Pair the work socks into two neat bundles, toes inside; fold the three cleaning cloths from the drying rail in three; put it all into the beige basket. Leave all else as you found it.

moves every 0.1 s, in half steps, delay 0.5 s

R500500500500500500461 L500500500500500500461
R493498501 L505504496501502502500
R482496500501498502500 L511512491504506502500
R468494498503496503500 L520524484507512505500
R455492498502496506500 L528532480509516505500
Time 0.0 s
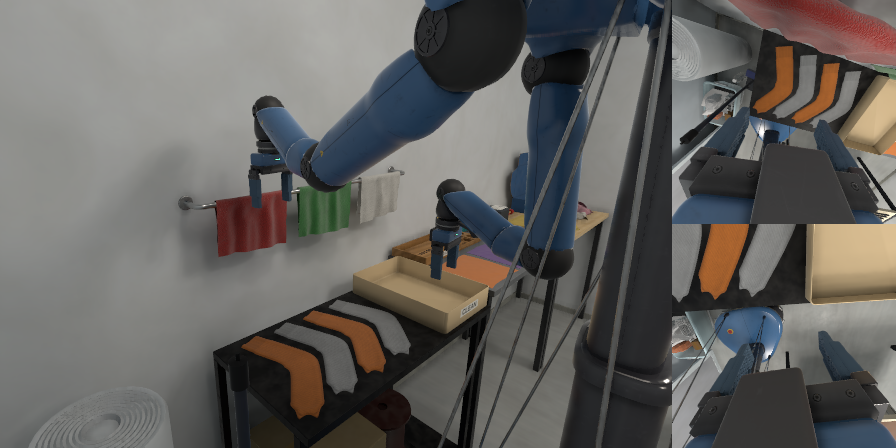C517 R577612508500600500563500578094e607572437 L457560498500600500563500578094e495526433

R442490498503494507500 L535538474512520508500
R430490500503494507500 L540544470515524509500
R425488499505494509500 L543546468515526509500
R421488497505492509500 L543542468515526509500
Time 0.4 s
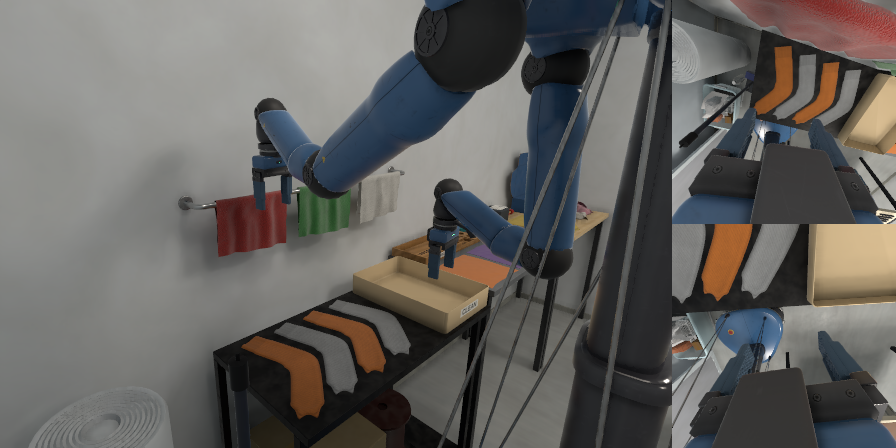C517 R573612508499600501562500579078e608572438 L459563497498600503567499575063e497532430

R419488499505492509500 L543538468513524510500
R419486499503492510500 L542534469512522508500
R419486499503492510500 L543532468509518505500
R418486500505492509500 L542530466507512505500
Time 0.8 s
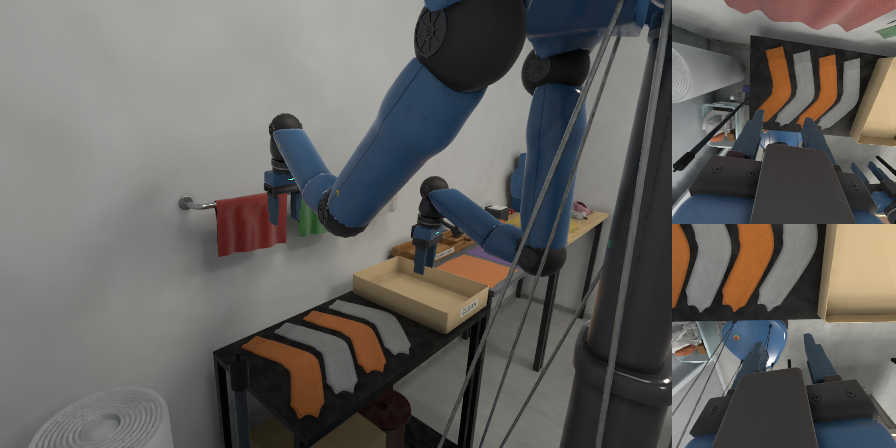C517 R558610508494600504558501581055e606572443 L468573490493599515579497561055e506549418

R415486500505492509500 L543528468505510503500
R413486498506492511500 L543526468504508502500
R412486499504492512500 L542526466504508502500
R412486499503492510500 L542526466505508503500
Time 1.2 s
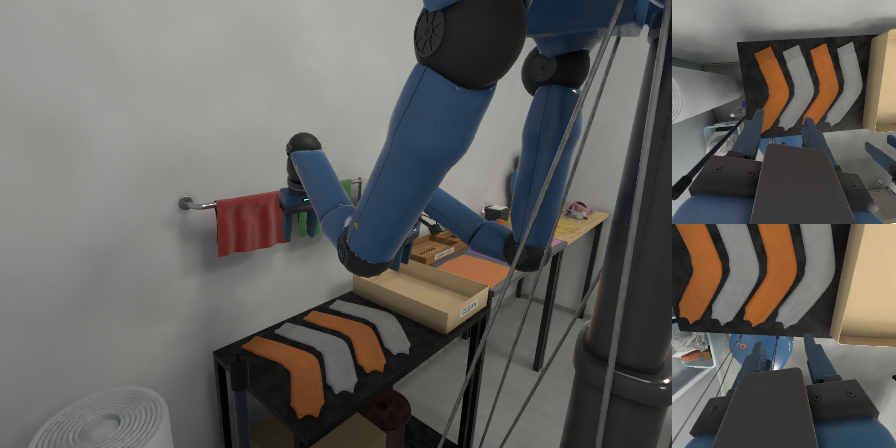C517 R539607508487599507553502585055e601572450 L477580483490596525588497547055e515561404

R412486499505492509500 L543524468505508503500
R411486498506492511500 L542522469505510503500
R409484496506492511500 L540520467505510503500
R408484498506492511500 L542518466504508502500
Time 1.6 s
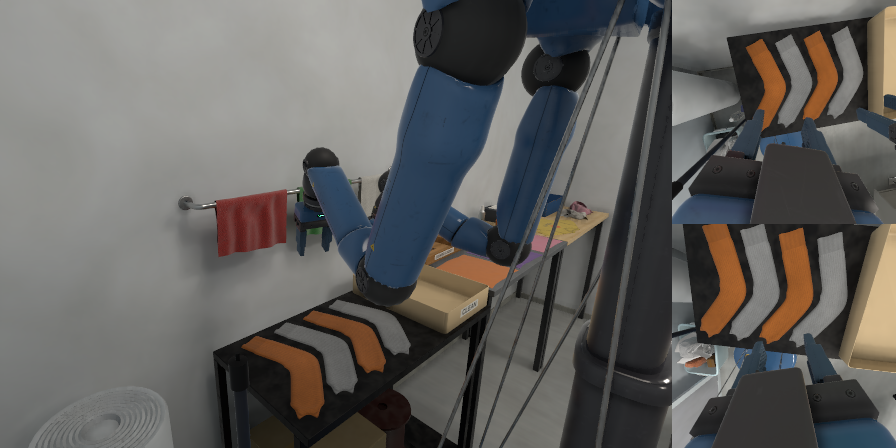C517 R520604508479597509547502588055e592572456 L487587475490595530591497540055e522567393

R406484499504490512500 L542516469504508502500
R406484499503490510500 L540514467505508503500
R412484499505492509500 L537512470505508503500
R419486499505494509500 L534508475504508502500
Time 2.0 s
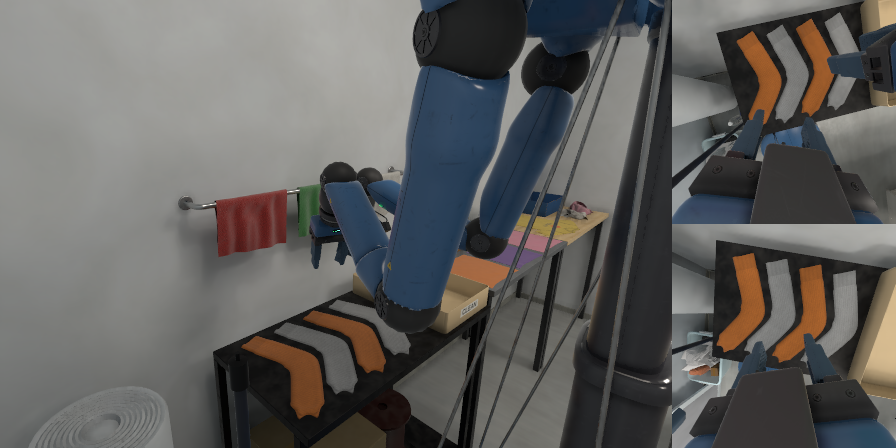C517 R499601508472595512542501591055e581569461 L496592468489593535594499534055e529571380

R436488500503496507500 L528506480503506500500
R454492501504496505500 L520504486503504500500
R474496500 L512502490
L505500496500502500500
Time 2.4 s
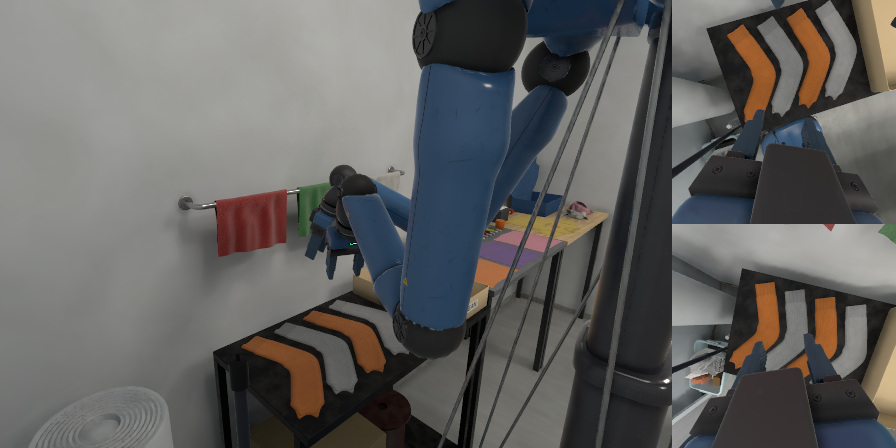C517 R479598507464592513535501594055e569564465 L505595461489592539596500528055e534572368

hold
hold
hold
B502495497
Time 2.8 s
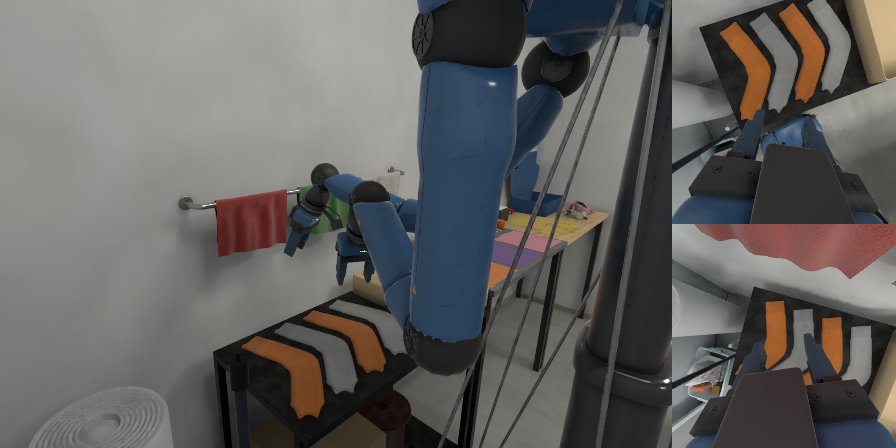C517 R468596507461591514533500594055e562561467 L510596457490591541597500525055e535572362

B507484489
R501500504 B514470480
B518459474
B519455471
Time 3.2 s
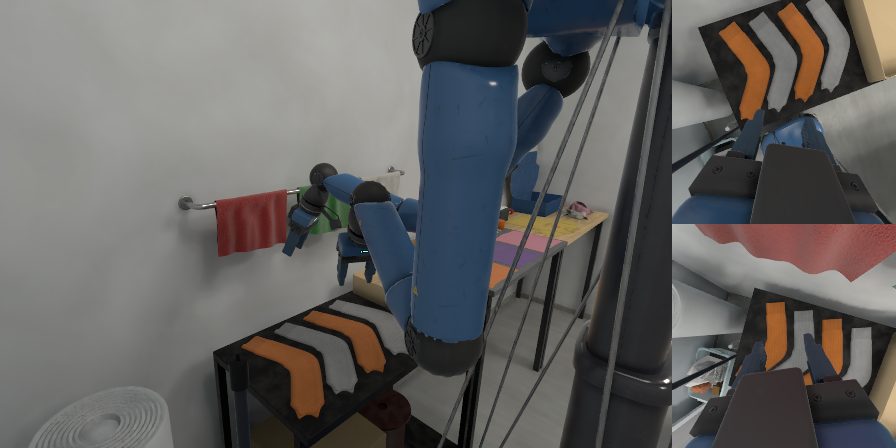C517 R468596507461591514533500594055e562561467 L510596458490591541597500524055e535572362

B518459473
B514469479
B507484489
R492490478503500500500
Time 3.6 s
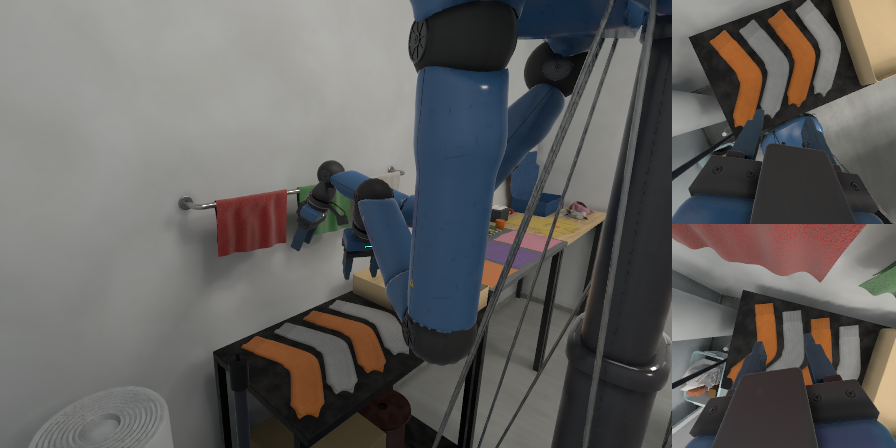C517 R477595524462591517538499592055e569561480 L516595472493590542598499519055e537572377

hold
hold
L501500504
R506506513
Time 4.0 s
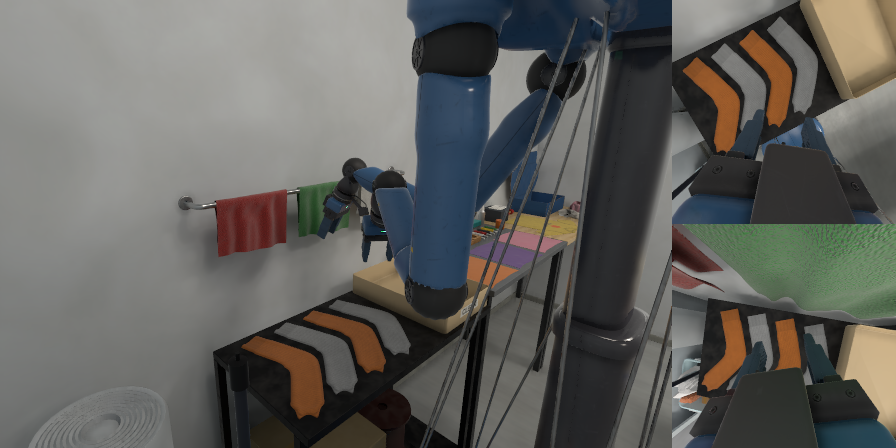C517 R491597550462591517544501590055e579561496 L527596496494591541599500512055e540572395

hold
hold
hold
hold
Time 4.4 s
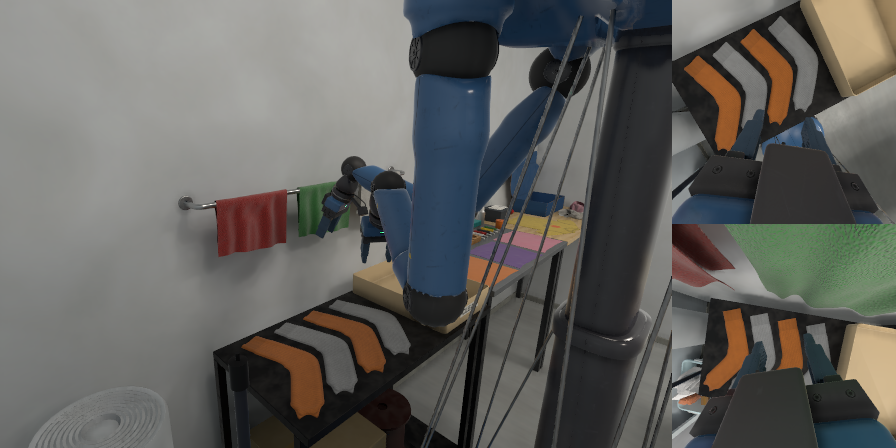C517 R489595545462591519544499590055e579561495 L525596490495591542599499513055e540572394

B500500500
R501502502 L501502502
R502512506e500510500 L502510506e500510500
R502522506e500520500 L502520506e500520500
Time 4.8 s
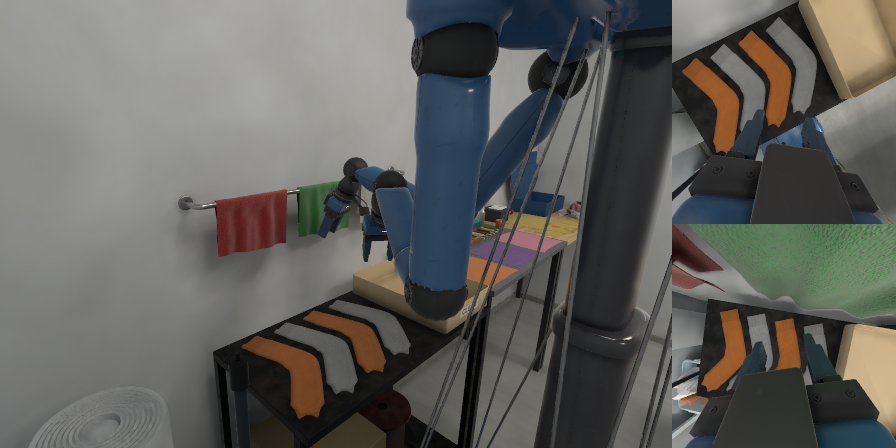C517 R491596548462591518544500590055e579561496 L527596493495591541599500512055e540572395

R500526500e500530500 L500528500e500530500
R499532496e500536500 L499534496e500536500
R499542496e500540500 L499542496e500540497
R499550498e502540499 L499550498e500540497
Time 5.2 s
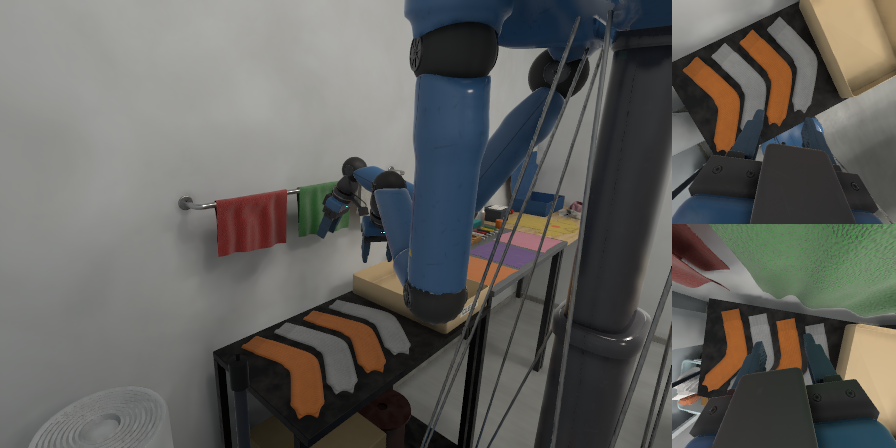C517 R490597547462591519544500590055e579561495 L526597493495591542599500512055e540573395

R501548502e502540499 L501548502e500540497
R501542502e500540500 L501540502e500540500
R501538502e500540500 L501538502e500540500
R500538500e500540500 L500538500e500540500
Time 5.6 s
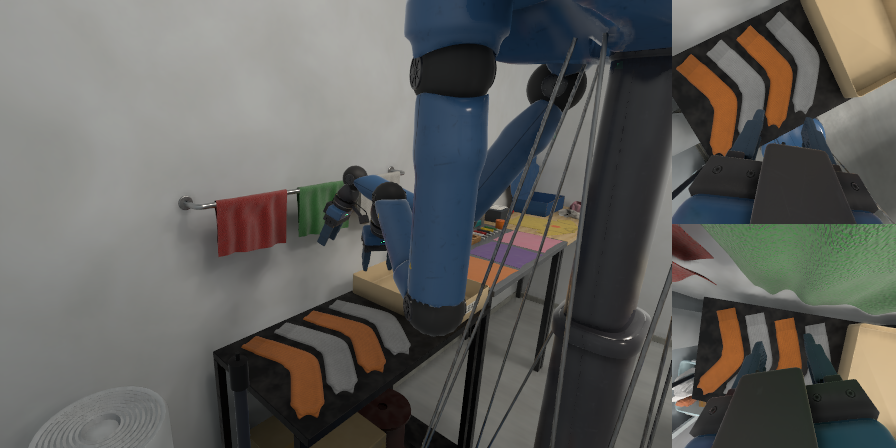C517 R490605547462591519544500590055e579569495 L526605493495591542599500512055e540581395

R502536499e500540500 L499536498e500540500
R499538498e500540500 L499538498e500540500
R500538500e500540500 L500538500e500540500
R500540500e500540500 L501540502e500540500
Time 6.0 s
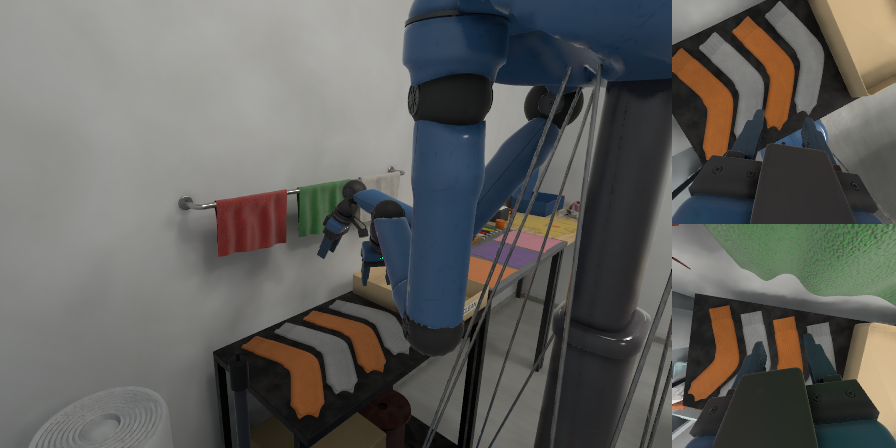C517 R490615547462591518544500590055e579578495 L526615493495591542599500512055e540590394

R500538500e500540500 L501538502e500540500
R500540500e500540500 L500540500e500540500
R500538500e500540500 L499538498e500540500
R502538499e500540500 L500538497e500540500
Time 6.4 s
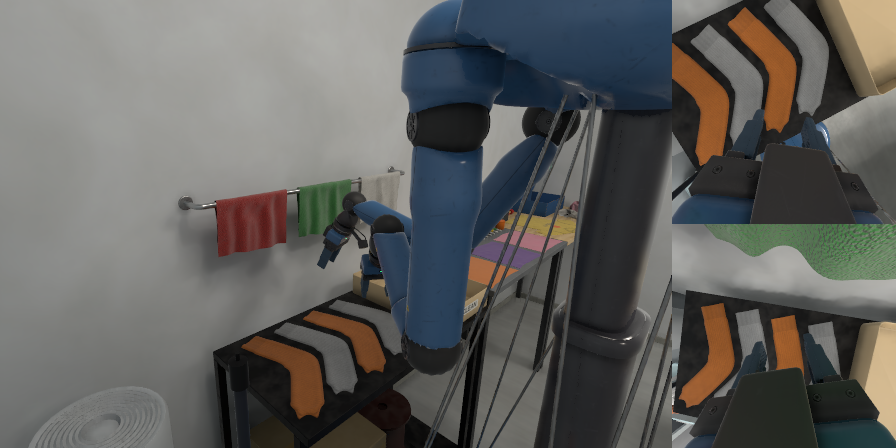C517 R490624547462591519544500590055e579587495 L526624493495591542599500512055e541599394

R502540499e500540500 L502540499e500540500
R500542500e500540500 L500540500e500540500
R500538500e500540500 L500538500e500540500
R500536500e500540500 L500538500e500540500
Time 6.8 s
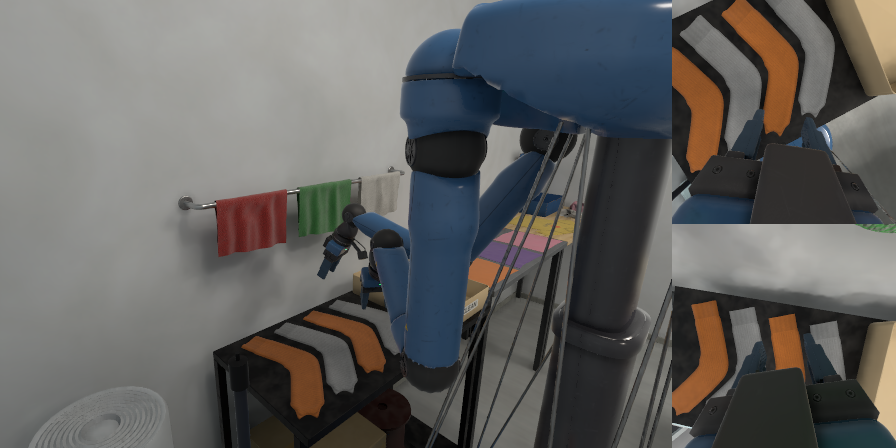C517 R490633547462591518544500590055e579596495 L526633493495591542599500512055e540608394

R500538500e500540500 L500538500e500540500
R500540500e500540500 L500540500e500540500
R500540500e500540500 L500540500e500540500
R500538500e500540500 L500538500e500540500
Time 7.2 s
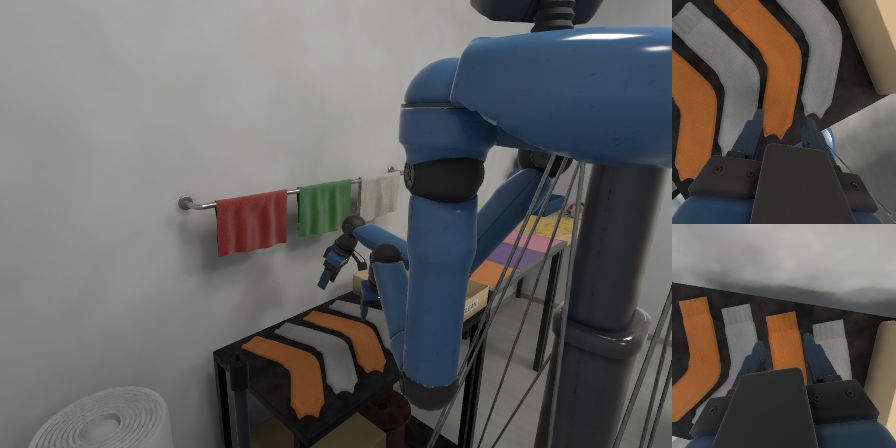C517 R490642547462591518544500590055e579605495 L526642493495591542599500512055e541617394

R500534500e500540500 L500534500e500540503
R500528500e498540501 L500528500e499540506
R500520500e498530501 L502522499e500532503
R500512500e500516500 L502512499e500516500
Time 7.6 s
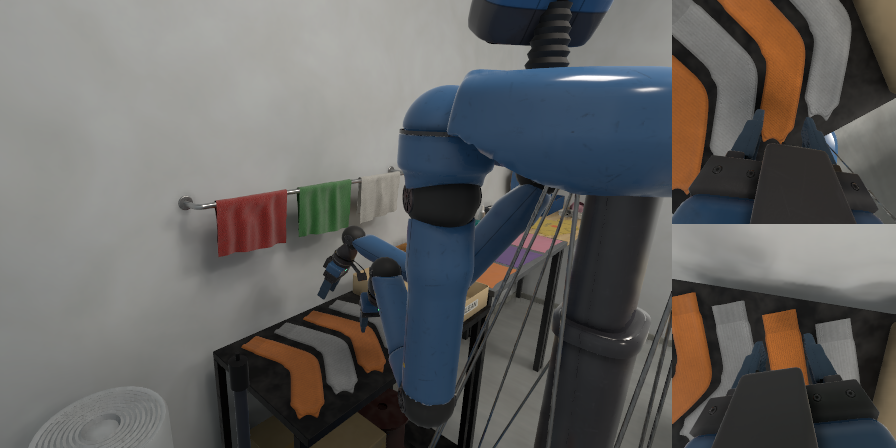C517 R490651547462591519544500590055e579614495 L526651493495591542599500512055e541626394

hold
hold
R497508500 L500508503
R493518501 L498518504
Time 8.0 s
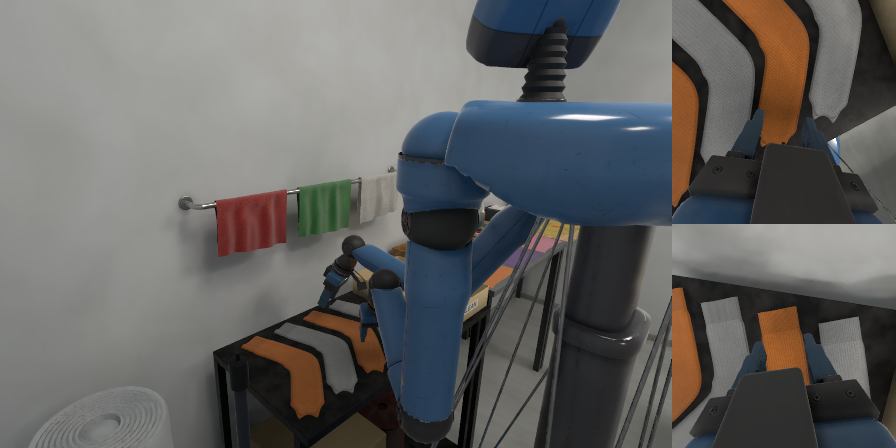C517 R490657547462591518544500590055e579622496 L526657493495591542599500512055e540634395

R487526500 L496528508
R483534501 L495536509
R481538502 L495538509
R483536501 L495538509
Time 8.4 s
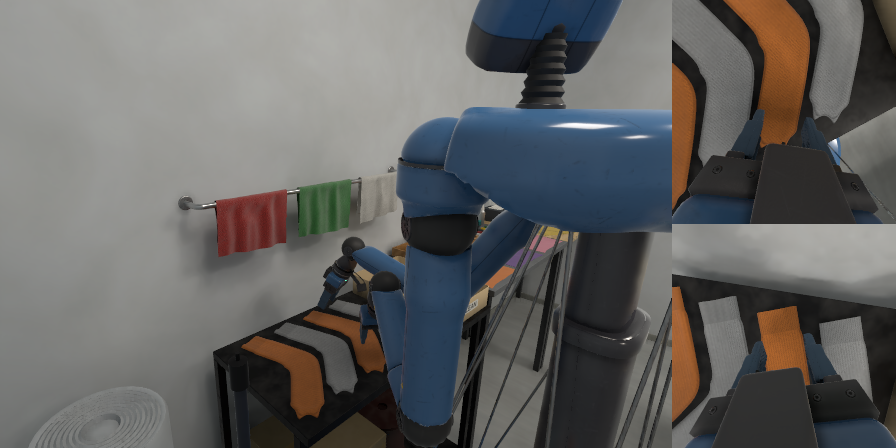C517 R490659547462591519544500590055e579623496 L526658493495591542599500512055e540635395

R487528500 L495530507
R491518502 L497518505
R496508501 L500508503
L500502500
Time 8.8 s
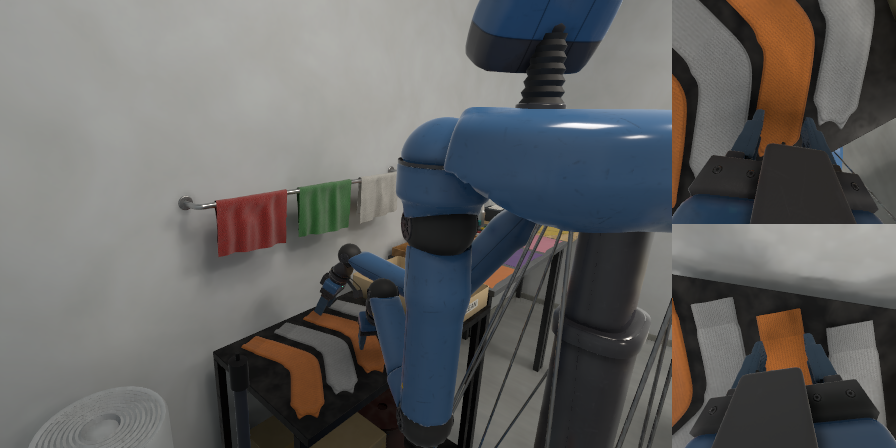C517 R486666547462591518544500590055e577622496 L525666495495591542599500512055e540635395

hold
R500500500
L500500500
R500504500 L500502500
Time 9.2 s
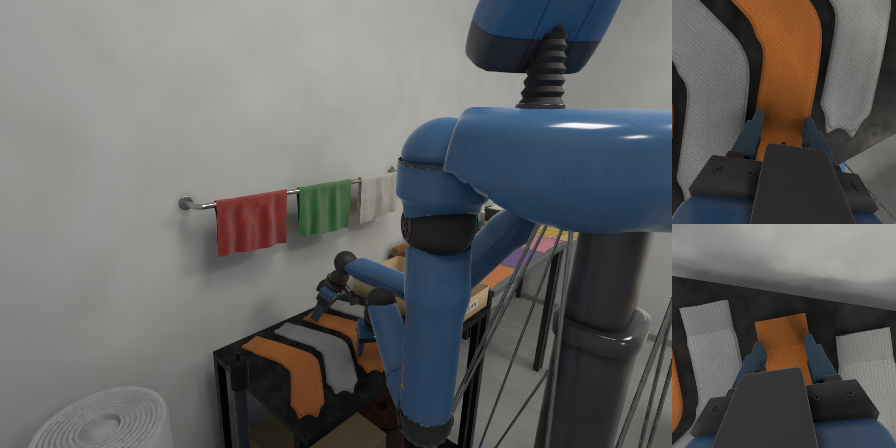C517 R484670548462591518544500590055e575621497 L525670496495591542599500512055e540635395

R500506500 L500506500
R500506500 L500506500
R500506500 L500506500
R500508500 L500504500
R502510499 L500504500
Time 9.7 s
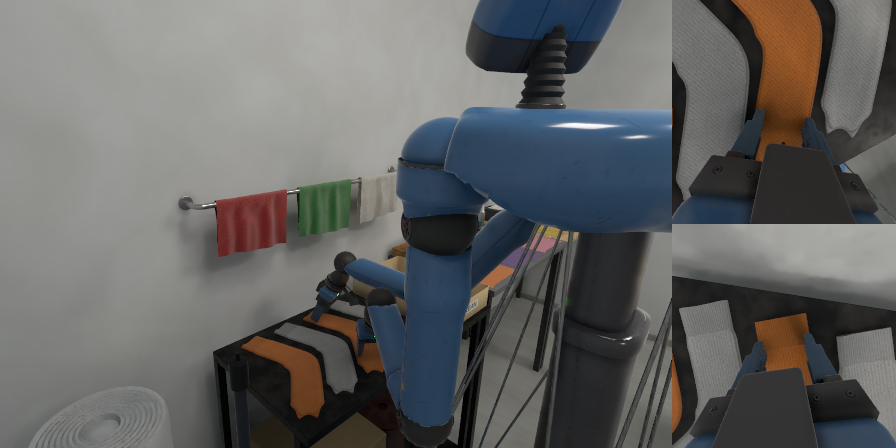C517 R484671548462591519544500590055e576621497 L525671496495591542599500512055e540635395

L500506500
hold
hold
R502510499499500498490 L500506500500500500490
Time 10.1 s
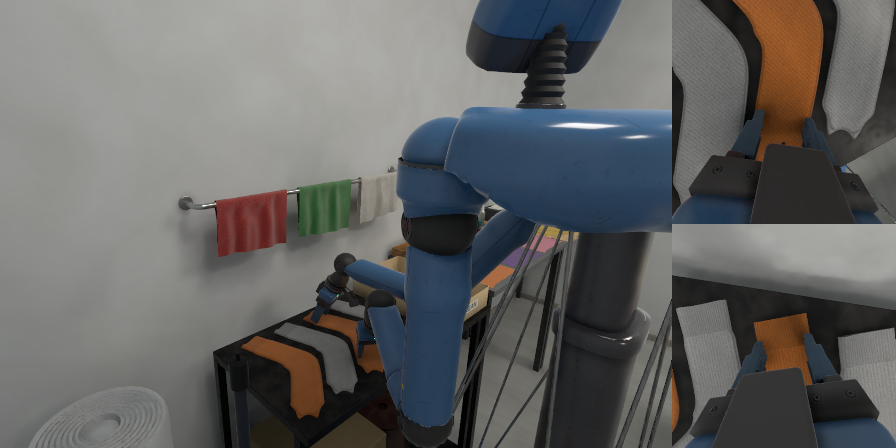C517 R484672548462590519544500590055e575621497 L525672496495591542599500512055e541635394

R502510499499500498490 L500506500500500500490
R500508500499500498490 L500504500499500498490
R500508500499500498490
R502510499500500500490 L500506500500500500490
L500506500500500500490
R502508499
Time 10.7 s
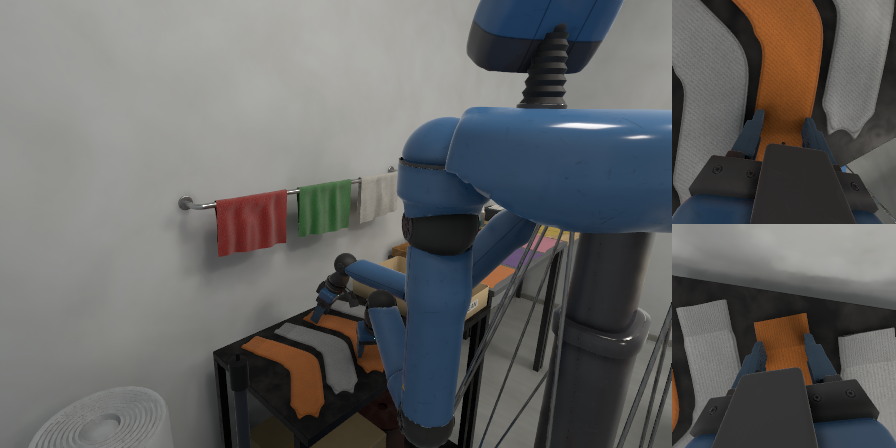C517 R484672548461590519544500590050e576621497 L525672496494590542599500512055e541635394

L498504501
hold
R500510500
hold
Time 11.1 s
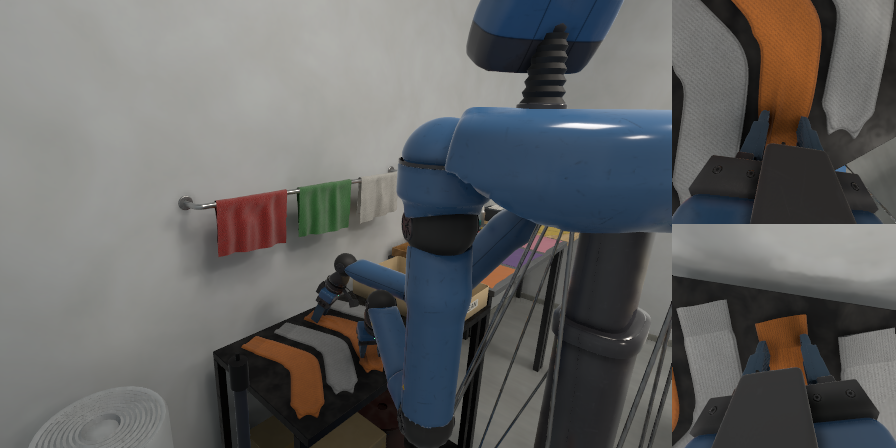C517 R484672548461590519544500590038e576621496 L525672496495590542599500512035e541635394

L498506501
R501508502
hold
R500508500499500498500
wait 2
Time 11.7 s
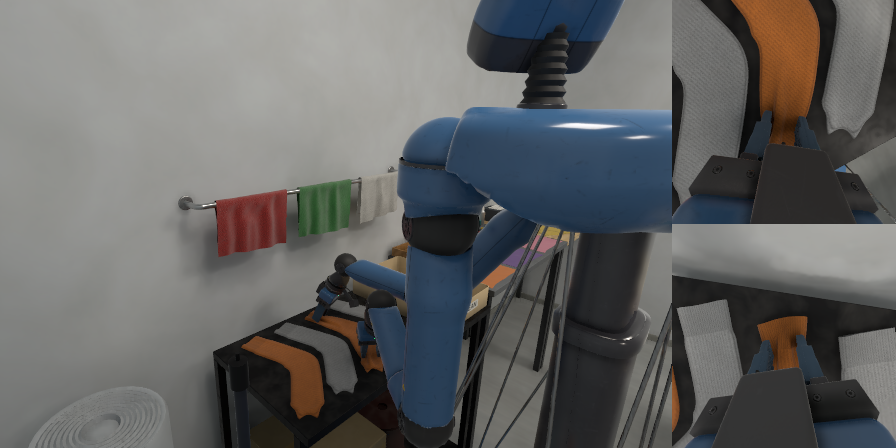C517 R484672548461590519544500590035e576621496 L525672496495590542599500512035e541635394

R501508502499500498490 L500506500500500500490
R501510502499500498490 L498506501500500500490
R500510500500500500490 L498504501497500500490
R502508499500500500490
R502510499 L498506501
L500506500
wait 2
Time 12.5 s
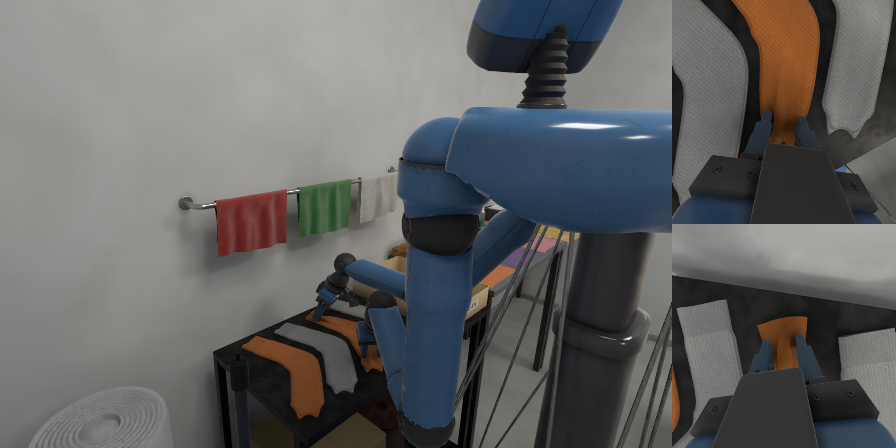C517 R484672548461590518544500590025e575621497 L525672496495590542599500512035e541635394

L498506501500500500492
hold
L500504500
hold
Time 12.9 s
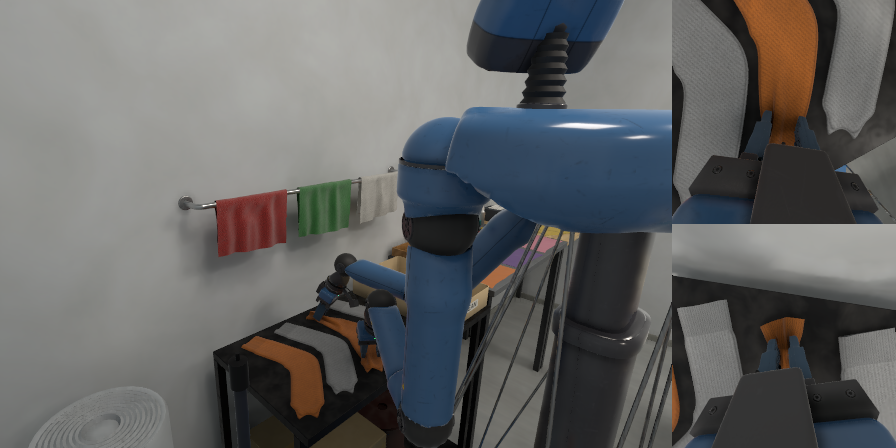C517 R484672548461590519544500590017e576621497 L525672496494591542599500513033e541635394

hold
L500506500
hold
hold
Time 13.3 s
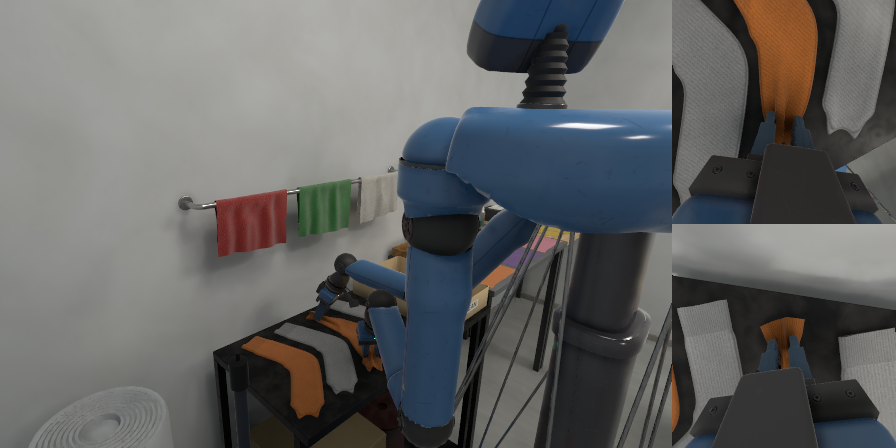C517 R484672548461590519544500590017e576621497 L525672496494591542599500513018e541635394

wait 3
R502508499499500498491 L500506500499500498491
R502508499499500498491 L500506500499500498491
R501510502499500498491 L498504501499500498491
L500504500500500500494
R502510499499500498495 L500506500
hold
hold
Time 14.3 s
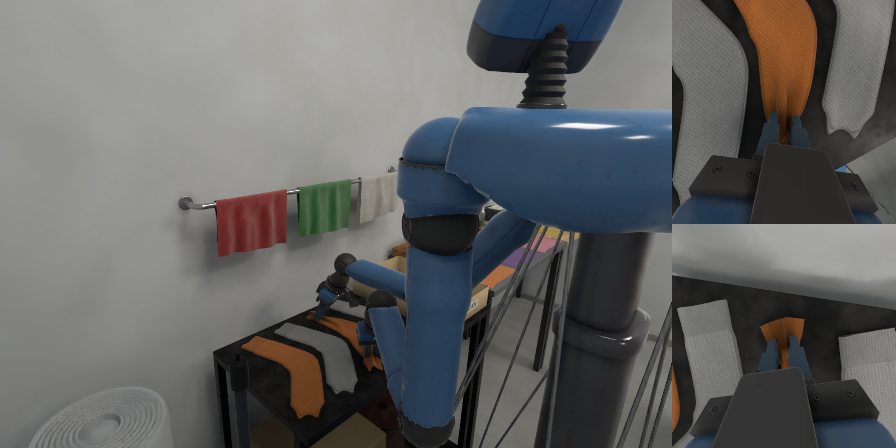C517 R484672548461590519544500590017e576621497 L525672496495591542599500513011e541635394

hold
L498506501499500498490
R503510500502500499490
hold
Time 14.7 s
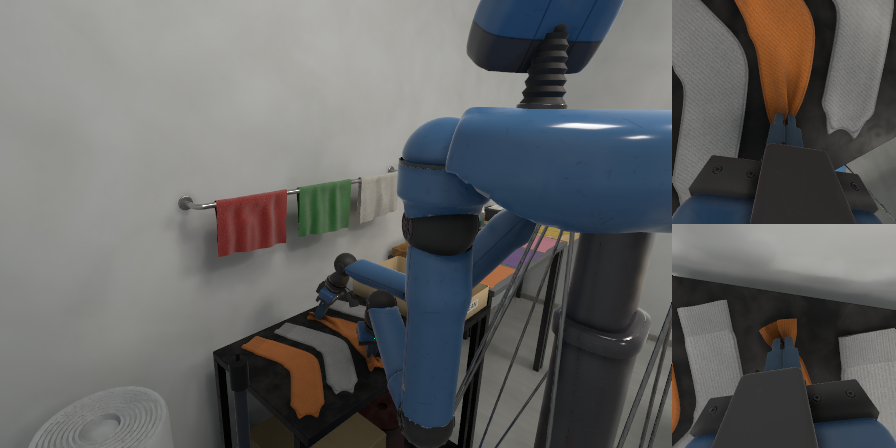C517 R484672548461590518544501590004e575621497 L525672496494590542599500513004e541635394

R502510499499500498500
hold
hold
hold
hold
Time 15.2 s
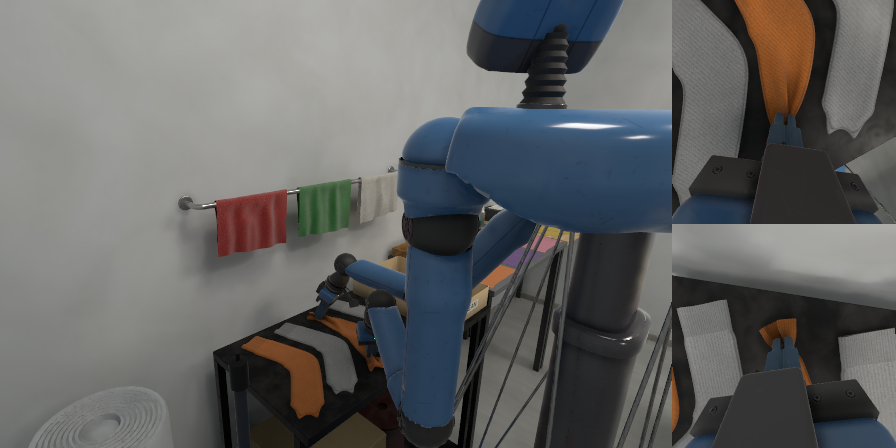C517 R484672548461590519544500590004e576621496 L525672496495590542599500513003e541635394

R501500502 L500496500
R501488502 L500482500
R500468500 L498466501
R500450500 L500452500
R500446500 L502446499
R500448500 L500446500498500501500
R500448500 L498448501
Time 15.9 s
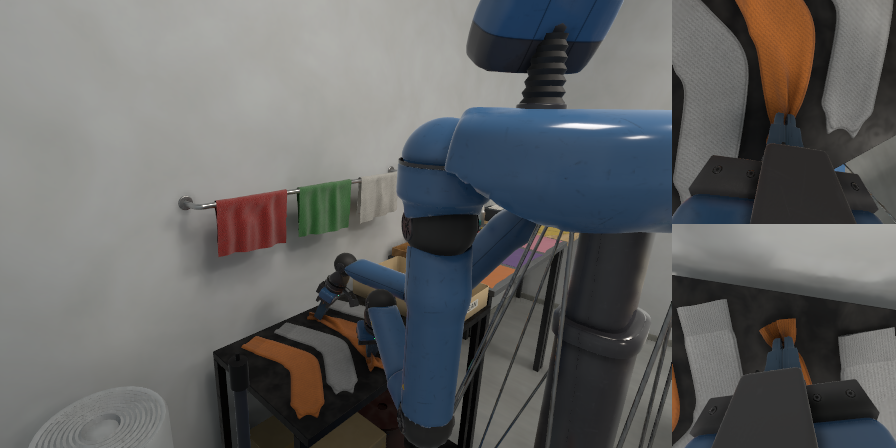C517 R484671548462591518544500590004e576621497 L525670496495591542599500513003e541635395

R498448501 L498450501
R498448501499500498500 L500448503
R500450500 L500450500
R501462502 L502460499
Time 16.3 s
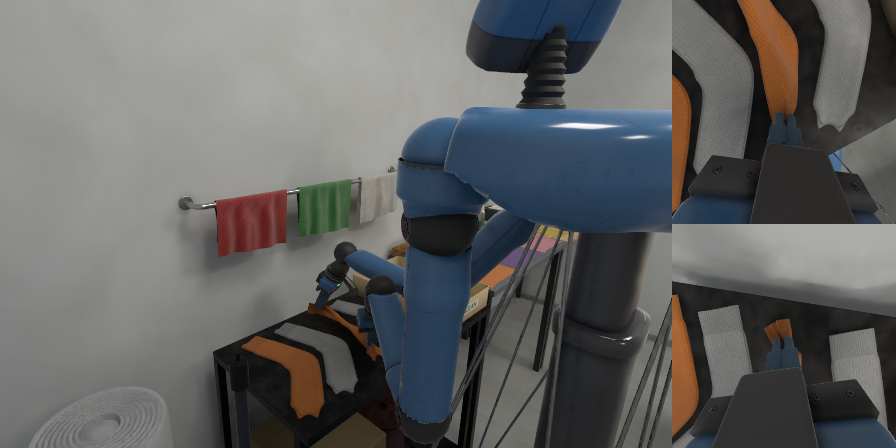C517 R484659548462591518544500590004e575620497 L525659496495591542599500513003e540635398

R501474502 L500474500
R498486501 L500488500
R500496500 L500496500
R500500500502500499500
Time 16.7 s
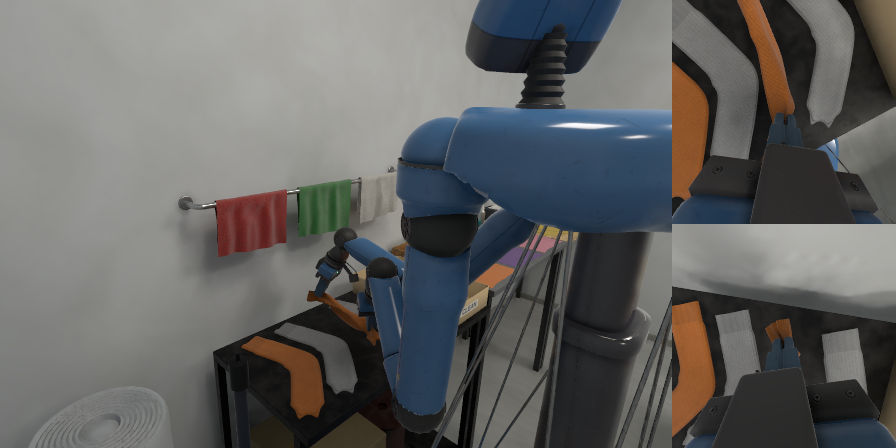C517 R484648548462591518544501590004e572618499 L524647496495591542599500513003e539634404

hold
hold
hold
hold
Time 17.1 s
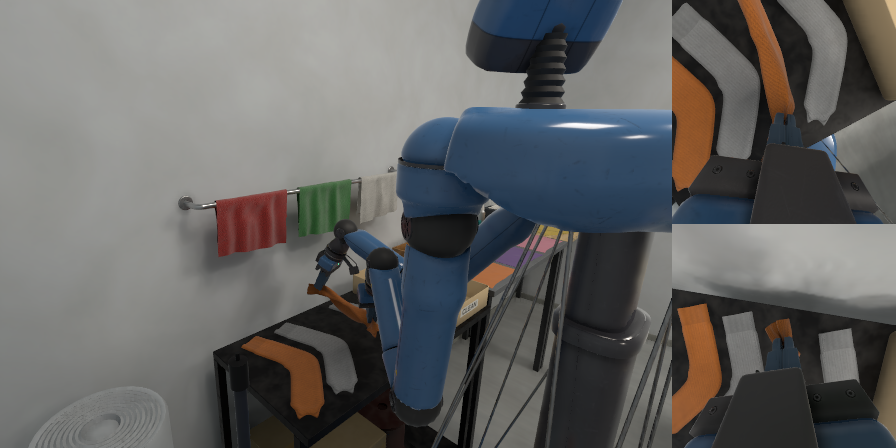C517 R484644548462591518544501590004e571617499 L524644496495591541599500513003e539634406

hold
hold
R500500497
R495500494 L495500494
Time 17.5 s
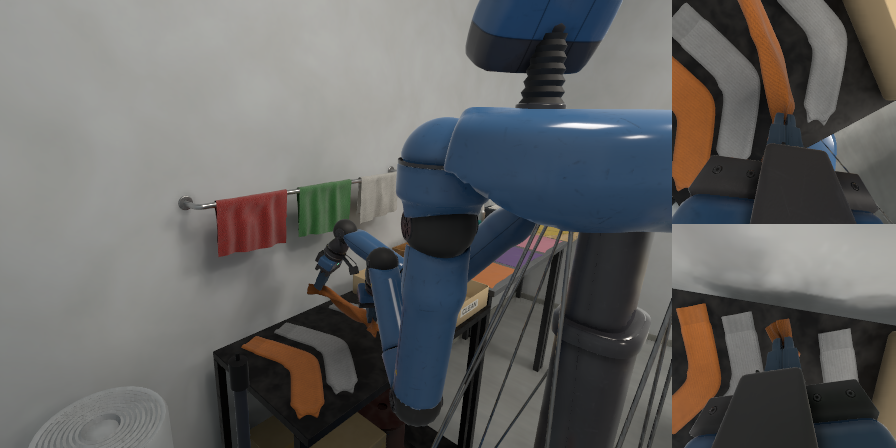C517 R484644548463591518544500590004e571617499 L524644496495591541599500513003e539634406

R487498487 L487500487
R480498478 L481498480
R473498473 L474498475
R469498468 L469500468501500502500
R465498464 L465500464
R463498463 L463500463
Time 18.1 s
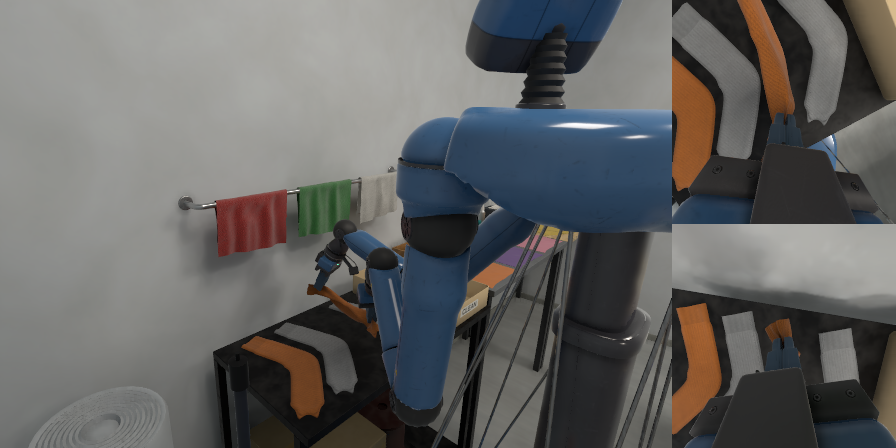C517 R483644547463591518544500590004e570617499 L524644495495591541599500512003e539634405

R463498463500498503500 L463500463
R463498463 L464500465
R465498464 L464500465
R465498464 L464500465
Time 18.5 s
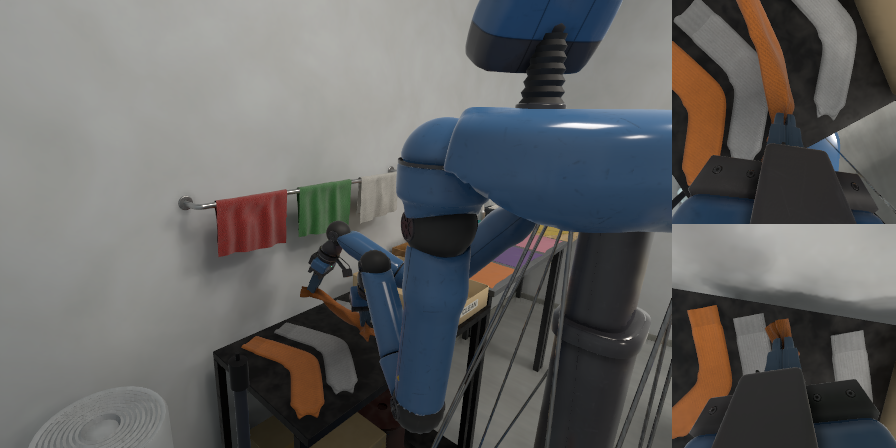C517 R477644541463591518544500590004e566615496 L517644489494591542599500512003e539635400

R465500467 L464500465
R464504465 L464504465
R465508464 L464510465
R467514465 L464516465
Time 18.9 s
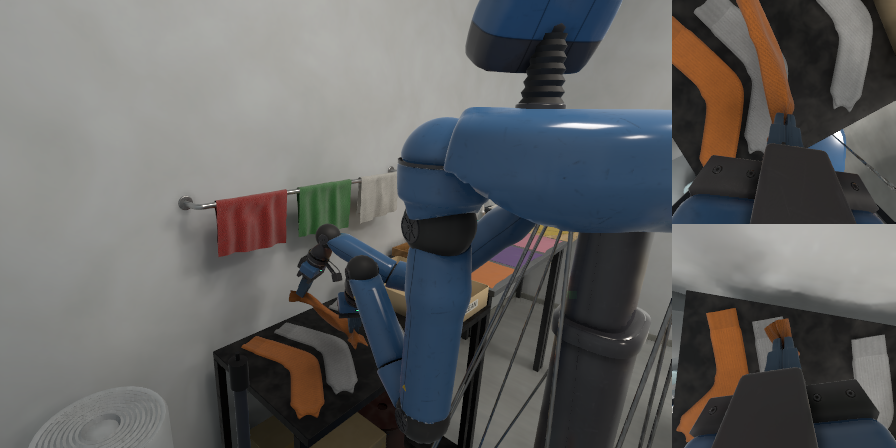C517 R468644533462591518543500590004e562613493 L509644481495591542599500512003e541635396

R467522465 L467522465
R470526470 L470528470
R474532475 L474532475
R477536478 L477536478
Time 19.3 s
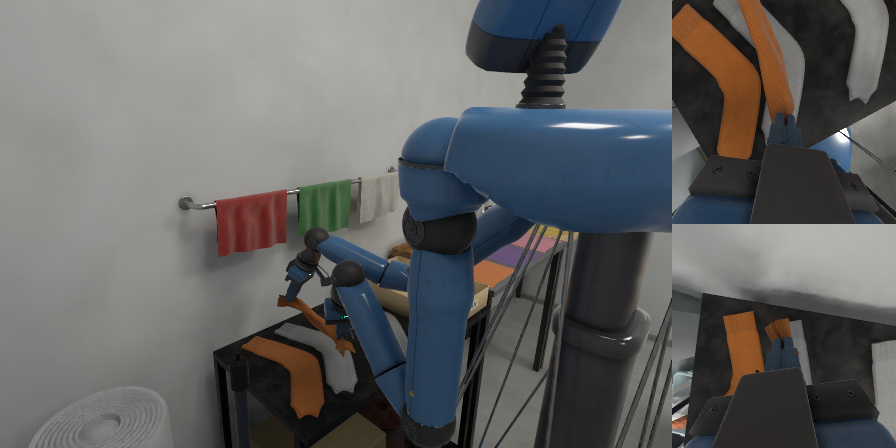C517 R460644525462591518543500590004e557609491 L501644473495591542599500512003e543635393

R478538476 L478540479
R475536476 L475538476
R471532474 L472532471
R472532471 L472532471
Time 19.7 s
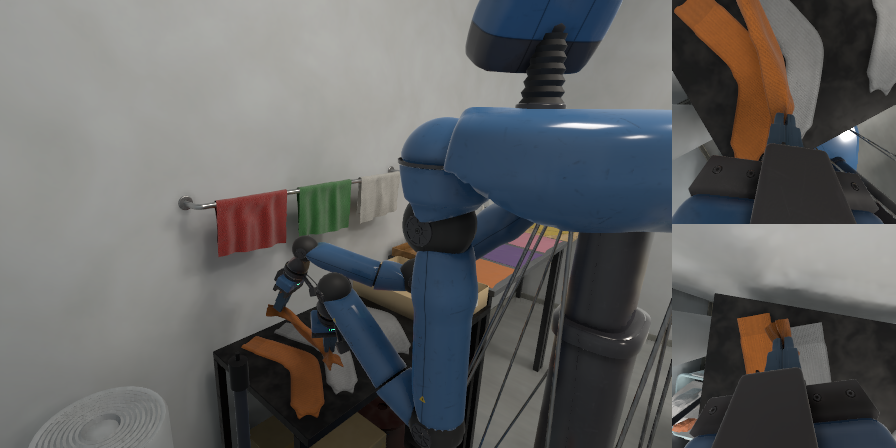C517 R453650518462591518543500590004e552605488 L494650466495591542599500512003e546634391

R474532475 L474534475
R481532480 L479532481
R485532484 L486532486
R491526492 L492526491
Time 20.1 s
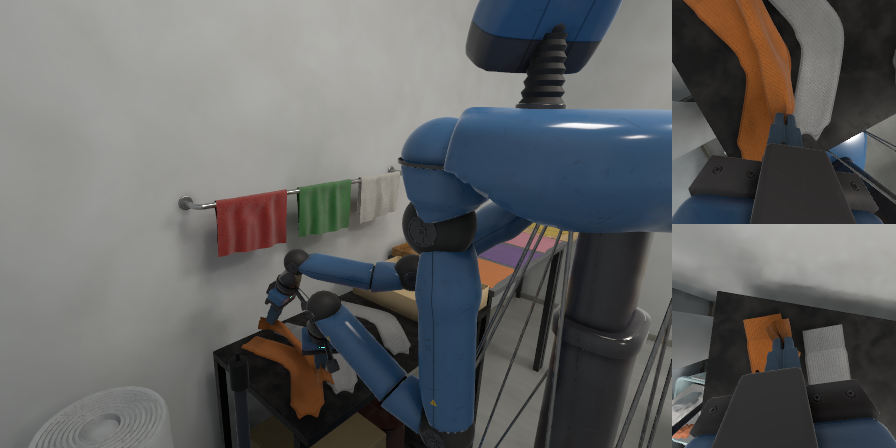C517 R448659512462591518543500590004e547600486 L488658461495591542599500512003e550634390

R498516494e470446501 L495518494
R502508496e483466501 L497510497
hold
hold
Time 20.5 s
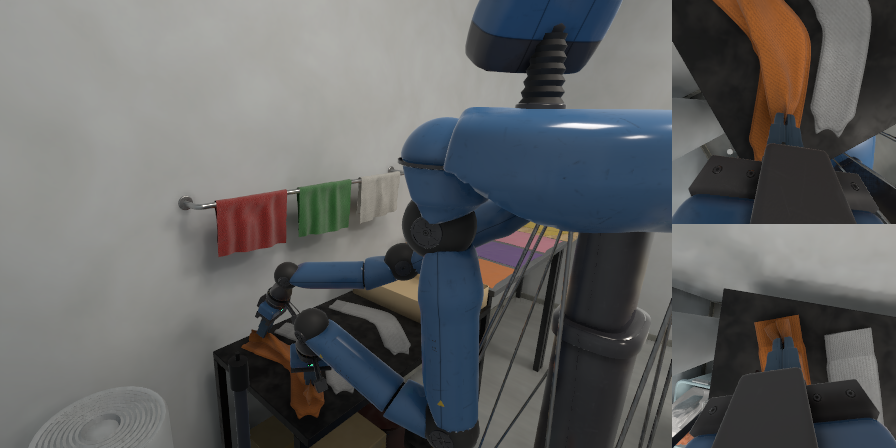C517 R442666507462591518543500590004e540590484 L483666456495591542599500512003e551634390

hold
R500500500500500500540 L503502500500500500540
R500500500500500500540 L504504502502500499540
R500500500500500500540 L504504502500500500540
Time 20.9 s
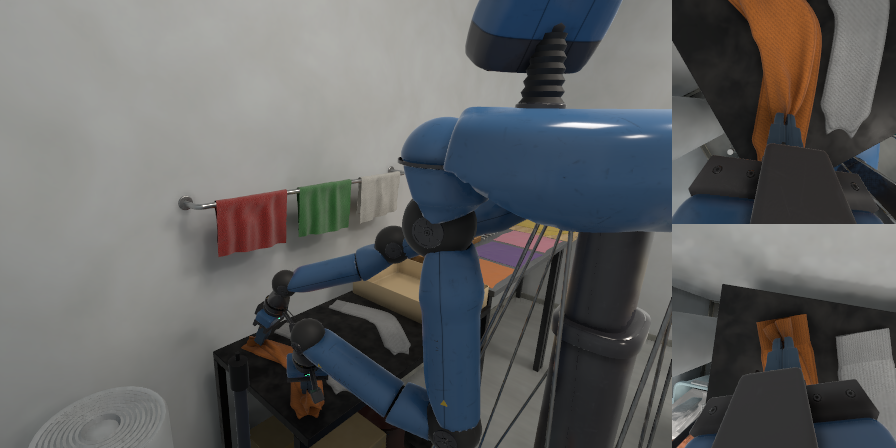C517 R442669506462591518543500590004e536582485 L482670455494591542599500513003e552633390

R500498500500500500540 L501500502500500500540
R500500500500500500540 L500498500500500500540
R500500500500500500536 L499498498500500500540
L500500500500500500527
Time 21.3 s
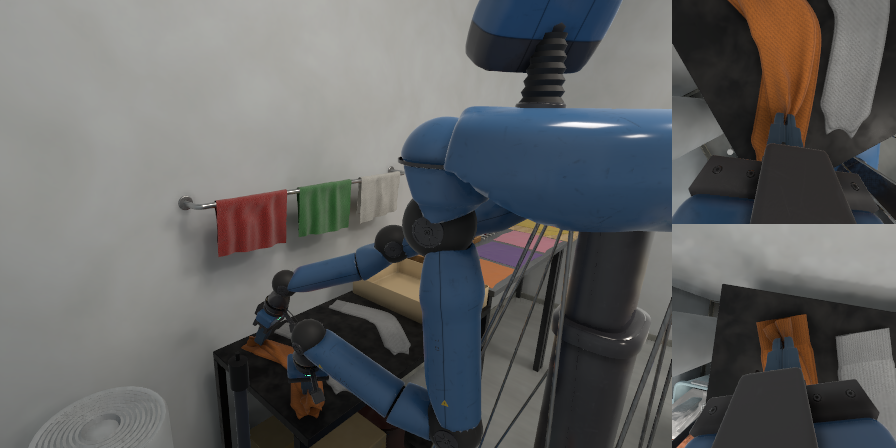C517 R442669506462591518543501590004e536582485 L482670455495590542599500512003e552633390

hold
hold
hold
hold
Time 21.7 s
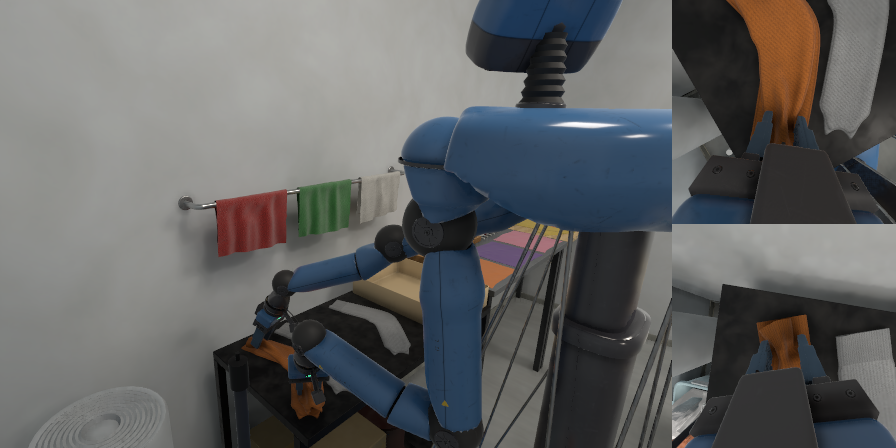C517 R442669506461591518543501590044e536582485 L482670455495591542599500512043e552633390

hold
hold
R500494500 L500494500
R500480500e500482500 L500480500e498482501
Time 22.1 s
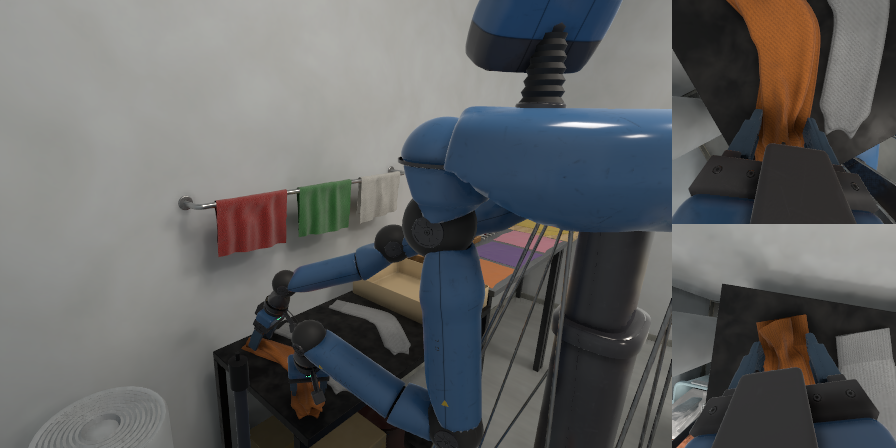C517 R442669506461591518543501590060e536582485 L482670455495591542599500512060e552633390

R502462499e502466499 L500464500e498464501
R503452500e502458499 L502454499e500456500
R504452499e502460499 L502450499e498456501
R503454500e500458500 L502454499e498458501
R502464499e497454500 L500466500e500458500
R500478500e497470500 L500482500e500474500
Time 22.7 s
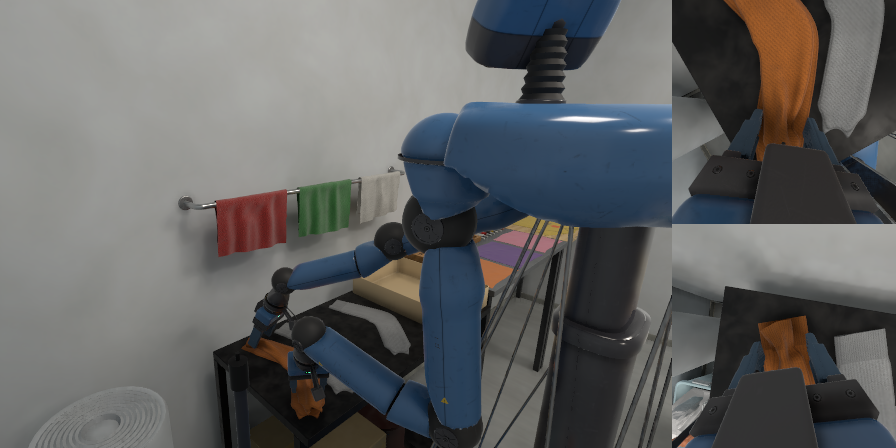C517 R441665506462591518543500590060e536578485 L482666455495591542599500512060e552629390

hold
hold
hold
R500498500
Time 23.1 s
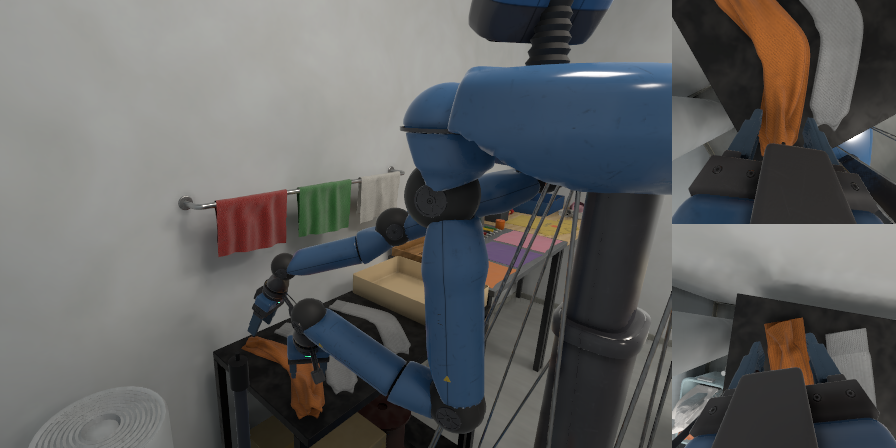C517 R442655506462591518543500590060e536568485 L482656455495591542599500512060e552619390

R500500500500500500534 L500498500500500500516
R504498502500502500500e514530499
R512494506e536572497 L502500499
R521494506499502498500e542572497 L500502497
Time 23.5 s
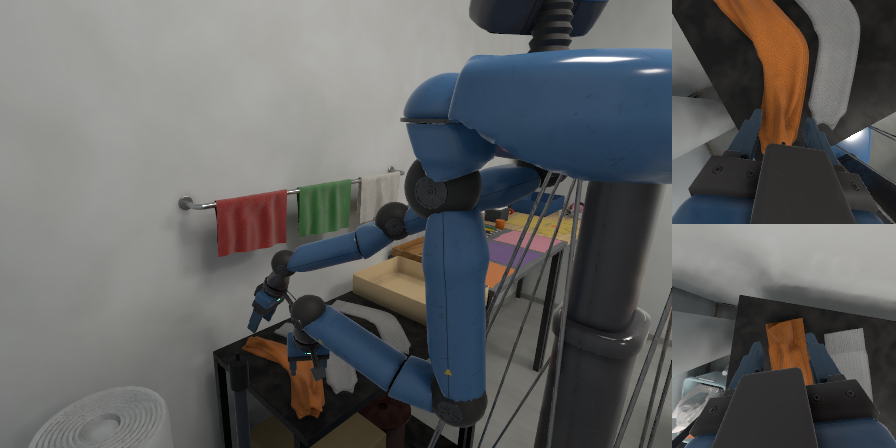C517 R442654506462591518543500590060e536567485 L482655455495591542599500512060e552618390

R526490510499504498500 L500502497
R542484517500506497500 L501504494
R559482522500508497500 L501508492
R574480528499512496500 L501510492
R583478533499514496500 L501510489
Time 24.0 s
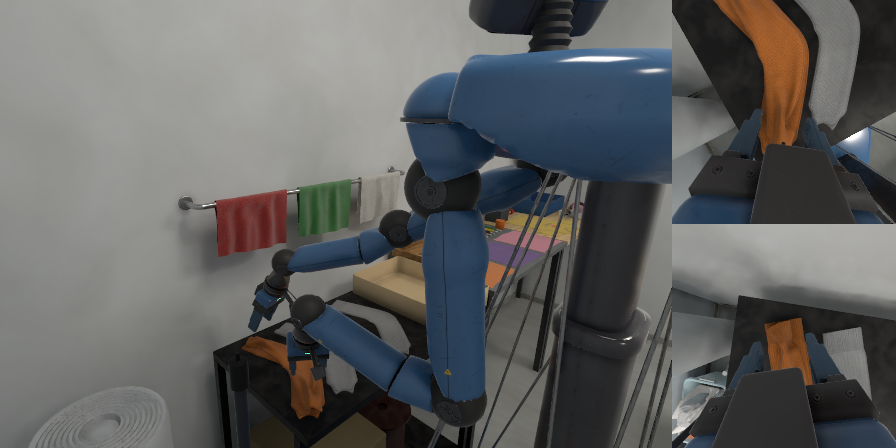C517 R443654507462591518544501590069e542579484 L482655455495591542599500512067e552618390

R587482535498514494500 L501512489
R589488533496512495500 L501512492
R587492535496512495500 L501512494
R589494533498512494500 L501514494
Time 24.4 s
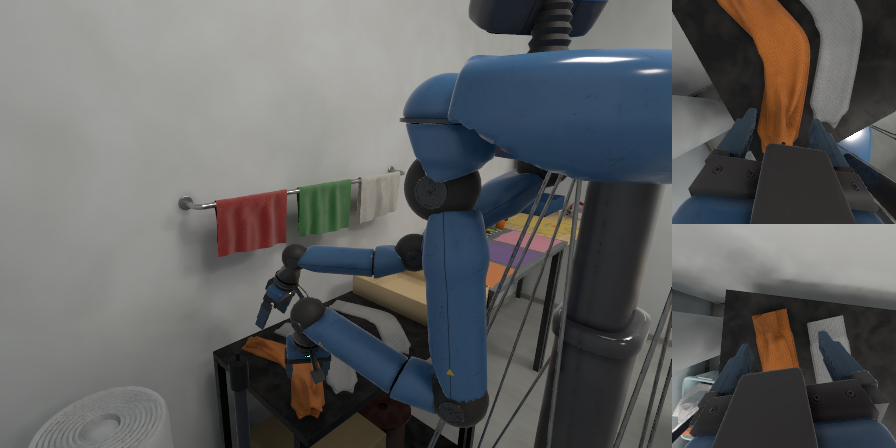C517 R454650511465592519549500587094e555594484 L482657453495591542599500512076e553618389

R590496535498510494500 L499514493
R590496535496510495500 L499512493
R590496535495510494500 L501512494
R590498535497510493500 L501514494
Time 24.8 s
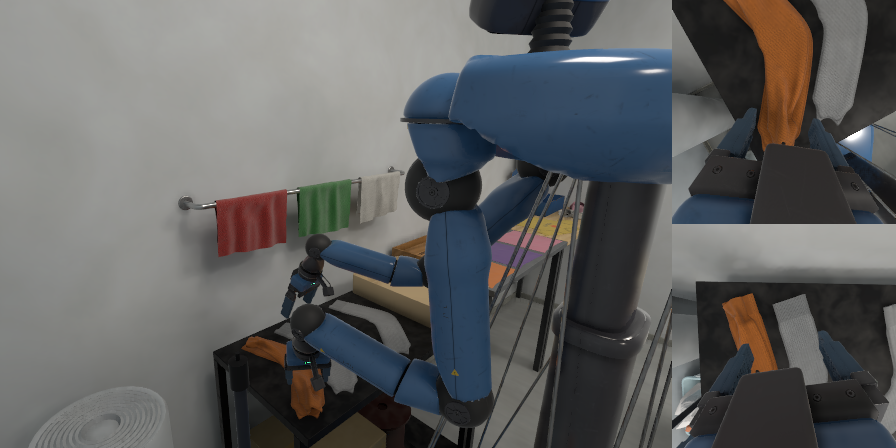C517 R474646518469593521557501582094e569605486 L482660451495591542599500512076e555618389

R590498535498510494500 L501514494
R589498533496510495500 L502514496
R579500531496510495500 L500514497
R568500527498508494500 L500510497
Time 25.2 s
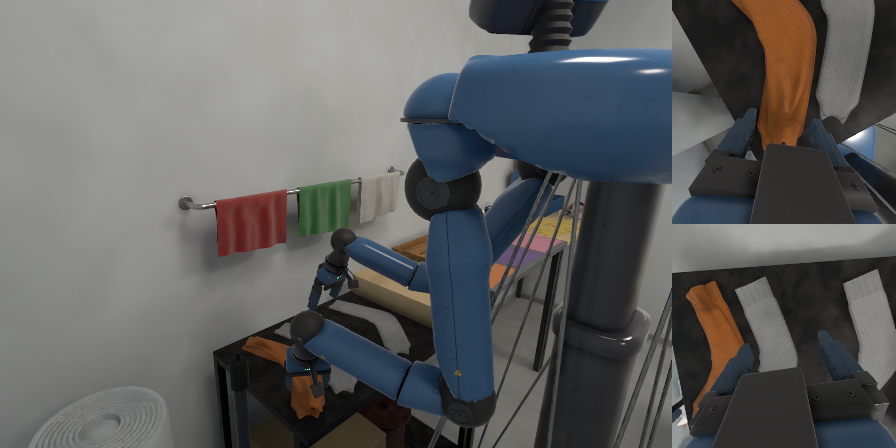C517 R494645525474594520563501577094e582611486 L482663450495591542599500512076e556618389

R552500520499506496500 L500508497
R533502512499504498500
R516502507499502498500 L500502500
hold
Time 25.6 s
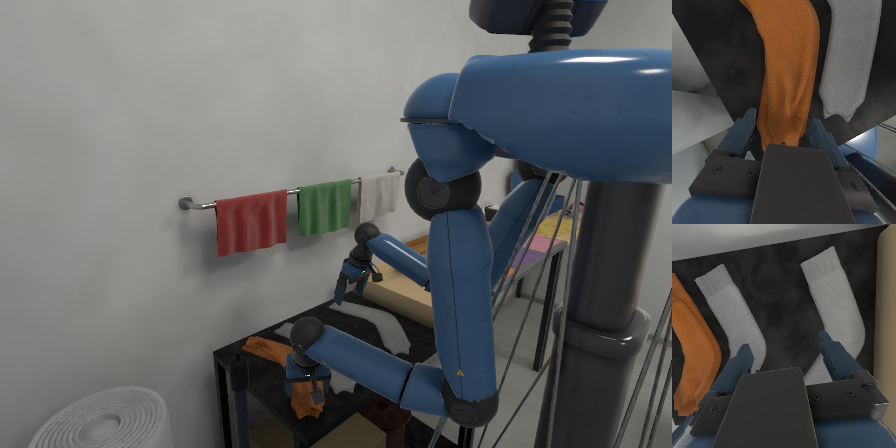C517 R513644533479596519569501573094e593615486 L482666449495591542599500512076e557618389

hold
L500500500500500500494
L500506500
L500512500
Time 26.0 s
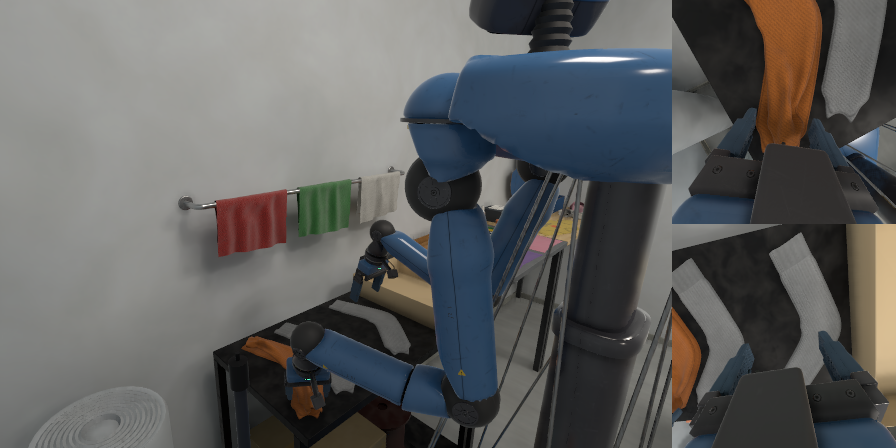C517 R523644536482597519572500570094e597616485 L482668449495591542599500512076e557618389

L499514498
L499512498
hold
L500502500
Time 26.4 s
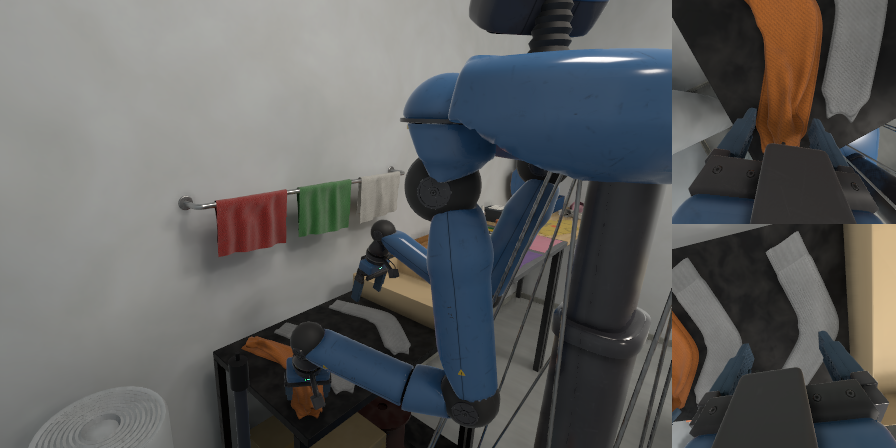C517 R524644537482597519572500570094e597616485 L482668449495591542599500512076e557618389

hold
hold
hold
L500500500
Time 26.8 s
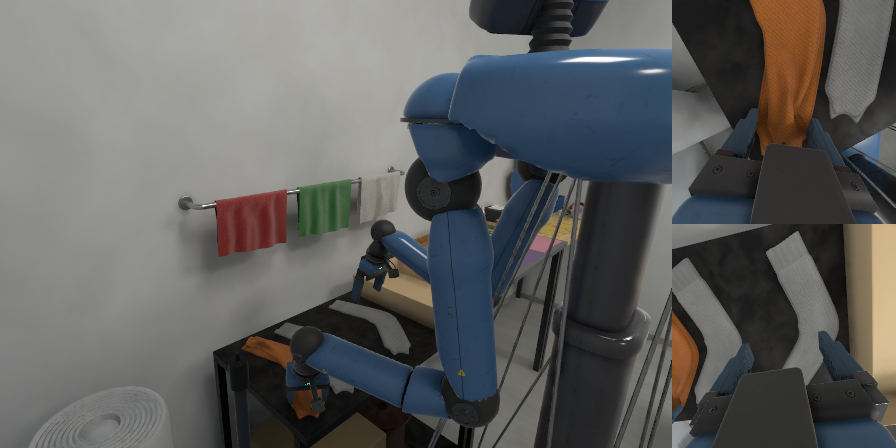C517 R524644537482597519572500570094e597616485 L482671449495591542599500512070e557618389

L500502500
L500504500
hold
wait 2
L502500499499500498490
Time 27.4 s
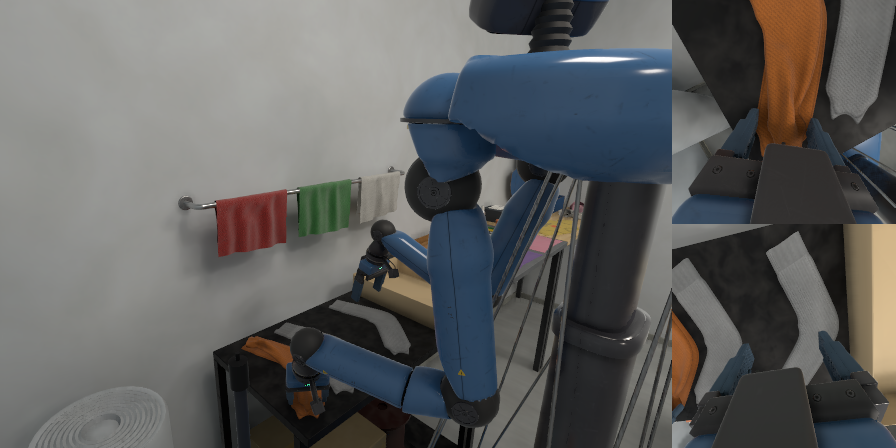C517 R523644537482597519572500570094e597616485 L482671449495591542599500512070e557618389

L502502499499500498490
L500502500500500500490
L500504500
L500504500500500500490
L500504500500500500490
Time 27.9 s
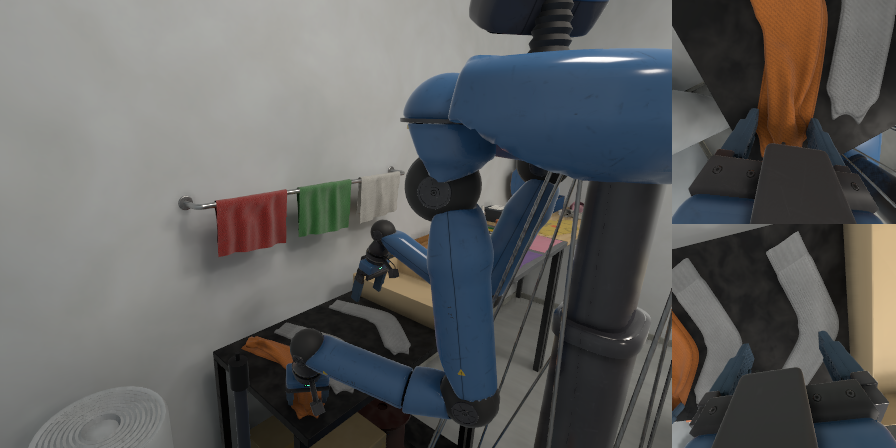C517 R524644537482597519572500570094e597616485 L482672449495591542599500512070e557618389

L500504500500500500490
L500504500500500500490
L502504499499500498490
L502504499499500498490
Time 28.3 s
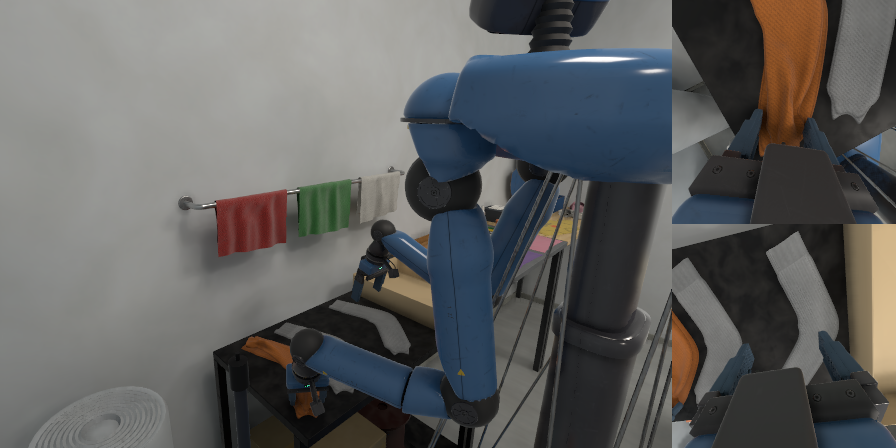C517 R524644537482597519572500570094e597616485 L482672449495591542599500512060e557618389

L501504502500500500490
hold
L502504499500500500496
hold
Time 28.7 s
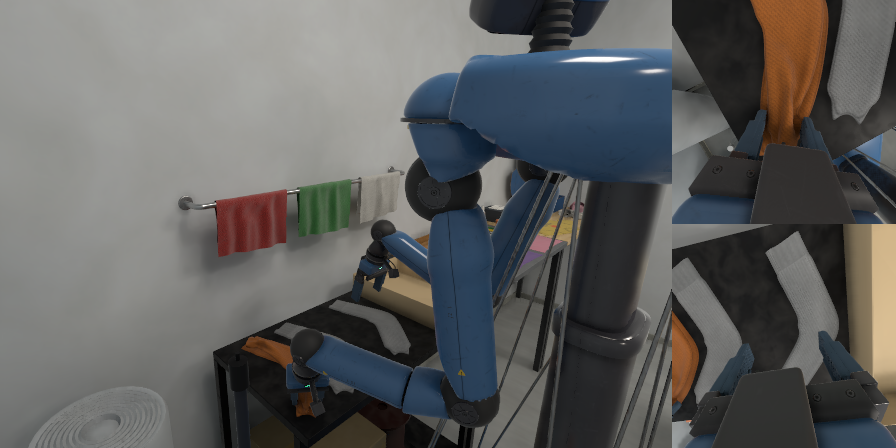C517 R524644537482597519572500570094e597616485 L482672449495591542599500512050e557618389

hold
L502506499
hold
hold
L500504500499500498500
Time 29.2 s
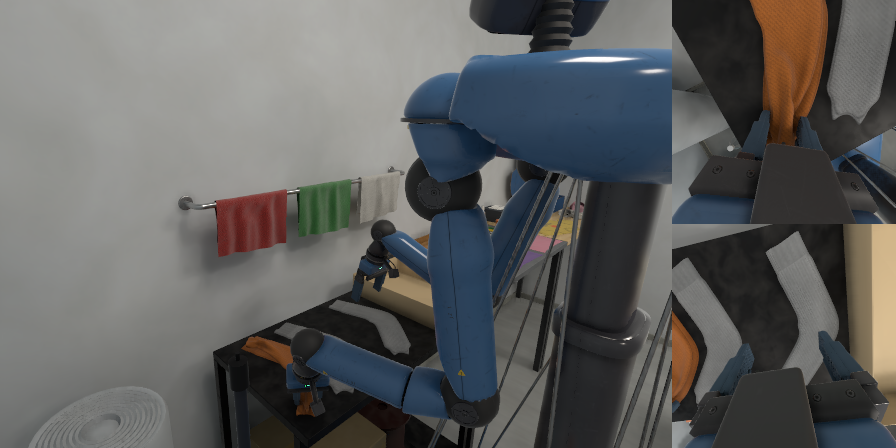C517 R524644537482597519572500570094e597616485 L482672449494591542599500512040e557618389

hold
hold
hold
L502506499500500500490
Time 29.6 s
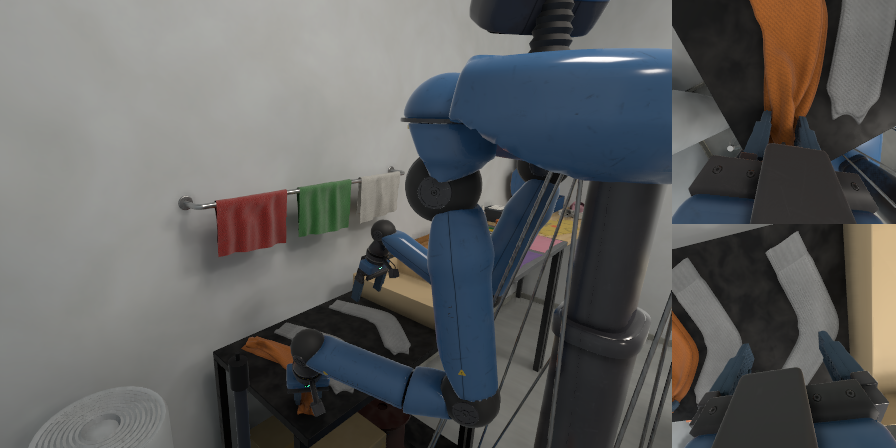C517 R524644537482597519572500570094e597616485 L482672449494591542599500512036e557618389

L502506499500500500490
L502504499500500500490
hold
L500506500499500498500
L500506500499500498490
L500506500500500500490
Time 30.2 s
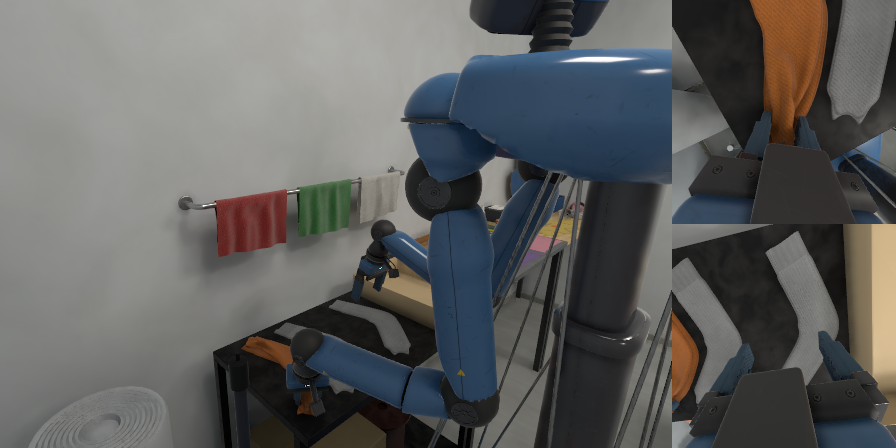C517 R524644537482597519572500570094e597616485 L482672449495591542599500513036e557618389

L500506500500500500490
L502506499499500498490
L502506499499500498492
L502506499500500500492
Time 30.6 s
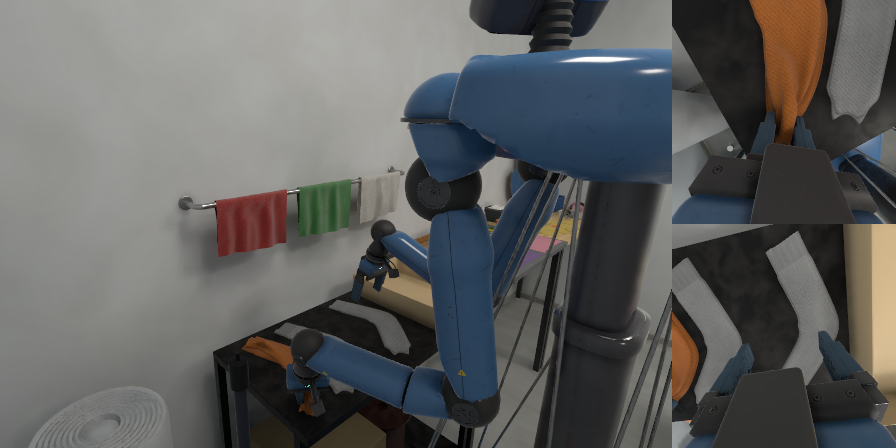C517 R524644537482597519572500570094e597616485 L482672449495591542599500512026e557618389

L502506499500500500493
hold
hold
hold
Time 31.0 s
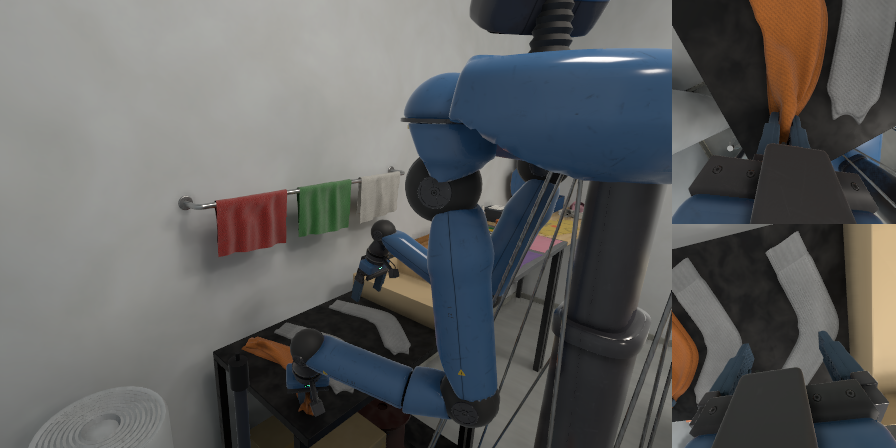C517 R524644537482597519572500570094e597616485 L482672449495591542599500513016e557618389

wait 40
L500498500496500498500
L500488500493498498500
L500476503490498498500
L499468506487498497500
L499462508486496499500
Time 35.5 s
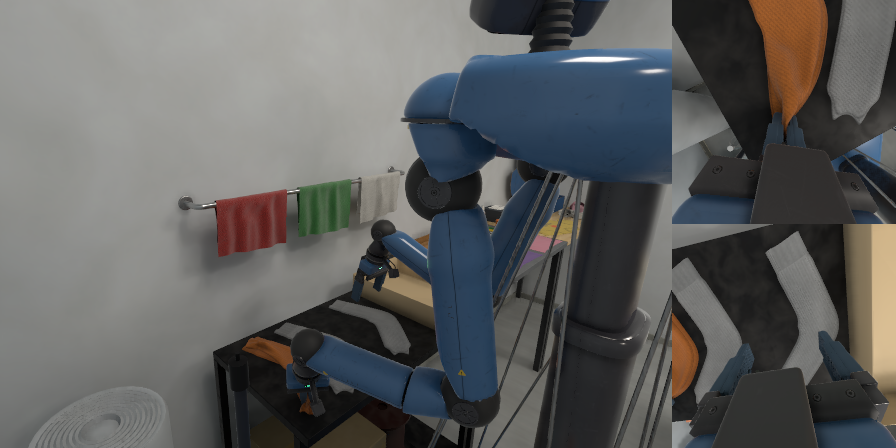C517 R524644537482597519572500570094e597616485 L482672449494591542599500513008e557618389

L499460511483496498500
L498460517482496497500
L499462521483494495500
L499464527483492495500
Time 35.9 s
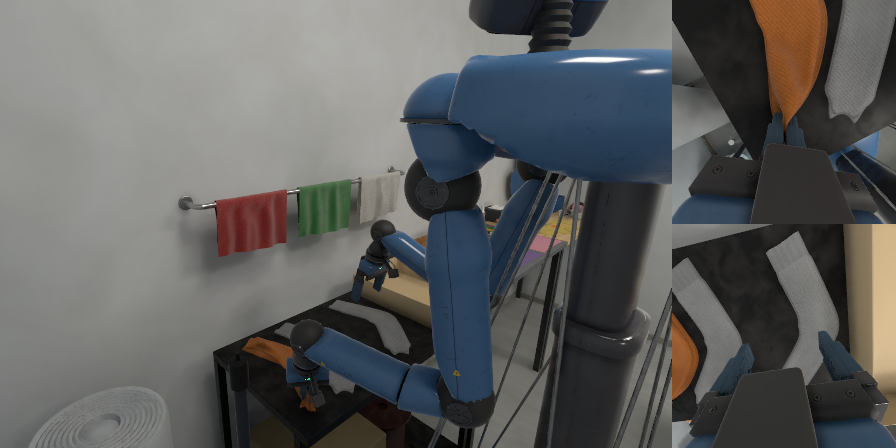C517 R523644537482597519572500570094e597616485 L482667449495594535599500514008e554618389

L497464531483492495500
L495470535482494494500
L496480537482494494500
L493488539483490495500
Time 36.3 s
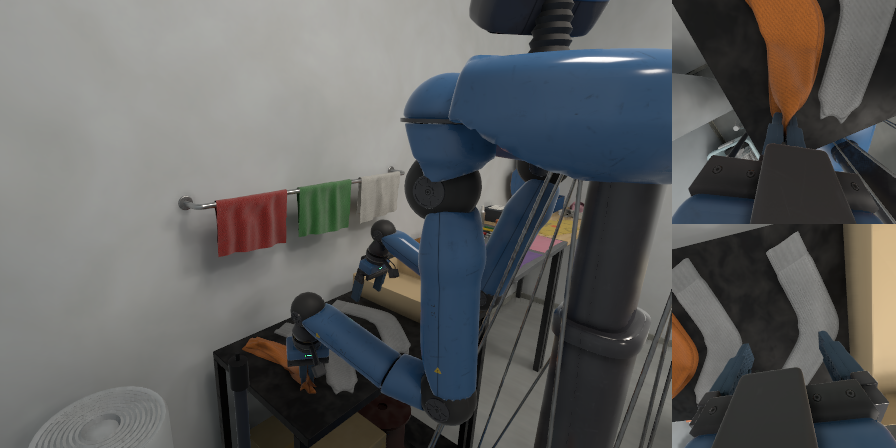C517 R523644537482597519572500570094e597616485 L482658453496597522598500518008e546619392

L492496538483488495500
L491500528489492496500
L496502514496496498500
hold
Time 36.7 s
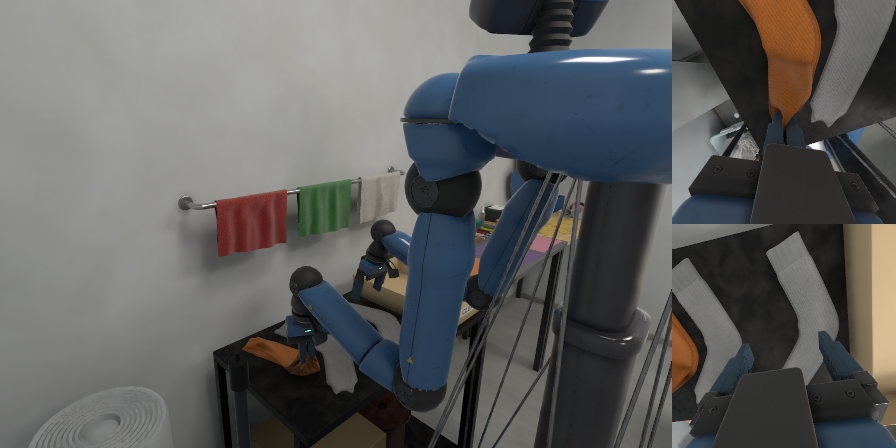C517 R524644537482597519572500570094e597616485 L481652460499600509597499523008e535619402

hold
hold
hold
L500500500
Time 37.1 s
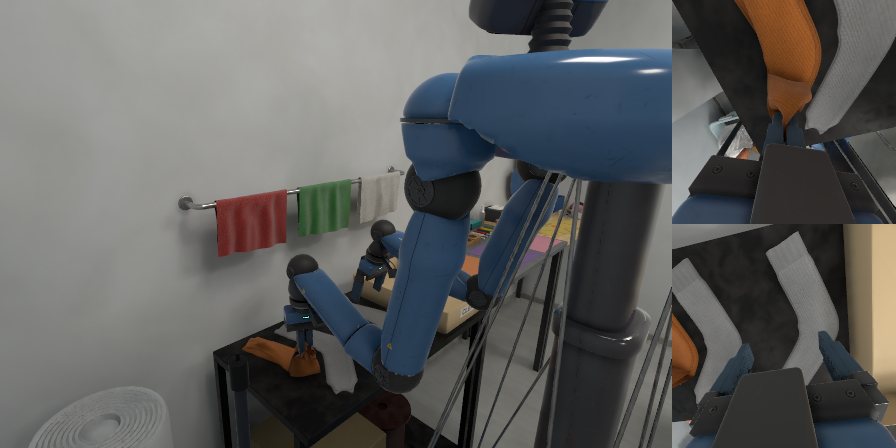C517 R523644537482597519572500570094e597616485 L479652466501600500595499530008e529618409

R500494500
R502484499e500484500 Le505486496
R502474499e500472500 Le507474492
R500472500e500470500 Le507472492
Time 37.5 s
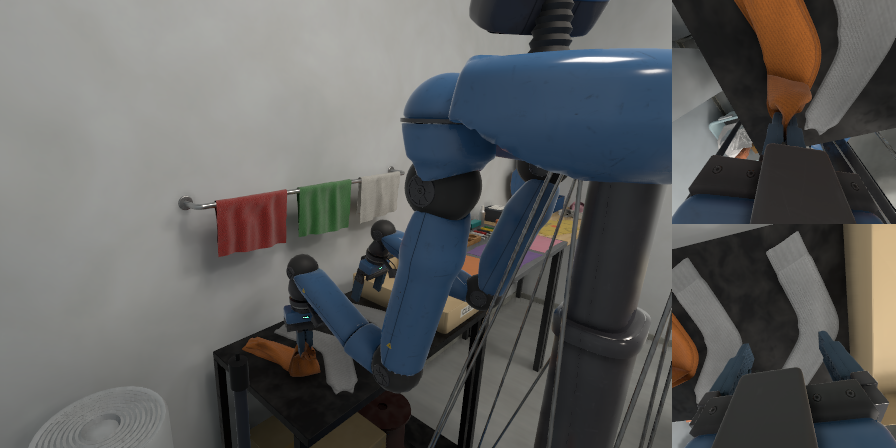C517 R524644537482597519572500570094e597616485 L480652466501600500595499530008e529618409

R500476500e500474500 Le505476493
R500480500e500480500 Le505480496
R500490500e500490500
hold
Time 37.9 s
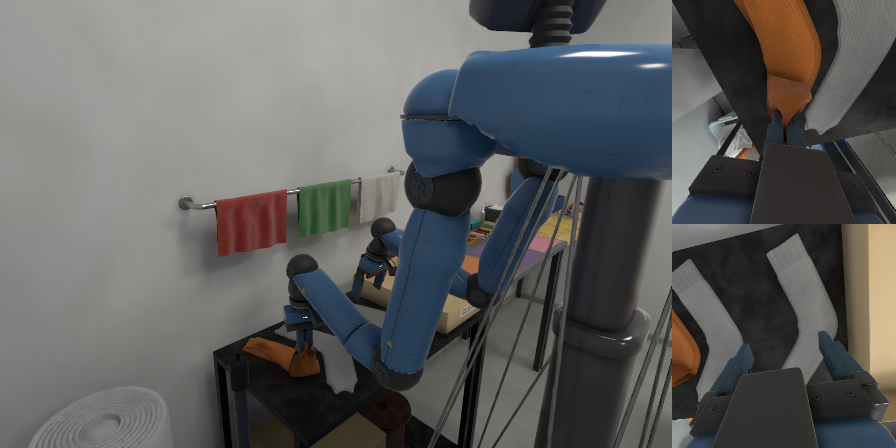C517 R524641537482597519572500570094e597613485 L479652466501600500595499530008e530615409

hold
hold
L497498505497498500500
L494500512494496499500
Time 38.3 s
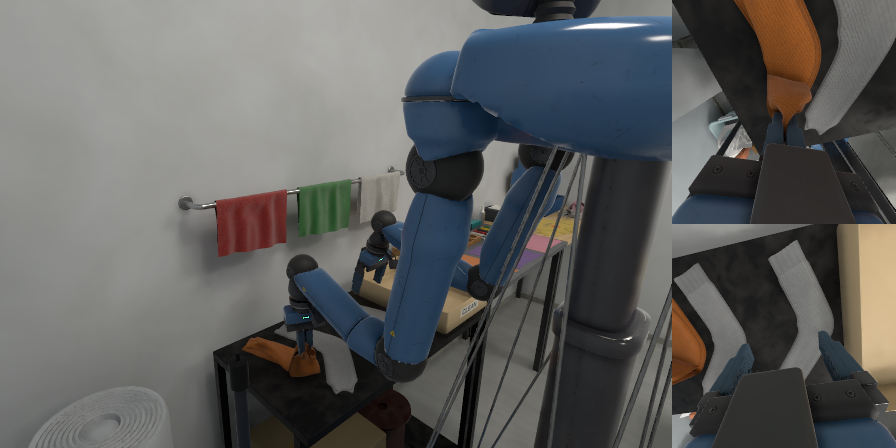C517 R524637537482597519572500570094e597609485 L480652466501600500595499530008e531611408

L494504521492492499500
L490506526490490498500
L487510529486490496500
L486512530485490494500
L487516529481488492500
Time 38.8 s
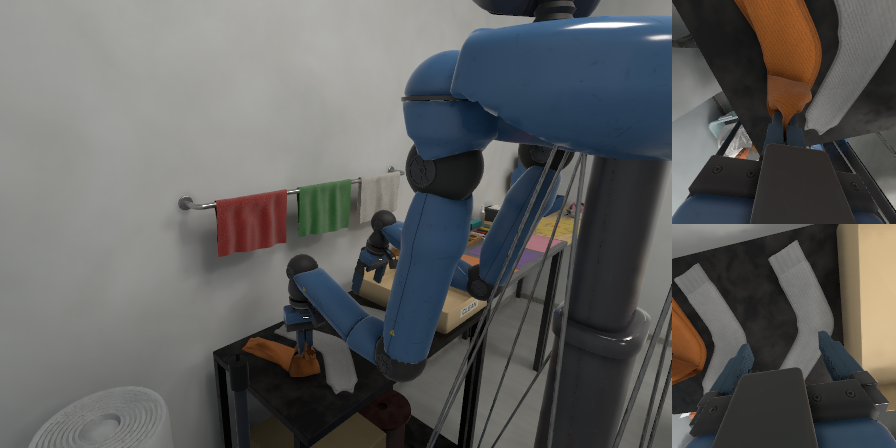C517 R524637537482597519572500570094e597609485 L479652467501600499595499531008e529611410

L489520524480488491500
L489520522478490489500
L490518519478490489500
L491516518478492489500
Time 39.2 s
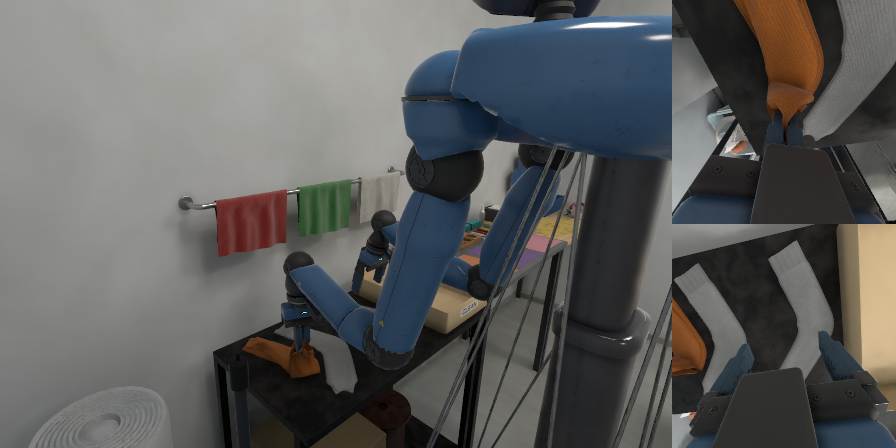C517 R524637537482597519572500570094e597609485 L477654473504599490593500537008e523608419

L494516515478492489500
L496514511481496490500
L496510508484500490500
L497508505488500494500
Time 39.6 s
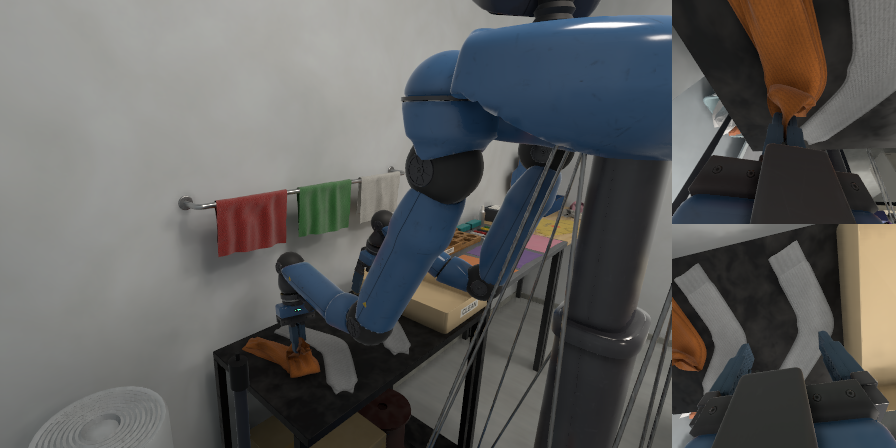C517 R524637537482597519572500570094e597609485 L474659478513596474589500545008e514601432

L498504501492498496500
L500502500
L500500500499500498500
hold
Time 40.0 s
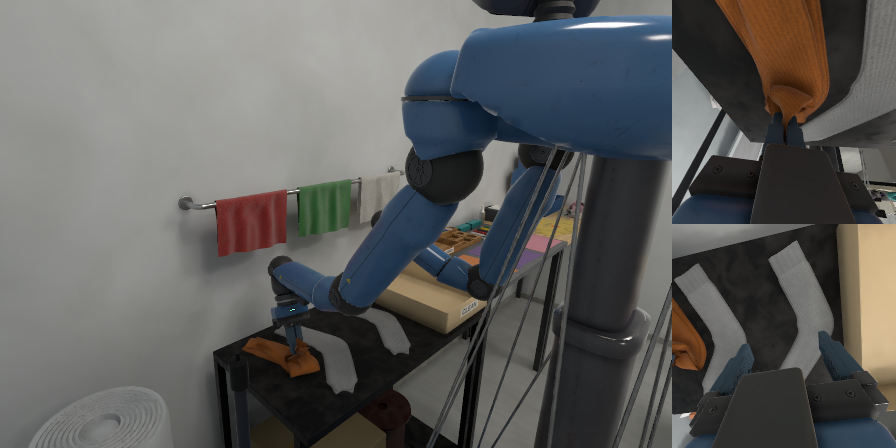C517 R523637537482597519572500570094e597609485 L473662481522589460587500549008e505591444

hold
hold
L497502505501500502500
L493502511
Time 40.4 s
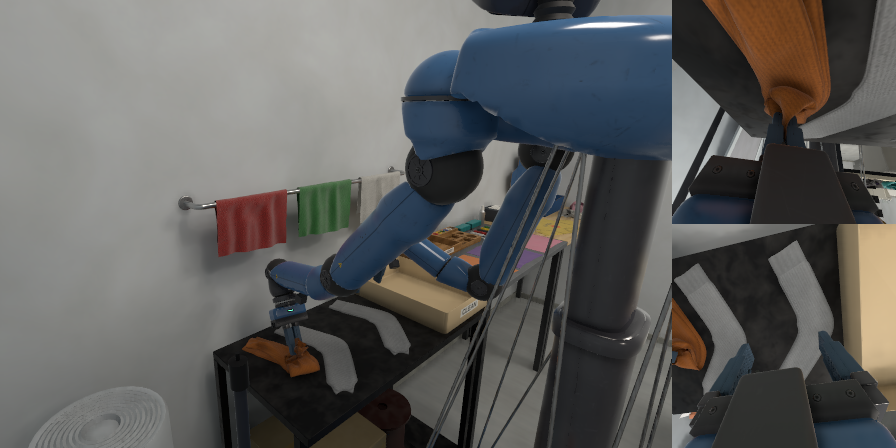C517 R524637537482597519572500570094e597609485 L472663482525586455587500549008e503587447

L493502513503500500500
L493504513
L493506513501500502500
L493502513
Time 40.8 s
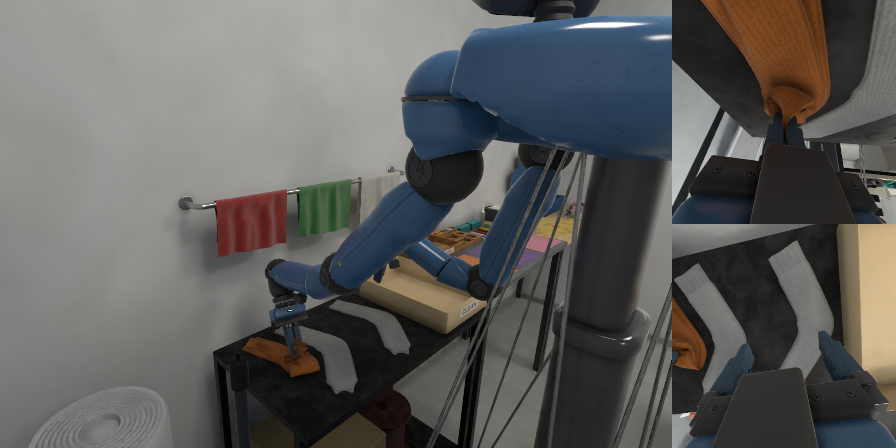C517 R524637537482597519572500570094e597609485 L472663482525586455587500549008e502586448

L496500508
L498500504
hold
hold
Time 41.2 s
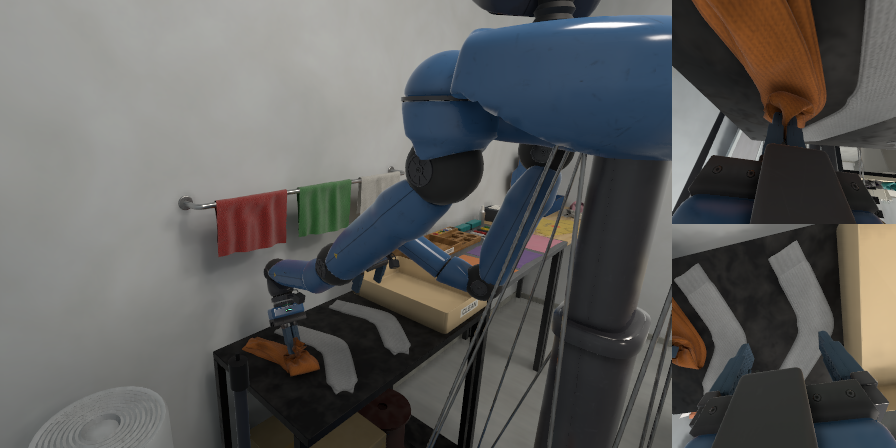C517 R523637537482597519572500570094e597609485 L470664485524586456587500549008e499581452

L500500503503500500518
L497502505506500501500
L495502509507500502500
L493502513509500505500
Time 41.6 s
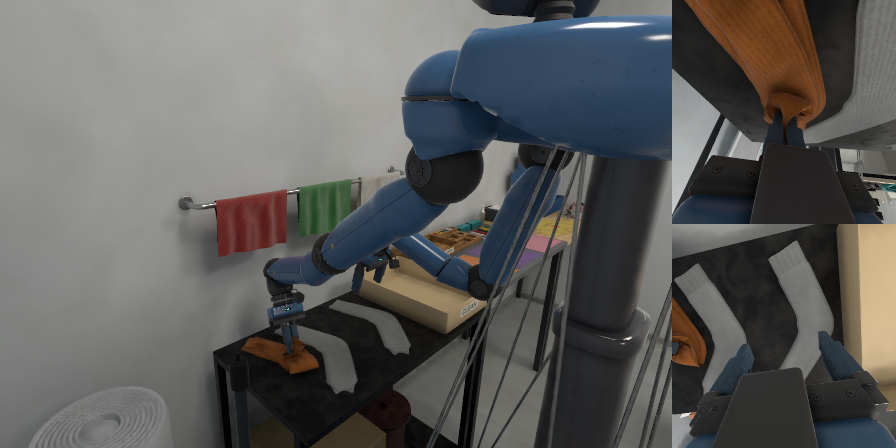C517 R524637537482597519572500570094e597609485 L470665486524587456587500549008e498578455

L491502518511498507500
L490502519511496507500
L487500519511496507500
L488500517511496507500
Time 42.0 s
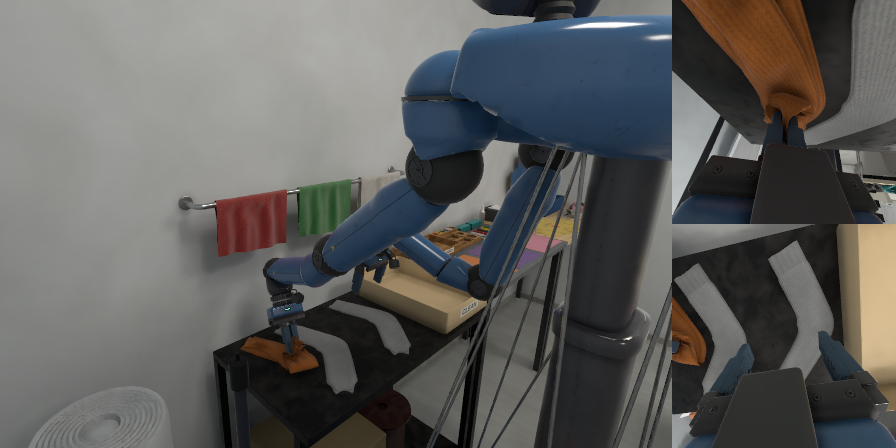C517 R524637537482597519572500570094e597609485 L469665488523588459587500549024e498579453

L488500517511496507500
L488502517511496507500
L490500516511494507500
L490498516511492507500
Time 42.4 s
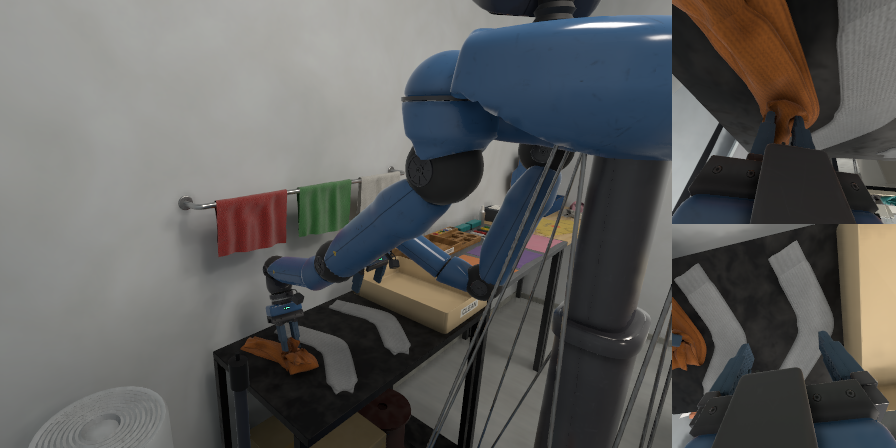C517 R524637537482597519572500570094e597609485 L467665492520592467586500551026e500582451

L489498514509492505500
L490498513509492505500
L490496513511492507500
L490494513509494508500
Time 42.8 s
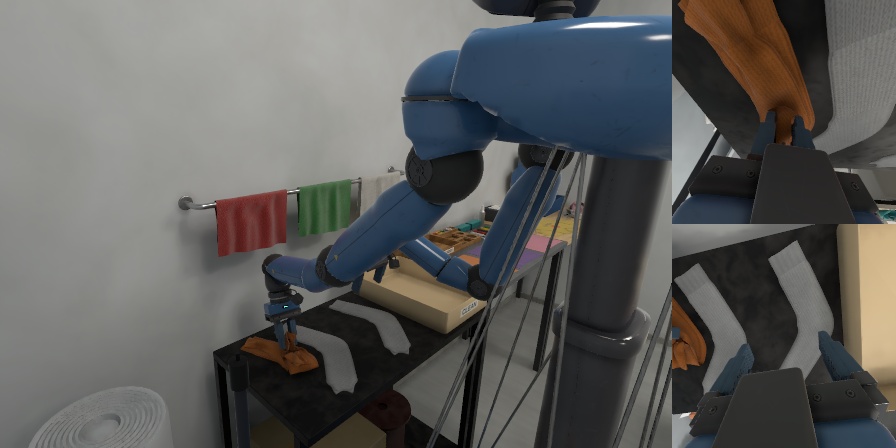C517 R524637537482597519572500570094e597609485 L464666496516596475584500554026e501584449

L489494512508494507500
L492494509507494505500
L495496507505496503500
L495498504504498502500
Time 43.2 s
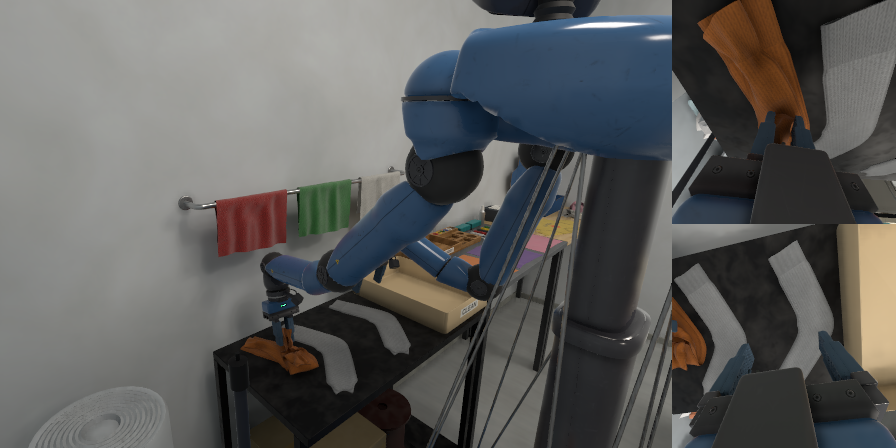C517 R523637537482597519572500570094e597609485 L462665499512598484581500559026e502587447

L497498503
hold
hold
hold
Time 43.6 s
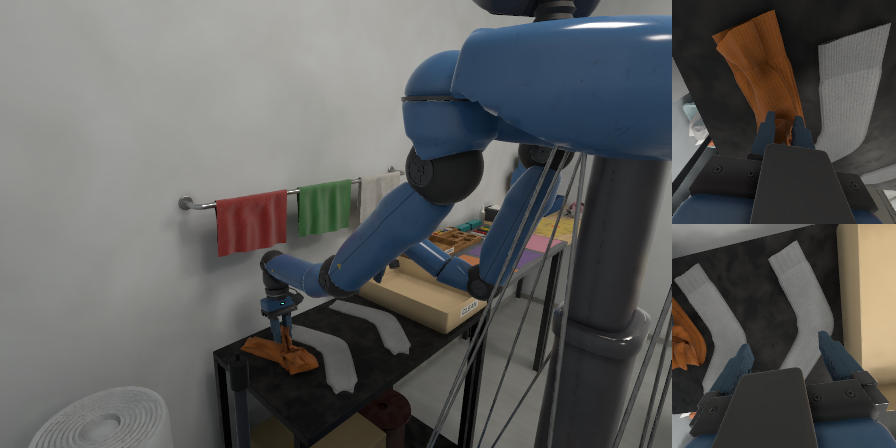C517 R524637537482597519572500570094e597609485 L460664501509599489578500562026e502588446

hold
hold
hold
hold
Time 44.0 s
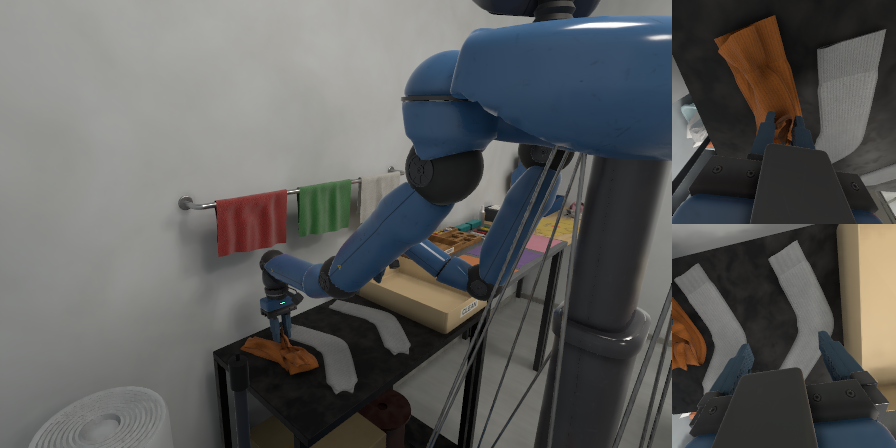C517 R524637537482597519572500570094e597609485 L460664501509599490578499563026e502588446

hold
hold
L502488496504500505534
L504474489508502507500
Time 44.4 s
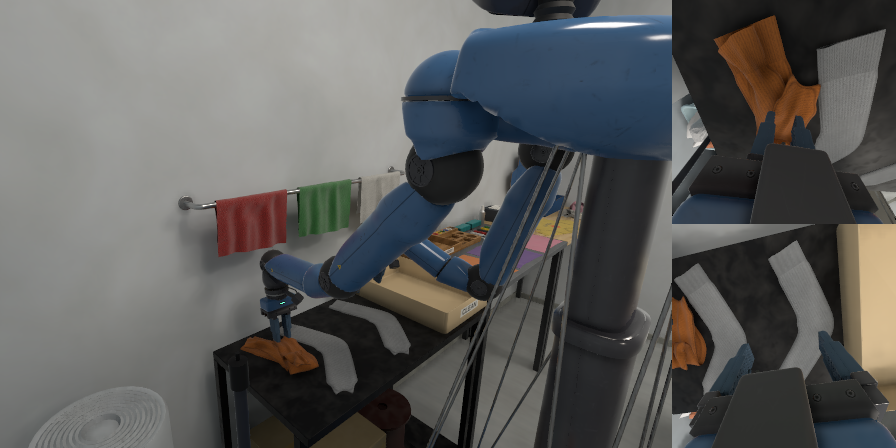C517 R524637537482597519572500570094e597609485 L460664501509599490578499563026e502588446

L510462477513506510500
L512454470519508513500
L515460465520510515500
L518470462519510513500
L523482458517510512500
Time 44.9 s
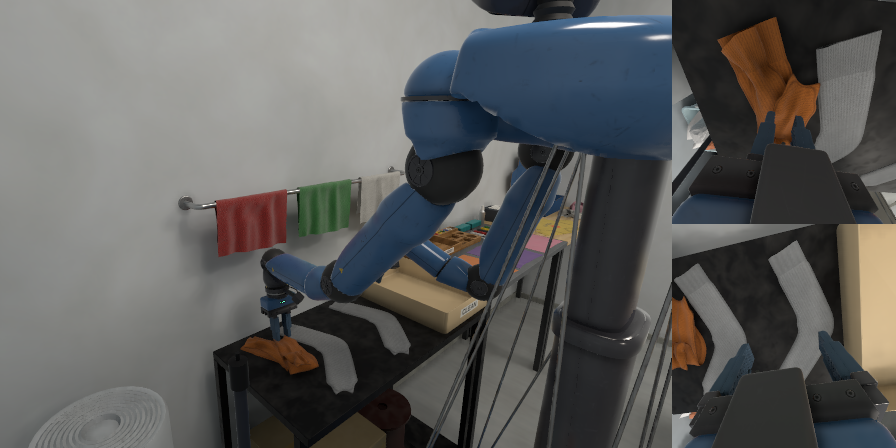C517 R523637537482597519572500570094e597609485 L460661500506600493578500562026e505592442

L523488455517510512500
L526492450517510512500
L528494446519510510500
L531494444518508509500
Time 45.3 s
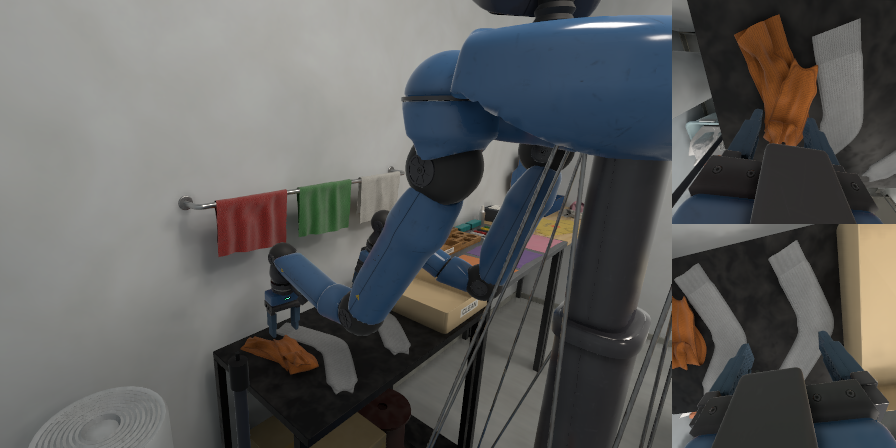C517 R524637537482597519572500570094e597609485 L463652493495600508583500556060e516604427

L533494442516508510500
L526498453512508508500
L519500469509506505500
L510500484
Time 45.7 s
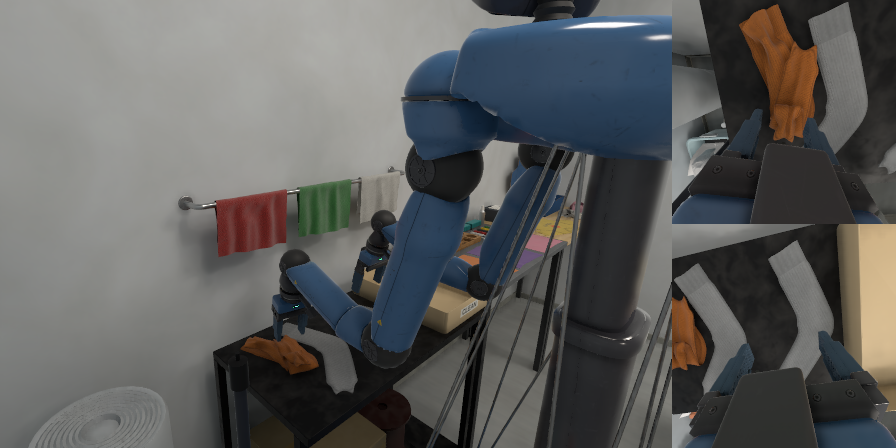C517 R523637537482597519572500570094e597609485 L469650482488597522587500550060e528610411

hold
hold
hold
L502502499505498503496
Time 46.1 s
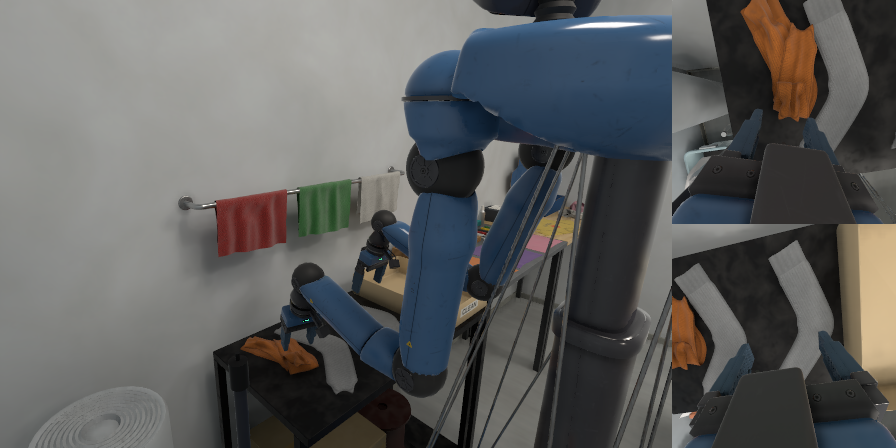C517 R524637537482597519572500570094e597609485 L475649472483593533589500545060e539612398

L504506499511498507500
L506510501515496509500
L506514501520494512500
L506520501523494512500
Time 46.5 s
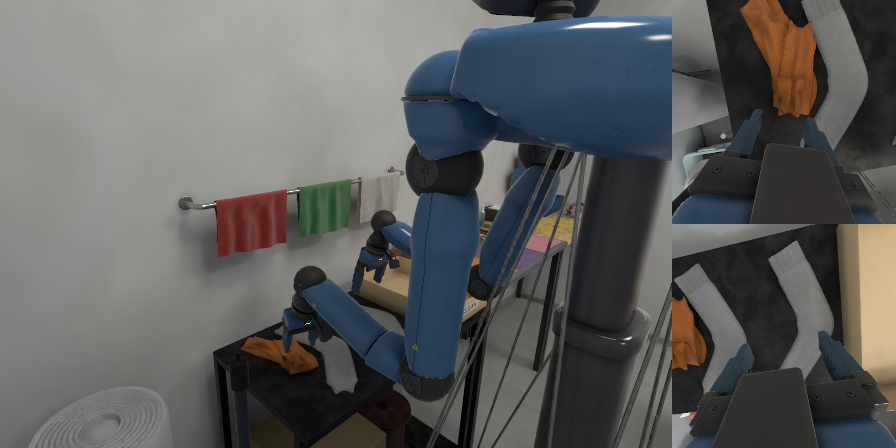C517 R523637537482597519572500570094e597609485 L475649472483593533590500544060e540612397

L504522505523494512500
L502522506524496514500
L502522506524496514500
L502524506523494512500
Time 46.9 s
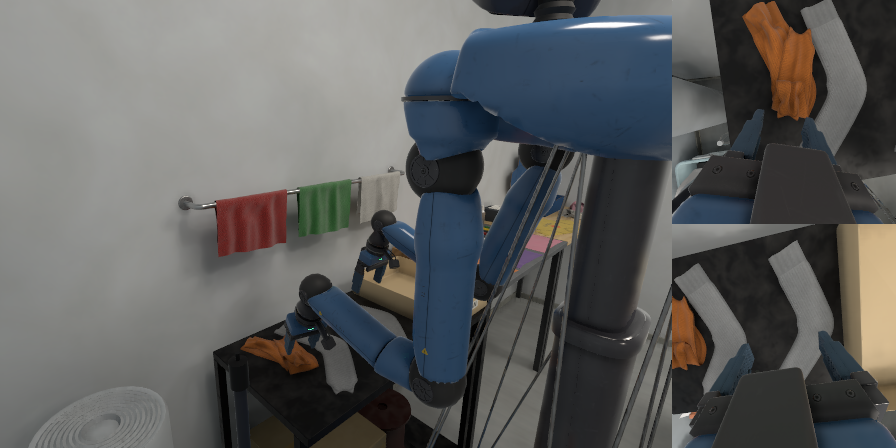C517 R524637537482597519572500570094e597609485 L476652472476587543588501547056e546612391

L502526509523494512500
L494528515521494514500
L488528520519494513500
L488524520515496509500
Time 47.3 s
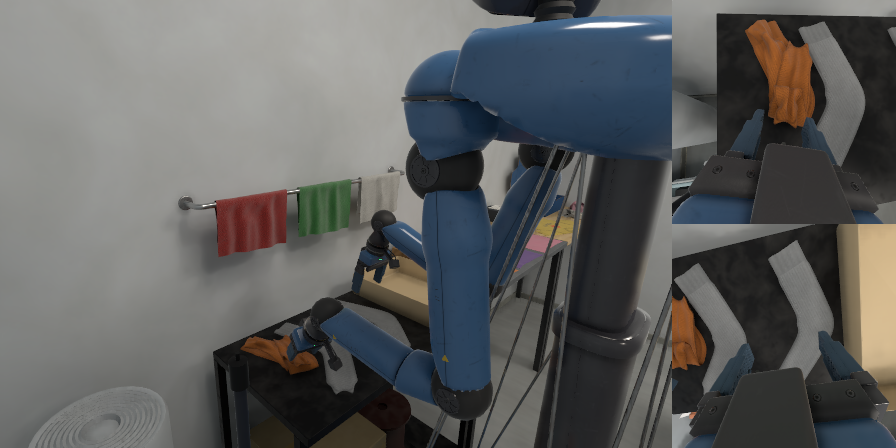C517 R524637537482597519572500570094e597609485 L476657473466575557586501551056e553610384

L490518513509496505500
L493508508505498503500
hold
hold
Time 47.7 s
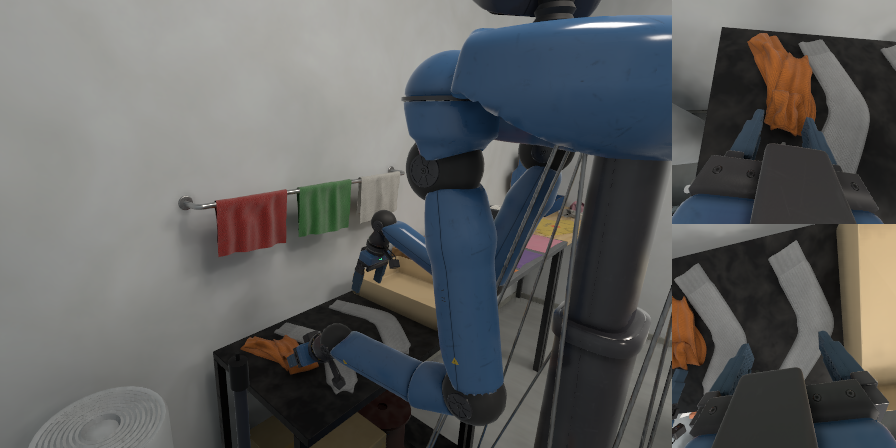C517 R524637537482597519572500570094e597609485 L475663476457562566584500555056e555610381

hold
L500500500500500500460
L500500500500500500460
L500500500500500500460
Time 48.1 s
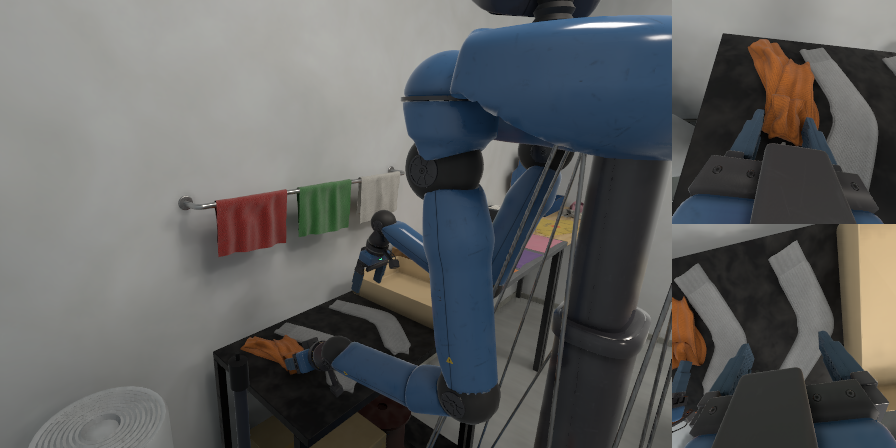C517 R524637537482597519572500570094e597609485 L474665478454557568583500556056e554610382

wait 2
L500498500500500500460
L500498500500500500490
L500500500500500500492
L502500499500500500492
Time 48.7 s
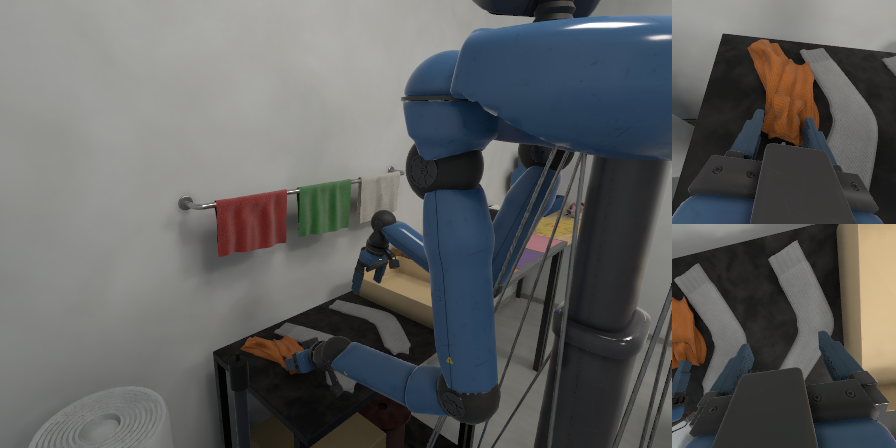C517 R524637537482597519572500570094e597609485 L474665478454557568583500556045e554610383

L500500500500500500495
L500500500500500500493
L500500500500500500490
L500500500500500500495
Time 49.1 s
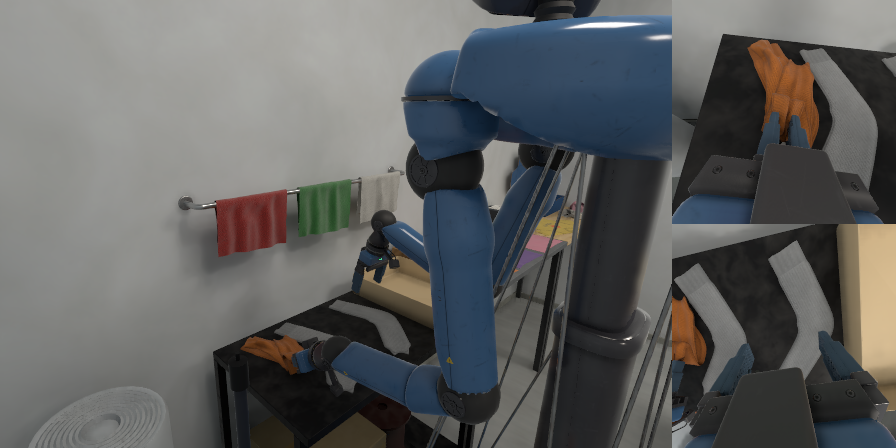C517 R524637537482597519572500570094e597609485 L474665478454557568583500556009e554610383

hold
L500498500
hold
hold
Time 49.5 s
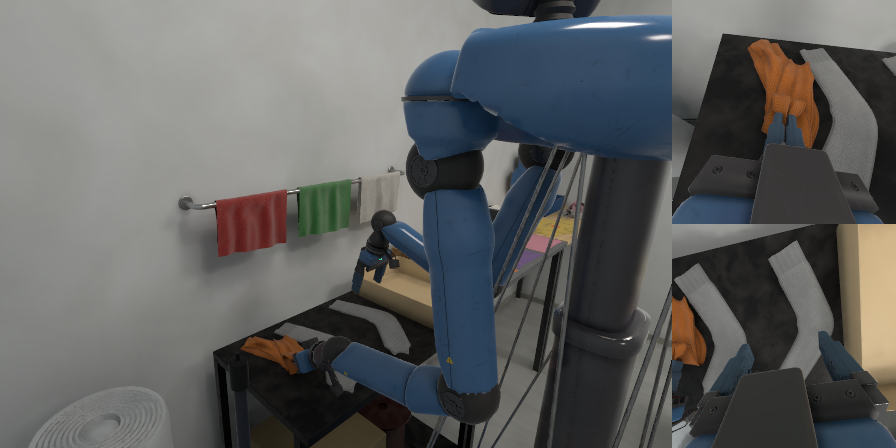C517 R524637537482597519572500570094e597609485 L474665478454557568583500556004e554610383

hold
hold
hold
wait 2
L500496500495500497500
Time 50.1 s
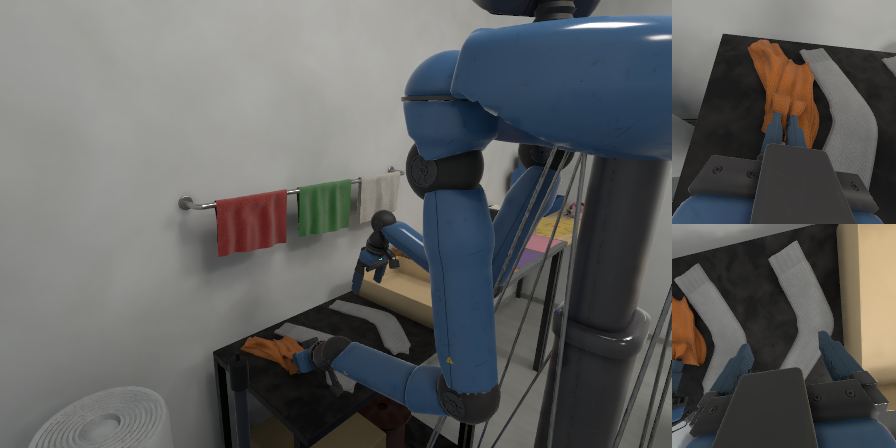C517 R524637537482597519572500570094e597609485 L474665478454557568583500556006e554610382

L500494500491500495500
L500490500485498491500
L500488500481498487500
L498486501476498483500
L497482505472498481500
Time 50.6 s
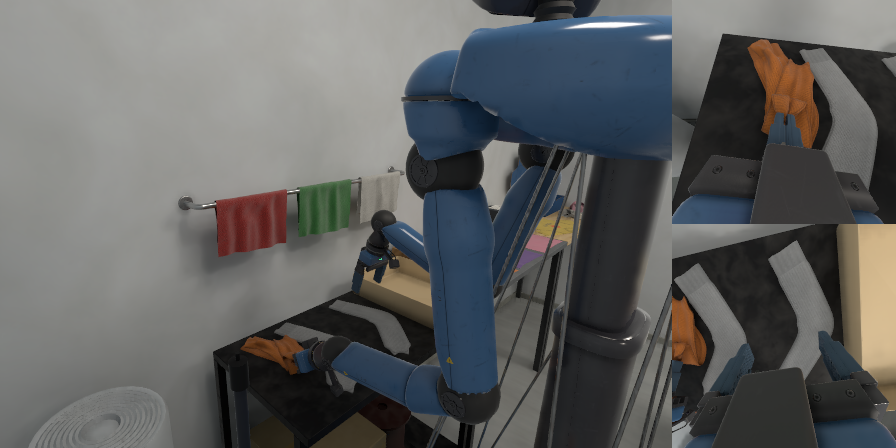C517 R524637537482597519572500570094e597609485 L474665478454558568583500556003e554610383

L495482507471498480500
L495484507472498479500
L492482509474496480500
L490482513472494481500
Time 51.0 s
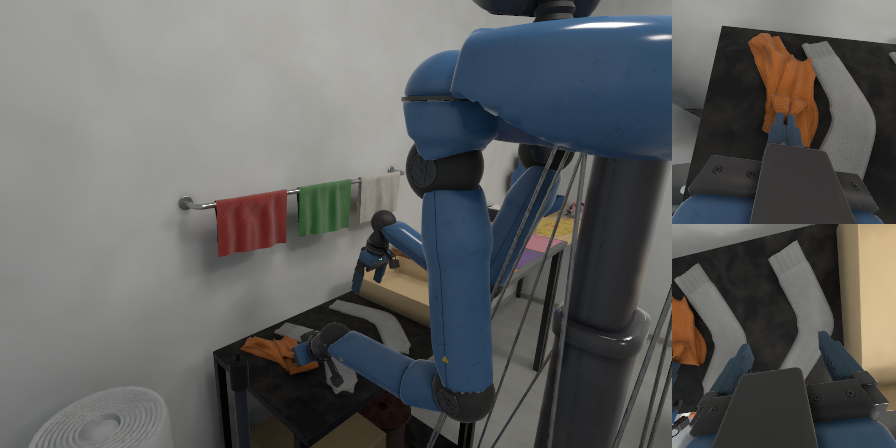C517 R524637537482597519572500570094e597609485 L474663478459569559582500557003e550611386

L489484514471496480500
L487486516472496479500
L487492519475494479500
L487494519475494479500
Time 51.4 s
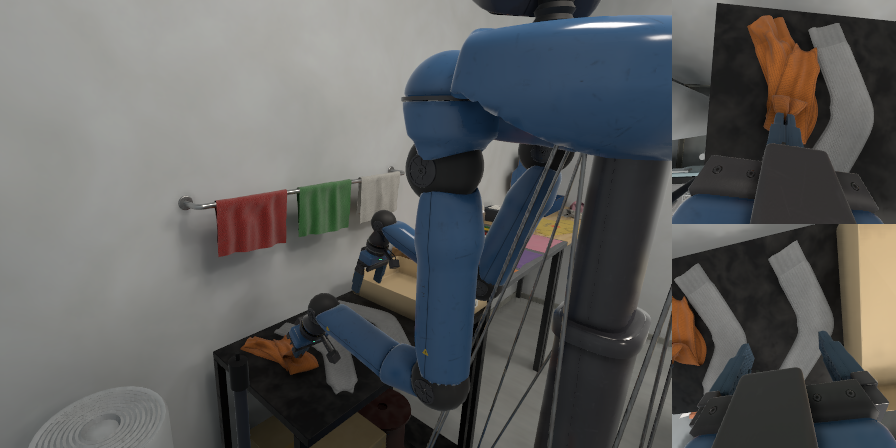C517 R524637537482597519572500570094e597609485 L473659480470585542581500559003e541612396

L485496517475494479500
L484496518475494479500
L483496517472494479500
L481498518475492479500
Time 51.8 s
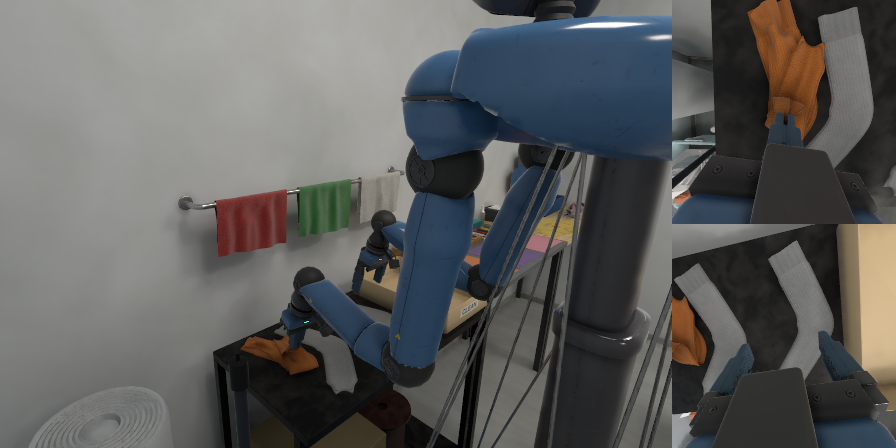C517 R524637537482597519572500570094e597609485 L470656483483596522579500562003e529611411

L481504521477490478500
L479508522478490479500
L480510519481492482500
L481514515483492483500
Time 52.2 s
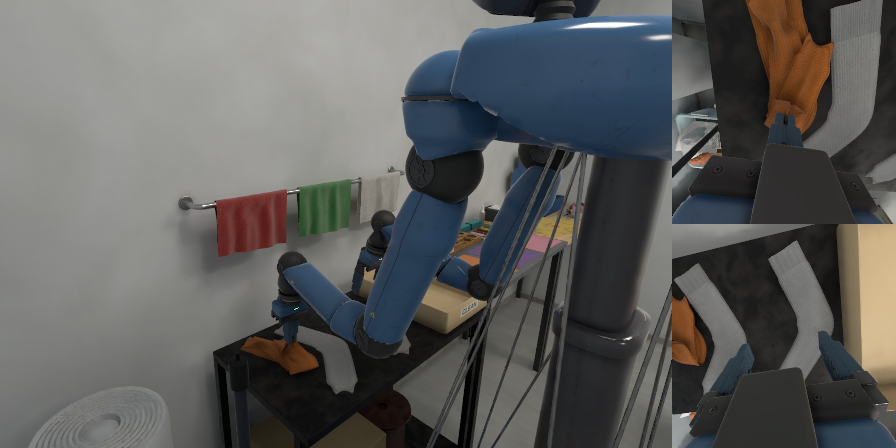C517 R524637537482597519572500570094e597609485 L466655487498600502576500565003e516604426

L484514513487492487500
L491510508491496492500
L497506503496498495500
L500500500
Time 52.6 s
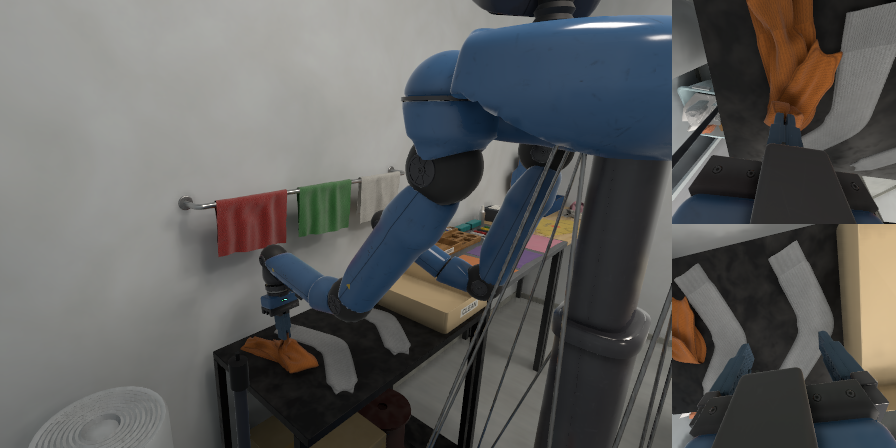C517 R523637537482597519572500570094e597609485 L462657492515598484571500570003e503591442

hold
hold
L498508504501498502500
L495514507503496503500
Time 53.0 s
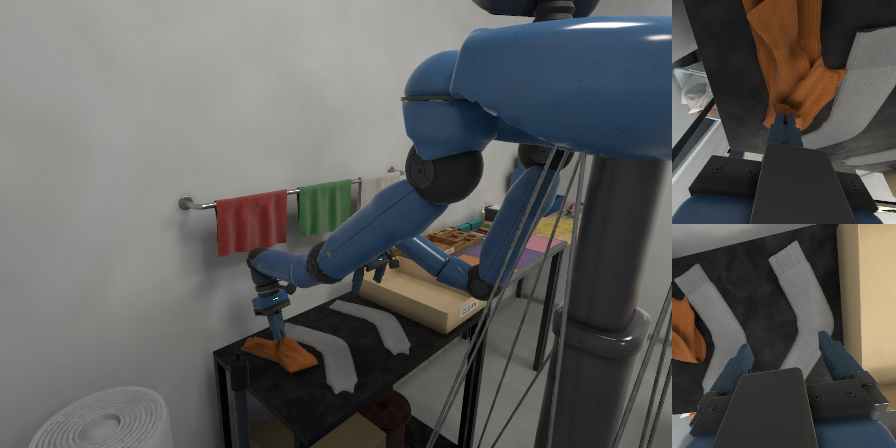C517 R523637537482597519572500570094e597609485 L459659494525594476568500573003e494578451

L492516509504496505500
L491516508504496505500
L491516508
L492514506503498503500
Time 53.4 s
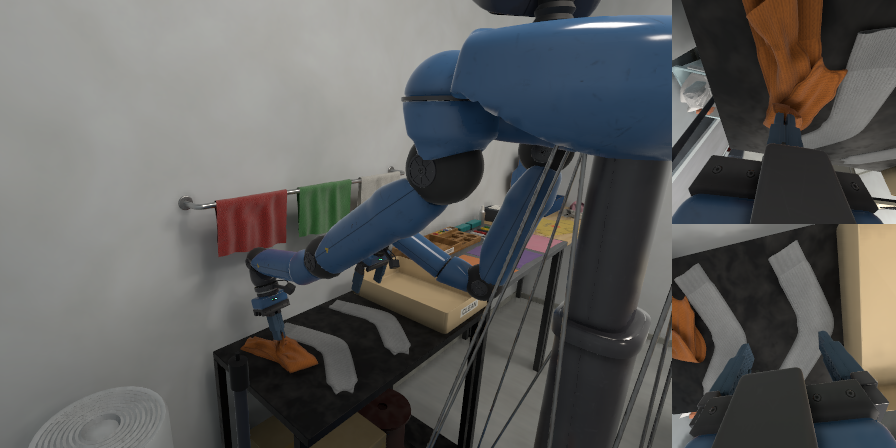C517 R524637537482597519572500570094e597609485 L459659494525594477568500573003e494578451

L497506505503498503500
Le500498500
hold
hold
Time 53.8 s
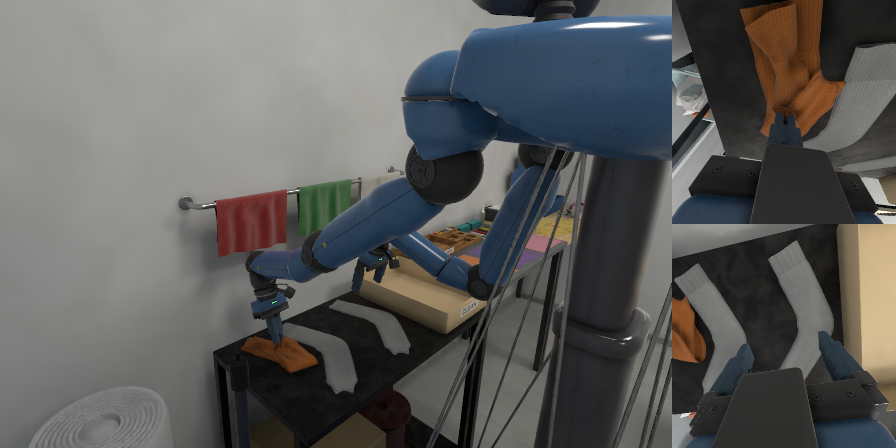C517 R524637537482597519572500570094e597609485 L457664496523595479566500575003e490571455

L500500500
L500500500500500500540
L500500500500500500540
L500498500500500500540
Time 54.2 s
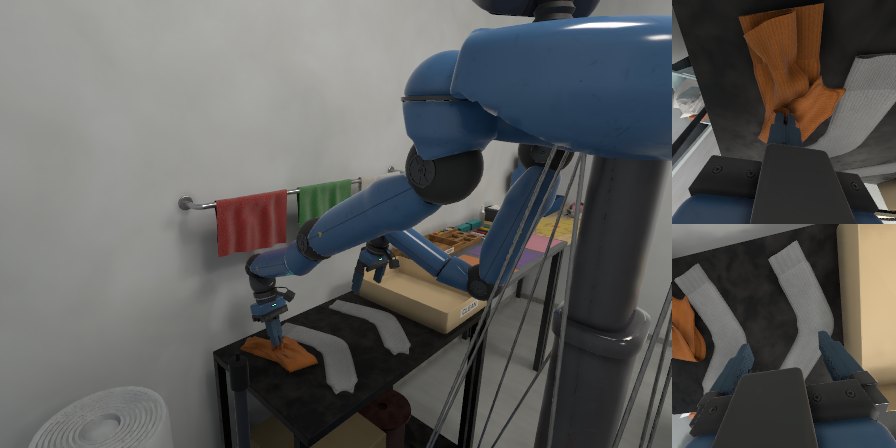C517 R523637537482597519572500570094e597609485 L457665497522596481565500576003e489569455

L500498500500500500540
L500500500500500500533
hold
hold
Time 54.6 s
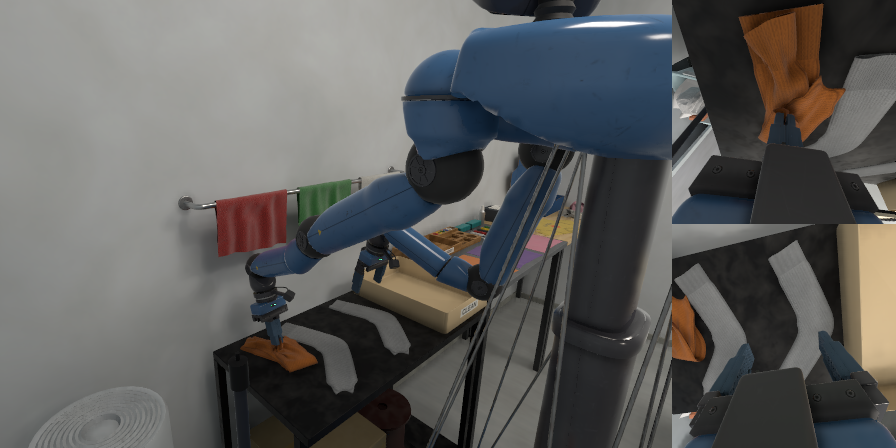C517 R524637537482597519572500570094e597609485 L457665497522596481565500576003e489568456

hold
hold
L500498500
Le503506497
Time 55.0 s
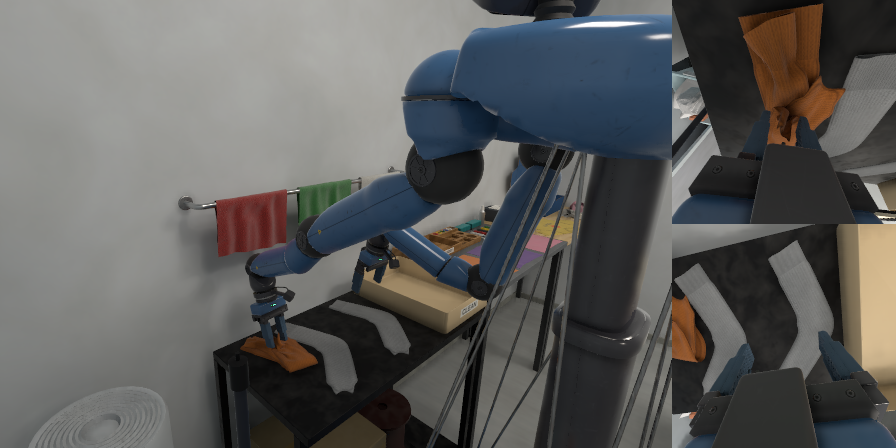C517 R524637537482597519572500570094e597609485 L457665497522596481565500576050e489568456

hold
hold
hold
L494494505504500505500
L491484508508500509500
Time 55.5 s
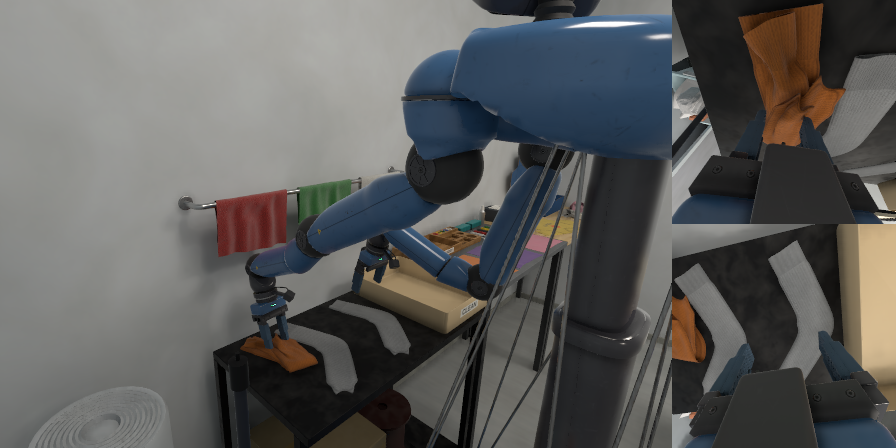C517 R524637537482597519572500570094e597609485 L457665497522596481565500576050e489569456

L494476505511500514500
L492470506515500519500
L494468505516500520500
L494470505518500522500
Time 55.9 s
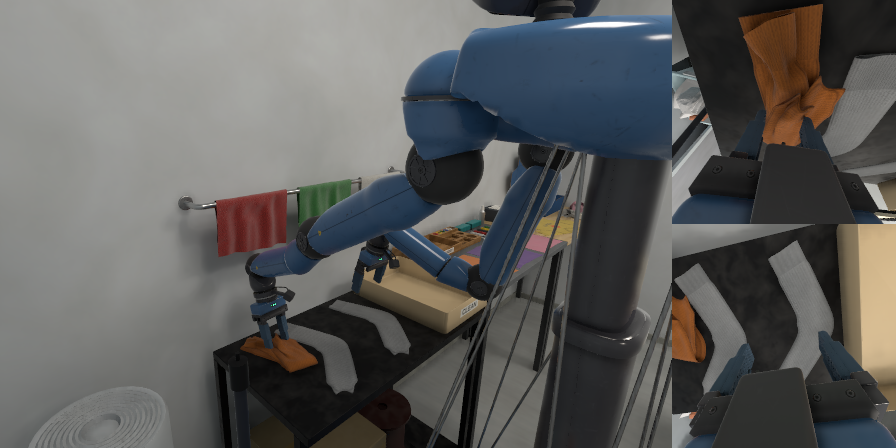C517 R523637537482597519572500570094e597609485 L456664497522596481565500576050e491573453

L493472501519500520500
L492474496519500520500
L491478489518500522500
L495480484518500522500
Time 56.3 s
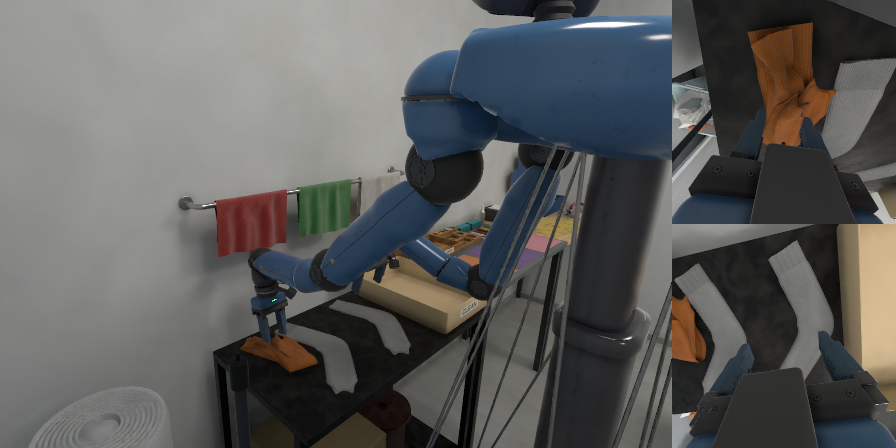C517 R523637537482597519572500570094e597609485 L454659499510599491566500576050e501589443

L496484483515498519500
L497490487510500512500
L498496494505500506500
L499498498
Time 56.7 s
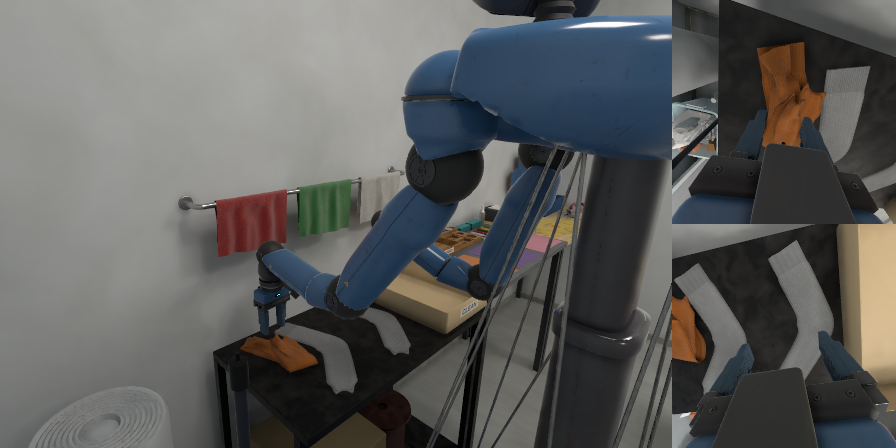C517 R523637537482597519572500570094e597609485 L453653499494600505566500575050e509599433

hold
hold
L507500505496498501540
L512502511487496500540
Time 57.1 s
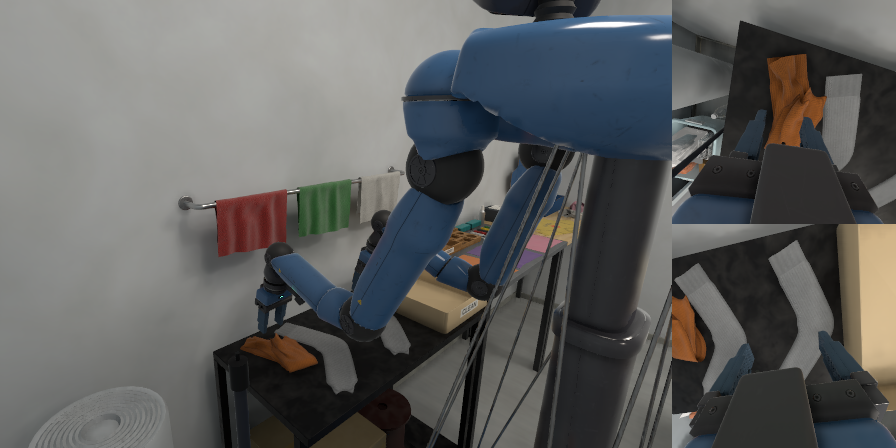C517 R524637537482597519572500570094e597609485 L452650495482597515565500576050e514603427

L514506517479494499540
L516510520474492500540
R500500500 L515514519472492500539
L514516514470492501500
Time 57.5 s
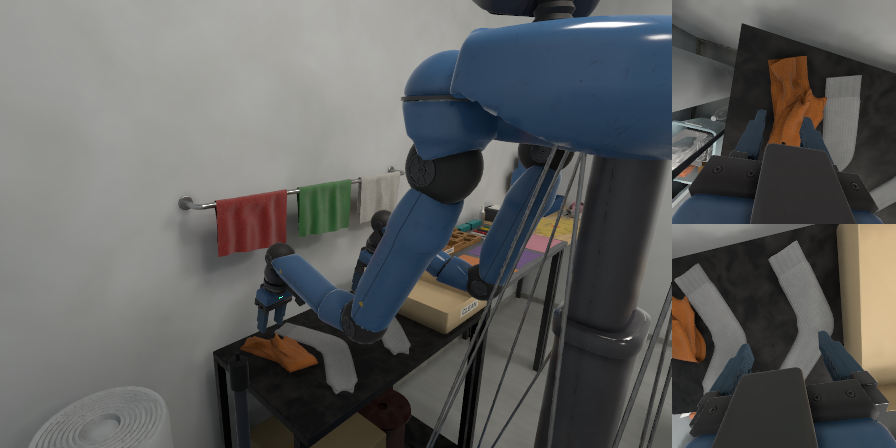C517 R523637537482597519572500570094e597609485 L452650495482597515565501576050e515603427

L512518511472490500500
L509524508474492500500
L507538505484496500500
L505552506
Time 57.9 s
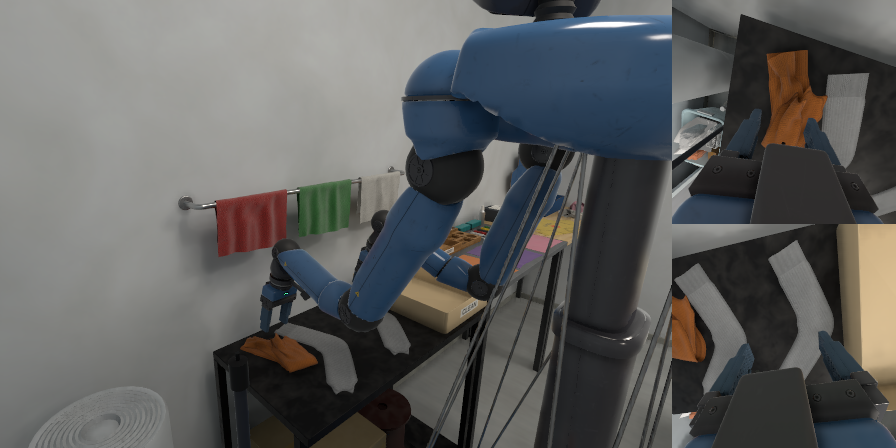C517 R524637537482597519572500570094e597609485 L455652499481598497561514578077e512598437

L501550504
L501538502
L501518502
hold
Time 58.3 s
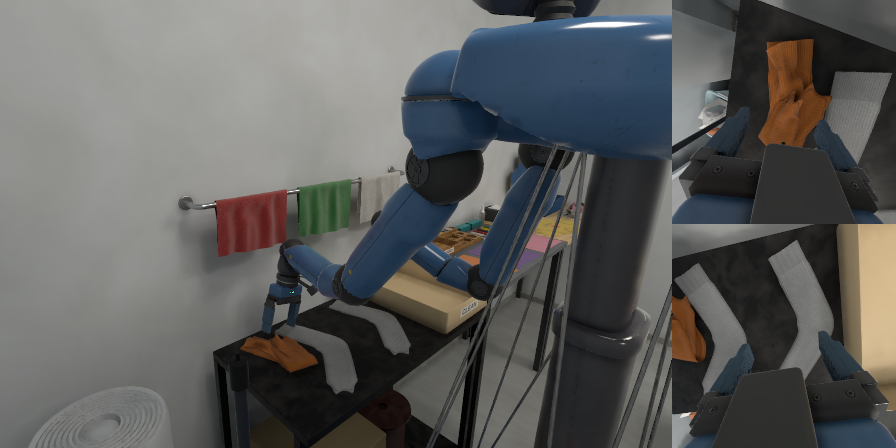C517 R524637537482597519572500570094e597609485 L458657502482595476556530577094e509589449

hold
L500500500
hold
hold
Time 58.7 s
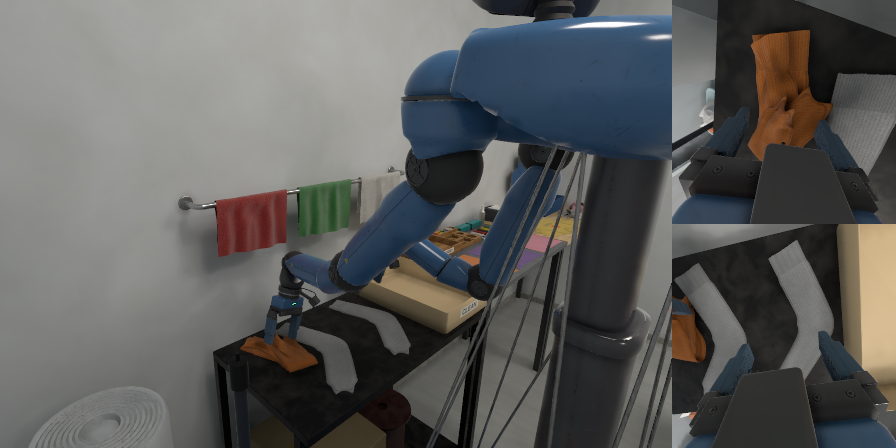C517 R523637537482597519572500570094e597609485 L458667502482595475556531577094e508586452

L500502500
L499506498
L499506498
L497506497
L495504494
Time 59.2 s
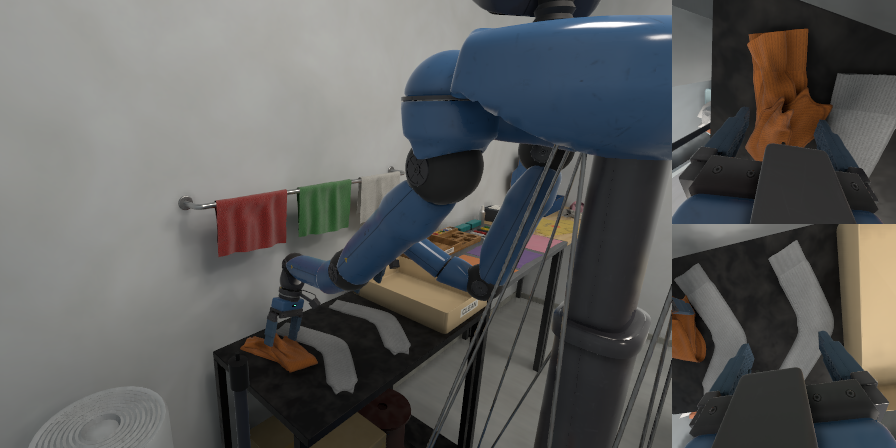C517 R524637537482597519572500570094e597609485 L458667502482595475556531577094e508586452

L491500489500498500500
L487498484
L489498483
L490496485
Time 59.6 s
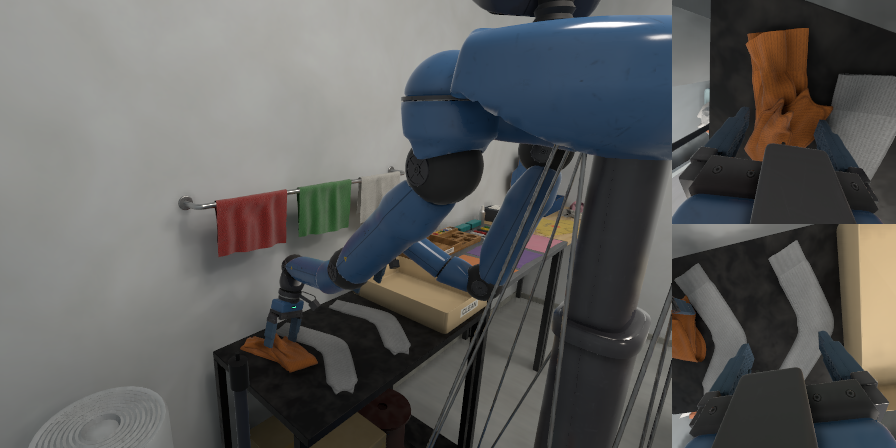C517 R524637537482597519572500570094e597609485 L458669502482595475556531577094e507586452

L491494486
L493490488
L493488488
L493486488
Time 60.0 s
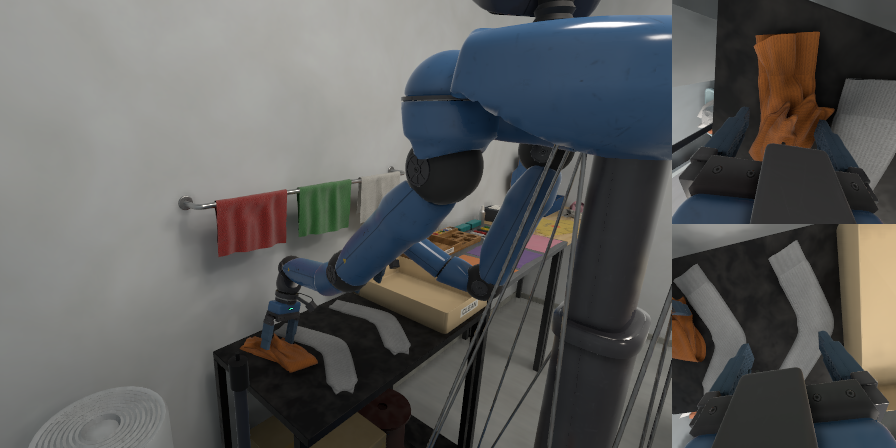C517 R524637537482597519572500570094e597609485 L455669499482595475555530577094e507587450

L491488489
L492490491
L495492491498500501500
L495492494
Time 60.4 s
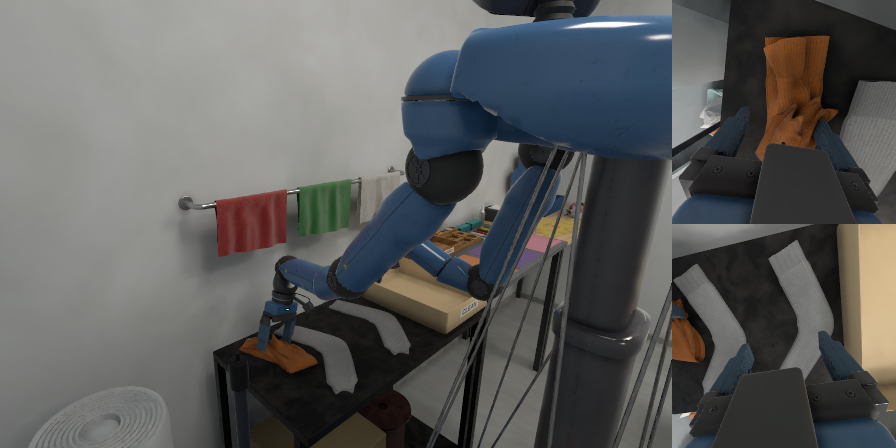C517 R524637537482597519572500570094e597609485 L453667496482595475555530577094e507590447

L496494495
hold
hold
hold
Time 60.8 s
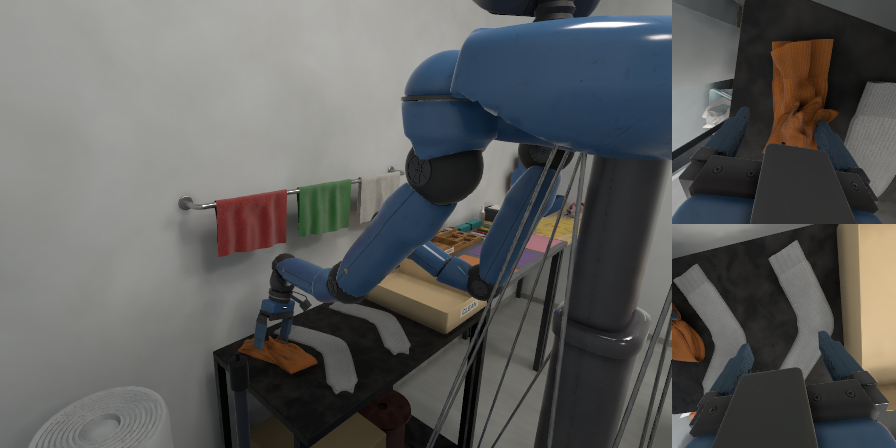C517 R523637537482597519572500570094e597609485 L452664494482595475555531577094e507591445

L501486502500500500460
L504472502500500500460
L505460503500500500460
L505454503500502500460
L503468503500512500465
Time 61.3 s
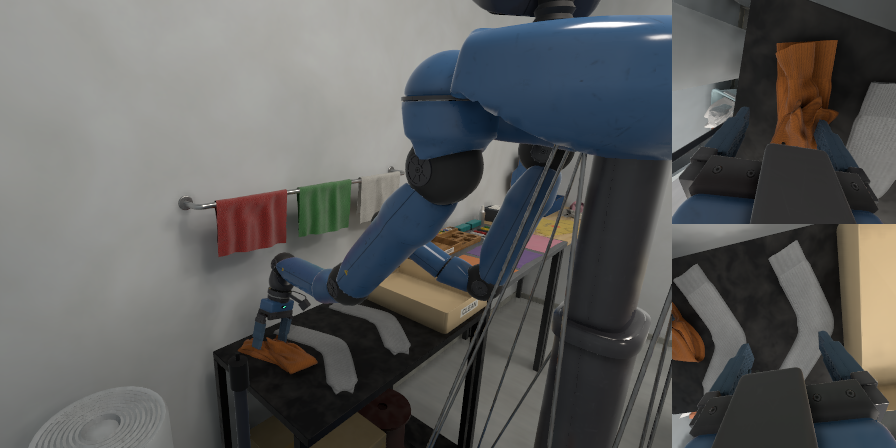C517 R524637537482597519572500570094e597609485 L451664494482595475555531577094e507591444

L498486501500522500500
L497496503499528498500
L495498504499532498500
L495500504502534499500
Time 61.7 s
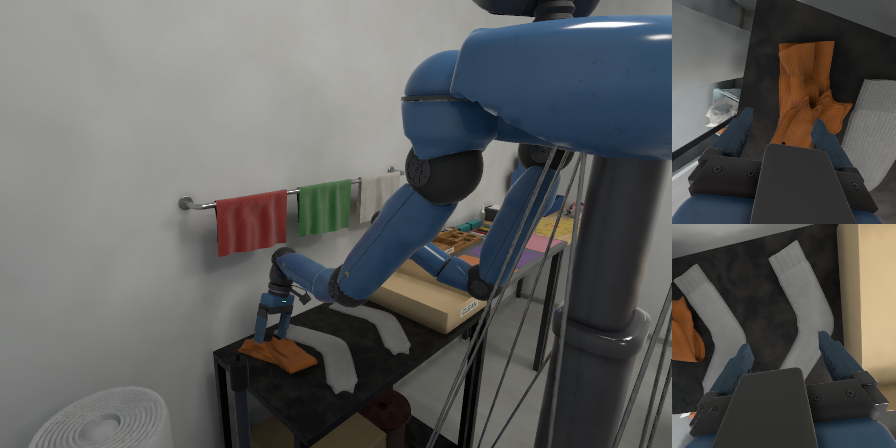C517 R524637537482597519572500570094e597609485 L452657494482595475556531577070e508593443

L495500504502534499500
L494500505500534500500
L494500505500534500500
L492500506500534500500
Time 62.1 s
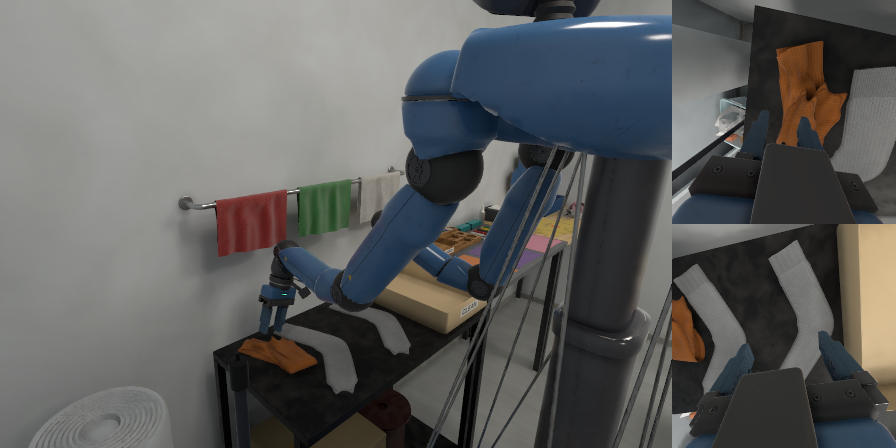C517 R524637537482597519572500570094e597609485 L452654495478595478569531566042e510595441

L491500508502534499500
L492500506502534499500
L491500508500536500500
L489500509500536500500
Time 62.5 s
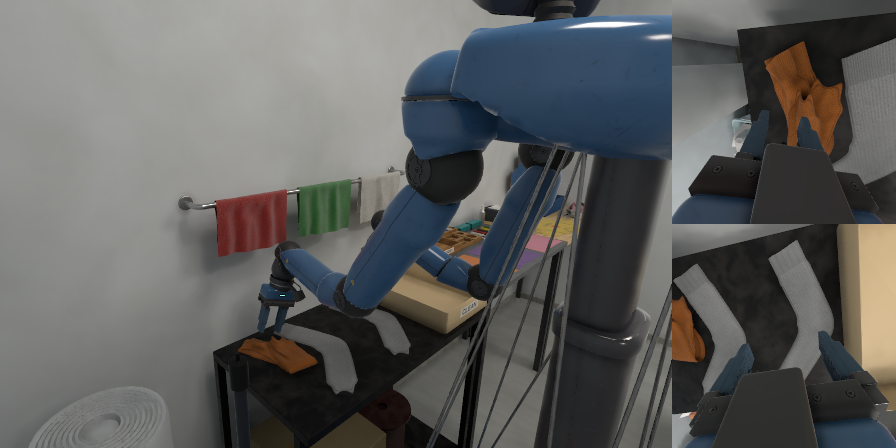C517 R524637537482597519572500570094e597609485 L450654496474595485584530545042e511597438

L488500507502534499500
L488500507500534500500
L486500509500534500500
L485500510500534497500
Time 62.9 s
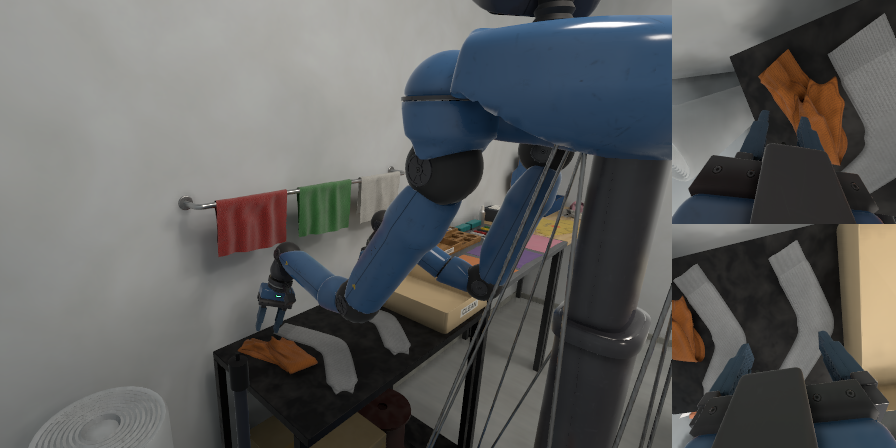C517 R524637537482597519572500570094e597609485 L449654498472596493593529521042e512598436

L485500510502534499500
L485500507500530500500
L487502506500526500500
L489500506500520500500
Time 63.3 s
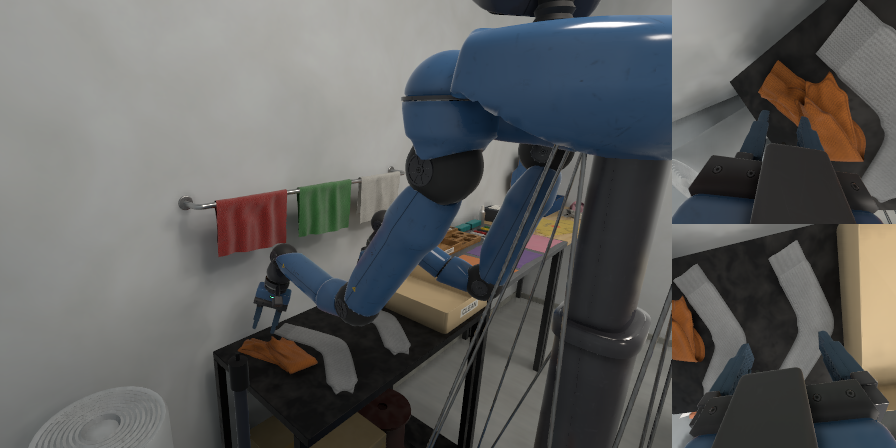C517 R524637537482597519572500570094e597609485 L446654500471596501596529495042e511598435

L494500502500514500500
hold
hold
L500500500
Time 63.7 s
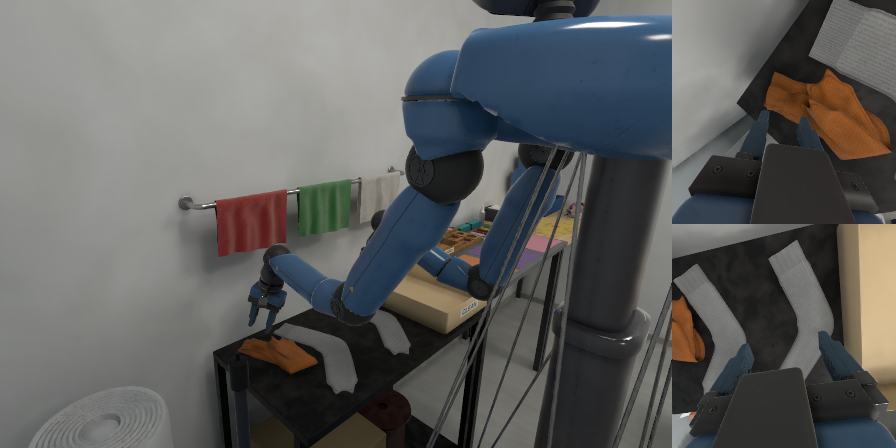C517 R524637537482597519572500570094e597609485 L442654501473596508592528472042e509598435

hold
hold
R500502500 L500498500
R500508500e500508500 Le500510500
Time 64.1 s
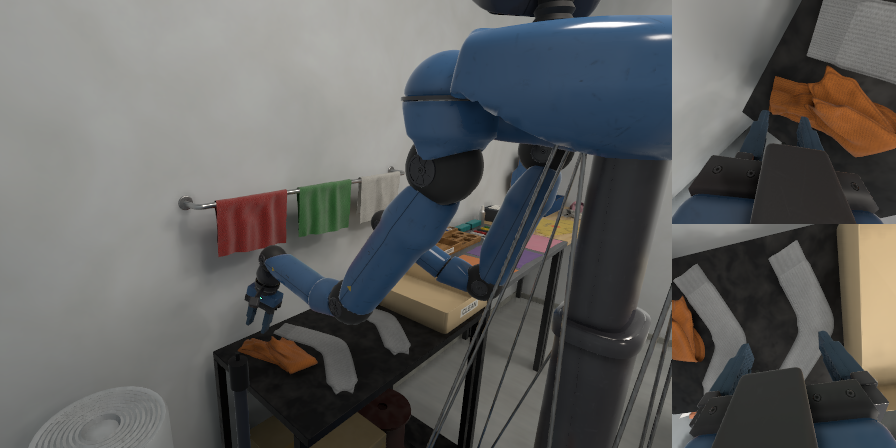C517 R524637537482597519572500570094e597609485 L441655502474596510589528464042e508597435

R500516500e498518501 Le500518500
R500522500e498524501 L500498500e500524500
R500526500e500528500 Le498526501
R500530500e500532500 Le498530501
R500534500e500536500 Le497534503
R500536500e500538500 Le497536503
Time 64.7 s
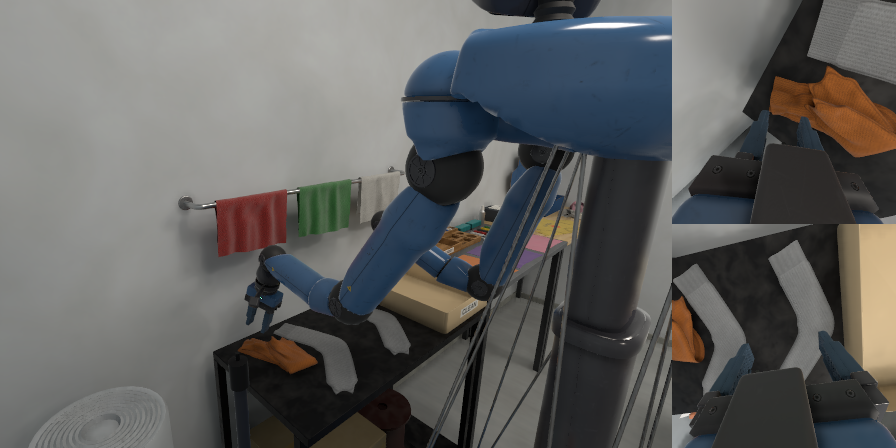C517 R524638537482597519572500570094e597611485 L441655502474596510589528464042e508599435

R502538499e500540500 Le495536504
R502538499e500540500 Le495536504
R500538500e500540500 Le494534505
R500538500e498538501 Le494534505
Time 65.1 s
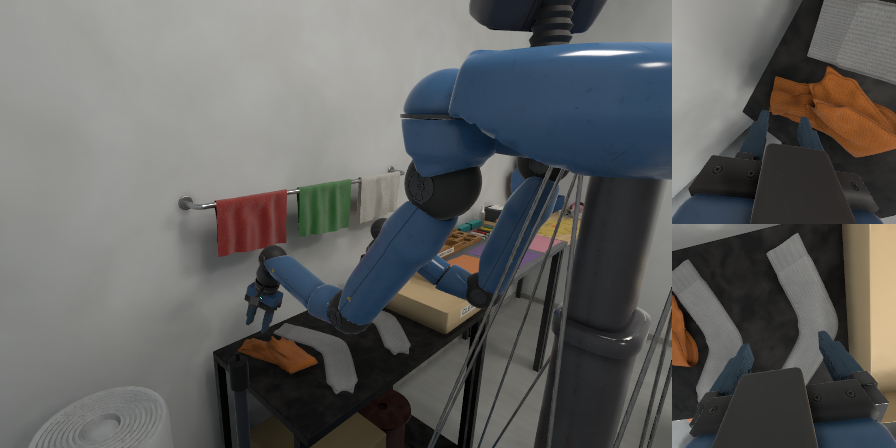C517 R523645537482597519572500570094e597618485 L441654502474596510589528464042e508606435

R500534500e498536501 Le494530505
R500530500e500532500 Le495526504
R500526500e500526500 L502500499e495522504
R502520499e500522500 Le495518504
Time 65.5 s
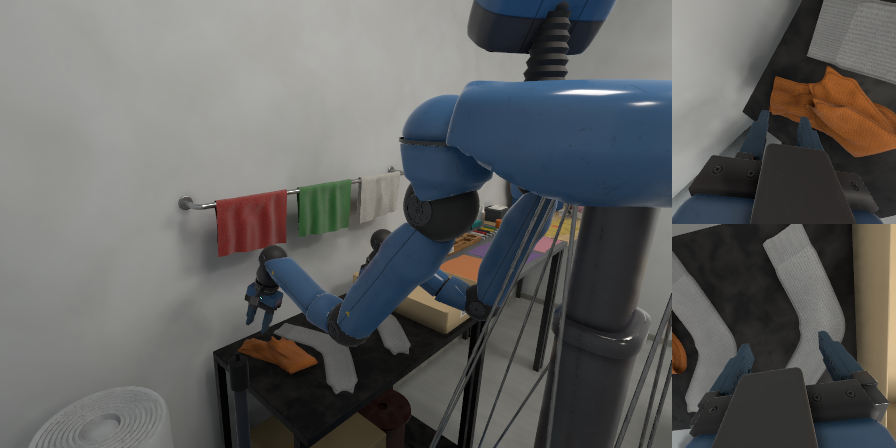C517 R524654537482597519572500570094e597627485 L441654502474596511589528464042e507614436

R500514500e500516500 L500500500
R500508500e500508500
hold
hold
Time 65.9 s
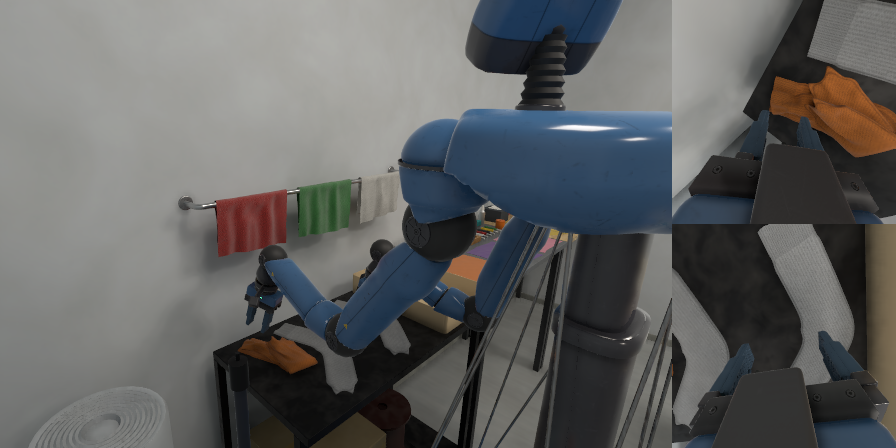C517 R523661537482597519572500570094e597634485 L441654502474596511589528464042e506620437

L504502499502496496536
L507502499502490493500
L512500498504484492500
L516502500504478489500
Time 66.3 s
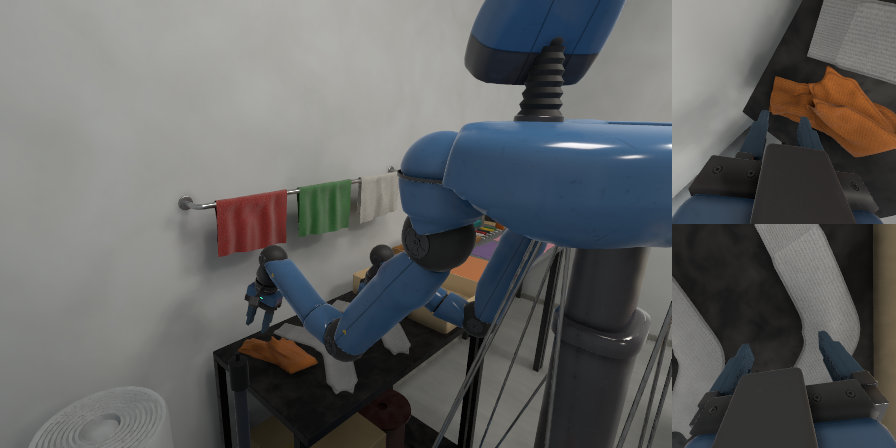C517 R523664537482597519572500570094e597636485 L441654502474596510589528464042e505622438

L517504499506472485500
L520504499507470484500
L520504499506468482500
L520504499506468482500
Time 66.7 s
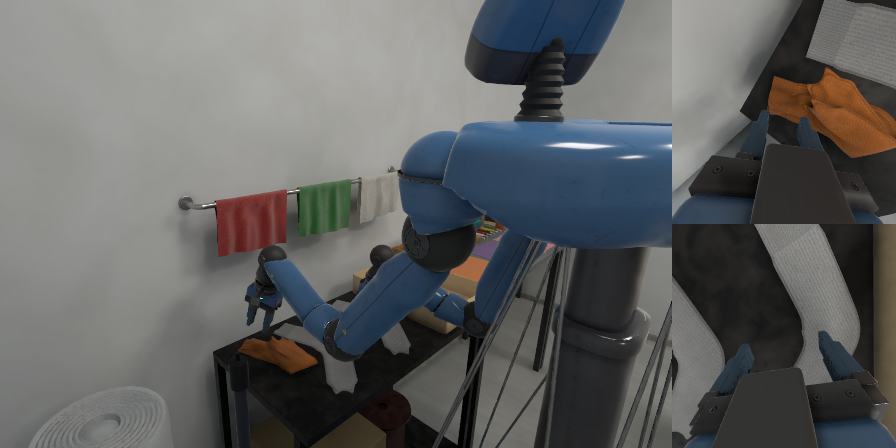C517 R524664537482597519572500570094e597636485 L442655502477597510592525469047e505622438

L517506502507468484500
L516508500506468482500
L516508500506468482500
L514510501507468484500
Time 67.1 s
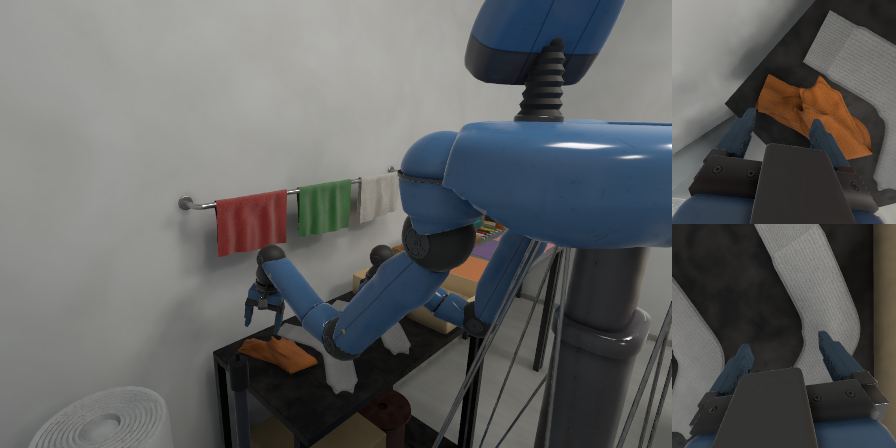C517 R524664537482597519572500570094e597636485 L446655502486598511598515491078e504622438

L513512503507468484500
L513512503506468482500
L510512502506470482500
L508514504509468482500
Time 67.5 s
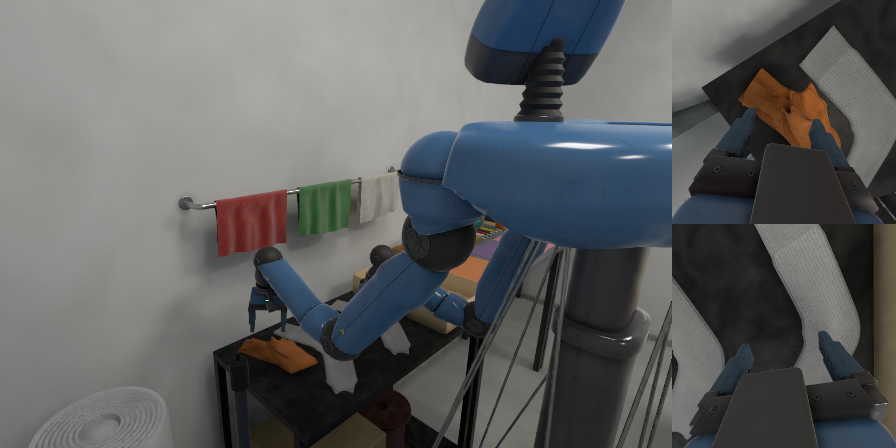C517 R524664537482597519572500570094e597636485 L450657502496599513599502517078e504622437

L508516504507468484500
L507516502507470484500
L505518503507472484500
L504522505504474486500
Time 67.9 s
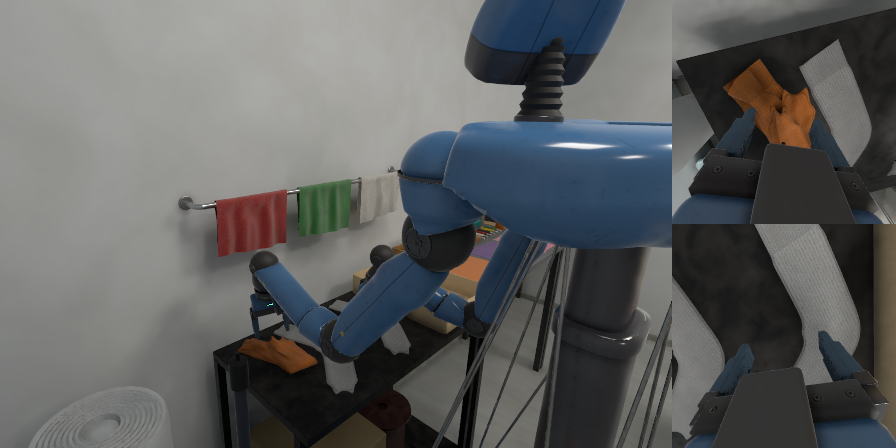C517 R524664537482597519572500570094e597636485 L453660503505598518591488541078e503622436

L503536503502484493500
L501546502
L501542502
L503544500
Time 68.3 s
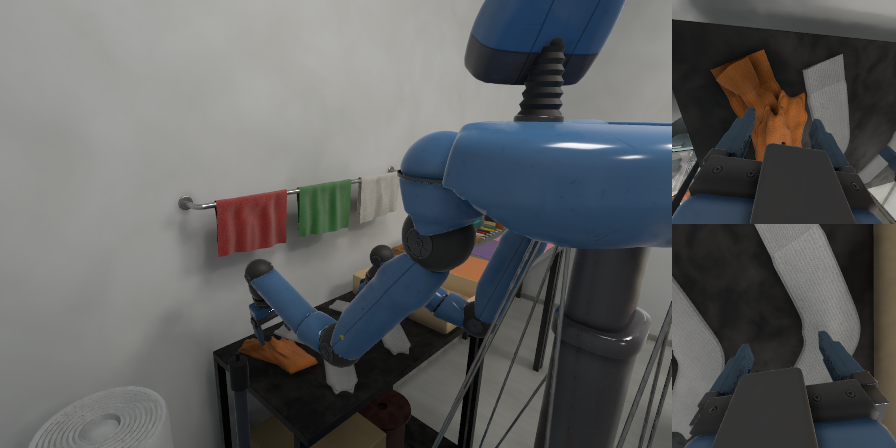C517 R524664537482597519572500570094e597636485 L454663503513596526576474560078e503623433

L503544500
L503544500502502493500
hold
hold
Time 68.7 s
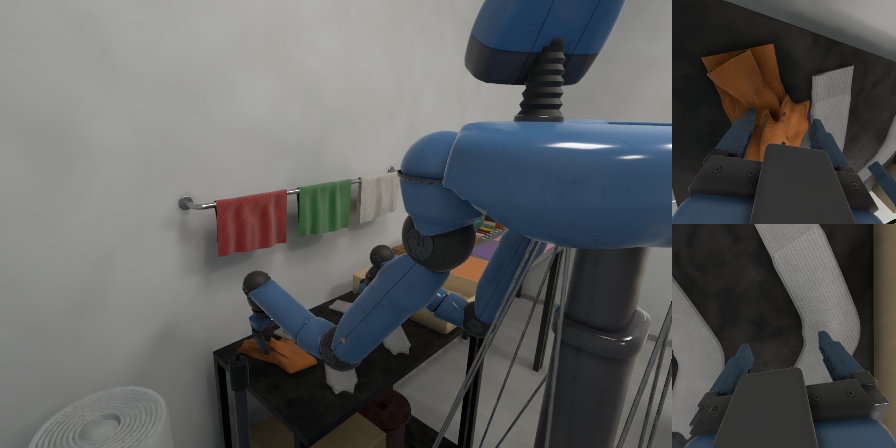C517 R524664536482597519572500570094e597636485 L454669504513595529568470567077e503624433

hold
hold
L503546500
L503552500
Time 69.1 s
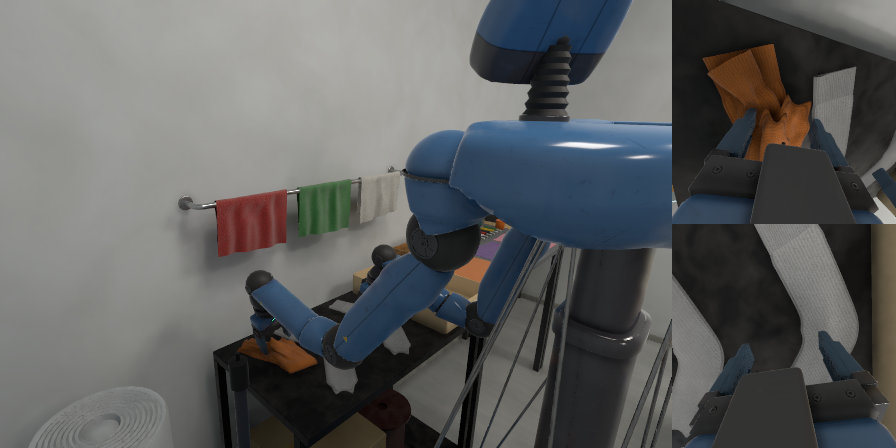C517 R524664536482596519572500570094e597636485 L454669504511596527569473567076e503623433

L506560501508502491500
L506568501
L506578501508504488500
L491510505499500498500
hold
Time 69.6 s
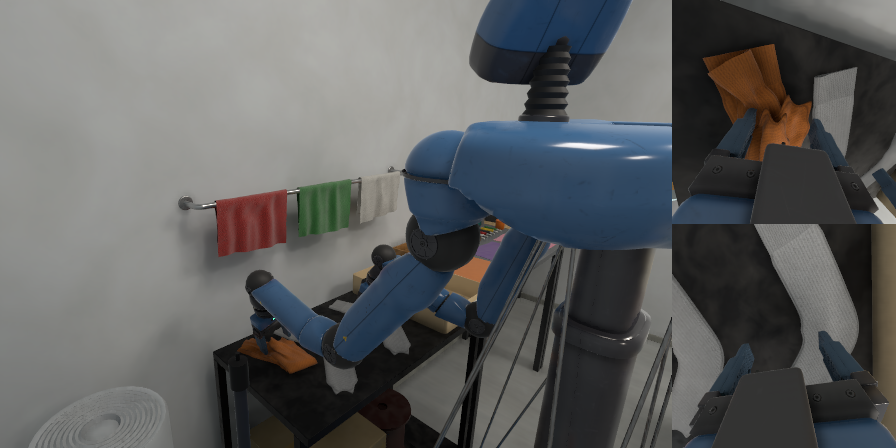C517 R524664536482596519572500570094e597636485 L454669504511596527569473568076e503623433

hold
hold
hold
hold
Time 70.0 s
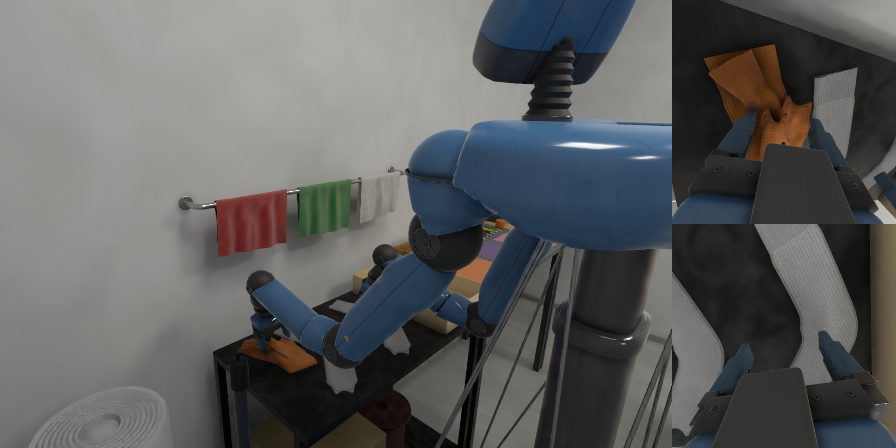C517 R525664536482596519572500570094e597636485 L454669504508597524568477569078e504623434

hold
L502496499502500496497
L502480499
L499470498497500503500
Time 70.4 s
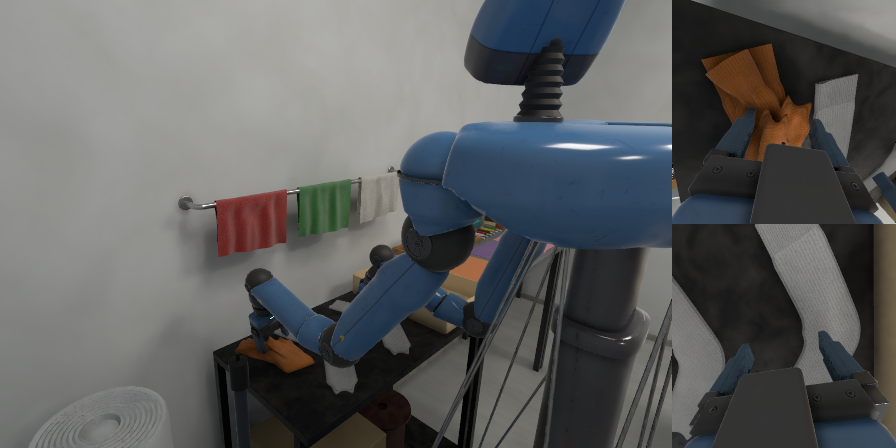C517 R524664536482597519572500570094e597636485 L453669505509596526568475569078e503623434

L499466496490500510500
L503478495483500517500
L503490495475498520500
L505496493472498523500
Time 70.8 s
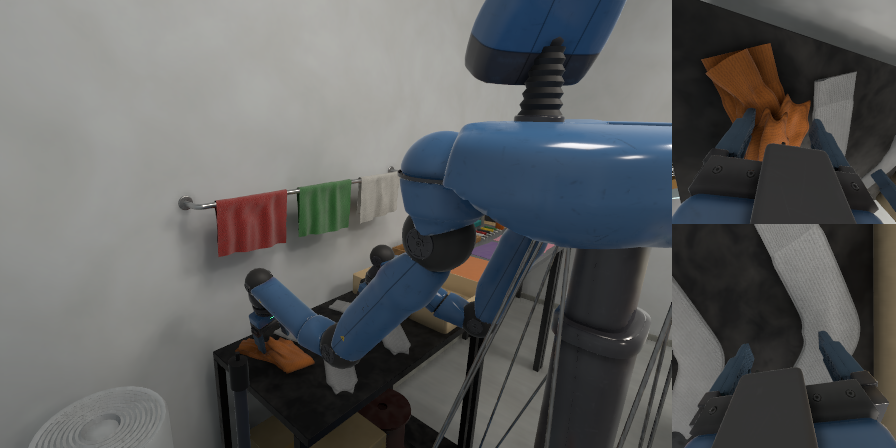C517 R523664537482597519572500570094e597636485 L453668505510596526568474568078e503623434

L507496492471498524500
L508496494471496524500
L507498497474496521500
L507508499478498518500
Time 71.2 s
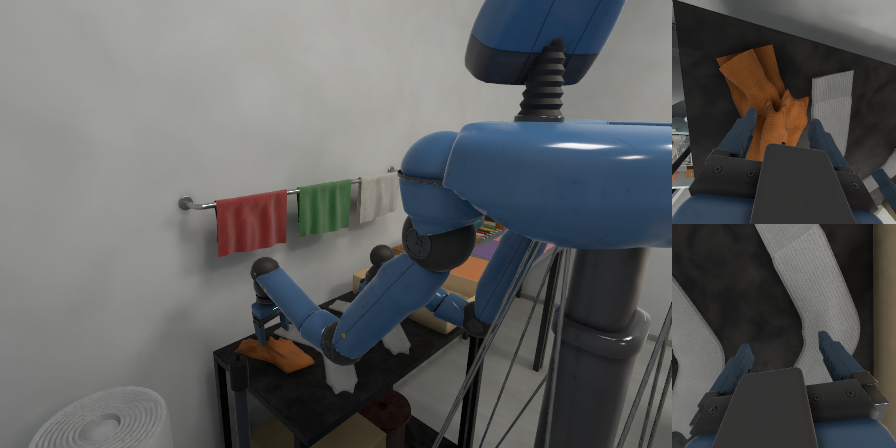C517 R524664537482597519572500570094e597636485 L453663503499599514569490571075e505623437

L504518502483500514500
L504528505491500508500
L505532506
L503520503
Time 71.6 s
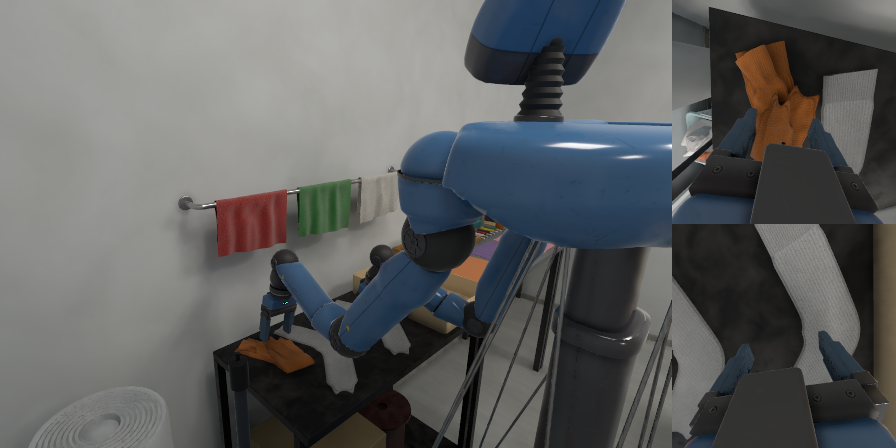C517 R524664537482597519572500570094e597636485 L455662502482598492567518572075e509621442

L500506500
hold
hold
L500502503
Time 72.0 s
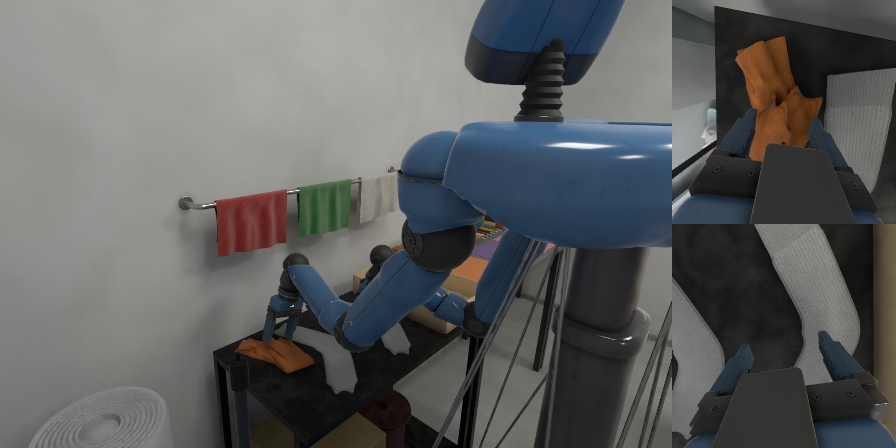C517 R524664537482597519572500570094e597636485 L456668503475596484565529570075e511621444

L497504505498500501500
L495504507497500503500
L495504504497498503500
L494502499
L492500496
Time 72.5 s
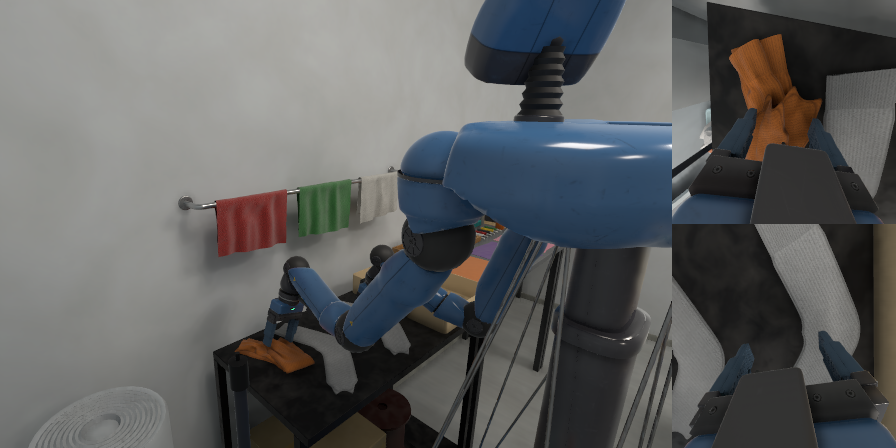C517 R524664537482597519572500570094e597636485 L456668503475596485565528570075e511621445

L488500489
L486500486
L486500486
R500500500 L489498486
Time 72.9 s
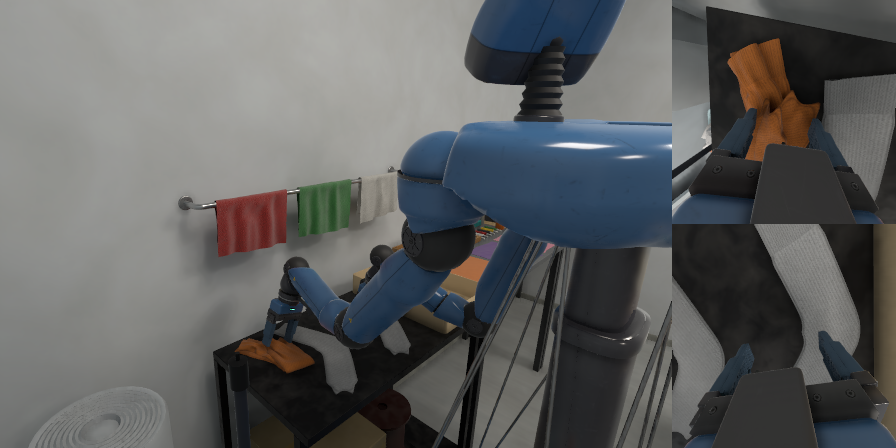C517 R524664537482597519572500570094e597636485 L455669504474595482564531570075e511619446

L490494488
L490490490
L491488492
L492488491
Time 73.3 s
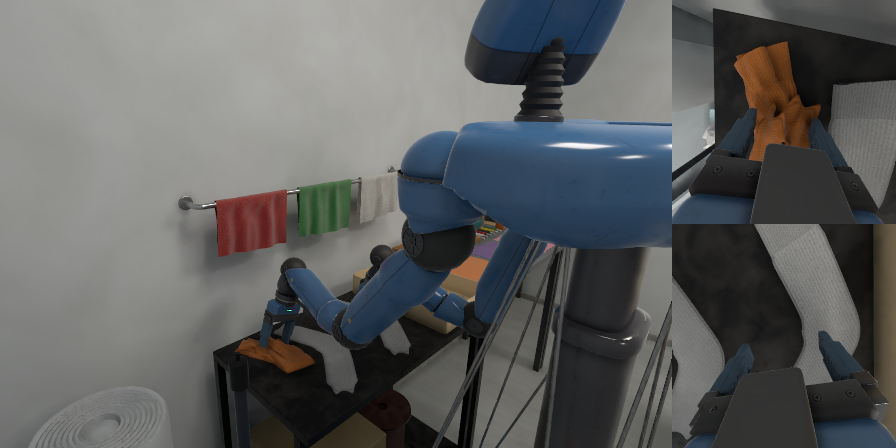C517 R524664537482597519572500570094e597636485 L452669502474595483564530570075e510620445

L492490491
L492492493
L493494495
L496494495
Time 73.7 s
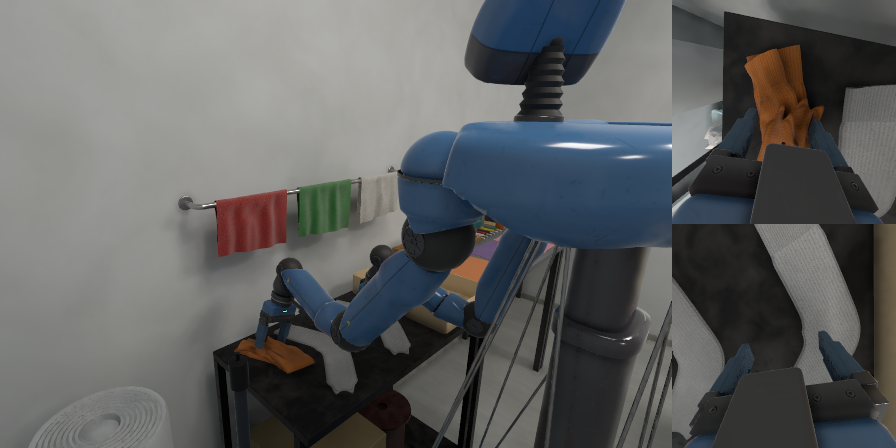C517 R524664537482597519572500570094e597636485 L449668500474595483564530570075e509620444

hold
hold
hold
hold
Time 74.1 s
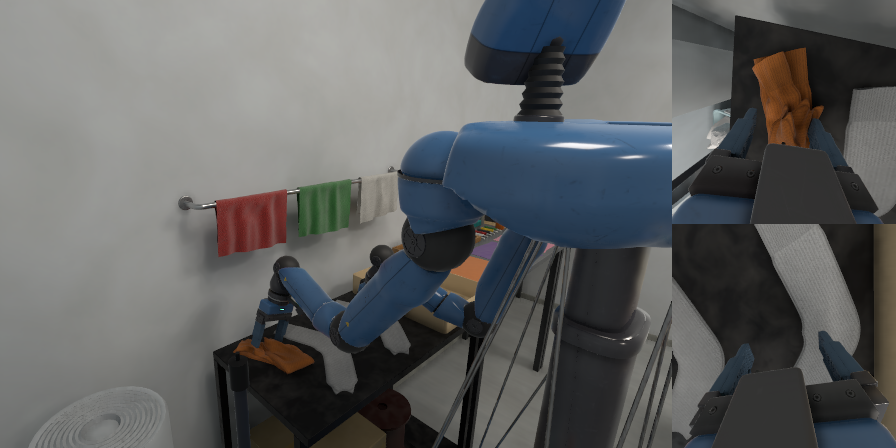C517 R523664537482597519572500570094e597636485 L448666498474595483564530570075e508620443

hold
L503500503500500500460
L505502506500500500460
L509504508500500500460
L512504511
L514504514
L514506514500500500460
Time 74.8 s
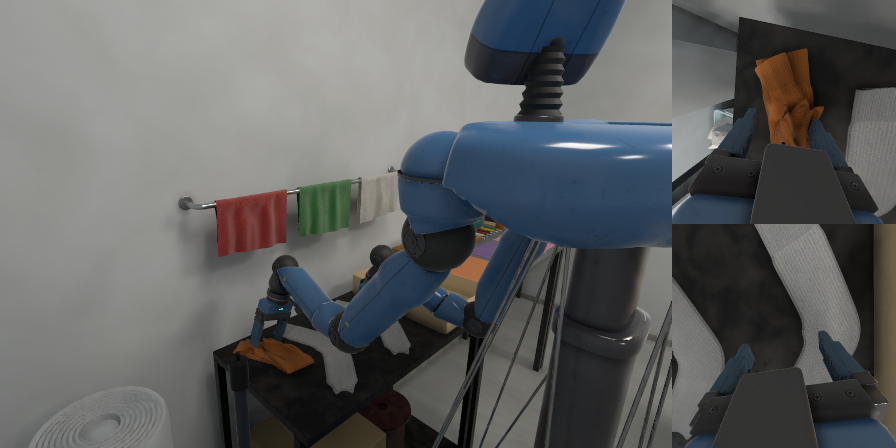C517 R523664537482597519572500570094e597636485 L448665498474595483564531570075e508620443

L511506514500500500460
L510504512500500500464
L510504510
L508502507
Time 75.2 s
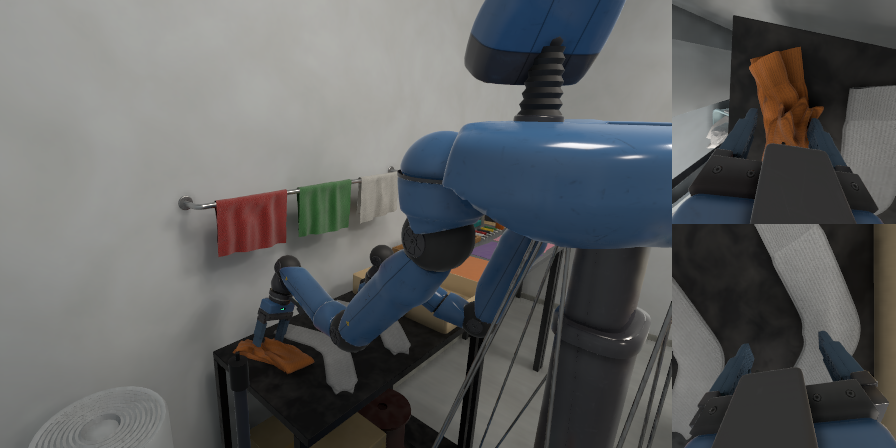C517 R523664537482597519572500570094e597636485 L450666500474595482564531570058e509620444

hold
hold
L500500500
hold
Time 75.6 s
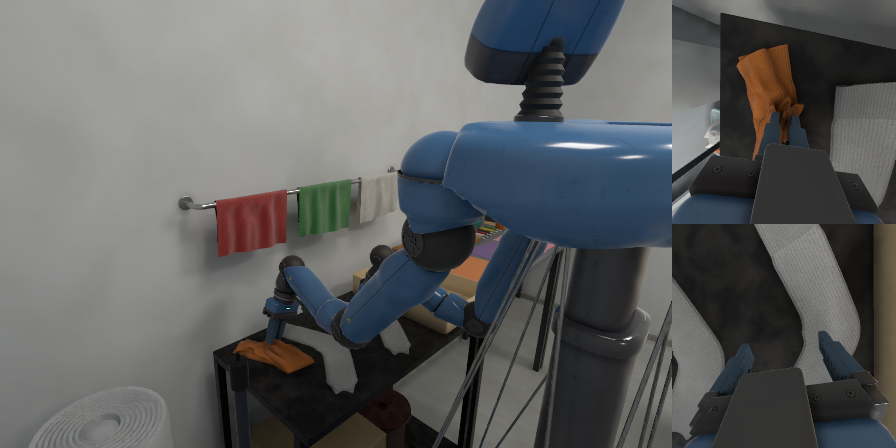C517 R523664537482597519572500570094e597636485 L452668503474595482564531570005e510619446

L500498500
L502490499503502503500
L505482496508502507500
L509474492515502509500
L510466490517504512500
L513460487523506515500
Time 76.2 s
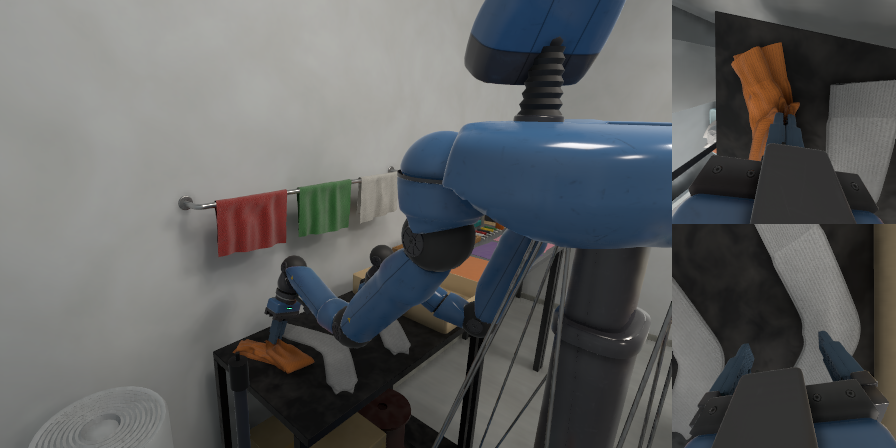C517 R523664537482597519572500570094e597636485 L453668503474595482564531570005e510619446

L516456485525506515500
L516458482525506515500
L516462482525508515500
L516466479525510515500
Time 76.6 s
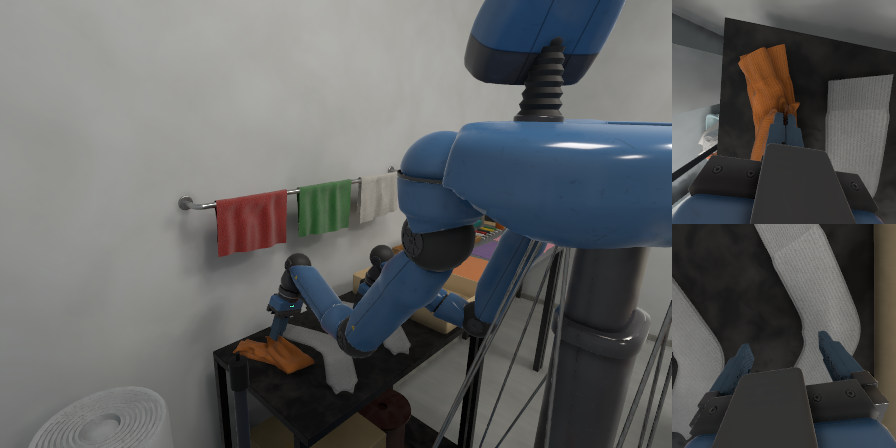C517 R523664537482597519572500570094e597636485 L454662502467594492564528572005e514625440

L518468478524512514500
L517470476526514513500
L517470473526514513500
L519474472524514514500
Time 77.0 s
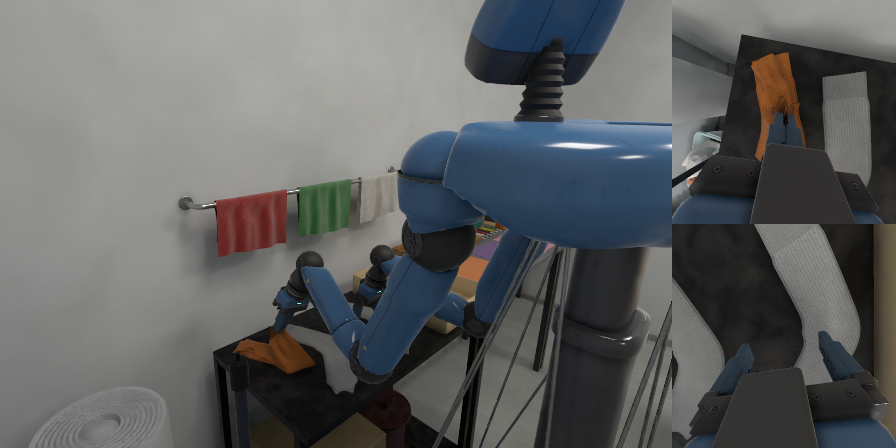C517 R524664537482597519572500570094e597636485 L458653498456589513565521573005e522632428

L520478471526514513500
L522484470524516511500
L523486468524518511500
L522488464523520510500
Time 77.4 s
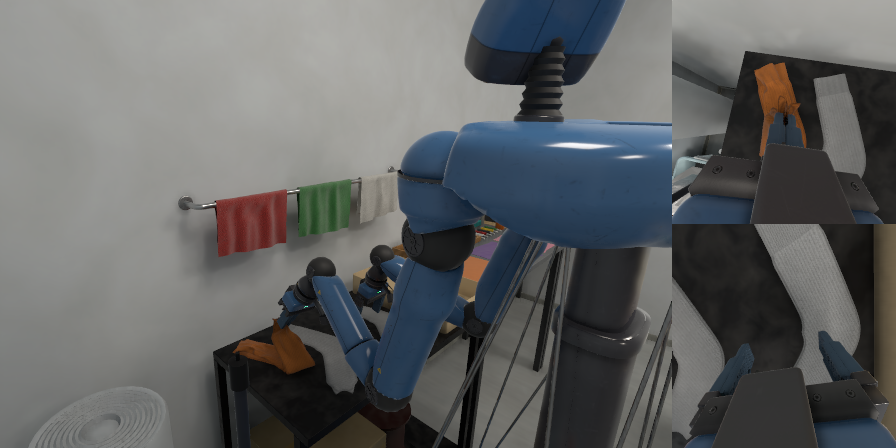C517 R523664537482597519572500570094e597636485 L462646493450579534570514570005e529637414

L523490461522520508500
L522492464519518508500
L520494468518516506500
L515496475515512506500
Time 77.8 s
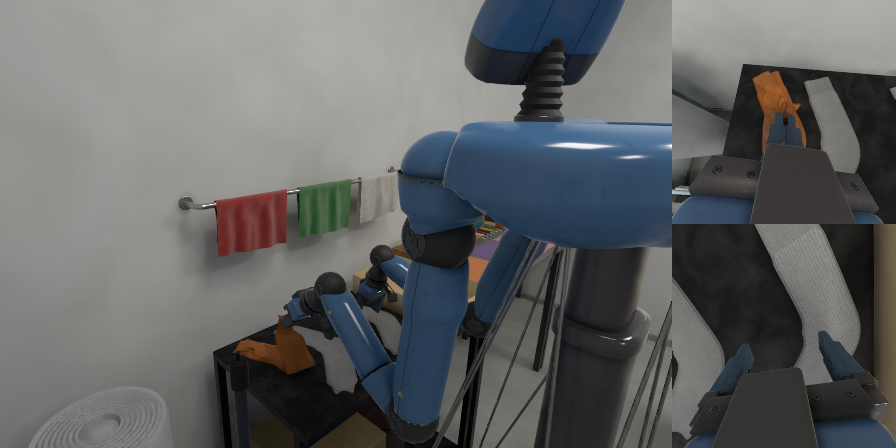C517 R523664537482597519572500570094e597636485 L467642486449566554577509563005e540640397

L509496482509508505500
L505498491
hold
hold
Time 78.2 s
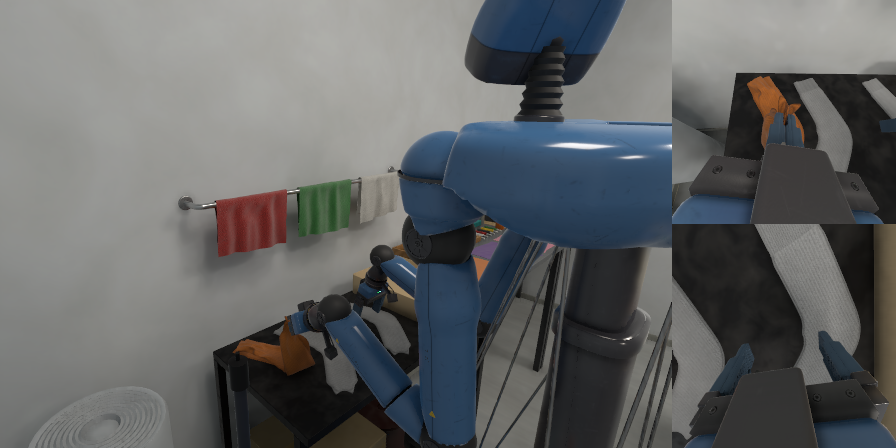C517 R524664537482597519572500570094e597636485 L472640478454554570585504552004e552638385

hold
L501504494502504499500
L503508487500508497500
L505514481500512497500
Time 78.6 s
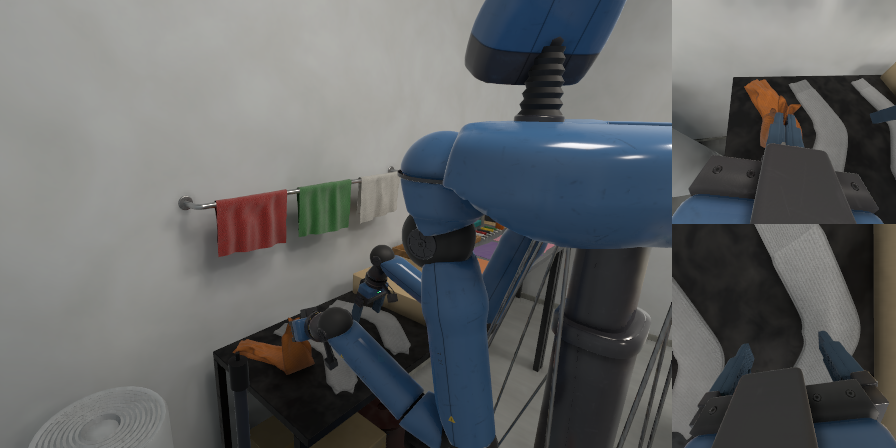C517 R524664537482597519572500570094e597636485 L473639475455550574587504550004e557637383

L504518476502516496500
L503524472502520496500
L504530471502520496500
L504536471496514495500
L504540473489508496500
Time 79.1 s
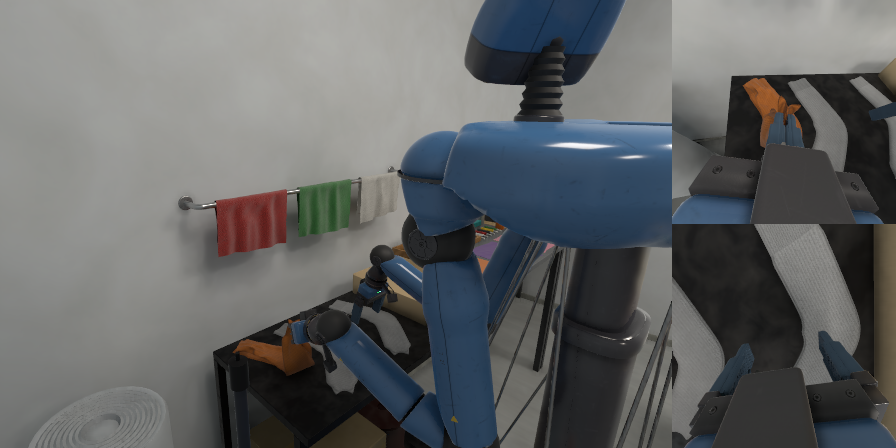C517 R524664537482597519572500570094e597636485 L473641474459550576589503546004e559637384

L502540480485504494500
L500536490481500492500
L497528505477496490500
L494520518475494492500
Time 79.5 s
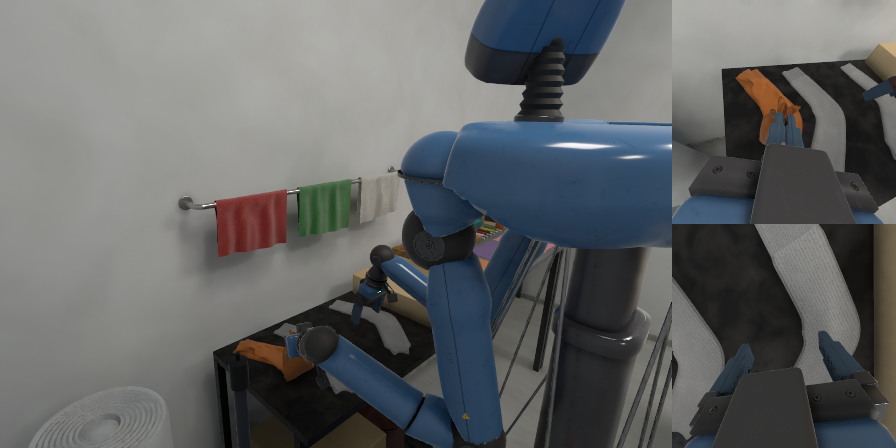C517 R523664537482597519572500570094e597636485 L474647467471550581594500534004e562636387

L490518526475492492500
L488516530476492489500
L487516529476494489500
L489516524474496490500
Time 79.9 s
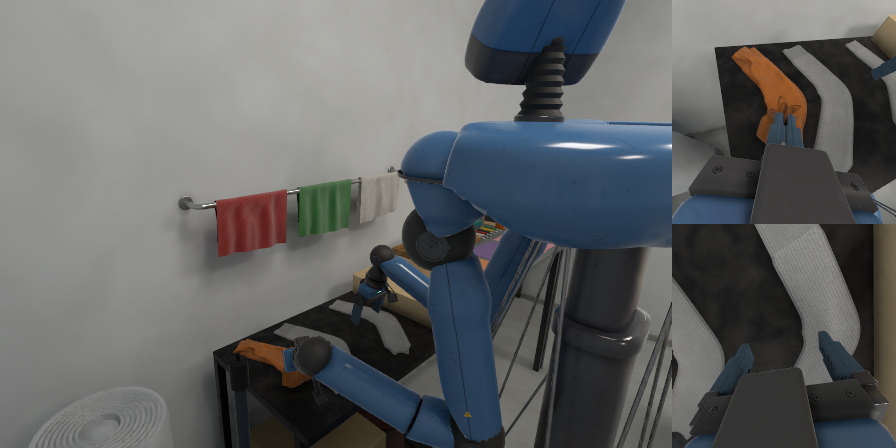C517 R524664537482597519572500570094e597636485 L474655464475561575595499532004e559637388

L490516523474496490500
L492516522476496489500
L492512519478498489500
L493510516481498492500
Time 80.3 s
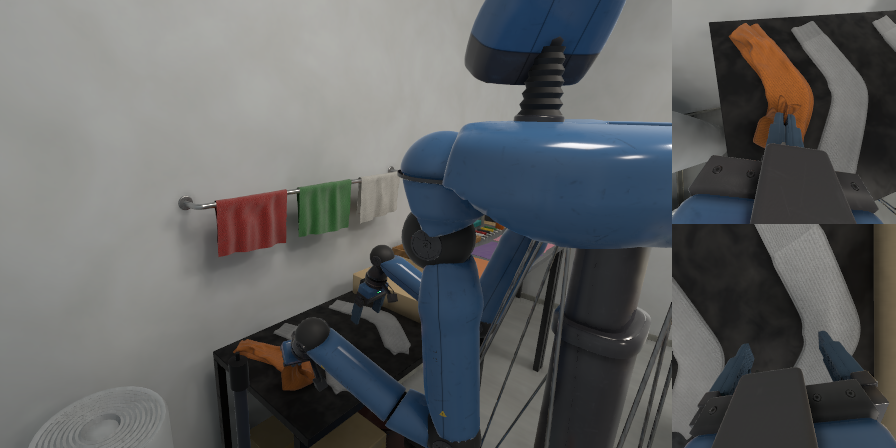C517 R524664537482597519572500570094e597636485 L472659470476576560593499538004e547639392

L496508514485498494500
L499506508491500495500
L500502503
L500500500499500498500
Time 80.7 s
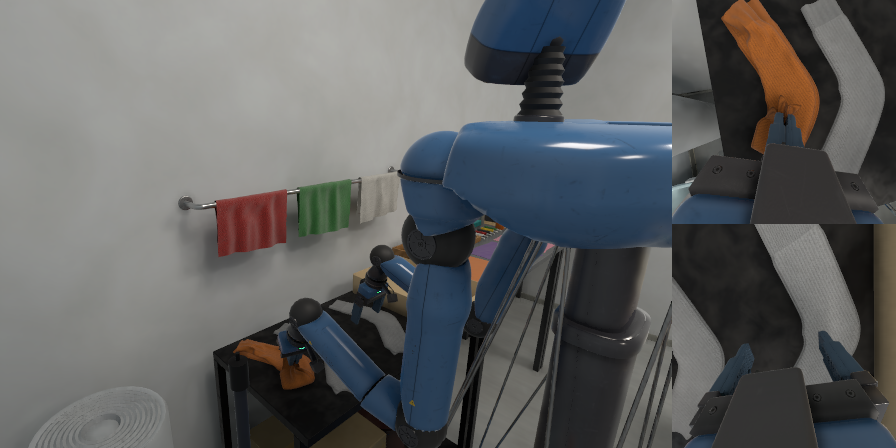C517 R523664537482597519572500570094e597636485 L470663475481588544591499541004e536639401

hold
hold
L497504503494500499500
L497508505489500496500
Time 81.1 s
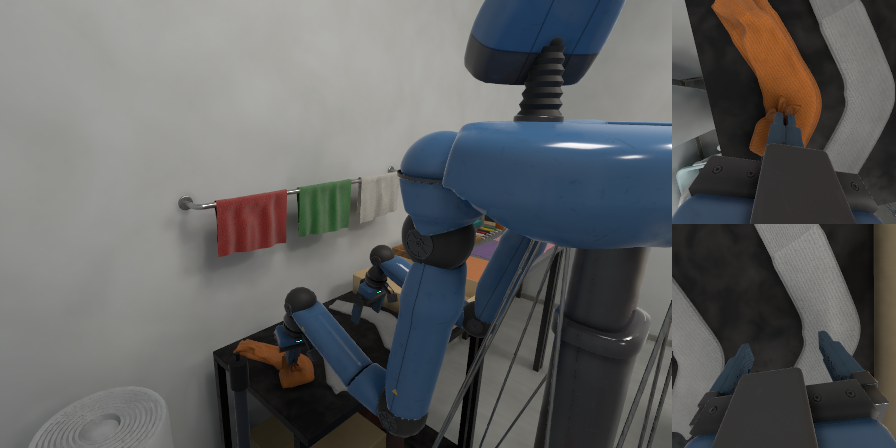C517 R523664537482597519572500570094e597636485 L469665477485593534591500542004e532639405

L498508507487500493500
L498508507487500493500
L499508506487500493500
L499506506488500494500
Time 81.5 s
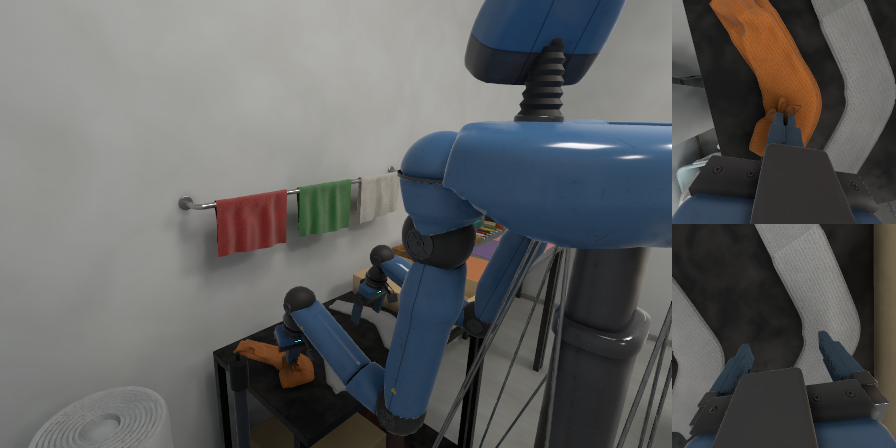C517 R524664537482597519572500570094e597636485 L469665477485593533591500542004e531639406

L498502504493500498500
L501502502497500500500
hold
hold
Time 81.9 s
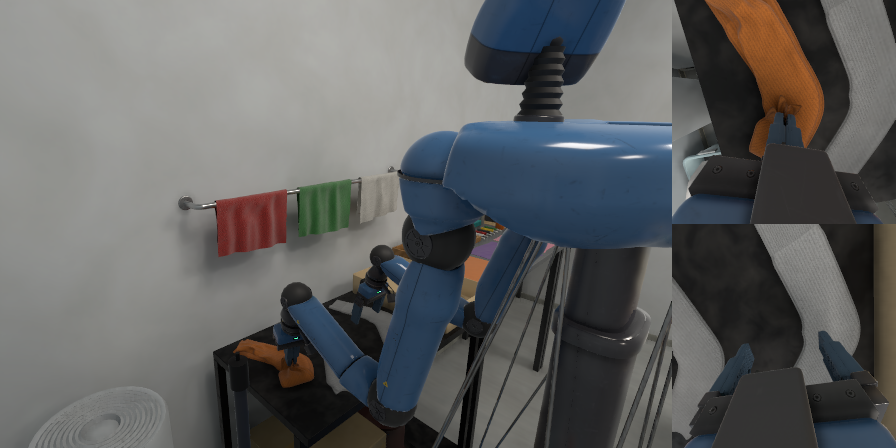C517 R523664537482597519572500570094e597636485 L468667479489597524591500542004e526637412

hold
L500498500500500500540
hold
hold
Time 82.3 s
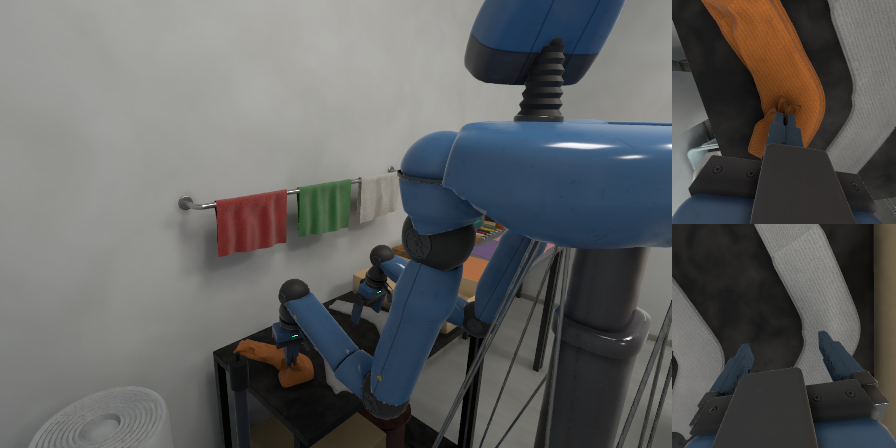C517 R523664537482597519572500570094e597636485 L468668480491598519591500542004e525637413

L500500500
hold
hold
hold
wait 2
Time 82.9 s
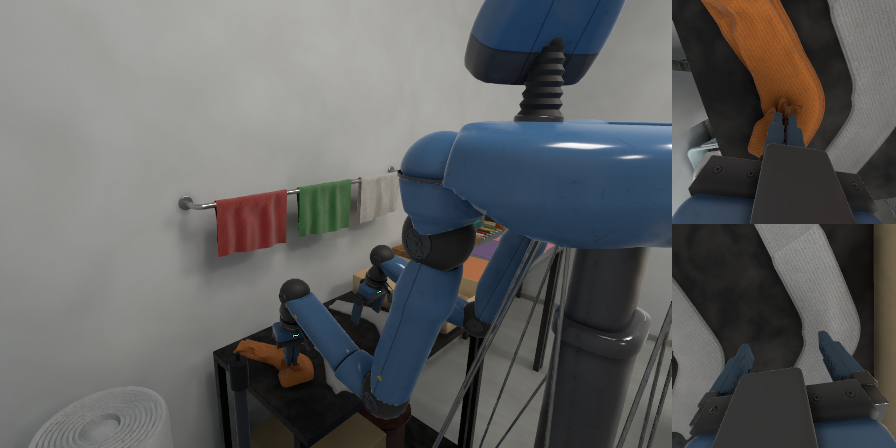C517 R524664537482597519572500570094e597636485 L468668480491598519591500542021e525637413

hold
L500484500500502500500
L500468500503504500500
L498452501504508502500
L497446503503512503500
L494462505500516503500
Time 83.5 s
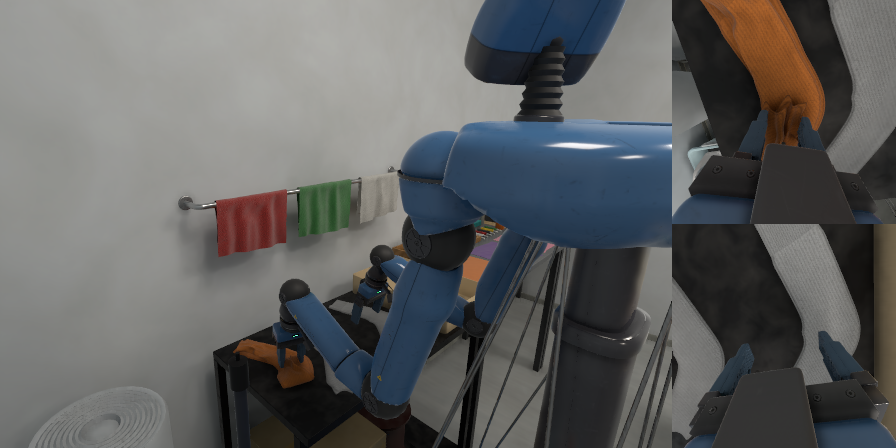C517 R523664537482597519572500570094e597636485 L468668480491598519591500542044e525637413

L489482509495522504500
L483494511491528508500
L476498515490530510500
L468502521489530509500
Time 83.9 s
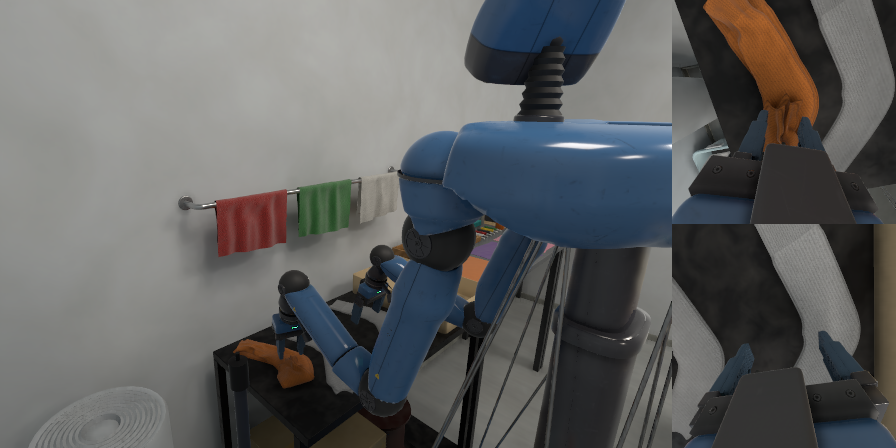C517 R524664537482597519572500570094e597636485 L468658480491597522593501537044e523636415

L462502526489530509500
L456504531490530510500
L448506534489530512500
L440508541488530510500
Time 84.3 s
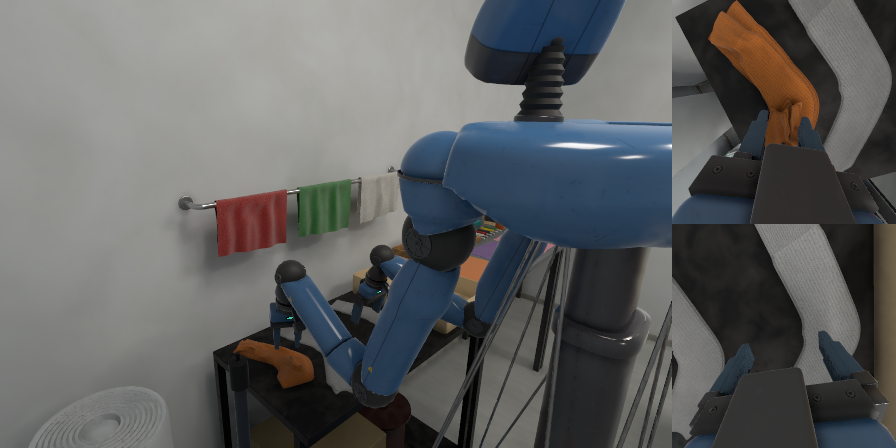C517 R523664537482597519572500570094e597636485 L464656482490598518598507517044e519634420

L437510543489530509500
L439512542492528509500
L443512538492522509500
L456508531495516507500
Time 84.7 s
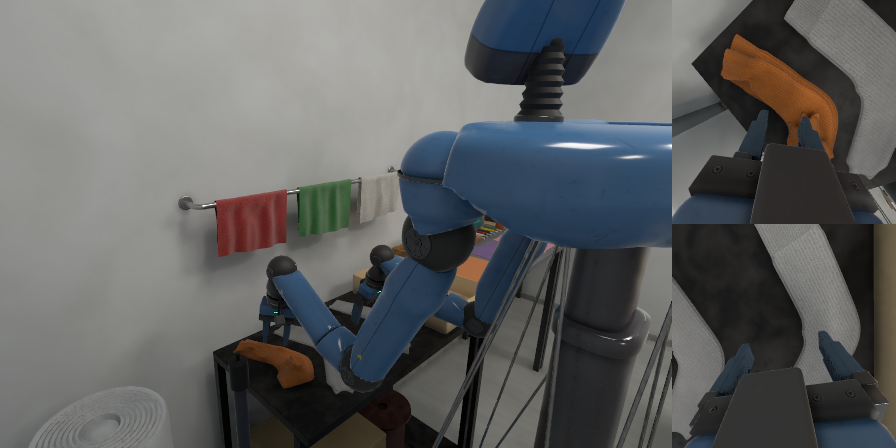C517 R523664537482597519572500570094e597636485 L454657489486598512599515493044e512630427

L468504521497512505500
L483502511
L495500504
hold
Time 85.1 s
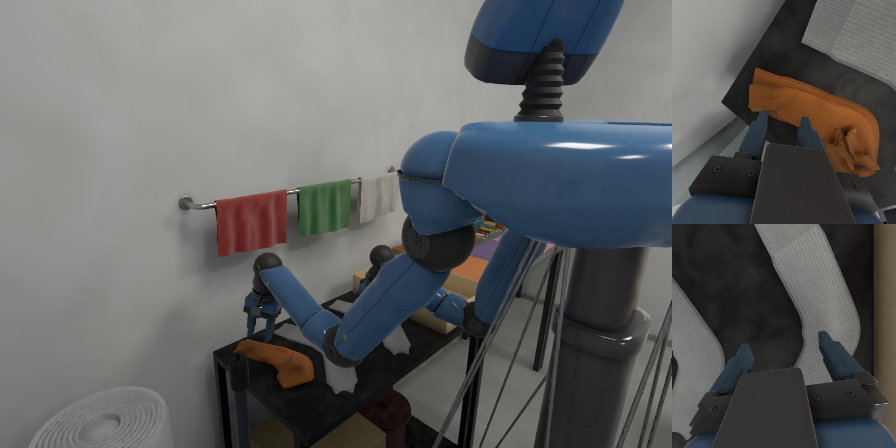C517 R523664537482597519572500570094e597636485 L441660499482598508594519471044e503622437

hold
L494506502499502496500
L487512506498502491500
L482520510496500485500
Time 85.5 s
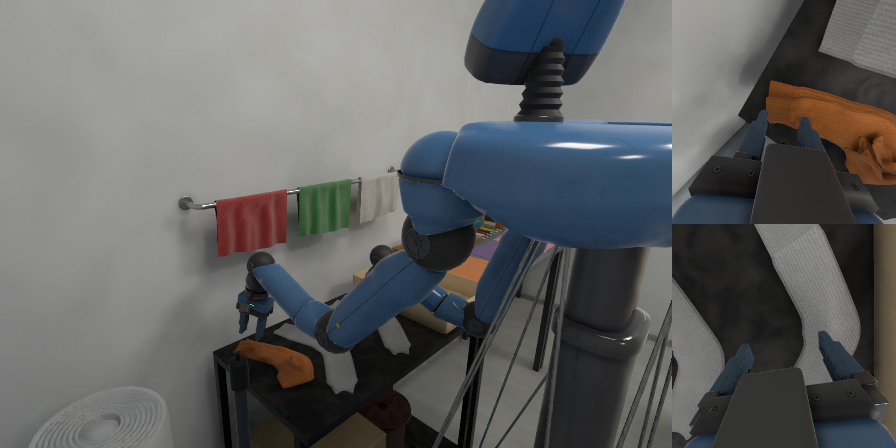C517 R523664537482597519572500570094e597636485 L436661502481598507592521466044e501618440

L480528511492500481500
L484534508491500479500
L488534504494500479500
L494528502495500484500
L500520500496500488500
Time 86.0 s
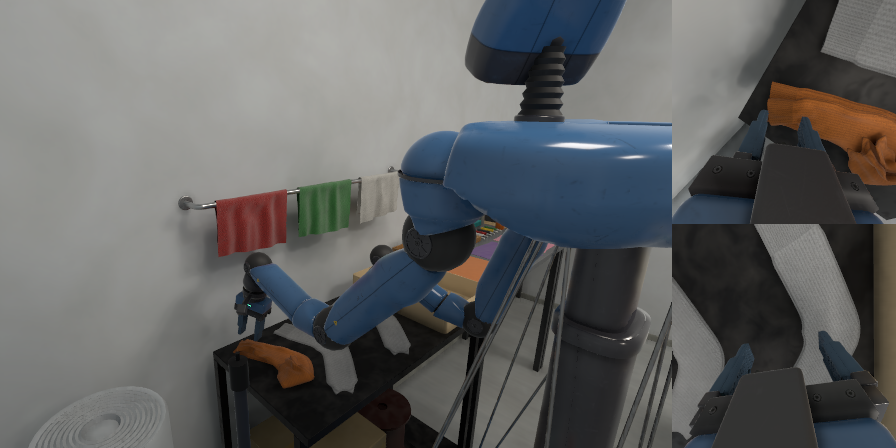C517 R524664537482597519572500570094e597636485 L434663503485599506592516465044e496614443

L503510497
hold
hold
hold
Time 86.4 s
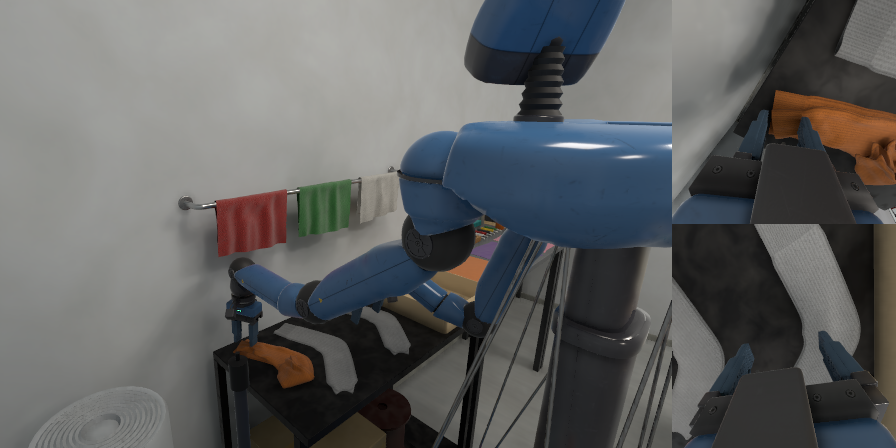C517 R523664537482597519572500570094e597636485 L431671504501600500593499464044e486599450

hold
L500502500
L500504500
hold
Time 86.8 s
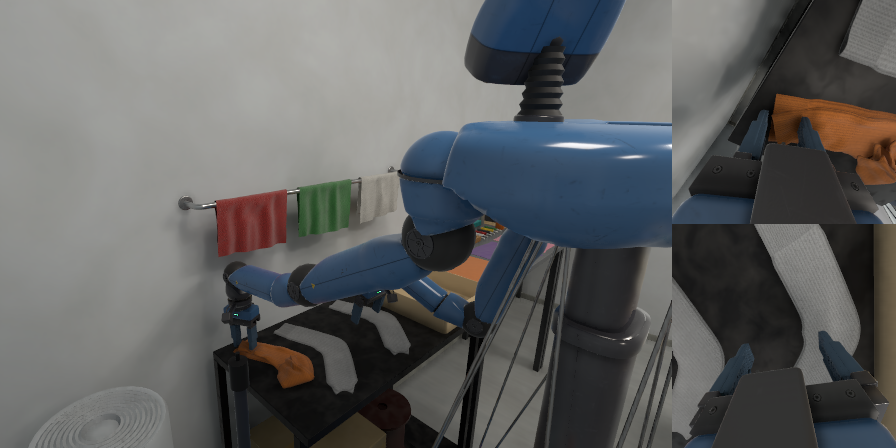C517 R524664537482597519572500570094e597636485 L431672504505600498593495464044e484596451

hold
L500504500
hold
hold
L500504500500500500460
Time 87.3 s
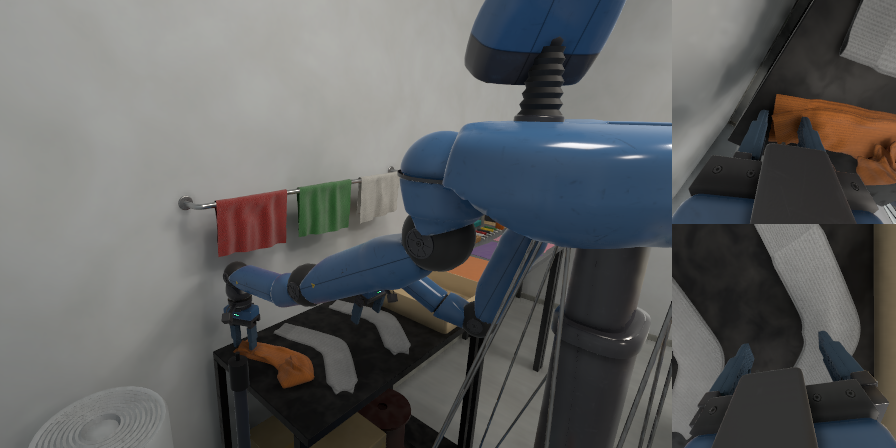C517 R524664537482597519572500570094e597636485 L431673504505600498593495464044e484596451

L500504500500500500460
L500504500500500500460
hold
L500504500501500502462
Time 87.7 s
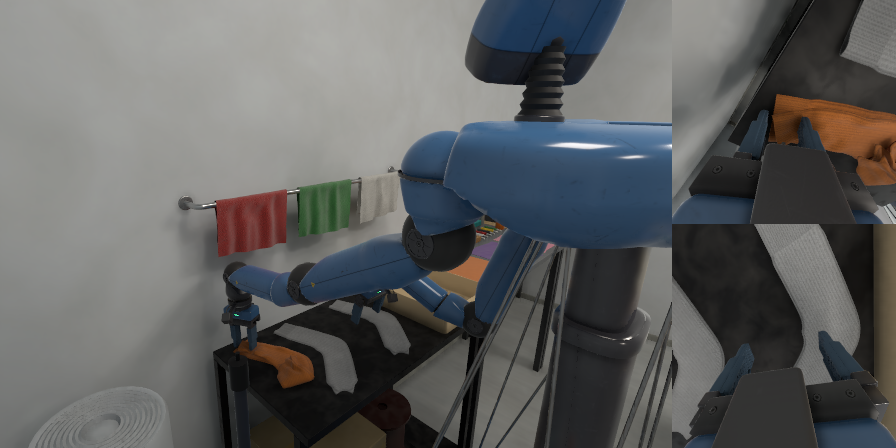C517 R524664537482597519572500570094e597636485 L431673504505600498593495464044e484595451

hold
L500504500500500500500
L500506500
hold
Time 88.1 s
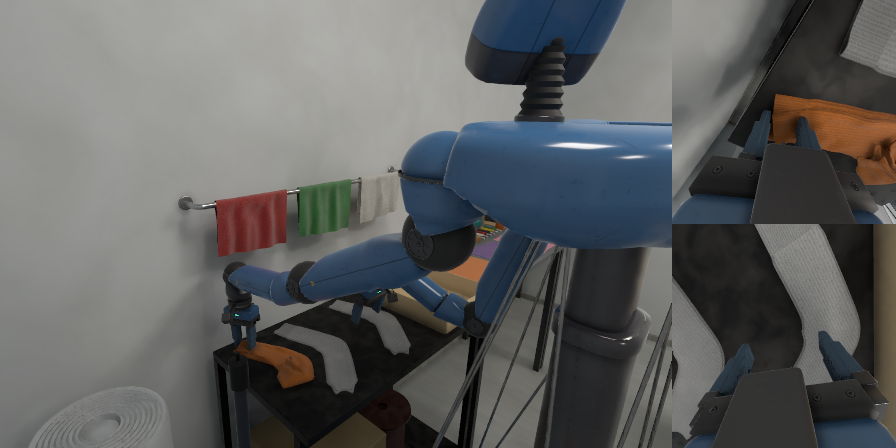C517 R524664537482597519572500570094e597636485 L431673504505600498593495464023e484595452

hold
hold
hold
hold
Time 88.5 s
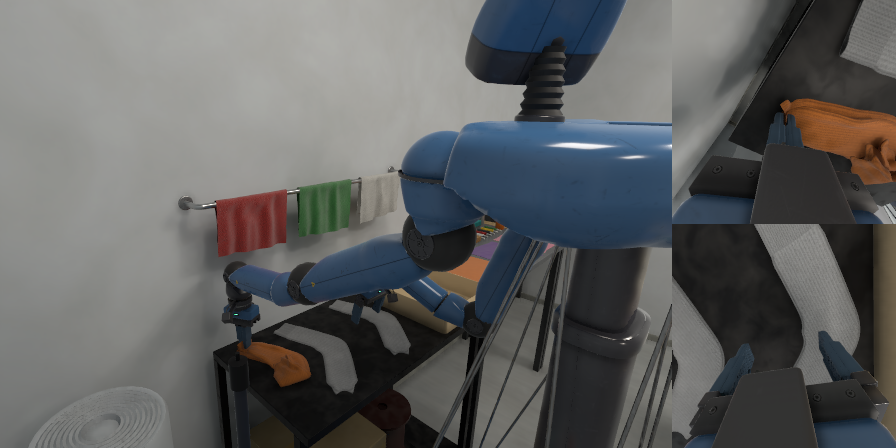C517 R524664537482597519572500570094e597636485 L431673504505600498593495464004e484595451

hold
L502500499503502503500
L503492497503502507500
L505484496504502512500
L507474497505502516500
L509470495508502519500
L509470495507502518500
L507476497506502513500
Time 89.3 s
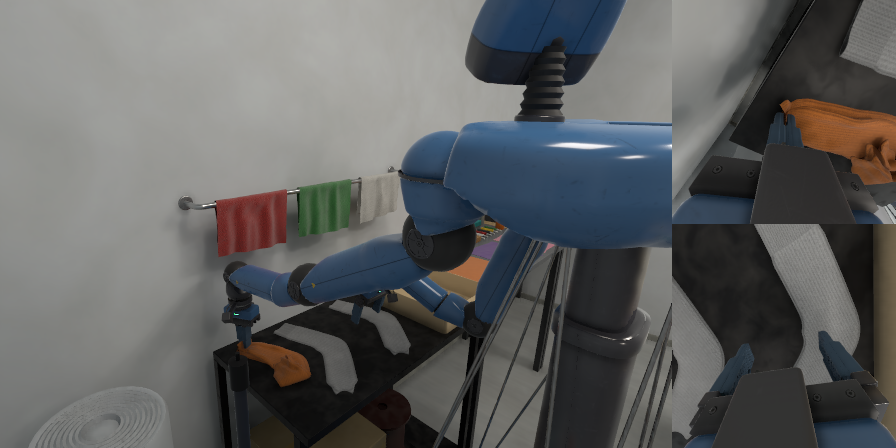C517 R524664537482597519572500570094e597636485 L431672504503600499593497464004e487601449

L506484498503502510500
L503492497
hold
L500498500501500502500
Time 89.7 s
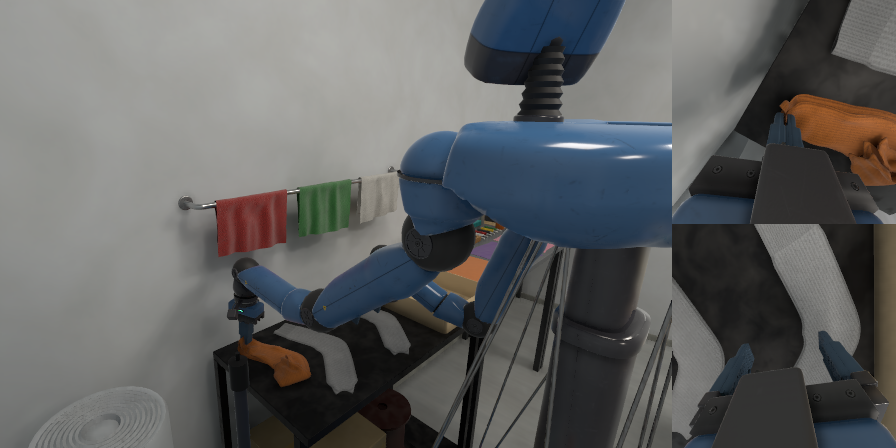C517 R524664537482597519572500570094e597636485 L433667503490599504592511463004e495613443

hold
hold
L502492499501502502500
L506484498502504506500
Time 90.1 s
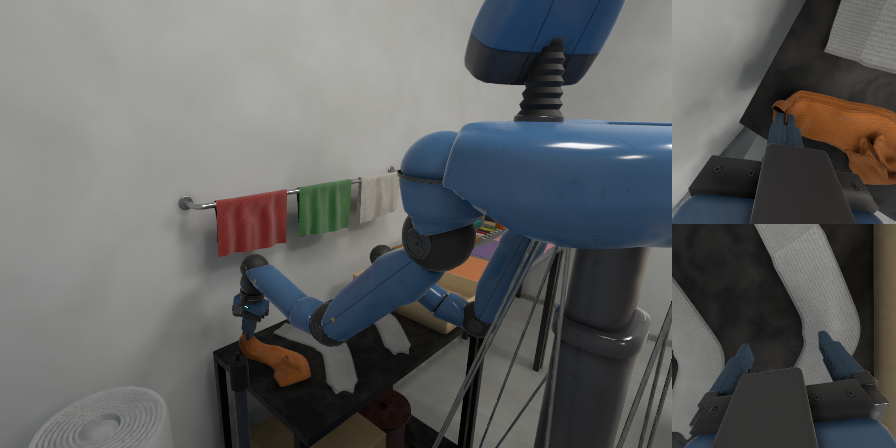C517 R523664537482597519572500570094e597636485 L434664503485599506591517462004e497615442

L510474497503504510500
L515466496504504512500
L519462492506506513500
L524462488508508516500
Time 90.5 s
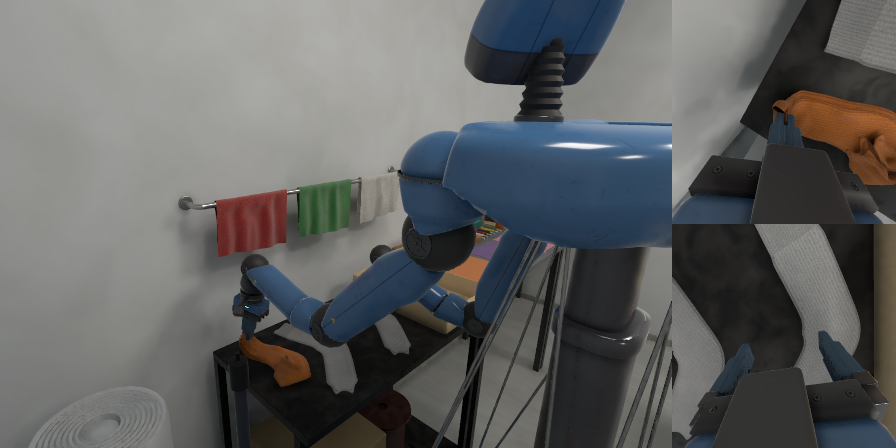C517 R523664537482597519572500570094e597636485 L434663503484598507591517462004e498616441

L527466486508510516500
L530470486508514516500
L534470485510516515500
L536472481509518514500
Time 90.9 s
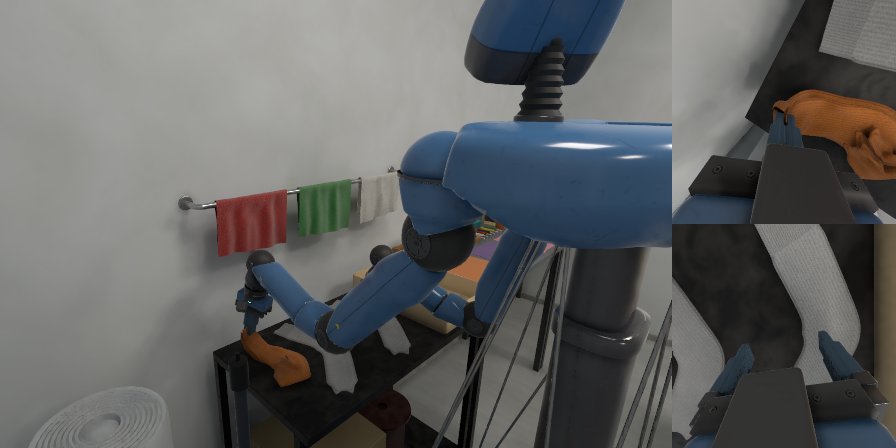C517 R523664537482597519572500570094e597636485 L436657502477597511588526459004e503621438

L538476480509520514500
L539482478510520515500
L537490475511520514500
L535496474511520514500
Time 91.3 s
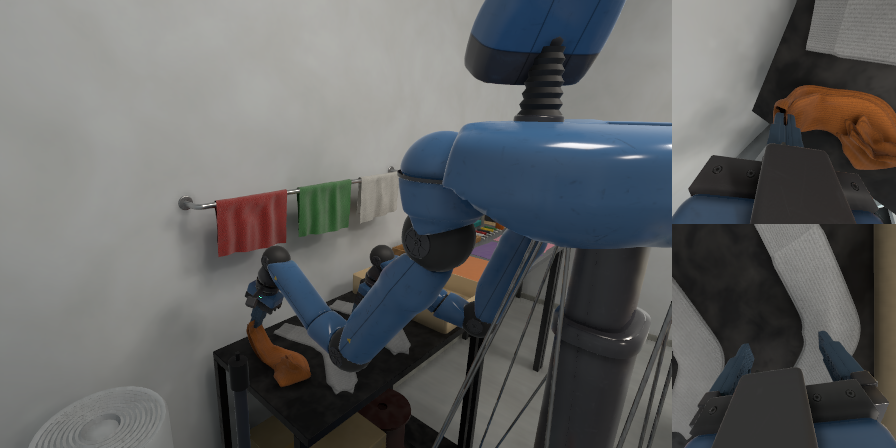C517 R523664537482597519572500570094e597636485 L443649499466592520580539454004e511628431

L534502472513520513500
L534506469512522511500
L533510468512522511500
L530512468513522513500
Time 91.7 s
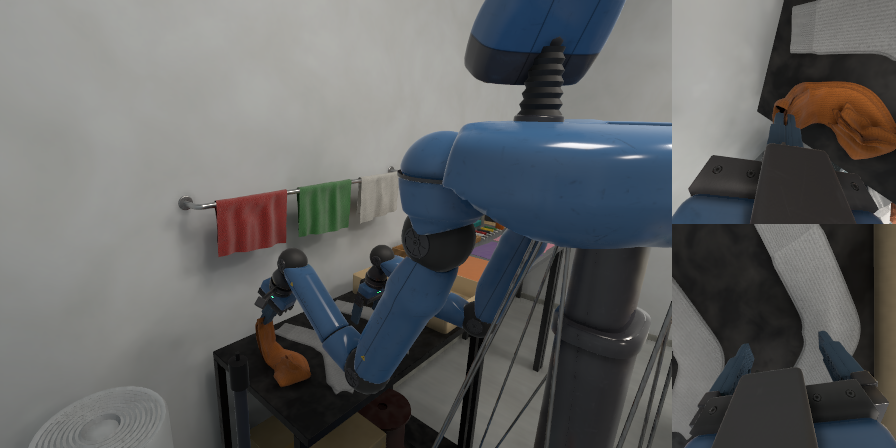C517 R523664537482597519572500570094e597636485 L451644494460586532567551446004e520634420

L528516467514520511500
L524518470513516510500
L523524471513514510500
L519530469515514509500
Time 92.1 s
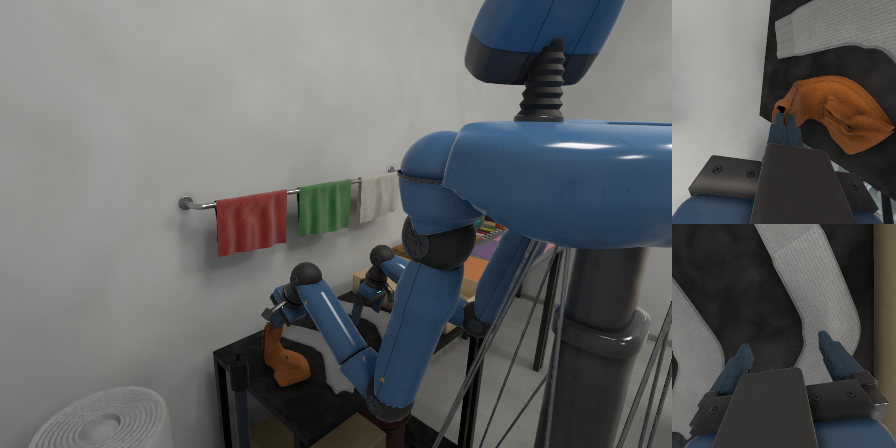C517 R523664537482597519572500570094e597636485 L459645488459579546552562441004e531639407

L517532471515512509500
L517532471515510509500
L515530475512508508500
L512526480511506507500
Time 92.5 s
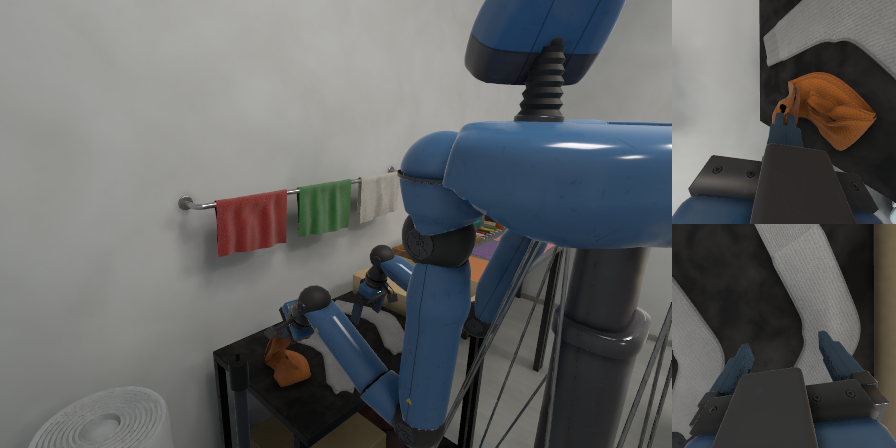C517 R524664537482597519572500570094e597636485 L465649481460570560539572442004e543639394

L507520487509504505500
L504514492507502505500
L503508495
hold
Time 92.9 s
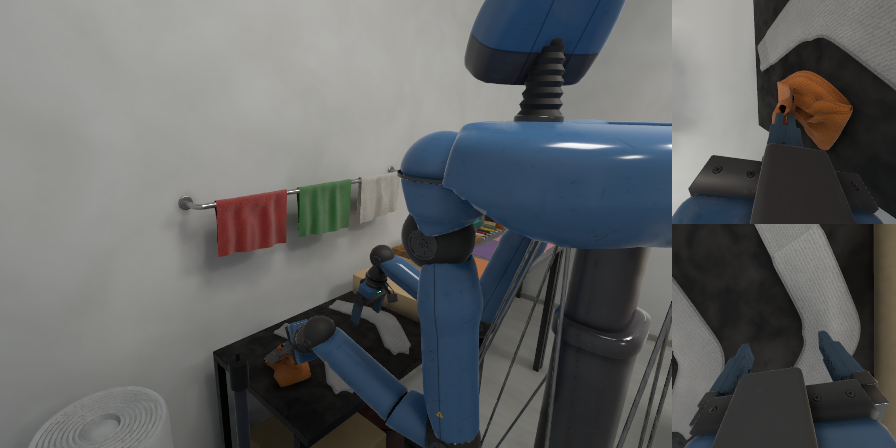C517 R523664537482597519572500570094e597636485 L469656474462560570529580447004e555638386

hold
hold
L503502497
L509504495502498499500
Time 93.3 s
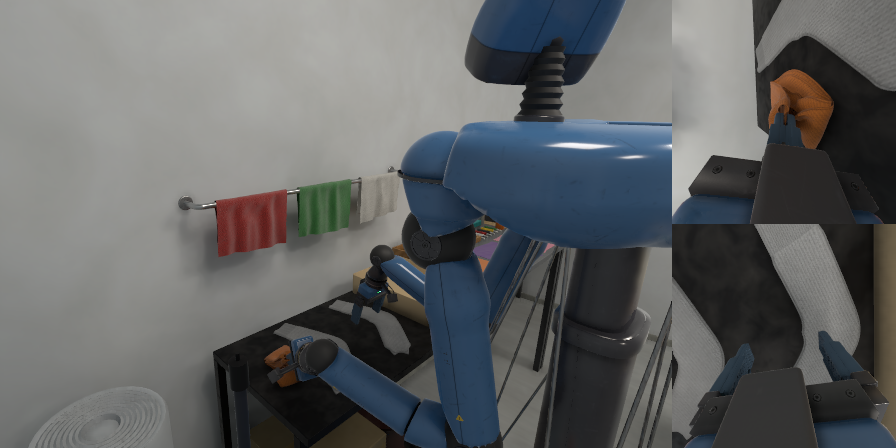C517 R524664537482597519572500570094e597636485 L470660471462555574525584451004e560637384

L511504494502496499500
L512506493
L511506491500498500500
L508504494500496500500
L505502496
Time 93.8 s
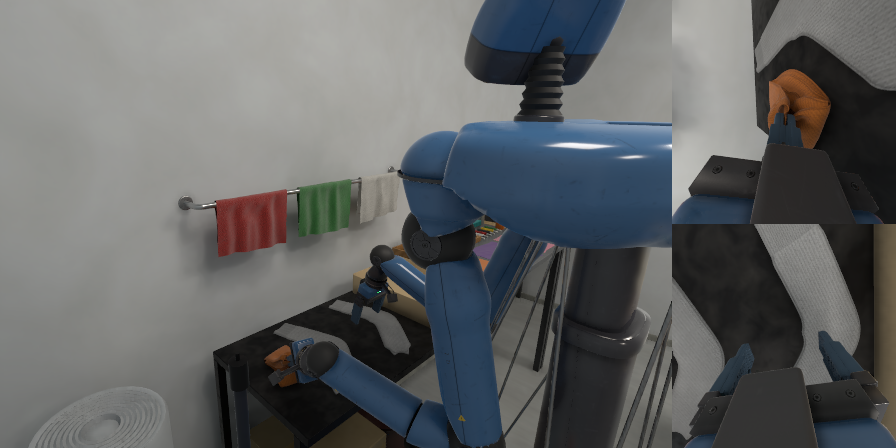C517 R523664537482597519572500570094e597636485 L471661471461555574525584451004e561636383

L502500499
hold
hold
L500500500500500500518
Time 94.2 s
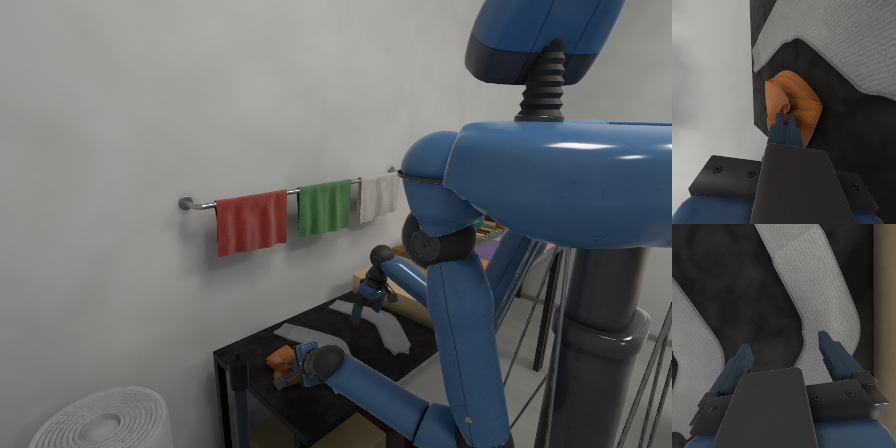C517 R524664537482597519572500570094e597636485 L473662469460555574526584452004e563635381

hold
hold
hold
hold
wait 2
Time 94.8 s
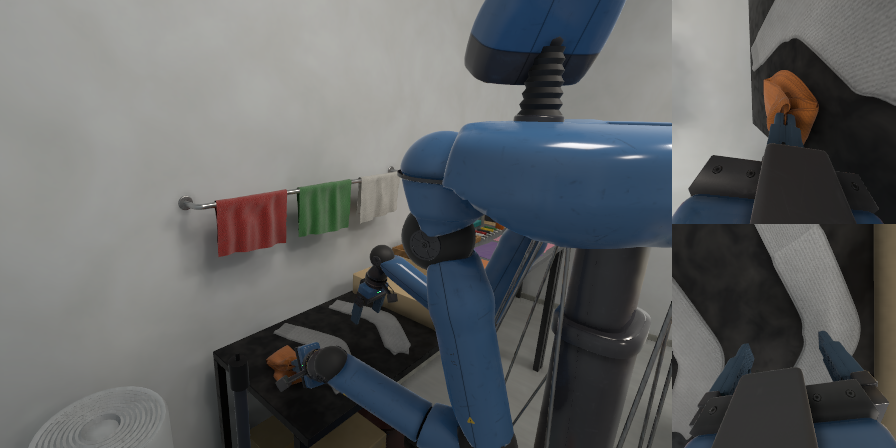C517 R523664537482597519572500570094e597636485 L474662469459555573527584452006e564635381

hold
L507498492
L513494481
L517490471501500502500
L519486464500500500500
L519480464492500496500
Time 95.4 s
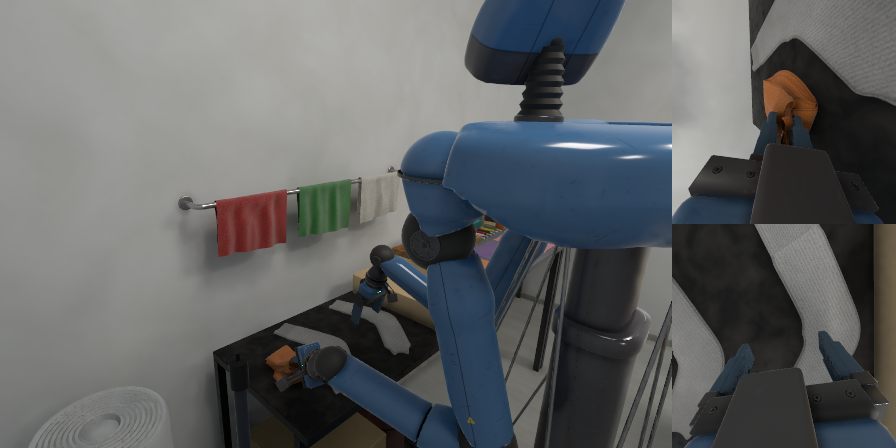C517 R524664537482597519572500570094e597636485 L474662469459555573527584452022e564635381

L516476469485500491500
L514468473481500490500
L511462476481500490500
L508466481485500491500
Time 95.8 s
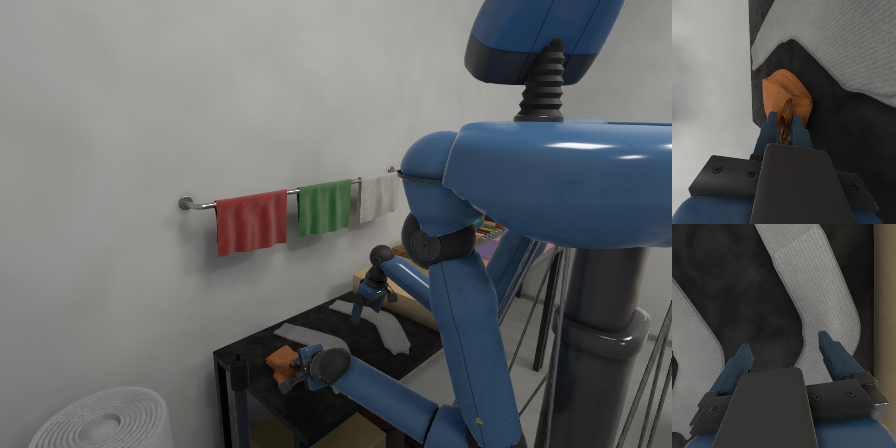C517 R523664537482597519572500570094e597636485 L477661464459554573527584453022e570633379

L504474489489500493500
L502486496
hold
L500500500
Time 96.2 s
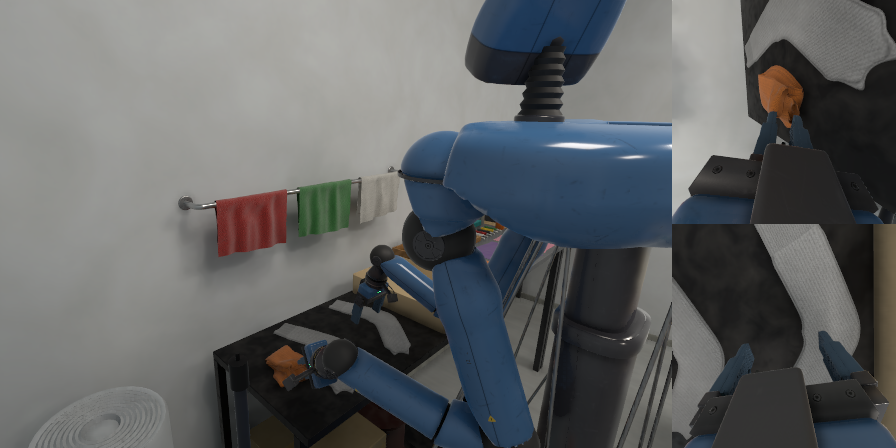C517 R524664537482597519572500570094e597636485 L480654457463565567531576444022e570633380

hold
R500500500500500500460 L500500500499500498528
R497498503500498500460 L503500500499496496500
R494494505501498502460 L507500502501492492500
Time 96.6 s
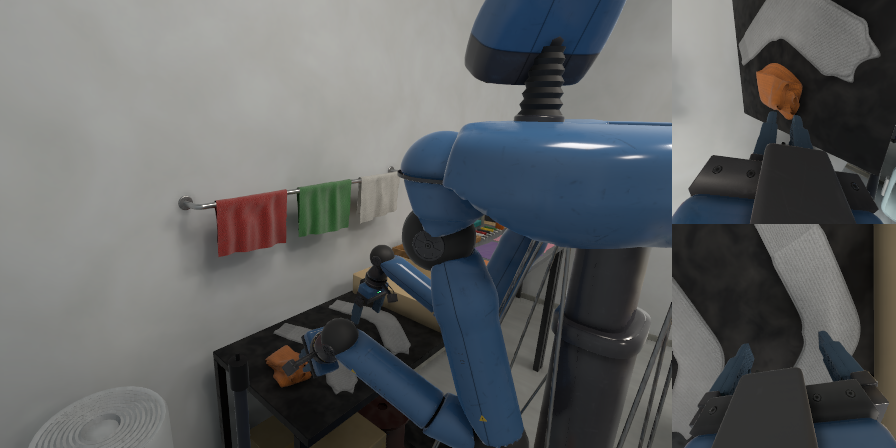C517 R523664537482597519572500570094e597636485 L481650455466570562534571439022e568634382

R488492507501496502466 L515502506501488486500
R482490510503494503500 L522502508503484482500
R479490512503492503500 L529502513502478477500
R477490513503490503500 L532502518503476475500
R474488513503490503500 L533502522504476473500
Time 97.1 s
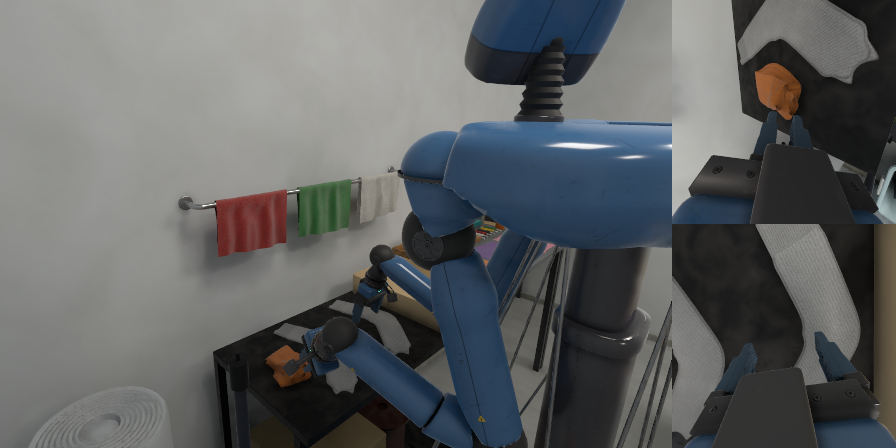C517 R523664537482596519571500570070e596636486 L482650455466571561539570440033e567634381

R474490513503492503500 L536504525503476472500
R472492513504492505500 L540506527501476473500
R472494513504492505500 L541506531504476473500
R473496511503490503500 L542506533504476473500
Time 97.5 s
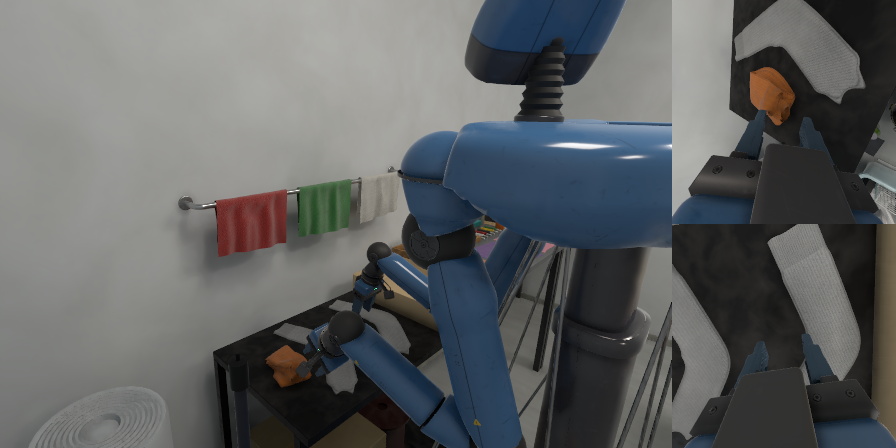C517 R518662540478596519567500575050e593635488 L488651458469576558559563449050e565634377

R470496511503490503500 L542504536501476473500
R469498512504490505500 L544506539499474473500
R467498514502490506500 L547510542499474473500
R468500511502490506500 L551514546497474474500
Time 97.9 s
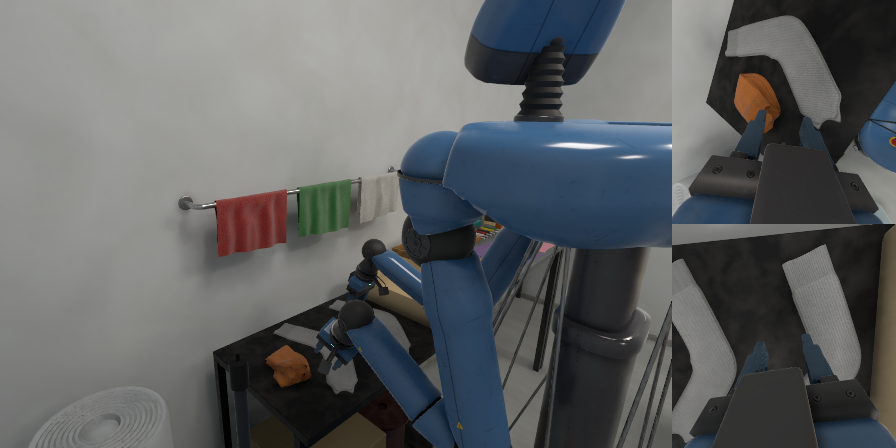C517 R512660543475595520562500579050e590633490 L497652464475580554579550464050e558635375

R466500509504490505500 L554516551497474474500
R465500511504490505500 L558518556497476474500
R465500511502490506500 L559518557497476474500
R468502508502490506500 L555518556498476476500
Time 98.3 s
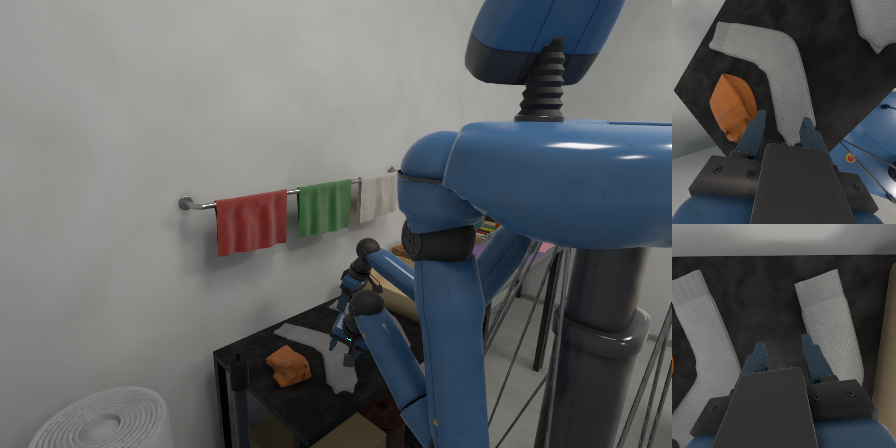C517 R505659546470593520555500583050e586631493 L507654473481585550593532481050e549637378

R472502507503492503500 L549516551498480478500
R478502505501494502500 L537512539497486484500
R484500503501496502500 L526508528498490488500
R493500501501498502500 L514504514
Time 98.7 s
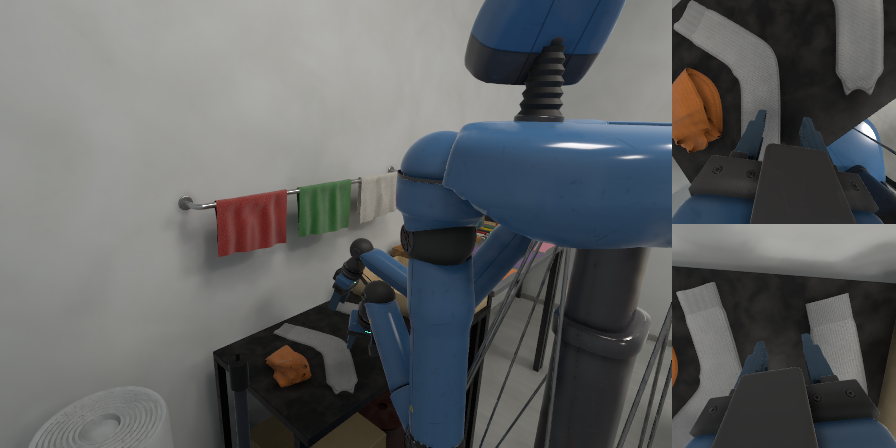C517 R497660548465592519548500587050e582629495 L519658485488589544599513500050e542639388

hold
hold
hold
hold
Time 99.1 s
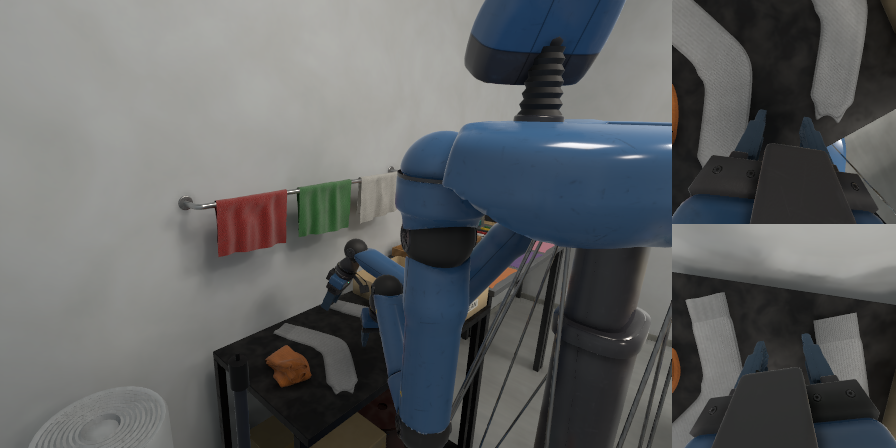C517 R492660549463591518544500590050e579628497 L528661494494591541599501512050e540640397

B500499500
B500491500
B501477500
B502464500
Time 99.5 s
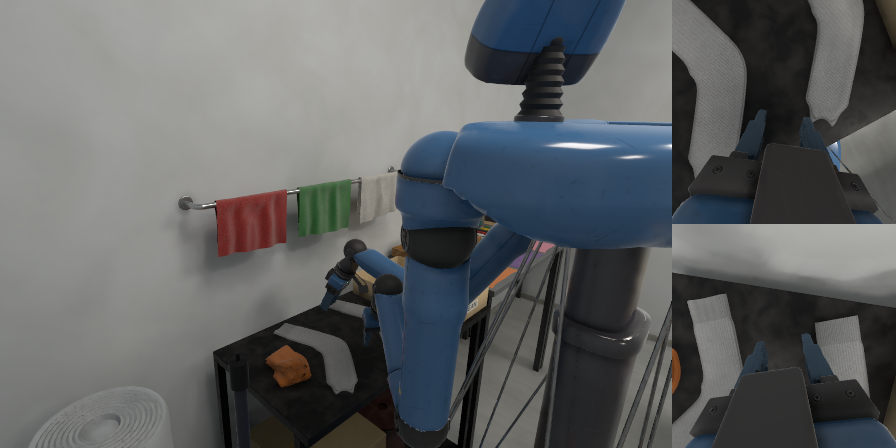C517 R492660549462591519544500590050e579628496 L528661494495591541599500512050e540640398

B502456500
B502456500
B502464500
B501479500
hold
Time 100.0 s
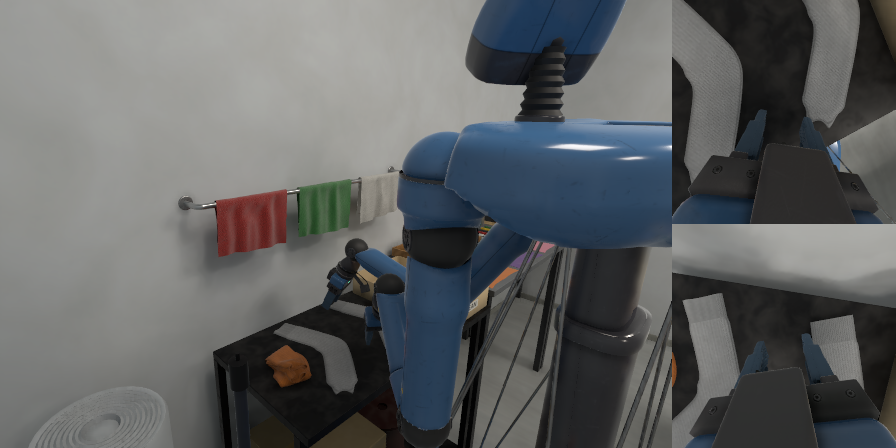C517 R496660553462591519544499590050e585628503 L532661498495591542599500512050e546640404

hold
hold
hold
hold
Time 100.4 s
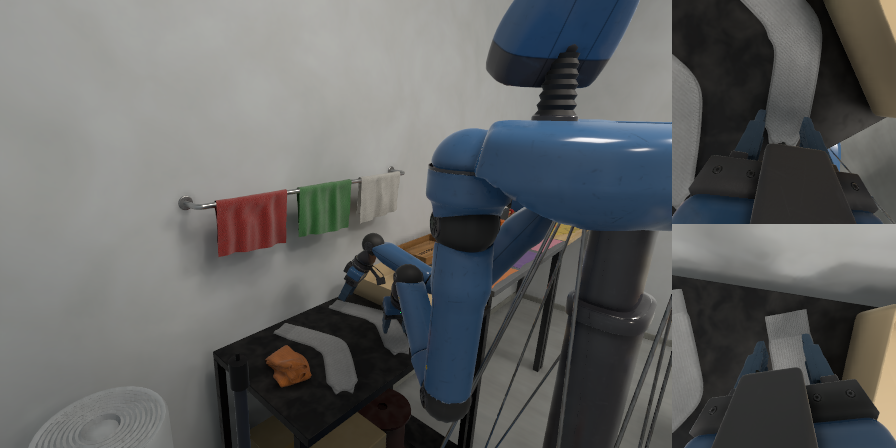C517 R509661568462591518544501590050e596628515 L546661513494591541599501512050e557640416

hold
hold
hold
hold
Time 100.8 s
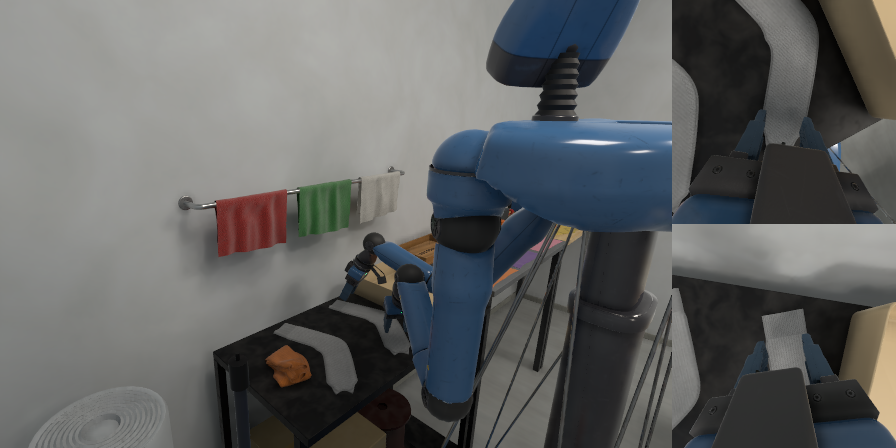C517 R508660566462591519544499590050e596628514 L545661512495591542599500512050e557640415

hold
R500506503 L503506503
R497514503 L502512506
R493522503 L500522510
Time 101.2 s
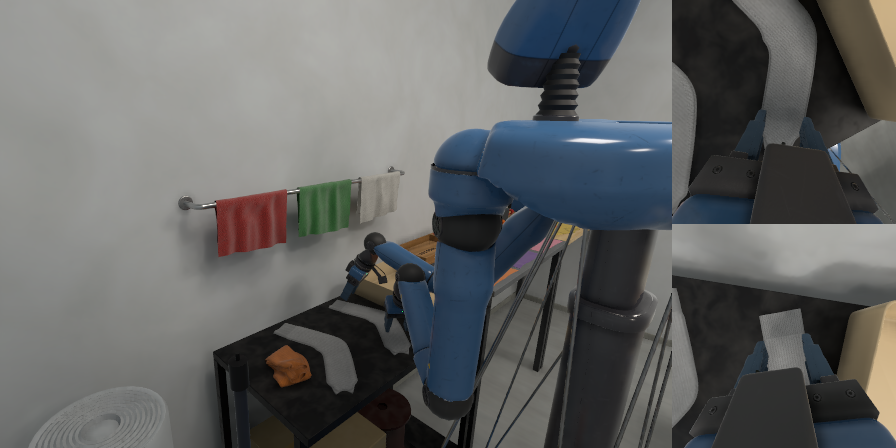C517 R509660567462591519544500590050e596628514 L545661512495591541599500512050e557640415

R490528503 L500528513
R490530503 L503530513
R491528505 L503528513
R493522503 L500522510
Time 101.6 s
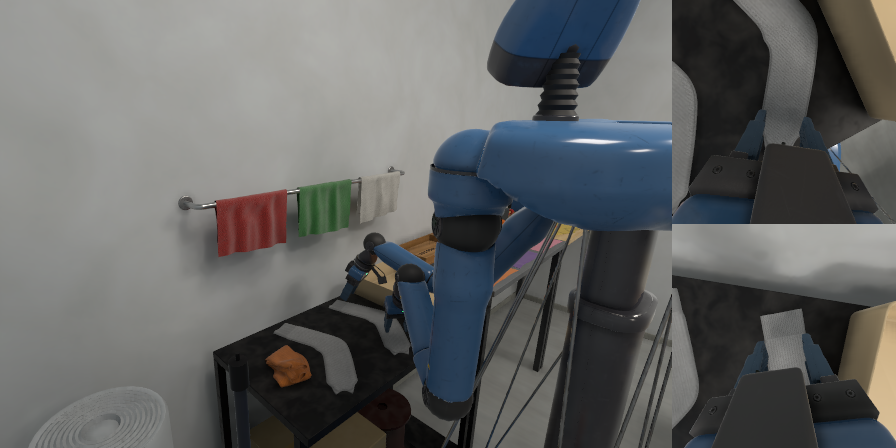C517 R509661567462591519544500590050e596628515 L546662513495591541599500512050e557640415

R496516501 L501514507
R498508501 L501508502
hold
hold
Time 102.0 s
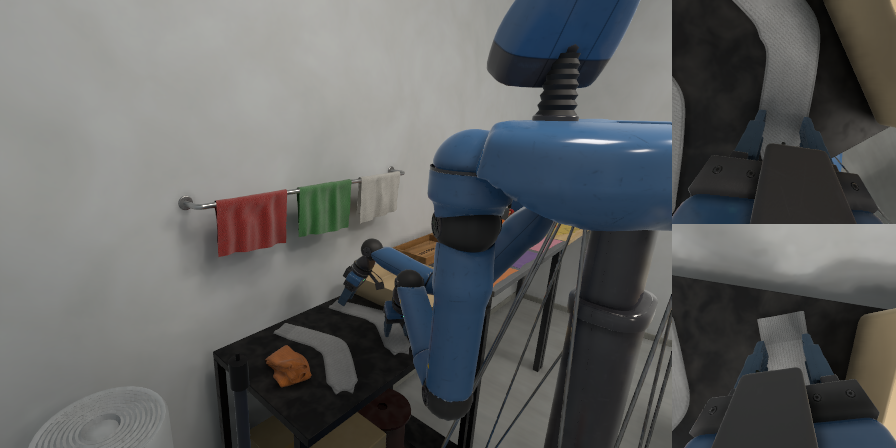C517 R506668568462591519544500590050e595627515 L546668516495591541599500512050e557640416

L500498500
hold
R500504500 L500502500
R500506500 L500504500
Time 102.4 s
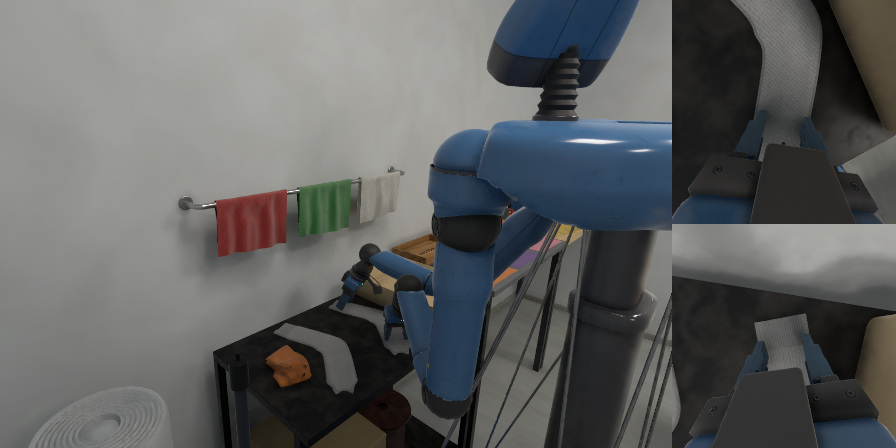C517 R505671569462591519544500590050e595627515 L546671517495591541599500512050e557640416

R500506500 L500504500
R502508499 L500506500
R502510499 L500506500
R500512500 L500506500
L500508500
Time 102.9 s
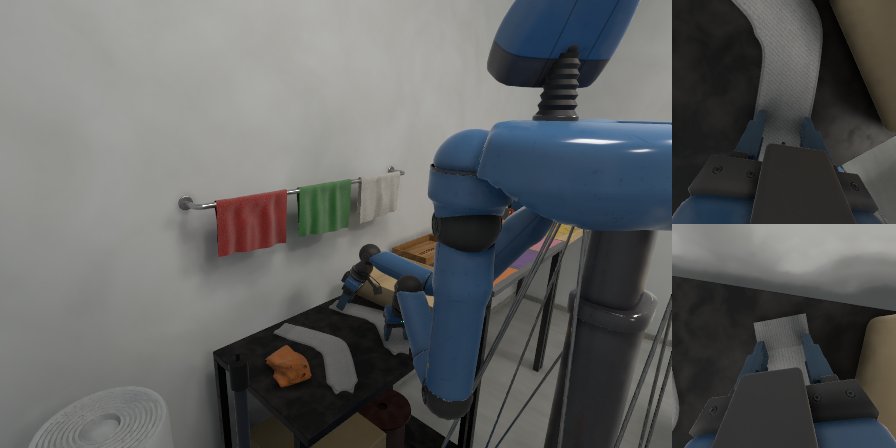C517 R505672569462591519544500590050e595627515 L546671517495591541599500512050e557640416

hold
hold
R502512499499500498490 L500508500500500500460
R502512499499500498490 L500508500500500500490
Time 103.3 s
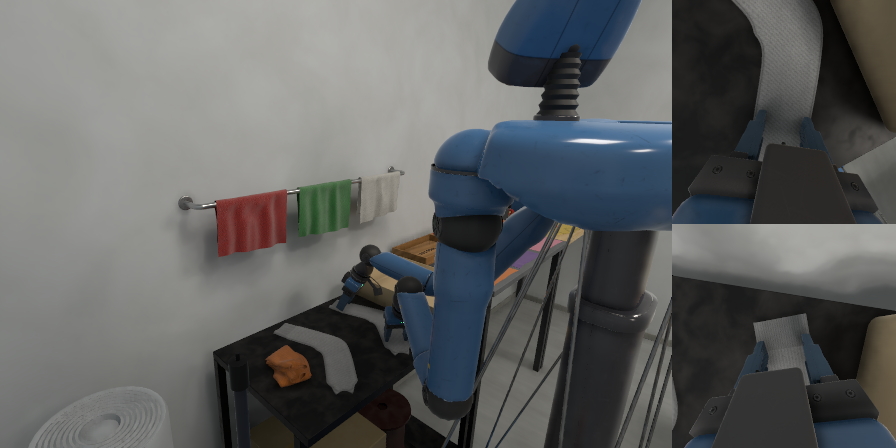C517 R505672569461590519544500590050e595627515 L546672517494591542599500512049e557639416

R500510500499500498490 L500506500499500498490
L500506500499500498490
R500510500499500498490 L498508501498500501490
R502510499500500500490 L497506500498500501491
R502510499500500500490 L499506498499500498490
R502512499499500498490 L500508500499500498495
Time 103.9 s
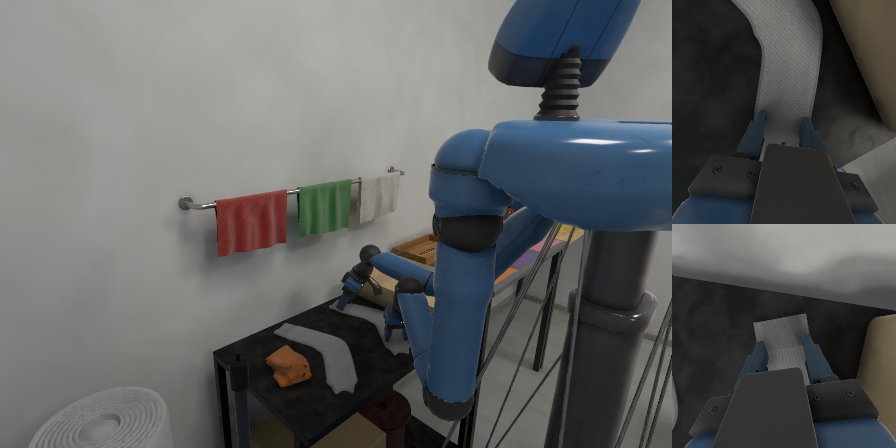C517 R505672569462590519544500590046e595627515 L546672517495590542599500512033e557640415

R500512500499500498490 L500506500500500500495
R501510502499500498490 L500506500498500501495
R501510502499500498491 L498508501497500500494
R500510500499500498494
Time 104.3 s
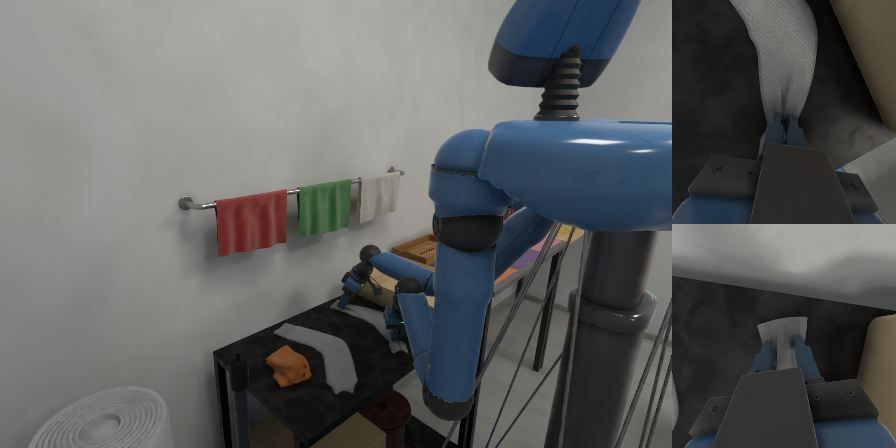C517 R505672569461590519544500590028e595627515 L546672517495590542599500512009e557640415

R502510499499500498495
L500506500500500500500
hold
L500506500500500500490
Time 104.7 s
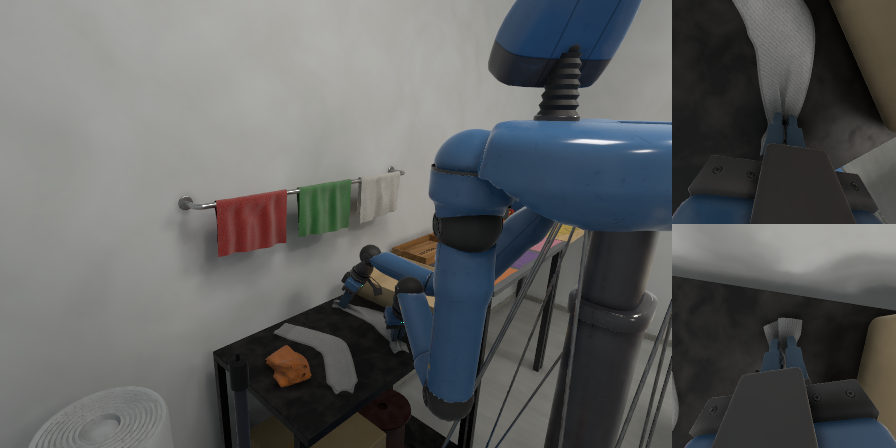C517 R505672569461590518544500590009e595627515 L546672517495591542599500512004e557640416

R500510500500500500490
hold
L498508501
hold
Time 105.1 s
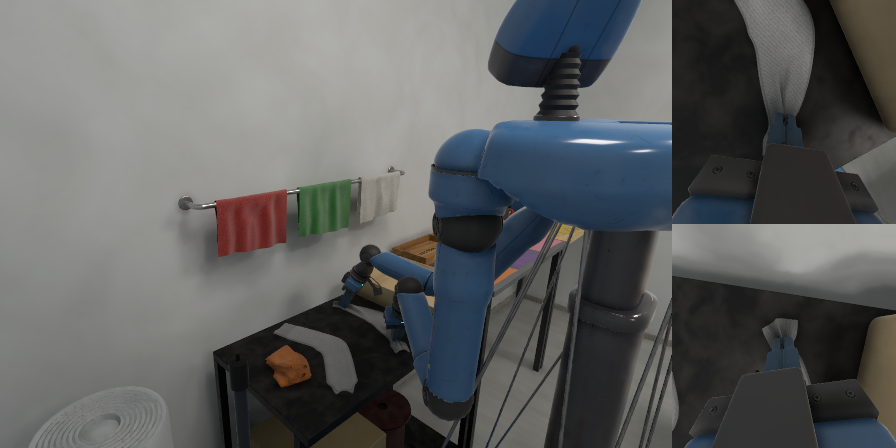C517 R505672569461590518544500590004e595627515 L546672517495590542599500512005e557640415

hold
L500506500
hold
hold
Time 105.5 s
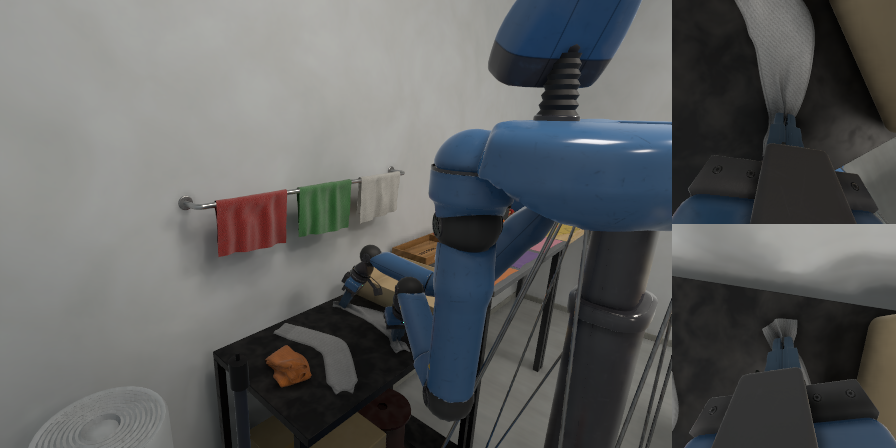C517 R505672569461590519544500590003e595627515 L546672517495590543599500512004e557640415

hold
R499502498500500497500 L497498500
R497492497 L495490497
R493478495 L493476495
R491466492499500498500 L491466492
R489460486 L487458487497500500500
R485456484 L485458484
R481458482502498499500 L481460482
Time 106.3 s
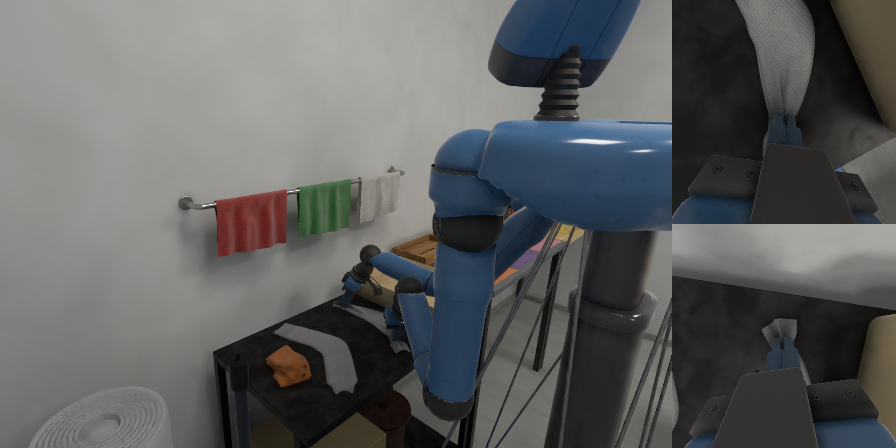C517 R505671568462591519544500590003e595627515 L546671517495590542599500512004e557640415

R478462479 L479462481
R475464476 L475462476
R473464473 L473462473
R469468471 L469468471
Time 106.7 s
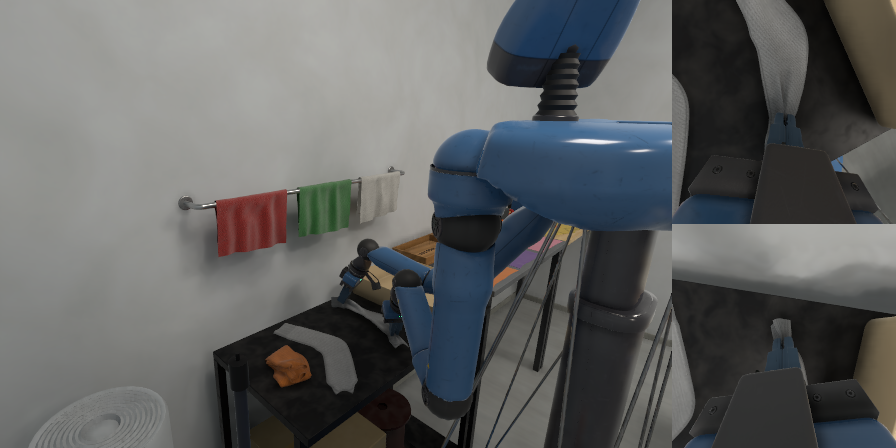C517 R503664566463591518544500590003e592625515 L543663514495591541599500512004e557640417

R468474470 L468476470
R466486468 L468486470
R467494465 L466494468
R465498464 L465500464
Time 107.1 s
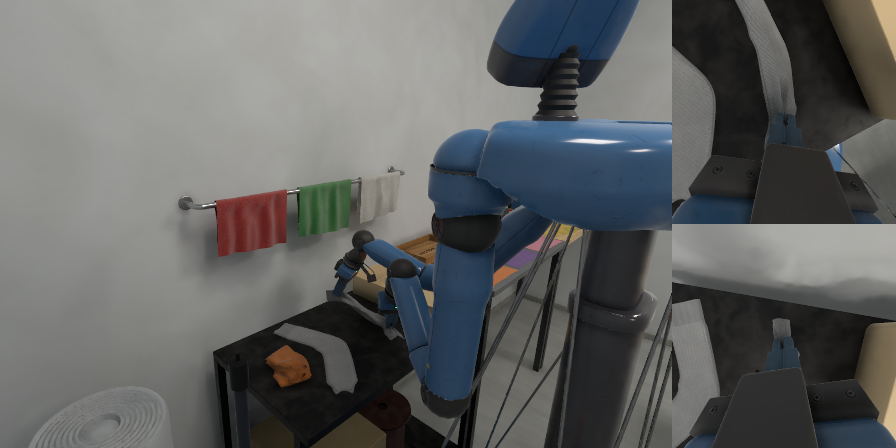C517 R498655561463591518543499590003e587623514 L538655509495591541599500512004e556640417

R463500463 L463500461
R461500462 L461500462
R464500462 L463500463
R465500467 L466500468
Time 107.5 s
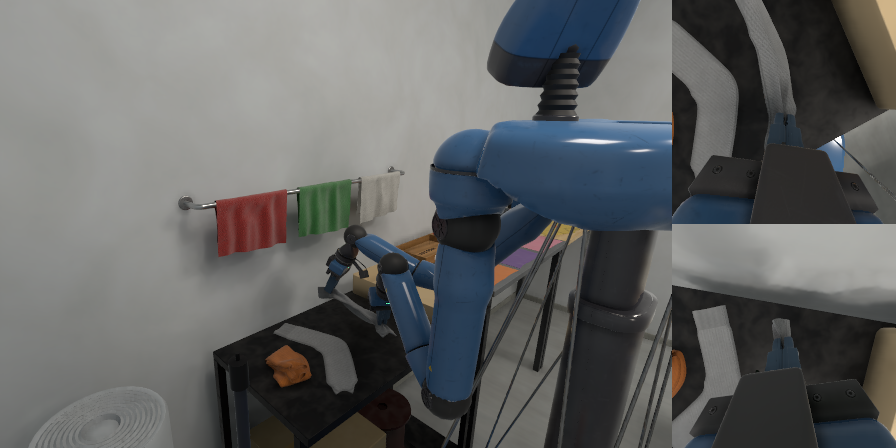C517 R490651554463591518543499590003e582620512 L531650503495591541599500512004e557640415

R469504468 L469502471
R474518475 L474518475
R480534478 L478534476
R480538478 L477538478
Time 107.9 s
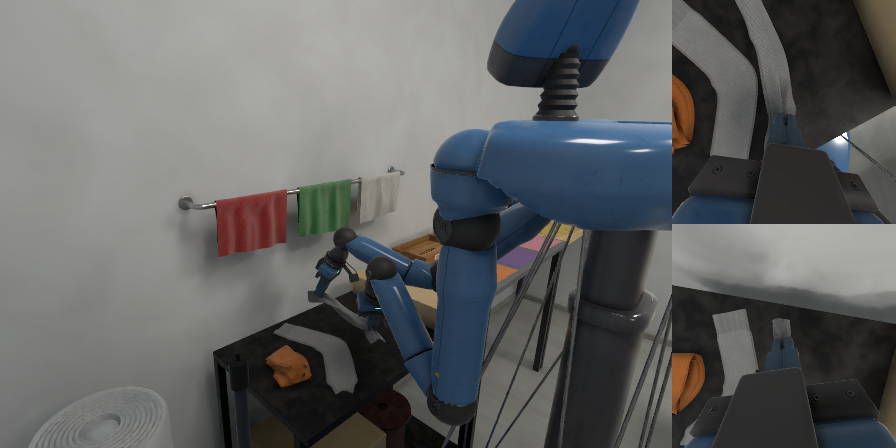C517 R482651546463591518543499590003e576616509 L522650494495591541599500512004e559640411

R475534476 L474536475
R473532473 L473534473
R474532472 L473532473
R473530473 L473530473
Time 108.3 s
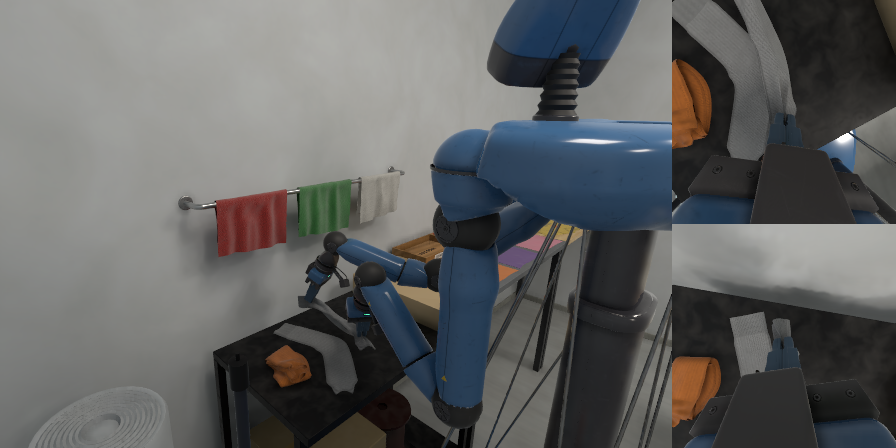C517 R475654540463591518543499590003e573614507 L516653488495591541599500512004e562639409

R474530475 L474530472
R478528476 L478530476
R484528480 L482528481
R488522489 L487522487
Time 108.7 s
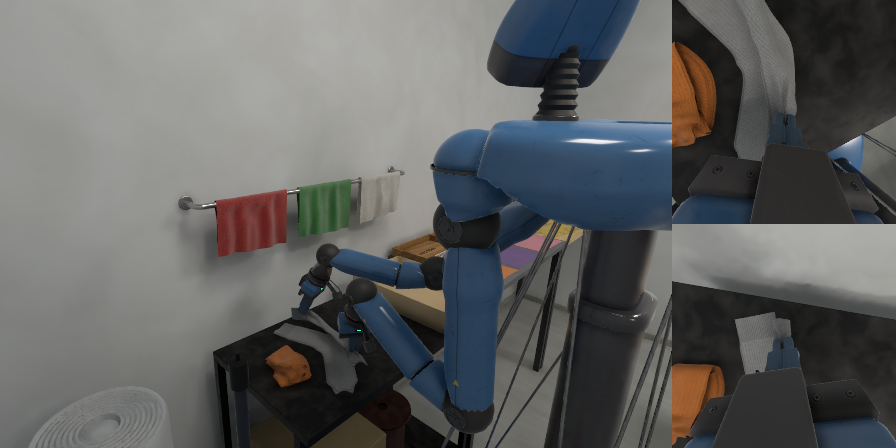C517 R470662534463591518543499590003e569610505 L510661482495591541599500512004e566639407

R492514493 L492516491
R498508494 L496508495
R500506497
hold
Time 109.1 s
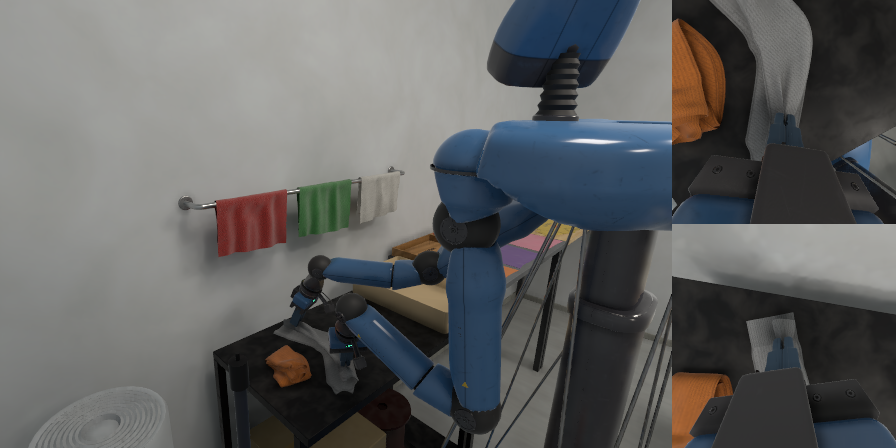C517 R464669528463591518543499590003e564605503 L505668477495591541599500512004e568639406

hold
R500500500500500500500
hold
hold
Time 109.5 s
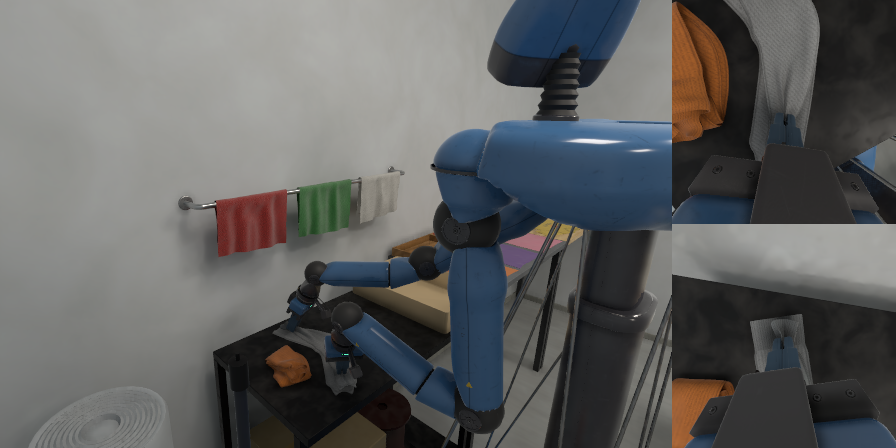C517 R463671527462591519543499590003e562603503 L503671475495591541599500512004e569638406

R500502500
hold
R500500500
hold
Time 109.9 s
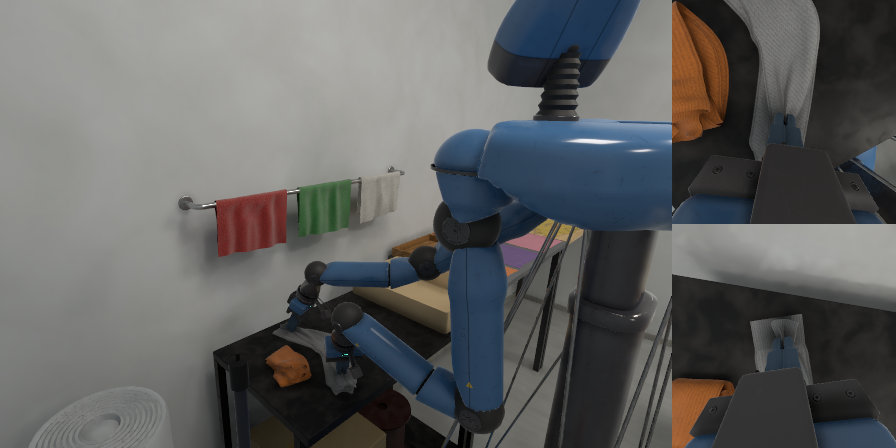C517 R463671527462591519543499590003e562603503 L503671475495591541599500512004e569638406

hold
hold
R500500500500500500540 L500500500500500500540
R500500500500500500540 L500500500500500500540
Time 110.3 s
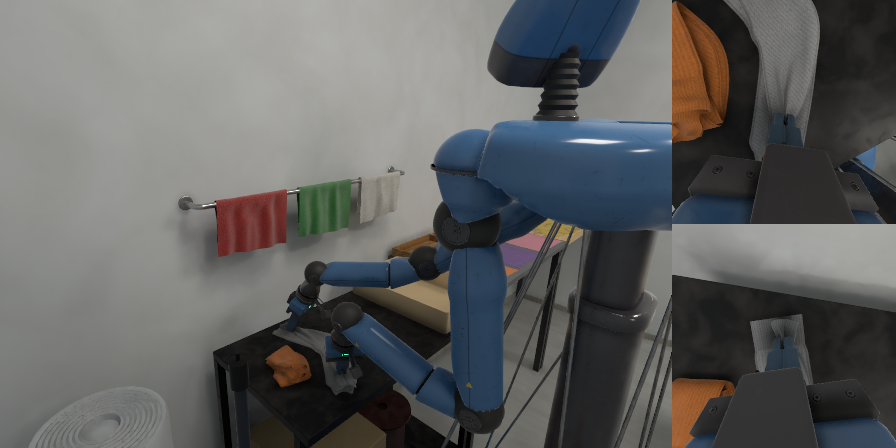C517 R463671527462591519543499590003e562603503 L503671475495591541599500512004e569638406

R500500500500500500540 L500500500500500500540
R500502500500500500540 L500500500500500500540
R500500500500500500540 L500500500500500500539
R500498500500500500527
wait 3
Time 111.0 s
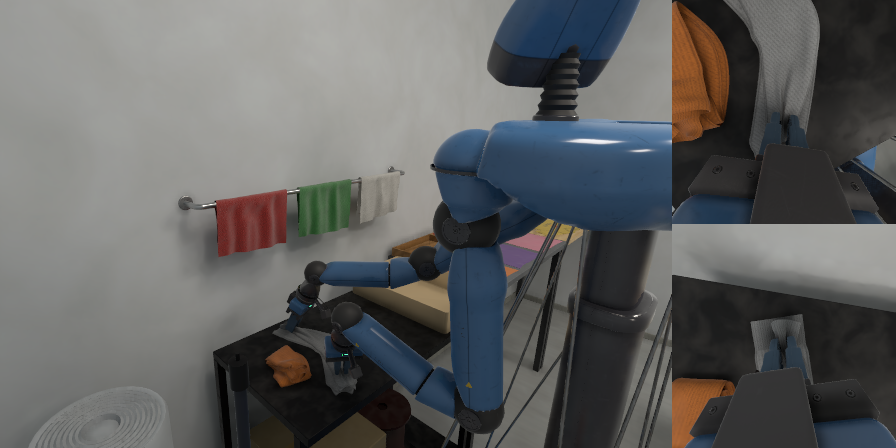C517 R463671527463591518543499590025e562603503 L503671475495591541599500512027e569638406

hold
hold
hold
R500496500 L500494500
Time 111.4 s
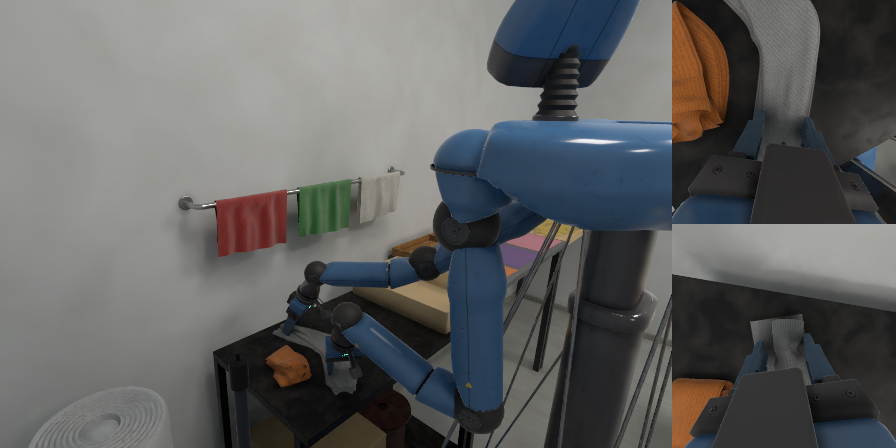C517 R463671527463591518543499590052e562603503 L503671475495591541599500512052e569638406

R500484500e500486500 L500484500e500486500
R500470500e500468500 L500470500e500468500
R500456500e502462499 L500456500e498460501
R503450500e504466499 L500450500e497460503
R502452499e503464500 L500452500e498460501
R500460500e500460500 L500460500e500460500
R500462500e500460500 L502462499e500460500
R500460500e500460500 L502460499e500460500
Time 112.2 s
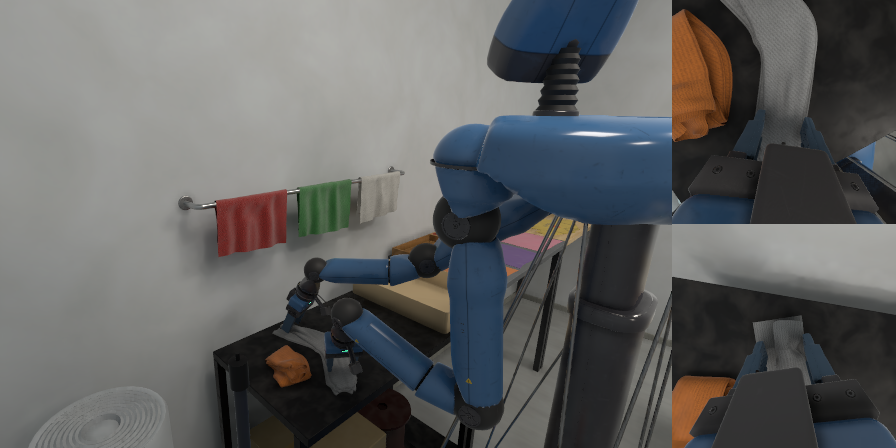C517 R462666527462591518543499590052e562597503 L503666475495591541599500512052e568633407

R500462500e500460500 L500460500e500460500
R500462500e500462500 L500462500e500460500
R500468500e500460500 L500470500e502460499
R500482500e497466500 L500484500e503468497
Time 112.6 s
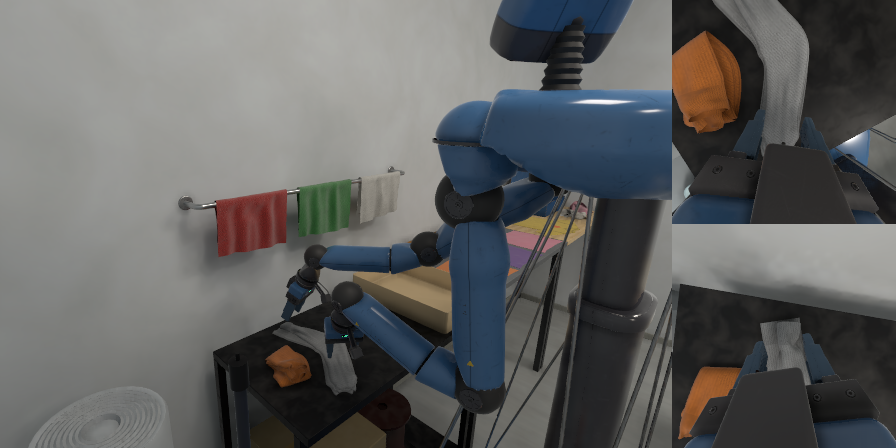C517 R463656527462591518543499590052e563589503 L503655475495591541599500512052e568624407

Re500484500 Le503486497
R500500500
L500498500
hold
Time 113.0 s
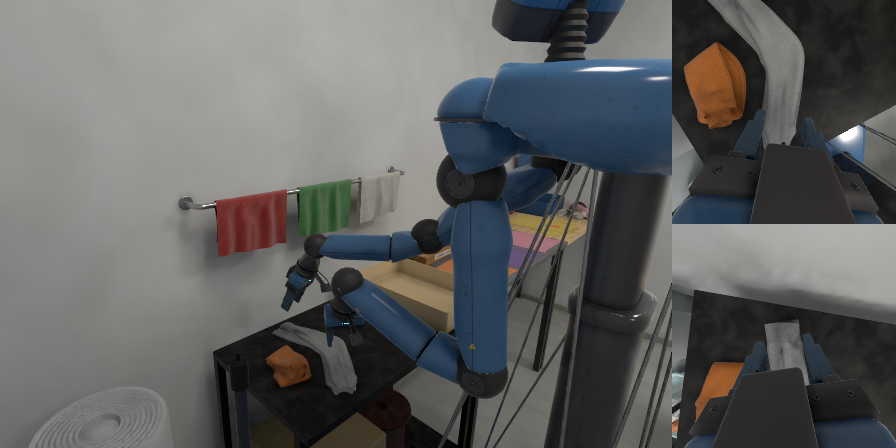C517 R463647527462591518543499590052e562580503 L503647475495591541599500512052e568615407

hold
R504498502 L502500499500502500500
R508496504500502500500 L503502497498508501500
R513498507 L503504495495516504500
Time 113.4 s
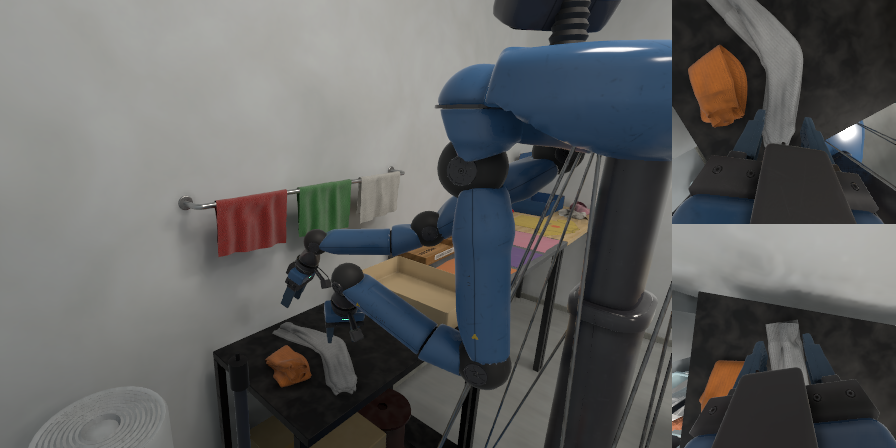C517 R463646527463591518543499590052e562578503 L503646475495591541599500512052e569614407

R520498509499504498500 L502506493493522508500
R529494513499506498500 L502510490492526509500
R534492513499506498500 L504512486492530509500
R540494514499506498500 L504512486490534510500
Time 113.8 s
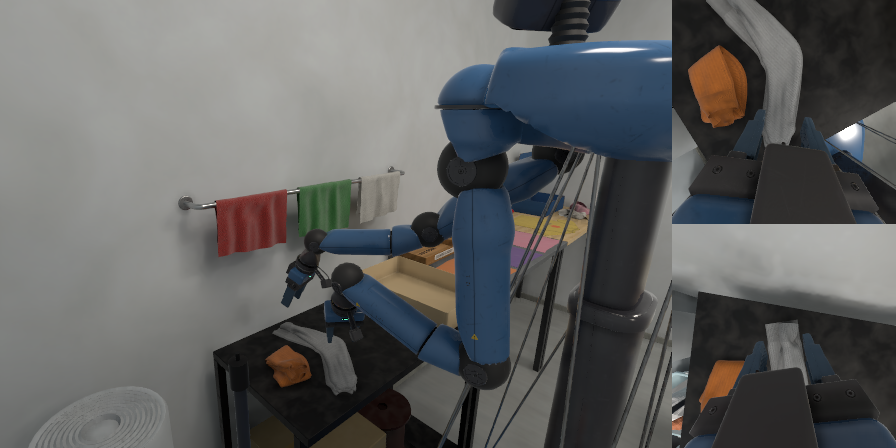C517 R463646527463591519544499590052e563579503 L503646475496591541600500510052e569614407

R543494514499506498500 L503512487490534510500
R545492515499506498500 L504512489490534510500
R547492516499506498500 L503512487490534510500
R548492515499506498500 L503512487489534509500
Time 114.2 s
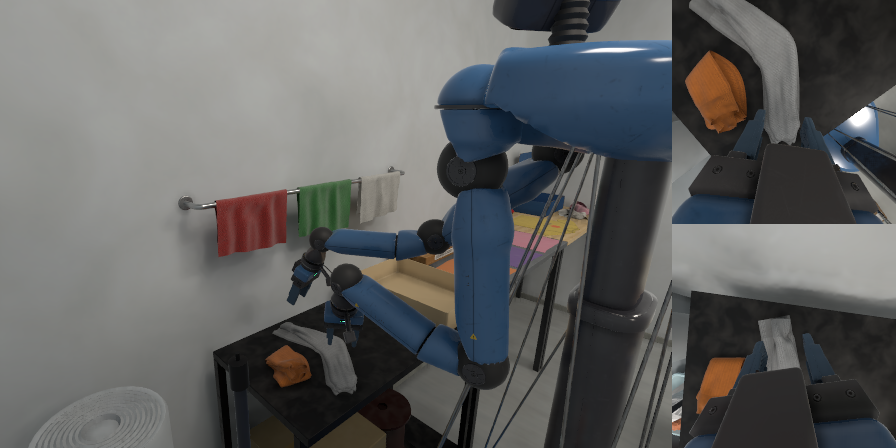C517 R469644530464591519547500588052e569586503 L504648473498593536599507489052e568614407

R550490514500506497500 L502512490490534510500
R553490514500506497500 L502510490490534510500
R554492516499506498500 L501512489490534510500
R557492516502498496500 L501512489492534509500
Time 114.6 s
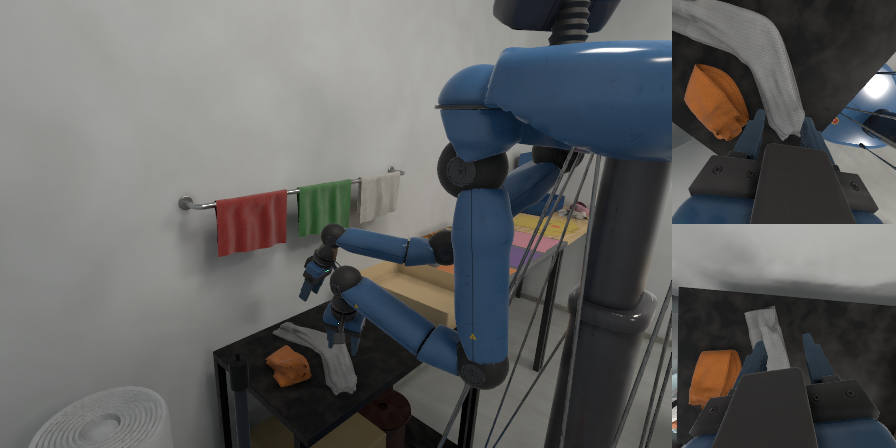C517 R479643533466592520551500586052e577593503 L504651470499595530592513463052e568614407

R558490515504486492500 L502510490491534508500
R563490514507478489500 L501510492491534505500
R567490513508474488500 L501512492493534503500
R571488512508474488500 L501512492493536503500
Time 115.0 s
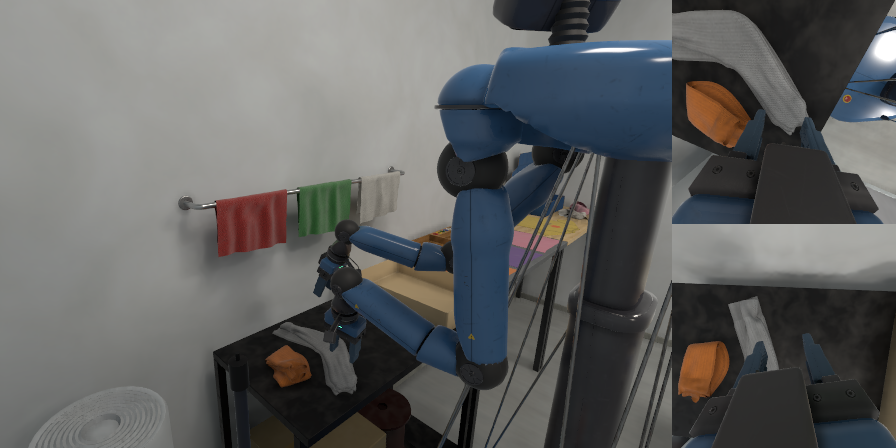C517 R491641537468592521555500584052e586600503 L505654468498597523577516439052e568614407

R575486513508474488500 L501510492494536505500
R580488513508472488500 L501510492494534505500
R584488512510472487500 L501510492491534505500
R580486510508474488500 L499508493491534505500
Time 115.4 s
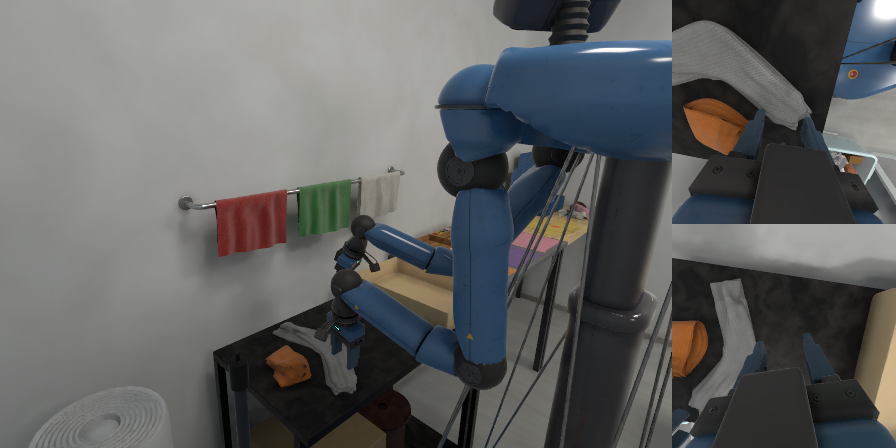C517 R505639539471594521541493591052e595605503 L505657466499599517557514419052e567614407

R572488509507478489500 L501508494495530504500
R558492507505482491500 L499508496497522503500
R541494506505488493500 L500504497496516501500
R524496504502494496500 L502502499497510503500
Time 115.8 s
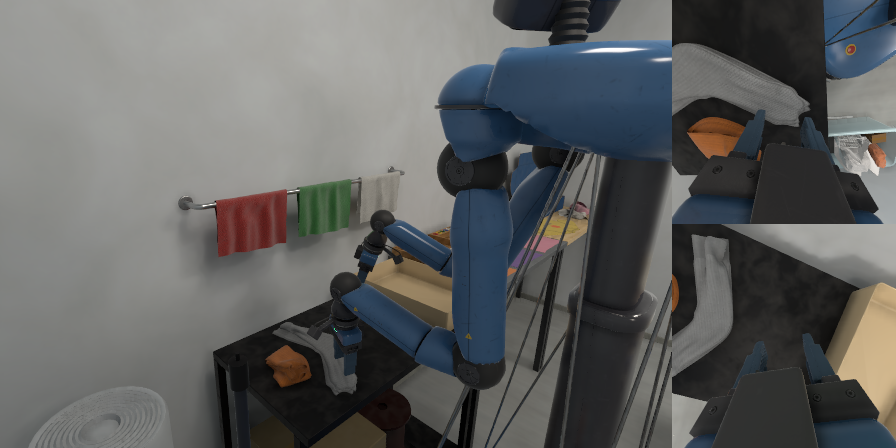C517 R523636542475594521520484597052e607610501 L505659464500599511532511406052e566614407

R510498502 L500502500498504501500
L499500498
R500500500502500499500
hold
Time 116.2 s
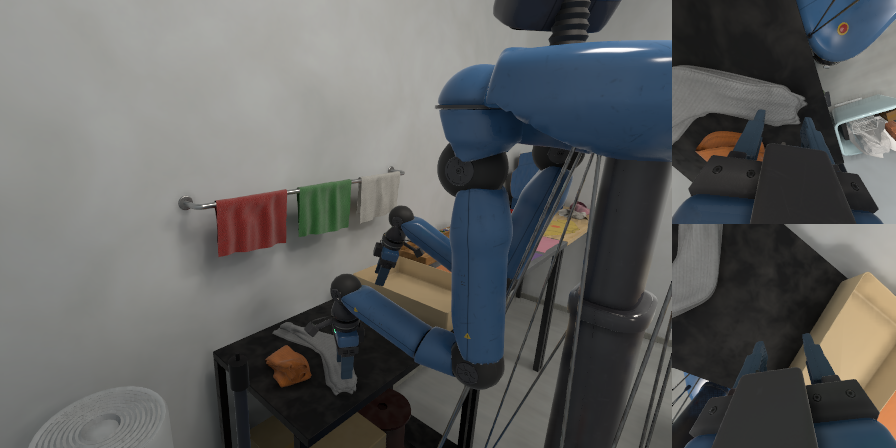C517 R536633544478595522505479598052e614612500 L505661463500600508514508401052e566614407

L500500500500500500494
L500504500
L500510497
L501518494
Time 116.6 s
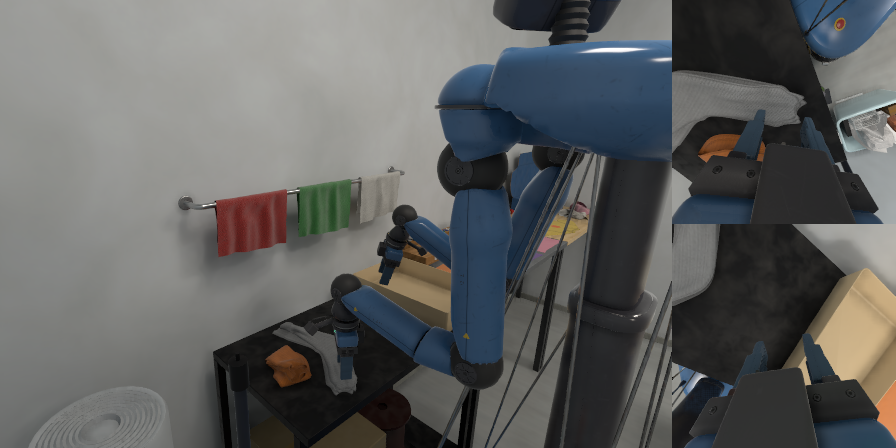C517 R538633544479595522504478597052e615612499 L505661463499600507512507401052e566614407

L499528493
L497534493
L498534491
L499528493
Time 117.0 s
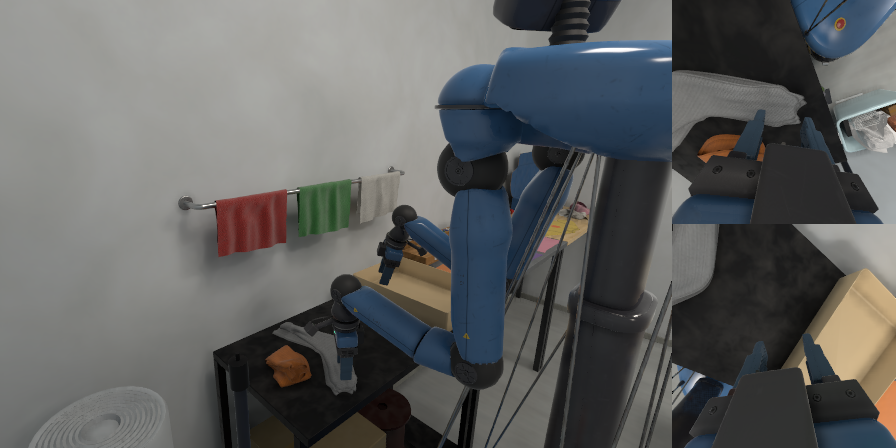C517 R538633544479595522504478597052e615612499 L505662462499600507512507401047e566614407

L499520496
L499512496500498500500
L500504497
hold
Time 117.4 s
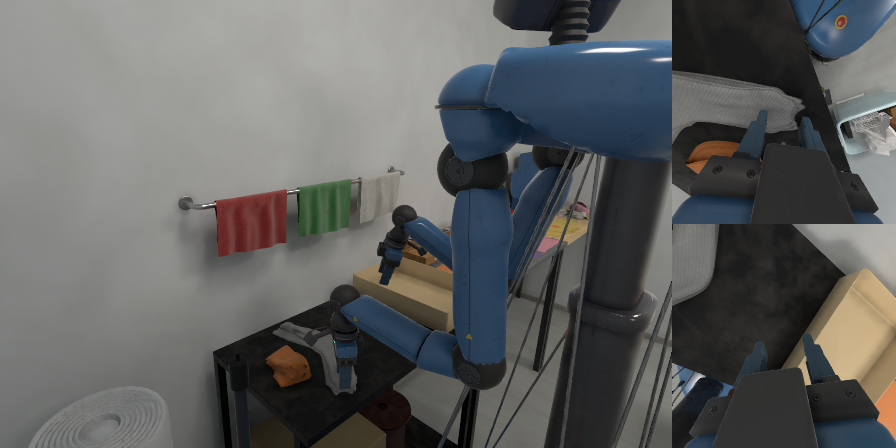C517 R538633544479595522504478597052e615612499 L505669461499600507512507401046e567614407

hold
hold
L500500500
L500502500
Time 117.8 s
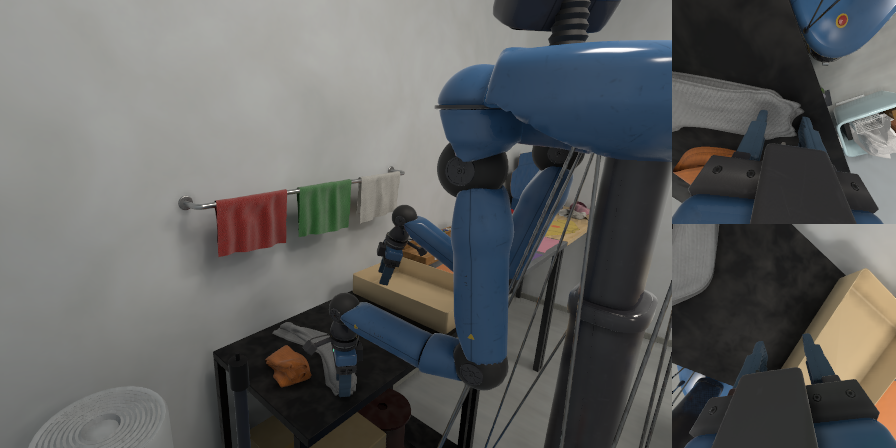C517 R538633544479595522504478597052e615612499 L504672460499600507513507401046e568614407

hold
L500502500
L500502500
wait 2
L500502500498500501490
L500502500498500501490
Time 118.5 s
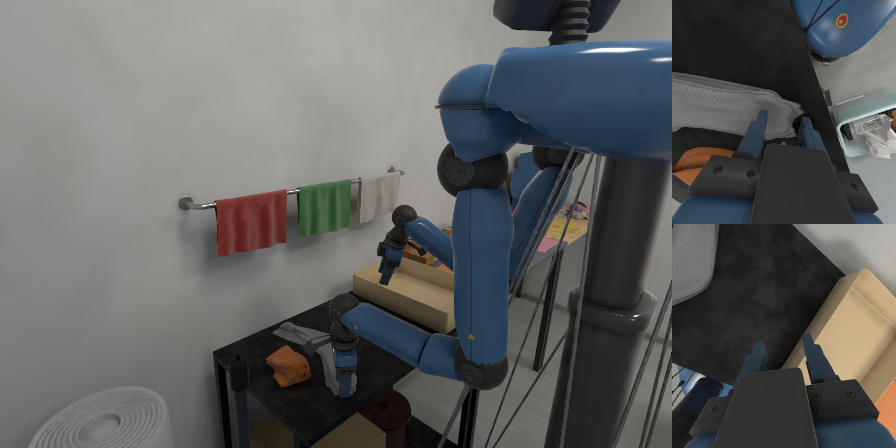C517 R538633544479595522504478597052e615612499 L504673460499600507513507401046e567614407

L500502500500500500490
hold
L502502499499500498490
L502502499499500498490
L500504500500500500490
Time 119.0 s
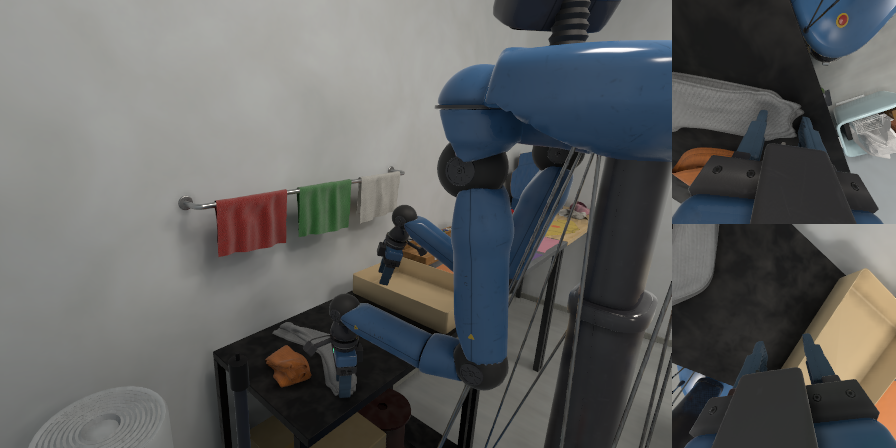C517 R538633544479595522504478597052e615612499 L504673460499600506513506401046e567614406

L500504500500500500490
L502504499500500500490
L500504497499500498492
L500504497499500498495
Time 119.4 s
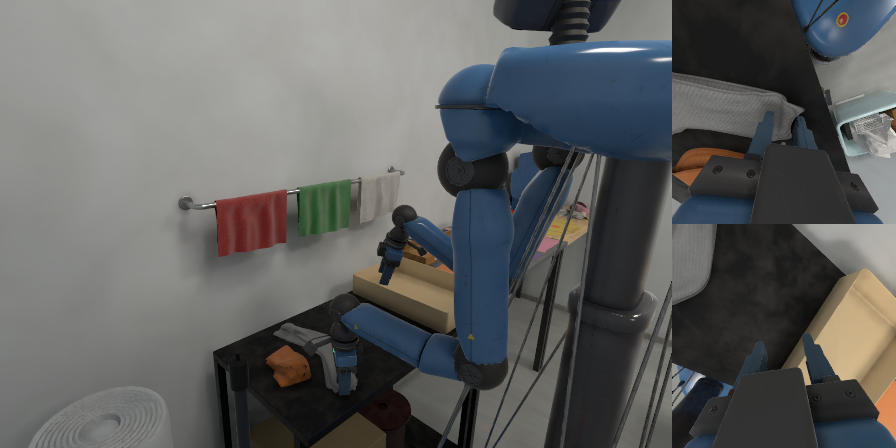C517 R538633544479595522504478597052e615612499 L504673460499600506513506401026e567614407

hold
hold
hold
hold
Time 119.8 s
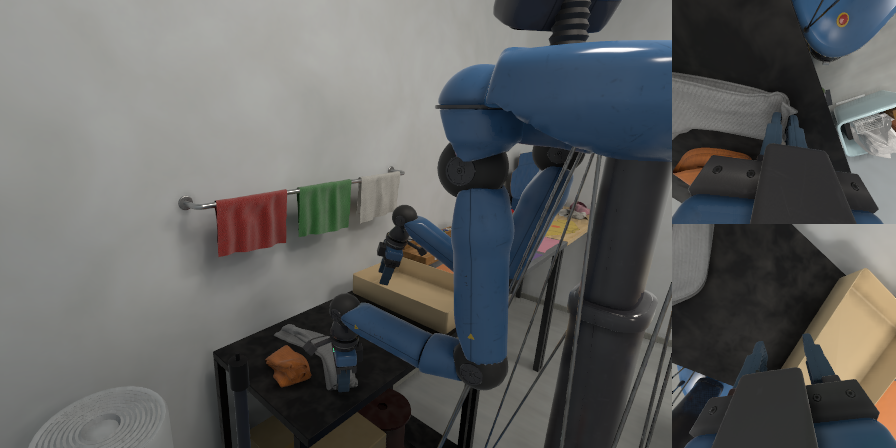C517 R538633544479595522504478597052e615612499 L504673460499600507513507401009e567614407

L502504499500500500490
hold
L502506499
hold
L502504499
hold
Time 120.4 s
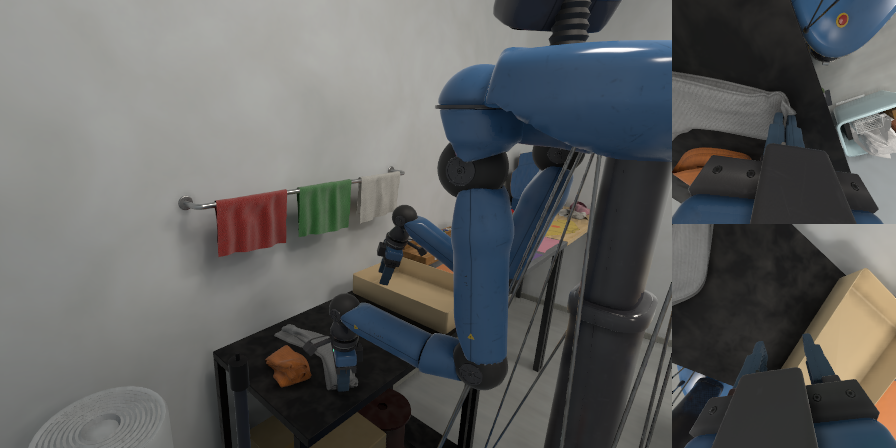C517 R538633544479595522504478597052e615612499 L504673460499600507513507401005e567614407

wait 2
L500498500
L501492502497500500500
L499484506
L499476508499498498500
L499472508499498498500
L499472508
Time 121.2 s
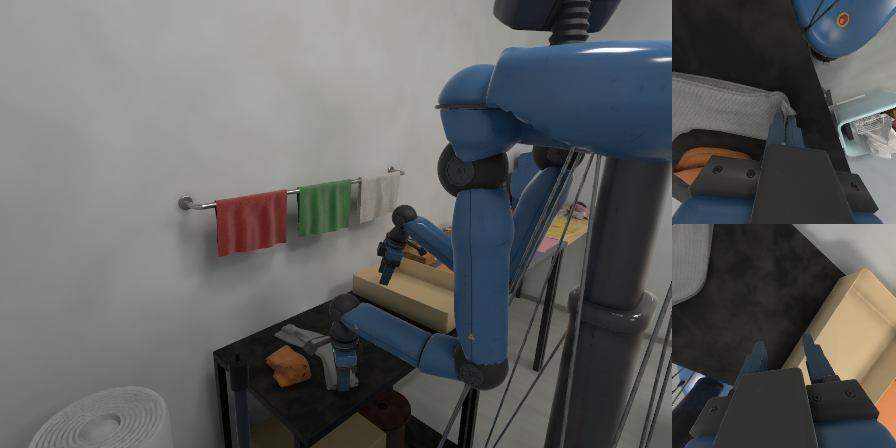C517 R538633544479595522504478597052e615612499 L504672460499600507513507401005e567614407

L498478507497498500500
L498484504
hold
L500498500
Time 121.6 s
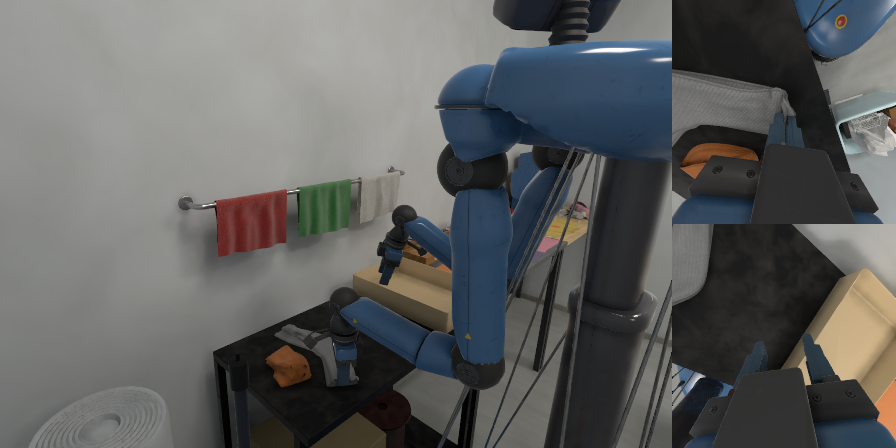C517 R538633544479595522504478597052e615612499 L504668462499600505514505401005e566614407

hold
hold
L499492506
L499484511503498500500
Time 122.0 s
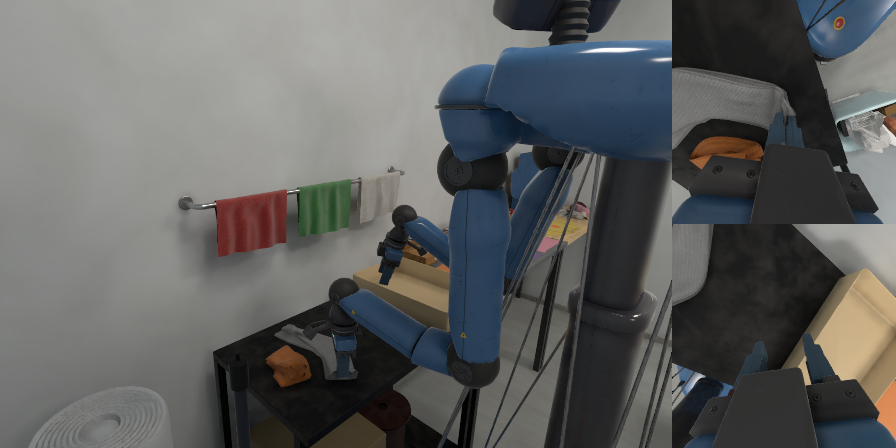C517 R538633544479595522504478597052e615612499 L504664463500600504514504401005e564614408

L498476517506498501500
L496470521508498501500
L497470528508496501500
L495472535507494502500
L495478538502492499500
L493484542496490498500
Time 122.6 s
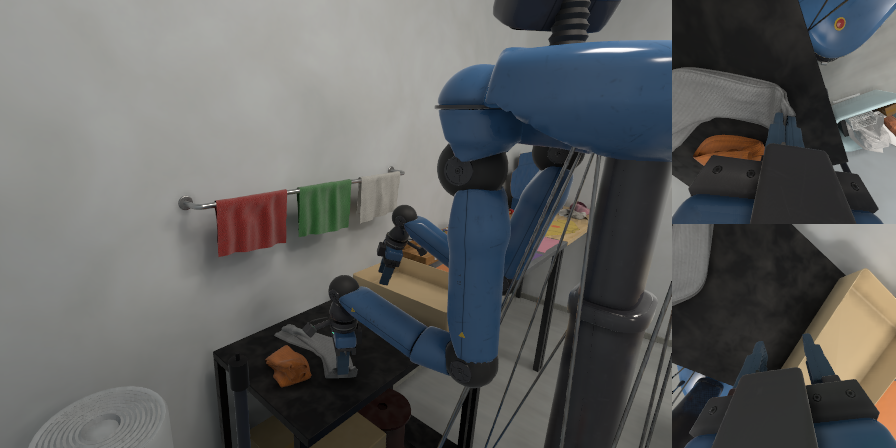C517 R538633544479595522504478597052e615612499 L504662464499600506515506401005e564614409

L493488545493490498500
L491490546493488498500
L488496543489488496500
L489502540486490496500
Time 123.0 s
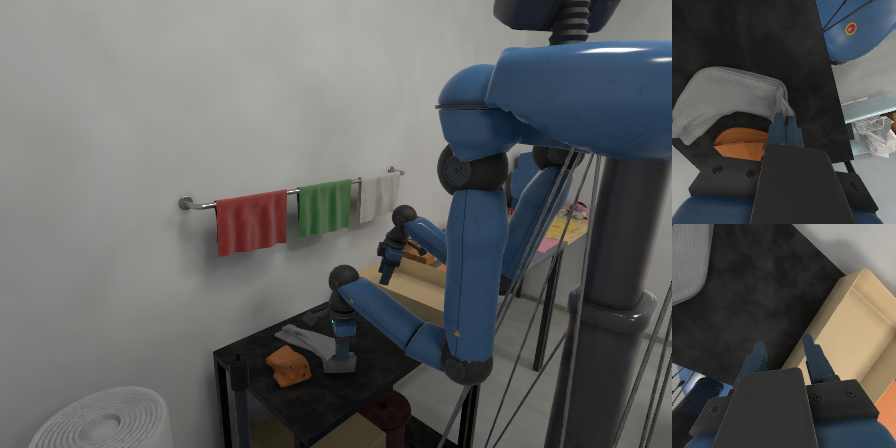C517 R538633544479595523504478597052e615612499 L503655471498599511518511402005e560615412

L487508539483490495500
L485514538479490494500
L485518535478490492500
L487520534478490492500
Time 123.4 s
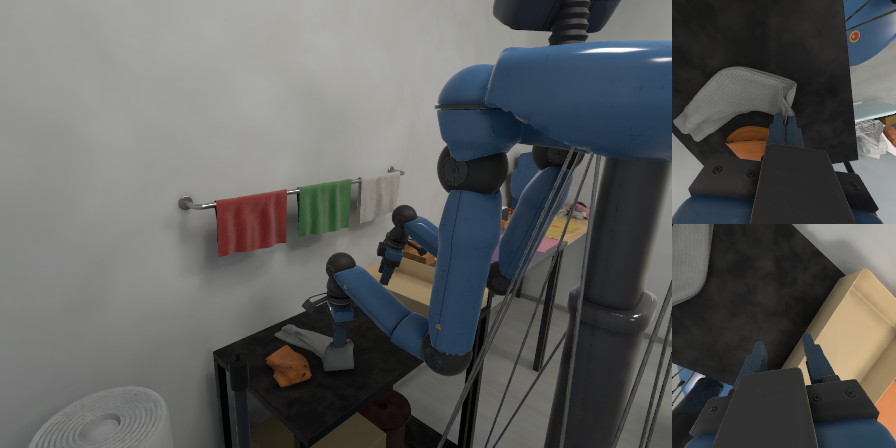C517 R538633544479595523504478597052e615612499 L501653481499600505527505404005e551614421

L488522530477492490500
L487524526476494489500
L489524522476494489500
L492524519475496492500
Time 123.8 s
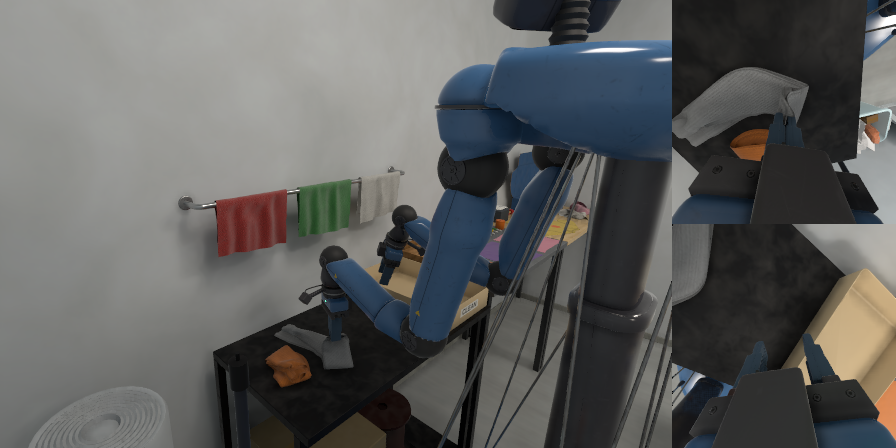C517 R538633544479595523504478597052e615612499 L498656490504600491534490406005e542611435

L496520514477498490500
L495514509480500491500
L497510505485500494500
L500506503492500496500
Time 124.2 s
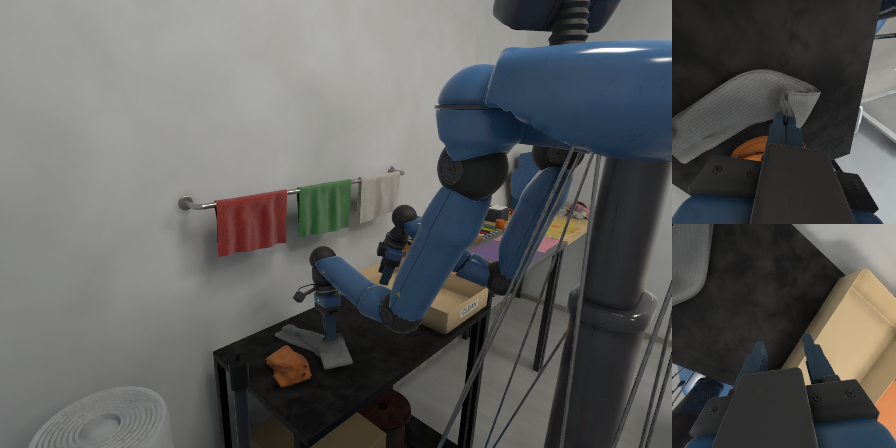C517 R538633544479595523504478597052e615612499 L495661496513595473537470412005e533605449

L501504502496500498500
L500500500
hold
hold
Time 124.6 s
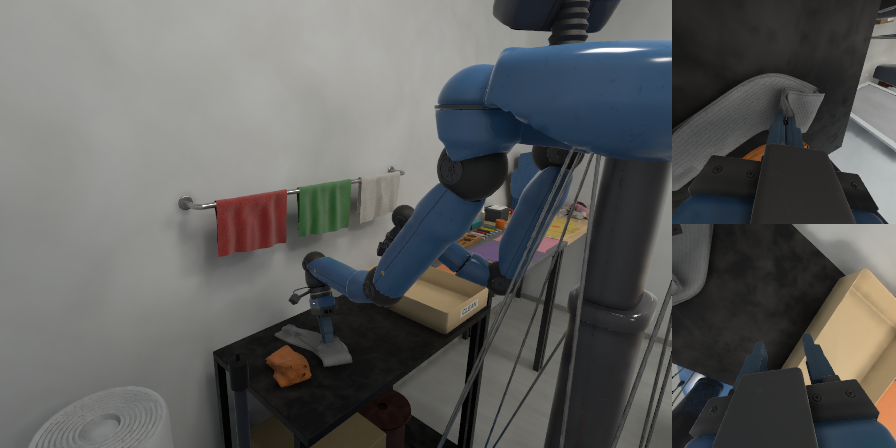C517 R538633544479595523504478597052e615612499 L494665499519588457536453419005e526596461

L500500500500500500519
hold
hold
hold
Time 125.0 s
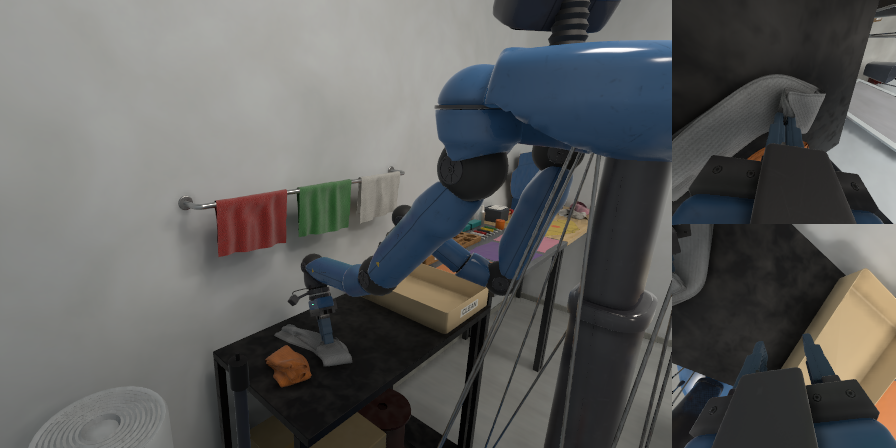C517 R538633544479595522504478597052e615612499 L494666499520587454535450421005e525595462

hold
hold
hold
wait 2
L498496507504498502500
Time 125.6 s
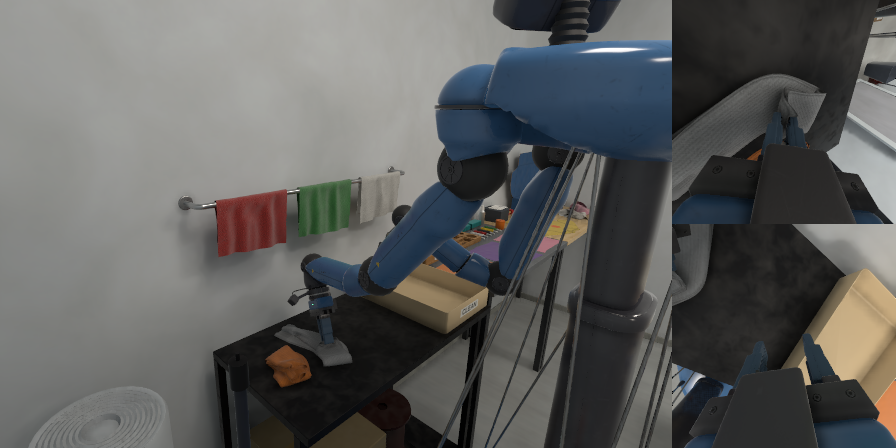C517 R538633544479595522504478597052e615612499 L494666499520587454535450421023e525595462

L494494515509496505500
L488492523518494509500
L483488527522492511500
L477484526521484514500
L472482526521476514500
L471480524523474515500
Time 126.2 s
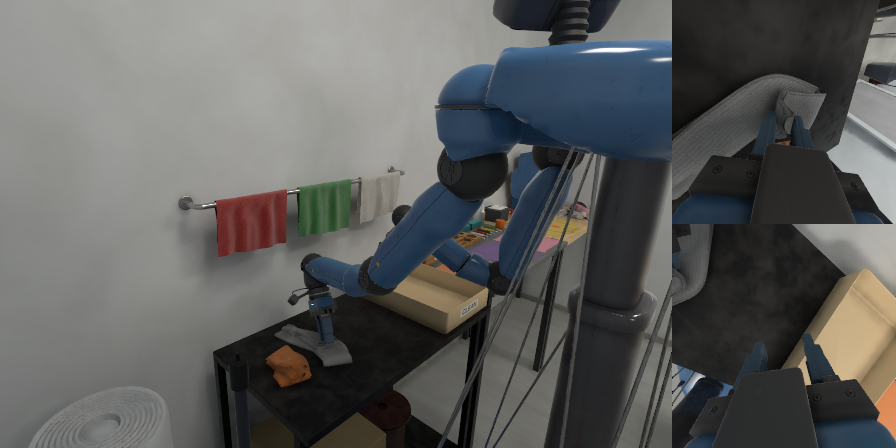C517 R538633544479595522504478597052e615612499 L493666501520588457537452420024e525595462

L471480524521474516500
L469486522520474515500
L466490525520474515500
L462496526518474516500
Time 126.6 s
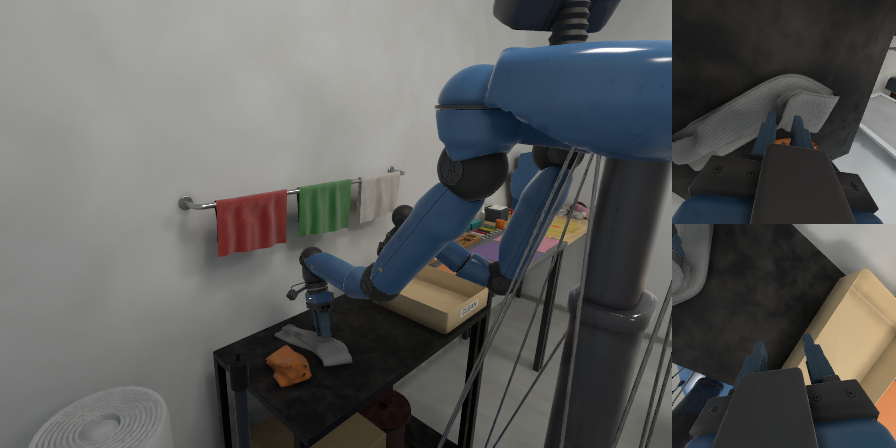C517 R538633544479595522504478597052e615612499 L489663506515595473548469418024e526598457

L456500525515472519500
L453502525514472520500
L452504523514472520500
L454506522514474517500
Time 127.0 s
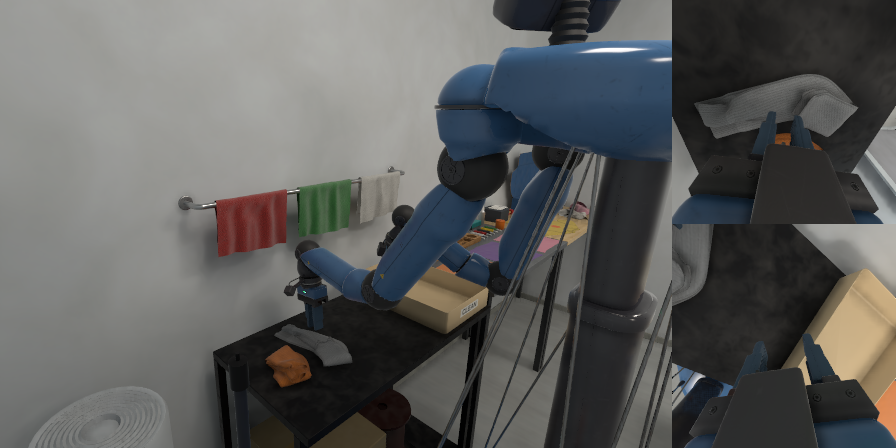C517 R538633544479595522504478597052e615612499 L482659512507599491567489426024e527600454

L458506521511478514500
L469506515507484512500
L478506510505490509500
L489502506504496505500
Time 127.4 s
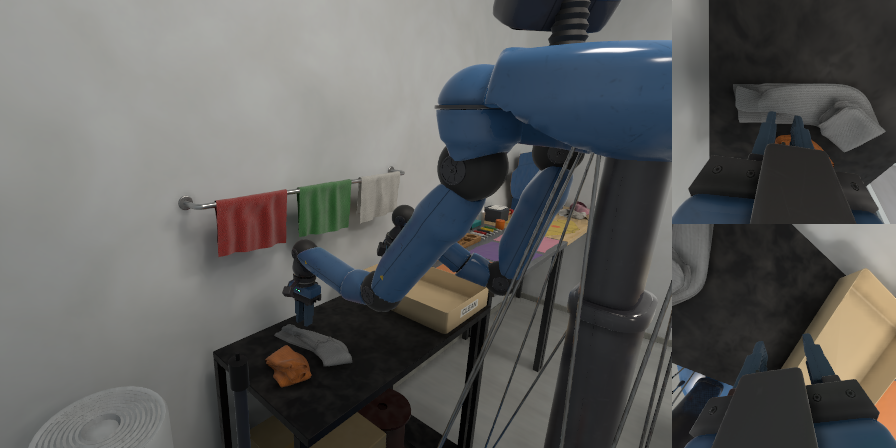C517 R538633544479595522504478597052e615612499 L472659518494600503581507442024e526600454

L498500501
L502500499
hold
hold
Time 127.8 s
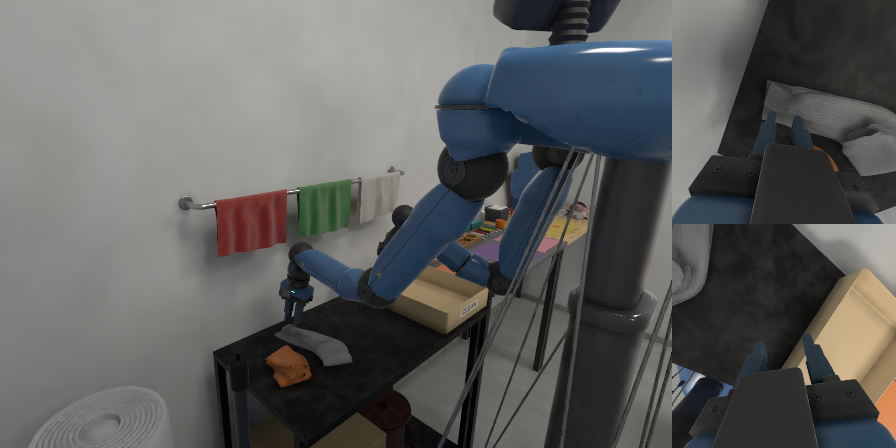C517 R538633544479595522504478597052e615612499 L464661522483598508588519456024e524598455

R500502500 L500498500
R500510500e500510500 Le500510500
R500518500e500520500 Le500520500
R500524500e500526500 Le500528500
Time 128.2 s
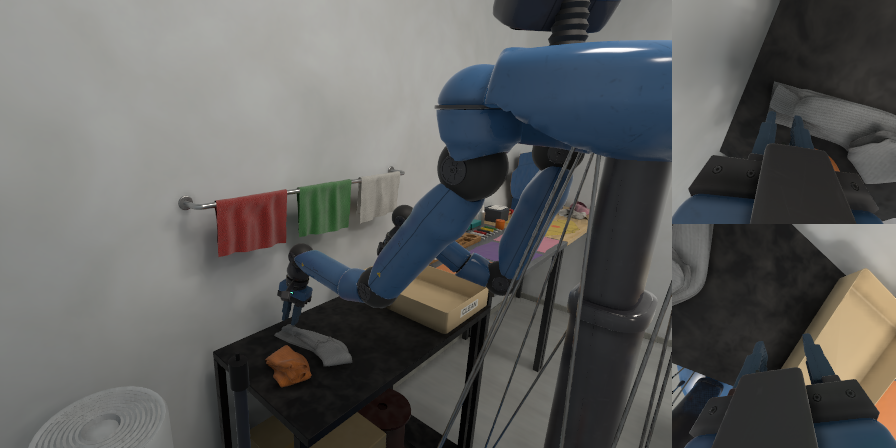C517 R538633544479595522504478597052e615612499 L463661522481598509588521457024e524599455

R500528500e500530500 Le500530500
R500532500e500534500 L500498500e500534500
R500536500e500538500 Le500536503
R500536500e500540500 Le498538504
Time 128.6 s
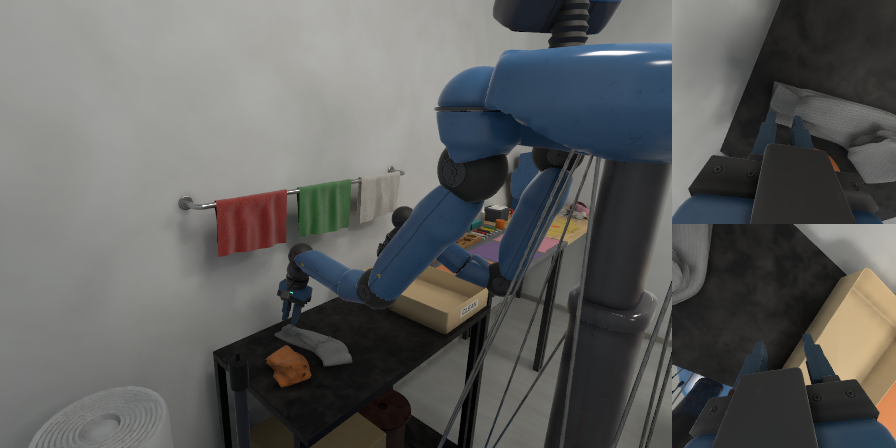C517 R538636544479595522504478597052e615614499 L463661522481598509588521457024e524601455

R502538499e500540500 Le498536504
R500536500e500538500 Le498534504
R499532498e500534500 L500500500e497530505
R500528500e500530500 Le497526505
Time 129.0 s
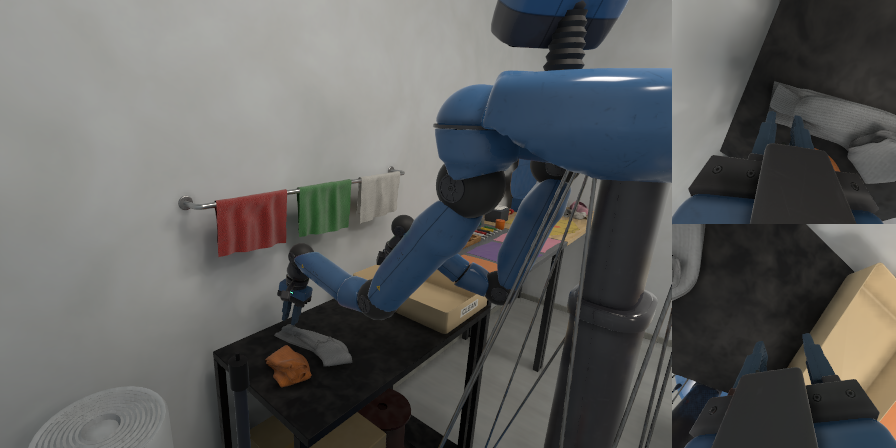C517 R537643544479595522504478597052e615622499 L463661522481598509588521457024e524608455

R500524500e500524500 L500500500e498522504
R500518500e502518499 Le498516504
R502510499e502510499
hold
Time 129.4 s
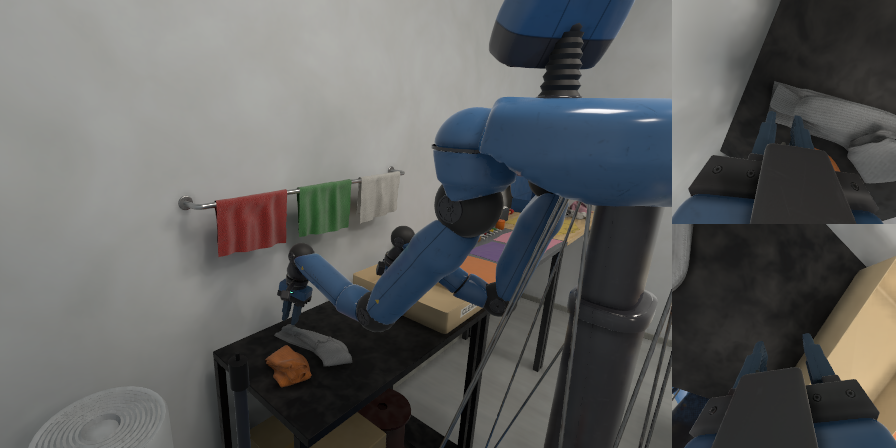C517 R537651544479595522504478597052e615630499 L463661522481598509588521457024e524616456

hold
L500506503497500497521
L498510507495502494500
L494516512494504489500
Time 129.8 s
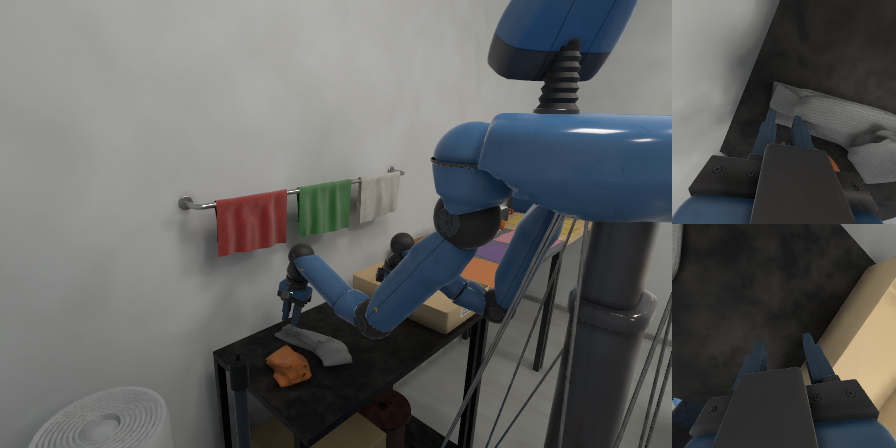C517 R537655544479595522504478597052e615634499 L463661522481598509588521457024e523620456

L493522513494506487500
L494524512493508485500
L496524508491506486500
L497526505491504486500
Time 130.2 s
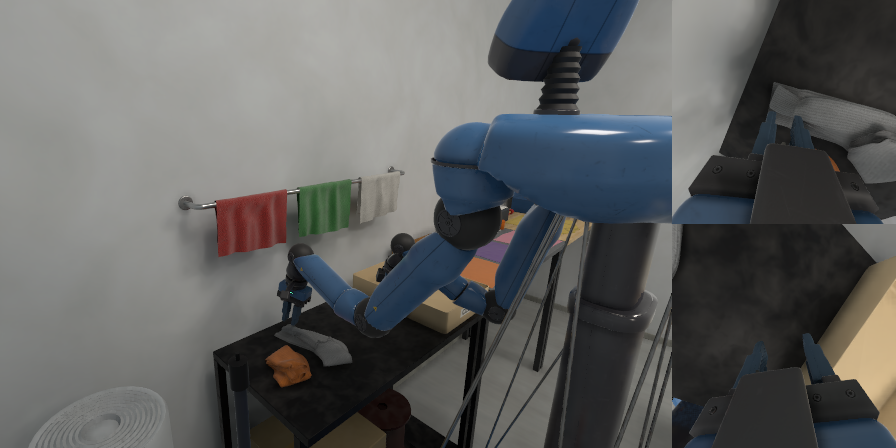C517 R538655544479595523504478597052e615634499 L462662523484598508588518456024e522618458

R500500500 L497526503493502485500
L498520501494500487500
L500514500497500493500
L500508500497500497500
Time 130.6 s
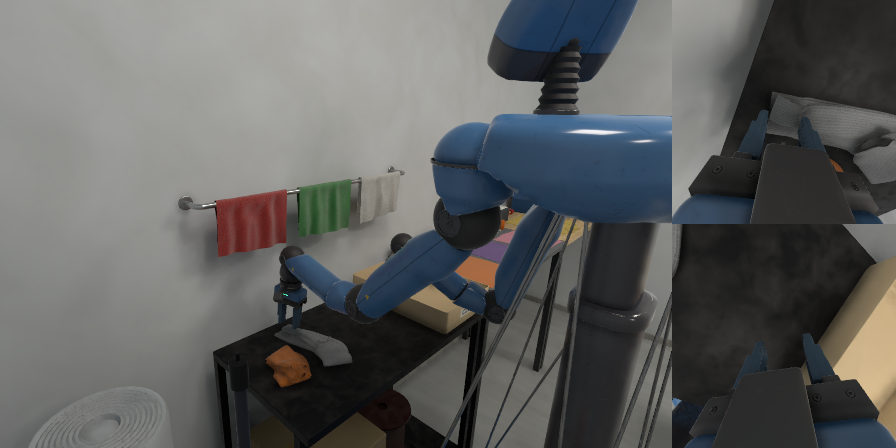C517 R538655544479595522504478597052e615634499 L461668526495600502587505451045e516611463

hold
hold
hold
hold
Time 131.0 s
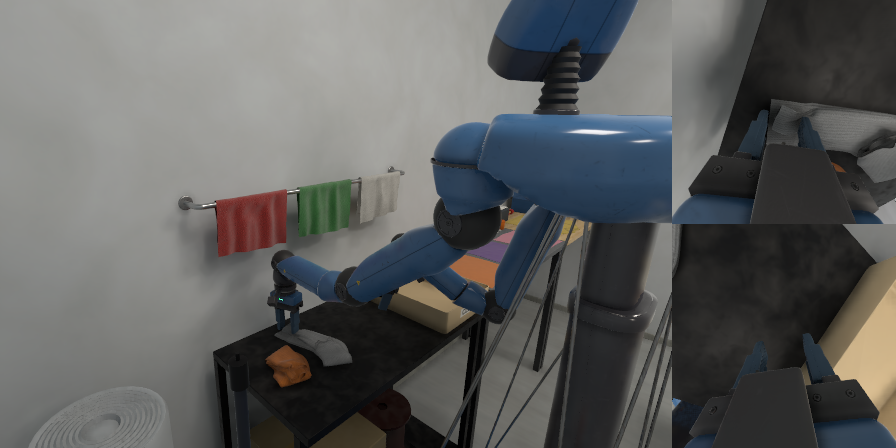C517 R537656544479595522504478597052e615634499 L461672526504600497587495450045e511603468

hold
L502504499
hold
hold
L500504500
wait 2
L500504500501500502460
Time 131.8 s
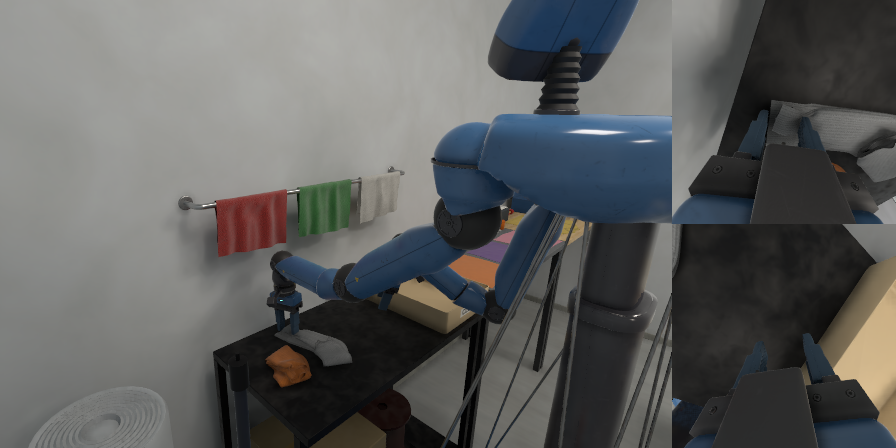C517 R538656544479595522504478597052e615634499 L461673526505600497587494451045e510603468

L500506500501500502460
L502504499500500500460
hold
L500506500500500500462
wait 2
L499506498
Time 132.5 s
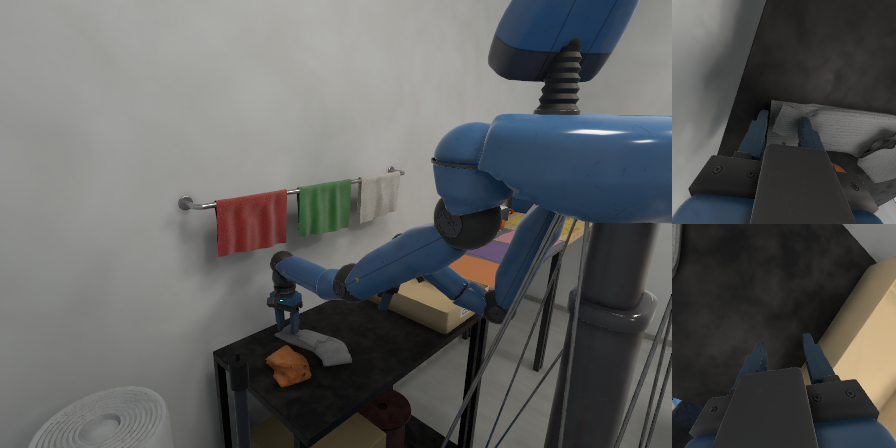C517 R538655544479595523504478597052e615634499 L461673526505600497587495451044e510603468

hold
hold
hold
hold
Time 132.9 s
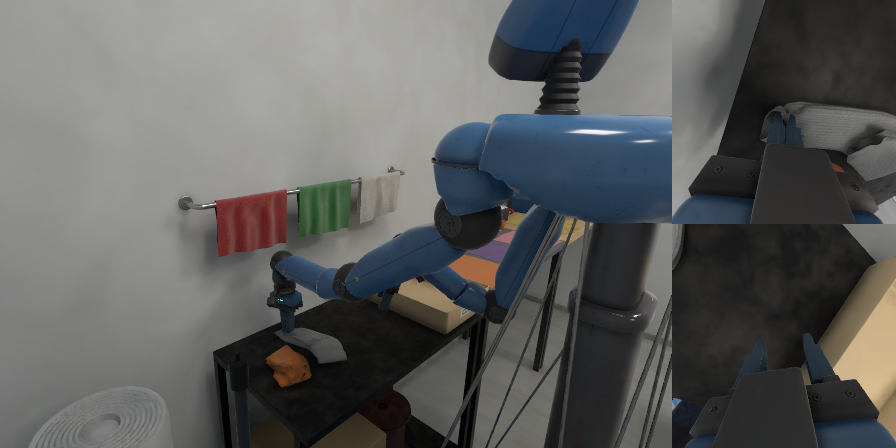C517 R538655544479595523504478597052e615634499 L461672526505600497587494451004e510602469

L502500499502500506500
L503494497505500509500
L505484496507500512500
L507474497508502516500
L509468495511502520500
L509468495510502518500
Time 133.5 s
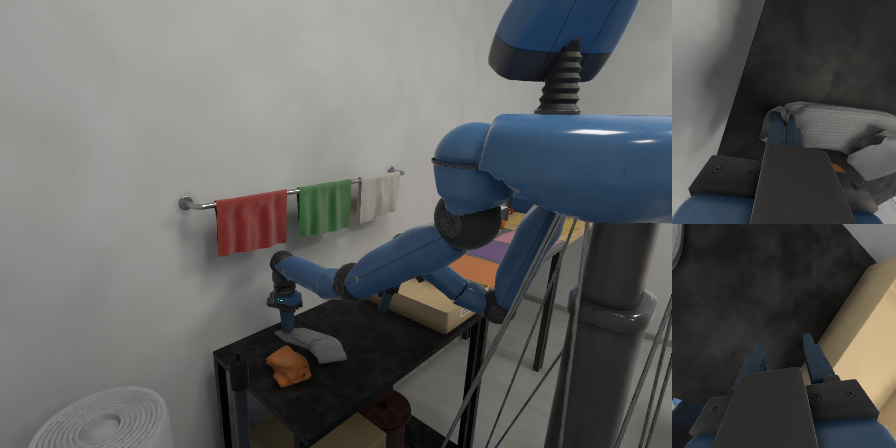C517 R538656544479595522504478597052e615634499 L461672526504600498587496450004e511604468

L507476497509502514500
L505484496506500511500
L503492497
hold
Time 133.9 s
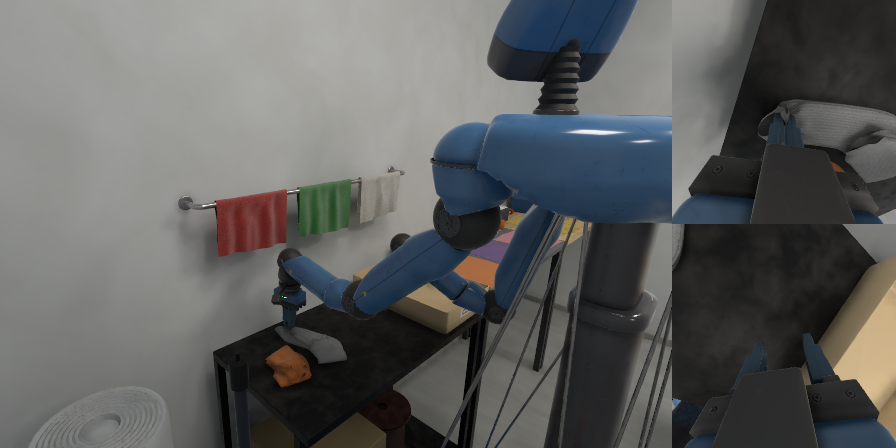C517 R537656544479595522504478597052e615634499 L462667525492600504586509450004e518614462

hold
hold
L502492499503502503500
L506482498505504506500
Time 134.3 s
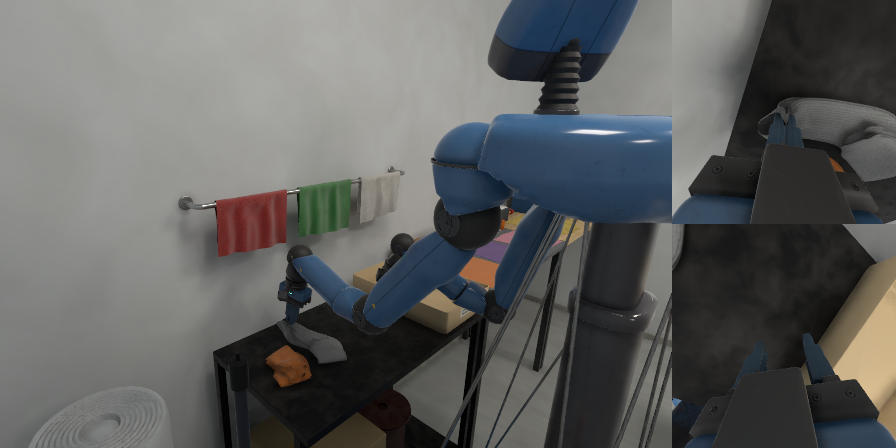C517 R538656544479595522504478597052e615634499 L463663525485598509585518450004e522618458

L511476494505504509500
L514470491507506512500
L517466489510508515500
L521464485510508515500
L525466483510510515500
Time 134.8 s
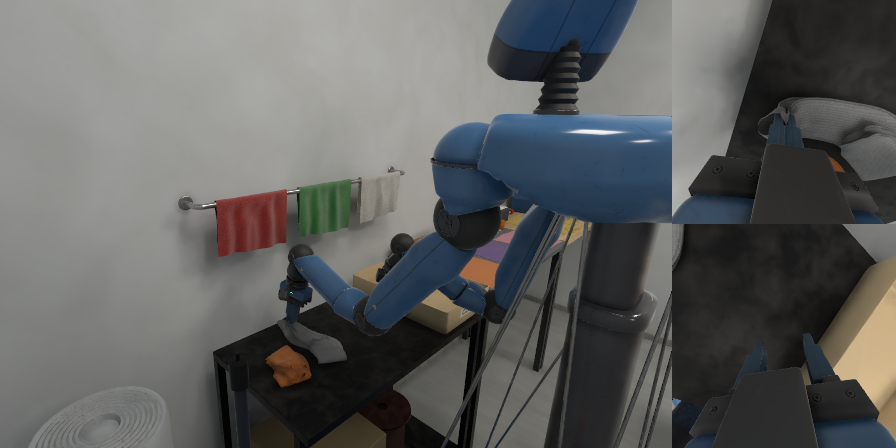C517 R537656544479595522504478597052e615634499 L464661524483598511584521449004e523619457

L526470479511512514500
L527474476513514516500
L528476474513514516500
L533480474511514514500
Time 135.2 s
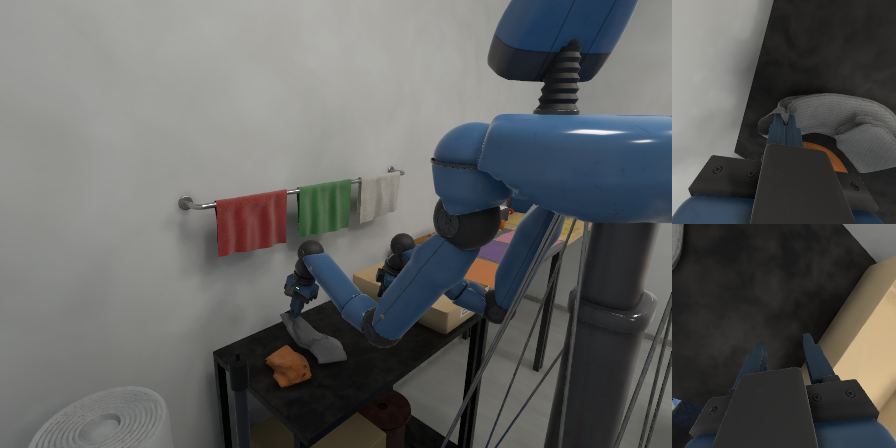C517 R538656544479595522504478597052e615634499 L468654522473595518578532447004e529625451

L533486471511516514500
L530494470513514516500
L530502470513514513500
L530506468513514510500
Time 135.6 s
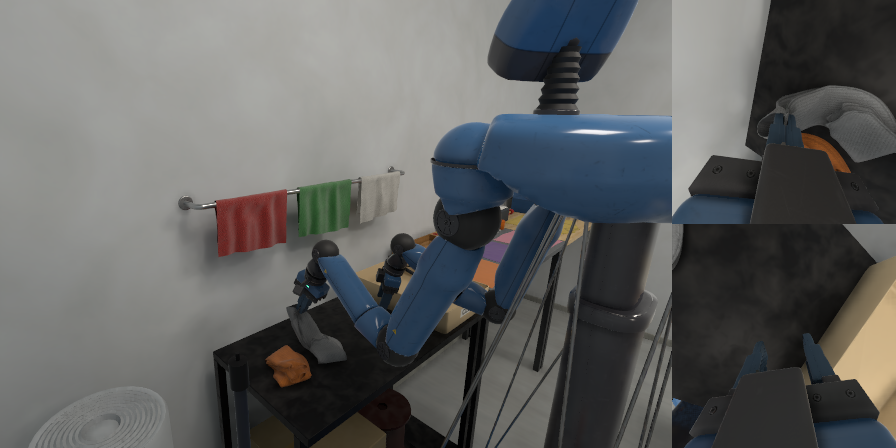C517 R538656544479595522504478597052e615634499 L474648517465589530568546443004e537631441

L529508466514514511500
L528510467513514513500
L528512467512514511500
L523516468513512510500
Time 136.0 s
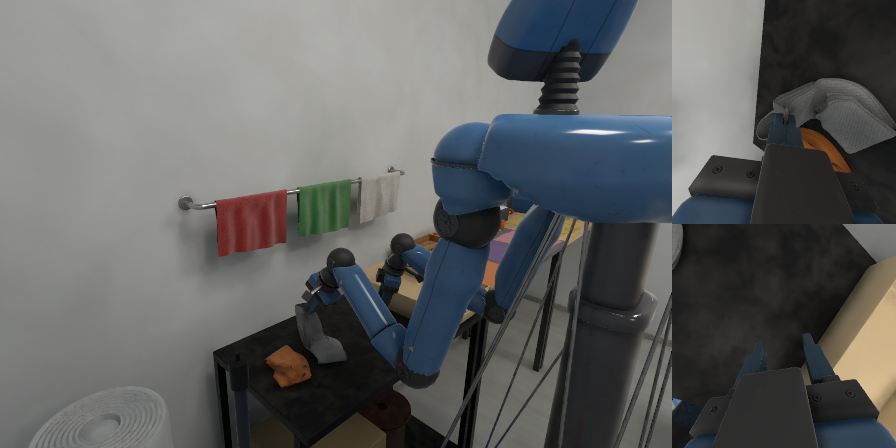C517 R538656544479595522504478597052e615634499 L481646510460581542556558441004e547635429

L522522470513510510500
L522526470513508510500
L520528471513508510500
L519530472513508510500
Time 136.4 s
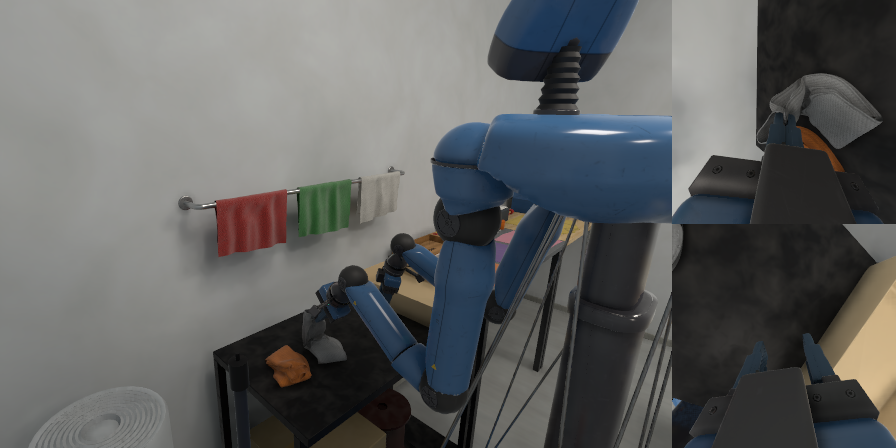C517 R538656544479595522504478597052e615634499 L487648502459573554544568441004e558637414

L517532473512506508500
L514530476511504507500
L511526478511502507500
L507520484507500505500
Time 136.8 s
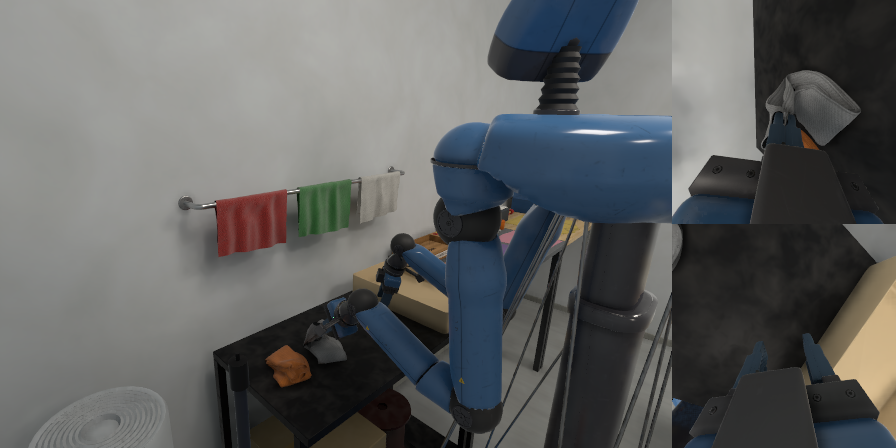C517 R538656544479595522504478597052e615634499 L492654496458564564535576446004e570635401

L505514491505500503500
L502506496
hold
hold
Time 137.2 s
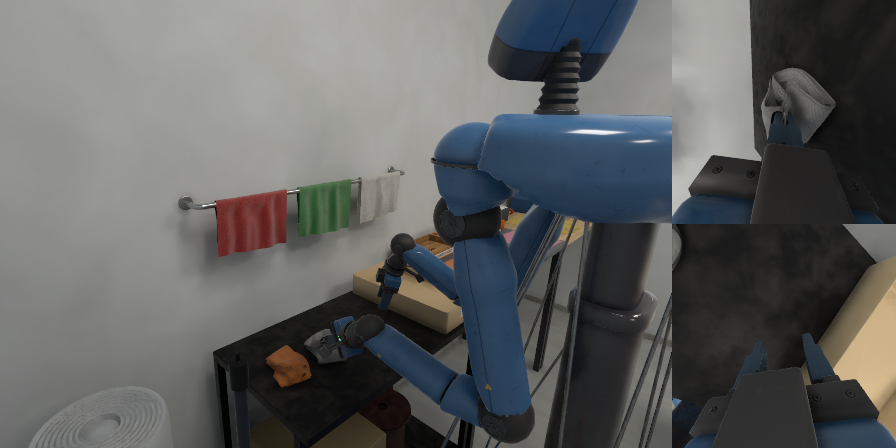C517 R538656544479595522504478597052e615634499 L495661490457556571529583452004e579632394

hold
hold
L503498503
L505496506500498500500
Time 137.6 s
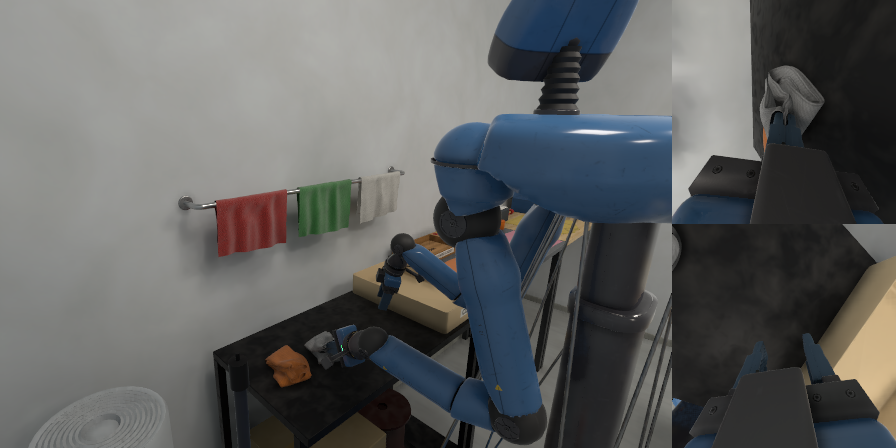C517 R538656544479595522504478597052e615634499 L496662489456554572528584454004e581631393

L508494507500494500500
L509496508500492500500
L512500508500492500500
L512504508500494500500
L509506505500496500500
L505506503500496500500
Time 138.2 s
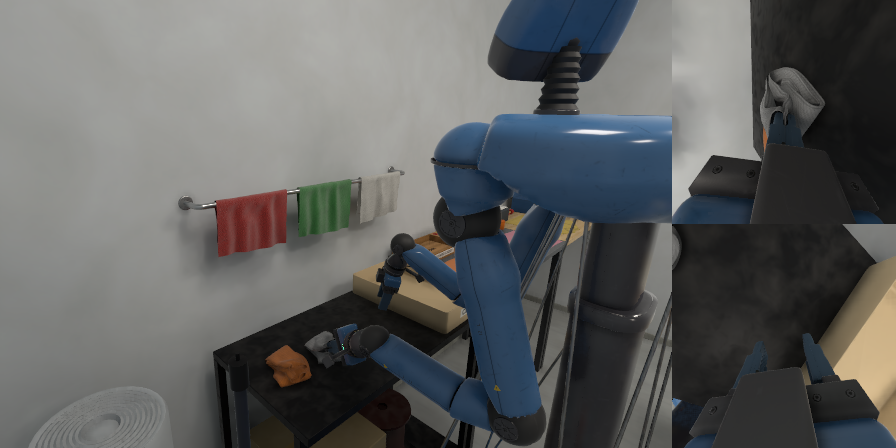C517 R538656544479595522504478597052e615634499 L497662490455554571529584454004e580631392

hold
hold
hold
hold
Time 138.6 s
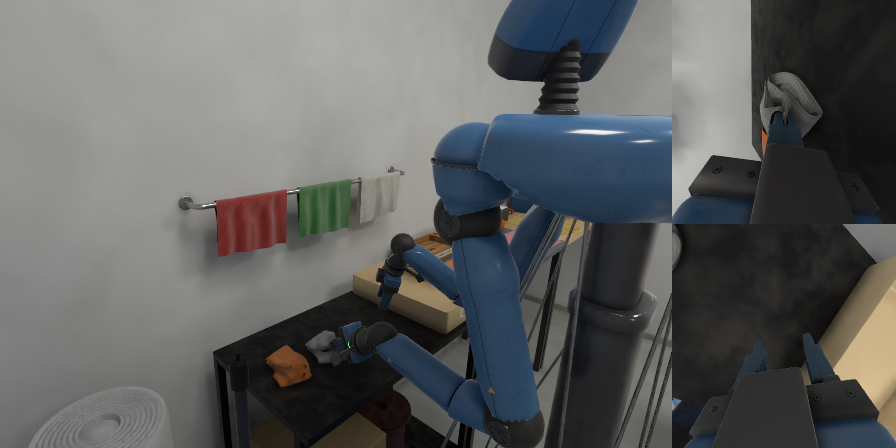C517 R538656544479595522504478597052e615634499 L499663492452555568531584455004e578631389

L502498499500500500511
hold
L500500500
hold
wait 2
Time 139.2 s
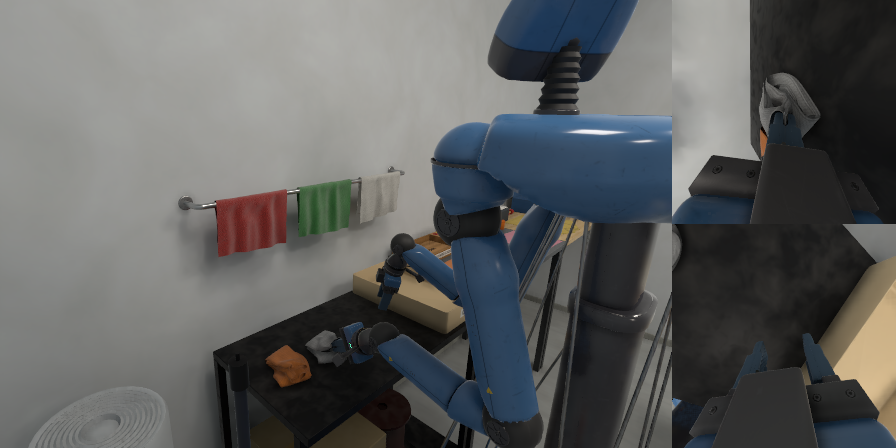C517 R538656544479595522504478597052e615634499 L499663492451555568532584455004e577631389

hold
hold
hold
hold
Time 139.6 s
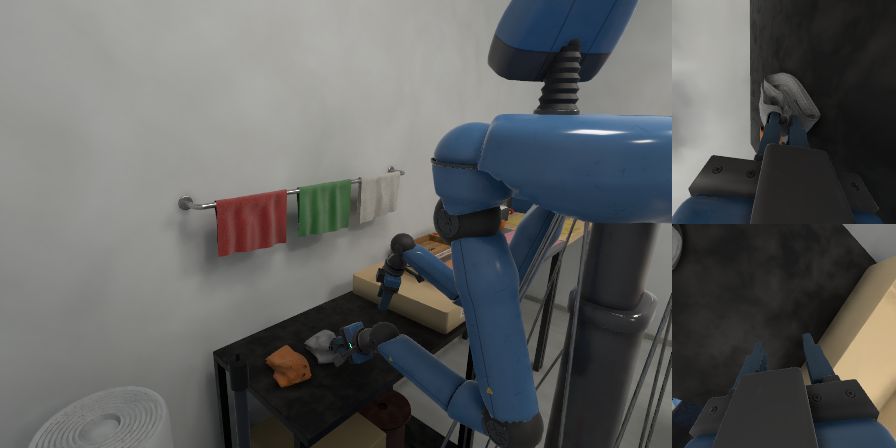C517 R538656544479595522504478597052e615634499 L499663492451555568532584456015e577631389

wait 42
L508496491
L515492480
L519486472
L518482468
L509476467491502492500
L498470468480504485500
L490468469476506483500
L486468467473506483500
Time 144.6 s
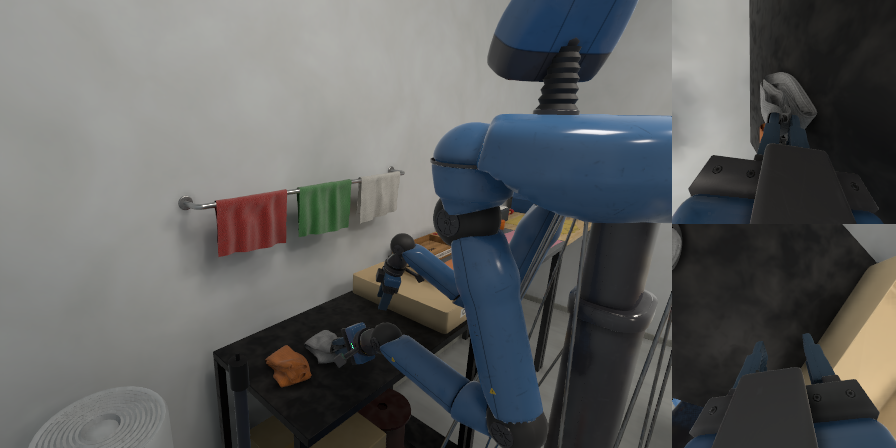C517 R537656544479595522504478597052e615634499 L502662489451555568532584455015e580629385

L484474464473506483500
L478484464473506483500
L469492466473506483500
L459498469473506483500
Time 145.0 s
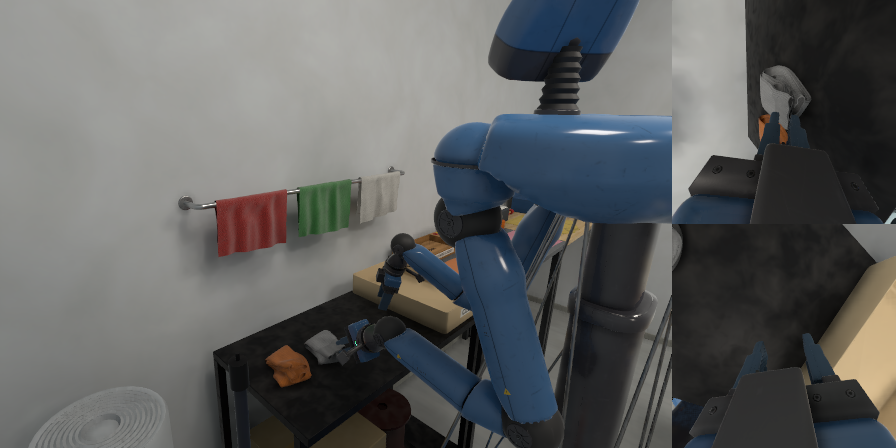C517 R538655544479595523504478597052e615634499 L503656481456564563537577447015e583629389

L447500473473504483500
L439500475472504484500
L437500479476504486500
L442498483480502488500
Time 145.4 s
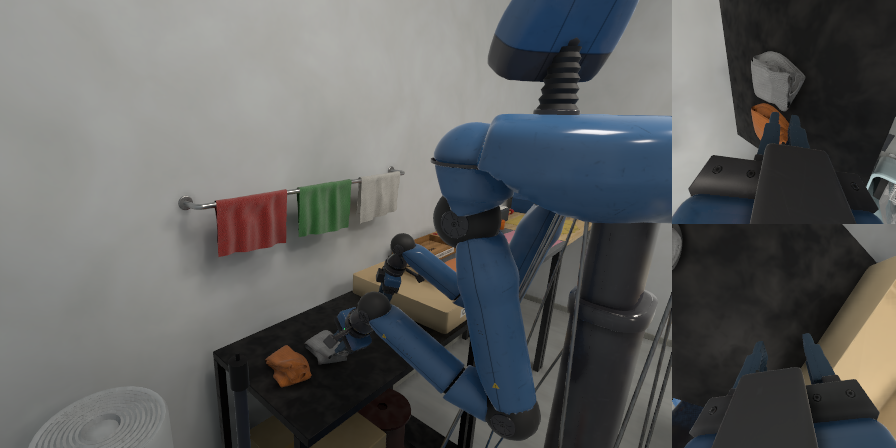C517 R538655544479595523504478597052e615634499 L499651474468580550542560432015e576634402

L454498488482502491500
L468498492488502494500
L483500495495500497500
hold
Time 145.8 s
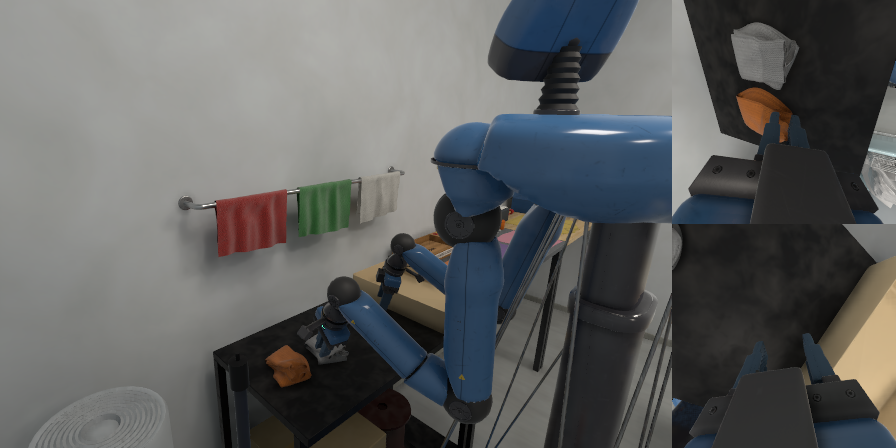C517 R538656544479595522504478597052e615634499 L487651468480592534546540420015e557637415

hold
hold
L497504503497500500540
L495510507496500498540
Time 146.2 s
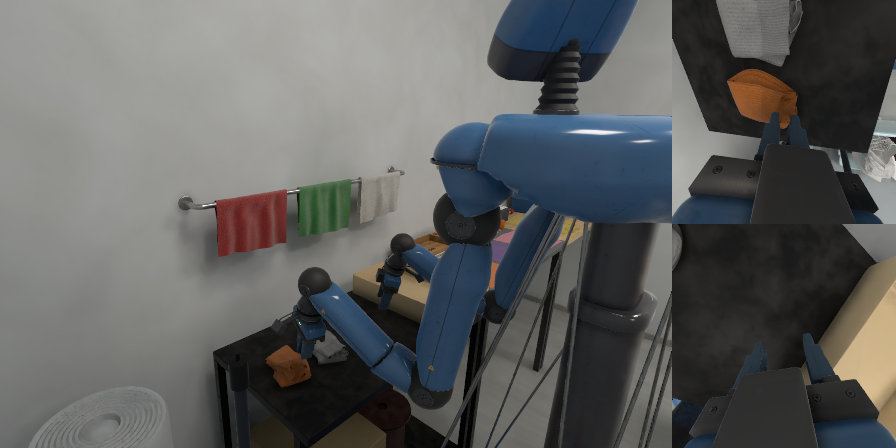C517 R537656544479595522504478597052e615634499 L478651465487596525546528416015e546636420

L492518509495500497540
L490524510492500496540
L490526510492500496500
L492526509492500496500
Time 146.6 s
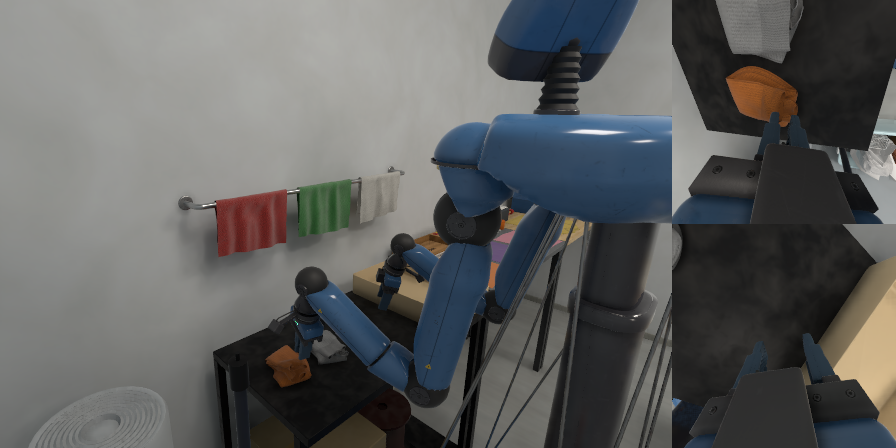C517 R538656544479595522504478597052e615634499 L477652465487596524547527416015e546636420

L495526507492500496500
L497528503493500498500
L497528503
L498528501
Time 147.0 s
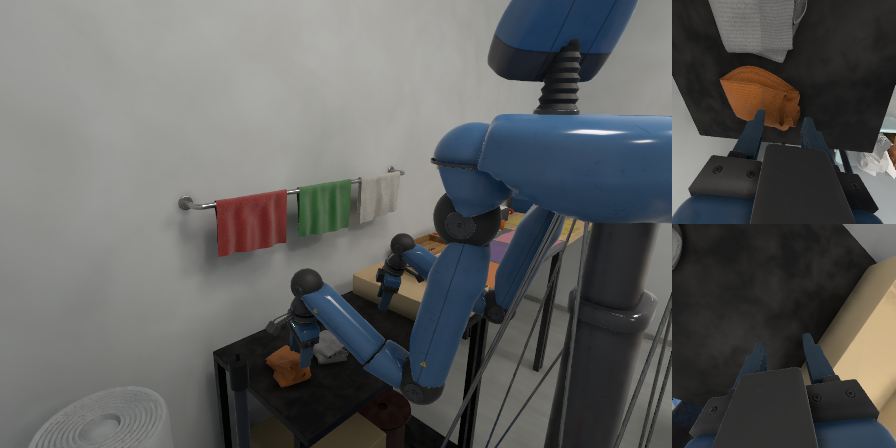C517 R538656544479595522504478597052e615634499 L475657468490598518548521415062e544636422

L500530500
L500528500
L501524502
L500516500
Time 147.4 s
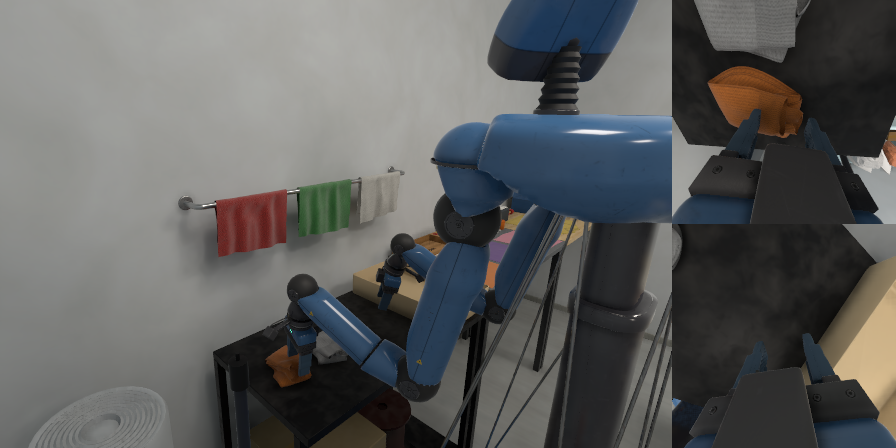C517 R537656544479595522504478597052e615634499 L474663469492599514548516414064e543635423

L500508500
hold
hold
hold
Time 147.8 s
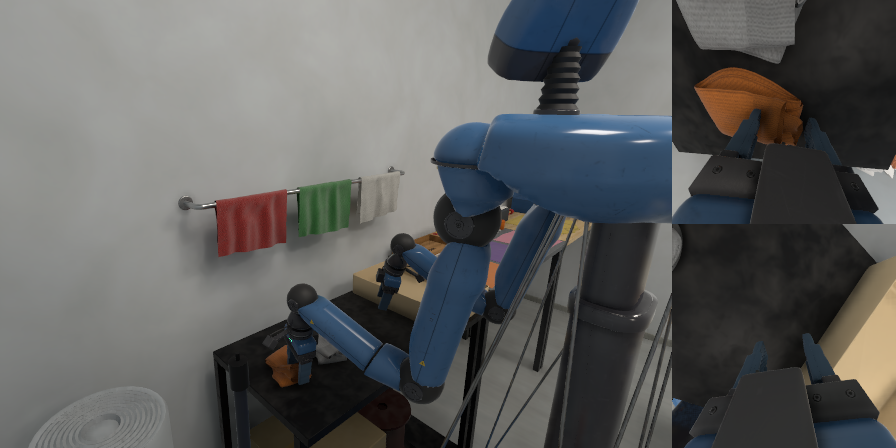C517 R538656544479595522504478597052e615634499 L474669469492599514548516414064e545636422

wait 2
L500502500
L500504500
hold
L500502500
L500504500
hold
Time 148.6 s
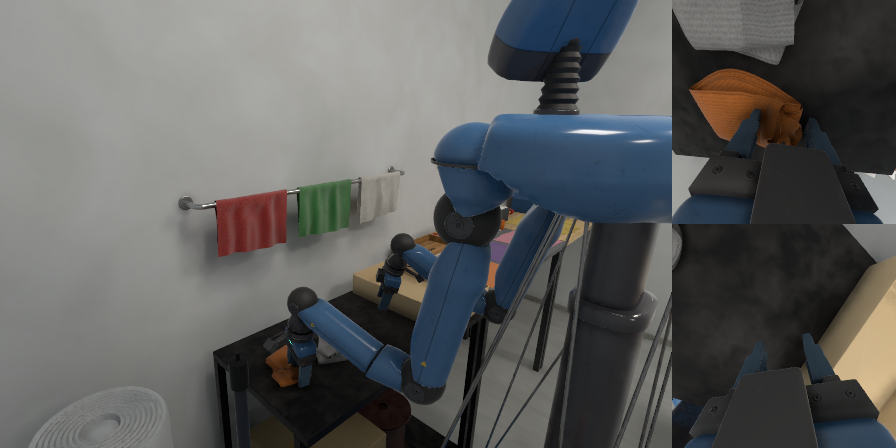C517 R538656544479595522504478597052e615634499 L474670469492599514548516414064e545636422

hold
hold
L499500498500500500460
L499500498500500500460
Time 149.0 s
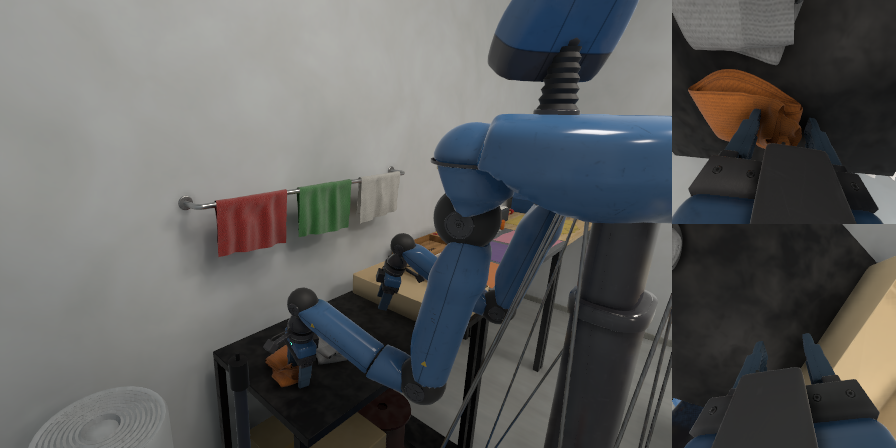C517 R538656544479595522504478597052e615634499 L474671469492599514548516414064e545636422

L500500500499500498460
hold
L500502500500500500460
L502502499500500500490
L502504499500500500490
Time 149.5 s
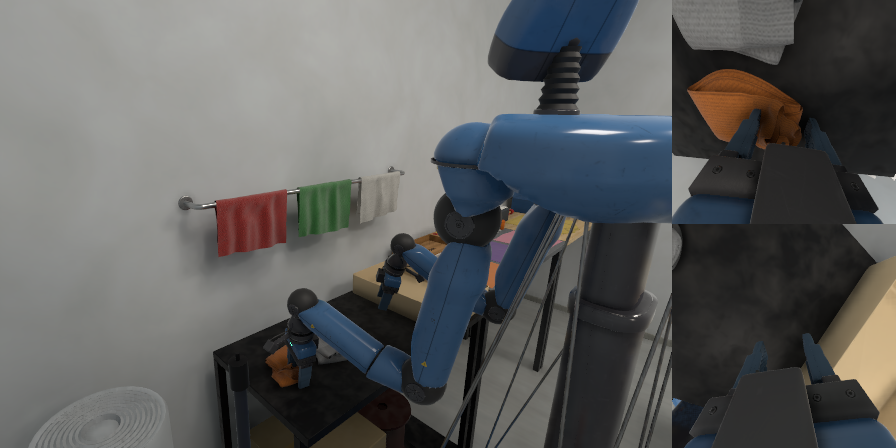C517 R538656544479595522504478597052e615634499 L474671469492599514548516414064e545636422

L500504500499500498490
L500504500499500498490
L500504500500500500490
L502506499500500500492
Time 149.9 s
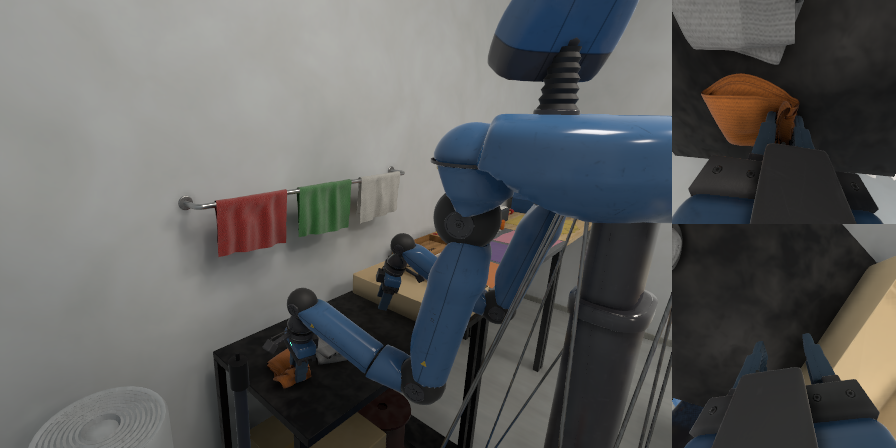C517 R538656544479595522504478597052e615634499 L474671469492599514548516414024e545636422

L502504499499500498491
L500504500499500498491
L500506500500500500492
L502506499500500500494
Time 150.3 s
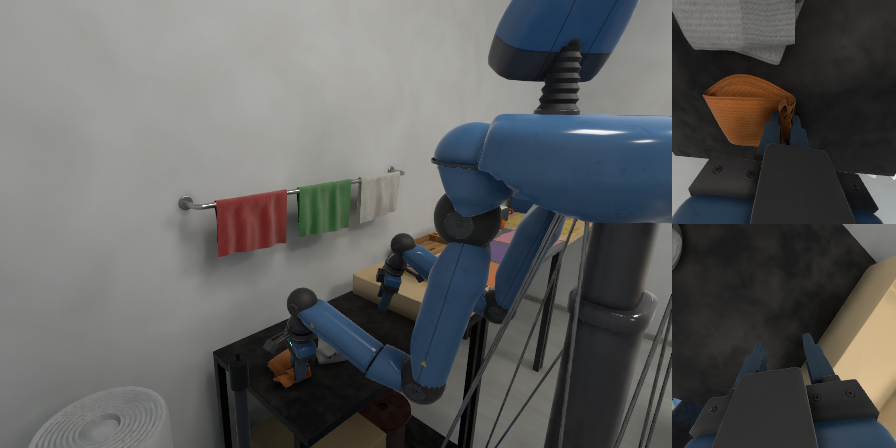C517 R538656544479595522504478597052e615634499 L474671469492599514548516414018e545636422

L500504497499500498494
L500506497499500498495
L500506500499500498495
L500506500499500498495
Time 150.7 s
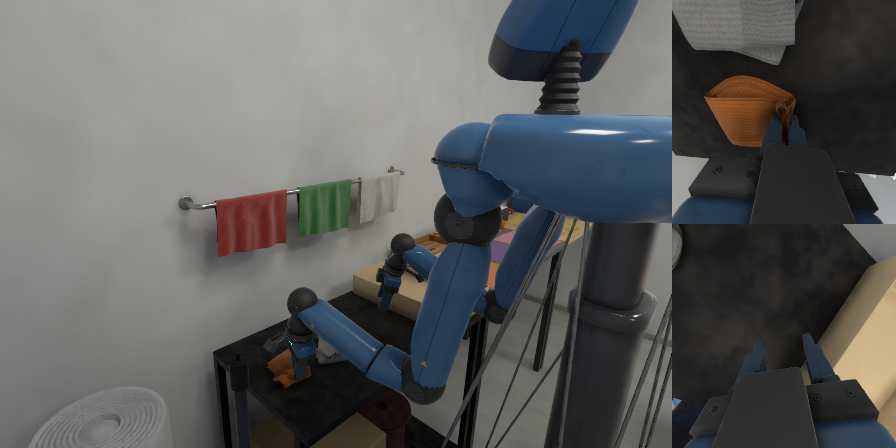C517 R538656544479595522504478597052e615634499 L474671469491599514548517414012e545636422

hold
hold
hold
hold
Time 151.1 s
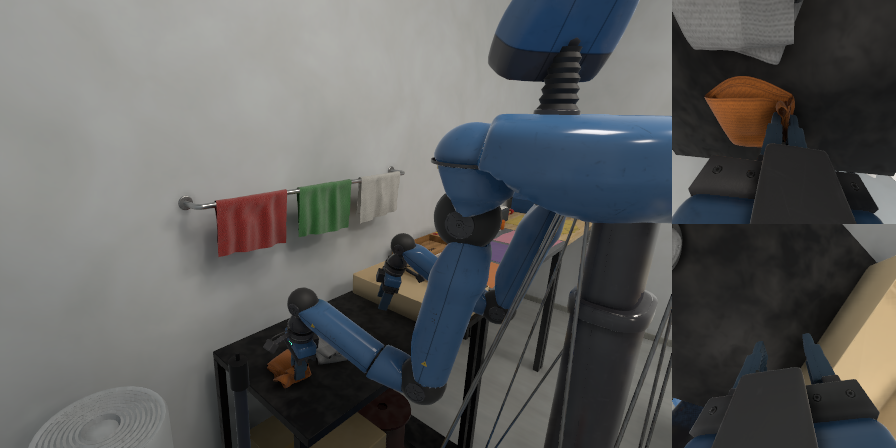C517 R538656544479595522504478597052e615634499 L474671469491599514548516414010e545636422

hold
L500496500502500499500
L498486501503500500500
L497474503504500502500
L494462505507498502500
L492456506508498504500
L493456503509498505500
L490458500509498505500
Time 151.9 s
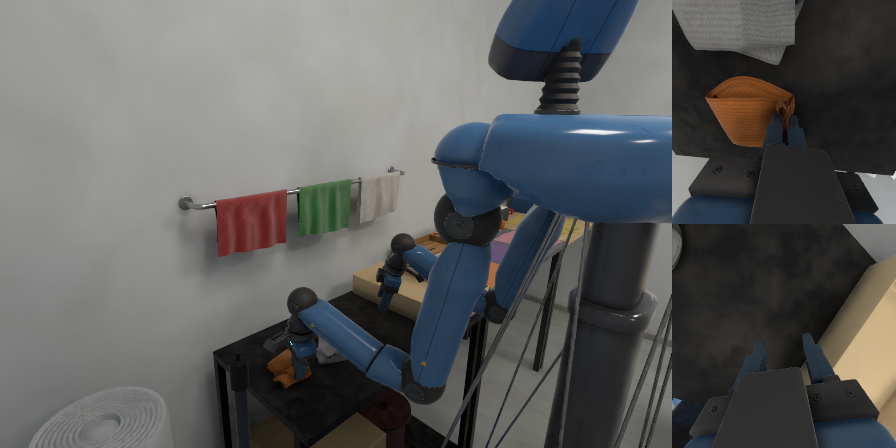C517 R538656544479595522504478597052e615634499 L474670469492599515548517414010e545636422

L487458500509496505500
L484458500509496505500
L483460498509496505500
L487468497508496504500
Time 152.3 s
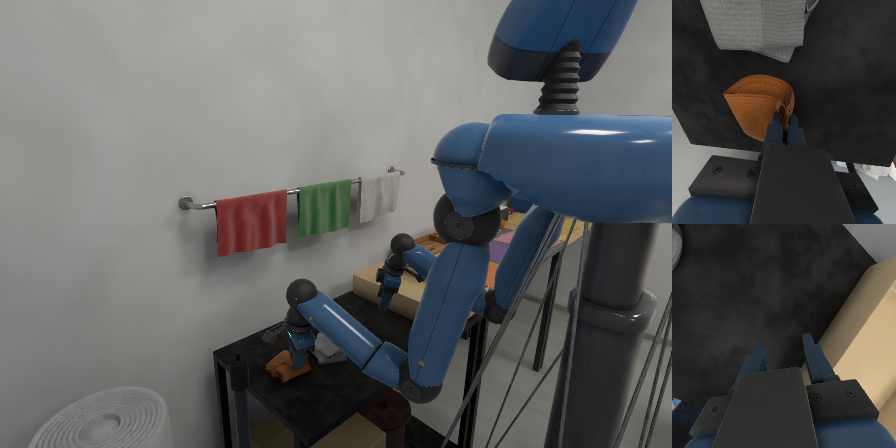C517 R538656544479595522504478597052e615634499 L473661470489597519548522415010e543636423

L492478496505498503500
hold
hold
L498500501
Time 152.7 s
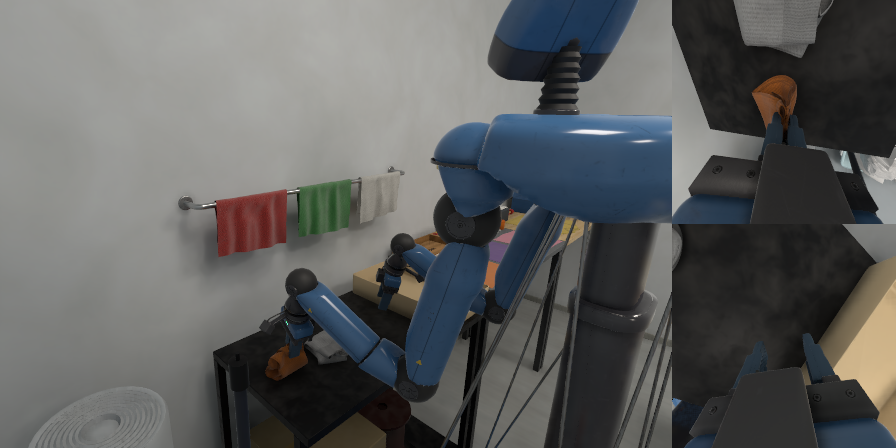C517 R537656544479595522504478597052e615634499 L470652470485595526550530419010e540635423

hold
hold
L500498500501498502500
hold
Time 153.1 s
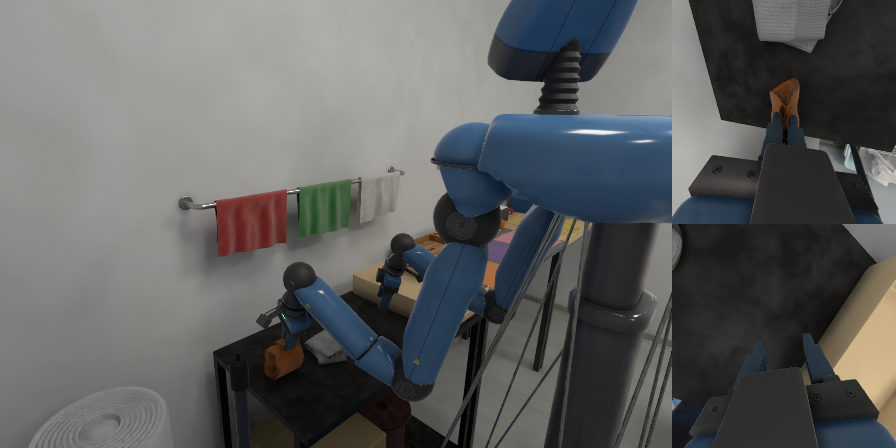C517 R538656544479595522504478597052e615634499 L468648470483594529550533420010e540635423

hold
R494498492500496500508
R485496481500494497500 L499498498503500500500
R478494469500492497500 L499494498504498502500
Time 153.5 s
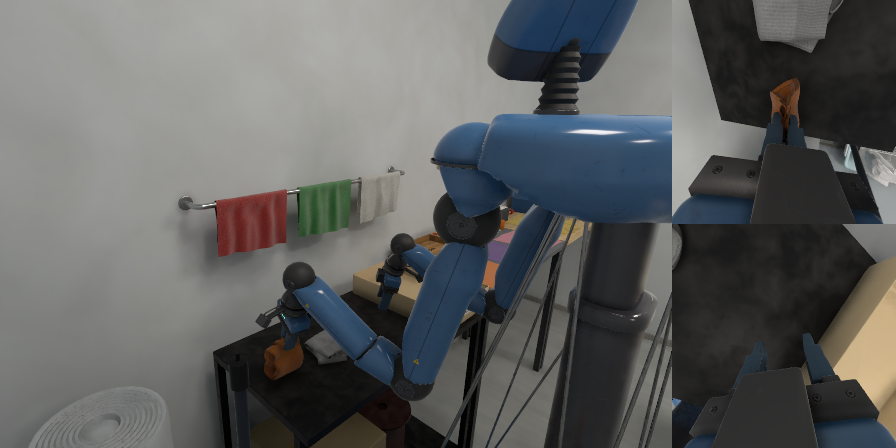C517 R537656544479595522504478597052e615634499 L468648470482594529550534420010e540635423

R470494460501490494500 L496492498
R464494452501486494500 L494488499503498503500
R460494448501484494500 L493484498505496503500
R460494445501484492500 L493482498505496503500
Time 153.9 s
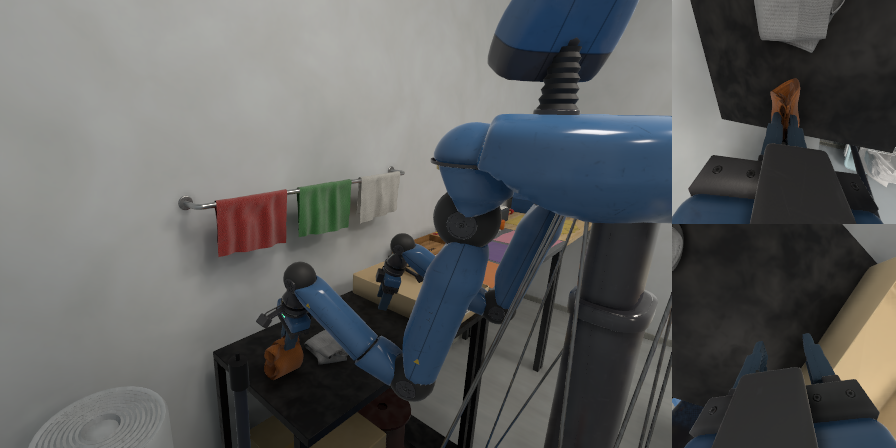C517 R537655543479595522502478598052e614634499 L468648470482594529550534421010e540635423

R459496443501486492500 L493482498505496503500
R459498443499486493500 L492480499505496503500
R460498445499484493500 L492478499505496503500
R460498445501484494500 L493478501505496503500
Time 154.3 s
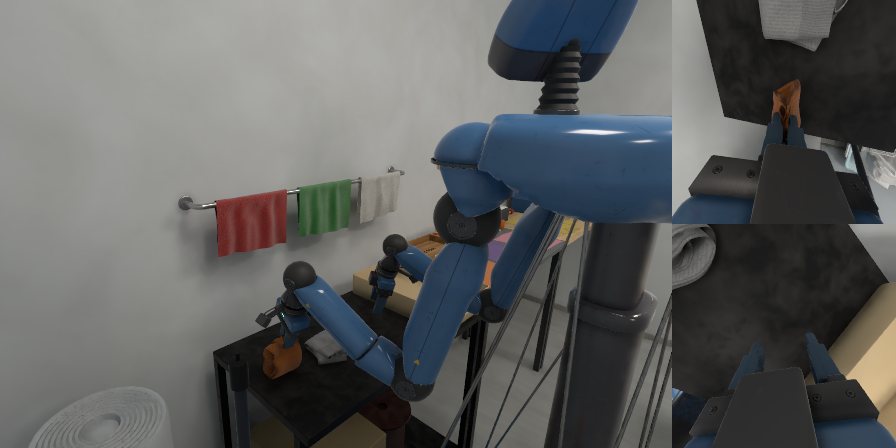C517 R529654533481596521493477597060e608633498 L467646470480593531551537422010e539635423

R460498445501484494500 L493478501505496503500
R459498440499484493500 L492474499507496505500
R457500437499484493500 L490470500508496507500
R456506433498486494500 L488466502509496508500
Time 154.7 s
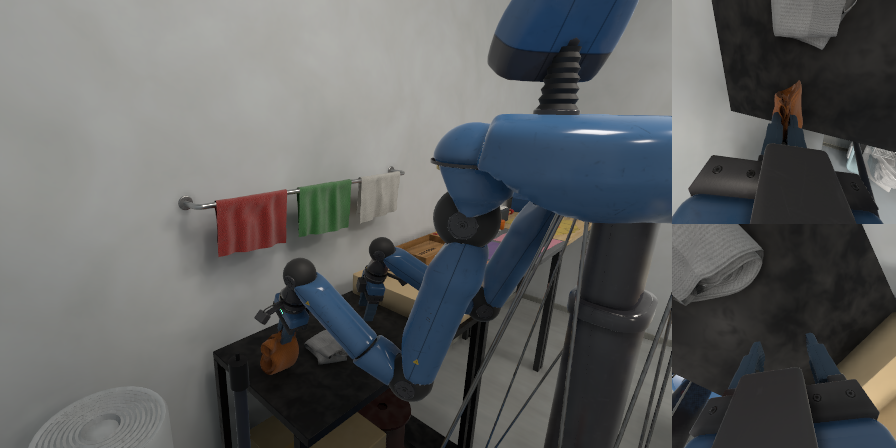C517 R520654521484597519480478595060e600630496 L465642469477591534553541425010e538635423

R455510428496486495500 L487460503509494508500
R459512433496486495500 L487458503511494507500
R465516444498488494500 L487464503511494507500
R477524462498490494500 L490472503509496508500
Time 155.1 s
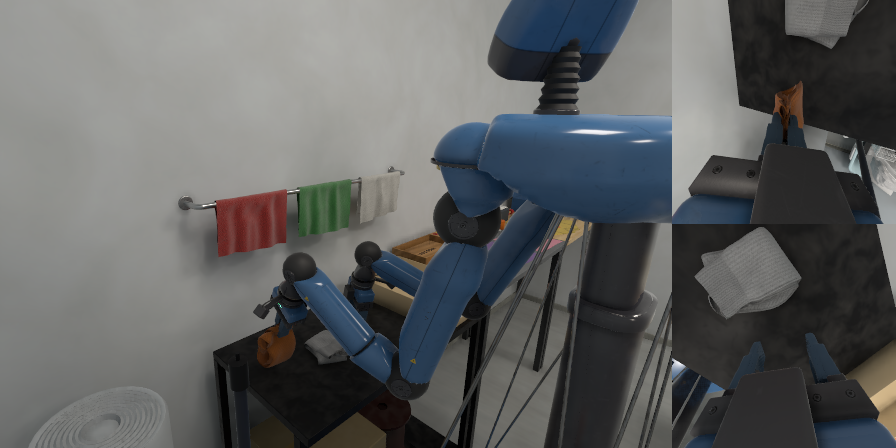C517 R511653508488598518467479592060e591626492 L463636469473589537553546429010e536634423

R488530482497490497500 L491478502508496507500
R496542495 L494486502
R500550500 L497492503503500503500
R500544503 L498496501503500503500
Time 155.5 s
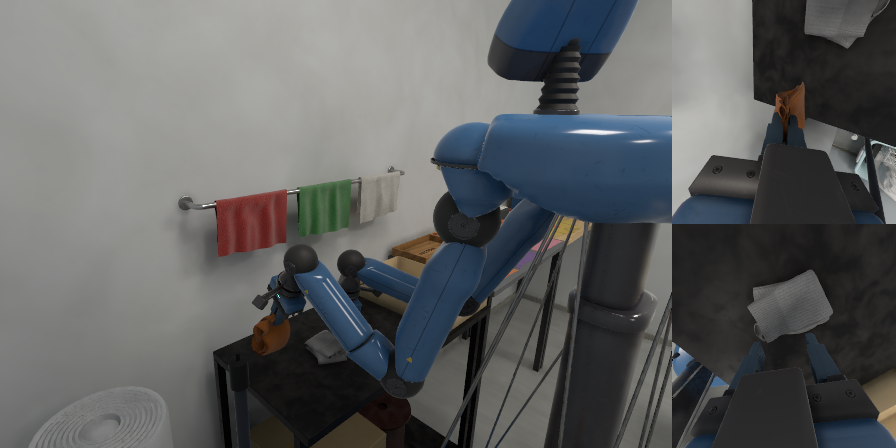C517 R501656493491598515457482588060e582621487 L460628470466584542554554435010e534633424

R500532503 L499498498
R500516500 L499498498
R500504500
hold
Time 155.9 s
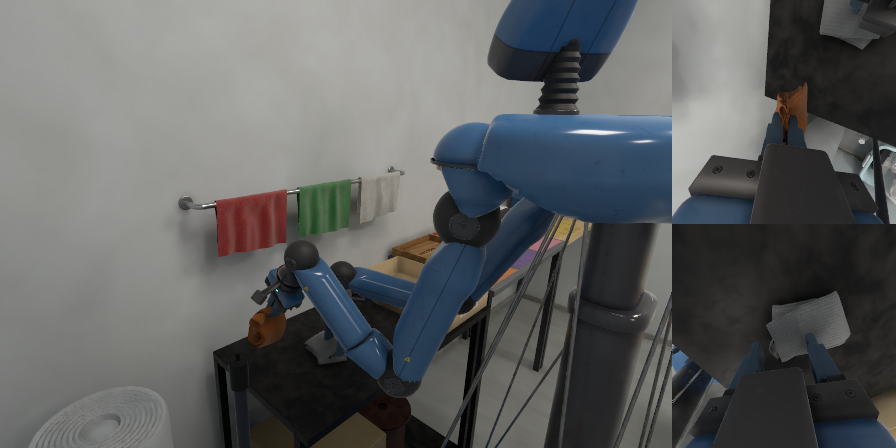C517 R499664489492599514451484586060e582620486 L459624470462581544553558438010e533633424

hold
hold
R500502500
R500504500
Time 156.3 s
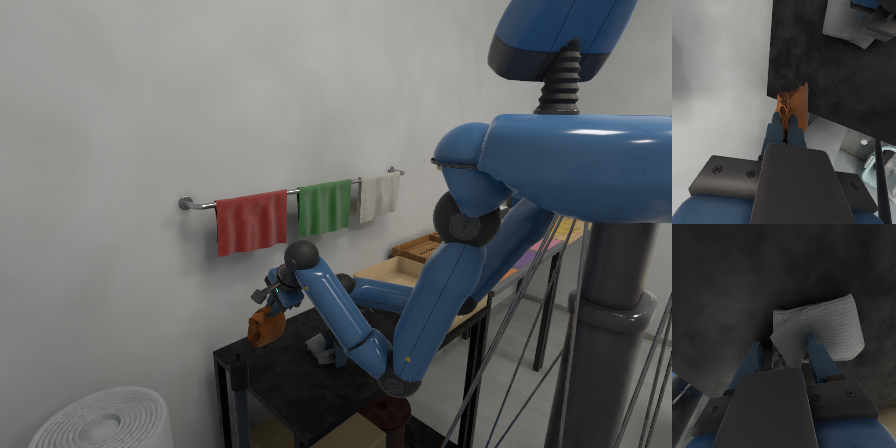C517 R498670489492599514452484586060e582621487 L458623470462581545552559439010e533633424

R500506500
R502506499
R502506499
hold
R500504500
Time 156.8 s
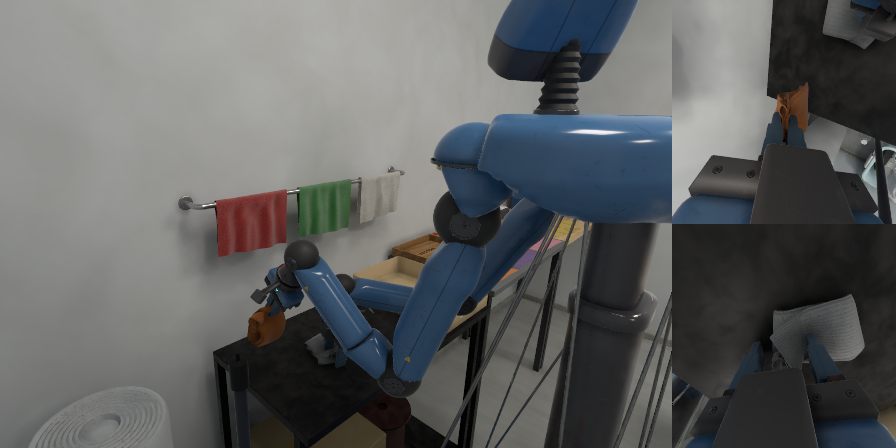C517 R498671489492599514452484586060e582621487 L458623470462581545552559439010e533633424

hold
hold
hold
hold
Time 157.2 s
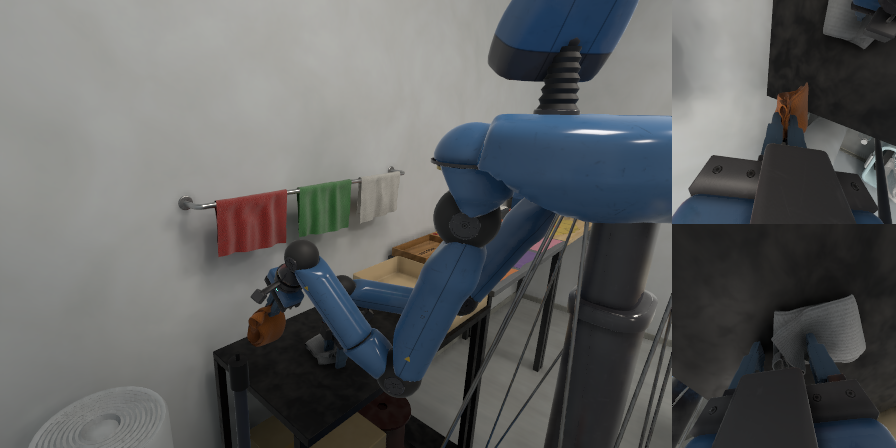C517 R498671489492599514452484586060e583621487 L458623470462581545552559439010e533633424

R500504500499500498460
R500504500499500498460
R502502499499500498460
R502504499499500498460
R502506499499500498490
R503506500499500498490
R503508500499500498491
R501506502500500500490
R500506500500500500490
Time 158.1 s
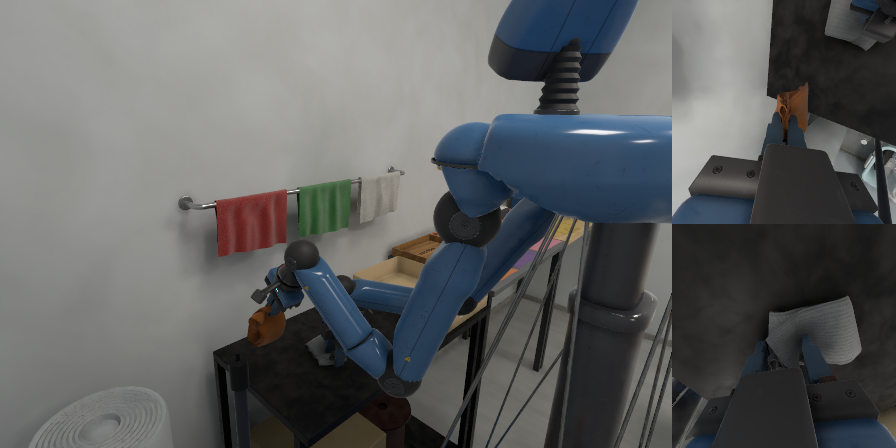C517 R498671489492599514452484586034e582620487 L458623470462581545552559439010e533633424

R502508499499498498492
R503508497497498500495
R502508499499500498491
R501506502499500498490
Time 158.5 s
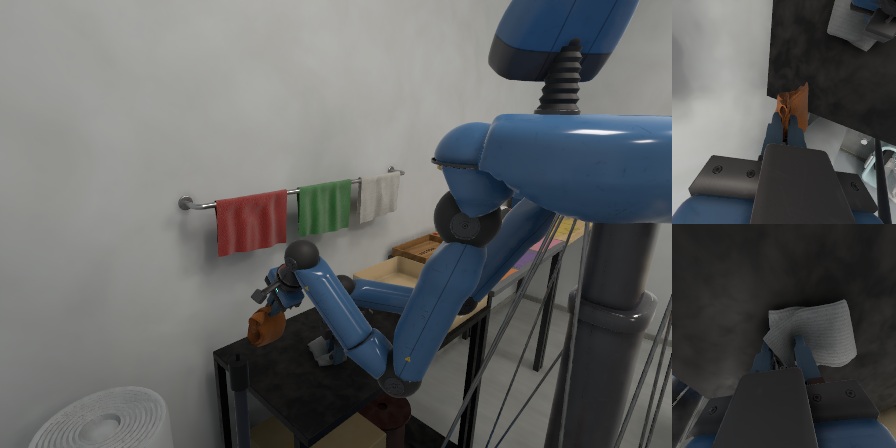C517 R498671489492599514452484586023e582621487 L458623470462581545552559439010e533633424

R501506502499500498490
R503508500499500498494
R502508499500500500494
R502508499500500500495
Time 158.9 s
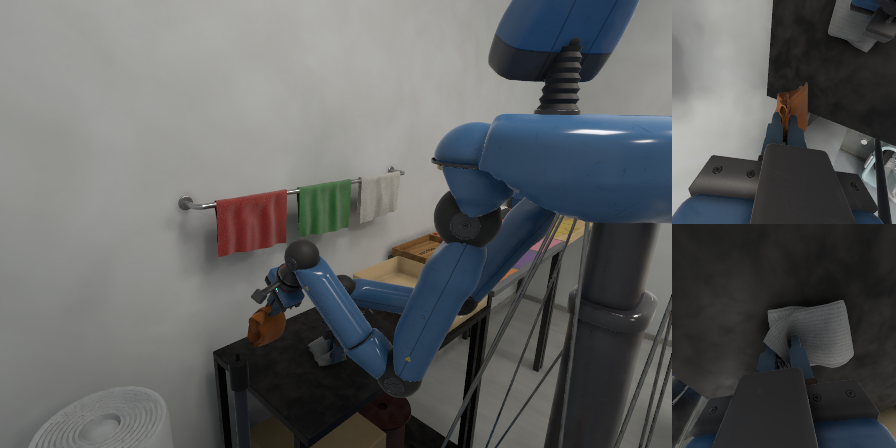C517 R498671489491599514451484586020e582621487 L458623470462581545552559439010e533633424

R503508500499500498495
R503508500499500498495
hold
hold
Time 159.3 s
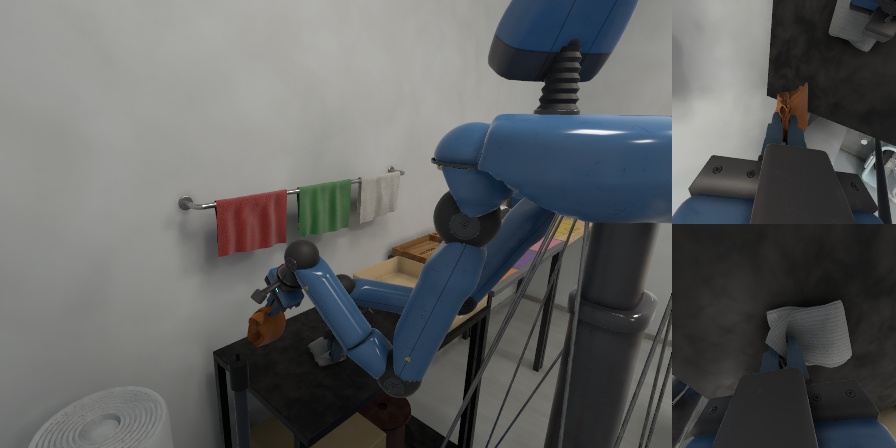C517 R498671489492599514452484586010e582621487 L458623470462581545552559439010e533633424

hold
R500498500
R500488503503500500500
R497474505506500501500
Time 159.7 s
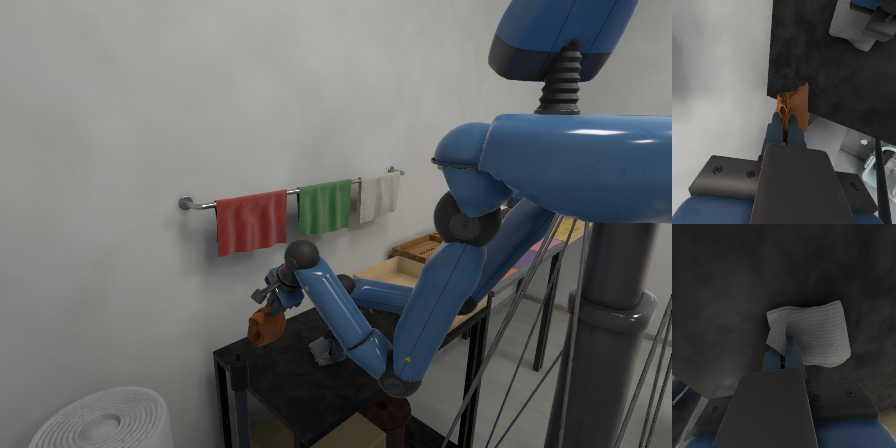C517 R498671490491599514452484586009e582621487 L458623470462581545552559439010e533633424

R496462508507500502500
R493456511508498504500
R494456512509498505500
R496456514509496505500
R498458517509492505500
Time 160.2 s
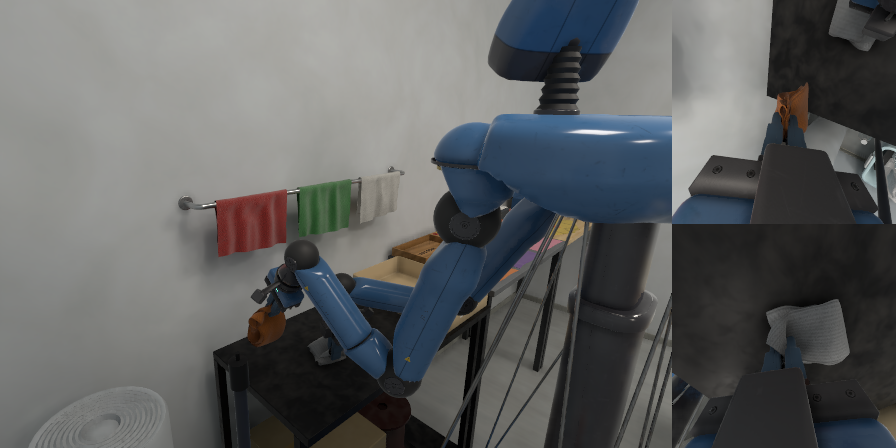C517 R498669490491598515452483586009e582620486 L458624470462581545552559439010e533633424

R500458518509492505500
R501460520509492505500
R501468517508494504500
R502480512505496503500
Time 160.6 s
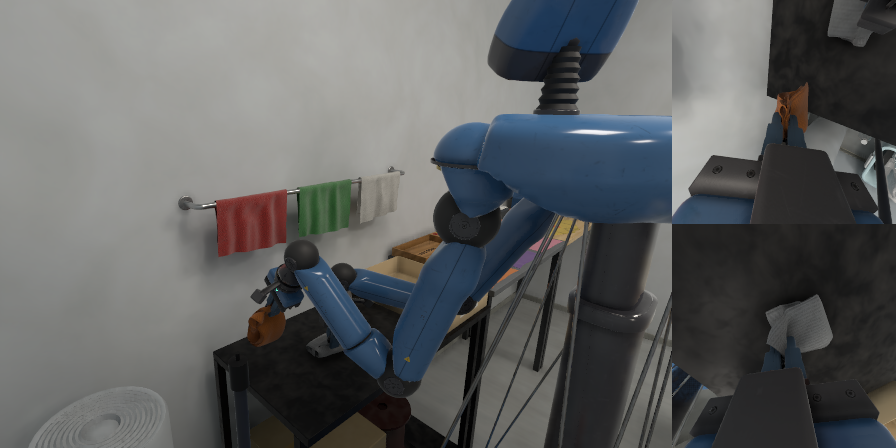C517 R497659492488597521451476584009e582620486 L458623470462581545552559439010e533633424

R501490507
hold
R500498500
hold
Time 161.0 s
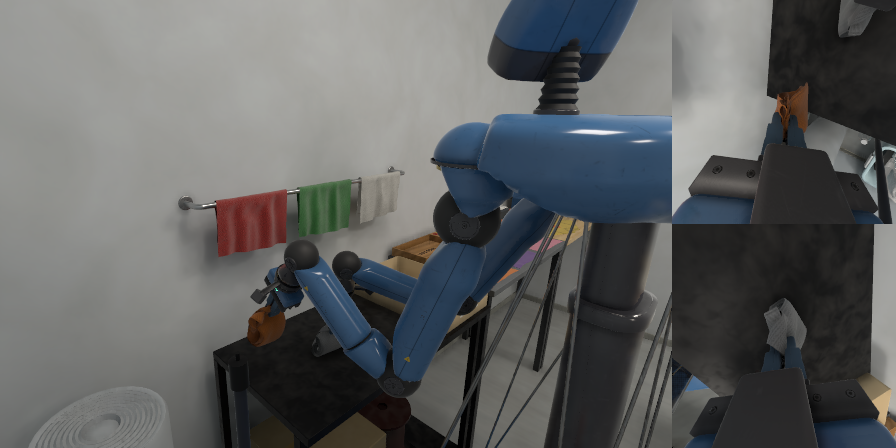C517 R497650497483595526447469579009e582620486 L458623470462581545552559439010e533633424

hold
R500500500503500500500
R504494505 L504498505
R507482512503496503500 L509498514
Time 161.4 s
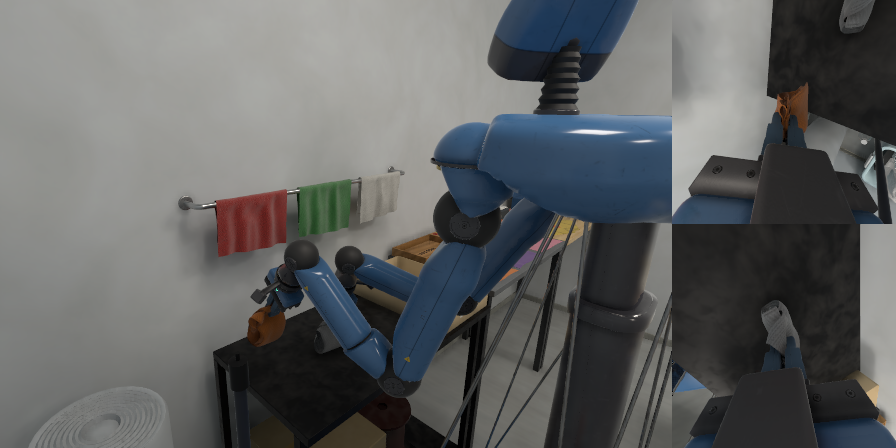C517 R497648498482594527447467578009e582621487 L458623470462581545552559439010e533633424

R511470527505494506500 L517498525501500502500
R517458540508492507500 L525496537
R520446550511488507500 L529494549
R522440559512488508500 L532492559503498500500
R522442565513488510500 L535492565504498502500
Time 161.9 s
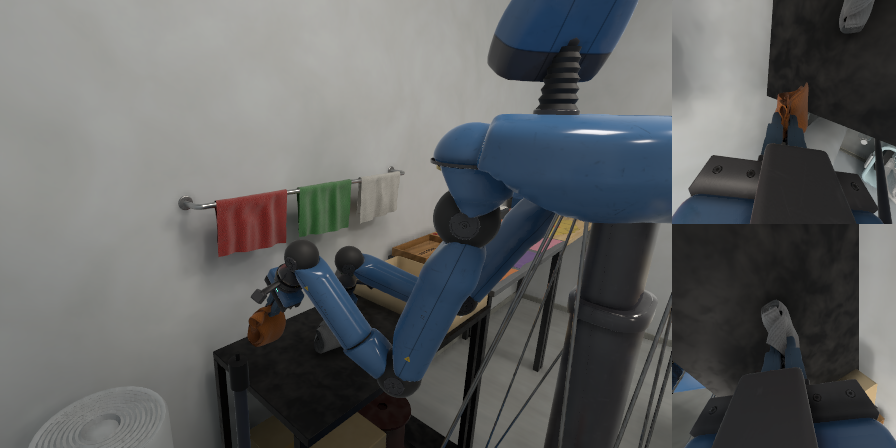C517 R497647498481594528447466577009e583621487 L459623471462581545552559439010e533633424

R520446566513486510500 L536494566
R519454567513486510500 L534494568503500503500
R519464567513486513500 L533494569
R517472566510490510500 L533496569503500500500
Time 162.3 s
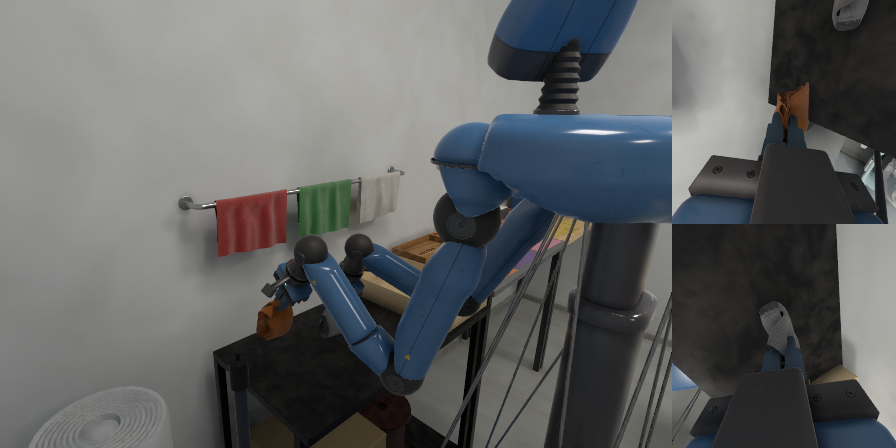C517 R501637508474591532443458571009e586623490 L464623480461580545552559439010e536633428

R516480567508494507500 L532496572
R516486570507498505500 L531496573
R514488571 L529496577
R512488572503500503500 L527496578
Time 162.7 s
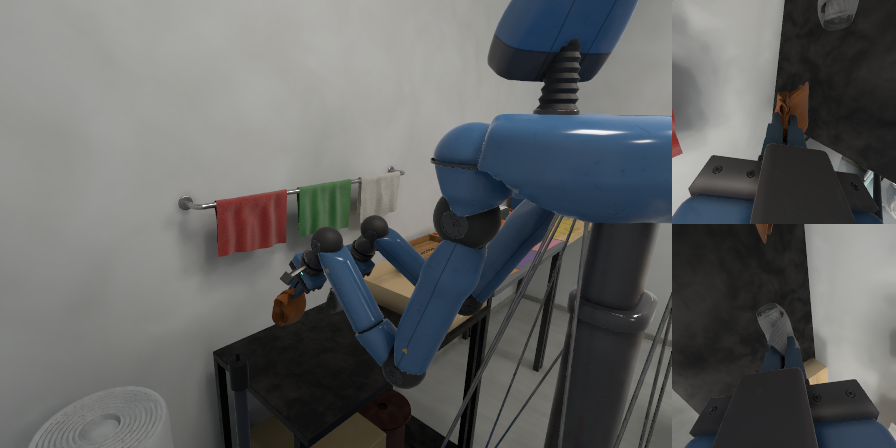C517 R506626523463585537440448560009e591626495 L472621495459579546552561440009e537633433

R511490574504500505500 L527496581
R510492569504500505500 L525496578
R506494562505500503500 L521496570
R505496550 L517496556
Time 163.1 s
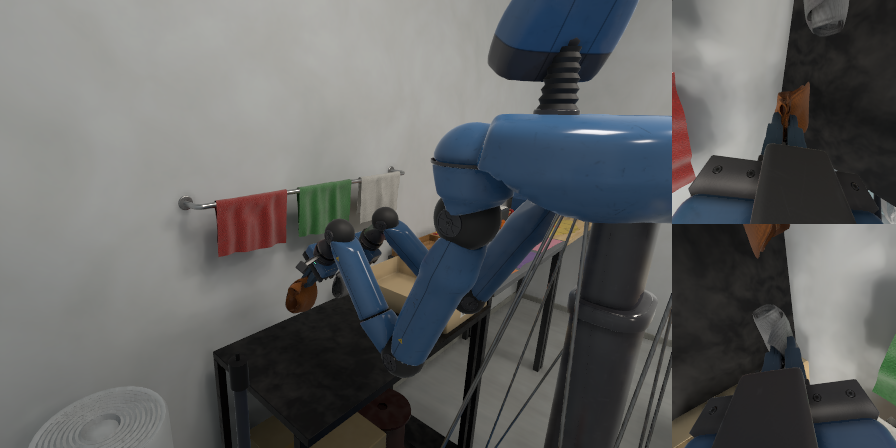C517 R509622538458581540440442555009e593626501 L479621511460579546552561441009e537631441

R503498536 L513496541
R504498520501500502500 L507498525
R502498509
hold
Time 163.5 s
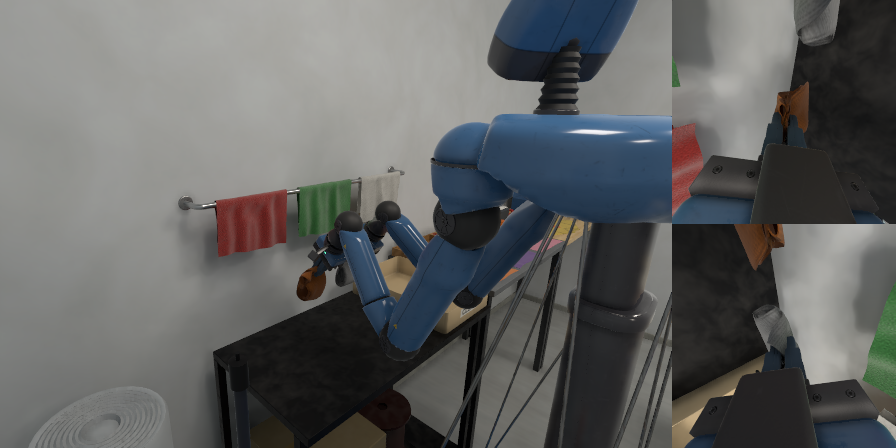C517 R512620554455579541442439554009e594625507 L485620529460579546552561441009e537627451

hold
hold
hold
hold
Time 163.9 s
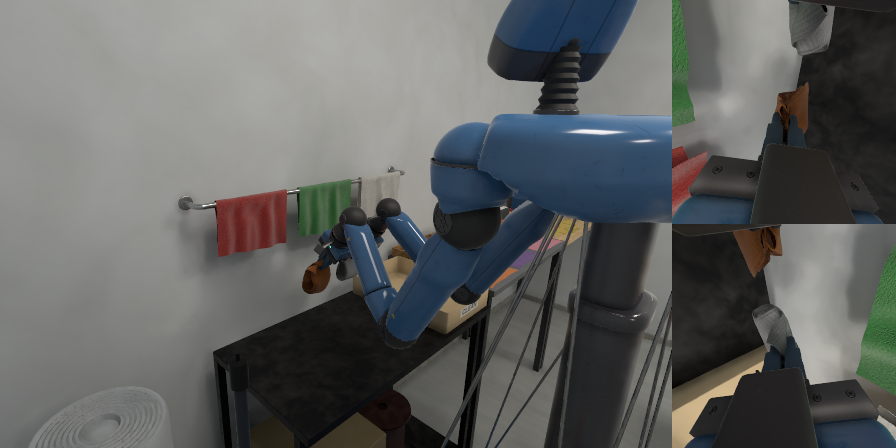C517 R512620562455579542442438553009e594625510 L487620537460579547552562441009e537625455

B500499500
B500494500
B500485500
B500475500
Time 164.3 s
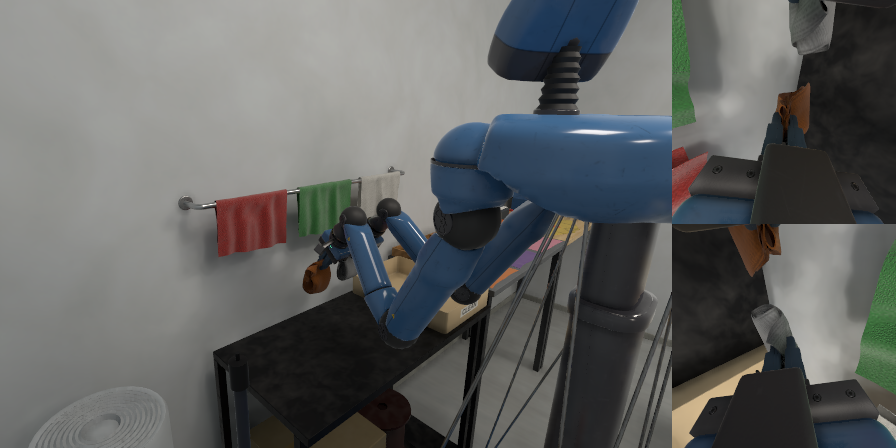C517 R512620562455579542442438553009e594625510 L487620537460579547552562441009e537625455

B499465500
B499457500
L505498503 B499451501
B499446501
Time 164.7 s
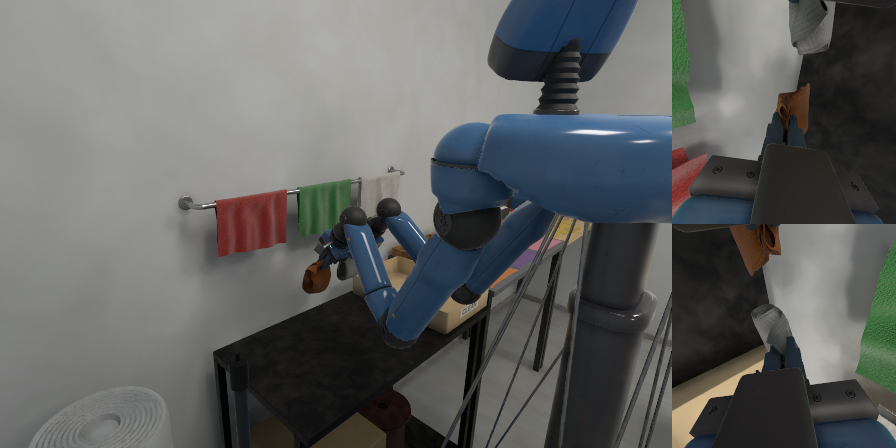C517 R513620562455579543442438553009e596625512 L488620538460579547552562441009e540625457

B499443501
B499441500
B499440500
B499441501
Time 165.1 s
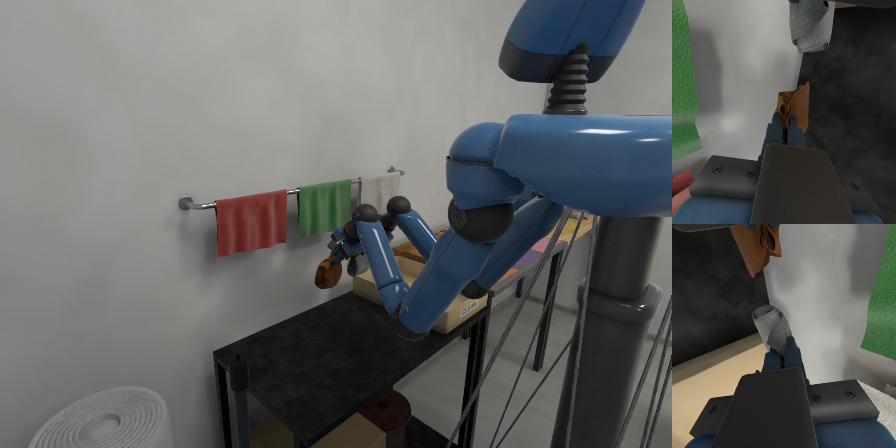C517 R526620574455579542442438553009e609625525 L500620550460579547552562441009e553625470

B499444501
B499450500
B500456500
B500464500
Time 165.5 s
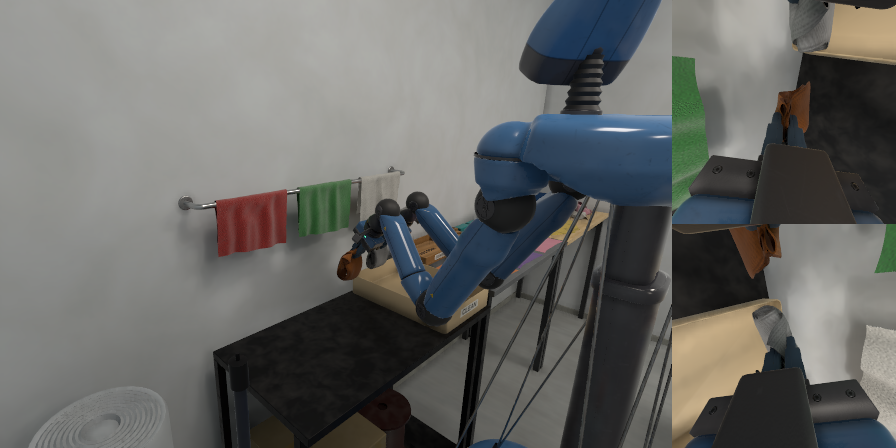C517 R544620592455579542442438553009e628625543 L519620567460579547552562441009e572625488

B499473501
B499483500
B500492500
hold
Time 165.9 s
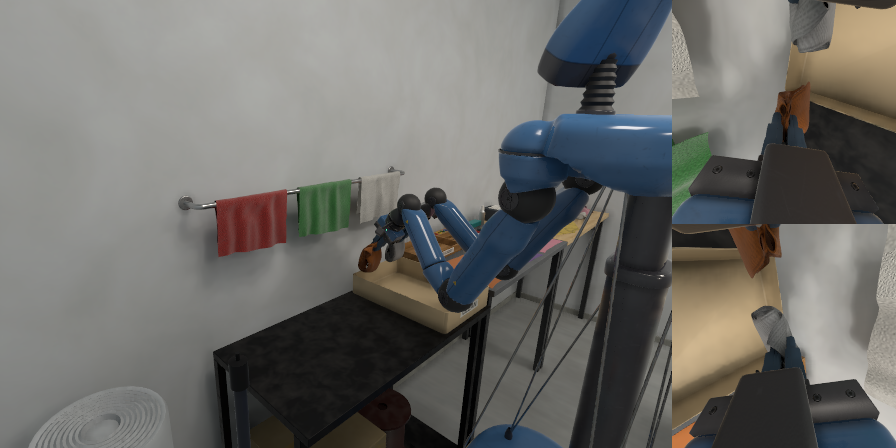C517 R562620609455579542442438553009e645625558 L537620584459579546552562441009e589625503

hold
hold
hold
R503498500
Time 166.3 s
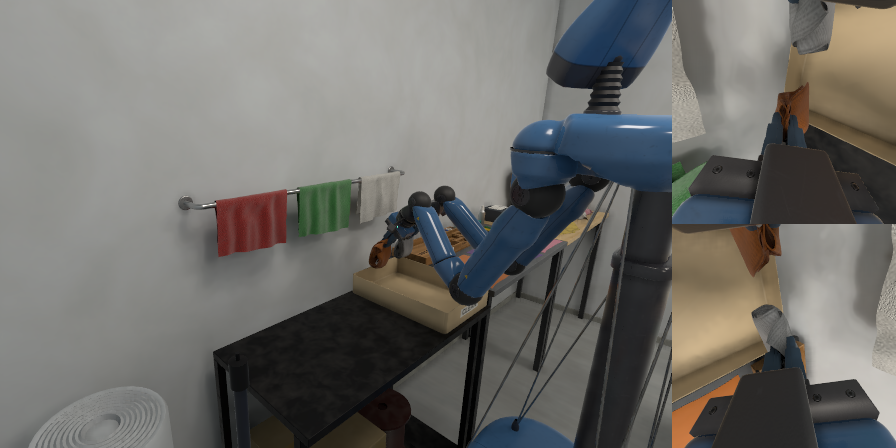C517 R570620616455579542442438553009e651625564 L545620591459579546552562441009e595625509

hold
hold
hold
hold
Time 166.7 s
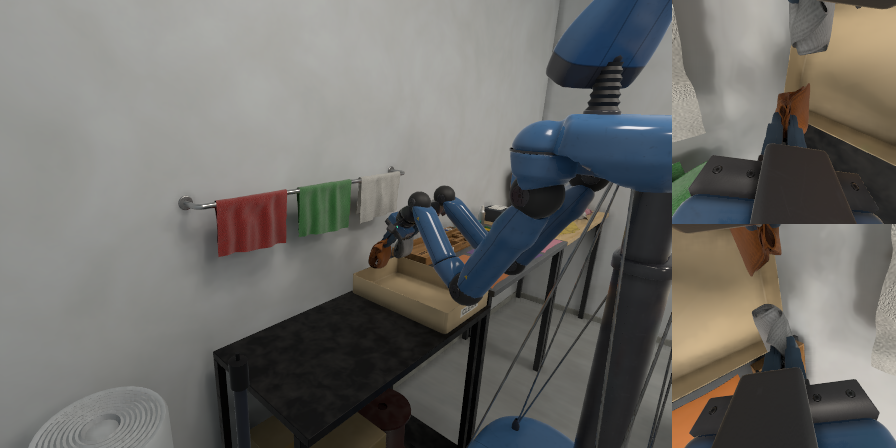C517 R569620615455579542442438553009e651625564 L544620591460579546552562441009e595625509

hold
hold
hold
hold
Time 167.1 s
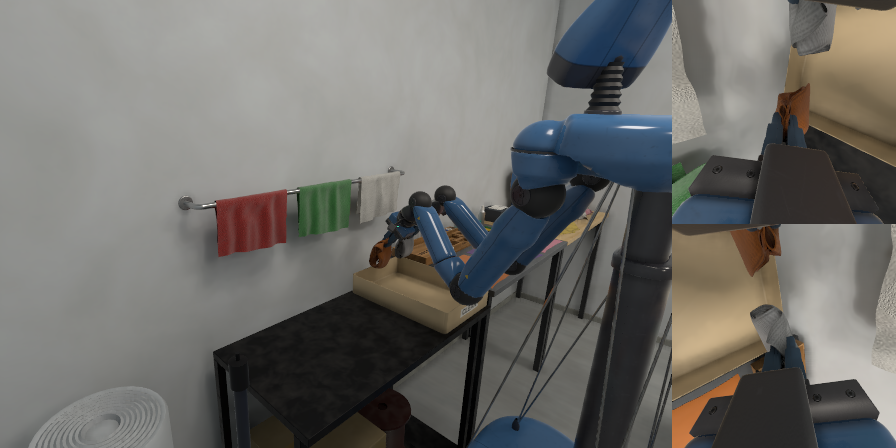C517 R569620615455579542442438553009e651625564 L544620591459579546552562441009e595625509

hold
hold
hold
hold
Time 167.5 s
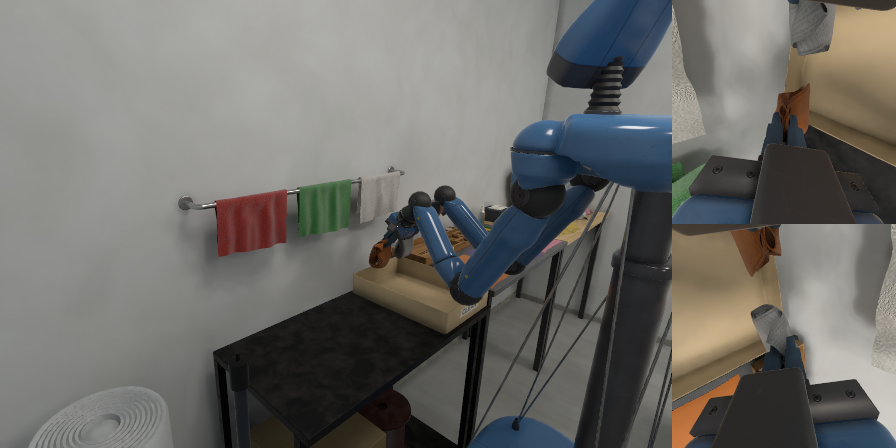C517 R569620615455579542442438553009e651625564 L544620591459579546552562441009e595625509

R500500500 L500500500
R500506503 L500506503
R499512506 L501512507
R498522510 L500520510500502500500
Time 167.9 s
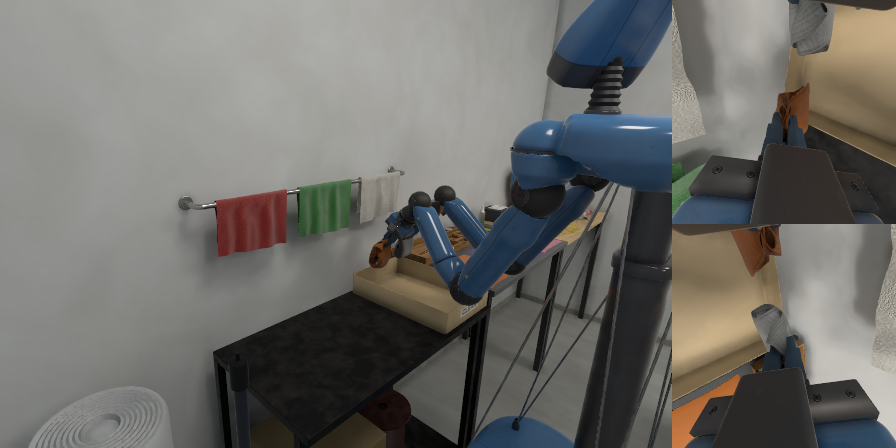C517 R569620615455579542442438553009e651625564 L544620591459579546552562441009e595625509

R497530513 L500528513
R499536514 L500534516501502502500
R499540514 L500540516501504502500
R499540511 L500542513
R499542508 L499542508
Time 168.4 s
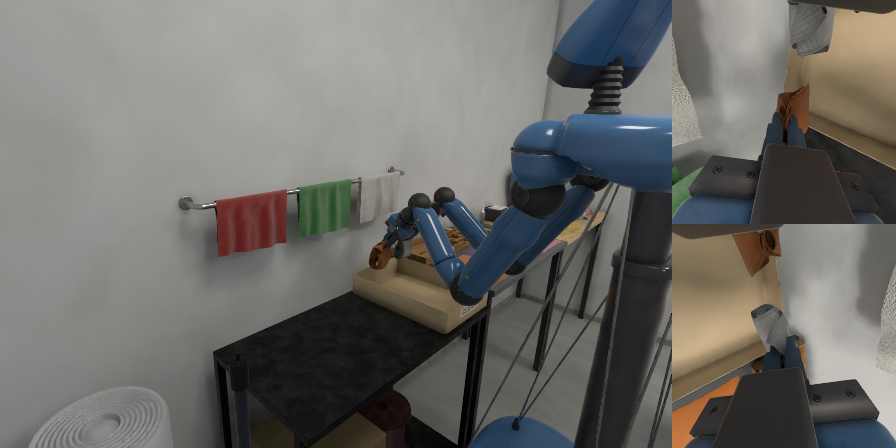C517 R569623617455579542442438553009e652626564 L544623592460579546552561440009e595626509

R498542504 L499542506500502500500
R498544501 L500542503
R500544500500500500500 L500542500
R500542500 L500544500503500500500
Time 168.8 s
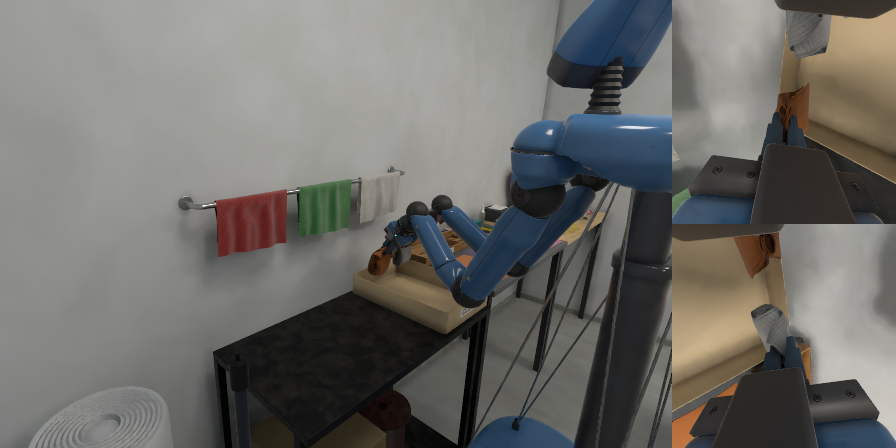C517 R568632620455579542442438553009e655627563 L544632596461579547550561439009e597627506

R502542499501500502500 L502542499504500502500
R505542496503500503500 L503542495
R510538490504500505500 L510538490504500505500
R517536483505500506500 L516536485507500505500
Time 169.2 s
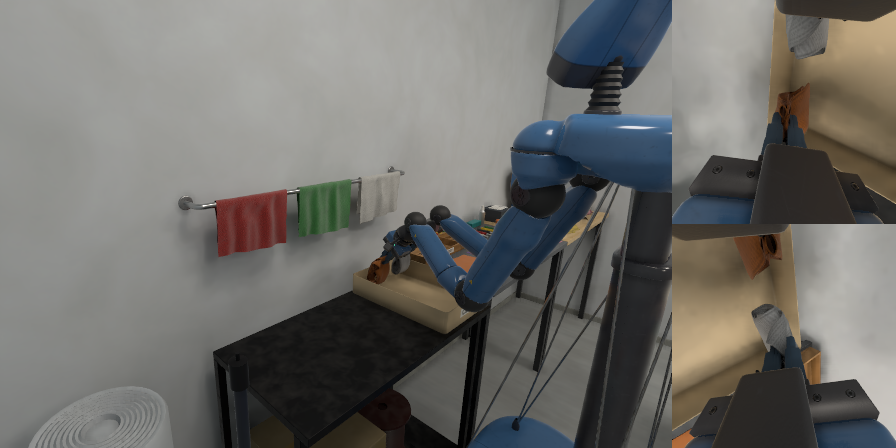C517 R568642620455579542442438553009e659629562 L544642597461579547550561439009e598628503

R519534479505500506500 L519534482507500505500
R519532479505500506500 L520532481507500505500
R520532481505500503500 L521532478505500503500
R520532481505498503500 L519532479503500503500
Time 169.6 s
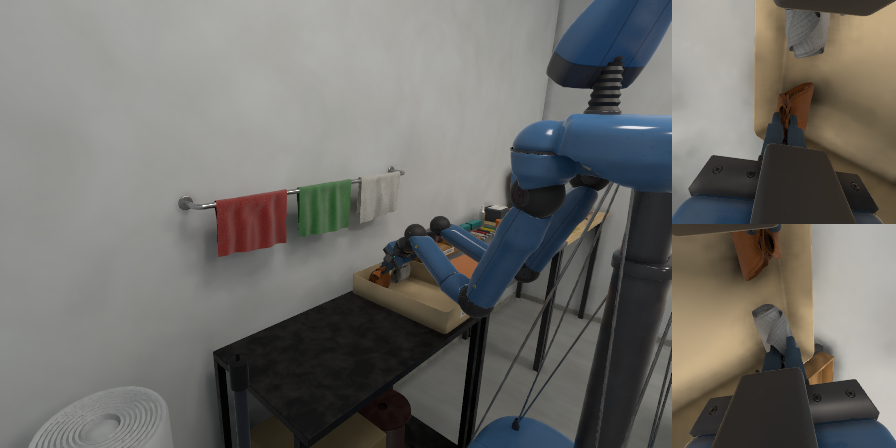C517 R569651619454578543443437553009e663631559 L545651596460578549549563440009e601631498

R516530482 L517530483503500503500
R513526484 L514528486
R510520490 L510522490
R508516494 L507514492
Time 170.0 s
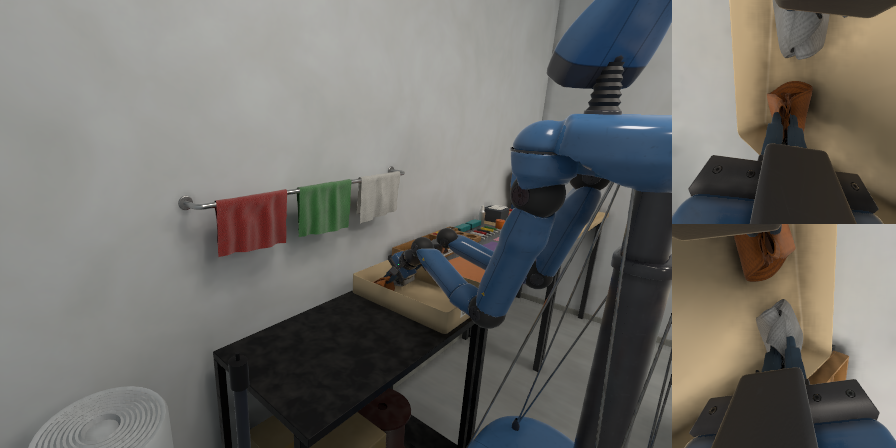C517 R574659615451574546446433551009e672634554 L549659591458574552547567443009e605634490

L503506497
hold
L500500500
hold
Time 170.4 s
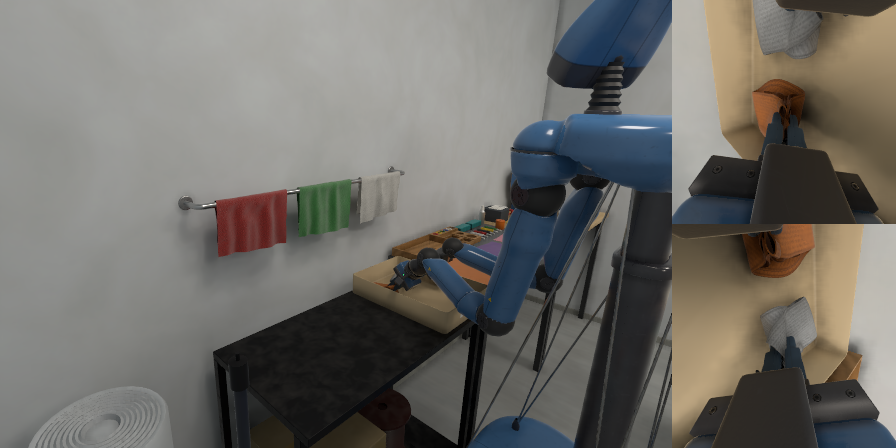C517 R577665612450573546446432549009e677636551 L552665588457573553546568443009e608635484

hold
hold
hold
hold
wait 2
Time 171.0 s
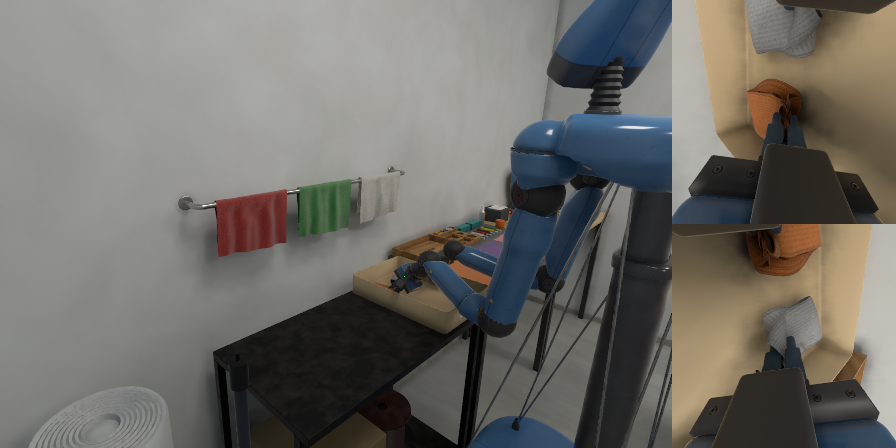C517 R577666611450573546446432549009e678636551 L553666588457573553546568443009e608635484

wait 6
R500500500500502500519 L500498500500500500518
hold
hold
L500500500
hold
hold
hold
hold
R508496491 L508496491
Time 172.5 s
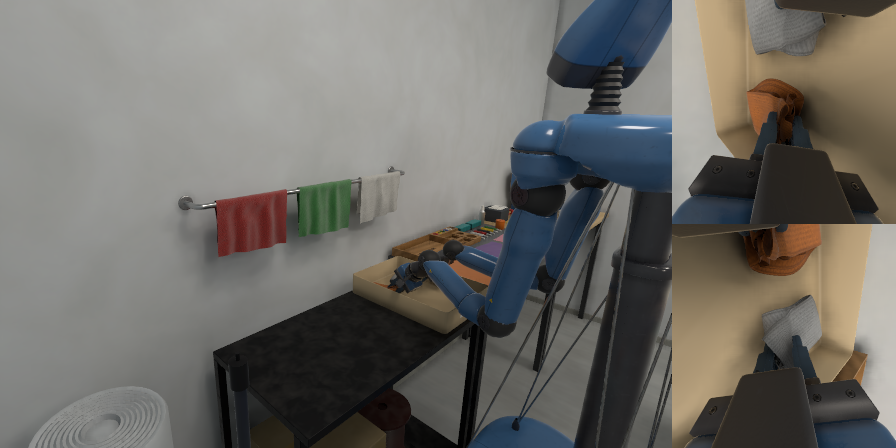C517 R577666611451573547446432550028e678636551 L553666588457573553546568443027e608635484

R519492482 L518492481
R527484476500498503500 L524486473
R530474473 L524476470503500500500
R528458477504500505500 L520458471505500503500
R524440485508500507500 L513440474508500507500
R518430493509500508500 L505430481509500508500
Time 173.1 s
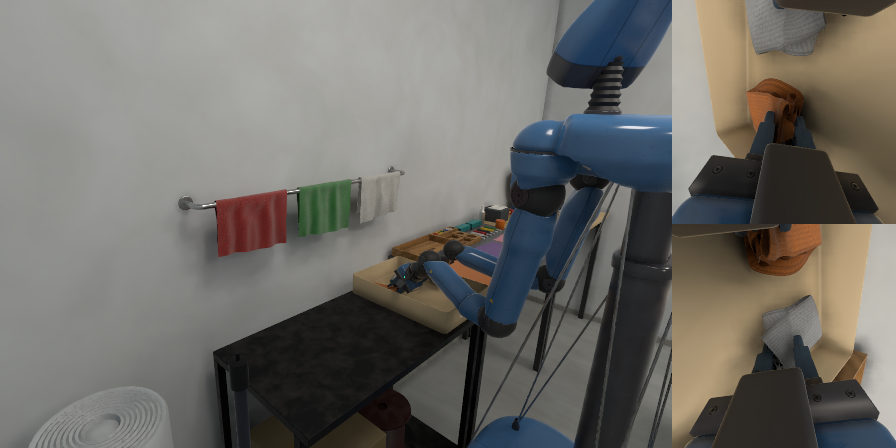C517 R578665610451573547446432550028e680636550 L554665586457573553546568443027e609636482

R511426501509500511500 L500426487510500510500
R502428509511500514500 L492426496514500511500
R495430517515500516500 L485428507517498515500
R486430524517500517500 L476430515518496516500
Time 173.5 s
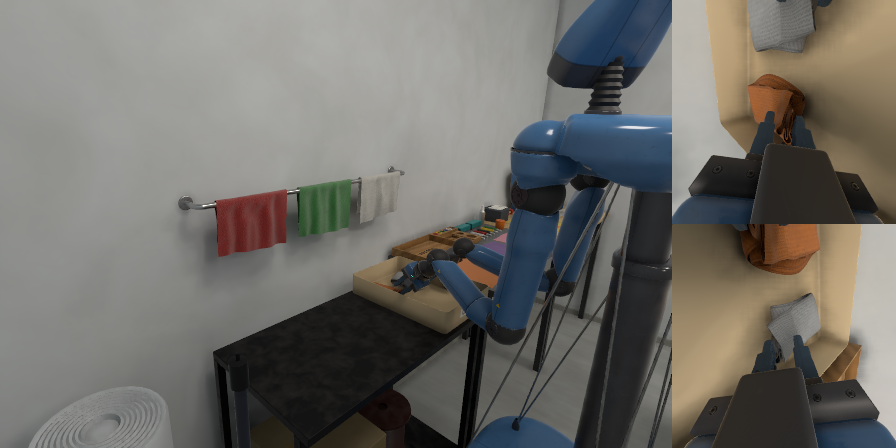C517 R585658605448571548448429548028e687637546 L559658580456571555545571445027e612637475

R480432529517500517500 L471432521518496516500
R477438535515500516500 L466440525517498515500
R475448533513500516500 L466448525516498513500
R479462528510500512500 L474462521513498510500
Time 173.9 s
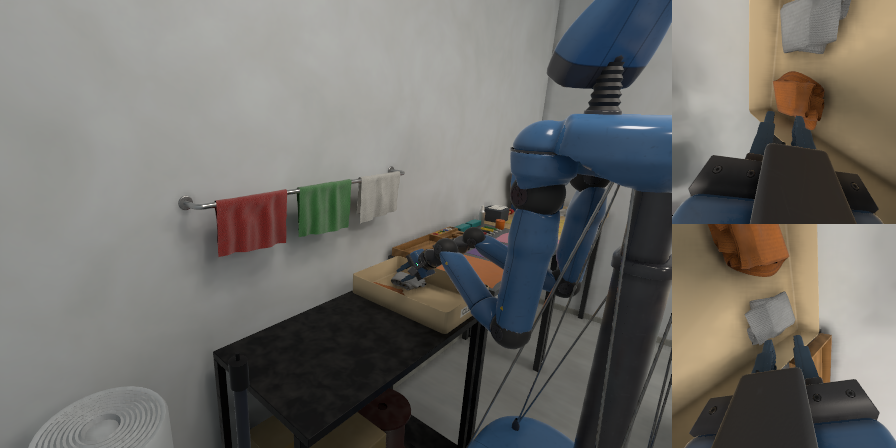C517 R586642606442561553455421542028e688637546 L558641578450561561539579453027e613637473

R484474521508500507500 L481474515508498507500
R492486509504500505500 L491486508
R498494501 L497494503501500502500
hold
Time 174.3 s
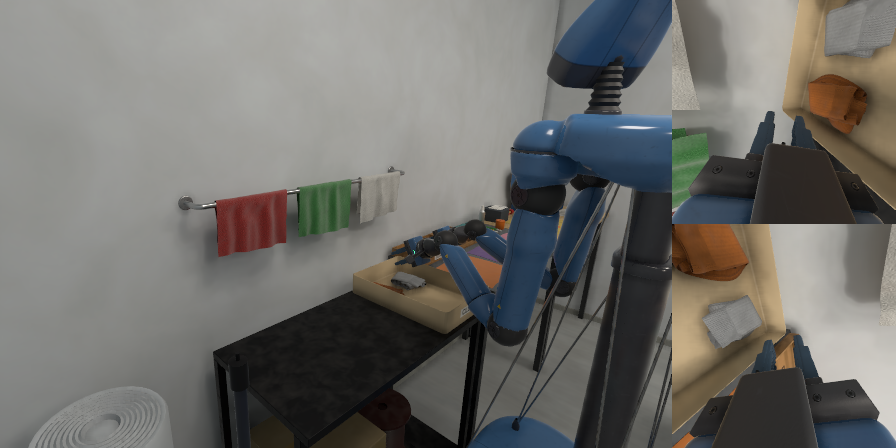C517 R582627612435547560466412532028e684637548 L551627582443547567530588465027e611636478

hold
R498498501504498502508 L498498501503504503508
R494496505507496505500 L493496503507506505500
R491492508510490510500 L489496506510510510500
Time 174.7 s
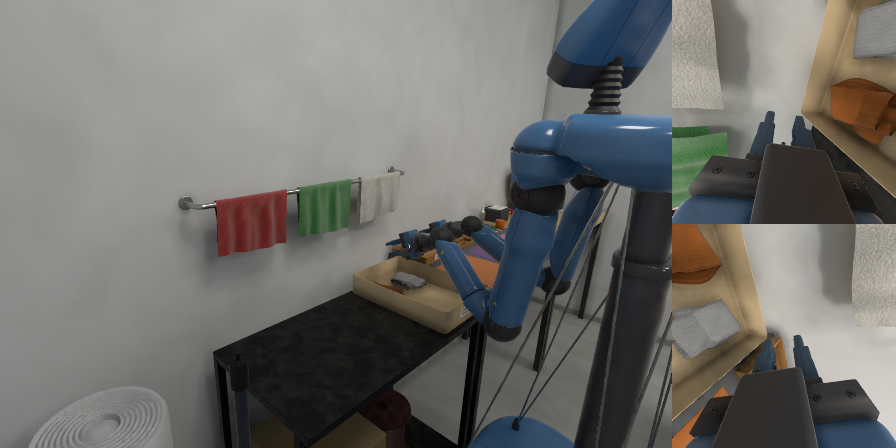C517 R579622616432541561470409528028e682636549 L548622585440541569527591469027e610636480

R488490510513486516500 L488494510516516513500
R486488514515484519500 L484490513520518515500
R484482515518484522500 L483486514523516515500
R483482517517488525500 L481486515525512515500
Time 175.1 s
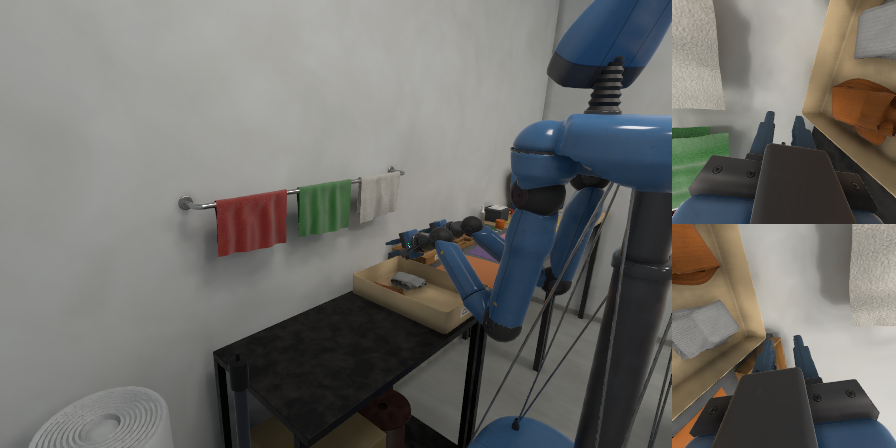C517 R579622616431538562471408526028e683636549 L547622586441539571525592470027e610636479

R481482518516494526500 L480486516527506517500
R481482521517498527500 L478484518528500519500
R481480521518500529500 L478482518529498517500
R480480519518502529500 L480482519529500517500
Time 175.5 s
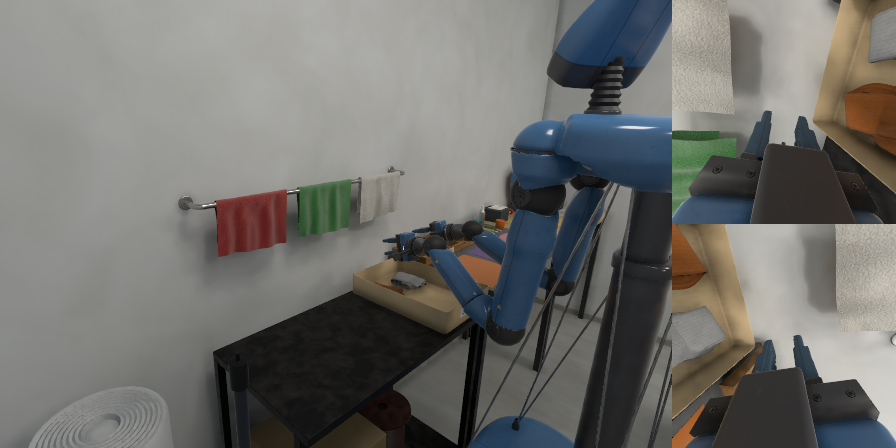C517 R576620619421523557481403513036e686637548 L544620588446523581513597481035e611637475

R478478520518502529500 L478480520529498517500
R476478522520500528500 L475480520527496517500
R476476522520500528500 L478478523527498517500
R478476523519502526500 L476478525527500517500
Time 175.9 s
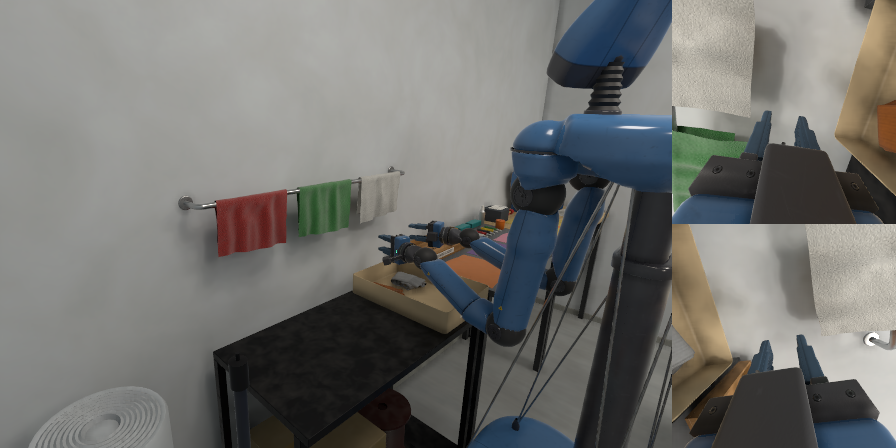C517 R571616623416499555500400499036e685637549 L539617592448499585499600501035e610636476

R479476525517502527500 L475478523527500517500
R479476522516502526500 L478480520523498515500
R481480518515500521500 L480482519517498512500
R486484511511500514500 L484484515513500507500
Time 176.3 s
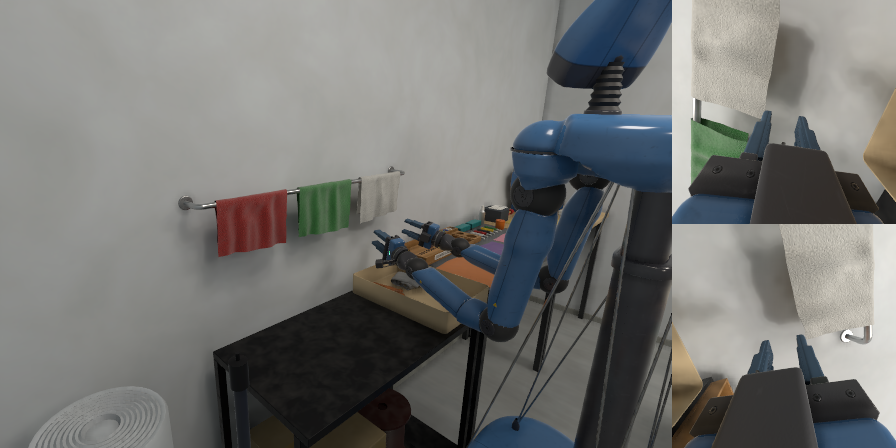C517 R566611628420473553522404485036e678635553 L534613597449474582486596522035e606635483

R491488508506500511500 L490488510509500505500
R495492504502500506500
R498496501501500502500
L500498500
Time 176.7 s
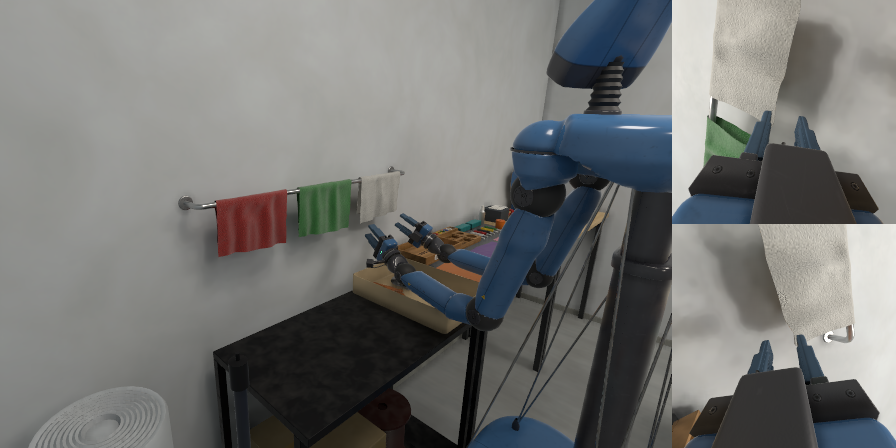C517 R561606633428451549540413472036e669633560 L529608602452453574475588539035e599633492

hold
L500500500
hold
R498498501501500502500 L500498500501498502500
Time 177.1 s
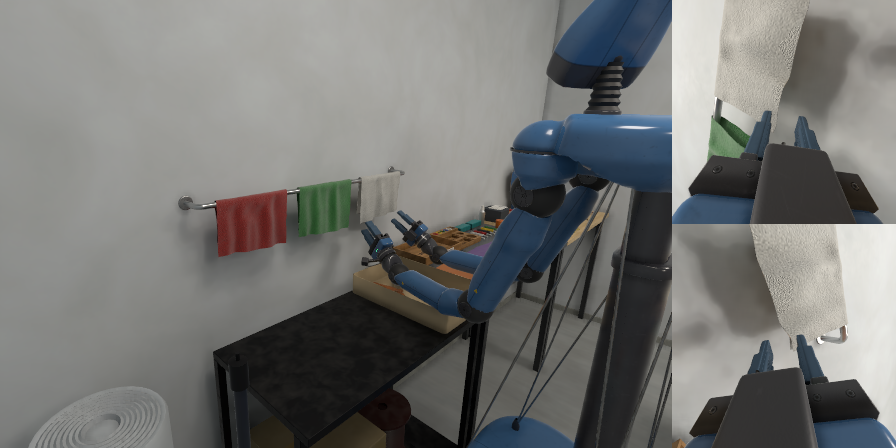C517 R559604635432444547546417468036e665631562 L527606604454447571472585544035e598631495

R497496505503500503500 L497494503505498503500
R496490508503500507500 L494488505507500505500
R496482508506502511500 L494482505511500507500
R495476507509502511500 L495476504515498509500
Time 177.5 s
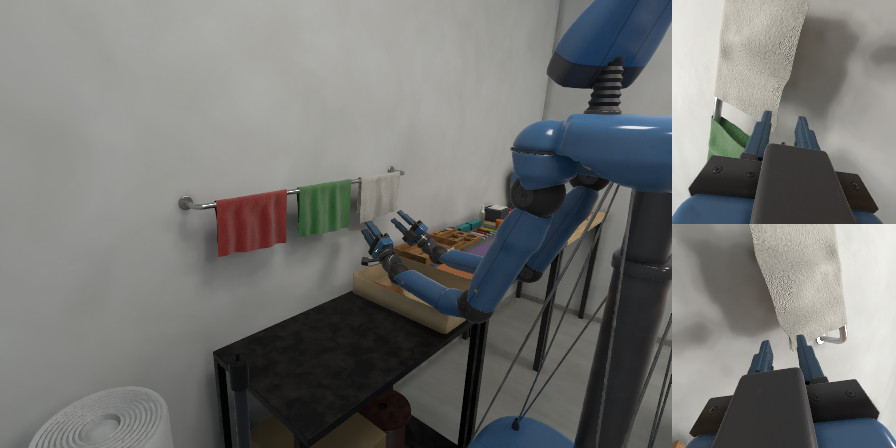C517 R559604635431444547546417468036e665631562 L527606604454447572472585544035e598631495

R497472503510500512500 L497476503513500510500
R498472501507500512500 L498474501511500507500
R498474501505500509500 L498474501508500504500
R498476501504500505500 L500476503505500503500
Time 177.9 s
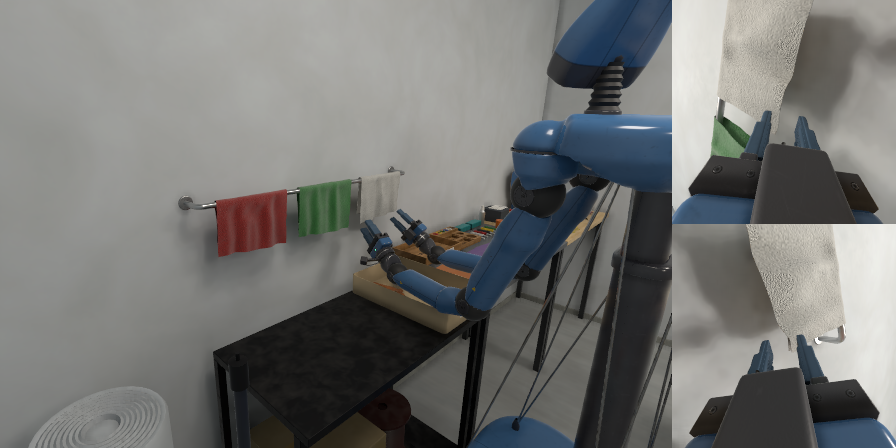C517 R559602636435439545550421465036e662630565 L526604605456442568468581549035e595630498

R498482501 L498484501
R498490501 L498490501
hold
R500498500
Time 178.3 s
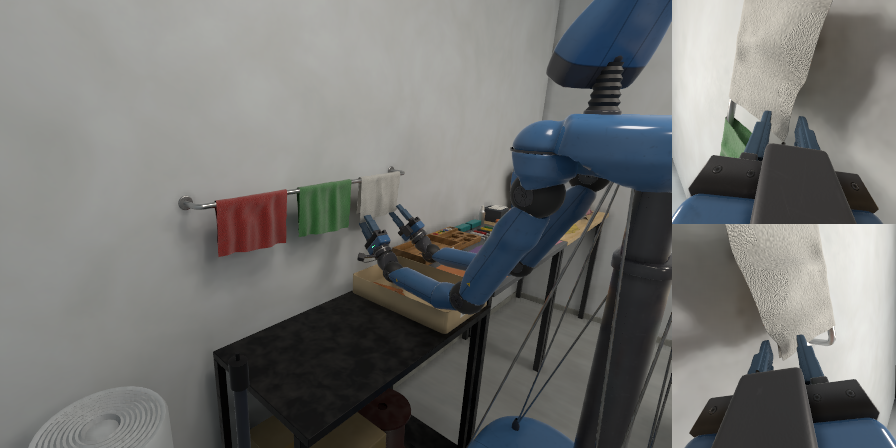C517 R558596637440432542556427461036e658628567 L525598605459434563464575555035e593628502

hold
hold
hold
hold
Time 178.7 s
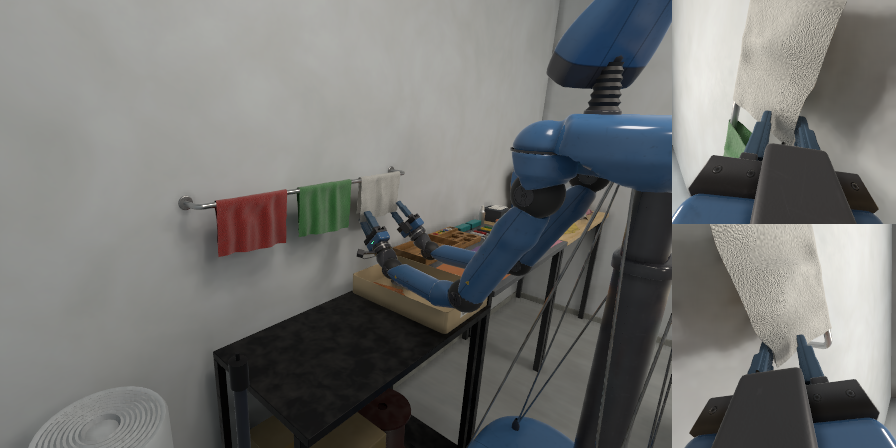C517 R558593637441431541556428460036e658627568 L525596606459433562463574556035e592627503

hold
R500500500500500500464 L502500499500500500490
L502500499500500500490
L500498500500500500490
hold
L500500500500500500490
L500500500500500500490
L500500500500500500481
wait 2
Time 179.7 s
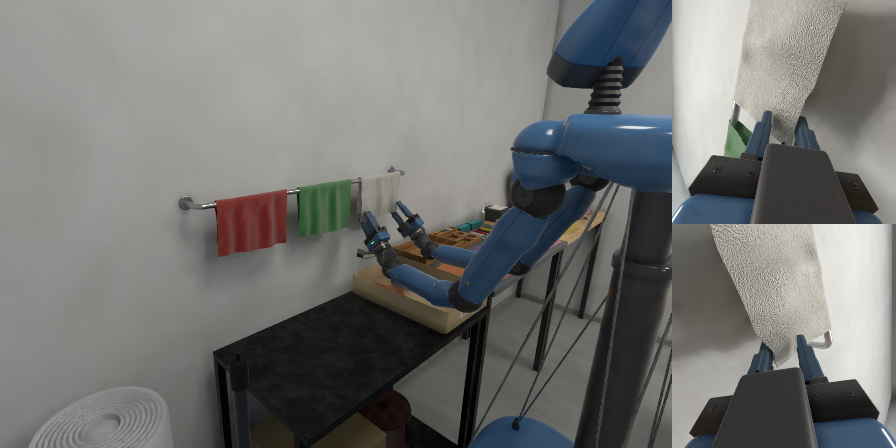C517 R558593637441431541556428460023e658627568 L525596606459433562463574556025e593627503

L502498499
hold
hold
hold
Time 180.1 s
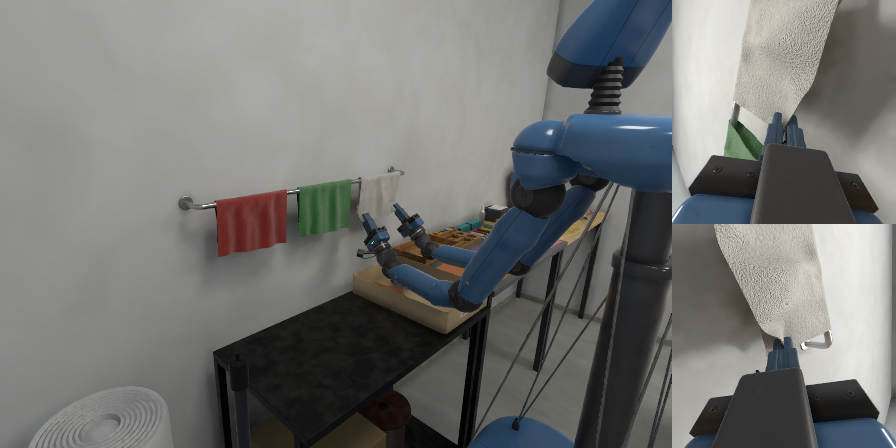C517 R557593638441431541556428460002e658627568 L525596606459433562463574556005e592627503

hold
hold
hold
hold
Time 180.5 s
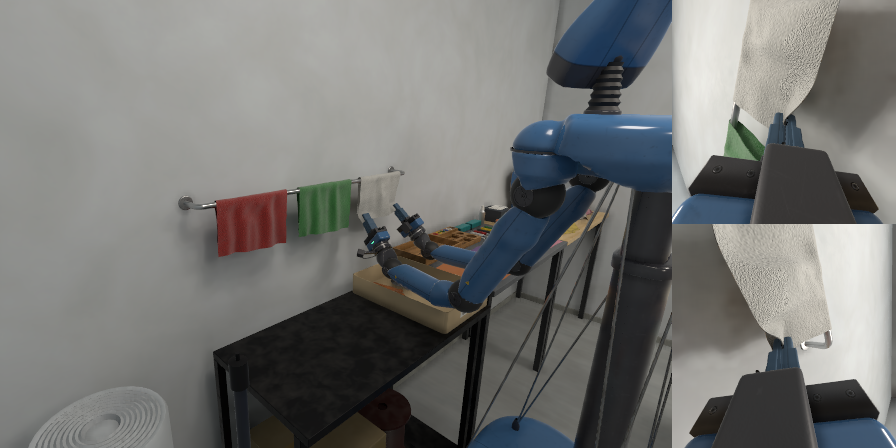C517 R557593637441431541556428460002e658627568 L525596606459433562463574556005e593628503

hold
hold
hold
hold
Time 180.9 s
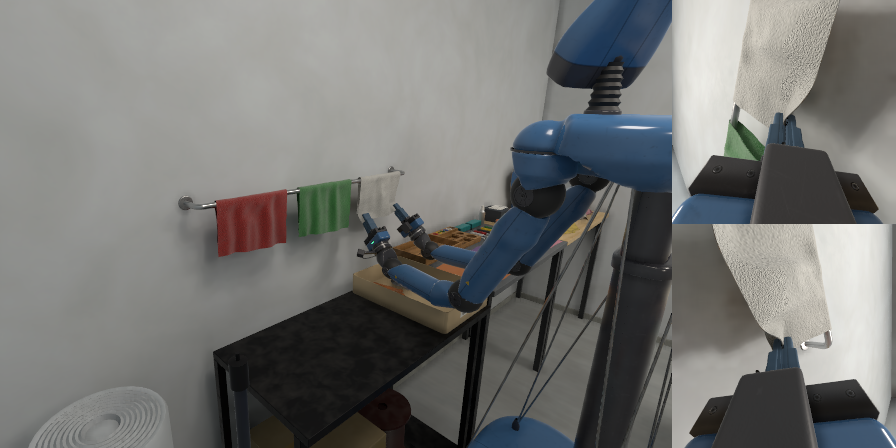C517 R557593638441431541556428460002e658627568 L525596606459433562463574556005e593628503

hold
hold
R510496490497498497500 L508496491496502498500
R519494479494498492500 L519492479493502495500
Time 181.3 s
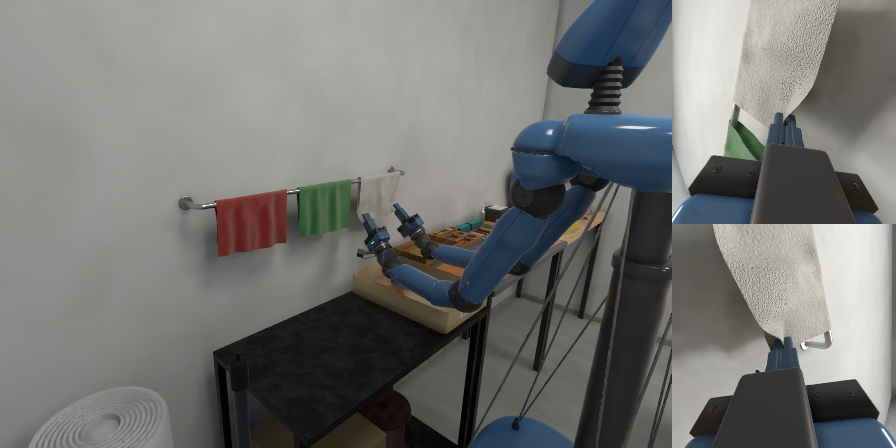C517 R557593637441431541556428460002e658627568 L525596606459433562463574556005e593628503

R532488466489498486500 L530484468488502492500
R541480459488498482500 L540476460484502490500
R541474459488498482500 L541470459484502490500
R535472464489498483500 L536468465485502491500
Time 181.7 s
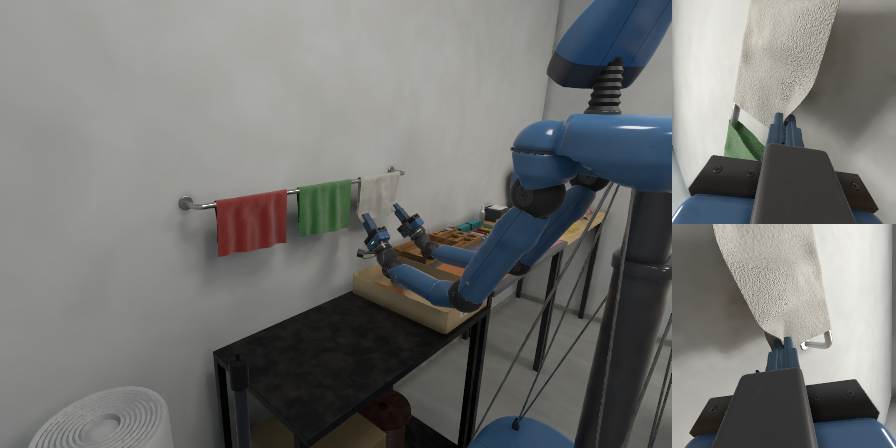C517 R558593637440431541556427461002e659628567 L525596606459433562463575556005e593628501

R530468468490498485500 L530464470487502493500
R529464472491498486500 L527460473487502493500
R525456474491498486500 L527452473488502492500
R524450475491498486500 L525446474488502492500
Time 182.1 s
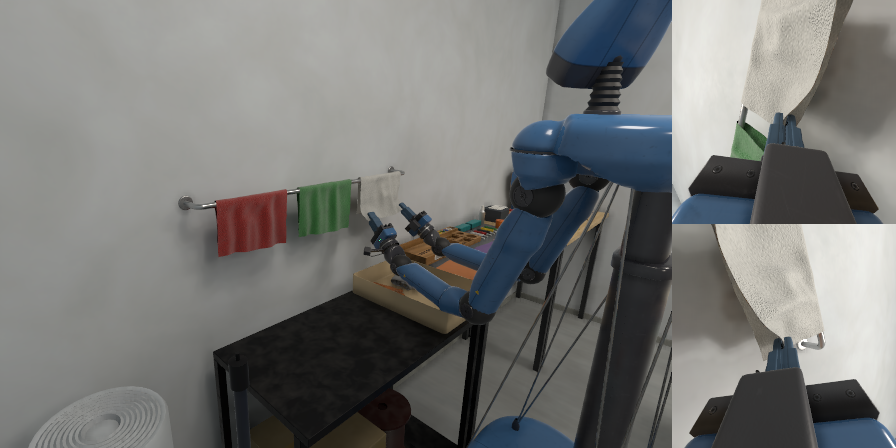C517 R565590630432443546548418468002e672634558 L532592598456443569470582548005e602634489

R522446477493498488500 L522442477487502493500
R519444479494498489500 L520440481488502494500
R513452487495498494500 L513450487492500496500
R507466492497500497500 L507464492495500497500
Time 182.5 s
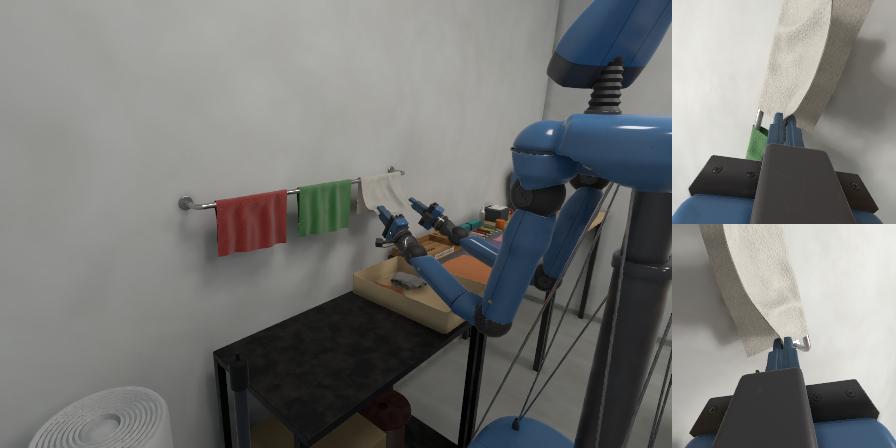C517 R572583623425455549538411475002e679636553 L539584591454454576476589539005e607636482

R503482497499500498500 L503482497
hold
hold
hold
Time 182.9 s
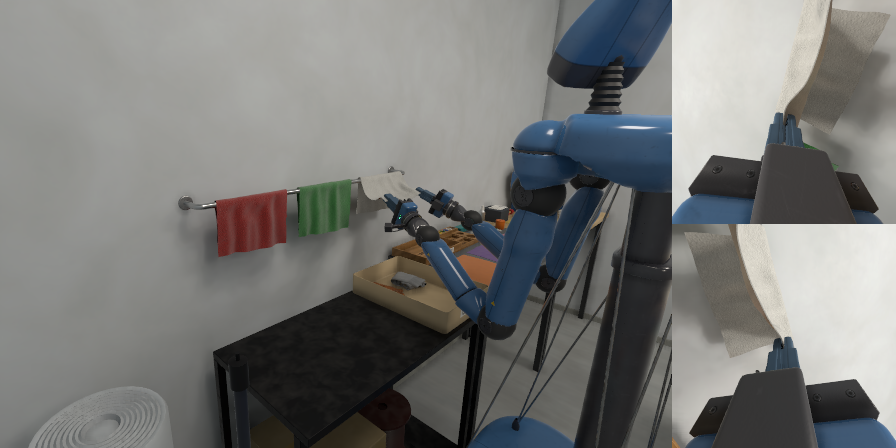C517 R577571618421464550531407481002e679636553 L544571586452463580481593531005e606635482

hold
R500498500499500498500 L500496500
R499488498497500497500 L502488499497500497500
R500476497498502494500 L502476499496500495500
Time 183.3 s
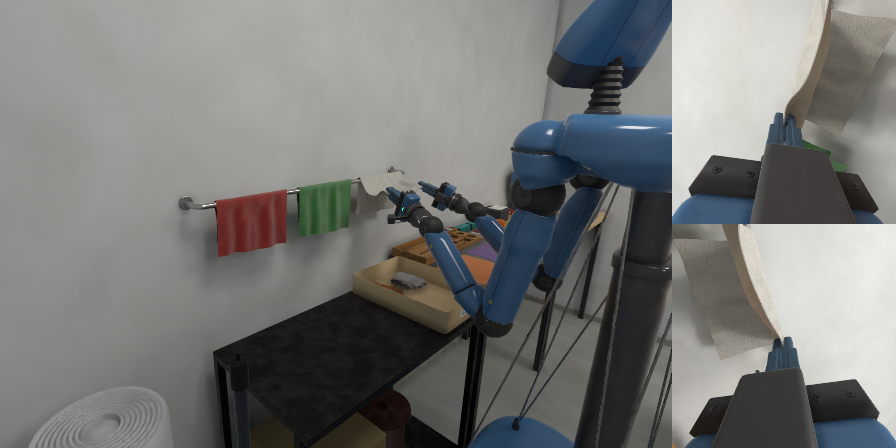C517 R577567617421465550530406482002e678635553 L544568586452465581482594529005e606635483

R502460499495502491500 L502460499493500495500
R502446499494500489500 L502446496489500493500
R502434499493500488500 L502434499487500493500
R502426499491500486500 L502426499487500493500
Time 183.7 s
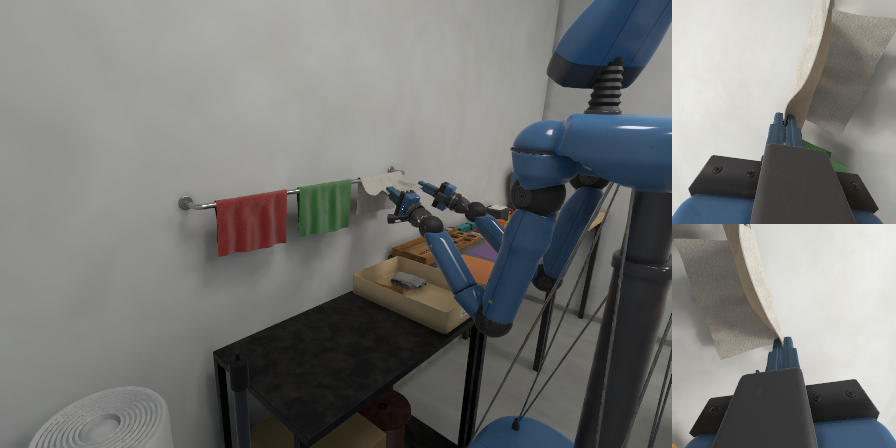C517 R577566617420466550529406482002e677635554 L545566586452466581483594529005e605635484

R500424497491500486500 L502424499487500493500
R500424497491500486500 L502424499487500493500
R502424499493500488500 L503422497488500492500
R502422499494498489500 L503422497489500493500
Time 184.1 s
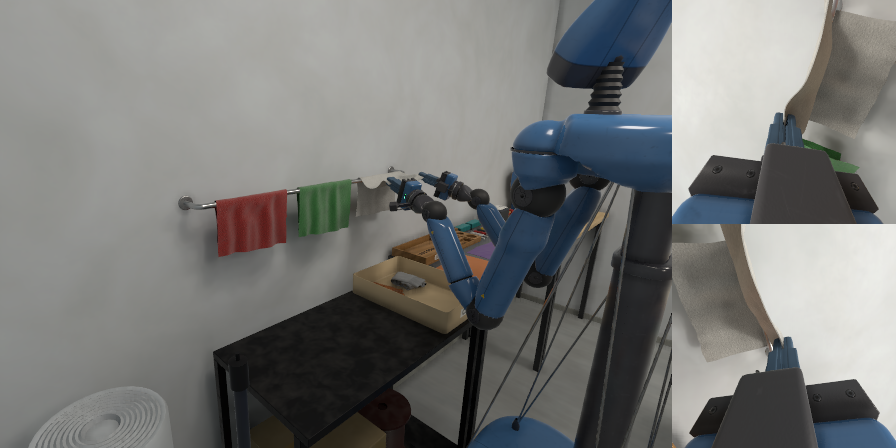C517 R577555617419474552521403486002e667632560 L545555585450474583487597522005e600632494

R500422500492500491500 L502422499491500495500
R500422500492500491500 L500422500491500495500
R500422500495500491500 L499422498491500495500
R500422500495500491500 L499422498492500493500
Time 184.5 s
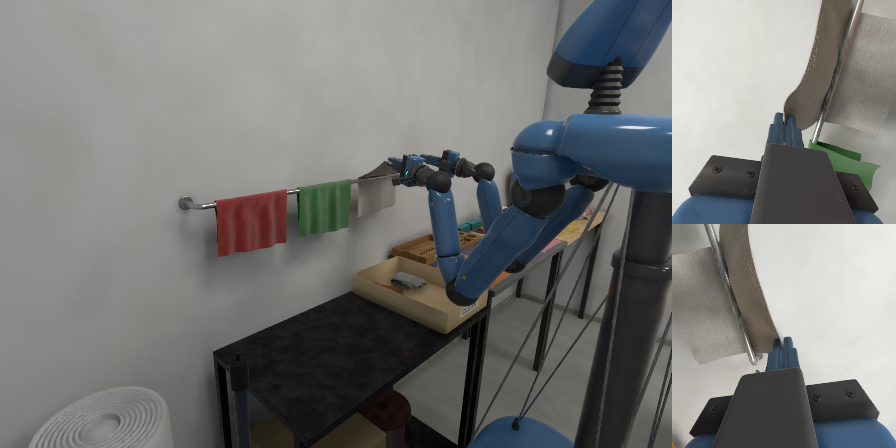C517 R577538617417486553512401492002e649622571 L545538585449485585493599513005e589622512

R500422500494500492500 L498420501493500495500
R498420501495500494500 L498420501493500498500
R498420501497500493500 L500420500495500497500
R498422501498500494500 L500422500495500497500
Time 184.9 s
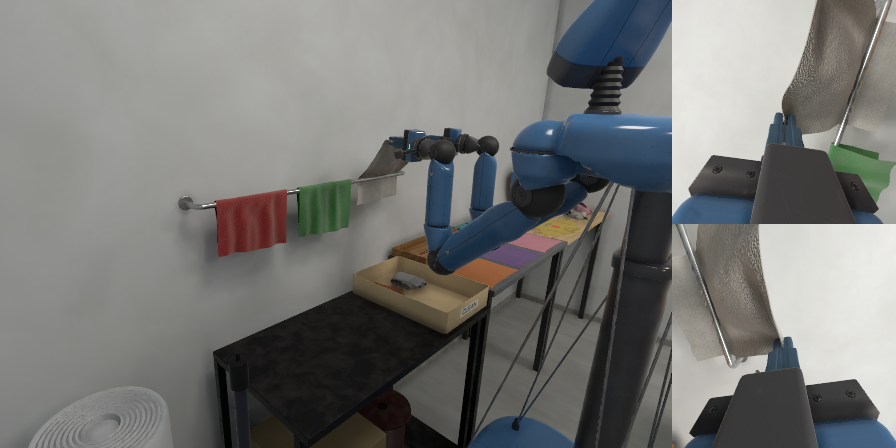C517 R577521617416494554505400497002e632604582 L545520585449494586497600505005e579604529

R498430501497500497500 L498430501495500497500
R498440501497500497500 L498440501
R498452501 L498454501499500498500
R500468500499500498500 L498468501
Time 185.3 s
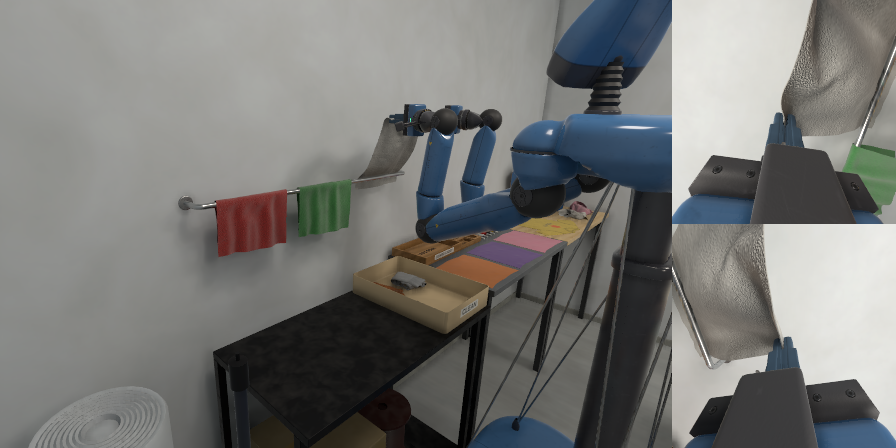C517 R577503617416501554499400500002e621582589 L545503585448500586500600500005e572582541

R500484500 L500482500
hold
hold
hold
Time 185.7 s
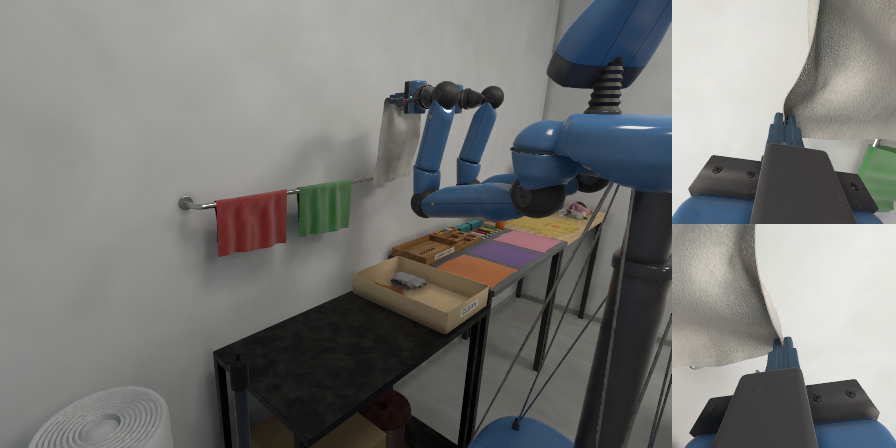C517 R576489618416504554497400502002e616566592 L544489586448503586502600497005e569567545

hold
hold
hold
hold
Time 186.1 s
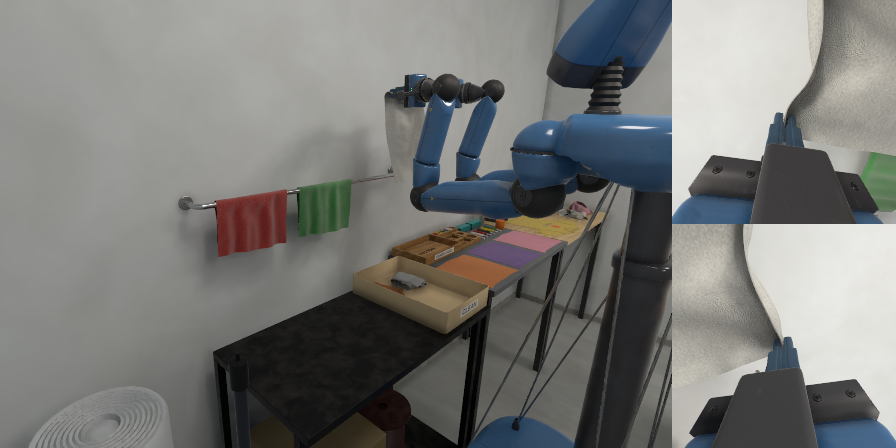C517 R576487618416504554497400502002e616564592 L544487586448503586502600498005e569564545

hold
hold
hold
hold
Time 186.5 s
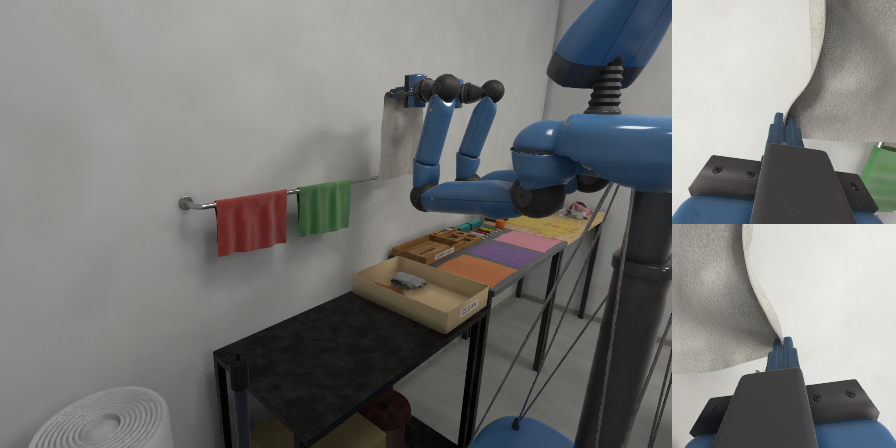C517 R576487618416504554497400502002e616564592 L544487586448503586502600498005e569564545

hold
hold
hold
hold
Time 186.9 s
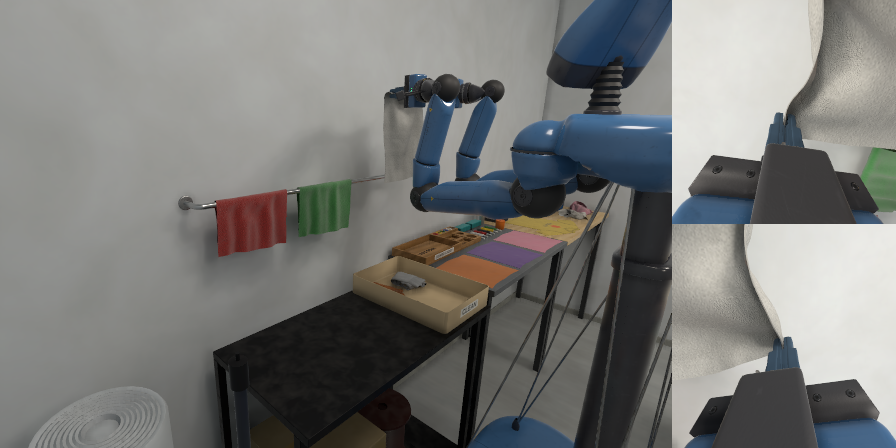C517 R576488618416504554497400502002e616564592 L544487586448503586502600498005e569564545

hold
hold
hold
hold
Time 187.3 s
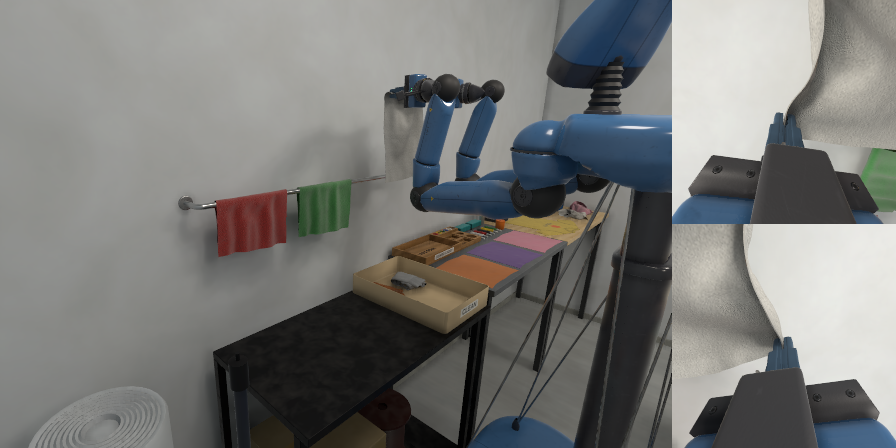C517 R576488618416504554497400502002e616564592 L544487586448503586502600498005e569564545

hold
hold
hold
hold
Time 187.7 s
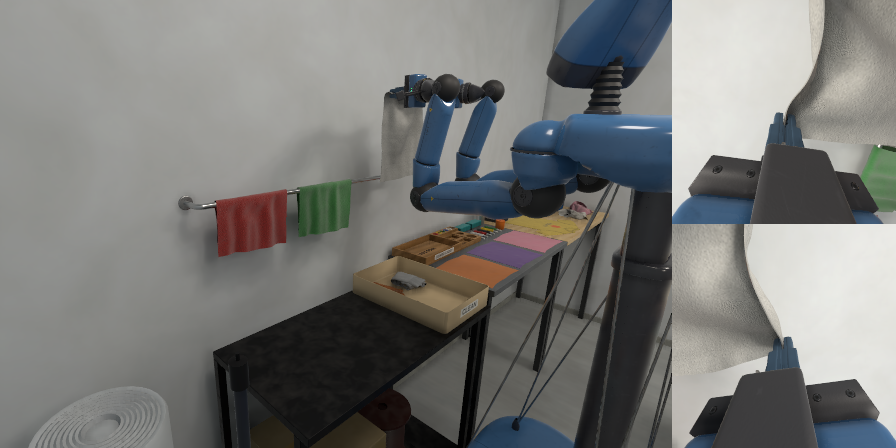C517 R576487618416504554497400502002e616564592 L544487586448503586502600498005e569564545

hold
hold
hold
hold
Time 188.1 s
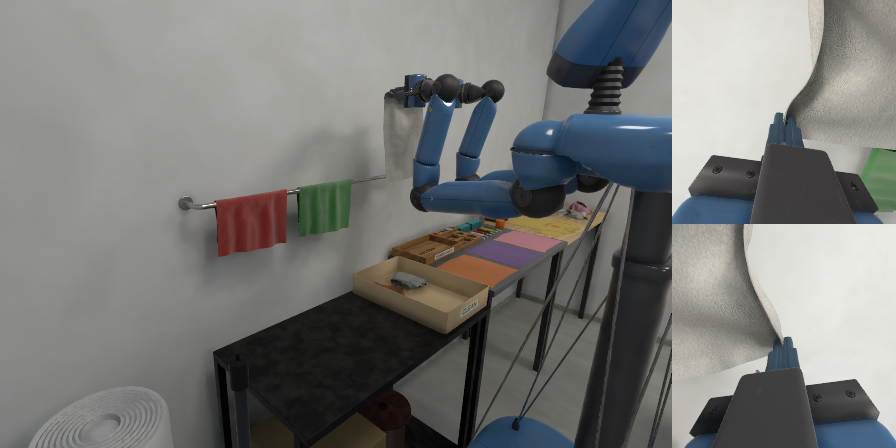C517 R576487618416504554497400502002e616564592 L544487586448503586502600498005e569564545

hold
hold
hold
hold
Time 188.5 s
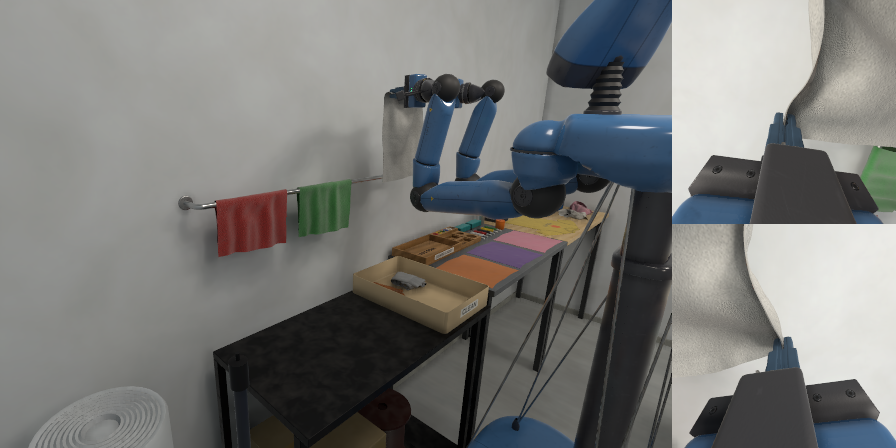C517 R576487618416504554497400502002e616564592 L544487586448503586502600498005e569564545

hold
hold
R499512498499500498500 L499512498497500500500
R497526497499500496500 L495528497493500498500
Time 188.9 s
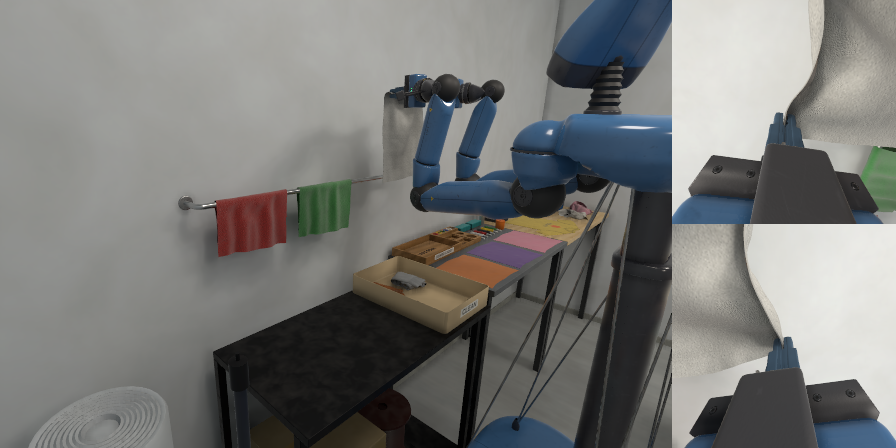C517 R576487618416504554497400502002e616564592 L544487586448503586502600498005e569564545

R493544495497498493500 L492544493492498496500
R491558492494496489500 L489558493491496495500
R487570490493496488500 L487572493488496492500
R484578487493496488500 L484578490487496490500
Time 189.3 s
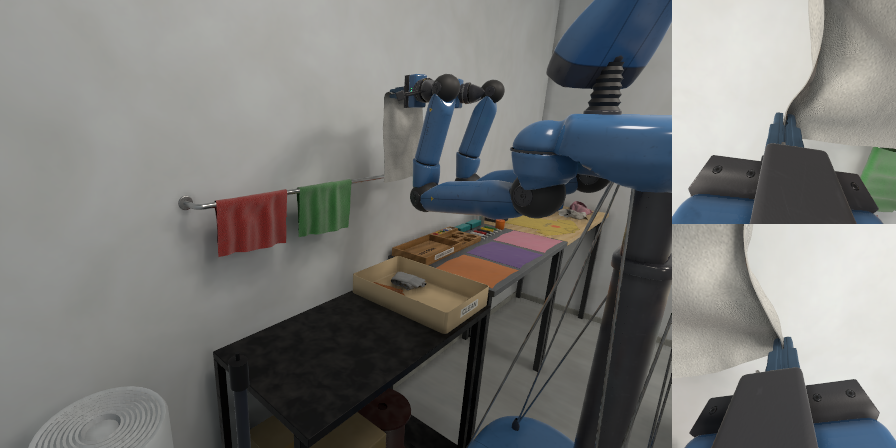C517 R576489618416505554496400503002e616565592 L544488586448504586502600497005e569565545

R481580487493496488500 L481578487488496492500
R481578487493498488500 L480580485488494492500
R480576485493504488500 L480578485488490492500
R479574484493510488500 L477576485488488492500
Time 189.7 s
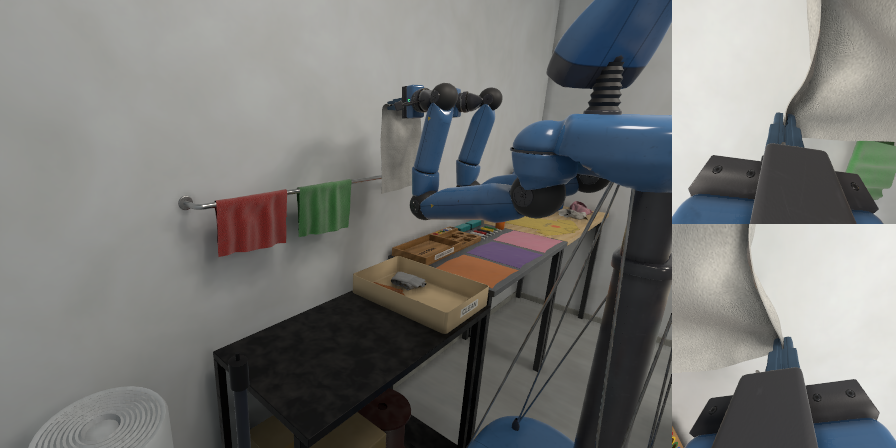C517 R574501616415512552489401506002e617573590 L542501584447512584506599489005e568573542

R476574483491520489500 L476574483489484493500
R472574481492526491500 L474574480489482493500
R471574480494528489500 L472572479491484492500
R471574480493526488500 L471572480491488492500
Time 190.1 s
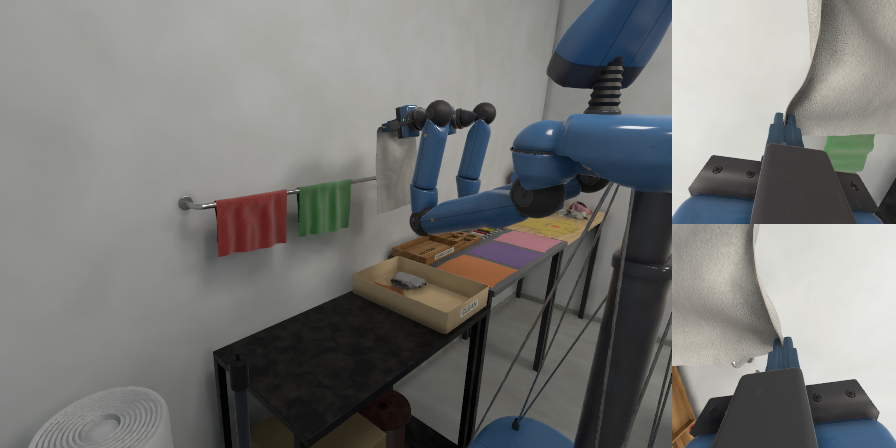C517 R570519613417523550480403511002e619585583 L537519581444523579514597481005e569585537

R474574480491518489500 L472572481491492492500
R475574482491508492500 L474574480490496490500
R474574480491502492500 L474576480490500490500
R474574480490500490500 L474574480490500490500
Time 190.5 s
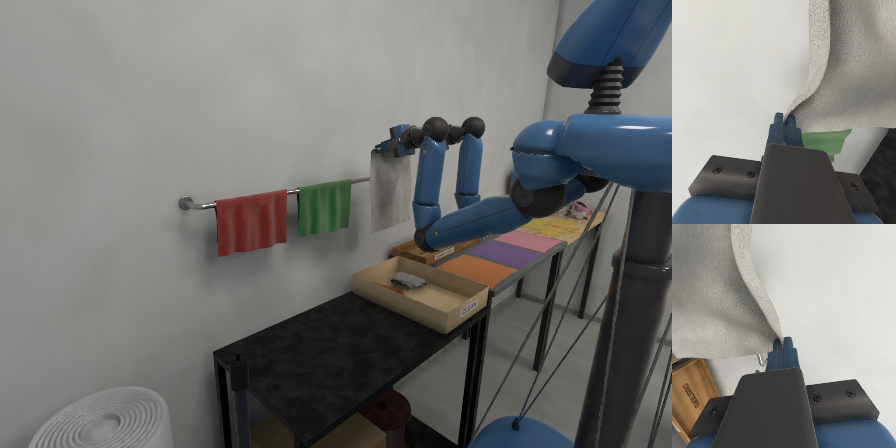C517 R564536609429532562476405521002e619596568 L532536577437533570522595476005e572596532

R476566480490500490500 L476566480491500492500
R479558484491500492500 L481558482494500492500
R484544487493500495500 L484544487495500494500
R491530492496500495500 L491528492495500497500
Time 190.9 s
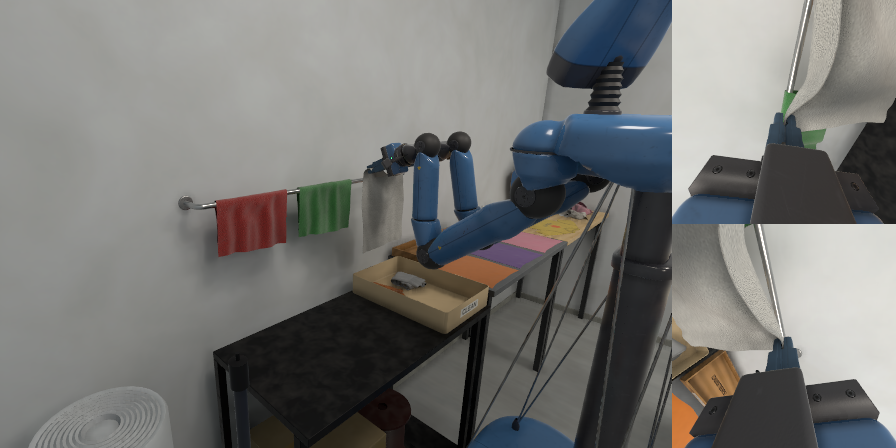C517 R558553605437541566471409529002e622603560 L525553573437542565529591470005e572606522

R496514495 L496512495
hold
hold
hold
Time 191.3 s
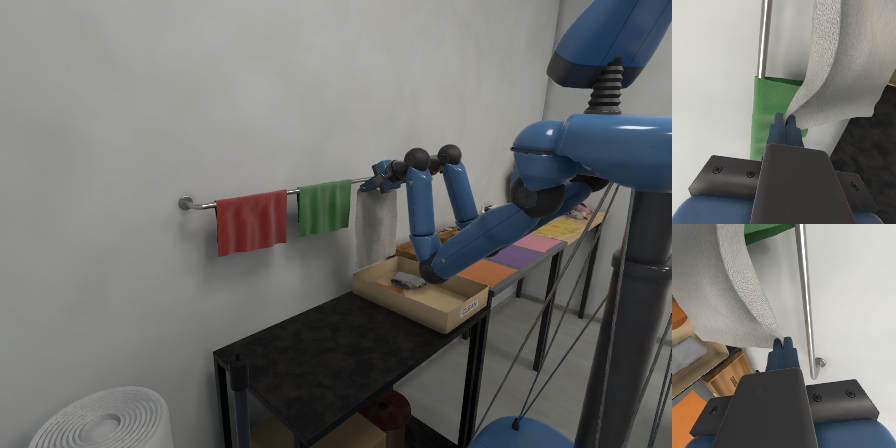C517 R553566601440549563466413535002e625607557 L520566569439549563534587465005e573613514

hold
R501498502
L501498502
hold
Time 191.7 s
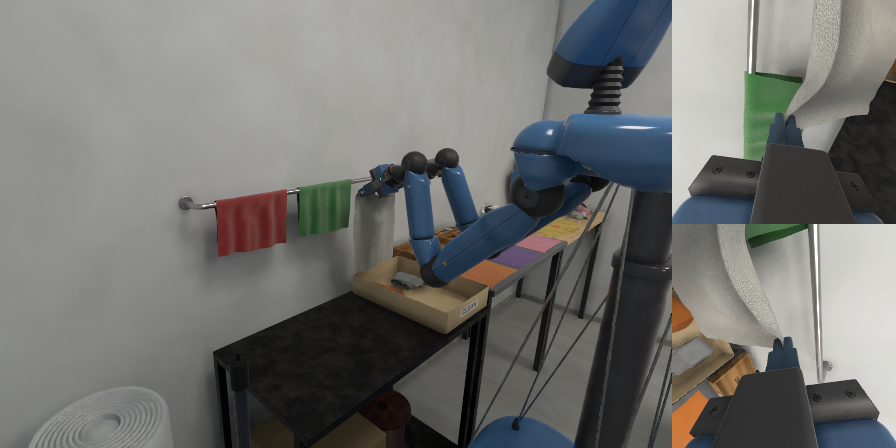C517 R552568601440550563465413536002e626608557 L520567569440550562534586463005e573613514

hold
hold
hold
B500503500
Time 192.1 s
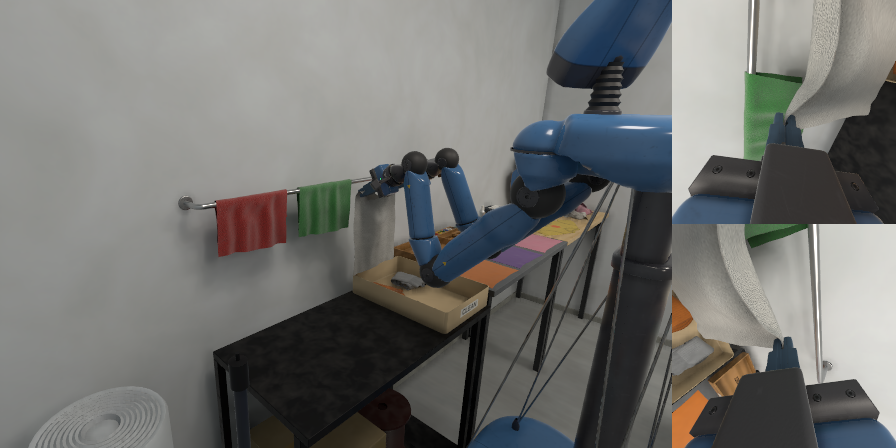C517 R552567601440550563465413536002e626608557 L520567569440550562534587464005e573613514

B500511500
B501523499
R495500494500500500500 B501534499
R492500491 B501543500
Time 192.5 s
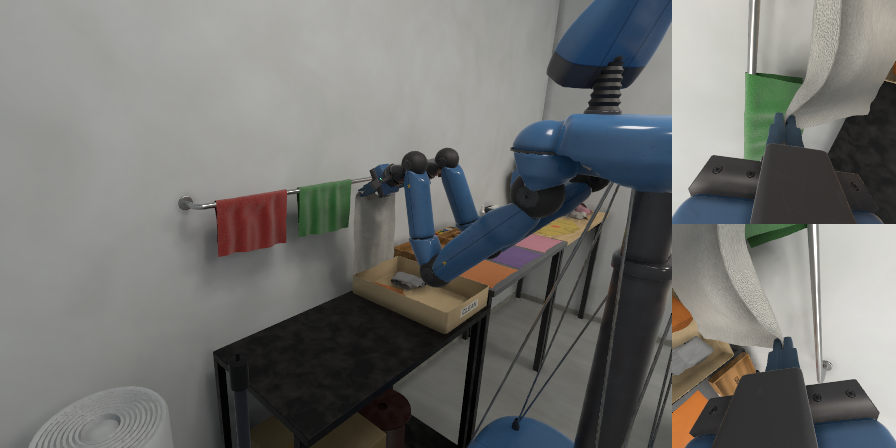C517 R552567601440550563465413536002e626608557 L520567569440550562534586464005e573613514

L494502492 B501549500
B502553499
B502554499
B501552499
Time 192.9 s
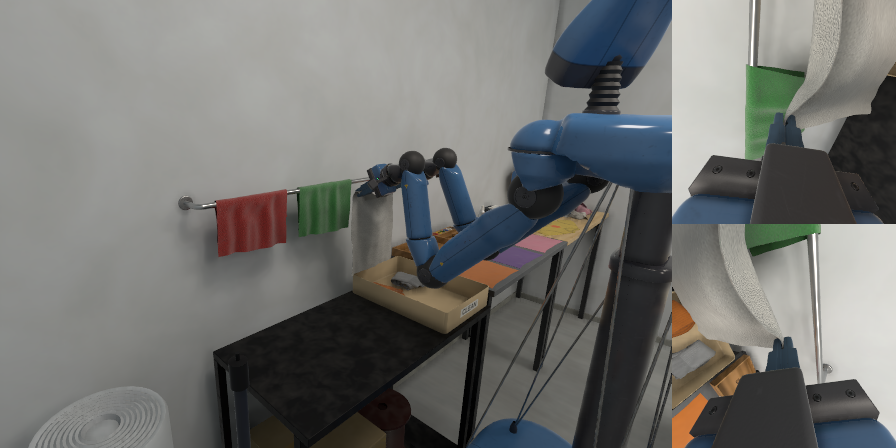C517 R547567596440550562466413536002e619608551 L514567564439550562534586463005e566613508

B501548499
B501541500
B501531500
B501520500
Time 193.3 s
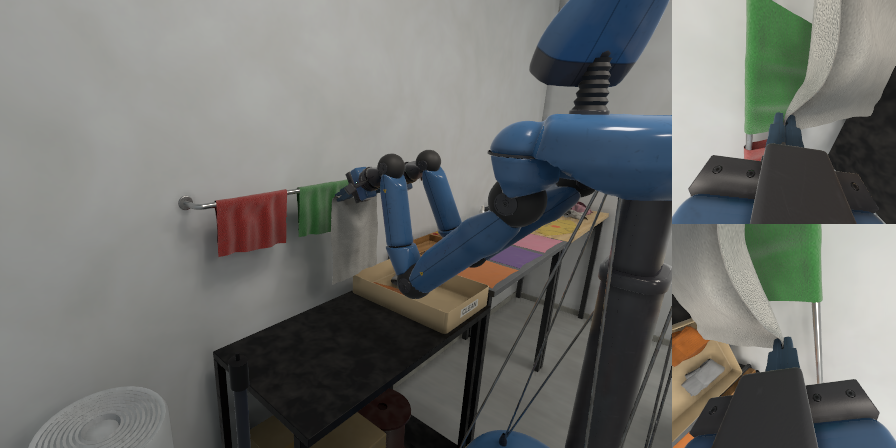C517 R529567579440550563465413536002e602608535 L496567547440550562534587463005e549613492

B501509500
hold
hold
hold
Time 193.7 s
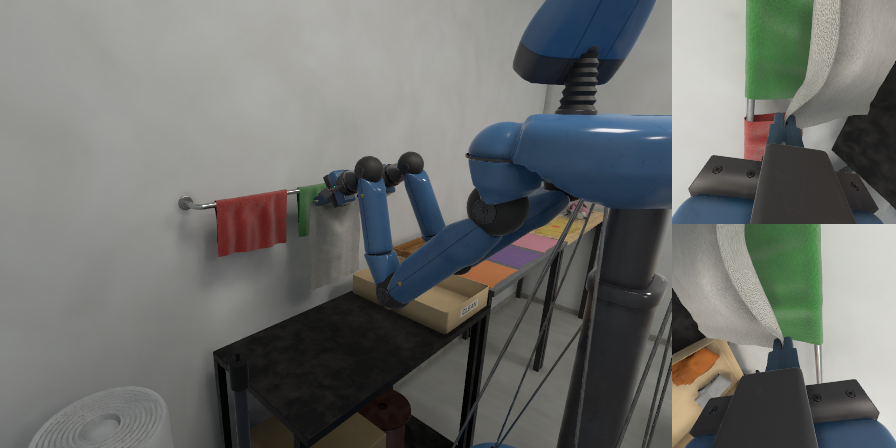C517 R515567566440550563465413536002e589608522 L482568534440550562535587464005e536613479

hold
hold
hold
hold
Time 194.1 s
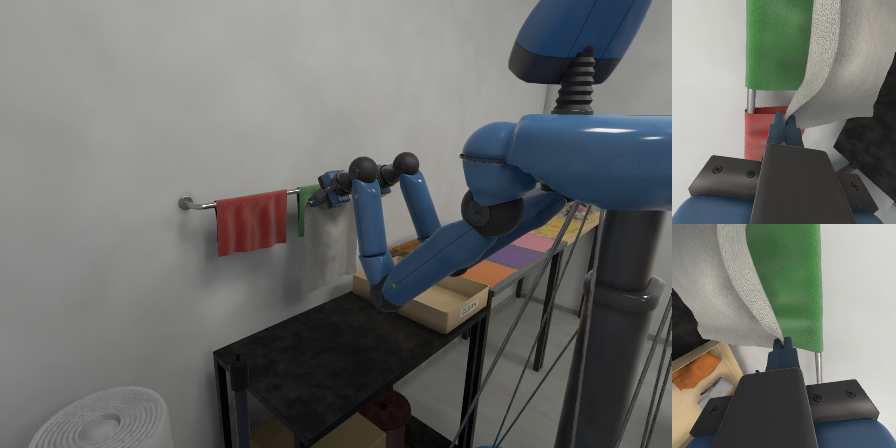C517 R514567566440550563466413536002e587608521 L481567534440550562534586463005e534613478

hold
hold
hold
R499502498e507498499 L499502498e507498492
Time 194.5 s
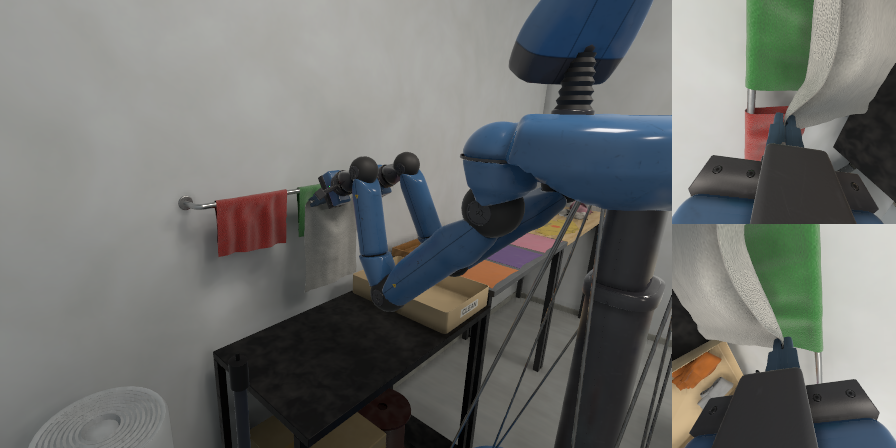C517 R514567565440550563465413536002e587608521 L481567533440550562534586463005e534613478

Re515494496 Le514496486
Re517490496 Le516492482
Re519488498 L503498500e516490482
R503498500e517488496 Le516490485
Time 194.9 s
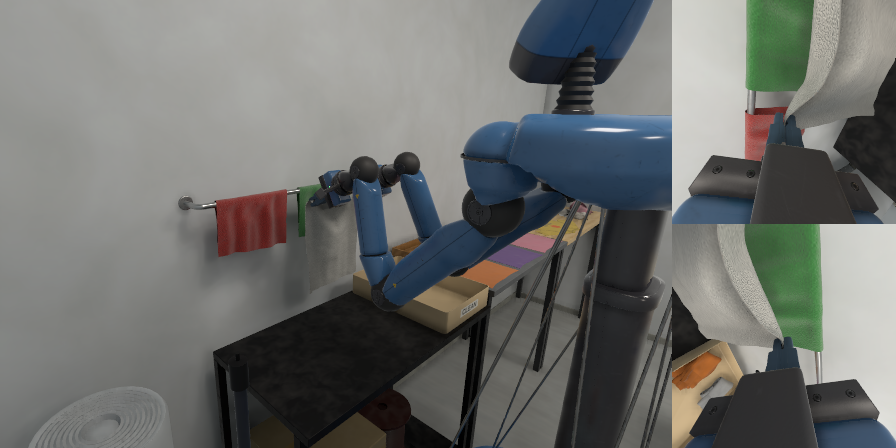C517 R514567566440550563465413536002e587608521 L481567534440550562534586463005e534613478

Re512490498 Le513492487
hold
hold
L500498500
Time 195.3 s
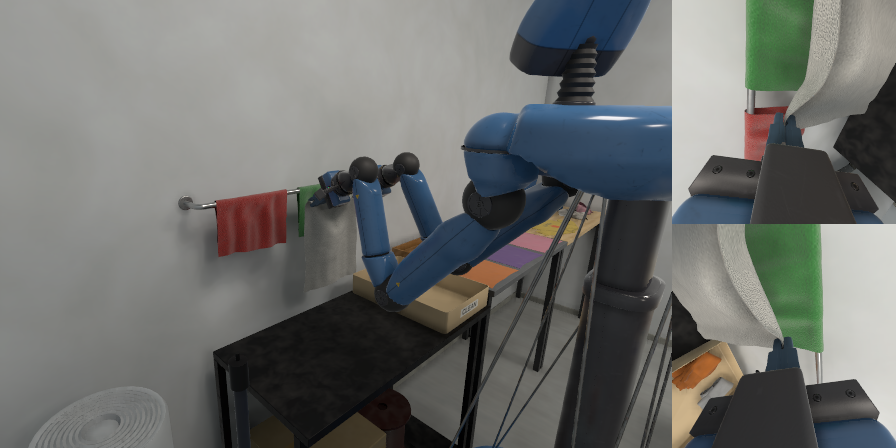C517 R514567565440550563465413536002e591606520 L481567534440550562534586463005e537612475

hold
hold
hold
hold
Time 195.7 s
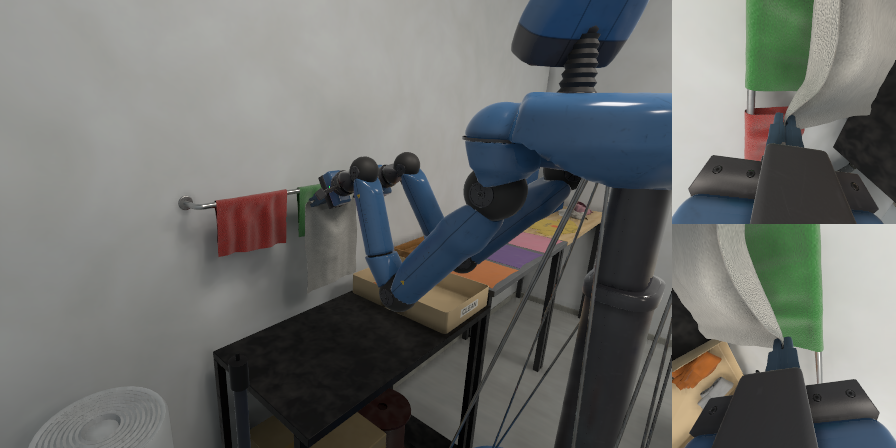C517 R514568565440550563465413536002e592605520 L481568534440550562534586463005e539611473

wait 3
R498510501499500498500 L500510500499500498500
R496522501 L497522503
R494536502496500498500 L494536502497500497500
R495548504493500495500 L494548502496500495500
R495558504495498494500 L495560504495500494500
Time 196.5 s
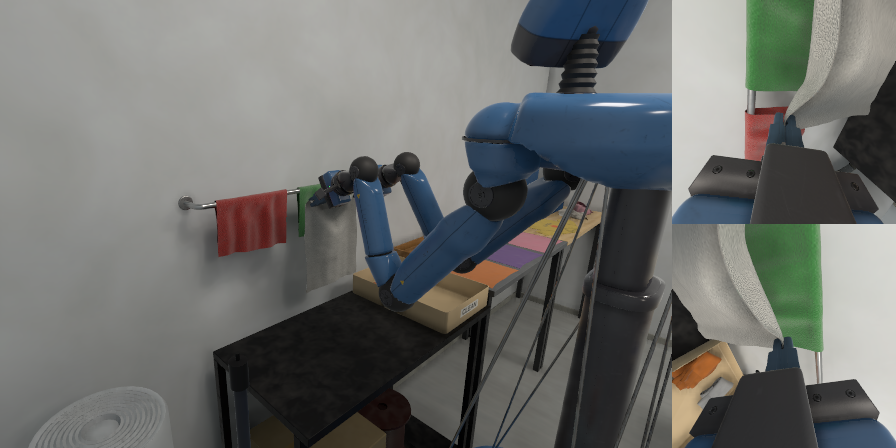C517 R514567566440550563465413536002e592605520 L481567534440550562534586463005e539611473

R496564501494498492500 L495564504495498494500
R497564500492500493500 L496564501494498492500
R500562500493500495500 L499562498492500493500
R500560500493500495500 L500560500493500495500
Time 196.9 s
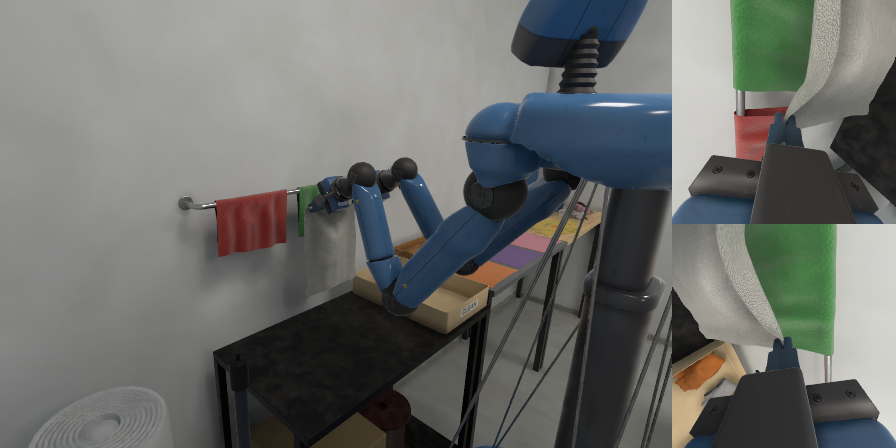C517 R513575566441553561464415538002e595607520 L480575534441553561536585462005e541614470

R502558499494500492500 L502556499493500495500
R507554492494500492500 L507554492495500494500
R514552486492500493500 L514552486495500494500
R521550478492500493500 L521550478492500493500
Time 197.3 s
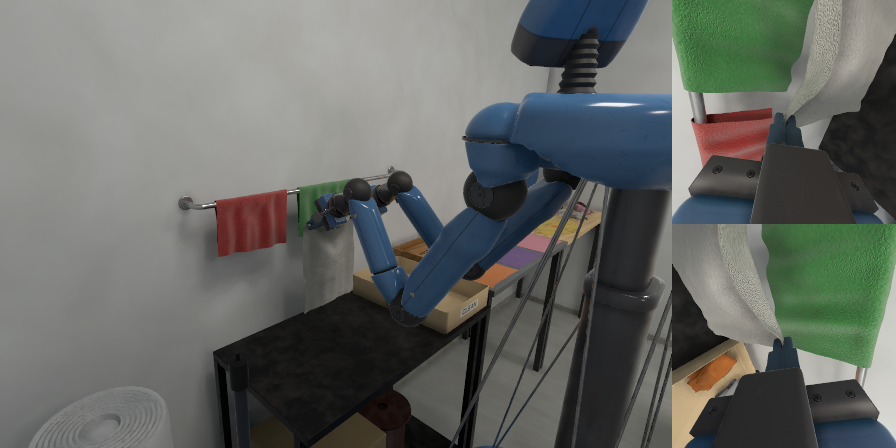C517 R512590566444559558459419542002e601611520 L479590535444559558541581458004e546618465

R527548470493500495500 L529548472492500493500
R535546464495500494500 L535548464495500494500
R540546460494500492500 L540546460495500494500
R541546459492500493500 L541546459492500493500
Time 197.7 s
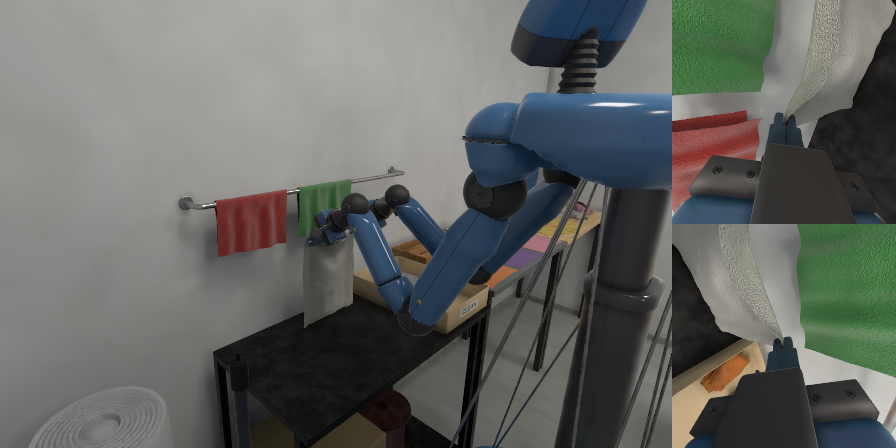C517 R513602565447564555455423546002e605615519 L481602533446564555545577454004e551621459

R540546460492500493500 L540546460492500493500
R538546461494500492500 L538546461494500492500
R537546463494500492500 L537544463494500492500
R535546464492500493500 L535546464492500493500
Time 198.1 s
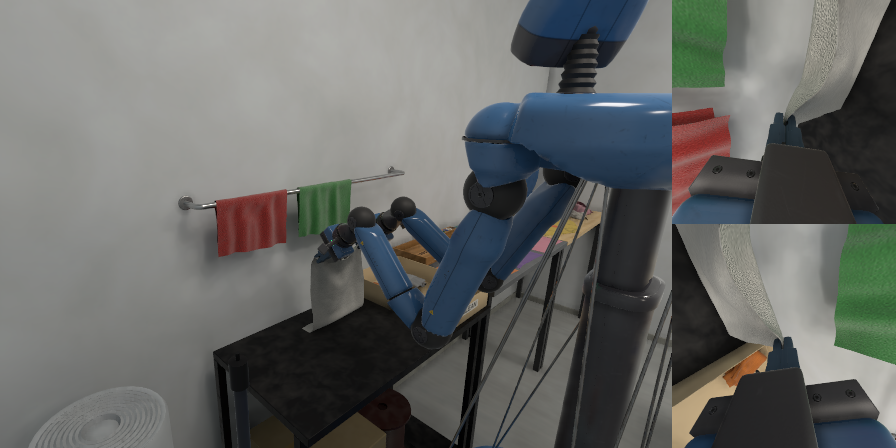C517 R521613557450569552452428550002e614620515 L488613525450569552548572451004e559625451

R533546465491500492500 L533546465492500493500
R533544465491500492500 L533546465491500492500
R535544467491500492500 L533546465491500492500
R533546465491500492500 L533544465491500492500
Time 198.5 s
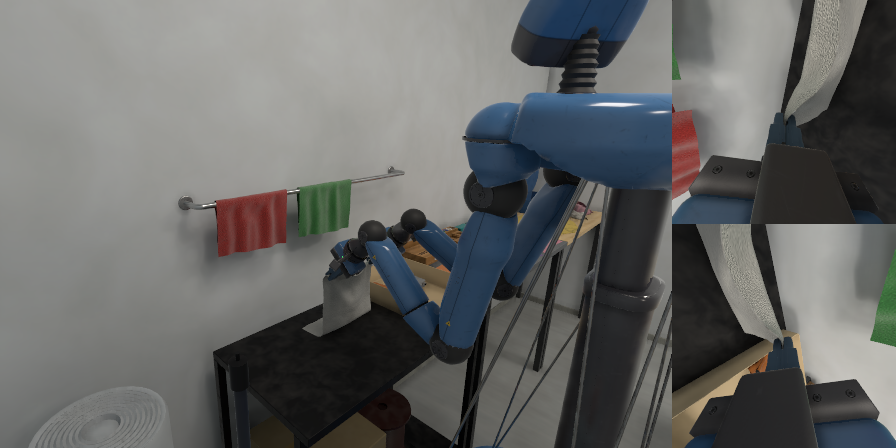C517 R529623549454574548448433553002e623624512 L497624517453574548552567447004e568628442

R533544465492498491500 L533544465492500491500
R535544464491500489500 L535544464491500489500
R535544464490500490500 L535542464490500490500
R532538469491500492500 L533538468491500492500
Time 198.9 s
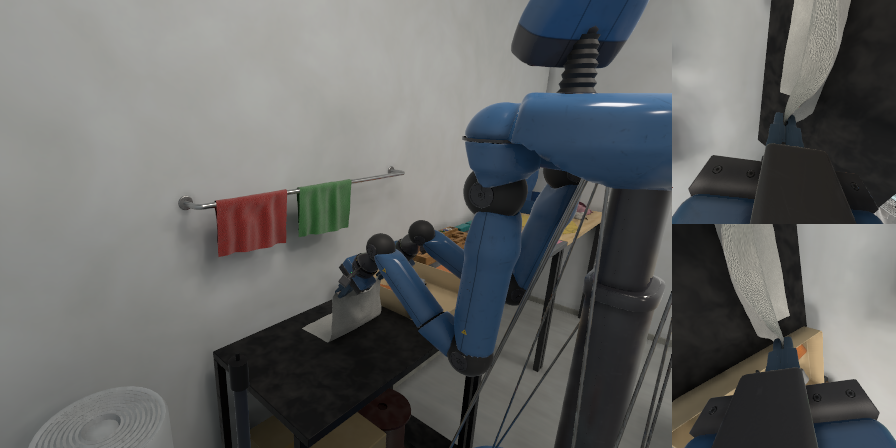C517 R537634541458580543445440557002e631626510 L504634509458580543555561443004e575629433

R527532473492500493500 L527532473492500493500
R521524478493500495500 L519524479495500494500
R516516485496500495500 L514518486496500495500
R507508492497500497500 L507508492
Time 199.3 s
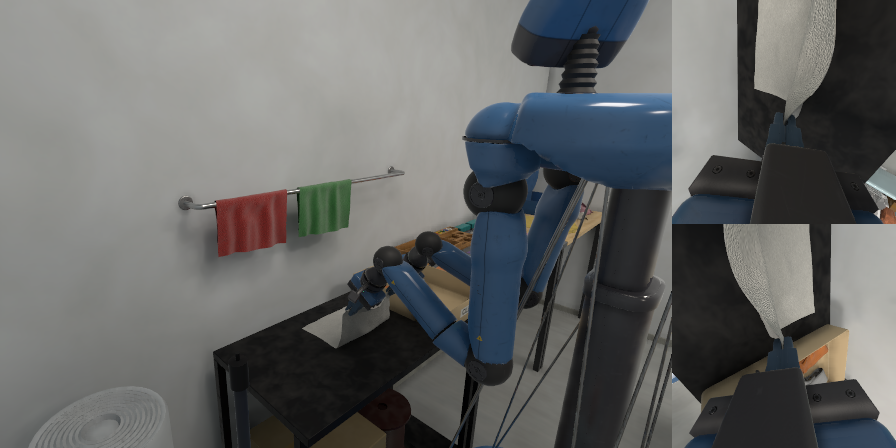C517 R545644533464585538441447561002e639627509 L512644501464585538559552439004e582628426

L503502497
hold
hold
hold
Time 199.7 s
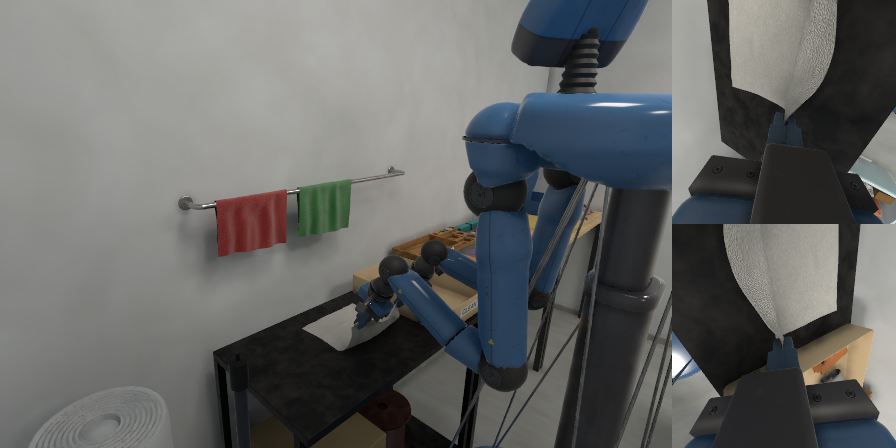C517 R550649528467588534439452563002e643628508 L517650496467588534561547437004e586627422

hold
L499500498
R499500498
hold
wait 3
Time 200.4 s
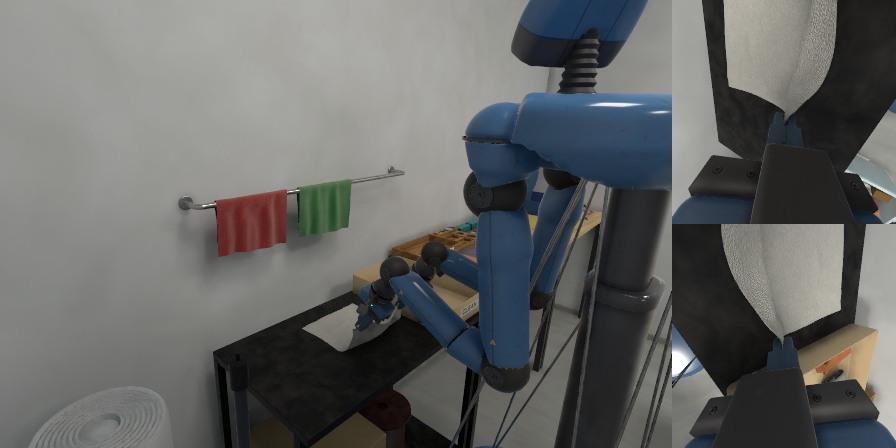C517 R550650528467588534438453563002e643628508 L517650496467588534562547437004e586627421

L498500501
R499502506496500495500 L495502504496500495500
R494504512491500492500 L489504506491500492500
R490508519487500487500 L482508512487500487500
R486512524483500483500 L477512516483500483500
R481516528481500482500 L474516519481500482500
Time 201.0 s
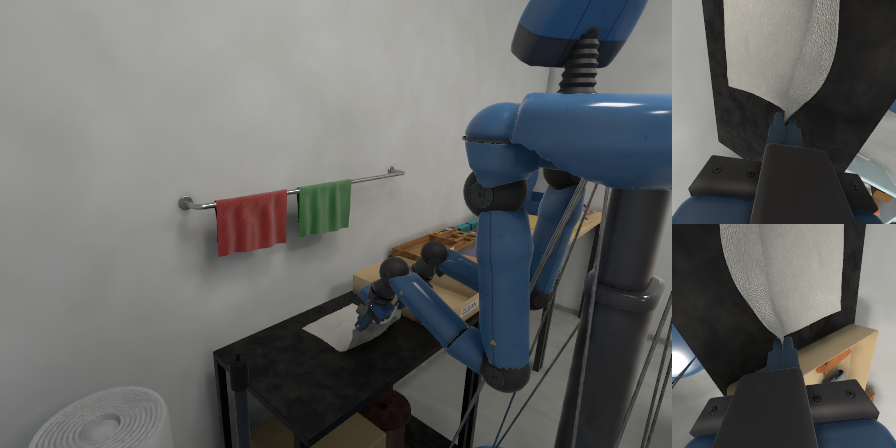C517 R549650527467588534438453563002e643628508 L517650496467588534562547437004e586627421

R480518529479500481500 L472518523479500481500
R479520528482500481500 L473520524482500481500
R476522527483500483500 L475522526483500483500
R476524525485500484500 L476524525485500484500
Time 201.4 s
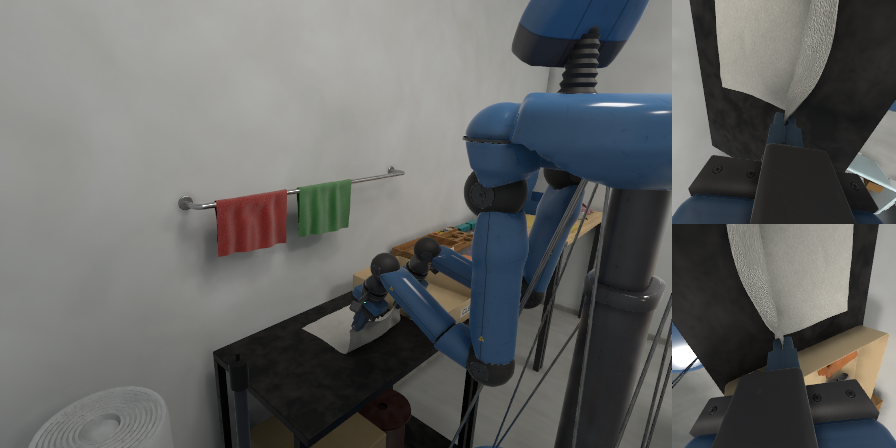C517 R548652531476594525435465567002e635627510 L513652498476594525565535433004e578629430

R478528523486500486500 L478526523486500486500
R479530522484500487500 L479530522484500487500
R481530521483500485500 L481532521483500485500
R483528517486500486500 L485528517486500486500
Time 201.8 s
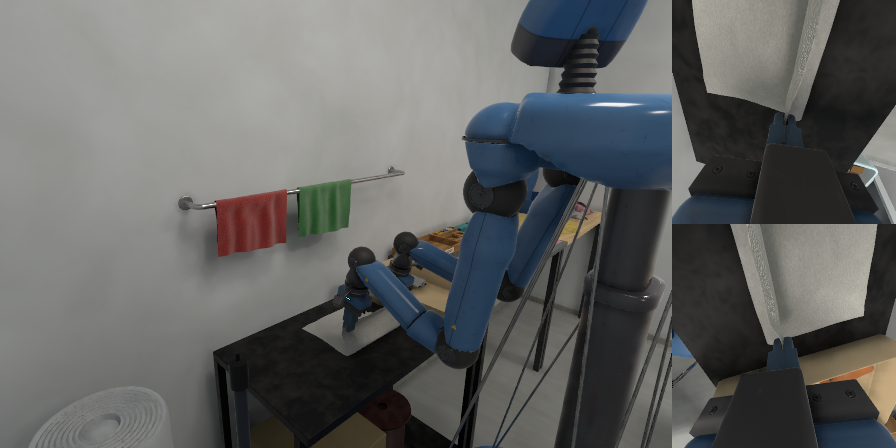C517 R542657538490599511431485571002e623623515 L507657503490599511569515429004e565627444

R487526513487500487500 L487526513487500487500
R492520509490500490500 L491520508490500490500
R495512507492500493500 L494512505494500492500
R498506501 L497506503497500497500
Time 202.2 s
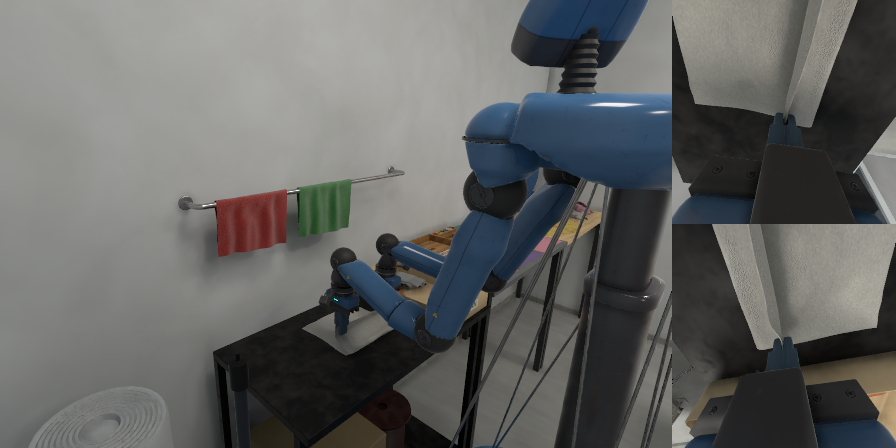C517 R538663543501600499430502572002e612618521 L502664508501600498570498428004e555624454

hold
hold
R500498500
hold
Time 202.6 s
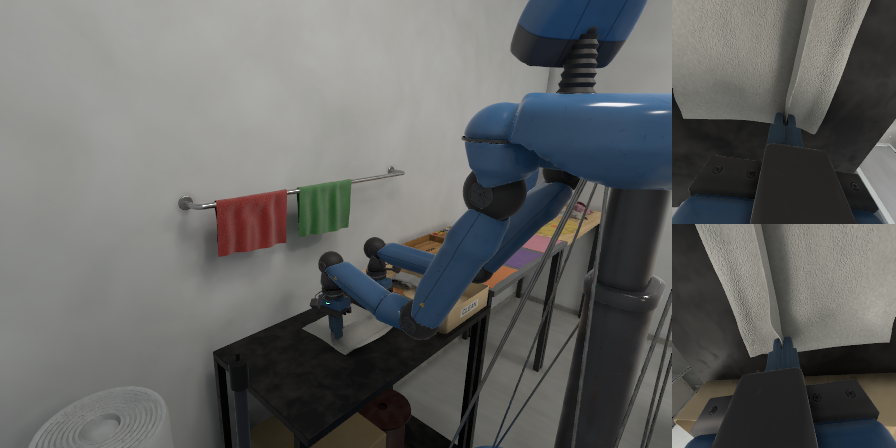C517 R535668545509599490431513571002e605614525 L500668511510599490569486429004e550621460

hold
hold
hold
hold
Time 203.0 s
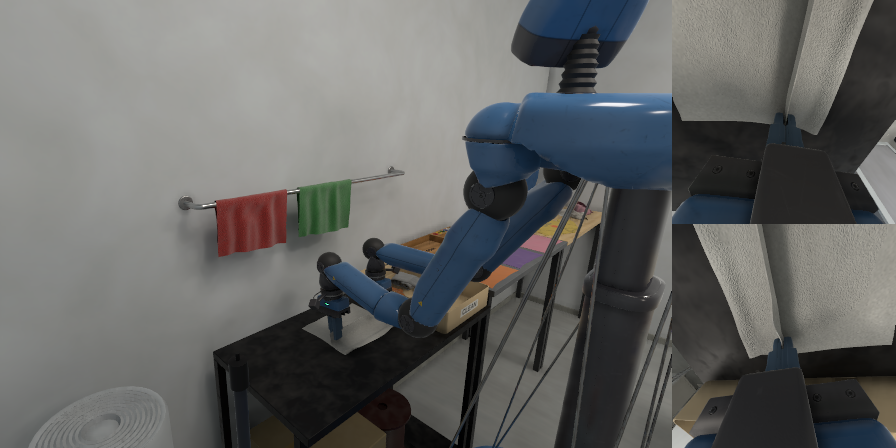C517 R535668545509599490431514571002e605614525 L500669511510599490569486429004e549621460

hold
hold
hold
hold
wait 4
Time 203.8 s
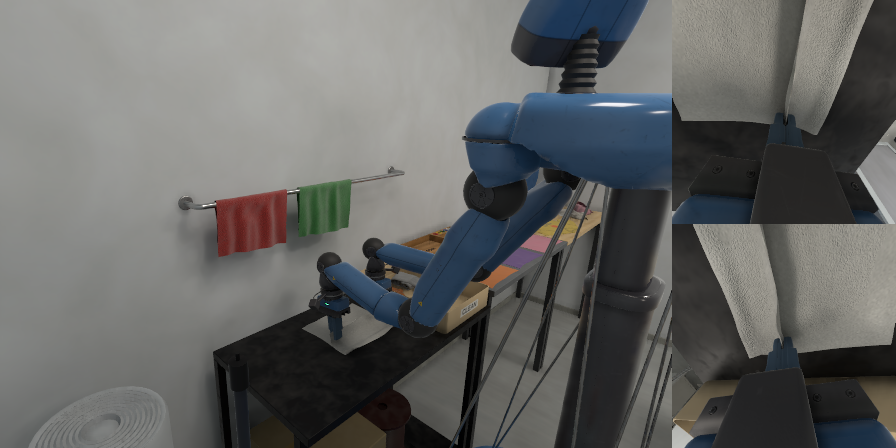C517 R535668545509599490431514571002e605614525 L500669511510599490569486429004e549621460

hold
R500500500500500500520 L501500502500500500520
hold
hold
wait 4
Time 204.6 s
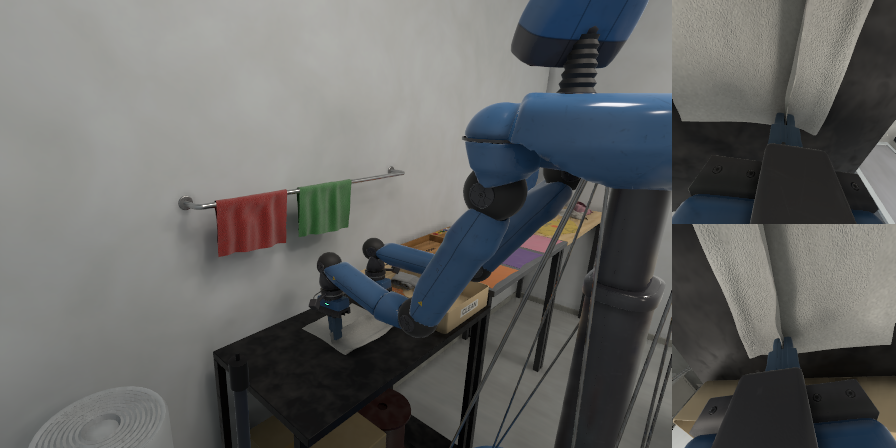C517 R535669545509599490431513571002e605614525 L500669511510599490569486429006e549621460

hold
hold
hold
R492500506500500500520 L492498506500500500520
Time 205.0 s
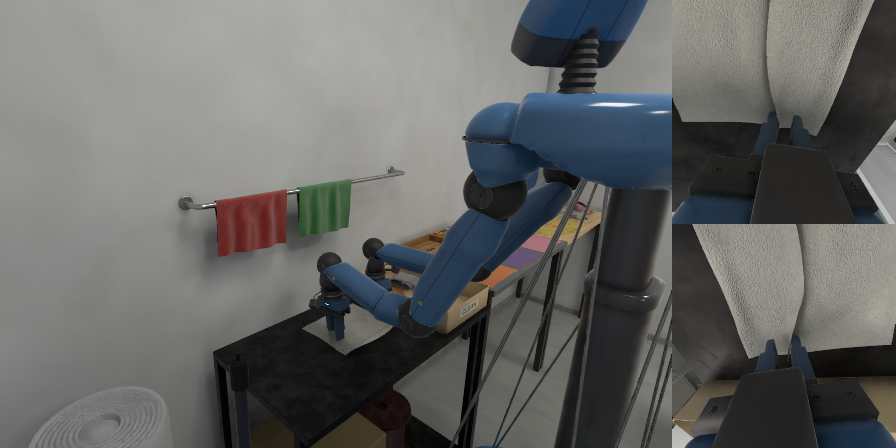C517 R535669545510599490431514571022e605614525 L500669511510599490569486429022e549621460

R483498517 L484498515
R473498530501502502500 L474498529501500502500
R466498538 L466496538503500503500
R462496542503500503500 L462494542503500503500
R459494541505500503500 L460494543504500505500
R460494540507500505500 L460494543507500505500
R462494542506500508500 L460494540508500507500
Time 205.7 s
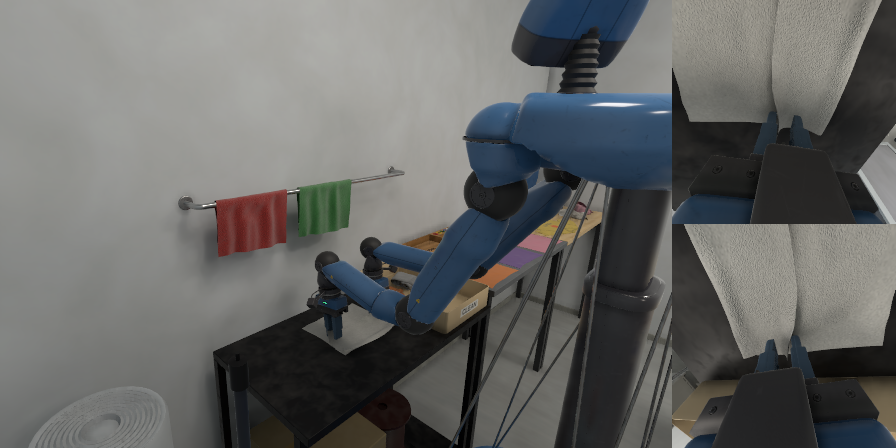C517 R532668549509599491431513571036e602611527 L497669514509599490569487429022e546619463

R462498542505500506500 L462496539506500508500
R463502537507500505500 L463502537505500506500
R471508528 L471508528
R481512518503500503500 L481512518503500503500
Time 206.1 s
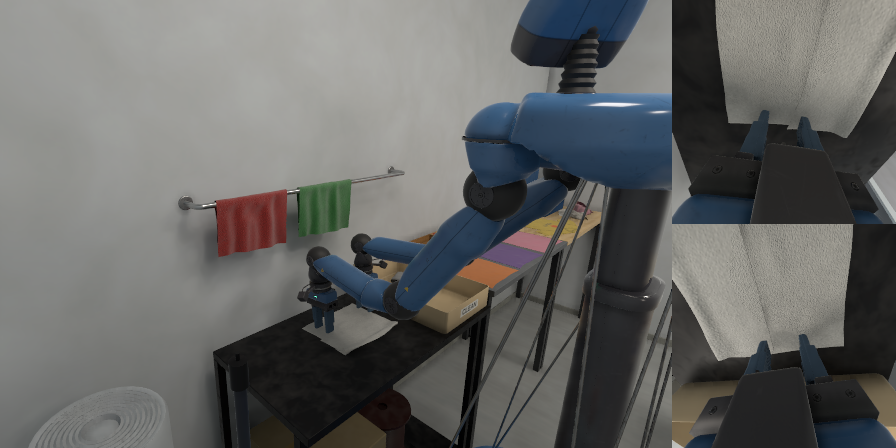C517 R523668558507600493431510572042e593602532 L488668524507600493569490428042e539612470

R489506509 L490508510
hold
R503498500
L502498499
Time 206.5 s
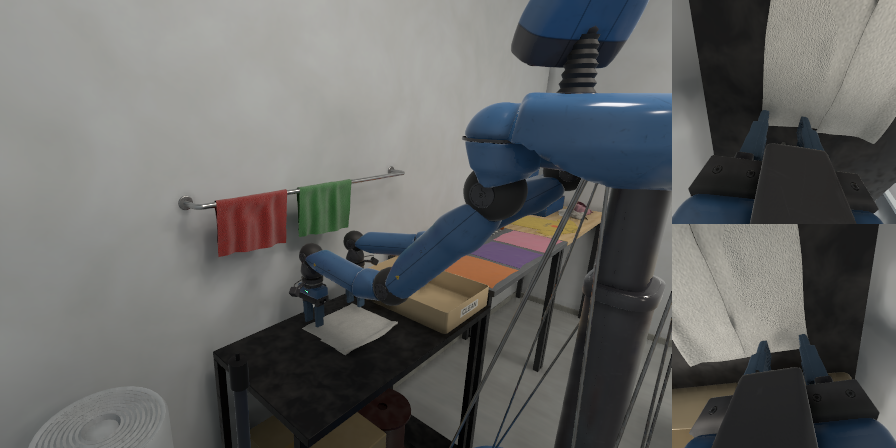C517 R515669566504600497431505572042e585591537 L480668532503600496569495428042e534606476

hold
hold
R499504498 L502504499502500499500
R500508500 L502508499
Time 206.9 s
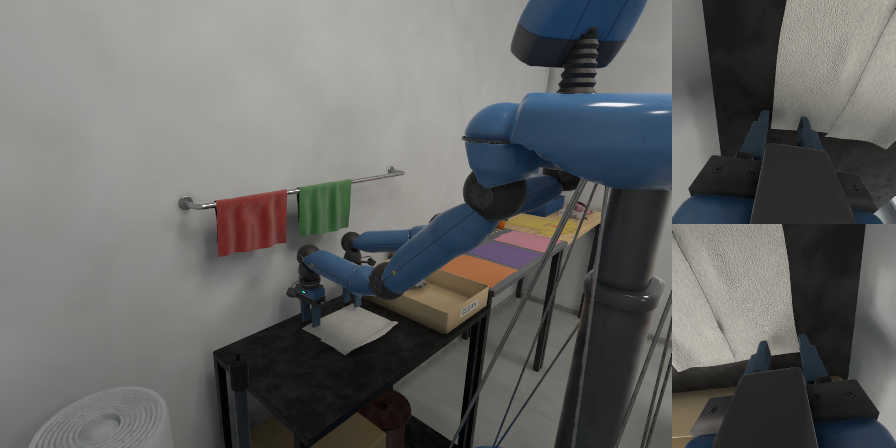C517 R514669567502600498431503572042e583588538 L479669533502600497570497428042e533605477

R500510500 L502510499
R498510501 L500510500
R497510500 L500512500499500498500
R500508500 L502510499
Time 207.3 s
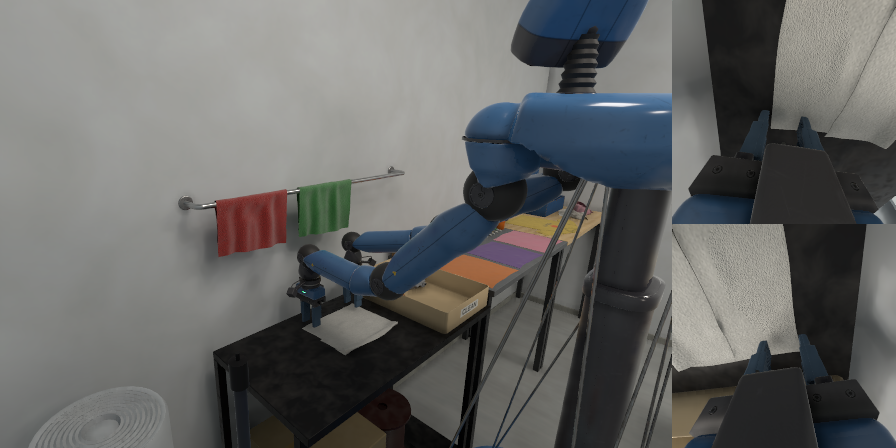C517 R514670567502600498431503572042e583588538 L479670533502600498570497428042e533605477

R500504500e490478503
Re493484503
hold
L500500500
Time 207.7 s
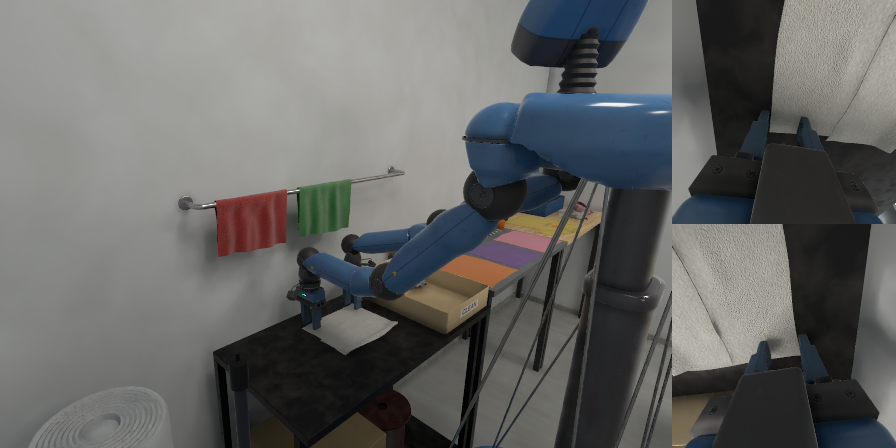C517 R514672567502600498431503572042e581584539 L479672533503600498569496428042e533605477

hold
R500502500 L500502500
R502504499 L500502500
L500502500
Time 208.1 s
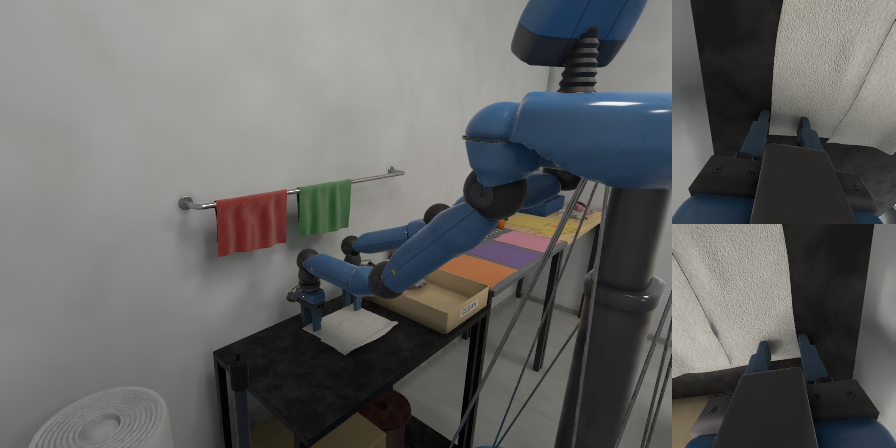C517 R514673567502600498431503572042e579581540 L479673533503600497569496428042e533604477

R503506497 L500502500
hold
L500504500
hold
hold
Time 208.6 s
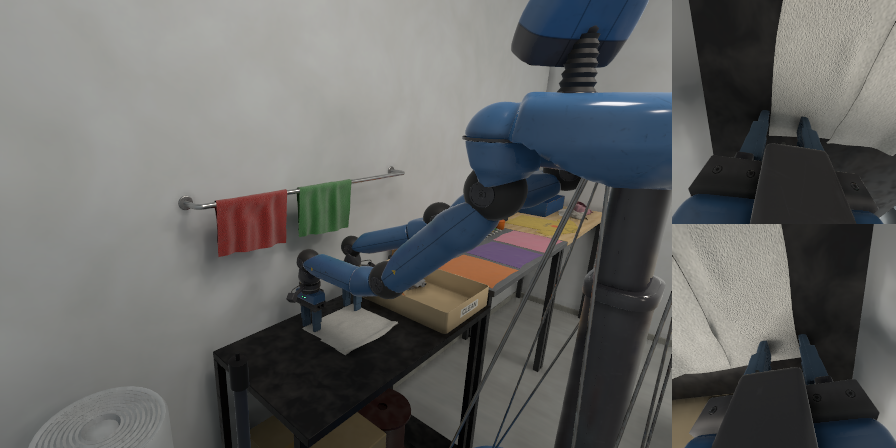C517 R514673567502600498431503572042e579580540 L479673533503600497569496428042e533604477

R503506497499500498460 L500504500500500500490
R503506497499500498460 L500504500500500500490
R503504497497500500460 L500504500499500498490
hold
R503504500499500498465 L500506500500500500490
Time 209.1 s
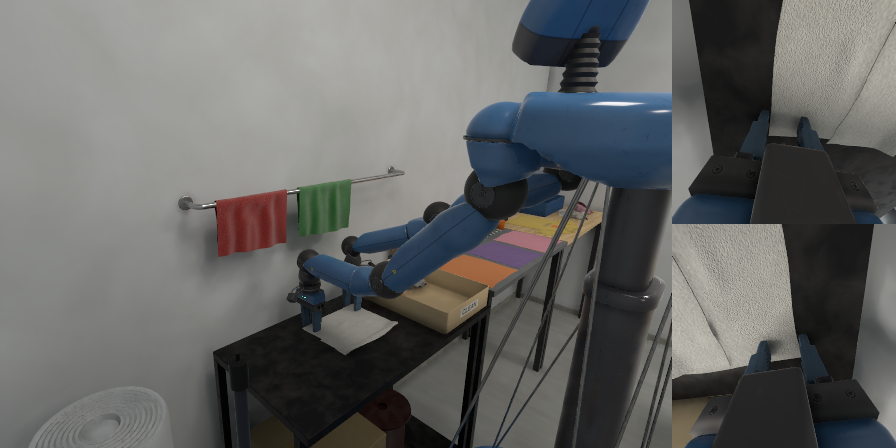C517 R514673567502600498431503572042e579580540 L479673533503600498570496428042e533604477

R504506499 L500506500500500500490
L500504500500500500490
L500504500500500500490
L500506500502500499490
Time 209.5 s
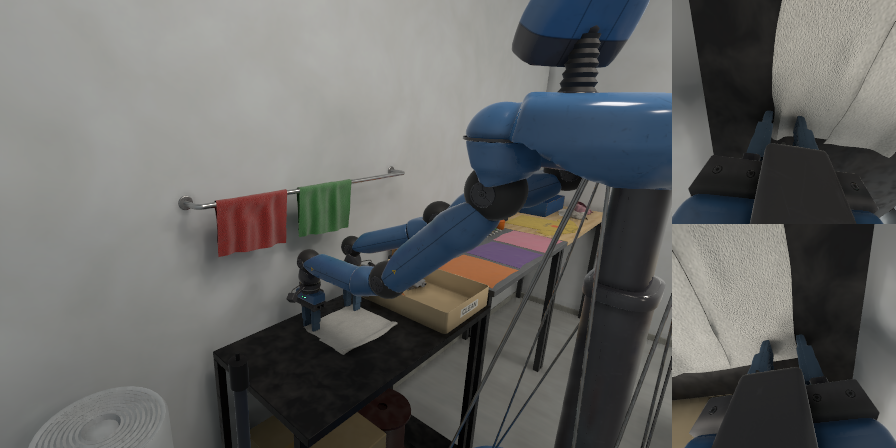C517 R514673567502600498431503572021e578579540 L479673533503600497570496428032e532604478

L500506500502500499490
L500506500500500500494
L499506498500500500495
hold
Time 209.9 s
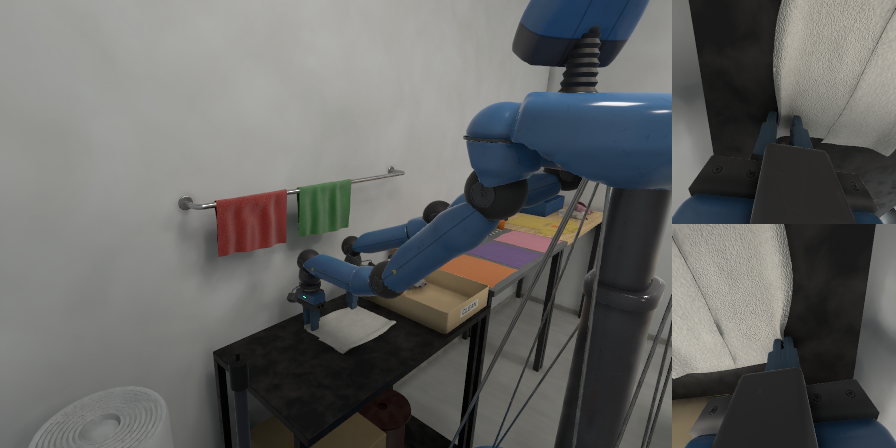C517 R514673567502600498431503572002e578579540 L479673533502600497570496428020e533604478

hold
hold
R502508499
hold
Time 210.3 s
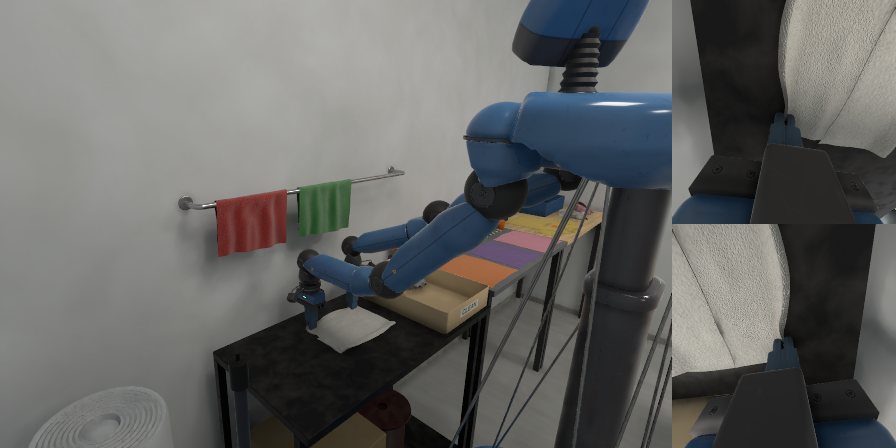C517 R514673567502600498431503572002e578579540 L479673533503600498570497428003e533604477

hold
R502506499 L502506499499500498500
hold
hold
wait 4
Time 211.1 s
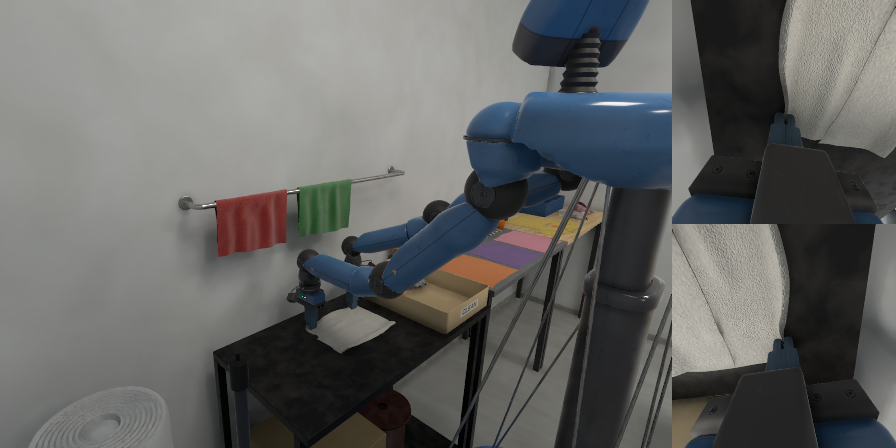C517 R514673567502600498431503572002e578579540 L479673533503600498570496428003e532604477

R502508499
hold
hold
R502506499
hold
hold
hold
hold
R502508499
hold
hold
hold
R502506499 L500508500
hold
L500506500
R502508499
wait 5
R502506499
hold
hold
R502508499
L500504500
hold
L500506500
hold
hold
R500502500500500500500e519538492 L500498497501500502500
R503492497501500502500e543580480 L502490496503500503500
R508478494504498505500 L505476496504500505500
R512468490505498506500 L509464492505500506500
R516464485508500507500 L513462487509500508500
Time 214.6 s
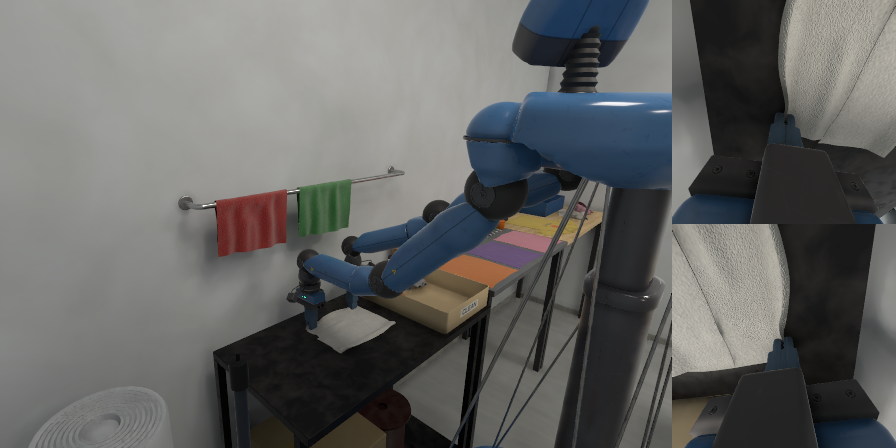C517 R514673567502600498431503572002e578578540 L479673533503600498570496428003e532604478

R518462481509500508500 L514464486510500510500
R522464477510500510500 L518468481510500510500
R525468474510500510500 L521472478510500510500
R530472470510500510500 L524474473510500510500
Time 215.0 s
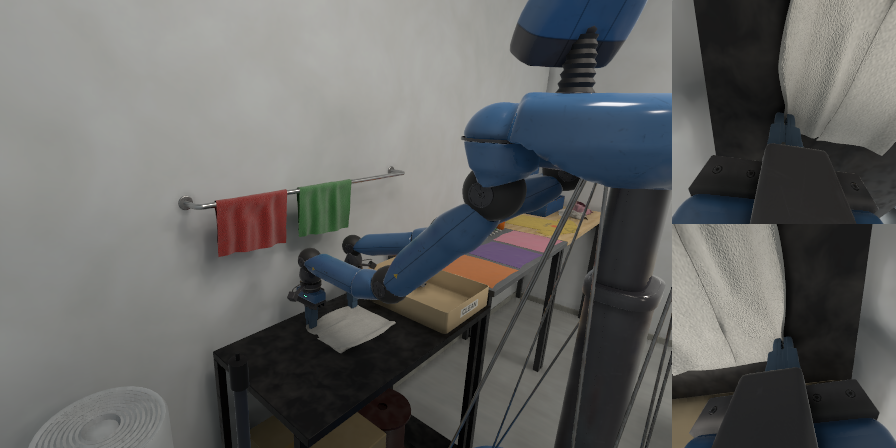C517 R515670567500600500430500572002e588596535 L480670532500600500570500428003e536609474

R533476468512500511500 L527478470510500510500
R532482466512500511500 L529486469512500511500
R532490466512500511500 L529492469512500511500
R530500468513500513500 L530500470513500513500
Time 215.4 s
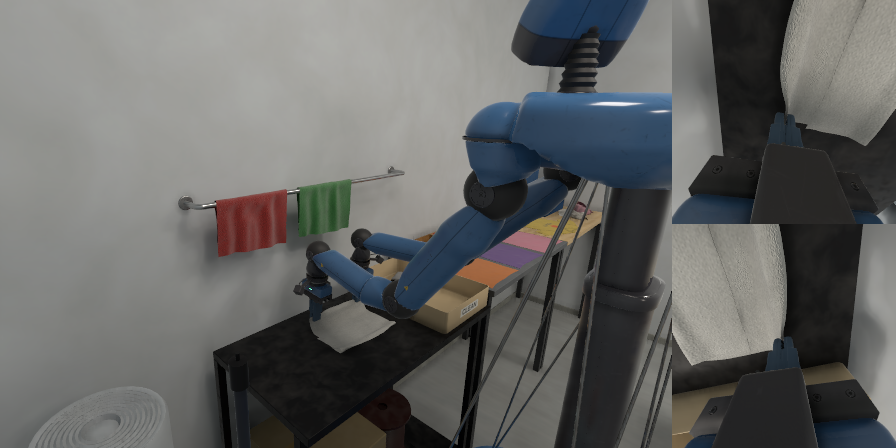C517 R519662562493599507431490571002e599608529 L483662528493599508569511429003e544616466

R532508469514500514500 L529508472514500514500
R532514469514500514500 L529514472513500513500
R532518469514498514500 L529518472513500513500
R527522473513500513500 L527522473513500513500
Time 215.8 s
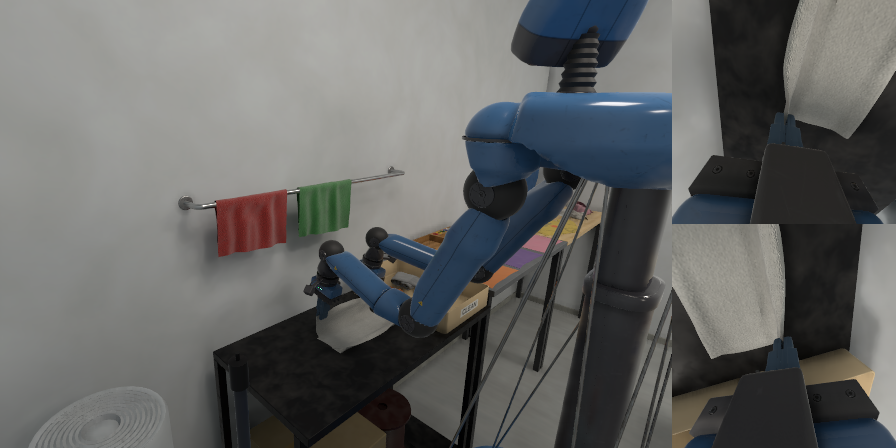C517 R526657555484598516432478570002e611617521 L490658522484597517568523430003e554623455

R524524475513500513500 L524524475513500513500
R519528479512500511500 L518526481512500511500
R516530485509500508500 L515528483509500508500
R511524488507500505500 L511524488505500506500
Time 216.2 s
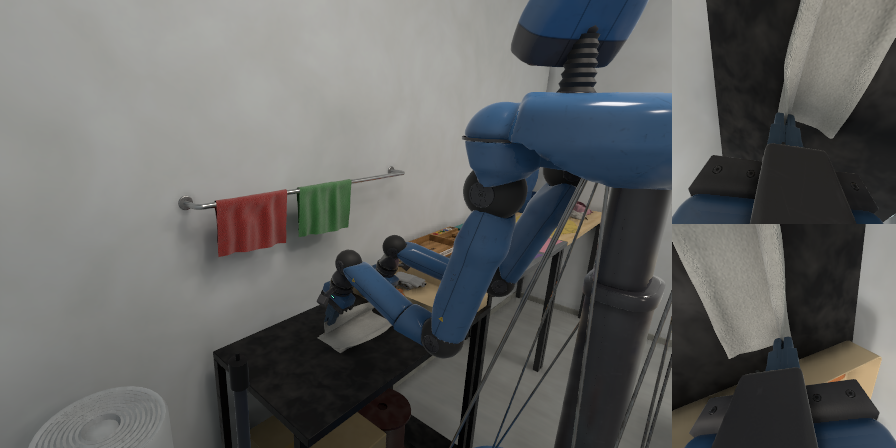C517 R533659548474593526435463567002e626624514 L496660515475593527565537433003e566627443

R509518492504500505500 L508518494504500505500
R505510496
L502502499
hold
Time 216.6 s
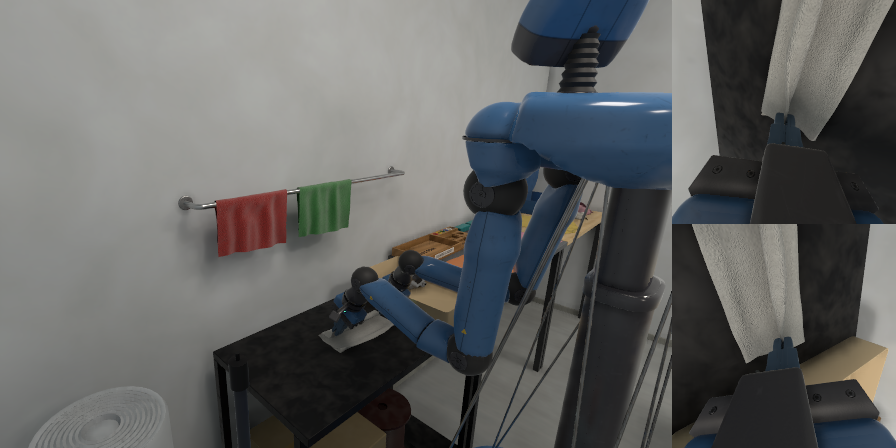C517 R538665543466588534439452563002e636627511 L501665510467588535561548437003e576628433

hold
hold
R500500500502500499513 L500500500500500500512
hold
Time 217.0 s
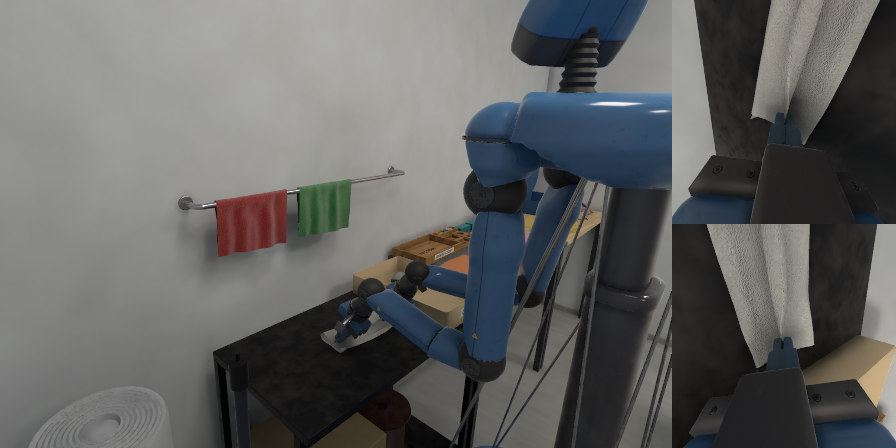C517 R539669542464586536440449562002e639627510 L502668509464586537560551438003e578628430

hold
hold
hold
hold
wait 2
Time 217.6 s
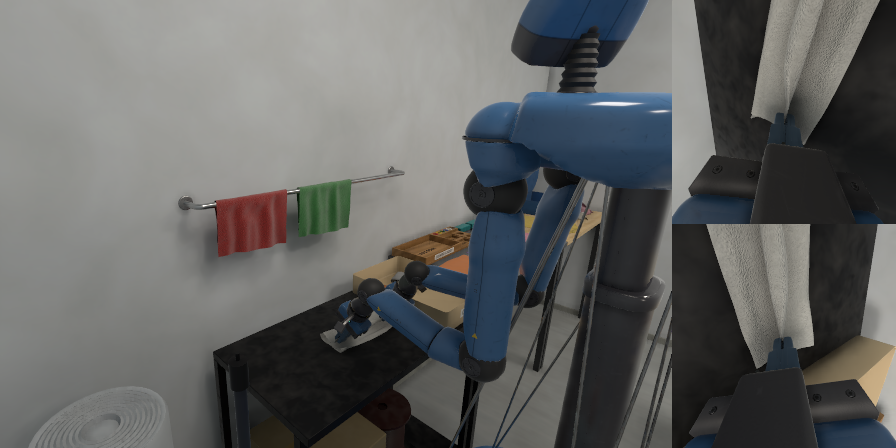C517 R539669542465586537440449562008e639627510 L502668509464586537560551438005e578628430

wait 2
R505498493495500497500 L505498493497500497500
R513498487489500493500 L513498487491498492500
R518496481484500487500 L519498482484498487500
R522494477482500481500 L522496480481500482500
R521492478481500480500 L522492480481500480500
R518492481479500481500 L519492479481500480500
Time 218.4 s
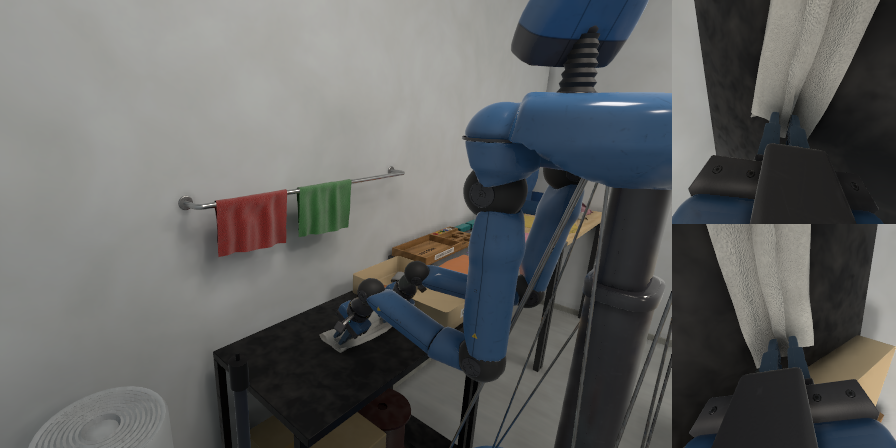C517 R539669541465586536440450562015e639627510 L502668509465586537560551438015e578628430

R514492486483500483500 L513492484483500483500
R509494492490500488500 L508494491488500489500
R505496496495500494500 L503496497493500495500
hold
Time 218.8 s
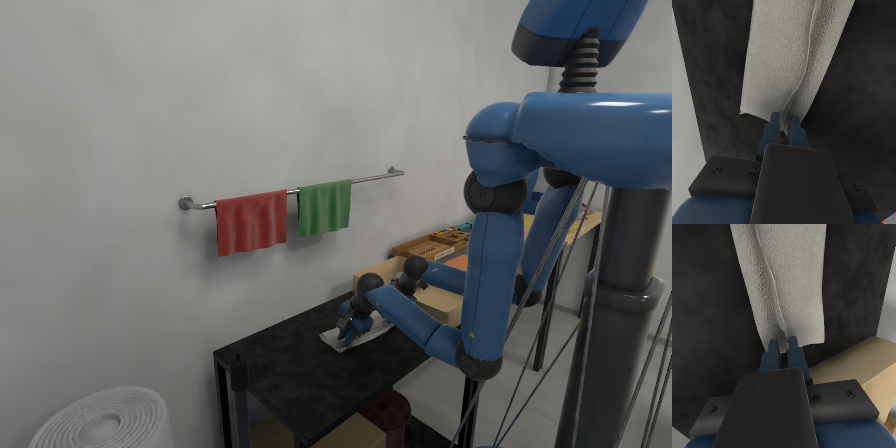C517 R544668537475593525435464567015e636627511 L507668504474593526565536433015e575628433

hold
hold
R497500503497500500527 L498500504497500497527
R495500504495500497500 L495500507495500494500
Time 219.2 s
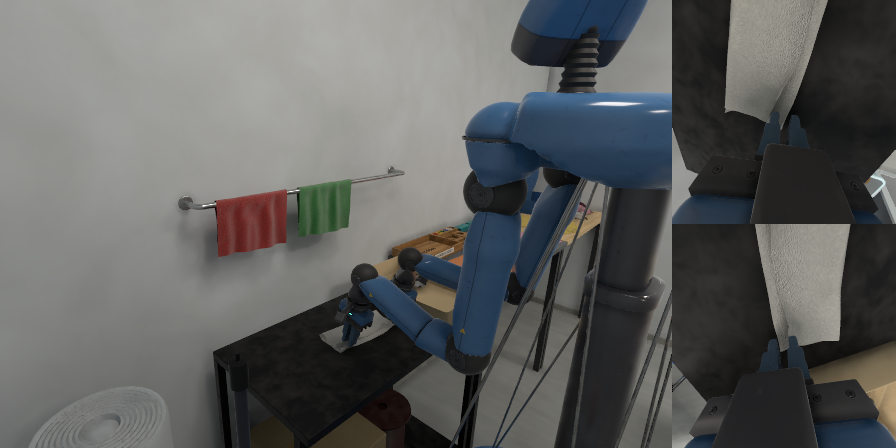C517 R546666534485598515432479570015e632626512 L509666502485598516568522430015e572628437

R492500506494500492500 L492500509494502492500
R492500506492500491500 L489500512491502492500
R493502503491500492500 L490502510491500492500
R494502505492500493500 L493500511494500492500
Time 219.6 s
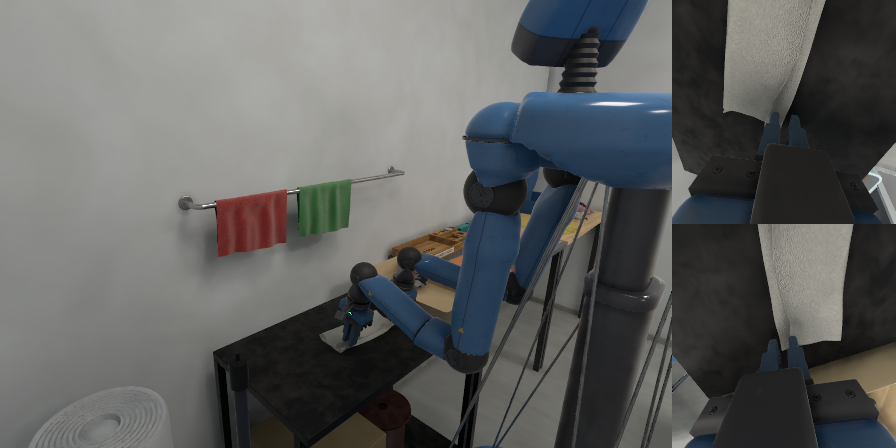C517 R546666534486598514432480570015e631626512 L509666502486598514569520430015e571628438

R495502504495500497500 L495502507496500495500
R498504501497500497500 L497504503497500497500
R500508500 L498508501
R498512501499500498500 L498514501499500498500
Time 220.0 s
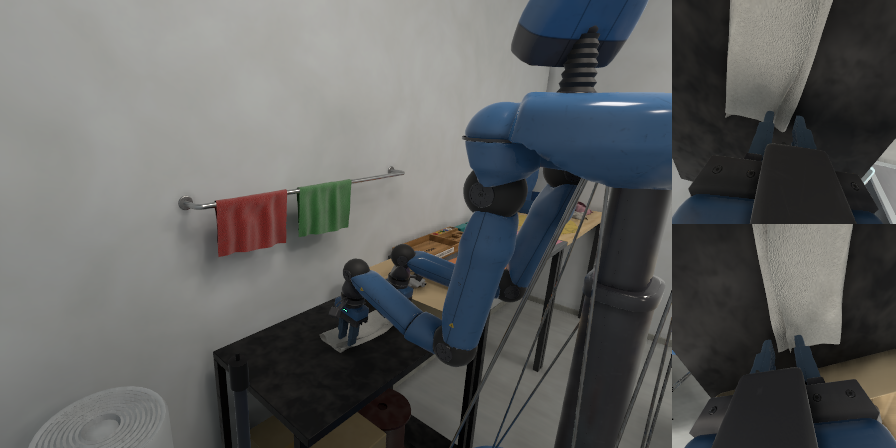C517 R544666536492599508431488571042e626624514 L507666504492599508569512429042e566627443

R498518501 L500518500
R498520501 L500520500
R500516500 L500516500
R500512500 L500510500
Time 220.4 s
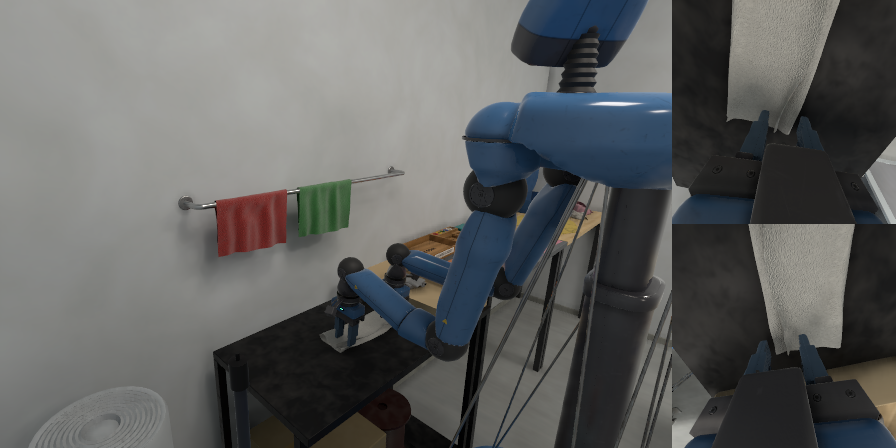C517 R544668536494600505430492571042e624623515 L506668505495600506569508428042e563627446

L500506500
hold
hold
hold
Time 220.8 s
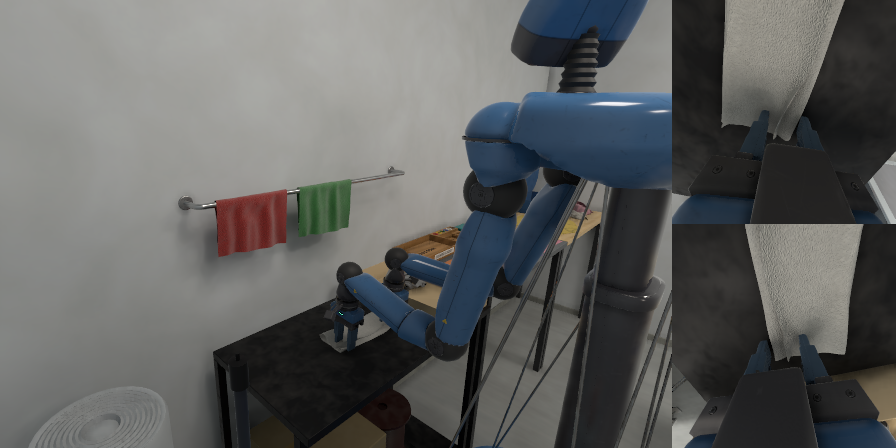C517 R543672536495600505430493571042e624623515 L506672505496600505569507428042e563627446

R500500500
R500502500 L500502500
R500504500
R500504500
R500506500 L501502502
hold
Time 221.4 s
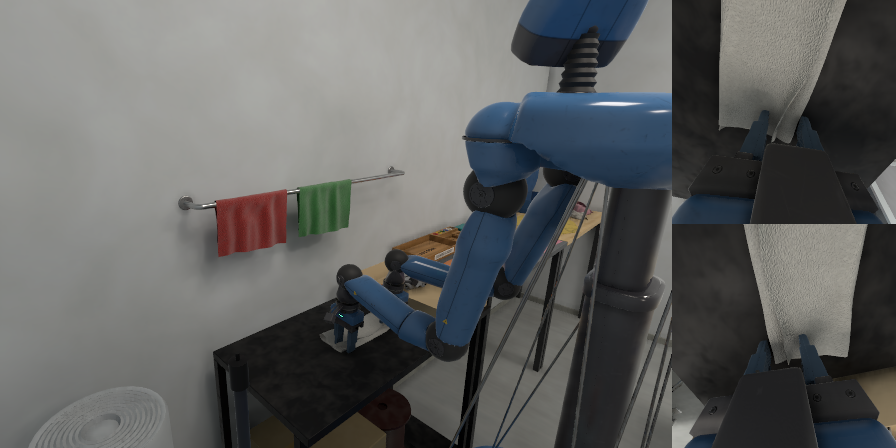C517 R543673536495600505430493571042e624623515 L506673505495600505569507428042e564627445

L500502500
hold
hold
R500506500500500500460 L500502500500500500490
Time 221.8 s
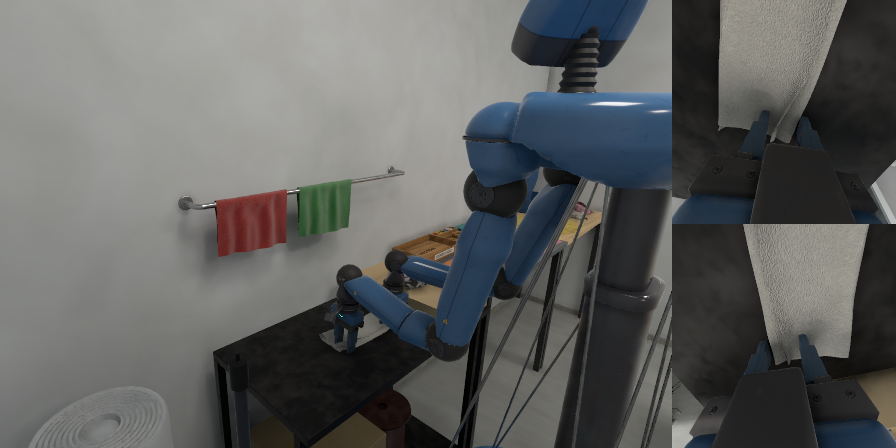C517 R543673536495600505430493571042e624623515 L506673506495600506569507428042e564627445

R500504500500500500460 L500502500500500500490
R500504500500500500460 L500504500498500501490
L500504500498500501490
R502504499500500500490 L500504500499500498490
R503506500499500498493 L499504498499500498490
R501506502499500498492 L499504498500500500490
R500506503500500500491 L500504500500500500491
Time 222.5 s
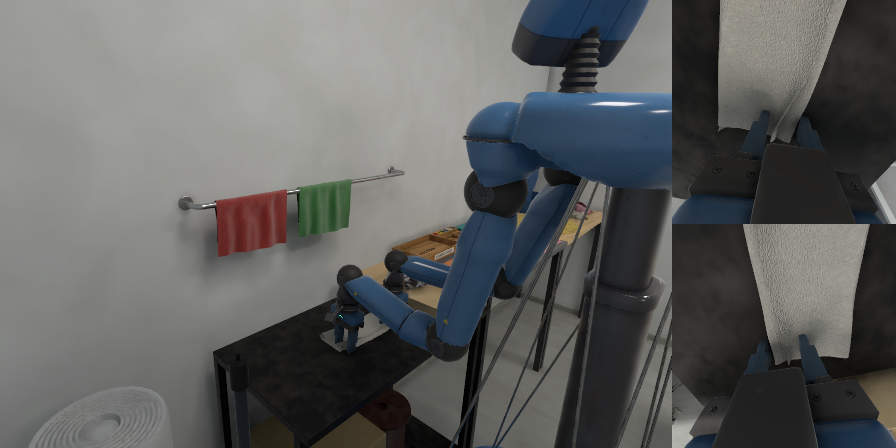C517 R543673536495600505430493571035e624623515 L506673506495600506569507428032e564627445

R500506500500500500491 L500504500500500500493
R500506500499500498492
R503506500499500498495
R503506500499500498495
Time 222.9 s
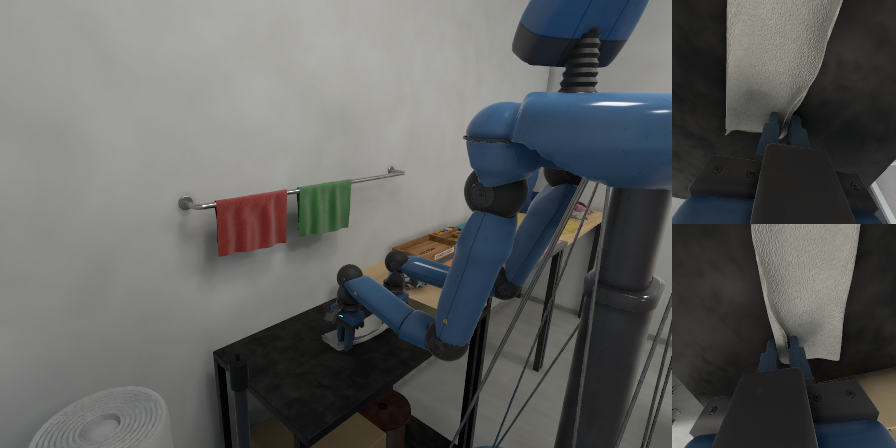C517 R543673536495600505430493571018e624623515 L506673506495600505569507428013e564627446

R503506500499500498495
R503508500499500498495
hold
R502508499
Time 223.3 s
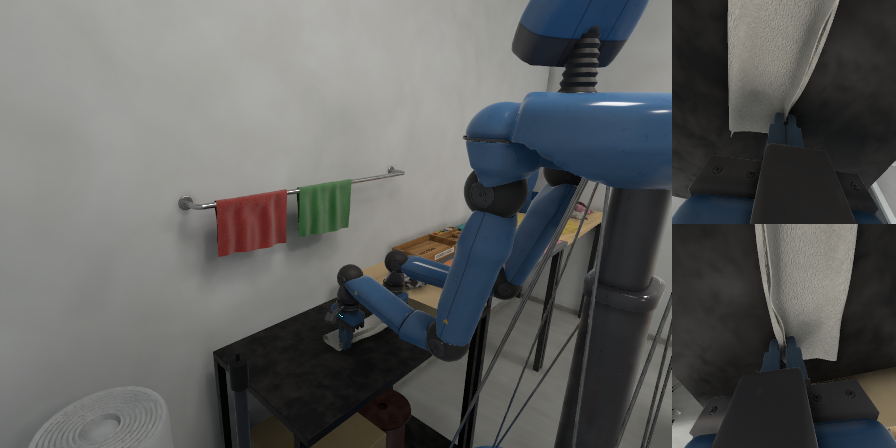C517 R543673536495600505430492571011e624623515 L506673506495600505569508428005e564627445

hold
hold
R503506500
hold
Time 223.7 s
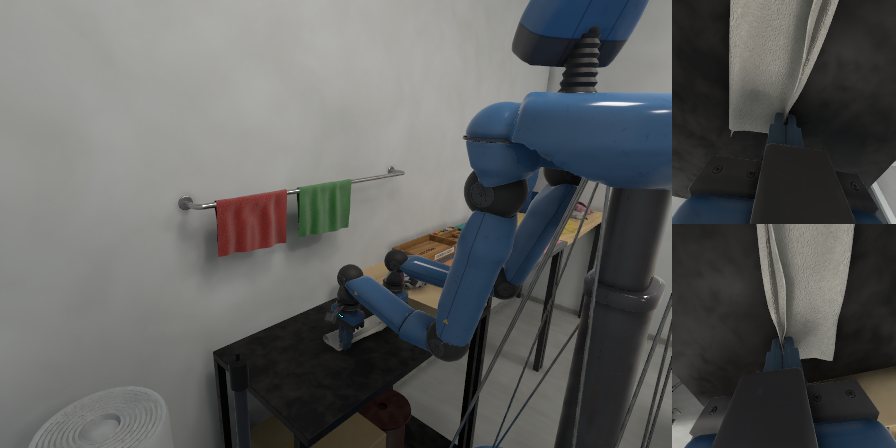C517 R543672537494600505430492571004e623623515 L506673506495600506569508428005e564627445

hold
hold
hold
hold
hold
hold
hold
L499506498
hold
L499504498
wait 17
L499506498
hold
R503508500 L499504498
hold
hold
hold
hold
R501496502501500502500 L497494500500500500500
R498484504504500502500 L497482503503500503500
R495466507505500503500 L494464505505500506500
R493452508508500507500 L492450506506500508500
R492442509510500510500 L492440506508500509500
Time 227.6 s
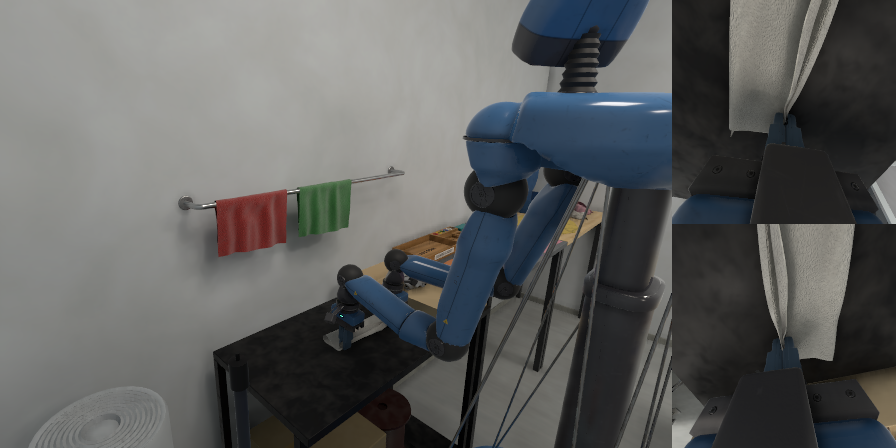C517 R543672537495600505430493571004e623623515 L506673506495600506569507428005e564627445

R493434511512500511500 L495434507510500510500
R496428511512500511500 L498428507513500513500
R501426507513500513500 L501426504513498513500
R506424511514500514500 L508424507513500513500
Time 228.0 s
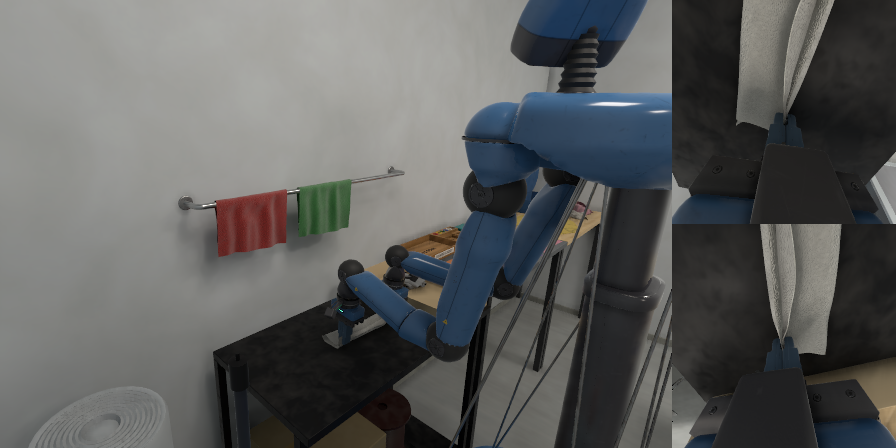C517 R542666538491599509431487571004e624623515 L505666507491599509569513429005e564627445

R511424514516502513500 L513422510514500514500
R517430517514502511500 L517430515513500513500
R518440519510500510500 L518442516510500510500
R522456524508500507500 L522456521508500509500
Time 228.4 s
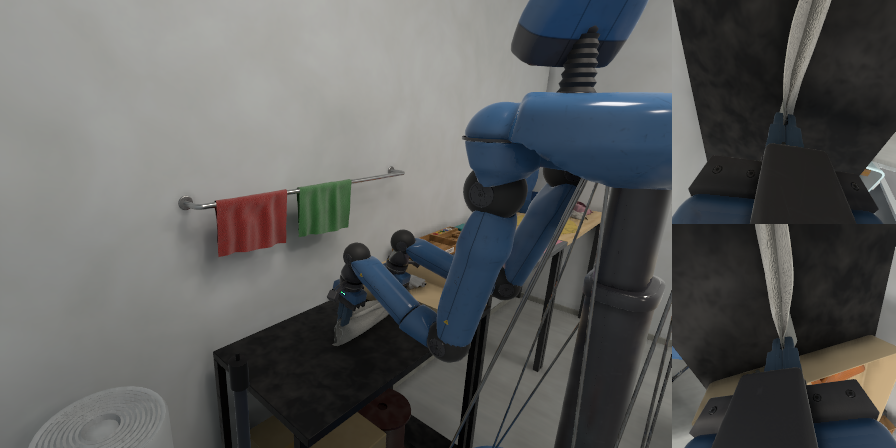C517 R541650540482597518432475569004e624624514 L505650508482597518568525431005e564627445

R526470528507500505500 L527468524505500506500
R533476535505500503500 L535476531503500503500
R541478541503500503500 L542478538504500502500
R549482548503500503500 L549482545504500502500
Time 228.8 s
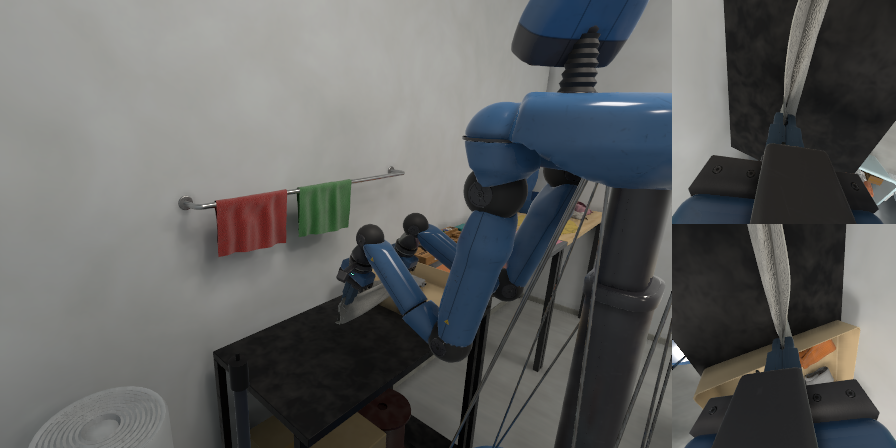C517 R544634543473592527436462566004e625624514 L508634511474592528564538434005e565627445

R553484552 L556484550503500503500
R557488554503500500500 L558486553
R558490556 L560490555
R555492556503502500500 L556494553
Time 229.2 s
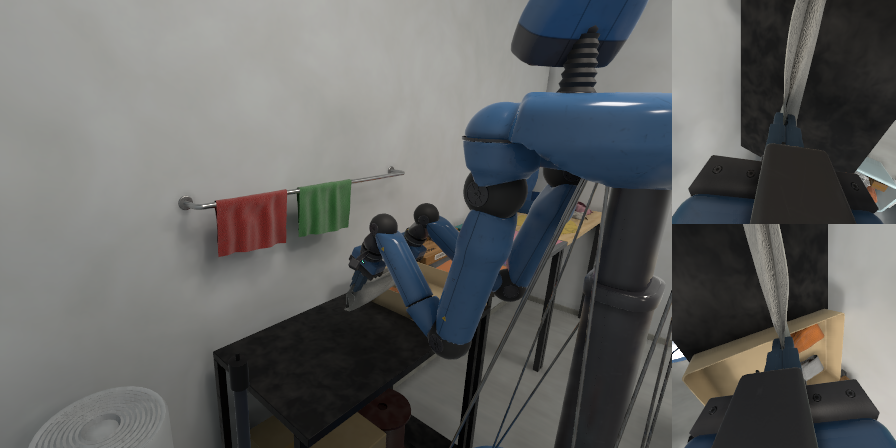C517 R552628551470590530437457565004e629625515 L516628518470590531563543435005e566627448

R553496552 L554496551
R550498549 L553500550
R550500549 L549502548
R549502548 L548504549
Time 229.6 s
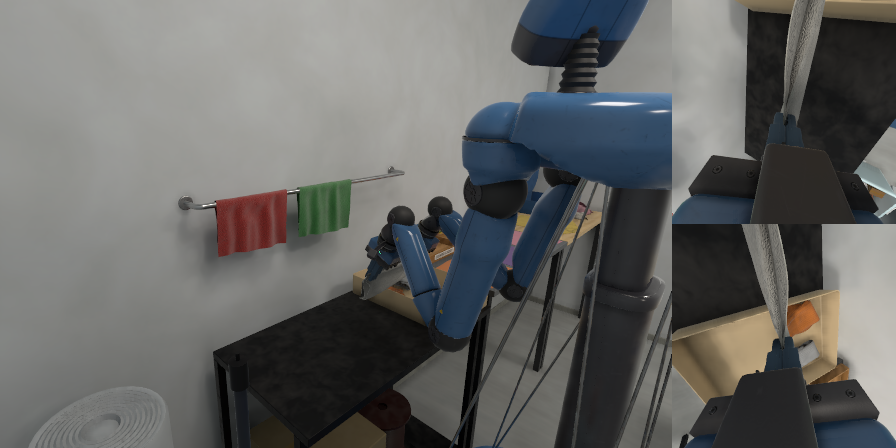C517 R564625563469590531437456564004e635626517 L529625529469590532562544436005e567625455

R549504548 L549506548
R549504548500500500500 L549506548
R549506548 L549508548
R550510549499500498500 L549510548499500498500
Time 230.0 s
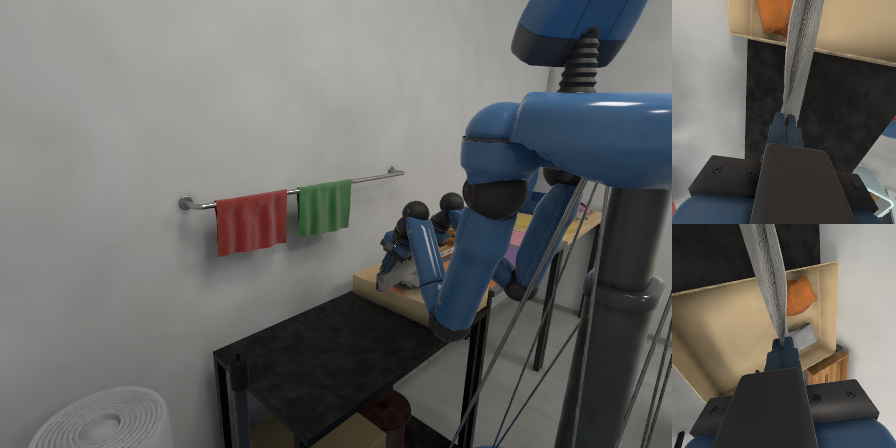C517 R576625574469589532438455564004e639627519 L540624541469590532562544436005e570623462

R549512548 L549512548
R545512543500502497500 L544512544499500498500
R537510537500502497500 L537512537497500497500
R528508529 L530510527
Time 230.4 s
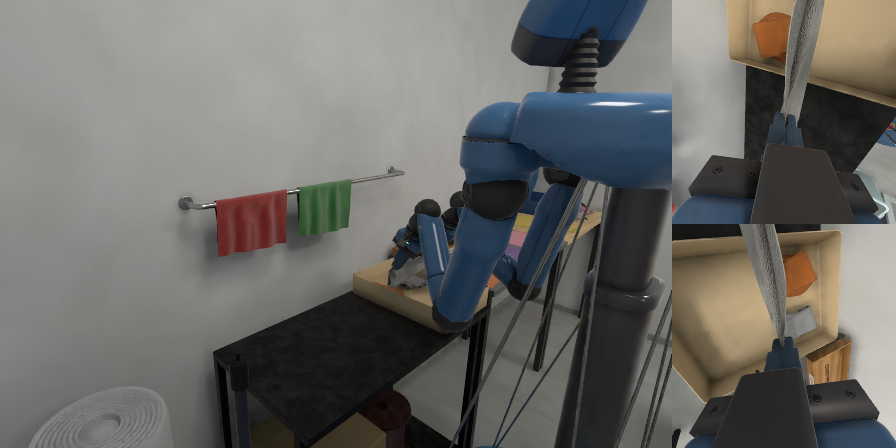C517 R587626585468590531438455564004e643627521 L552626551469590532562544436005e573621469

R519506518499500498500 L519510518
R510502510 L509506508
R503500503
L500500500
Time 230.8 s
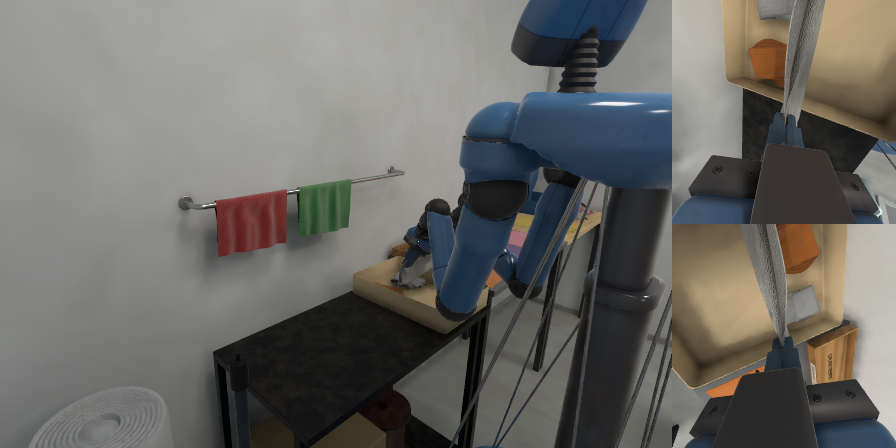C517 R597629595470590530437457565004e644627523 L562628561470591530563542435005e577618476

hold
R500500500
R500508500502500499500 L497508503
R498518501 L494518505499500498500
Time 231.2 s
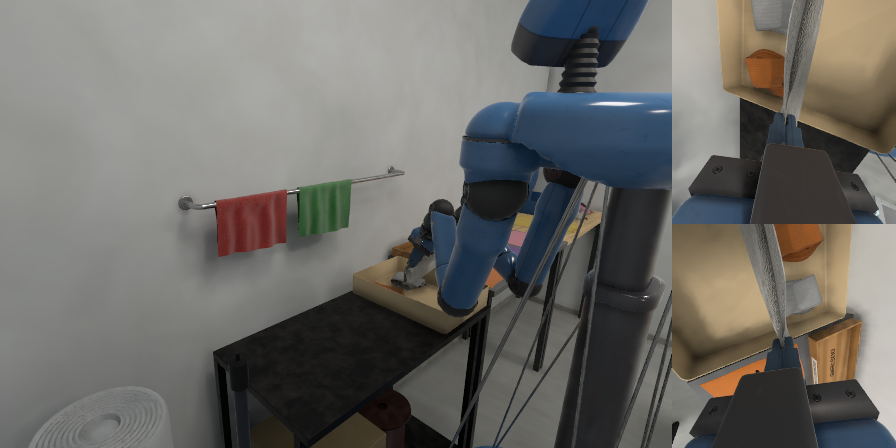C517 R599630597470591530437458565004e644627524 L564629564471591530563542435005e578617477

R495526504 L491528508
R495534504499500498500 L491536508
R497544503 L492544506499500498500
R497548503 L494548505
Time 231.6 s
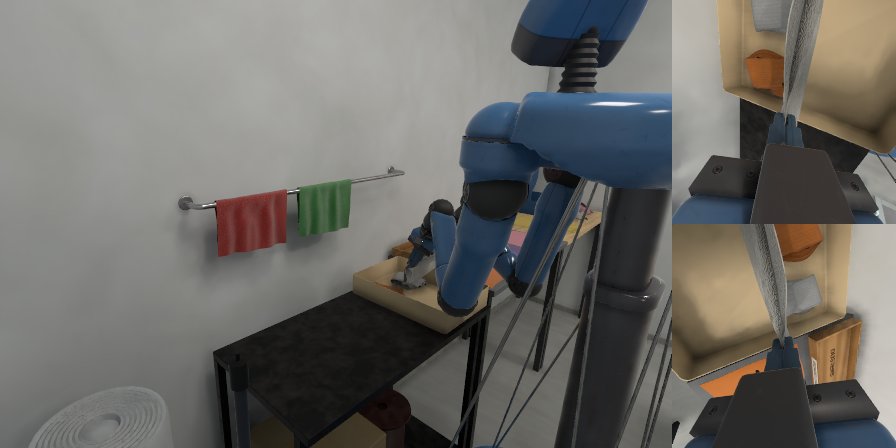C517 R599630597471591530437458565004e645627524 L564630564471591530563542435005e578617477

R498548501 L497550503
R500548500 L497548500
R502550499 L500548497
R505548496 L503548495501500502500
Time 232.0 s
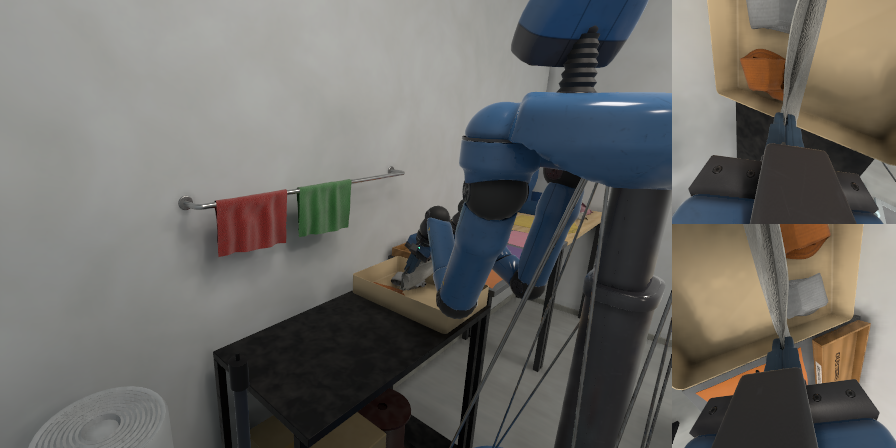C517 R598638598472591529436460565004e646627521 L562638566472591529564540434005e577618476

R511546491503500503500 L511548488
R514542486 L517544483503500503500
R519536479504500502500 L522536477
R524532475504500502500 L526532471503500503500
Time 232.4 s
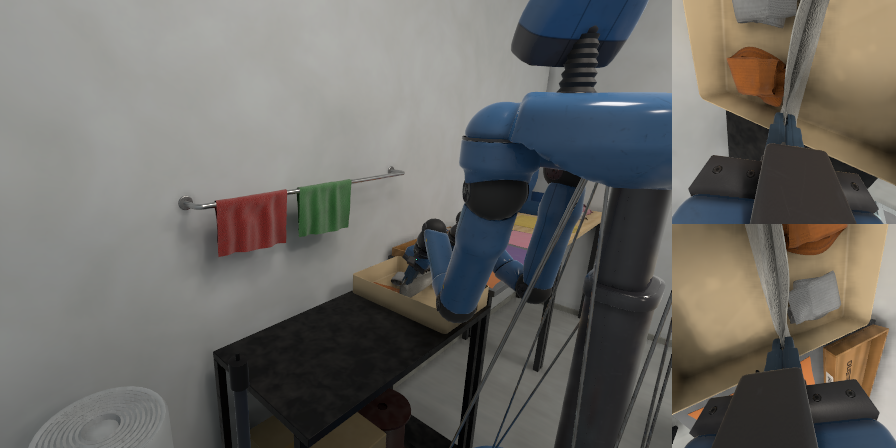C517 R598650598472591529436459565004e648628516 L562649566472592529564540434005e576619473

R527530473 L529530469
R527528473 L530528468
R524526475 L529524472
R522522480 L522522477
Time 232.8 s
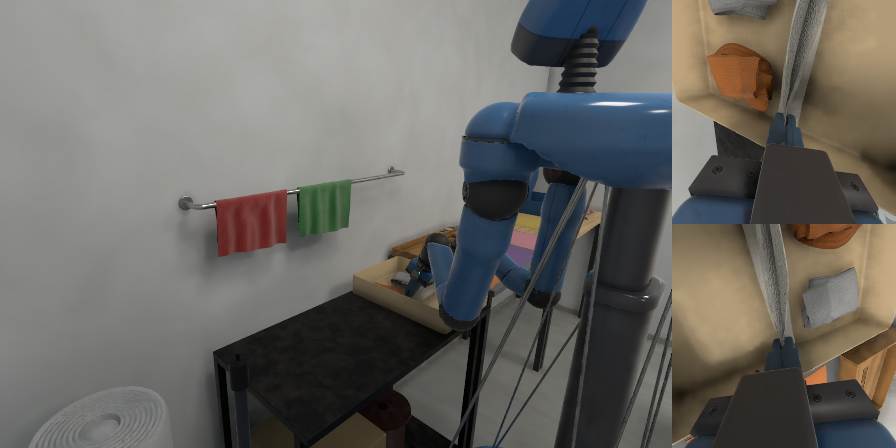C517 R601659595471590531437457565004e653628508 L565659563471591530563542435005e578622467

R516516485 L516518482
R511512488 L511512488
R506506495 L506506495
hold
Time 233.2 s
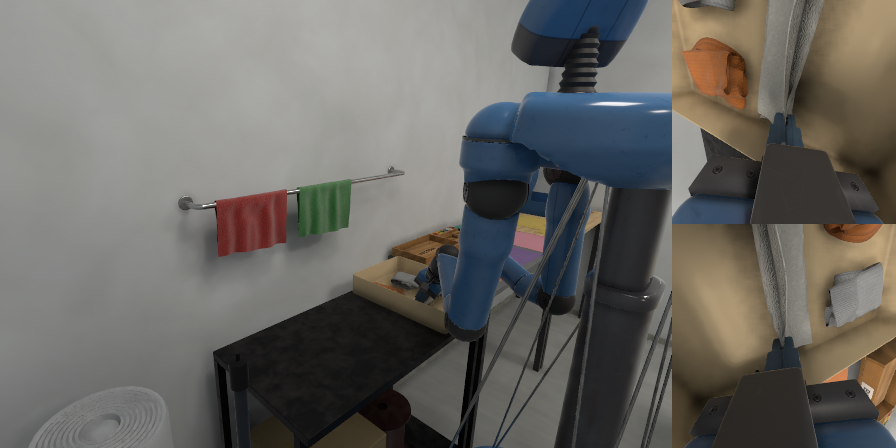C517 R607666589470590531437457564004e657628499 L572666556470590531563543435005e579624459

hold
hold
hold
hold
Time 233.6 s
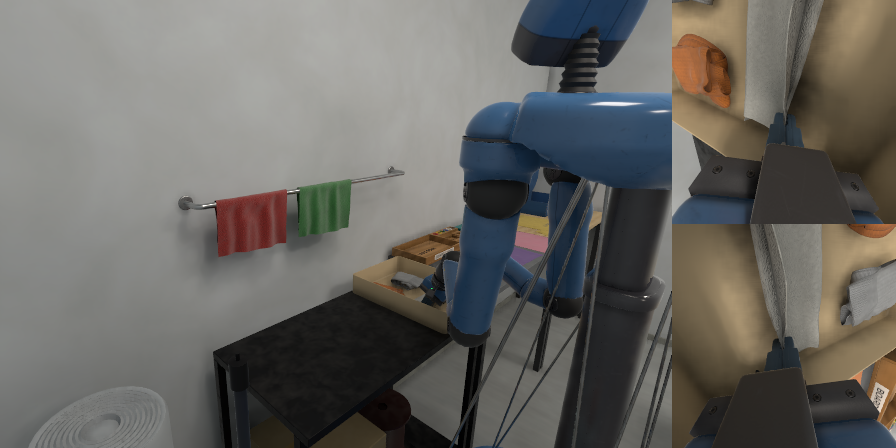C517 R609669587470590532437456564004e658627496 L574669553470590531563543435005e579625457

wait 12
R500500500501500502514 L499500498500500500513
hold
hold
hold
hold
hold
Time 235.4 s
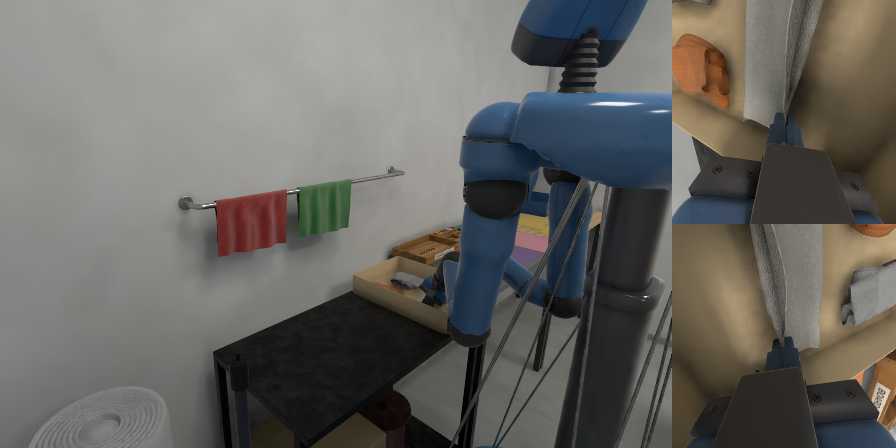C517 R609669587470590532437456564004e658627495 L574669553470590531563543435005e579625457

hold
hold
hold
hold
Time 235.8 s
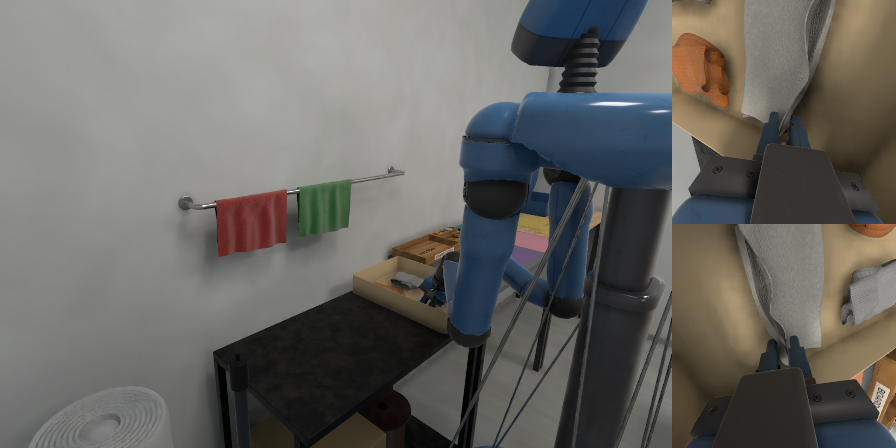C517 R609669587469590532437456564018e658627495 L574669553470590531563543435018e579625457

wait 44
R503500497496500495500 L503500497497500497500
R507502492492500493500 L508502494495502494500
R511502488488502489500 L512502490491502489500
R516502485485502484500 L516502485486500486500
R518500481479500481500 L520500481481500482500
R521498478477500478500 L522498480478500479500
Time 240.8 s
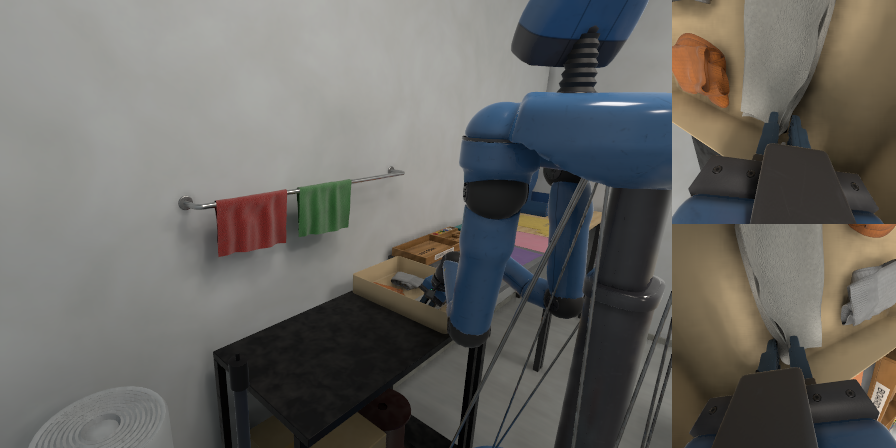C517 R610669587471590531437457565018e658627496 L575669553471591530563542435018e579625457

R516492482481500482500 L516492485482500481500
R511486488488500489500 L510486490488500489500
R505470496497500497500 L503470495
R499456498503500503500 L500456497503500503500
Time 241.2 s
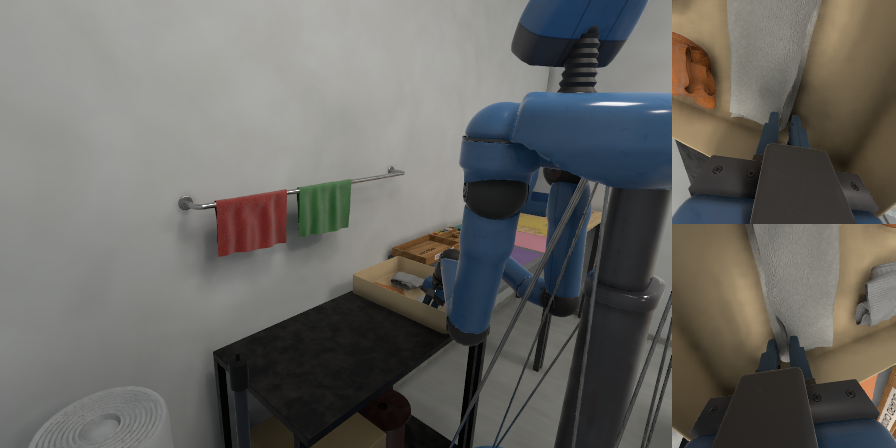C517 R613669583481596520433473569018e656628500 L578669549481596520567528431018e579625459

R498452501504500505500 L500452500505500506500
R497456503505500506500 L497456503505500506500
R493460508507500505500 L493460508507500505500
R490462510507500505500 L490462510507500505500
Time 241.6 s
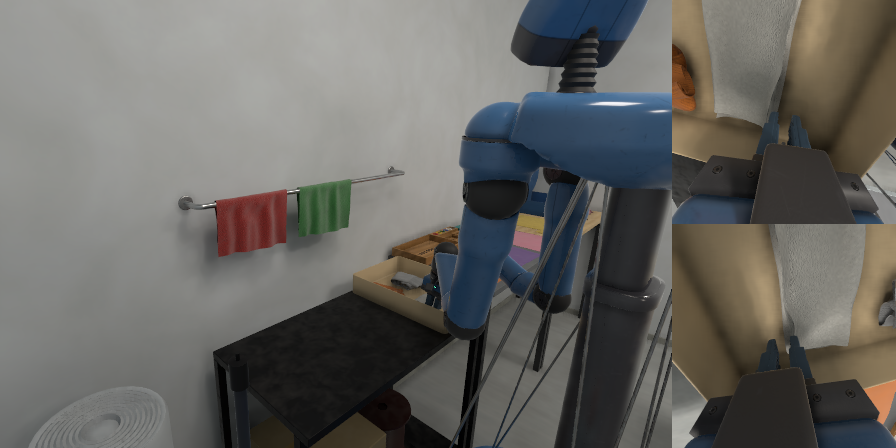C517 R615665580490599511431485571018e655628504 L581665547489599511569516429018e579624462

R486462514506500508500 L486462514506500508500
R481464518506500508500 L483464517506500508500
R479466522508500507500 L479466522508500507500
R475468526508500507500 L475468526508500507500
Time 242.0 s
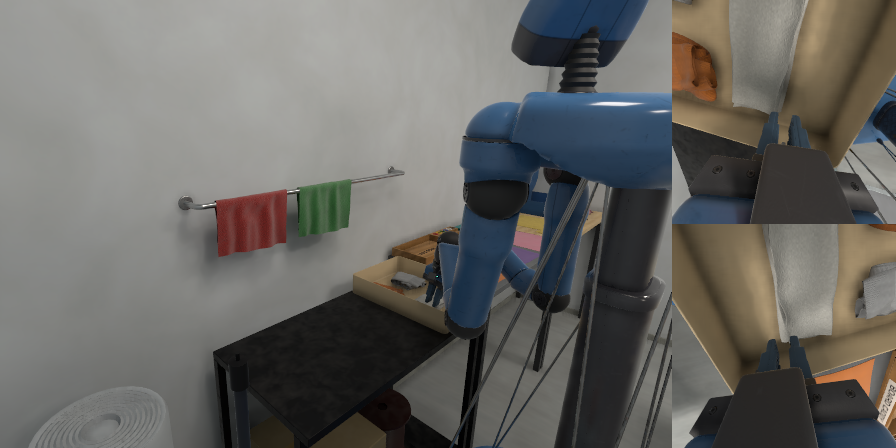C517 R614656581486598515432479571018e654628505 L580656548485598516568522430018e579623463

R471470528506500508500 L471468528508500509500
R468470531508498509500 L471470531508500509500
R470474530509500508500 L471474531508500507500
R473478527508500507500 L473478527508500507500
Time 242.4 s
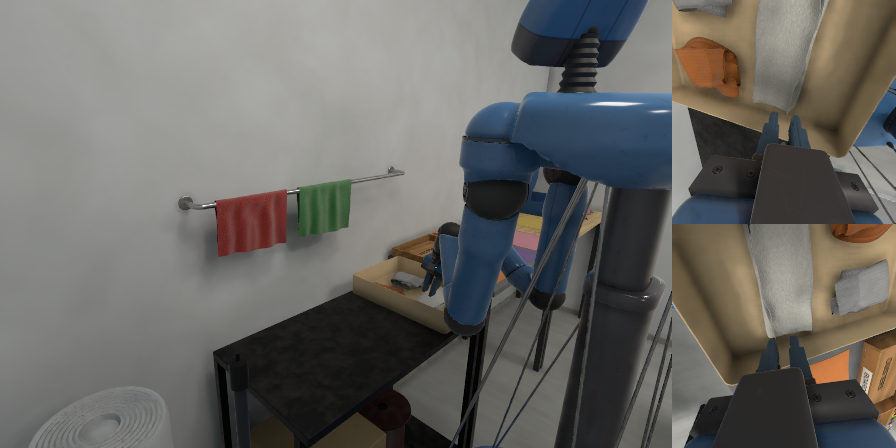C517 R611647585481596521434472569018e652628509 L576647551480596521566529431018e579622466

R481484521505500506500 L478484520505500506500
R487490516504500505500 L486490514504498505500
R493494508 L493494508
hold
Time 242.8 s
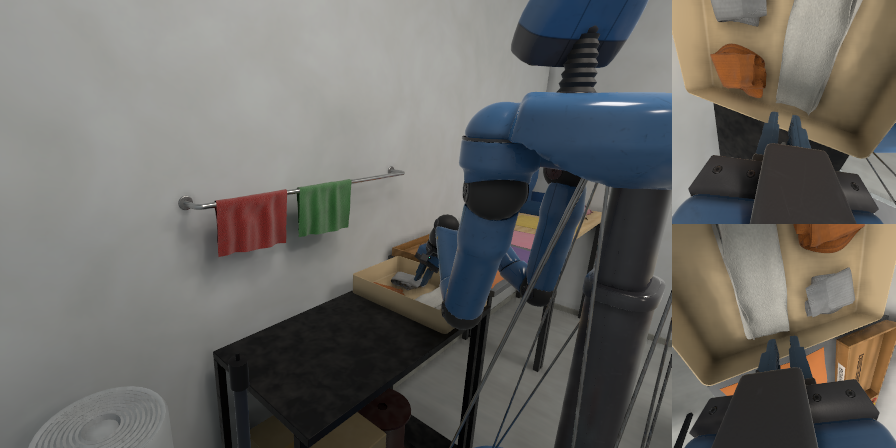C517 R604641592475593526435464567018e649628515 L570641558475593527564537433018e578620470

hold
R500500500
R497500500500500500522 L499500498500500500522
R489496496503500503500 L491496495503500503500
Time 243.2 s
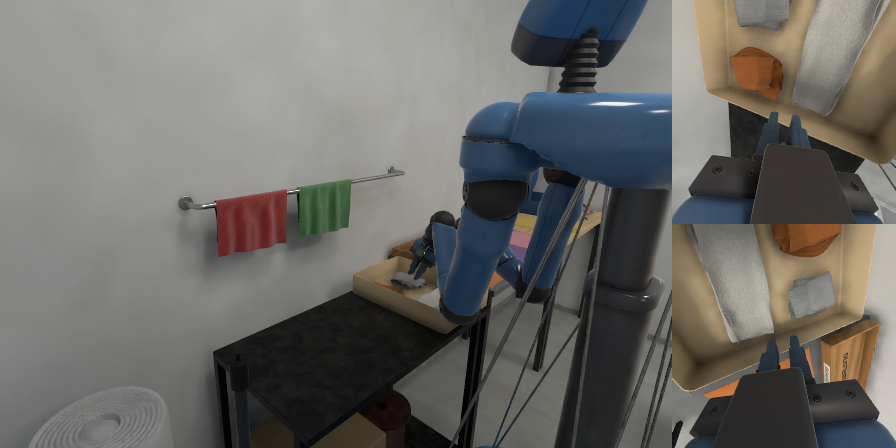C517 R601639595472592529436460566018e648628518 L566638562472591529564541435018e578619473

R478490492507500505500 L479490494507500505500
R466486487508500507500 L466486489508500507500
R455482483510500510500 L453482484510500510500
R445478480513500513500 L444478479513500513500
R435476478515500516500 L437476479514500514500
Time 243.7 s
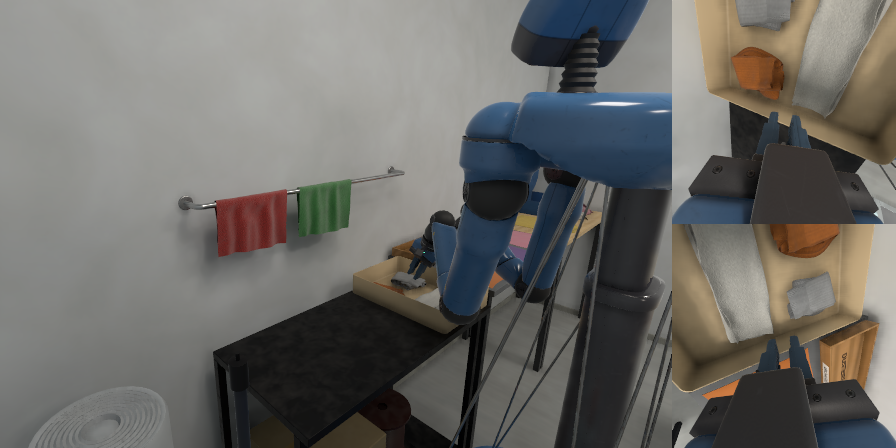C517 R600638595471591530437459565028e648628518 L565638561471591530563542435022e578620472

R434476476515500516500 L434478479515500516500
R434476476515498516500 L435478478515500516500
R433478477515498516500 L435480478515500516500
R433482477515500516500 L434480479515500516500
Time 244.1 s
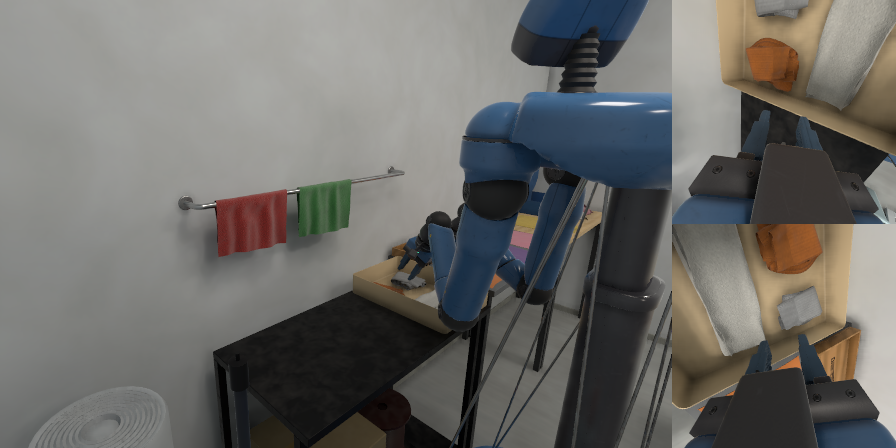C517 R590634592465586537440449562040e648628515 L555634558464586537560552439040e576622466

R433484477515498516500 L434482479515502516500
R431482476515496516500 L433484477515506516500
R430484474515494516500 L431486476516514513500
R429486473514488517500 L431486476516520513500
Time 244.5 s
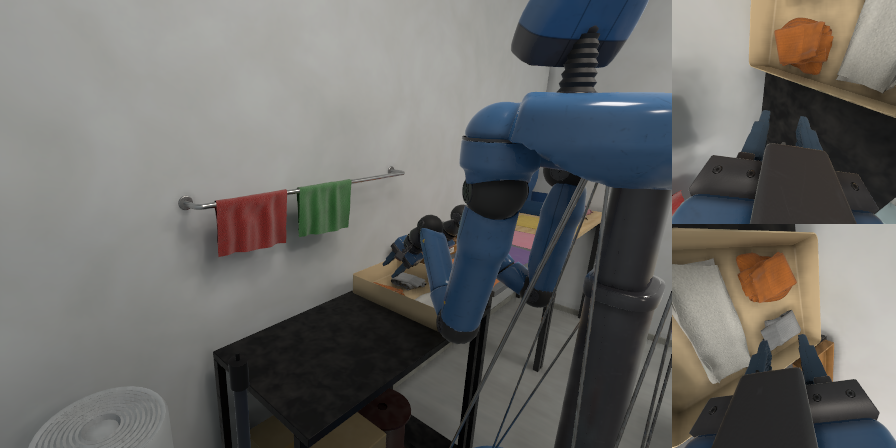C517 R575629587455576547447435554040e649628512 L541629553455576547553565445040e573625457

R429486473514480517500 L429486476517518515500
R430486474514476517500 L430486477519516513500
R433486477512474518500 L434486479519510513500
R435488480512474518500 L437488479519504513500
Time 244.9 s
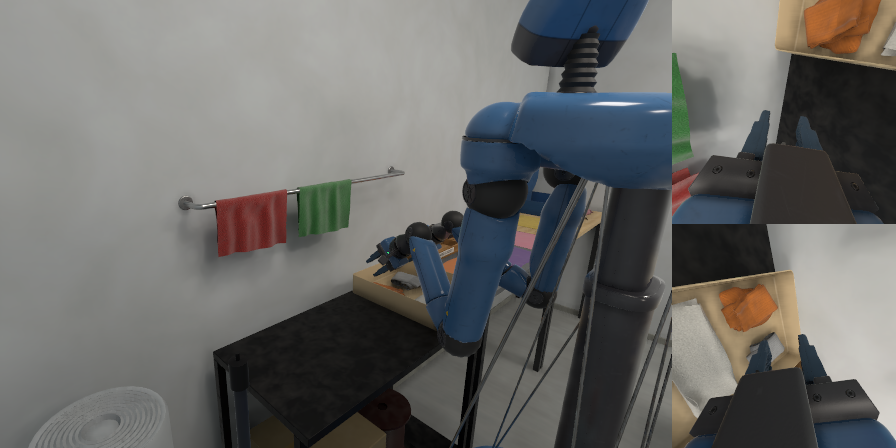C517 R559626581446564554454423545040e648628511 L526626548451565558542576451040e572627447

R439488482514478520500 L442490485520498515500
R443488484513484523500 L444488489523492515500
R446490487513490526500 L447490489523490515500
R447490489513492526500 L450488489522490518500
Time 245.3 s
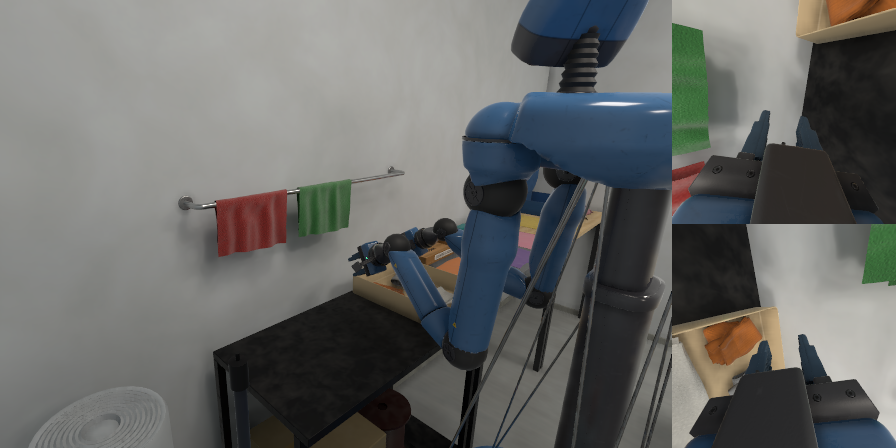C517 R543623576429551549458414529040e647628511 L510623543453551572528586458040e572628438

R451490493514492527500 L455488495524490520500
R458488498514494530500 L462490500525492518500
R469488507513498528500 L471490508525496518500
R479488515513502528500 L479488515524498520500
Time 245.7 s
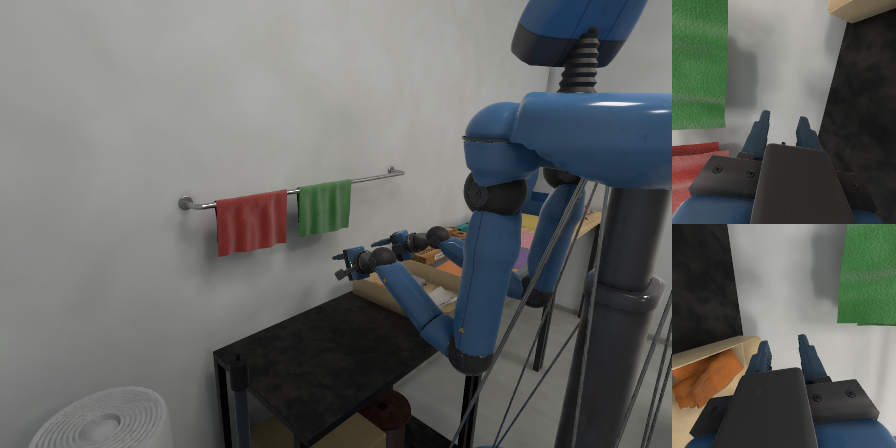C517 R530620572416533544471406515040e646628512 L497620540445533577520594474040e574628435

R484486518513502528500 L484486515524498520500
R485486517514500527500 L485486517524500520500
R485484517514502527500 L484484515525500521500
R484484518513502528500 L481484515525498521500
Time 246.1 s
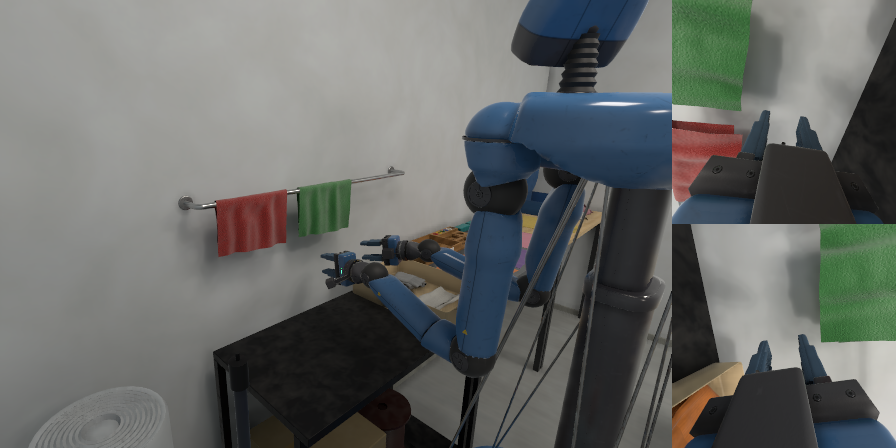C517 R520618572410510543491400504040e644628513 L488618541438510578507600493040e574628434

R480482519513502528500 L481482521524500520500
R478482523514502527500 L479478525522500518500
R476480527513502523500 L475476526521500516500
R474480529510502518500 L473476527518500516500
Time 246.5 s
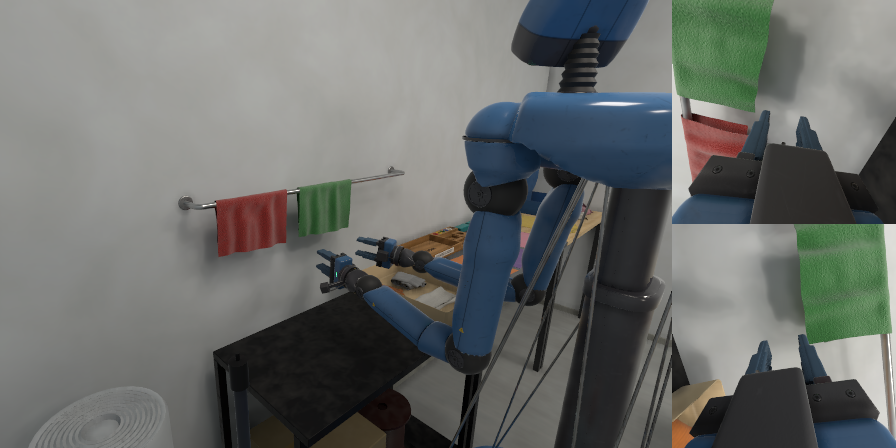C517 R517615575411486544512401494040e640627514 L485615544437486577491599511040e572628437

R478484523506502513500 L478478523514500511500
R484488515505502509500 L483484517509500508500
R493492508 L491492508
R498496501501500502500 L498496501
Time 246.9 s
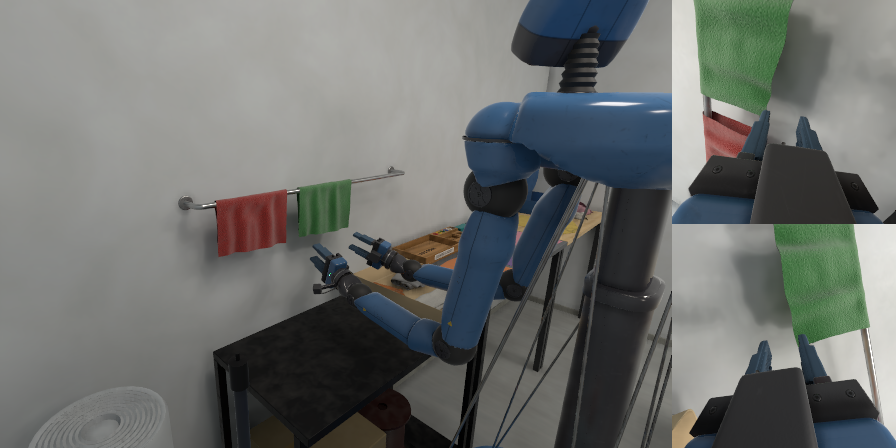C517 R512611581417464542532407483040e631625519 L480610549441464572477593528040e565627446

hold
R500500500
R498500501500500500496 L500500500502500499496
R497498505500500503500 L497494500503498500500
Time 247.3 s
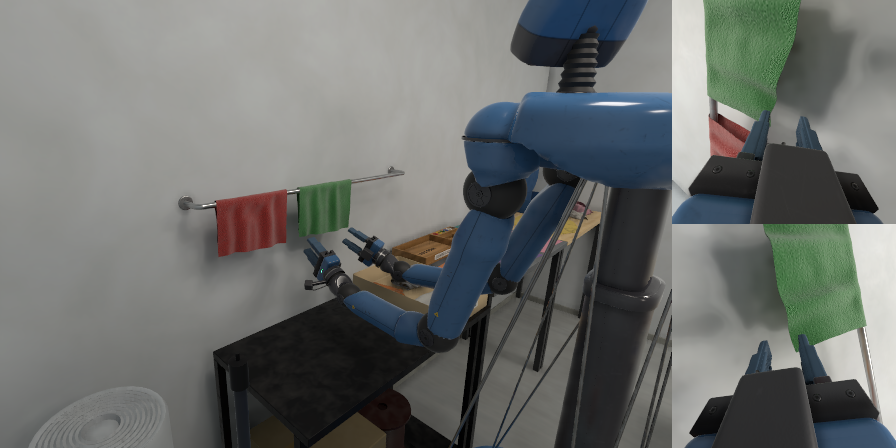C517 R508608585420456542538410479040e625623523 L476607554444455569471589535040e560625452

R493494508 L496488501504498505500
R490486510502502506500 L494480502508498507500
R489480512505502509500 L494474502512498508500
R490478510506500511500 L495470504512500511500
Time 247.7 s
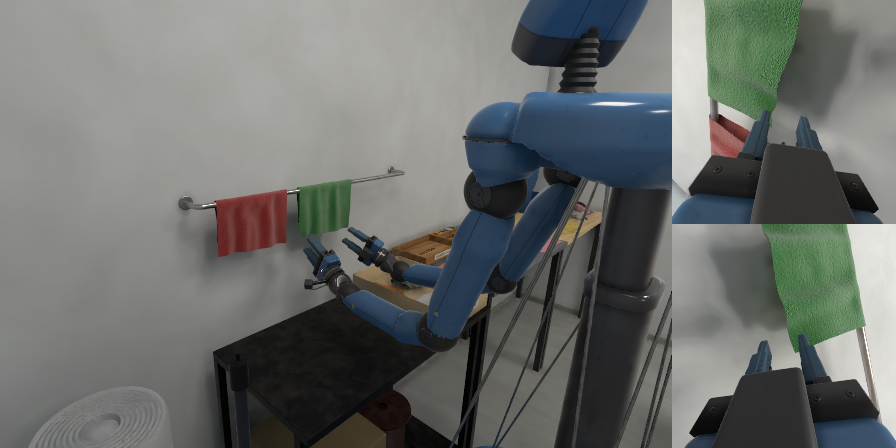C517 R508608585420456542539410479040e625623523 L476607553443455569472589535040e560625452

R493474508507500512500 L497470505513500513500
R495472504506502513500 L495470504512500508500
R497472503506502513500 L497472503508500507500
R498478501505500509500 L498478501
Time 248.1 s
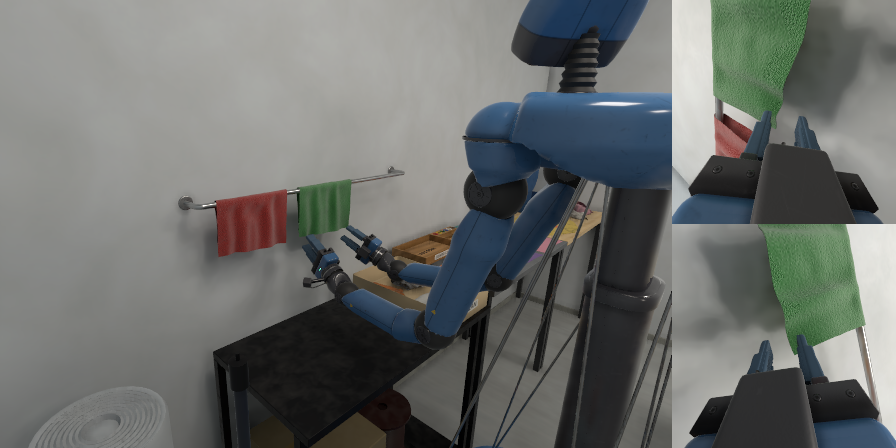C517 R506606587423451541543413477036e621621525 L474603554445448565467585540036e558624454

R498484501504500505500 L498486501501500502500
R500492500 L500492500
hold
hold
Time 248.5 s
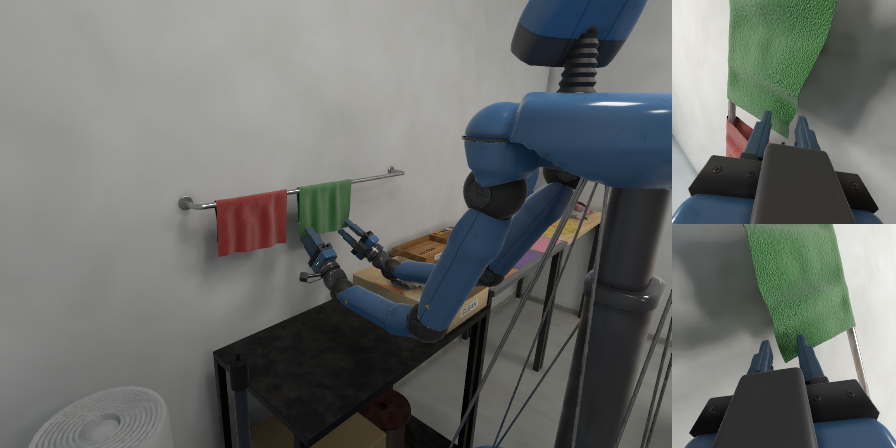C517 R505600588429442539551418473036e616618528 L474597555449439561461579547036e554622458

hold
hold
hold
hold
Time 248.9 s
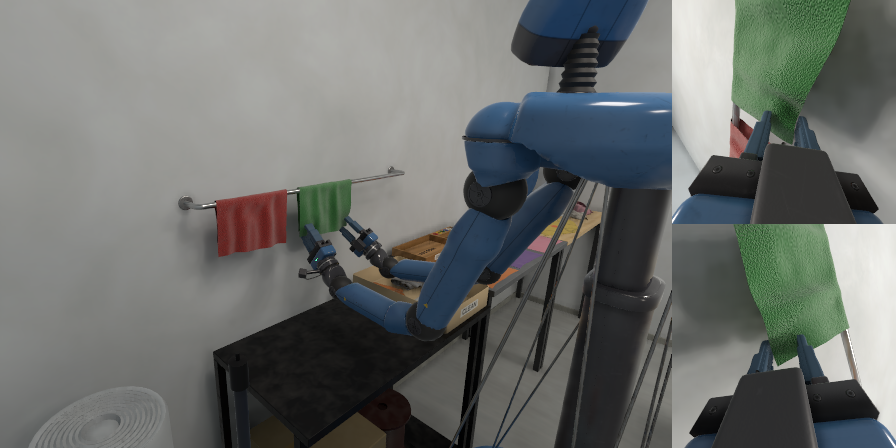C517 R504598588430440538553420471036e615618529 L473595555449438560460579547036e554622459

hold
R500498500500500500490 L500498500500500500490
R500498500500500500490 L500498500500500500490
R500500500500500500490 L500500500500500500490
L500500500
hold
R500498500501500502490 L500498500500500500490
R500498500501500502490 L502498499500500500490
R500500500500500500490 L502500499500500500490
R502500499499500498490 L500500500
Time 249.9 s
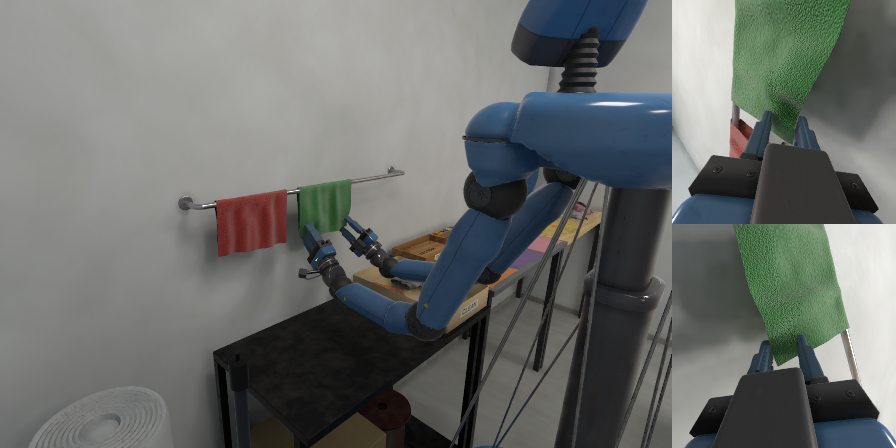C517 R504598588430440538553420472026e615618529 L473595555449439560460579547026e554622459

R502500499500500500492 L500500500500500500492
R500498500500500500492 L500500500500500500492
R500498500500500500495 L500500500500500500495
R500500500500500500495 L500498500500500500495
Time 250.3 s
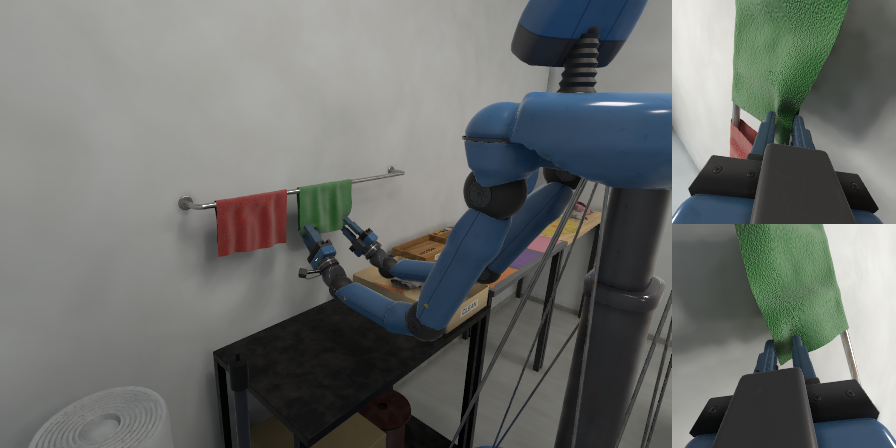C517 R504598588430440538553420471016e614617529 L473595555449439560460579547015e554622458

R500500500500500500495 L500498500500500500495
hold
hold
hold
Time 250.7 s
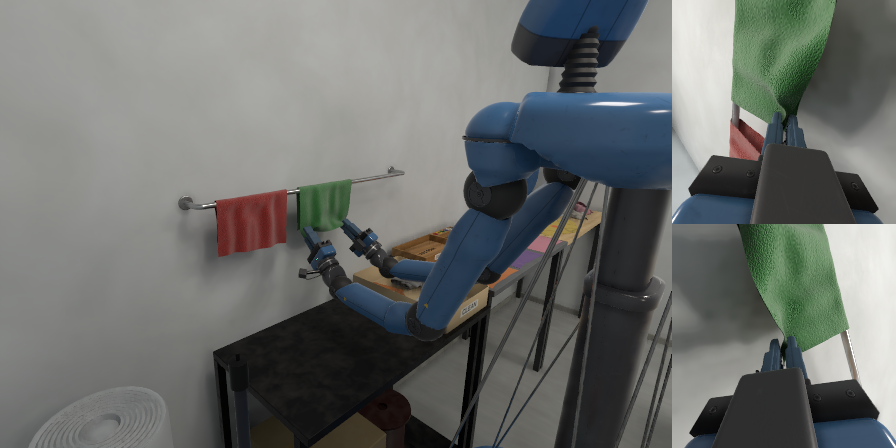C517 R504598588430440538553420471011e615618529 L473595555449439560460579547009e554622459

hold
R502500499500500500495
R502500499500500500495
R500498500500500500495
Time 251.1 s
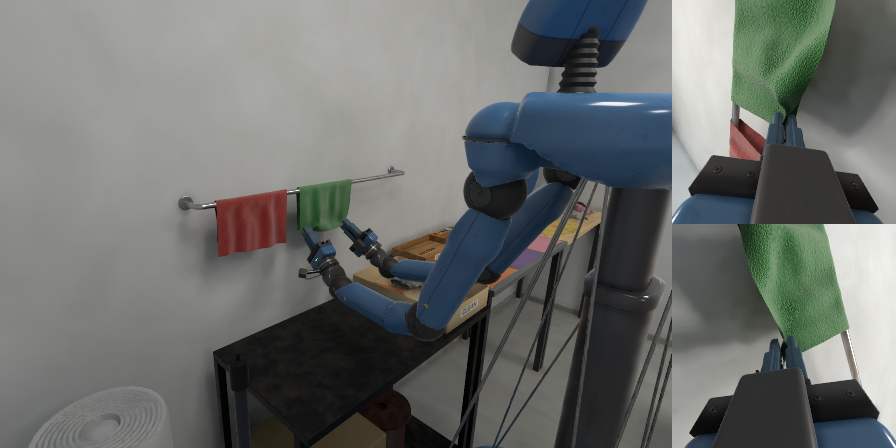C517 R504598588430440538553420471011e615618529 L473595555449439560460579547007e554622459

hold
hold
hold
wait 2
R508498491499498498500 L508498491
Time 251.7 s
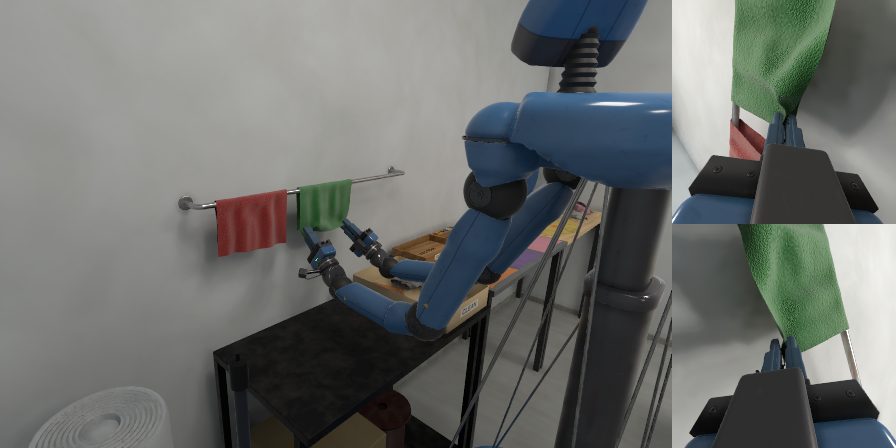C517 R504598588430440538553420471009e615618529 L473595555449439560460579547007e554622459

R519494482497496497500 L517494483499502498500
R529488472498498494500 L525490474496502495500
R535482464498498494500 L530484468493500495500
R535478464497496493500 L533480468493500495500
R533474468497496493500 L530476470493500495500
R530470470497498493500 L527474473492502493500
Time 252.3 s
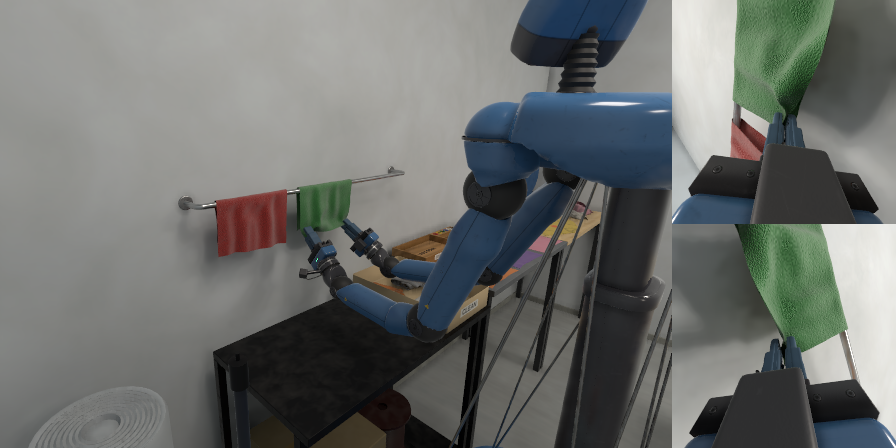C517 R506597587428441538552419473009e618619527 L475594553449439561461580547007e556623456

R527468473495498491500 L525472474492502493500
R524462475495498491500 L524466475492500493500
R522458477497498493500 L521462478491500492500
R517464483498498494500 L516468485492500493500
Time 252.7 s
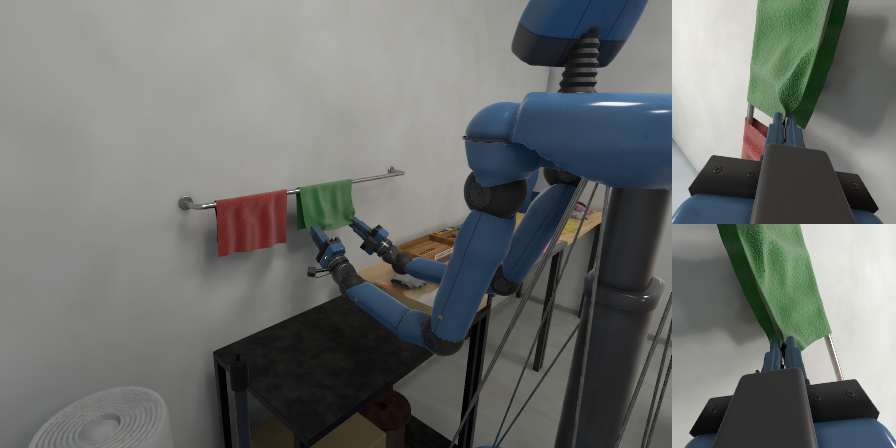C517 R514592579424447538547415476009e629624520 L482590546447445564465584542007e564627447

R510474490497498497500 L510478490496500495500
R505488496499500498500 L505488496
L502496499500500500500
R500498500500500500500
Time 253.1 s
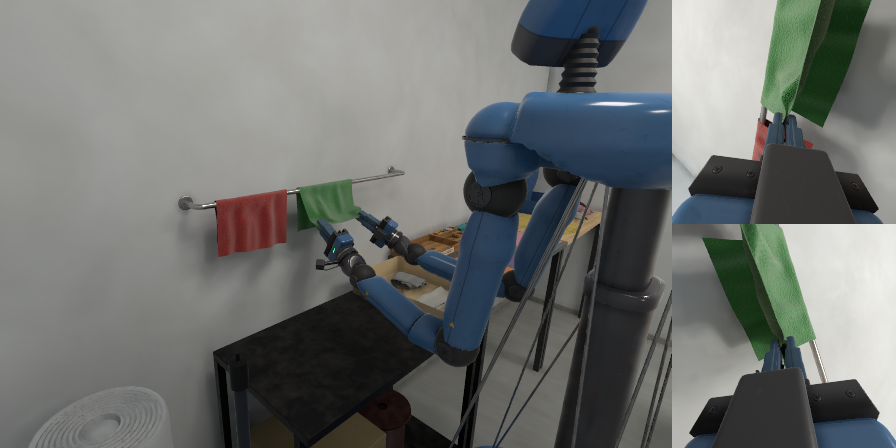C517 R519584573420454539542411480009e637627516 L487583541444453568470588536007e569628441

hold
R500498500
hold
R500498500 L500498500
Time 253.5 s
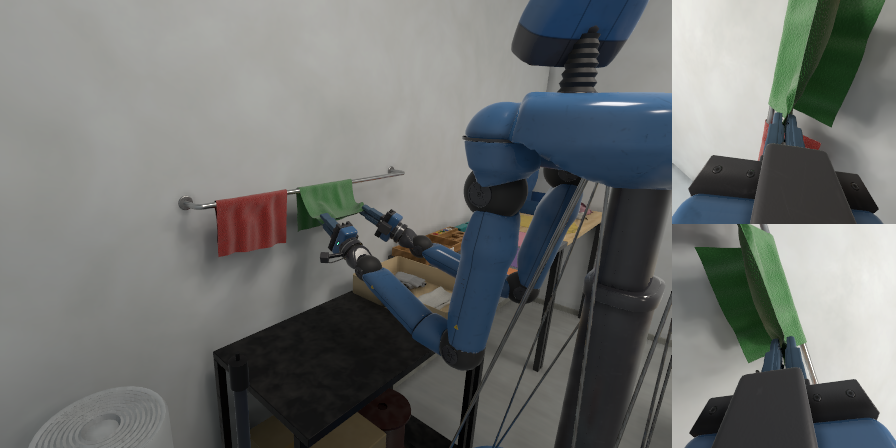C517 R521581572419456539540410481009e638627515 L488580540443456569472590535007e570628439

R505490496499500498500 L503490497497500500500
R509478492498500494500 L505478493495500497500
R513464487495500491500 L510464487493500495500
R516450485495498491500 L513452484491500492500
R516438485496498488500 L513442484490500490500
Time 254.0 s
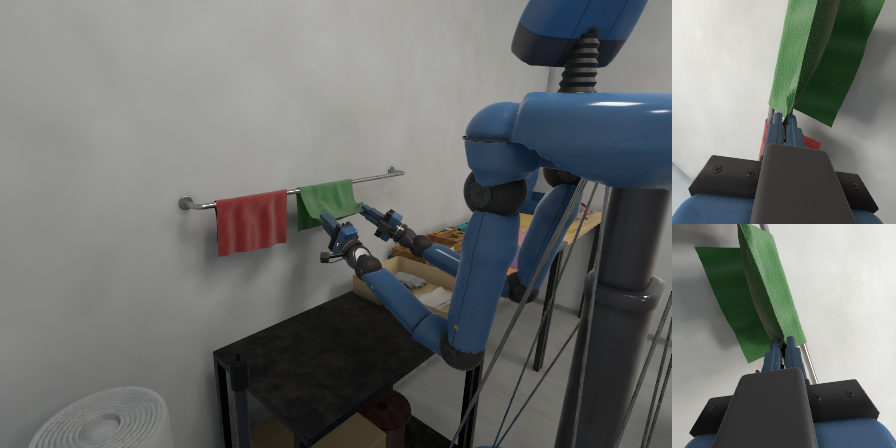C517 R520581572419456539540410481009e638627516 L488580540443455569472590535007e570628439

R513430487494498487500 L510434487490500490500
R508428491493500485500 L507430492488500492500
R505428493493500485500 L503428495487500490500
R505424496494500487500 L503426495488500489500
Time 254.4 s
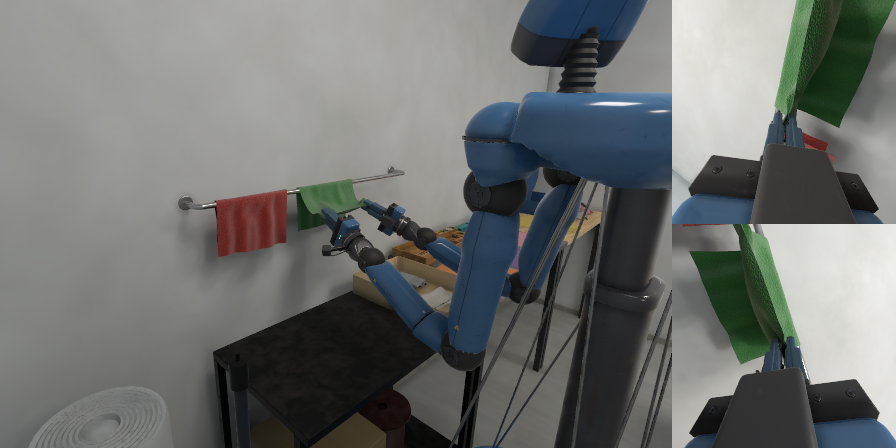C517 R523573570416462539535408484009e639627515 L490573537441462572476592529007e571628439

R503424497494500487500 L505426496490500490500
R503424497494500487500 L503424497490500490500
R503424497494498487500 L502422499488500492500
R502424499493498488500 L502422499488500492500
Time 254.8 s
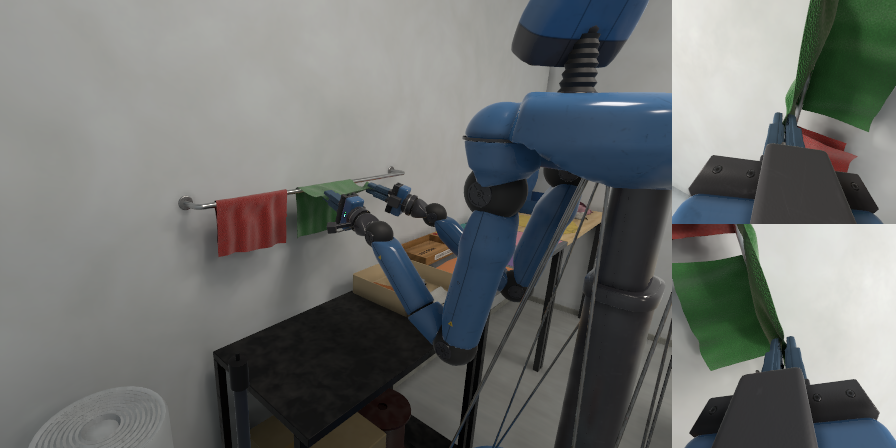C517 R525557567413473540524404489009e631625518 L492557535439473575483596521006e565627446

R500424500494500489500 L502424499491500492500
R500424500497500490500 L502424499492500493500
R502422499495500491500 L500422500492500493500
R500422500495500491500 L500422500492500493500
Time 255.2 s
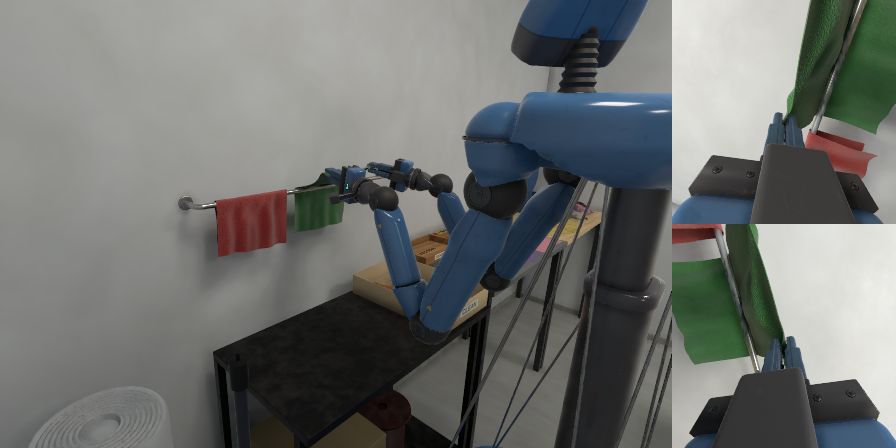C517 R526540567410484541514401493009e615619526 L493540534438484576489599513006e552621461

R500422500497500493500 L500424500493500495500
R500422500497500493500 L500424500493500495500
R498422501497500493500 L500422500495500494500
R498422501498500494500 L498420501495500494500
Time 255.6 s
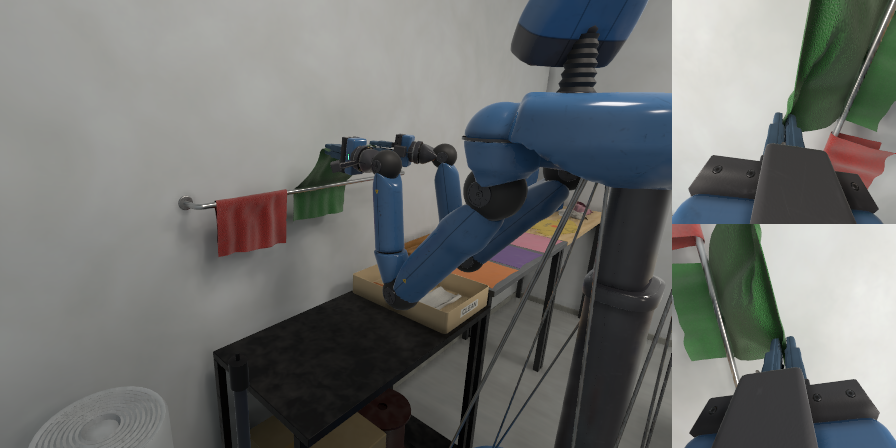C517 R526523567409493541507400497009e597605534 L493523534437492577495600506006e538606479

R500424503499502496500 L498422501495500497500
R500430503499502496500 L498430501496500498500
R498438501497500497500 L498440501497500497500
R500454500 L498454501
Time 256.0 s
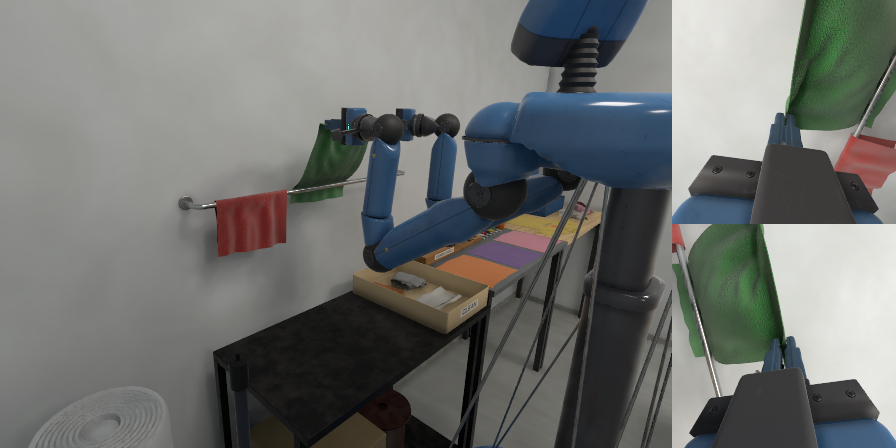C517 R525506567409499541501400500009e583586541 L492506535437499577499600501002e527586493

R500468500500500500500 L500468500
R500484500 L500484500
hold
hold
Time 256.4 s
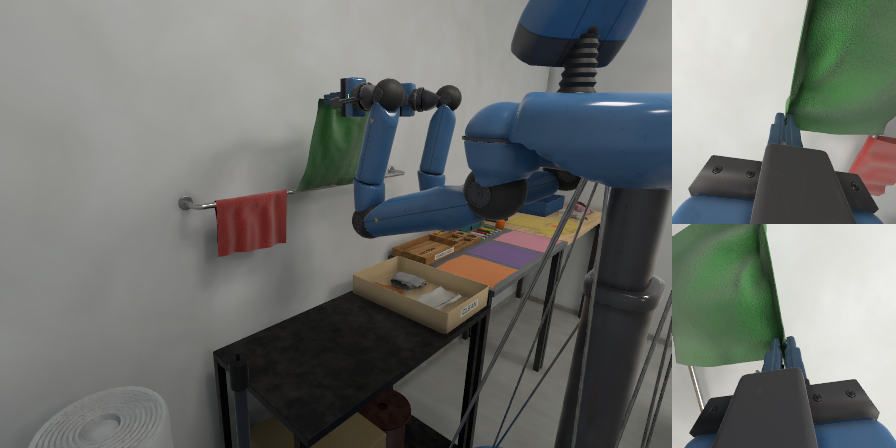C517 R525490567409503542497400502009e575568544 L492490535437503577502600498002e521567500

hold
hold
hold
hold
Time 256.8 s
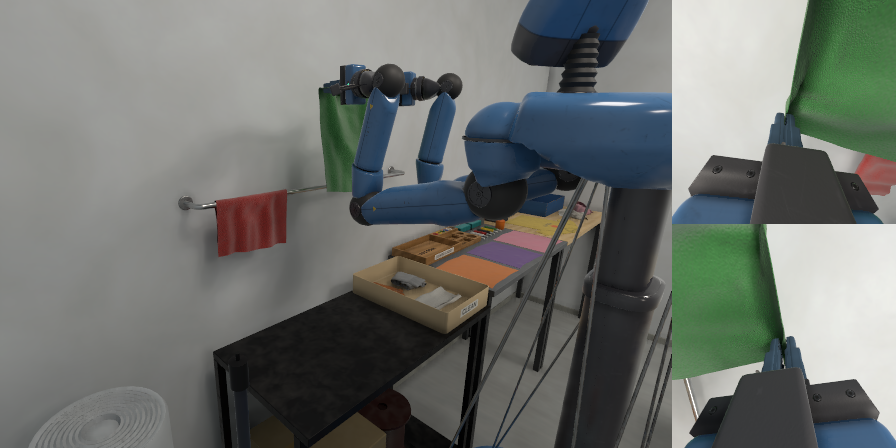C517 R525486567409504542497400502009e574564545 L492486535437503577502600498002e520563501

hold
hold
hold
hold
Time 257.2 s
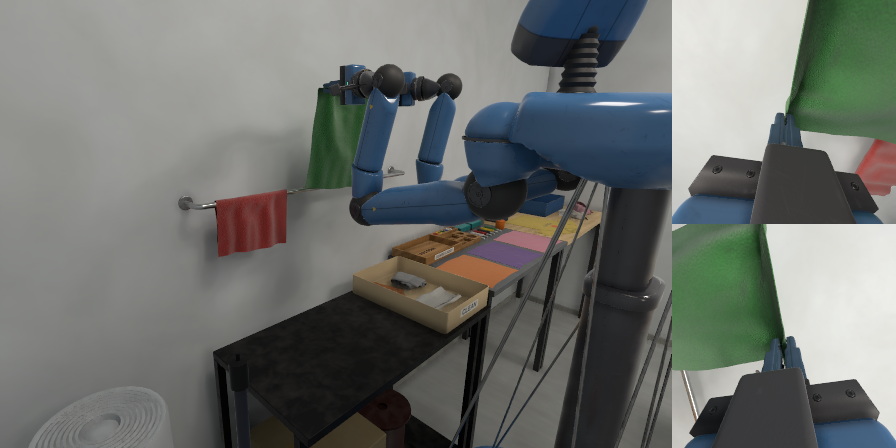C517 R525486567409503542497400502009e574564545 L492486535437503577502600498002e520563501

hold
hold
hold
hold
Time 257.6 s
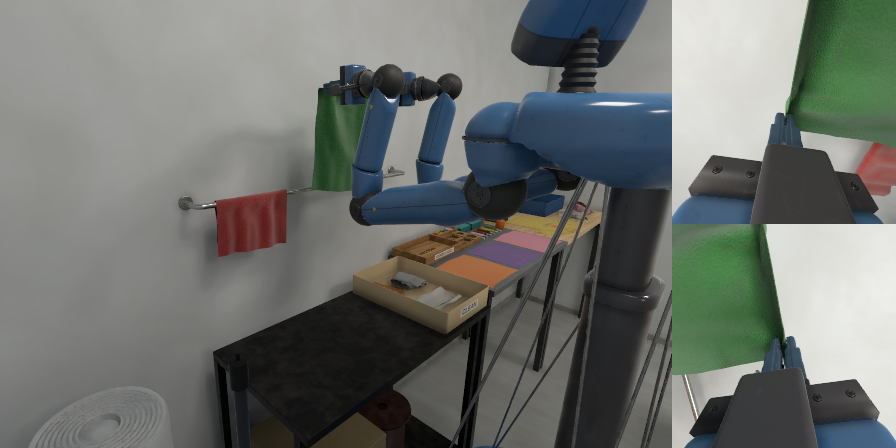C517 R525486567409503542497400502009e574564545 L492486535437503577502600498002e520563501

hold
hold
hold
hold
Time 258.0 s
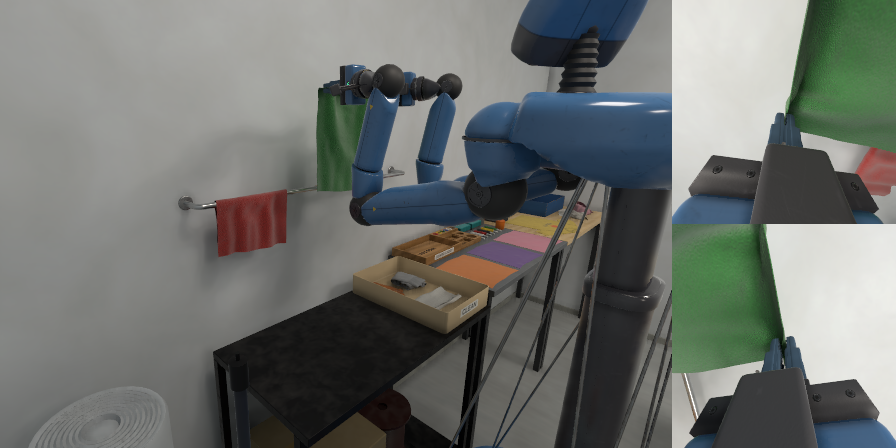C517 R525486567409503542497400502009e574564545 L492486535437503577502600498002e520563501

hold
hold
hold
hold
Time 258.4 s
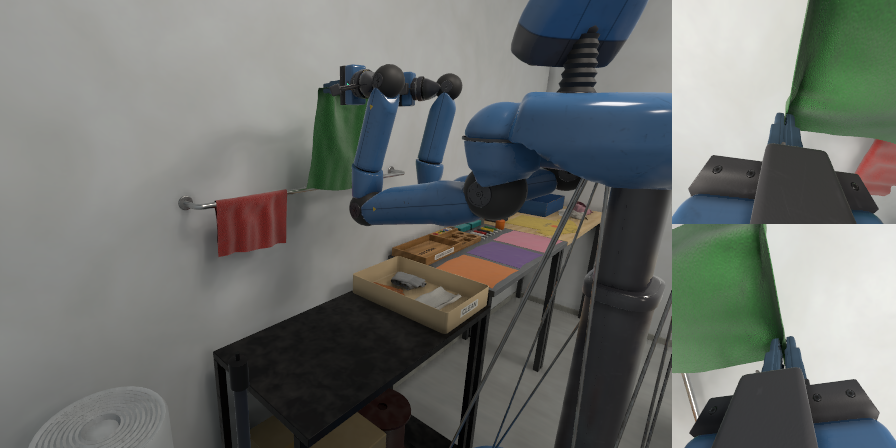C517 R525486567409503542497400502009e574564545 L492486535437503577502600498002e520563501

hold
hold
hold
hold
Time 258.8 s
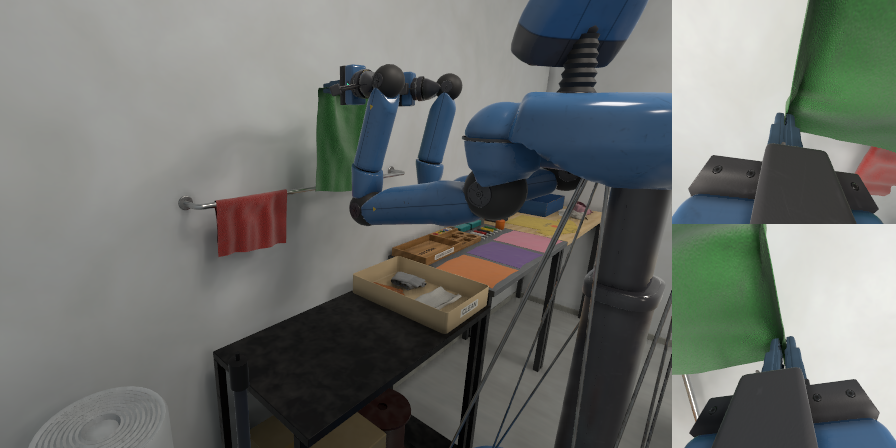C517 R525486567409503542497400502009e574564545 L492486535437503577502600498002e520563501

hold
hold
hold
hold
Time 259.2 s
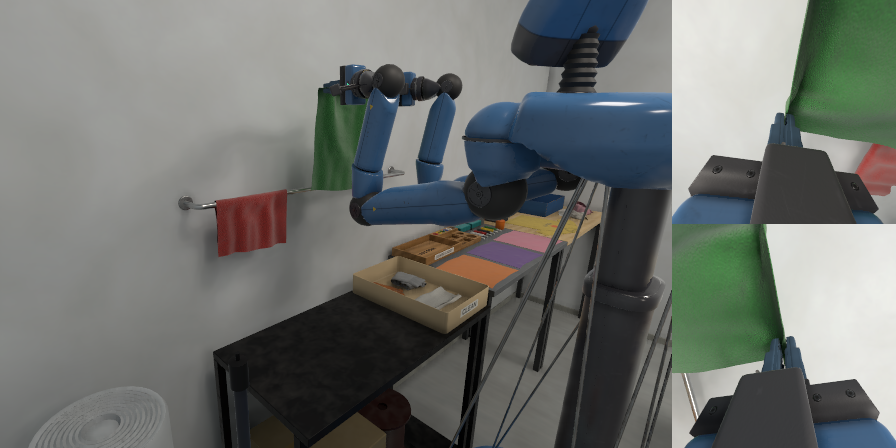C517 R525486567409503542497400502009e574564545 L492486535437503577502600498002e520563501

hold
hold
hold
hold
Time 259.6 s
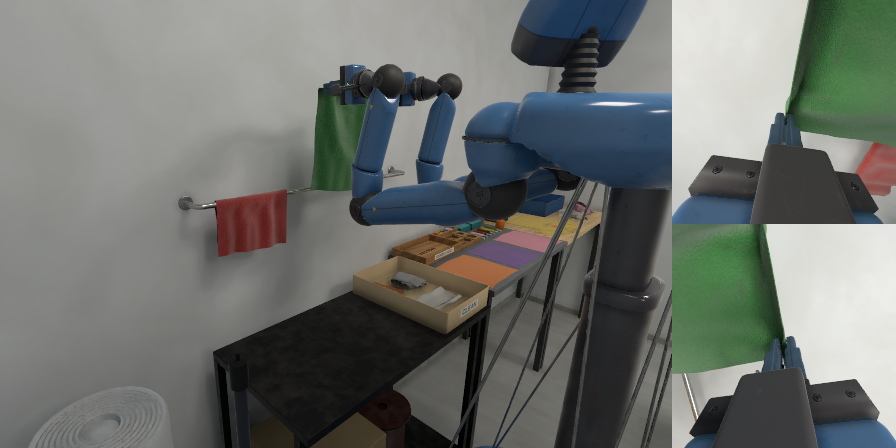C517 R525486567409503542497400502009e574564545 L492486535437503577502600498002e520563501

hold
hold
hold
hold
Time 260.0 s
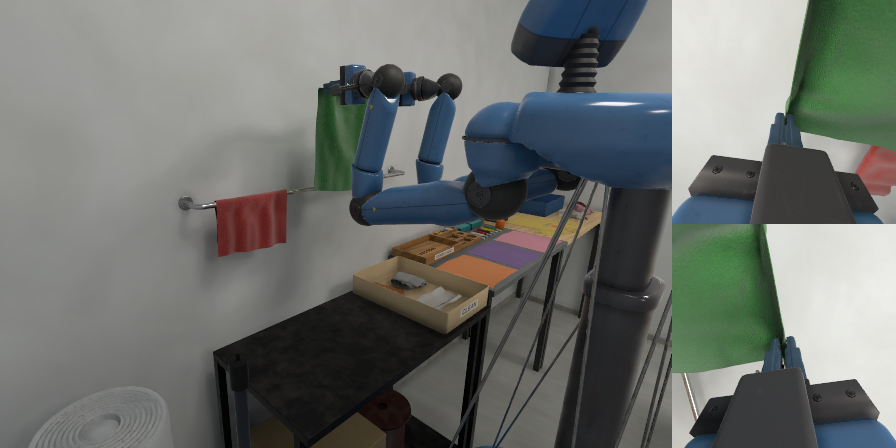C517 R525486567409503542497400502009e574564545 L492486535437503577502600498002e520563501

hold
hold
hold
hold
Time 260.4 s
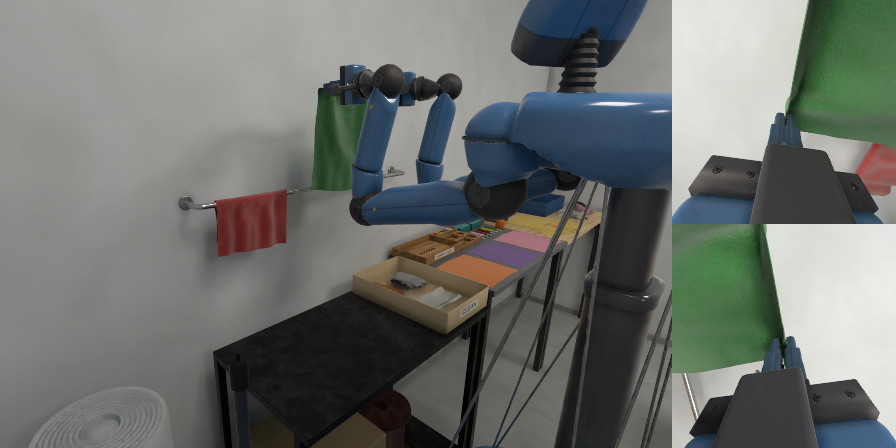C517 R525486567409503542497400502009e574564545 L492486535437503577502600498002e520563501

hold
hold
hold
hold
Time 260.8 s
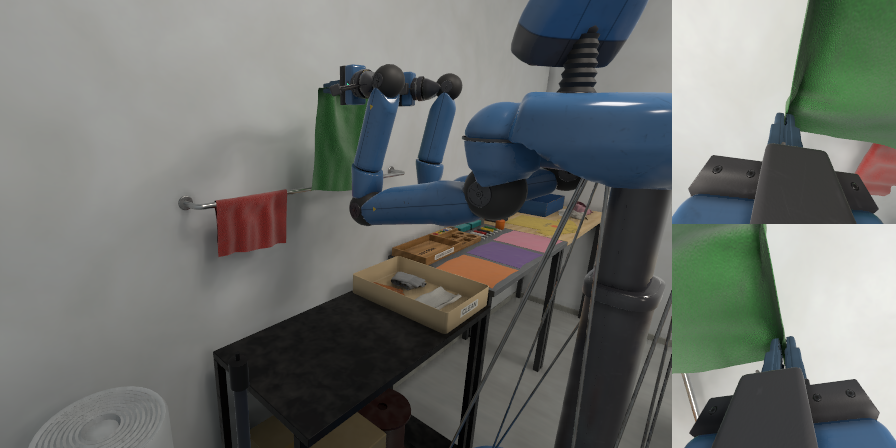C517 R525486567409503542497400502009e574564545 L492486535437503577502600498002e520563501

hold
hold
hold
R499508498500500497500 L500508500497500500500
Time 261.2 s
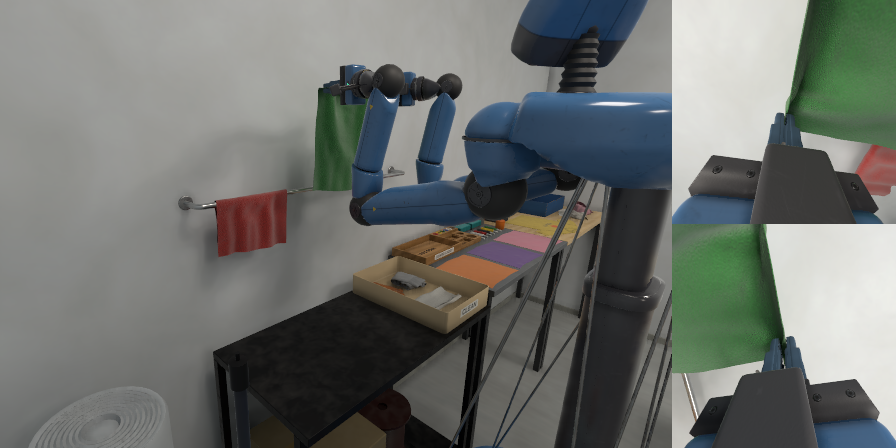C517 R525486567409503542497400502009e574564545 L492486535437503577502600498002e520563501

R497520497499500496500 L499520498495500497500
R495534497498498494500 L496534495493498495500
R493544495497498493500 L494546492493498495500
R493552495495498491500 L492554493492498493500
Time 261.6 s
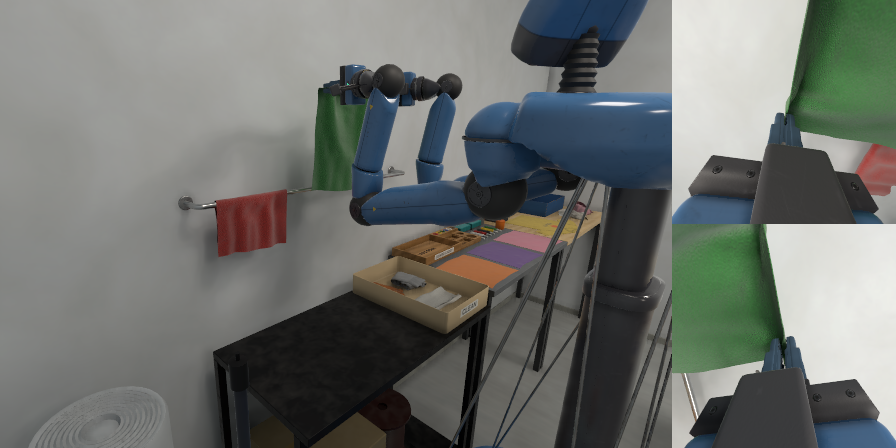C517 R525486567409503542497400502009e574564545 L492486535437503577502600498002e520563501

R492560493494498489500 L489560493491498492500
R489564493496498488500 L489562493491496492500
R489562493496498488500 L489562493491496492500
R489560493494500489500 L489562493491498492500
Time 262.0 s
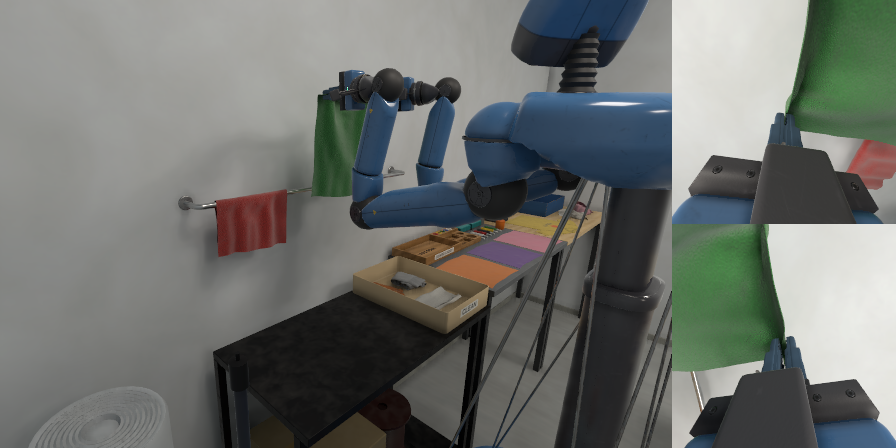C517 R524493567409508541492400503009e575568544 L491493534436508577505600493002e520567499

R489560493495502491500 L490562490491498492500
R488560492497510490500 L487562490491496492500
R487560490497518490500 L485560491491494492500
R484560490495526491500 L484558490492494493500
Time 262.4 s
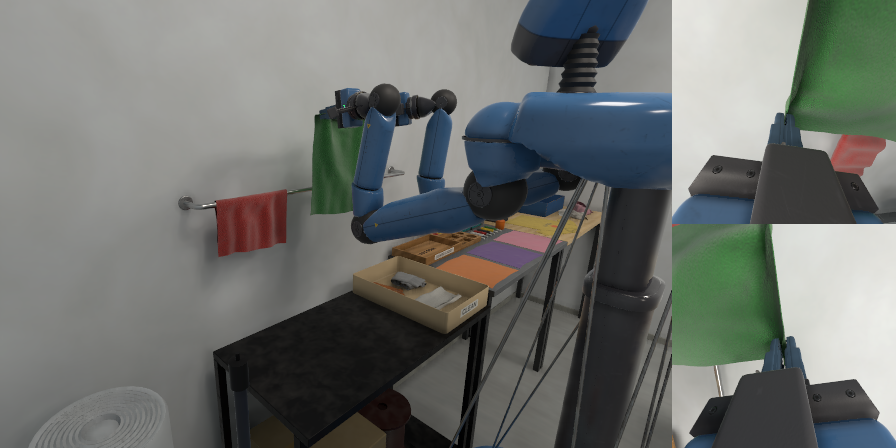C517 R522507565410518539484402507009e577577541 L488507533435517574511598487002e522576495

R485560491495532491500 L484560490492496493500
R485558491495534491500 L484560490494498492500
R485558491494532492500 L485558491494498492500
R488560494492524493500 L488558494492498493500
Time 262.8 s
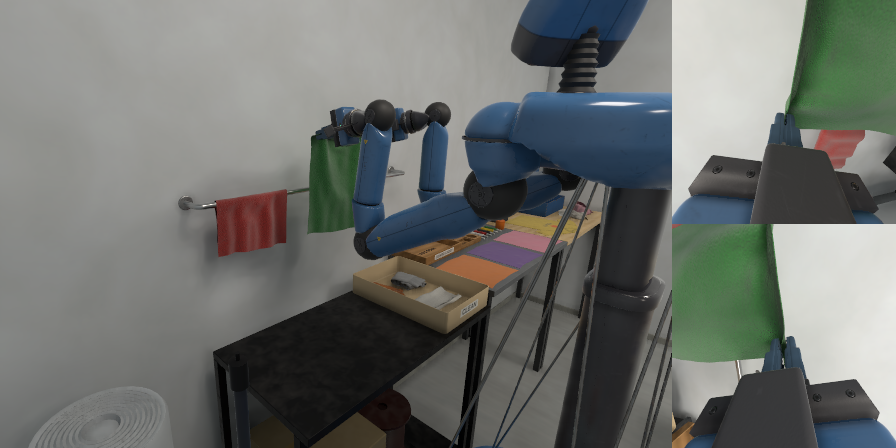C517 R519521564414526545477403512009e579585534 L486521531434526571518596480002e524586490

R490562498494516492500 L490560498492500493500
R492562499494508492500 L492562499492500493500
R492560499493502495500 L492562499492500493500
R492562499493500495500 L493560498494500492500
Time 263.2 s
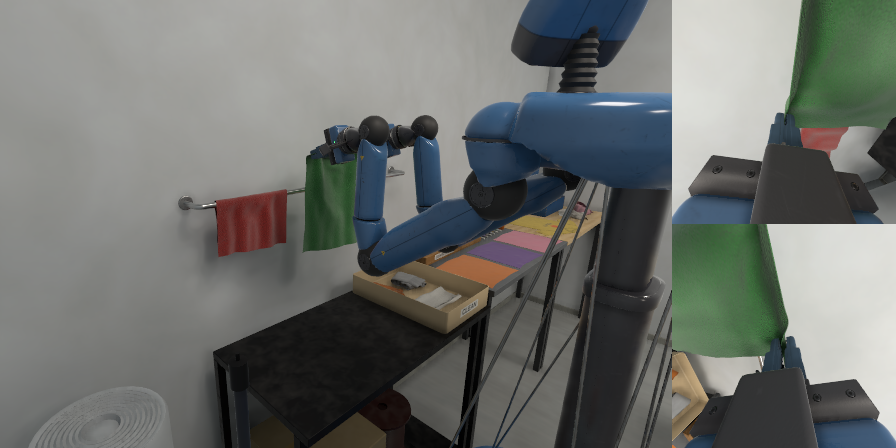C517 R515535562429533562475406522009e580591521 L482535529434533568523594476002e526594484

R494562499494500492500 L493562498494500492500
R494562499492500493500 L492564499492500493500
R493562501492500493500 L493562501493500495500
R494562502495500494500 L494562502495500494500
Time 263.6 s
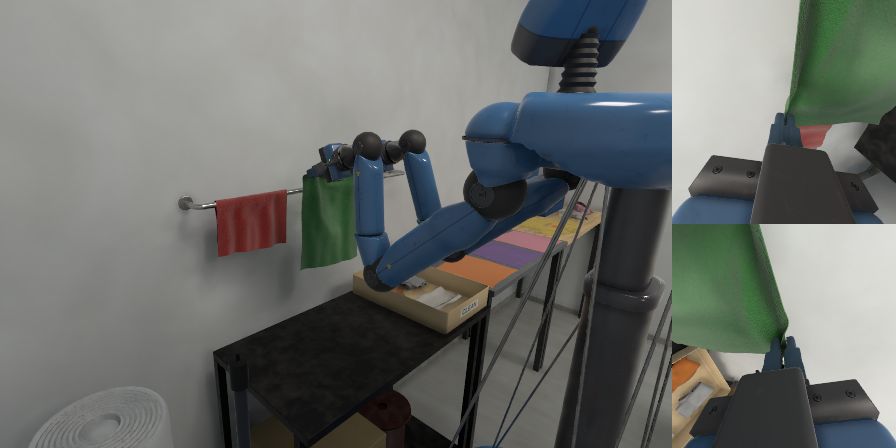C517 R513549562436540566472408529009e585597518 L480549529436541565528591470002e530603478

R495562504495500494500 L497562503494500492500
R497564505492500493500 L497564503492500493500
R497564505492500493500 L497564505492500493500
R495564504492500493500 L495564507492500493500
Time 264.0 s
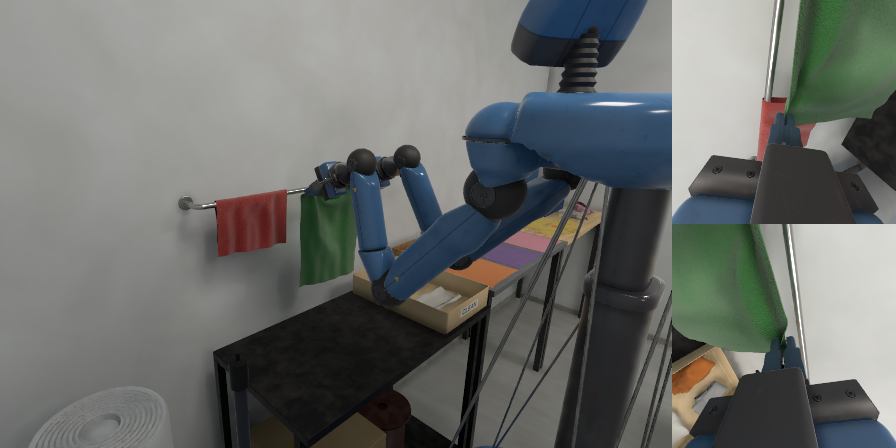C517 R511563562439547563467412534009e590603518 L478563529438547563532588466002e535609472

R495566504494500492500 L495564504494500492500
R497562505495498494500 L497564503494500492500
R497562503492498493500 L497562503492500493500
R500558500492500493500 L498558501493500495500
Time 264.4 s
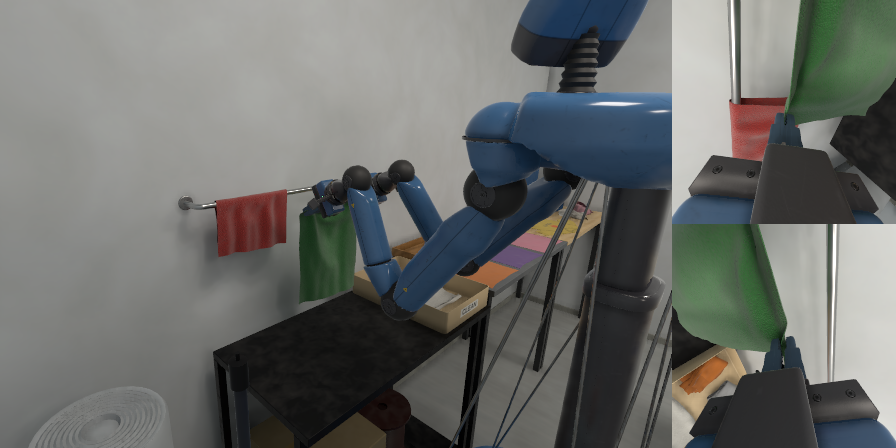C517 R510577563441553561463415538009e595607518 L477577530441554560537584461002e541615466

R503556497495500494500 L503554497495500494500
R511550491493500495500 L510550490495500494500
R517548483493500495500 L518550481492500493500
R525548474495500494500 L525548474493500495500
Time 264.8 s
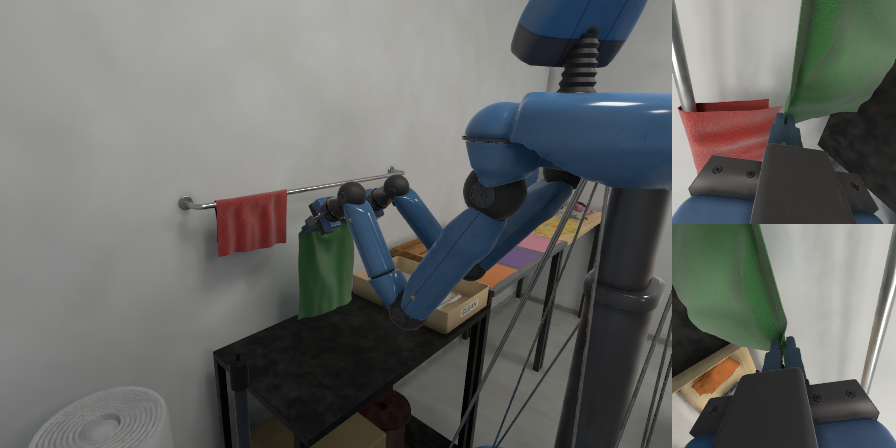C517 R509592564444560557458420543009e600611519 L476592531444560557542580457002e545618462

R530548468495500494500 L532546469495500494500
R535544464493500495500 L537544463495500494500
R538544461493500495500 L538544461493500495500
R540544460494500492500 L540544460492500493500
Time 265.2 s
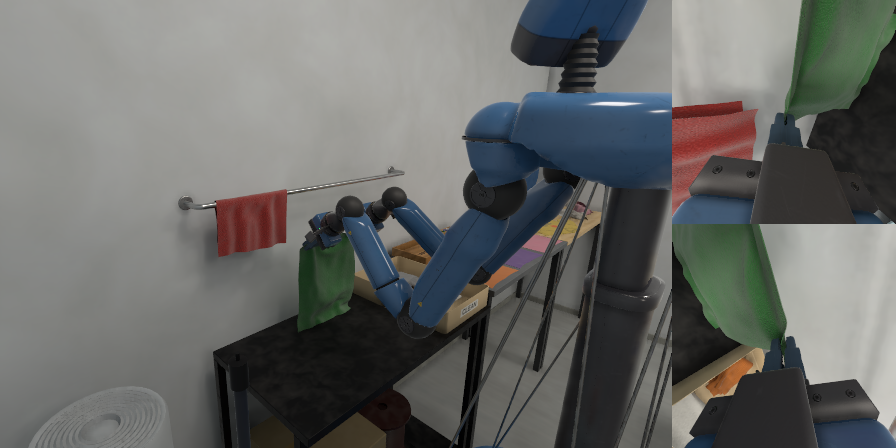C517 R511604562447565554455424547008e605614518 L478604528447566554545576453002e550621457

R540544460494500492500 L540544460494500492500
R537544463492500493500 L537544463494500492500
R535544464492500493500 L533544465492500493500
R533544465494500492500 L532544466492500493500
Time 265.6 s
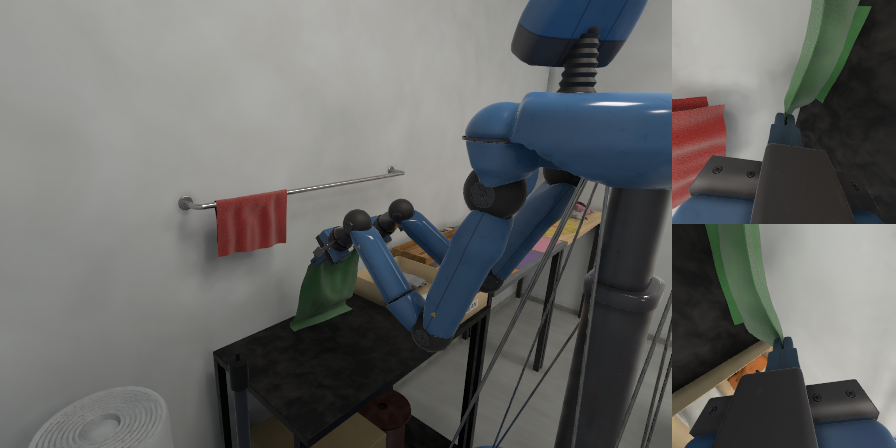C517 R519614554450570551452428550002e613619514 L485614521450570551548572450002e559625449

R533546468494500492500 L532544466492500493500
R533544468491500492500 L533544465491500492500
R532542466491500492500 L533544465492500491500
R533542465492500491500 L533544465492500491500
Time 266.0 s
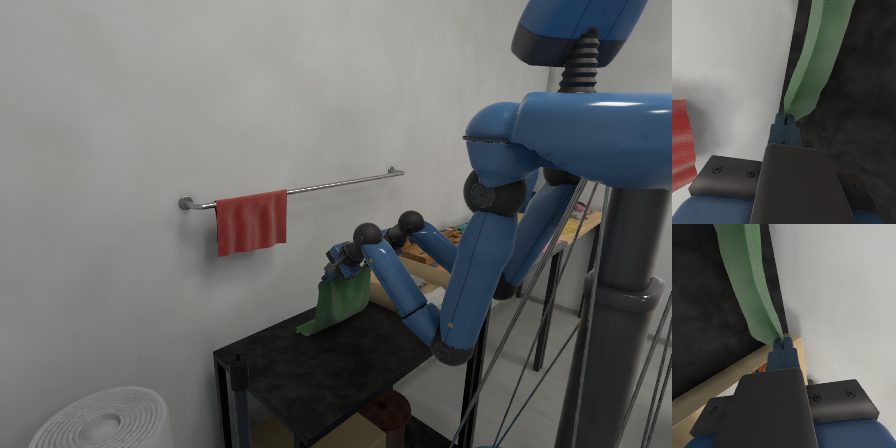C517 R527624545453575547448433553002e622623511 L493624512454575547552566446002e568628440

R533544465492500491500 L533542465491500492500
R535542467491500492500 L533542465491500492500
R535542467491500492500 L535542467491500492500
R530538468491500492500 L532536469491500492500
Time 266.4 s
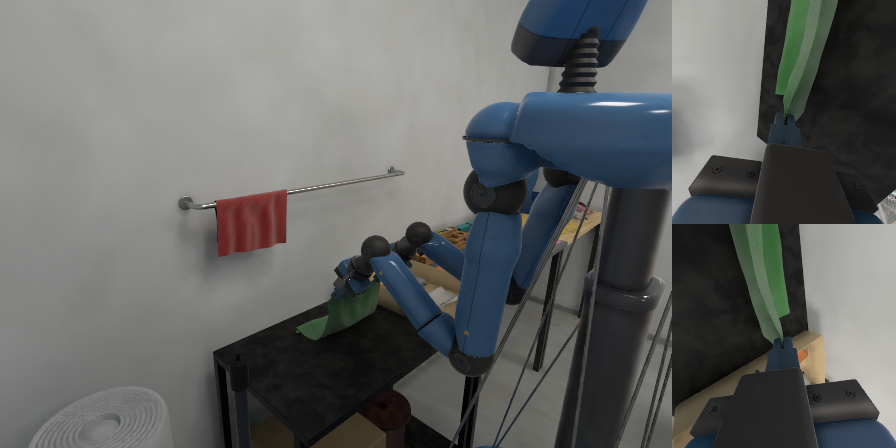C517 R534634538458580543444440557002e629625509 L501634505458580543556560442002e576628433

R527532473492500493500 L527530473492500493500
R521524478495500494500 L521524478495500494500
R514516486496500495500 L513516484496500495500
L507508492
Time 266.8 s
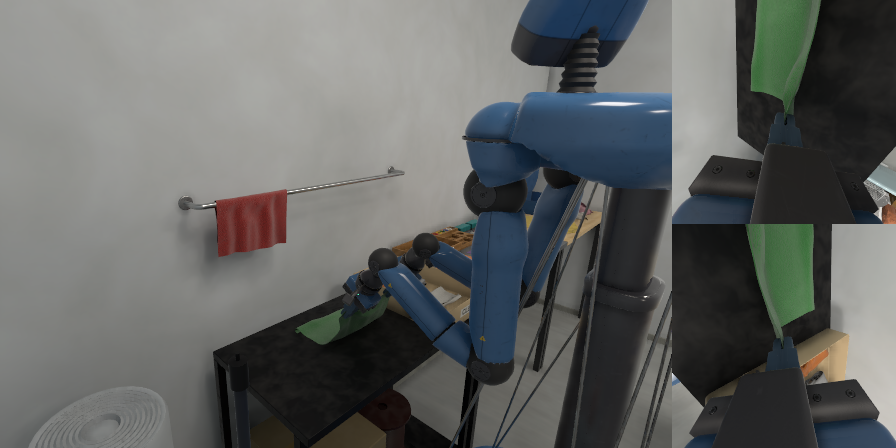C517 R542644530463585538441447561002e636627508 L508644497463585537559552439002e583628426

R502502499
hold
hold
hold
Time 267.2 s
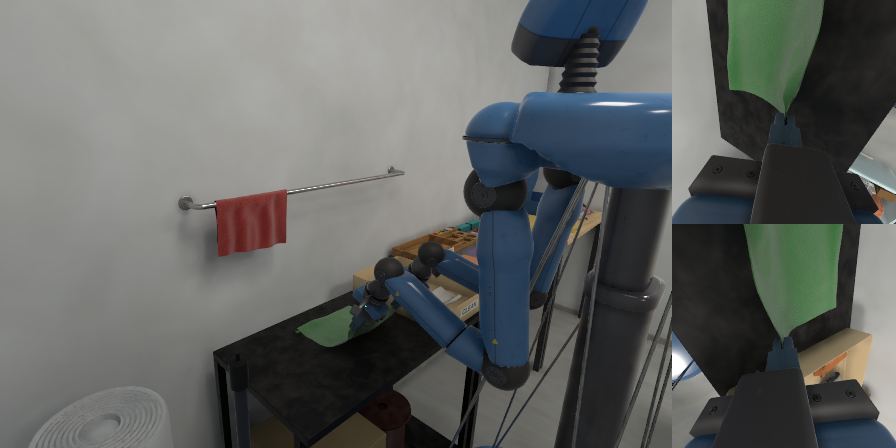C517 R547650525467588534438453563002e640628508 L513649492467588534561547436002e587627422

hold
R503492497 L502492499
R505482496 L505484496
R507472492499500498500 L507474492
R510464490 L508466491499500498500
R511462488499500498500 L510462490
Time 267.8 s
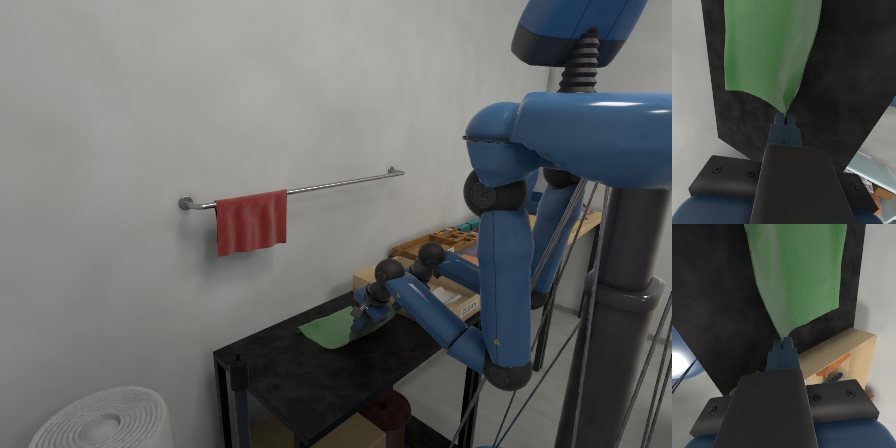C517 R547650525467588534438453563002e640628508 L513650492467588533561547436002e588627422

R510464490 L510462490
R508470491499500498500 L508470494499498498500
R506480495 L505480496
R503490497
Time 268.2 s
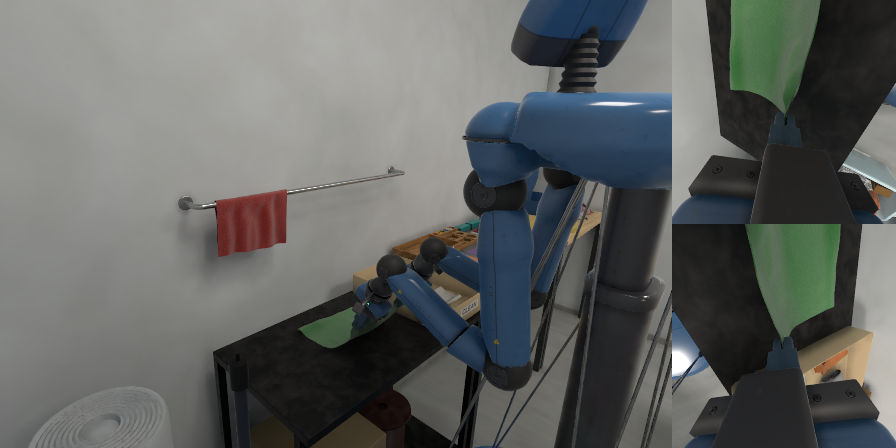C517 R549644523468589533438454563002e639627508 L515644490468589533561546436002e587627423

hold
hold
hold
hold
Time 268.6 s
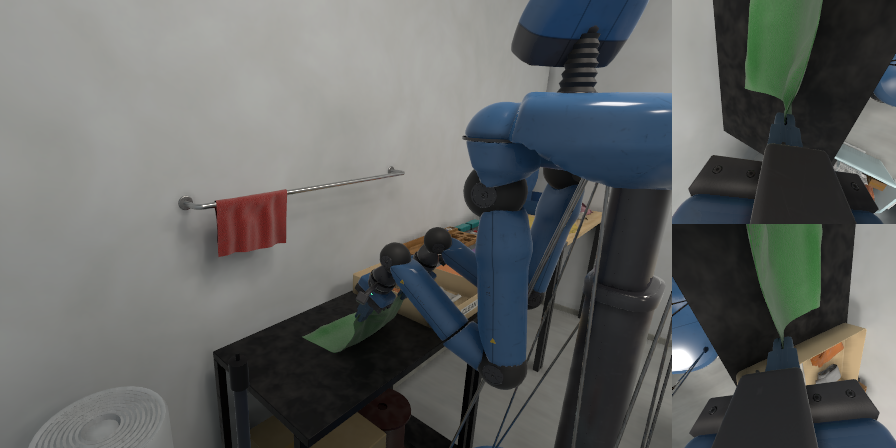C517 R550638522468589533438455564002e637627507 L516638488468589532562546436002e586627424

hold
R503508497 L503506497
R506518495497500500500 L507516492
R508528494 L508526491499502498500
R508536494496500498500 L508534491496502495500
R506542495492502493500 L503540495494500492500
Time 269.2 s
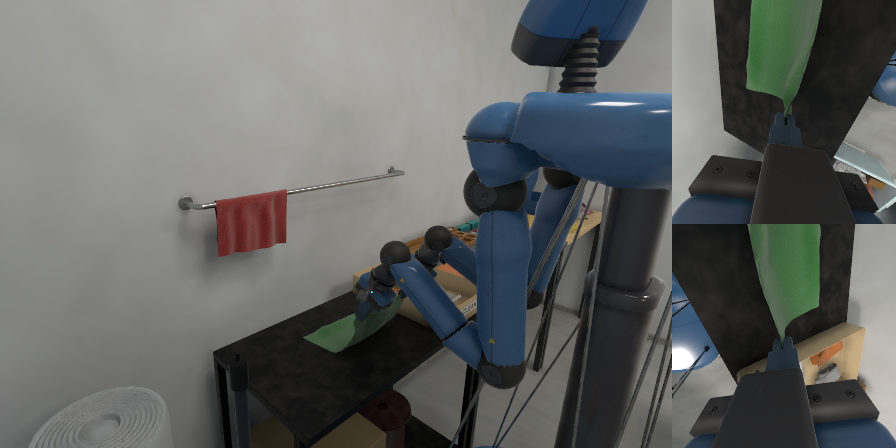C517 R551637521469589533438455564002e637627507 L516638488468589532562545436002e585627424

R503544500490502490500 L500544500491500492500
R493542508486500486500 L493544508487500487500
R485540517483500483500 L484540515482500481500
R479536522482500481500 L478534520479500481500
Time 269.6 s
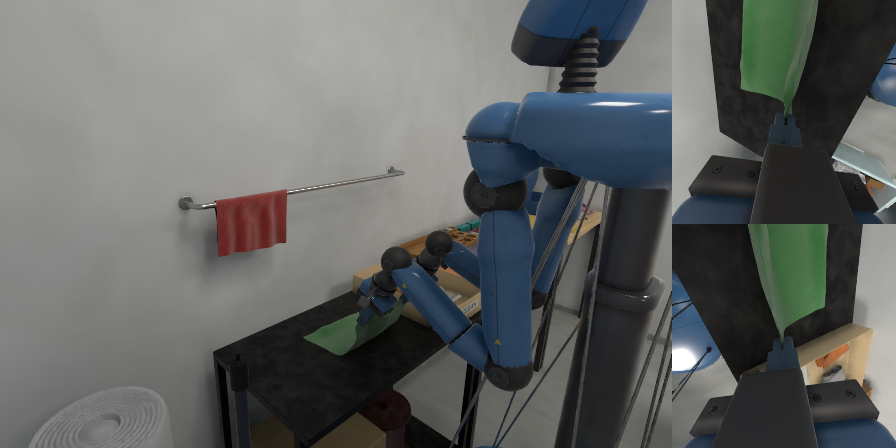C517 R552643520469590531437457565002e641628507 L518643487470590531563543435002e589627421

R476532525481500482500 L476532525481500482500
R475528526482498484500 L475528526483500485500
R477526526486500486500 L475526526485500484500
R479526525486500486500 L478528523485500484500
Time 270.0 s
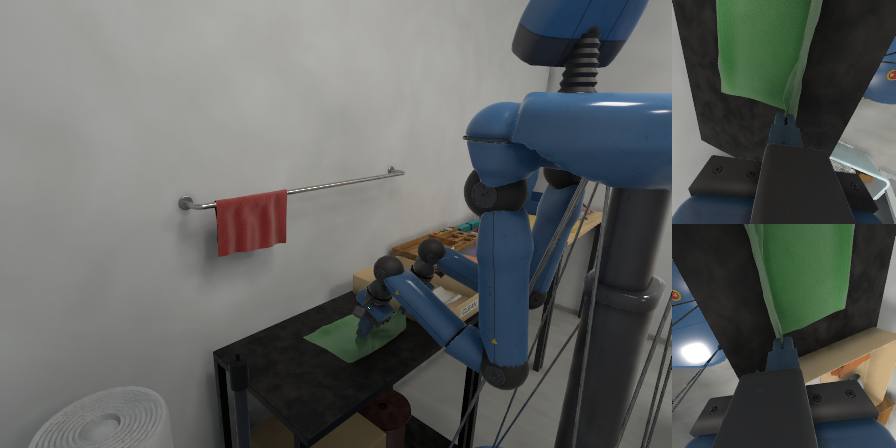C517 R551653522479595521434470569002e637627509 L516653488479595522566530432002e583628426

R479530522486500486500 L481528521486500486500
R481530518487500487500 L484528518487500487500
R486528514488500489500 L486528514488500489500
R490520510491500492500 L490522510491500492500
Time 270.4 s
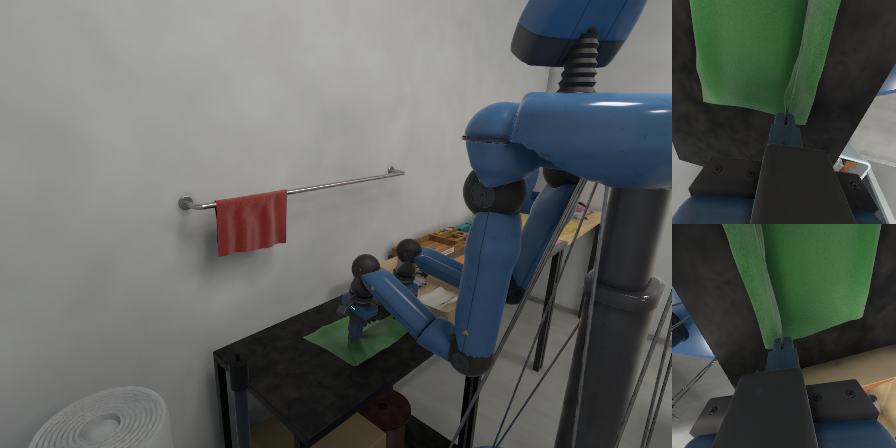C517 R545660527492599508431488572002e626624512 L511660494492599509569512429002e571628438

R495514507493500495500 L495514507493500495500
L497506503
R500500500
hold
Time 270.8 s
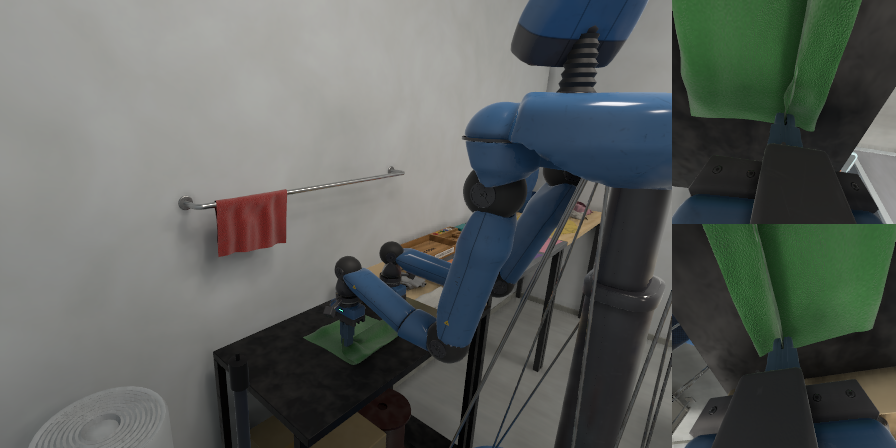C517 R541667532502600497431503572002e617621516 L507666498502600498569497428002e562626446

R500500500
R500500500500500500520 L500500500500500500520
hold
hold
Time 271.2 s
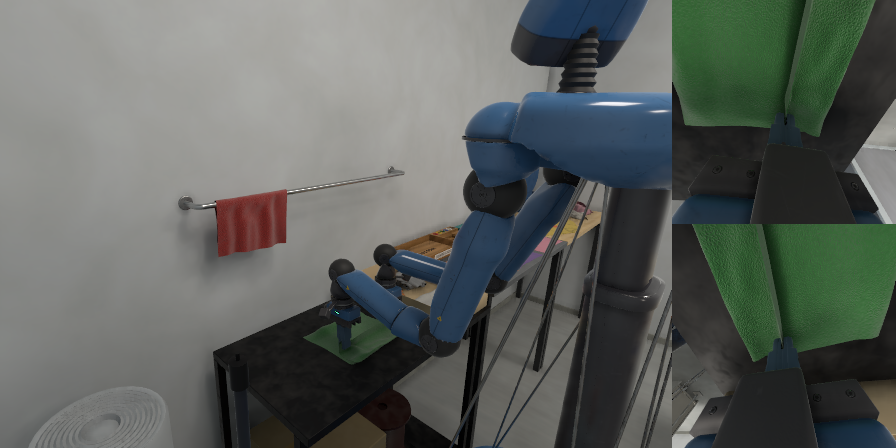C517 R540669532505600494431507572002e615620517 L506668499505600495569493428002e560626448

hold
hold
hold
hold
hold
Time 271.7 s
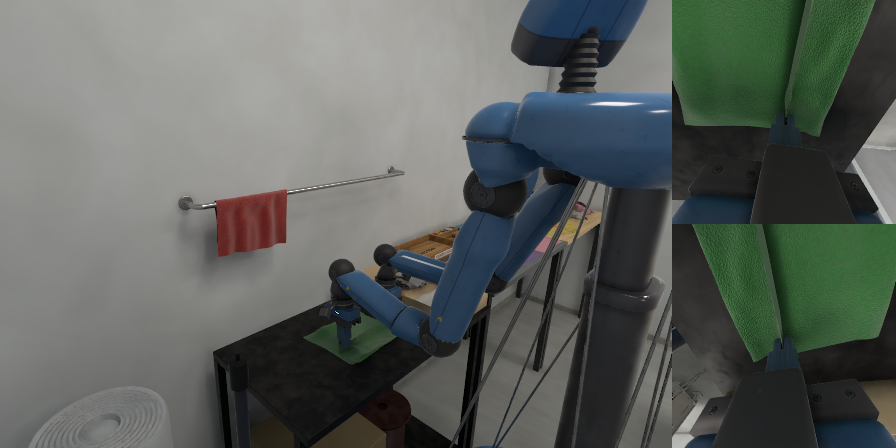C517 R540669532505600494431507572013e615620517 L506669499505600495569493428002e560626448

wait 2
R492500506500500500514 L494500505500500500518
R484498515502500499500 L486500514
R476498525 L475498523
R468498531 L468498531
R465496533 L464496532
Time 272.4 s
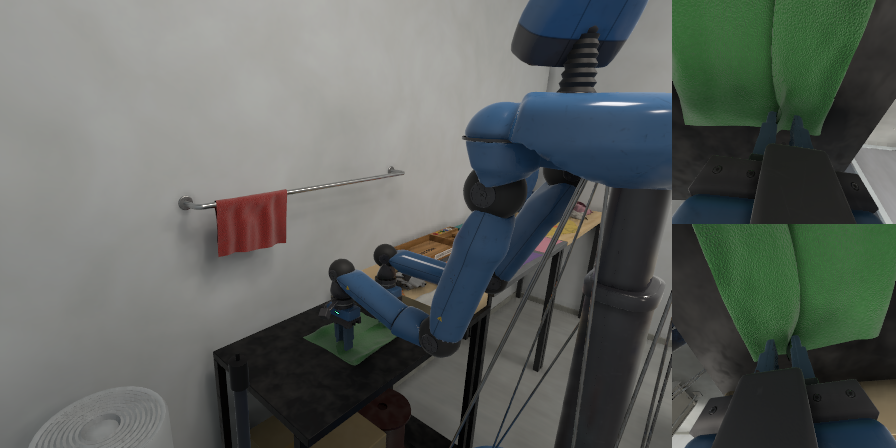C517 R540669532505600494431507572022e615620517 L506669499505600495569493428022e560626448

R466494531 L464496532
R466492528 L463494530
R467492526501500502500 L463492530
R466492525 L463490530503500500500
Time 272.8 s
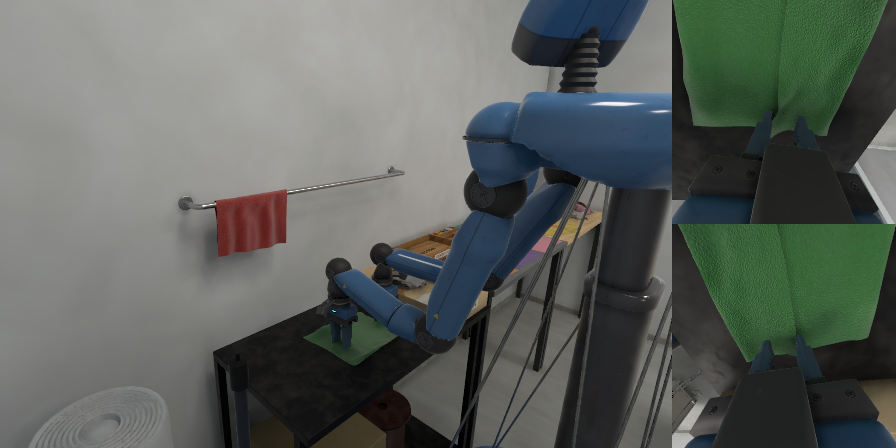C517 R536669536505600495431507572036e609617520 L502668503505600495569493428040e555624452

R466492525501500502500 L461492529
R467496526503498503500 L463498527503500503500
R469502525503500503500 L466502528
R477506519503500503500 L473506524503500503500
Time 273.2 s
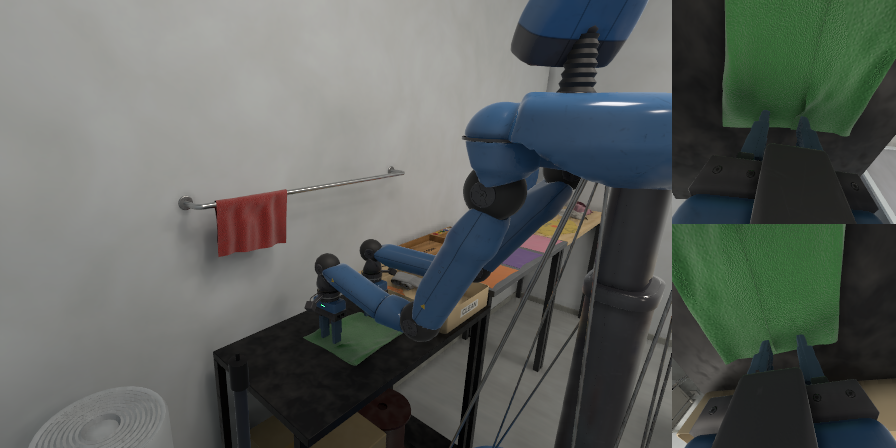C517 R528667543505600495431507572036e601611524 L493668510505600495569493428040e547620460

R484506513 L481506515
R492504506501500502500 L492504506
hold
hold
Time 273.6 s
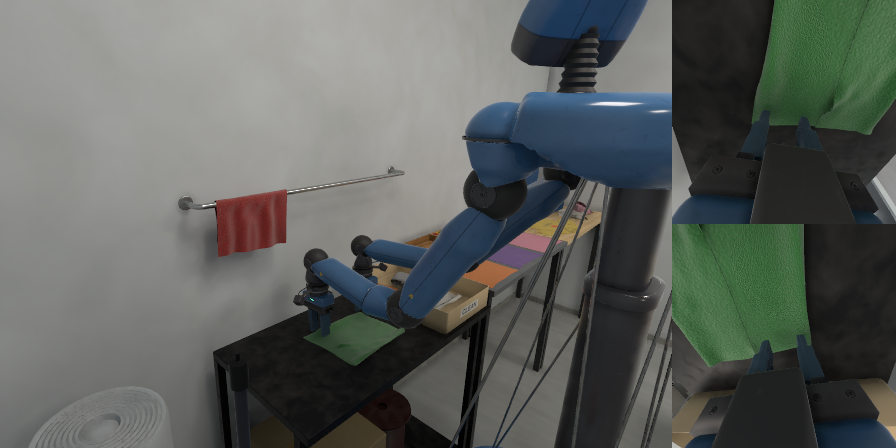C517 R521667549504600496430505571036e594605527 L485667516504600496569495428040e541615465

hold
hold
R498506501 L500506500
R498512501 L500512500
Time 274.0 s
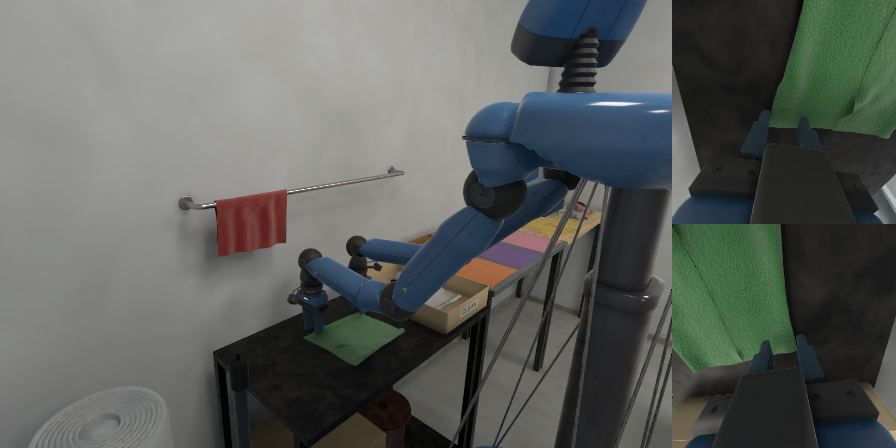C517 R518668552503600497430504572036e592602528 L482668519503600497569496428040e539613467

R501514502 L500514500
R501514502 L500514500501500502500
R500516500 L500514500
R500514500501500502500 L500514500
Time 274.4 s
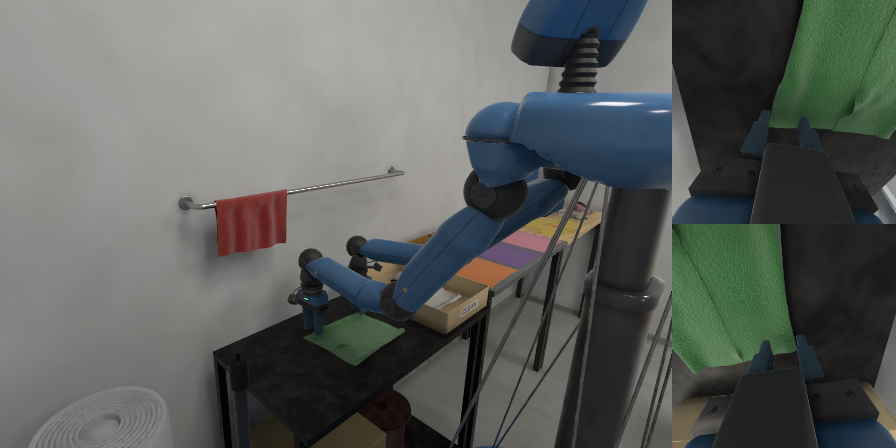C517 R518668552503600497430504572036e592602528 L482668519503600497569496428040e539614467

hold
hold
hold
R500500500
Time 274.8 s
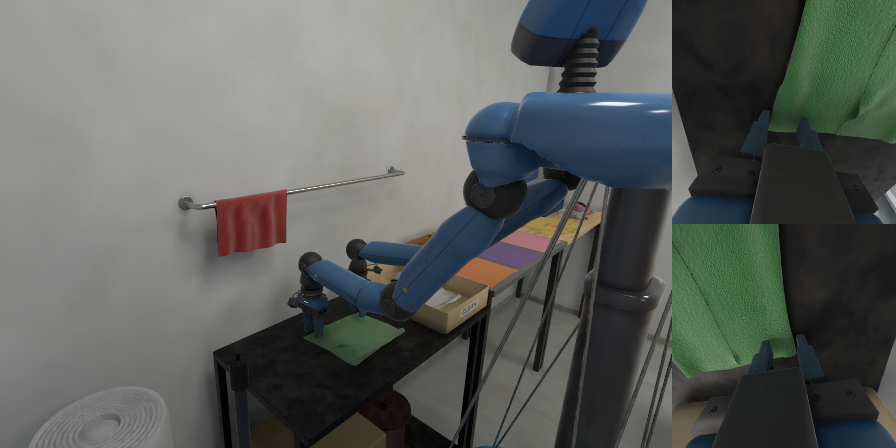C517 R518672552503600497430504572036e591602529 L482672519502600498569497428040e539614467

hold
hold
R500502500 L500502500
R500504500
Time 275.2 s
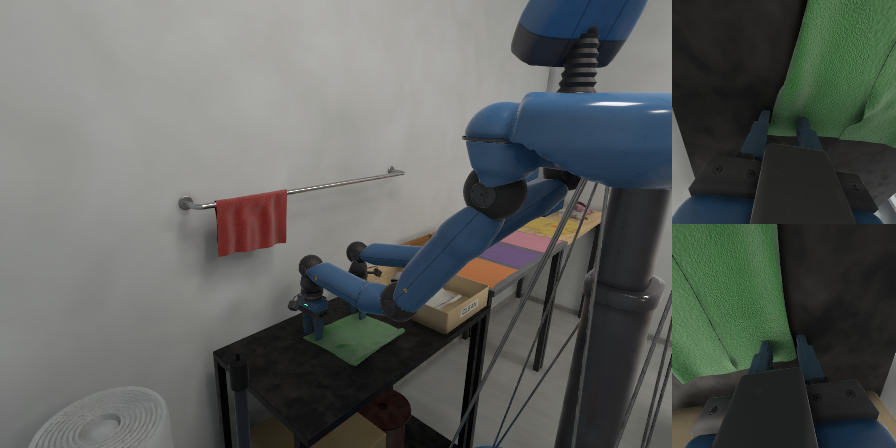C517 R518673552502600498430503572036e592602528 L482673520502600498569497428040e539614467

R502506499 L500502500
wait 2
L500500500500498500500
R502506499500500500464 L500500500500498500490
L500502500500500500490
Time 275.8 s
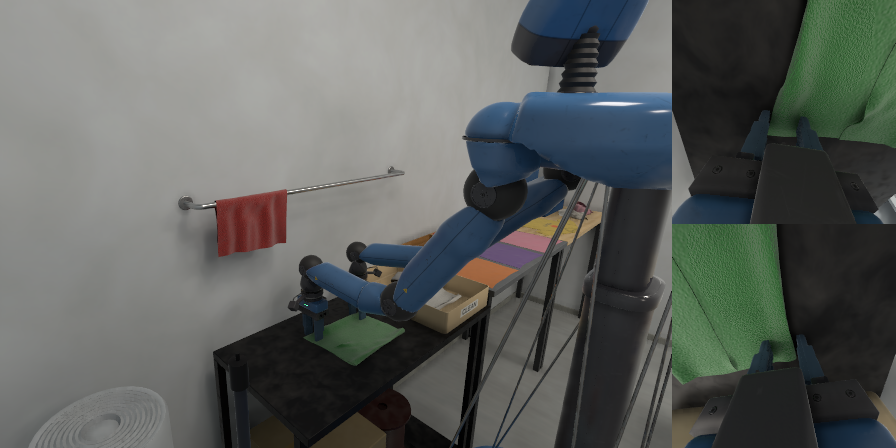C517 R518673552502600498430503572036e592602528 L482673520502600498569497428040e539614467

L500504500500500500490
hold
L500504500500500500490
L498504501500500500490
L498504501500500500490
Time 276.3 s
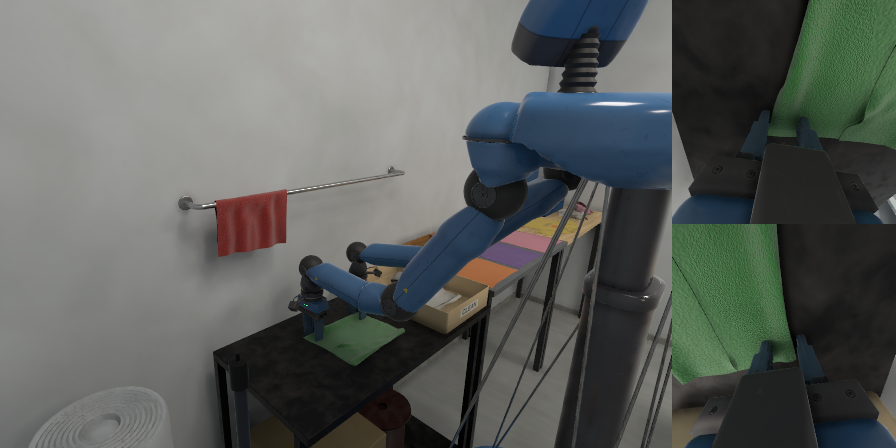C517 R518673552502600498430503572036e591602528 L482673520502600498570497429040e539614467

L500504500500500500490
L500504500500500500493
L499504498500500500495
hold
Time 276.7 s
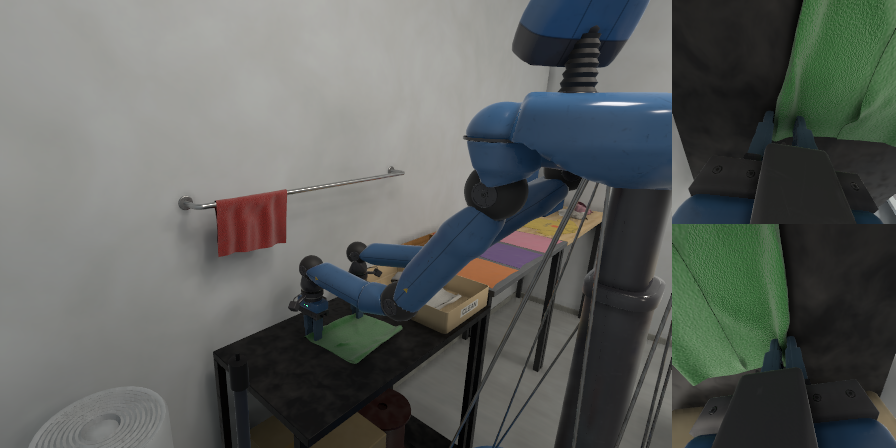C517 R518673552502600498430503572007e591602528 L482673519502600498570497429020e539614467

R501506502
hold
R503508500 L500506500
hold
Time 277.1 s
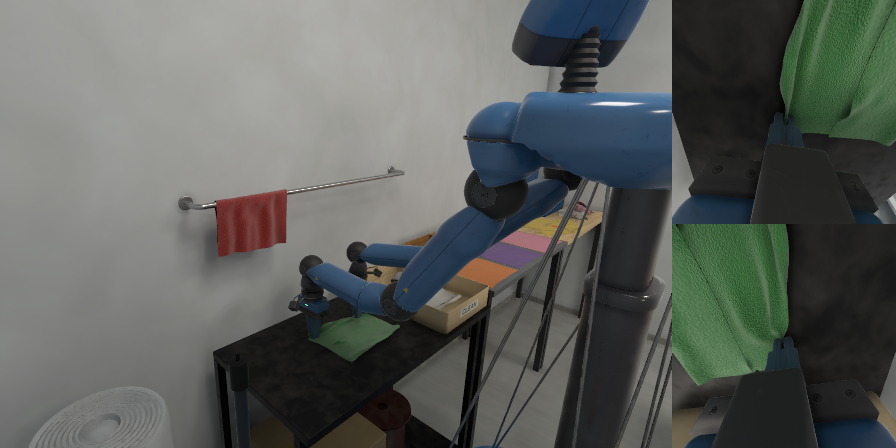C517 R518673552502600498430503572003e592602528 L482673520502600498570497429003e539614467

hold
L499504498
hold
L497506500
R503506500
hold
L499504498
R501508502
hold
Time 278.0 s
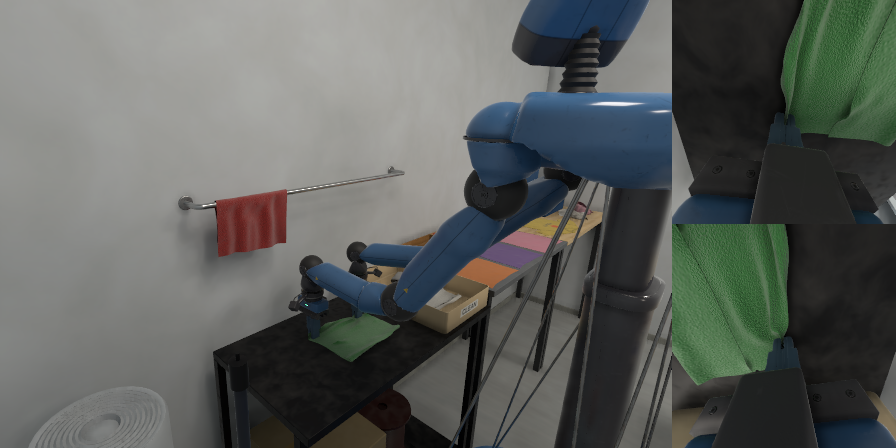C517 R518673552501600498430503572003e592602528 L482673520502600498570497429003e539614467

hold
L500506500
R503506500
hold
R503508500
L499504498
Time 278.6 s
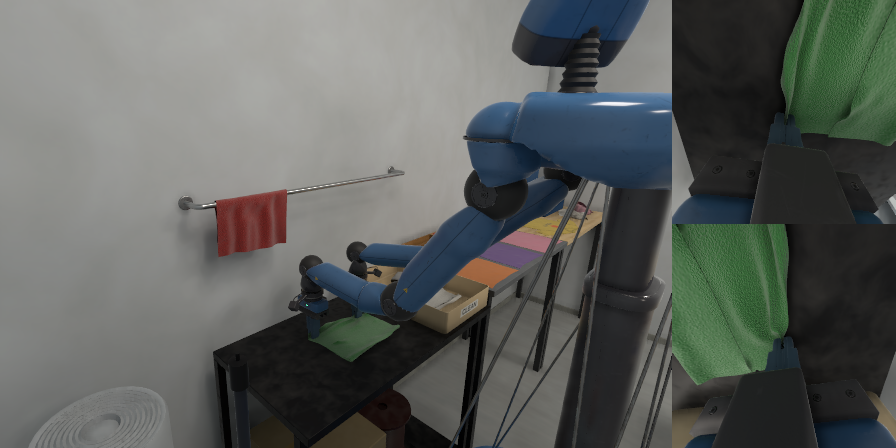C517 R518673552502600498430503572003e591602529 L482673520502600498570497429003e539614467

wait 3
L499506498
R503506500
hold
L500504500
R503508500
hold
L499506498
R503506500
L499504498
hold
hold
R503508500
hold
R503506500 L499506498
hold
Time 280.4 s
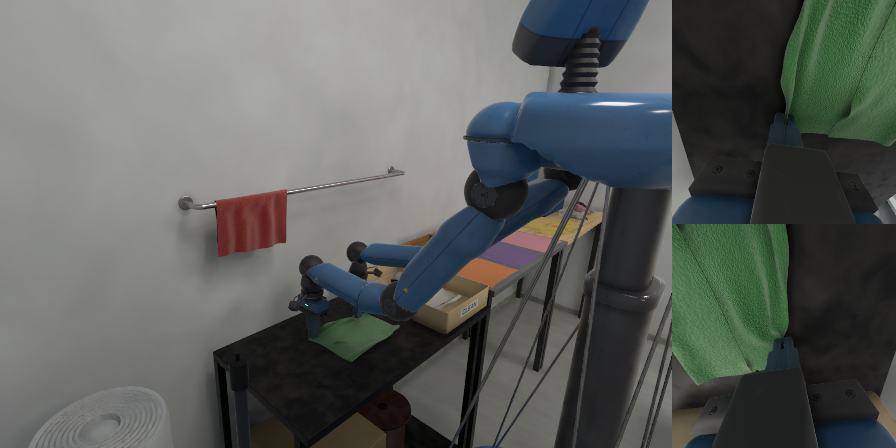C517 R518673552501600498430503572003e592602528 L482673520502600498570497429003e539614467

hold
L499504498
hold
R503508500
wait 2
R503500500502502499500 L502496499501500502500
R506490501503502500500 L503488497
R507480499505500503500 L505476496505502503500
R509472498507500505500 L508464494508502507500
R512468493508500507500 L514462489509500508500
R516470492510500510500 L520464486510500510500
R521474488512500511500 L526470481512500511500
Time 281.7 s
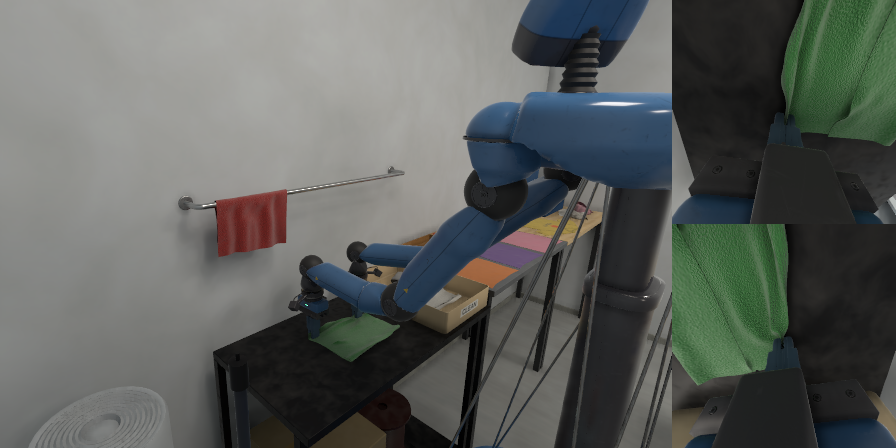C517 R518673552502600498431502572003e593603528 L482673519501600498570498429003e540615466

R525478483513500513500 L529472476513500513500
R529482482516500513500 L533476474514500514500
R530488480517500515500 L534482472514500514500
R529494479515500516500 L534494472515500516500
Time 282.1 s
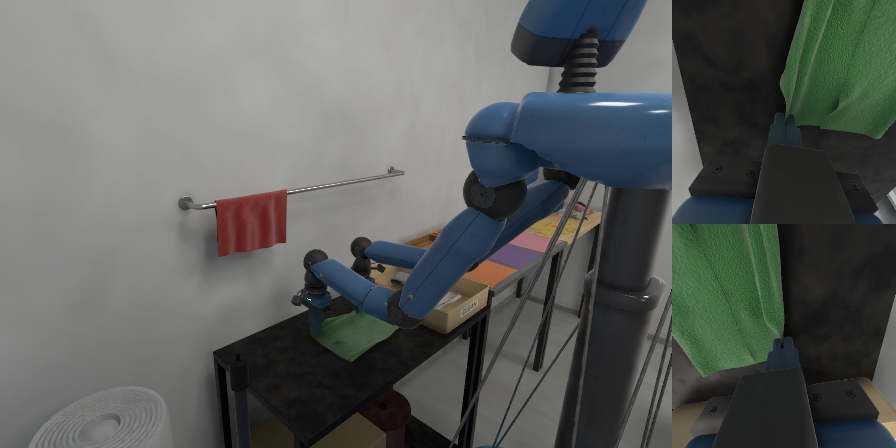C517 R520666551497600504431495572003e600610524 L484665518496600505570506428003e546619461

R529500479515500516500 L533502474515500516500
R528508480518500516500 L533510474515500516500
R528512480518500516500 L533516474517500517500
R526514481518500516500 L531520475517500517500
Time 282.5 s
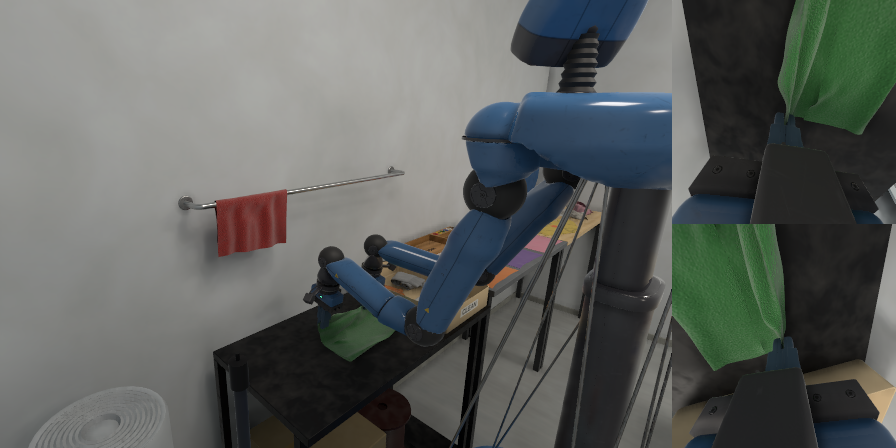C517 R526661547486598515432480570003e612618518 L491659512486598515568521430003e557625450

R523516481515500516500 L527522476515500516500
R519520485513500513500 L522524480513500513500
R514522489512500511500 L516524485512500511500
R509518492509500508500 L510522490509500508500
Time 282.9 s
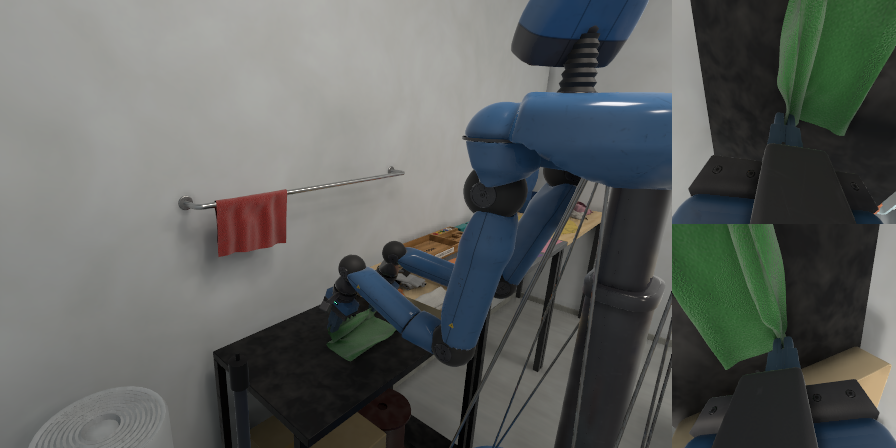C517 R532662543474593527435463567003e626624513 L499660507474593527564537433003e572628436

R506512495507500505500 L507518492507500505500
R503508497 L505510496
hold
R500500500
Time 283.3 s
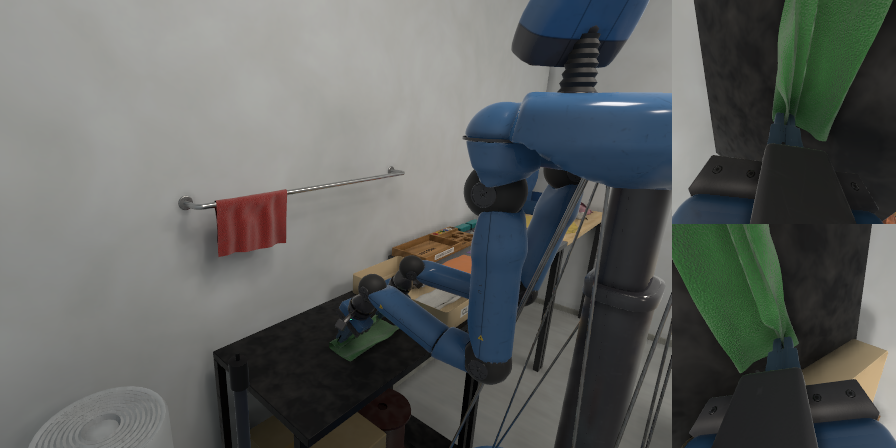C517 R537666539465586537440449562003e637627510 L504665502464586537560551438003e584628425

hold
R500500500500500500517 L499500498500500500517
hold
hold
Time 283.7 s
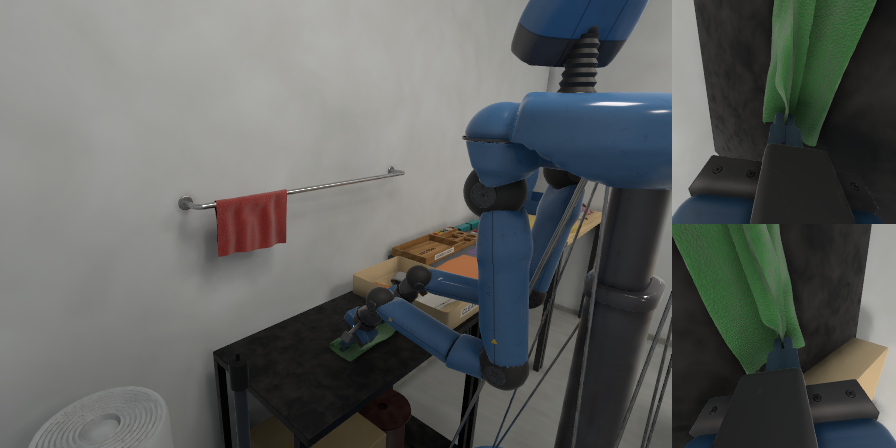C517 R538668537462583540442445560003e640627509 L506668500462583540558556440003e587627423

hold
hold
hold
hold
hold
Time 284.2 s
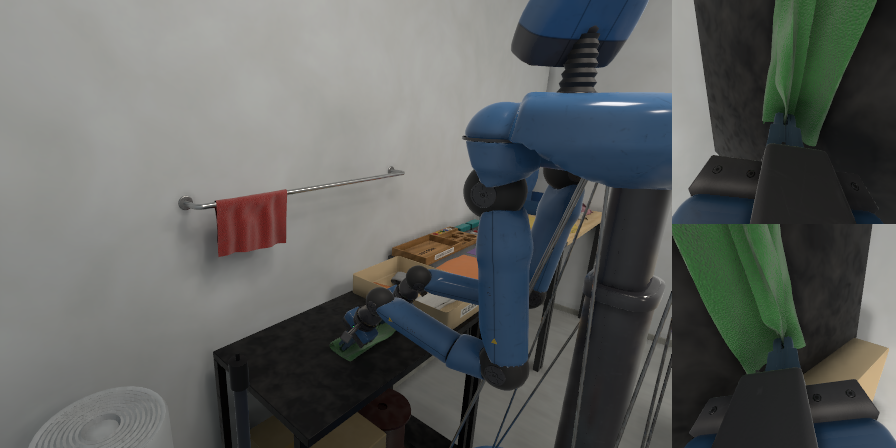C517 R538668537462583540442445560016e640627509 L505668500462583540558556440018e587627423

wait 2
R500496500496500498522 L501496502496500498526
R500494500492500496500 L500494503492500493500
R498492501490500490500 L500494503490500490500
R498492501486500486500 L498494501484500487500
R498494501482500484500 L497494503482500484500
R498496504479500481500 L498496504481500480500
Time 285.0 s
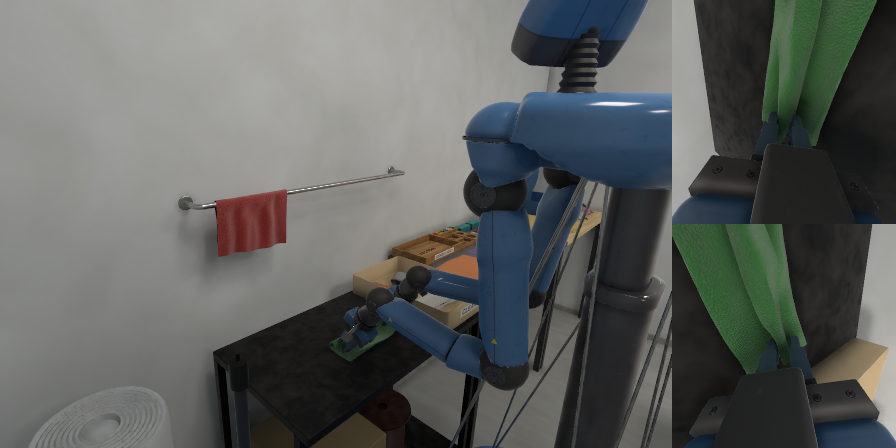C517 R538668537462584539441446560020e639627509 L506668500462584539558555440020e586627423

R498498501481500480500 L500498503480500478500
R498500501481500480500 L500500503478500479500
R498506501477500478500 L498506501477500478500
R498512501475500476500 L498512501475498476500
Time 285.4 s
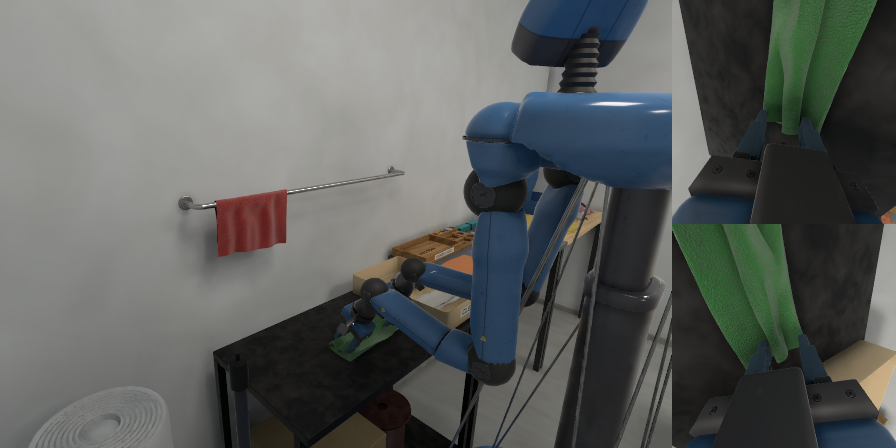C517 R537667538470591530437458565042e633626511 L505667501470591530563542435046e580628429

R500516500477500478500 L500516500477498478500
R502518499481500482500 L500518500481500482500
R505512496488500489500 L505512496488502489500
R511504491 L510504490
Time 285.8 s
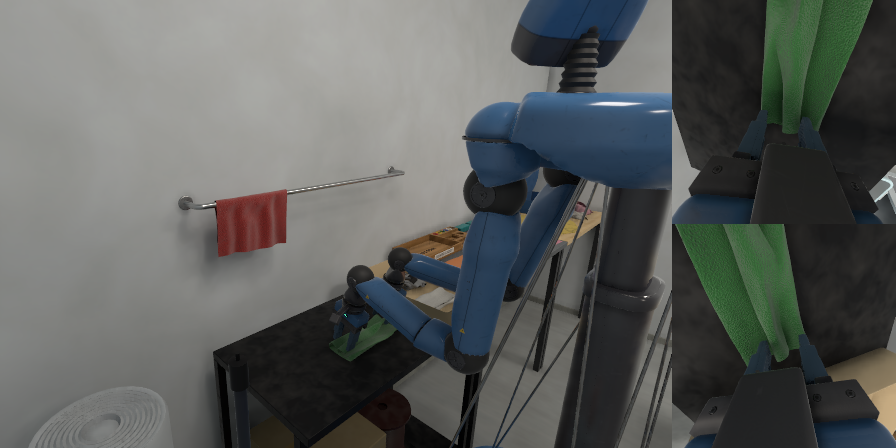C517 R537667538486598514432480570042e623623514 L505667501486598514568520429046e569628439

R519500482 L519500479
R525498474 L525498474
R524498473 L525500474
R522500477 L522500477
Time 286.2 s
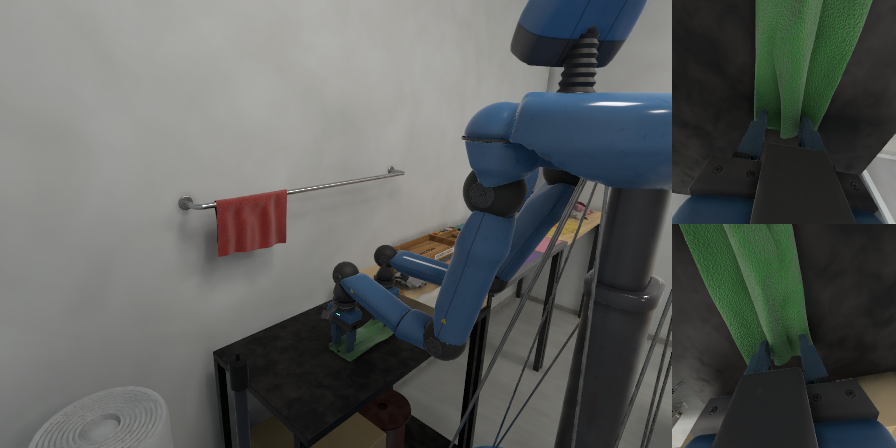C517 R537671538499600500430500572042e615620518 L505671501500600500570500428046e562626446

R520502481 L518500481
R516500485 L516500485
R513500487 L513500487
R508498491 L508498491
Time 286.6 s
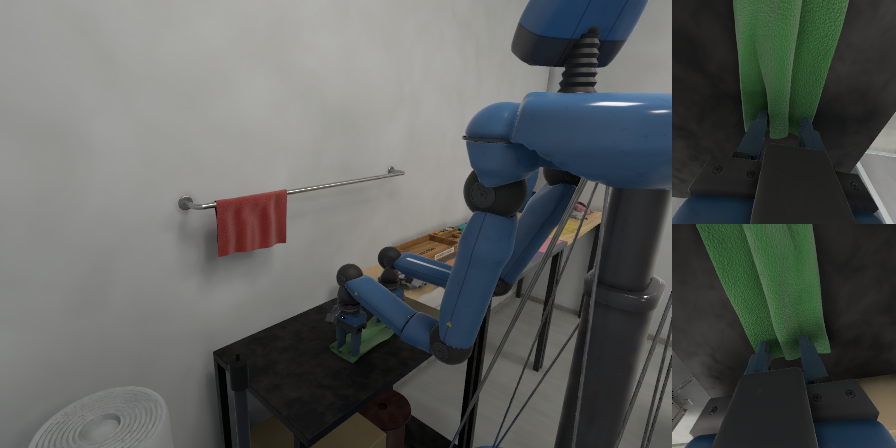C517 R542671533499600500430500572042e620622516 L510671496500600500569500428046e566627442

R503498495 L505500496
hold
L500500500
hold
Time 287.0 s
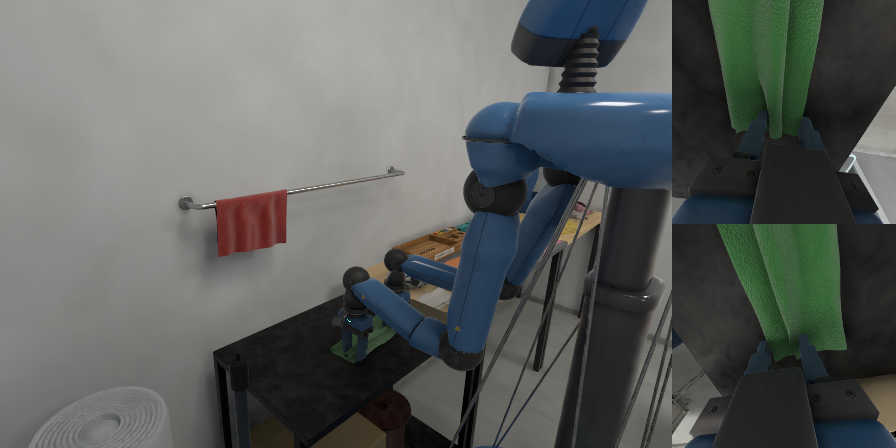C517 R546671529499600500430500572042e624623514 L513671493500600500569500428046e570628438

hold
R500496500 L505498496
R500492500502500499500 L508500491500498500500
R498488501 L513500487
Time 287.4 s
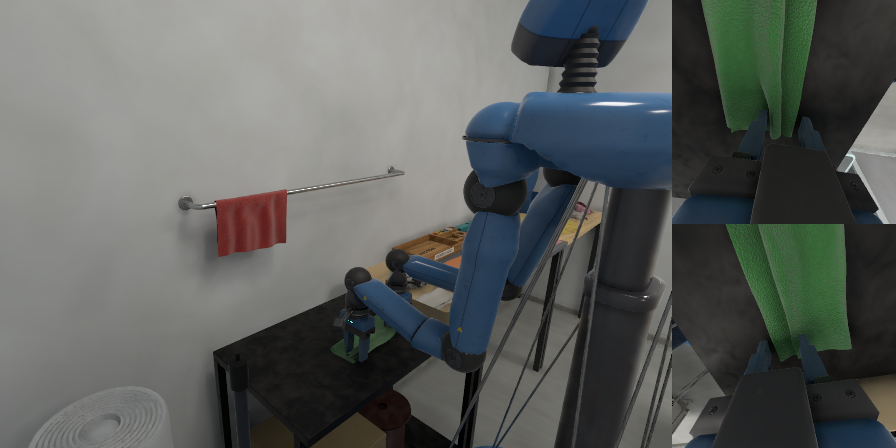C517 R546671529499600500430500572042e624624514 L514671492500600500569500428046e571628438

R500484503501500502500 L516498485
R498480504 L517498483
R495480507501500502500 L515498483
R490482510503500500500 L513498484
R487484513503500500500 L514498486503500500500
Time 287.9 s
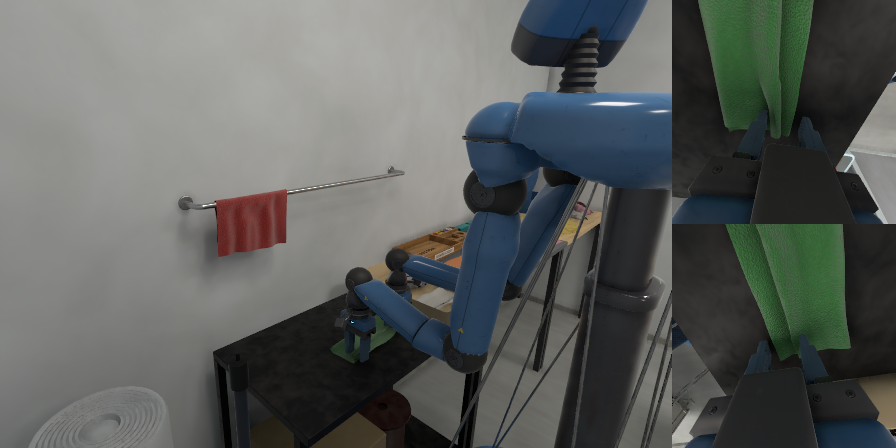C517 R546670529500600500430500572042e624623514 L515671491500600500570500429046e572628436

R489488512501500502500 L511498488
R492492509 L508498494501500502500
L503498497
R498498501 L502498499
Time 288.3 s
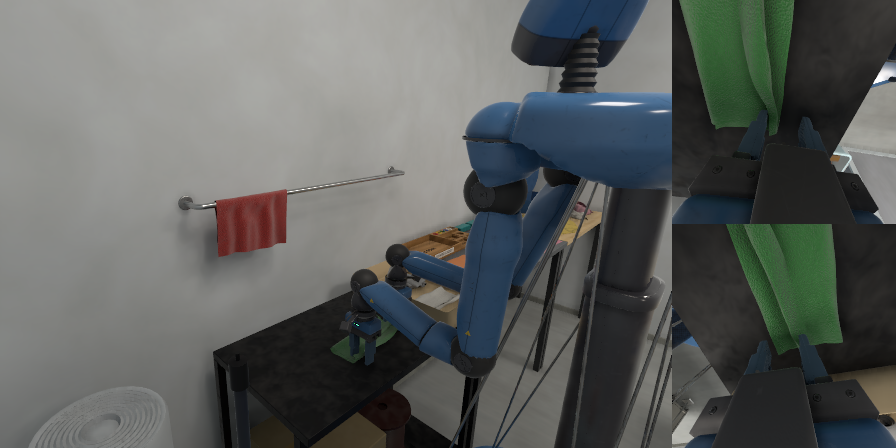C517 R545665530499600501430498572042e622623514 L519670487500600500570500429046e576628433

hold
hold
R497500505
R493500511
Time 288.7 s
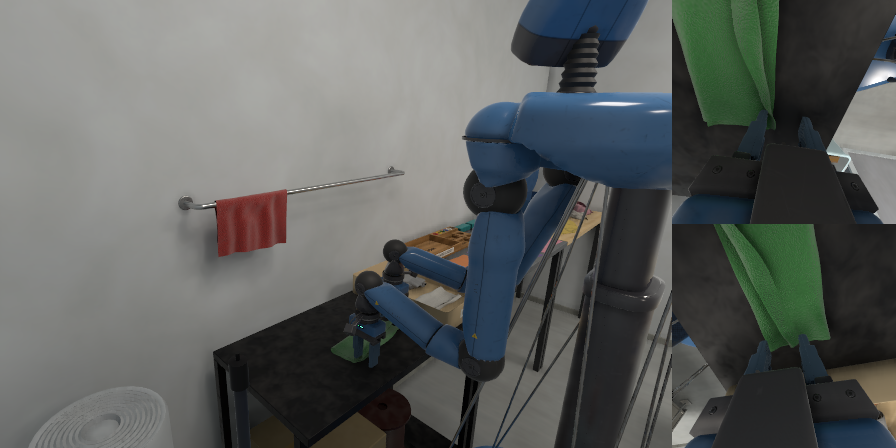C517 R543663532498600502430497572042e620622515 L521670485499600501570502429046e578628430

R491502515
R493506516
R496516514499500498500
R498524507497500497500
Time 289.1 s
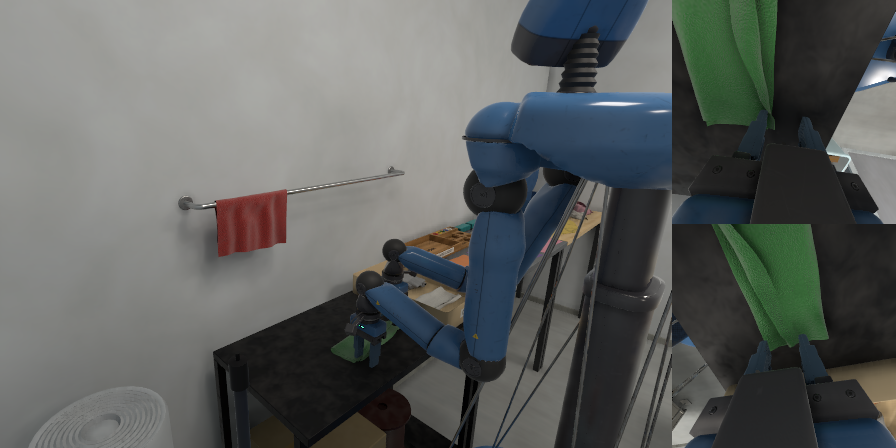C517 R543663533498600502430497572042e620622515 L521670485499600501570502429046e578628430

R500528503
R500528500
R505518496
R510506490
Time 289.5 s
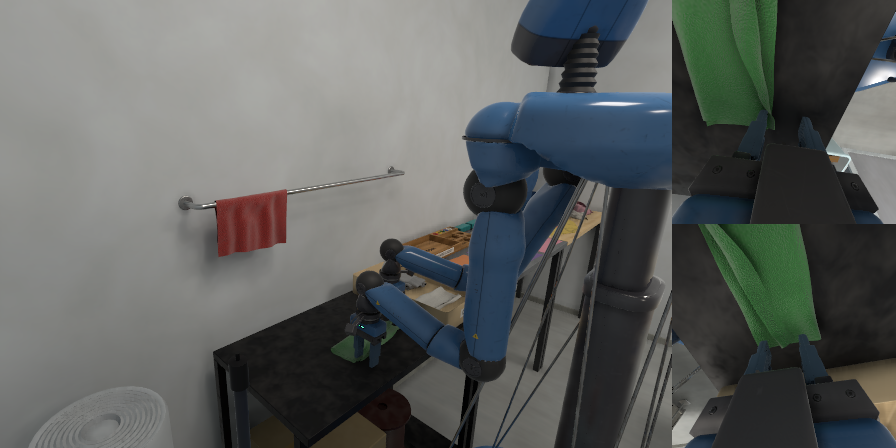C517 R541665536499600502430498572042e618621517 L521670485499600501570502429046e578628430

R518500481
R524500473499500498500
R524500473
R524500475
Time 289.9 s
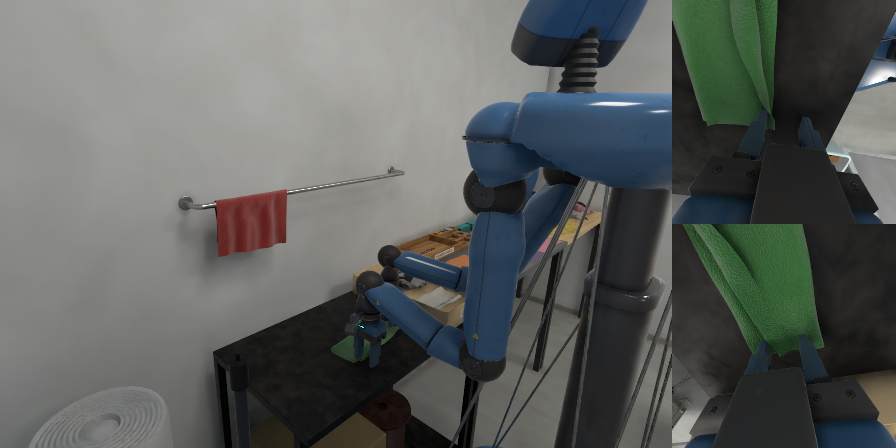C517 R541671536500600501430499572042e619621517 L521670485499600501570502429046e578628430

R522500477
R520498476
R516496479
R516498482
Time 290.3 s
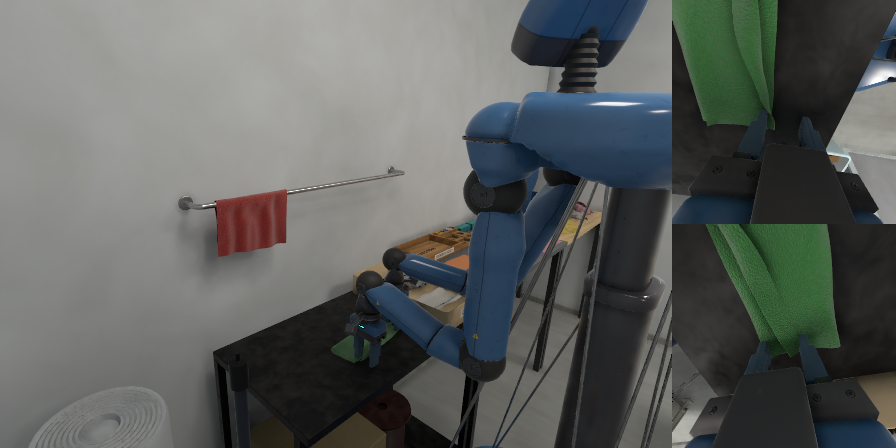C517 R546671531500600501431500572042e623623515 L521670485499600501570502429046e578628430

R513498487
R508498491
hold
hold
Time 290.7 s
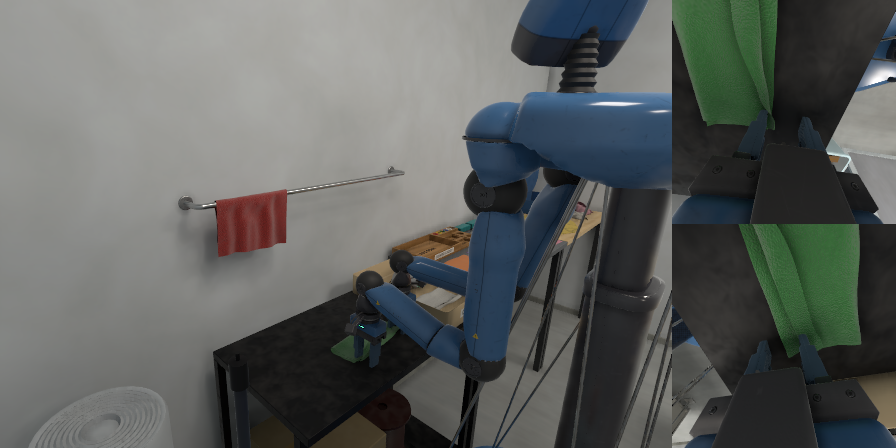C517 R550670526500600501431500572042e628625513 L521670485499600501570502429046e578628430

hold
hold
R500492500501500504500 L501500502500498500500
R500484503502500506500 L504500505500496500500
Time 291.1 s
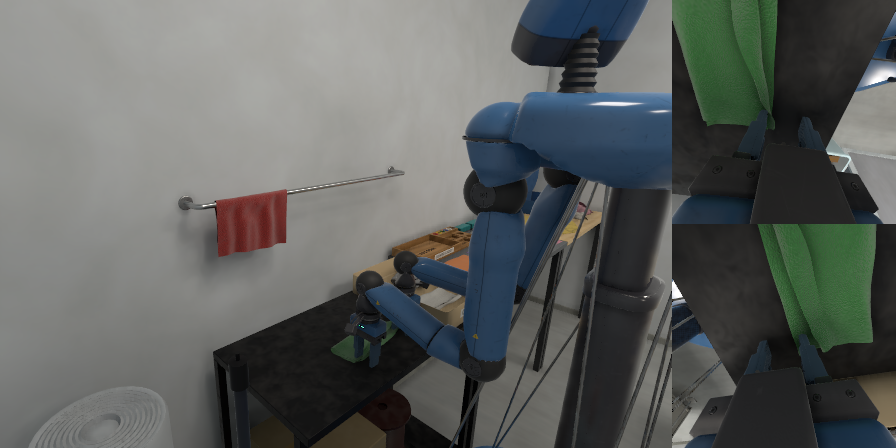C517 R552670524500600501430500572042e630625512 L521670485499600501570502429046e578628430

R499474506505500506500 L506500508500494500500
R498466507508500507500 L508500509500492500500
R500462510509500508500 L507500512500490500500
R501458514510500510500 L510500515500490500500
R501458517510500510500 L514500517500490500500
R502462519509500508500 L514500517500490500500
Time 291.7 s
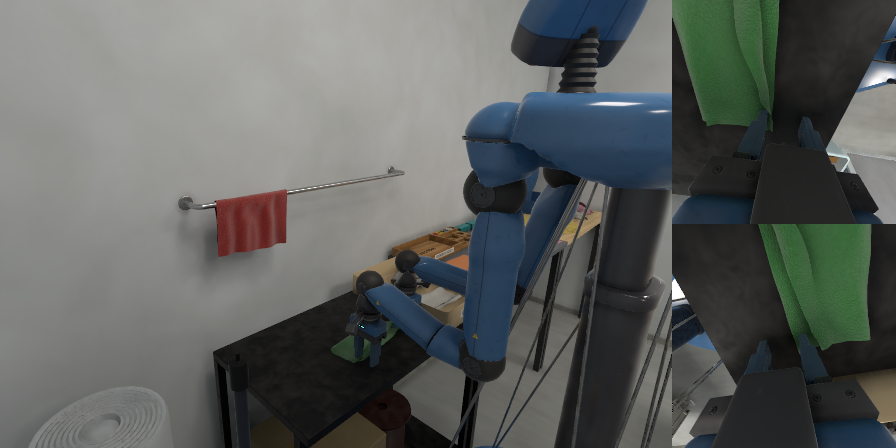C517 R552668524497600502431497572042e631626512 L521670486499600501572502430046e578628430

R503466523508500507500 L512500518500490500500
R503466526509500508500 L514500520500488500500
R507466531509500508500 L516500520500488500500
R511468535508500507500 L518500522500490500500
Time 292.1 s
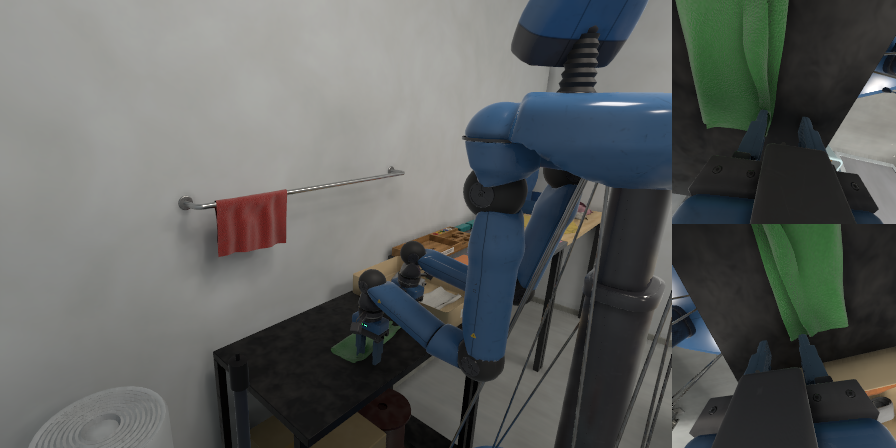C517 R552659527490599509431487571042e633626511 L523670489499600501577502436046e577628431

R513474538508500507500 L517500525502490499500
R513478538505500506500 L519500526502492499500
R515482537504500505500 L519500526500494500500
R517486537505500503500 L519500526500494500500
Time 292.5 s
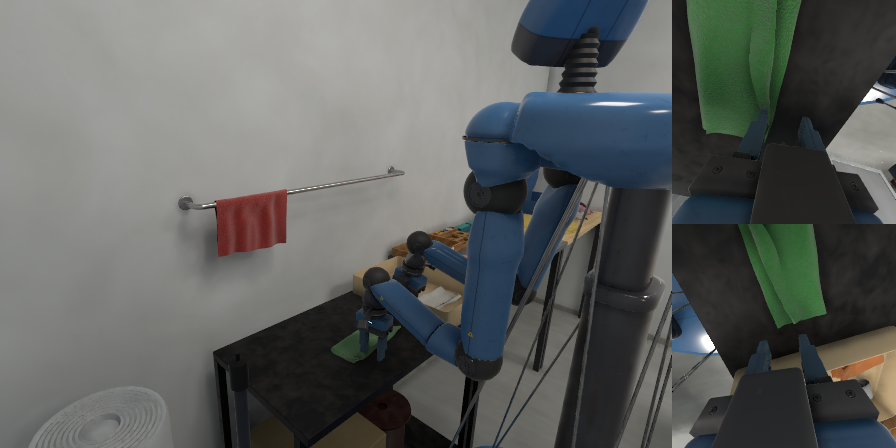C517 R553651532484597516432478570042e634626511 L527670493498600501582502443046e576628432

R520490538505500503500 L517500527500494500500
R520490538504500505500 L518500529500494500500
R519494533503500503500 L519500526
R518496529504500502500 L516500523502498499500
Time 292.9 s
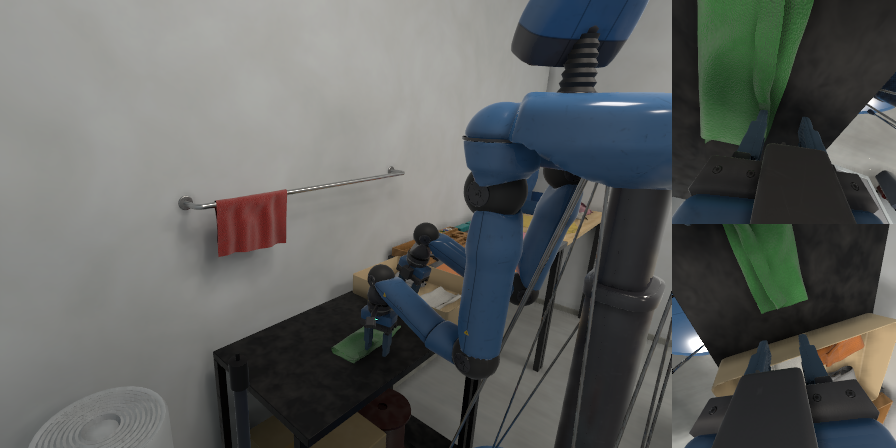C517 R556645541479596520433471569042e637627512 L531670498498600501586502448046e575628433

R516496523 L512500518502498499500
R513498516 L507500512
L503500507
R501500502
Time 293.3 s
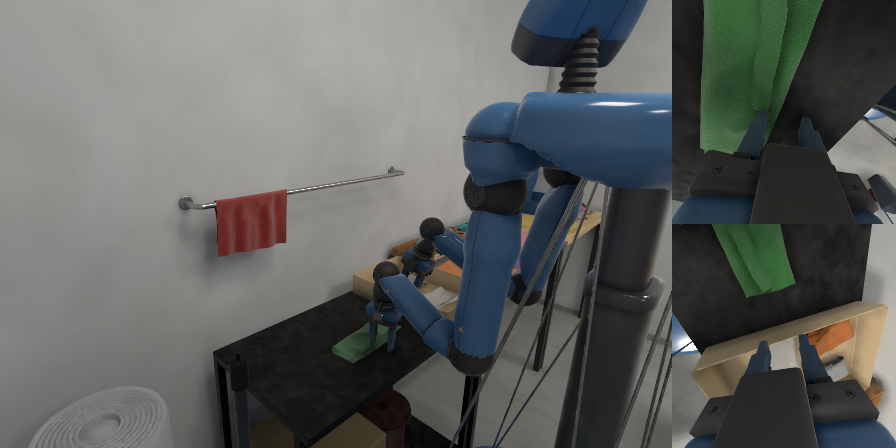C517 R560643549476594523434467568042e640627513 L535671505498600500588502452046e574628436

hold
hold
hold
L500498500
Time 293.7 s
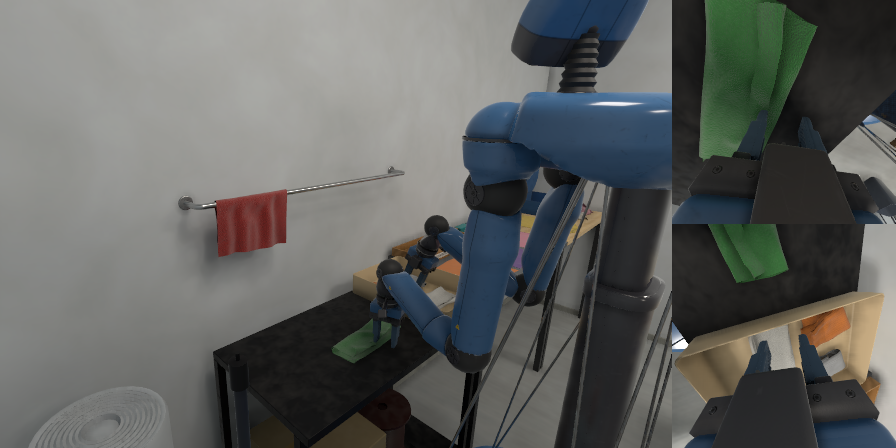C517 R563643553476594524434466567042e641628513 L537671508499600501588502453046e573628438

R497498500 L499488498500502503500
R493498498 L499474498502504506500
R488498492 L496464498503506507500
R481500487 L492460496503510507500
R472502481499502498500 L482468491505512506500
R463506473497502497500 L472478484503514503500
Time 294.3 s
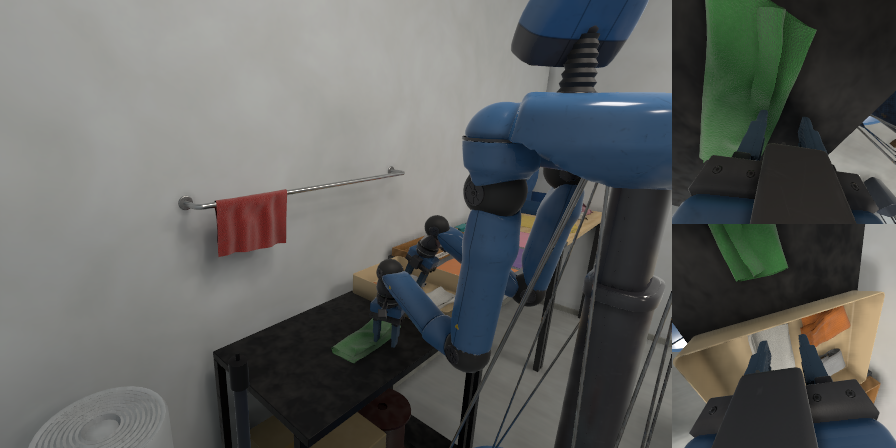C517 R563643553476594524434466567042e641627513 L537670508498600501588502453046e573628438

R457514466493500495500 L461486477501516502500
R451520462491500492500 L455490473501516502500
R453526464488500489500 L456494471500514503500
R458530467488498489500 L461500475498514501500
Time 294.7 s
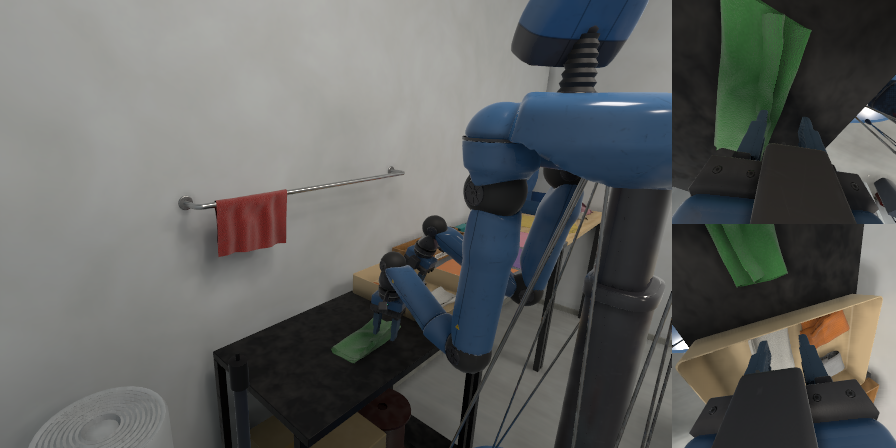C517 R560643551476594524435466568042e638627514 L536662508493600504585508448046e574628437

R464536472487500490500 L467504478499512498500
R470540476487500490500 L469504481499510498500
R476542480488500489500 L475506485497510500500
R480542485488500489500 L480508488497508500500
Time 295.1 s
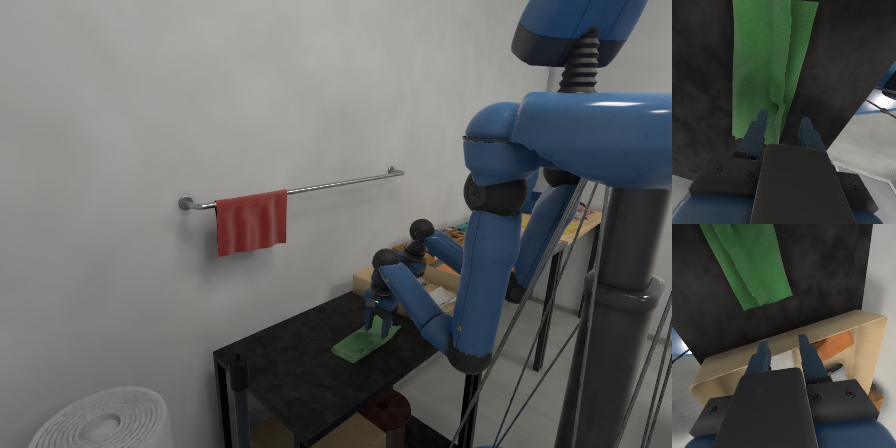C517 R550646544482596520433473570042e628625515 L527659502492599507578510438046e573628436

R486534489491500492500 L487506490499504498500
R491522492493500495500 L492504493499502498500
R497510497 L496502498
R500502500
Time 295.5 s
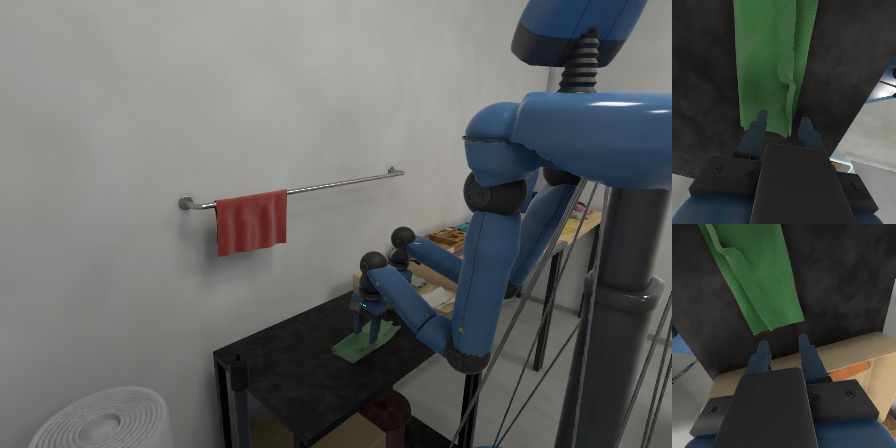C517 R542655538490599510431486571042e621622515 L519660498494600506572509431046e572628437

hold
hold
R500502500497494500465
R500504500496486498500
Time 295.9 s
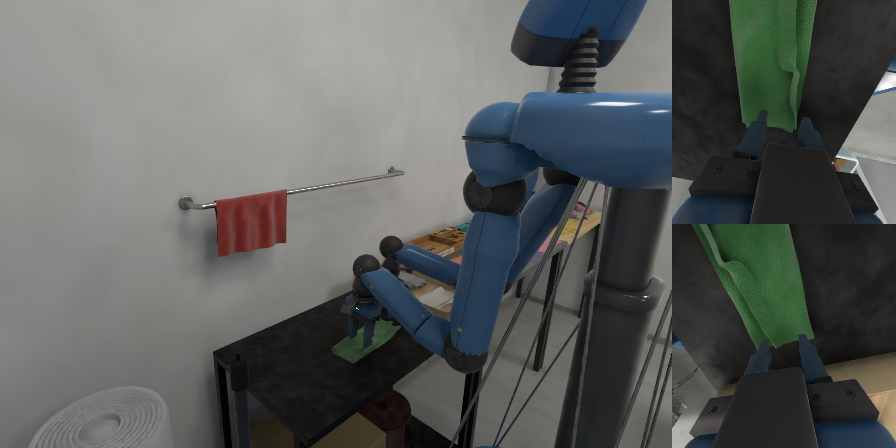C517 R539662536496600504431495572042e617621516 L516662496495600505570507429046e571628438

R501508502496480495500
R501512502496476495500
R501514502496476495500
R501516502496480495500
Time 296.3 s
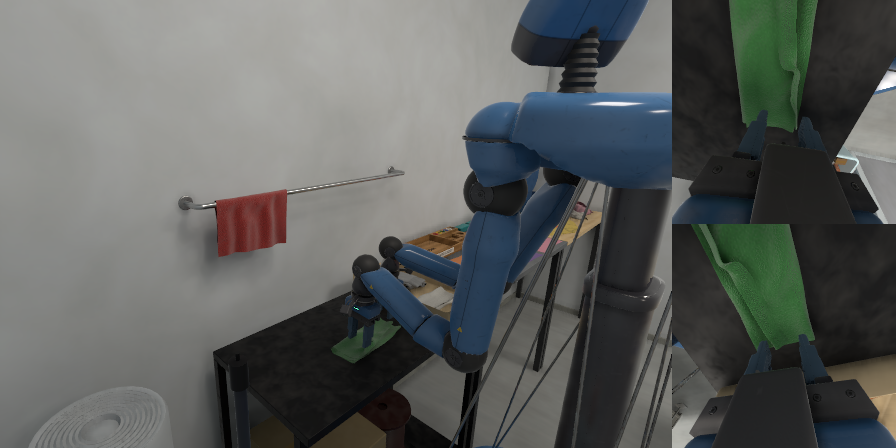C517 R539662536496600503429495571042e617621516 L516662496495600505570507429046e571628438

R500518500497484497500
R500518500499488498500
R500520500499492498500
R502524499500494497500
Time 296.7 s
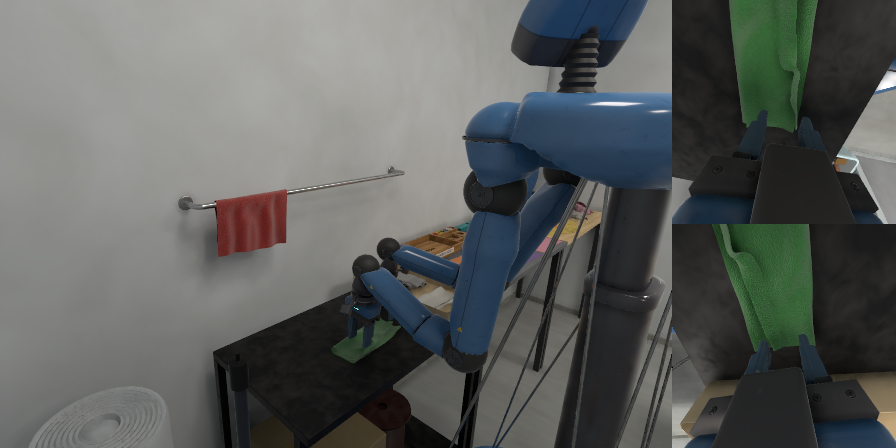C517 R539665536500600500418500558039e616620517 L516662496495600505570507429046e571628438

R500520500
R500514500
R500508500
hold
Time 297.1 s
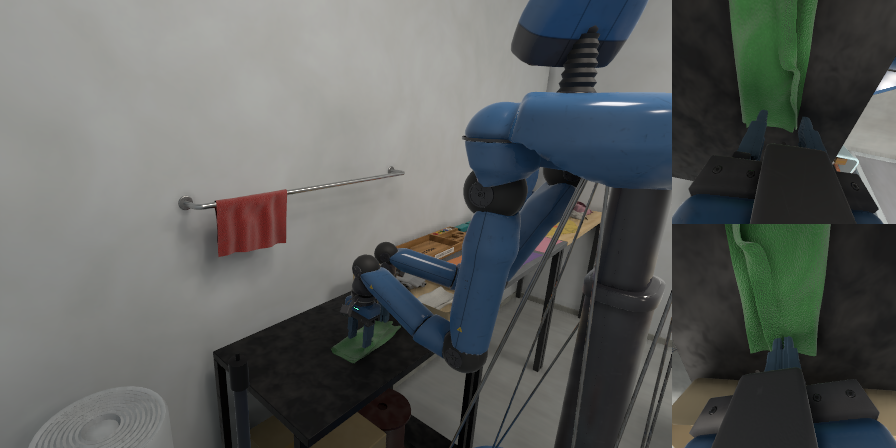C517 R539669536502600498413503549003e615620518 L516662496495600505570507429046e571628438

hold
hold
hold
hold
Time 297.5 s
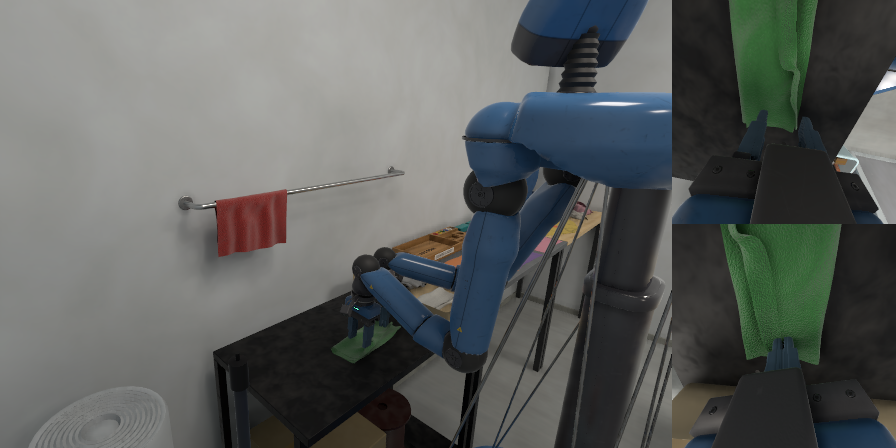C517 R539672536503600498412503548003e615620518 L516662496495600505570507429046e571628438

R502504499
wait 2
R503504500498498501525
R504502499 L500500500
R507502497500500500500
R511504494
R511502494
R509502495499500498500
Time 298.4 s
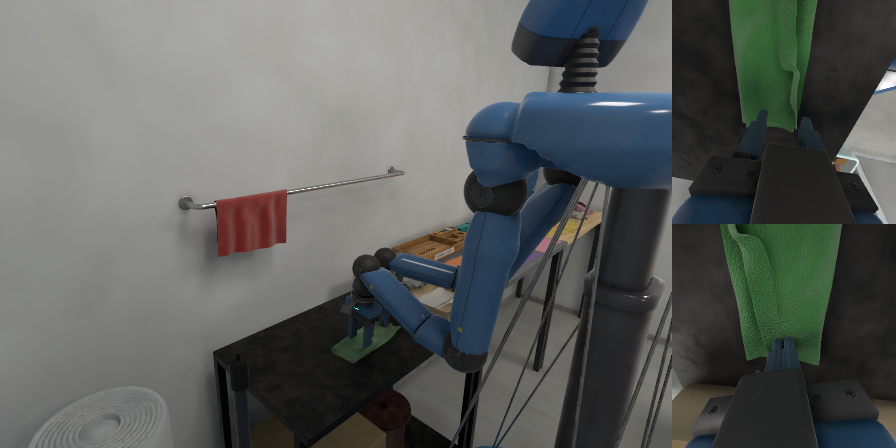C517 R539672536502600499412503548003e615620518 L517662496495600505570507429046e571628438

R507502497
R506502498 L500500500
hold
R503502497
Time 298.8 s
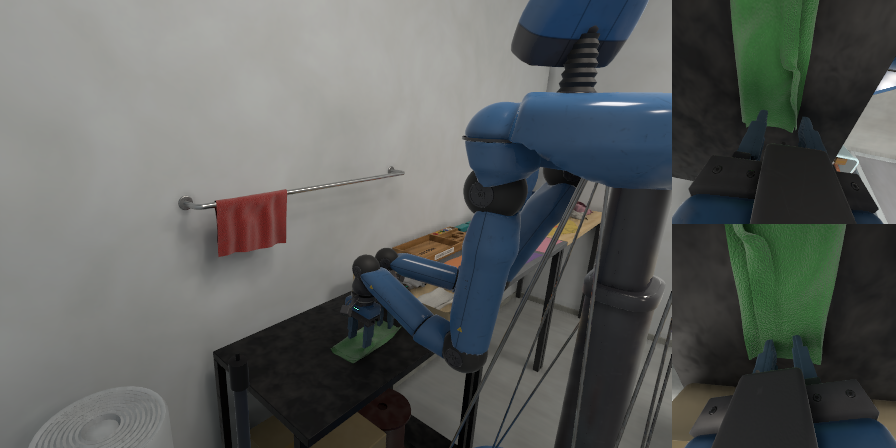C517 R541672535502600498412502548028e617621517 L517662496495600505570507429046e571628438

hold
hold
R504502499502500499522
R507502497
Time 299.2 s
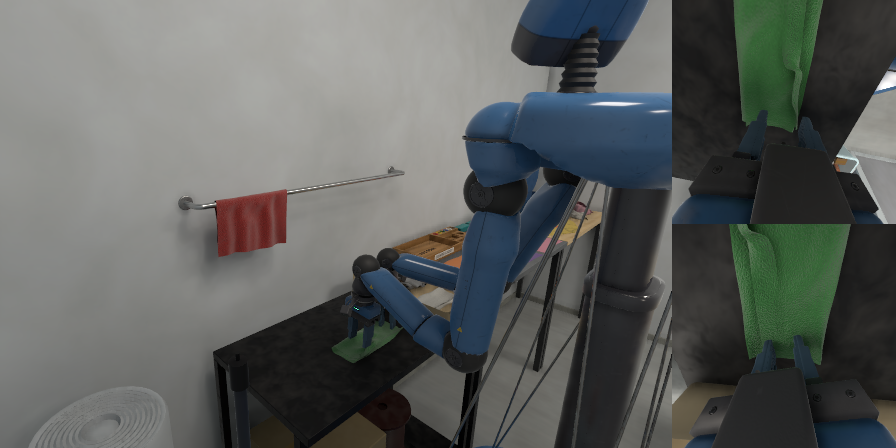C517 R542672535502600498412503548028e618621517 L516662496495600505570507429046e571628438

R509502495
R509502495500502500500
R506502495
R506502495
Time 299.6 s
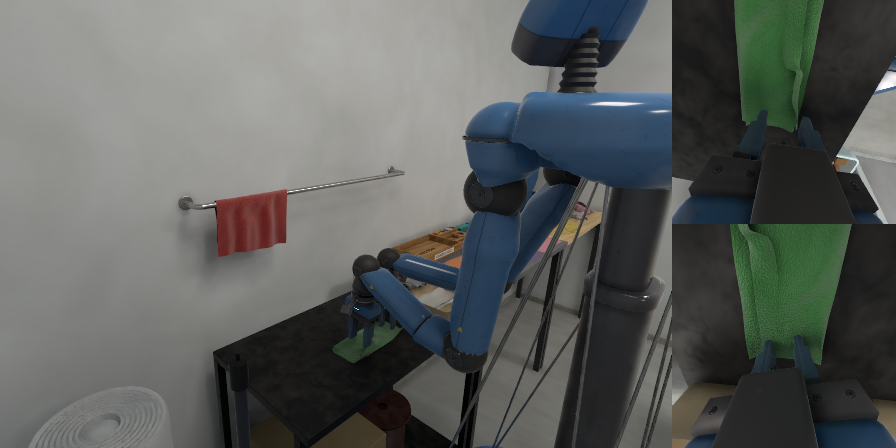C517 R542672535502600498412503548028e618621517 L517662496495600505570507429046e571628438

hold
R504502499
hold
hold
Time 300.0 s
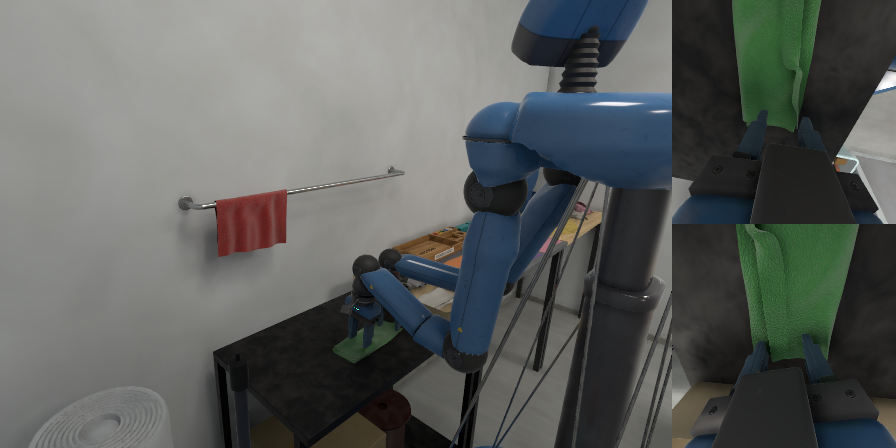C517 R544673534502600499413503548050e620622516 L517662496495600505570507429046e571628437

R502500499496500495500
R503498497494500492500
R504496499497500493500
R506498498498500494500
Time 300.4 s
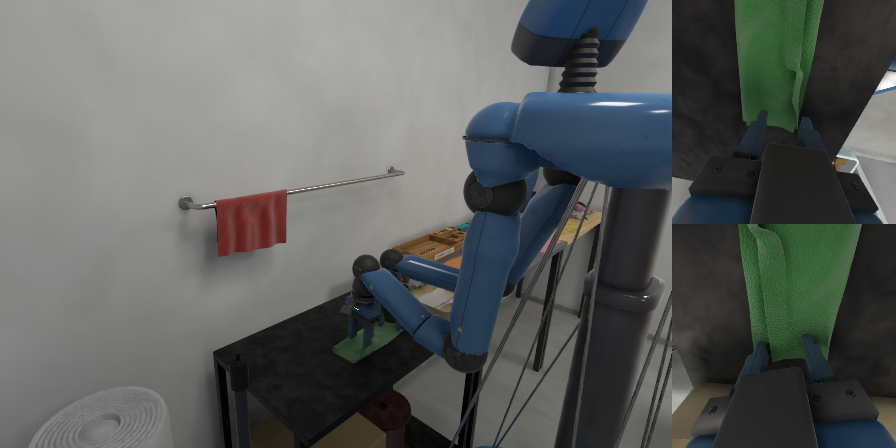C517 R544673533502600499413503548050e620622516 L517662496495600505570507429046e571628438

R508498494
R511498494
R512500493
R514500491
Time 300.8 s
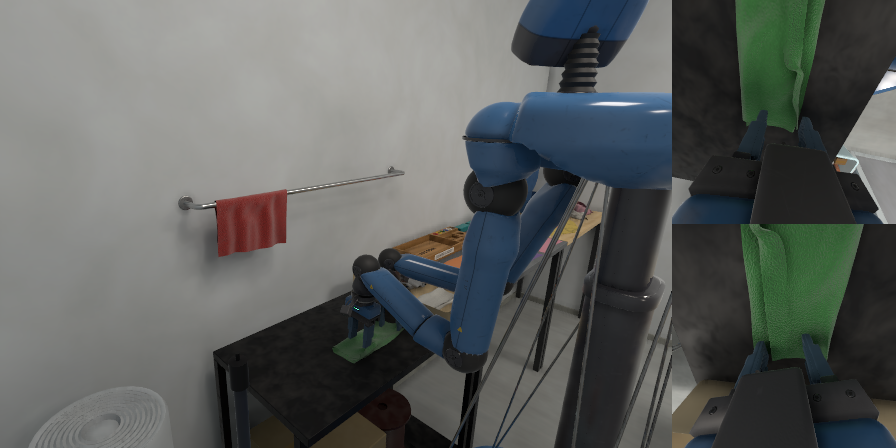C517 R545672533506600497413507548050e618621517 L516662496495600505570507429046e571628438

R515500493
R513500494
R511498494
R511498494
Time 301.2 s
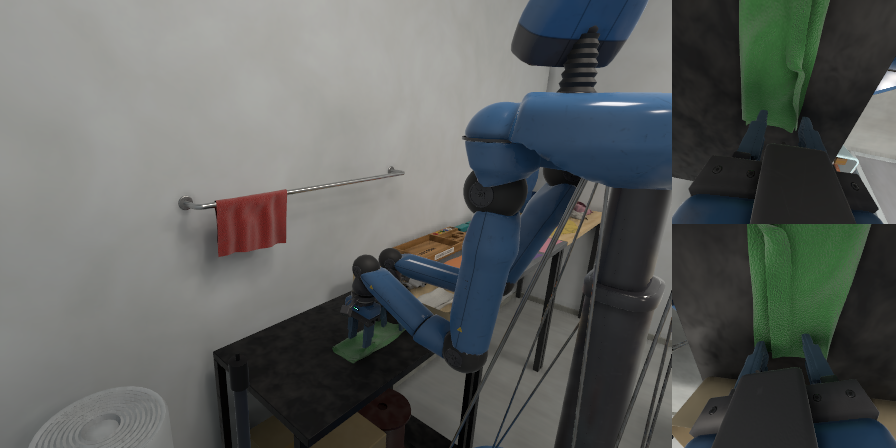C517 R547672532507600496413508548050e620622516 L517662496495600505570507429046e571628438

R511494494
R511492494
R511492494
R509492495
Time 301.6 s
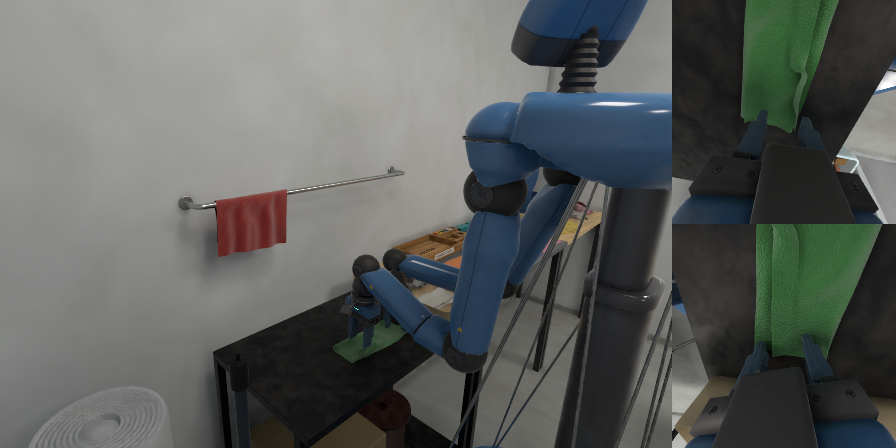C517 R550672530507600496413508548050e623623515 L517662496495600505570507429046e571628438

R507492497
R507494497
R505496496
R503496497501500502500
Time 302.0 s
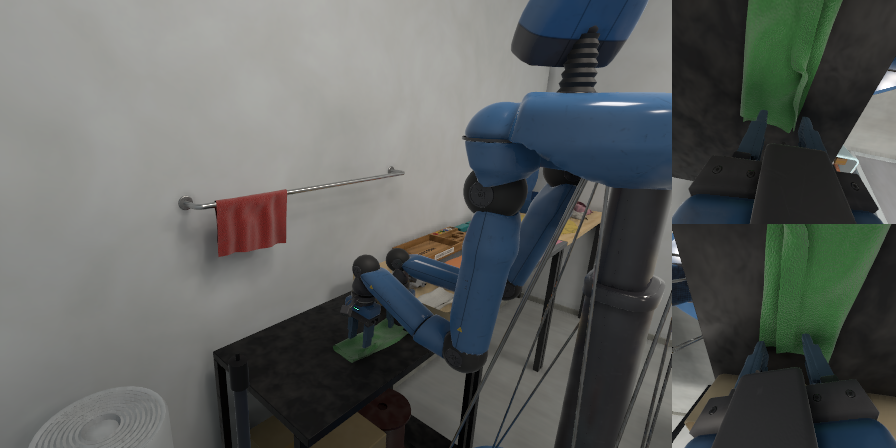C517 R552670529507600496413508548050e625624514 L517662496495600505570507429046e571628438

hold
R502498499500500500500
R500500500
hold
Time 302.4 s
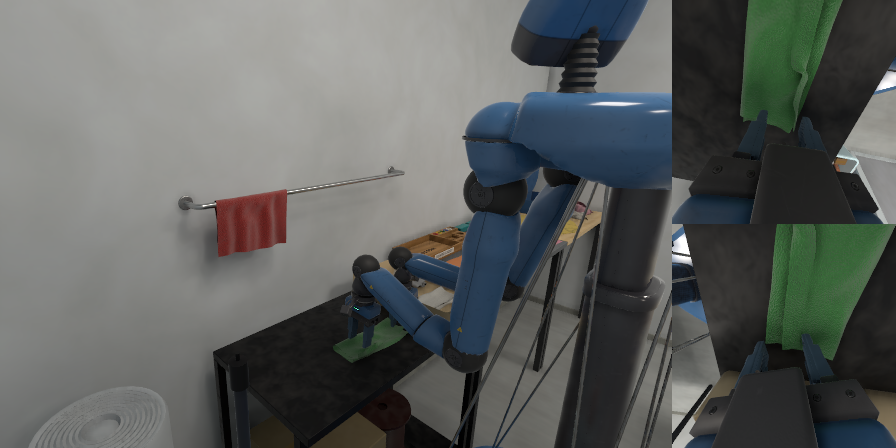C517 R553669528507600496413508548050e626624514 L517662496495600505570507429046e571628438

L500500500499500498482
L499500506
L496500514499500498500
L494502521497500497500
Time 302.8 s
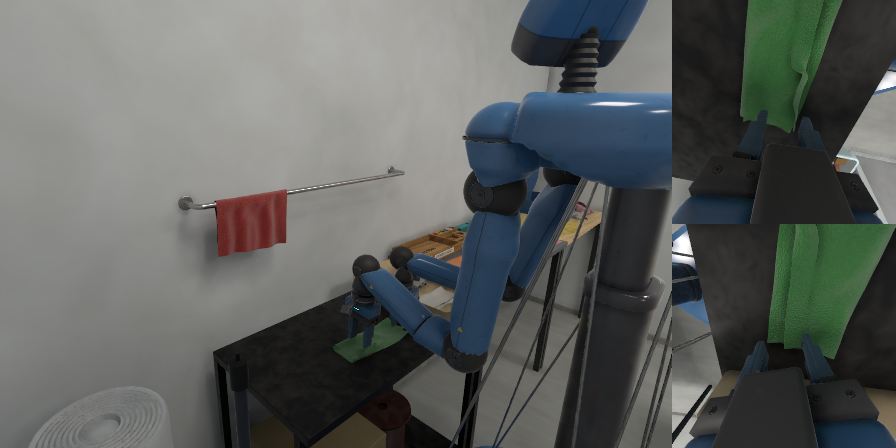C517 R554669528507600496413508548050e627624514 L517662496495600505570507429046e571628438

L493504526497502497500
L495508525497502497500
L494508521497500497500
L497510515
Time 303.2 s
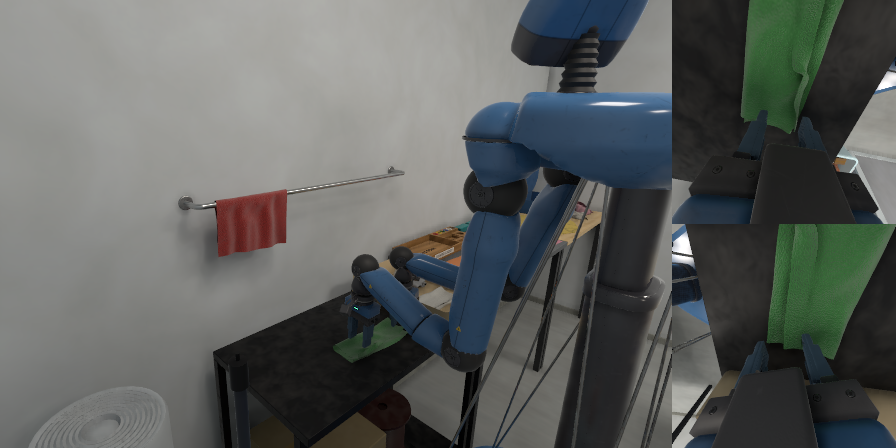C517 R554669528507600496413508548050e627624514 L516662497496600504570506429046e570628439

L499512511499500498500
L498516507
L497520505499500498500
L498524504
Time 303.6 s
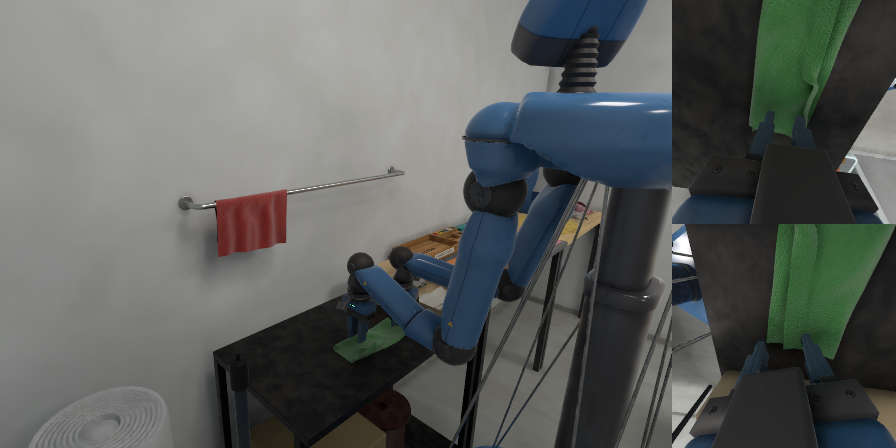C517 R554669528507600496413508548050e627624514 L515664503499600502569502428028e566627444

L500526503499500498500
L501524502
L501516502
L500508500
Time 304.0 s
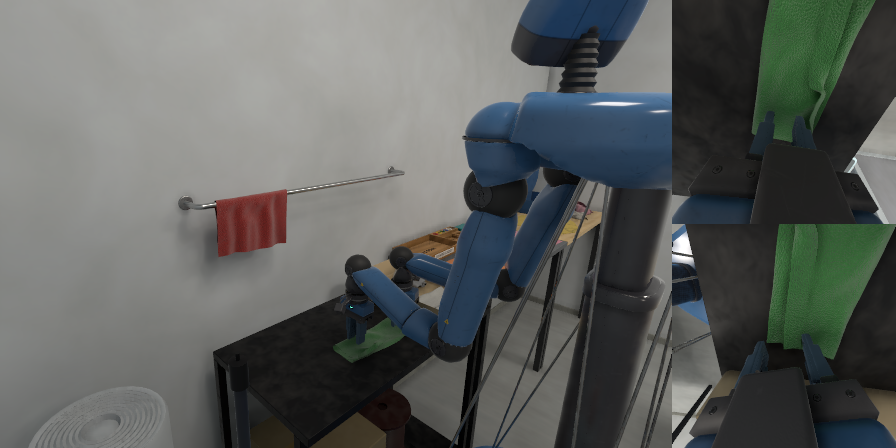C517 R554669528507600496413508548050e627624514 L514667505500600501569500428028e565627445

hold
hold
hold
R500500497500506500500
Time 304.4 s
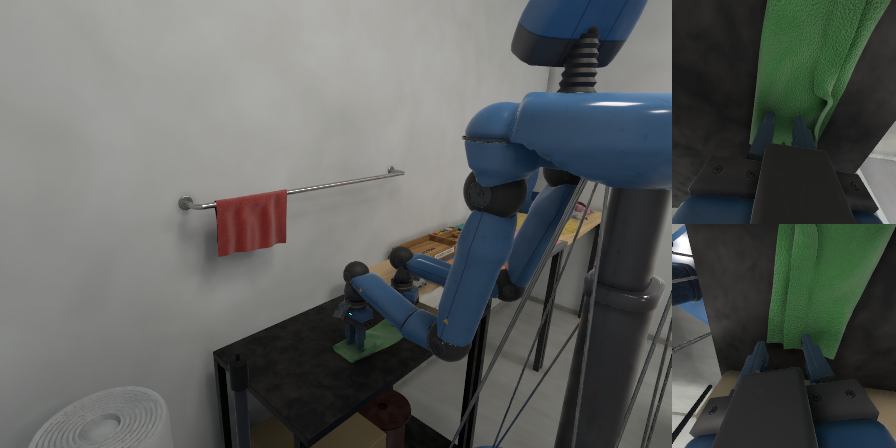C517 R554669528507600496413508548050e627624514 L514672505501600500569499428028e565627445

R499500496500512500500
R501500494501518502500
R502502493501522504500
R504502492500518503500
R505500491500512500500
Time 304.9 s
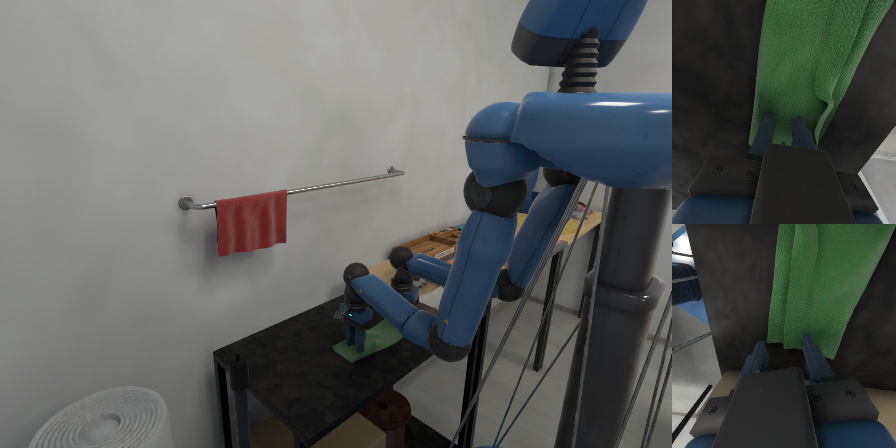C517 R554669528507600496414508550050e627624514 L514673505501600500569500428028e565627445

R507498489501506502500
R510498490501504502500
R511498488500504500500
R511498488500504500500
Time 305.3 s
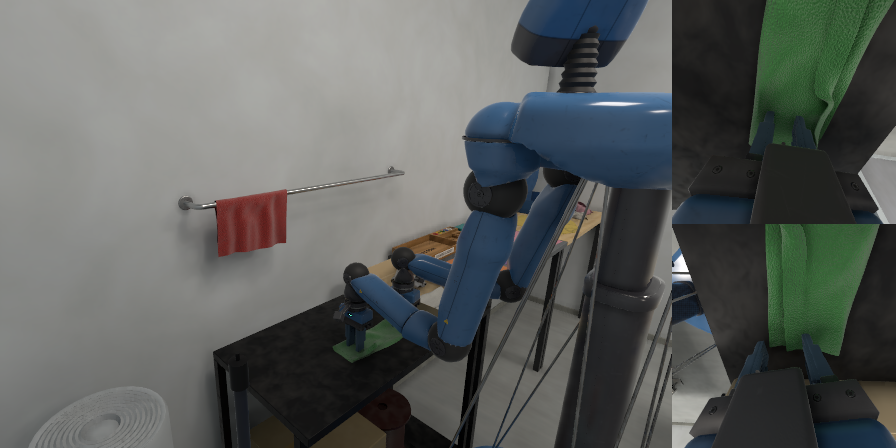C517 R554669527505600496422506562050e628625513 L514673505501600500569500428028e565627445

R511498488501502502500
R511498488501502502500
R508498491501502502500
R506500495
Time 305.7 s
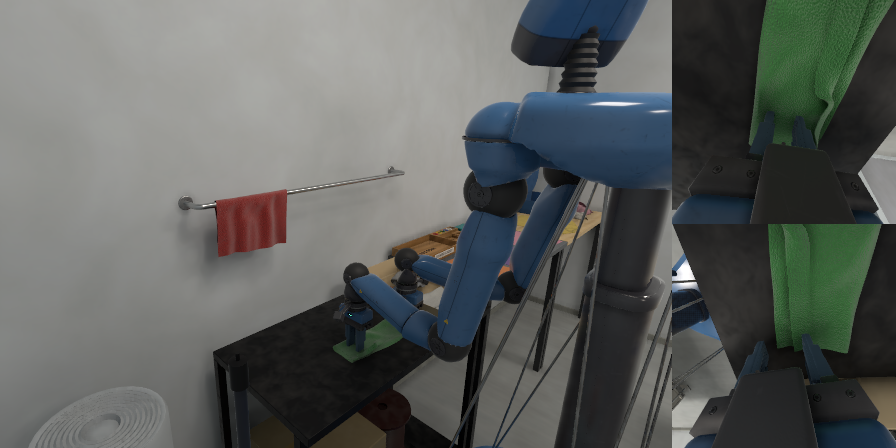C517 R556669524504600496424505565050e631626512 L514673505501600500569500428028e565627445

hold
hold
hold
R497496503500500500475
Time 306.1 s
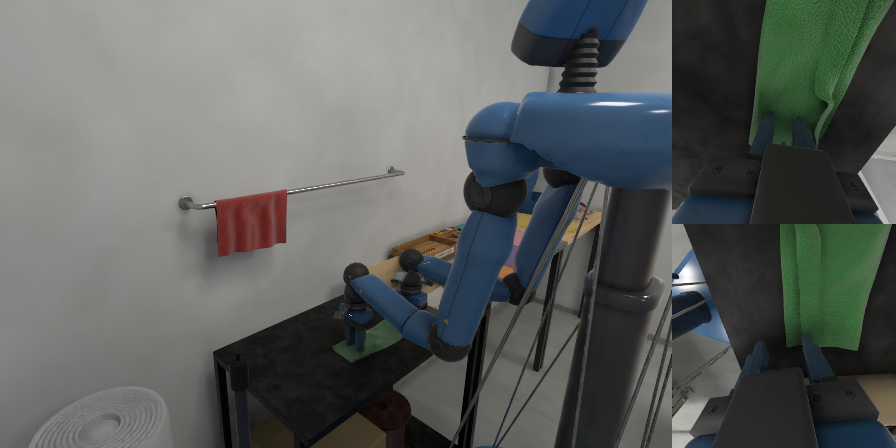C517 R558668522503600497425504566050e634626511 L514673505501600500569500428028e565627445

R492494506503502500500
R488492510
R483490514500502500500
R480492516500502500500
R480496519
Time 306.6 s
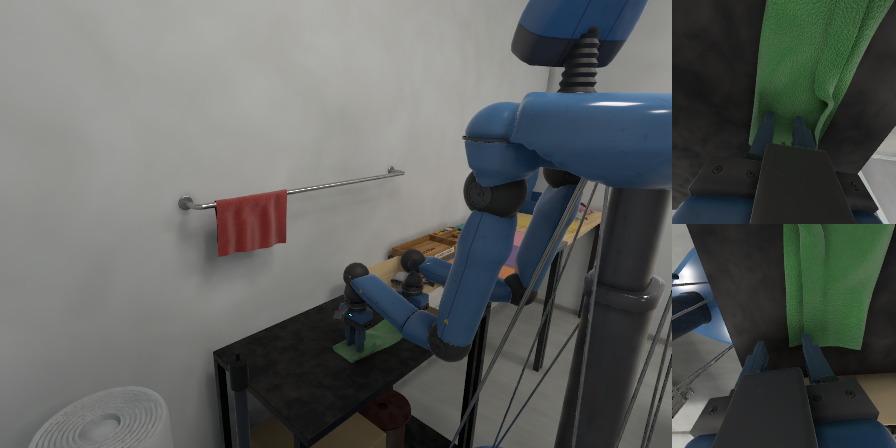C517 R558668522503600497425504567050e634626511 L514673505501600500569500428028e565627445

R475498523
R473500524
R472502523501502502500
R475504520
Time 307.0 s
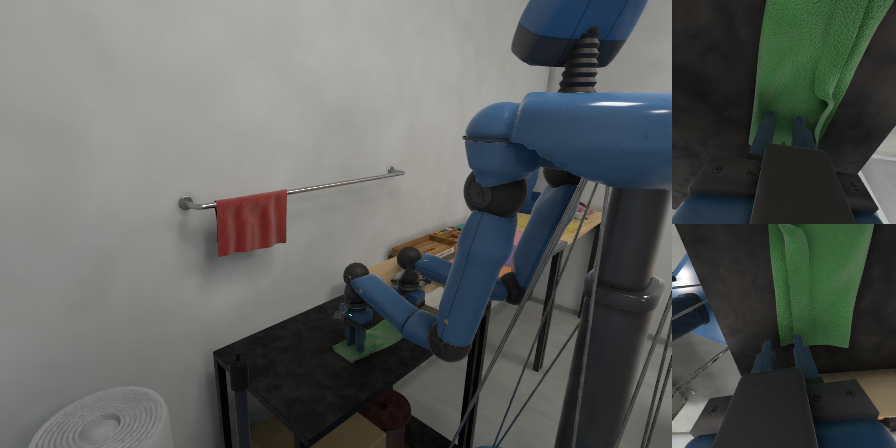C517 R555667525502600498427503568025e630625512 L514673505501600500569500428028e565627445

R483506517
R489508512
R494516505
R498522501
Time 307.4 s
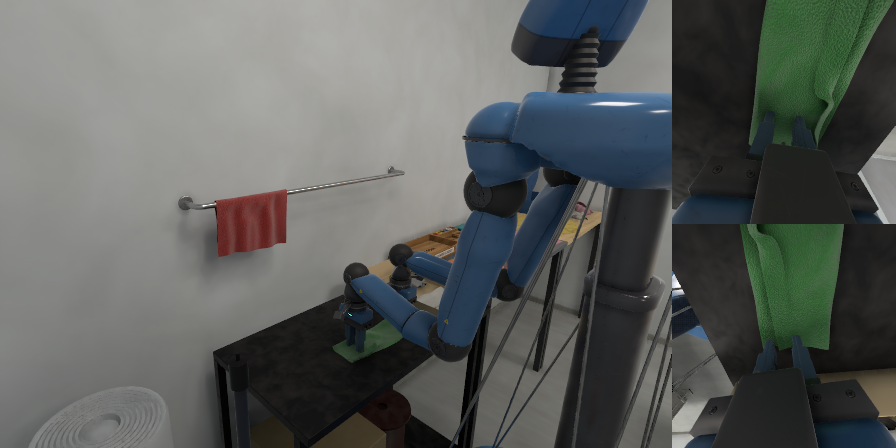C517 R549667530502600498427503568025e624624514 L514673505501600500569500428028e565627445

R500520500
R500514500
R500508500
hold
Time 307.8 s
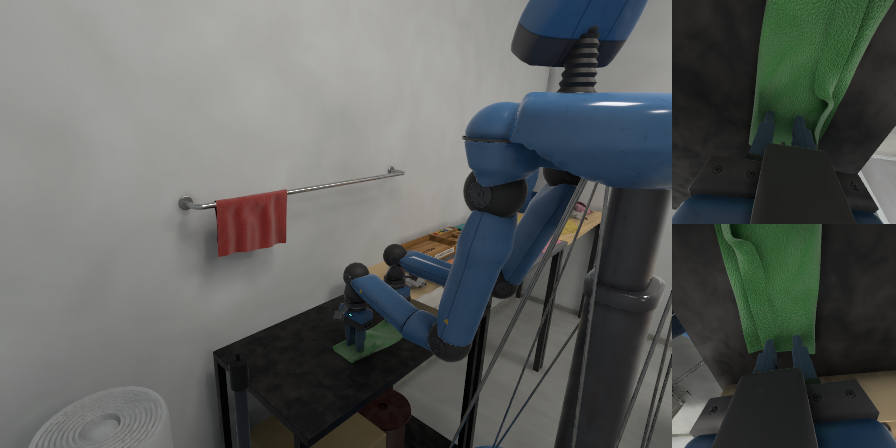C517 R546669532502600499427502568025e622623515 L514673505501600500569500428028e565627445

hold
hold
R500504500
R500506500
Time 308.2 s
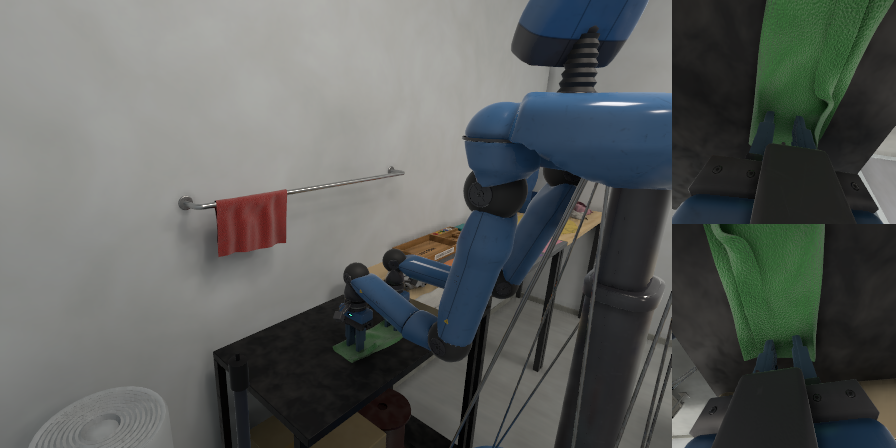C517 R546672533502600499427502568025e622623515 L514673505501600500569500428028e565627445

R500508500
L500500500
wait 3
R503508497498498501526
R506508495
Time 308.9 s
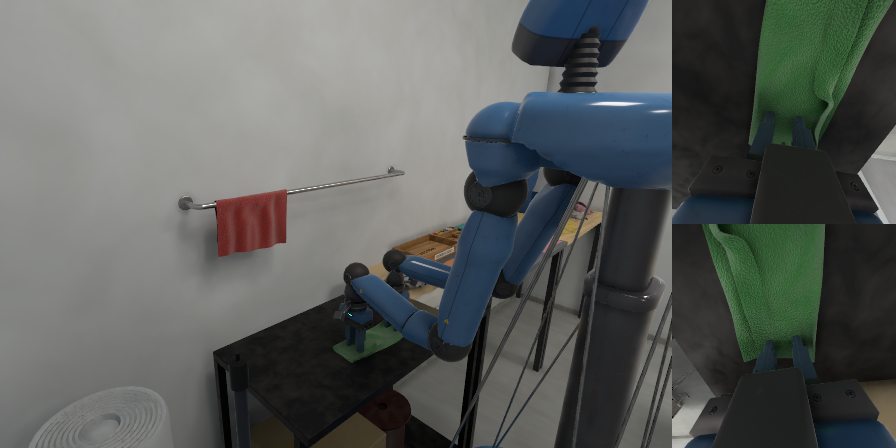C517 R546673533502600499427502568025e622623515 L514673505500600500569500428028e565627445

R509508492500500500500
R511508491
R509508492
R508508494
R506508495500500500500
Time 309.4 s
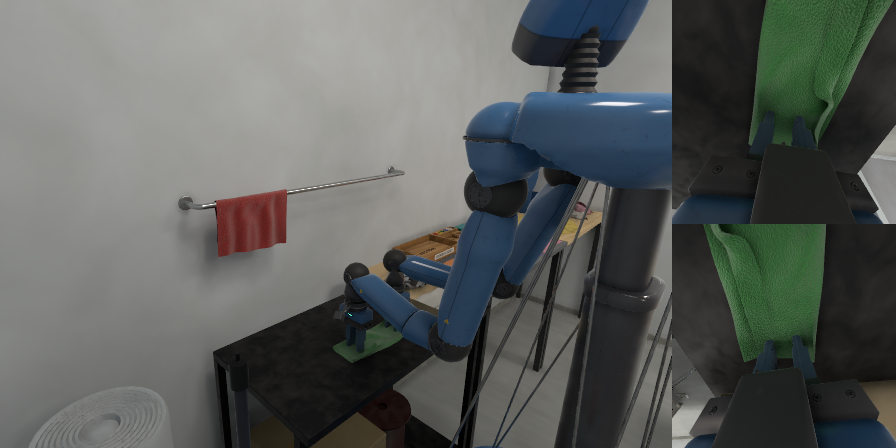C517 R546673532501600499427502568027e623623515 L514673505500600500569500428028e565627445

hold
hold
R504504499499500498509 L500494500498500501532
R504498499497500497500 L500486500
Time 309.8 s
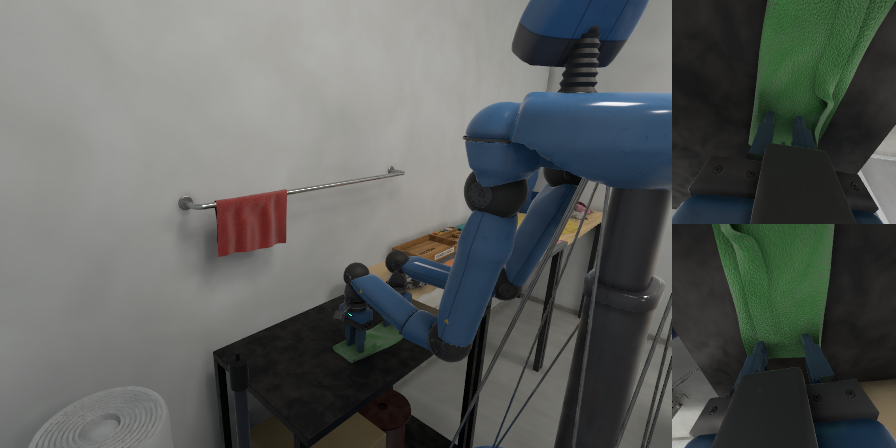C517 R548673531501600499427501568051e625624514 L514673505501600500569500428028e565627445

R504492499496500498500 L503478500
R504484502496502498500 L504474499
R504484502497502497500 L506474498
R504488502497502497500 L509478498
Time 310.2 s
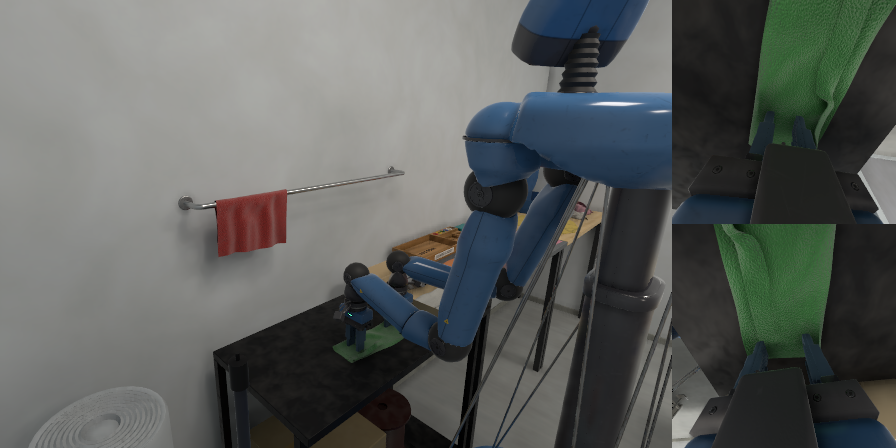C517 R548673531501600499427501568051e625624514 L514672505500600500569500428028e565627445

R505494503496502495500 L516484500
R505498503497502497500 L521488501
R508500504497504497500 L528490503
R508500504497504497500 L535492505
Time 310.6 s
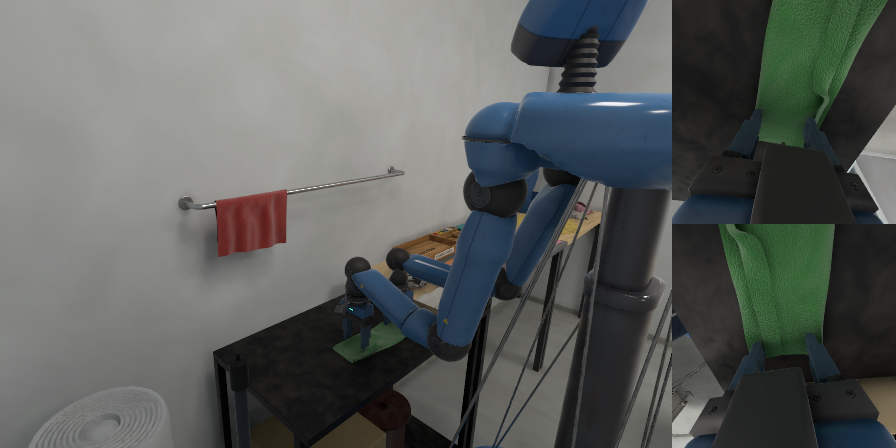C517 R549670531503600497428504569060e624624515 L515667505500600499569500428060e565627446

R508500504 L538494505
R508500504499502498500 L536496507
R507504502 L535500508
R503506500499502498500 L532502508
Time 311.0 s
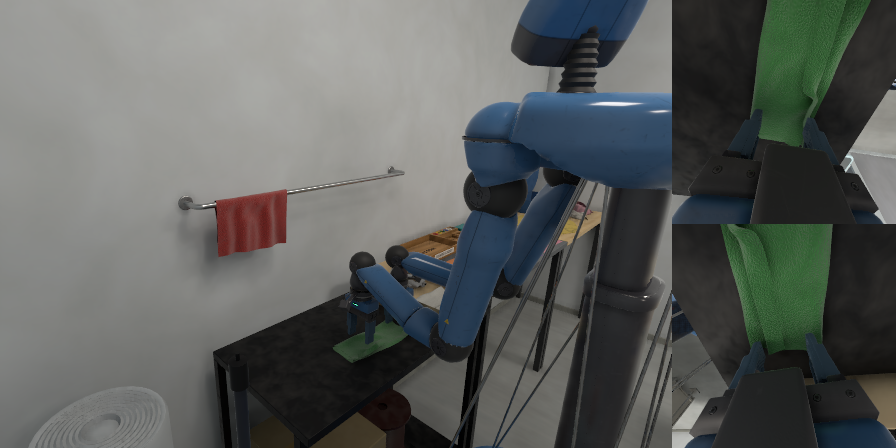C517 R550669531505600494429508570060e624623516 L519664505500600499569500428060e566627445

R503508500499500498500 L526506507
R501510502 L522510505
R502510499 L517510505
R502506499 L511508504
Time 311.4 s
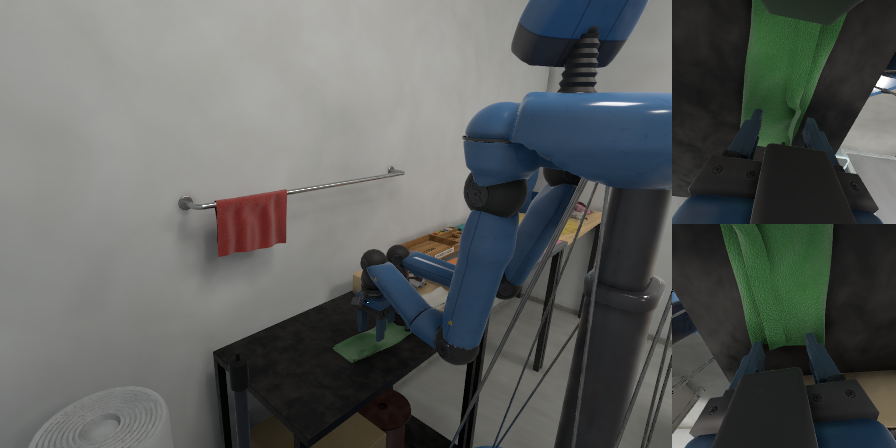C517 R552670532507600493430510571060e624624516 L528663507500600499569500428060e569628443

R502504499
R502504499499500498500
L500500500
hold
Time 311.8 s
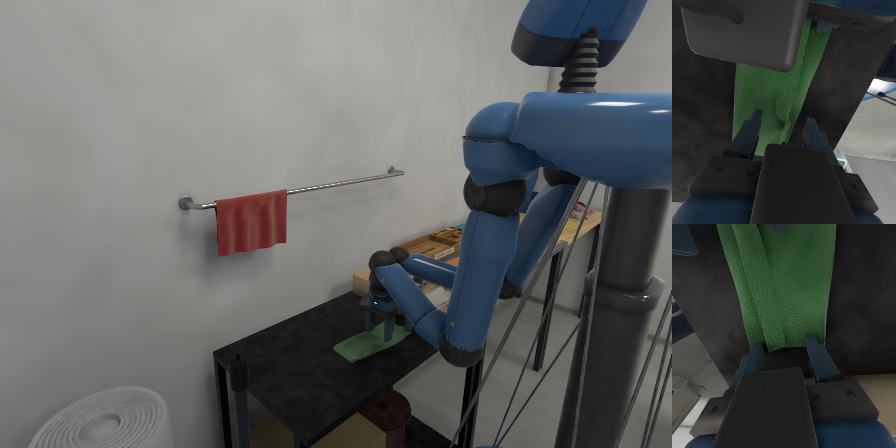C517 R552672532507599493431510571060e625624516 L533665508500600499569500428060e571628442

hold
L502502499
L503506497503500500500
L505510496
L505512496
L503518497
L503522497
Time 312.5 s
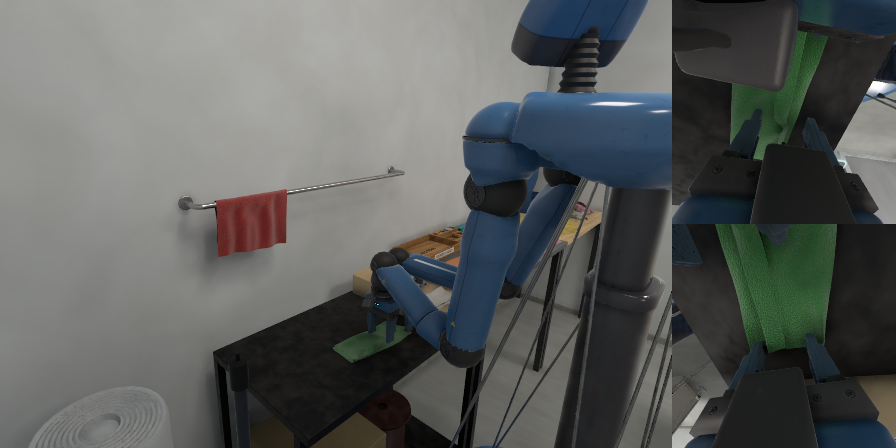C517 R552672532507599493431510571060e625624516 L533666508500600499569500428060e571628441

L503520497
L503514495
L508506491
L514500486
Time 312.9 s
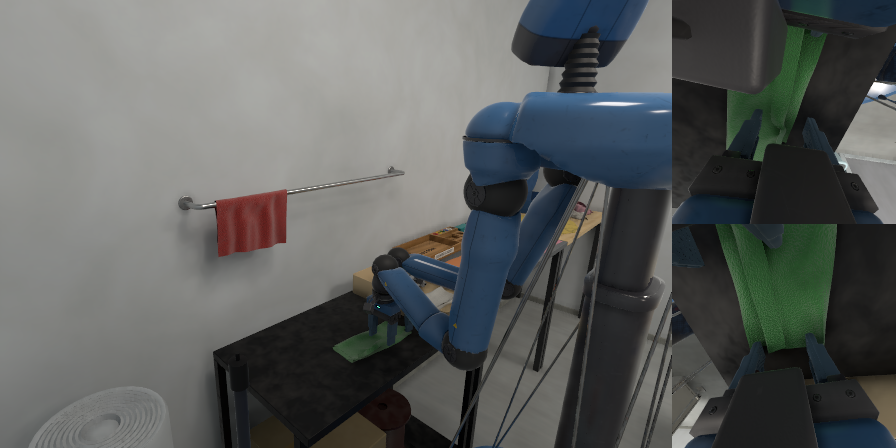C517 R552672532507599493431510571060e625624516 L534668507500600501569501428060e572628439

L517496483
L517494483
L514494486
L513496484
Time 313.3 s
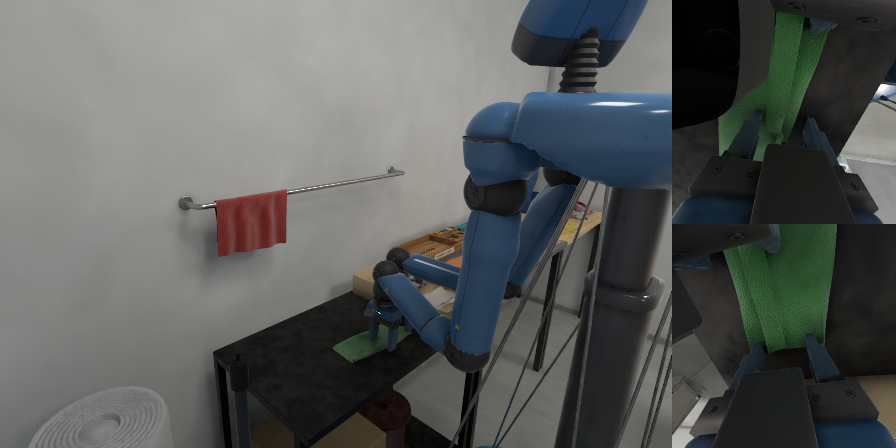C517 R552672532507599493431510571060e625624516 L535672506500600500569500428060e573628437

L513496487
L511498488
L508498491
L506500495
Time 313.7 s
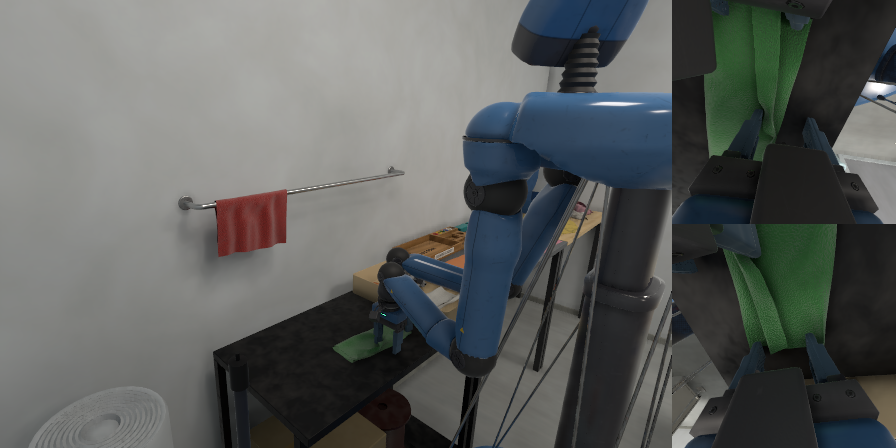C517 R552672532507599493431510571060e625624516 L539671503500600501569501428060e576628433

L503500497
hold
hold
R502500499500500500490 L505500493499498498490
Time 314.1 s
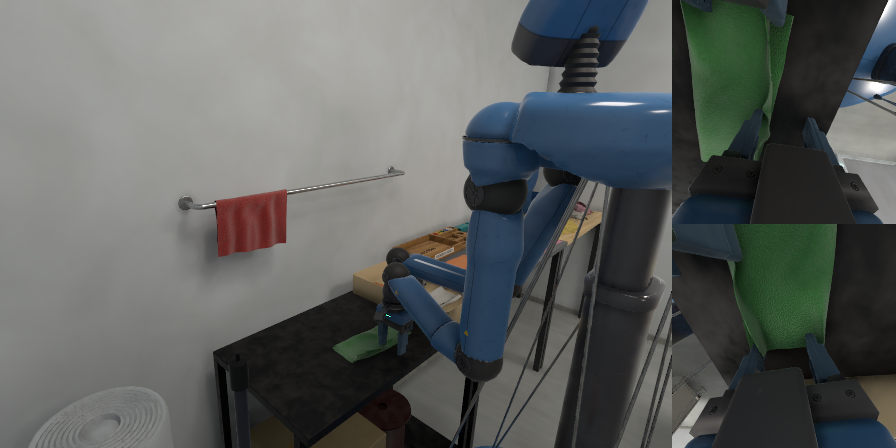C517 R552672532507599493431510571060e625624516 L542670500500600501569501428060e577628430

R505496496501500502500 L513500487
R508490494503500503500 L513498487
R508486491504500505500 L508492488
R511486488507500505500 L501474492504500505500
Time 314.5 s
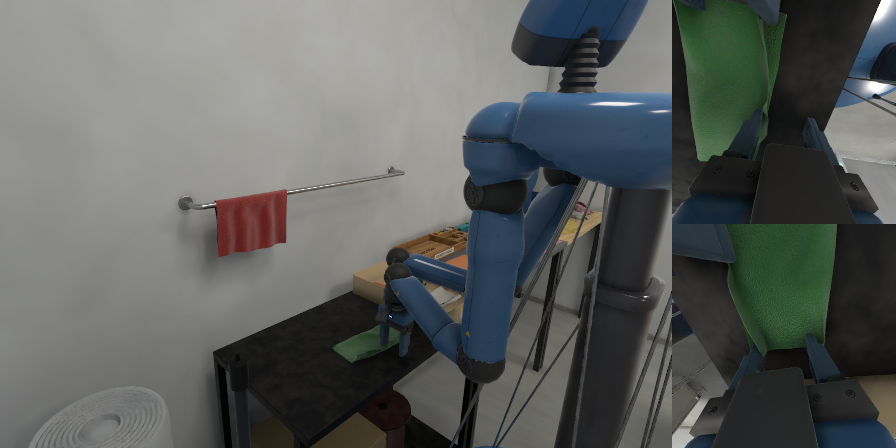C517 R552672532507599493431510571060e625624516 L542670499500600501569501428060e577628429

R514490486507500505500 L492462493506500508500
R511492486504500505500 L487468493505500506500
R508494488504500505500 L479478494503500503500
R504496489 L469486494503500503500
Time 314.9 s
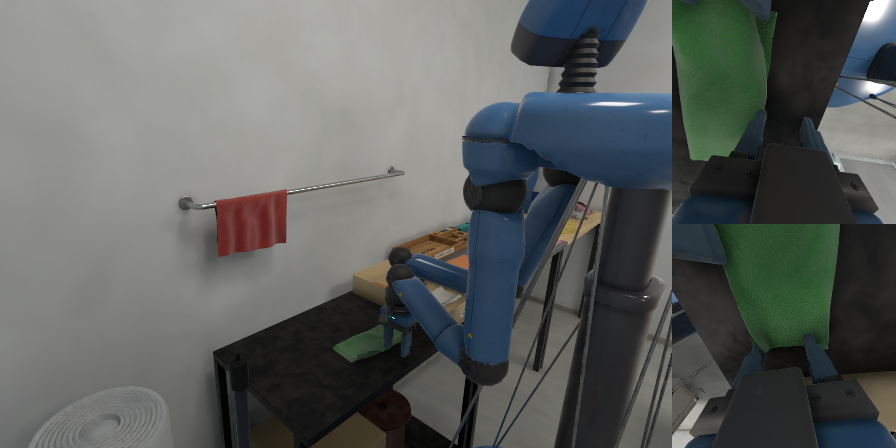C517 R553670531504600495430507571050e627625515 L544670497500600500570500429050e579628427

R501498489503500503500 L461488496
R498498488 L457492494501500502500
R497498490501500502500 L454494494501500502500
R495498491504500502500 L453494497
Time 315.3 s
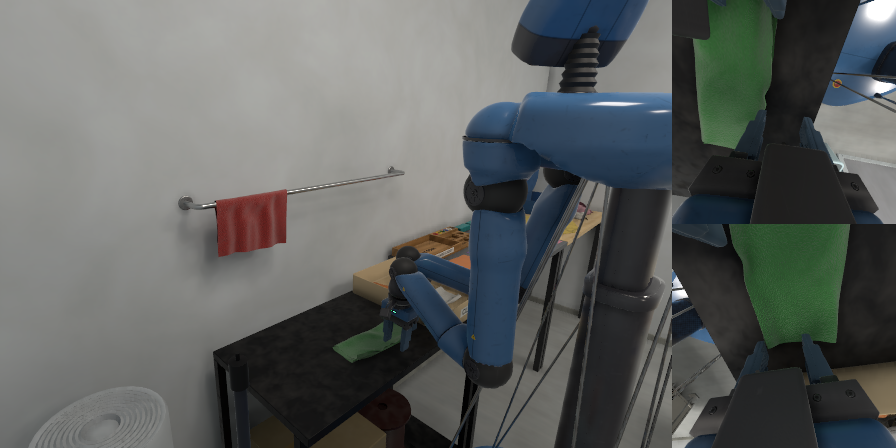C517 R556668528501600499430501572050e632626513 L541663495496600504570506429050e579628425

R497498490 L456498497
R495496491503500503500 L459502497
R495496494 L462504500
R497498493503500503500 L467508501
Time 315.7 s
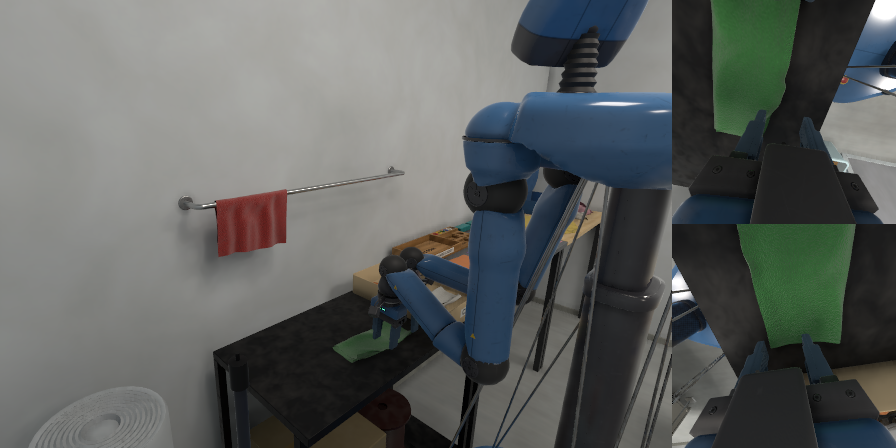C517 R556668526499600500430499572050e633626512 L532661494495600506570508429050e578628429

R497498493 L472508500499500498500
R496500495501500502500 L479508499
R497500497 L484506500
hold
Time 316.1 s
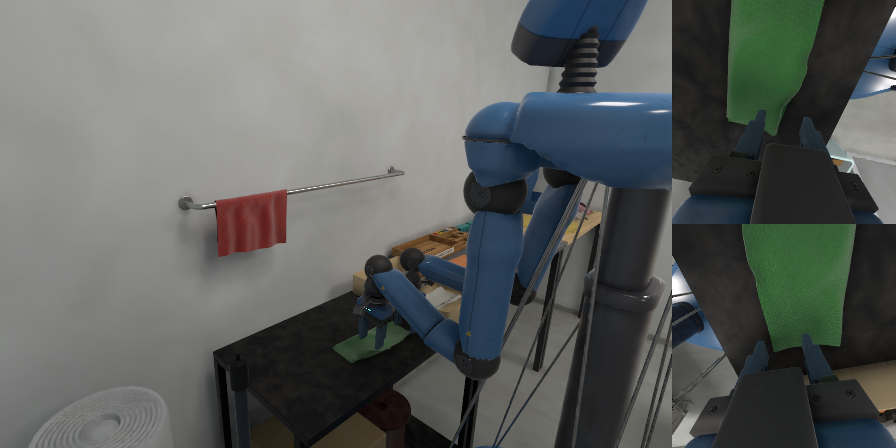C517 R555667524497600503430496572050e634626511 L523661494495600506570508429050e575628433

L497500500
hold
hold
R498500501500500500492 L500504500500500500494
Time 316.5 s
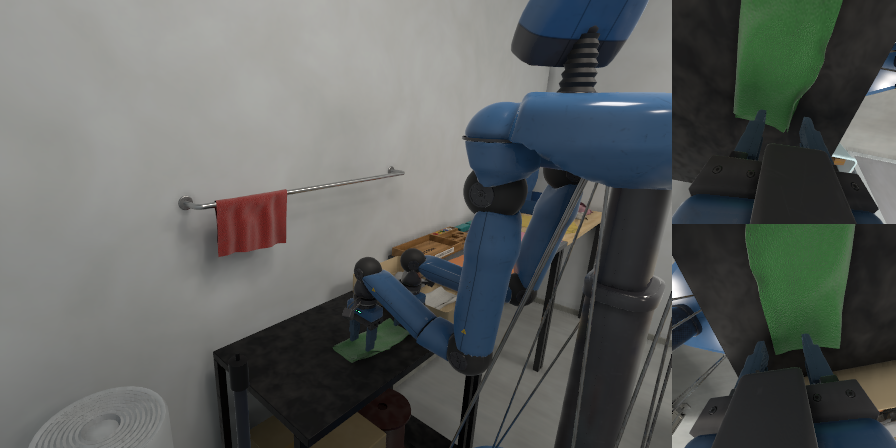C517 R554667523496600504431494572050e634626511 L517663494496600505570507429050e573628436

R497502500503500500500 L500508497
R496506498 L499514496498502501500
R497508497 L499520496
R497510500 L500522497
R500512500 L500520500
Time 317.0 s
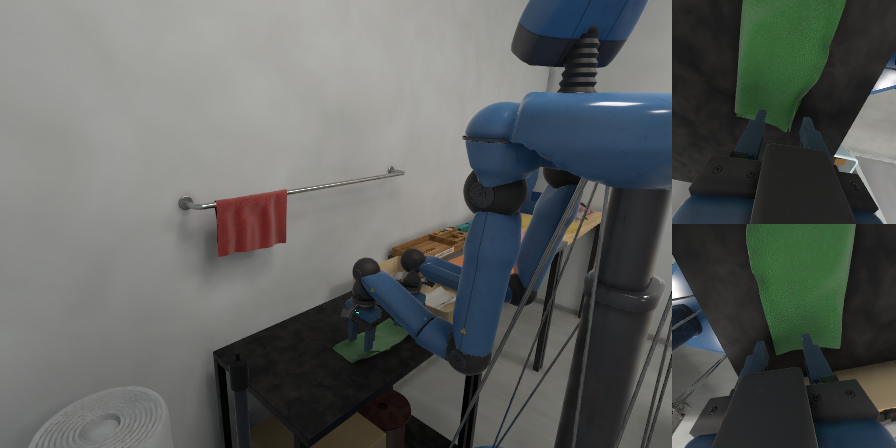C517 R554667523496600504430494572050e634626511 L517663494496600505570507429050e573628436

R500514500 L500520500
R500516500 L500520500
R500512500 L500516500
R502508499 L500512500
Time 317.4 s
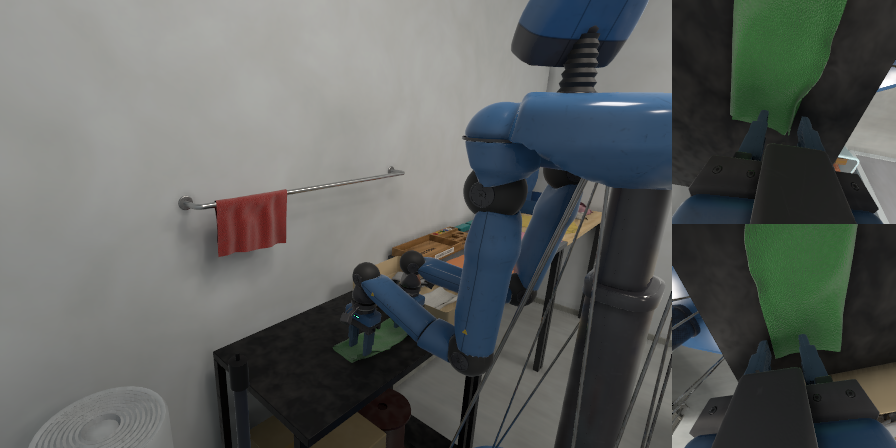C517 R553669522496600505430493572042e634626511 L517668493495600504569507428044e574628435

R500504500
R500502500
hold
hold
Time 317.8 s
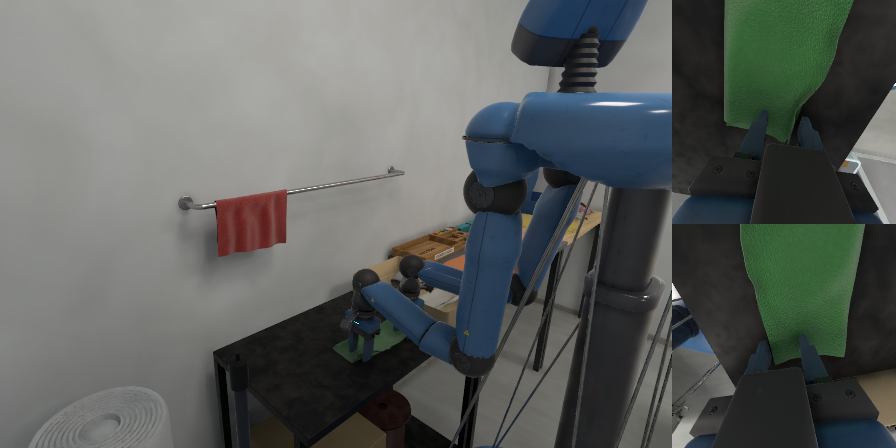C517 R553672522496600505430493572042e634626510 L517672493495600504569507428044e574628434

hold
R500502500 L500502500
R500504500
R500504500
R500504500 L500502500
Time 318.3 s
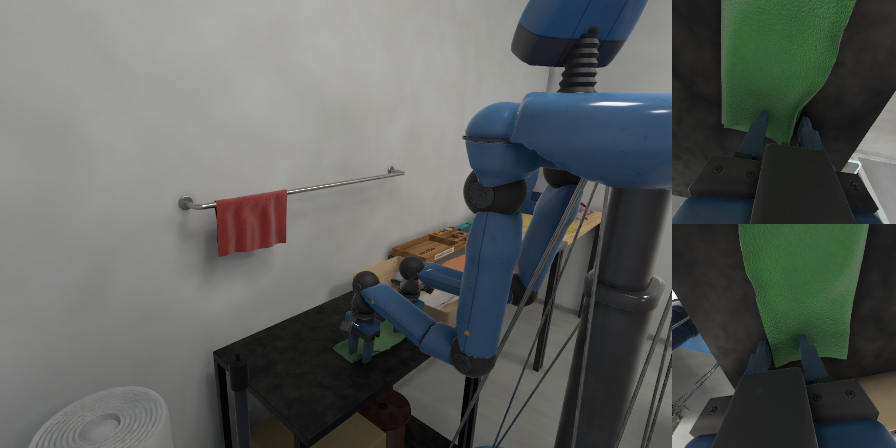C517 R553673522496600505430493572042e634626510 L517673493495600504569507428044e575628434

hold
hold
R500504500500500500460 L500502500500500500460
R500504500500500500460 L500500500500500500460
R500504500500500500460 L500500500500500500460
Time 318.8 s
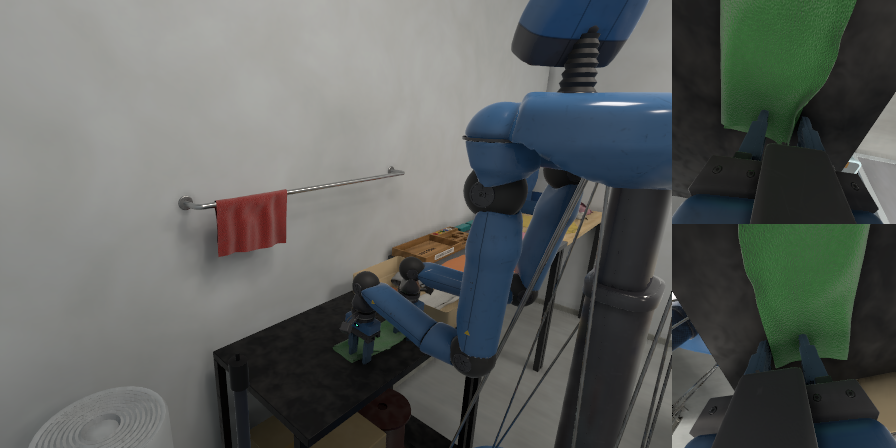C517 R553673522496600505430493572042e634626510 L517673493495600504569507428044e575628434

hold
R500504503501500502460
L500502500500500500490
R503506500 L500504500500500500492
L500504500500500500495
L499504498500500500491
R503506500 L499504498499500498490
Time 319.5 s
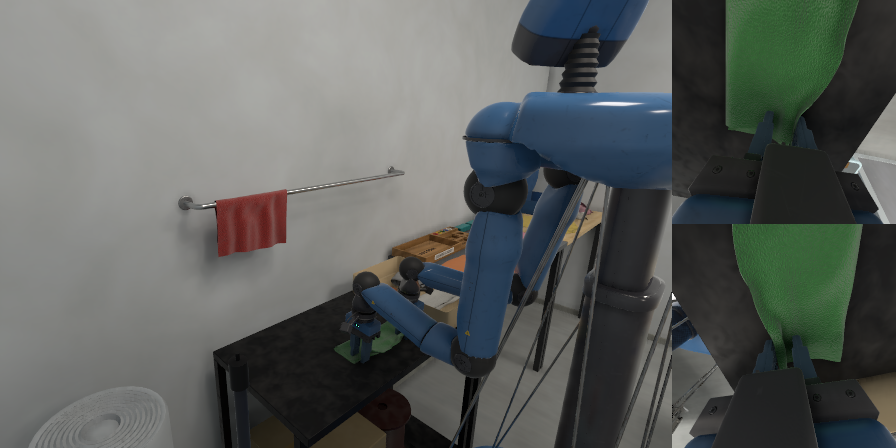C517 R553673522495600506430492571012e634626510 L517673493495600505569507428016e575628434

L500506500499500498492
L500506500500500500494
L500504500500500500494
L500504500500500497494
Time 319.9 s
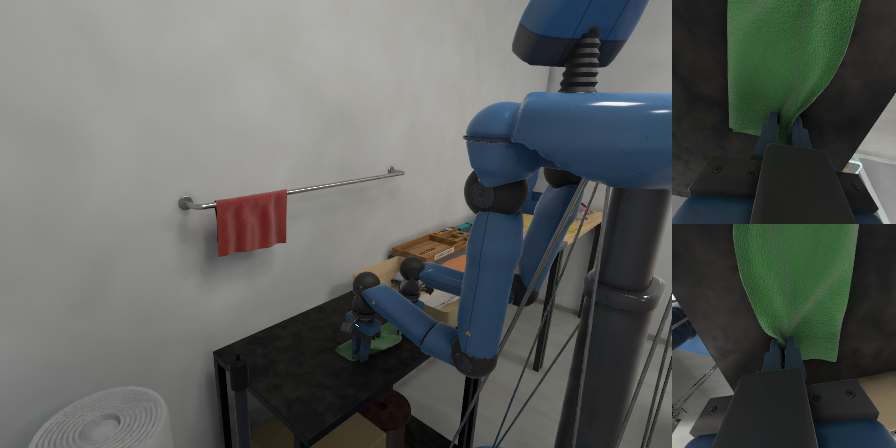C517 R553673522494600506431492571009e635626510 L517673493494600505569508428016e575628434

R503504500
L500506500500498500495
R503506500 L500506500500498500495
L500504500499500498495
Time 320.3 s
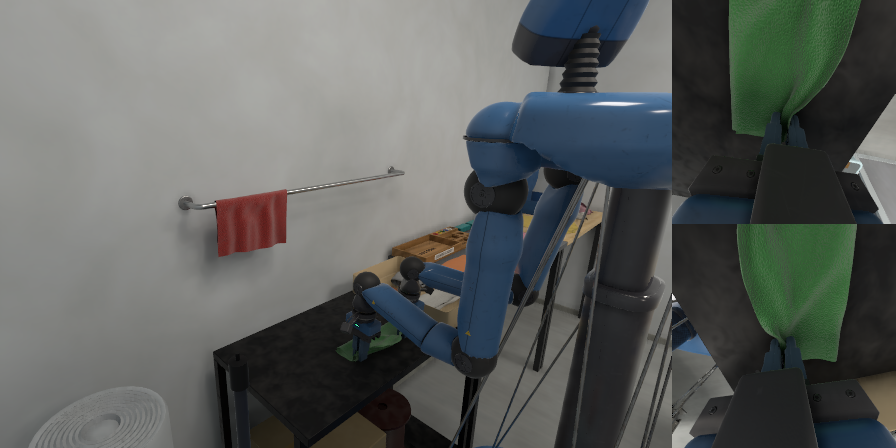C517 R553673522494600506431492572009e635627510 L517673493494600505569508428012e575628434

hold
hold
hold
hold
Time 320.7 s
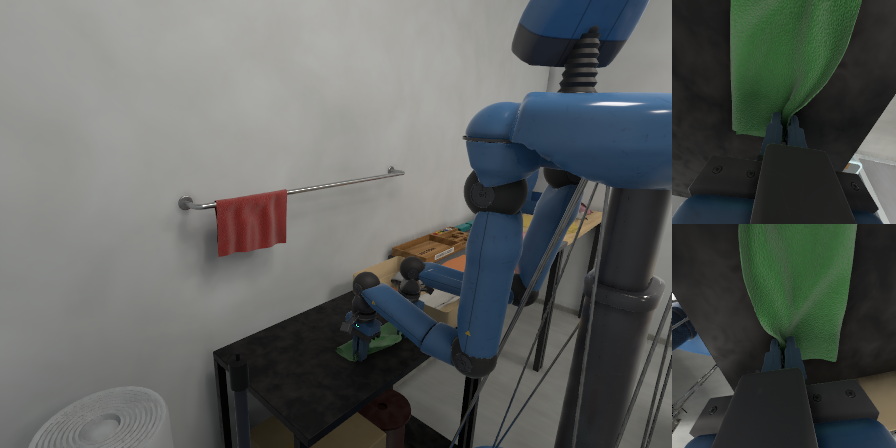C517 R553673522494600506431492572009e635627510 L517673493495600505569508428011e575628434

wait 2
R498496504 L497496503501500502500
R493486511503500500500 L492484506504500502500
R487472516505500503500 L487470513507500505500
R482458519506500508500 L484456515508500507500
R479446522508500509500 L483446517509498508500
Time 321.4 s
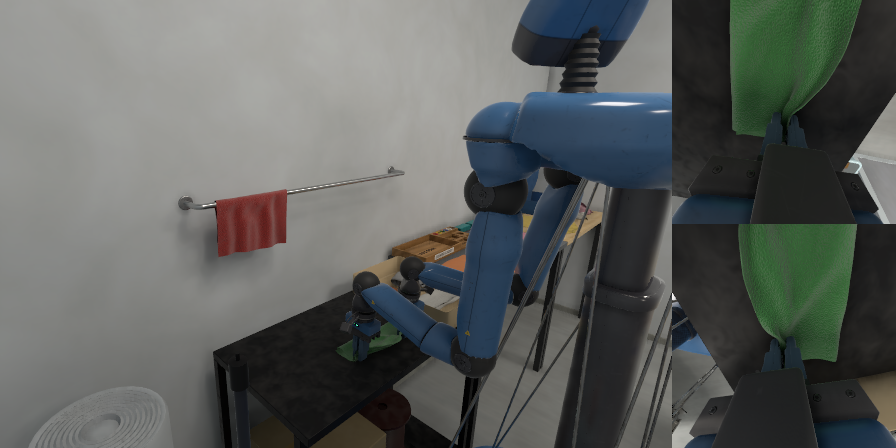C517 R553673522494600506431492572009e635627510 L517673493495600505569507428011e575628434

R482440525509500508500 L482440519510498510500
R480438526510500510500 L484436521512500511500
R481436528512500511500 L484436521512500511500
R486430530513500513500 L487432526512500511500
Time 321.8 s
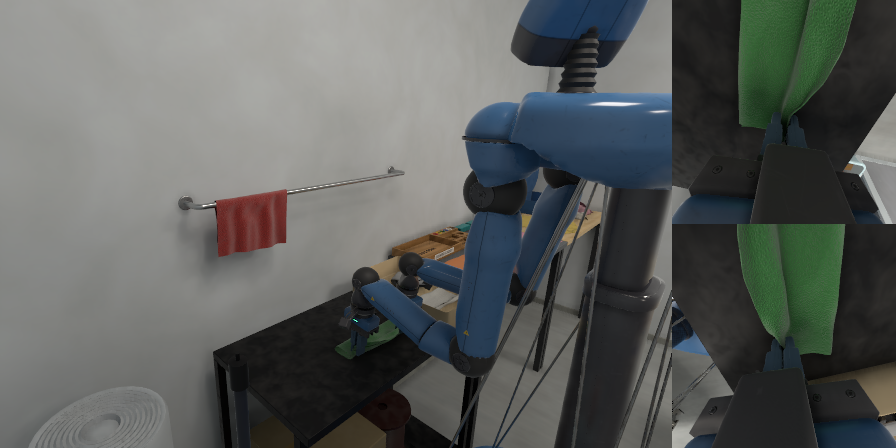C517 R550667526491599509431488571006e633626511 L514667495492599509569512428011e574628435

R491426533514500511500 L493428529513500513500
R494430533514500511500 L498430530513500513500
R499436534512500511500 L502434532512500511500
R504446533509500508500 L508446529508500509500
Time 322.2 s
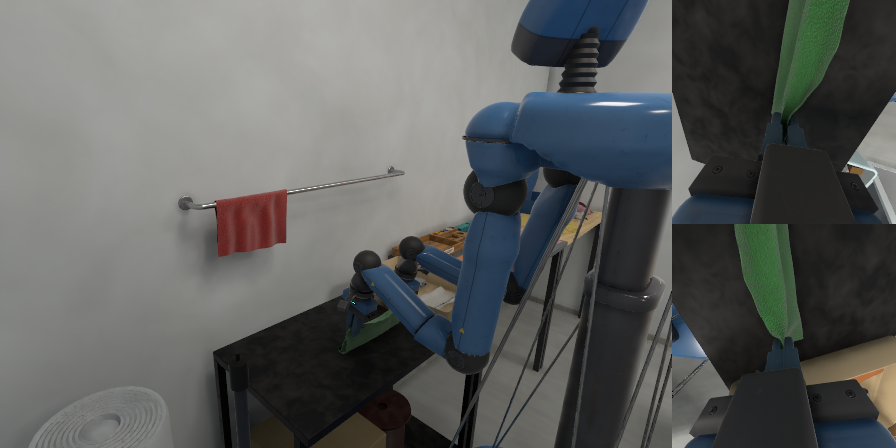C517 R546653531484597516432477570003e629625512 L510653500483597518568524431011e571628437

R511458532508500507500 L513458528506500508500
R519468533507500505500 L520468530505500503500
R527476537504500505500 L528474534504500502500
R535480543503500503500 L537478542503500503500
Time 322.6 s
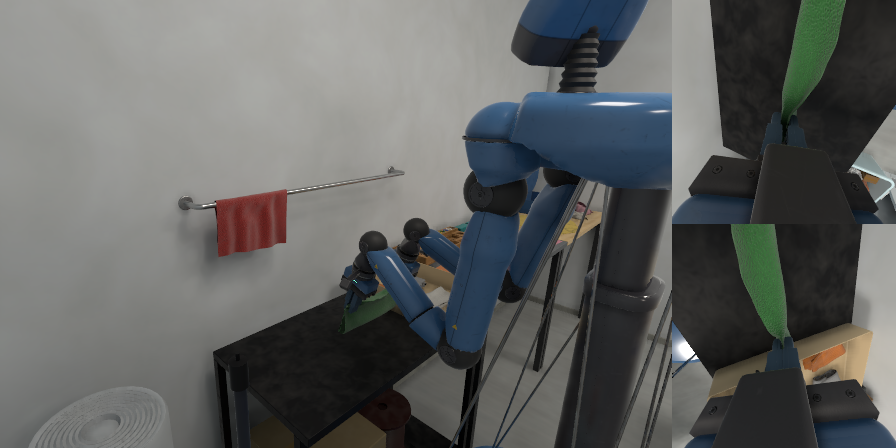C517 R545637539475593526435464567003e626624513 L510637507475593527565537434011e568628441

R543482550504500502500 L545482549503500503500
R548482553504500502500 L550484552504500502500
R551484554 L553486552
R553488555501502502500 L554488554501500502500
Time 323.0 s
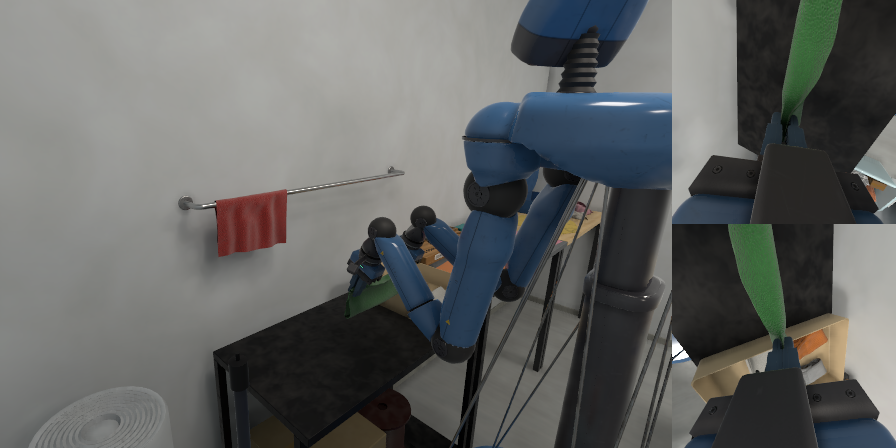C517 R549629547471591530436459565003e627625514 L514629514471591530563542435011e567627446

R553492555 L554490554
R553496552503500500500 L553496552
R550498549 L550498549
R549498548 L549498548
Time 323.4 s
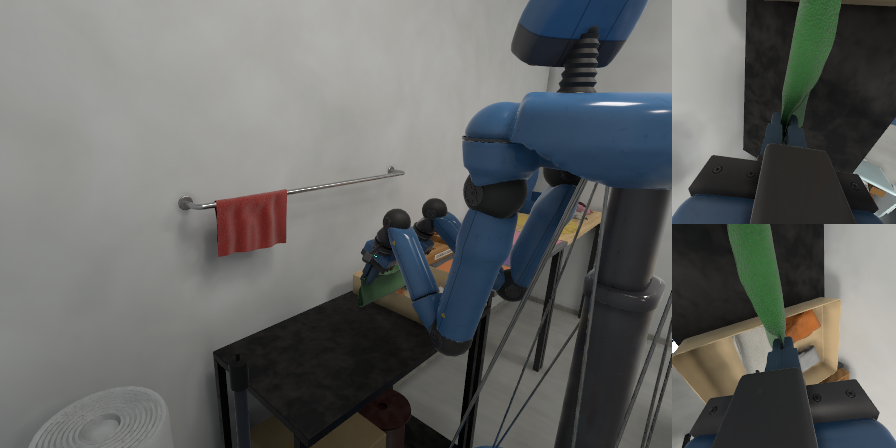C517 R559626558470590531437457564003e632626517 L525626525469590532563544436011e567626452

R548500546 L548500546
R548502546 L548502546
R548504546 L548504546
R549506548 L549506548
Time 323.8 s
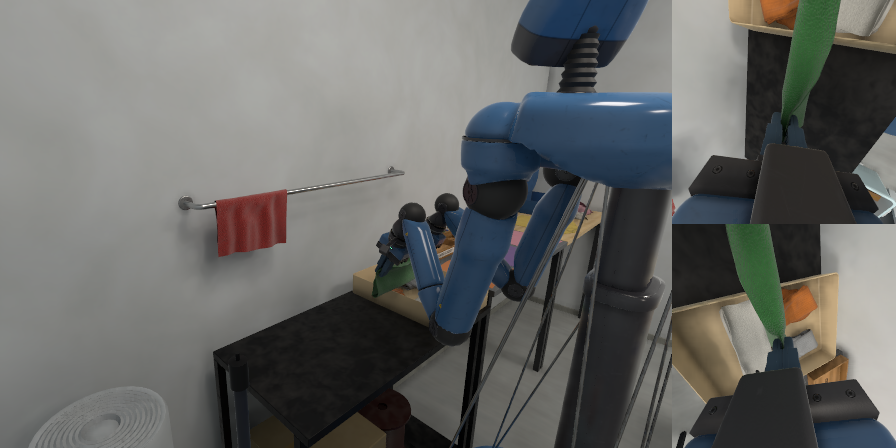C517 R571625570469590532437456564003e637626519 L537624537468589532562545436011e569624459

R549506548499500498500 L549506548499500498500
R549508548 L548508546
R546510547499502498500 L548510546500500497500
R542512543499502498500 L544512542500502497500
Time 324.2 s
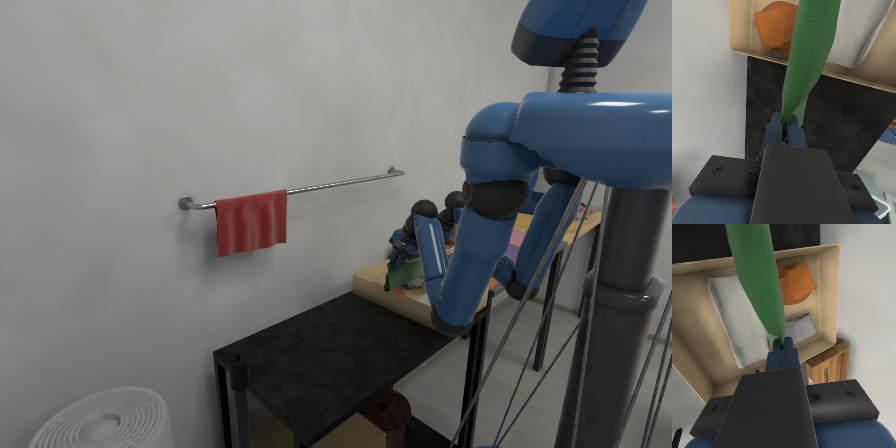C517 R582625580469590532437456564003e641627520 L548625547468589532562545436011e572622466

R537510537500500497500 L538512534497502497500
R529508526500500497500 L527508527
R518506516 L518506519
R509504508 L509502508
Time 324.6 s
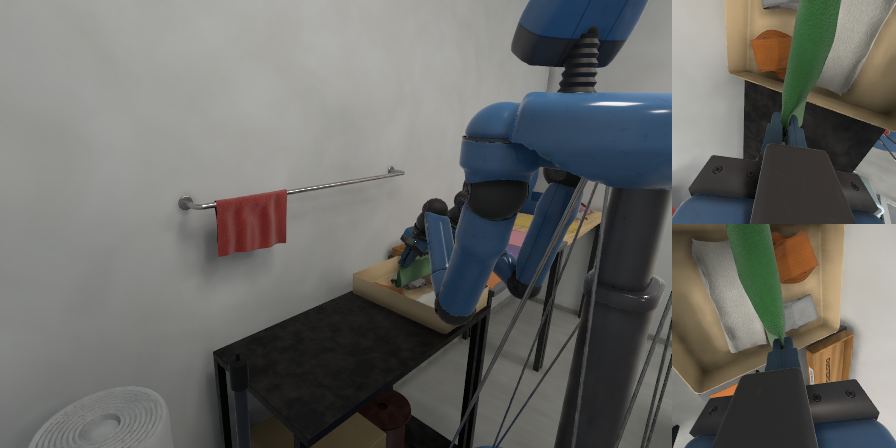C517 R593627591470590531437457565003e643627523 L559627558469590531563544436011e576619474

hold
hold
hold
hold
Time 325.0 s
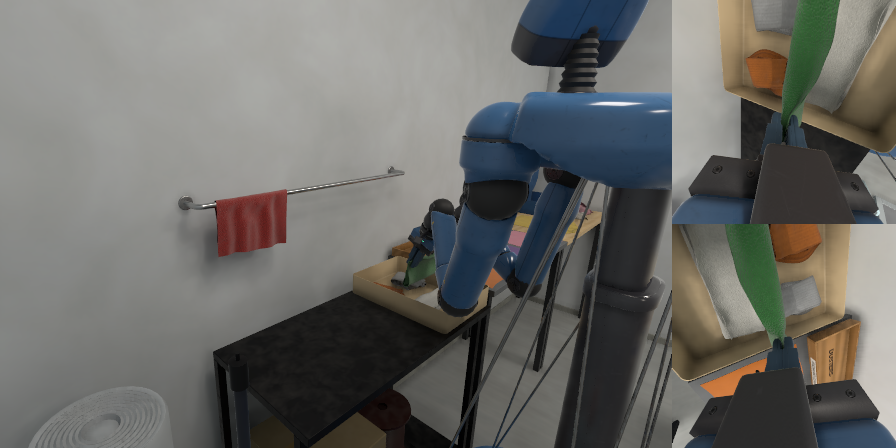C517 R599629598471591530437458565003e644626525 L565629564470591530563542435011e578617478

hold
hold
hold
hold
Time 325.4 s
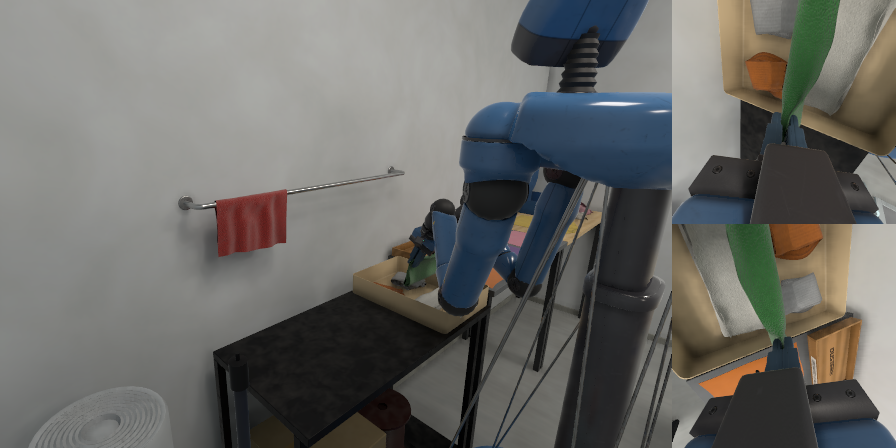C517 R599629598471591530437458565003e644626525 L565629565471591530563542435011e578616478

R495504504 L495506504
R490510510498500501500 L490516510
R487516513 L486524514499500498500
R486522514 L484530515
R484528513499500498500 L484538515499500498500
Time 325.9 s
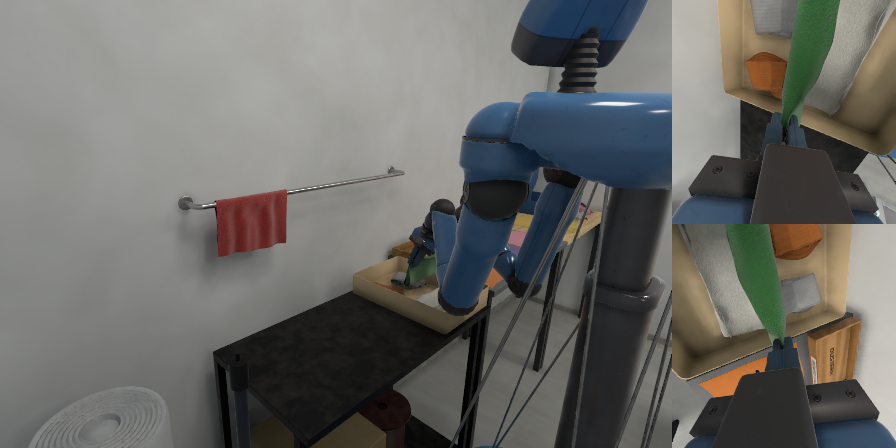C517 R599629598471591530437458565003e644626525 L565629565470591530563542435011e578616478

R488534510 L489542512
R492536506 L492544506
R498538501 L495544504
R505542493 L502546496
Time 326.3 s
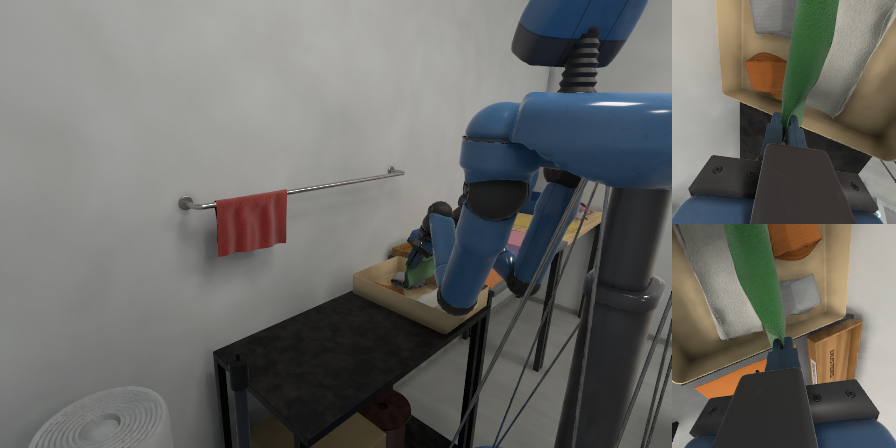C517 R597632600471591529437459565003e644626526 L563633567471591530563541435011e577616478

R511544488 L510546490
R517540483 L516538485
R522534477501500502500 L519530479
R527530470 L522526477501500502500
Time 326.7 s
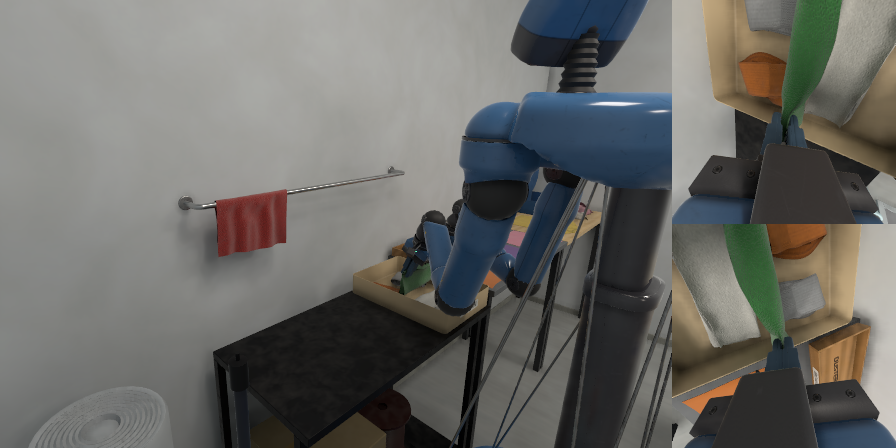C517 R595640602472592529436460566003e644627524 L561643569472591529563541434011e576617477

R529528469503500500500 L525524474
R529528472 L525522474
R527532473501500502500 L524524475
R527534473 L522528477
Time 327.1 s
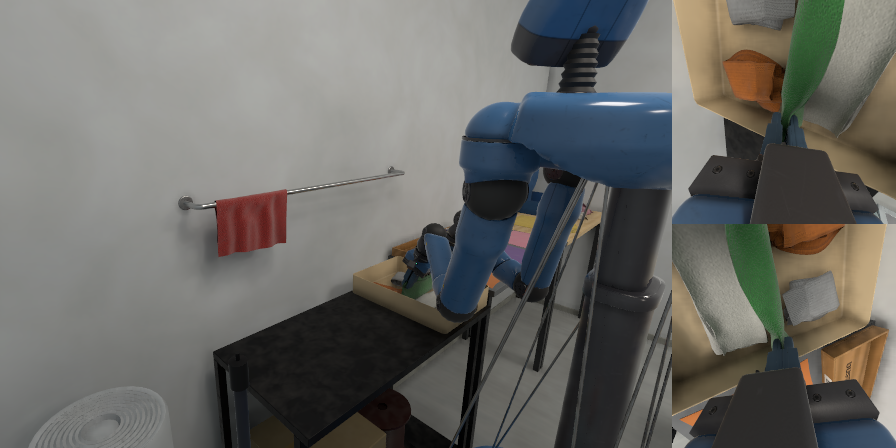C517 R598650599472591529436460566003e649628516 L563653567471591529563541434011e577620472

R525532474 L522528477
R522530477 L519526479
R518528481 L516522485
R513520487 L513518487
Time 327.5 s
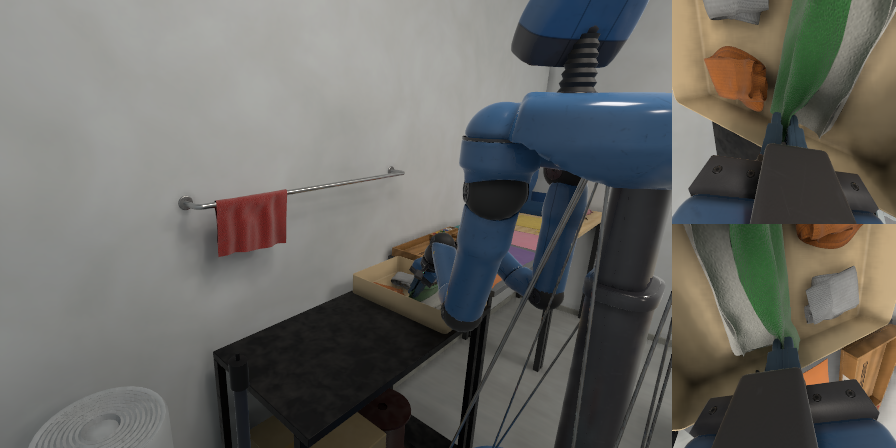C517 R604656593471591530437458565003e654628505 L569658561471591530563542435011e579622466

R508514491 L508512491
R505508493
hold
L500500500
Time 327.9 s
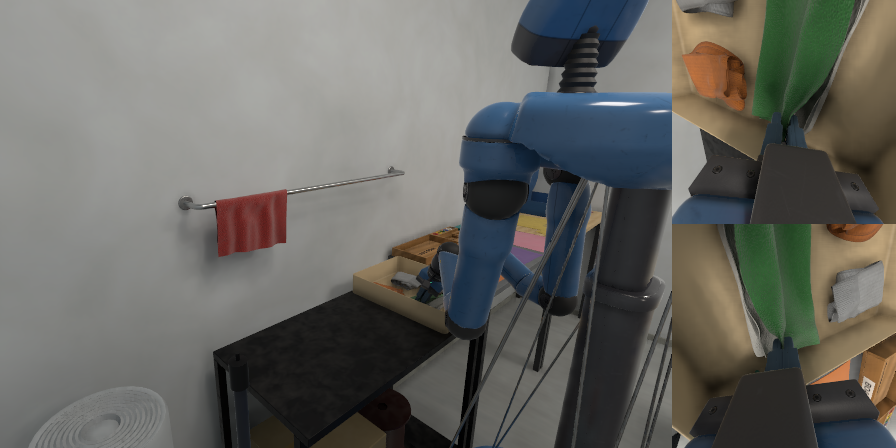C517 R609664587470591530437458565003e657627497 L573664557471591530563542435011e579624461

hold
R498500501500500500515 L500500500503500500515
hold
R500498500 L502500499500500500500
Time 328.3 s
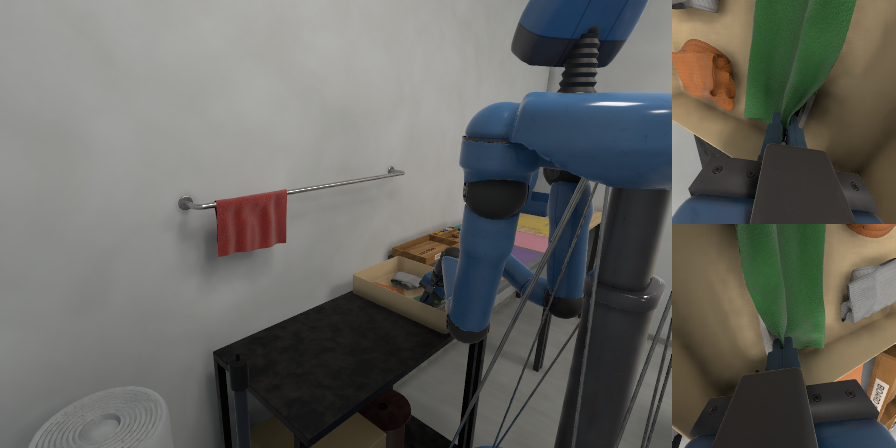C517 R611666585471591530437458565003e658627495 L575666555471591530563542435011e579624460

hold
hold
hold
hold
hold
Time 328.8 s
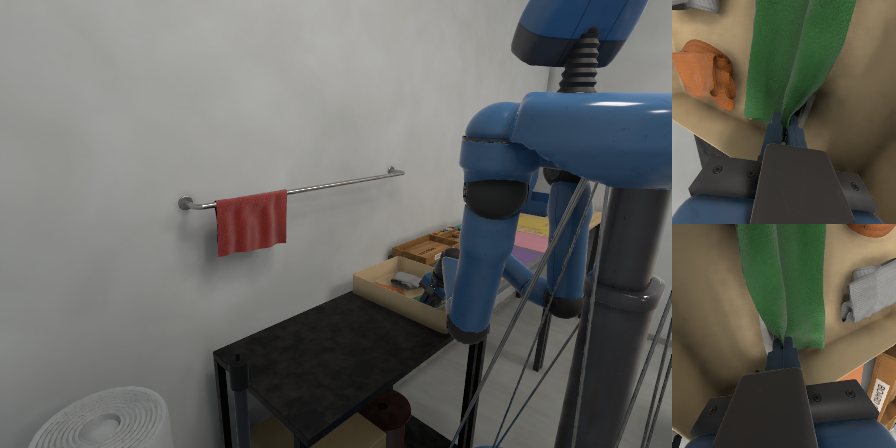C517 R611666586471591530437458565003e658627495 L575667555471591531563542435011e579625459

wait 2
R503502497497500497500 L502500496496500498500
R506504495494500492500 L505502493492500493500
R508504491488500489500 L510502490488500489500
R511506488485500484500 L513502484486498486500
R516504485479500481500 L521502478482498481500
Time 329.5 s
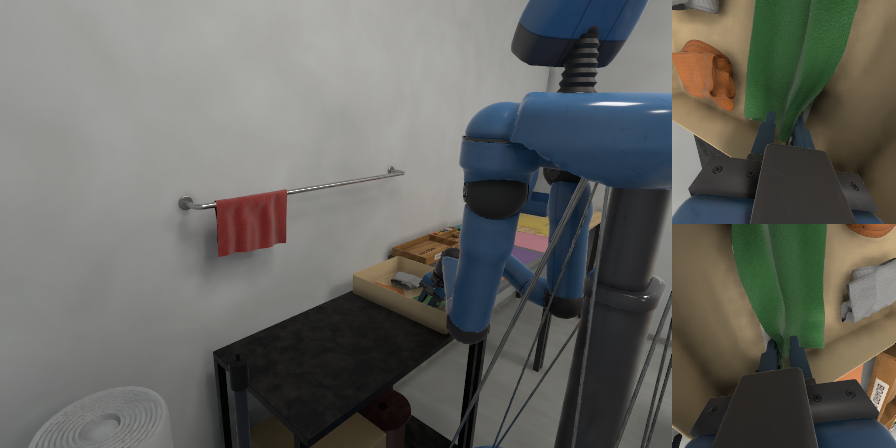C517 R611666586471591530437458565018e658627495 L575667555471591530563542435026e579624459

R519500479478500479500 L529500472478500479500
R516494482483500483500 L525496474481500482500
R511488488488500489500 L518490481488500489500
R505472496497500497500 L508472491497500497500
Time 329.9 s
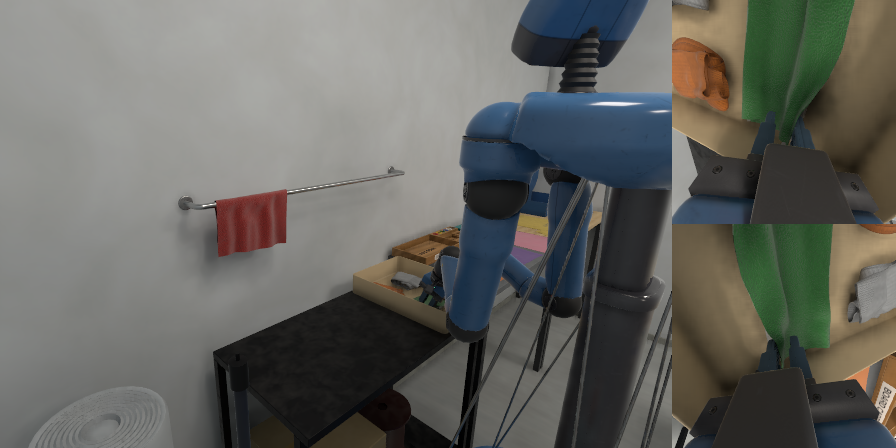C517 R612667584477594524434467568018e657628499 L576667553476594524566534432026e579624461

R500458500504500505500 L500456500504500505500
R497454503506500508500 L495452504506500508500
R495456507508500507500 L494456505508500507500
R490458510508500507500 L492460509508500507500
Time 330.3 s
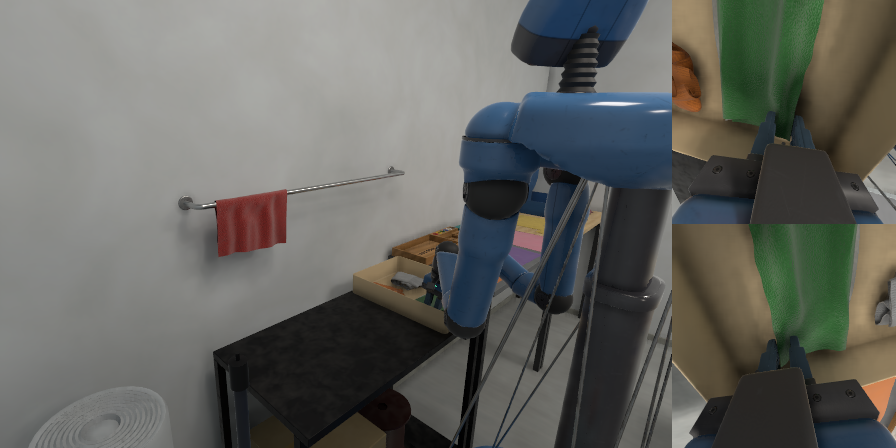C517 R616667580490599511431485571018e655628504 L582667548489599510569515429026e579623463

R488462510506500508500 L489464512506500508500
R484466515506500508500 L484466515506500508500
R481468518508500507500 L481466518506500508500
R476468522508500507500 L479468522508500507500
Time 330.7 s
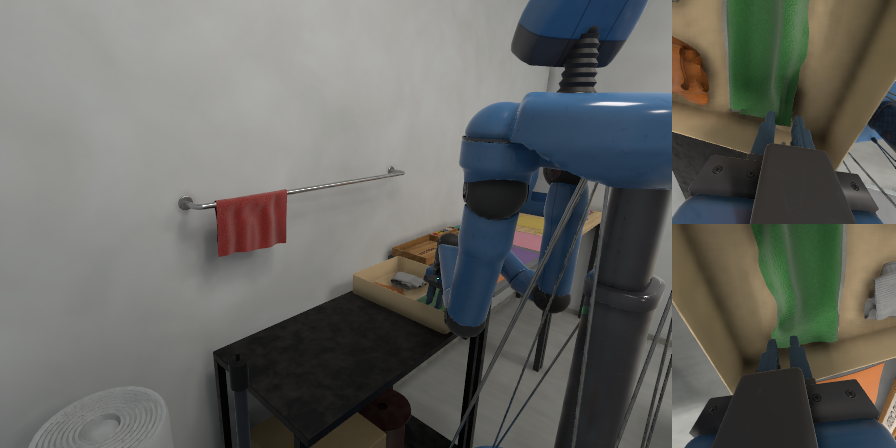C517 R616658580487598513432481571018e654628505 L581657548487598513569519430026e579623464

R475468526506500508500 L475468526508500507500
R471470528508500509500 L470470527508500509500
R470474530509500508500 L468474531508500509500
R470476530508500507500 L470476530508500507500
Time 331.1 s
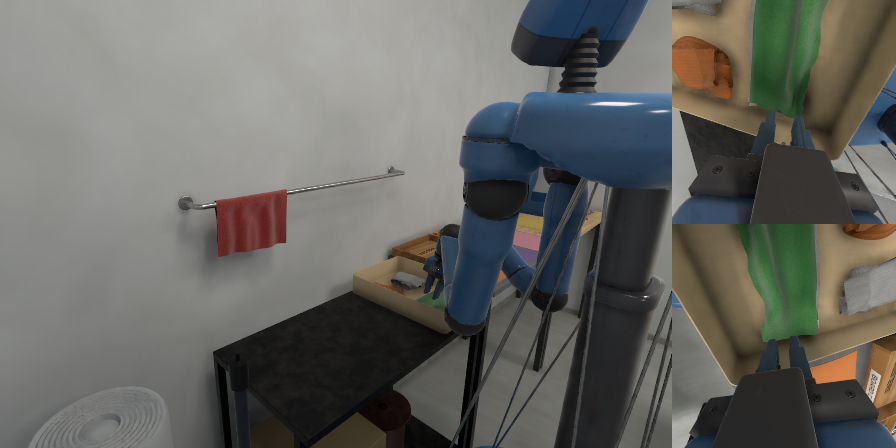C517 R613650583482596519433474569018e653628507 L579649550481596519567526431026e580622466

R472480526505500506500 L472480526507500505500
R478486520504500505500 L478486520505500506500
R486490514505500503500 L486492514504500505500
R492496506 L492496506
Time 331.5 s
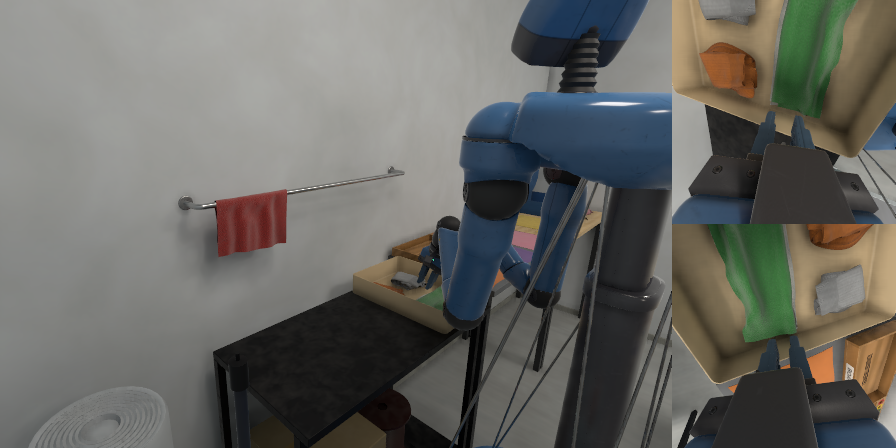C517 R607643589476594525435466568018e650628513 L573643556476594524566534433026e579620470

R498498501
hold
hold
B500501500
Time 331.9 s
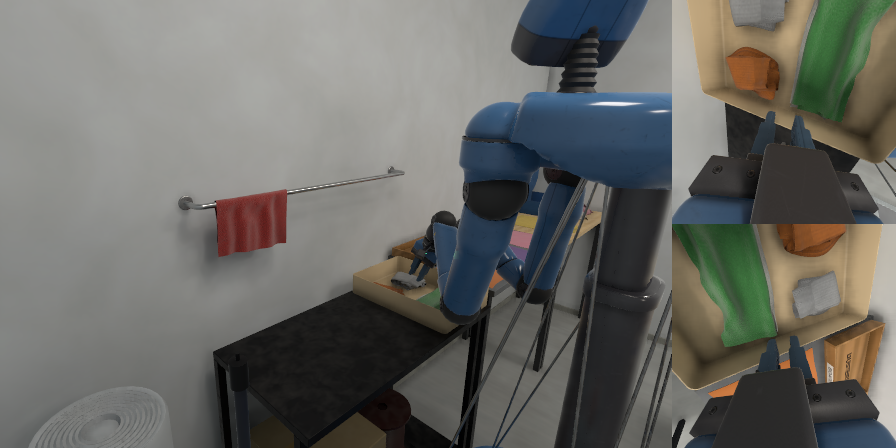C517 R601639595472592528436460566018e648628518 L567639562472592528564540434026e578619473

B500507500
B500517500
B499530500
L495498494 B499541500
B499549501
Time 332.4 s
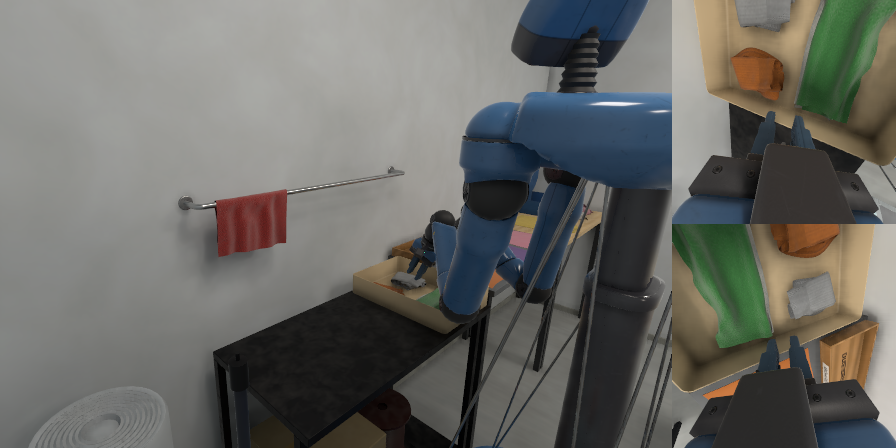C517 R601639595472591529436459566018e648628518 L566639562471591529564541435026e578619473

B499554501
B499557500
B499557500
B499555500
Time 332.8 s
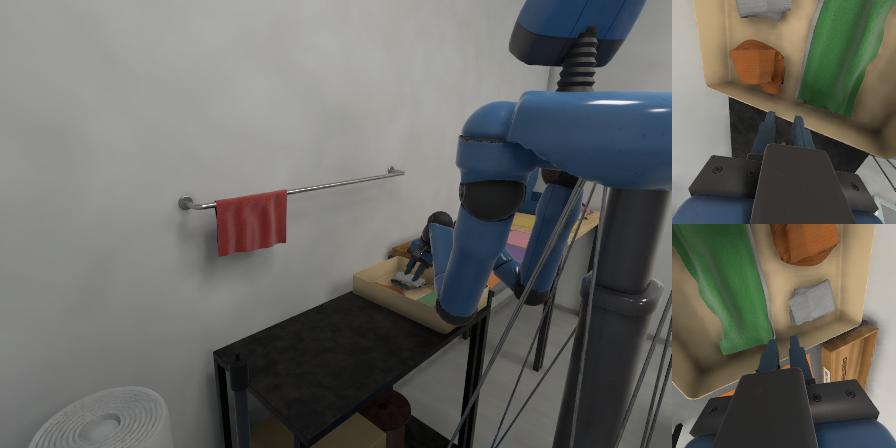C517 R595639589472591529437459566018e639628509 L560639556471591528564541434026e570619464

B499549500
B499541500
B499532500
B500520500
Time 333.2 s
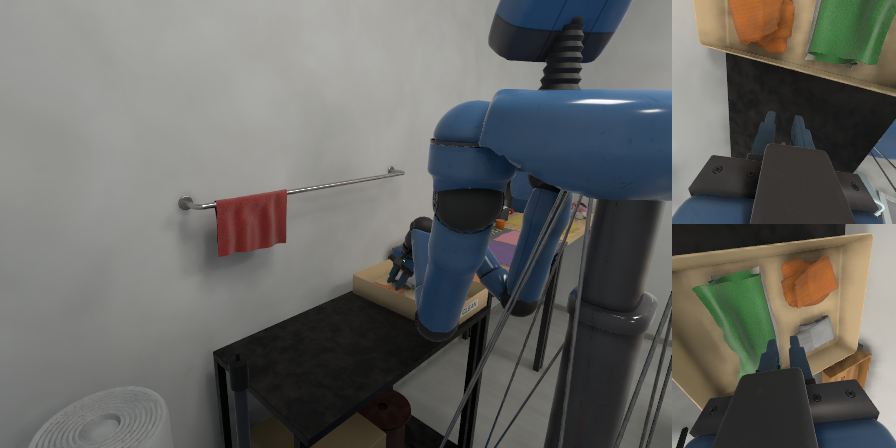C517 R576639571472591529436459565018e621628491 L542639538471591529564541435026e552619446

B500508500
hold
hold
hold
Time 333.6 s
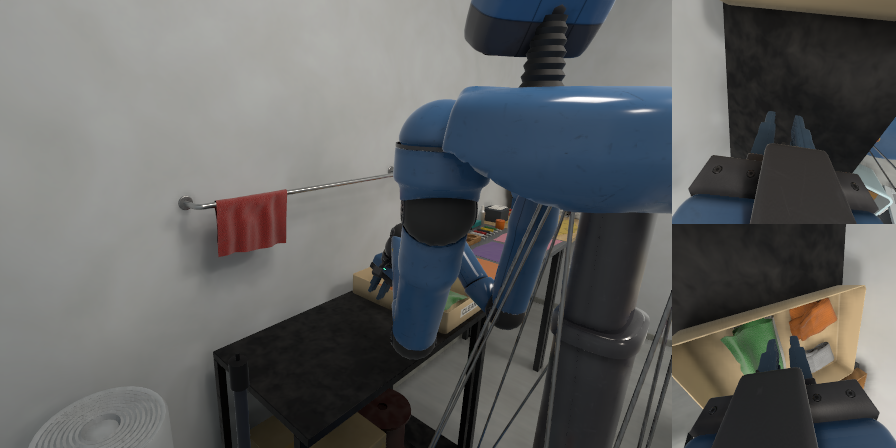C517 R561638555472591530436459565018e608628477 L527638522472591529564541435026e539619433

hold
hold
R489496496501500502520 L489496496503500500512
R478492492504500505500 L478492492505500503500
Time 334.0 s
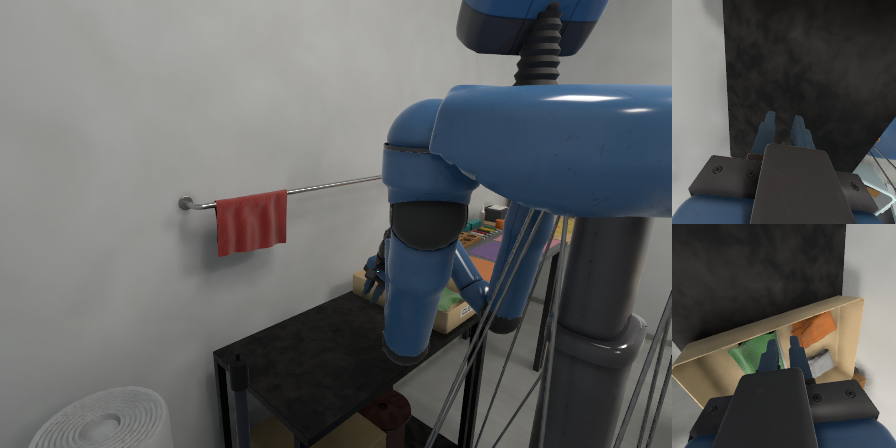C517 R559639554472591529436459566018e607628476 L525639521471591529564541435026e537619432

R466486487506500508500 L466488487506500508500
R454482481510500510500 L452482482509500511500
R443480477512500511500 L440480477512500511500
R433478475513500513500 L433480472513500513500
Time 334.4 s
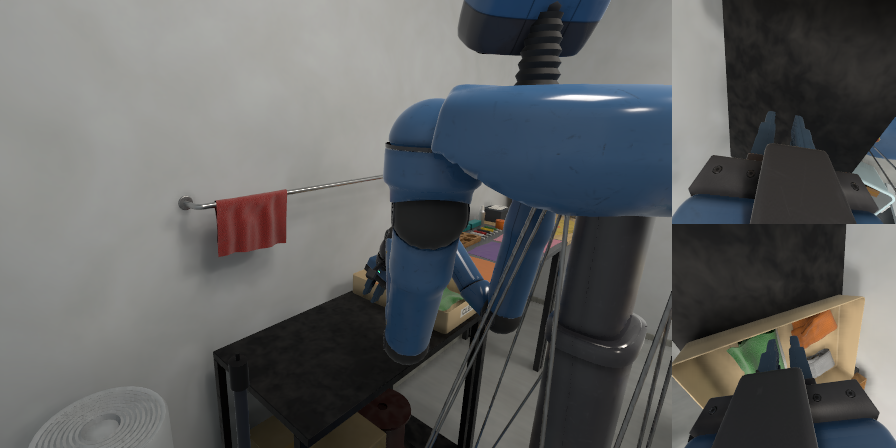C517 R559639553472591530436459565018e607628476 L525638520471591529564541435026e537619431

R430478474513500513500 L432480473513500513500
R432478473513500513500 L433480475513500513500
R433480475514500514500 L432480473514500514500
R432482473514498514500 L432480473514500514500
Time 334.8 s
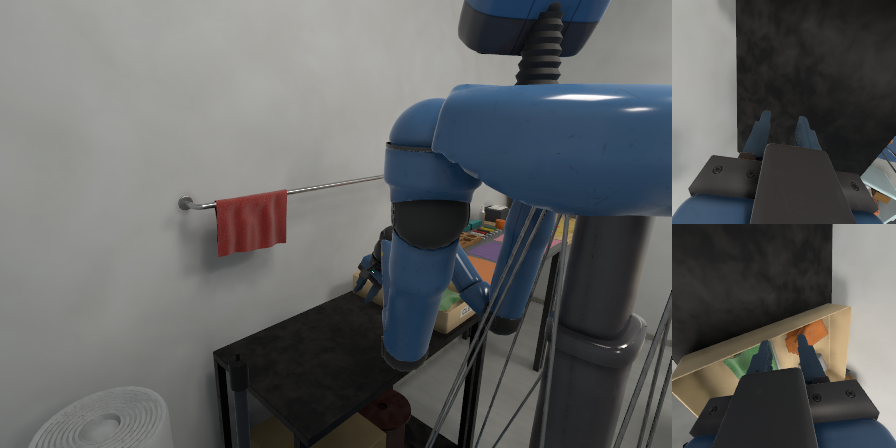C517 R550635550466587535439451563038e607628473 L516635517466587535561548437038e534622425

R432482470514498514500 L433482472514500514500
R432482470513498516500 L433484472513500513500
R432486470511496514500 L430486471513504513500
R429488470513494513500 L429488470514508514500
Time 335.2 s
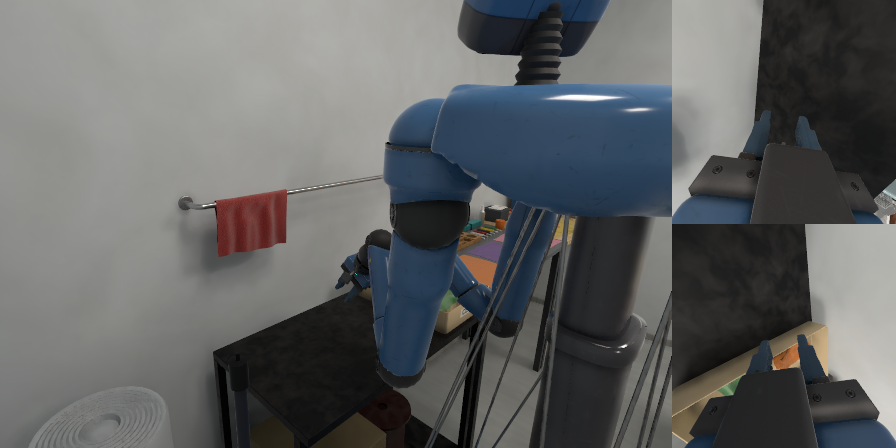C517 R535631544459580544444440557038e607628471 L501631511458580543556560443038e532625416

R427486467513488513500 L429488467513510513500
R425486465511482514500 L428488466513510513500
R425488465510476515500 L427488467514508511500
R428490466511470517500 L429488467514506511500
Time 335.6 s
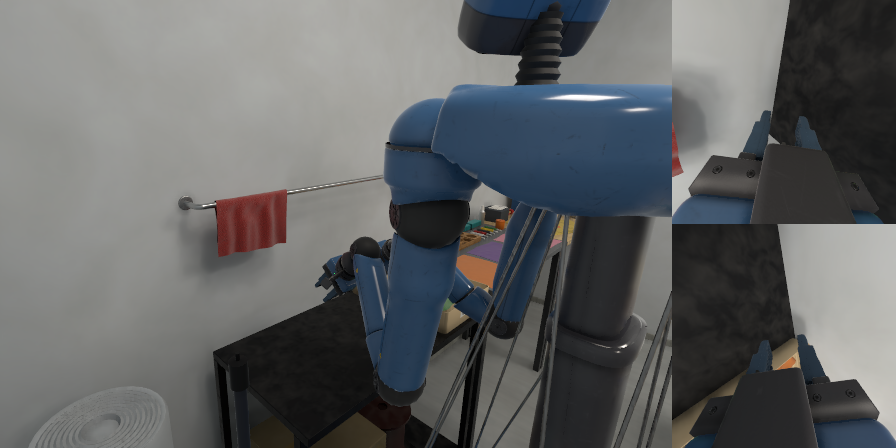C517 R519627538450570551451428550038e605628471 L486627505451570552549571449038e530627407

R431490469511468517500 L432488470516502513500
R433488472511470517500 L435490473516496513500
R437488476511476520500 L440490480517492515500
R442490483509482521500 L443490484518490516500
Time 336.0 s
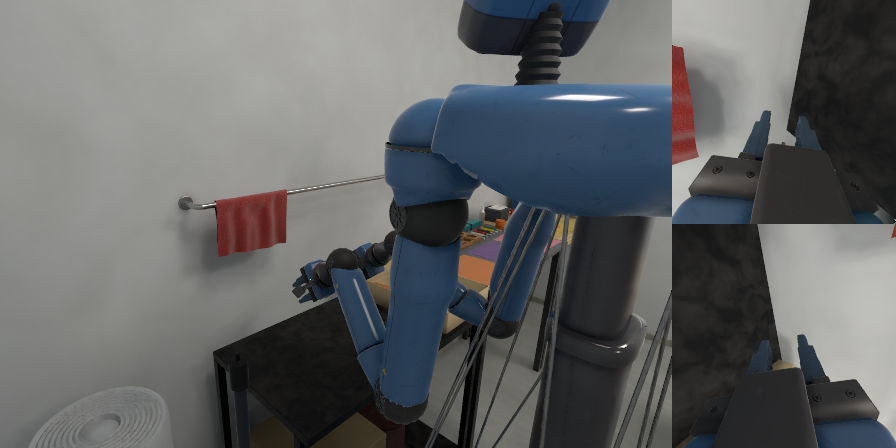C517 R503624531438560551454420538038e602628471 L469625498449560562538580454038e531628398

R445490486509486524500 L446488487519490518500
R446488487510490528500 L447488489521490519500
R450488492512494531500 L451490493522490521500
R455488498512496531500 L458490498523492522500
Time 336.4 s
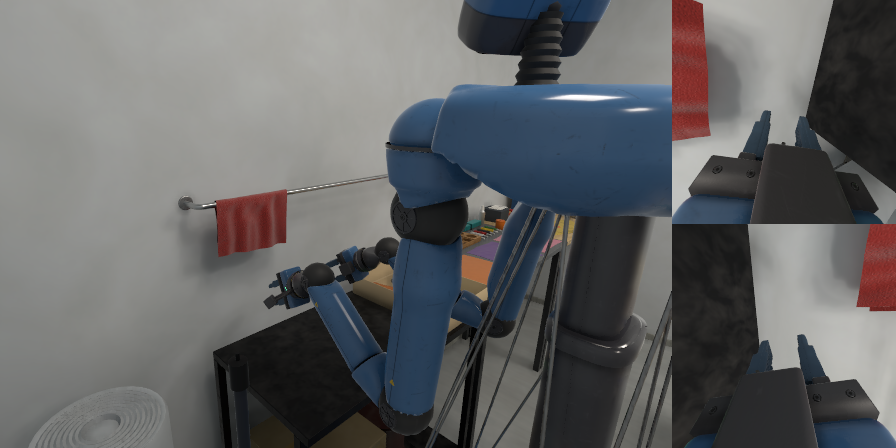C517 R487622524421546540458411521038e600627472 L454622491444547569530588464038e532628394

R465488508512498531500 L467486506525494524500
R476486515511500530500 L474484513522498524500
R482484519511502530500 L480484519522500524500
R482482519511502530500 L481482518523500522500
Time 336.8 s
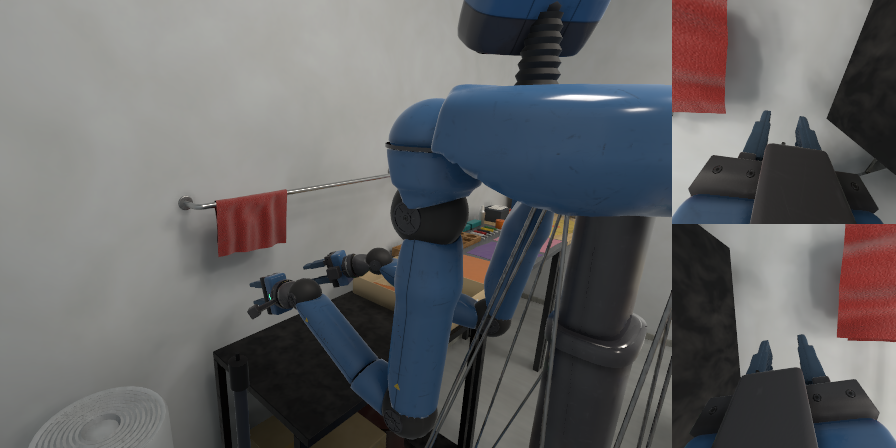C517 R475620521411527535475404510038e598627472 L442620489434527570519596480038e533628393

R481482521511502530500 L482480519523500522500
R482482522512504531500 L481478521522500524500
R479480525512502531500 L478478523522500524500
R475476526513502528500 L476474525523500522500
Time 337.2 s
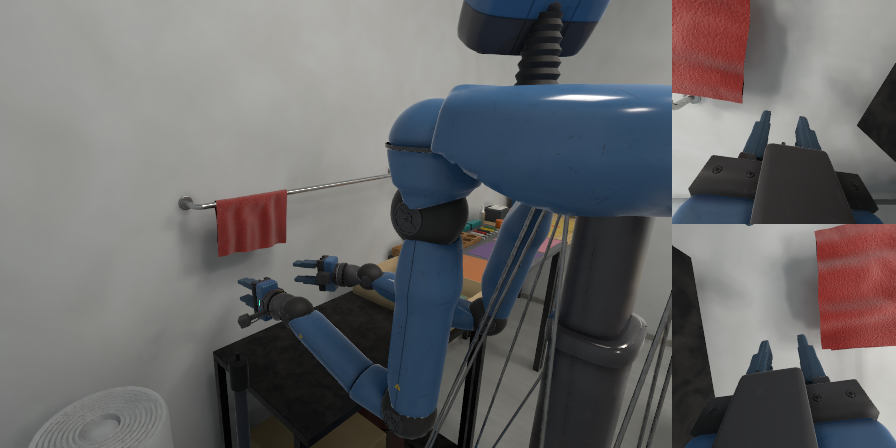C517 R467617522407503536497400501038e595627473 L435617491429503571502600498038e532628394

R475476526510502525500 L475474526521500519500
R476478525508502522500 L476476525517500517500
R481482521508502516500 L481480518513500513500
R489486514506502511500 L487484513509500508500
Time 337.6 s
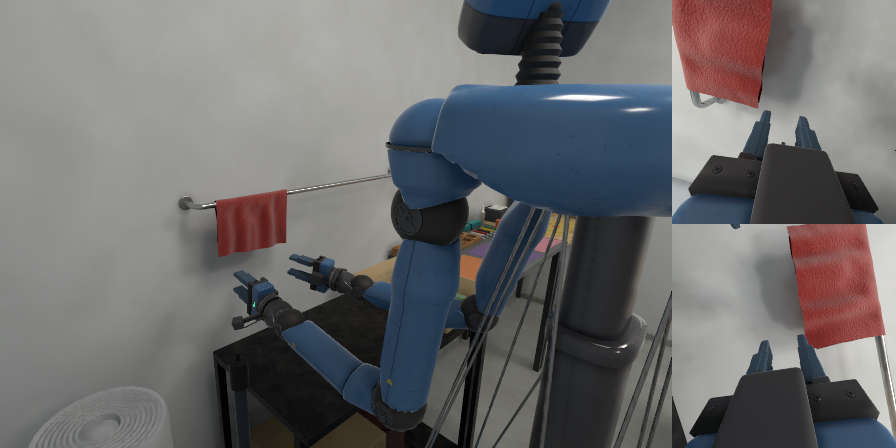C517 R463613527410478537521403491038e589625476 L430612496431478569484598515038e526628400

R495492507502502506500 L493492508504500505500
L498498501
hold
hold
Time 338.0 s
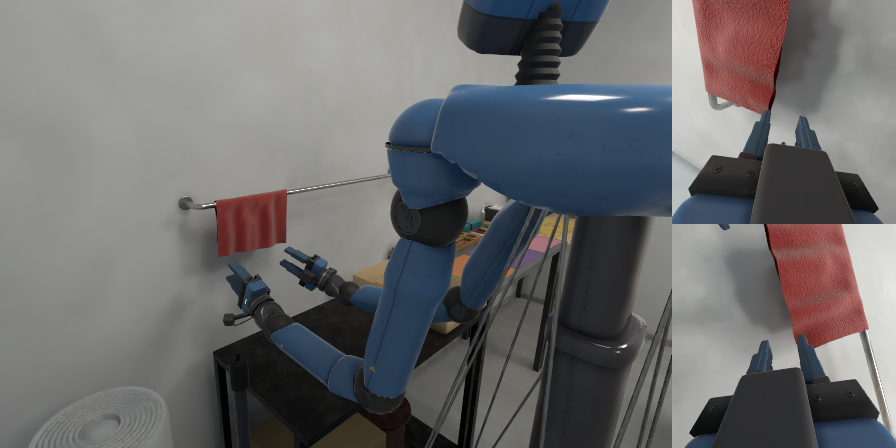C517 R457608533416458535538409484038e578621481 L425607501436458564471591529038e518625408

hold
hold
L501500502
R501500502
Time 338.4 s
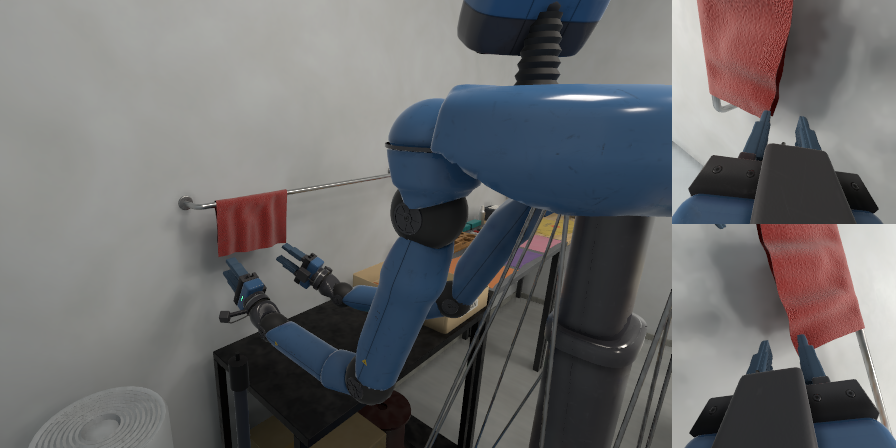C517 R456607534418455535542411482038e576620482 L423606502437455563468589532038e517625409

L501498502
hold
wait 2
R497496503501500502497 L498494501503500500494
R495492507501500504500 L498488504505500503500
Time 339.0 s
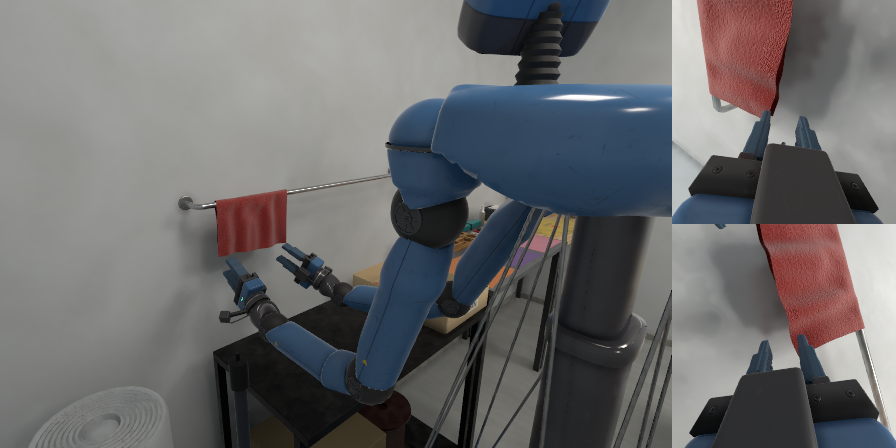C517 R456607534418455536541411482038e576620482 L423606502437455563468589532038e517625409

R492488509502500506500 L497482505506500508500
R490484510503502507500 L495476507508500509500
R490478510504502512500 L494470505512500511500
R492474506506500513500 L495470504513500513500
R494472505506500513500 L497472503512500511500
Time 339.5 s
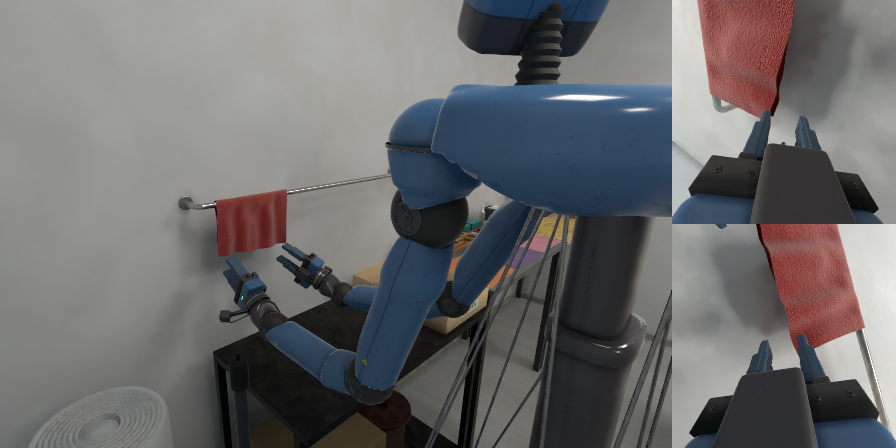C517 R456606535419454535542411481038e575619483 L423605503437454562468589533038e516624410

R498474504506500513500 L498472501510500510500
R500478503505500509500 L500478500
R500482500502500506500 L500484500503500503500
hold
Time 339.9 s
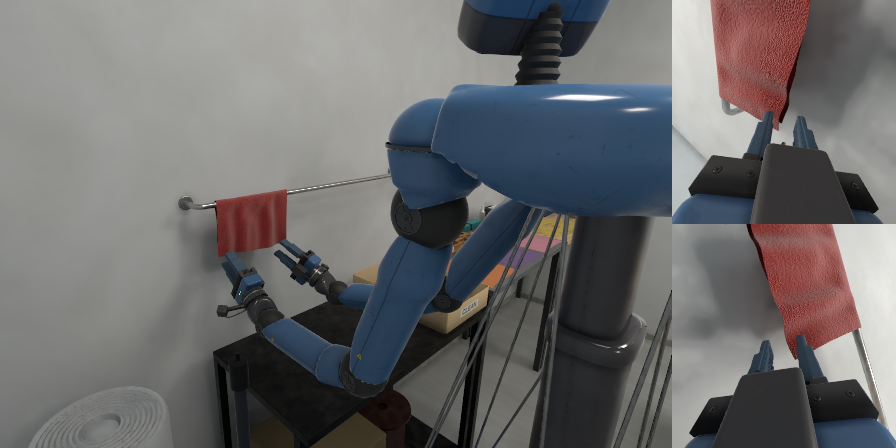C517 R454602537423447534549415478035e570616485 L422599504441444559461583540032e512623414

R499498498501500502500
R500500500
hold
hold
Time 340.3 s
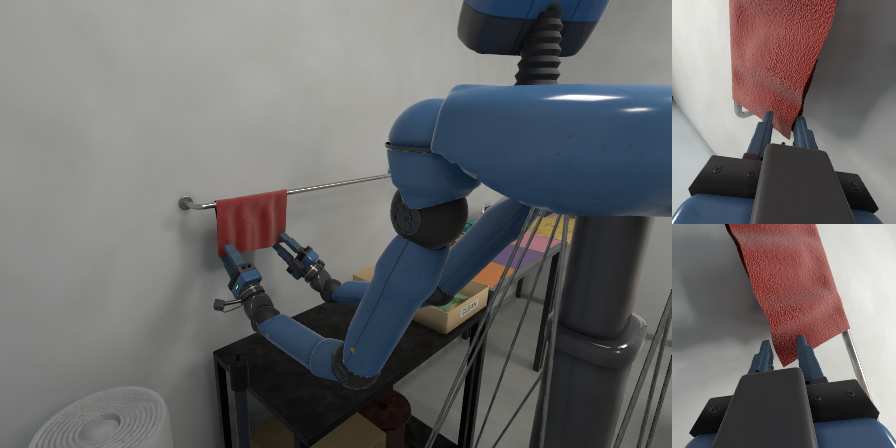C517 R453597538427439532555421475035e566614487 L422594505444438555456578544032e510622416

L503498500
hold
hold
hold
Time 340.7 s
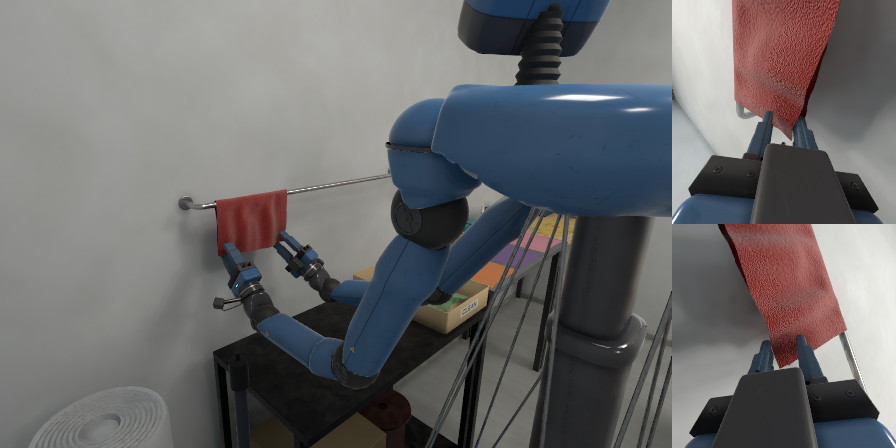C517 R453596538428438532556421475035e566613487 L422594505445437555456578545032e510622416

R500498500500500500490 L500500500500500500468
R500498500500500500490
R500500500500500500490
R502500499500500500490
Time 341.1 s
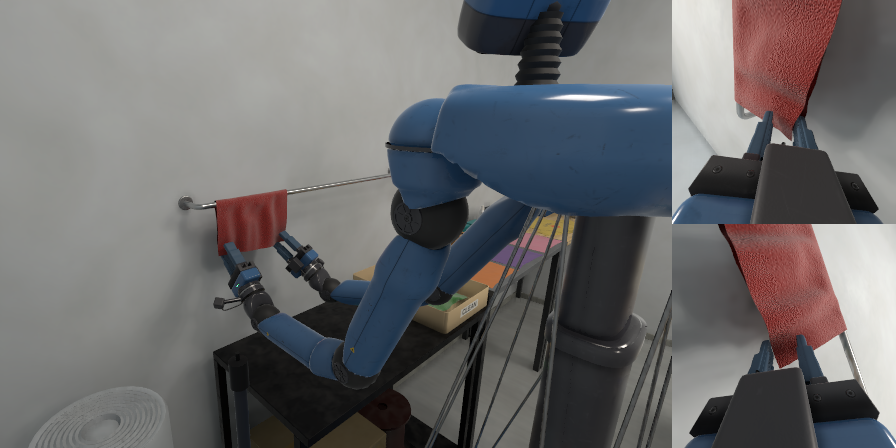C517 R453596538428438532556421475035e566613487 L422594505445437555456578545032e510622416

R502498499500500500490
R500498500500500500490
R500500500500500500492
R500500500500500500494
R500500500500500500495
R500498500500500500495
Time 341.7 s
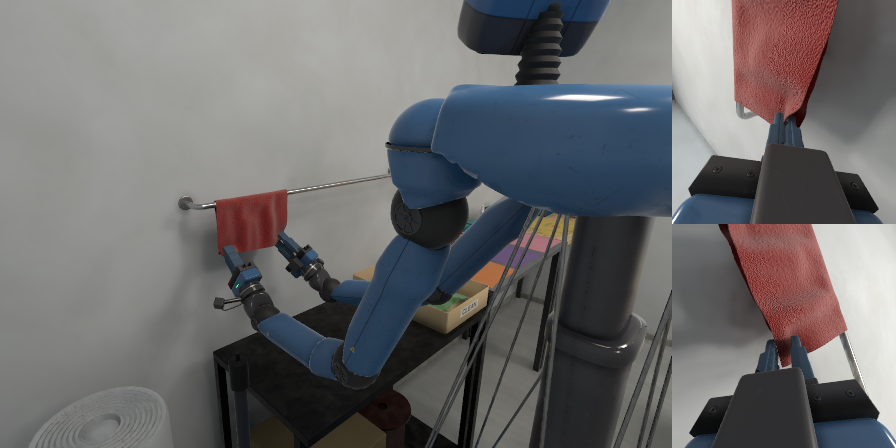C517 R453596538428438532556421475015e566614487 L422594505445437555456578545002e510622416

R502498499500500500495
hold
hold
R500500500
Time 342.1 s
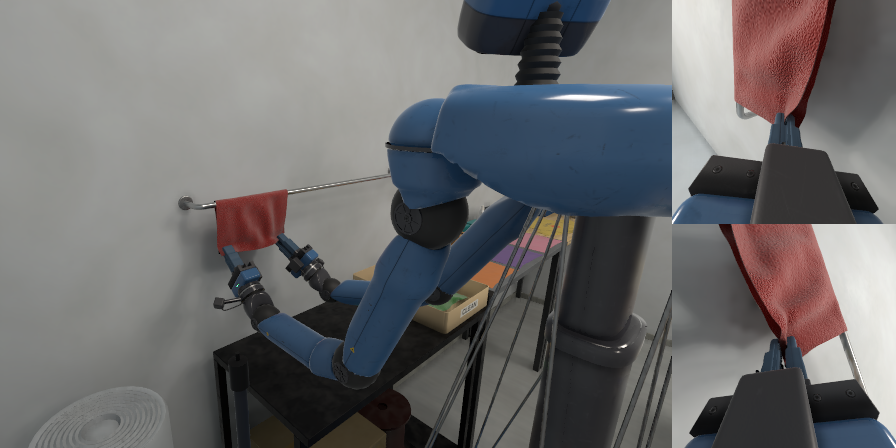C517 R453596538428438532556421475010e566613487 L422594505445437555456578545002e510622416

hold
hold
hold
R507498492499500498500 L505498493
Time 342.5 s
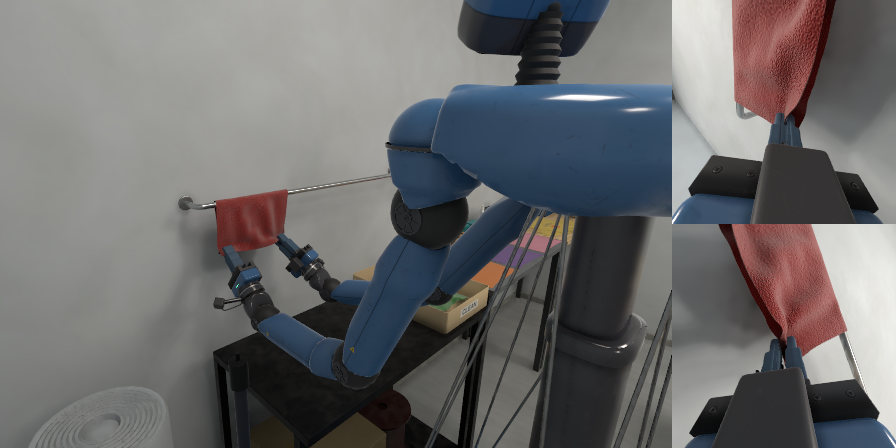C517 R453596538428438532556421475010e566614487 L422594505445437555456578545002e510622416

R514494486497500497500 L513496487496500498500
R522490477498498494500 L521490478493500495500
R529484469498498494500 L526486471495500494500
R532482469498498494500 L529484472495500494500
R529480472497496493500 L525482474493500495500
R525478474497496493500 L522480477493500495500
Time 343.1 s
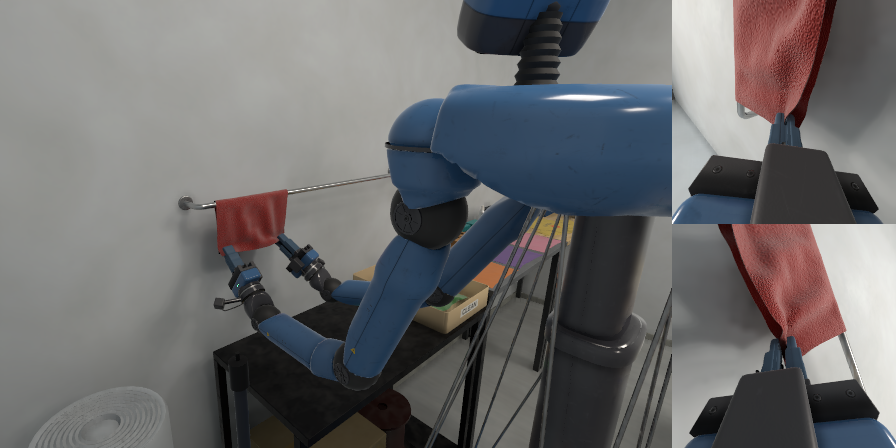C517 R454596537427440533555420476010e569616486 L423594503444438556456579543002e512623414

R524476475497498493500 L522478477495500494500
R522472477498498494500 L522474480495500494500
R521470478498498494500 L520472481495500494500
R516474485498498494500 L514476486496500495500
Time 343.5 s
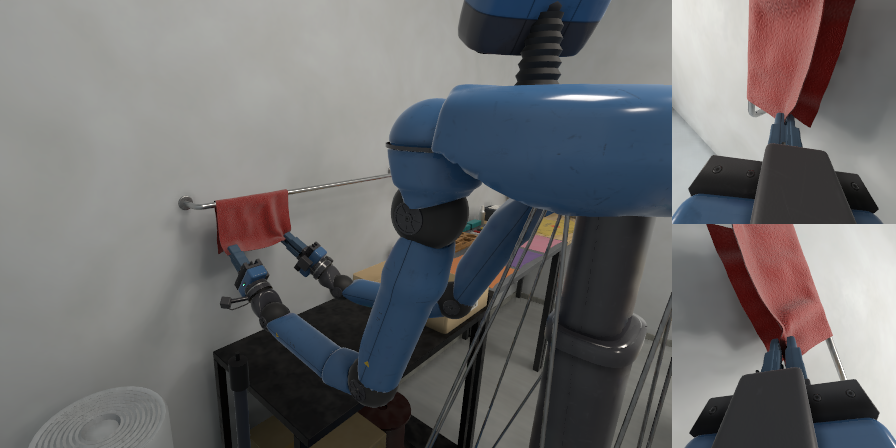C517 R461592530423445532551417479010e579621480 L429590497442444559460583539002e519626406

R509480492 L508482491496500498500
R503490497 L503492495
hold
hold
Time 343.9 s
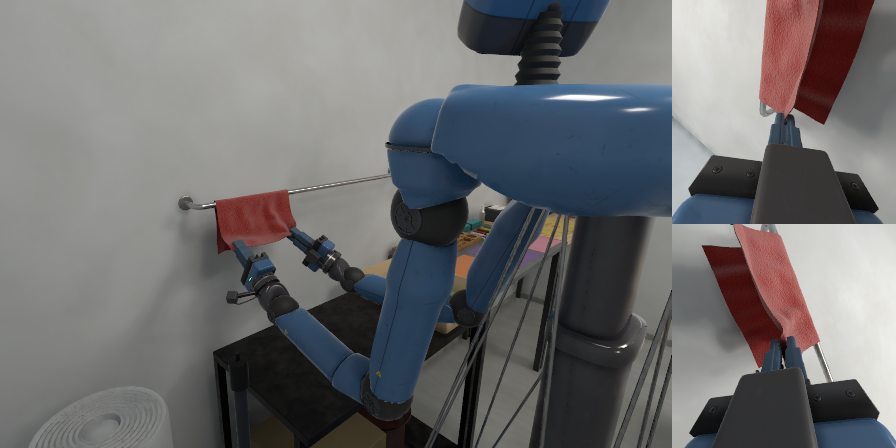C517 R466586525420450532547414482010e587624477 L433585493439449561464586536002e525627401

L500498500
R502498499499500498500
hold
hold
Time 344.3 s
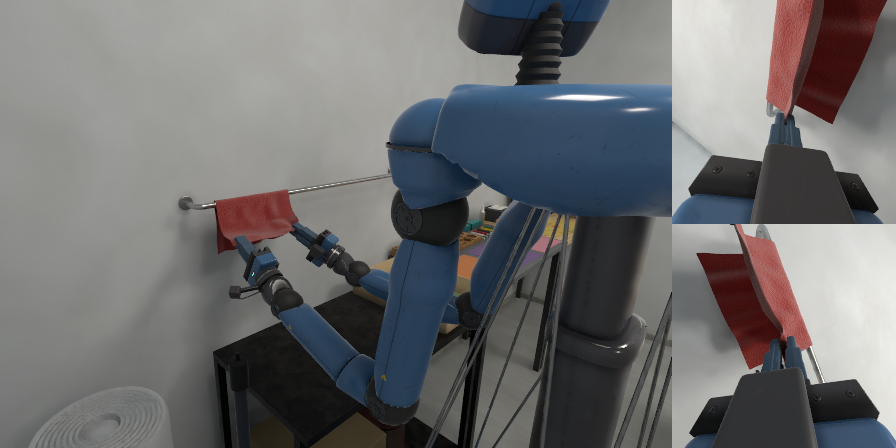C517 R467584524419451532546413482010e588625476 L435583491439451562465587534002e526628400

L500498500
hold
R500500500
hold
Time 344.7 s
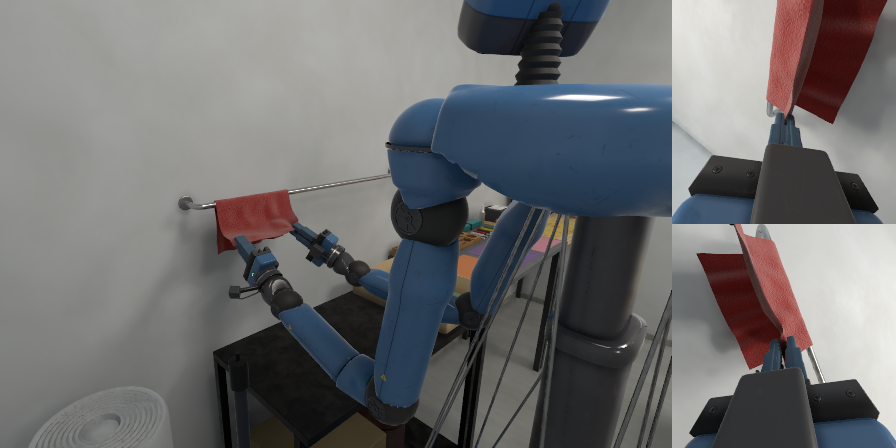C517 R467584523419452532545412483010e588625476 L435582491439451562465587534002e526628400

hold
R505490496500500497500 L505492496499500496500
R508480491501498494500 L509482492497500493500
R513468484498498491500 L513472487494500492500
R517458483497498490500 L515462483491500492500
R520448481496498488500 L518452481490500490500
R519442479494498487500 L519446482488500489500
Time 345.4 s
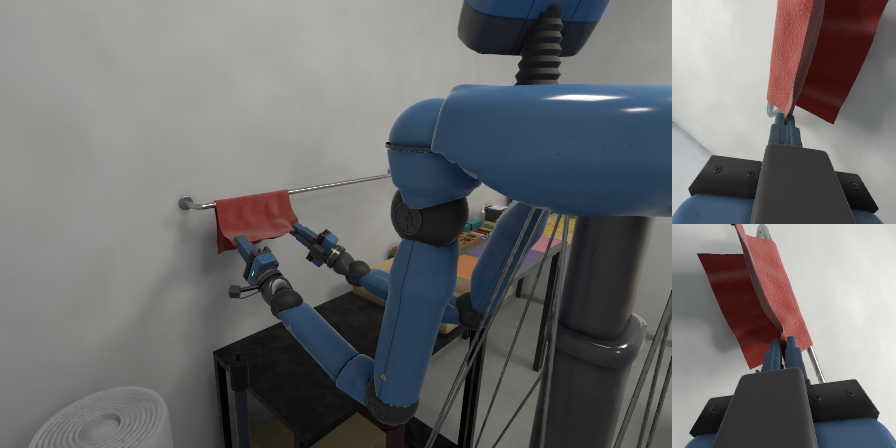C517 R467583523418452532545412483010e589625476 L435582491438451562465587534002e526628399

R515438483494498487500 L514442486488500489500
R510436490496498485500 L508438491488500489500
R505436493496498485500 L505438493490500488500
R505436496494500487500 L503436495491500489500
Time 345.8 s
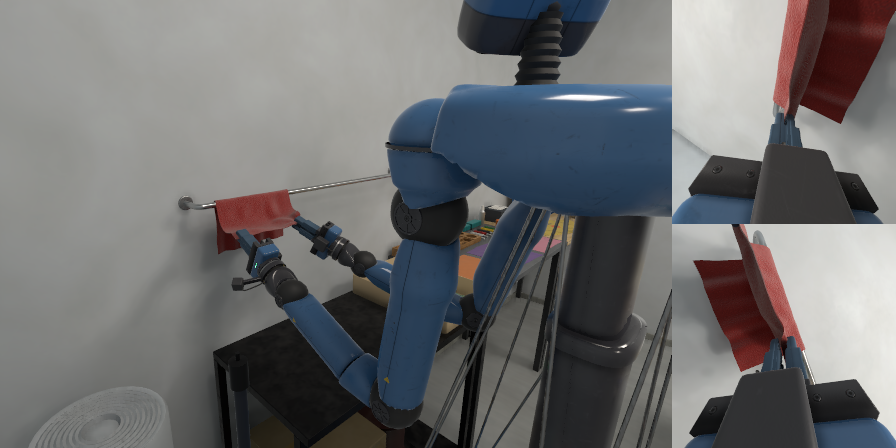C517 R470576520415458532539409485010e591626474 L438575488436459564471591529002e528628398

R505434496494500487500 L503434497490500490500
R505432496496500488500 L503432497490500490500
R502432496496500488500 L503432497490500490500
R502432496496500488500 L503432497490500490500
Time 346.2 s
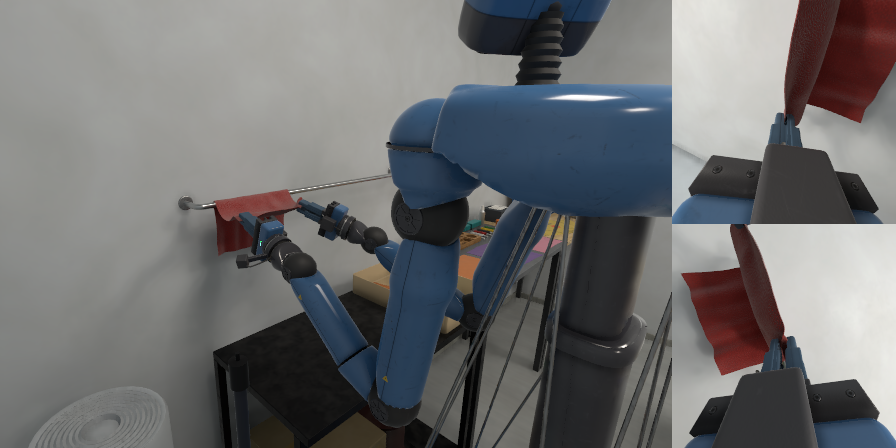C517 R473562517410470532528405489010e586624476 L440562485433470568479595521002e524627402

R503432497497500490500 L502430499492500491500
R502430499497500490500 L502430499494500492500
R500430500497500490500 L500432500492500493500
R502432499497500493500 L499432498492500493500
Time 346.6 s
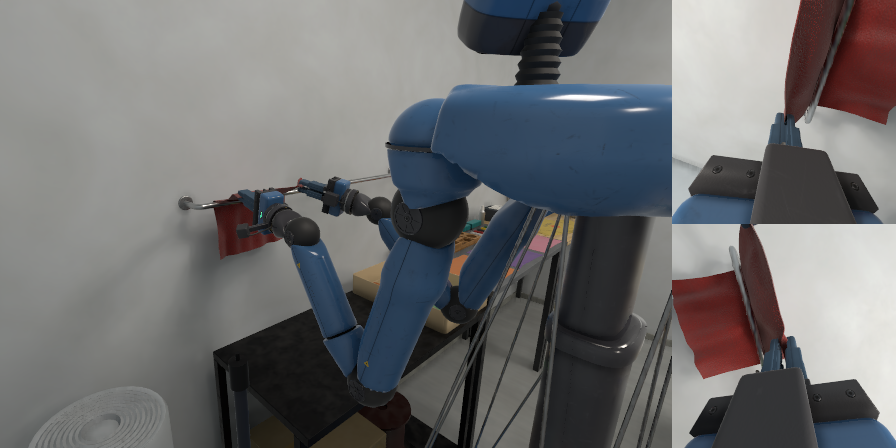C517 R474547516408480533519402493010e574619480 L441547485431480569486598514002e513623413

R502432499497500493500 L499430498495500494500
R500430500498500491500 L500430500495500494500
R500430500498500491500 L500432500493500495500
R500432500498500494500 L500432500493500495500
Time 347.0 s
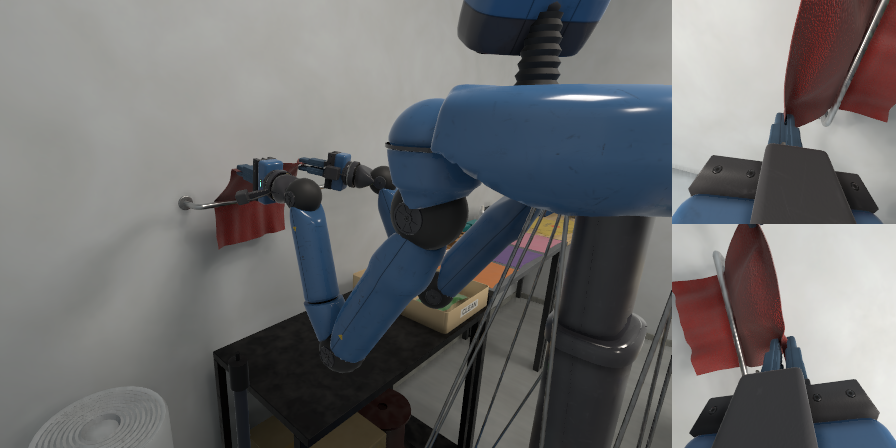C517 R474532516407488534511401495010e559609485 L441532484430489570492599508002e498613428

R500430500498500494500 L500430500495500494500
R500430500498500494500 L498430501495500494500
R500430500498500494500 L498430501496500495500
R498432501 L498432501497500497500
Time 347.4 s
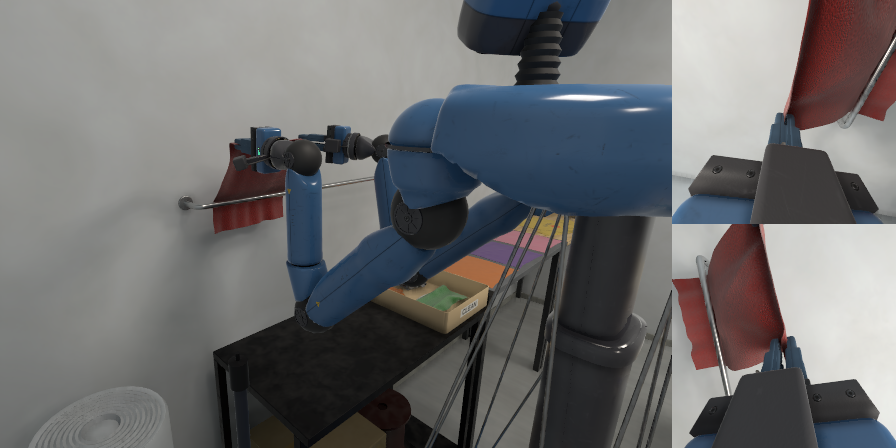C517 R474516516406495534504400497010e545595490 L441516484429495571497600504002e485597440

R498438501497500497500 L498438501497500497500
R498446501 L498446501
R500458500 L500458500
R501472502500500500500 L500472500497500500500
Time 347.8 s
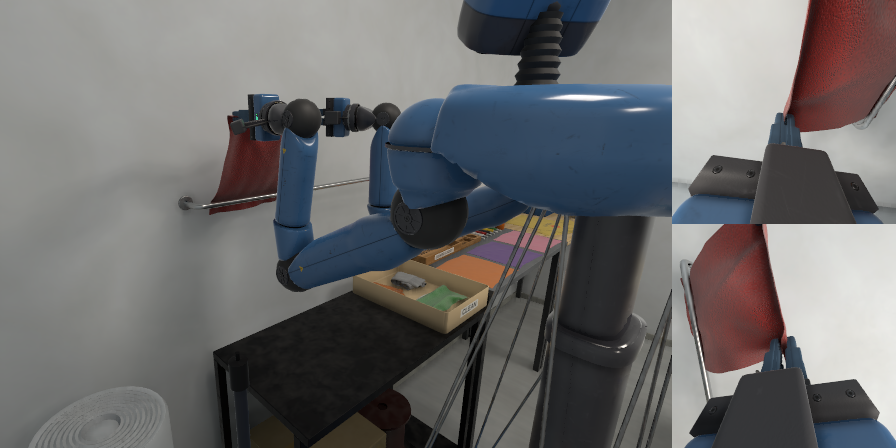C517 R474501516406500534500400499010e535578494 L441501484429501571501600500002e476577449

R500484500 L500486500
R500496500 L501496502500500500500
hold
L500500500
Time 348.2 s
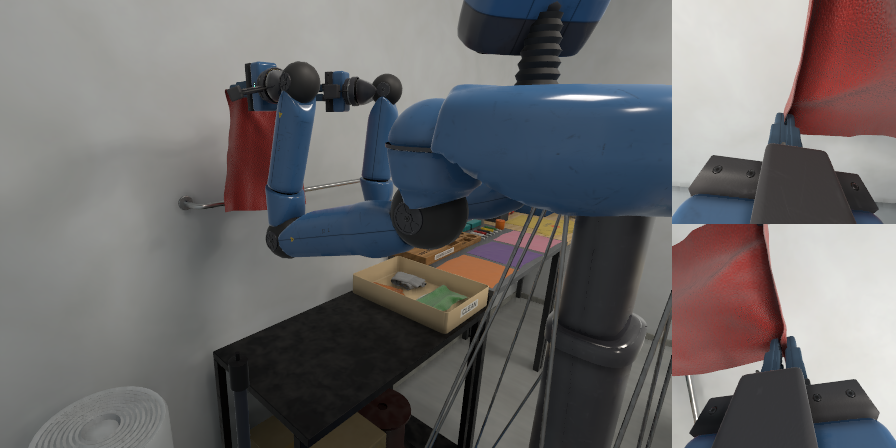C517 R473488516406503534497400501010e530565496 L440488485429503571503600498002e472564453

hold
hold
hold
hold
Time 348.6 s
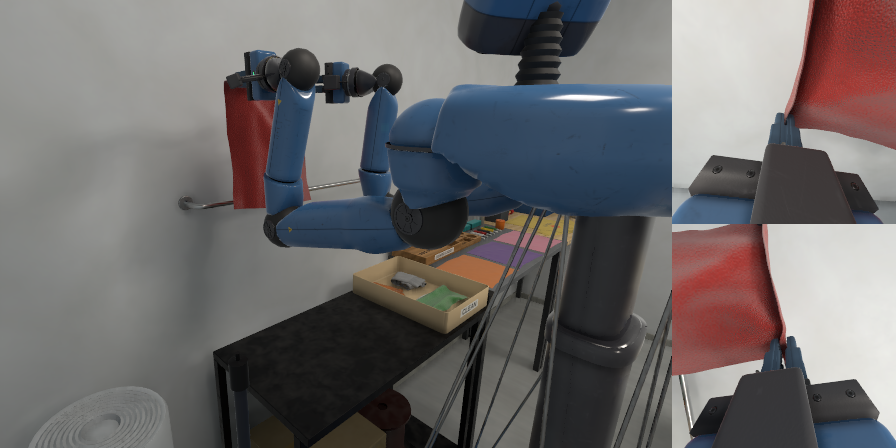C517 R473485516406503534497400501010e529564496 L440485485429504571503600497002e472562453

hold
hold
hold
hold
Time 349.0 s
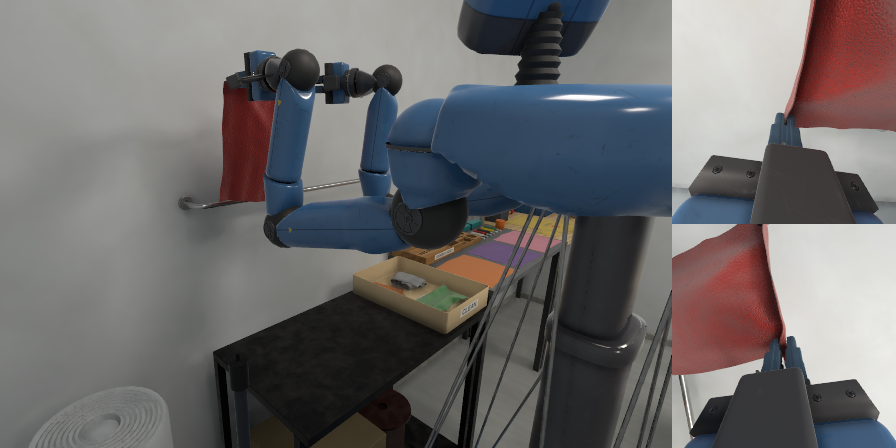C517 R473485516406503534497400501010e529564496 L440485485429504571503600497002e472562453

hold
hold
hold
hold
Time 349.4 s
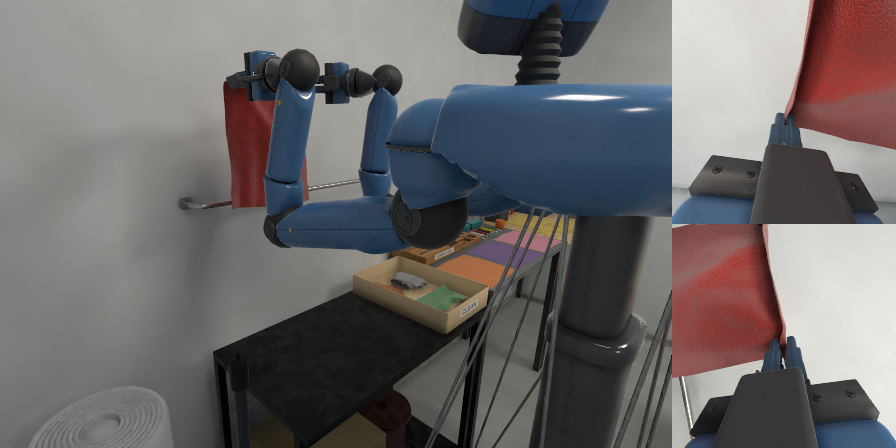C517 R473486516406503534497400501010e529564496 L440485485429504571503600497002e472562453

hold
hold
hold
hold
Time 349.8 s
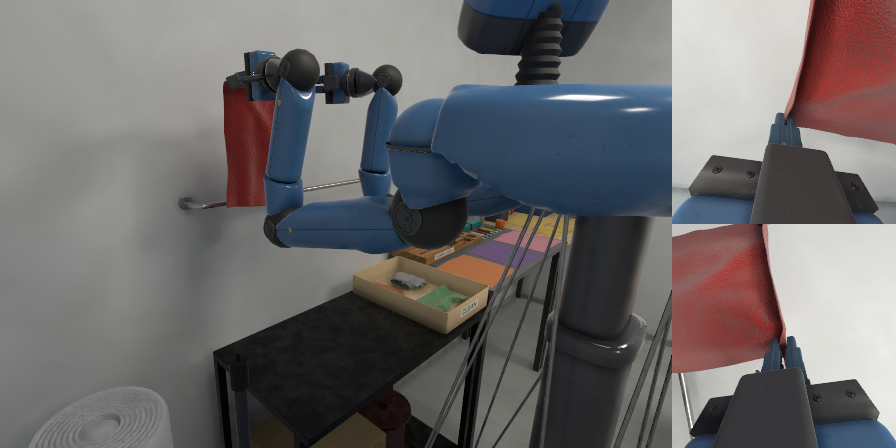C517 R473486516406503534497400501010e529564496 L440485485429504571503600497002e472562453

hold
R500508500500500497500 L500510500499500498500
R500520500499500496500 L500520500497500497500
R500532500497500493500 L500532500495500497500
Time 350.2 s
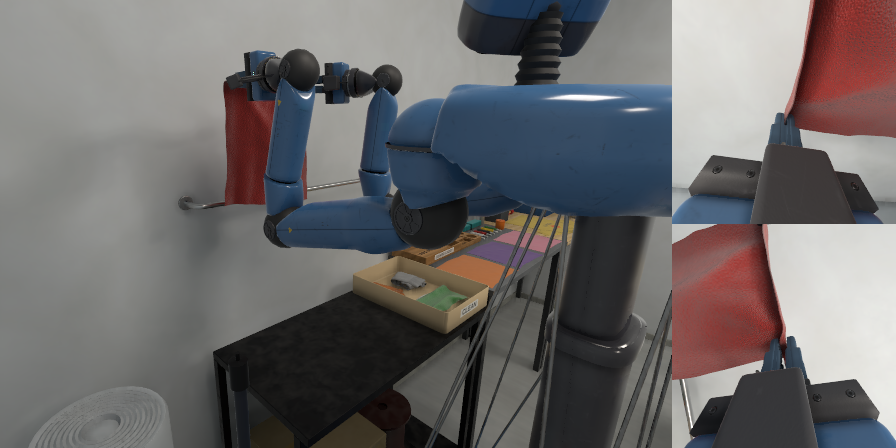C517 R473485516406503534497400501010e529564496 L440485485429504571503600497002e472562453

R501544502495500491500 L502544499492500493500
R501554502497500490500 L500554500492500491500
R500560503496500488500 L500560500492500491500
R500562503496500488500 L500562500491500492500
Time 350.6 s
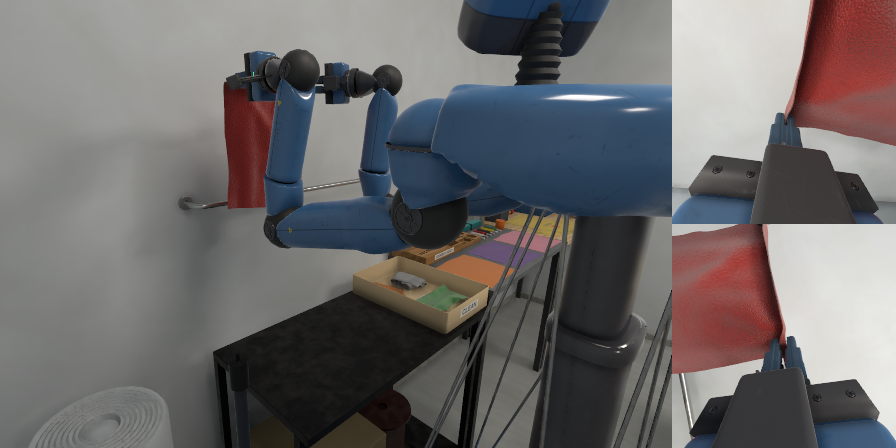C517 R473487516406504534496400501010e530565496 L440487485429505571504600497002e472563453

R498562501497500490500 L498562501491500492500
R498562501497502490500 L498562501492500493500
R500560503496504488500 L500562500494500492500
R498560504496510488500 L500562500492500491500
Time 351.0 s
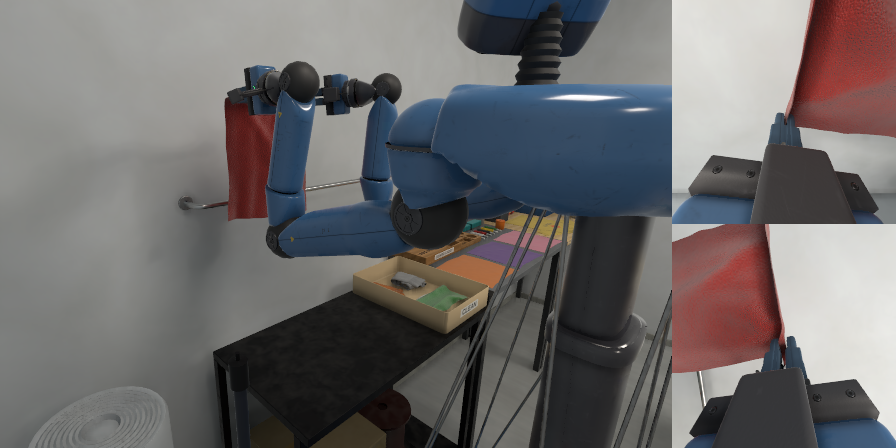C517 R473497517407512534489401504010e532571496 L440498485430512570509599492002e474571451

R497562503495518491500 L498562501491500492500
R497562503497526493500 L497562503492502493500
R498562504498532491500 L495560504494502492500
R497560503495536491500 L494560502494500492500
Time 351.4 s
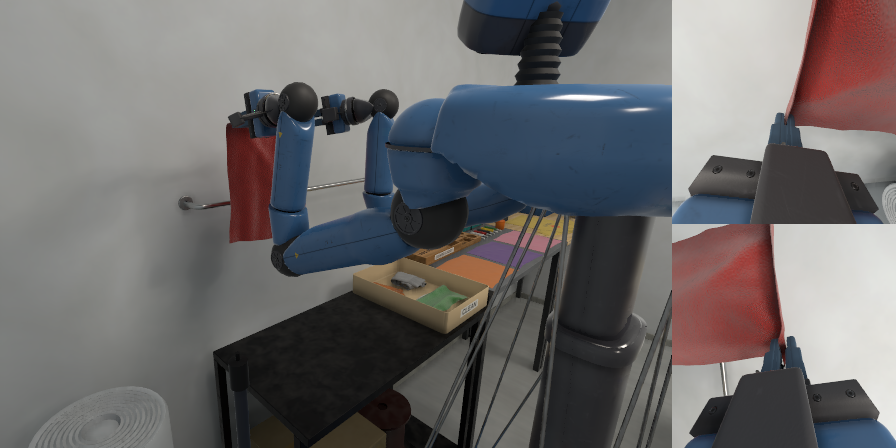C517 R473512517408520534481402507010e536580494 L440512485431520569514598486002e477581448

R497560503494536492500 L495562504492500493500
R498560504495530494500 L495560504492502493500
R497562505495522494500 L497560505494502492500
R495562507494514492500 L497562505494500492500
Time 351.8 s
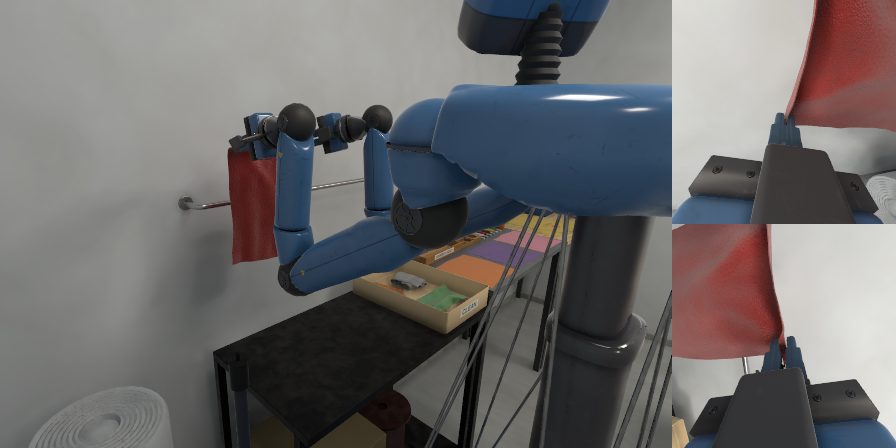C517 R472526519416528547475404514010e538588485 L439526486433528568520596480002e481590443

R495560507494506492500 L495562507492500493500
R495560507492502493500 L495560507492500493500
R495560507492500493500 L492560506492500493500
R493560508492500493500 L492560506492500493500
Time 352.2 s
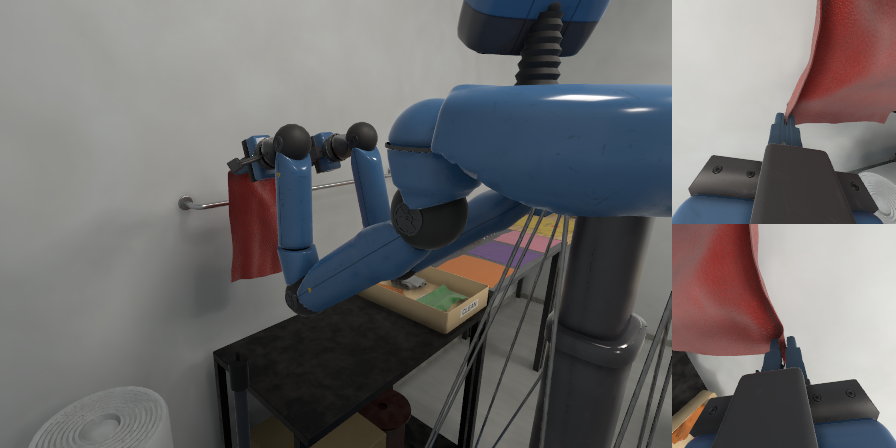C517 R472539519432535564475406524010e541594477 L438539487435535567524594475002e486599438

R493562508491500492500 L492560506494500492500
R493560508491500492500 L493560508494500492500
R492558509494500492500 L492558509492500493500
R492552509495500494500 L492554509492500493500
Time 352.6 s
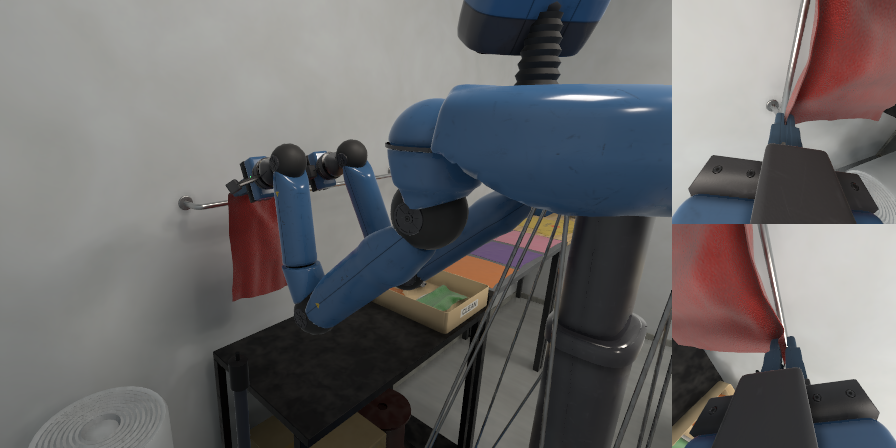C517 R470553521437542566471409530010e546599477 L437553488437542565529591470002e491606433

R493546508493498495500 L492546506494500492500
R497534505495498497500 L495534504496500495500
R498524504497500497500 L497524503497500497500
hold
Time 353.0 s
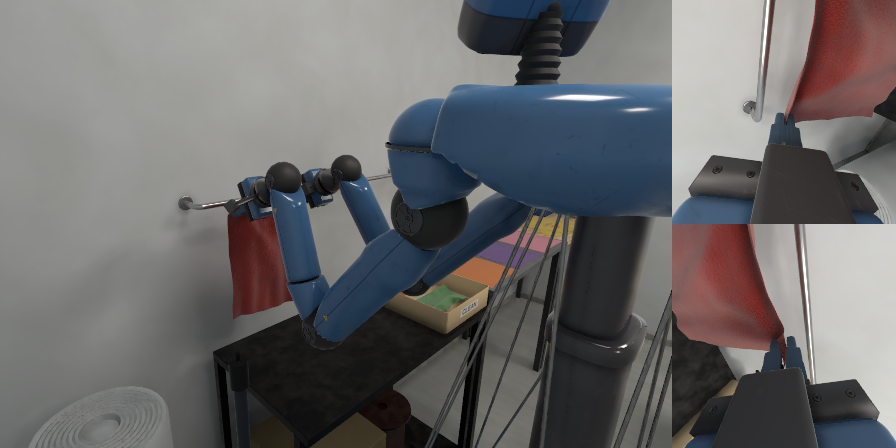C517 R469567523440550563465413536010e550604478 L435567490439549563534587465002e496611429

R500502500 L500500500
hold
hold
hold
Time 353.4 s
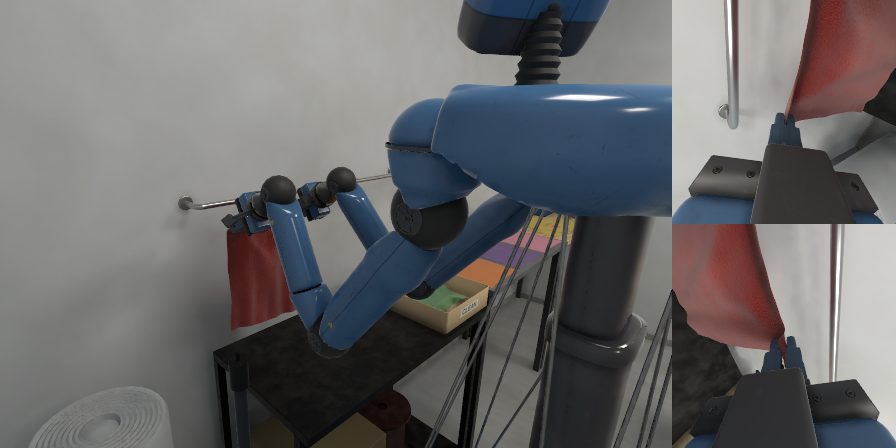C517 R467576524441554560462416539010e553606479 L433577492442554561538584461002e498613427

B500496500
B500486500
B500474500
L508498507498500501500 B500463499
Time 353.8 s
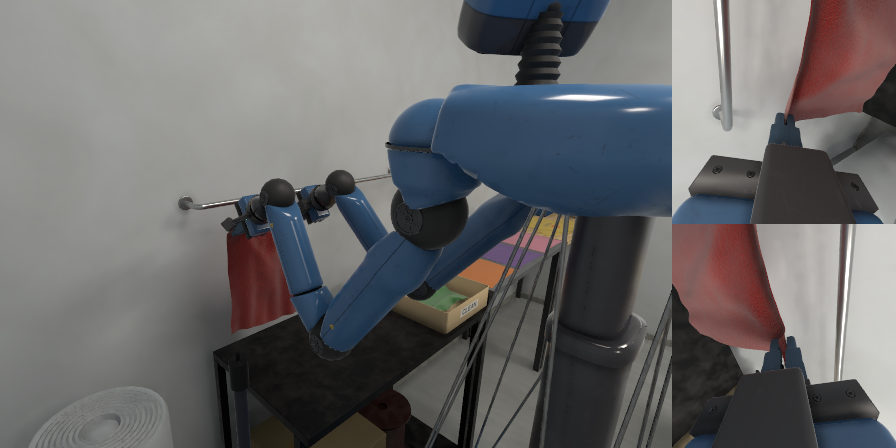C517 R467577525442555560462416539010e553606479 L433577492442554560538584461002e498613427

B500453499
B500445499
B499442499
B499442499
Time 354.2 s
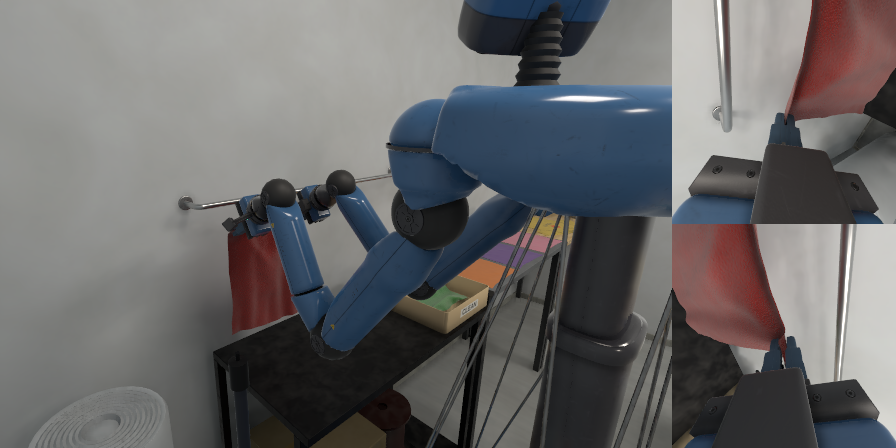C517 R469577526442555561461416538010e557606483 L435578493442554561538584462002e502613431

B500444500
B500449500
B500457499
B500467499
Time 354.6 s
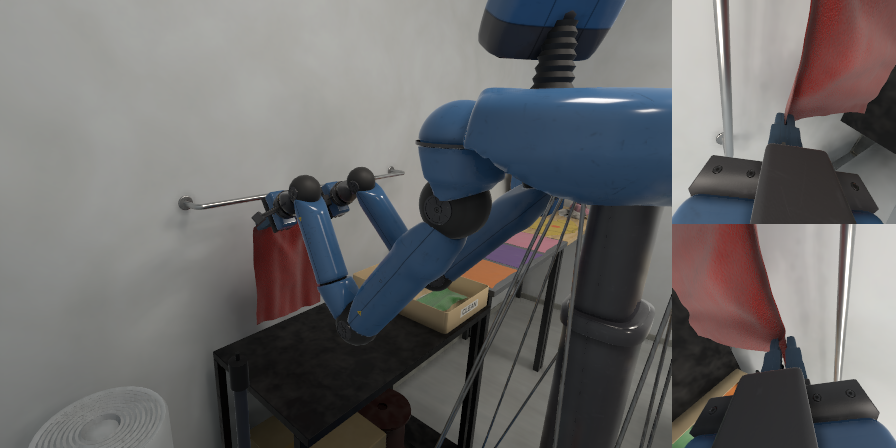C517 R486577543442555561462416539010e574606499 L452578510442554561538584461002e519613447

L496500495 B500478500
B500490500
hold
hold
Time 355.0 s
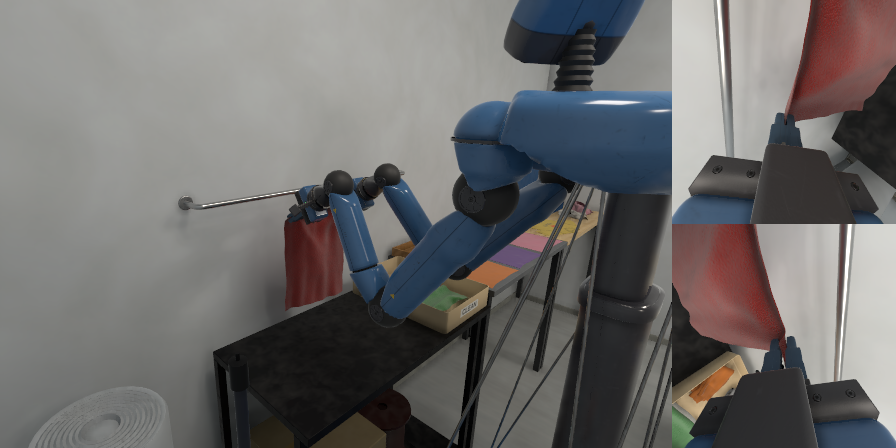C517 R504577560442555560462416539010e591606515 L470577528442554561538584461002e536613463

B500500500
hold
hold
hold
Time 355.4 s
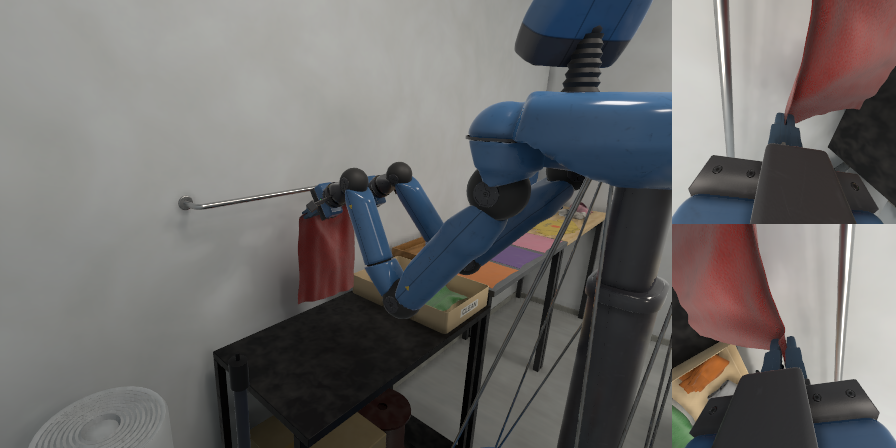C517 R510577566442555560462416539010e595606519 L476577534442554561537584461002e540613468

hold
hold
hold
hold
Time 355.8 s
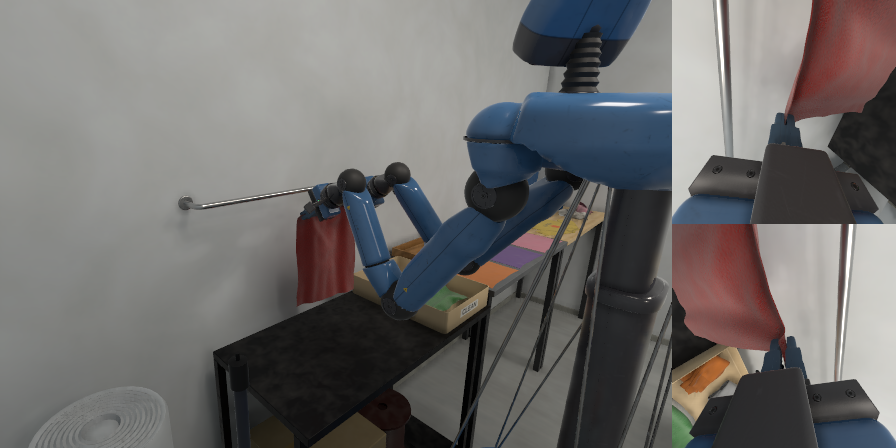C517 R509577566442555561462416539010e595606519 L475577533442554561538584461002e540613467

hold
hold
hold
hold
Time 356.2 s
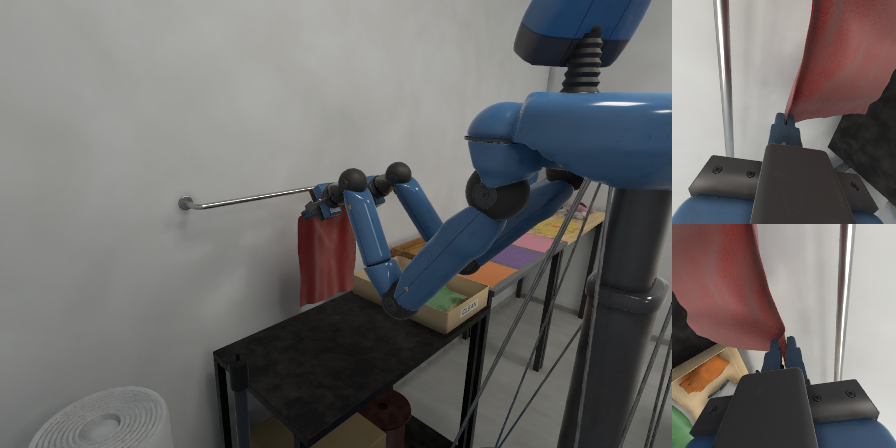C517 R510577566442555561462416539010e595606519 L475578533442554561538584461002e540613467

hold
hold
hold
hold
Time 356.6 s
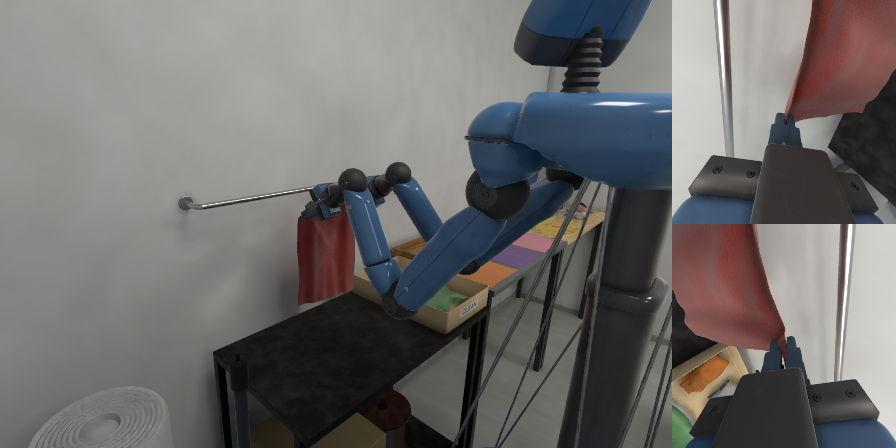C517 R510577566442555561462416539010e595606519 L475577533442554561538584461002e540613468

hold
hold
hold
R495508504 L495508504
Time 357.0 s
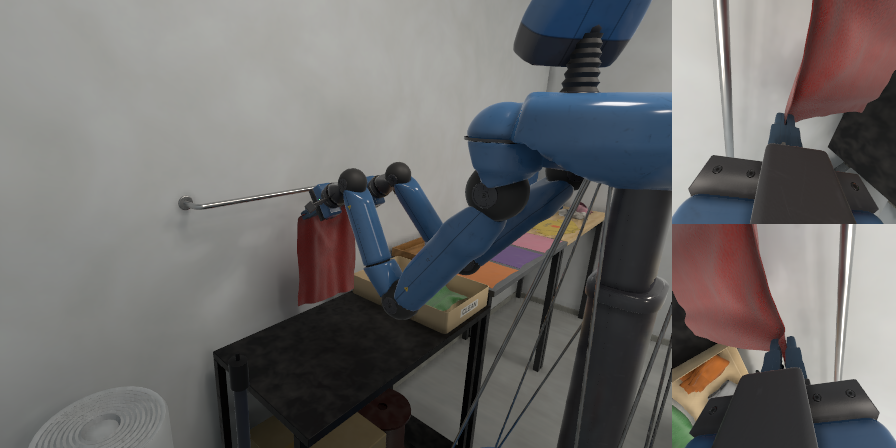C517 R510577566442555561462416539010e595606519 L475577533442554561538584461002e540613467

R488516507499500498500 L489516506499500498500
R484526508496500498500 L484526505497500497500
R482532507496500498500 L482534507496498495500
R485538504497498497500 L485540504496498495500
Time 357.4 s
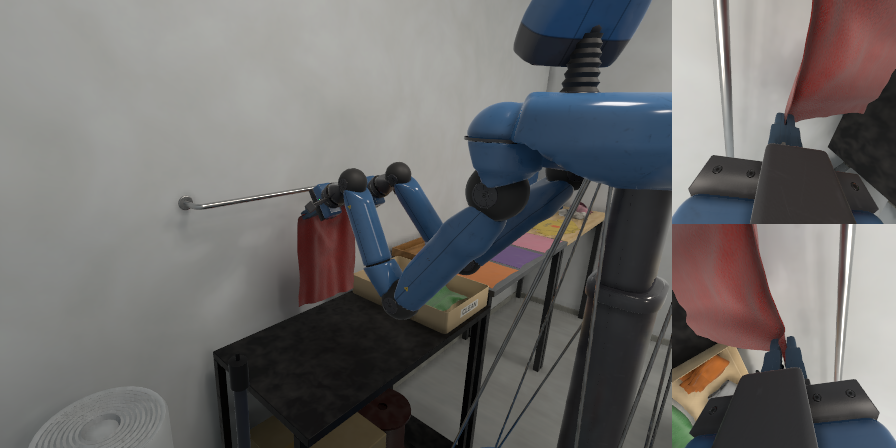C517 R510577566442555561462416539010e595606519 L475577533442554561538584461002e540613467

R491542502496498495500 L494542499495500497500
R503540495495500497500 L504540492495500497500
R516536485495500497500 L516536485496500495500
R525536474496500495500 L525534474496500495500
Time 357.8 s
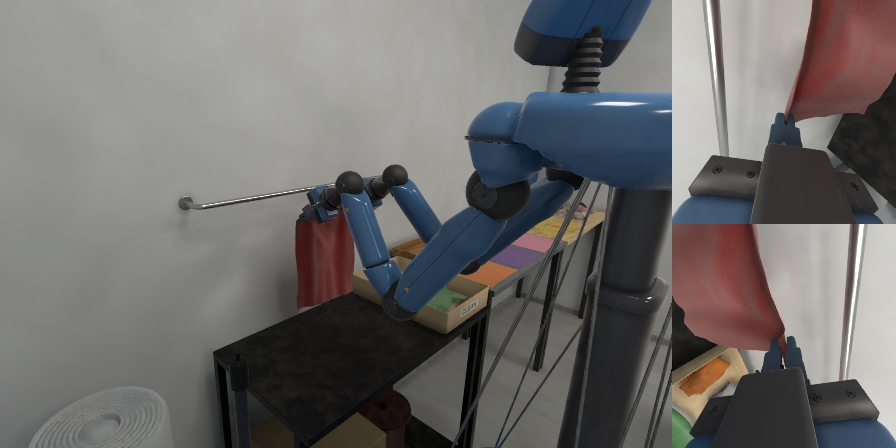C517 R507582567443556560461417541010e595606520 L472582534443556560539583460002e540614466

R532532466496500495500 L532532466493500495500
R533528465496500495500 L533530465493500495500
R533526468496500495500 L533526468496500495500
R533524468496500495500 L532524469496500495500
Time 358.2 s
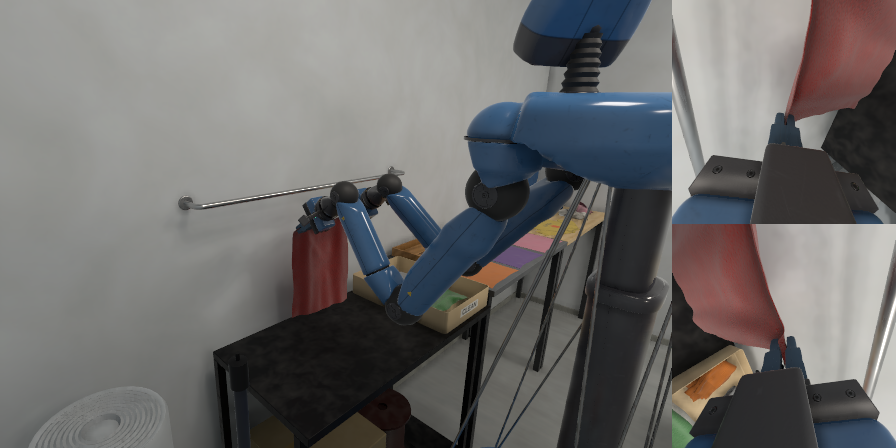C517 R506591567444560557458420543010e598609519 L472591534444560557542580457002e544617463

R532524466495500497500 L530524468496500495500
R530526468495500497500 L530526468496500495500
R530528470496500495500 L532528469493500495500
R529530472495500494500 L529530472493500495500
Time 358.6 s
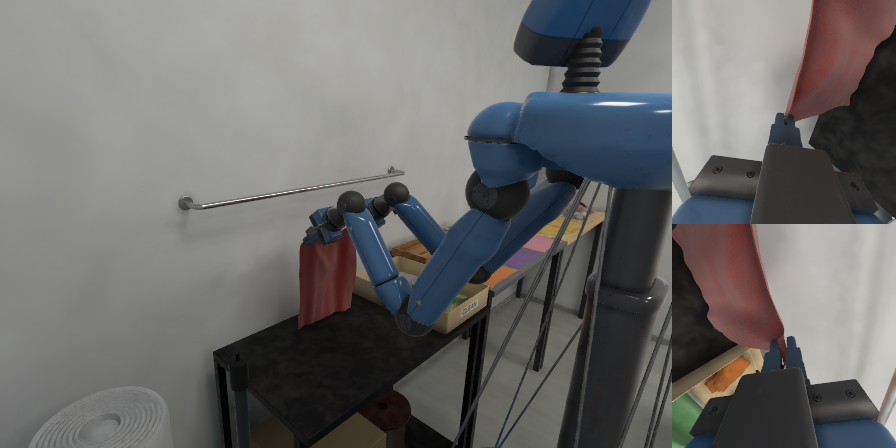C517 R513598560446563556455423545010e605614516 L479598526446564555544577454002e550621457

R525534474495502494500 L525534474495500494500
R525536474495500494500 L525536474495500494500
R524538475493500495500 L525538474493500495500
R524540475493500495500 L524540475493500495500
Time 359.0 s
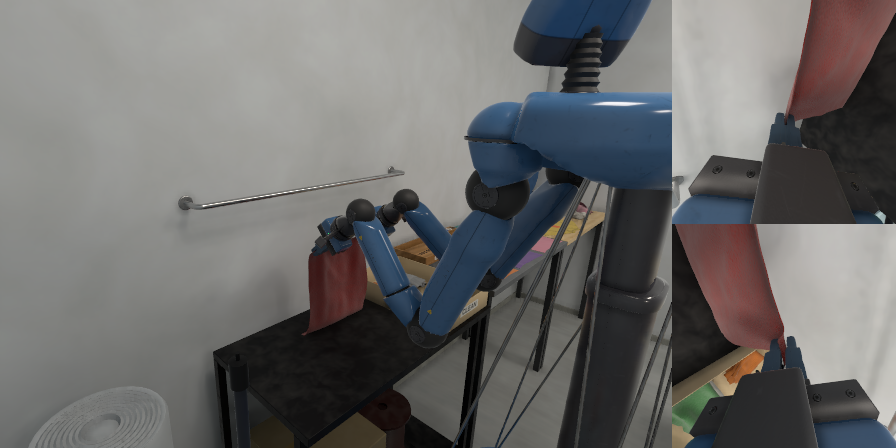C517 R520604552448567553453426548010e611618513 L486604519448567553547574452002e556624451

R524540475495500494500 L524540475494500492500
R524540475494500492500 L524540475494500492500
R524540475492500493500 L524540475492500493500
R524540475492500493500 L524540475492500493500
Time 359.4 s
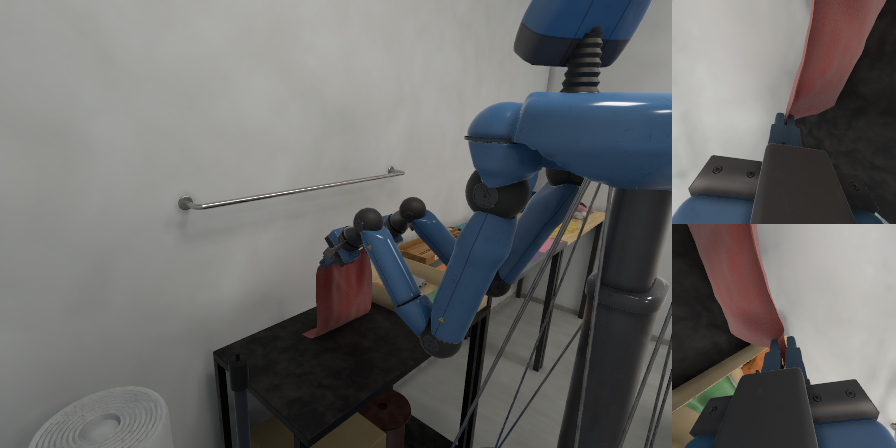C517 R526612546451571551450430551010e617621510 L492612513451571550550570449002e563627444

R524540475494500492500 L525540474494500492500
R525538474495500494500 L525540474495500494500
R525538474493500495500 L524538475493500495500
R524540475492500493500 L524538475492500493500
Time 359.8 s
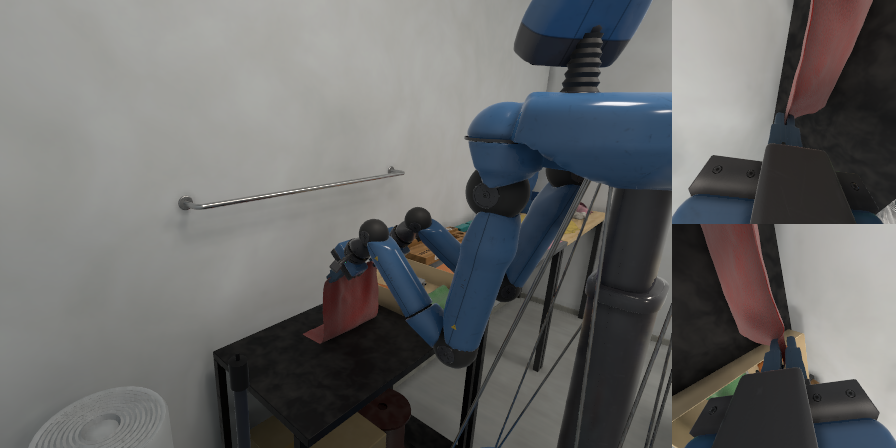C517 R531621541455576547447435554010e623623509 L497621508455576547553565446002e569628438

R524538475492500493500 L525540477494500492500
R525538477494500492500 L525540477494500492500
R524538475494500492500 L524538475492500493500
R525540474492500493500 L525538474492500493500
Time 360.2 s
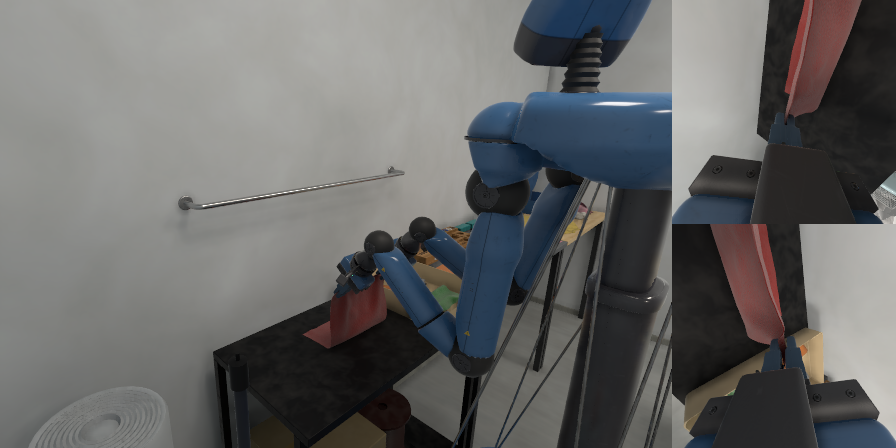C517 R536630535459580543444440557010e630625508 L502630502458580543556560443002e576628432

R524540475492500493500 L525540474492500493500
R522536480493500495500 L521536478492500493500
R519530482493500495500 L517530483495500494500
R514522486496500495500 L514522486496500495500
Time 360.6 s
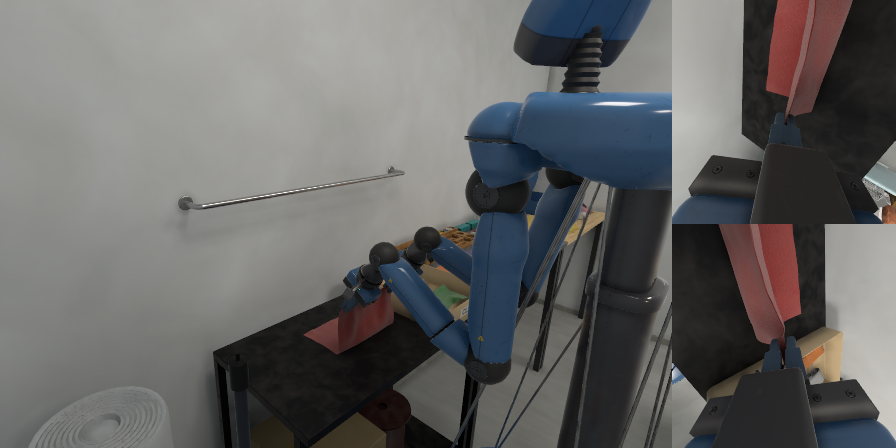C517 R542639530463584539441446560009e635626507 L508639497463584539559554440002e582628426

R508514491497500497500 L510514490496500495500
R503508495 L505508493
R502502499
hold
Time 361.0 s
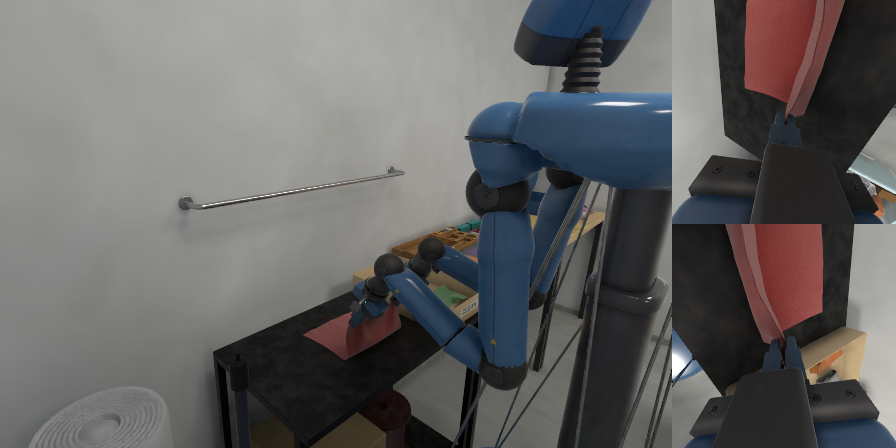C517 R547647525467588534439452563009e640627507 L513647492467588534561548437002e587627422

hold
hold
R497504505496500495500 L495502507495500497500
R492508512490500490500 L490506513488502492500
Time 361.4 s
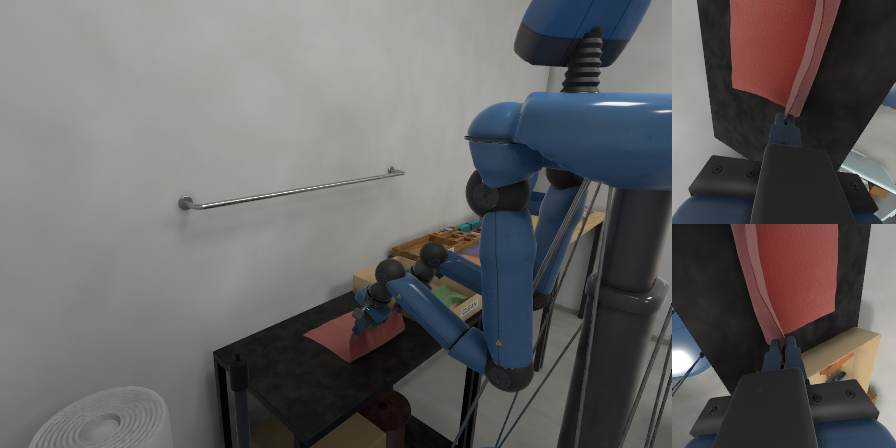C517 R549650523469589533438455564009e641627507 L515650490469589533563545436002e588627421

R485512520483500485500 L484512518483502485500
R480518524479500481500 L479518522481500482500
R479520525481500480500 L479520525479500481500
R478522523483500483500 L478522523482500481500
R479524522485500484500 L479524522485500484500
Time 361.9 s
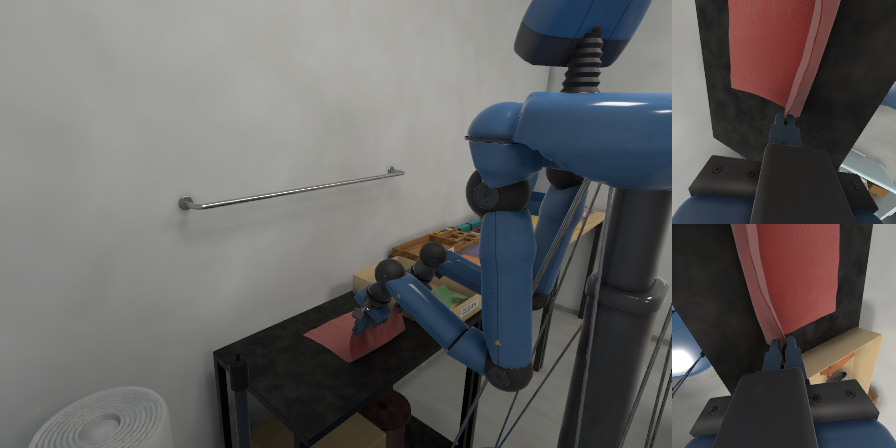C517 R548651524471591531437458565009e638627507 L514650491471591530563542435002e585628424

R482526519486500486500 L481526521486500486500
R484528518484500487500 L484528518486500486500
R484532518484500487500 L484530515485500484500
R484534515486500486500 L484534515483500485500
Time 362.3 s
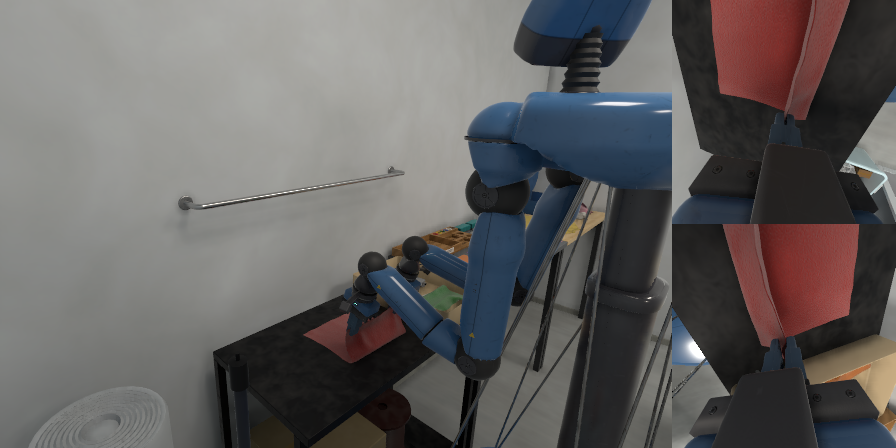C517 R544655529484597517432477570009e627624511 L509655496483597517567524430002e571628437

R486532514486500486500 L486534514484500487500
R490526510488500489500 L490526510488500489500
R495518507492500493500 L495516507494500492500
L498508501
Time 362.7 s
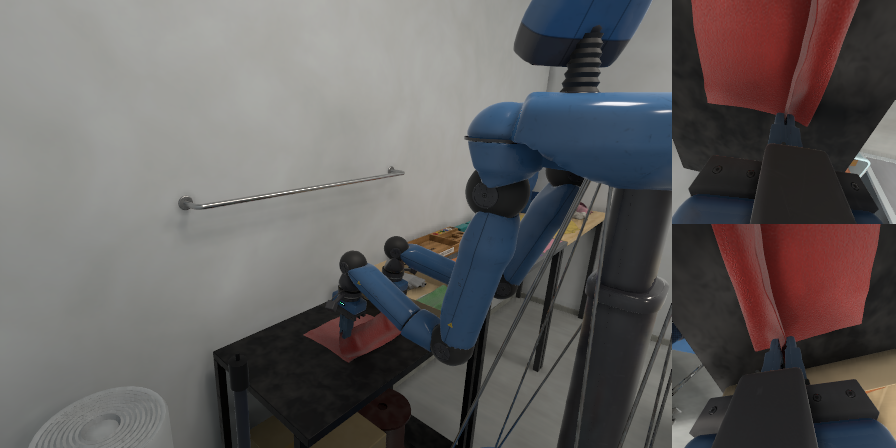C517 R540661533496600504430494572009e617620515 L505661500495600505569507428002e562626446

hold
hold
hold
hold
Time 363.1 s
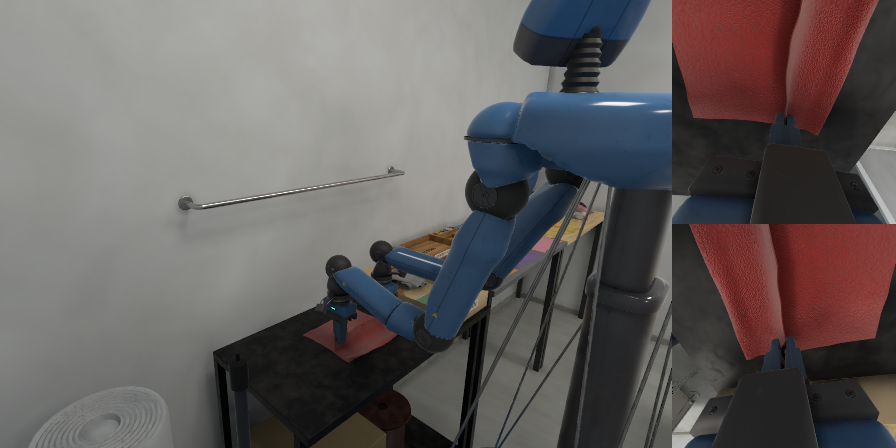C517 R537668536506600495430508571009e610617519 L502668503505600494569493428002e556624452

hold
R500500500 L500500500
L500500500
hold
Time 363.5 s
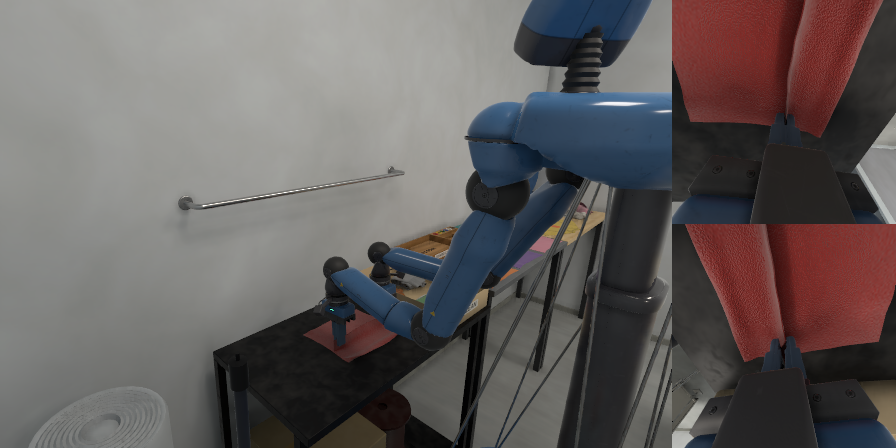C517 R537668536506600494430509571009e610616519 L502668503505600494569492428002e556624452

L500500500
hold
L500500500
R500500500500500500515 L500500500499500498520
hold
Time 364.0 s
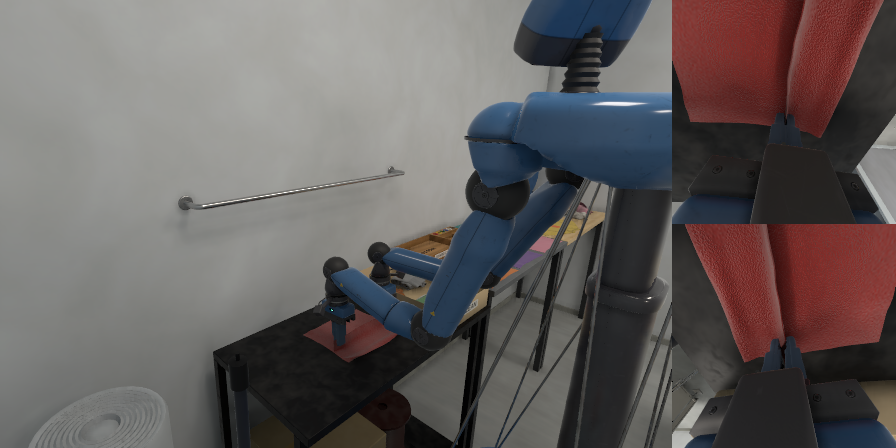C517 R537669536506600494430509571009e610616519 L502669503505600494569492428002e556624452

hold
hold
hold
hold
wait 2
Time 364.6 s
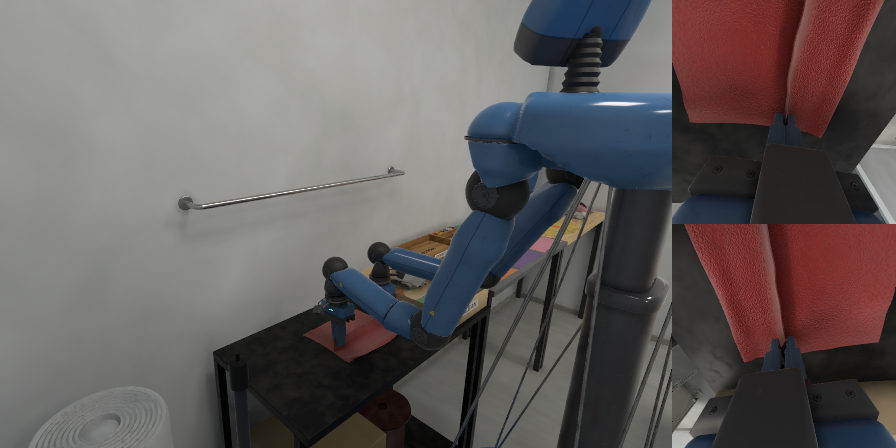C517 R537669536506600494430509571021e610616519 L502669503506600494569491428018e555624452

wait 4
L502498499
hold
hold
hold
R492498506500500500512 L493500508501498502514
R483498517 L483500517
R471500528503500500500 L471498528501500502500
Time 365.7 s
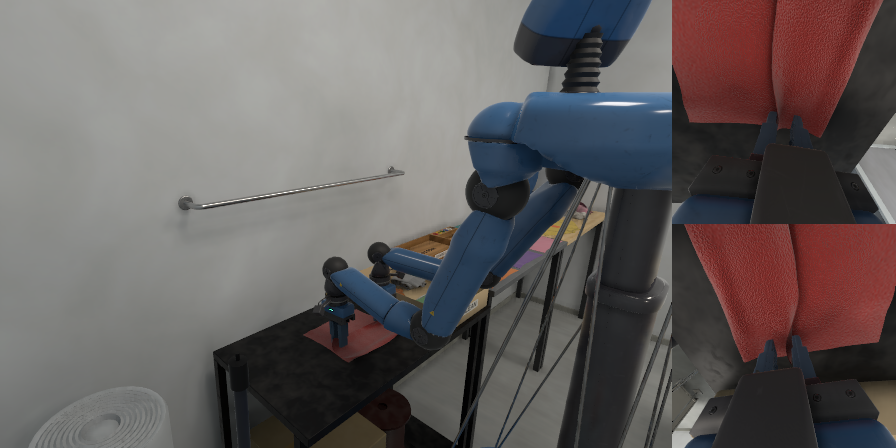C517 R537669536506600494430509571024e610616519 L502669503506600494569491428022e555624452

R465500536 L462498536
R462498539501500502500 L459498538501500502500
R460496540 L461496537
R462492539503500503500 L461492537503500503500
R463490537 L461492537
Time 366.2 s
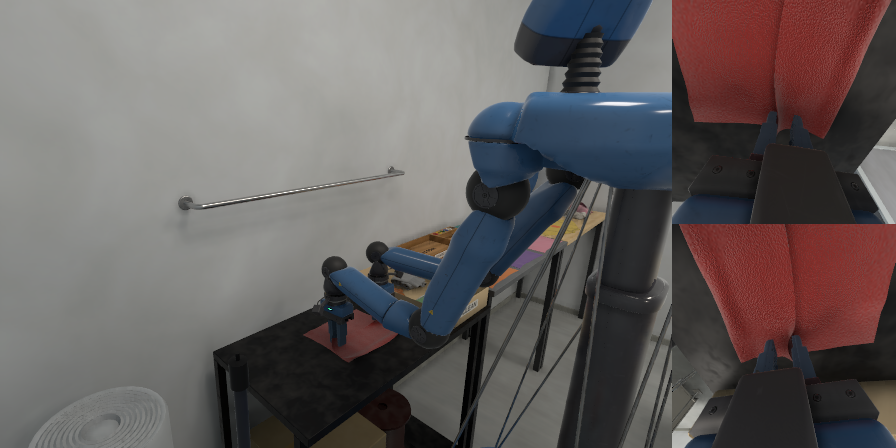C517 R534669539506600494430508571032e606614521 L500669505505600494570492429022e552622455

R463496537503500503500 L461496537503500503500
R465502536 L463500537
R473508527503500503500 L471506528503500503500
R481510521 L482510519
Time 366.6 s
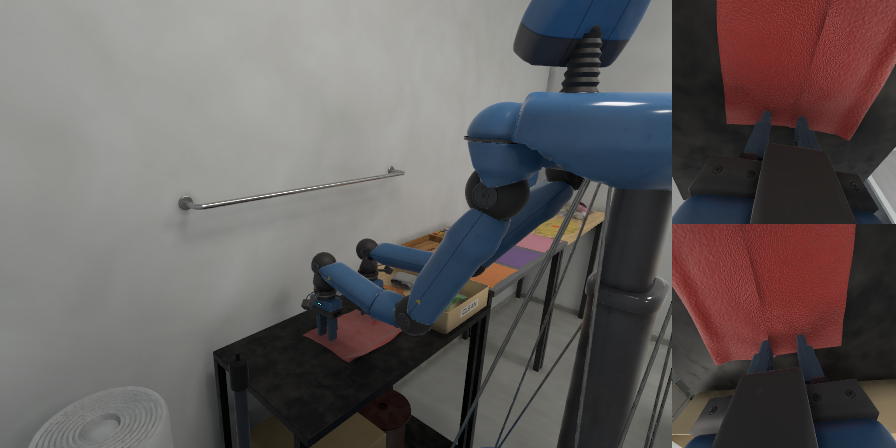C517 R526668548505600495430507571036e597606526 L491668514505600495570493428036e545617463

L492506509
R498500501
hold
hold
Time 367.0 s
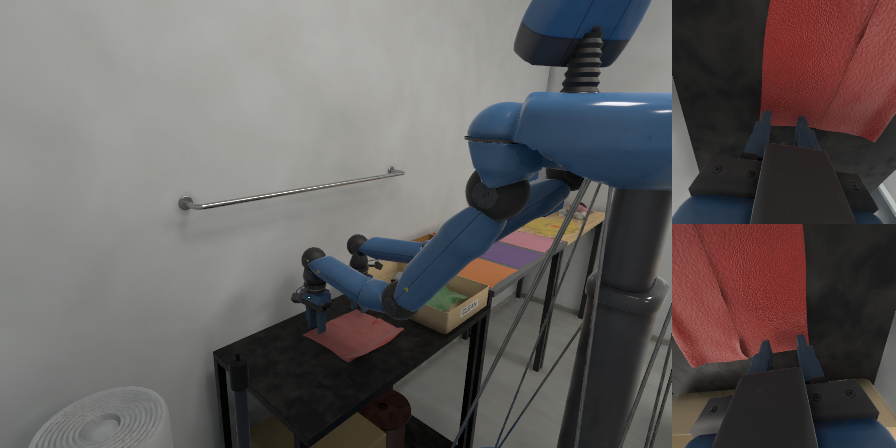C517 R518668556504600497430505572036e589597531 L482668522503600496570496428036e538611469

hold
hold
R500504500 L502506499
R500508500 L502510499502500499500
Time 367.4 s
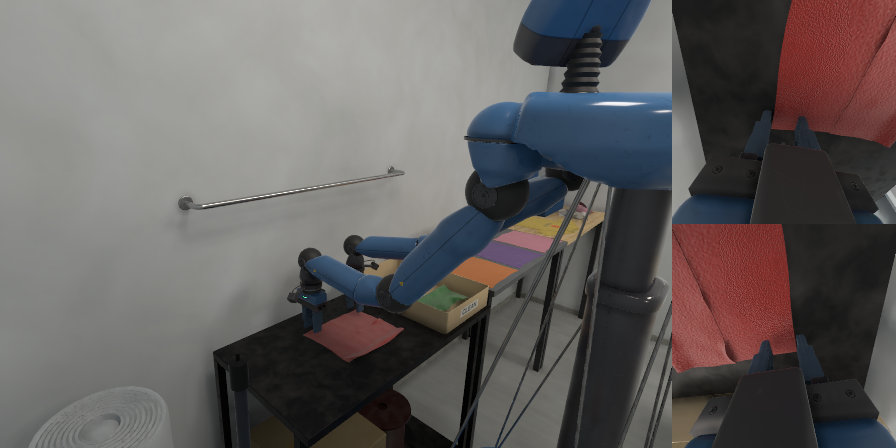C517 R516669558503600497430504572036e588595532 L481669524502600497570497428036e537610470

R500510500 L500512500
R498510501 L500512500
R501510502 L500510500
R501508502501500502500 L502510499
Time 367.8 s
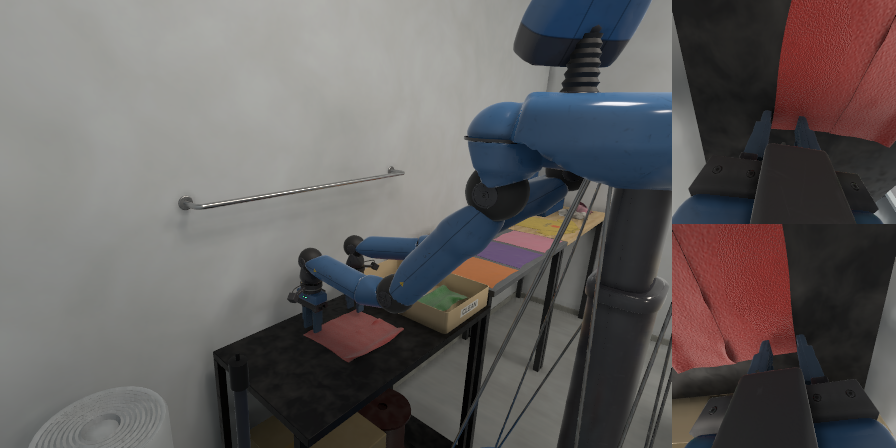C517 R516670558503600497430504572036e588595532 L481670524502600497570497428036e537610470

hold
hold
R500500500 L500500500
hold
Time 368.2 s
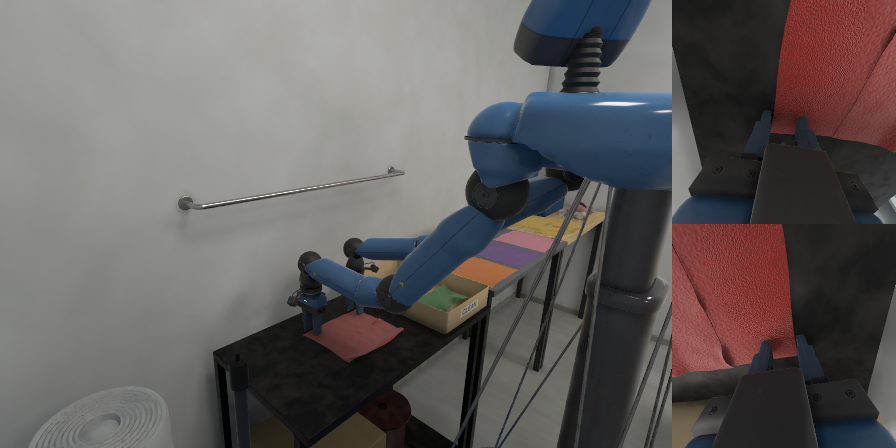C517 R516672558503600497430504572036e587594532 L481673524503600498570497428036e537610470

hold
hold
hold
R500502500 L500500500
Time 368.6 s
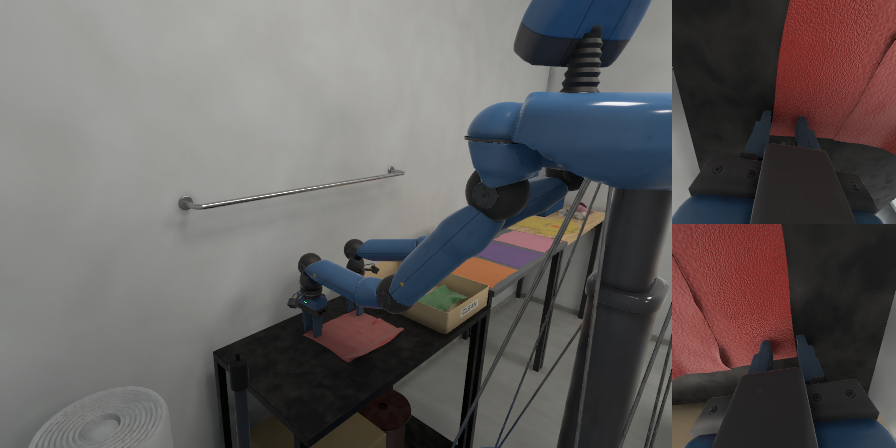C517 R516673558502600498430503572036e587594532 L481673524502600498570497428036e537610470

R502504499 L500504500
R499504498
R500506500 L500506500
R500506500
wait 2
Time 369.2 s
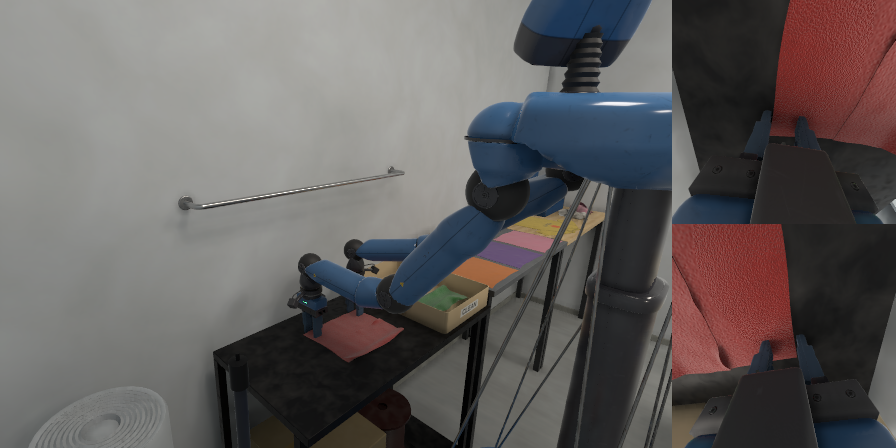C517 R516673558502600498430503572036e587594532 L481673524502600498570497428036e537610470

R500506500500500500464 L500506500500500500464
hold
hold
R500506500 L500504500
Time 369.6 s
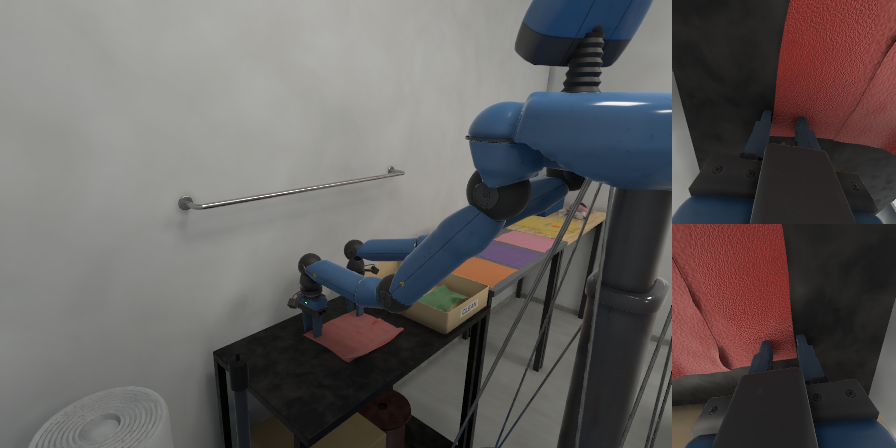C517 R516673558502600498430503572036e587594532 L481673524502600498570497428036e537610470

hold
hold
L500506500
hold
hold
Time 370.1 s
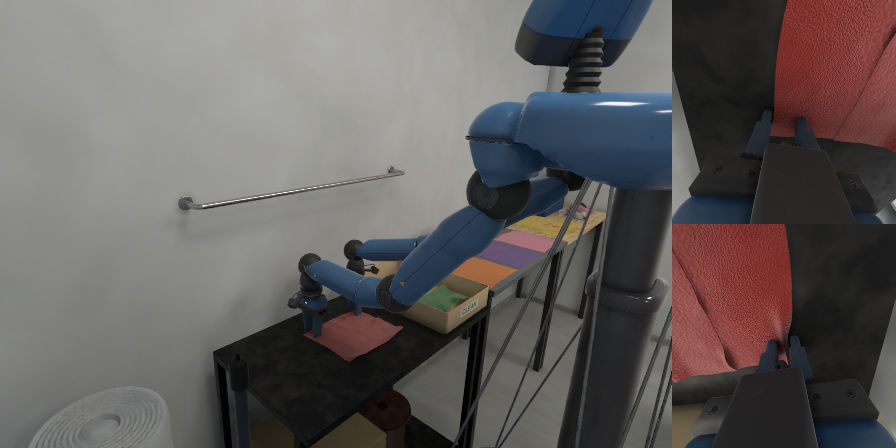C517 R516673558502600498430503572006e587594532 L481673524502600498570497428020e537610470

hold
hold
hold
R502498499 L502500499
R503490497503502503500 L503492497501500502500
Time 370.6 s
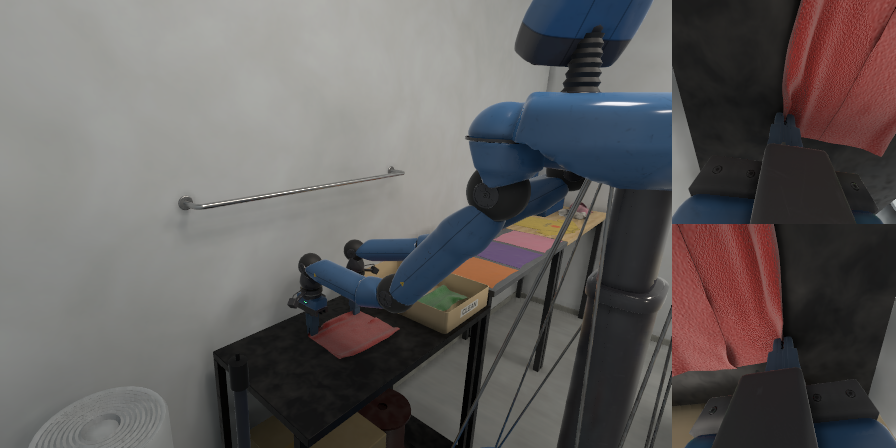C517 R516673558502600498430503572002e587594532 L481673524502600498570497428003e537610470

R506476495504502505500 L505480496504500505500
R511466491507500505500 L507470492508500507500
R513462487509500508500 L510466490509500508500
R516464482510500510500 L513468487509498508500
R521466478510500510500 L516472485510498510500
R524468475510500510500 L519474479512500511500
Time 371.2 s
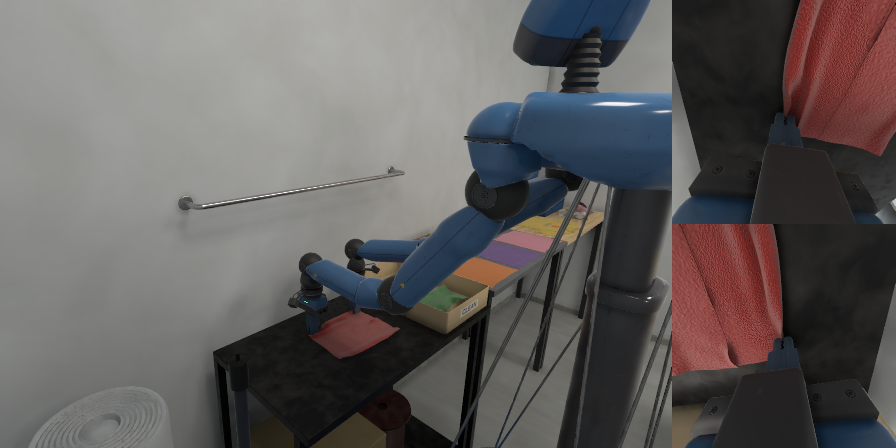C517 R516671557500600499431501572002e591599530 L481672524501600499570499428003e539612468

R526470471512500511500 L524476475512500511500
R528474467513500513500 L524480473513500513500
R530484468514500511500 L526486471513500513500
R530494468514500511500 L527494473513500513500
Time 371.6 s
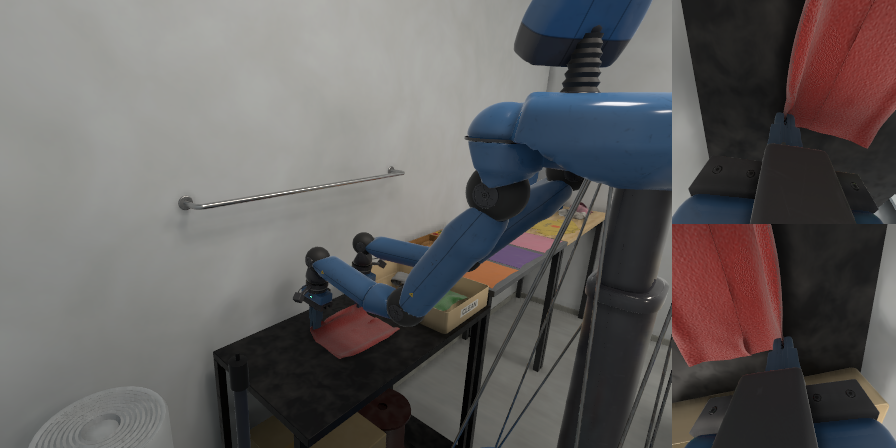C517 R520663553493600507431490572002e600609525 L484664521494600507570509429003e545617462

R529502469514500514500 L525502474514500514500
R529508469515500516500 L523506474515500516500
R530514468514500514500 L524510473515500516500
R530518468514500514500 L524512473514500514500
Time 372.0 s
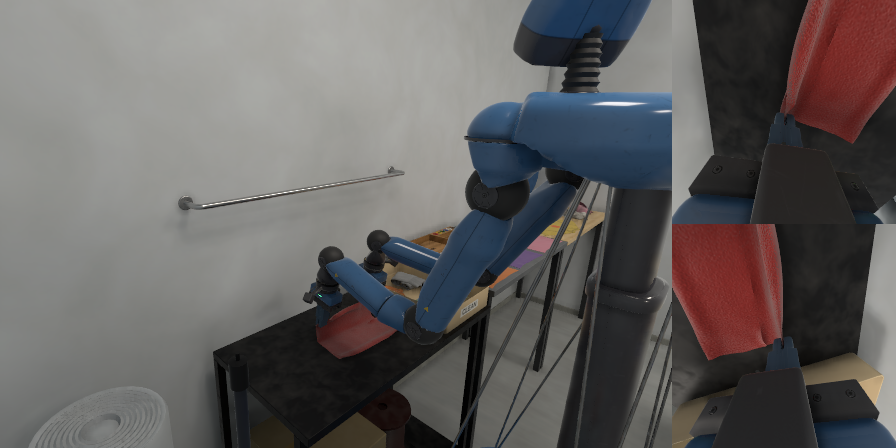C517 R526657547484597517432477570002e611617518 L489660515484597517568523431003e555623452

R527520473514500514500 L522514477514500514500
R524522475514500514500 L519518479514500514500
R519526479512500511500 L516520482512500511500
R515528483510500510500 L513520484509500511500
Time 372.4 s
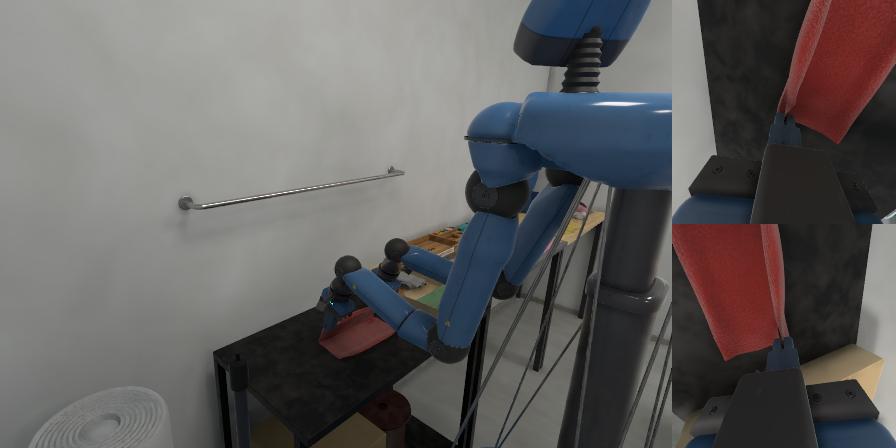C517 R533659540474593527436462567002e625624512 L495661509474592527565538434002e567628440

R511524488508500507500 L510518490506500508500
R508516491505500503500 L508512494507500505500
R502508496503500503500 L503506497
hold
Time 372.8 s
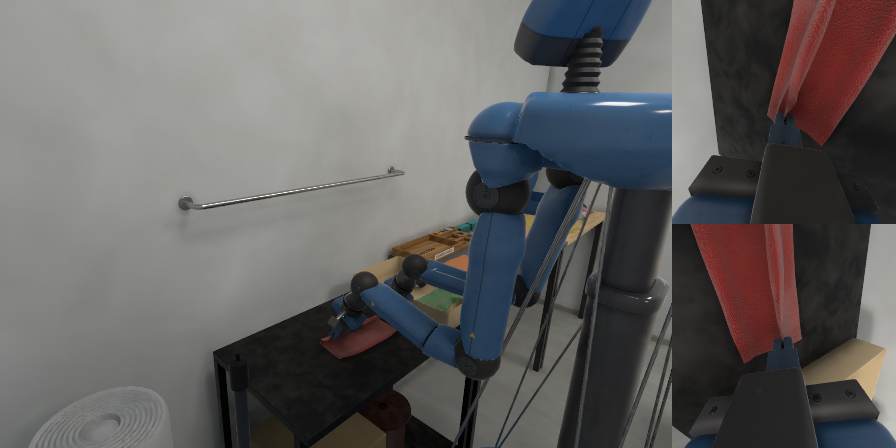C517 R538664534465586537440449562002e637627508 L499665504465586536560551439002e578628430

hold
hold
R502500499500500500518 L500500500500500500517
hold
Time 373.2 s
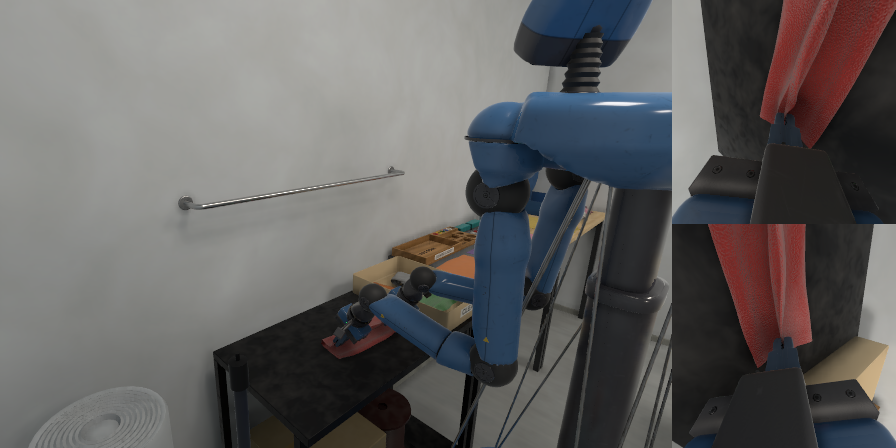C517 R540667532462583540442444560002e642628507 L501667502461583540558556441002e583628426

R500498500
hold
hold
hold
hold
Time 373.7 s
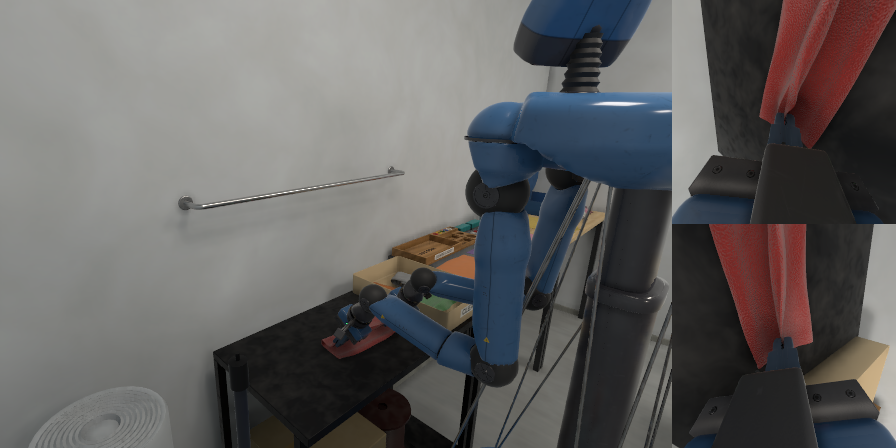C517 R540668532461583540443444560004e642628507 L501667502461583540558556441009e583628426

hold
hold
hold
hold
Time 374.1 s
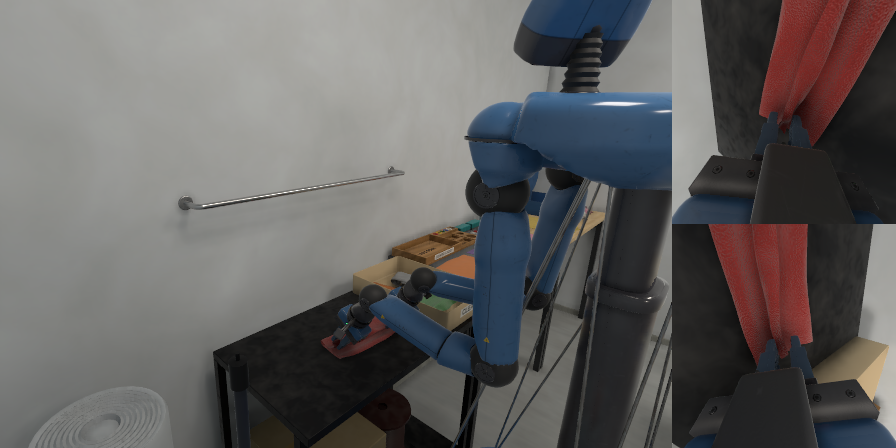C517 R540667532461583540443444560020e642628507 L501667503461583540558556441019e583628426

hold
hold
hold
hold
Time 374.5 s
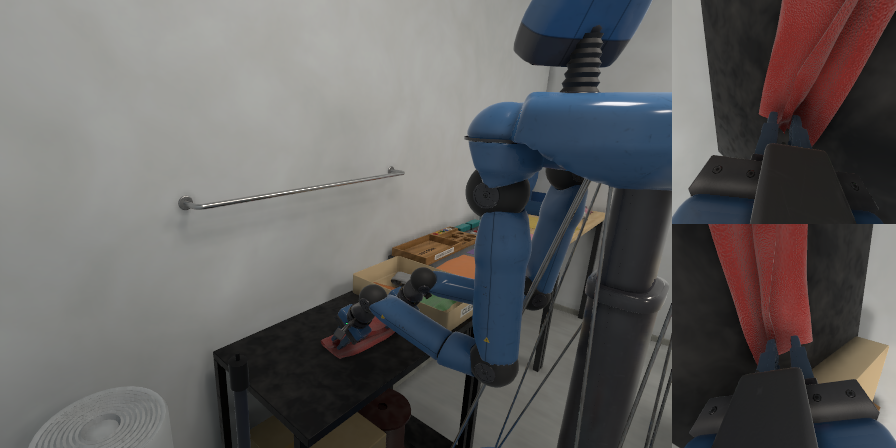C517 R540667532461583540443444560020e642628507 L501667502461583540558556441019e583628426

hold
R500502500497500497500 L502500499496500498500
R502504499494498492500 L502502499492500493500
R502504499488498489500 L501504502488500489500
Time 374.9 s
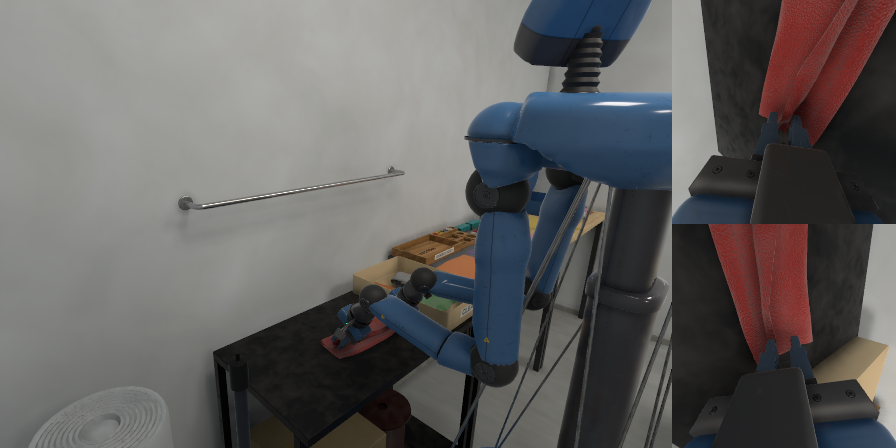C517 R540667532461583540443444560020e642628507 L501667502461583540558556441019e583628426

R500504500483500485500 L503506500483500485500
R500506500479500481500 L504506499481500482500
R503508497480500478500 L505506496478500479500
R505506496480500478500 L505506496477500478500
R506504495477500478500 L506504495478500476500
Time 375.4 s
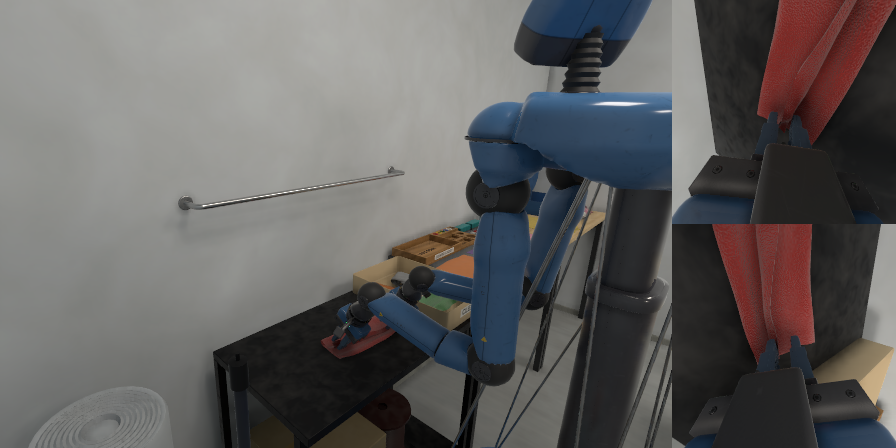C517 R540668532465587536439450562020e640627508 L501668502465587535561550438019e580628428

R507502492477500478500 L508504494478500476500
R507502492477500478500 L510502490477500478500
R510502490477500478500 L514502486477500478500
R514502486478500479500 L517500483478500479500
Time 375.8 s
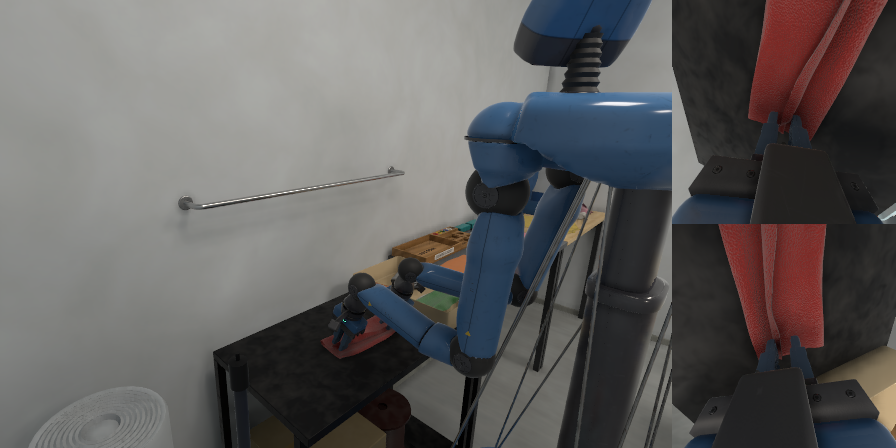C517 R541670531480596521433471568020e631625510 L502670502479596520567529431019e572628436

R516500485485500484500 L518498481485500484500
R514496486491500489500 L519498479490500490500
R516496485495500494500 L519498479493500495500
R516496485497500497500 L519498482496500495500
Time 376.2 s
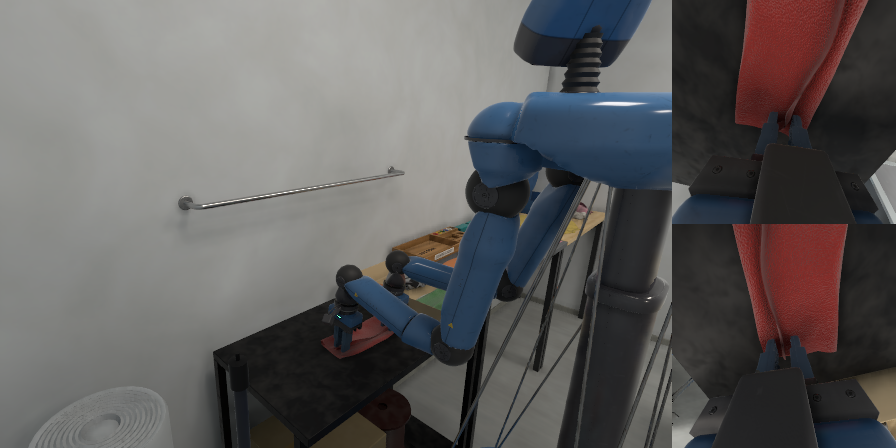C517 R542670529497600503430495571020e622623513 L505670500496600503570505428019e564627444

R514496486 L517496483
R511496488 L514496486
R510496490 L510496490
R507496492 L505496493
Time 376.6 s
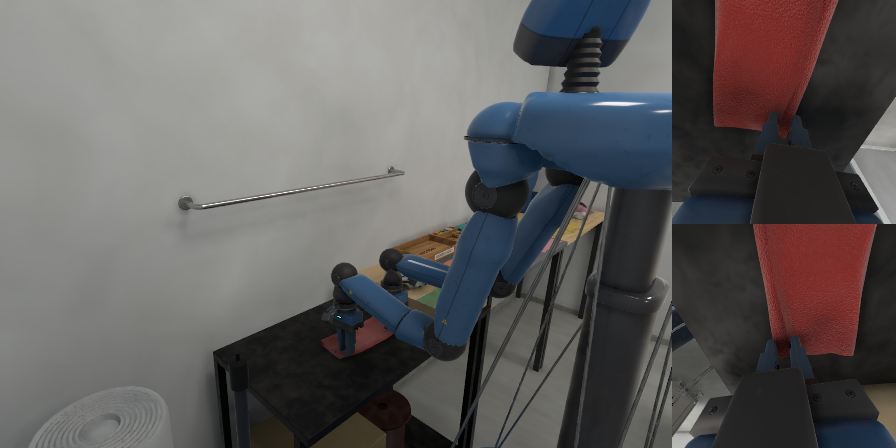C517 R545670526506600495430508571020e620622514 L509670495505600494570492429019e563627445

R505498496 L503498497
hold
L500500500
hold
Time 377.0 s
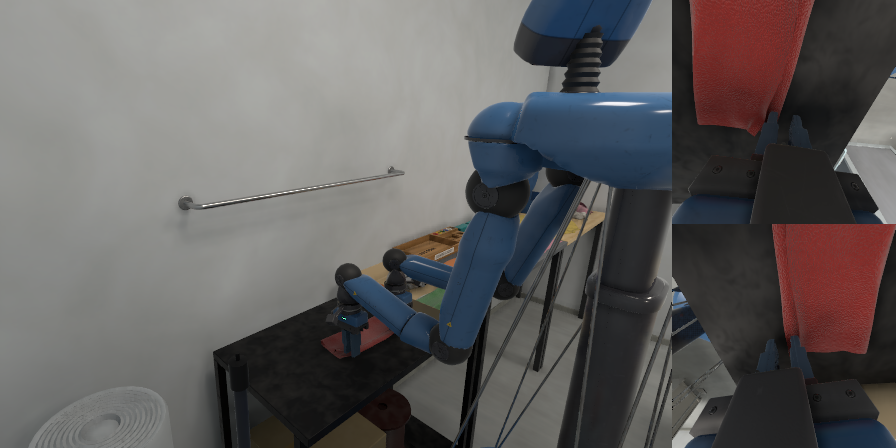C517 R548669523506600494430508571020e622623513 L512669492506600493570491429019e565627442

R500498500498500501523 L500498500500500500528
R500492500 L500492500501500502500
R500484500501500502500 L500484500503500503500
R497478500504502505500 L498478501504500505500
R495478504506502508500 L497476505508500507500
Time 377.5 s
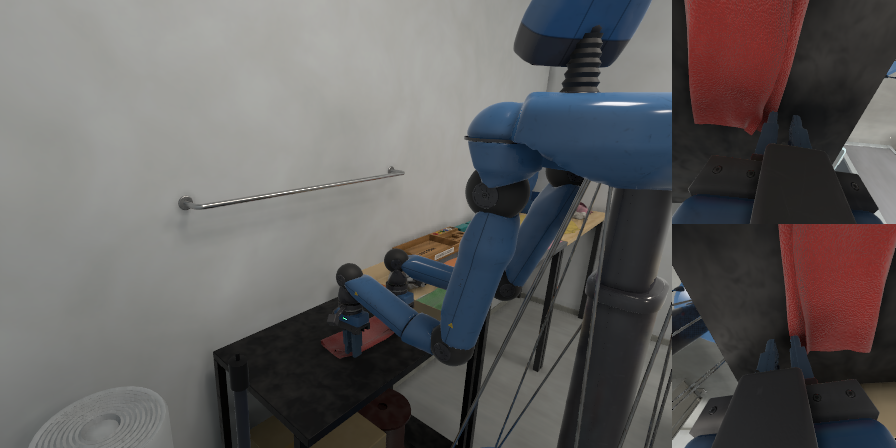C517 R549669523506600494430508571020e623623512 L512669492506600493570491429019e565627442

R487484513510500510500 L487484516510500510500
R478494520512500511500 L478494523512500511500
R478510520510500510500 L478508523510500510500
R485524517508500507500 L485524517508500507500
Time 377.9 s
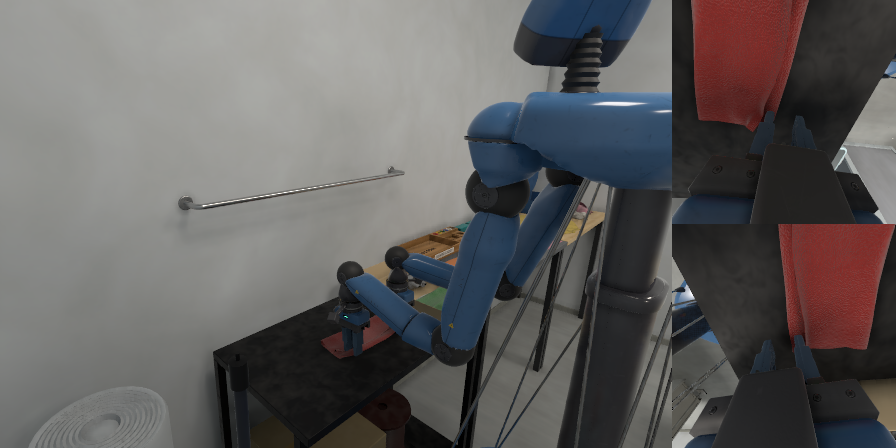C517 R548666523504600495431506572043e623623512 L512666492504600495570494429042e566627442

R493530508 L493532508
R498530501 L498530501
R502524499 L502524499
R502518499 L502518499
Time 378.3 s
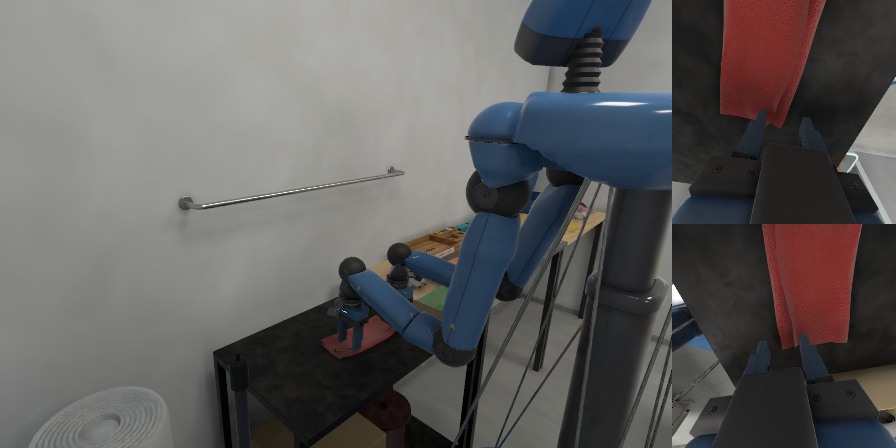C517 R545665526497600503431496572043e624623512 L508665496497600503570505428047e566627441

hold
R500502500
hold
hold
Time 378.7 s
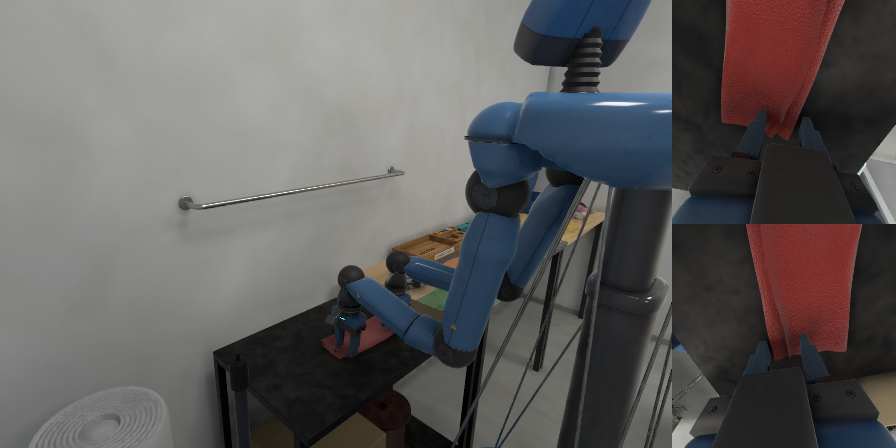C517 R544671528495600505431494572043e625623512 L507671497495600505570507429047e567628441

R500500500 L500500500
R500504500 L500502500
R500506500 L500504500
R500506500 L500504500
L500504500
hold
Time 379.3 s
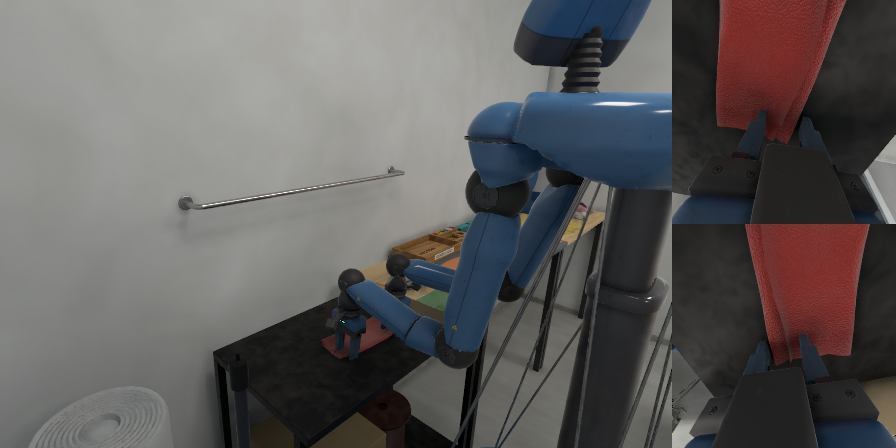C517 R544673527495600505431493572043e625624512 L507673497495600505570507429047e567628440

hold
R500506500500500500460 L500504500500500500460
R500506500500500500460 L500504500500500500460
R500506500500500500460 L500504500500500500460
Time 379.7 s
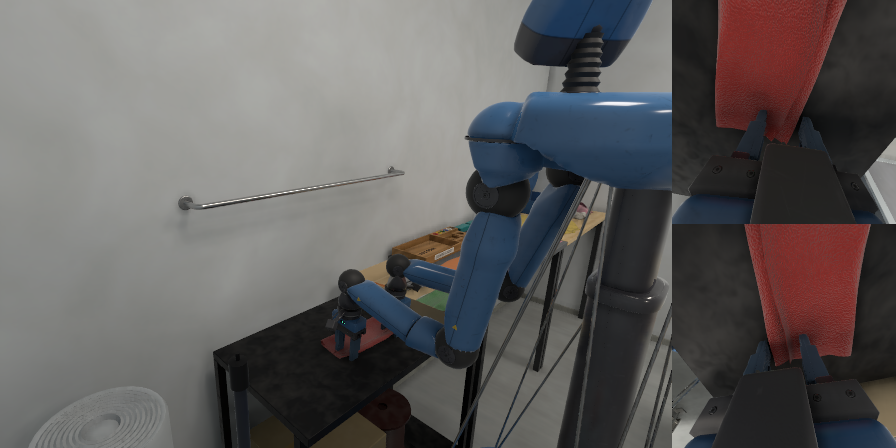C517 R544673527495600505431493572043e625623512 L507673497495600505570507429047e567628440

R501506502500500500462 L498504501500500500460
L500504500500500500490
R503506500 L502504499500500500492
R503510500499500498500 L499506498500500500495
R503508500 L497506500
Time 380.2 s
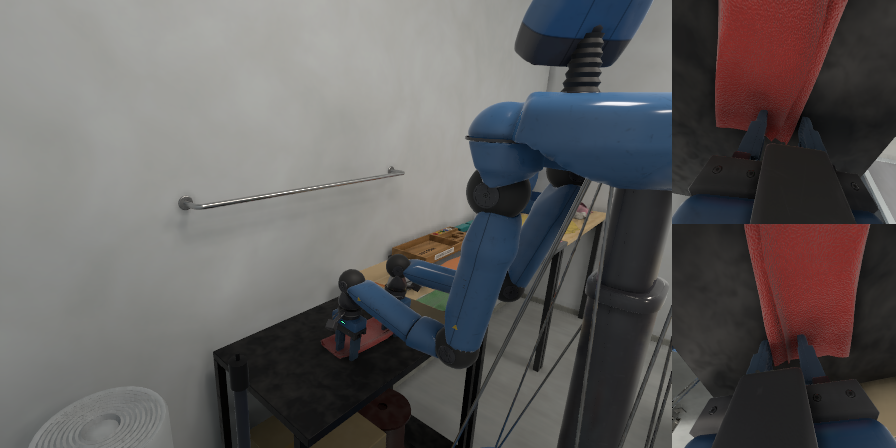C517 R544673528495600505431493572024e625623512 L507673497495600505570507429031e567628440

hold
L500504500499500498492
L500504500499500498495
L499504498
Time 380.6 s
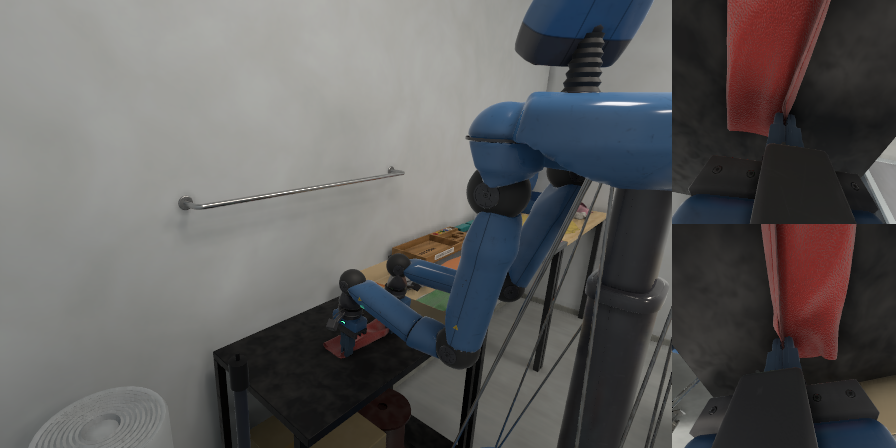C517 R543673527494600505431493572004e625624512 L507673497494600506569508428004e568628440

R504506502
hold
hold
hold
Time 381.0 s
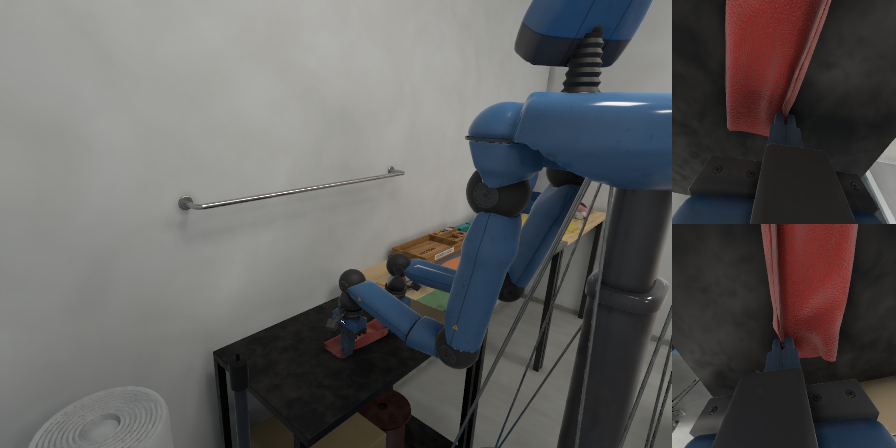C517 R543672527494600505431493572004e625624512 L507673497495600505569507428007e568628440

R503498500502500499500 L497496500501500502500
R501488502504500499500 L497484500503500503500
R498474504507500502500 L497466503505500506500
R495458507508500507500 L498454504506500508500
R495446507510500510500 L497444505508500509500
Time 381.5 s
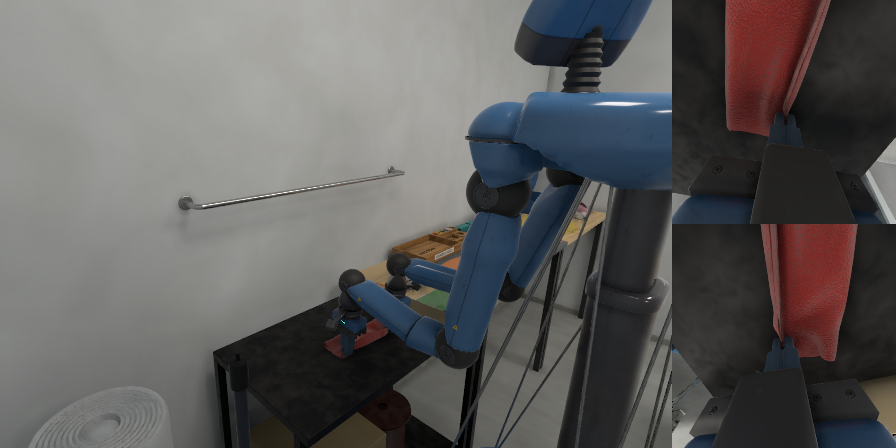C517 R543672528494600504431493572004e625624512 L507673497495600505569507428003e568628440

R493440508512500511500 L495438507510500510500
R490436510510500510500 L495436509512500511500
R490434516512500511500 L494434512512500511500
R490432523513500513500 L497432518512500511500
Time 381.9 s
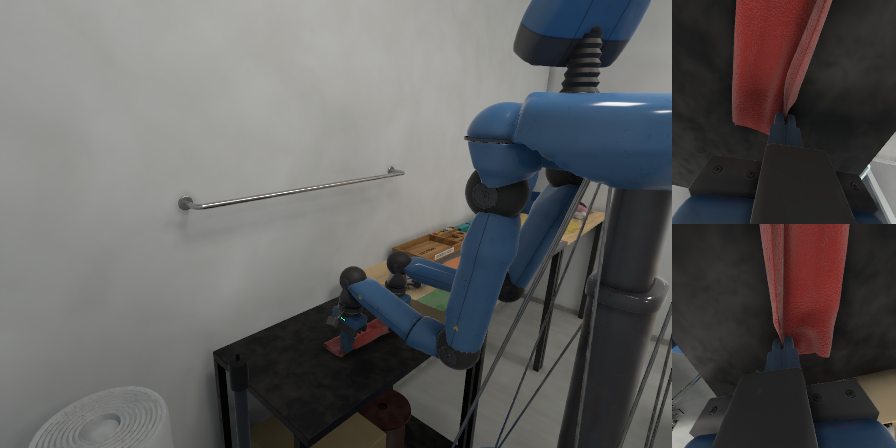C517 R543668528493599508431489572003e625624511 L507668498492599508569512429003e569628439

R493430529513500513500 L499430524512500511500
R495432532513500510500 L501432527512500511500
R498438532512500508500 L504438527512500511500
R506450529509500508500 L509450526510500510500
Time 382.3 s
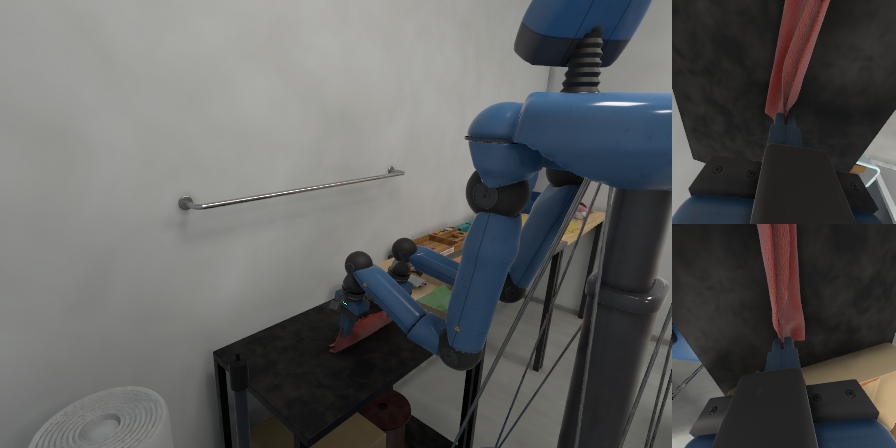C517 R541654530485597516432478570003e625624511 L506654499484597516568523430003e569628439

R514460527506500508500 L513460526508500507500
R520470528505500506500 L521470526504500505500
R527478530 L528478529503500503500
R536480535504500502500 L536482535503500503500
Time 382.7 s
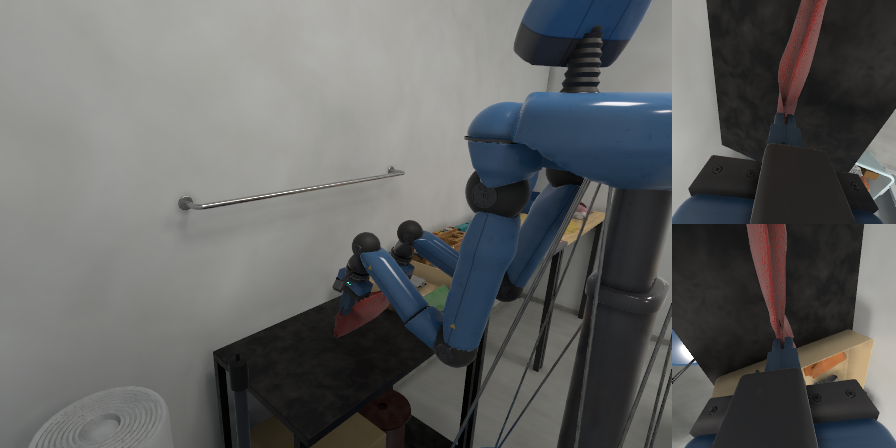C517 R540639537476594525435465567003e622623512 L506638505475594525565535433003e566627442

R540480540504500502500 L541482541503500503500
R545484543504500502500 L544482544
R549486548 L549486548503500500500
R552486551501500502500 L552488551504500502500
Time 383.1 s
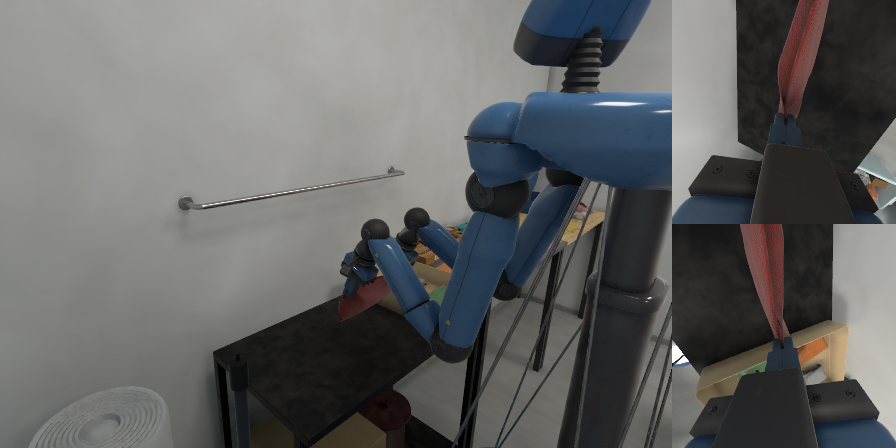C517 R543631543472591529436459566003e624623513 L510630511471591529563541435003e566627445

R553488552501500502500 L552490551
R552492551 L553492550
R550494549 L552494551
R549496548 L549496548
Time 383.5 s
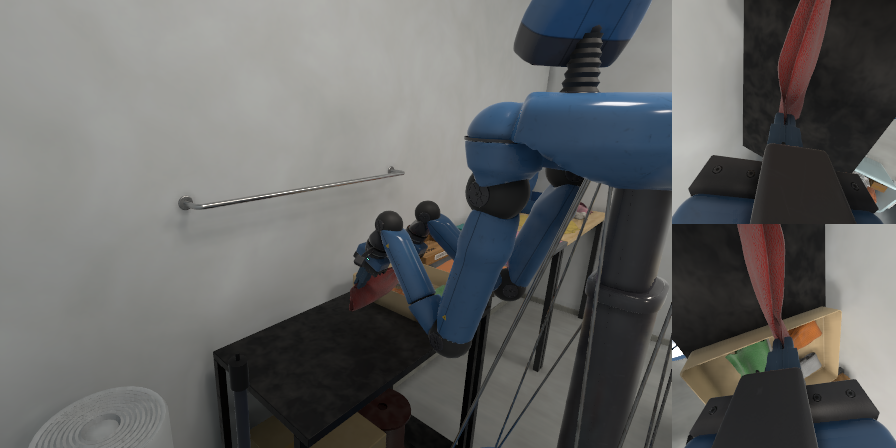C517 R553627552470590531437457564003e630625515 L519626520469590530563543435003e566626450

R548498546 L547498545
R547500545 L547500545
R544500544 L544500544
R544500544 L545500546
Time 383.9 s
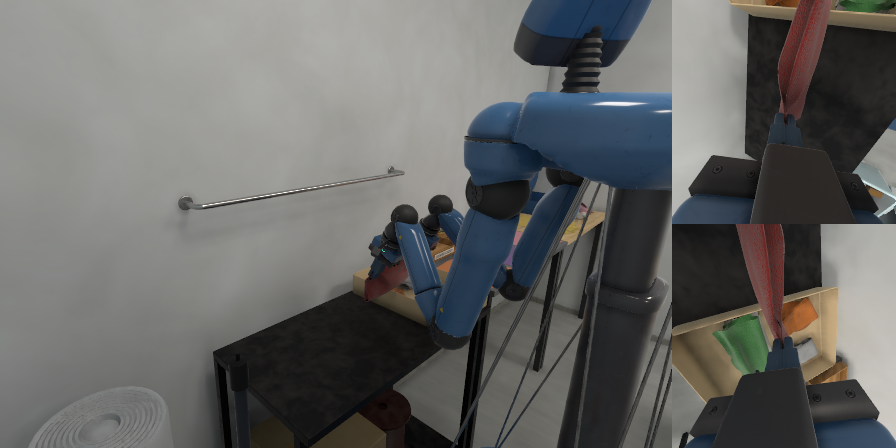C517 R565624564469590531437456564003e635626518 L531624531468590531563545436003e568625457

R545500546 L545502546
R545500546 L542502546
R543502547 L544502544499502498500
R543504547499502498500 L545504546
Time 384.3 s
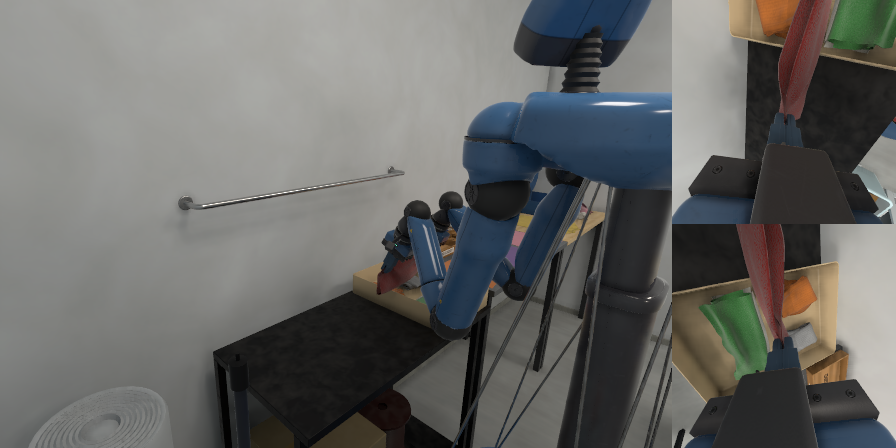C517 R575624574470590532437456564003e639626520 L541624542468590531563544436003e571623464

R542504546 L543506547499500498500
R538506541500500497500 L538506541
R535506536500500497500 L533506535500500497500
R526504525499500498500 L526504525
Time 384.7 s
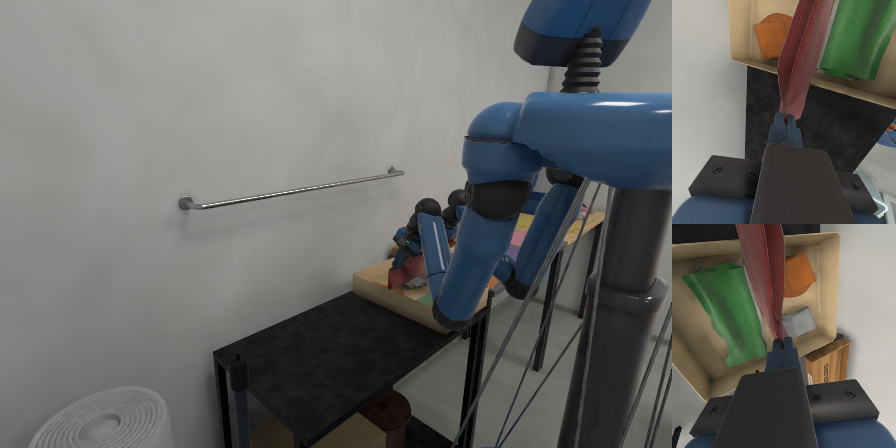C517 R585624584469590531437456564003e641626522 L551625552469590531562544436003e574620471

R517502517 L517502517
R509500508 L509500508500500500500
hold
hold
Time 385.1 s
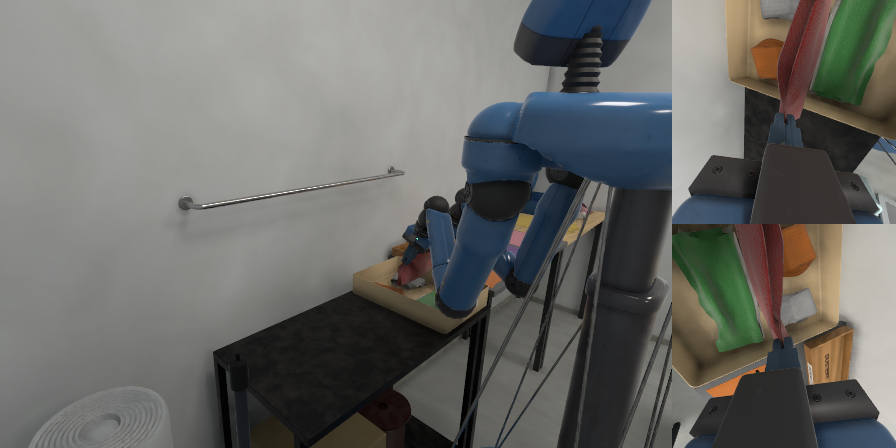C517 R594626594471591531437458565003e643626526 L560626562469590530563543435003e577616478

hold
hold
hold
R500506500 L498506501
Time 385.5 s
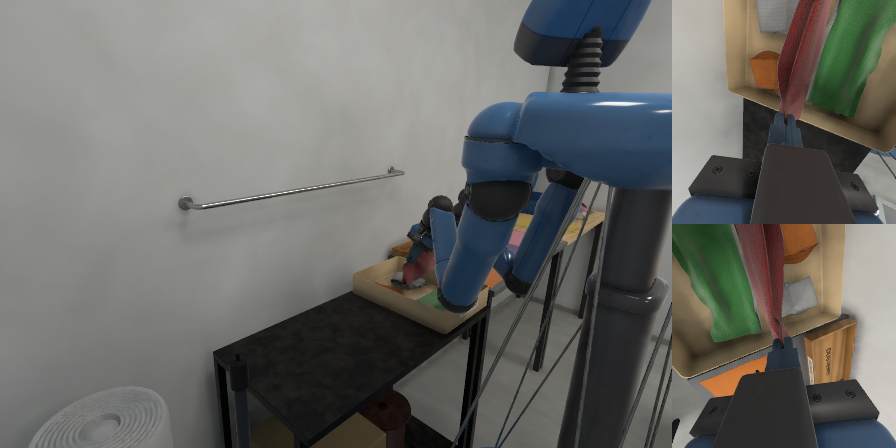C517 R598626598471591530436459565003e643626527 L564627565470591530563542435003e578615480

R500512500 L498512501
R500518500 L498518501
R501524502 L500524503499500498500
R501530502500500500500 L500530503
R502534499 L498532501
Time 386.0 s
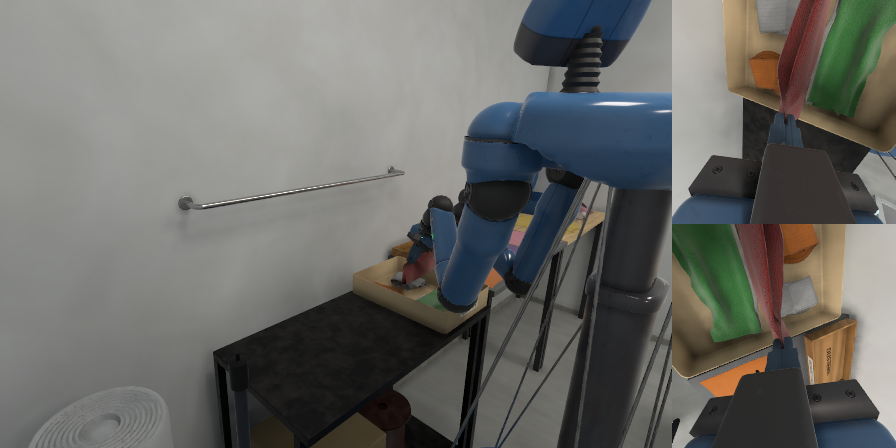C517 R598627598471591530436459565003e643626527 L564627565470591530563542435003e578615479

R502534499500500500500 L500534500500502500500
R502534499 L500534500
R502536499 L500534500
R502538499 L502534499
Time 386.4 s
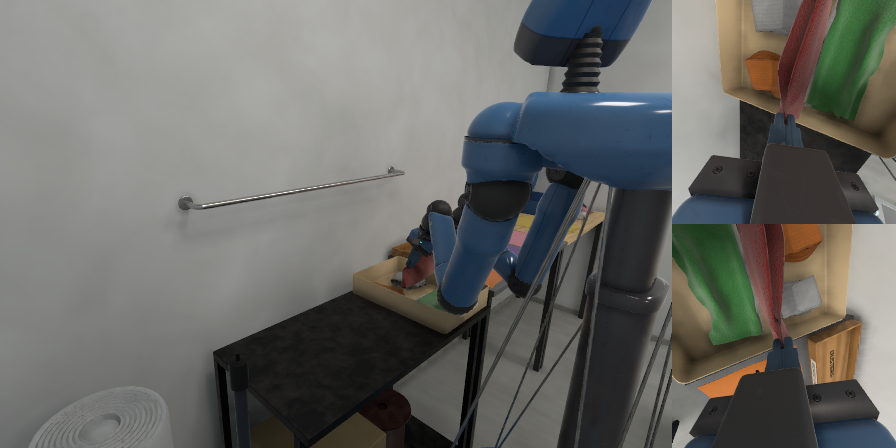C517 R598632598472591530436459565003e645626524 L563633566471591529564541435003e578616478

R503536497 L503534497
R505534496 L503532497
R506532495 L505530493
R507528492 L508528491
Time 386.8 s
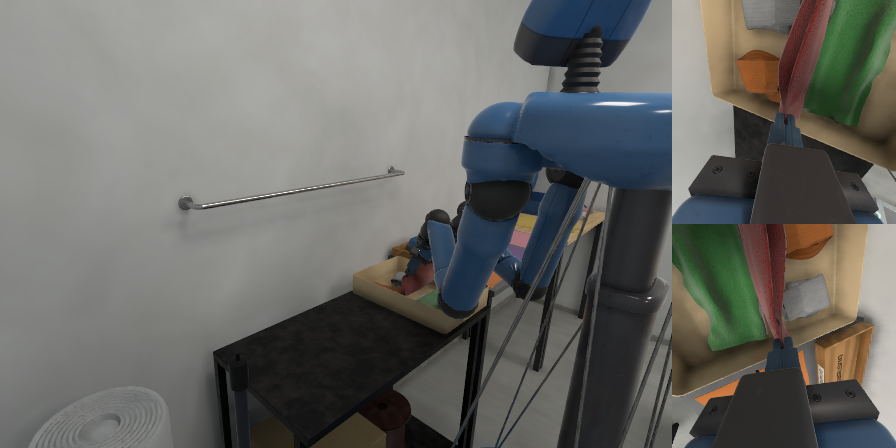C517 R598640598472591530436459565003e647627519 L563641566471591529563541434003e578618475

R511526486501500502500 L513526487503500500500
R517524483503500503500 L518524481
R519522482 L521522478501500502500
R518522481 L521522478501500502500
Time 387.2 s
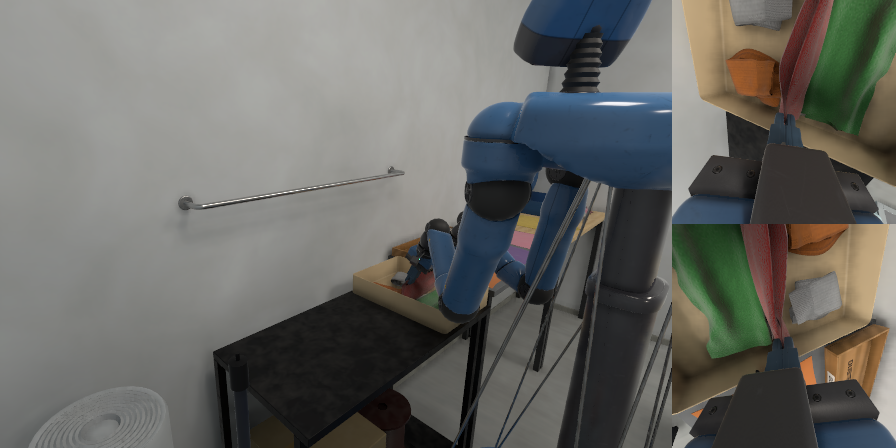C517 R599648597472591530436459565003e649628515 L564648565471591529563541434003e578619472

R518522481 L519522479
R518522481 L519522479
R518520481 L522520480
R520520481 L521520478
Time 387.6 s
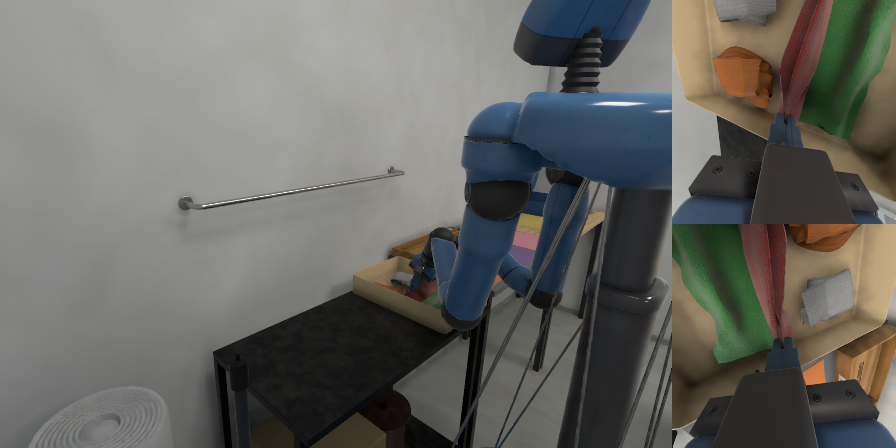C517 R602654594471591530437458565003e653628508 L568654561471591530563542435003e579621467

R519518482499500498500 L518518481499500498500
R516516485497500497500 L516518482495500497500
R511512488496500495500 L513512487
R508508491 L508508491499500498500
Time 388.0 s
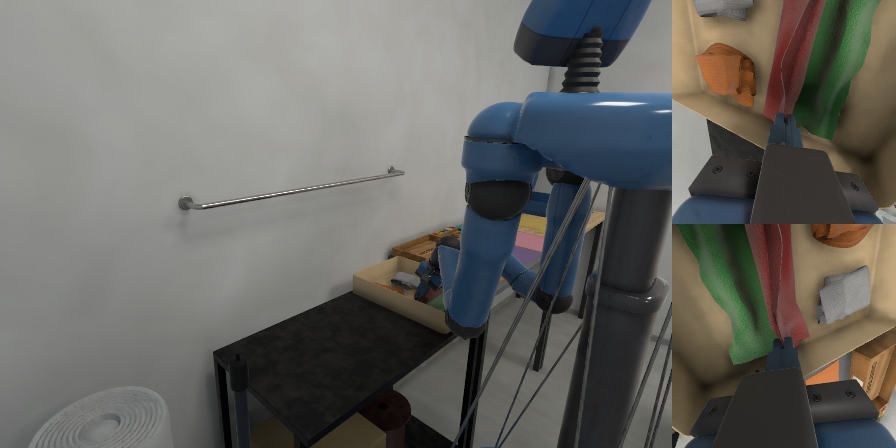C517 R606659589470591530437458565003e656628502 L572659557471591530563542435003e580623462

L505504496499500498500
R502500499 L502502499
hold
hold
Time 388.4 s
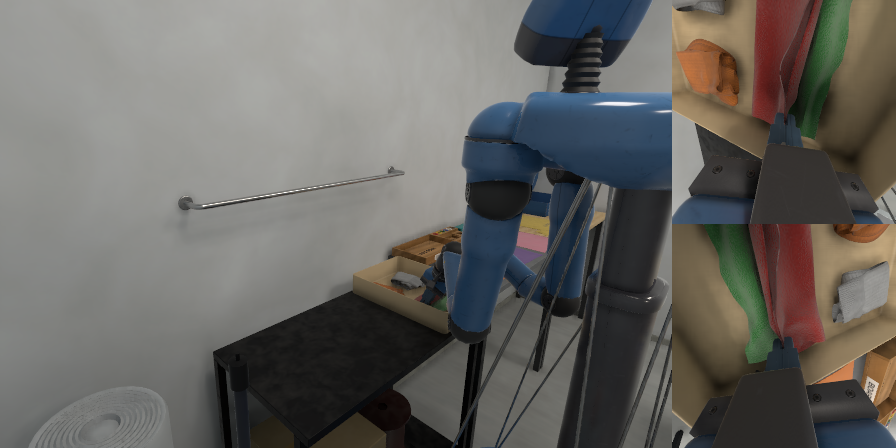C517 R610663586472592529436460566003e658628498 L576662553472592528564540434003e580624459

hold
R500500500500500500519 L500498500500500500519
hold
hold
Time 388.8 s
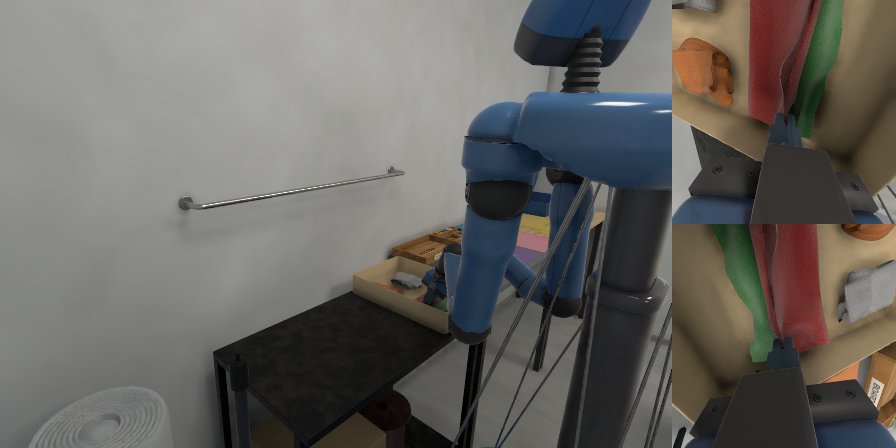C517 R610663585473592528436461566003e658628497 L577663552473592528564539434003e580624459

hold
L500500500
hold
hold
hold
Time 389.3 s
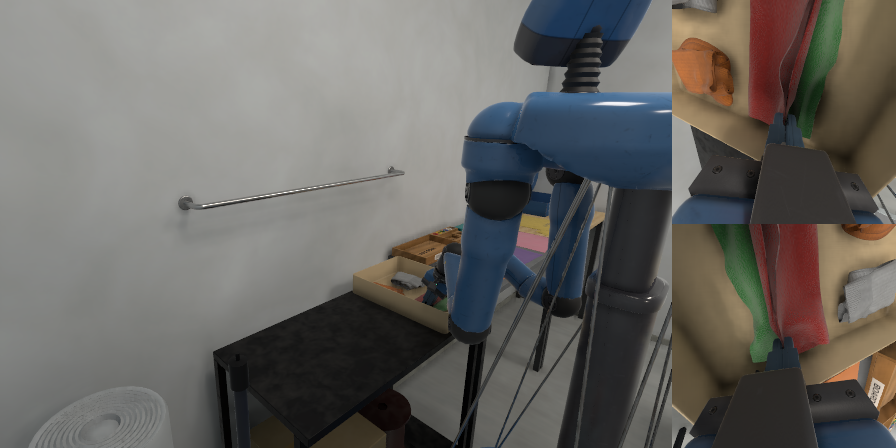C517 R610663585473592528436461566005e658628497 L577663552473592528564539434019e580624459

hold
hold
hold
hold
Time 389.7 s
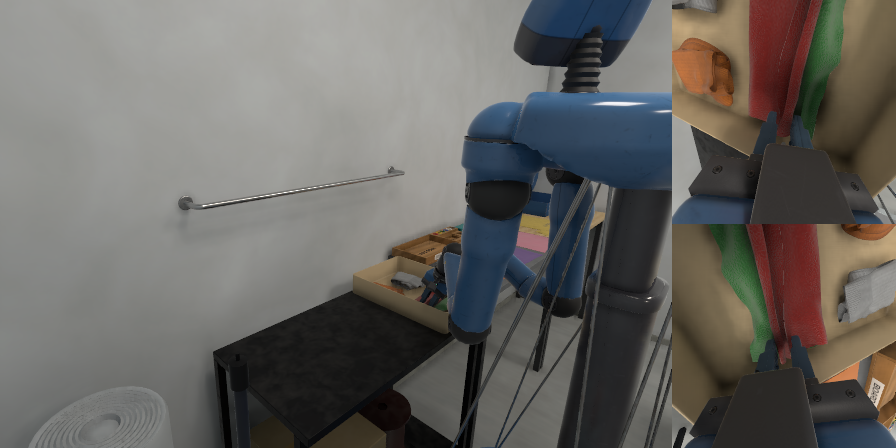C517 R610663585473592528436461566022e658628497 L576663552473592528564539434022e580624459

R502500499495500497500 L500502500497500497500
R500502497491500492500 L502502499494500492500
R502504496488500489500 L505504496488500489500
R507506492483500485500 L507506492485500484500
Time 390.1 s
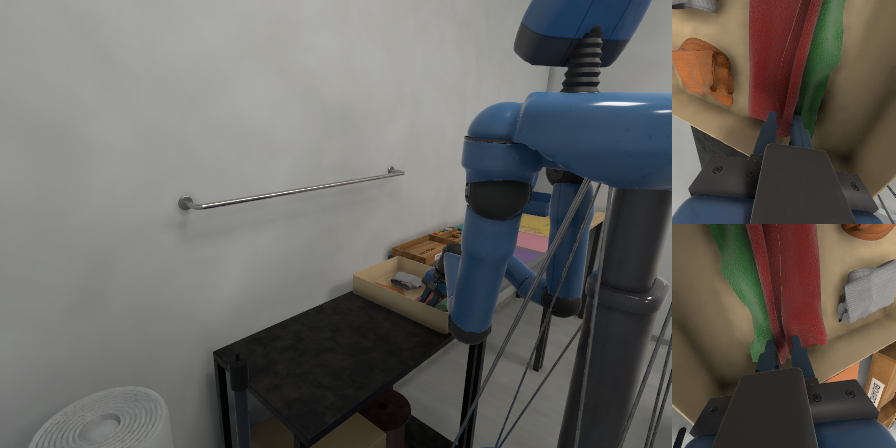C517 R610663585473592528436461566022e658628497 L576663552473592528564539434022e580624459

R514506486479500481500 L513504487481500480500
R519506479480500478500 L518504481478500479500
R521502478483500483500 L521502478483500485500
R520498481488500489500 L521500478490500490500
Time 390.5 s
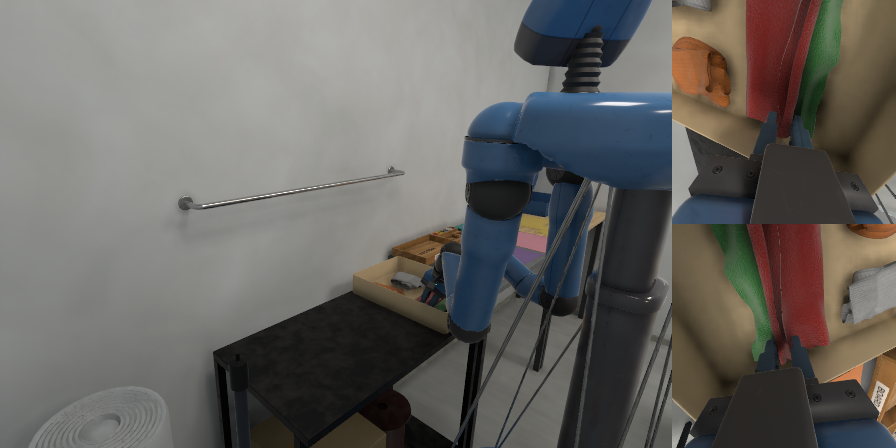C517 R610664585478595523434468568022e656628501 L577664552478595523566532432022e580624461

R516494485 L517494483495500494500
R511490488 L511490488
R506482495501500502500 L505482493501500502500
R502476499503500503500 L502476499503500503500
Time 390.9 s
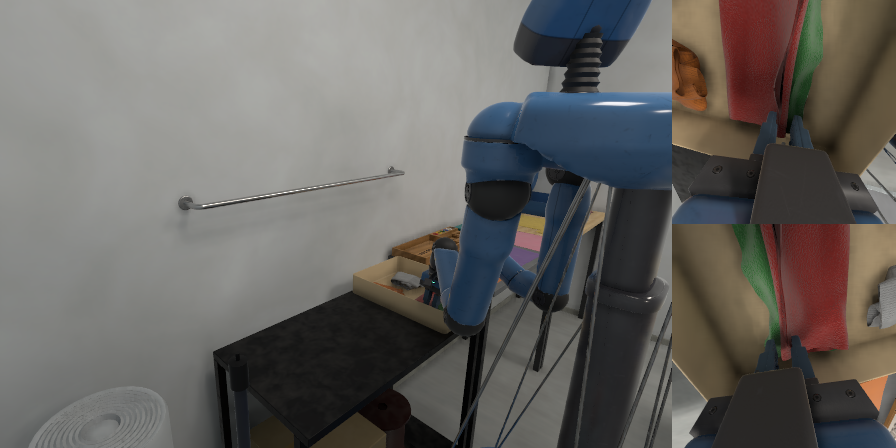C517 R614665581491599509431488571022e654628506 L580665548491599509569513429022e579622465

R500474500504500505500 L498476501504500505500
R498476501504500505500 L497478503504500505500
R495478504504500505500 L497480503504500505500
R494482505505500503500 L497482505504500505500
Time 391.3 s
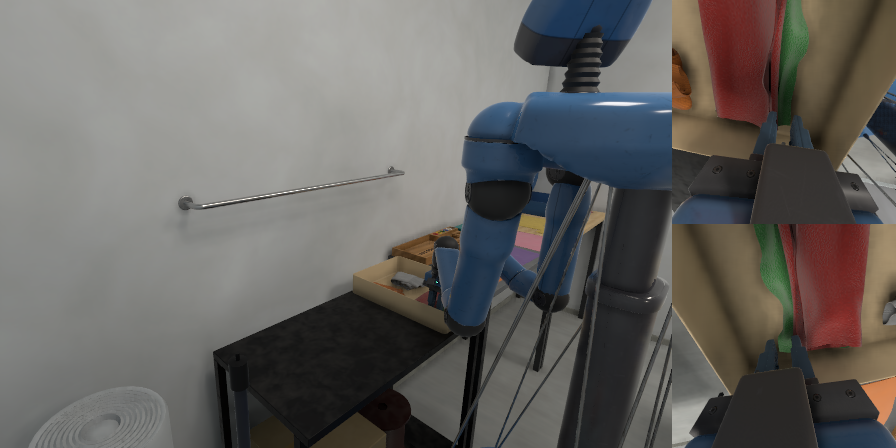C517 R617663578493600507431490572022e654628506 L583662545493599508569510428022e579623464

R494486505504500502500 L495488507503500503500
R495492504503500503500 L495492504504500502500
R498496504
R500498500 L500498500
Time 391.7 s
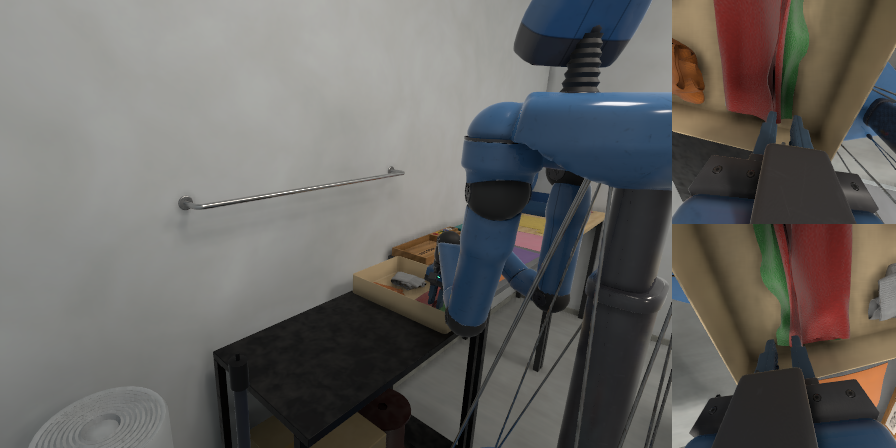C517 R616657579490599510431486571022e654628505 L583657546490599511569515429022e580623464

hold
hold
R497488505501500502540 L495488504500498503540
R490474510504500502540 L490474510502498506540
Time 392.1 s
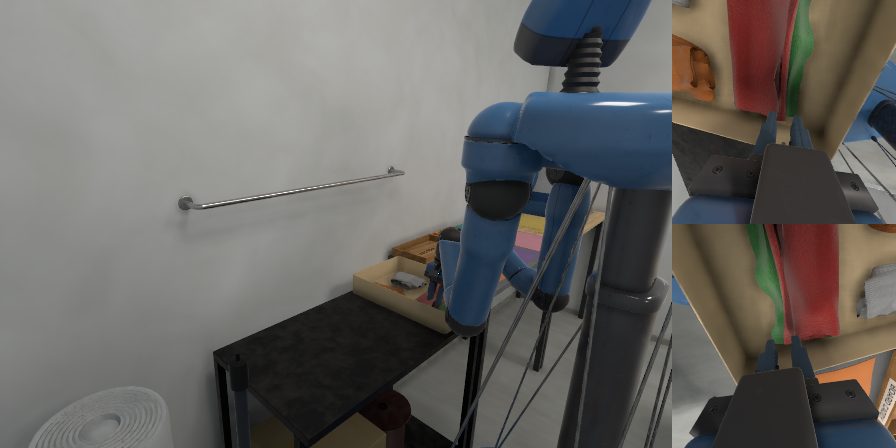C517 R616655580488599512432483571022e654628506 L582655547488598513568518429022e580623464

R483458517507498505540 L484460518505500506540
R478446523509498508540 L476448525509500508540
R474444529510500510540 L473442527510500510540
R471446528510500512540 L471444528509500511540
R468444531510500512536 L471446531512500511500
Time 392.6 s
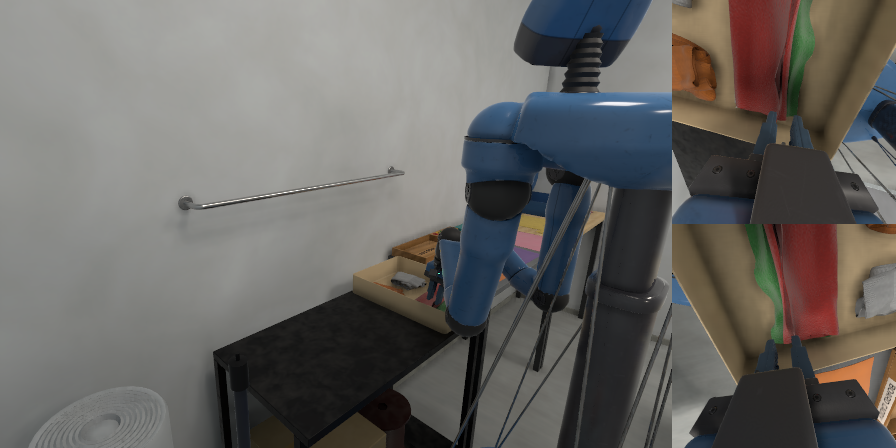C517 R615654580487598513432482571022e654628507 L581653547487598513569519430022e580622465

R468448531512500511500 L471448531512500511500
R475460526510500510500 L475460526509500511500
R484474518508500507500 L481472518506500508500
R492486509 L491488508
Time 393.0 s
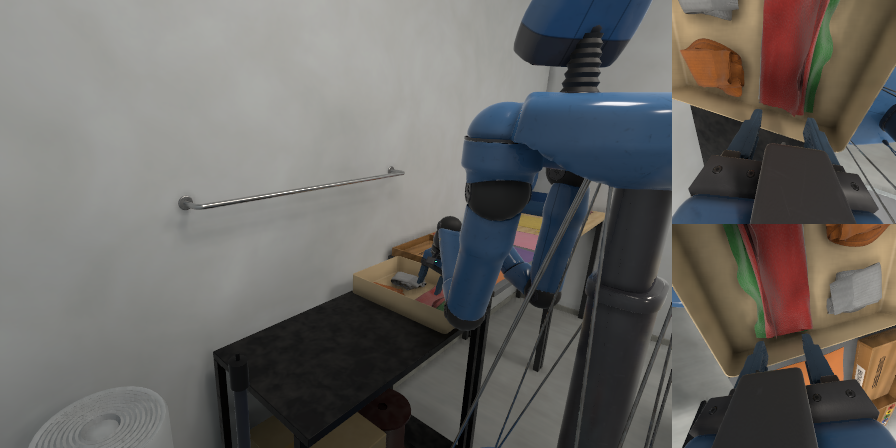C517 R610642586481596520433472569062e650628514 L576642553480596520567528431070e580620471

L498496501
hold
hold
R486494496500500503500 L486494496504500502500
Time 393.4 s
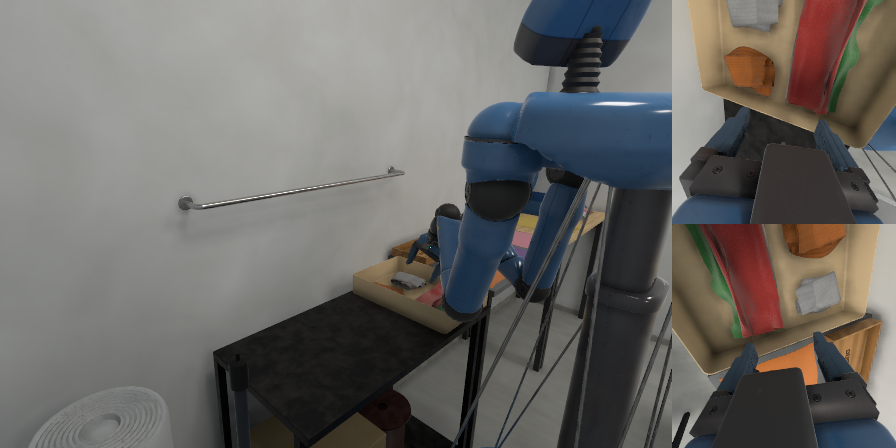C517 R604632592473592527435462566094e647627520 L570632559473593527564538434093e580618475

R472488491502500506500 L471488493507500502500
R455482485506500508500 L455482485508500507500
R441476481509500508500 L440476480509500508500
R430472474510500510500 L429472473510500510500
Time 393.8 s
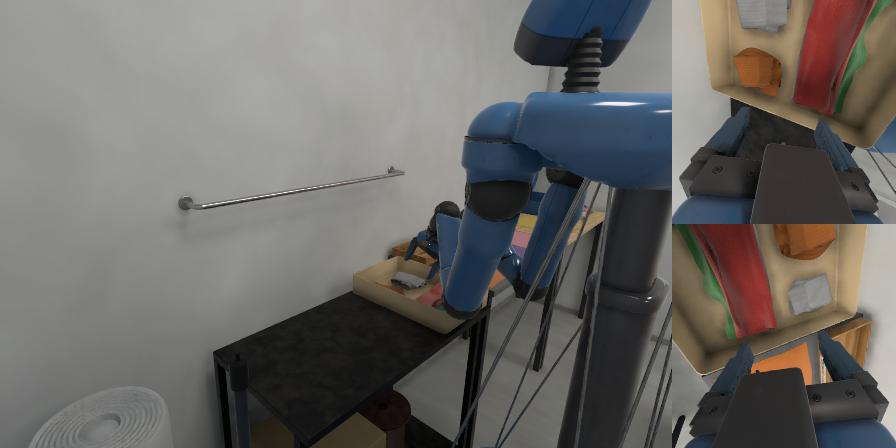C517 R603631592473592528435461566094e647627520 L569631560472592527564539434093e580617475

R427474467510502510500 L424476464510500510500
R429482457506502508500 L427484454506500508500
R436490449505500506500 L432490447505500506500
R437492448504498505500 L435494445504500505500
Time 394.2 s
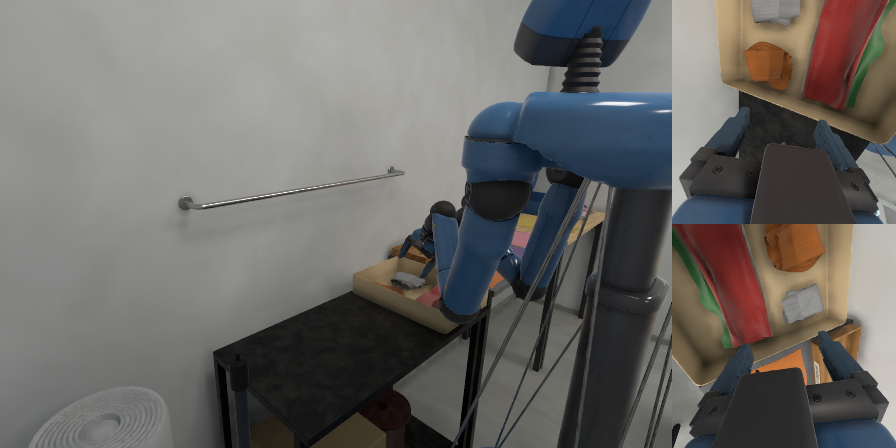C517 R593627590468589532438455564094e645627520 L560627557469589533562545436093e577620471

R439494447503498503500 L436494444503500503500
R437496445503500503500 L436496444503500503500
R437496445503500503500 L433496443503500503500
R437494445503500503500 L432496442503500503500
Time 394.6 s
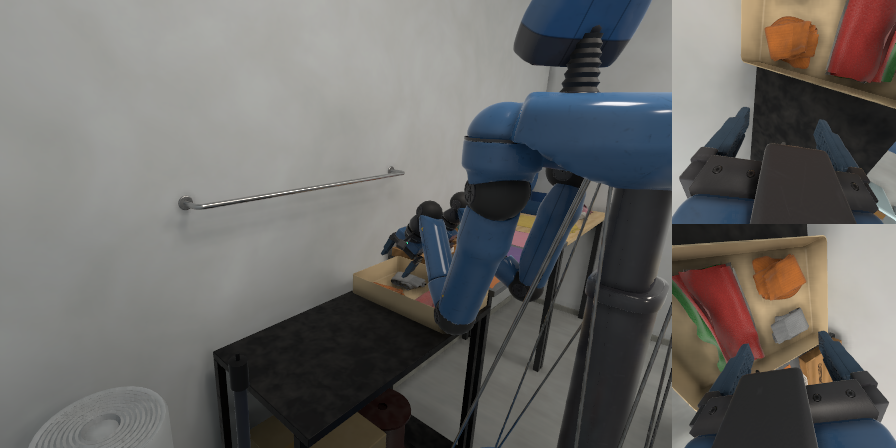C517 R578623580464585538441448562094e642627518 L543623547464585538559553439093e572623462

R438496442503500503500 L434496441503498503500
R438496442503498503500 L435498439503498503500
R438496442 L434498438
R438496442500500503500 L433498436500500503500
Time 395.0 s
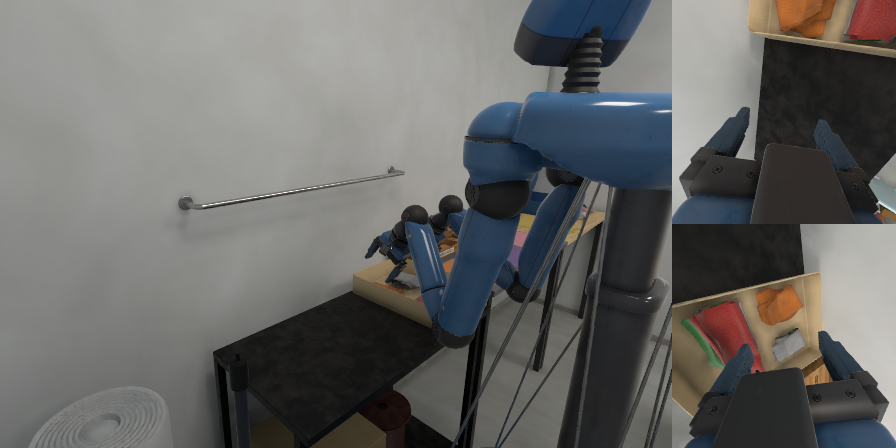C517 R564622568462583540442445560094e638627516 L529622534462583540558555440093e569626453

R439498441501500502500 L433498436500500503500
R438498440 L433498436501500502500
R438498440 L434498438
R443498446500500503500 L439500441501498502500
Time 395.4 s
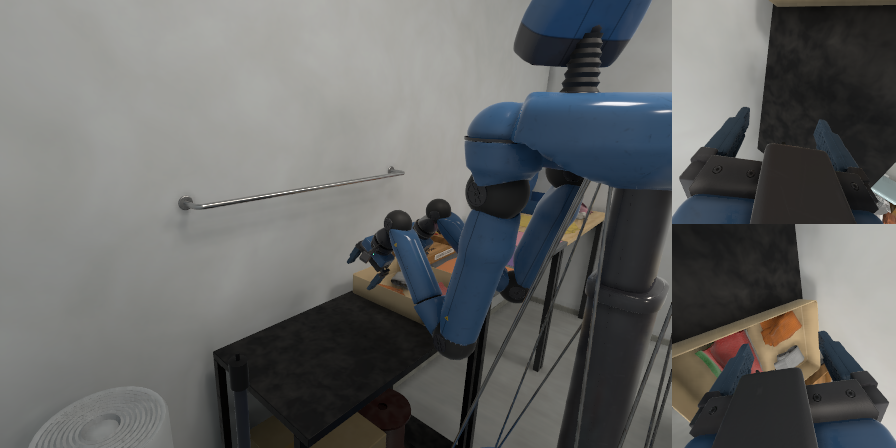C517 R549621556460582541443443559094e631625514 L514622521461582542557557442093e568627445

R452498454 L446500449
R464500465 L461498462
R475500476 L474498475
R488500489 L487500487
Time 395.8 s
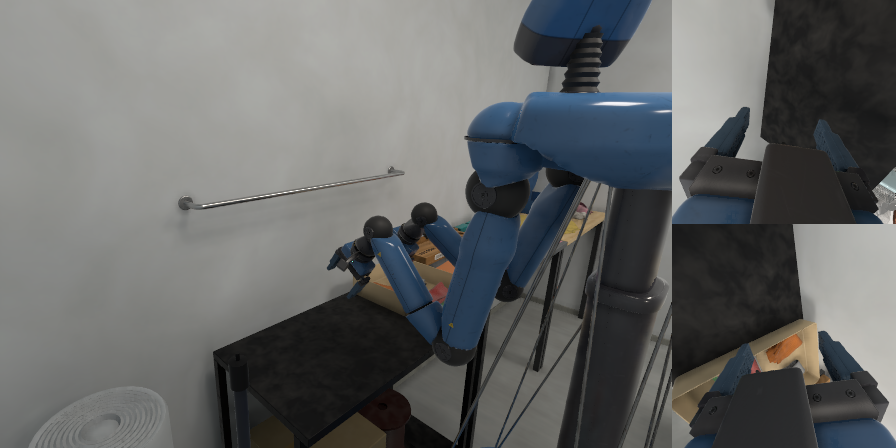C517 R535621542460581542443442559094e622622511 L499621507460581543556558442093e566627441

R497498497
hold
hold
hold
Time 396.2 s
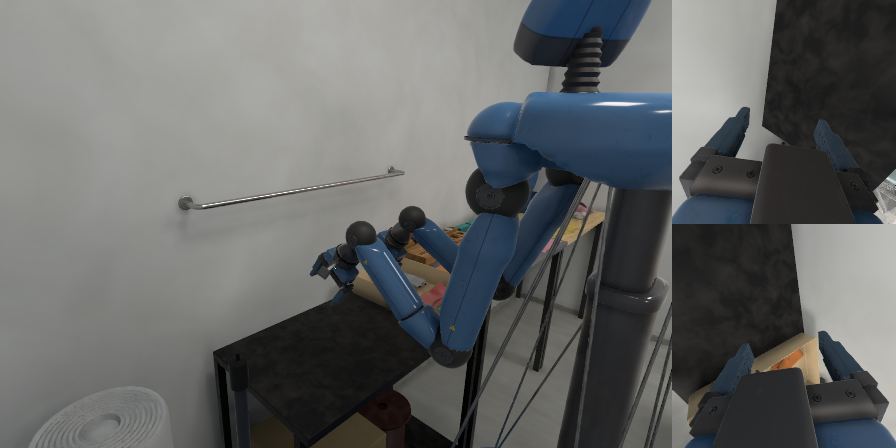C517 R527621534459581542444441559094e616620508 L489621498460581543557559442093e563627440

hold
hold
hold
hold
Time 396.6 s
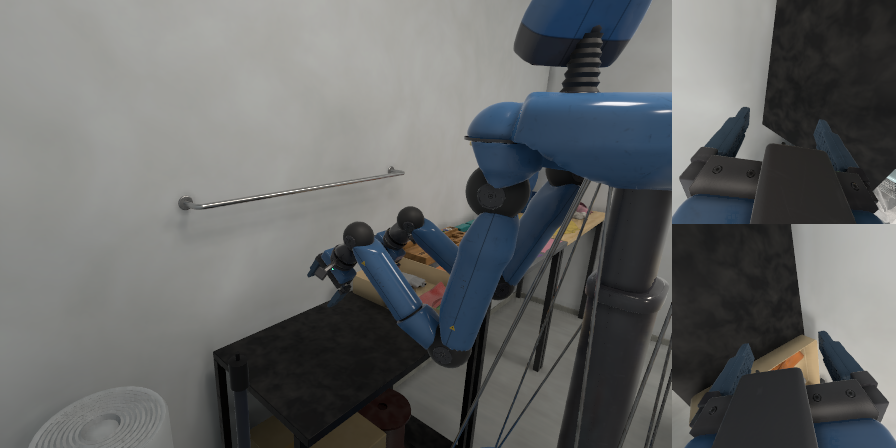C517 R526621534459581542444441559094e615620508 L489621497459581543557559442093e563627440

hold
hold
hold
hold
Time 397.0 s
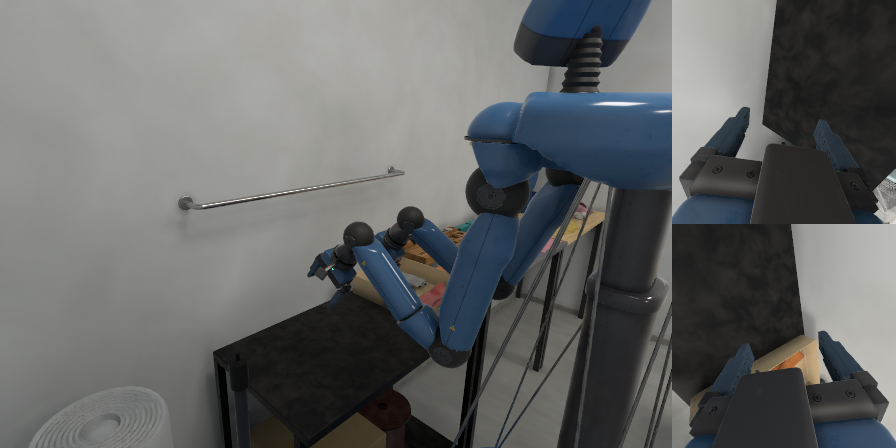C517 R526621534459581542444441559094e615620508 L489622497459581543557559442093e563627440

hold
hold
hold
hold
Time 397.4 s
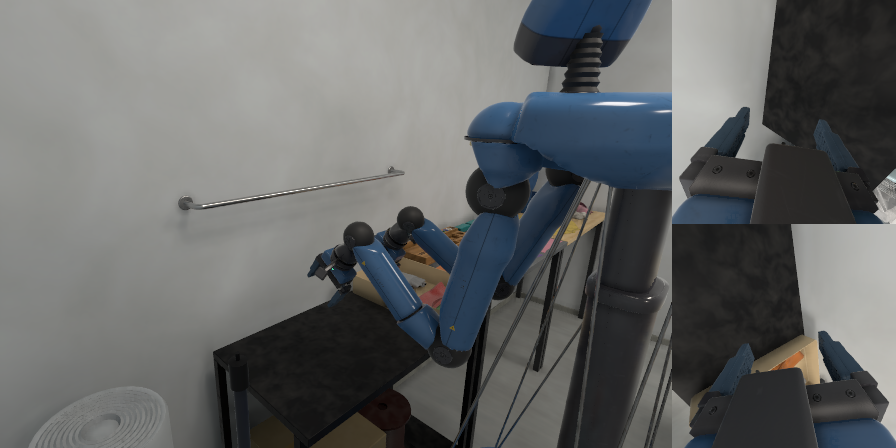C517 R526621534459581542444441559094e615620508 L489622497459581543557559442093e563627440

done
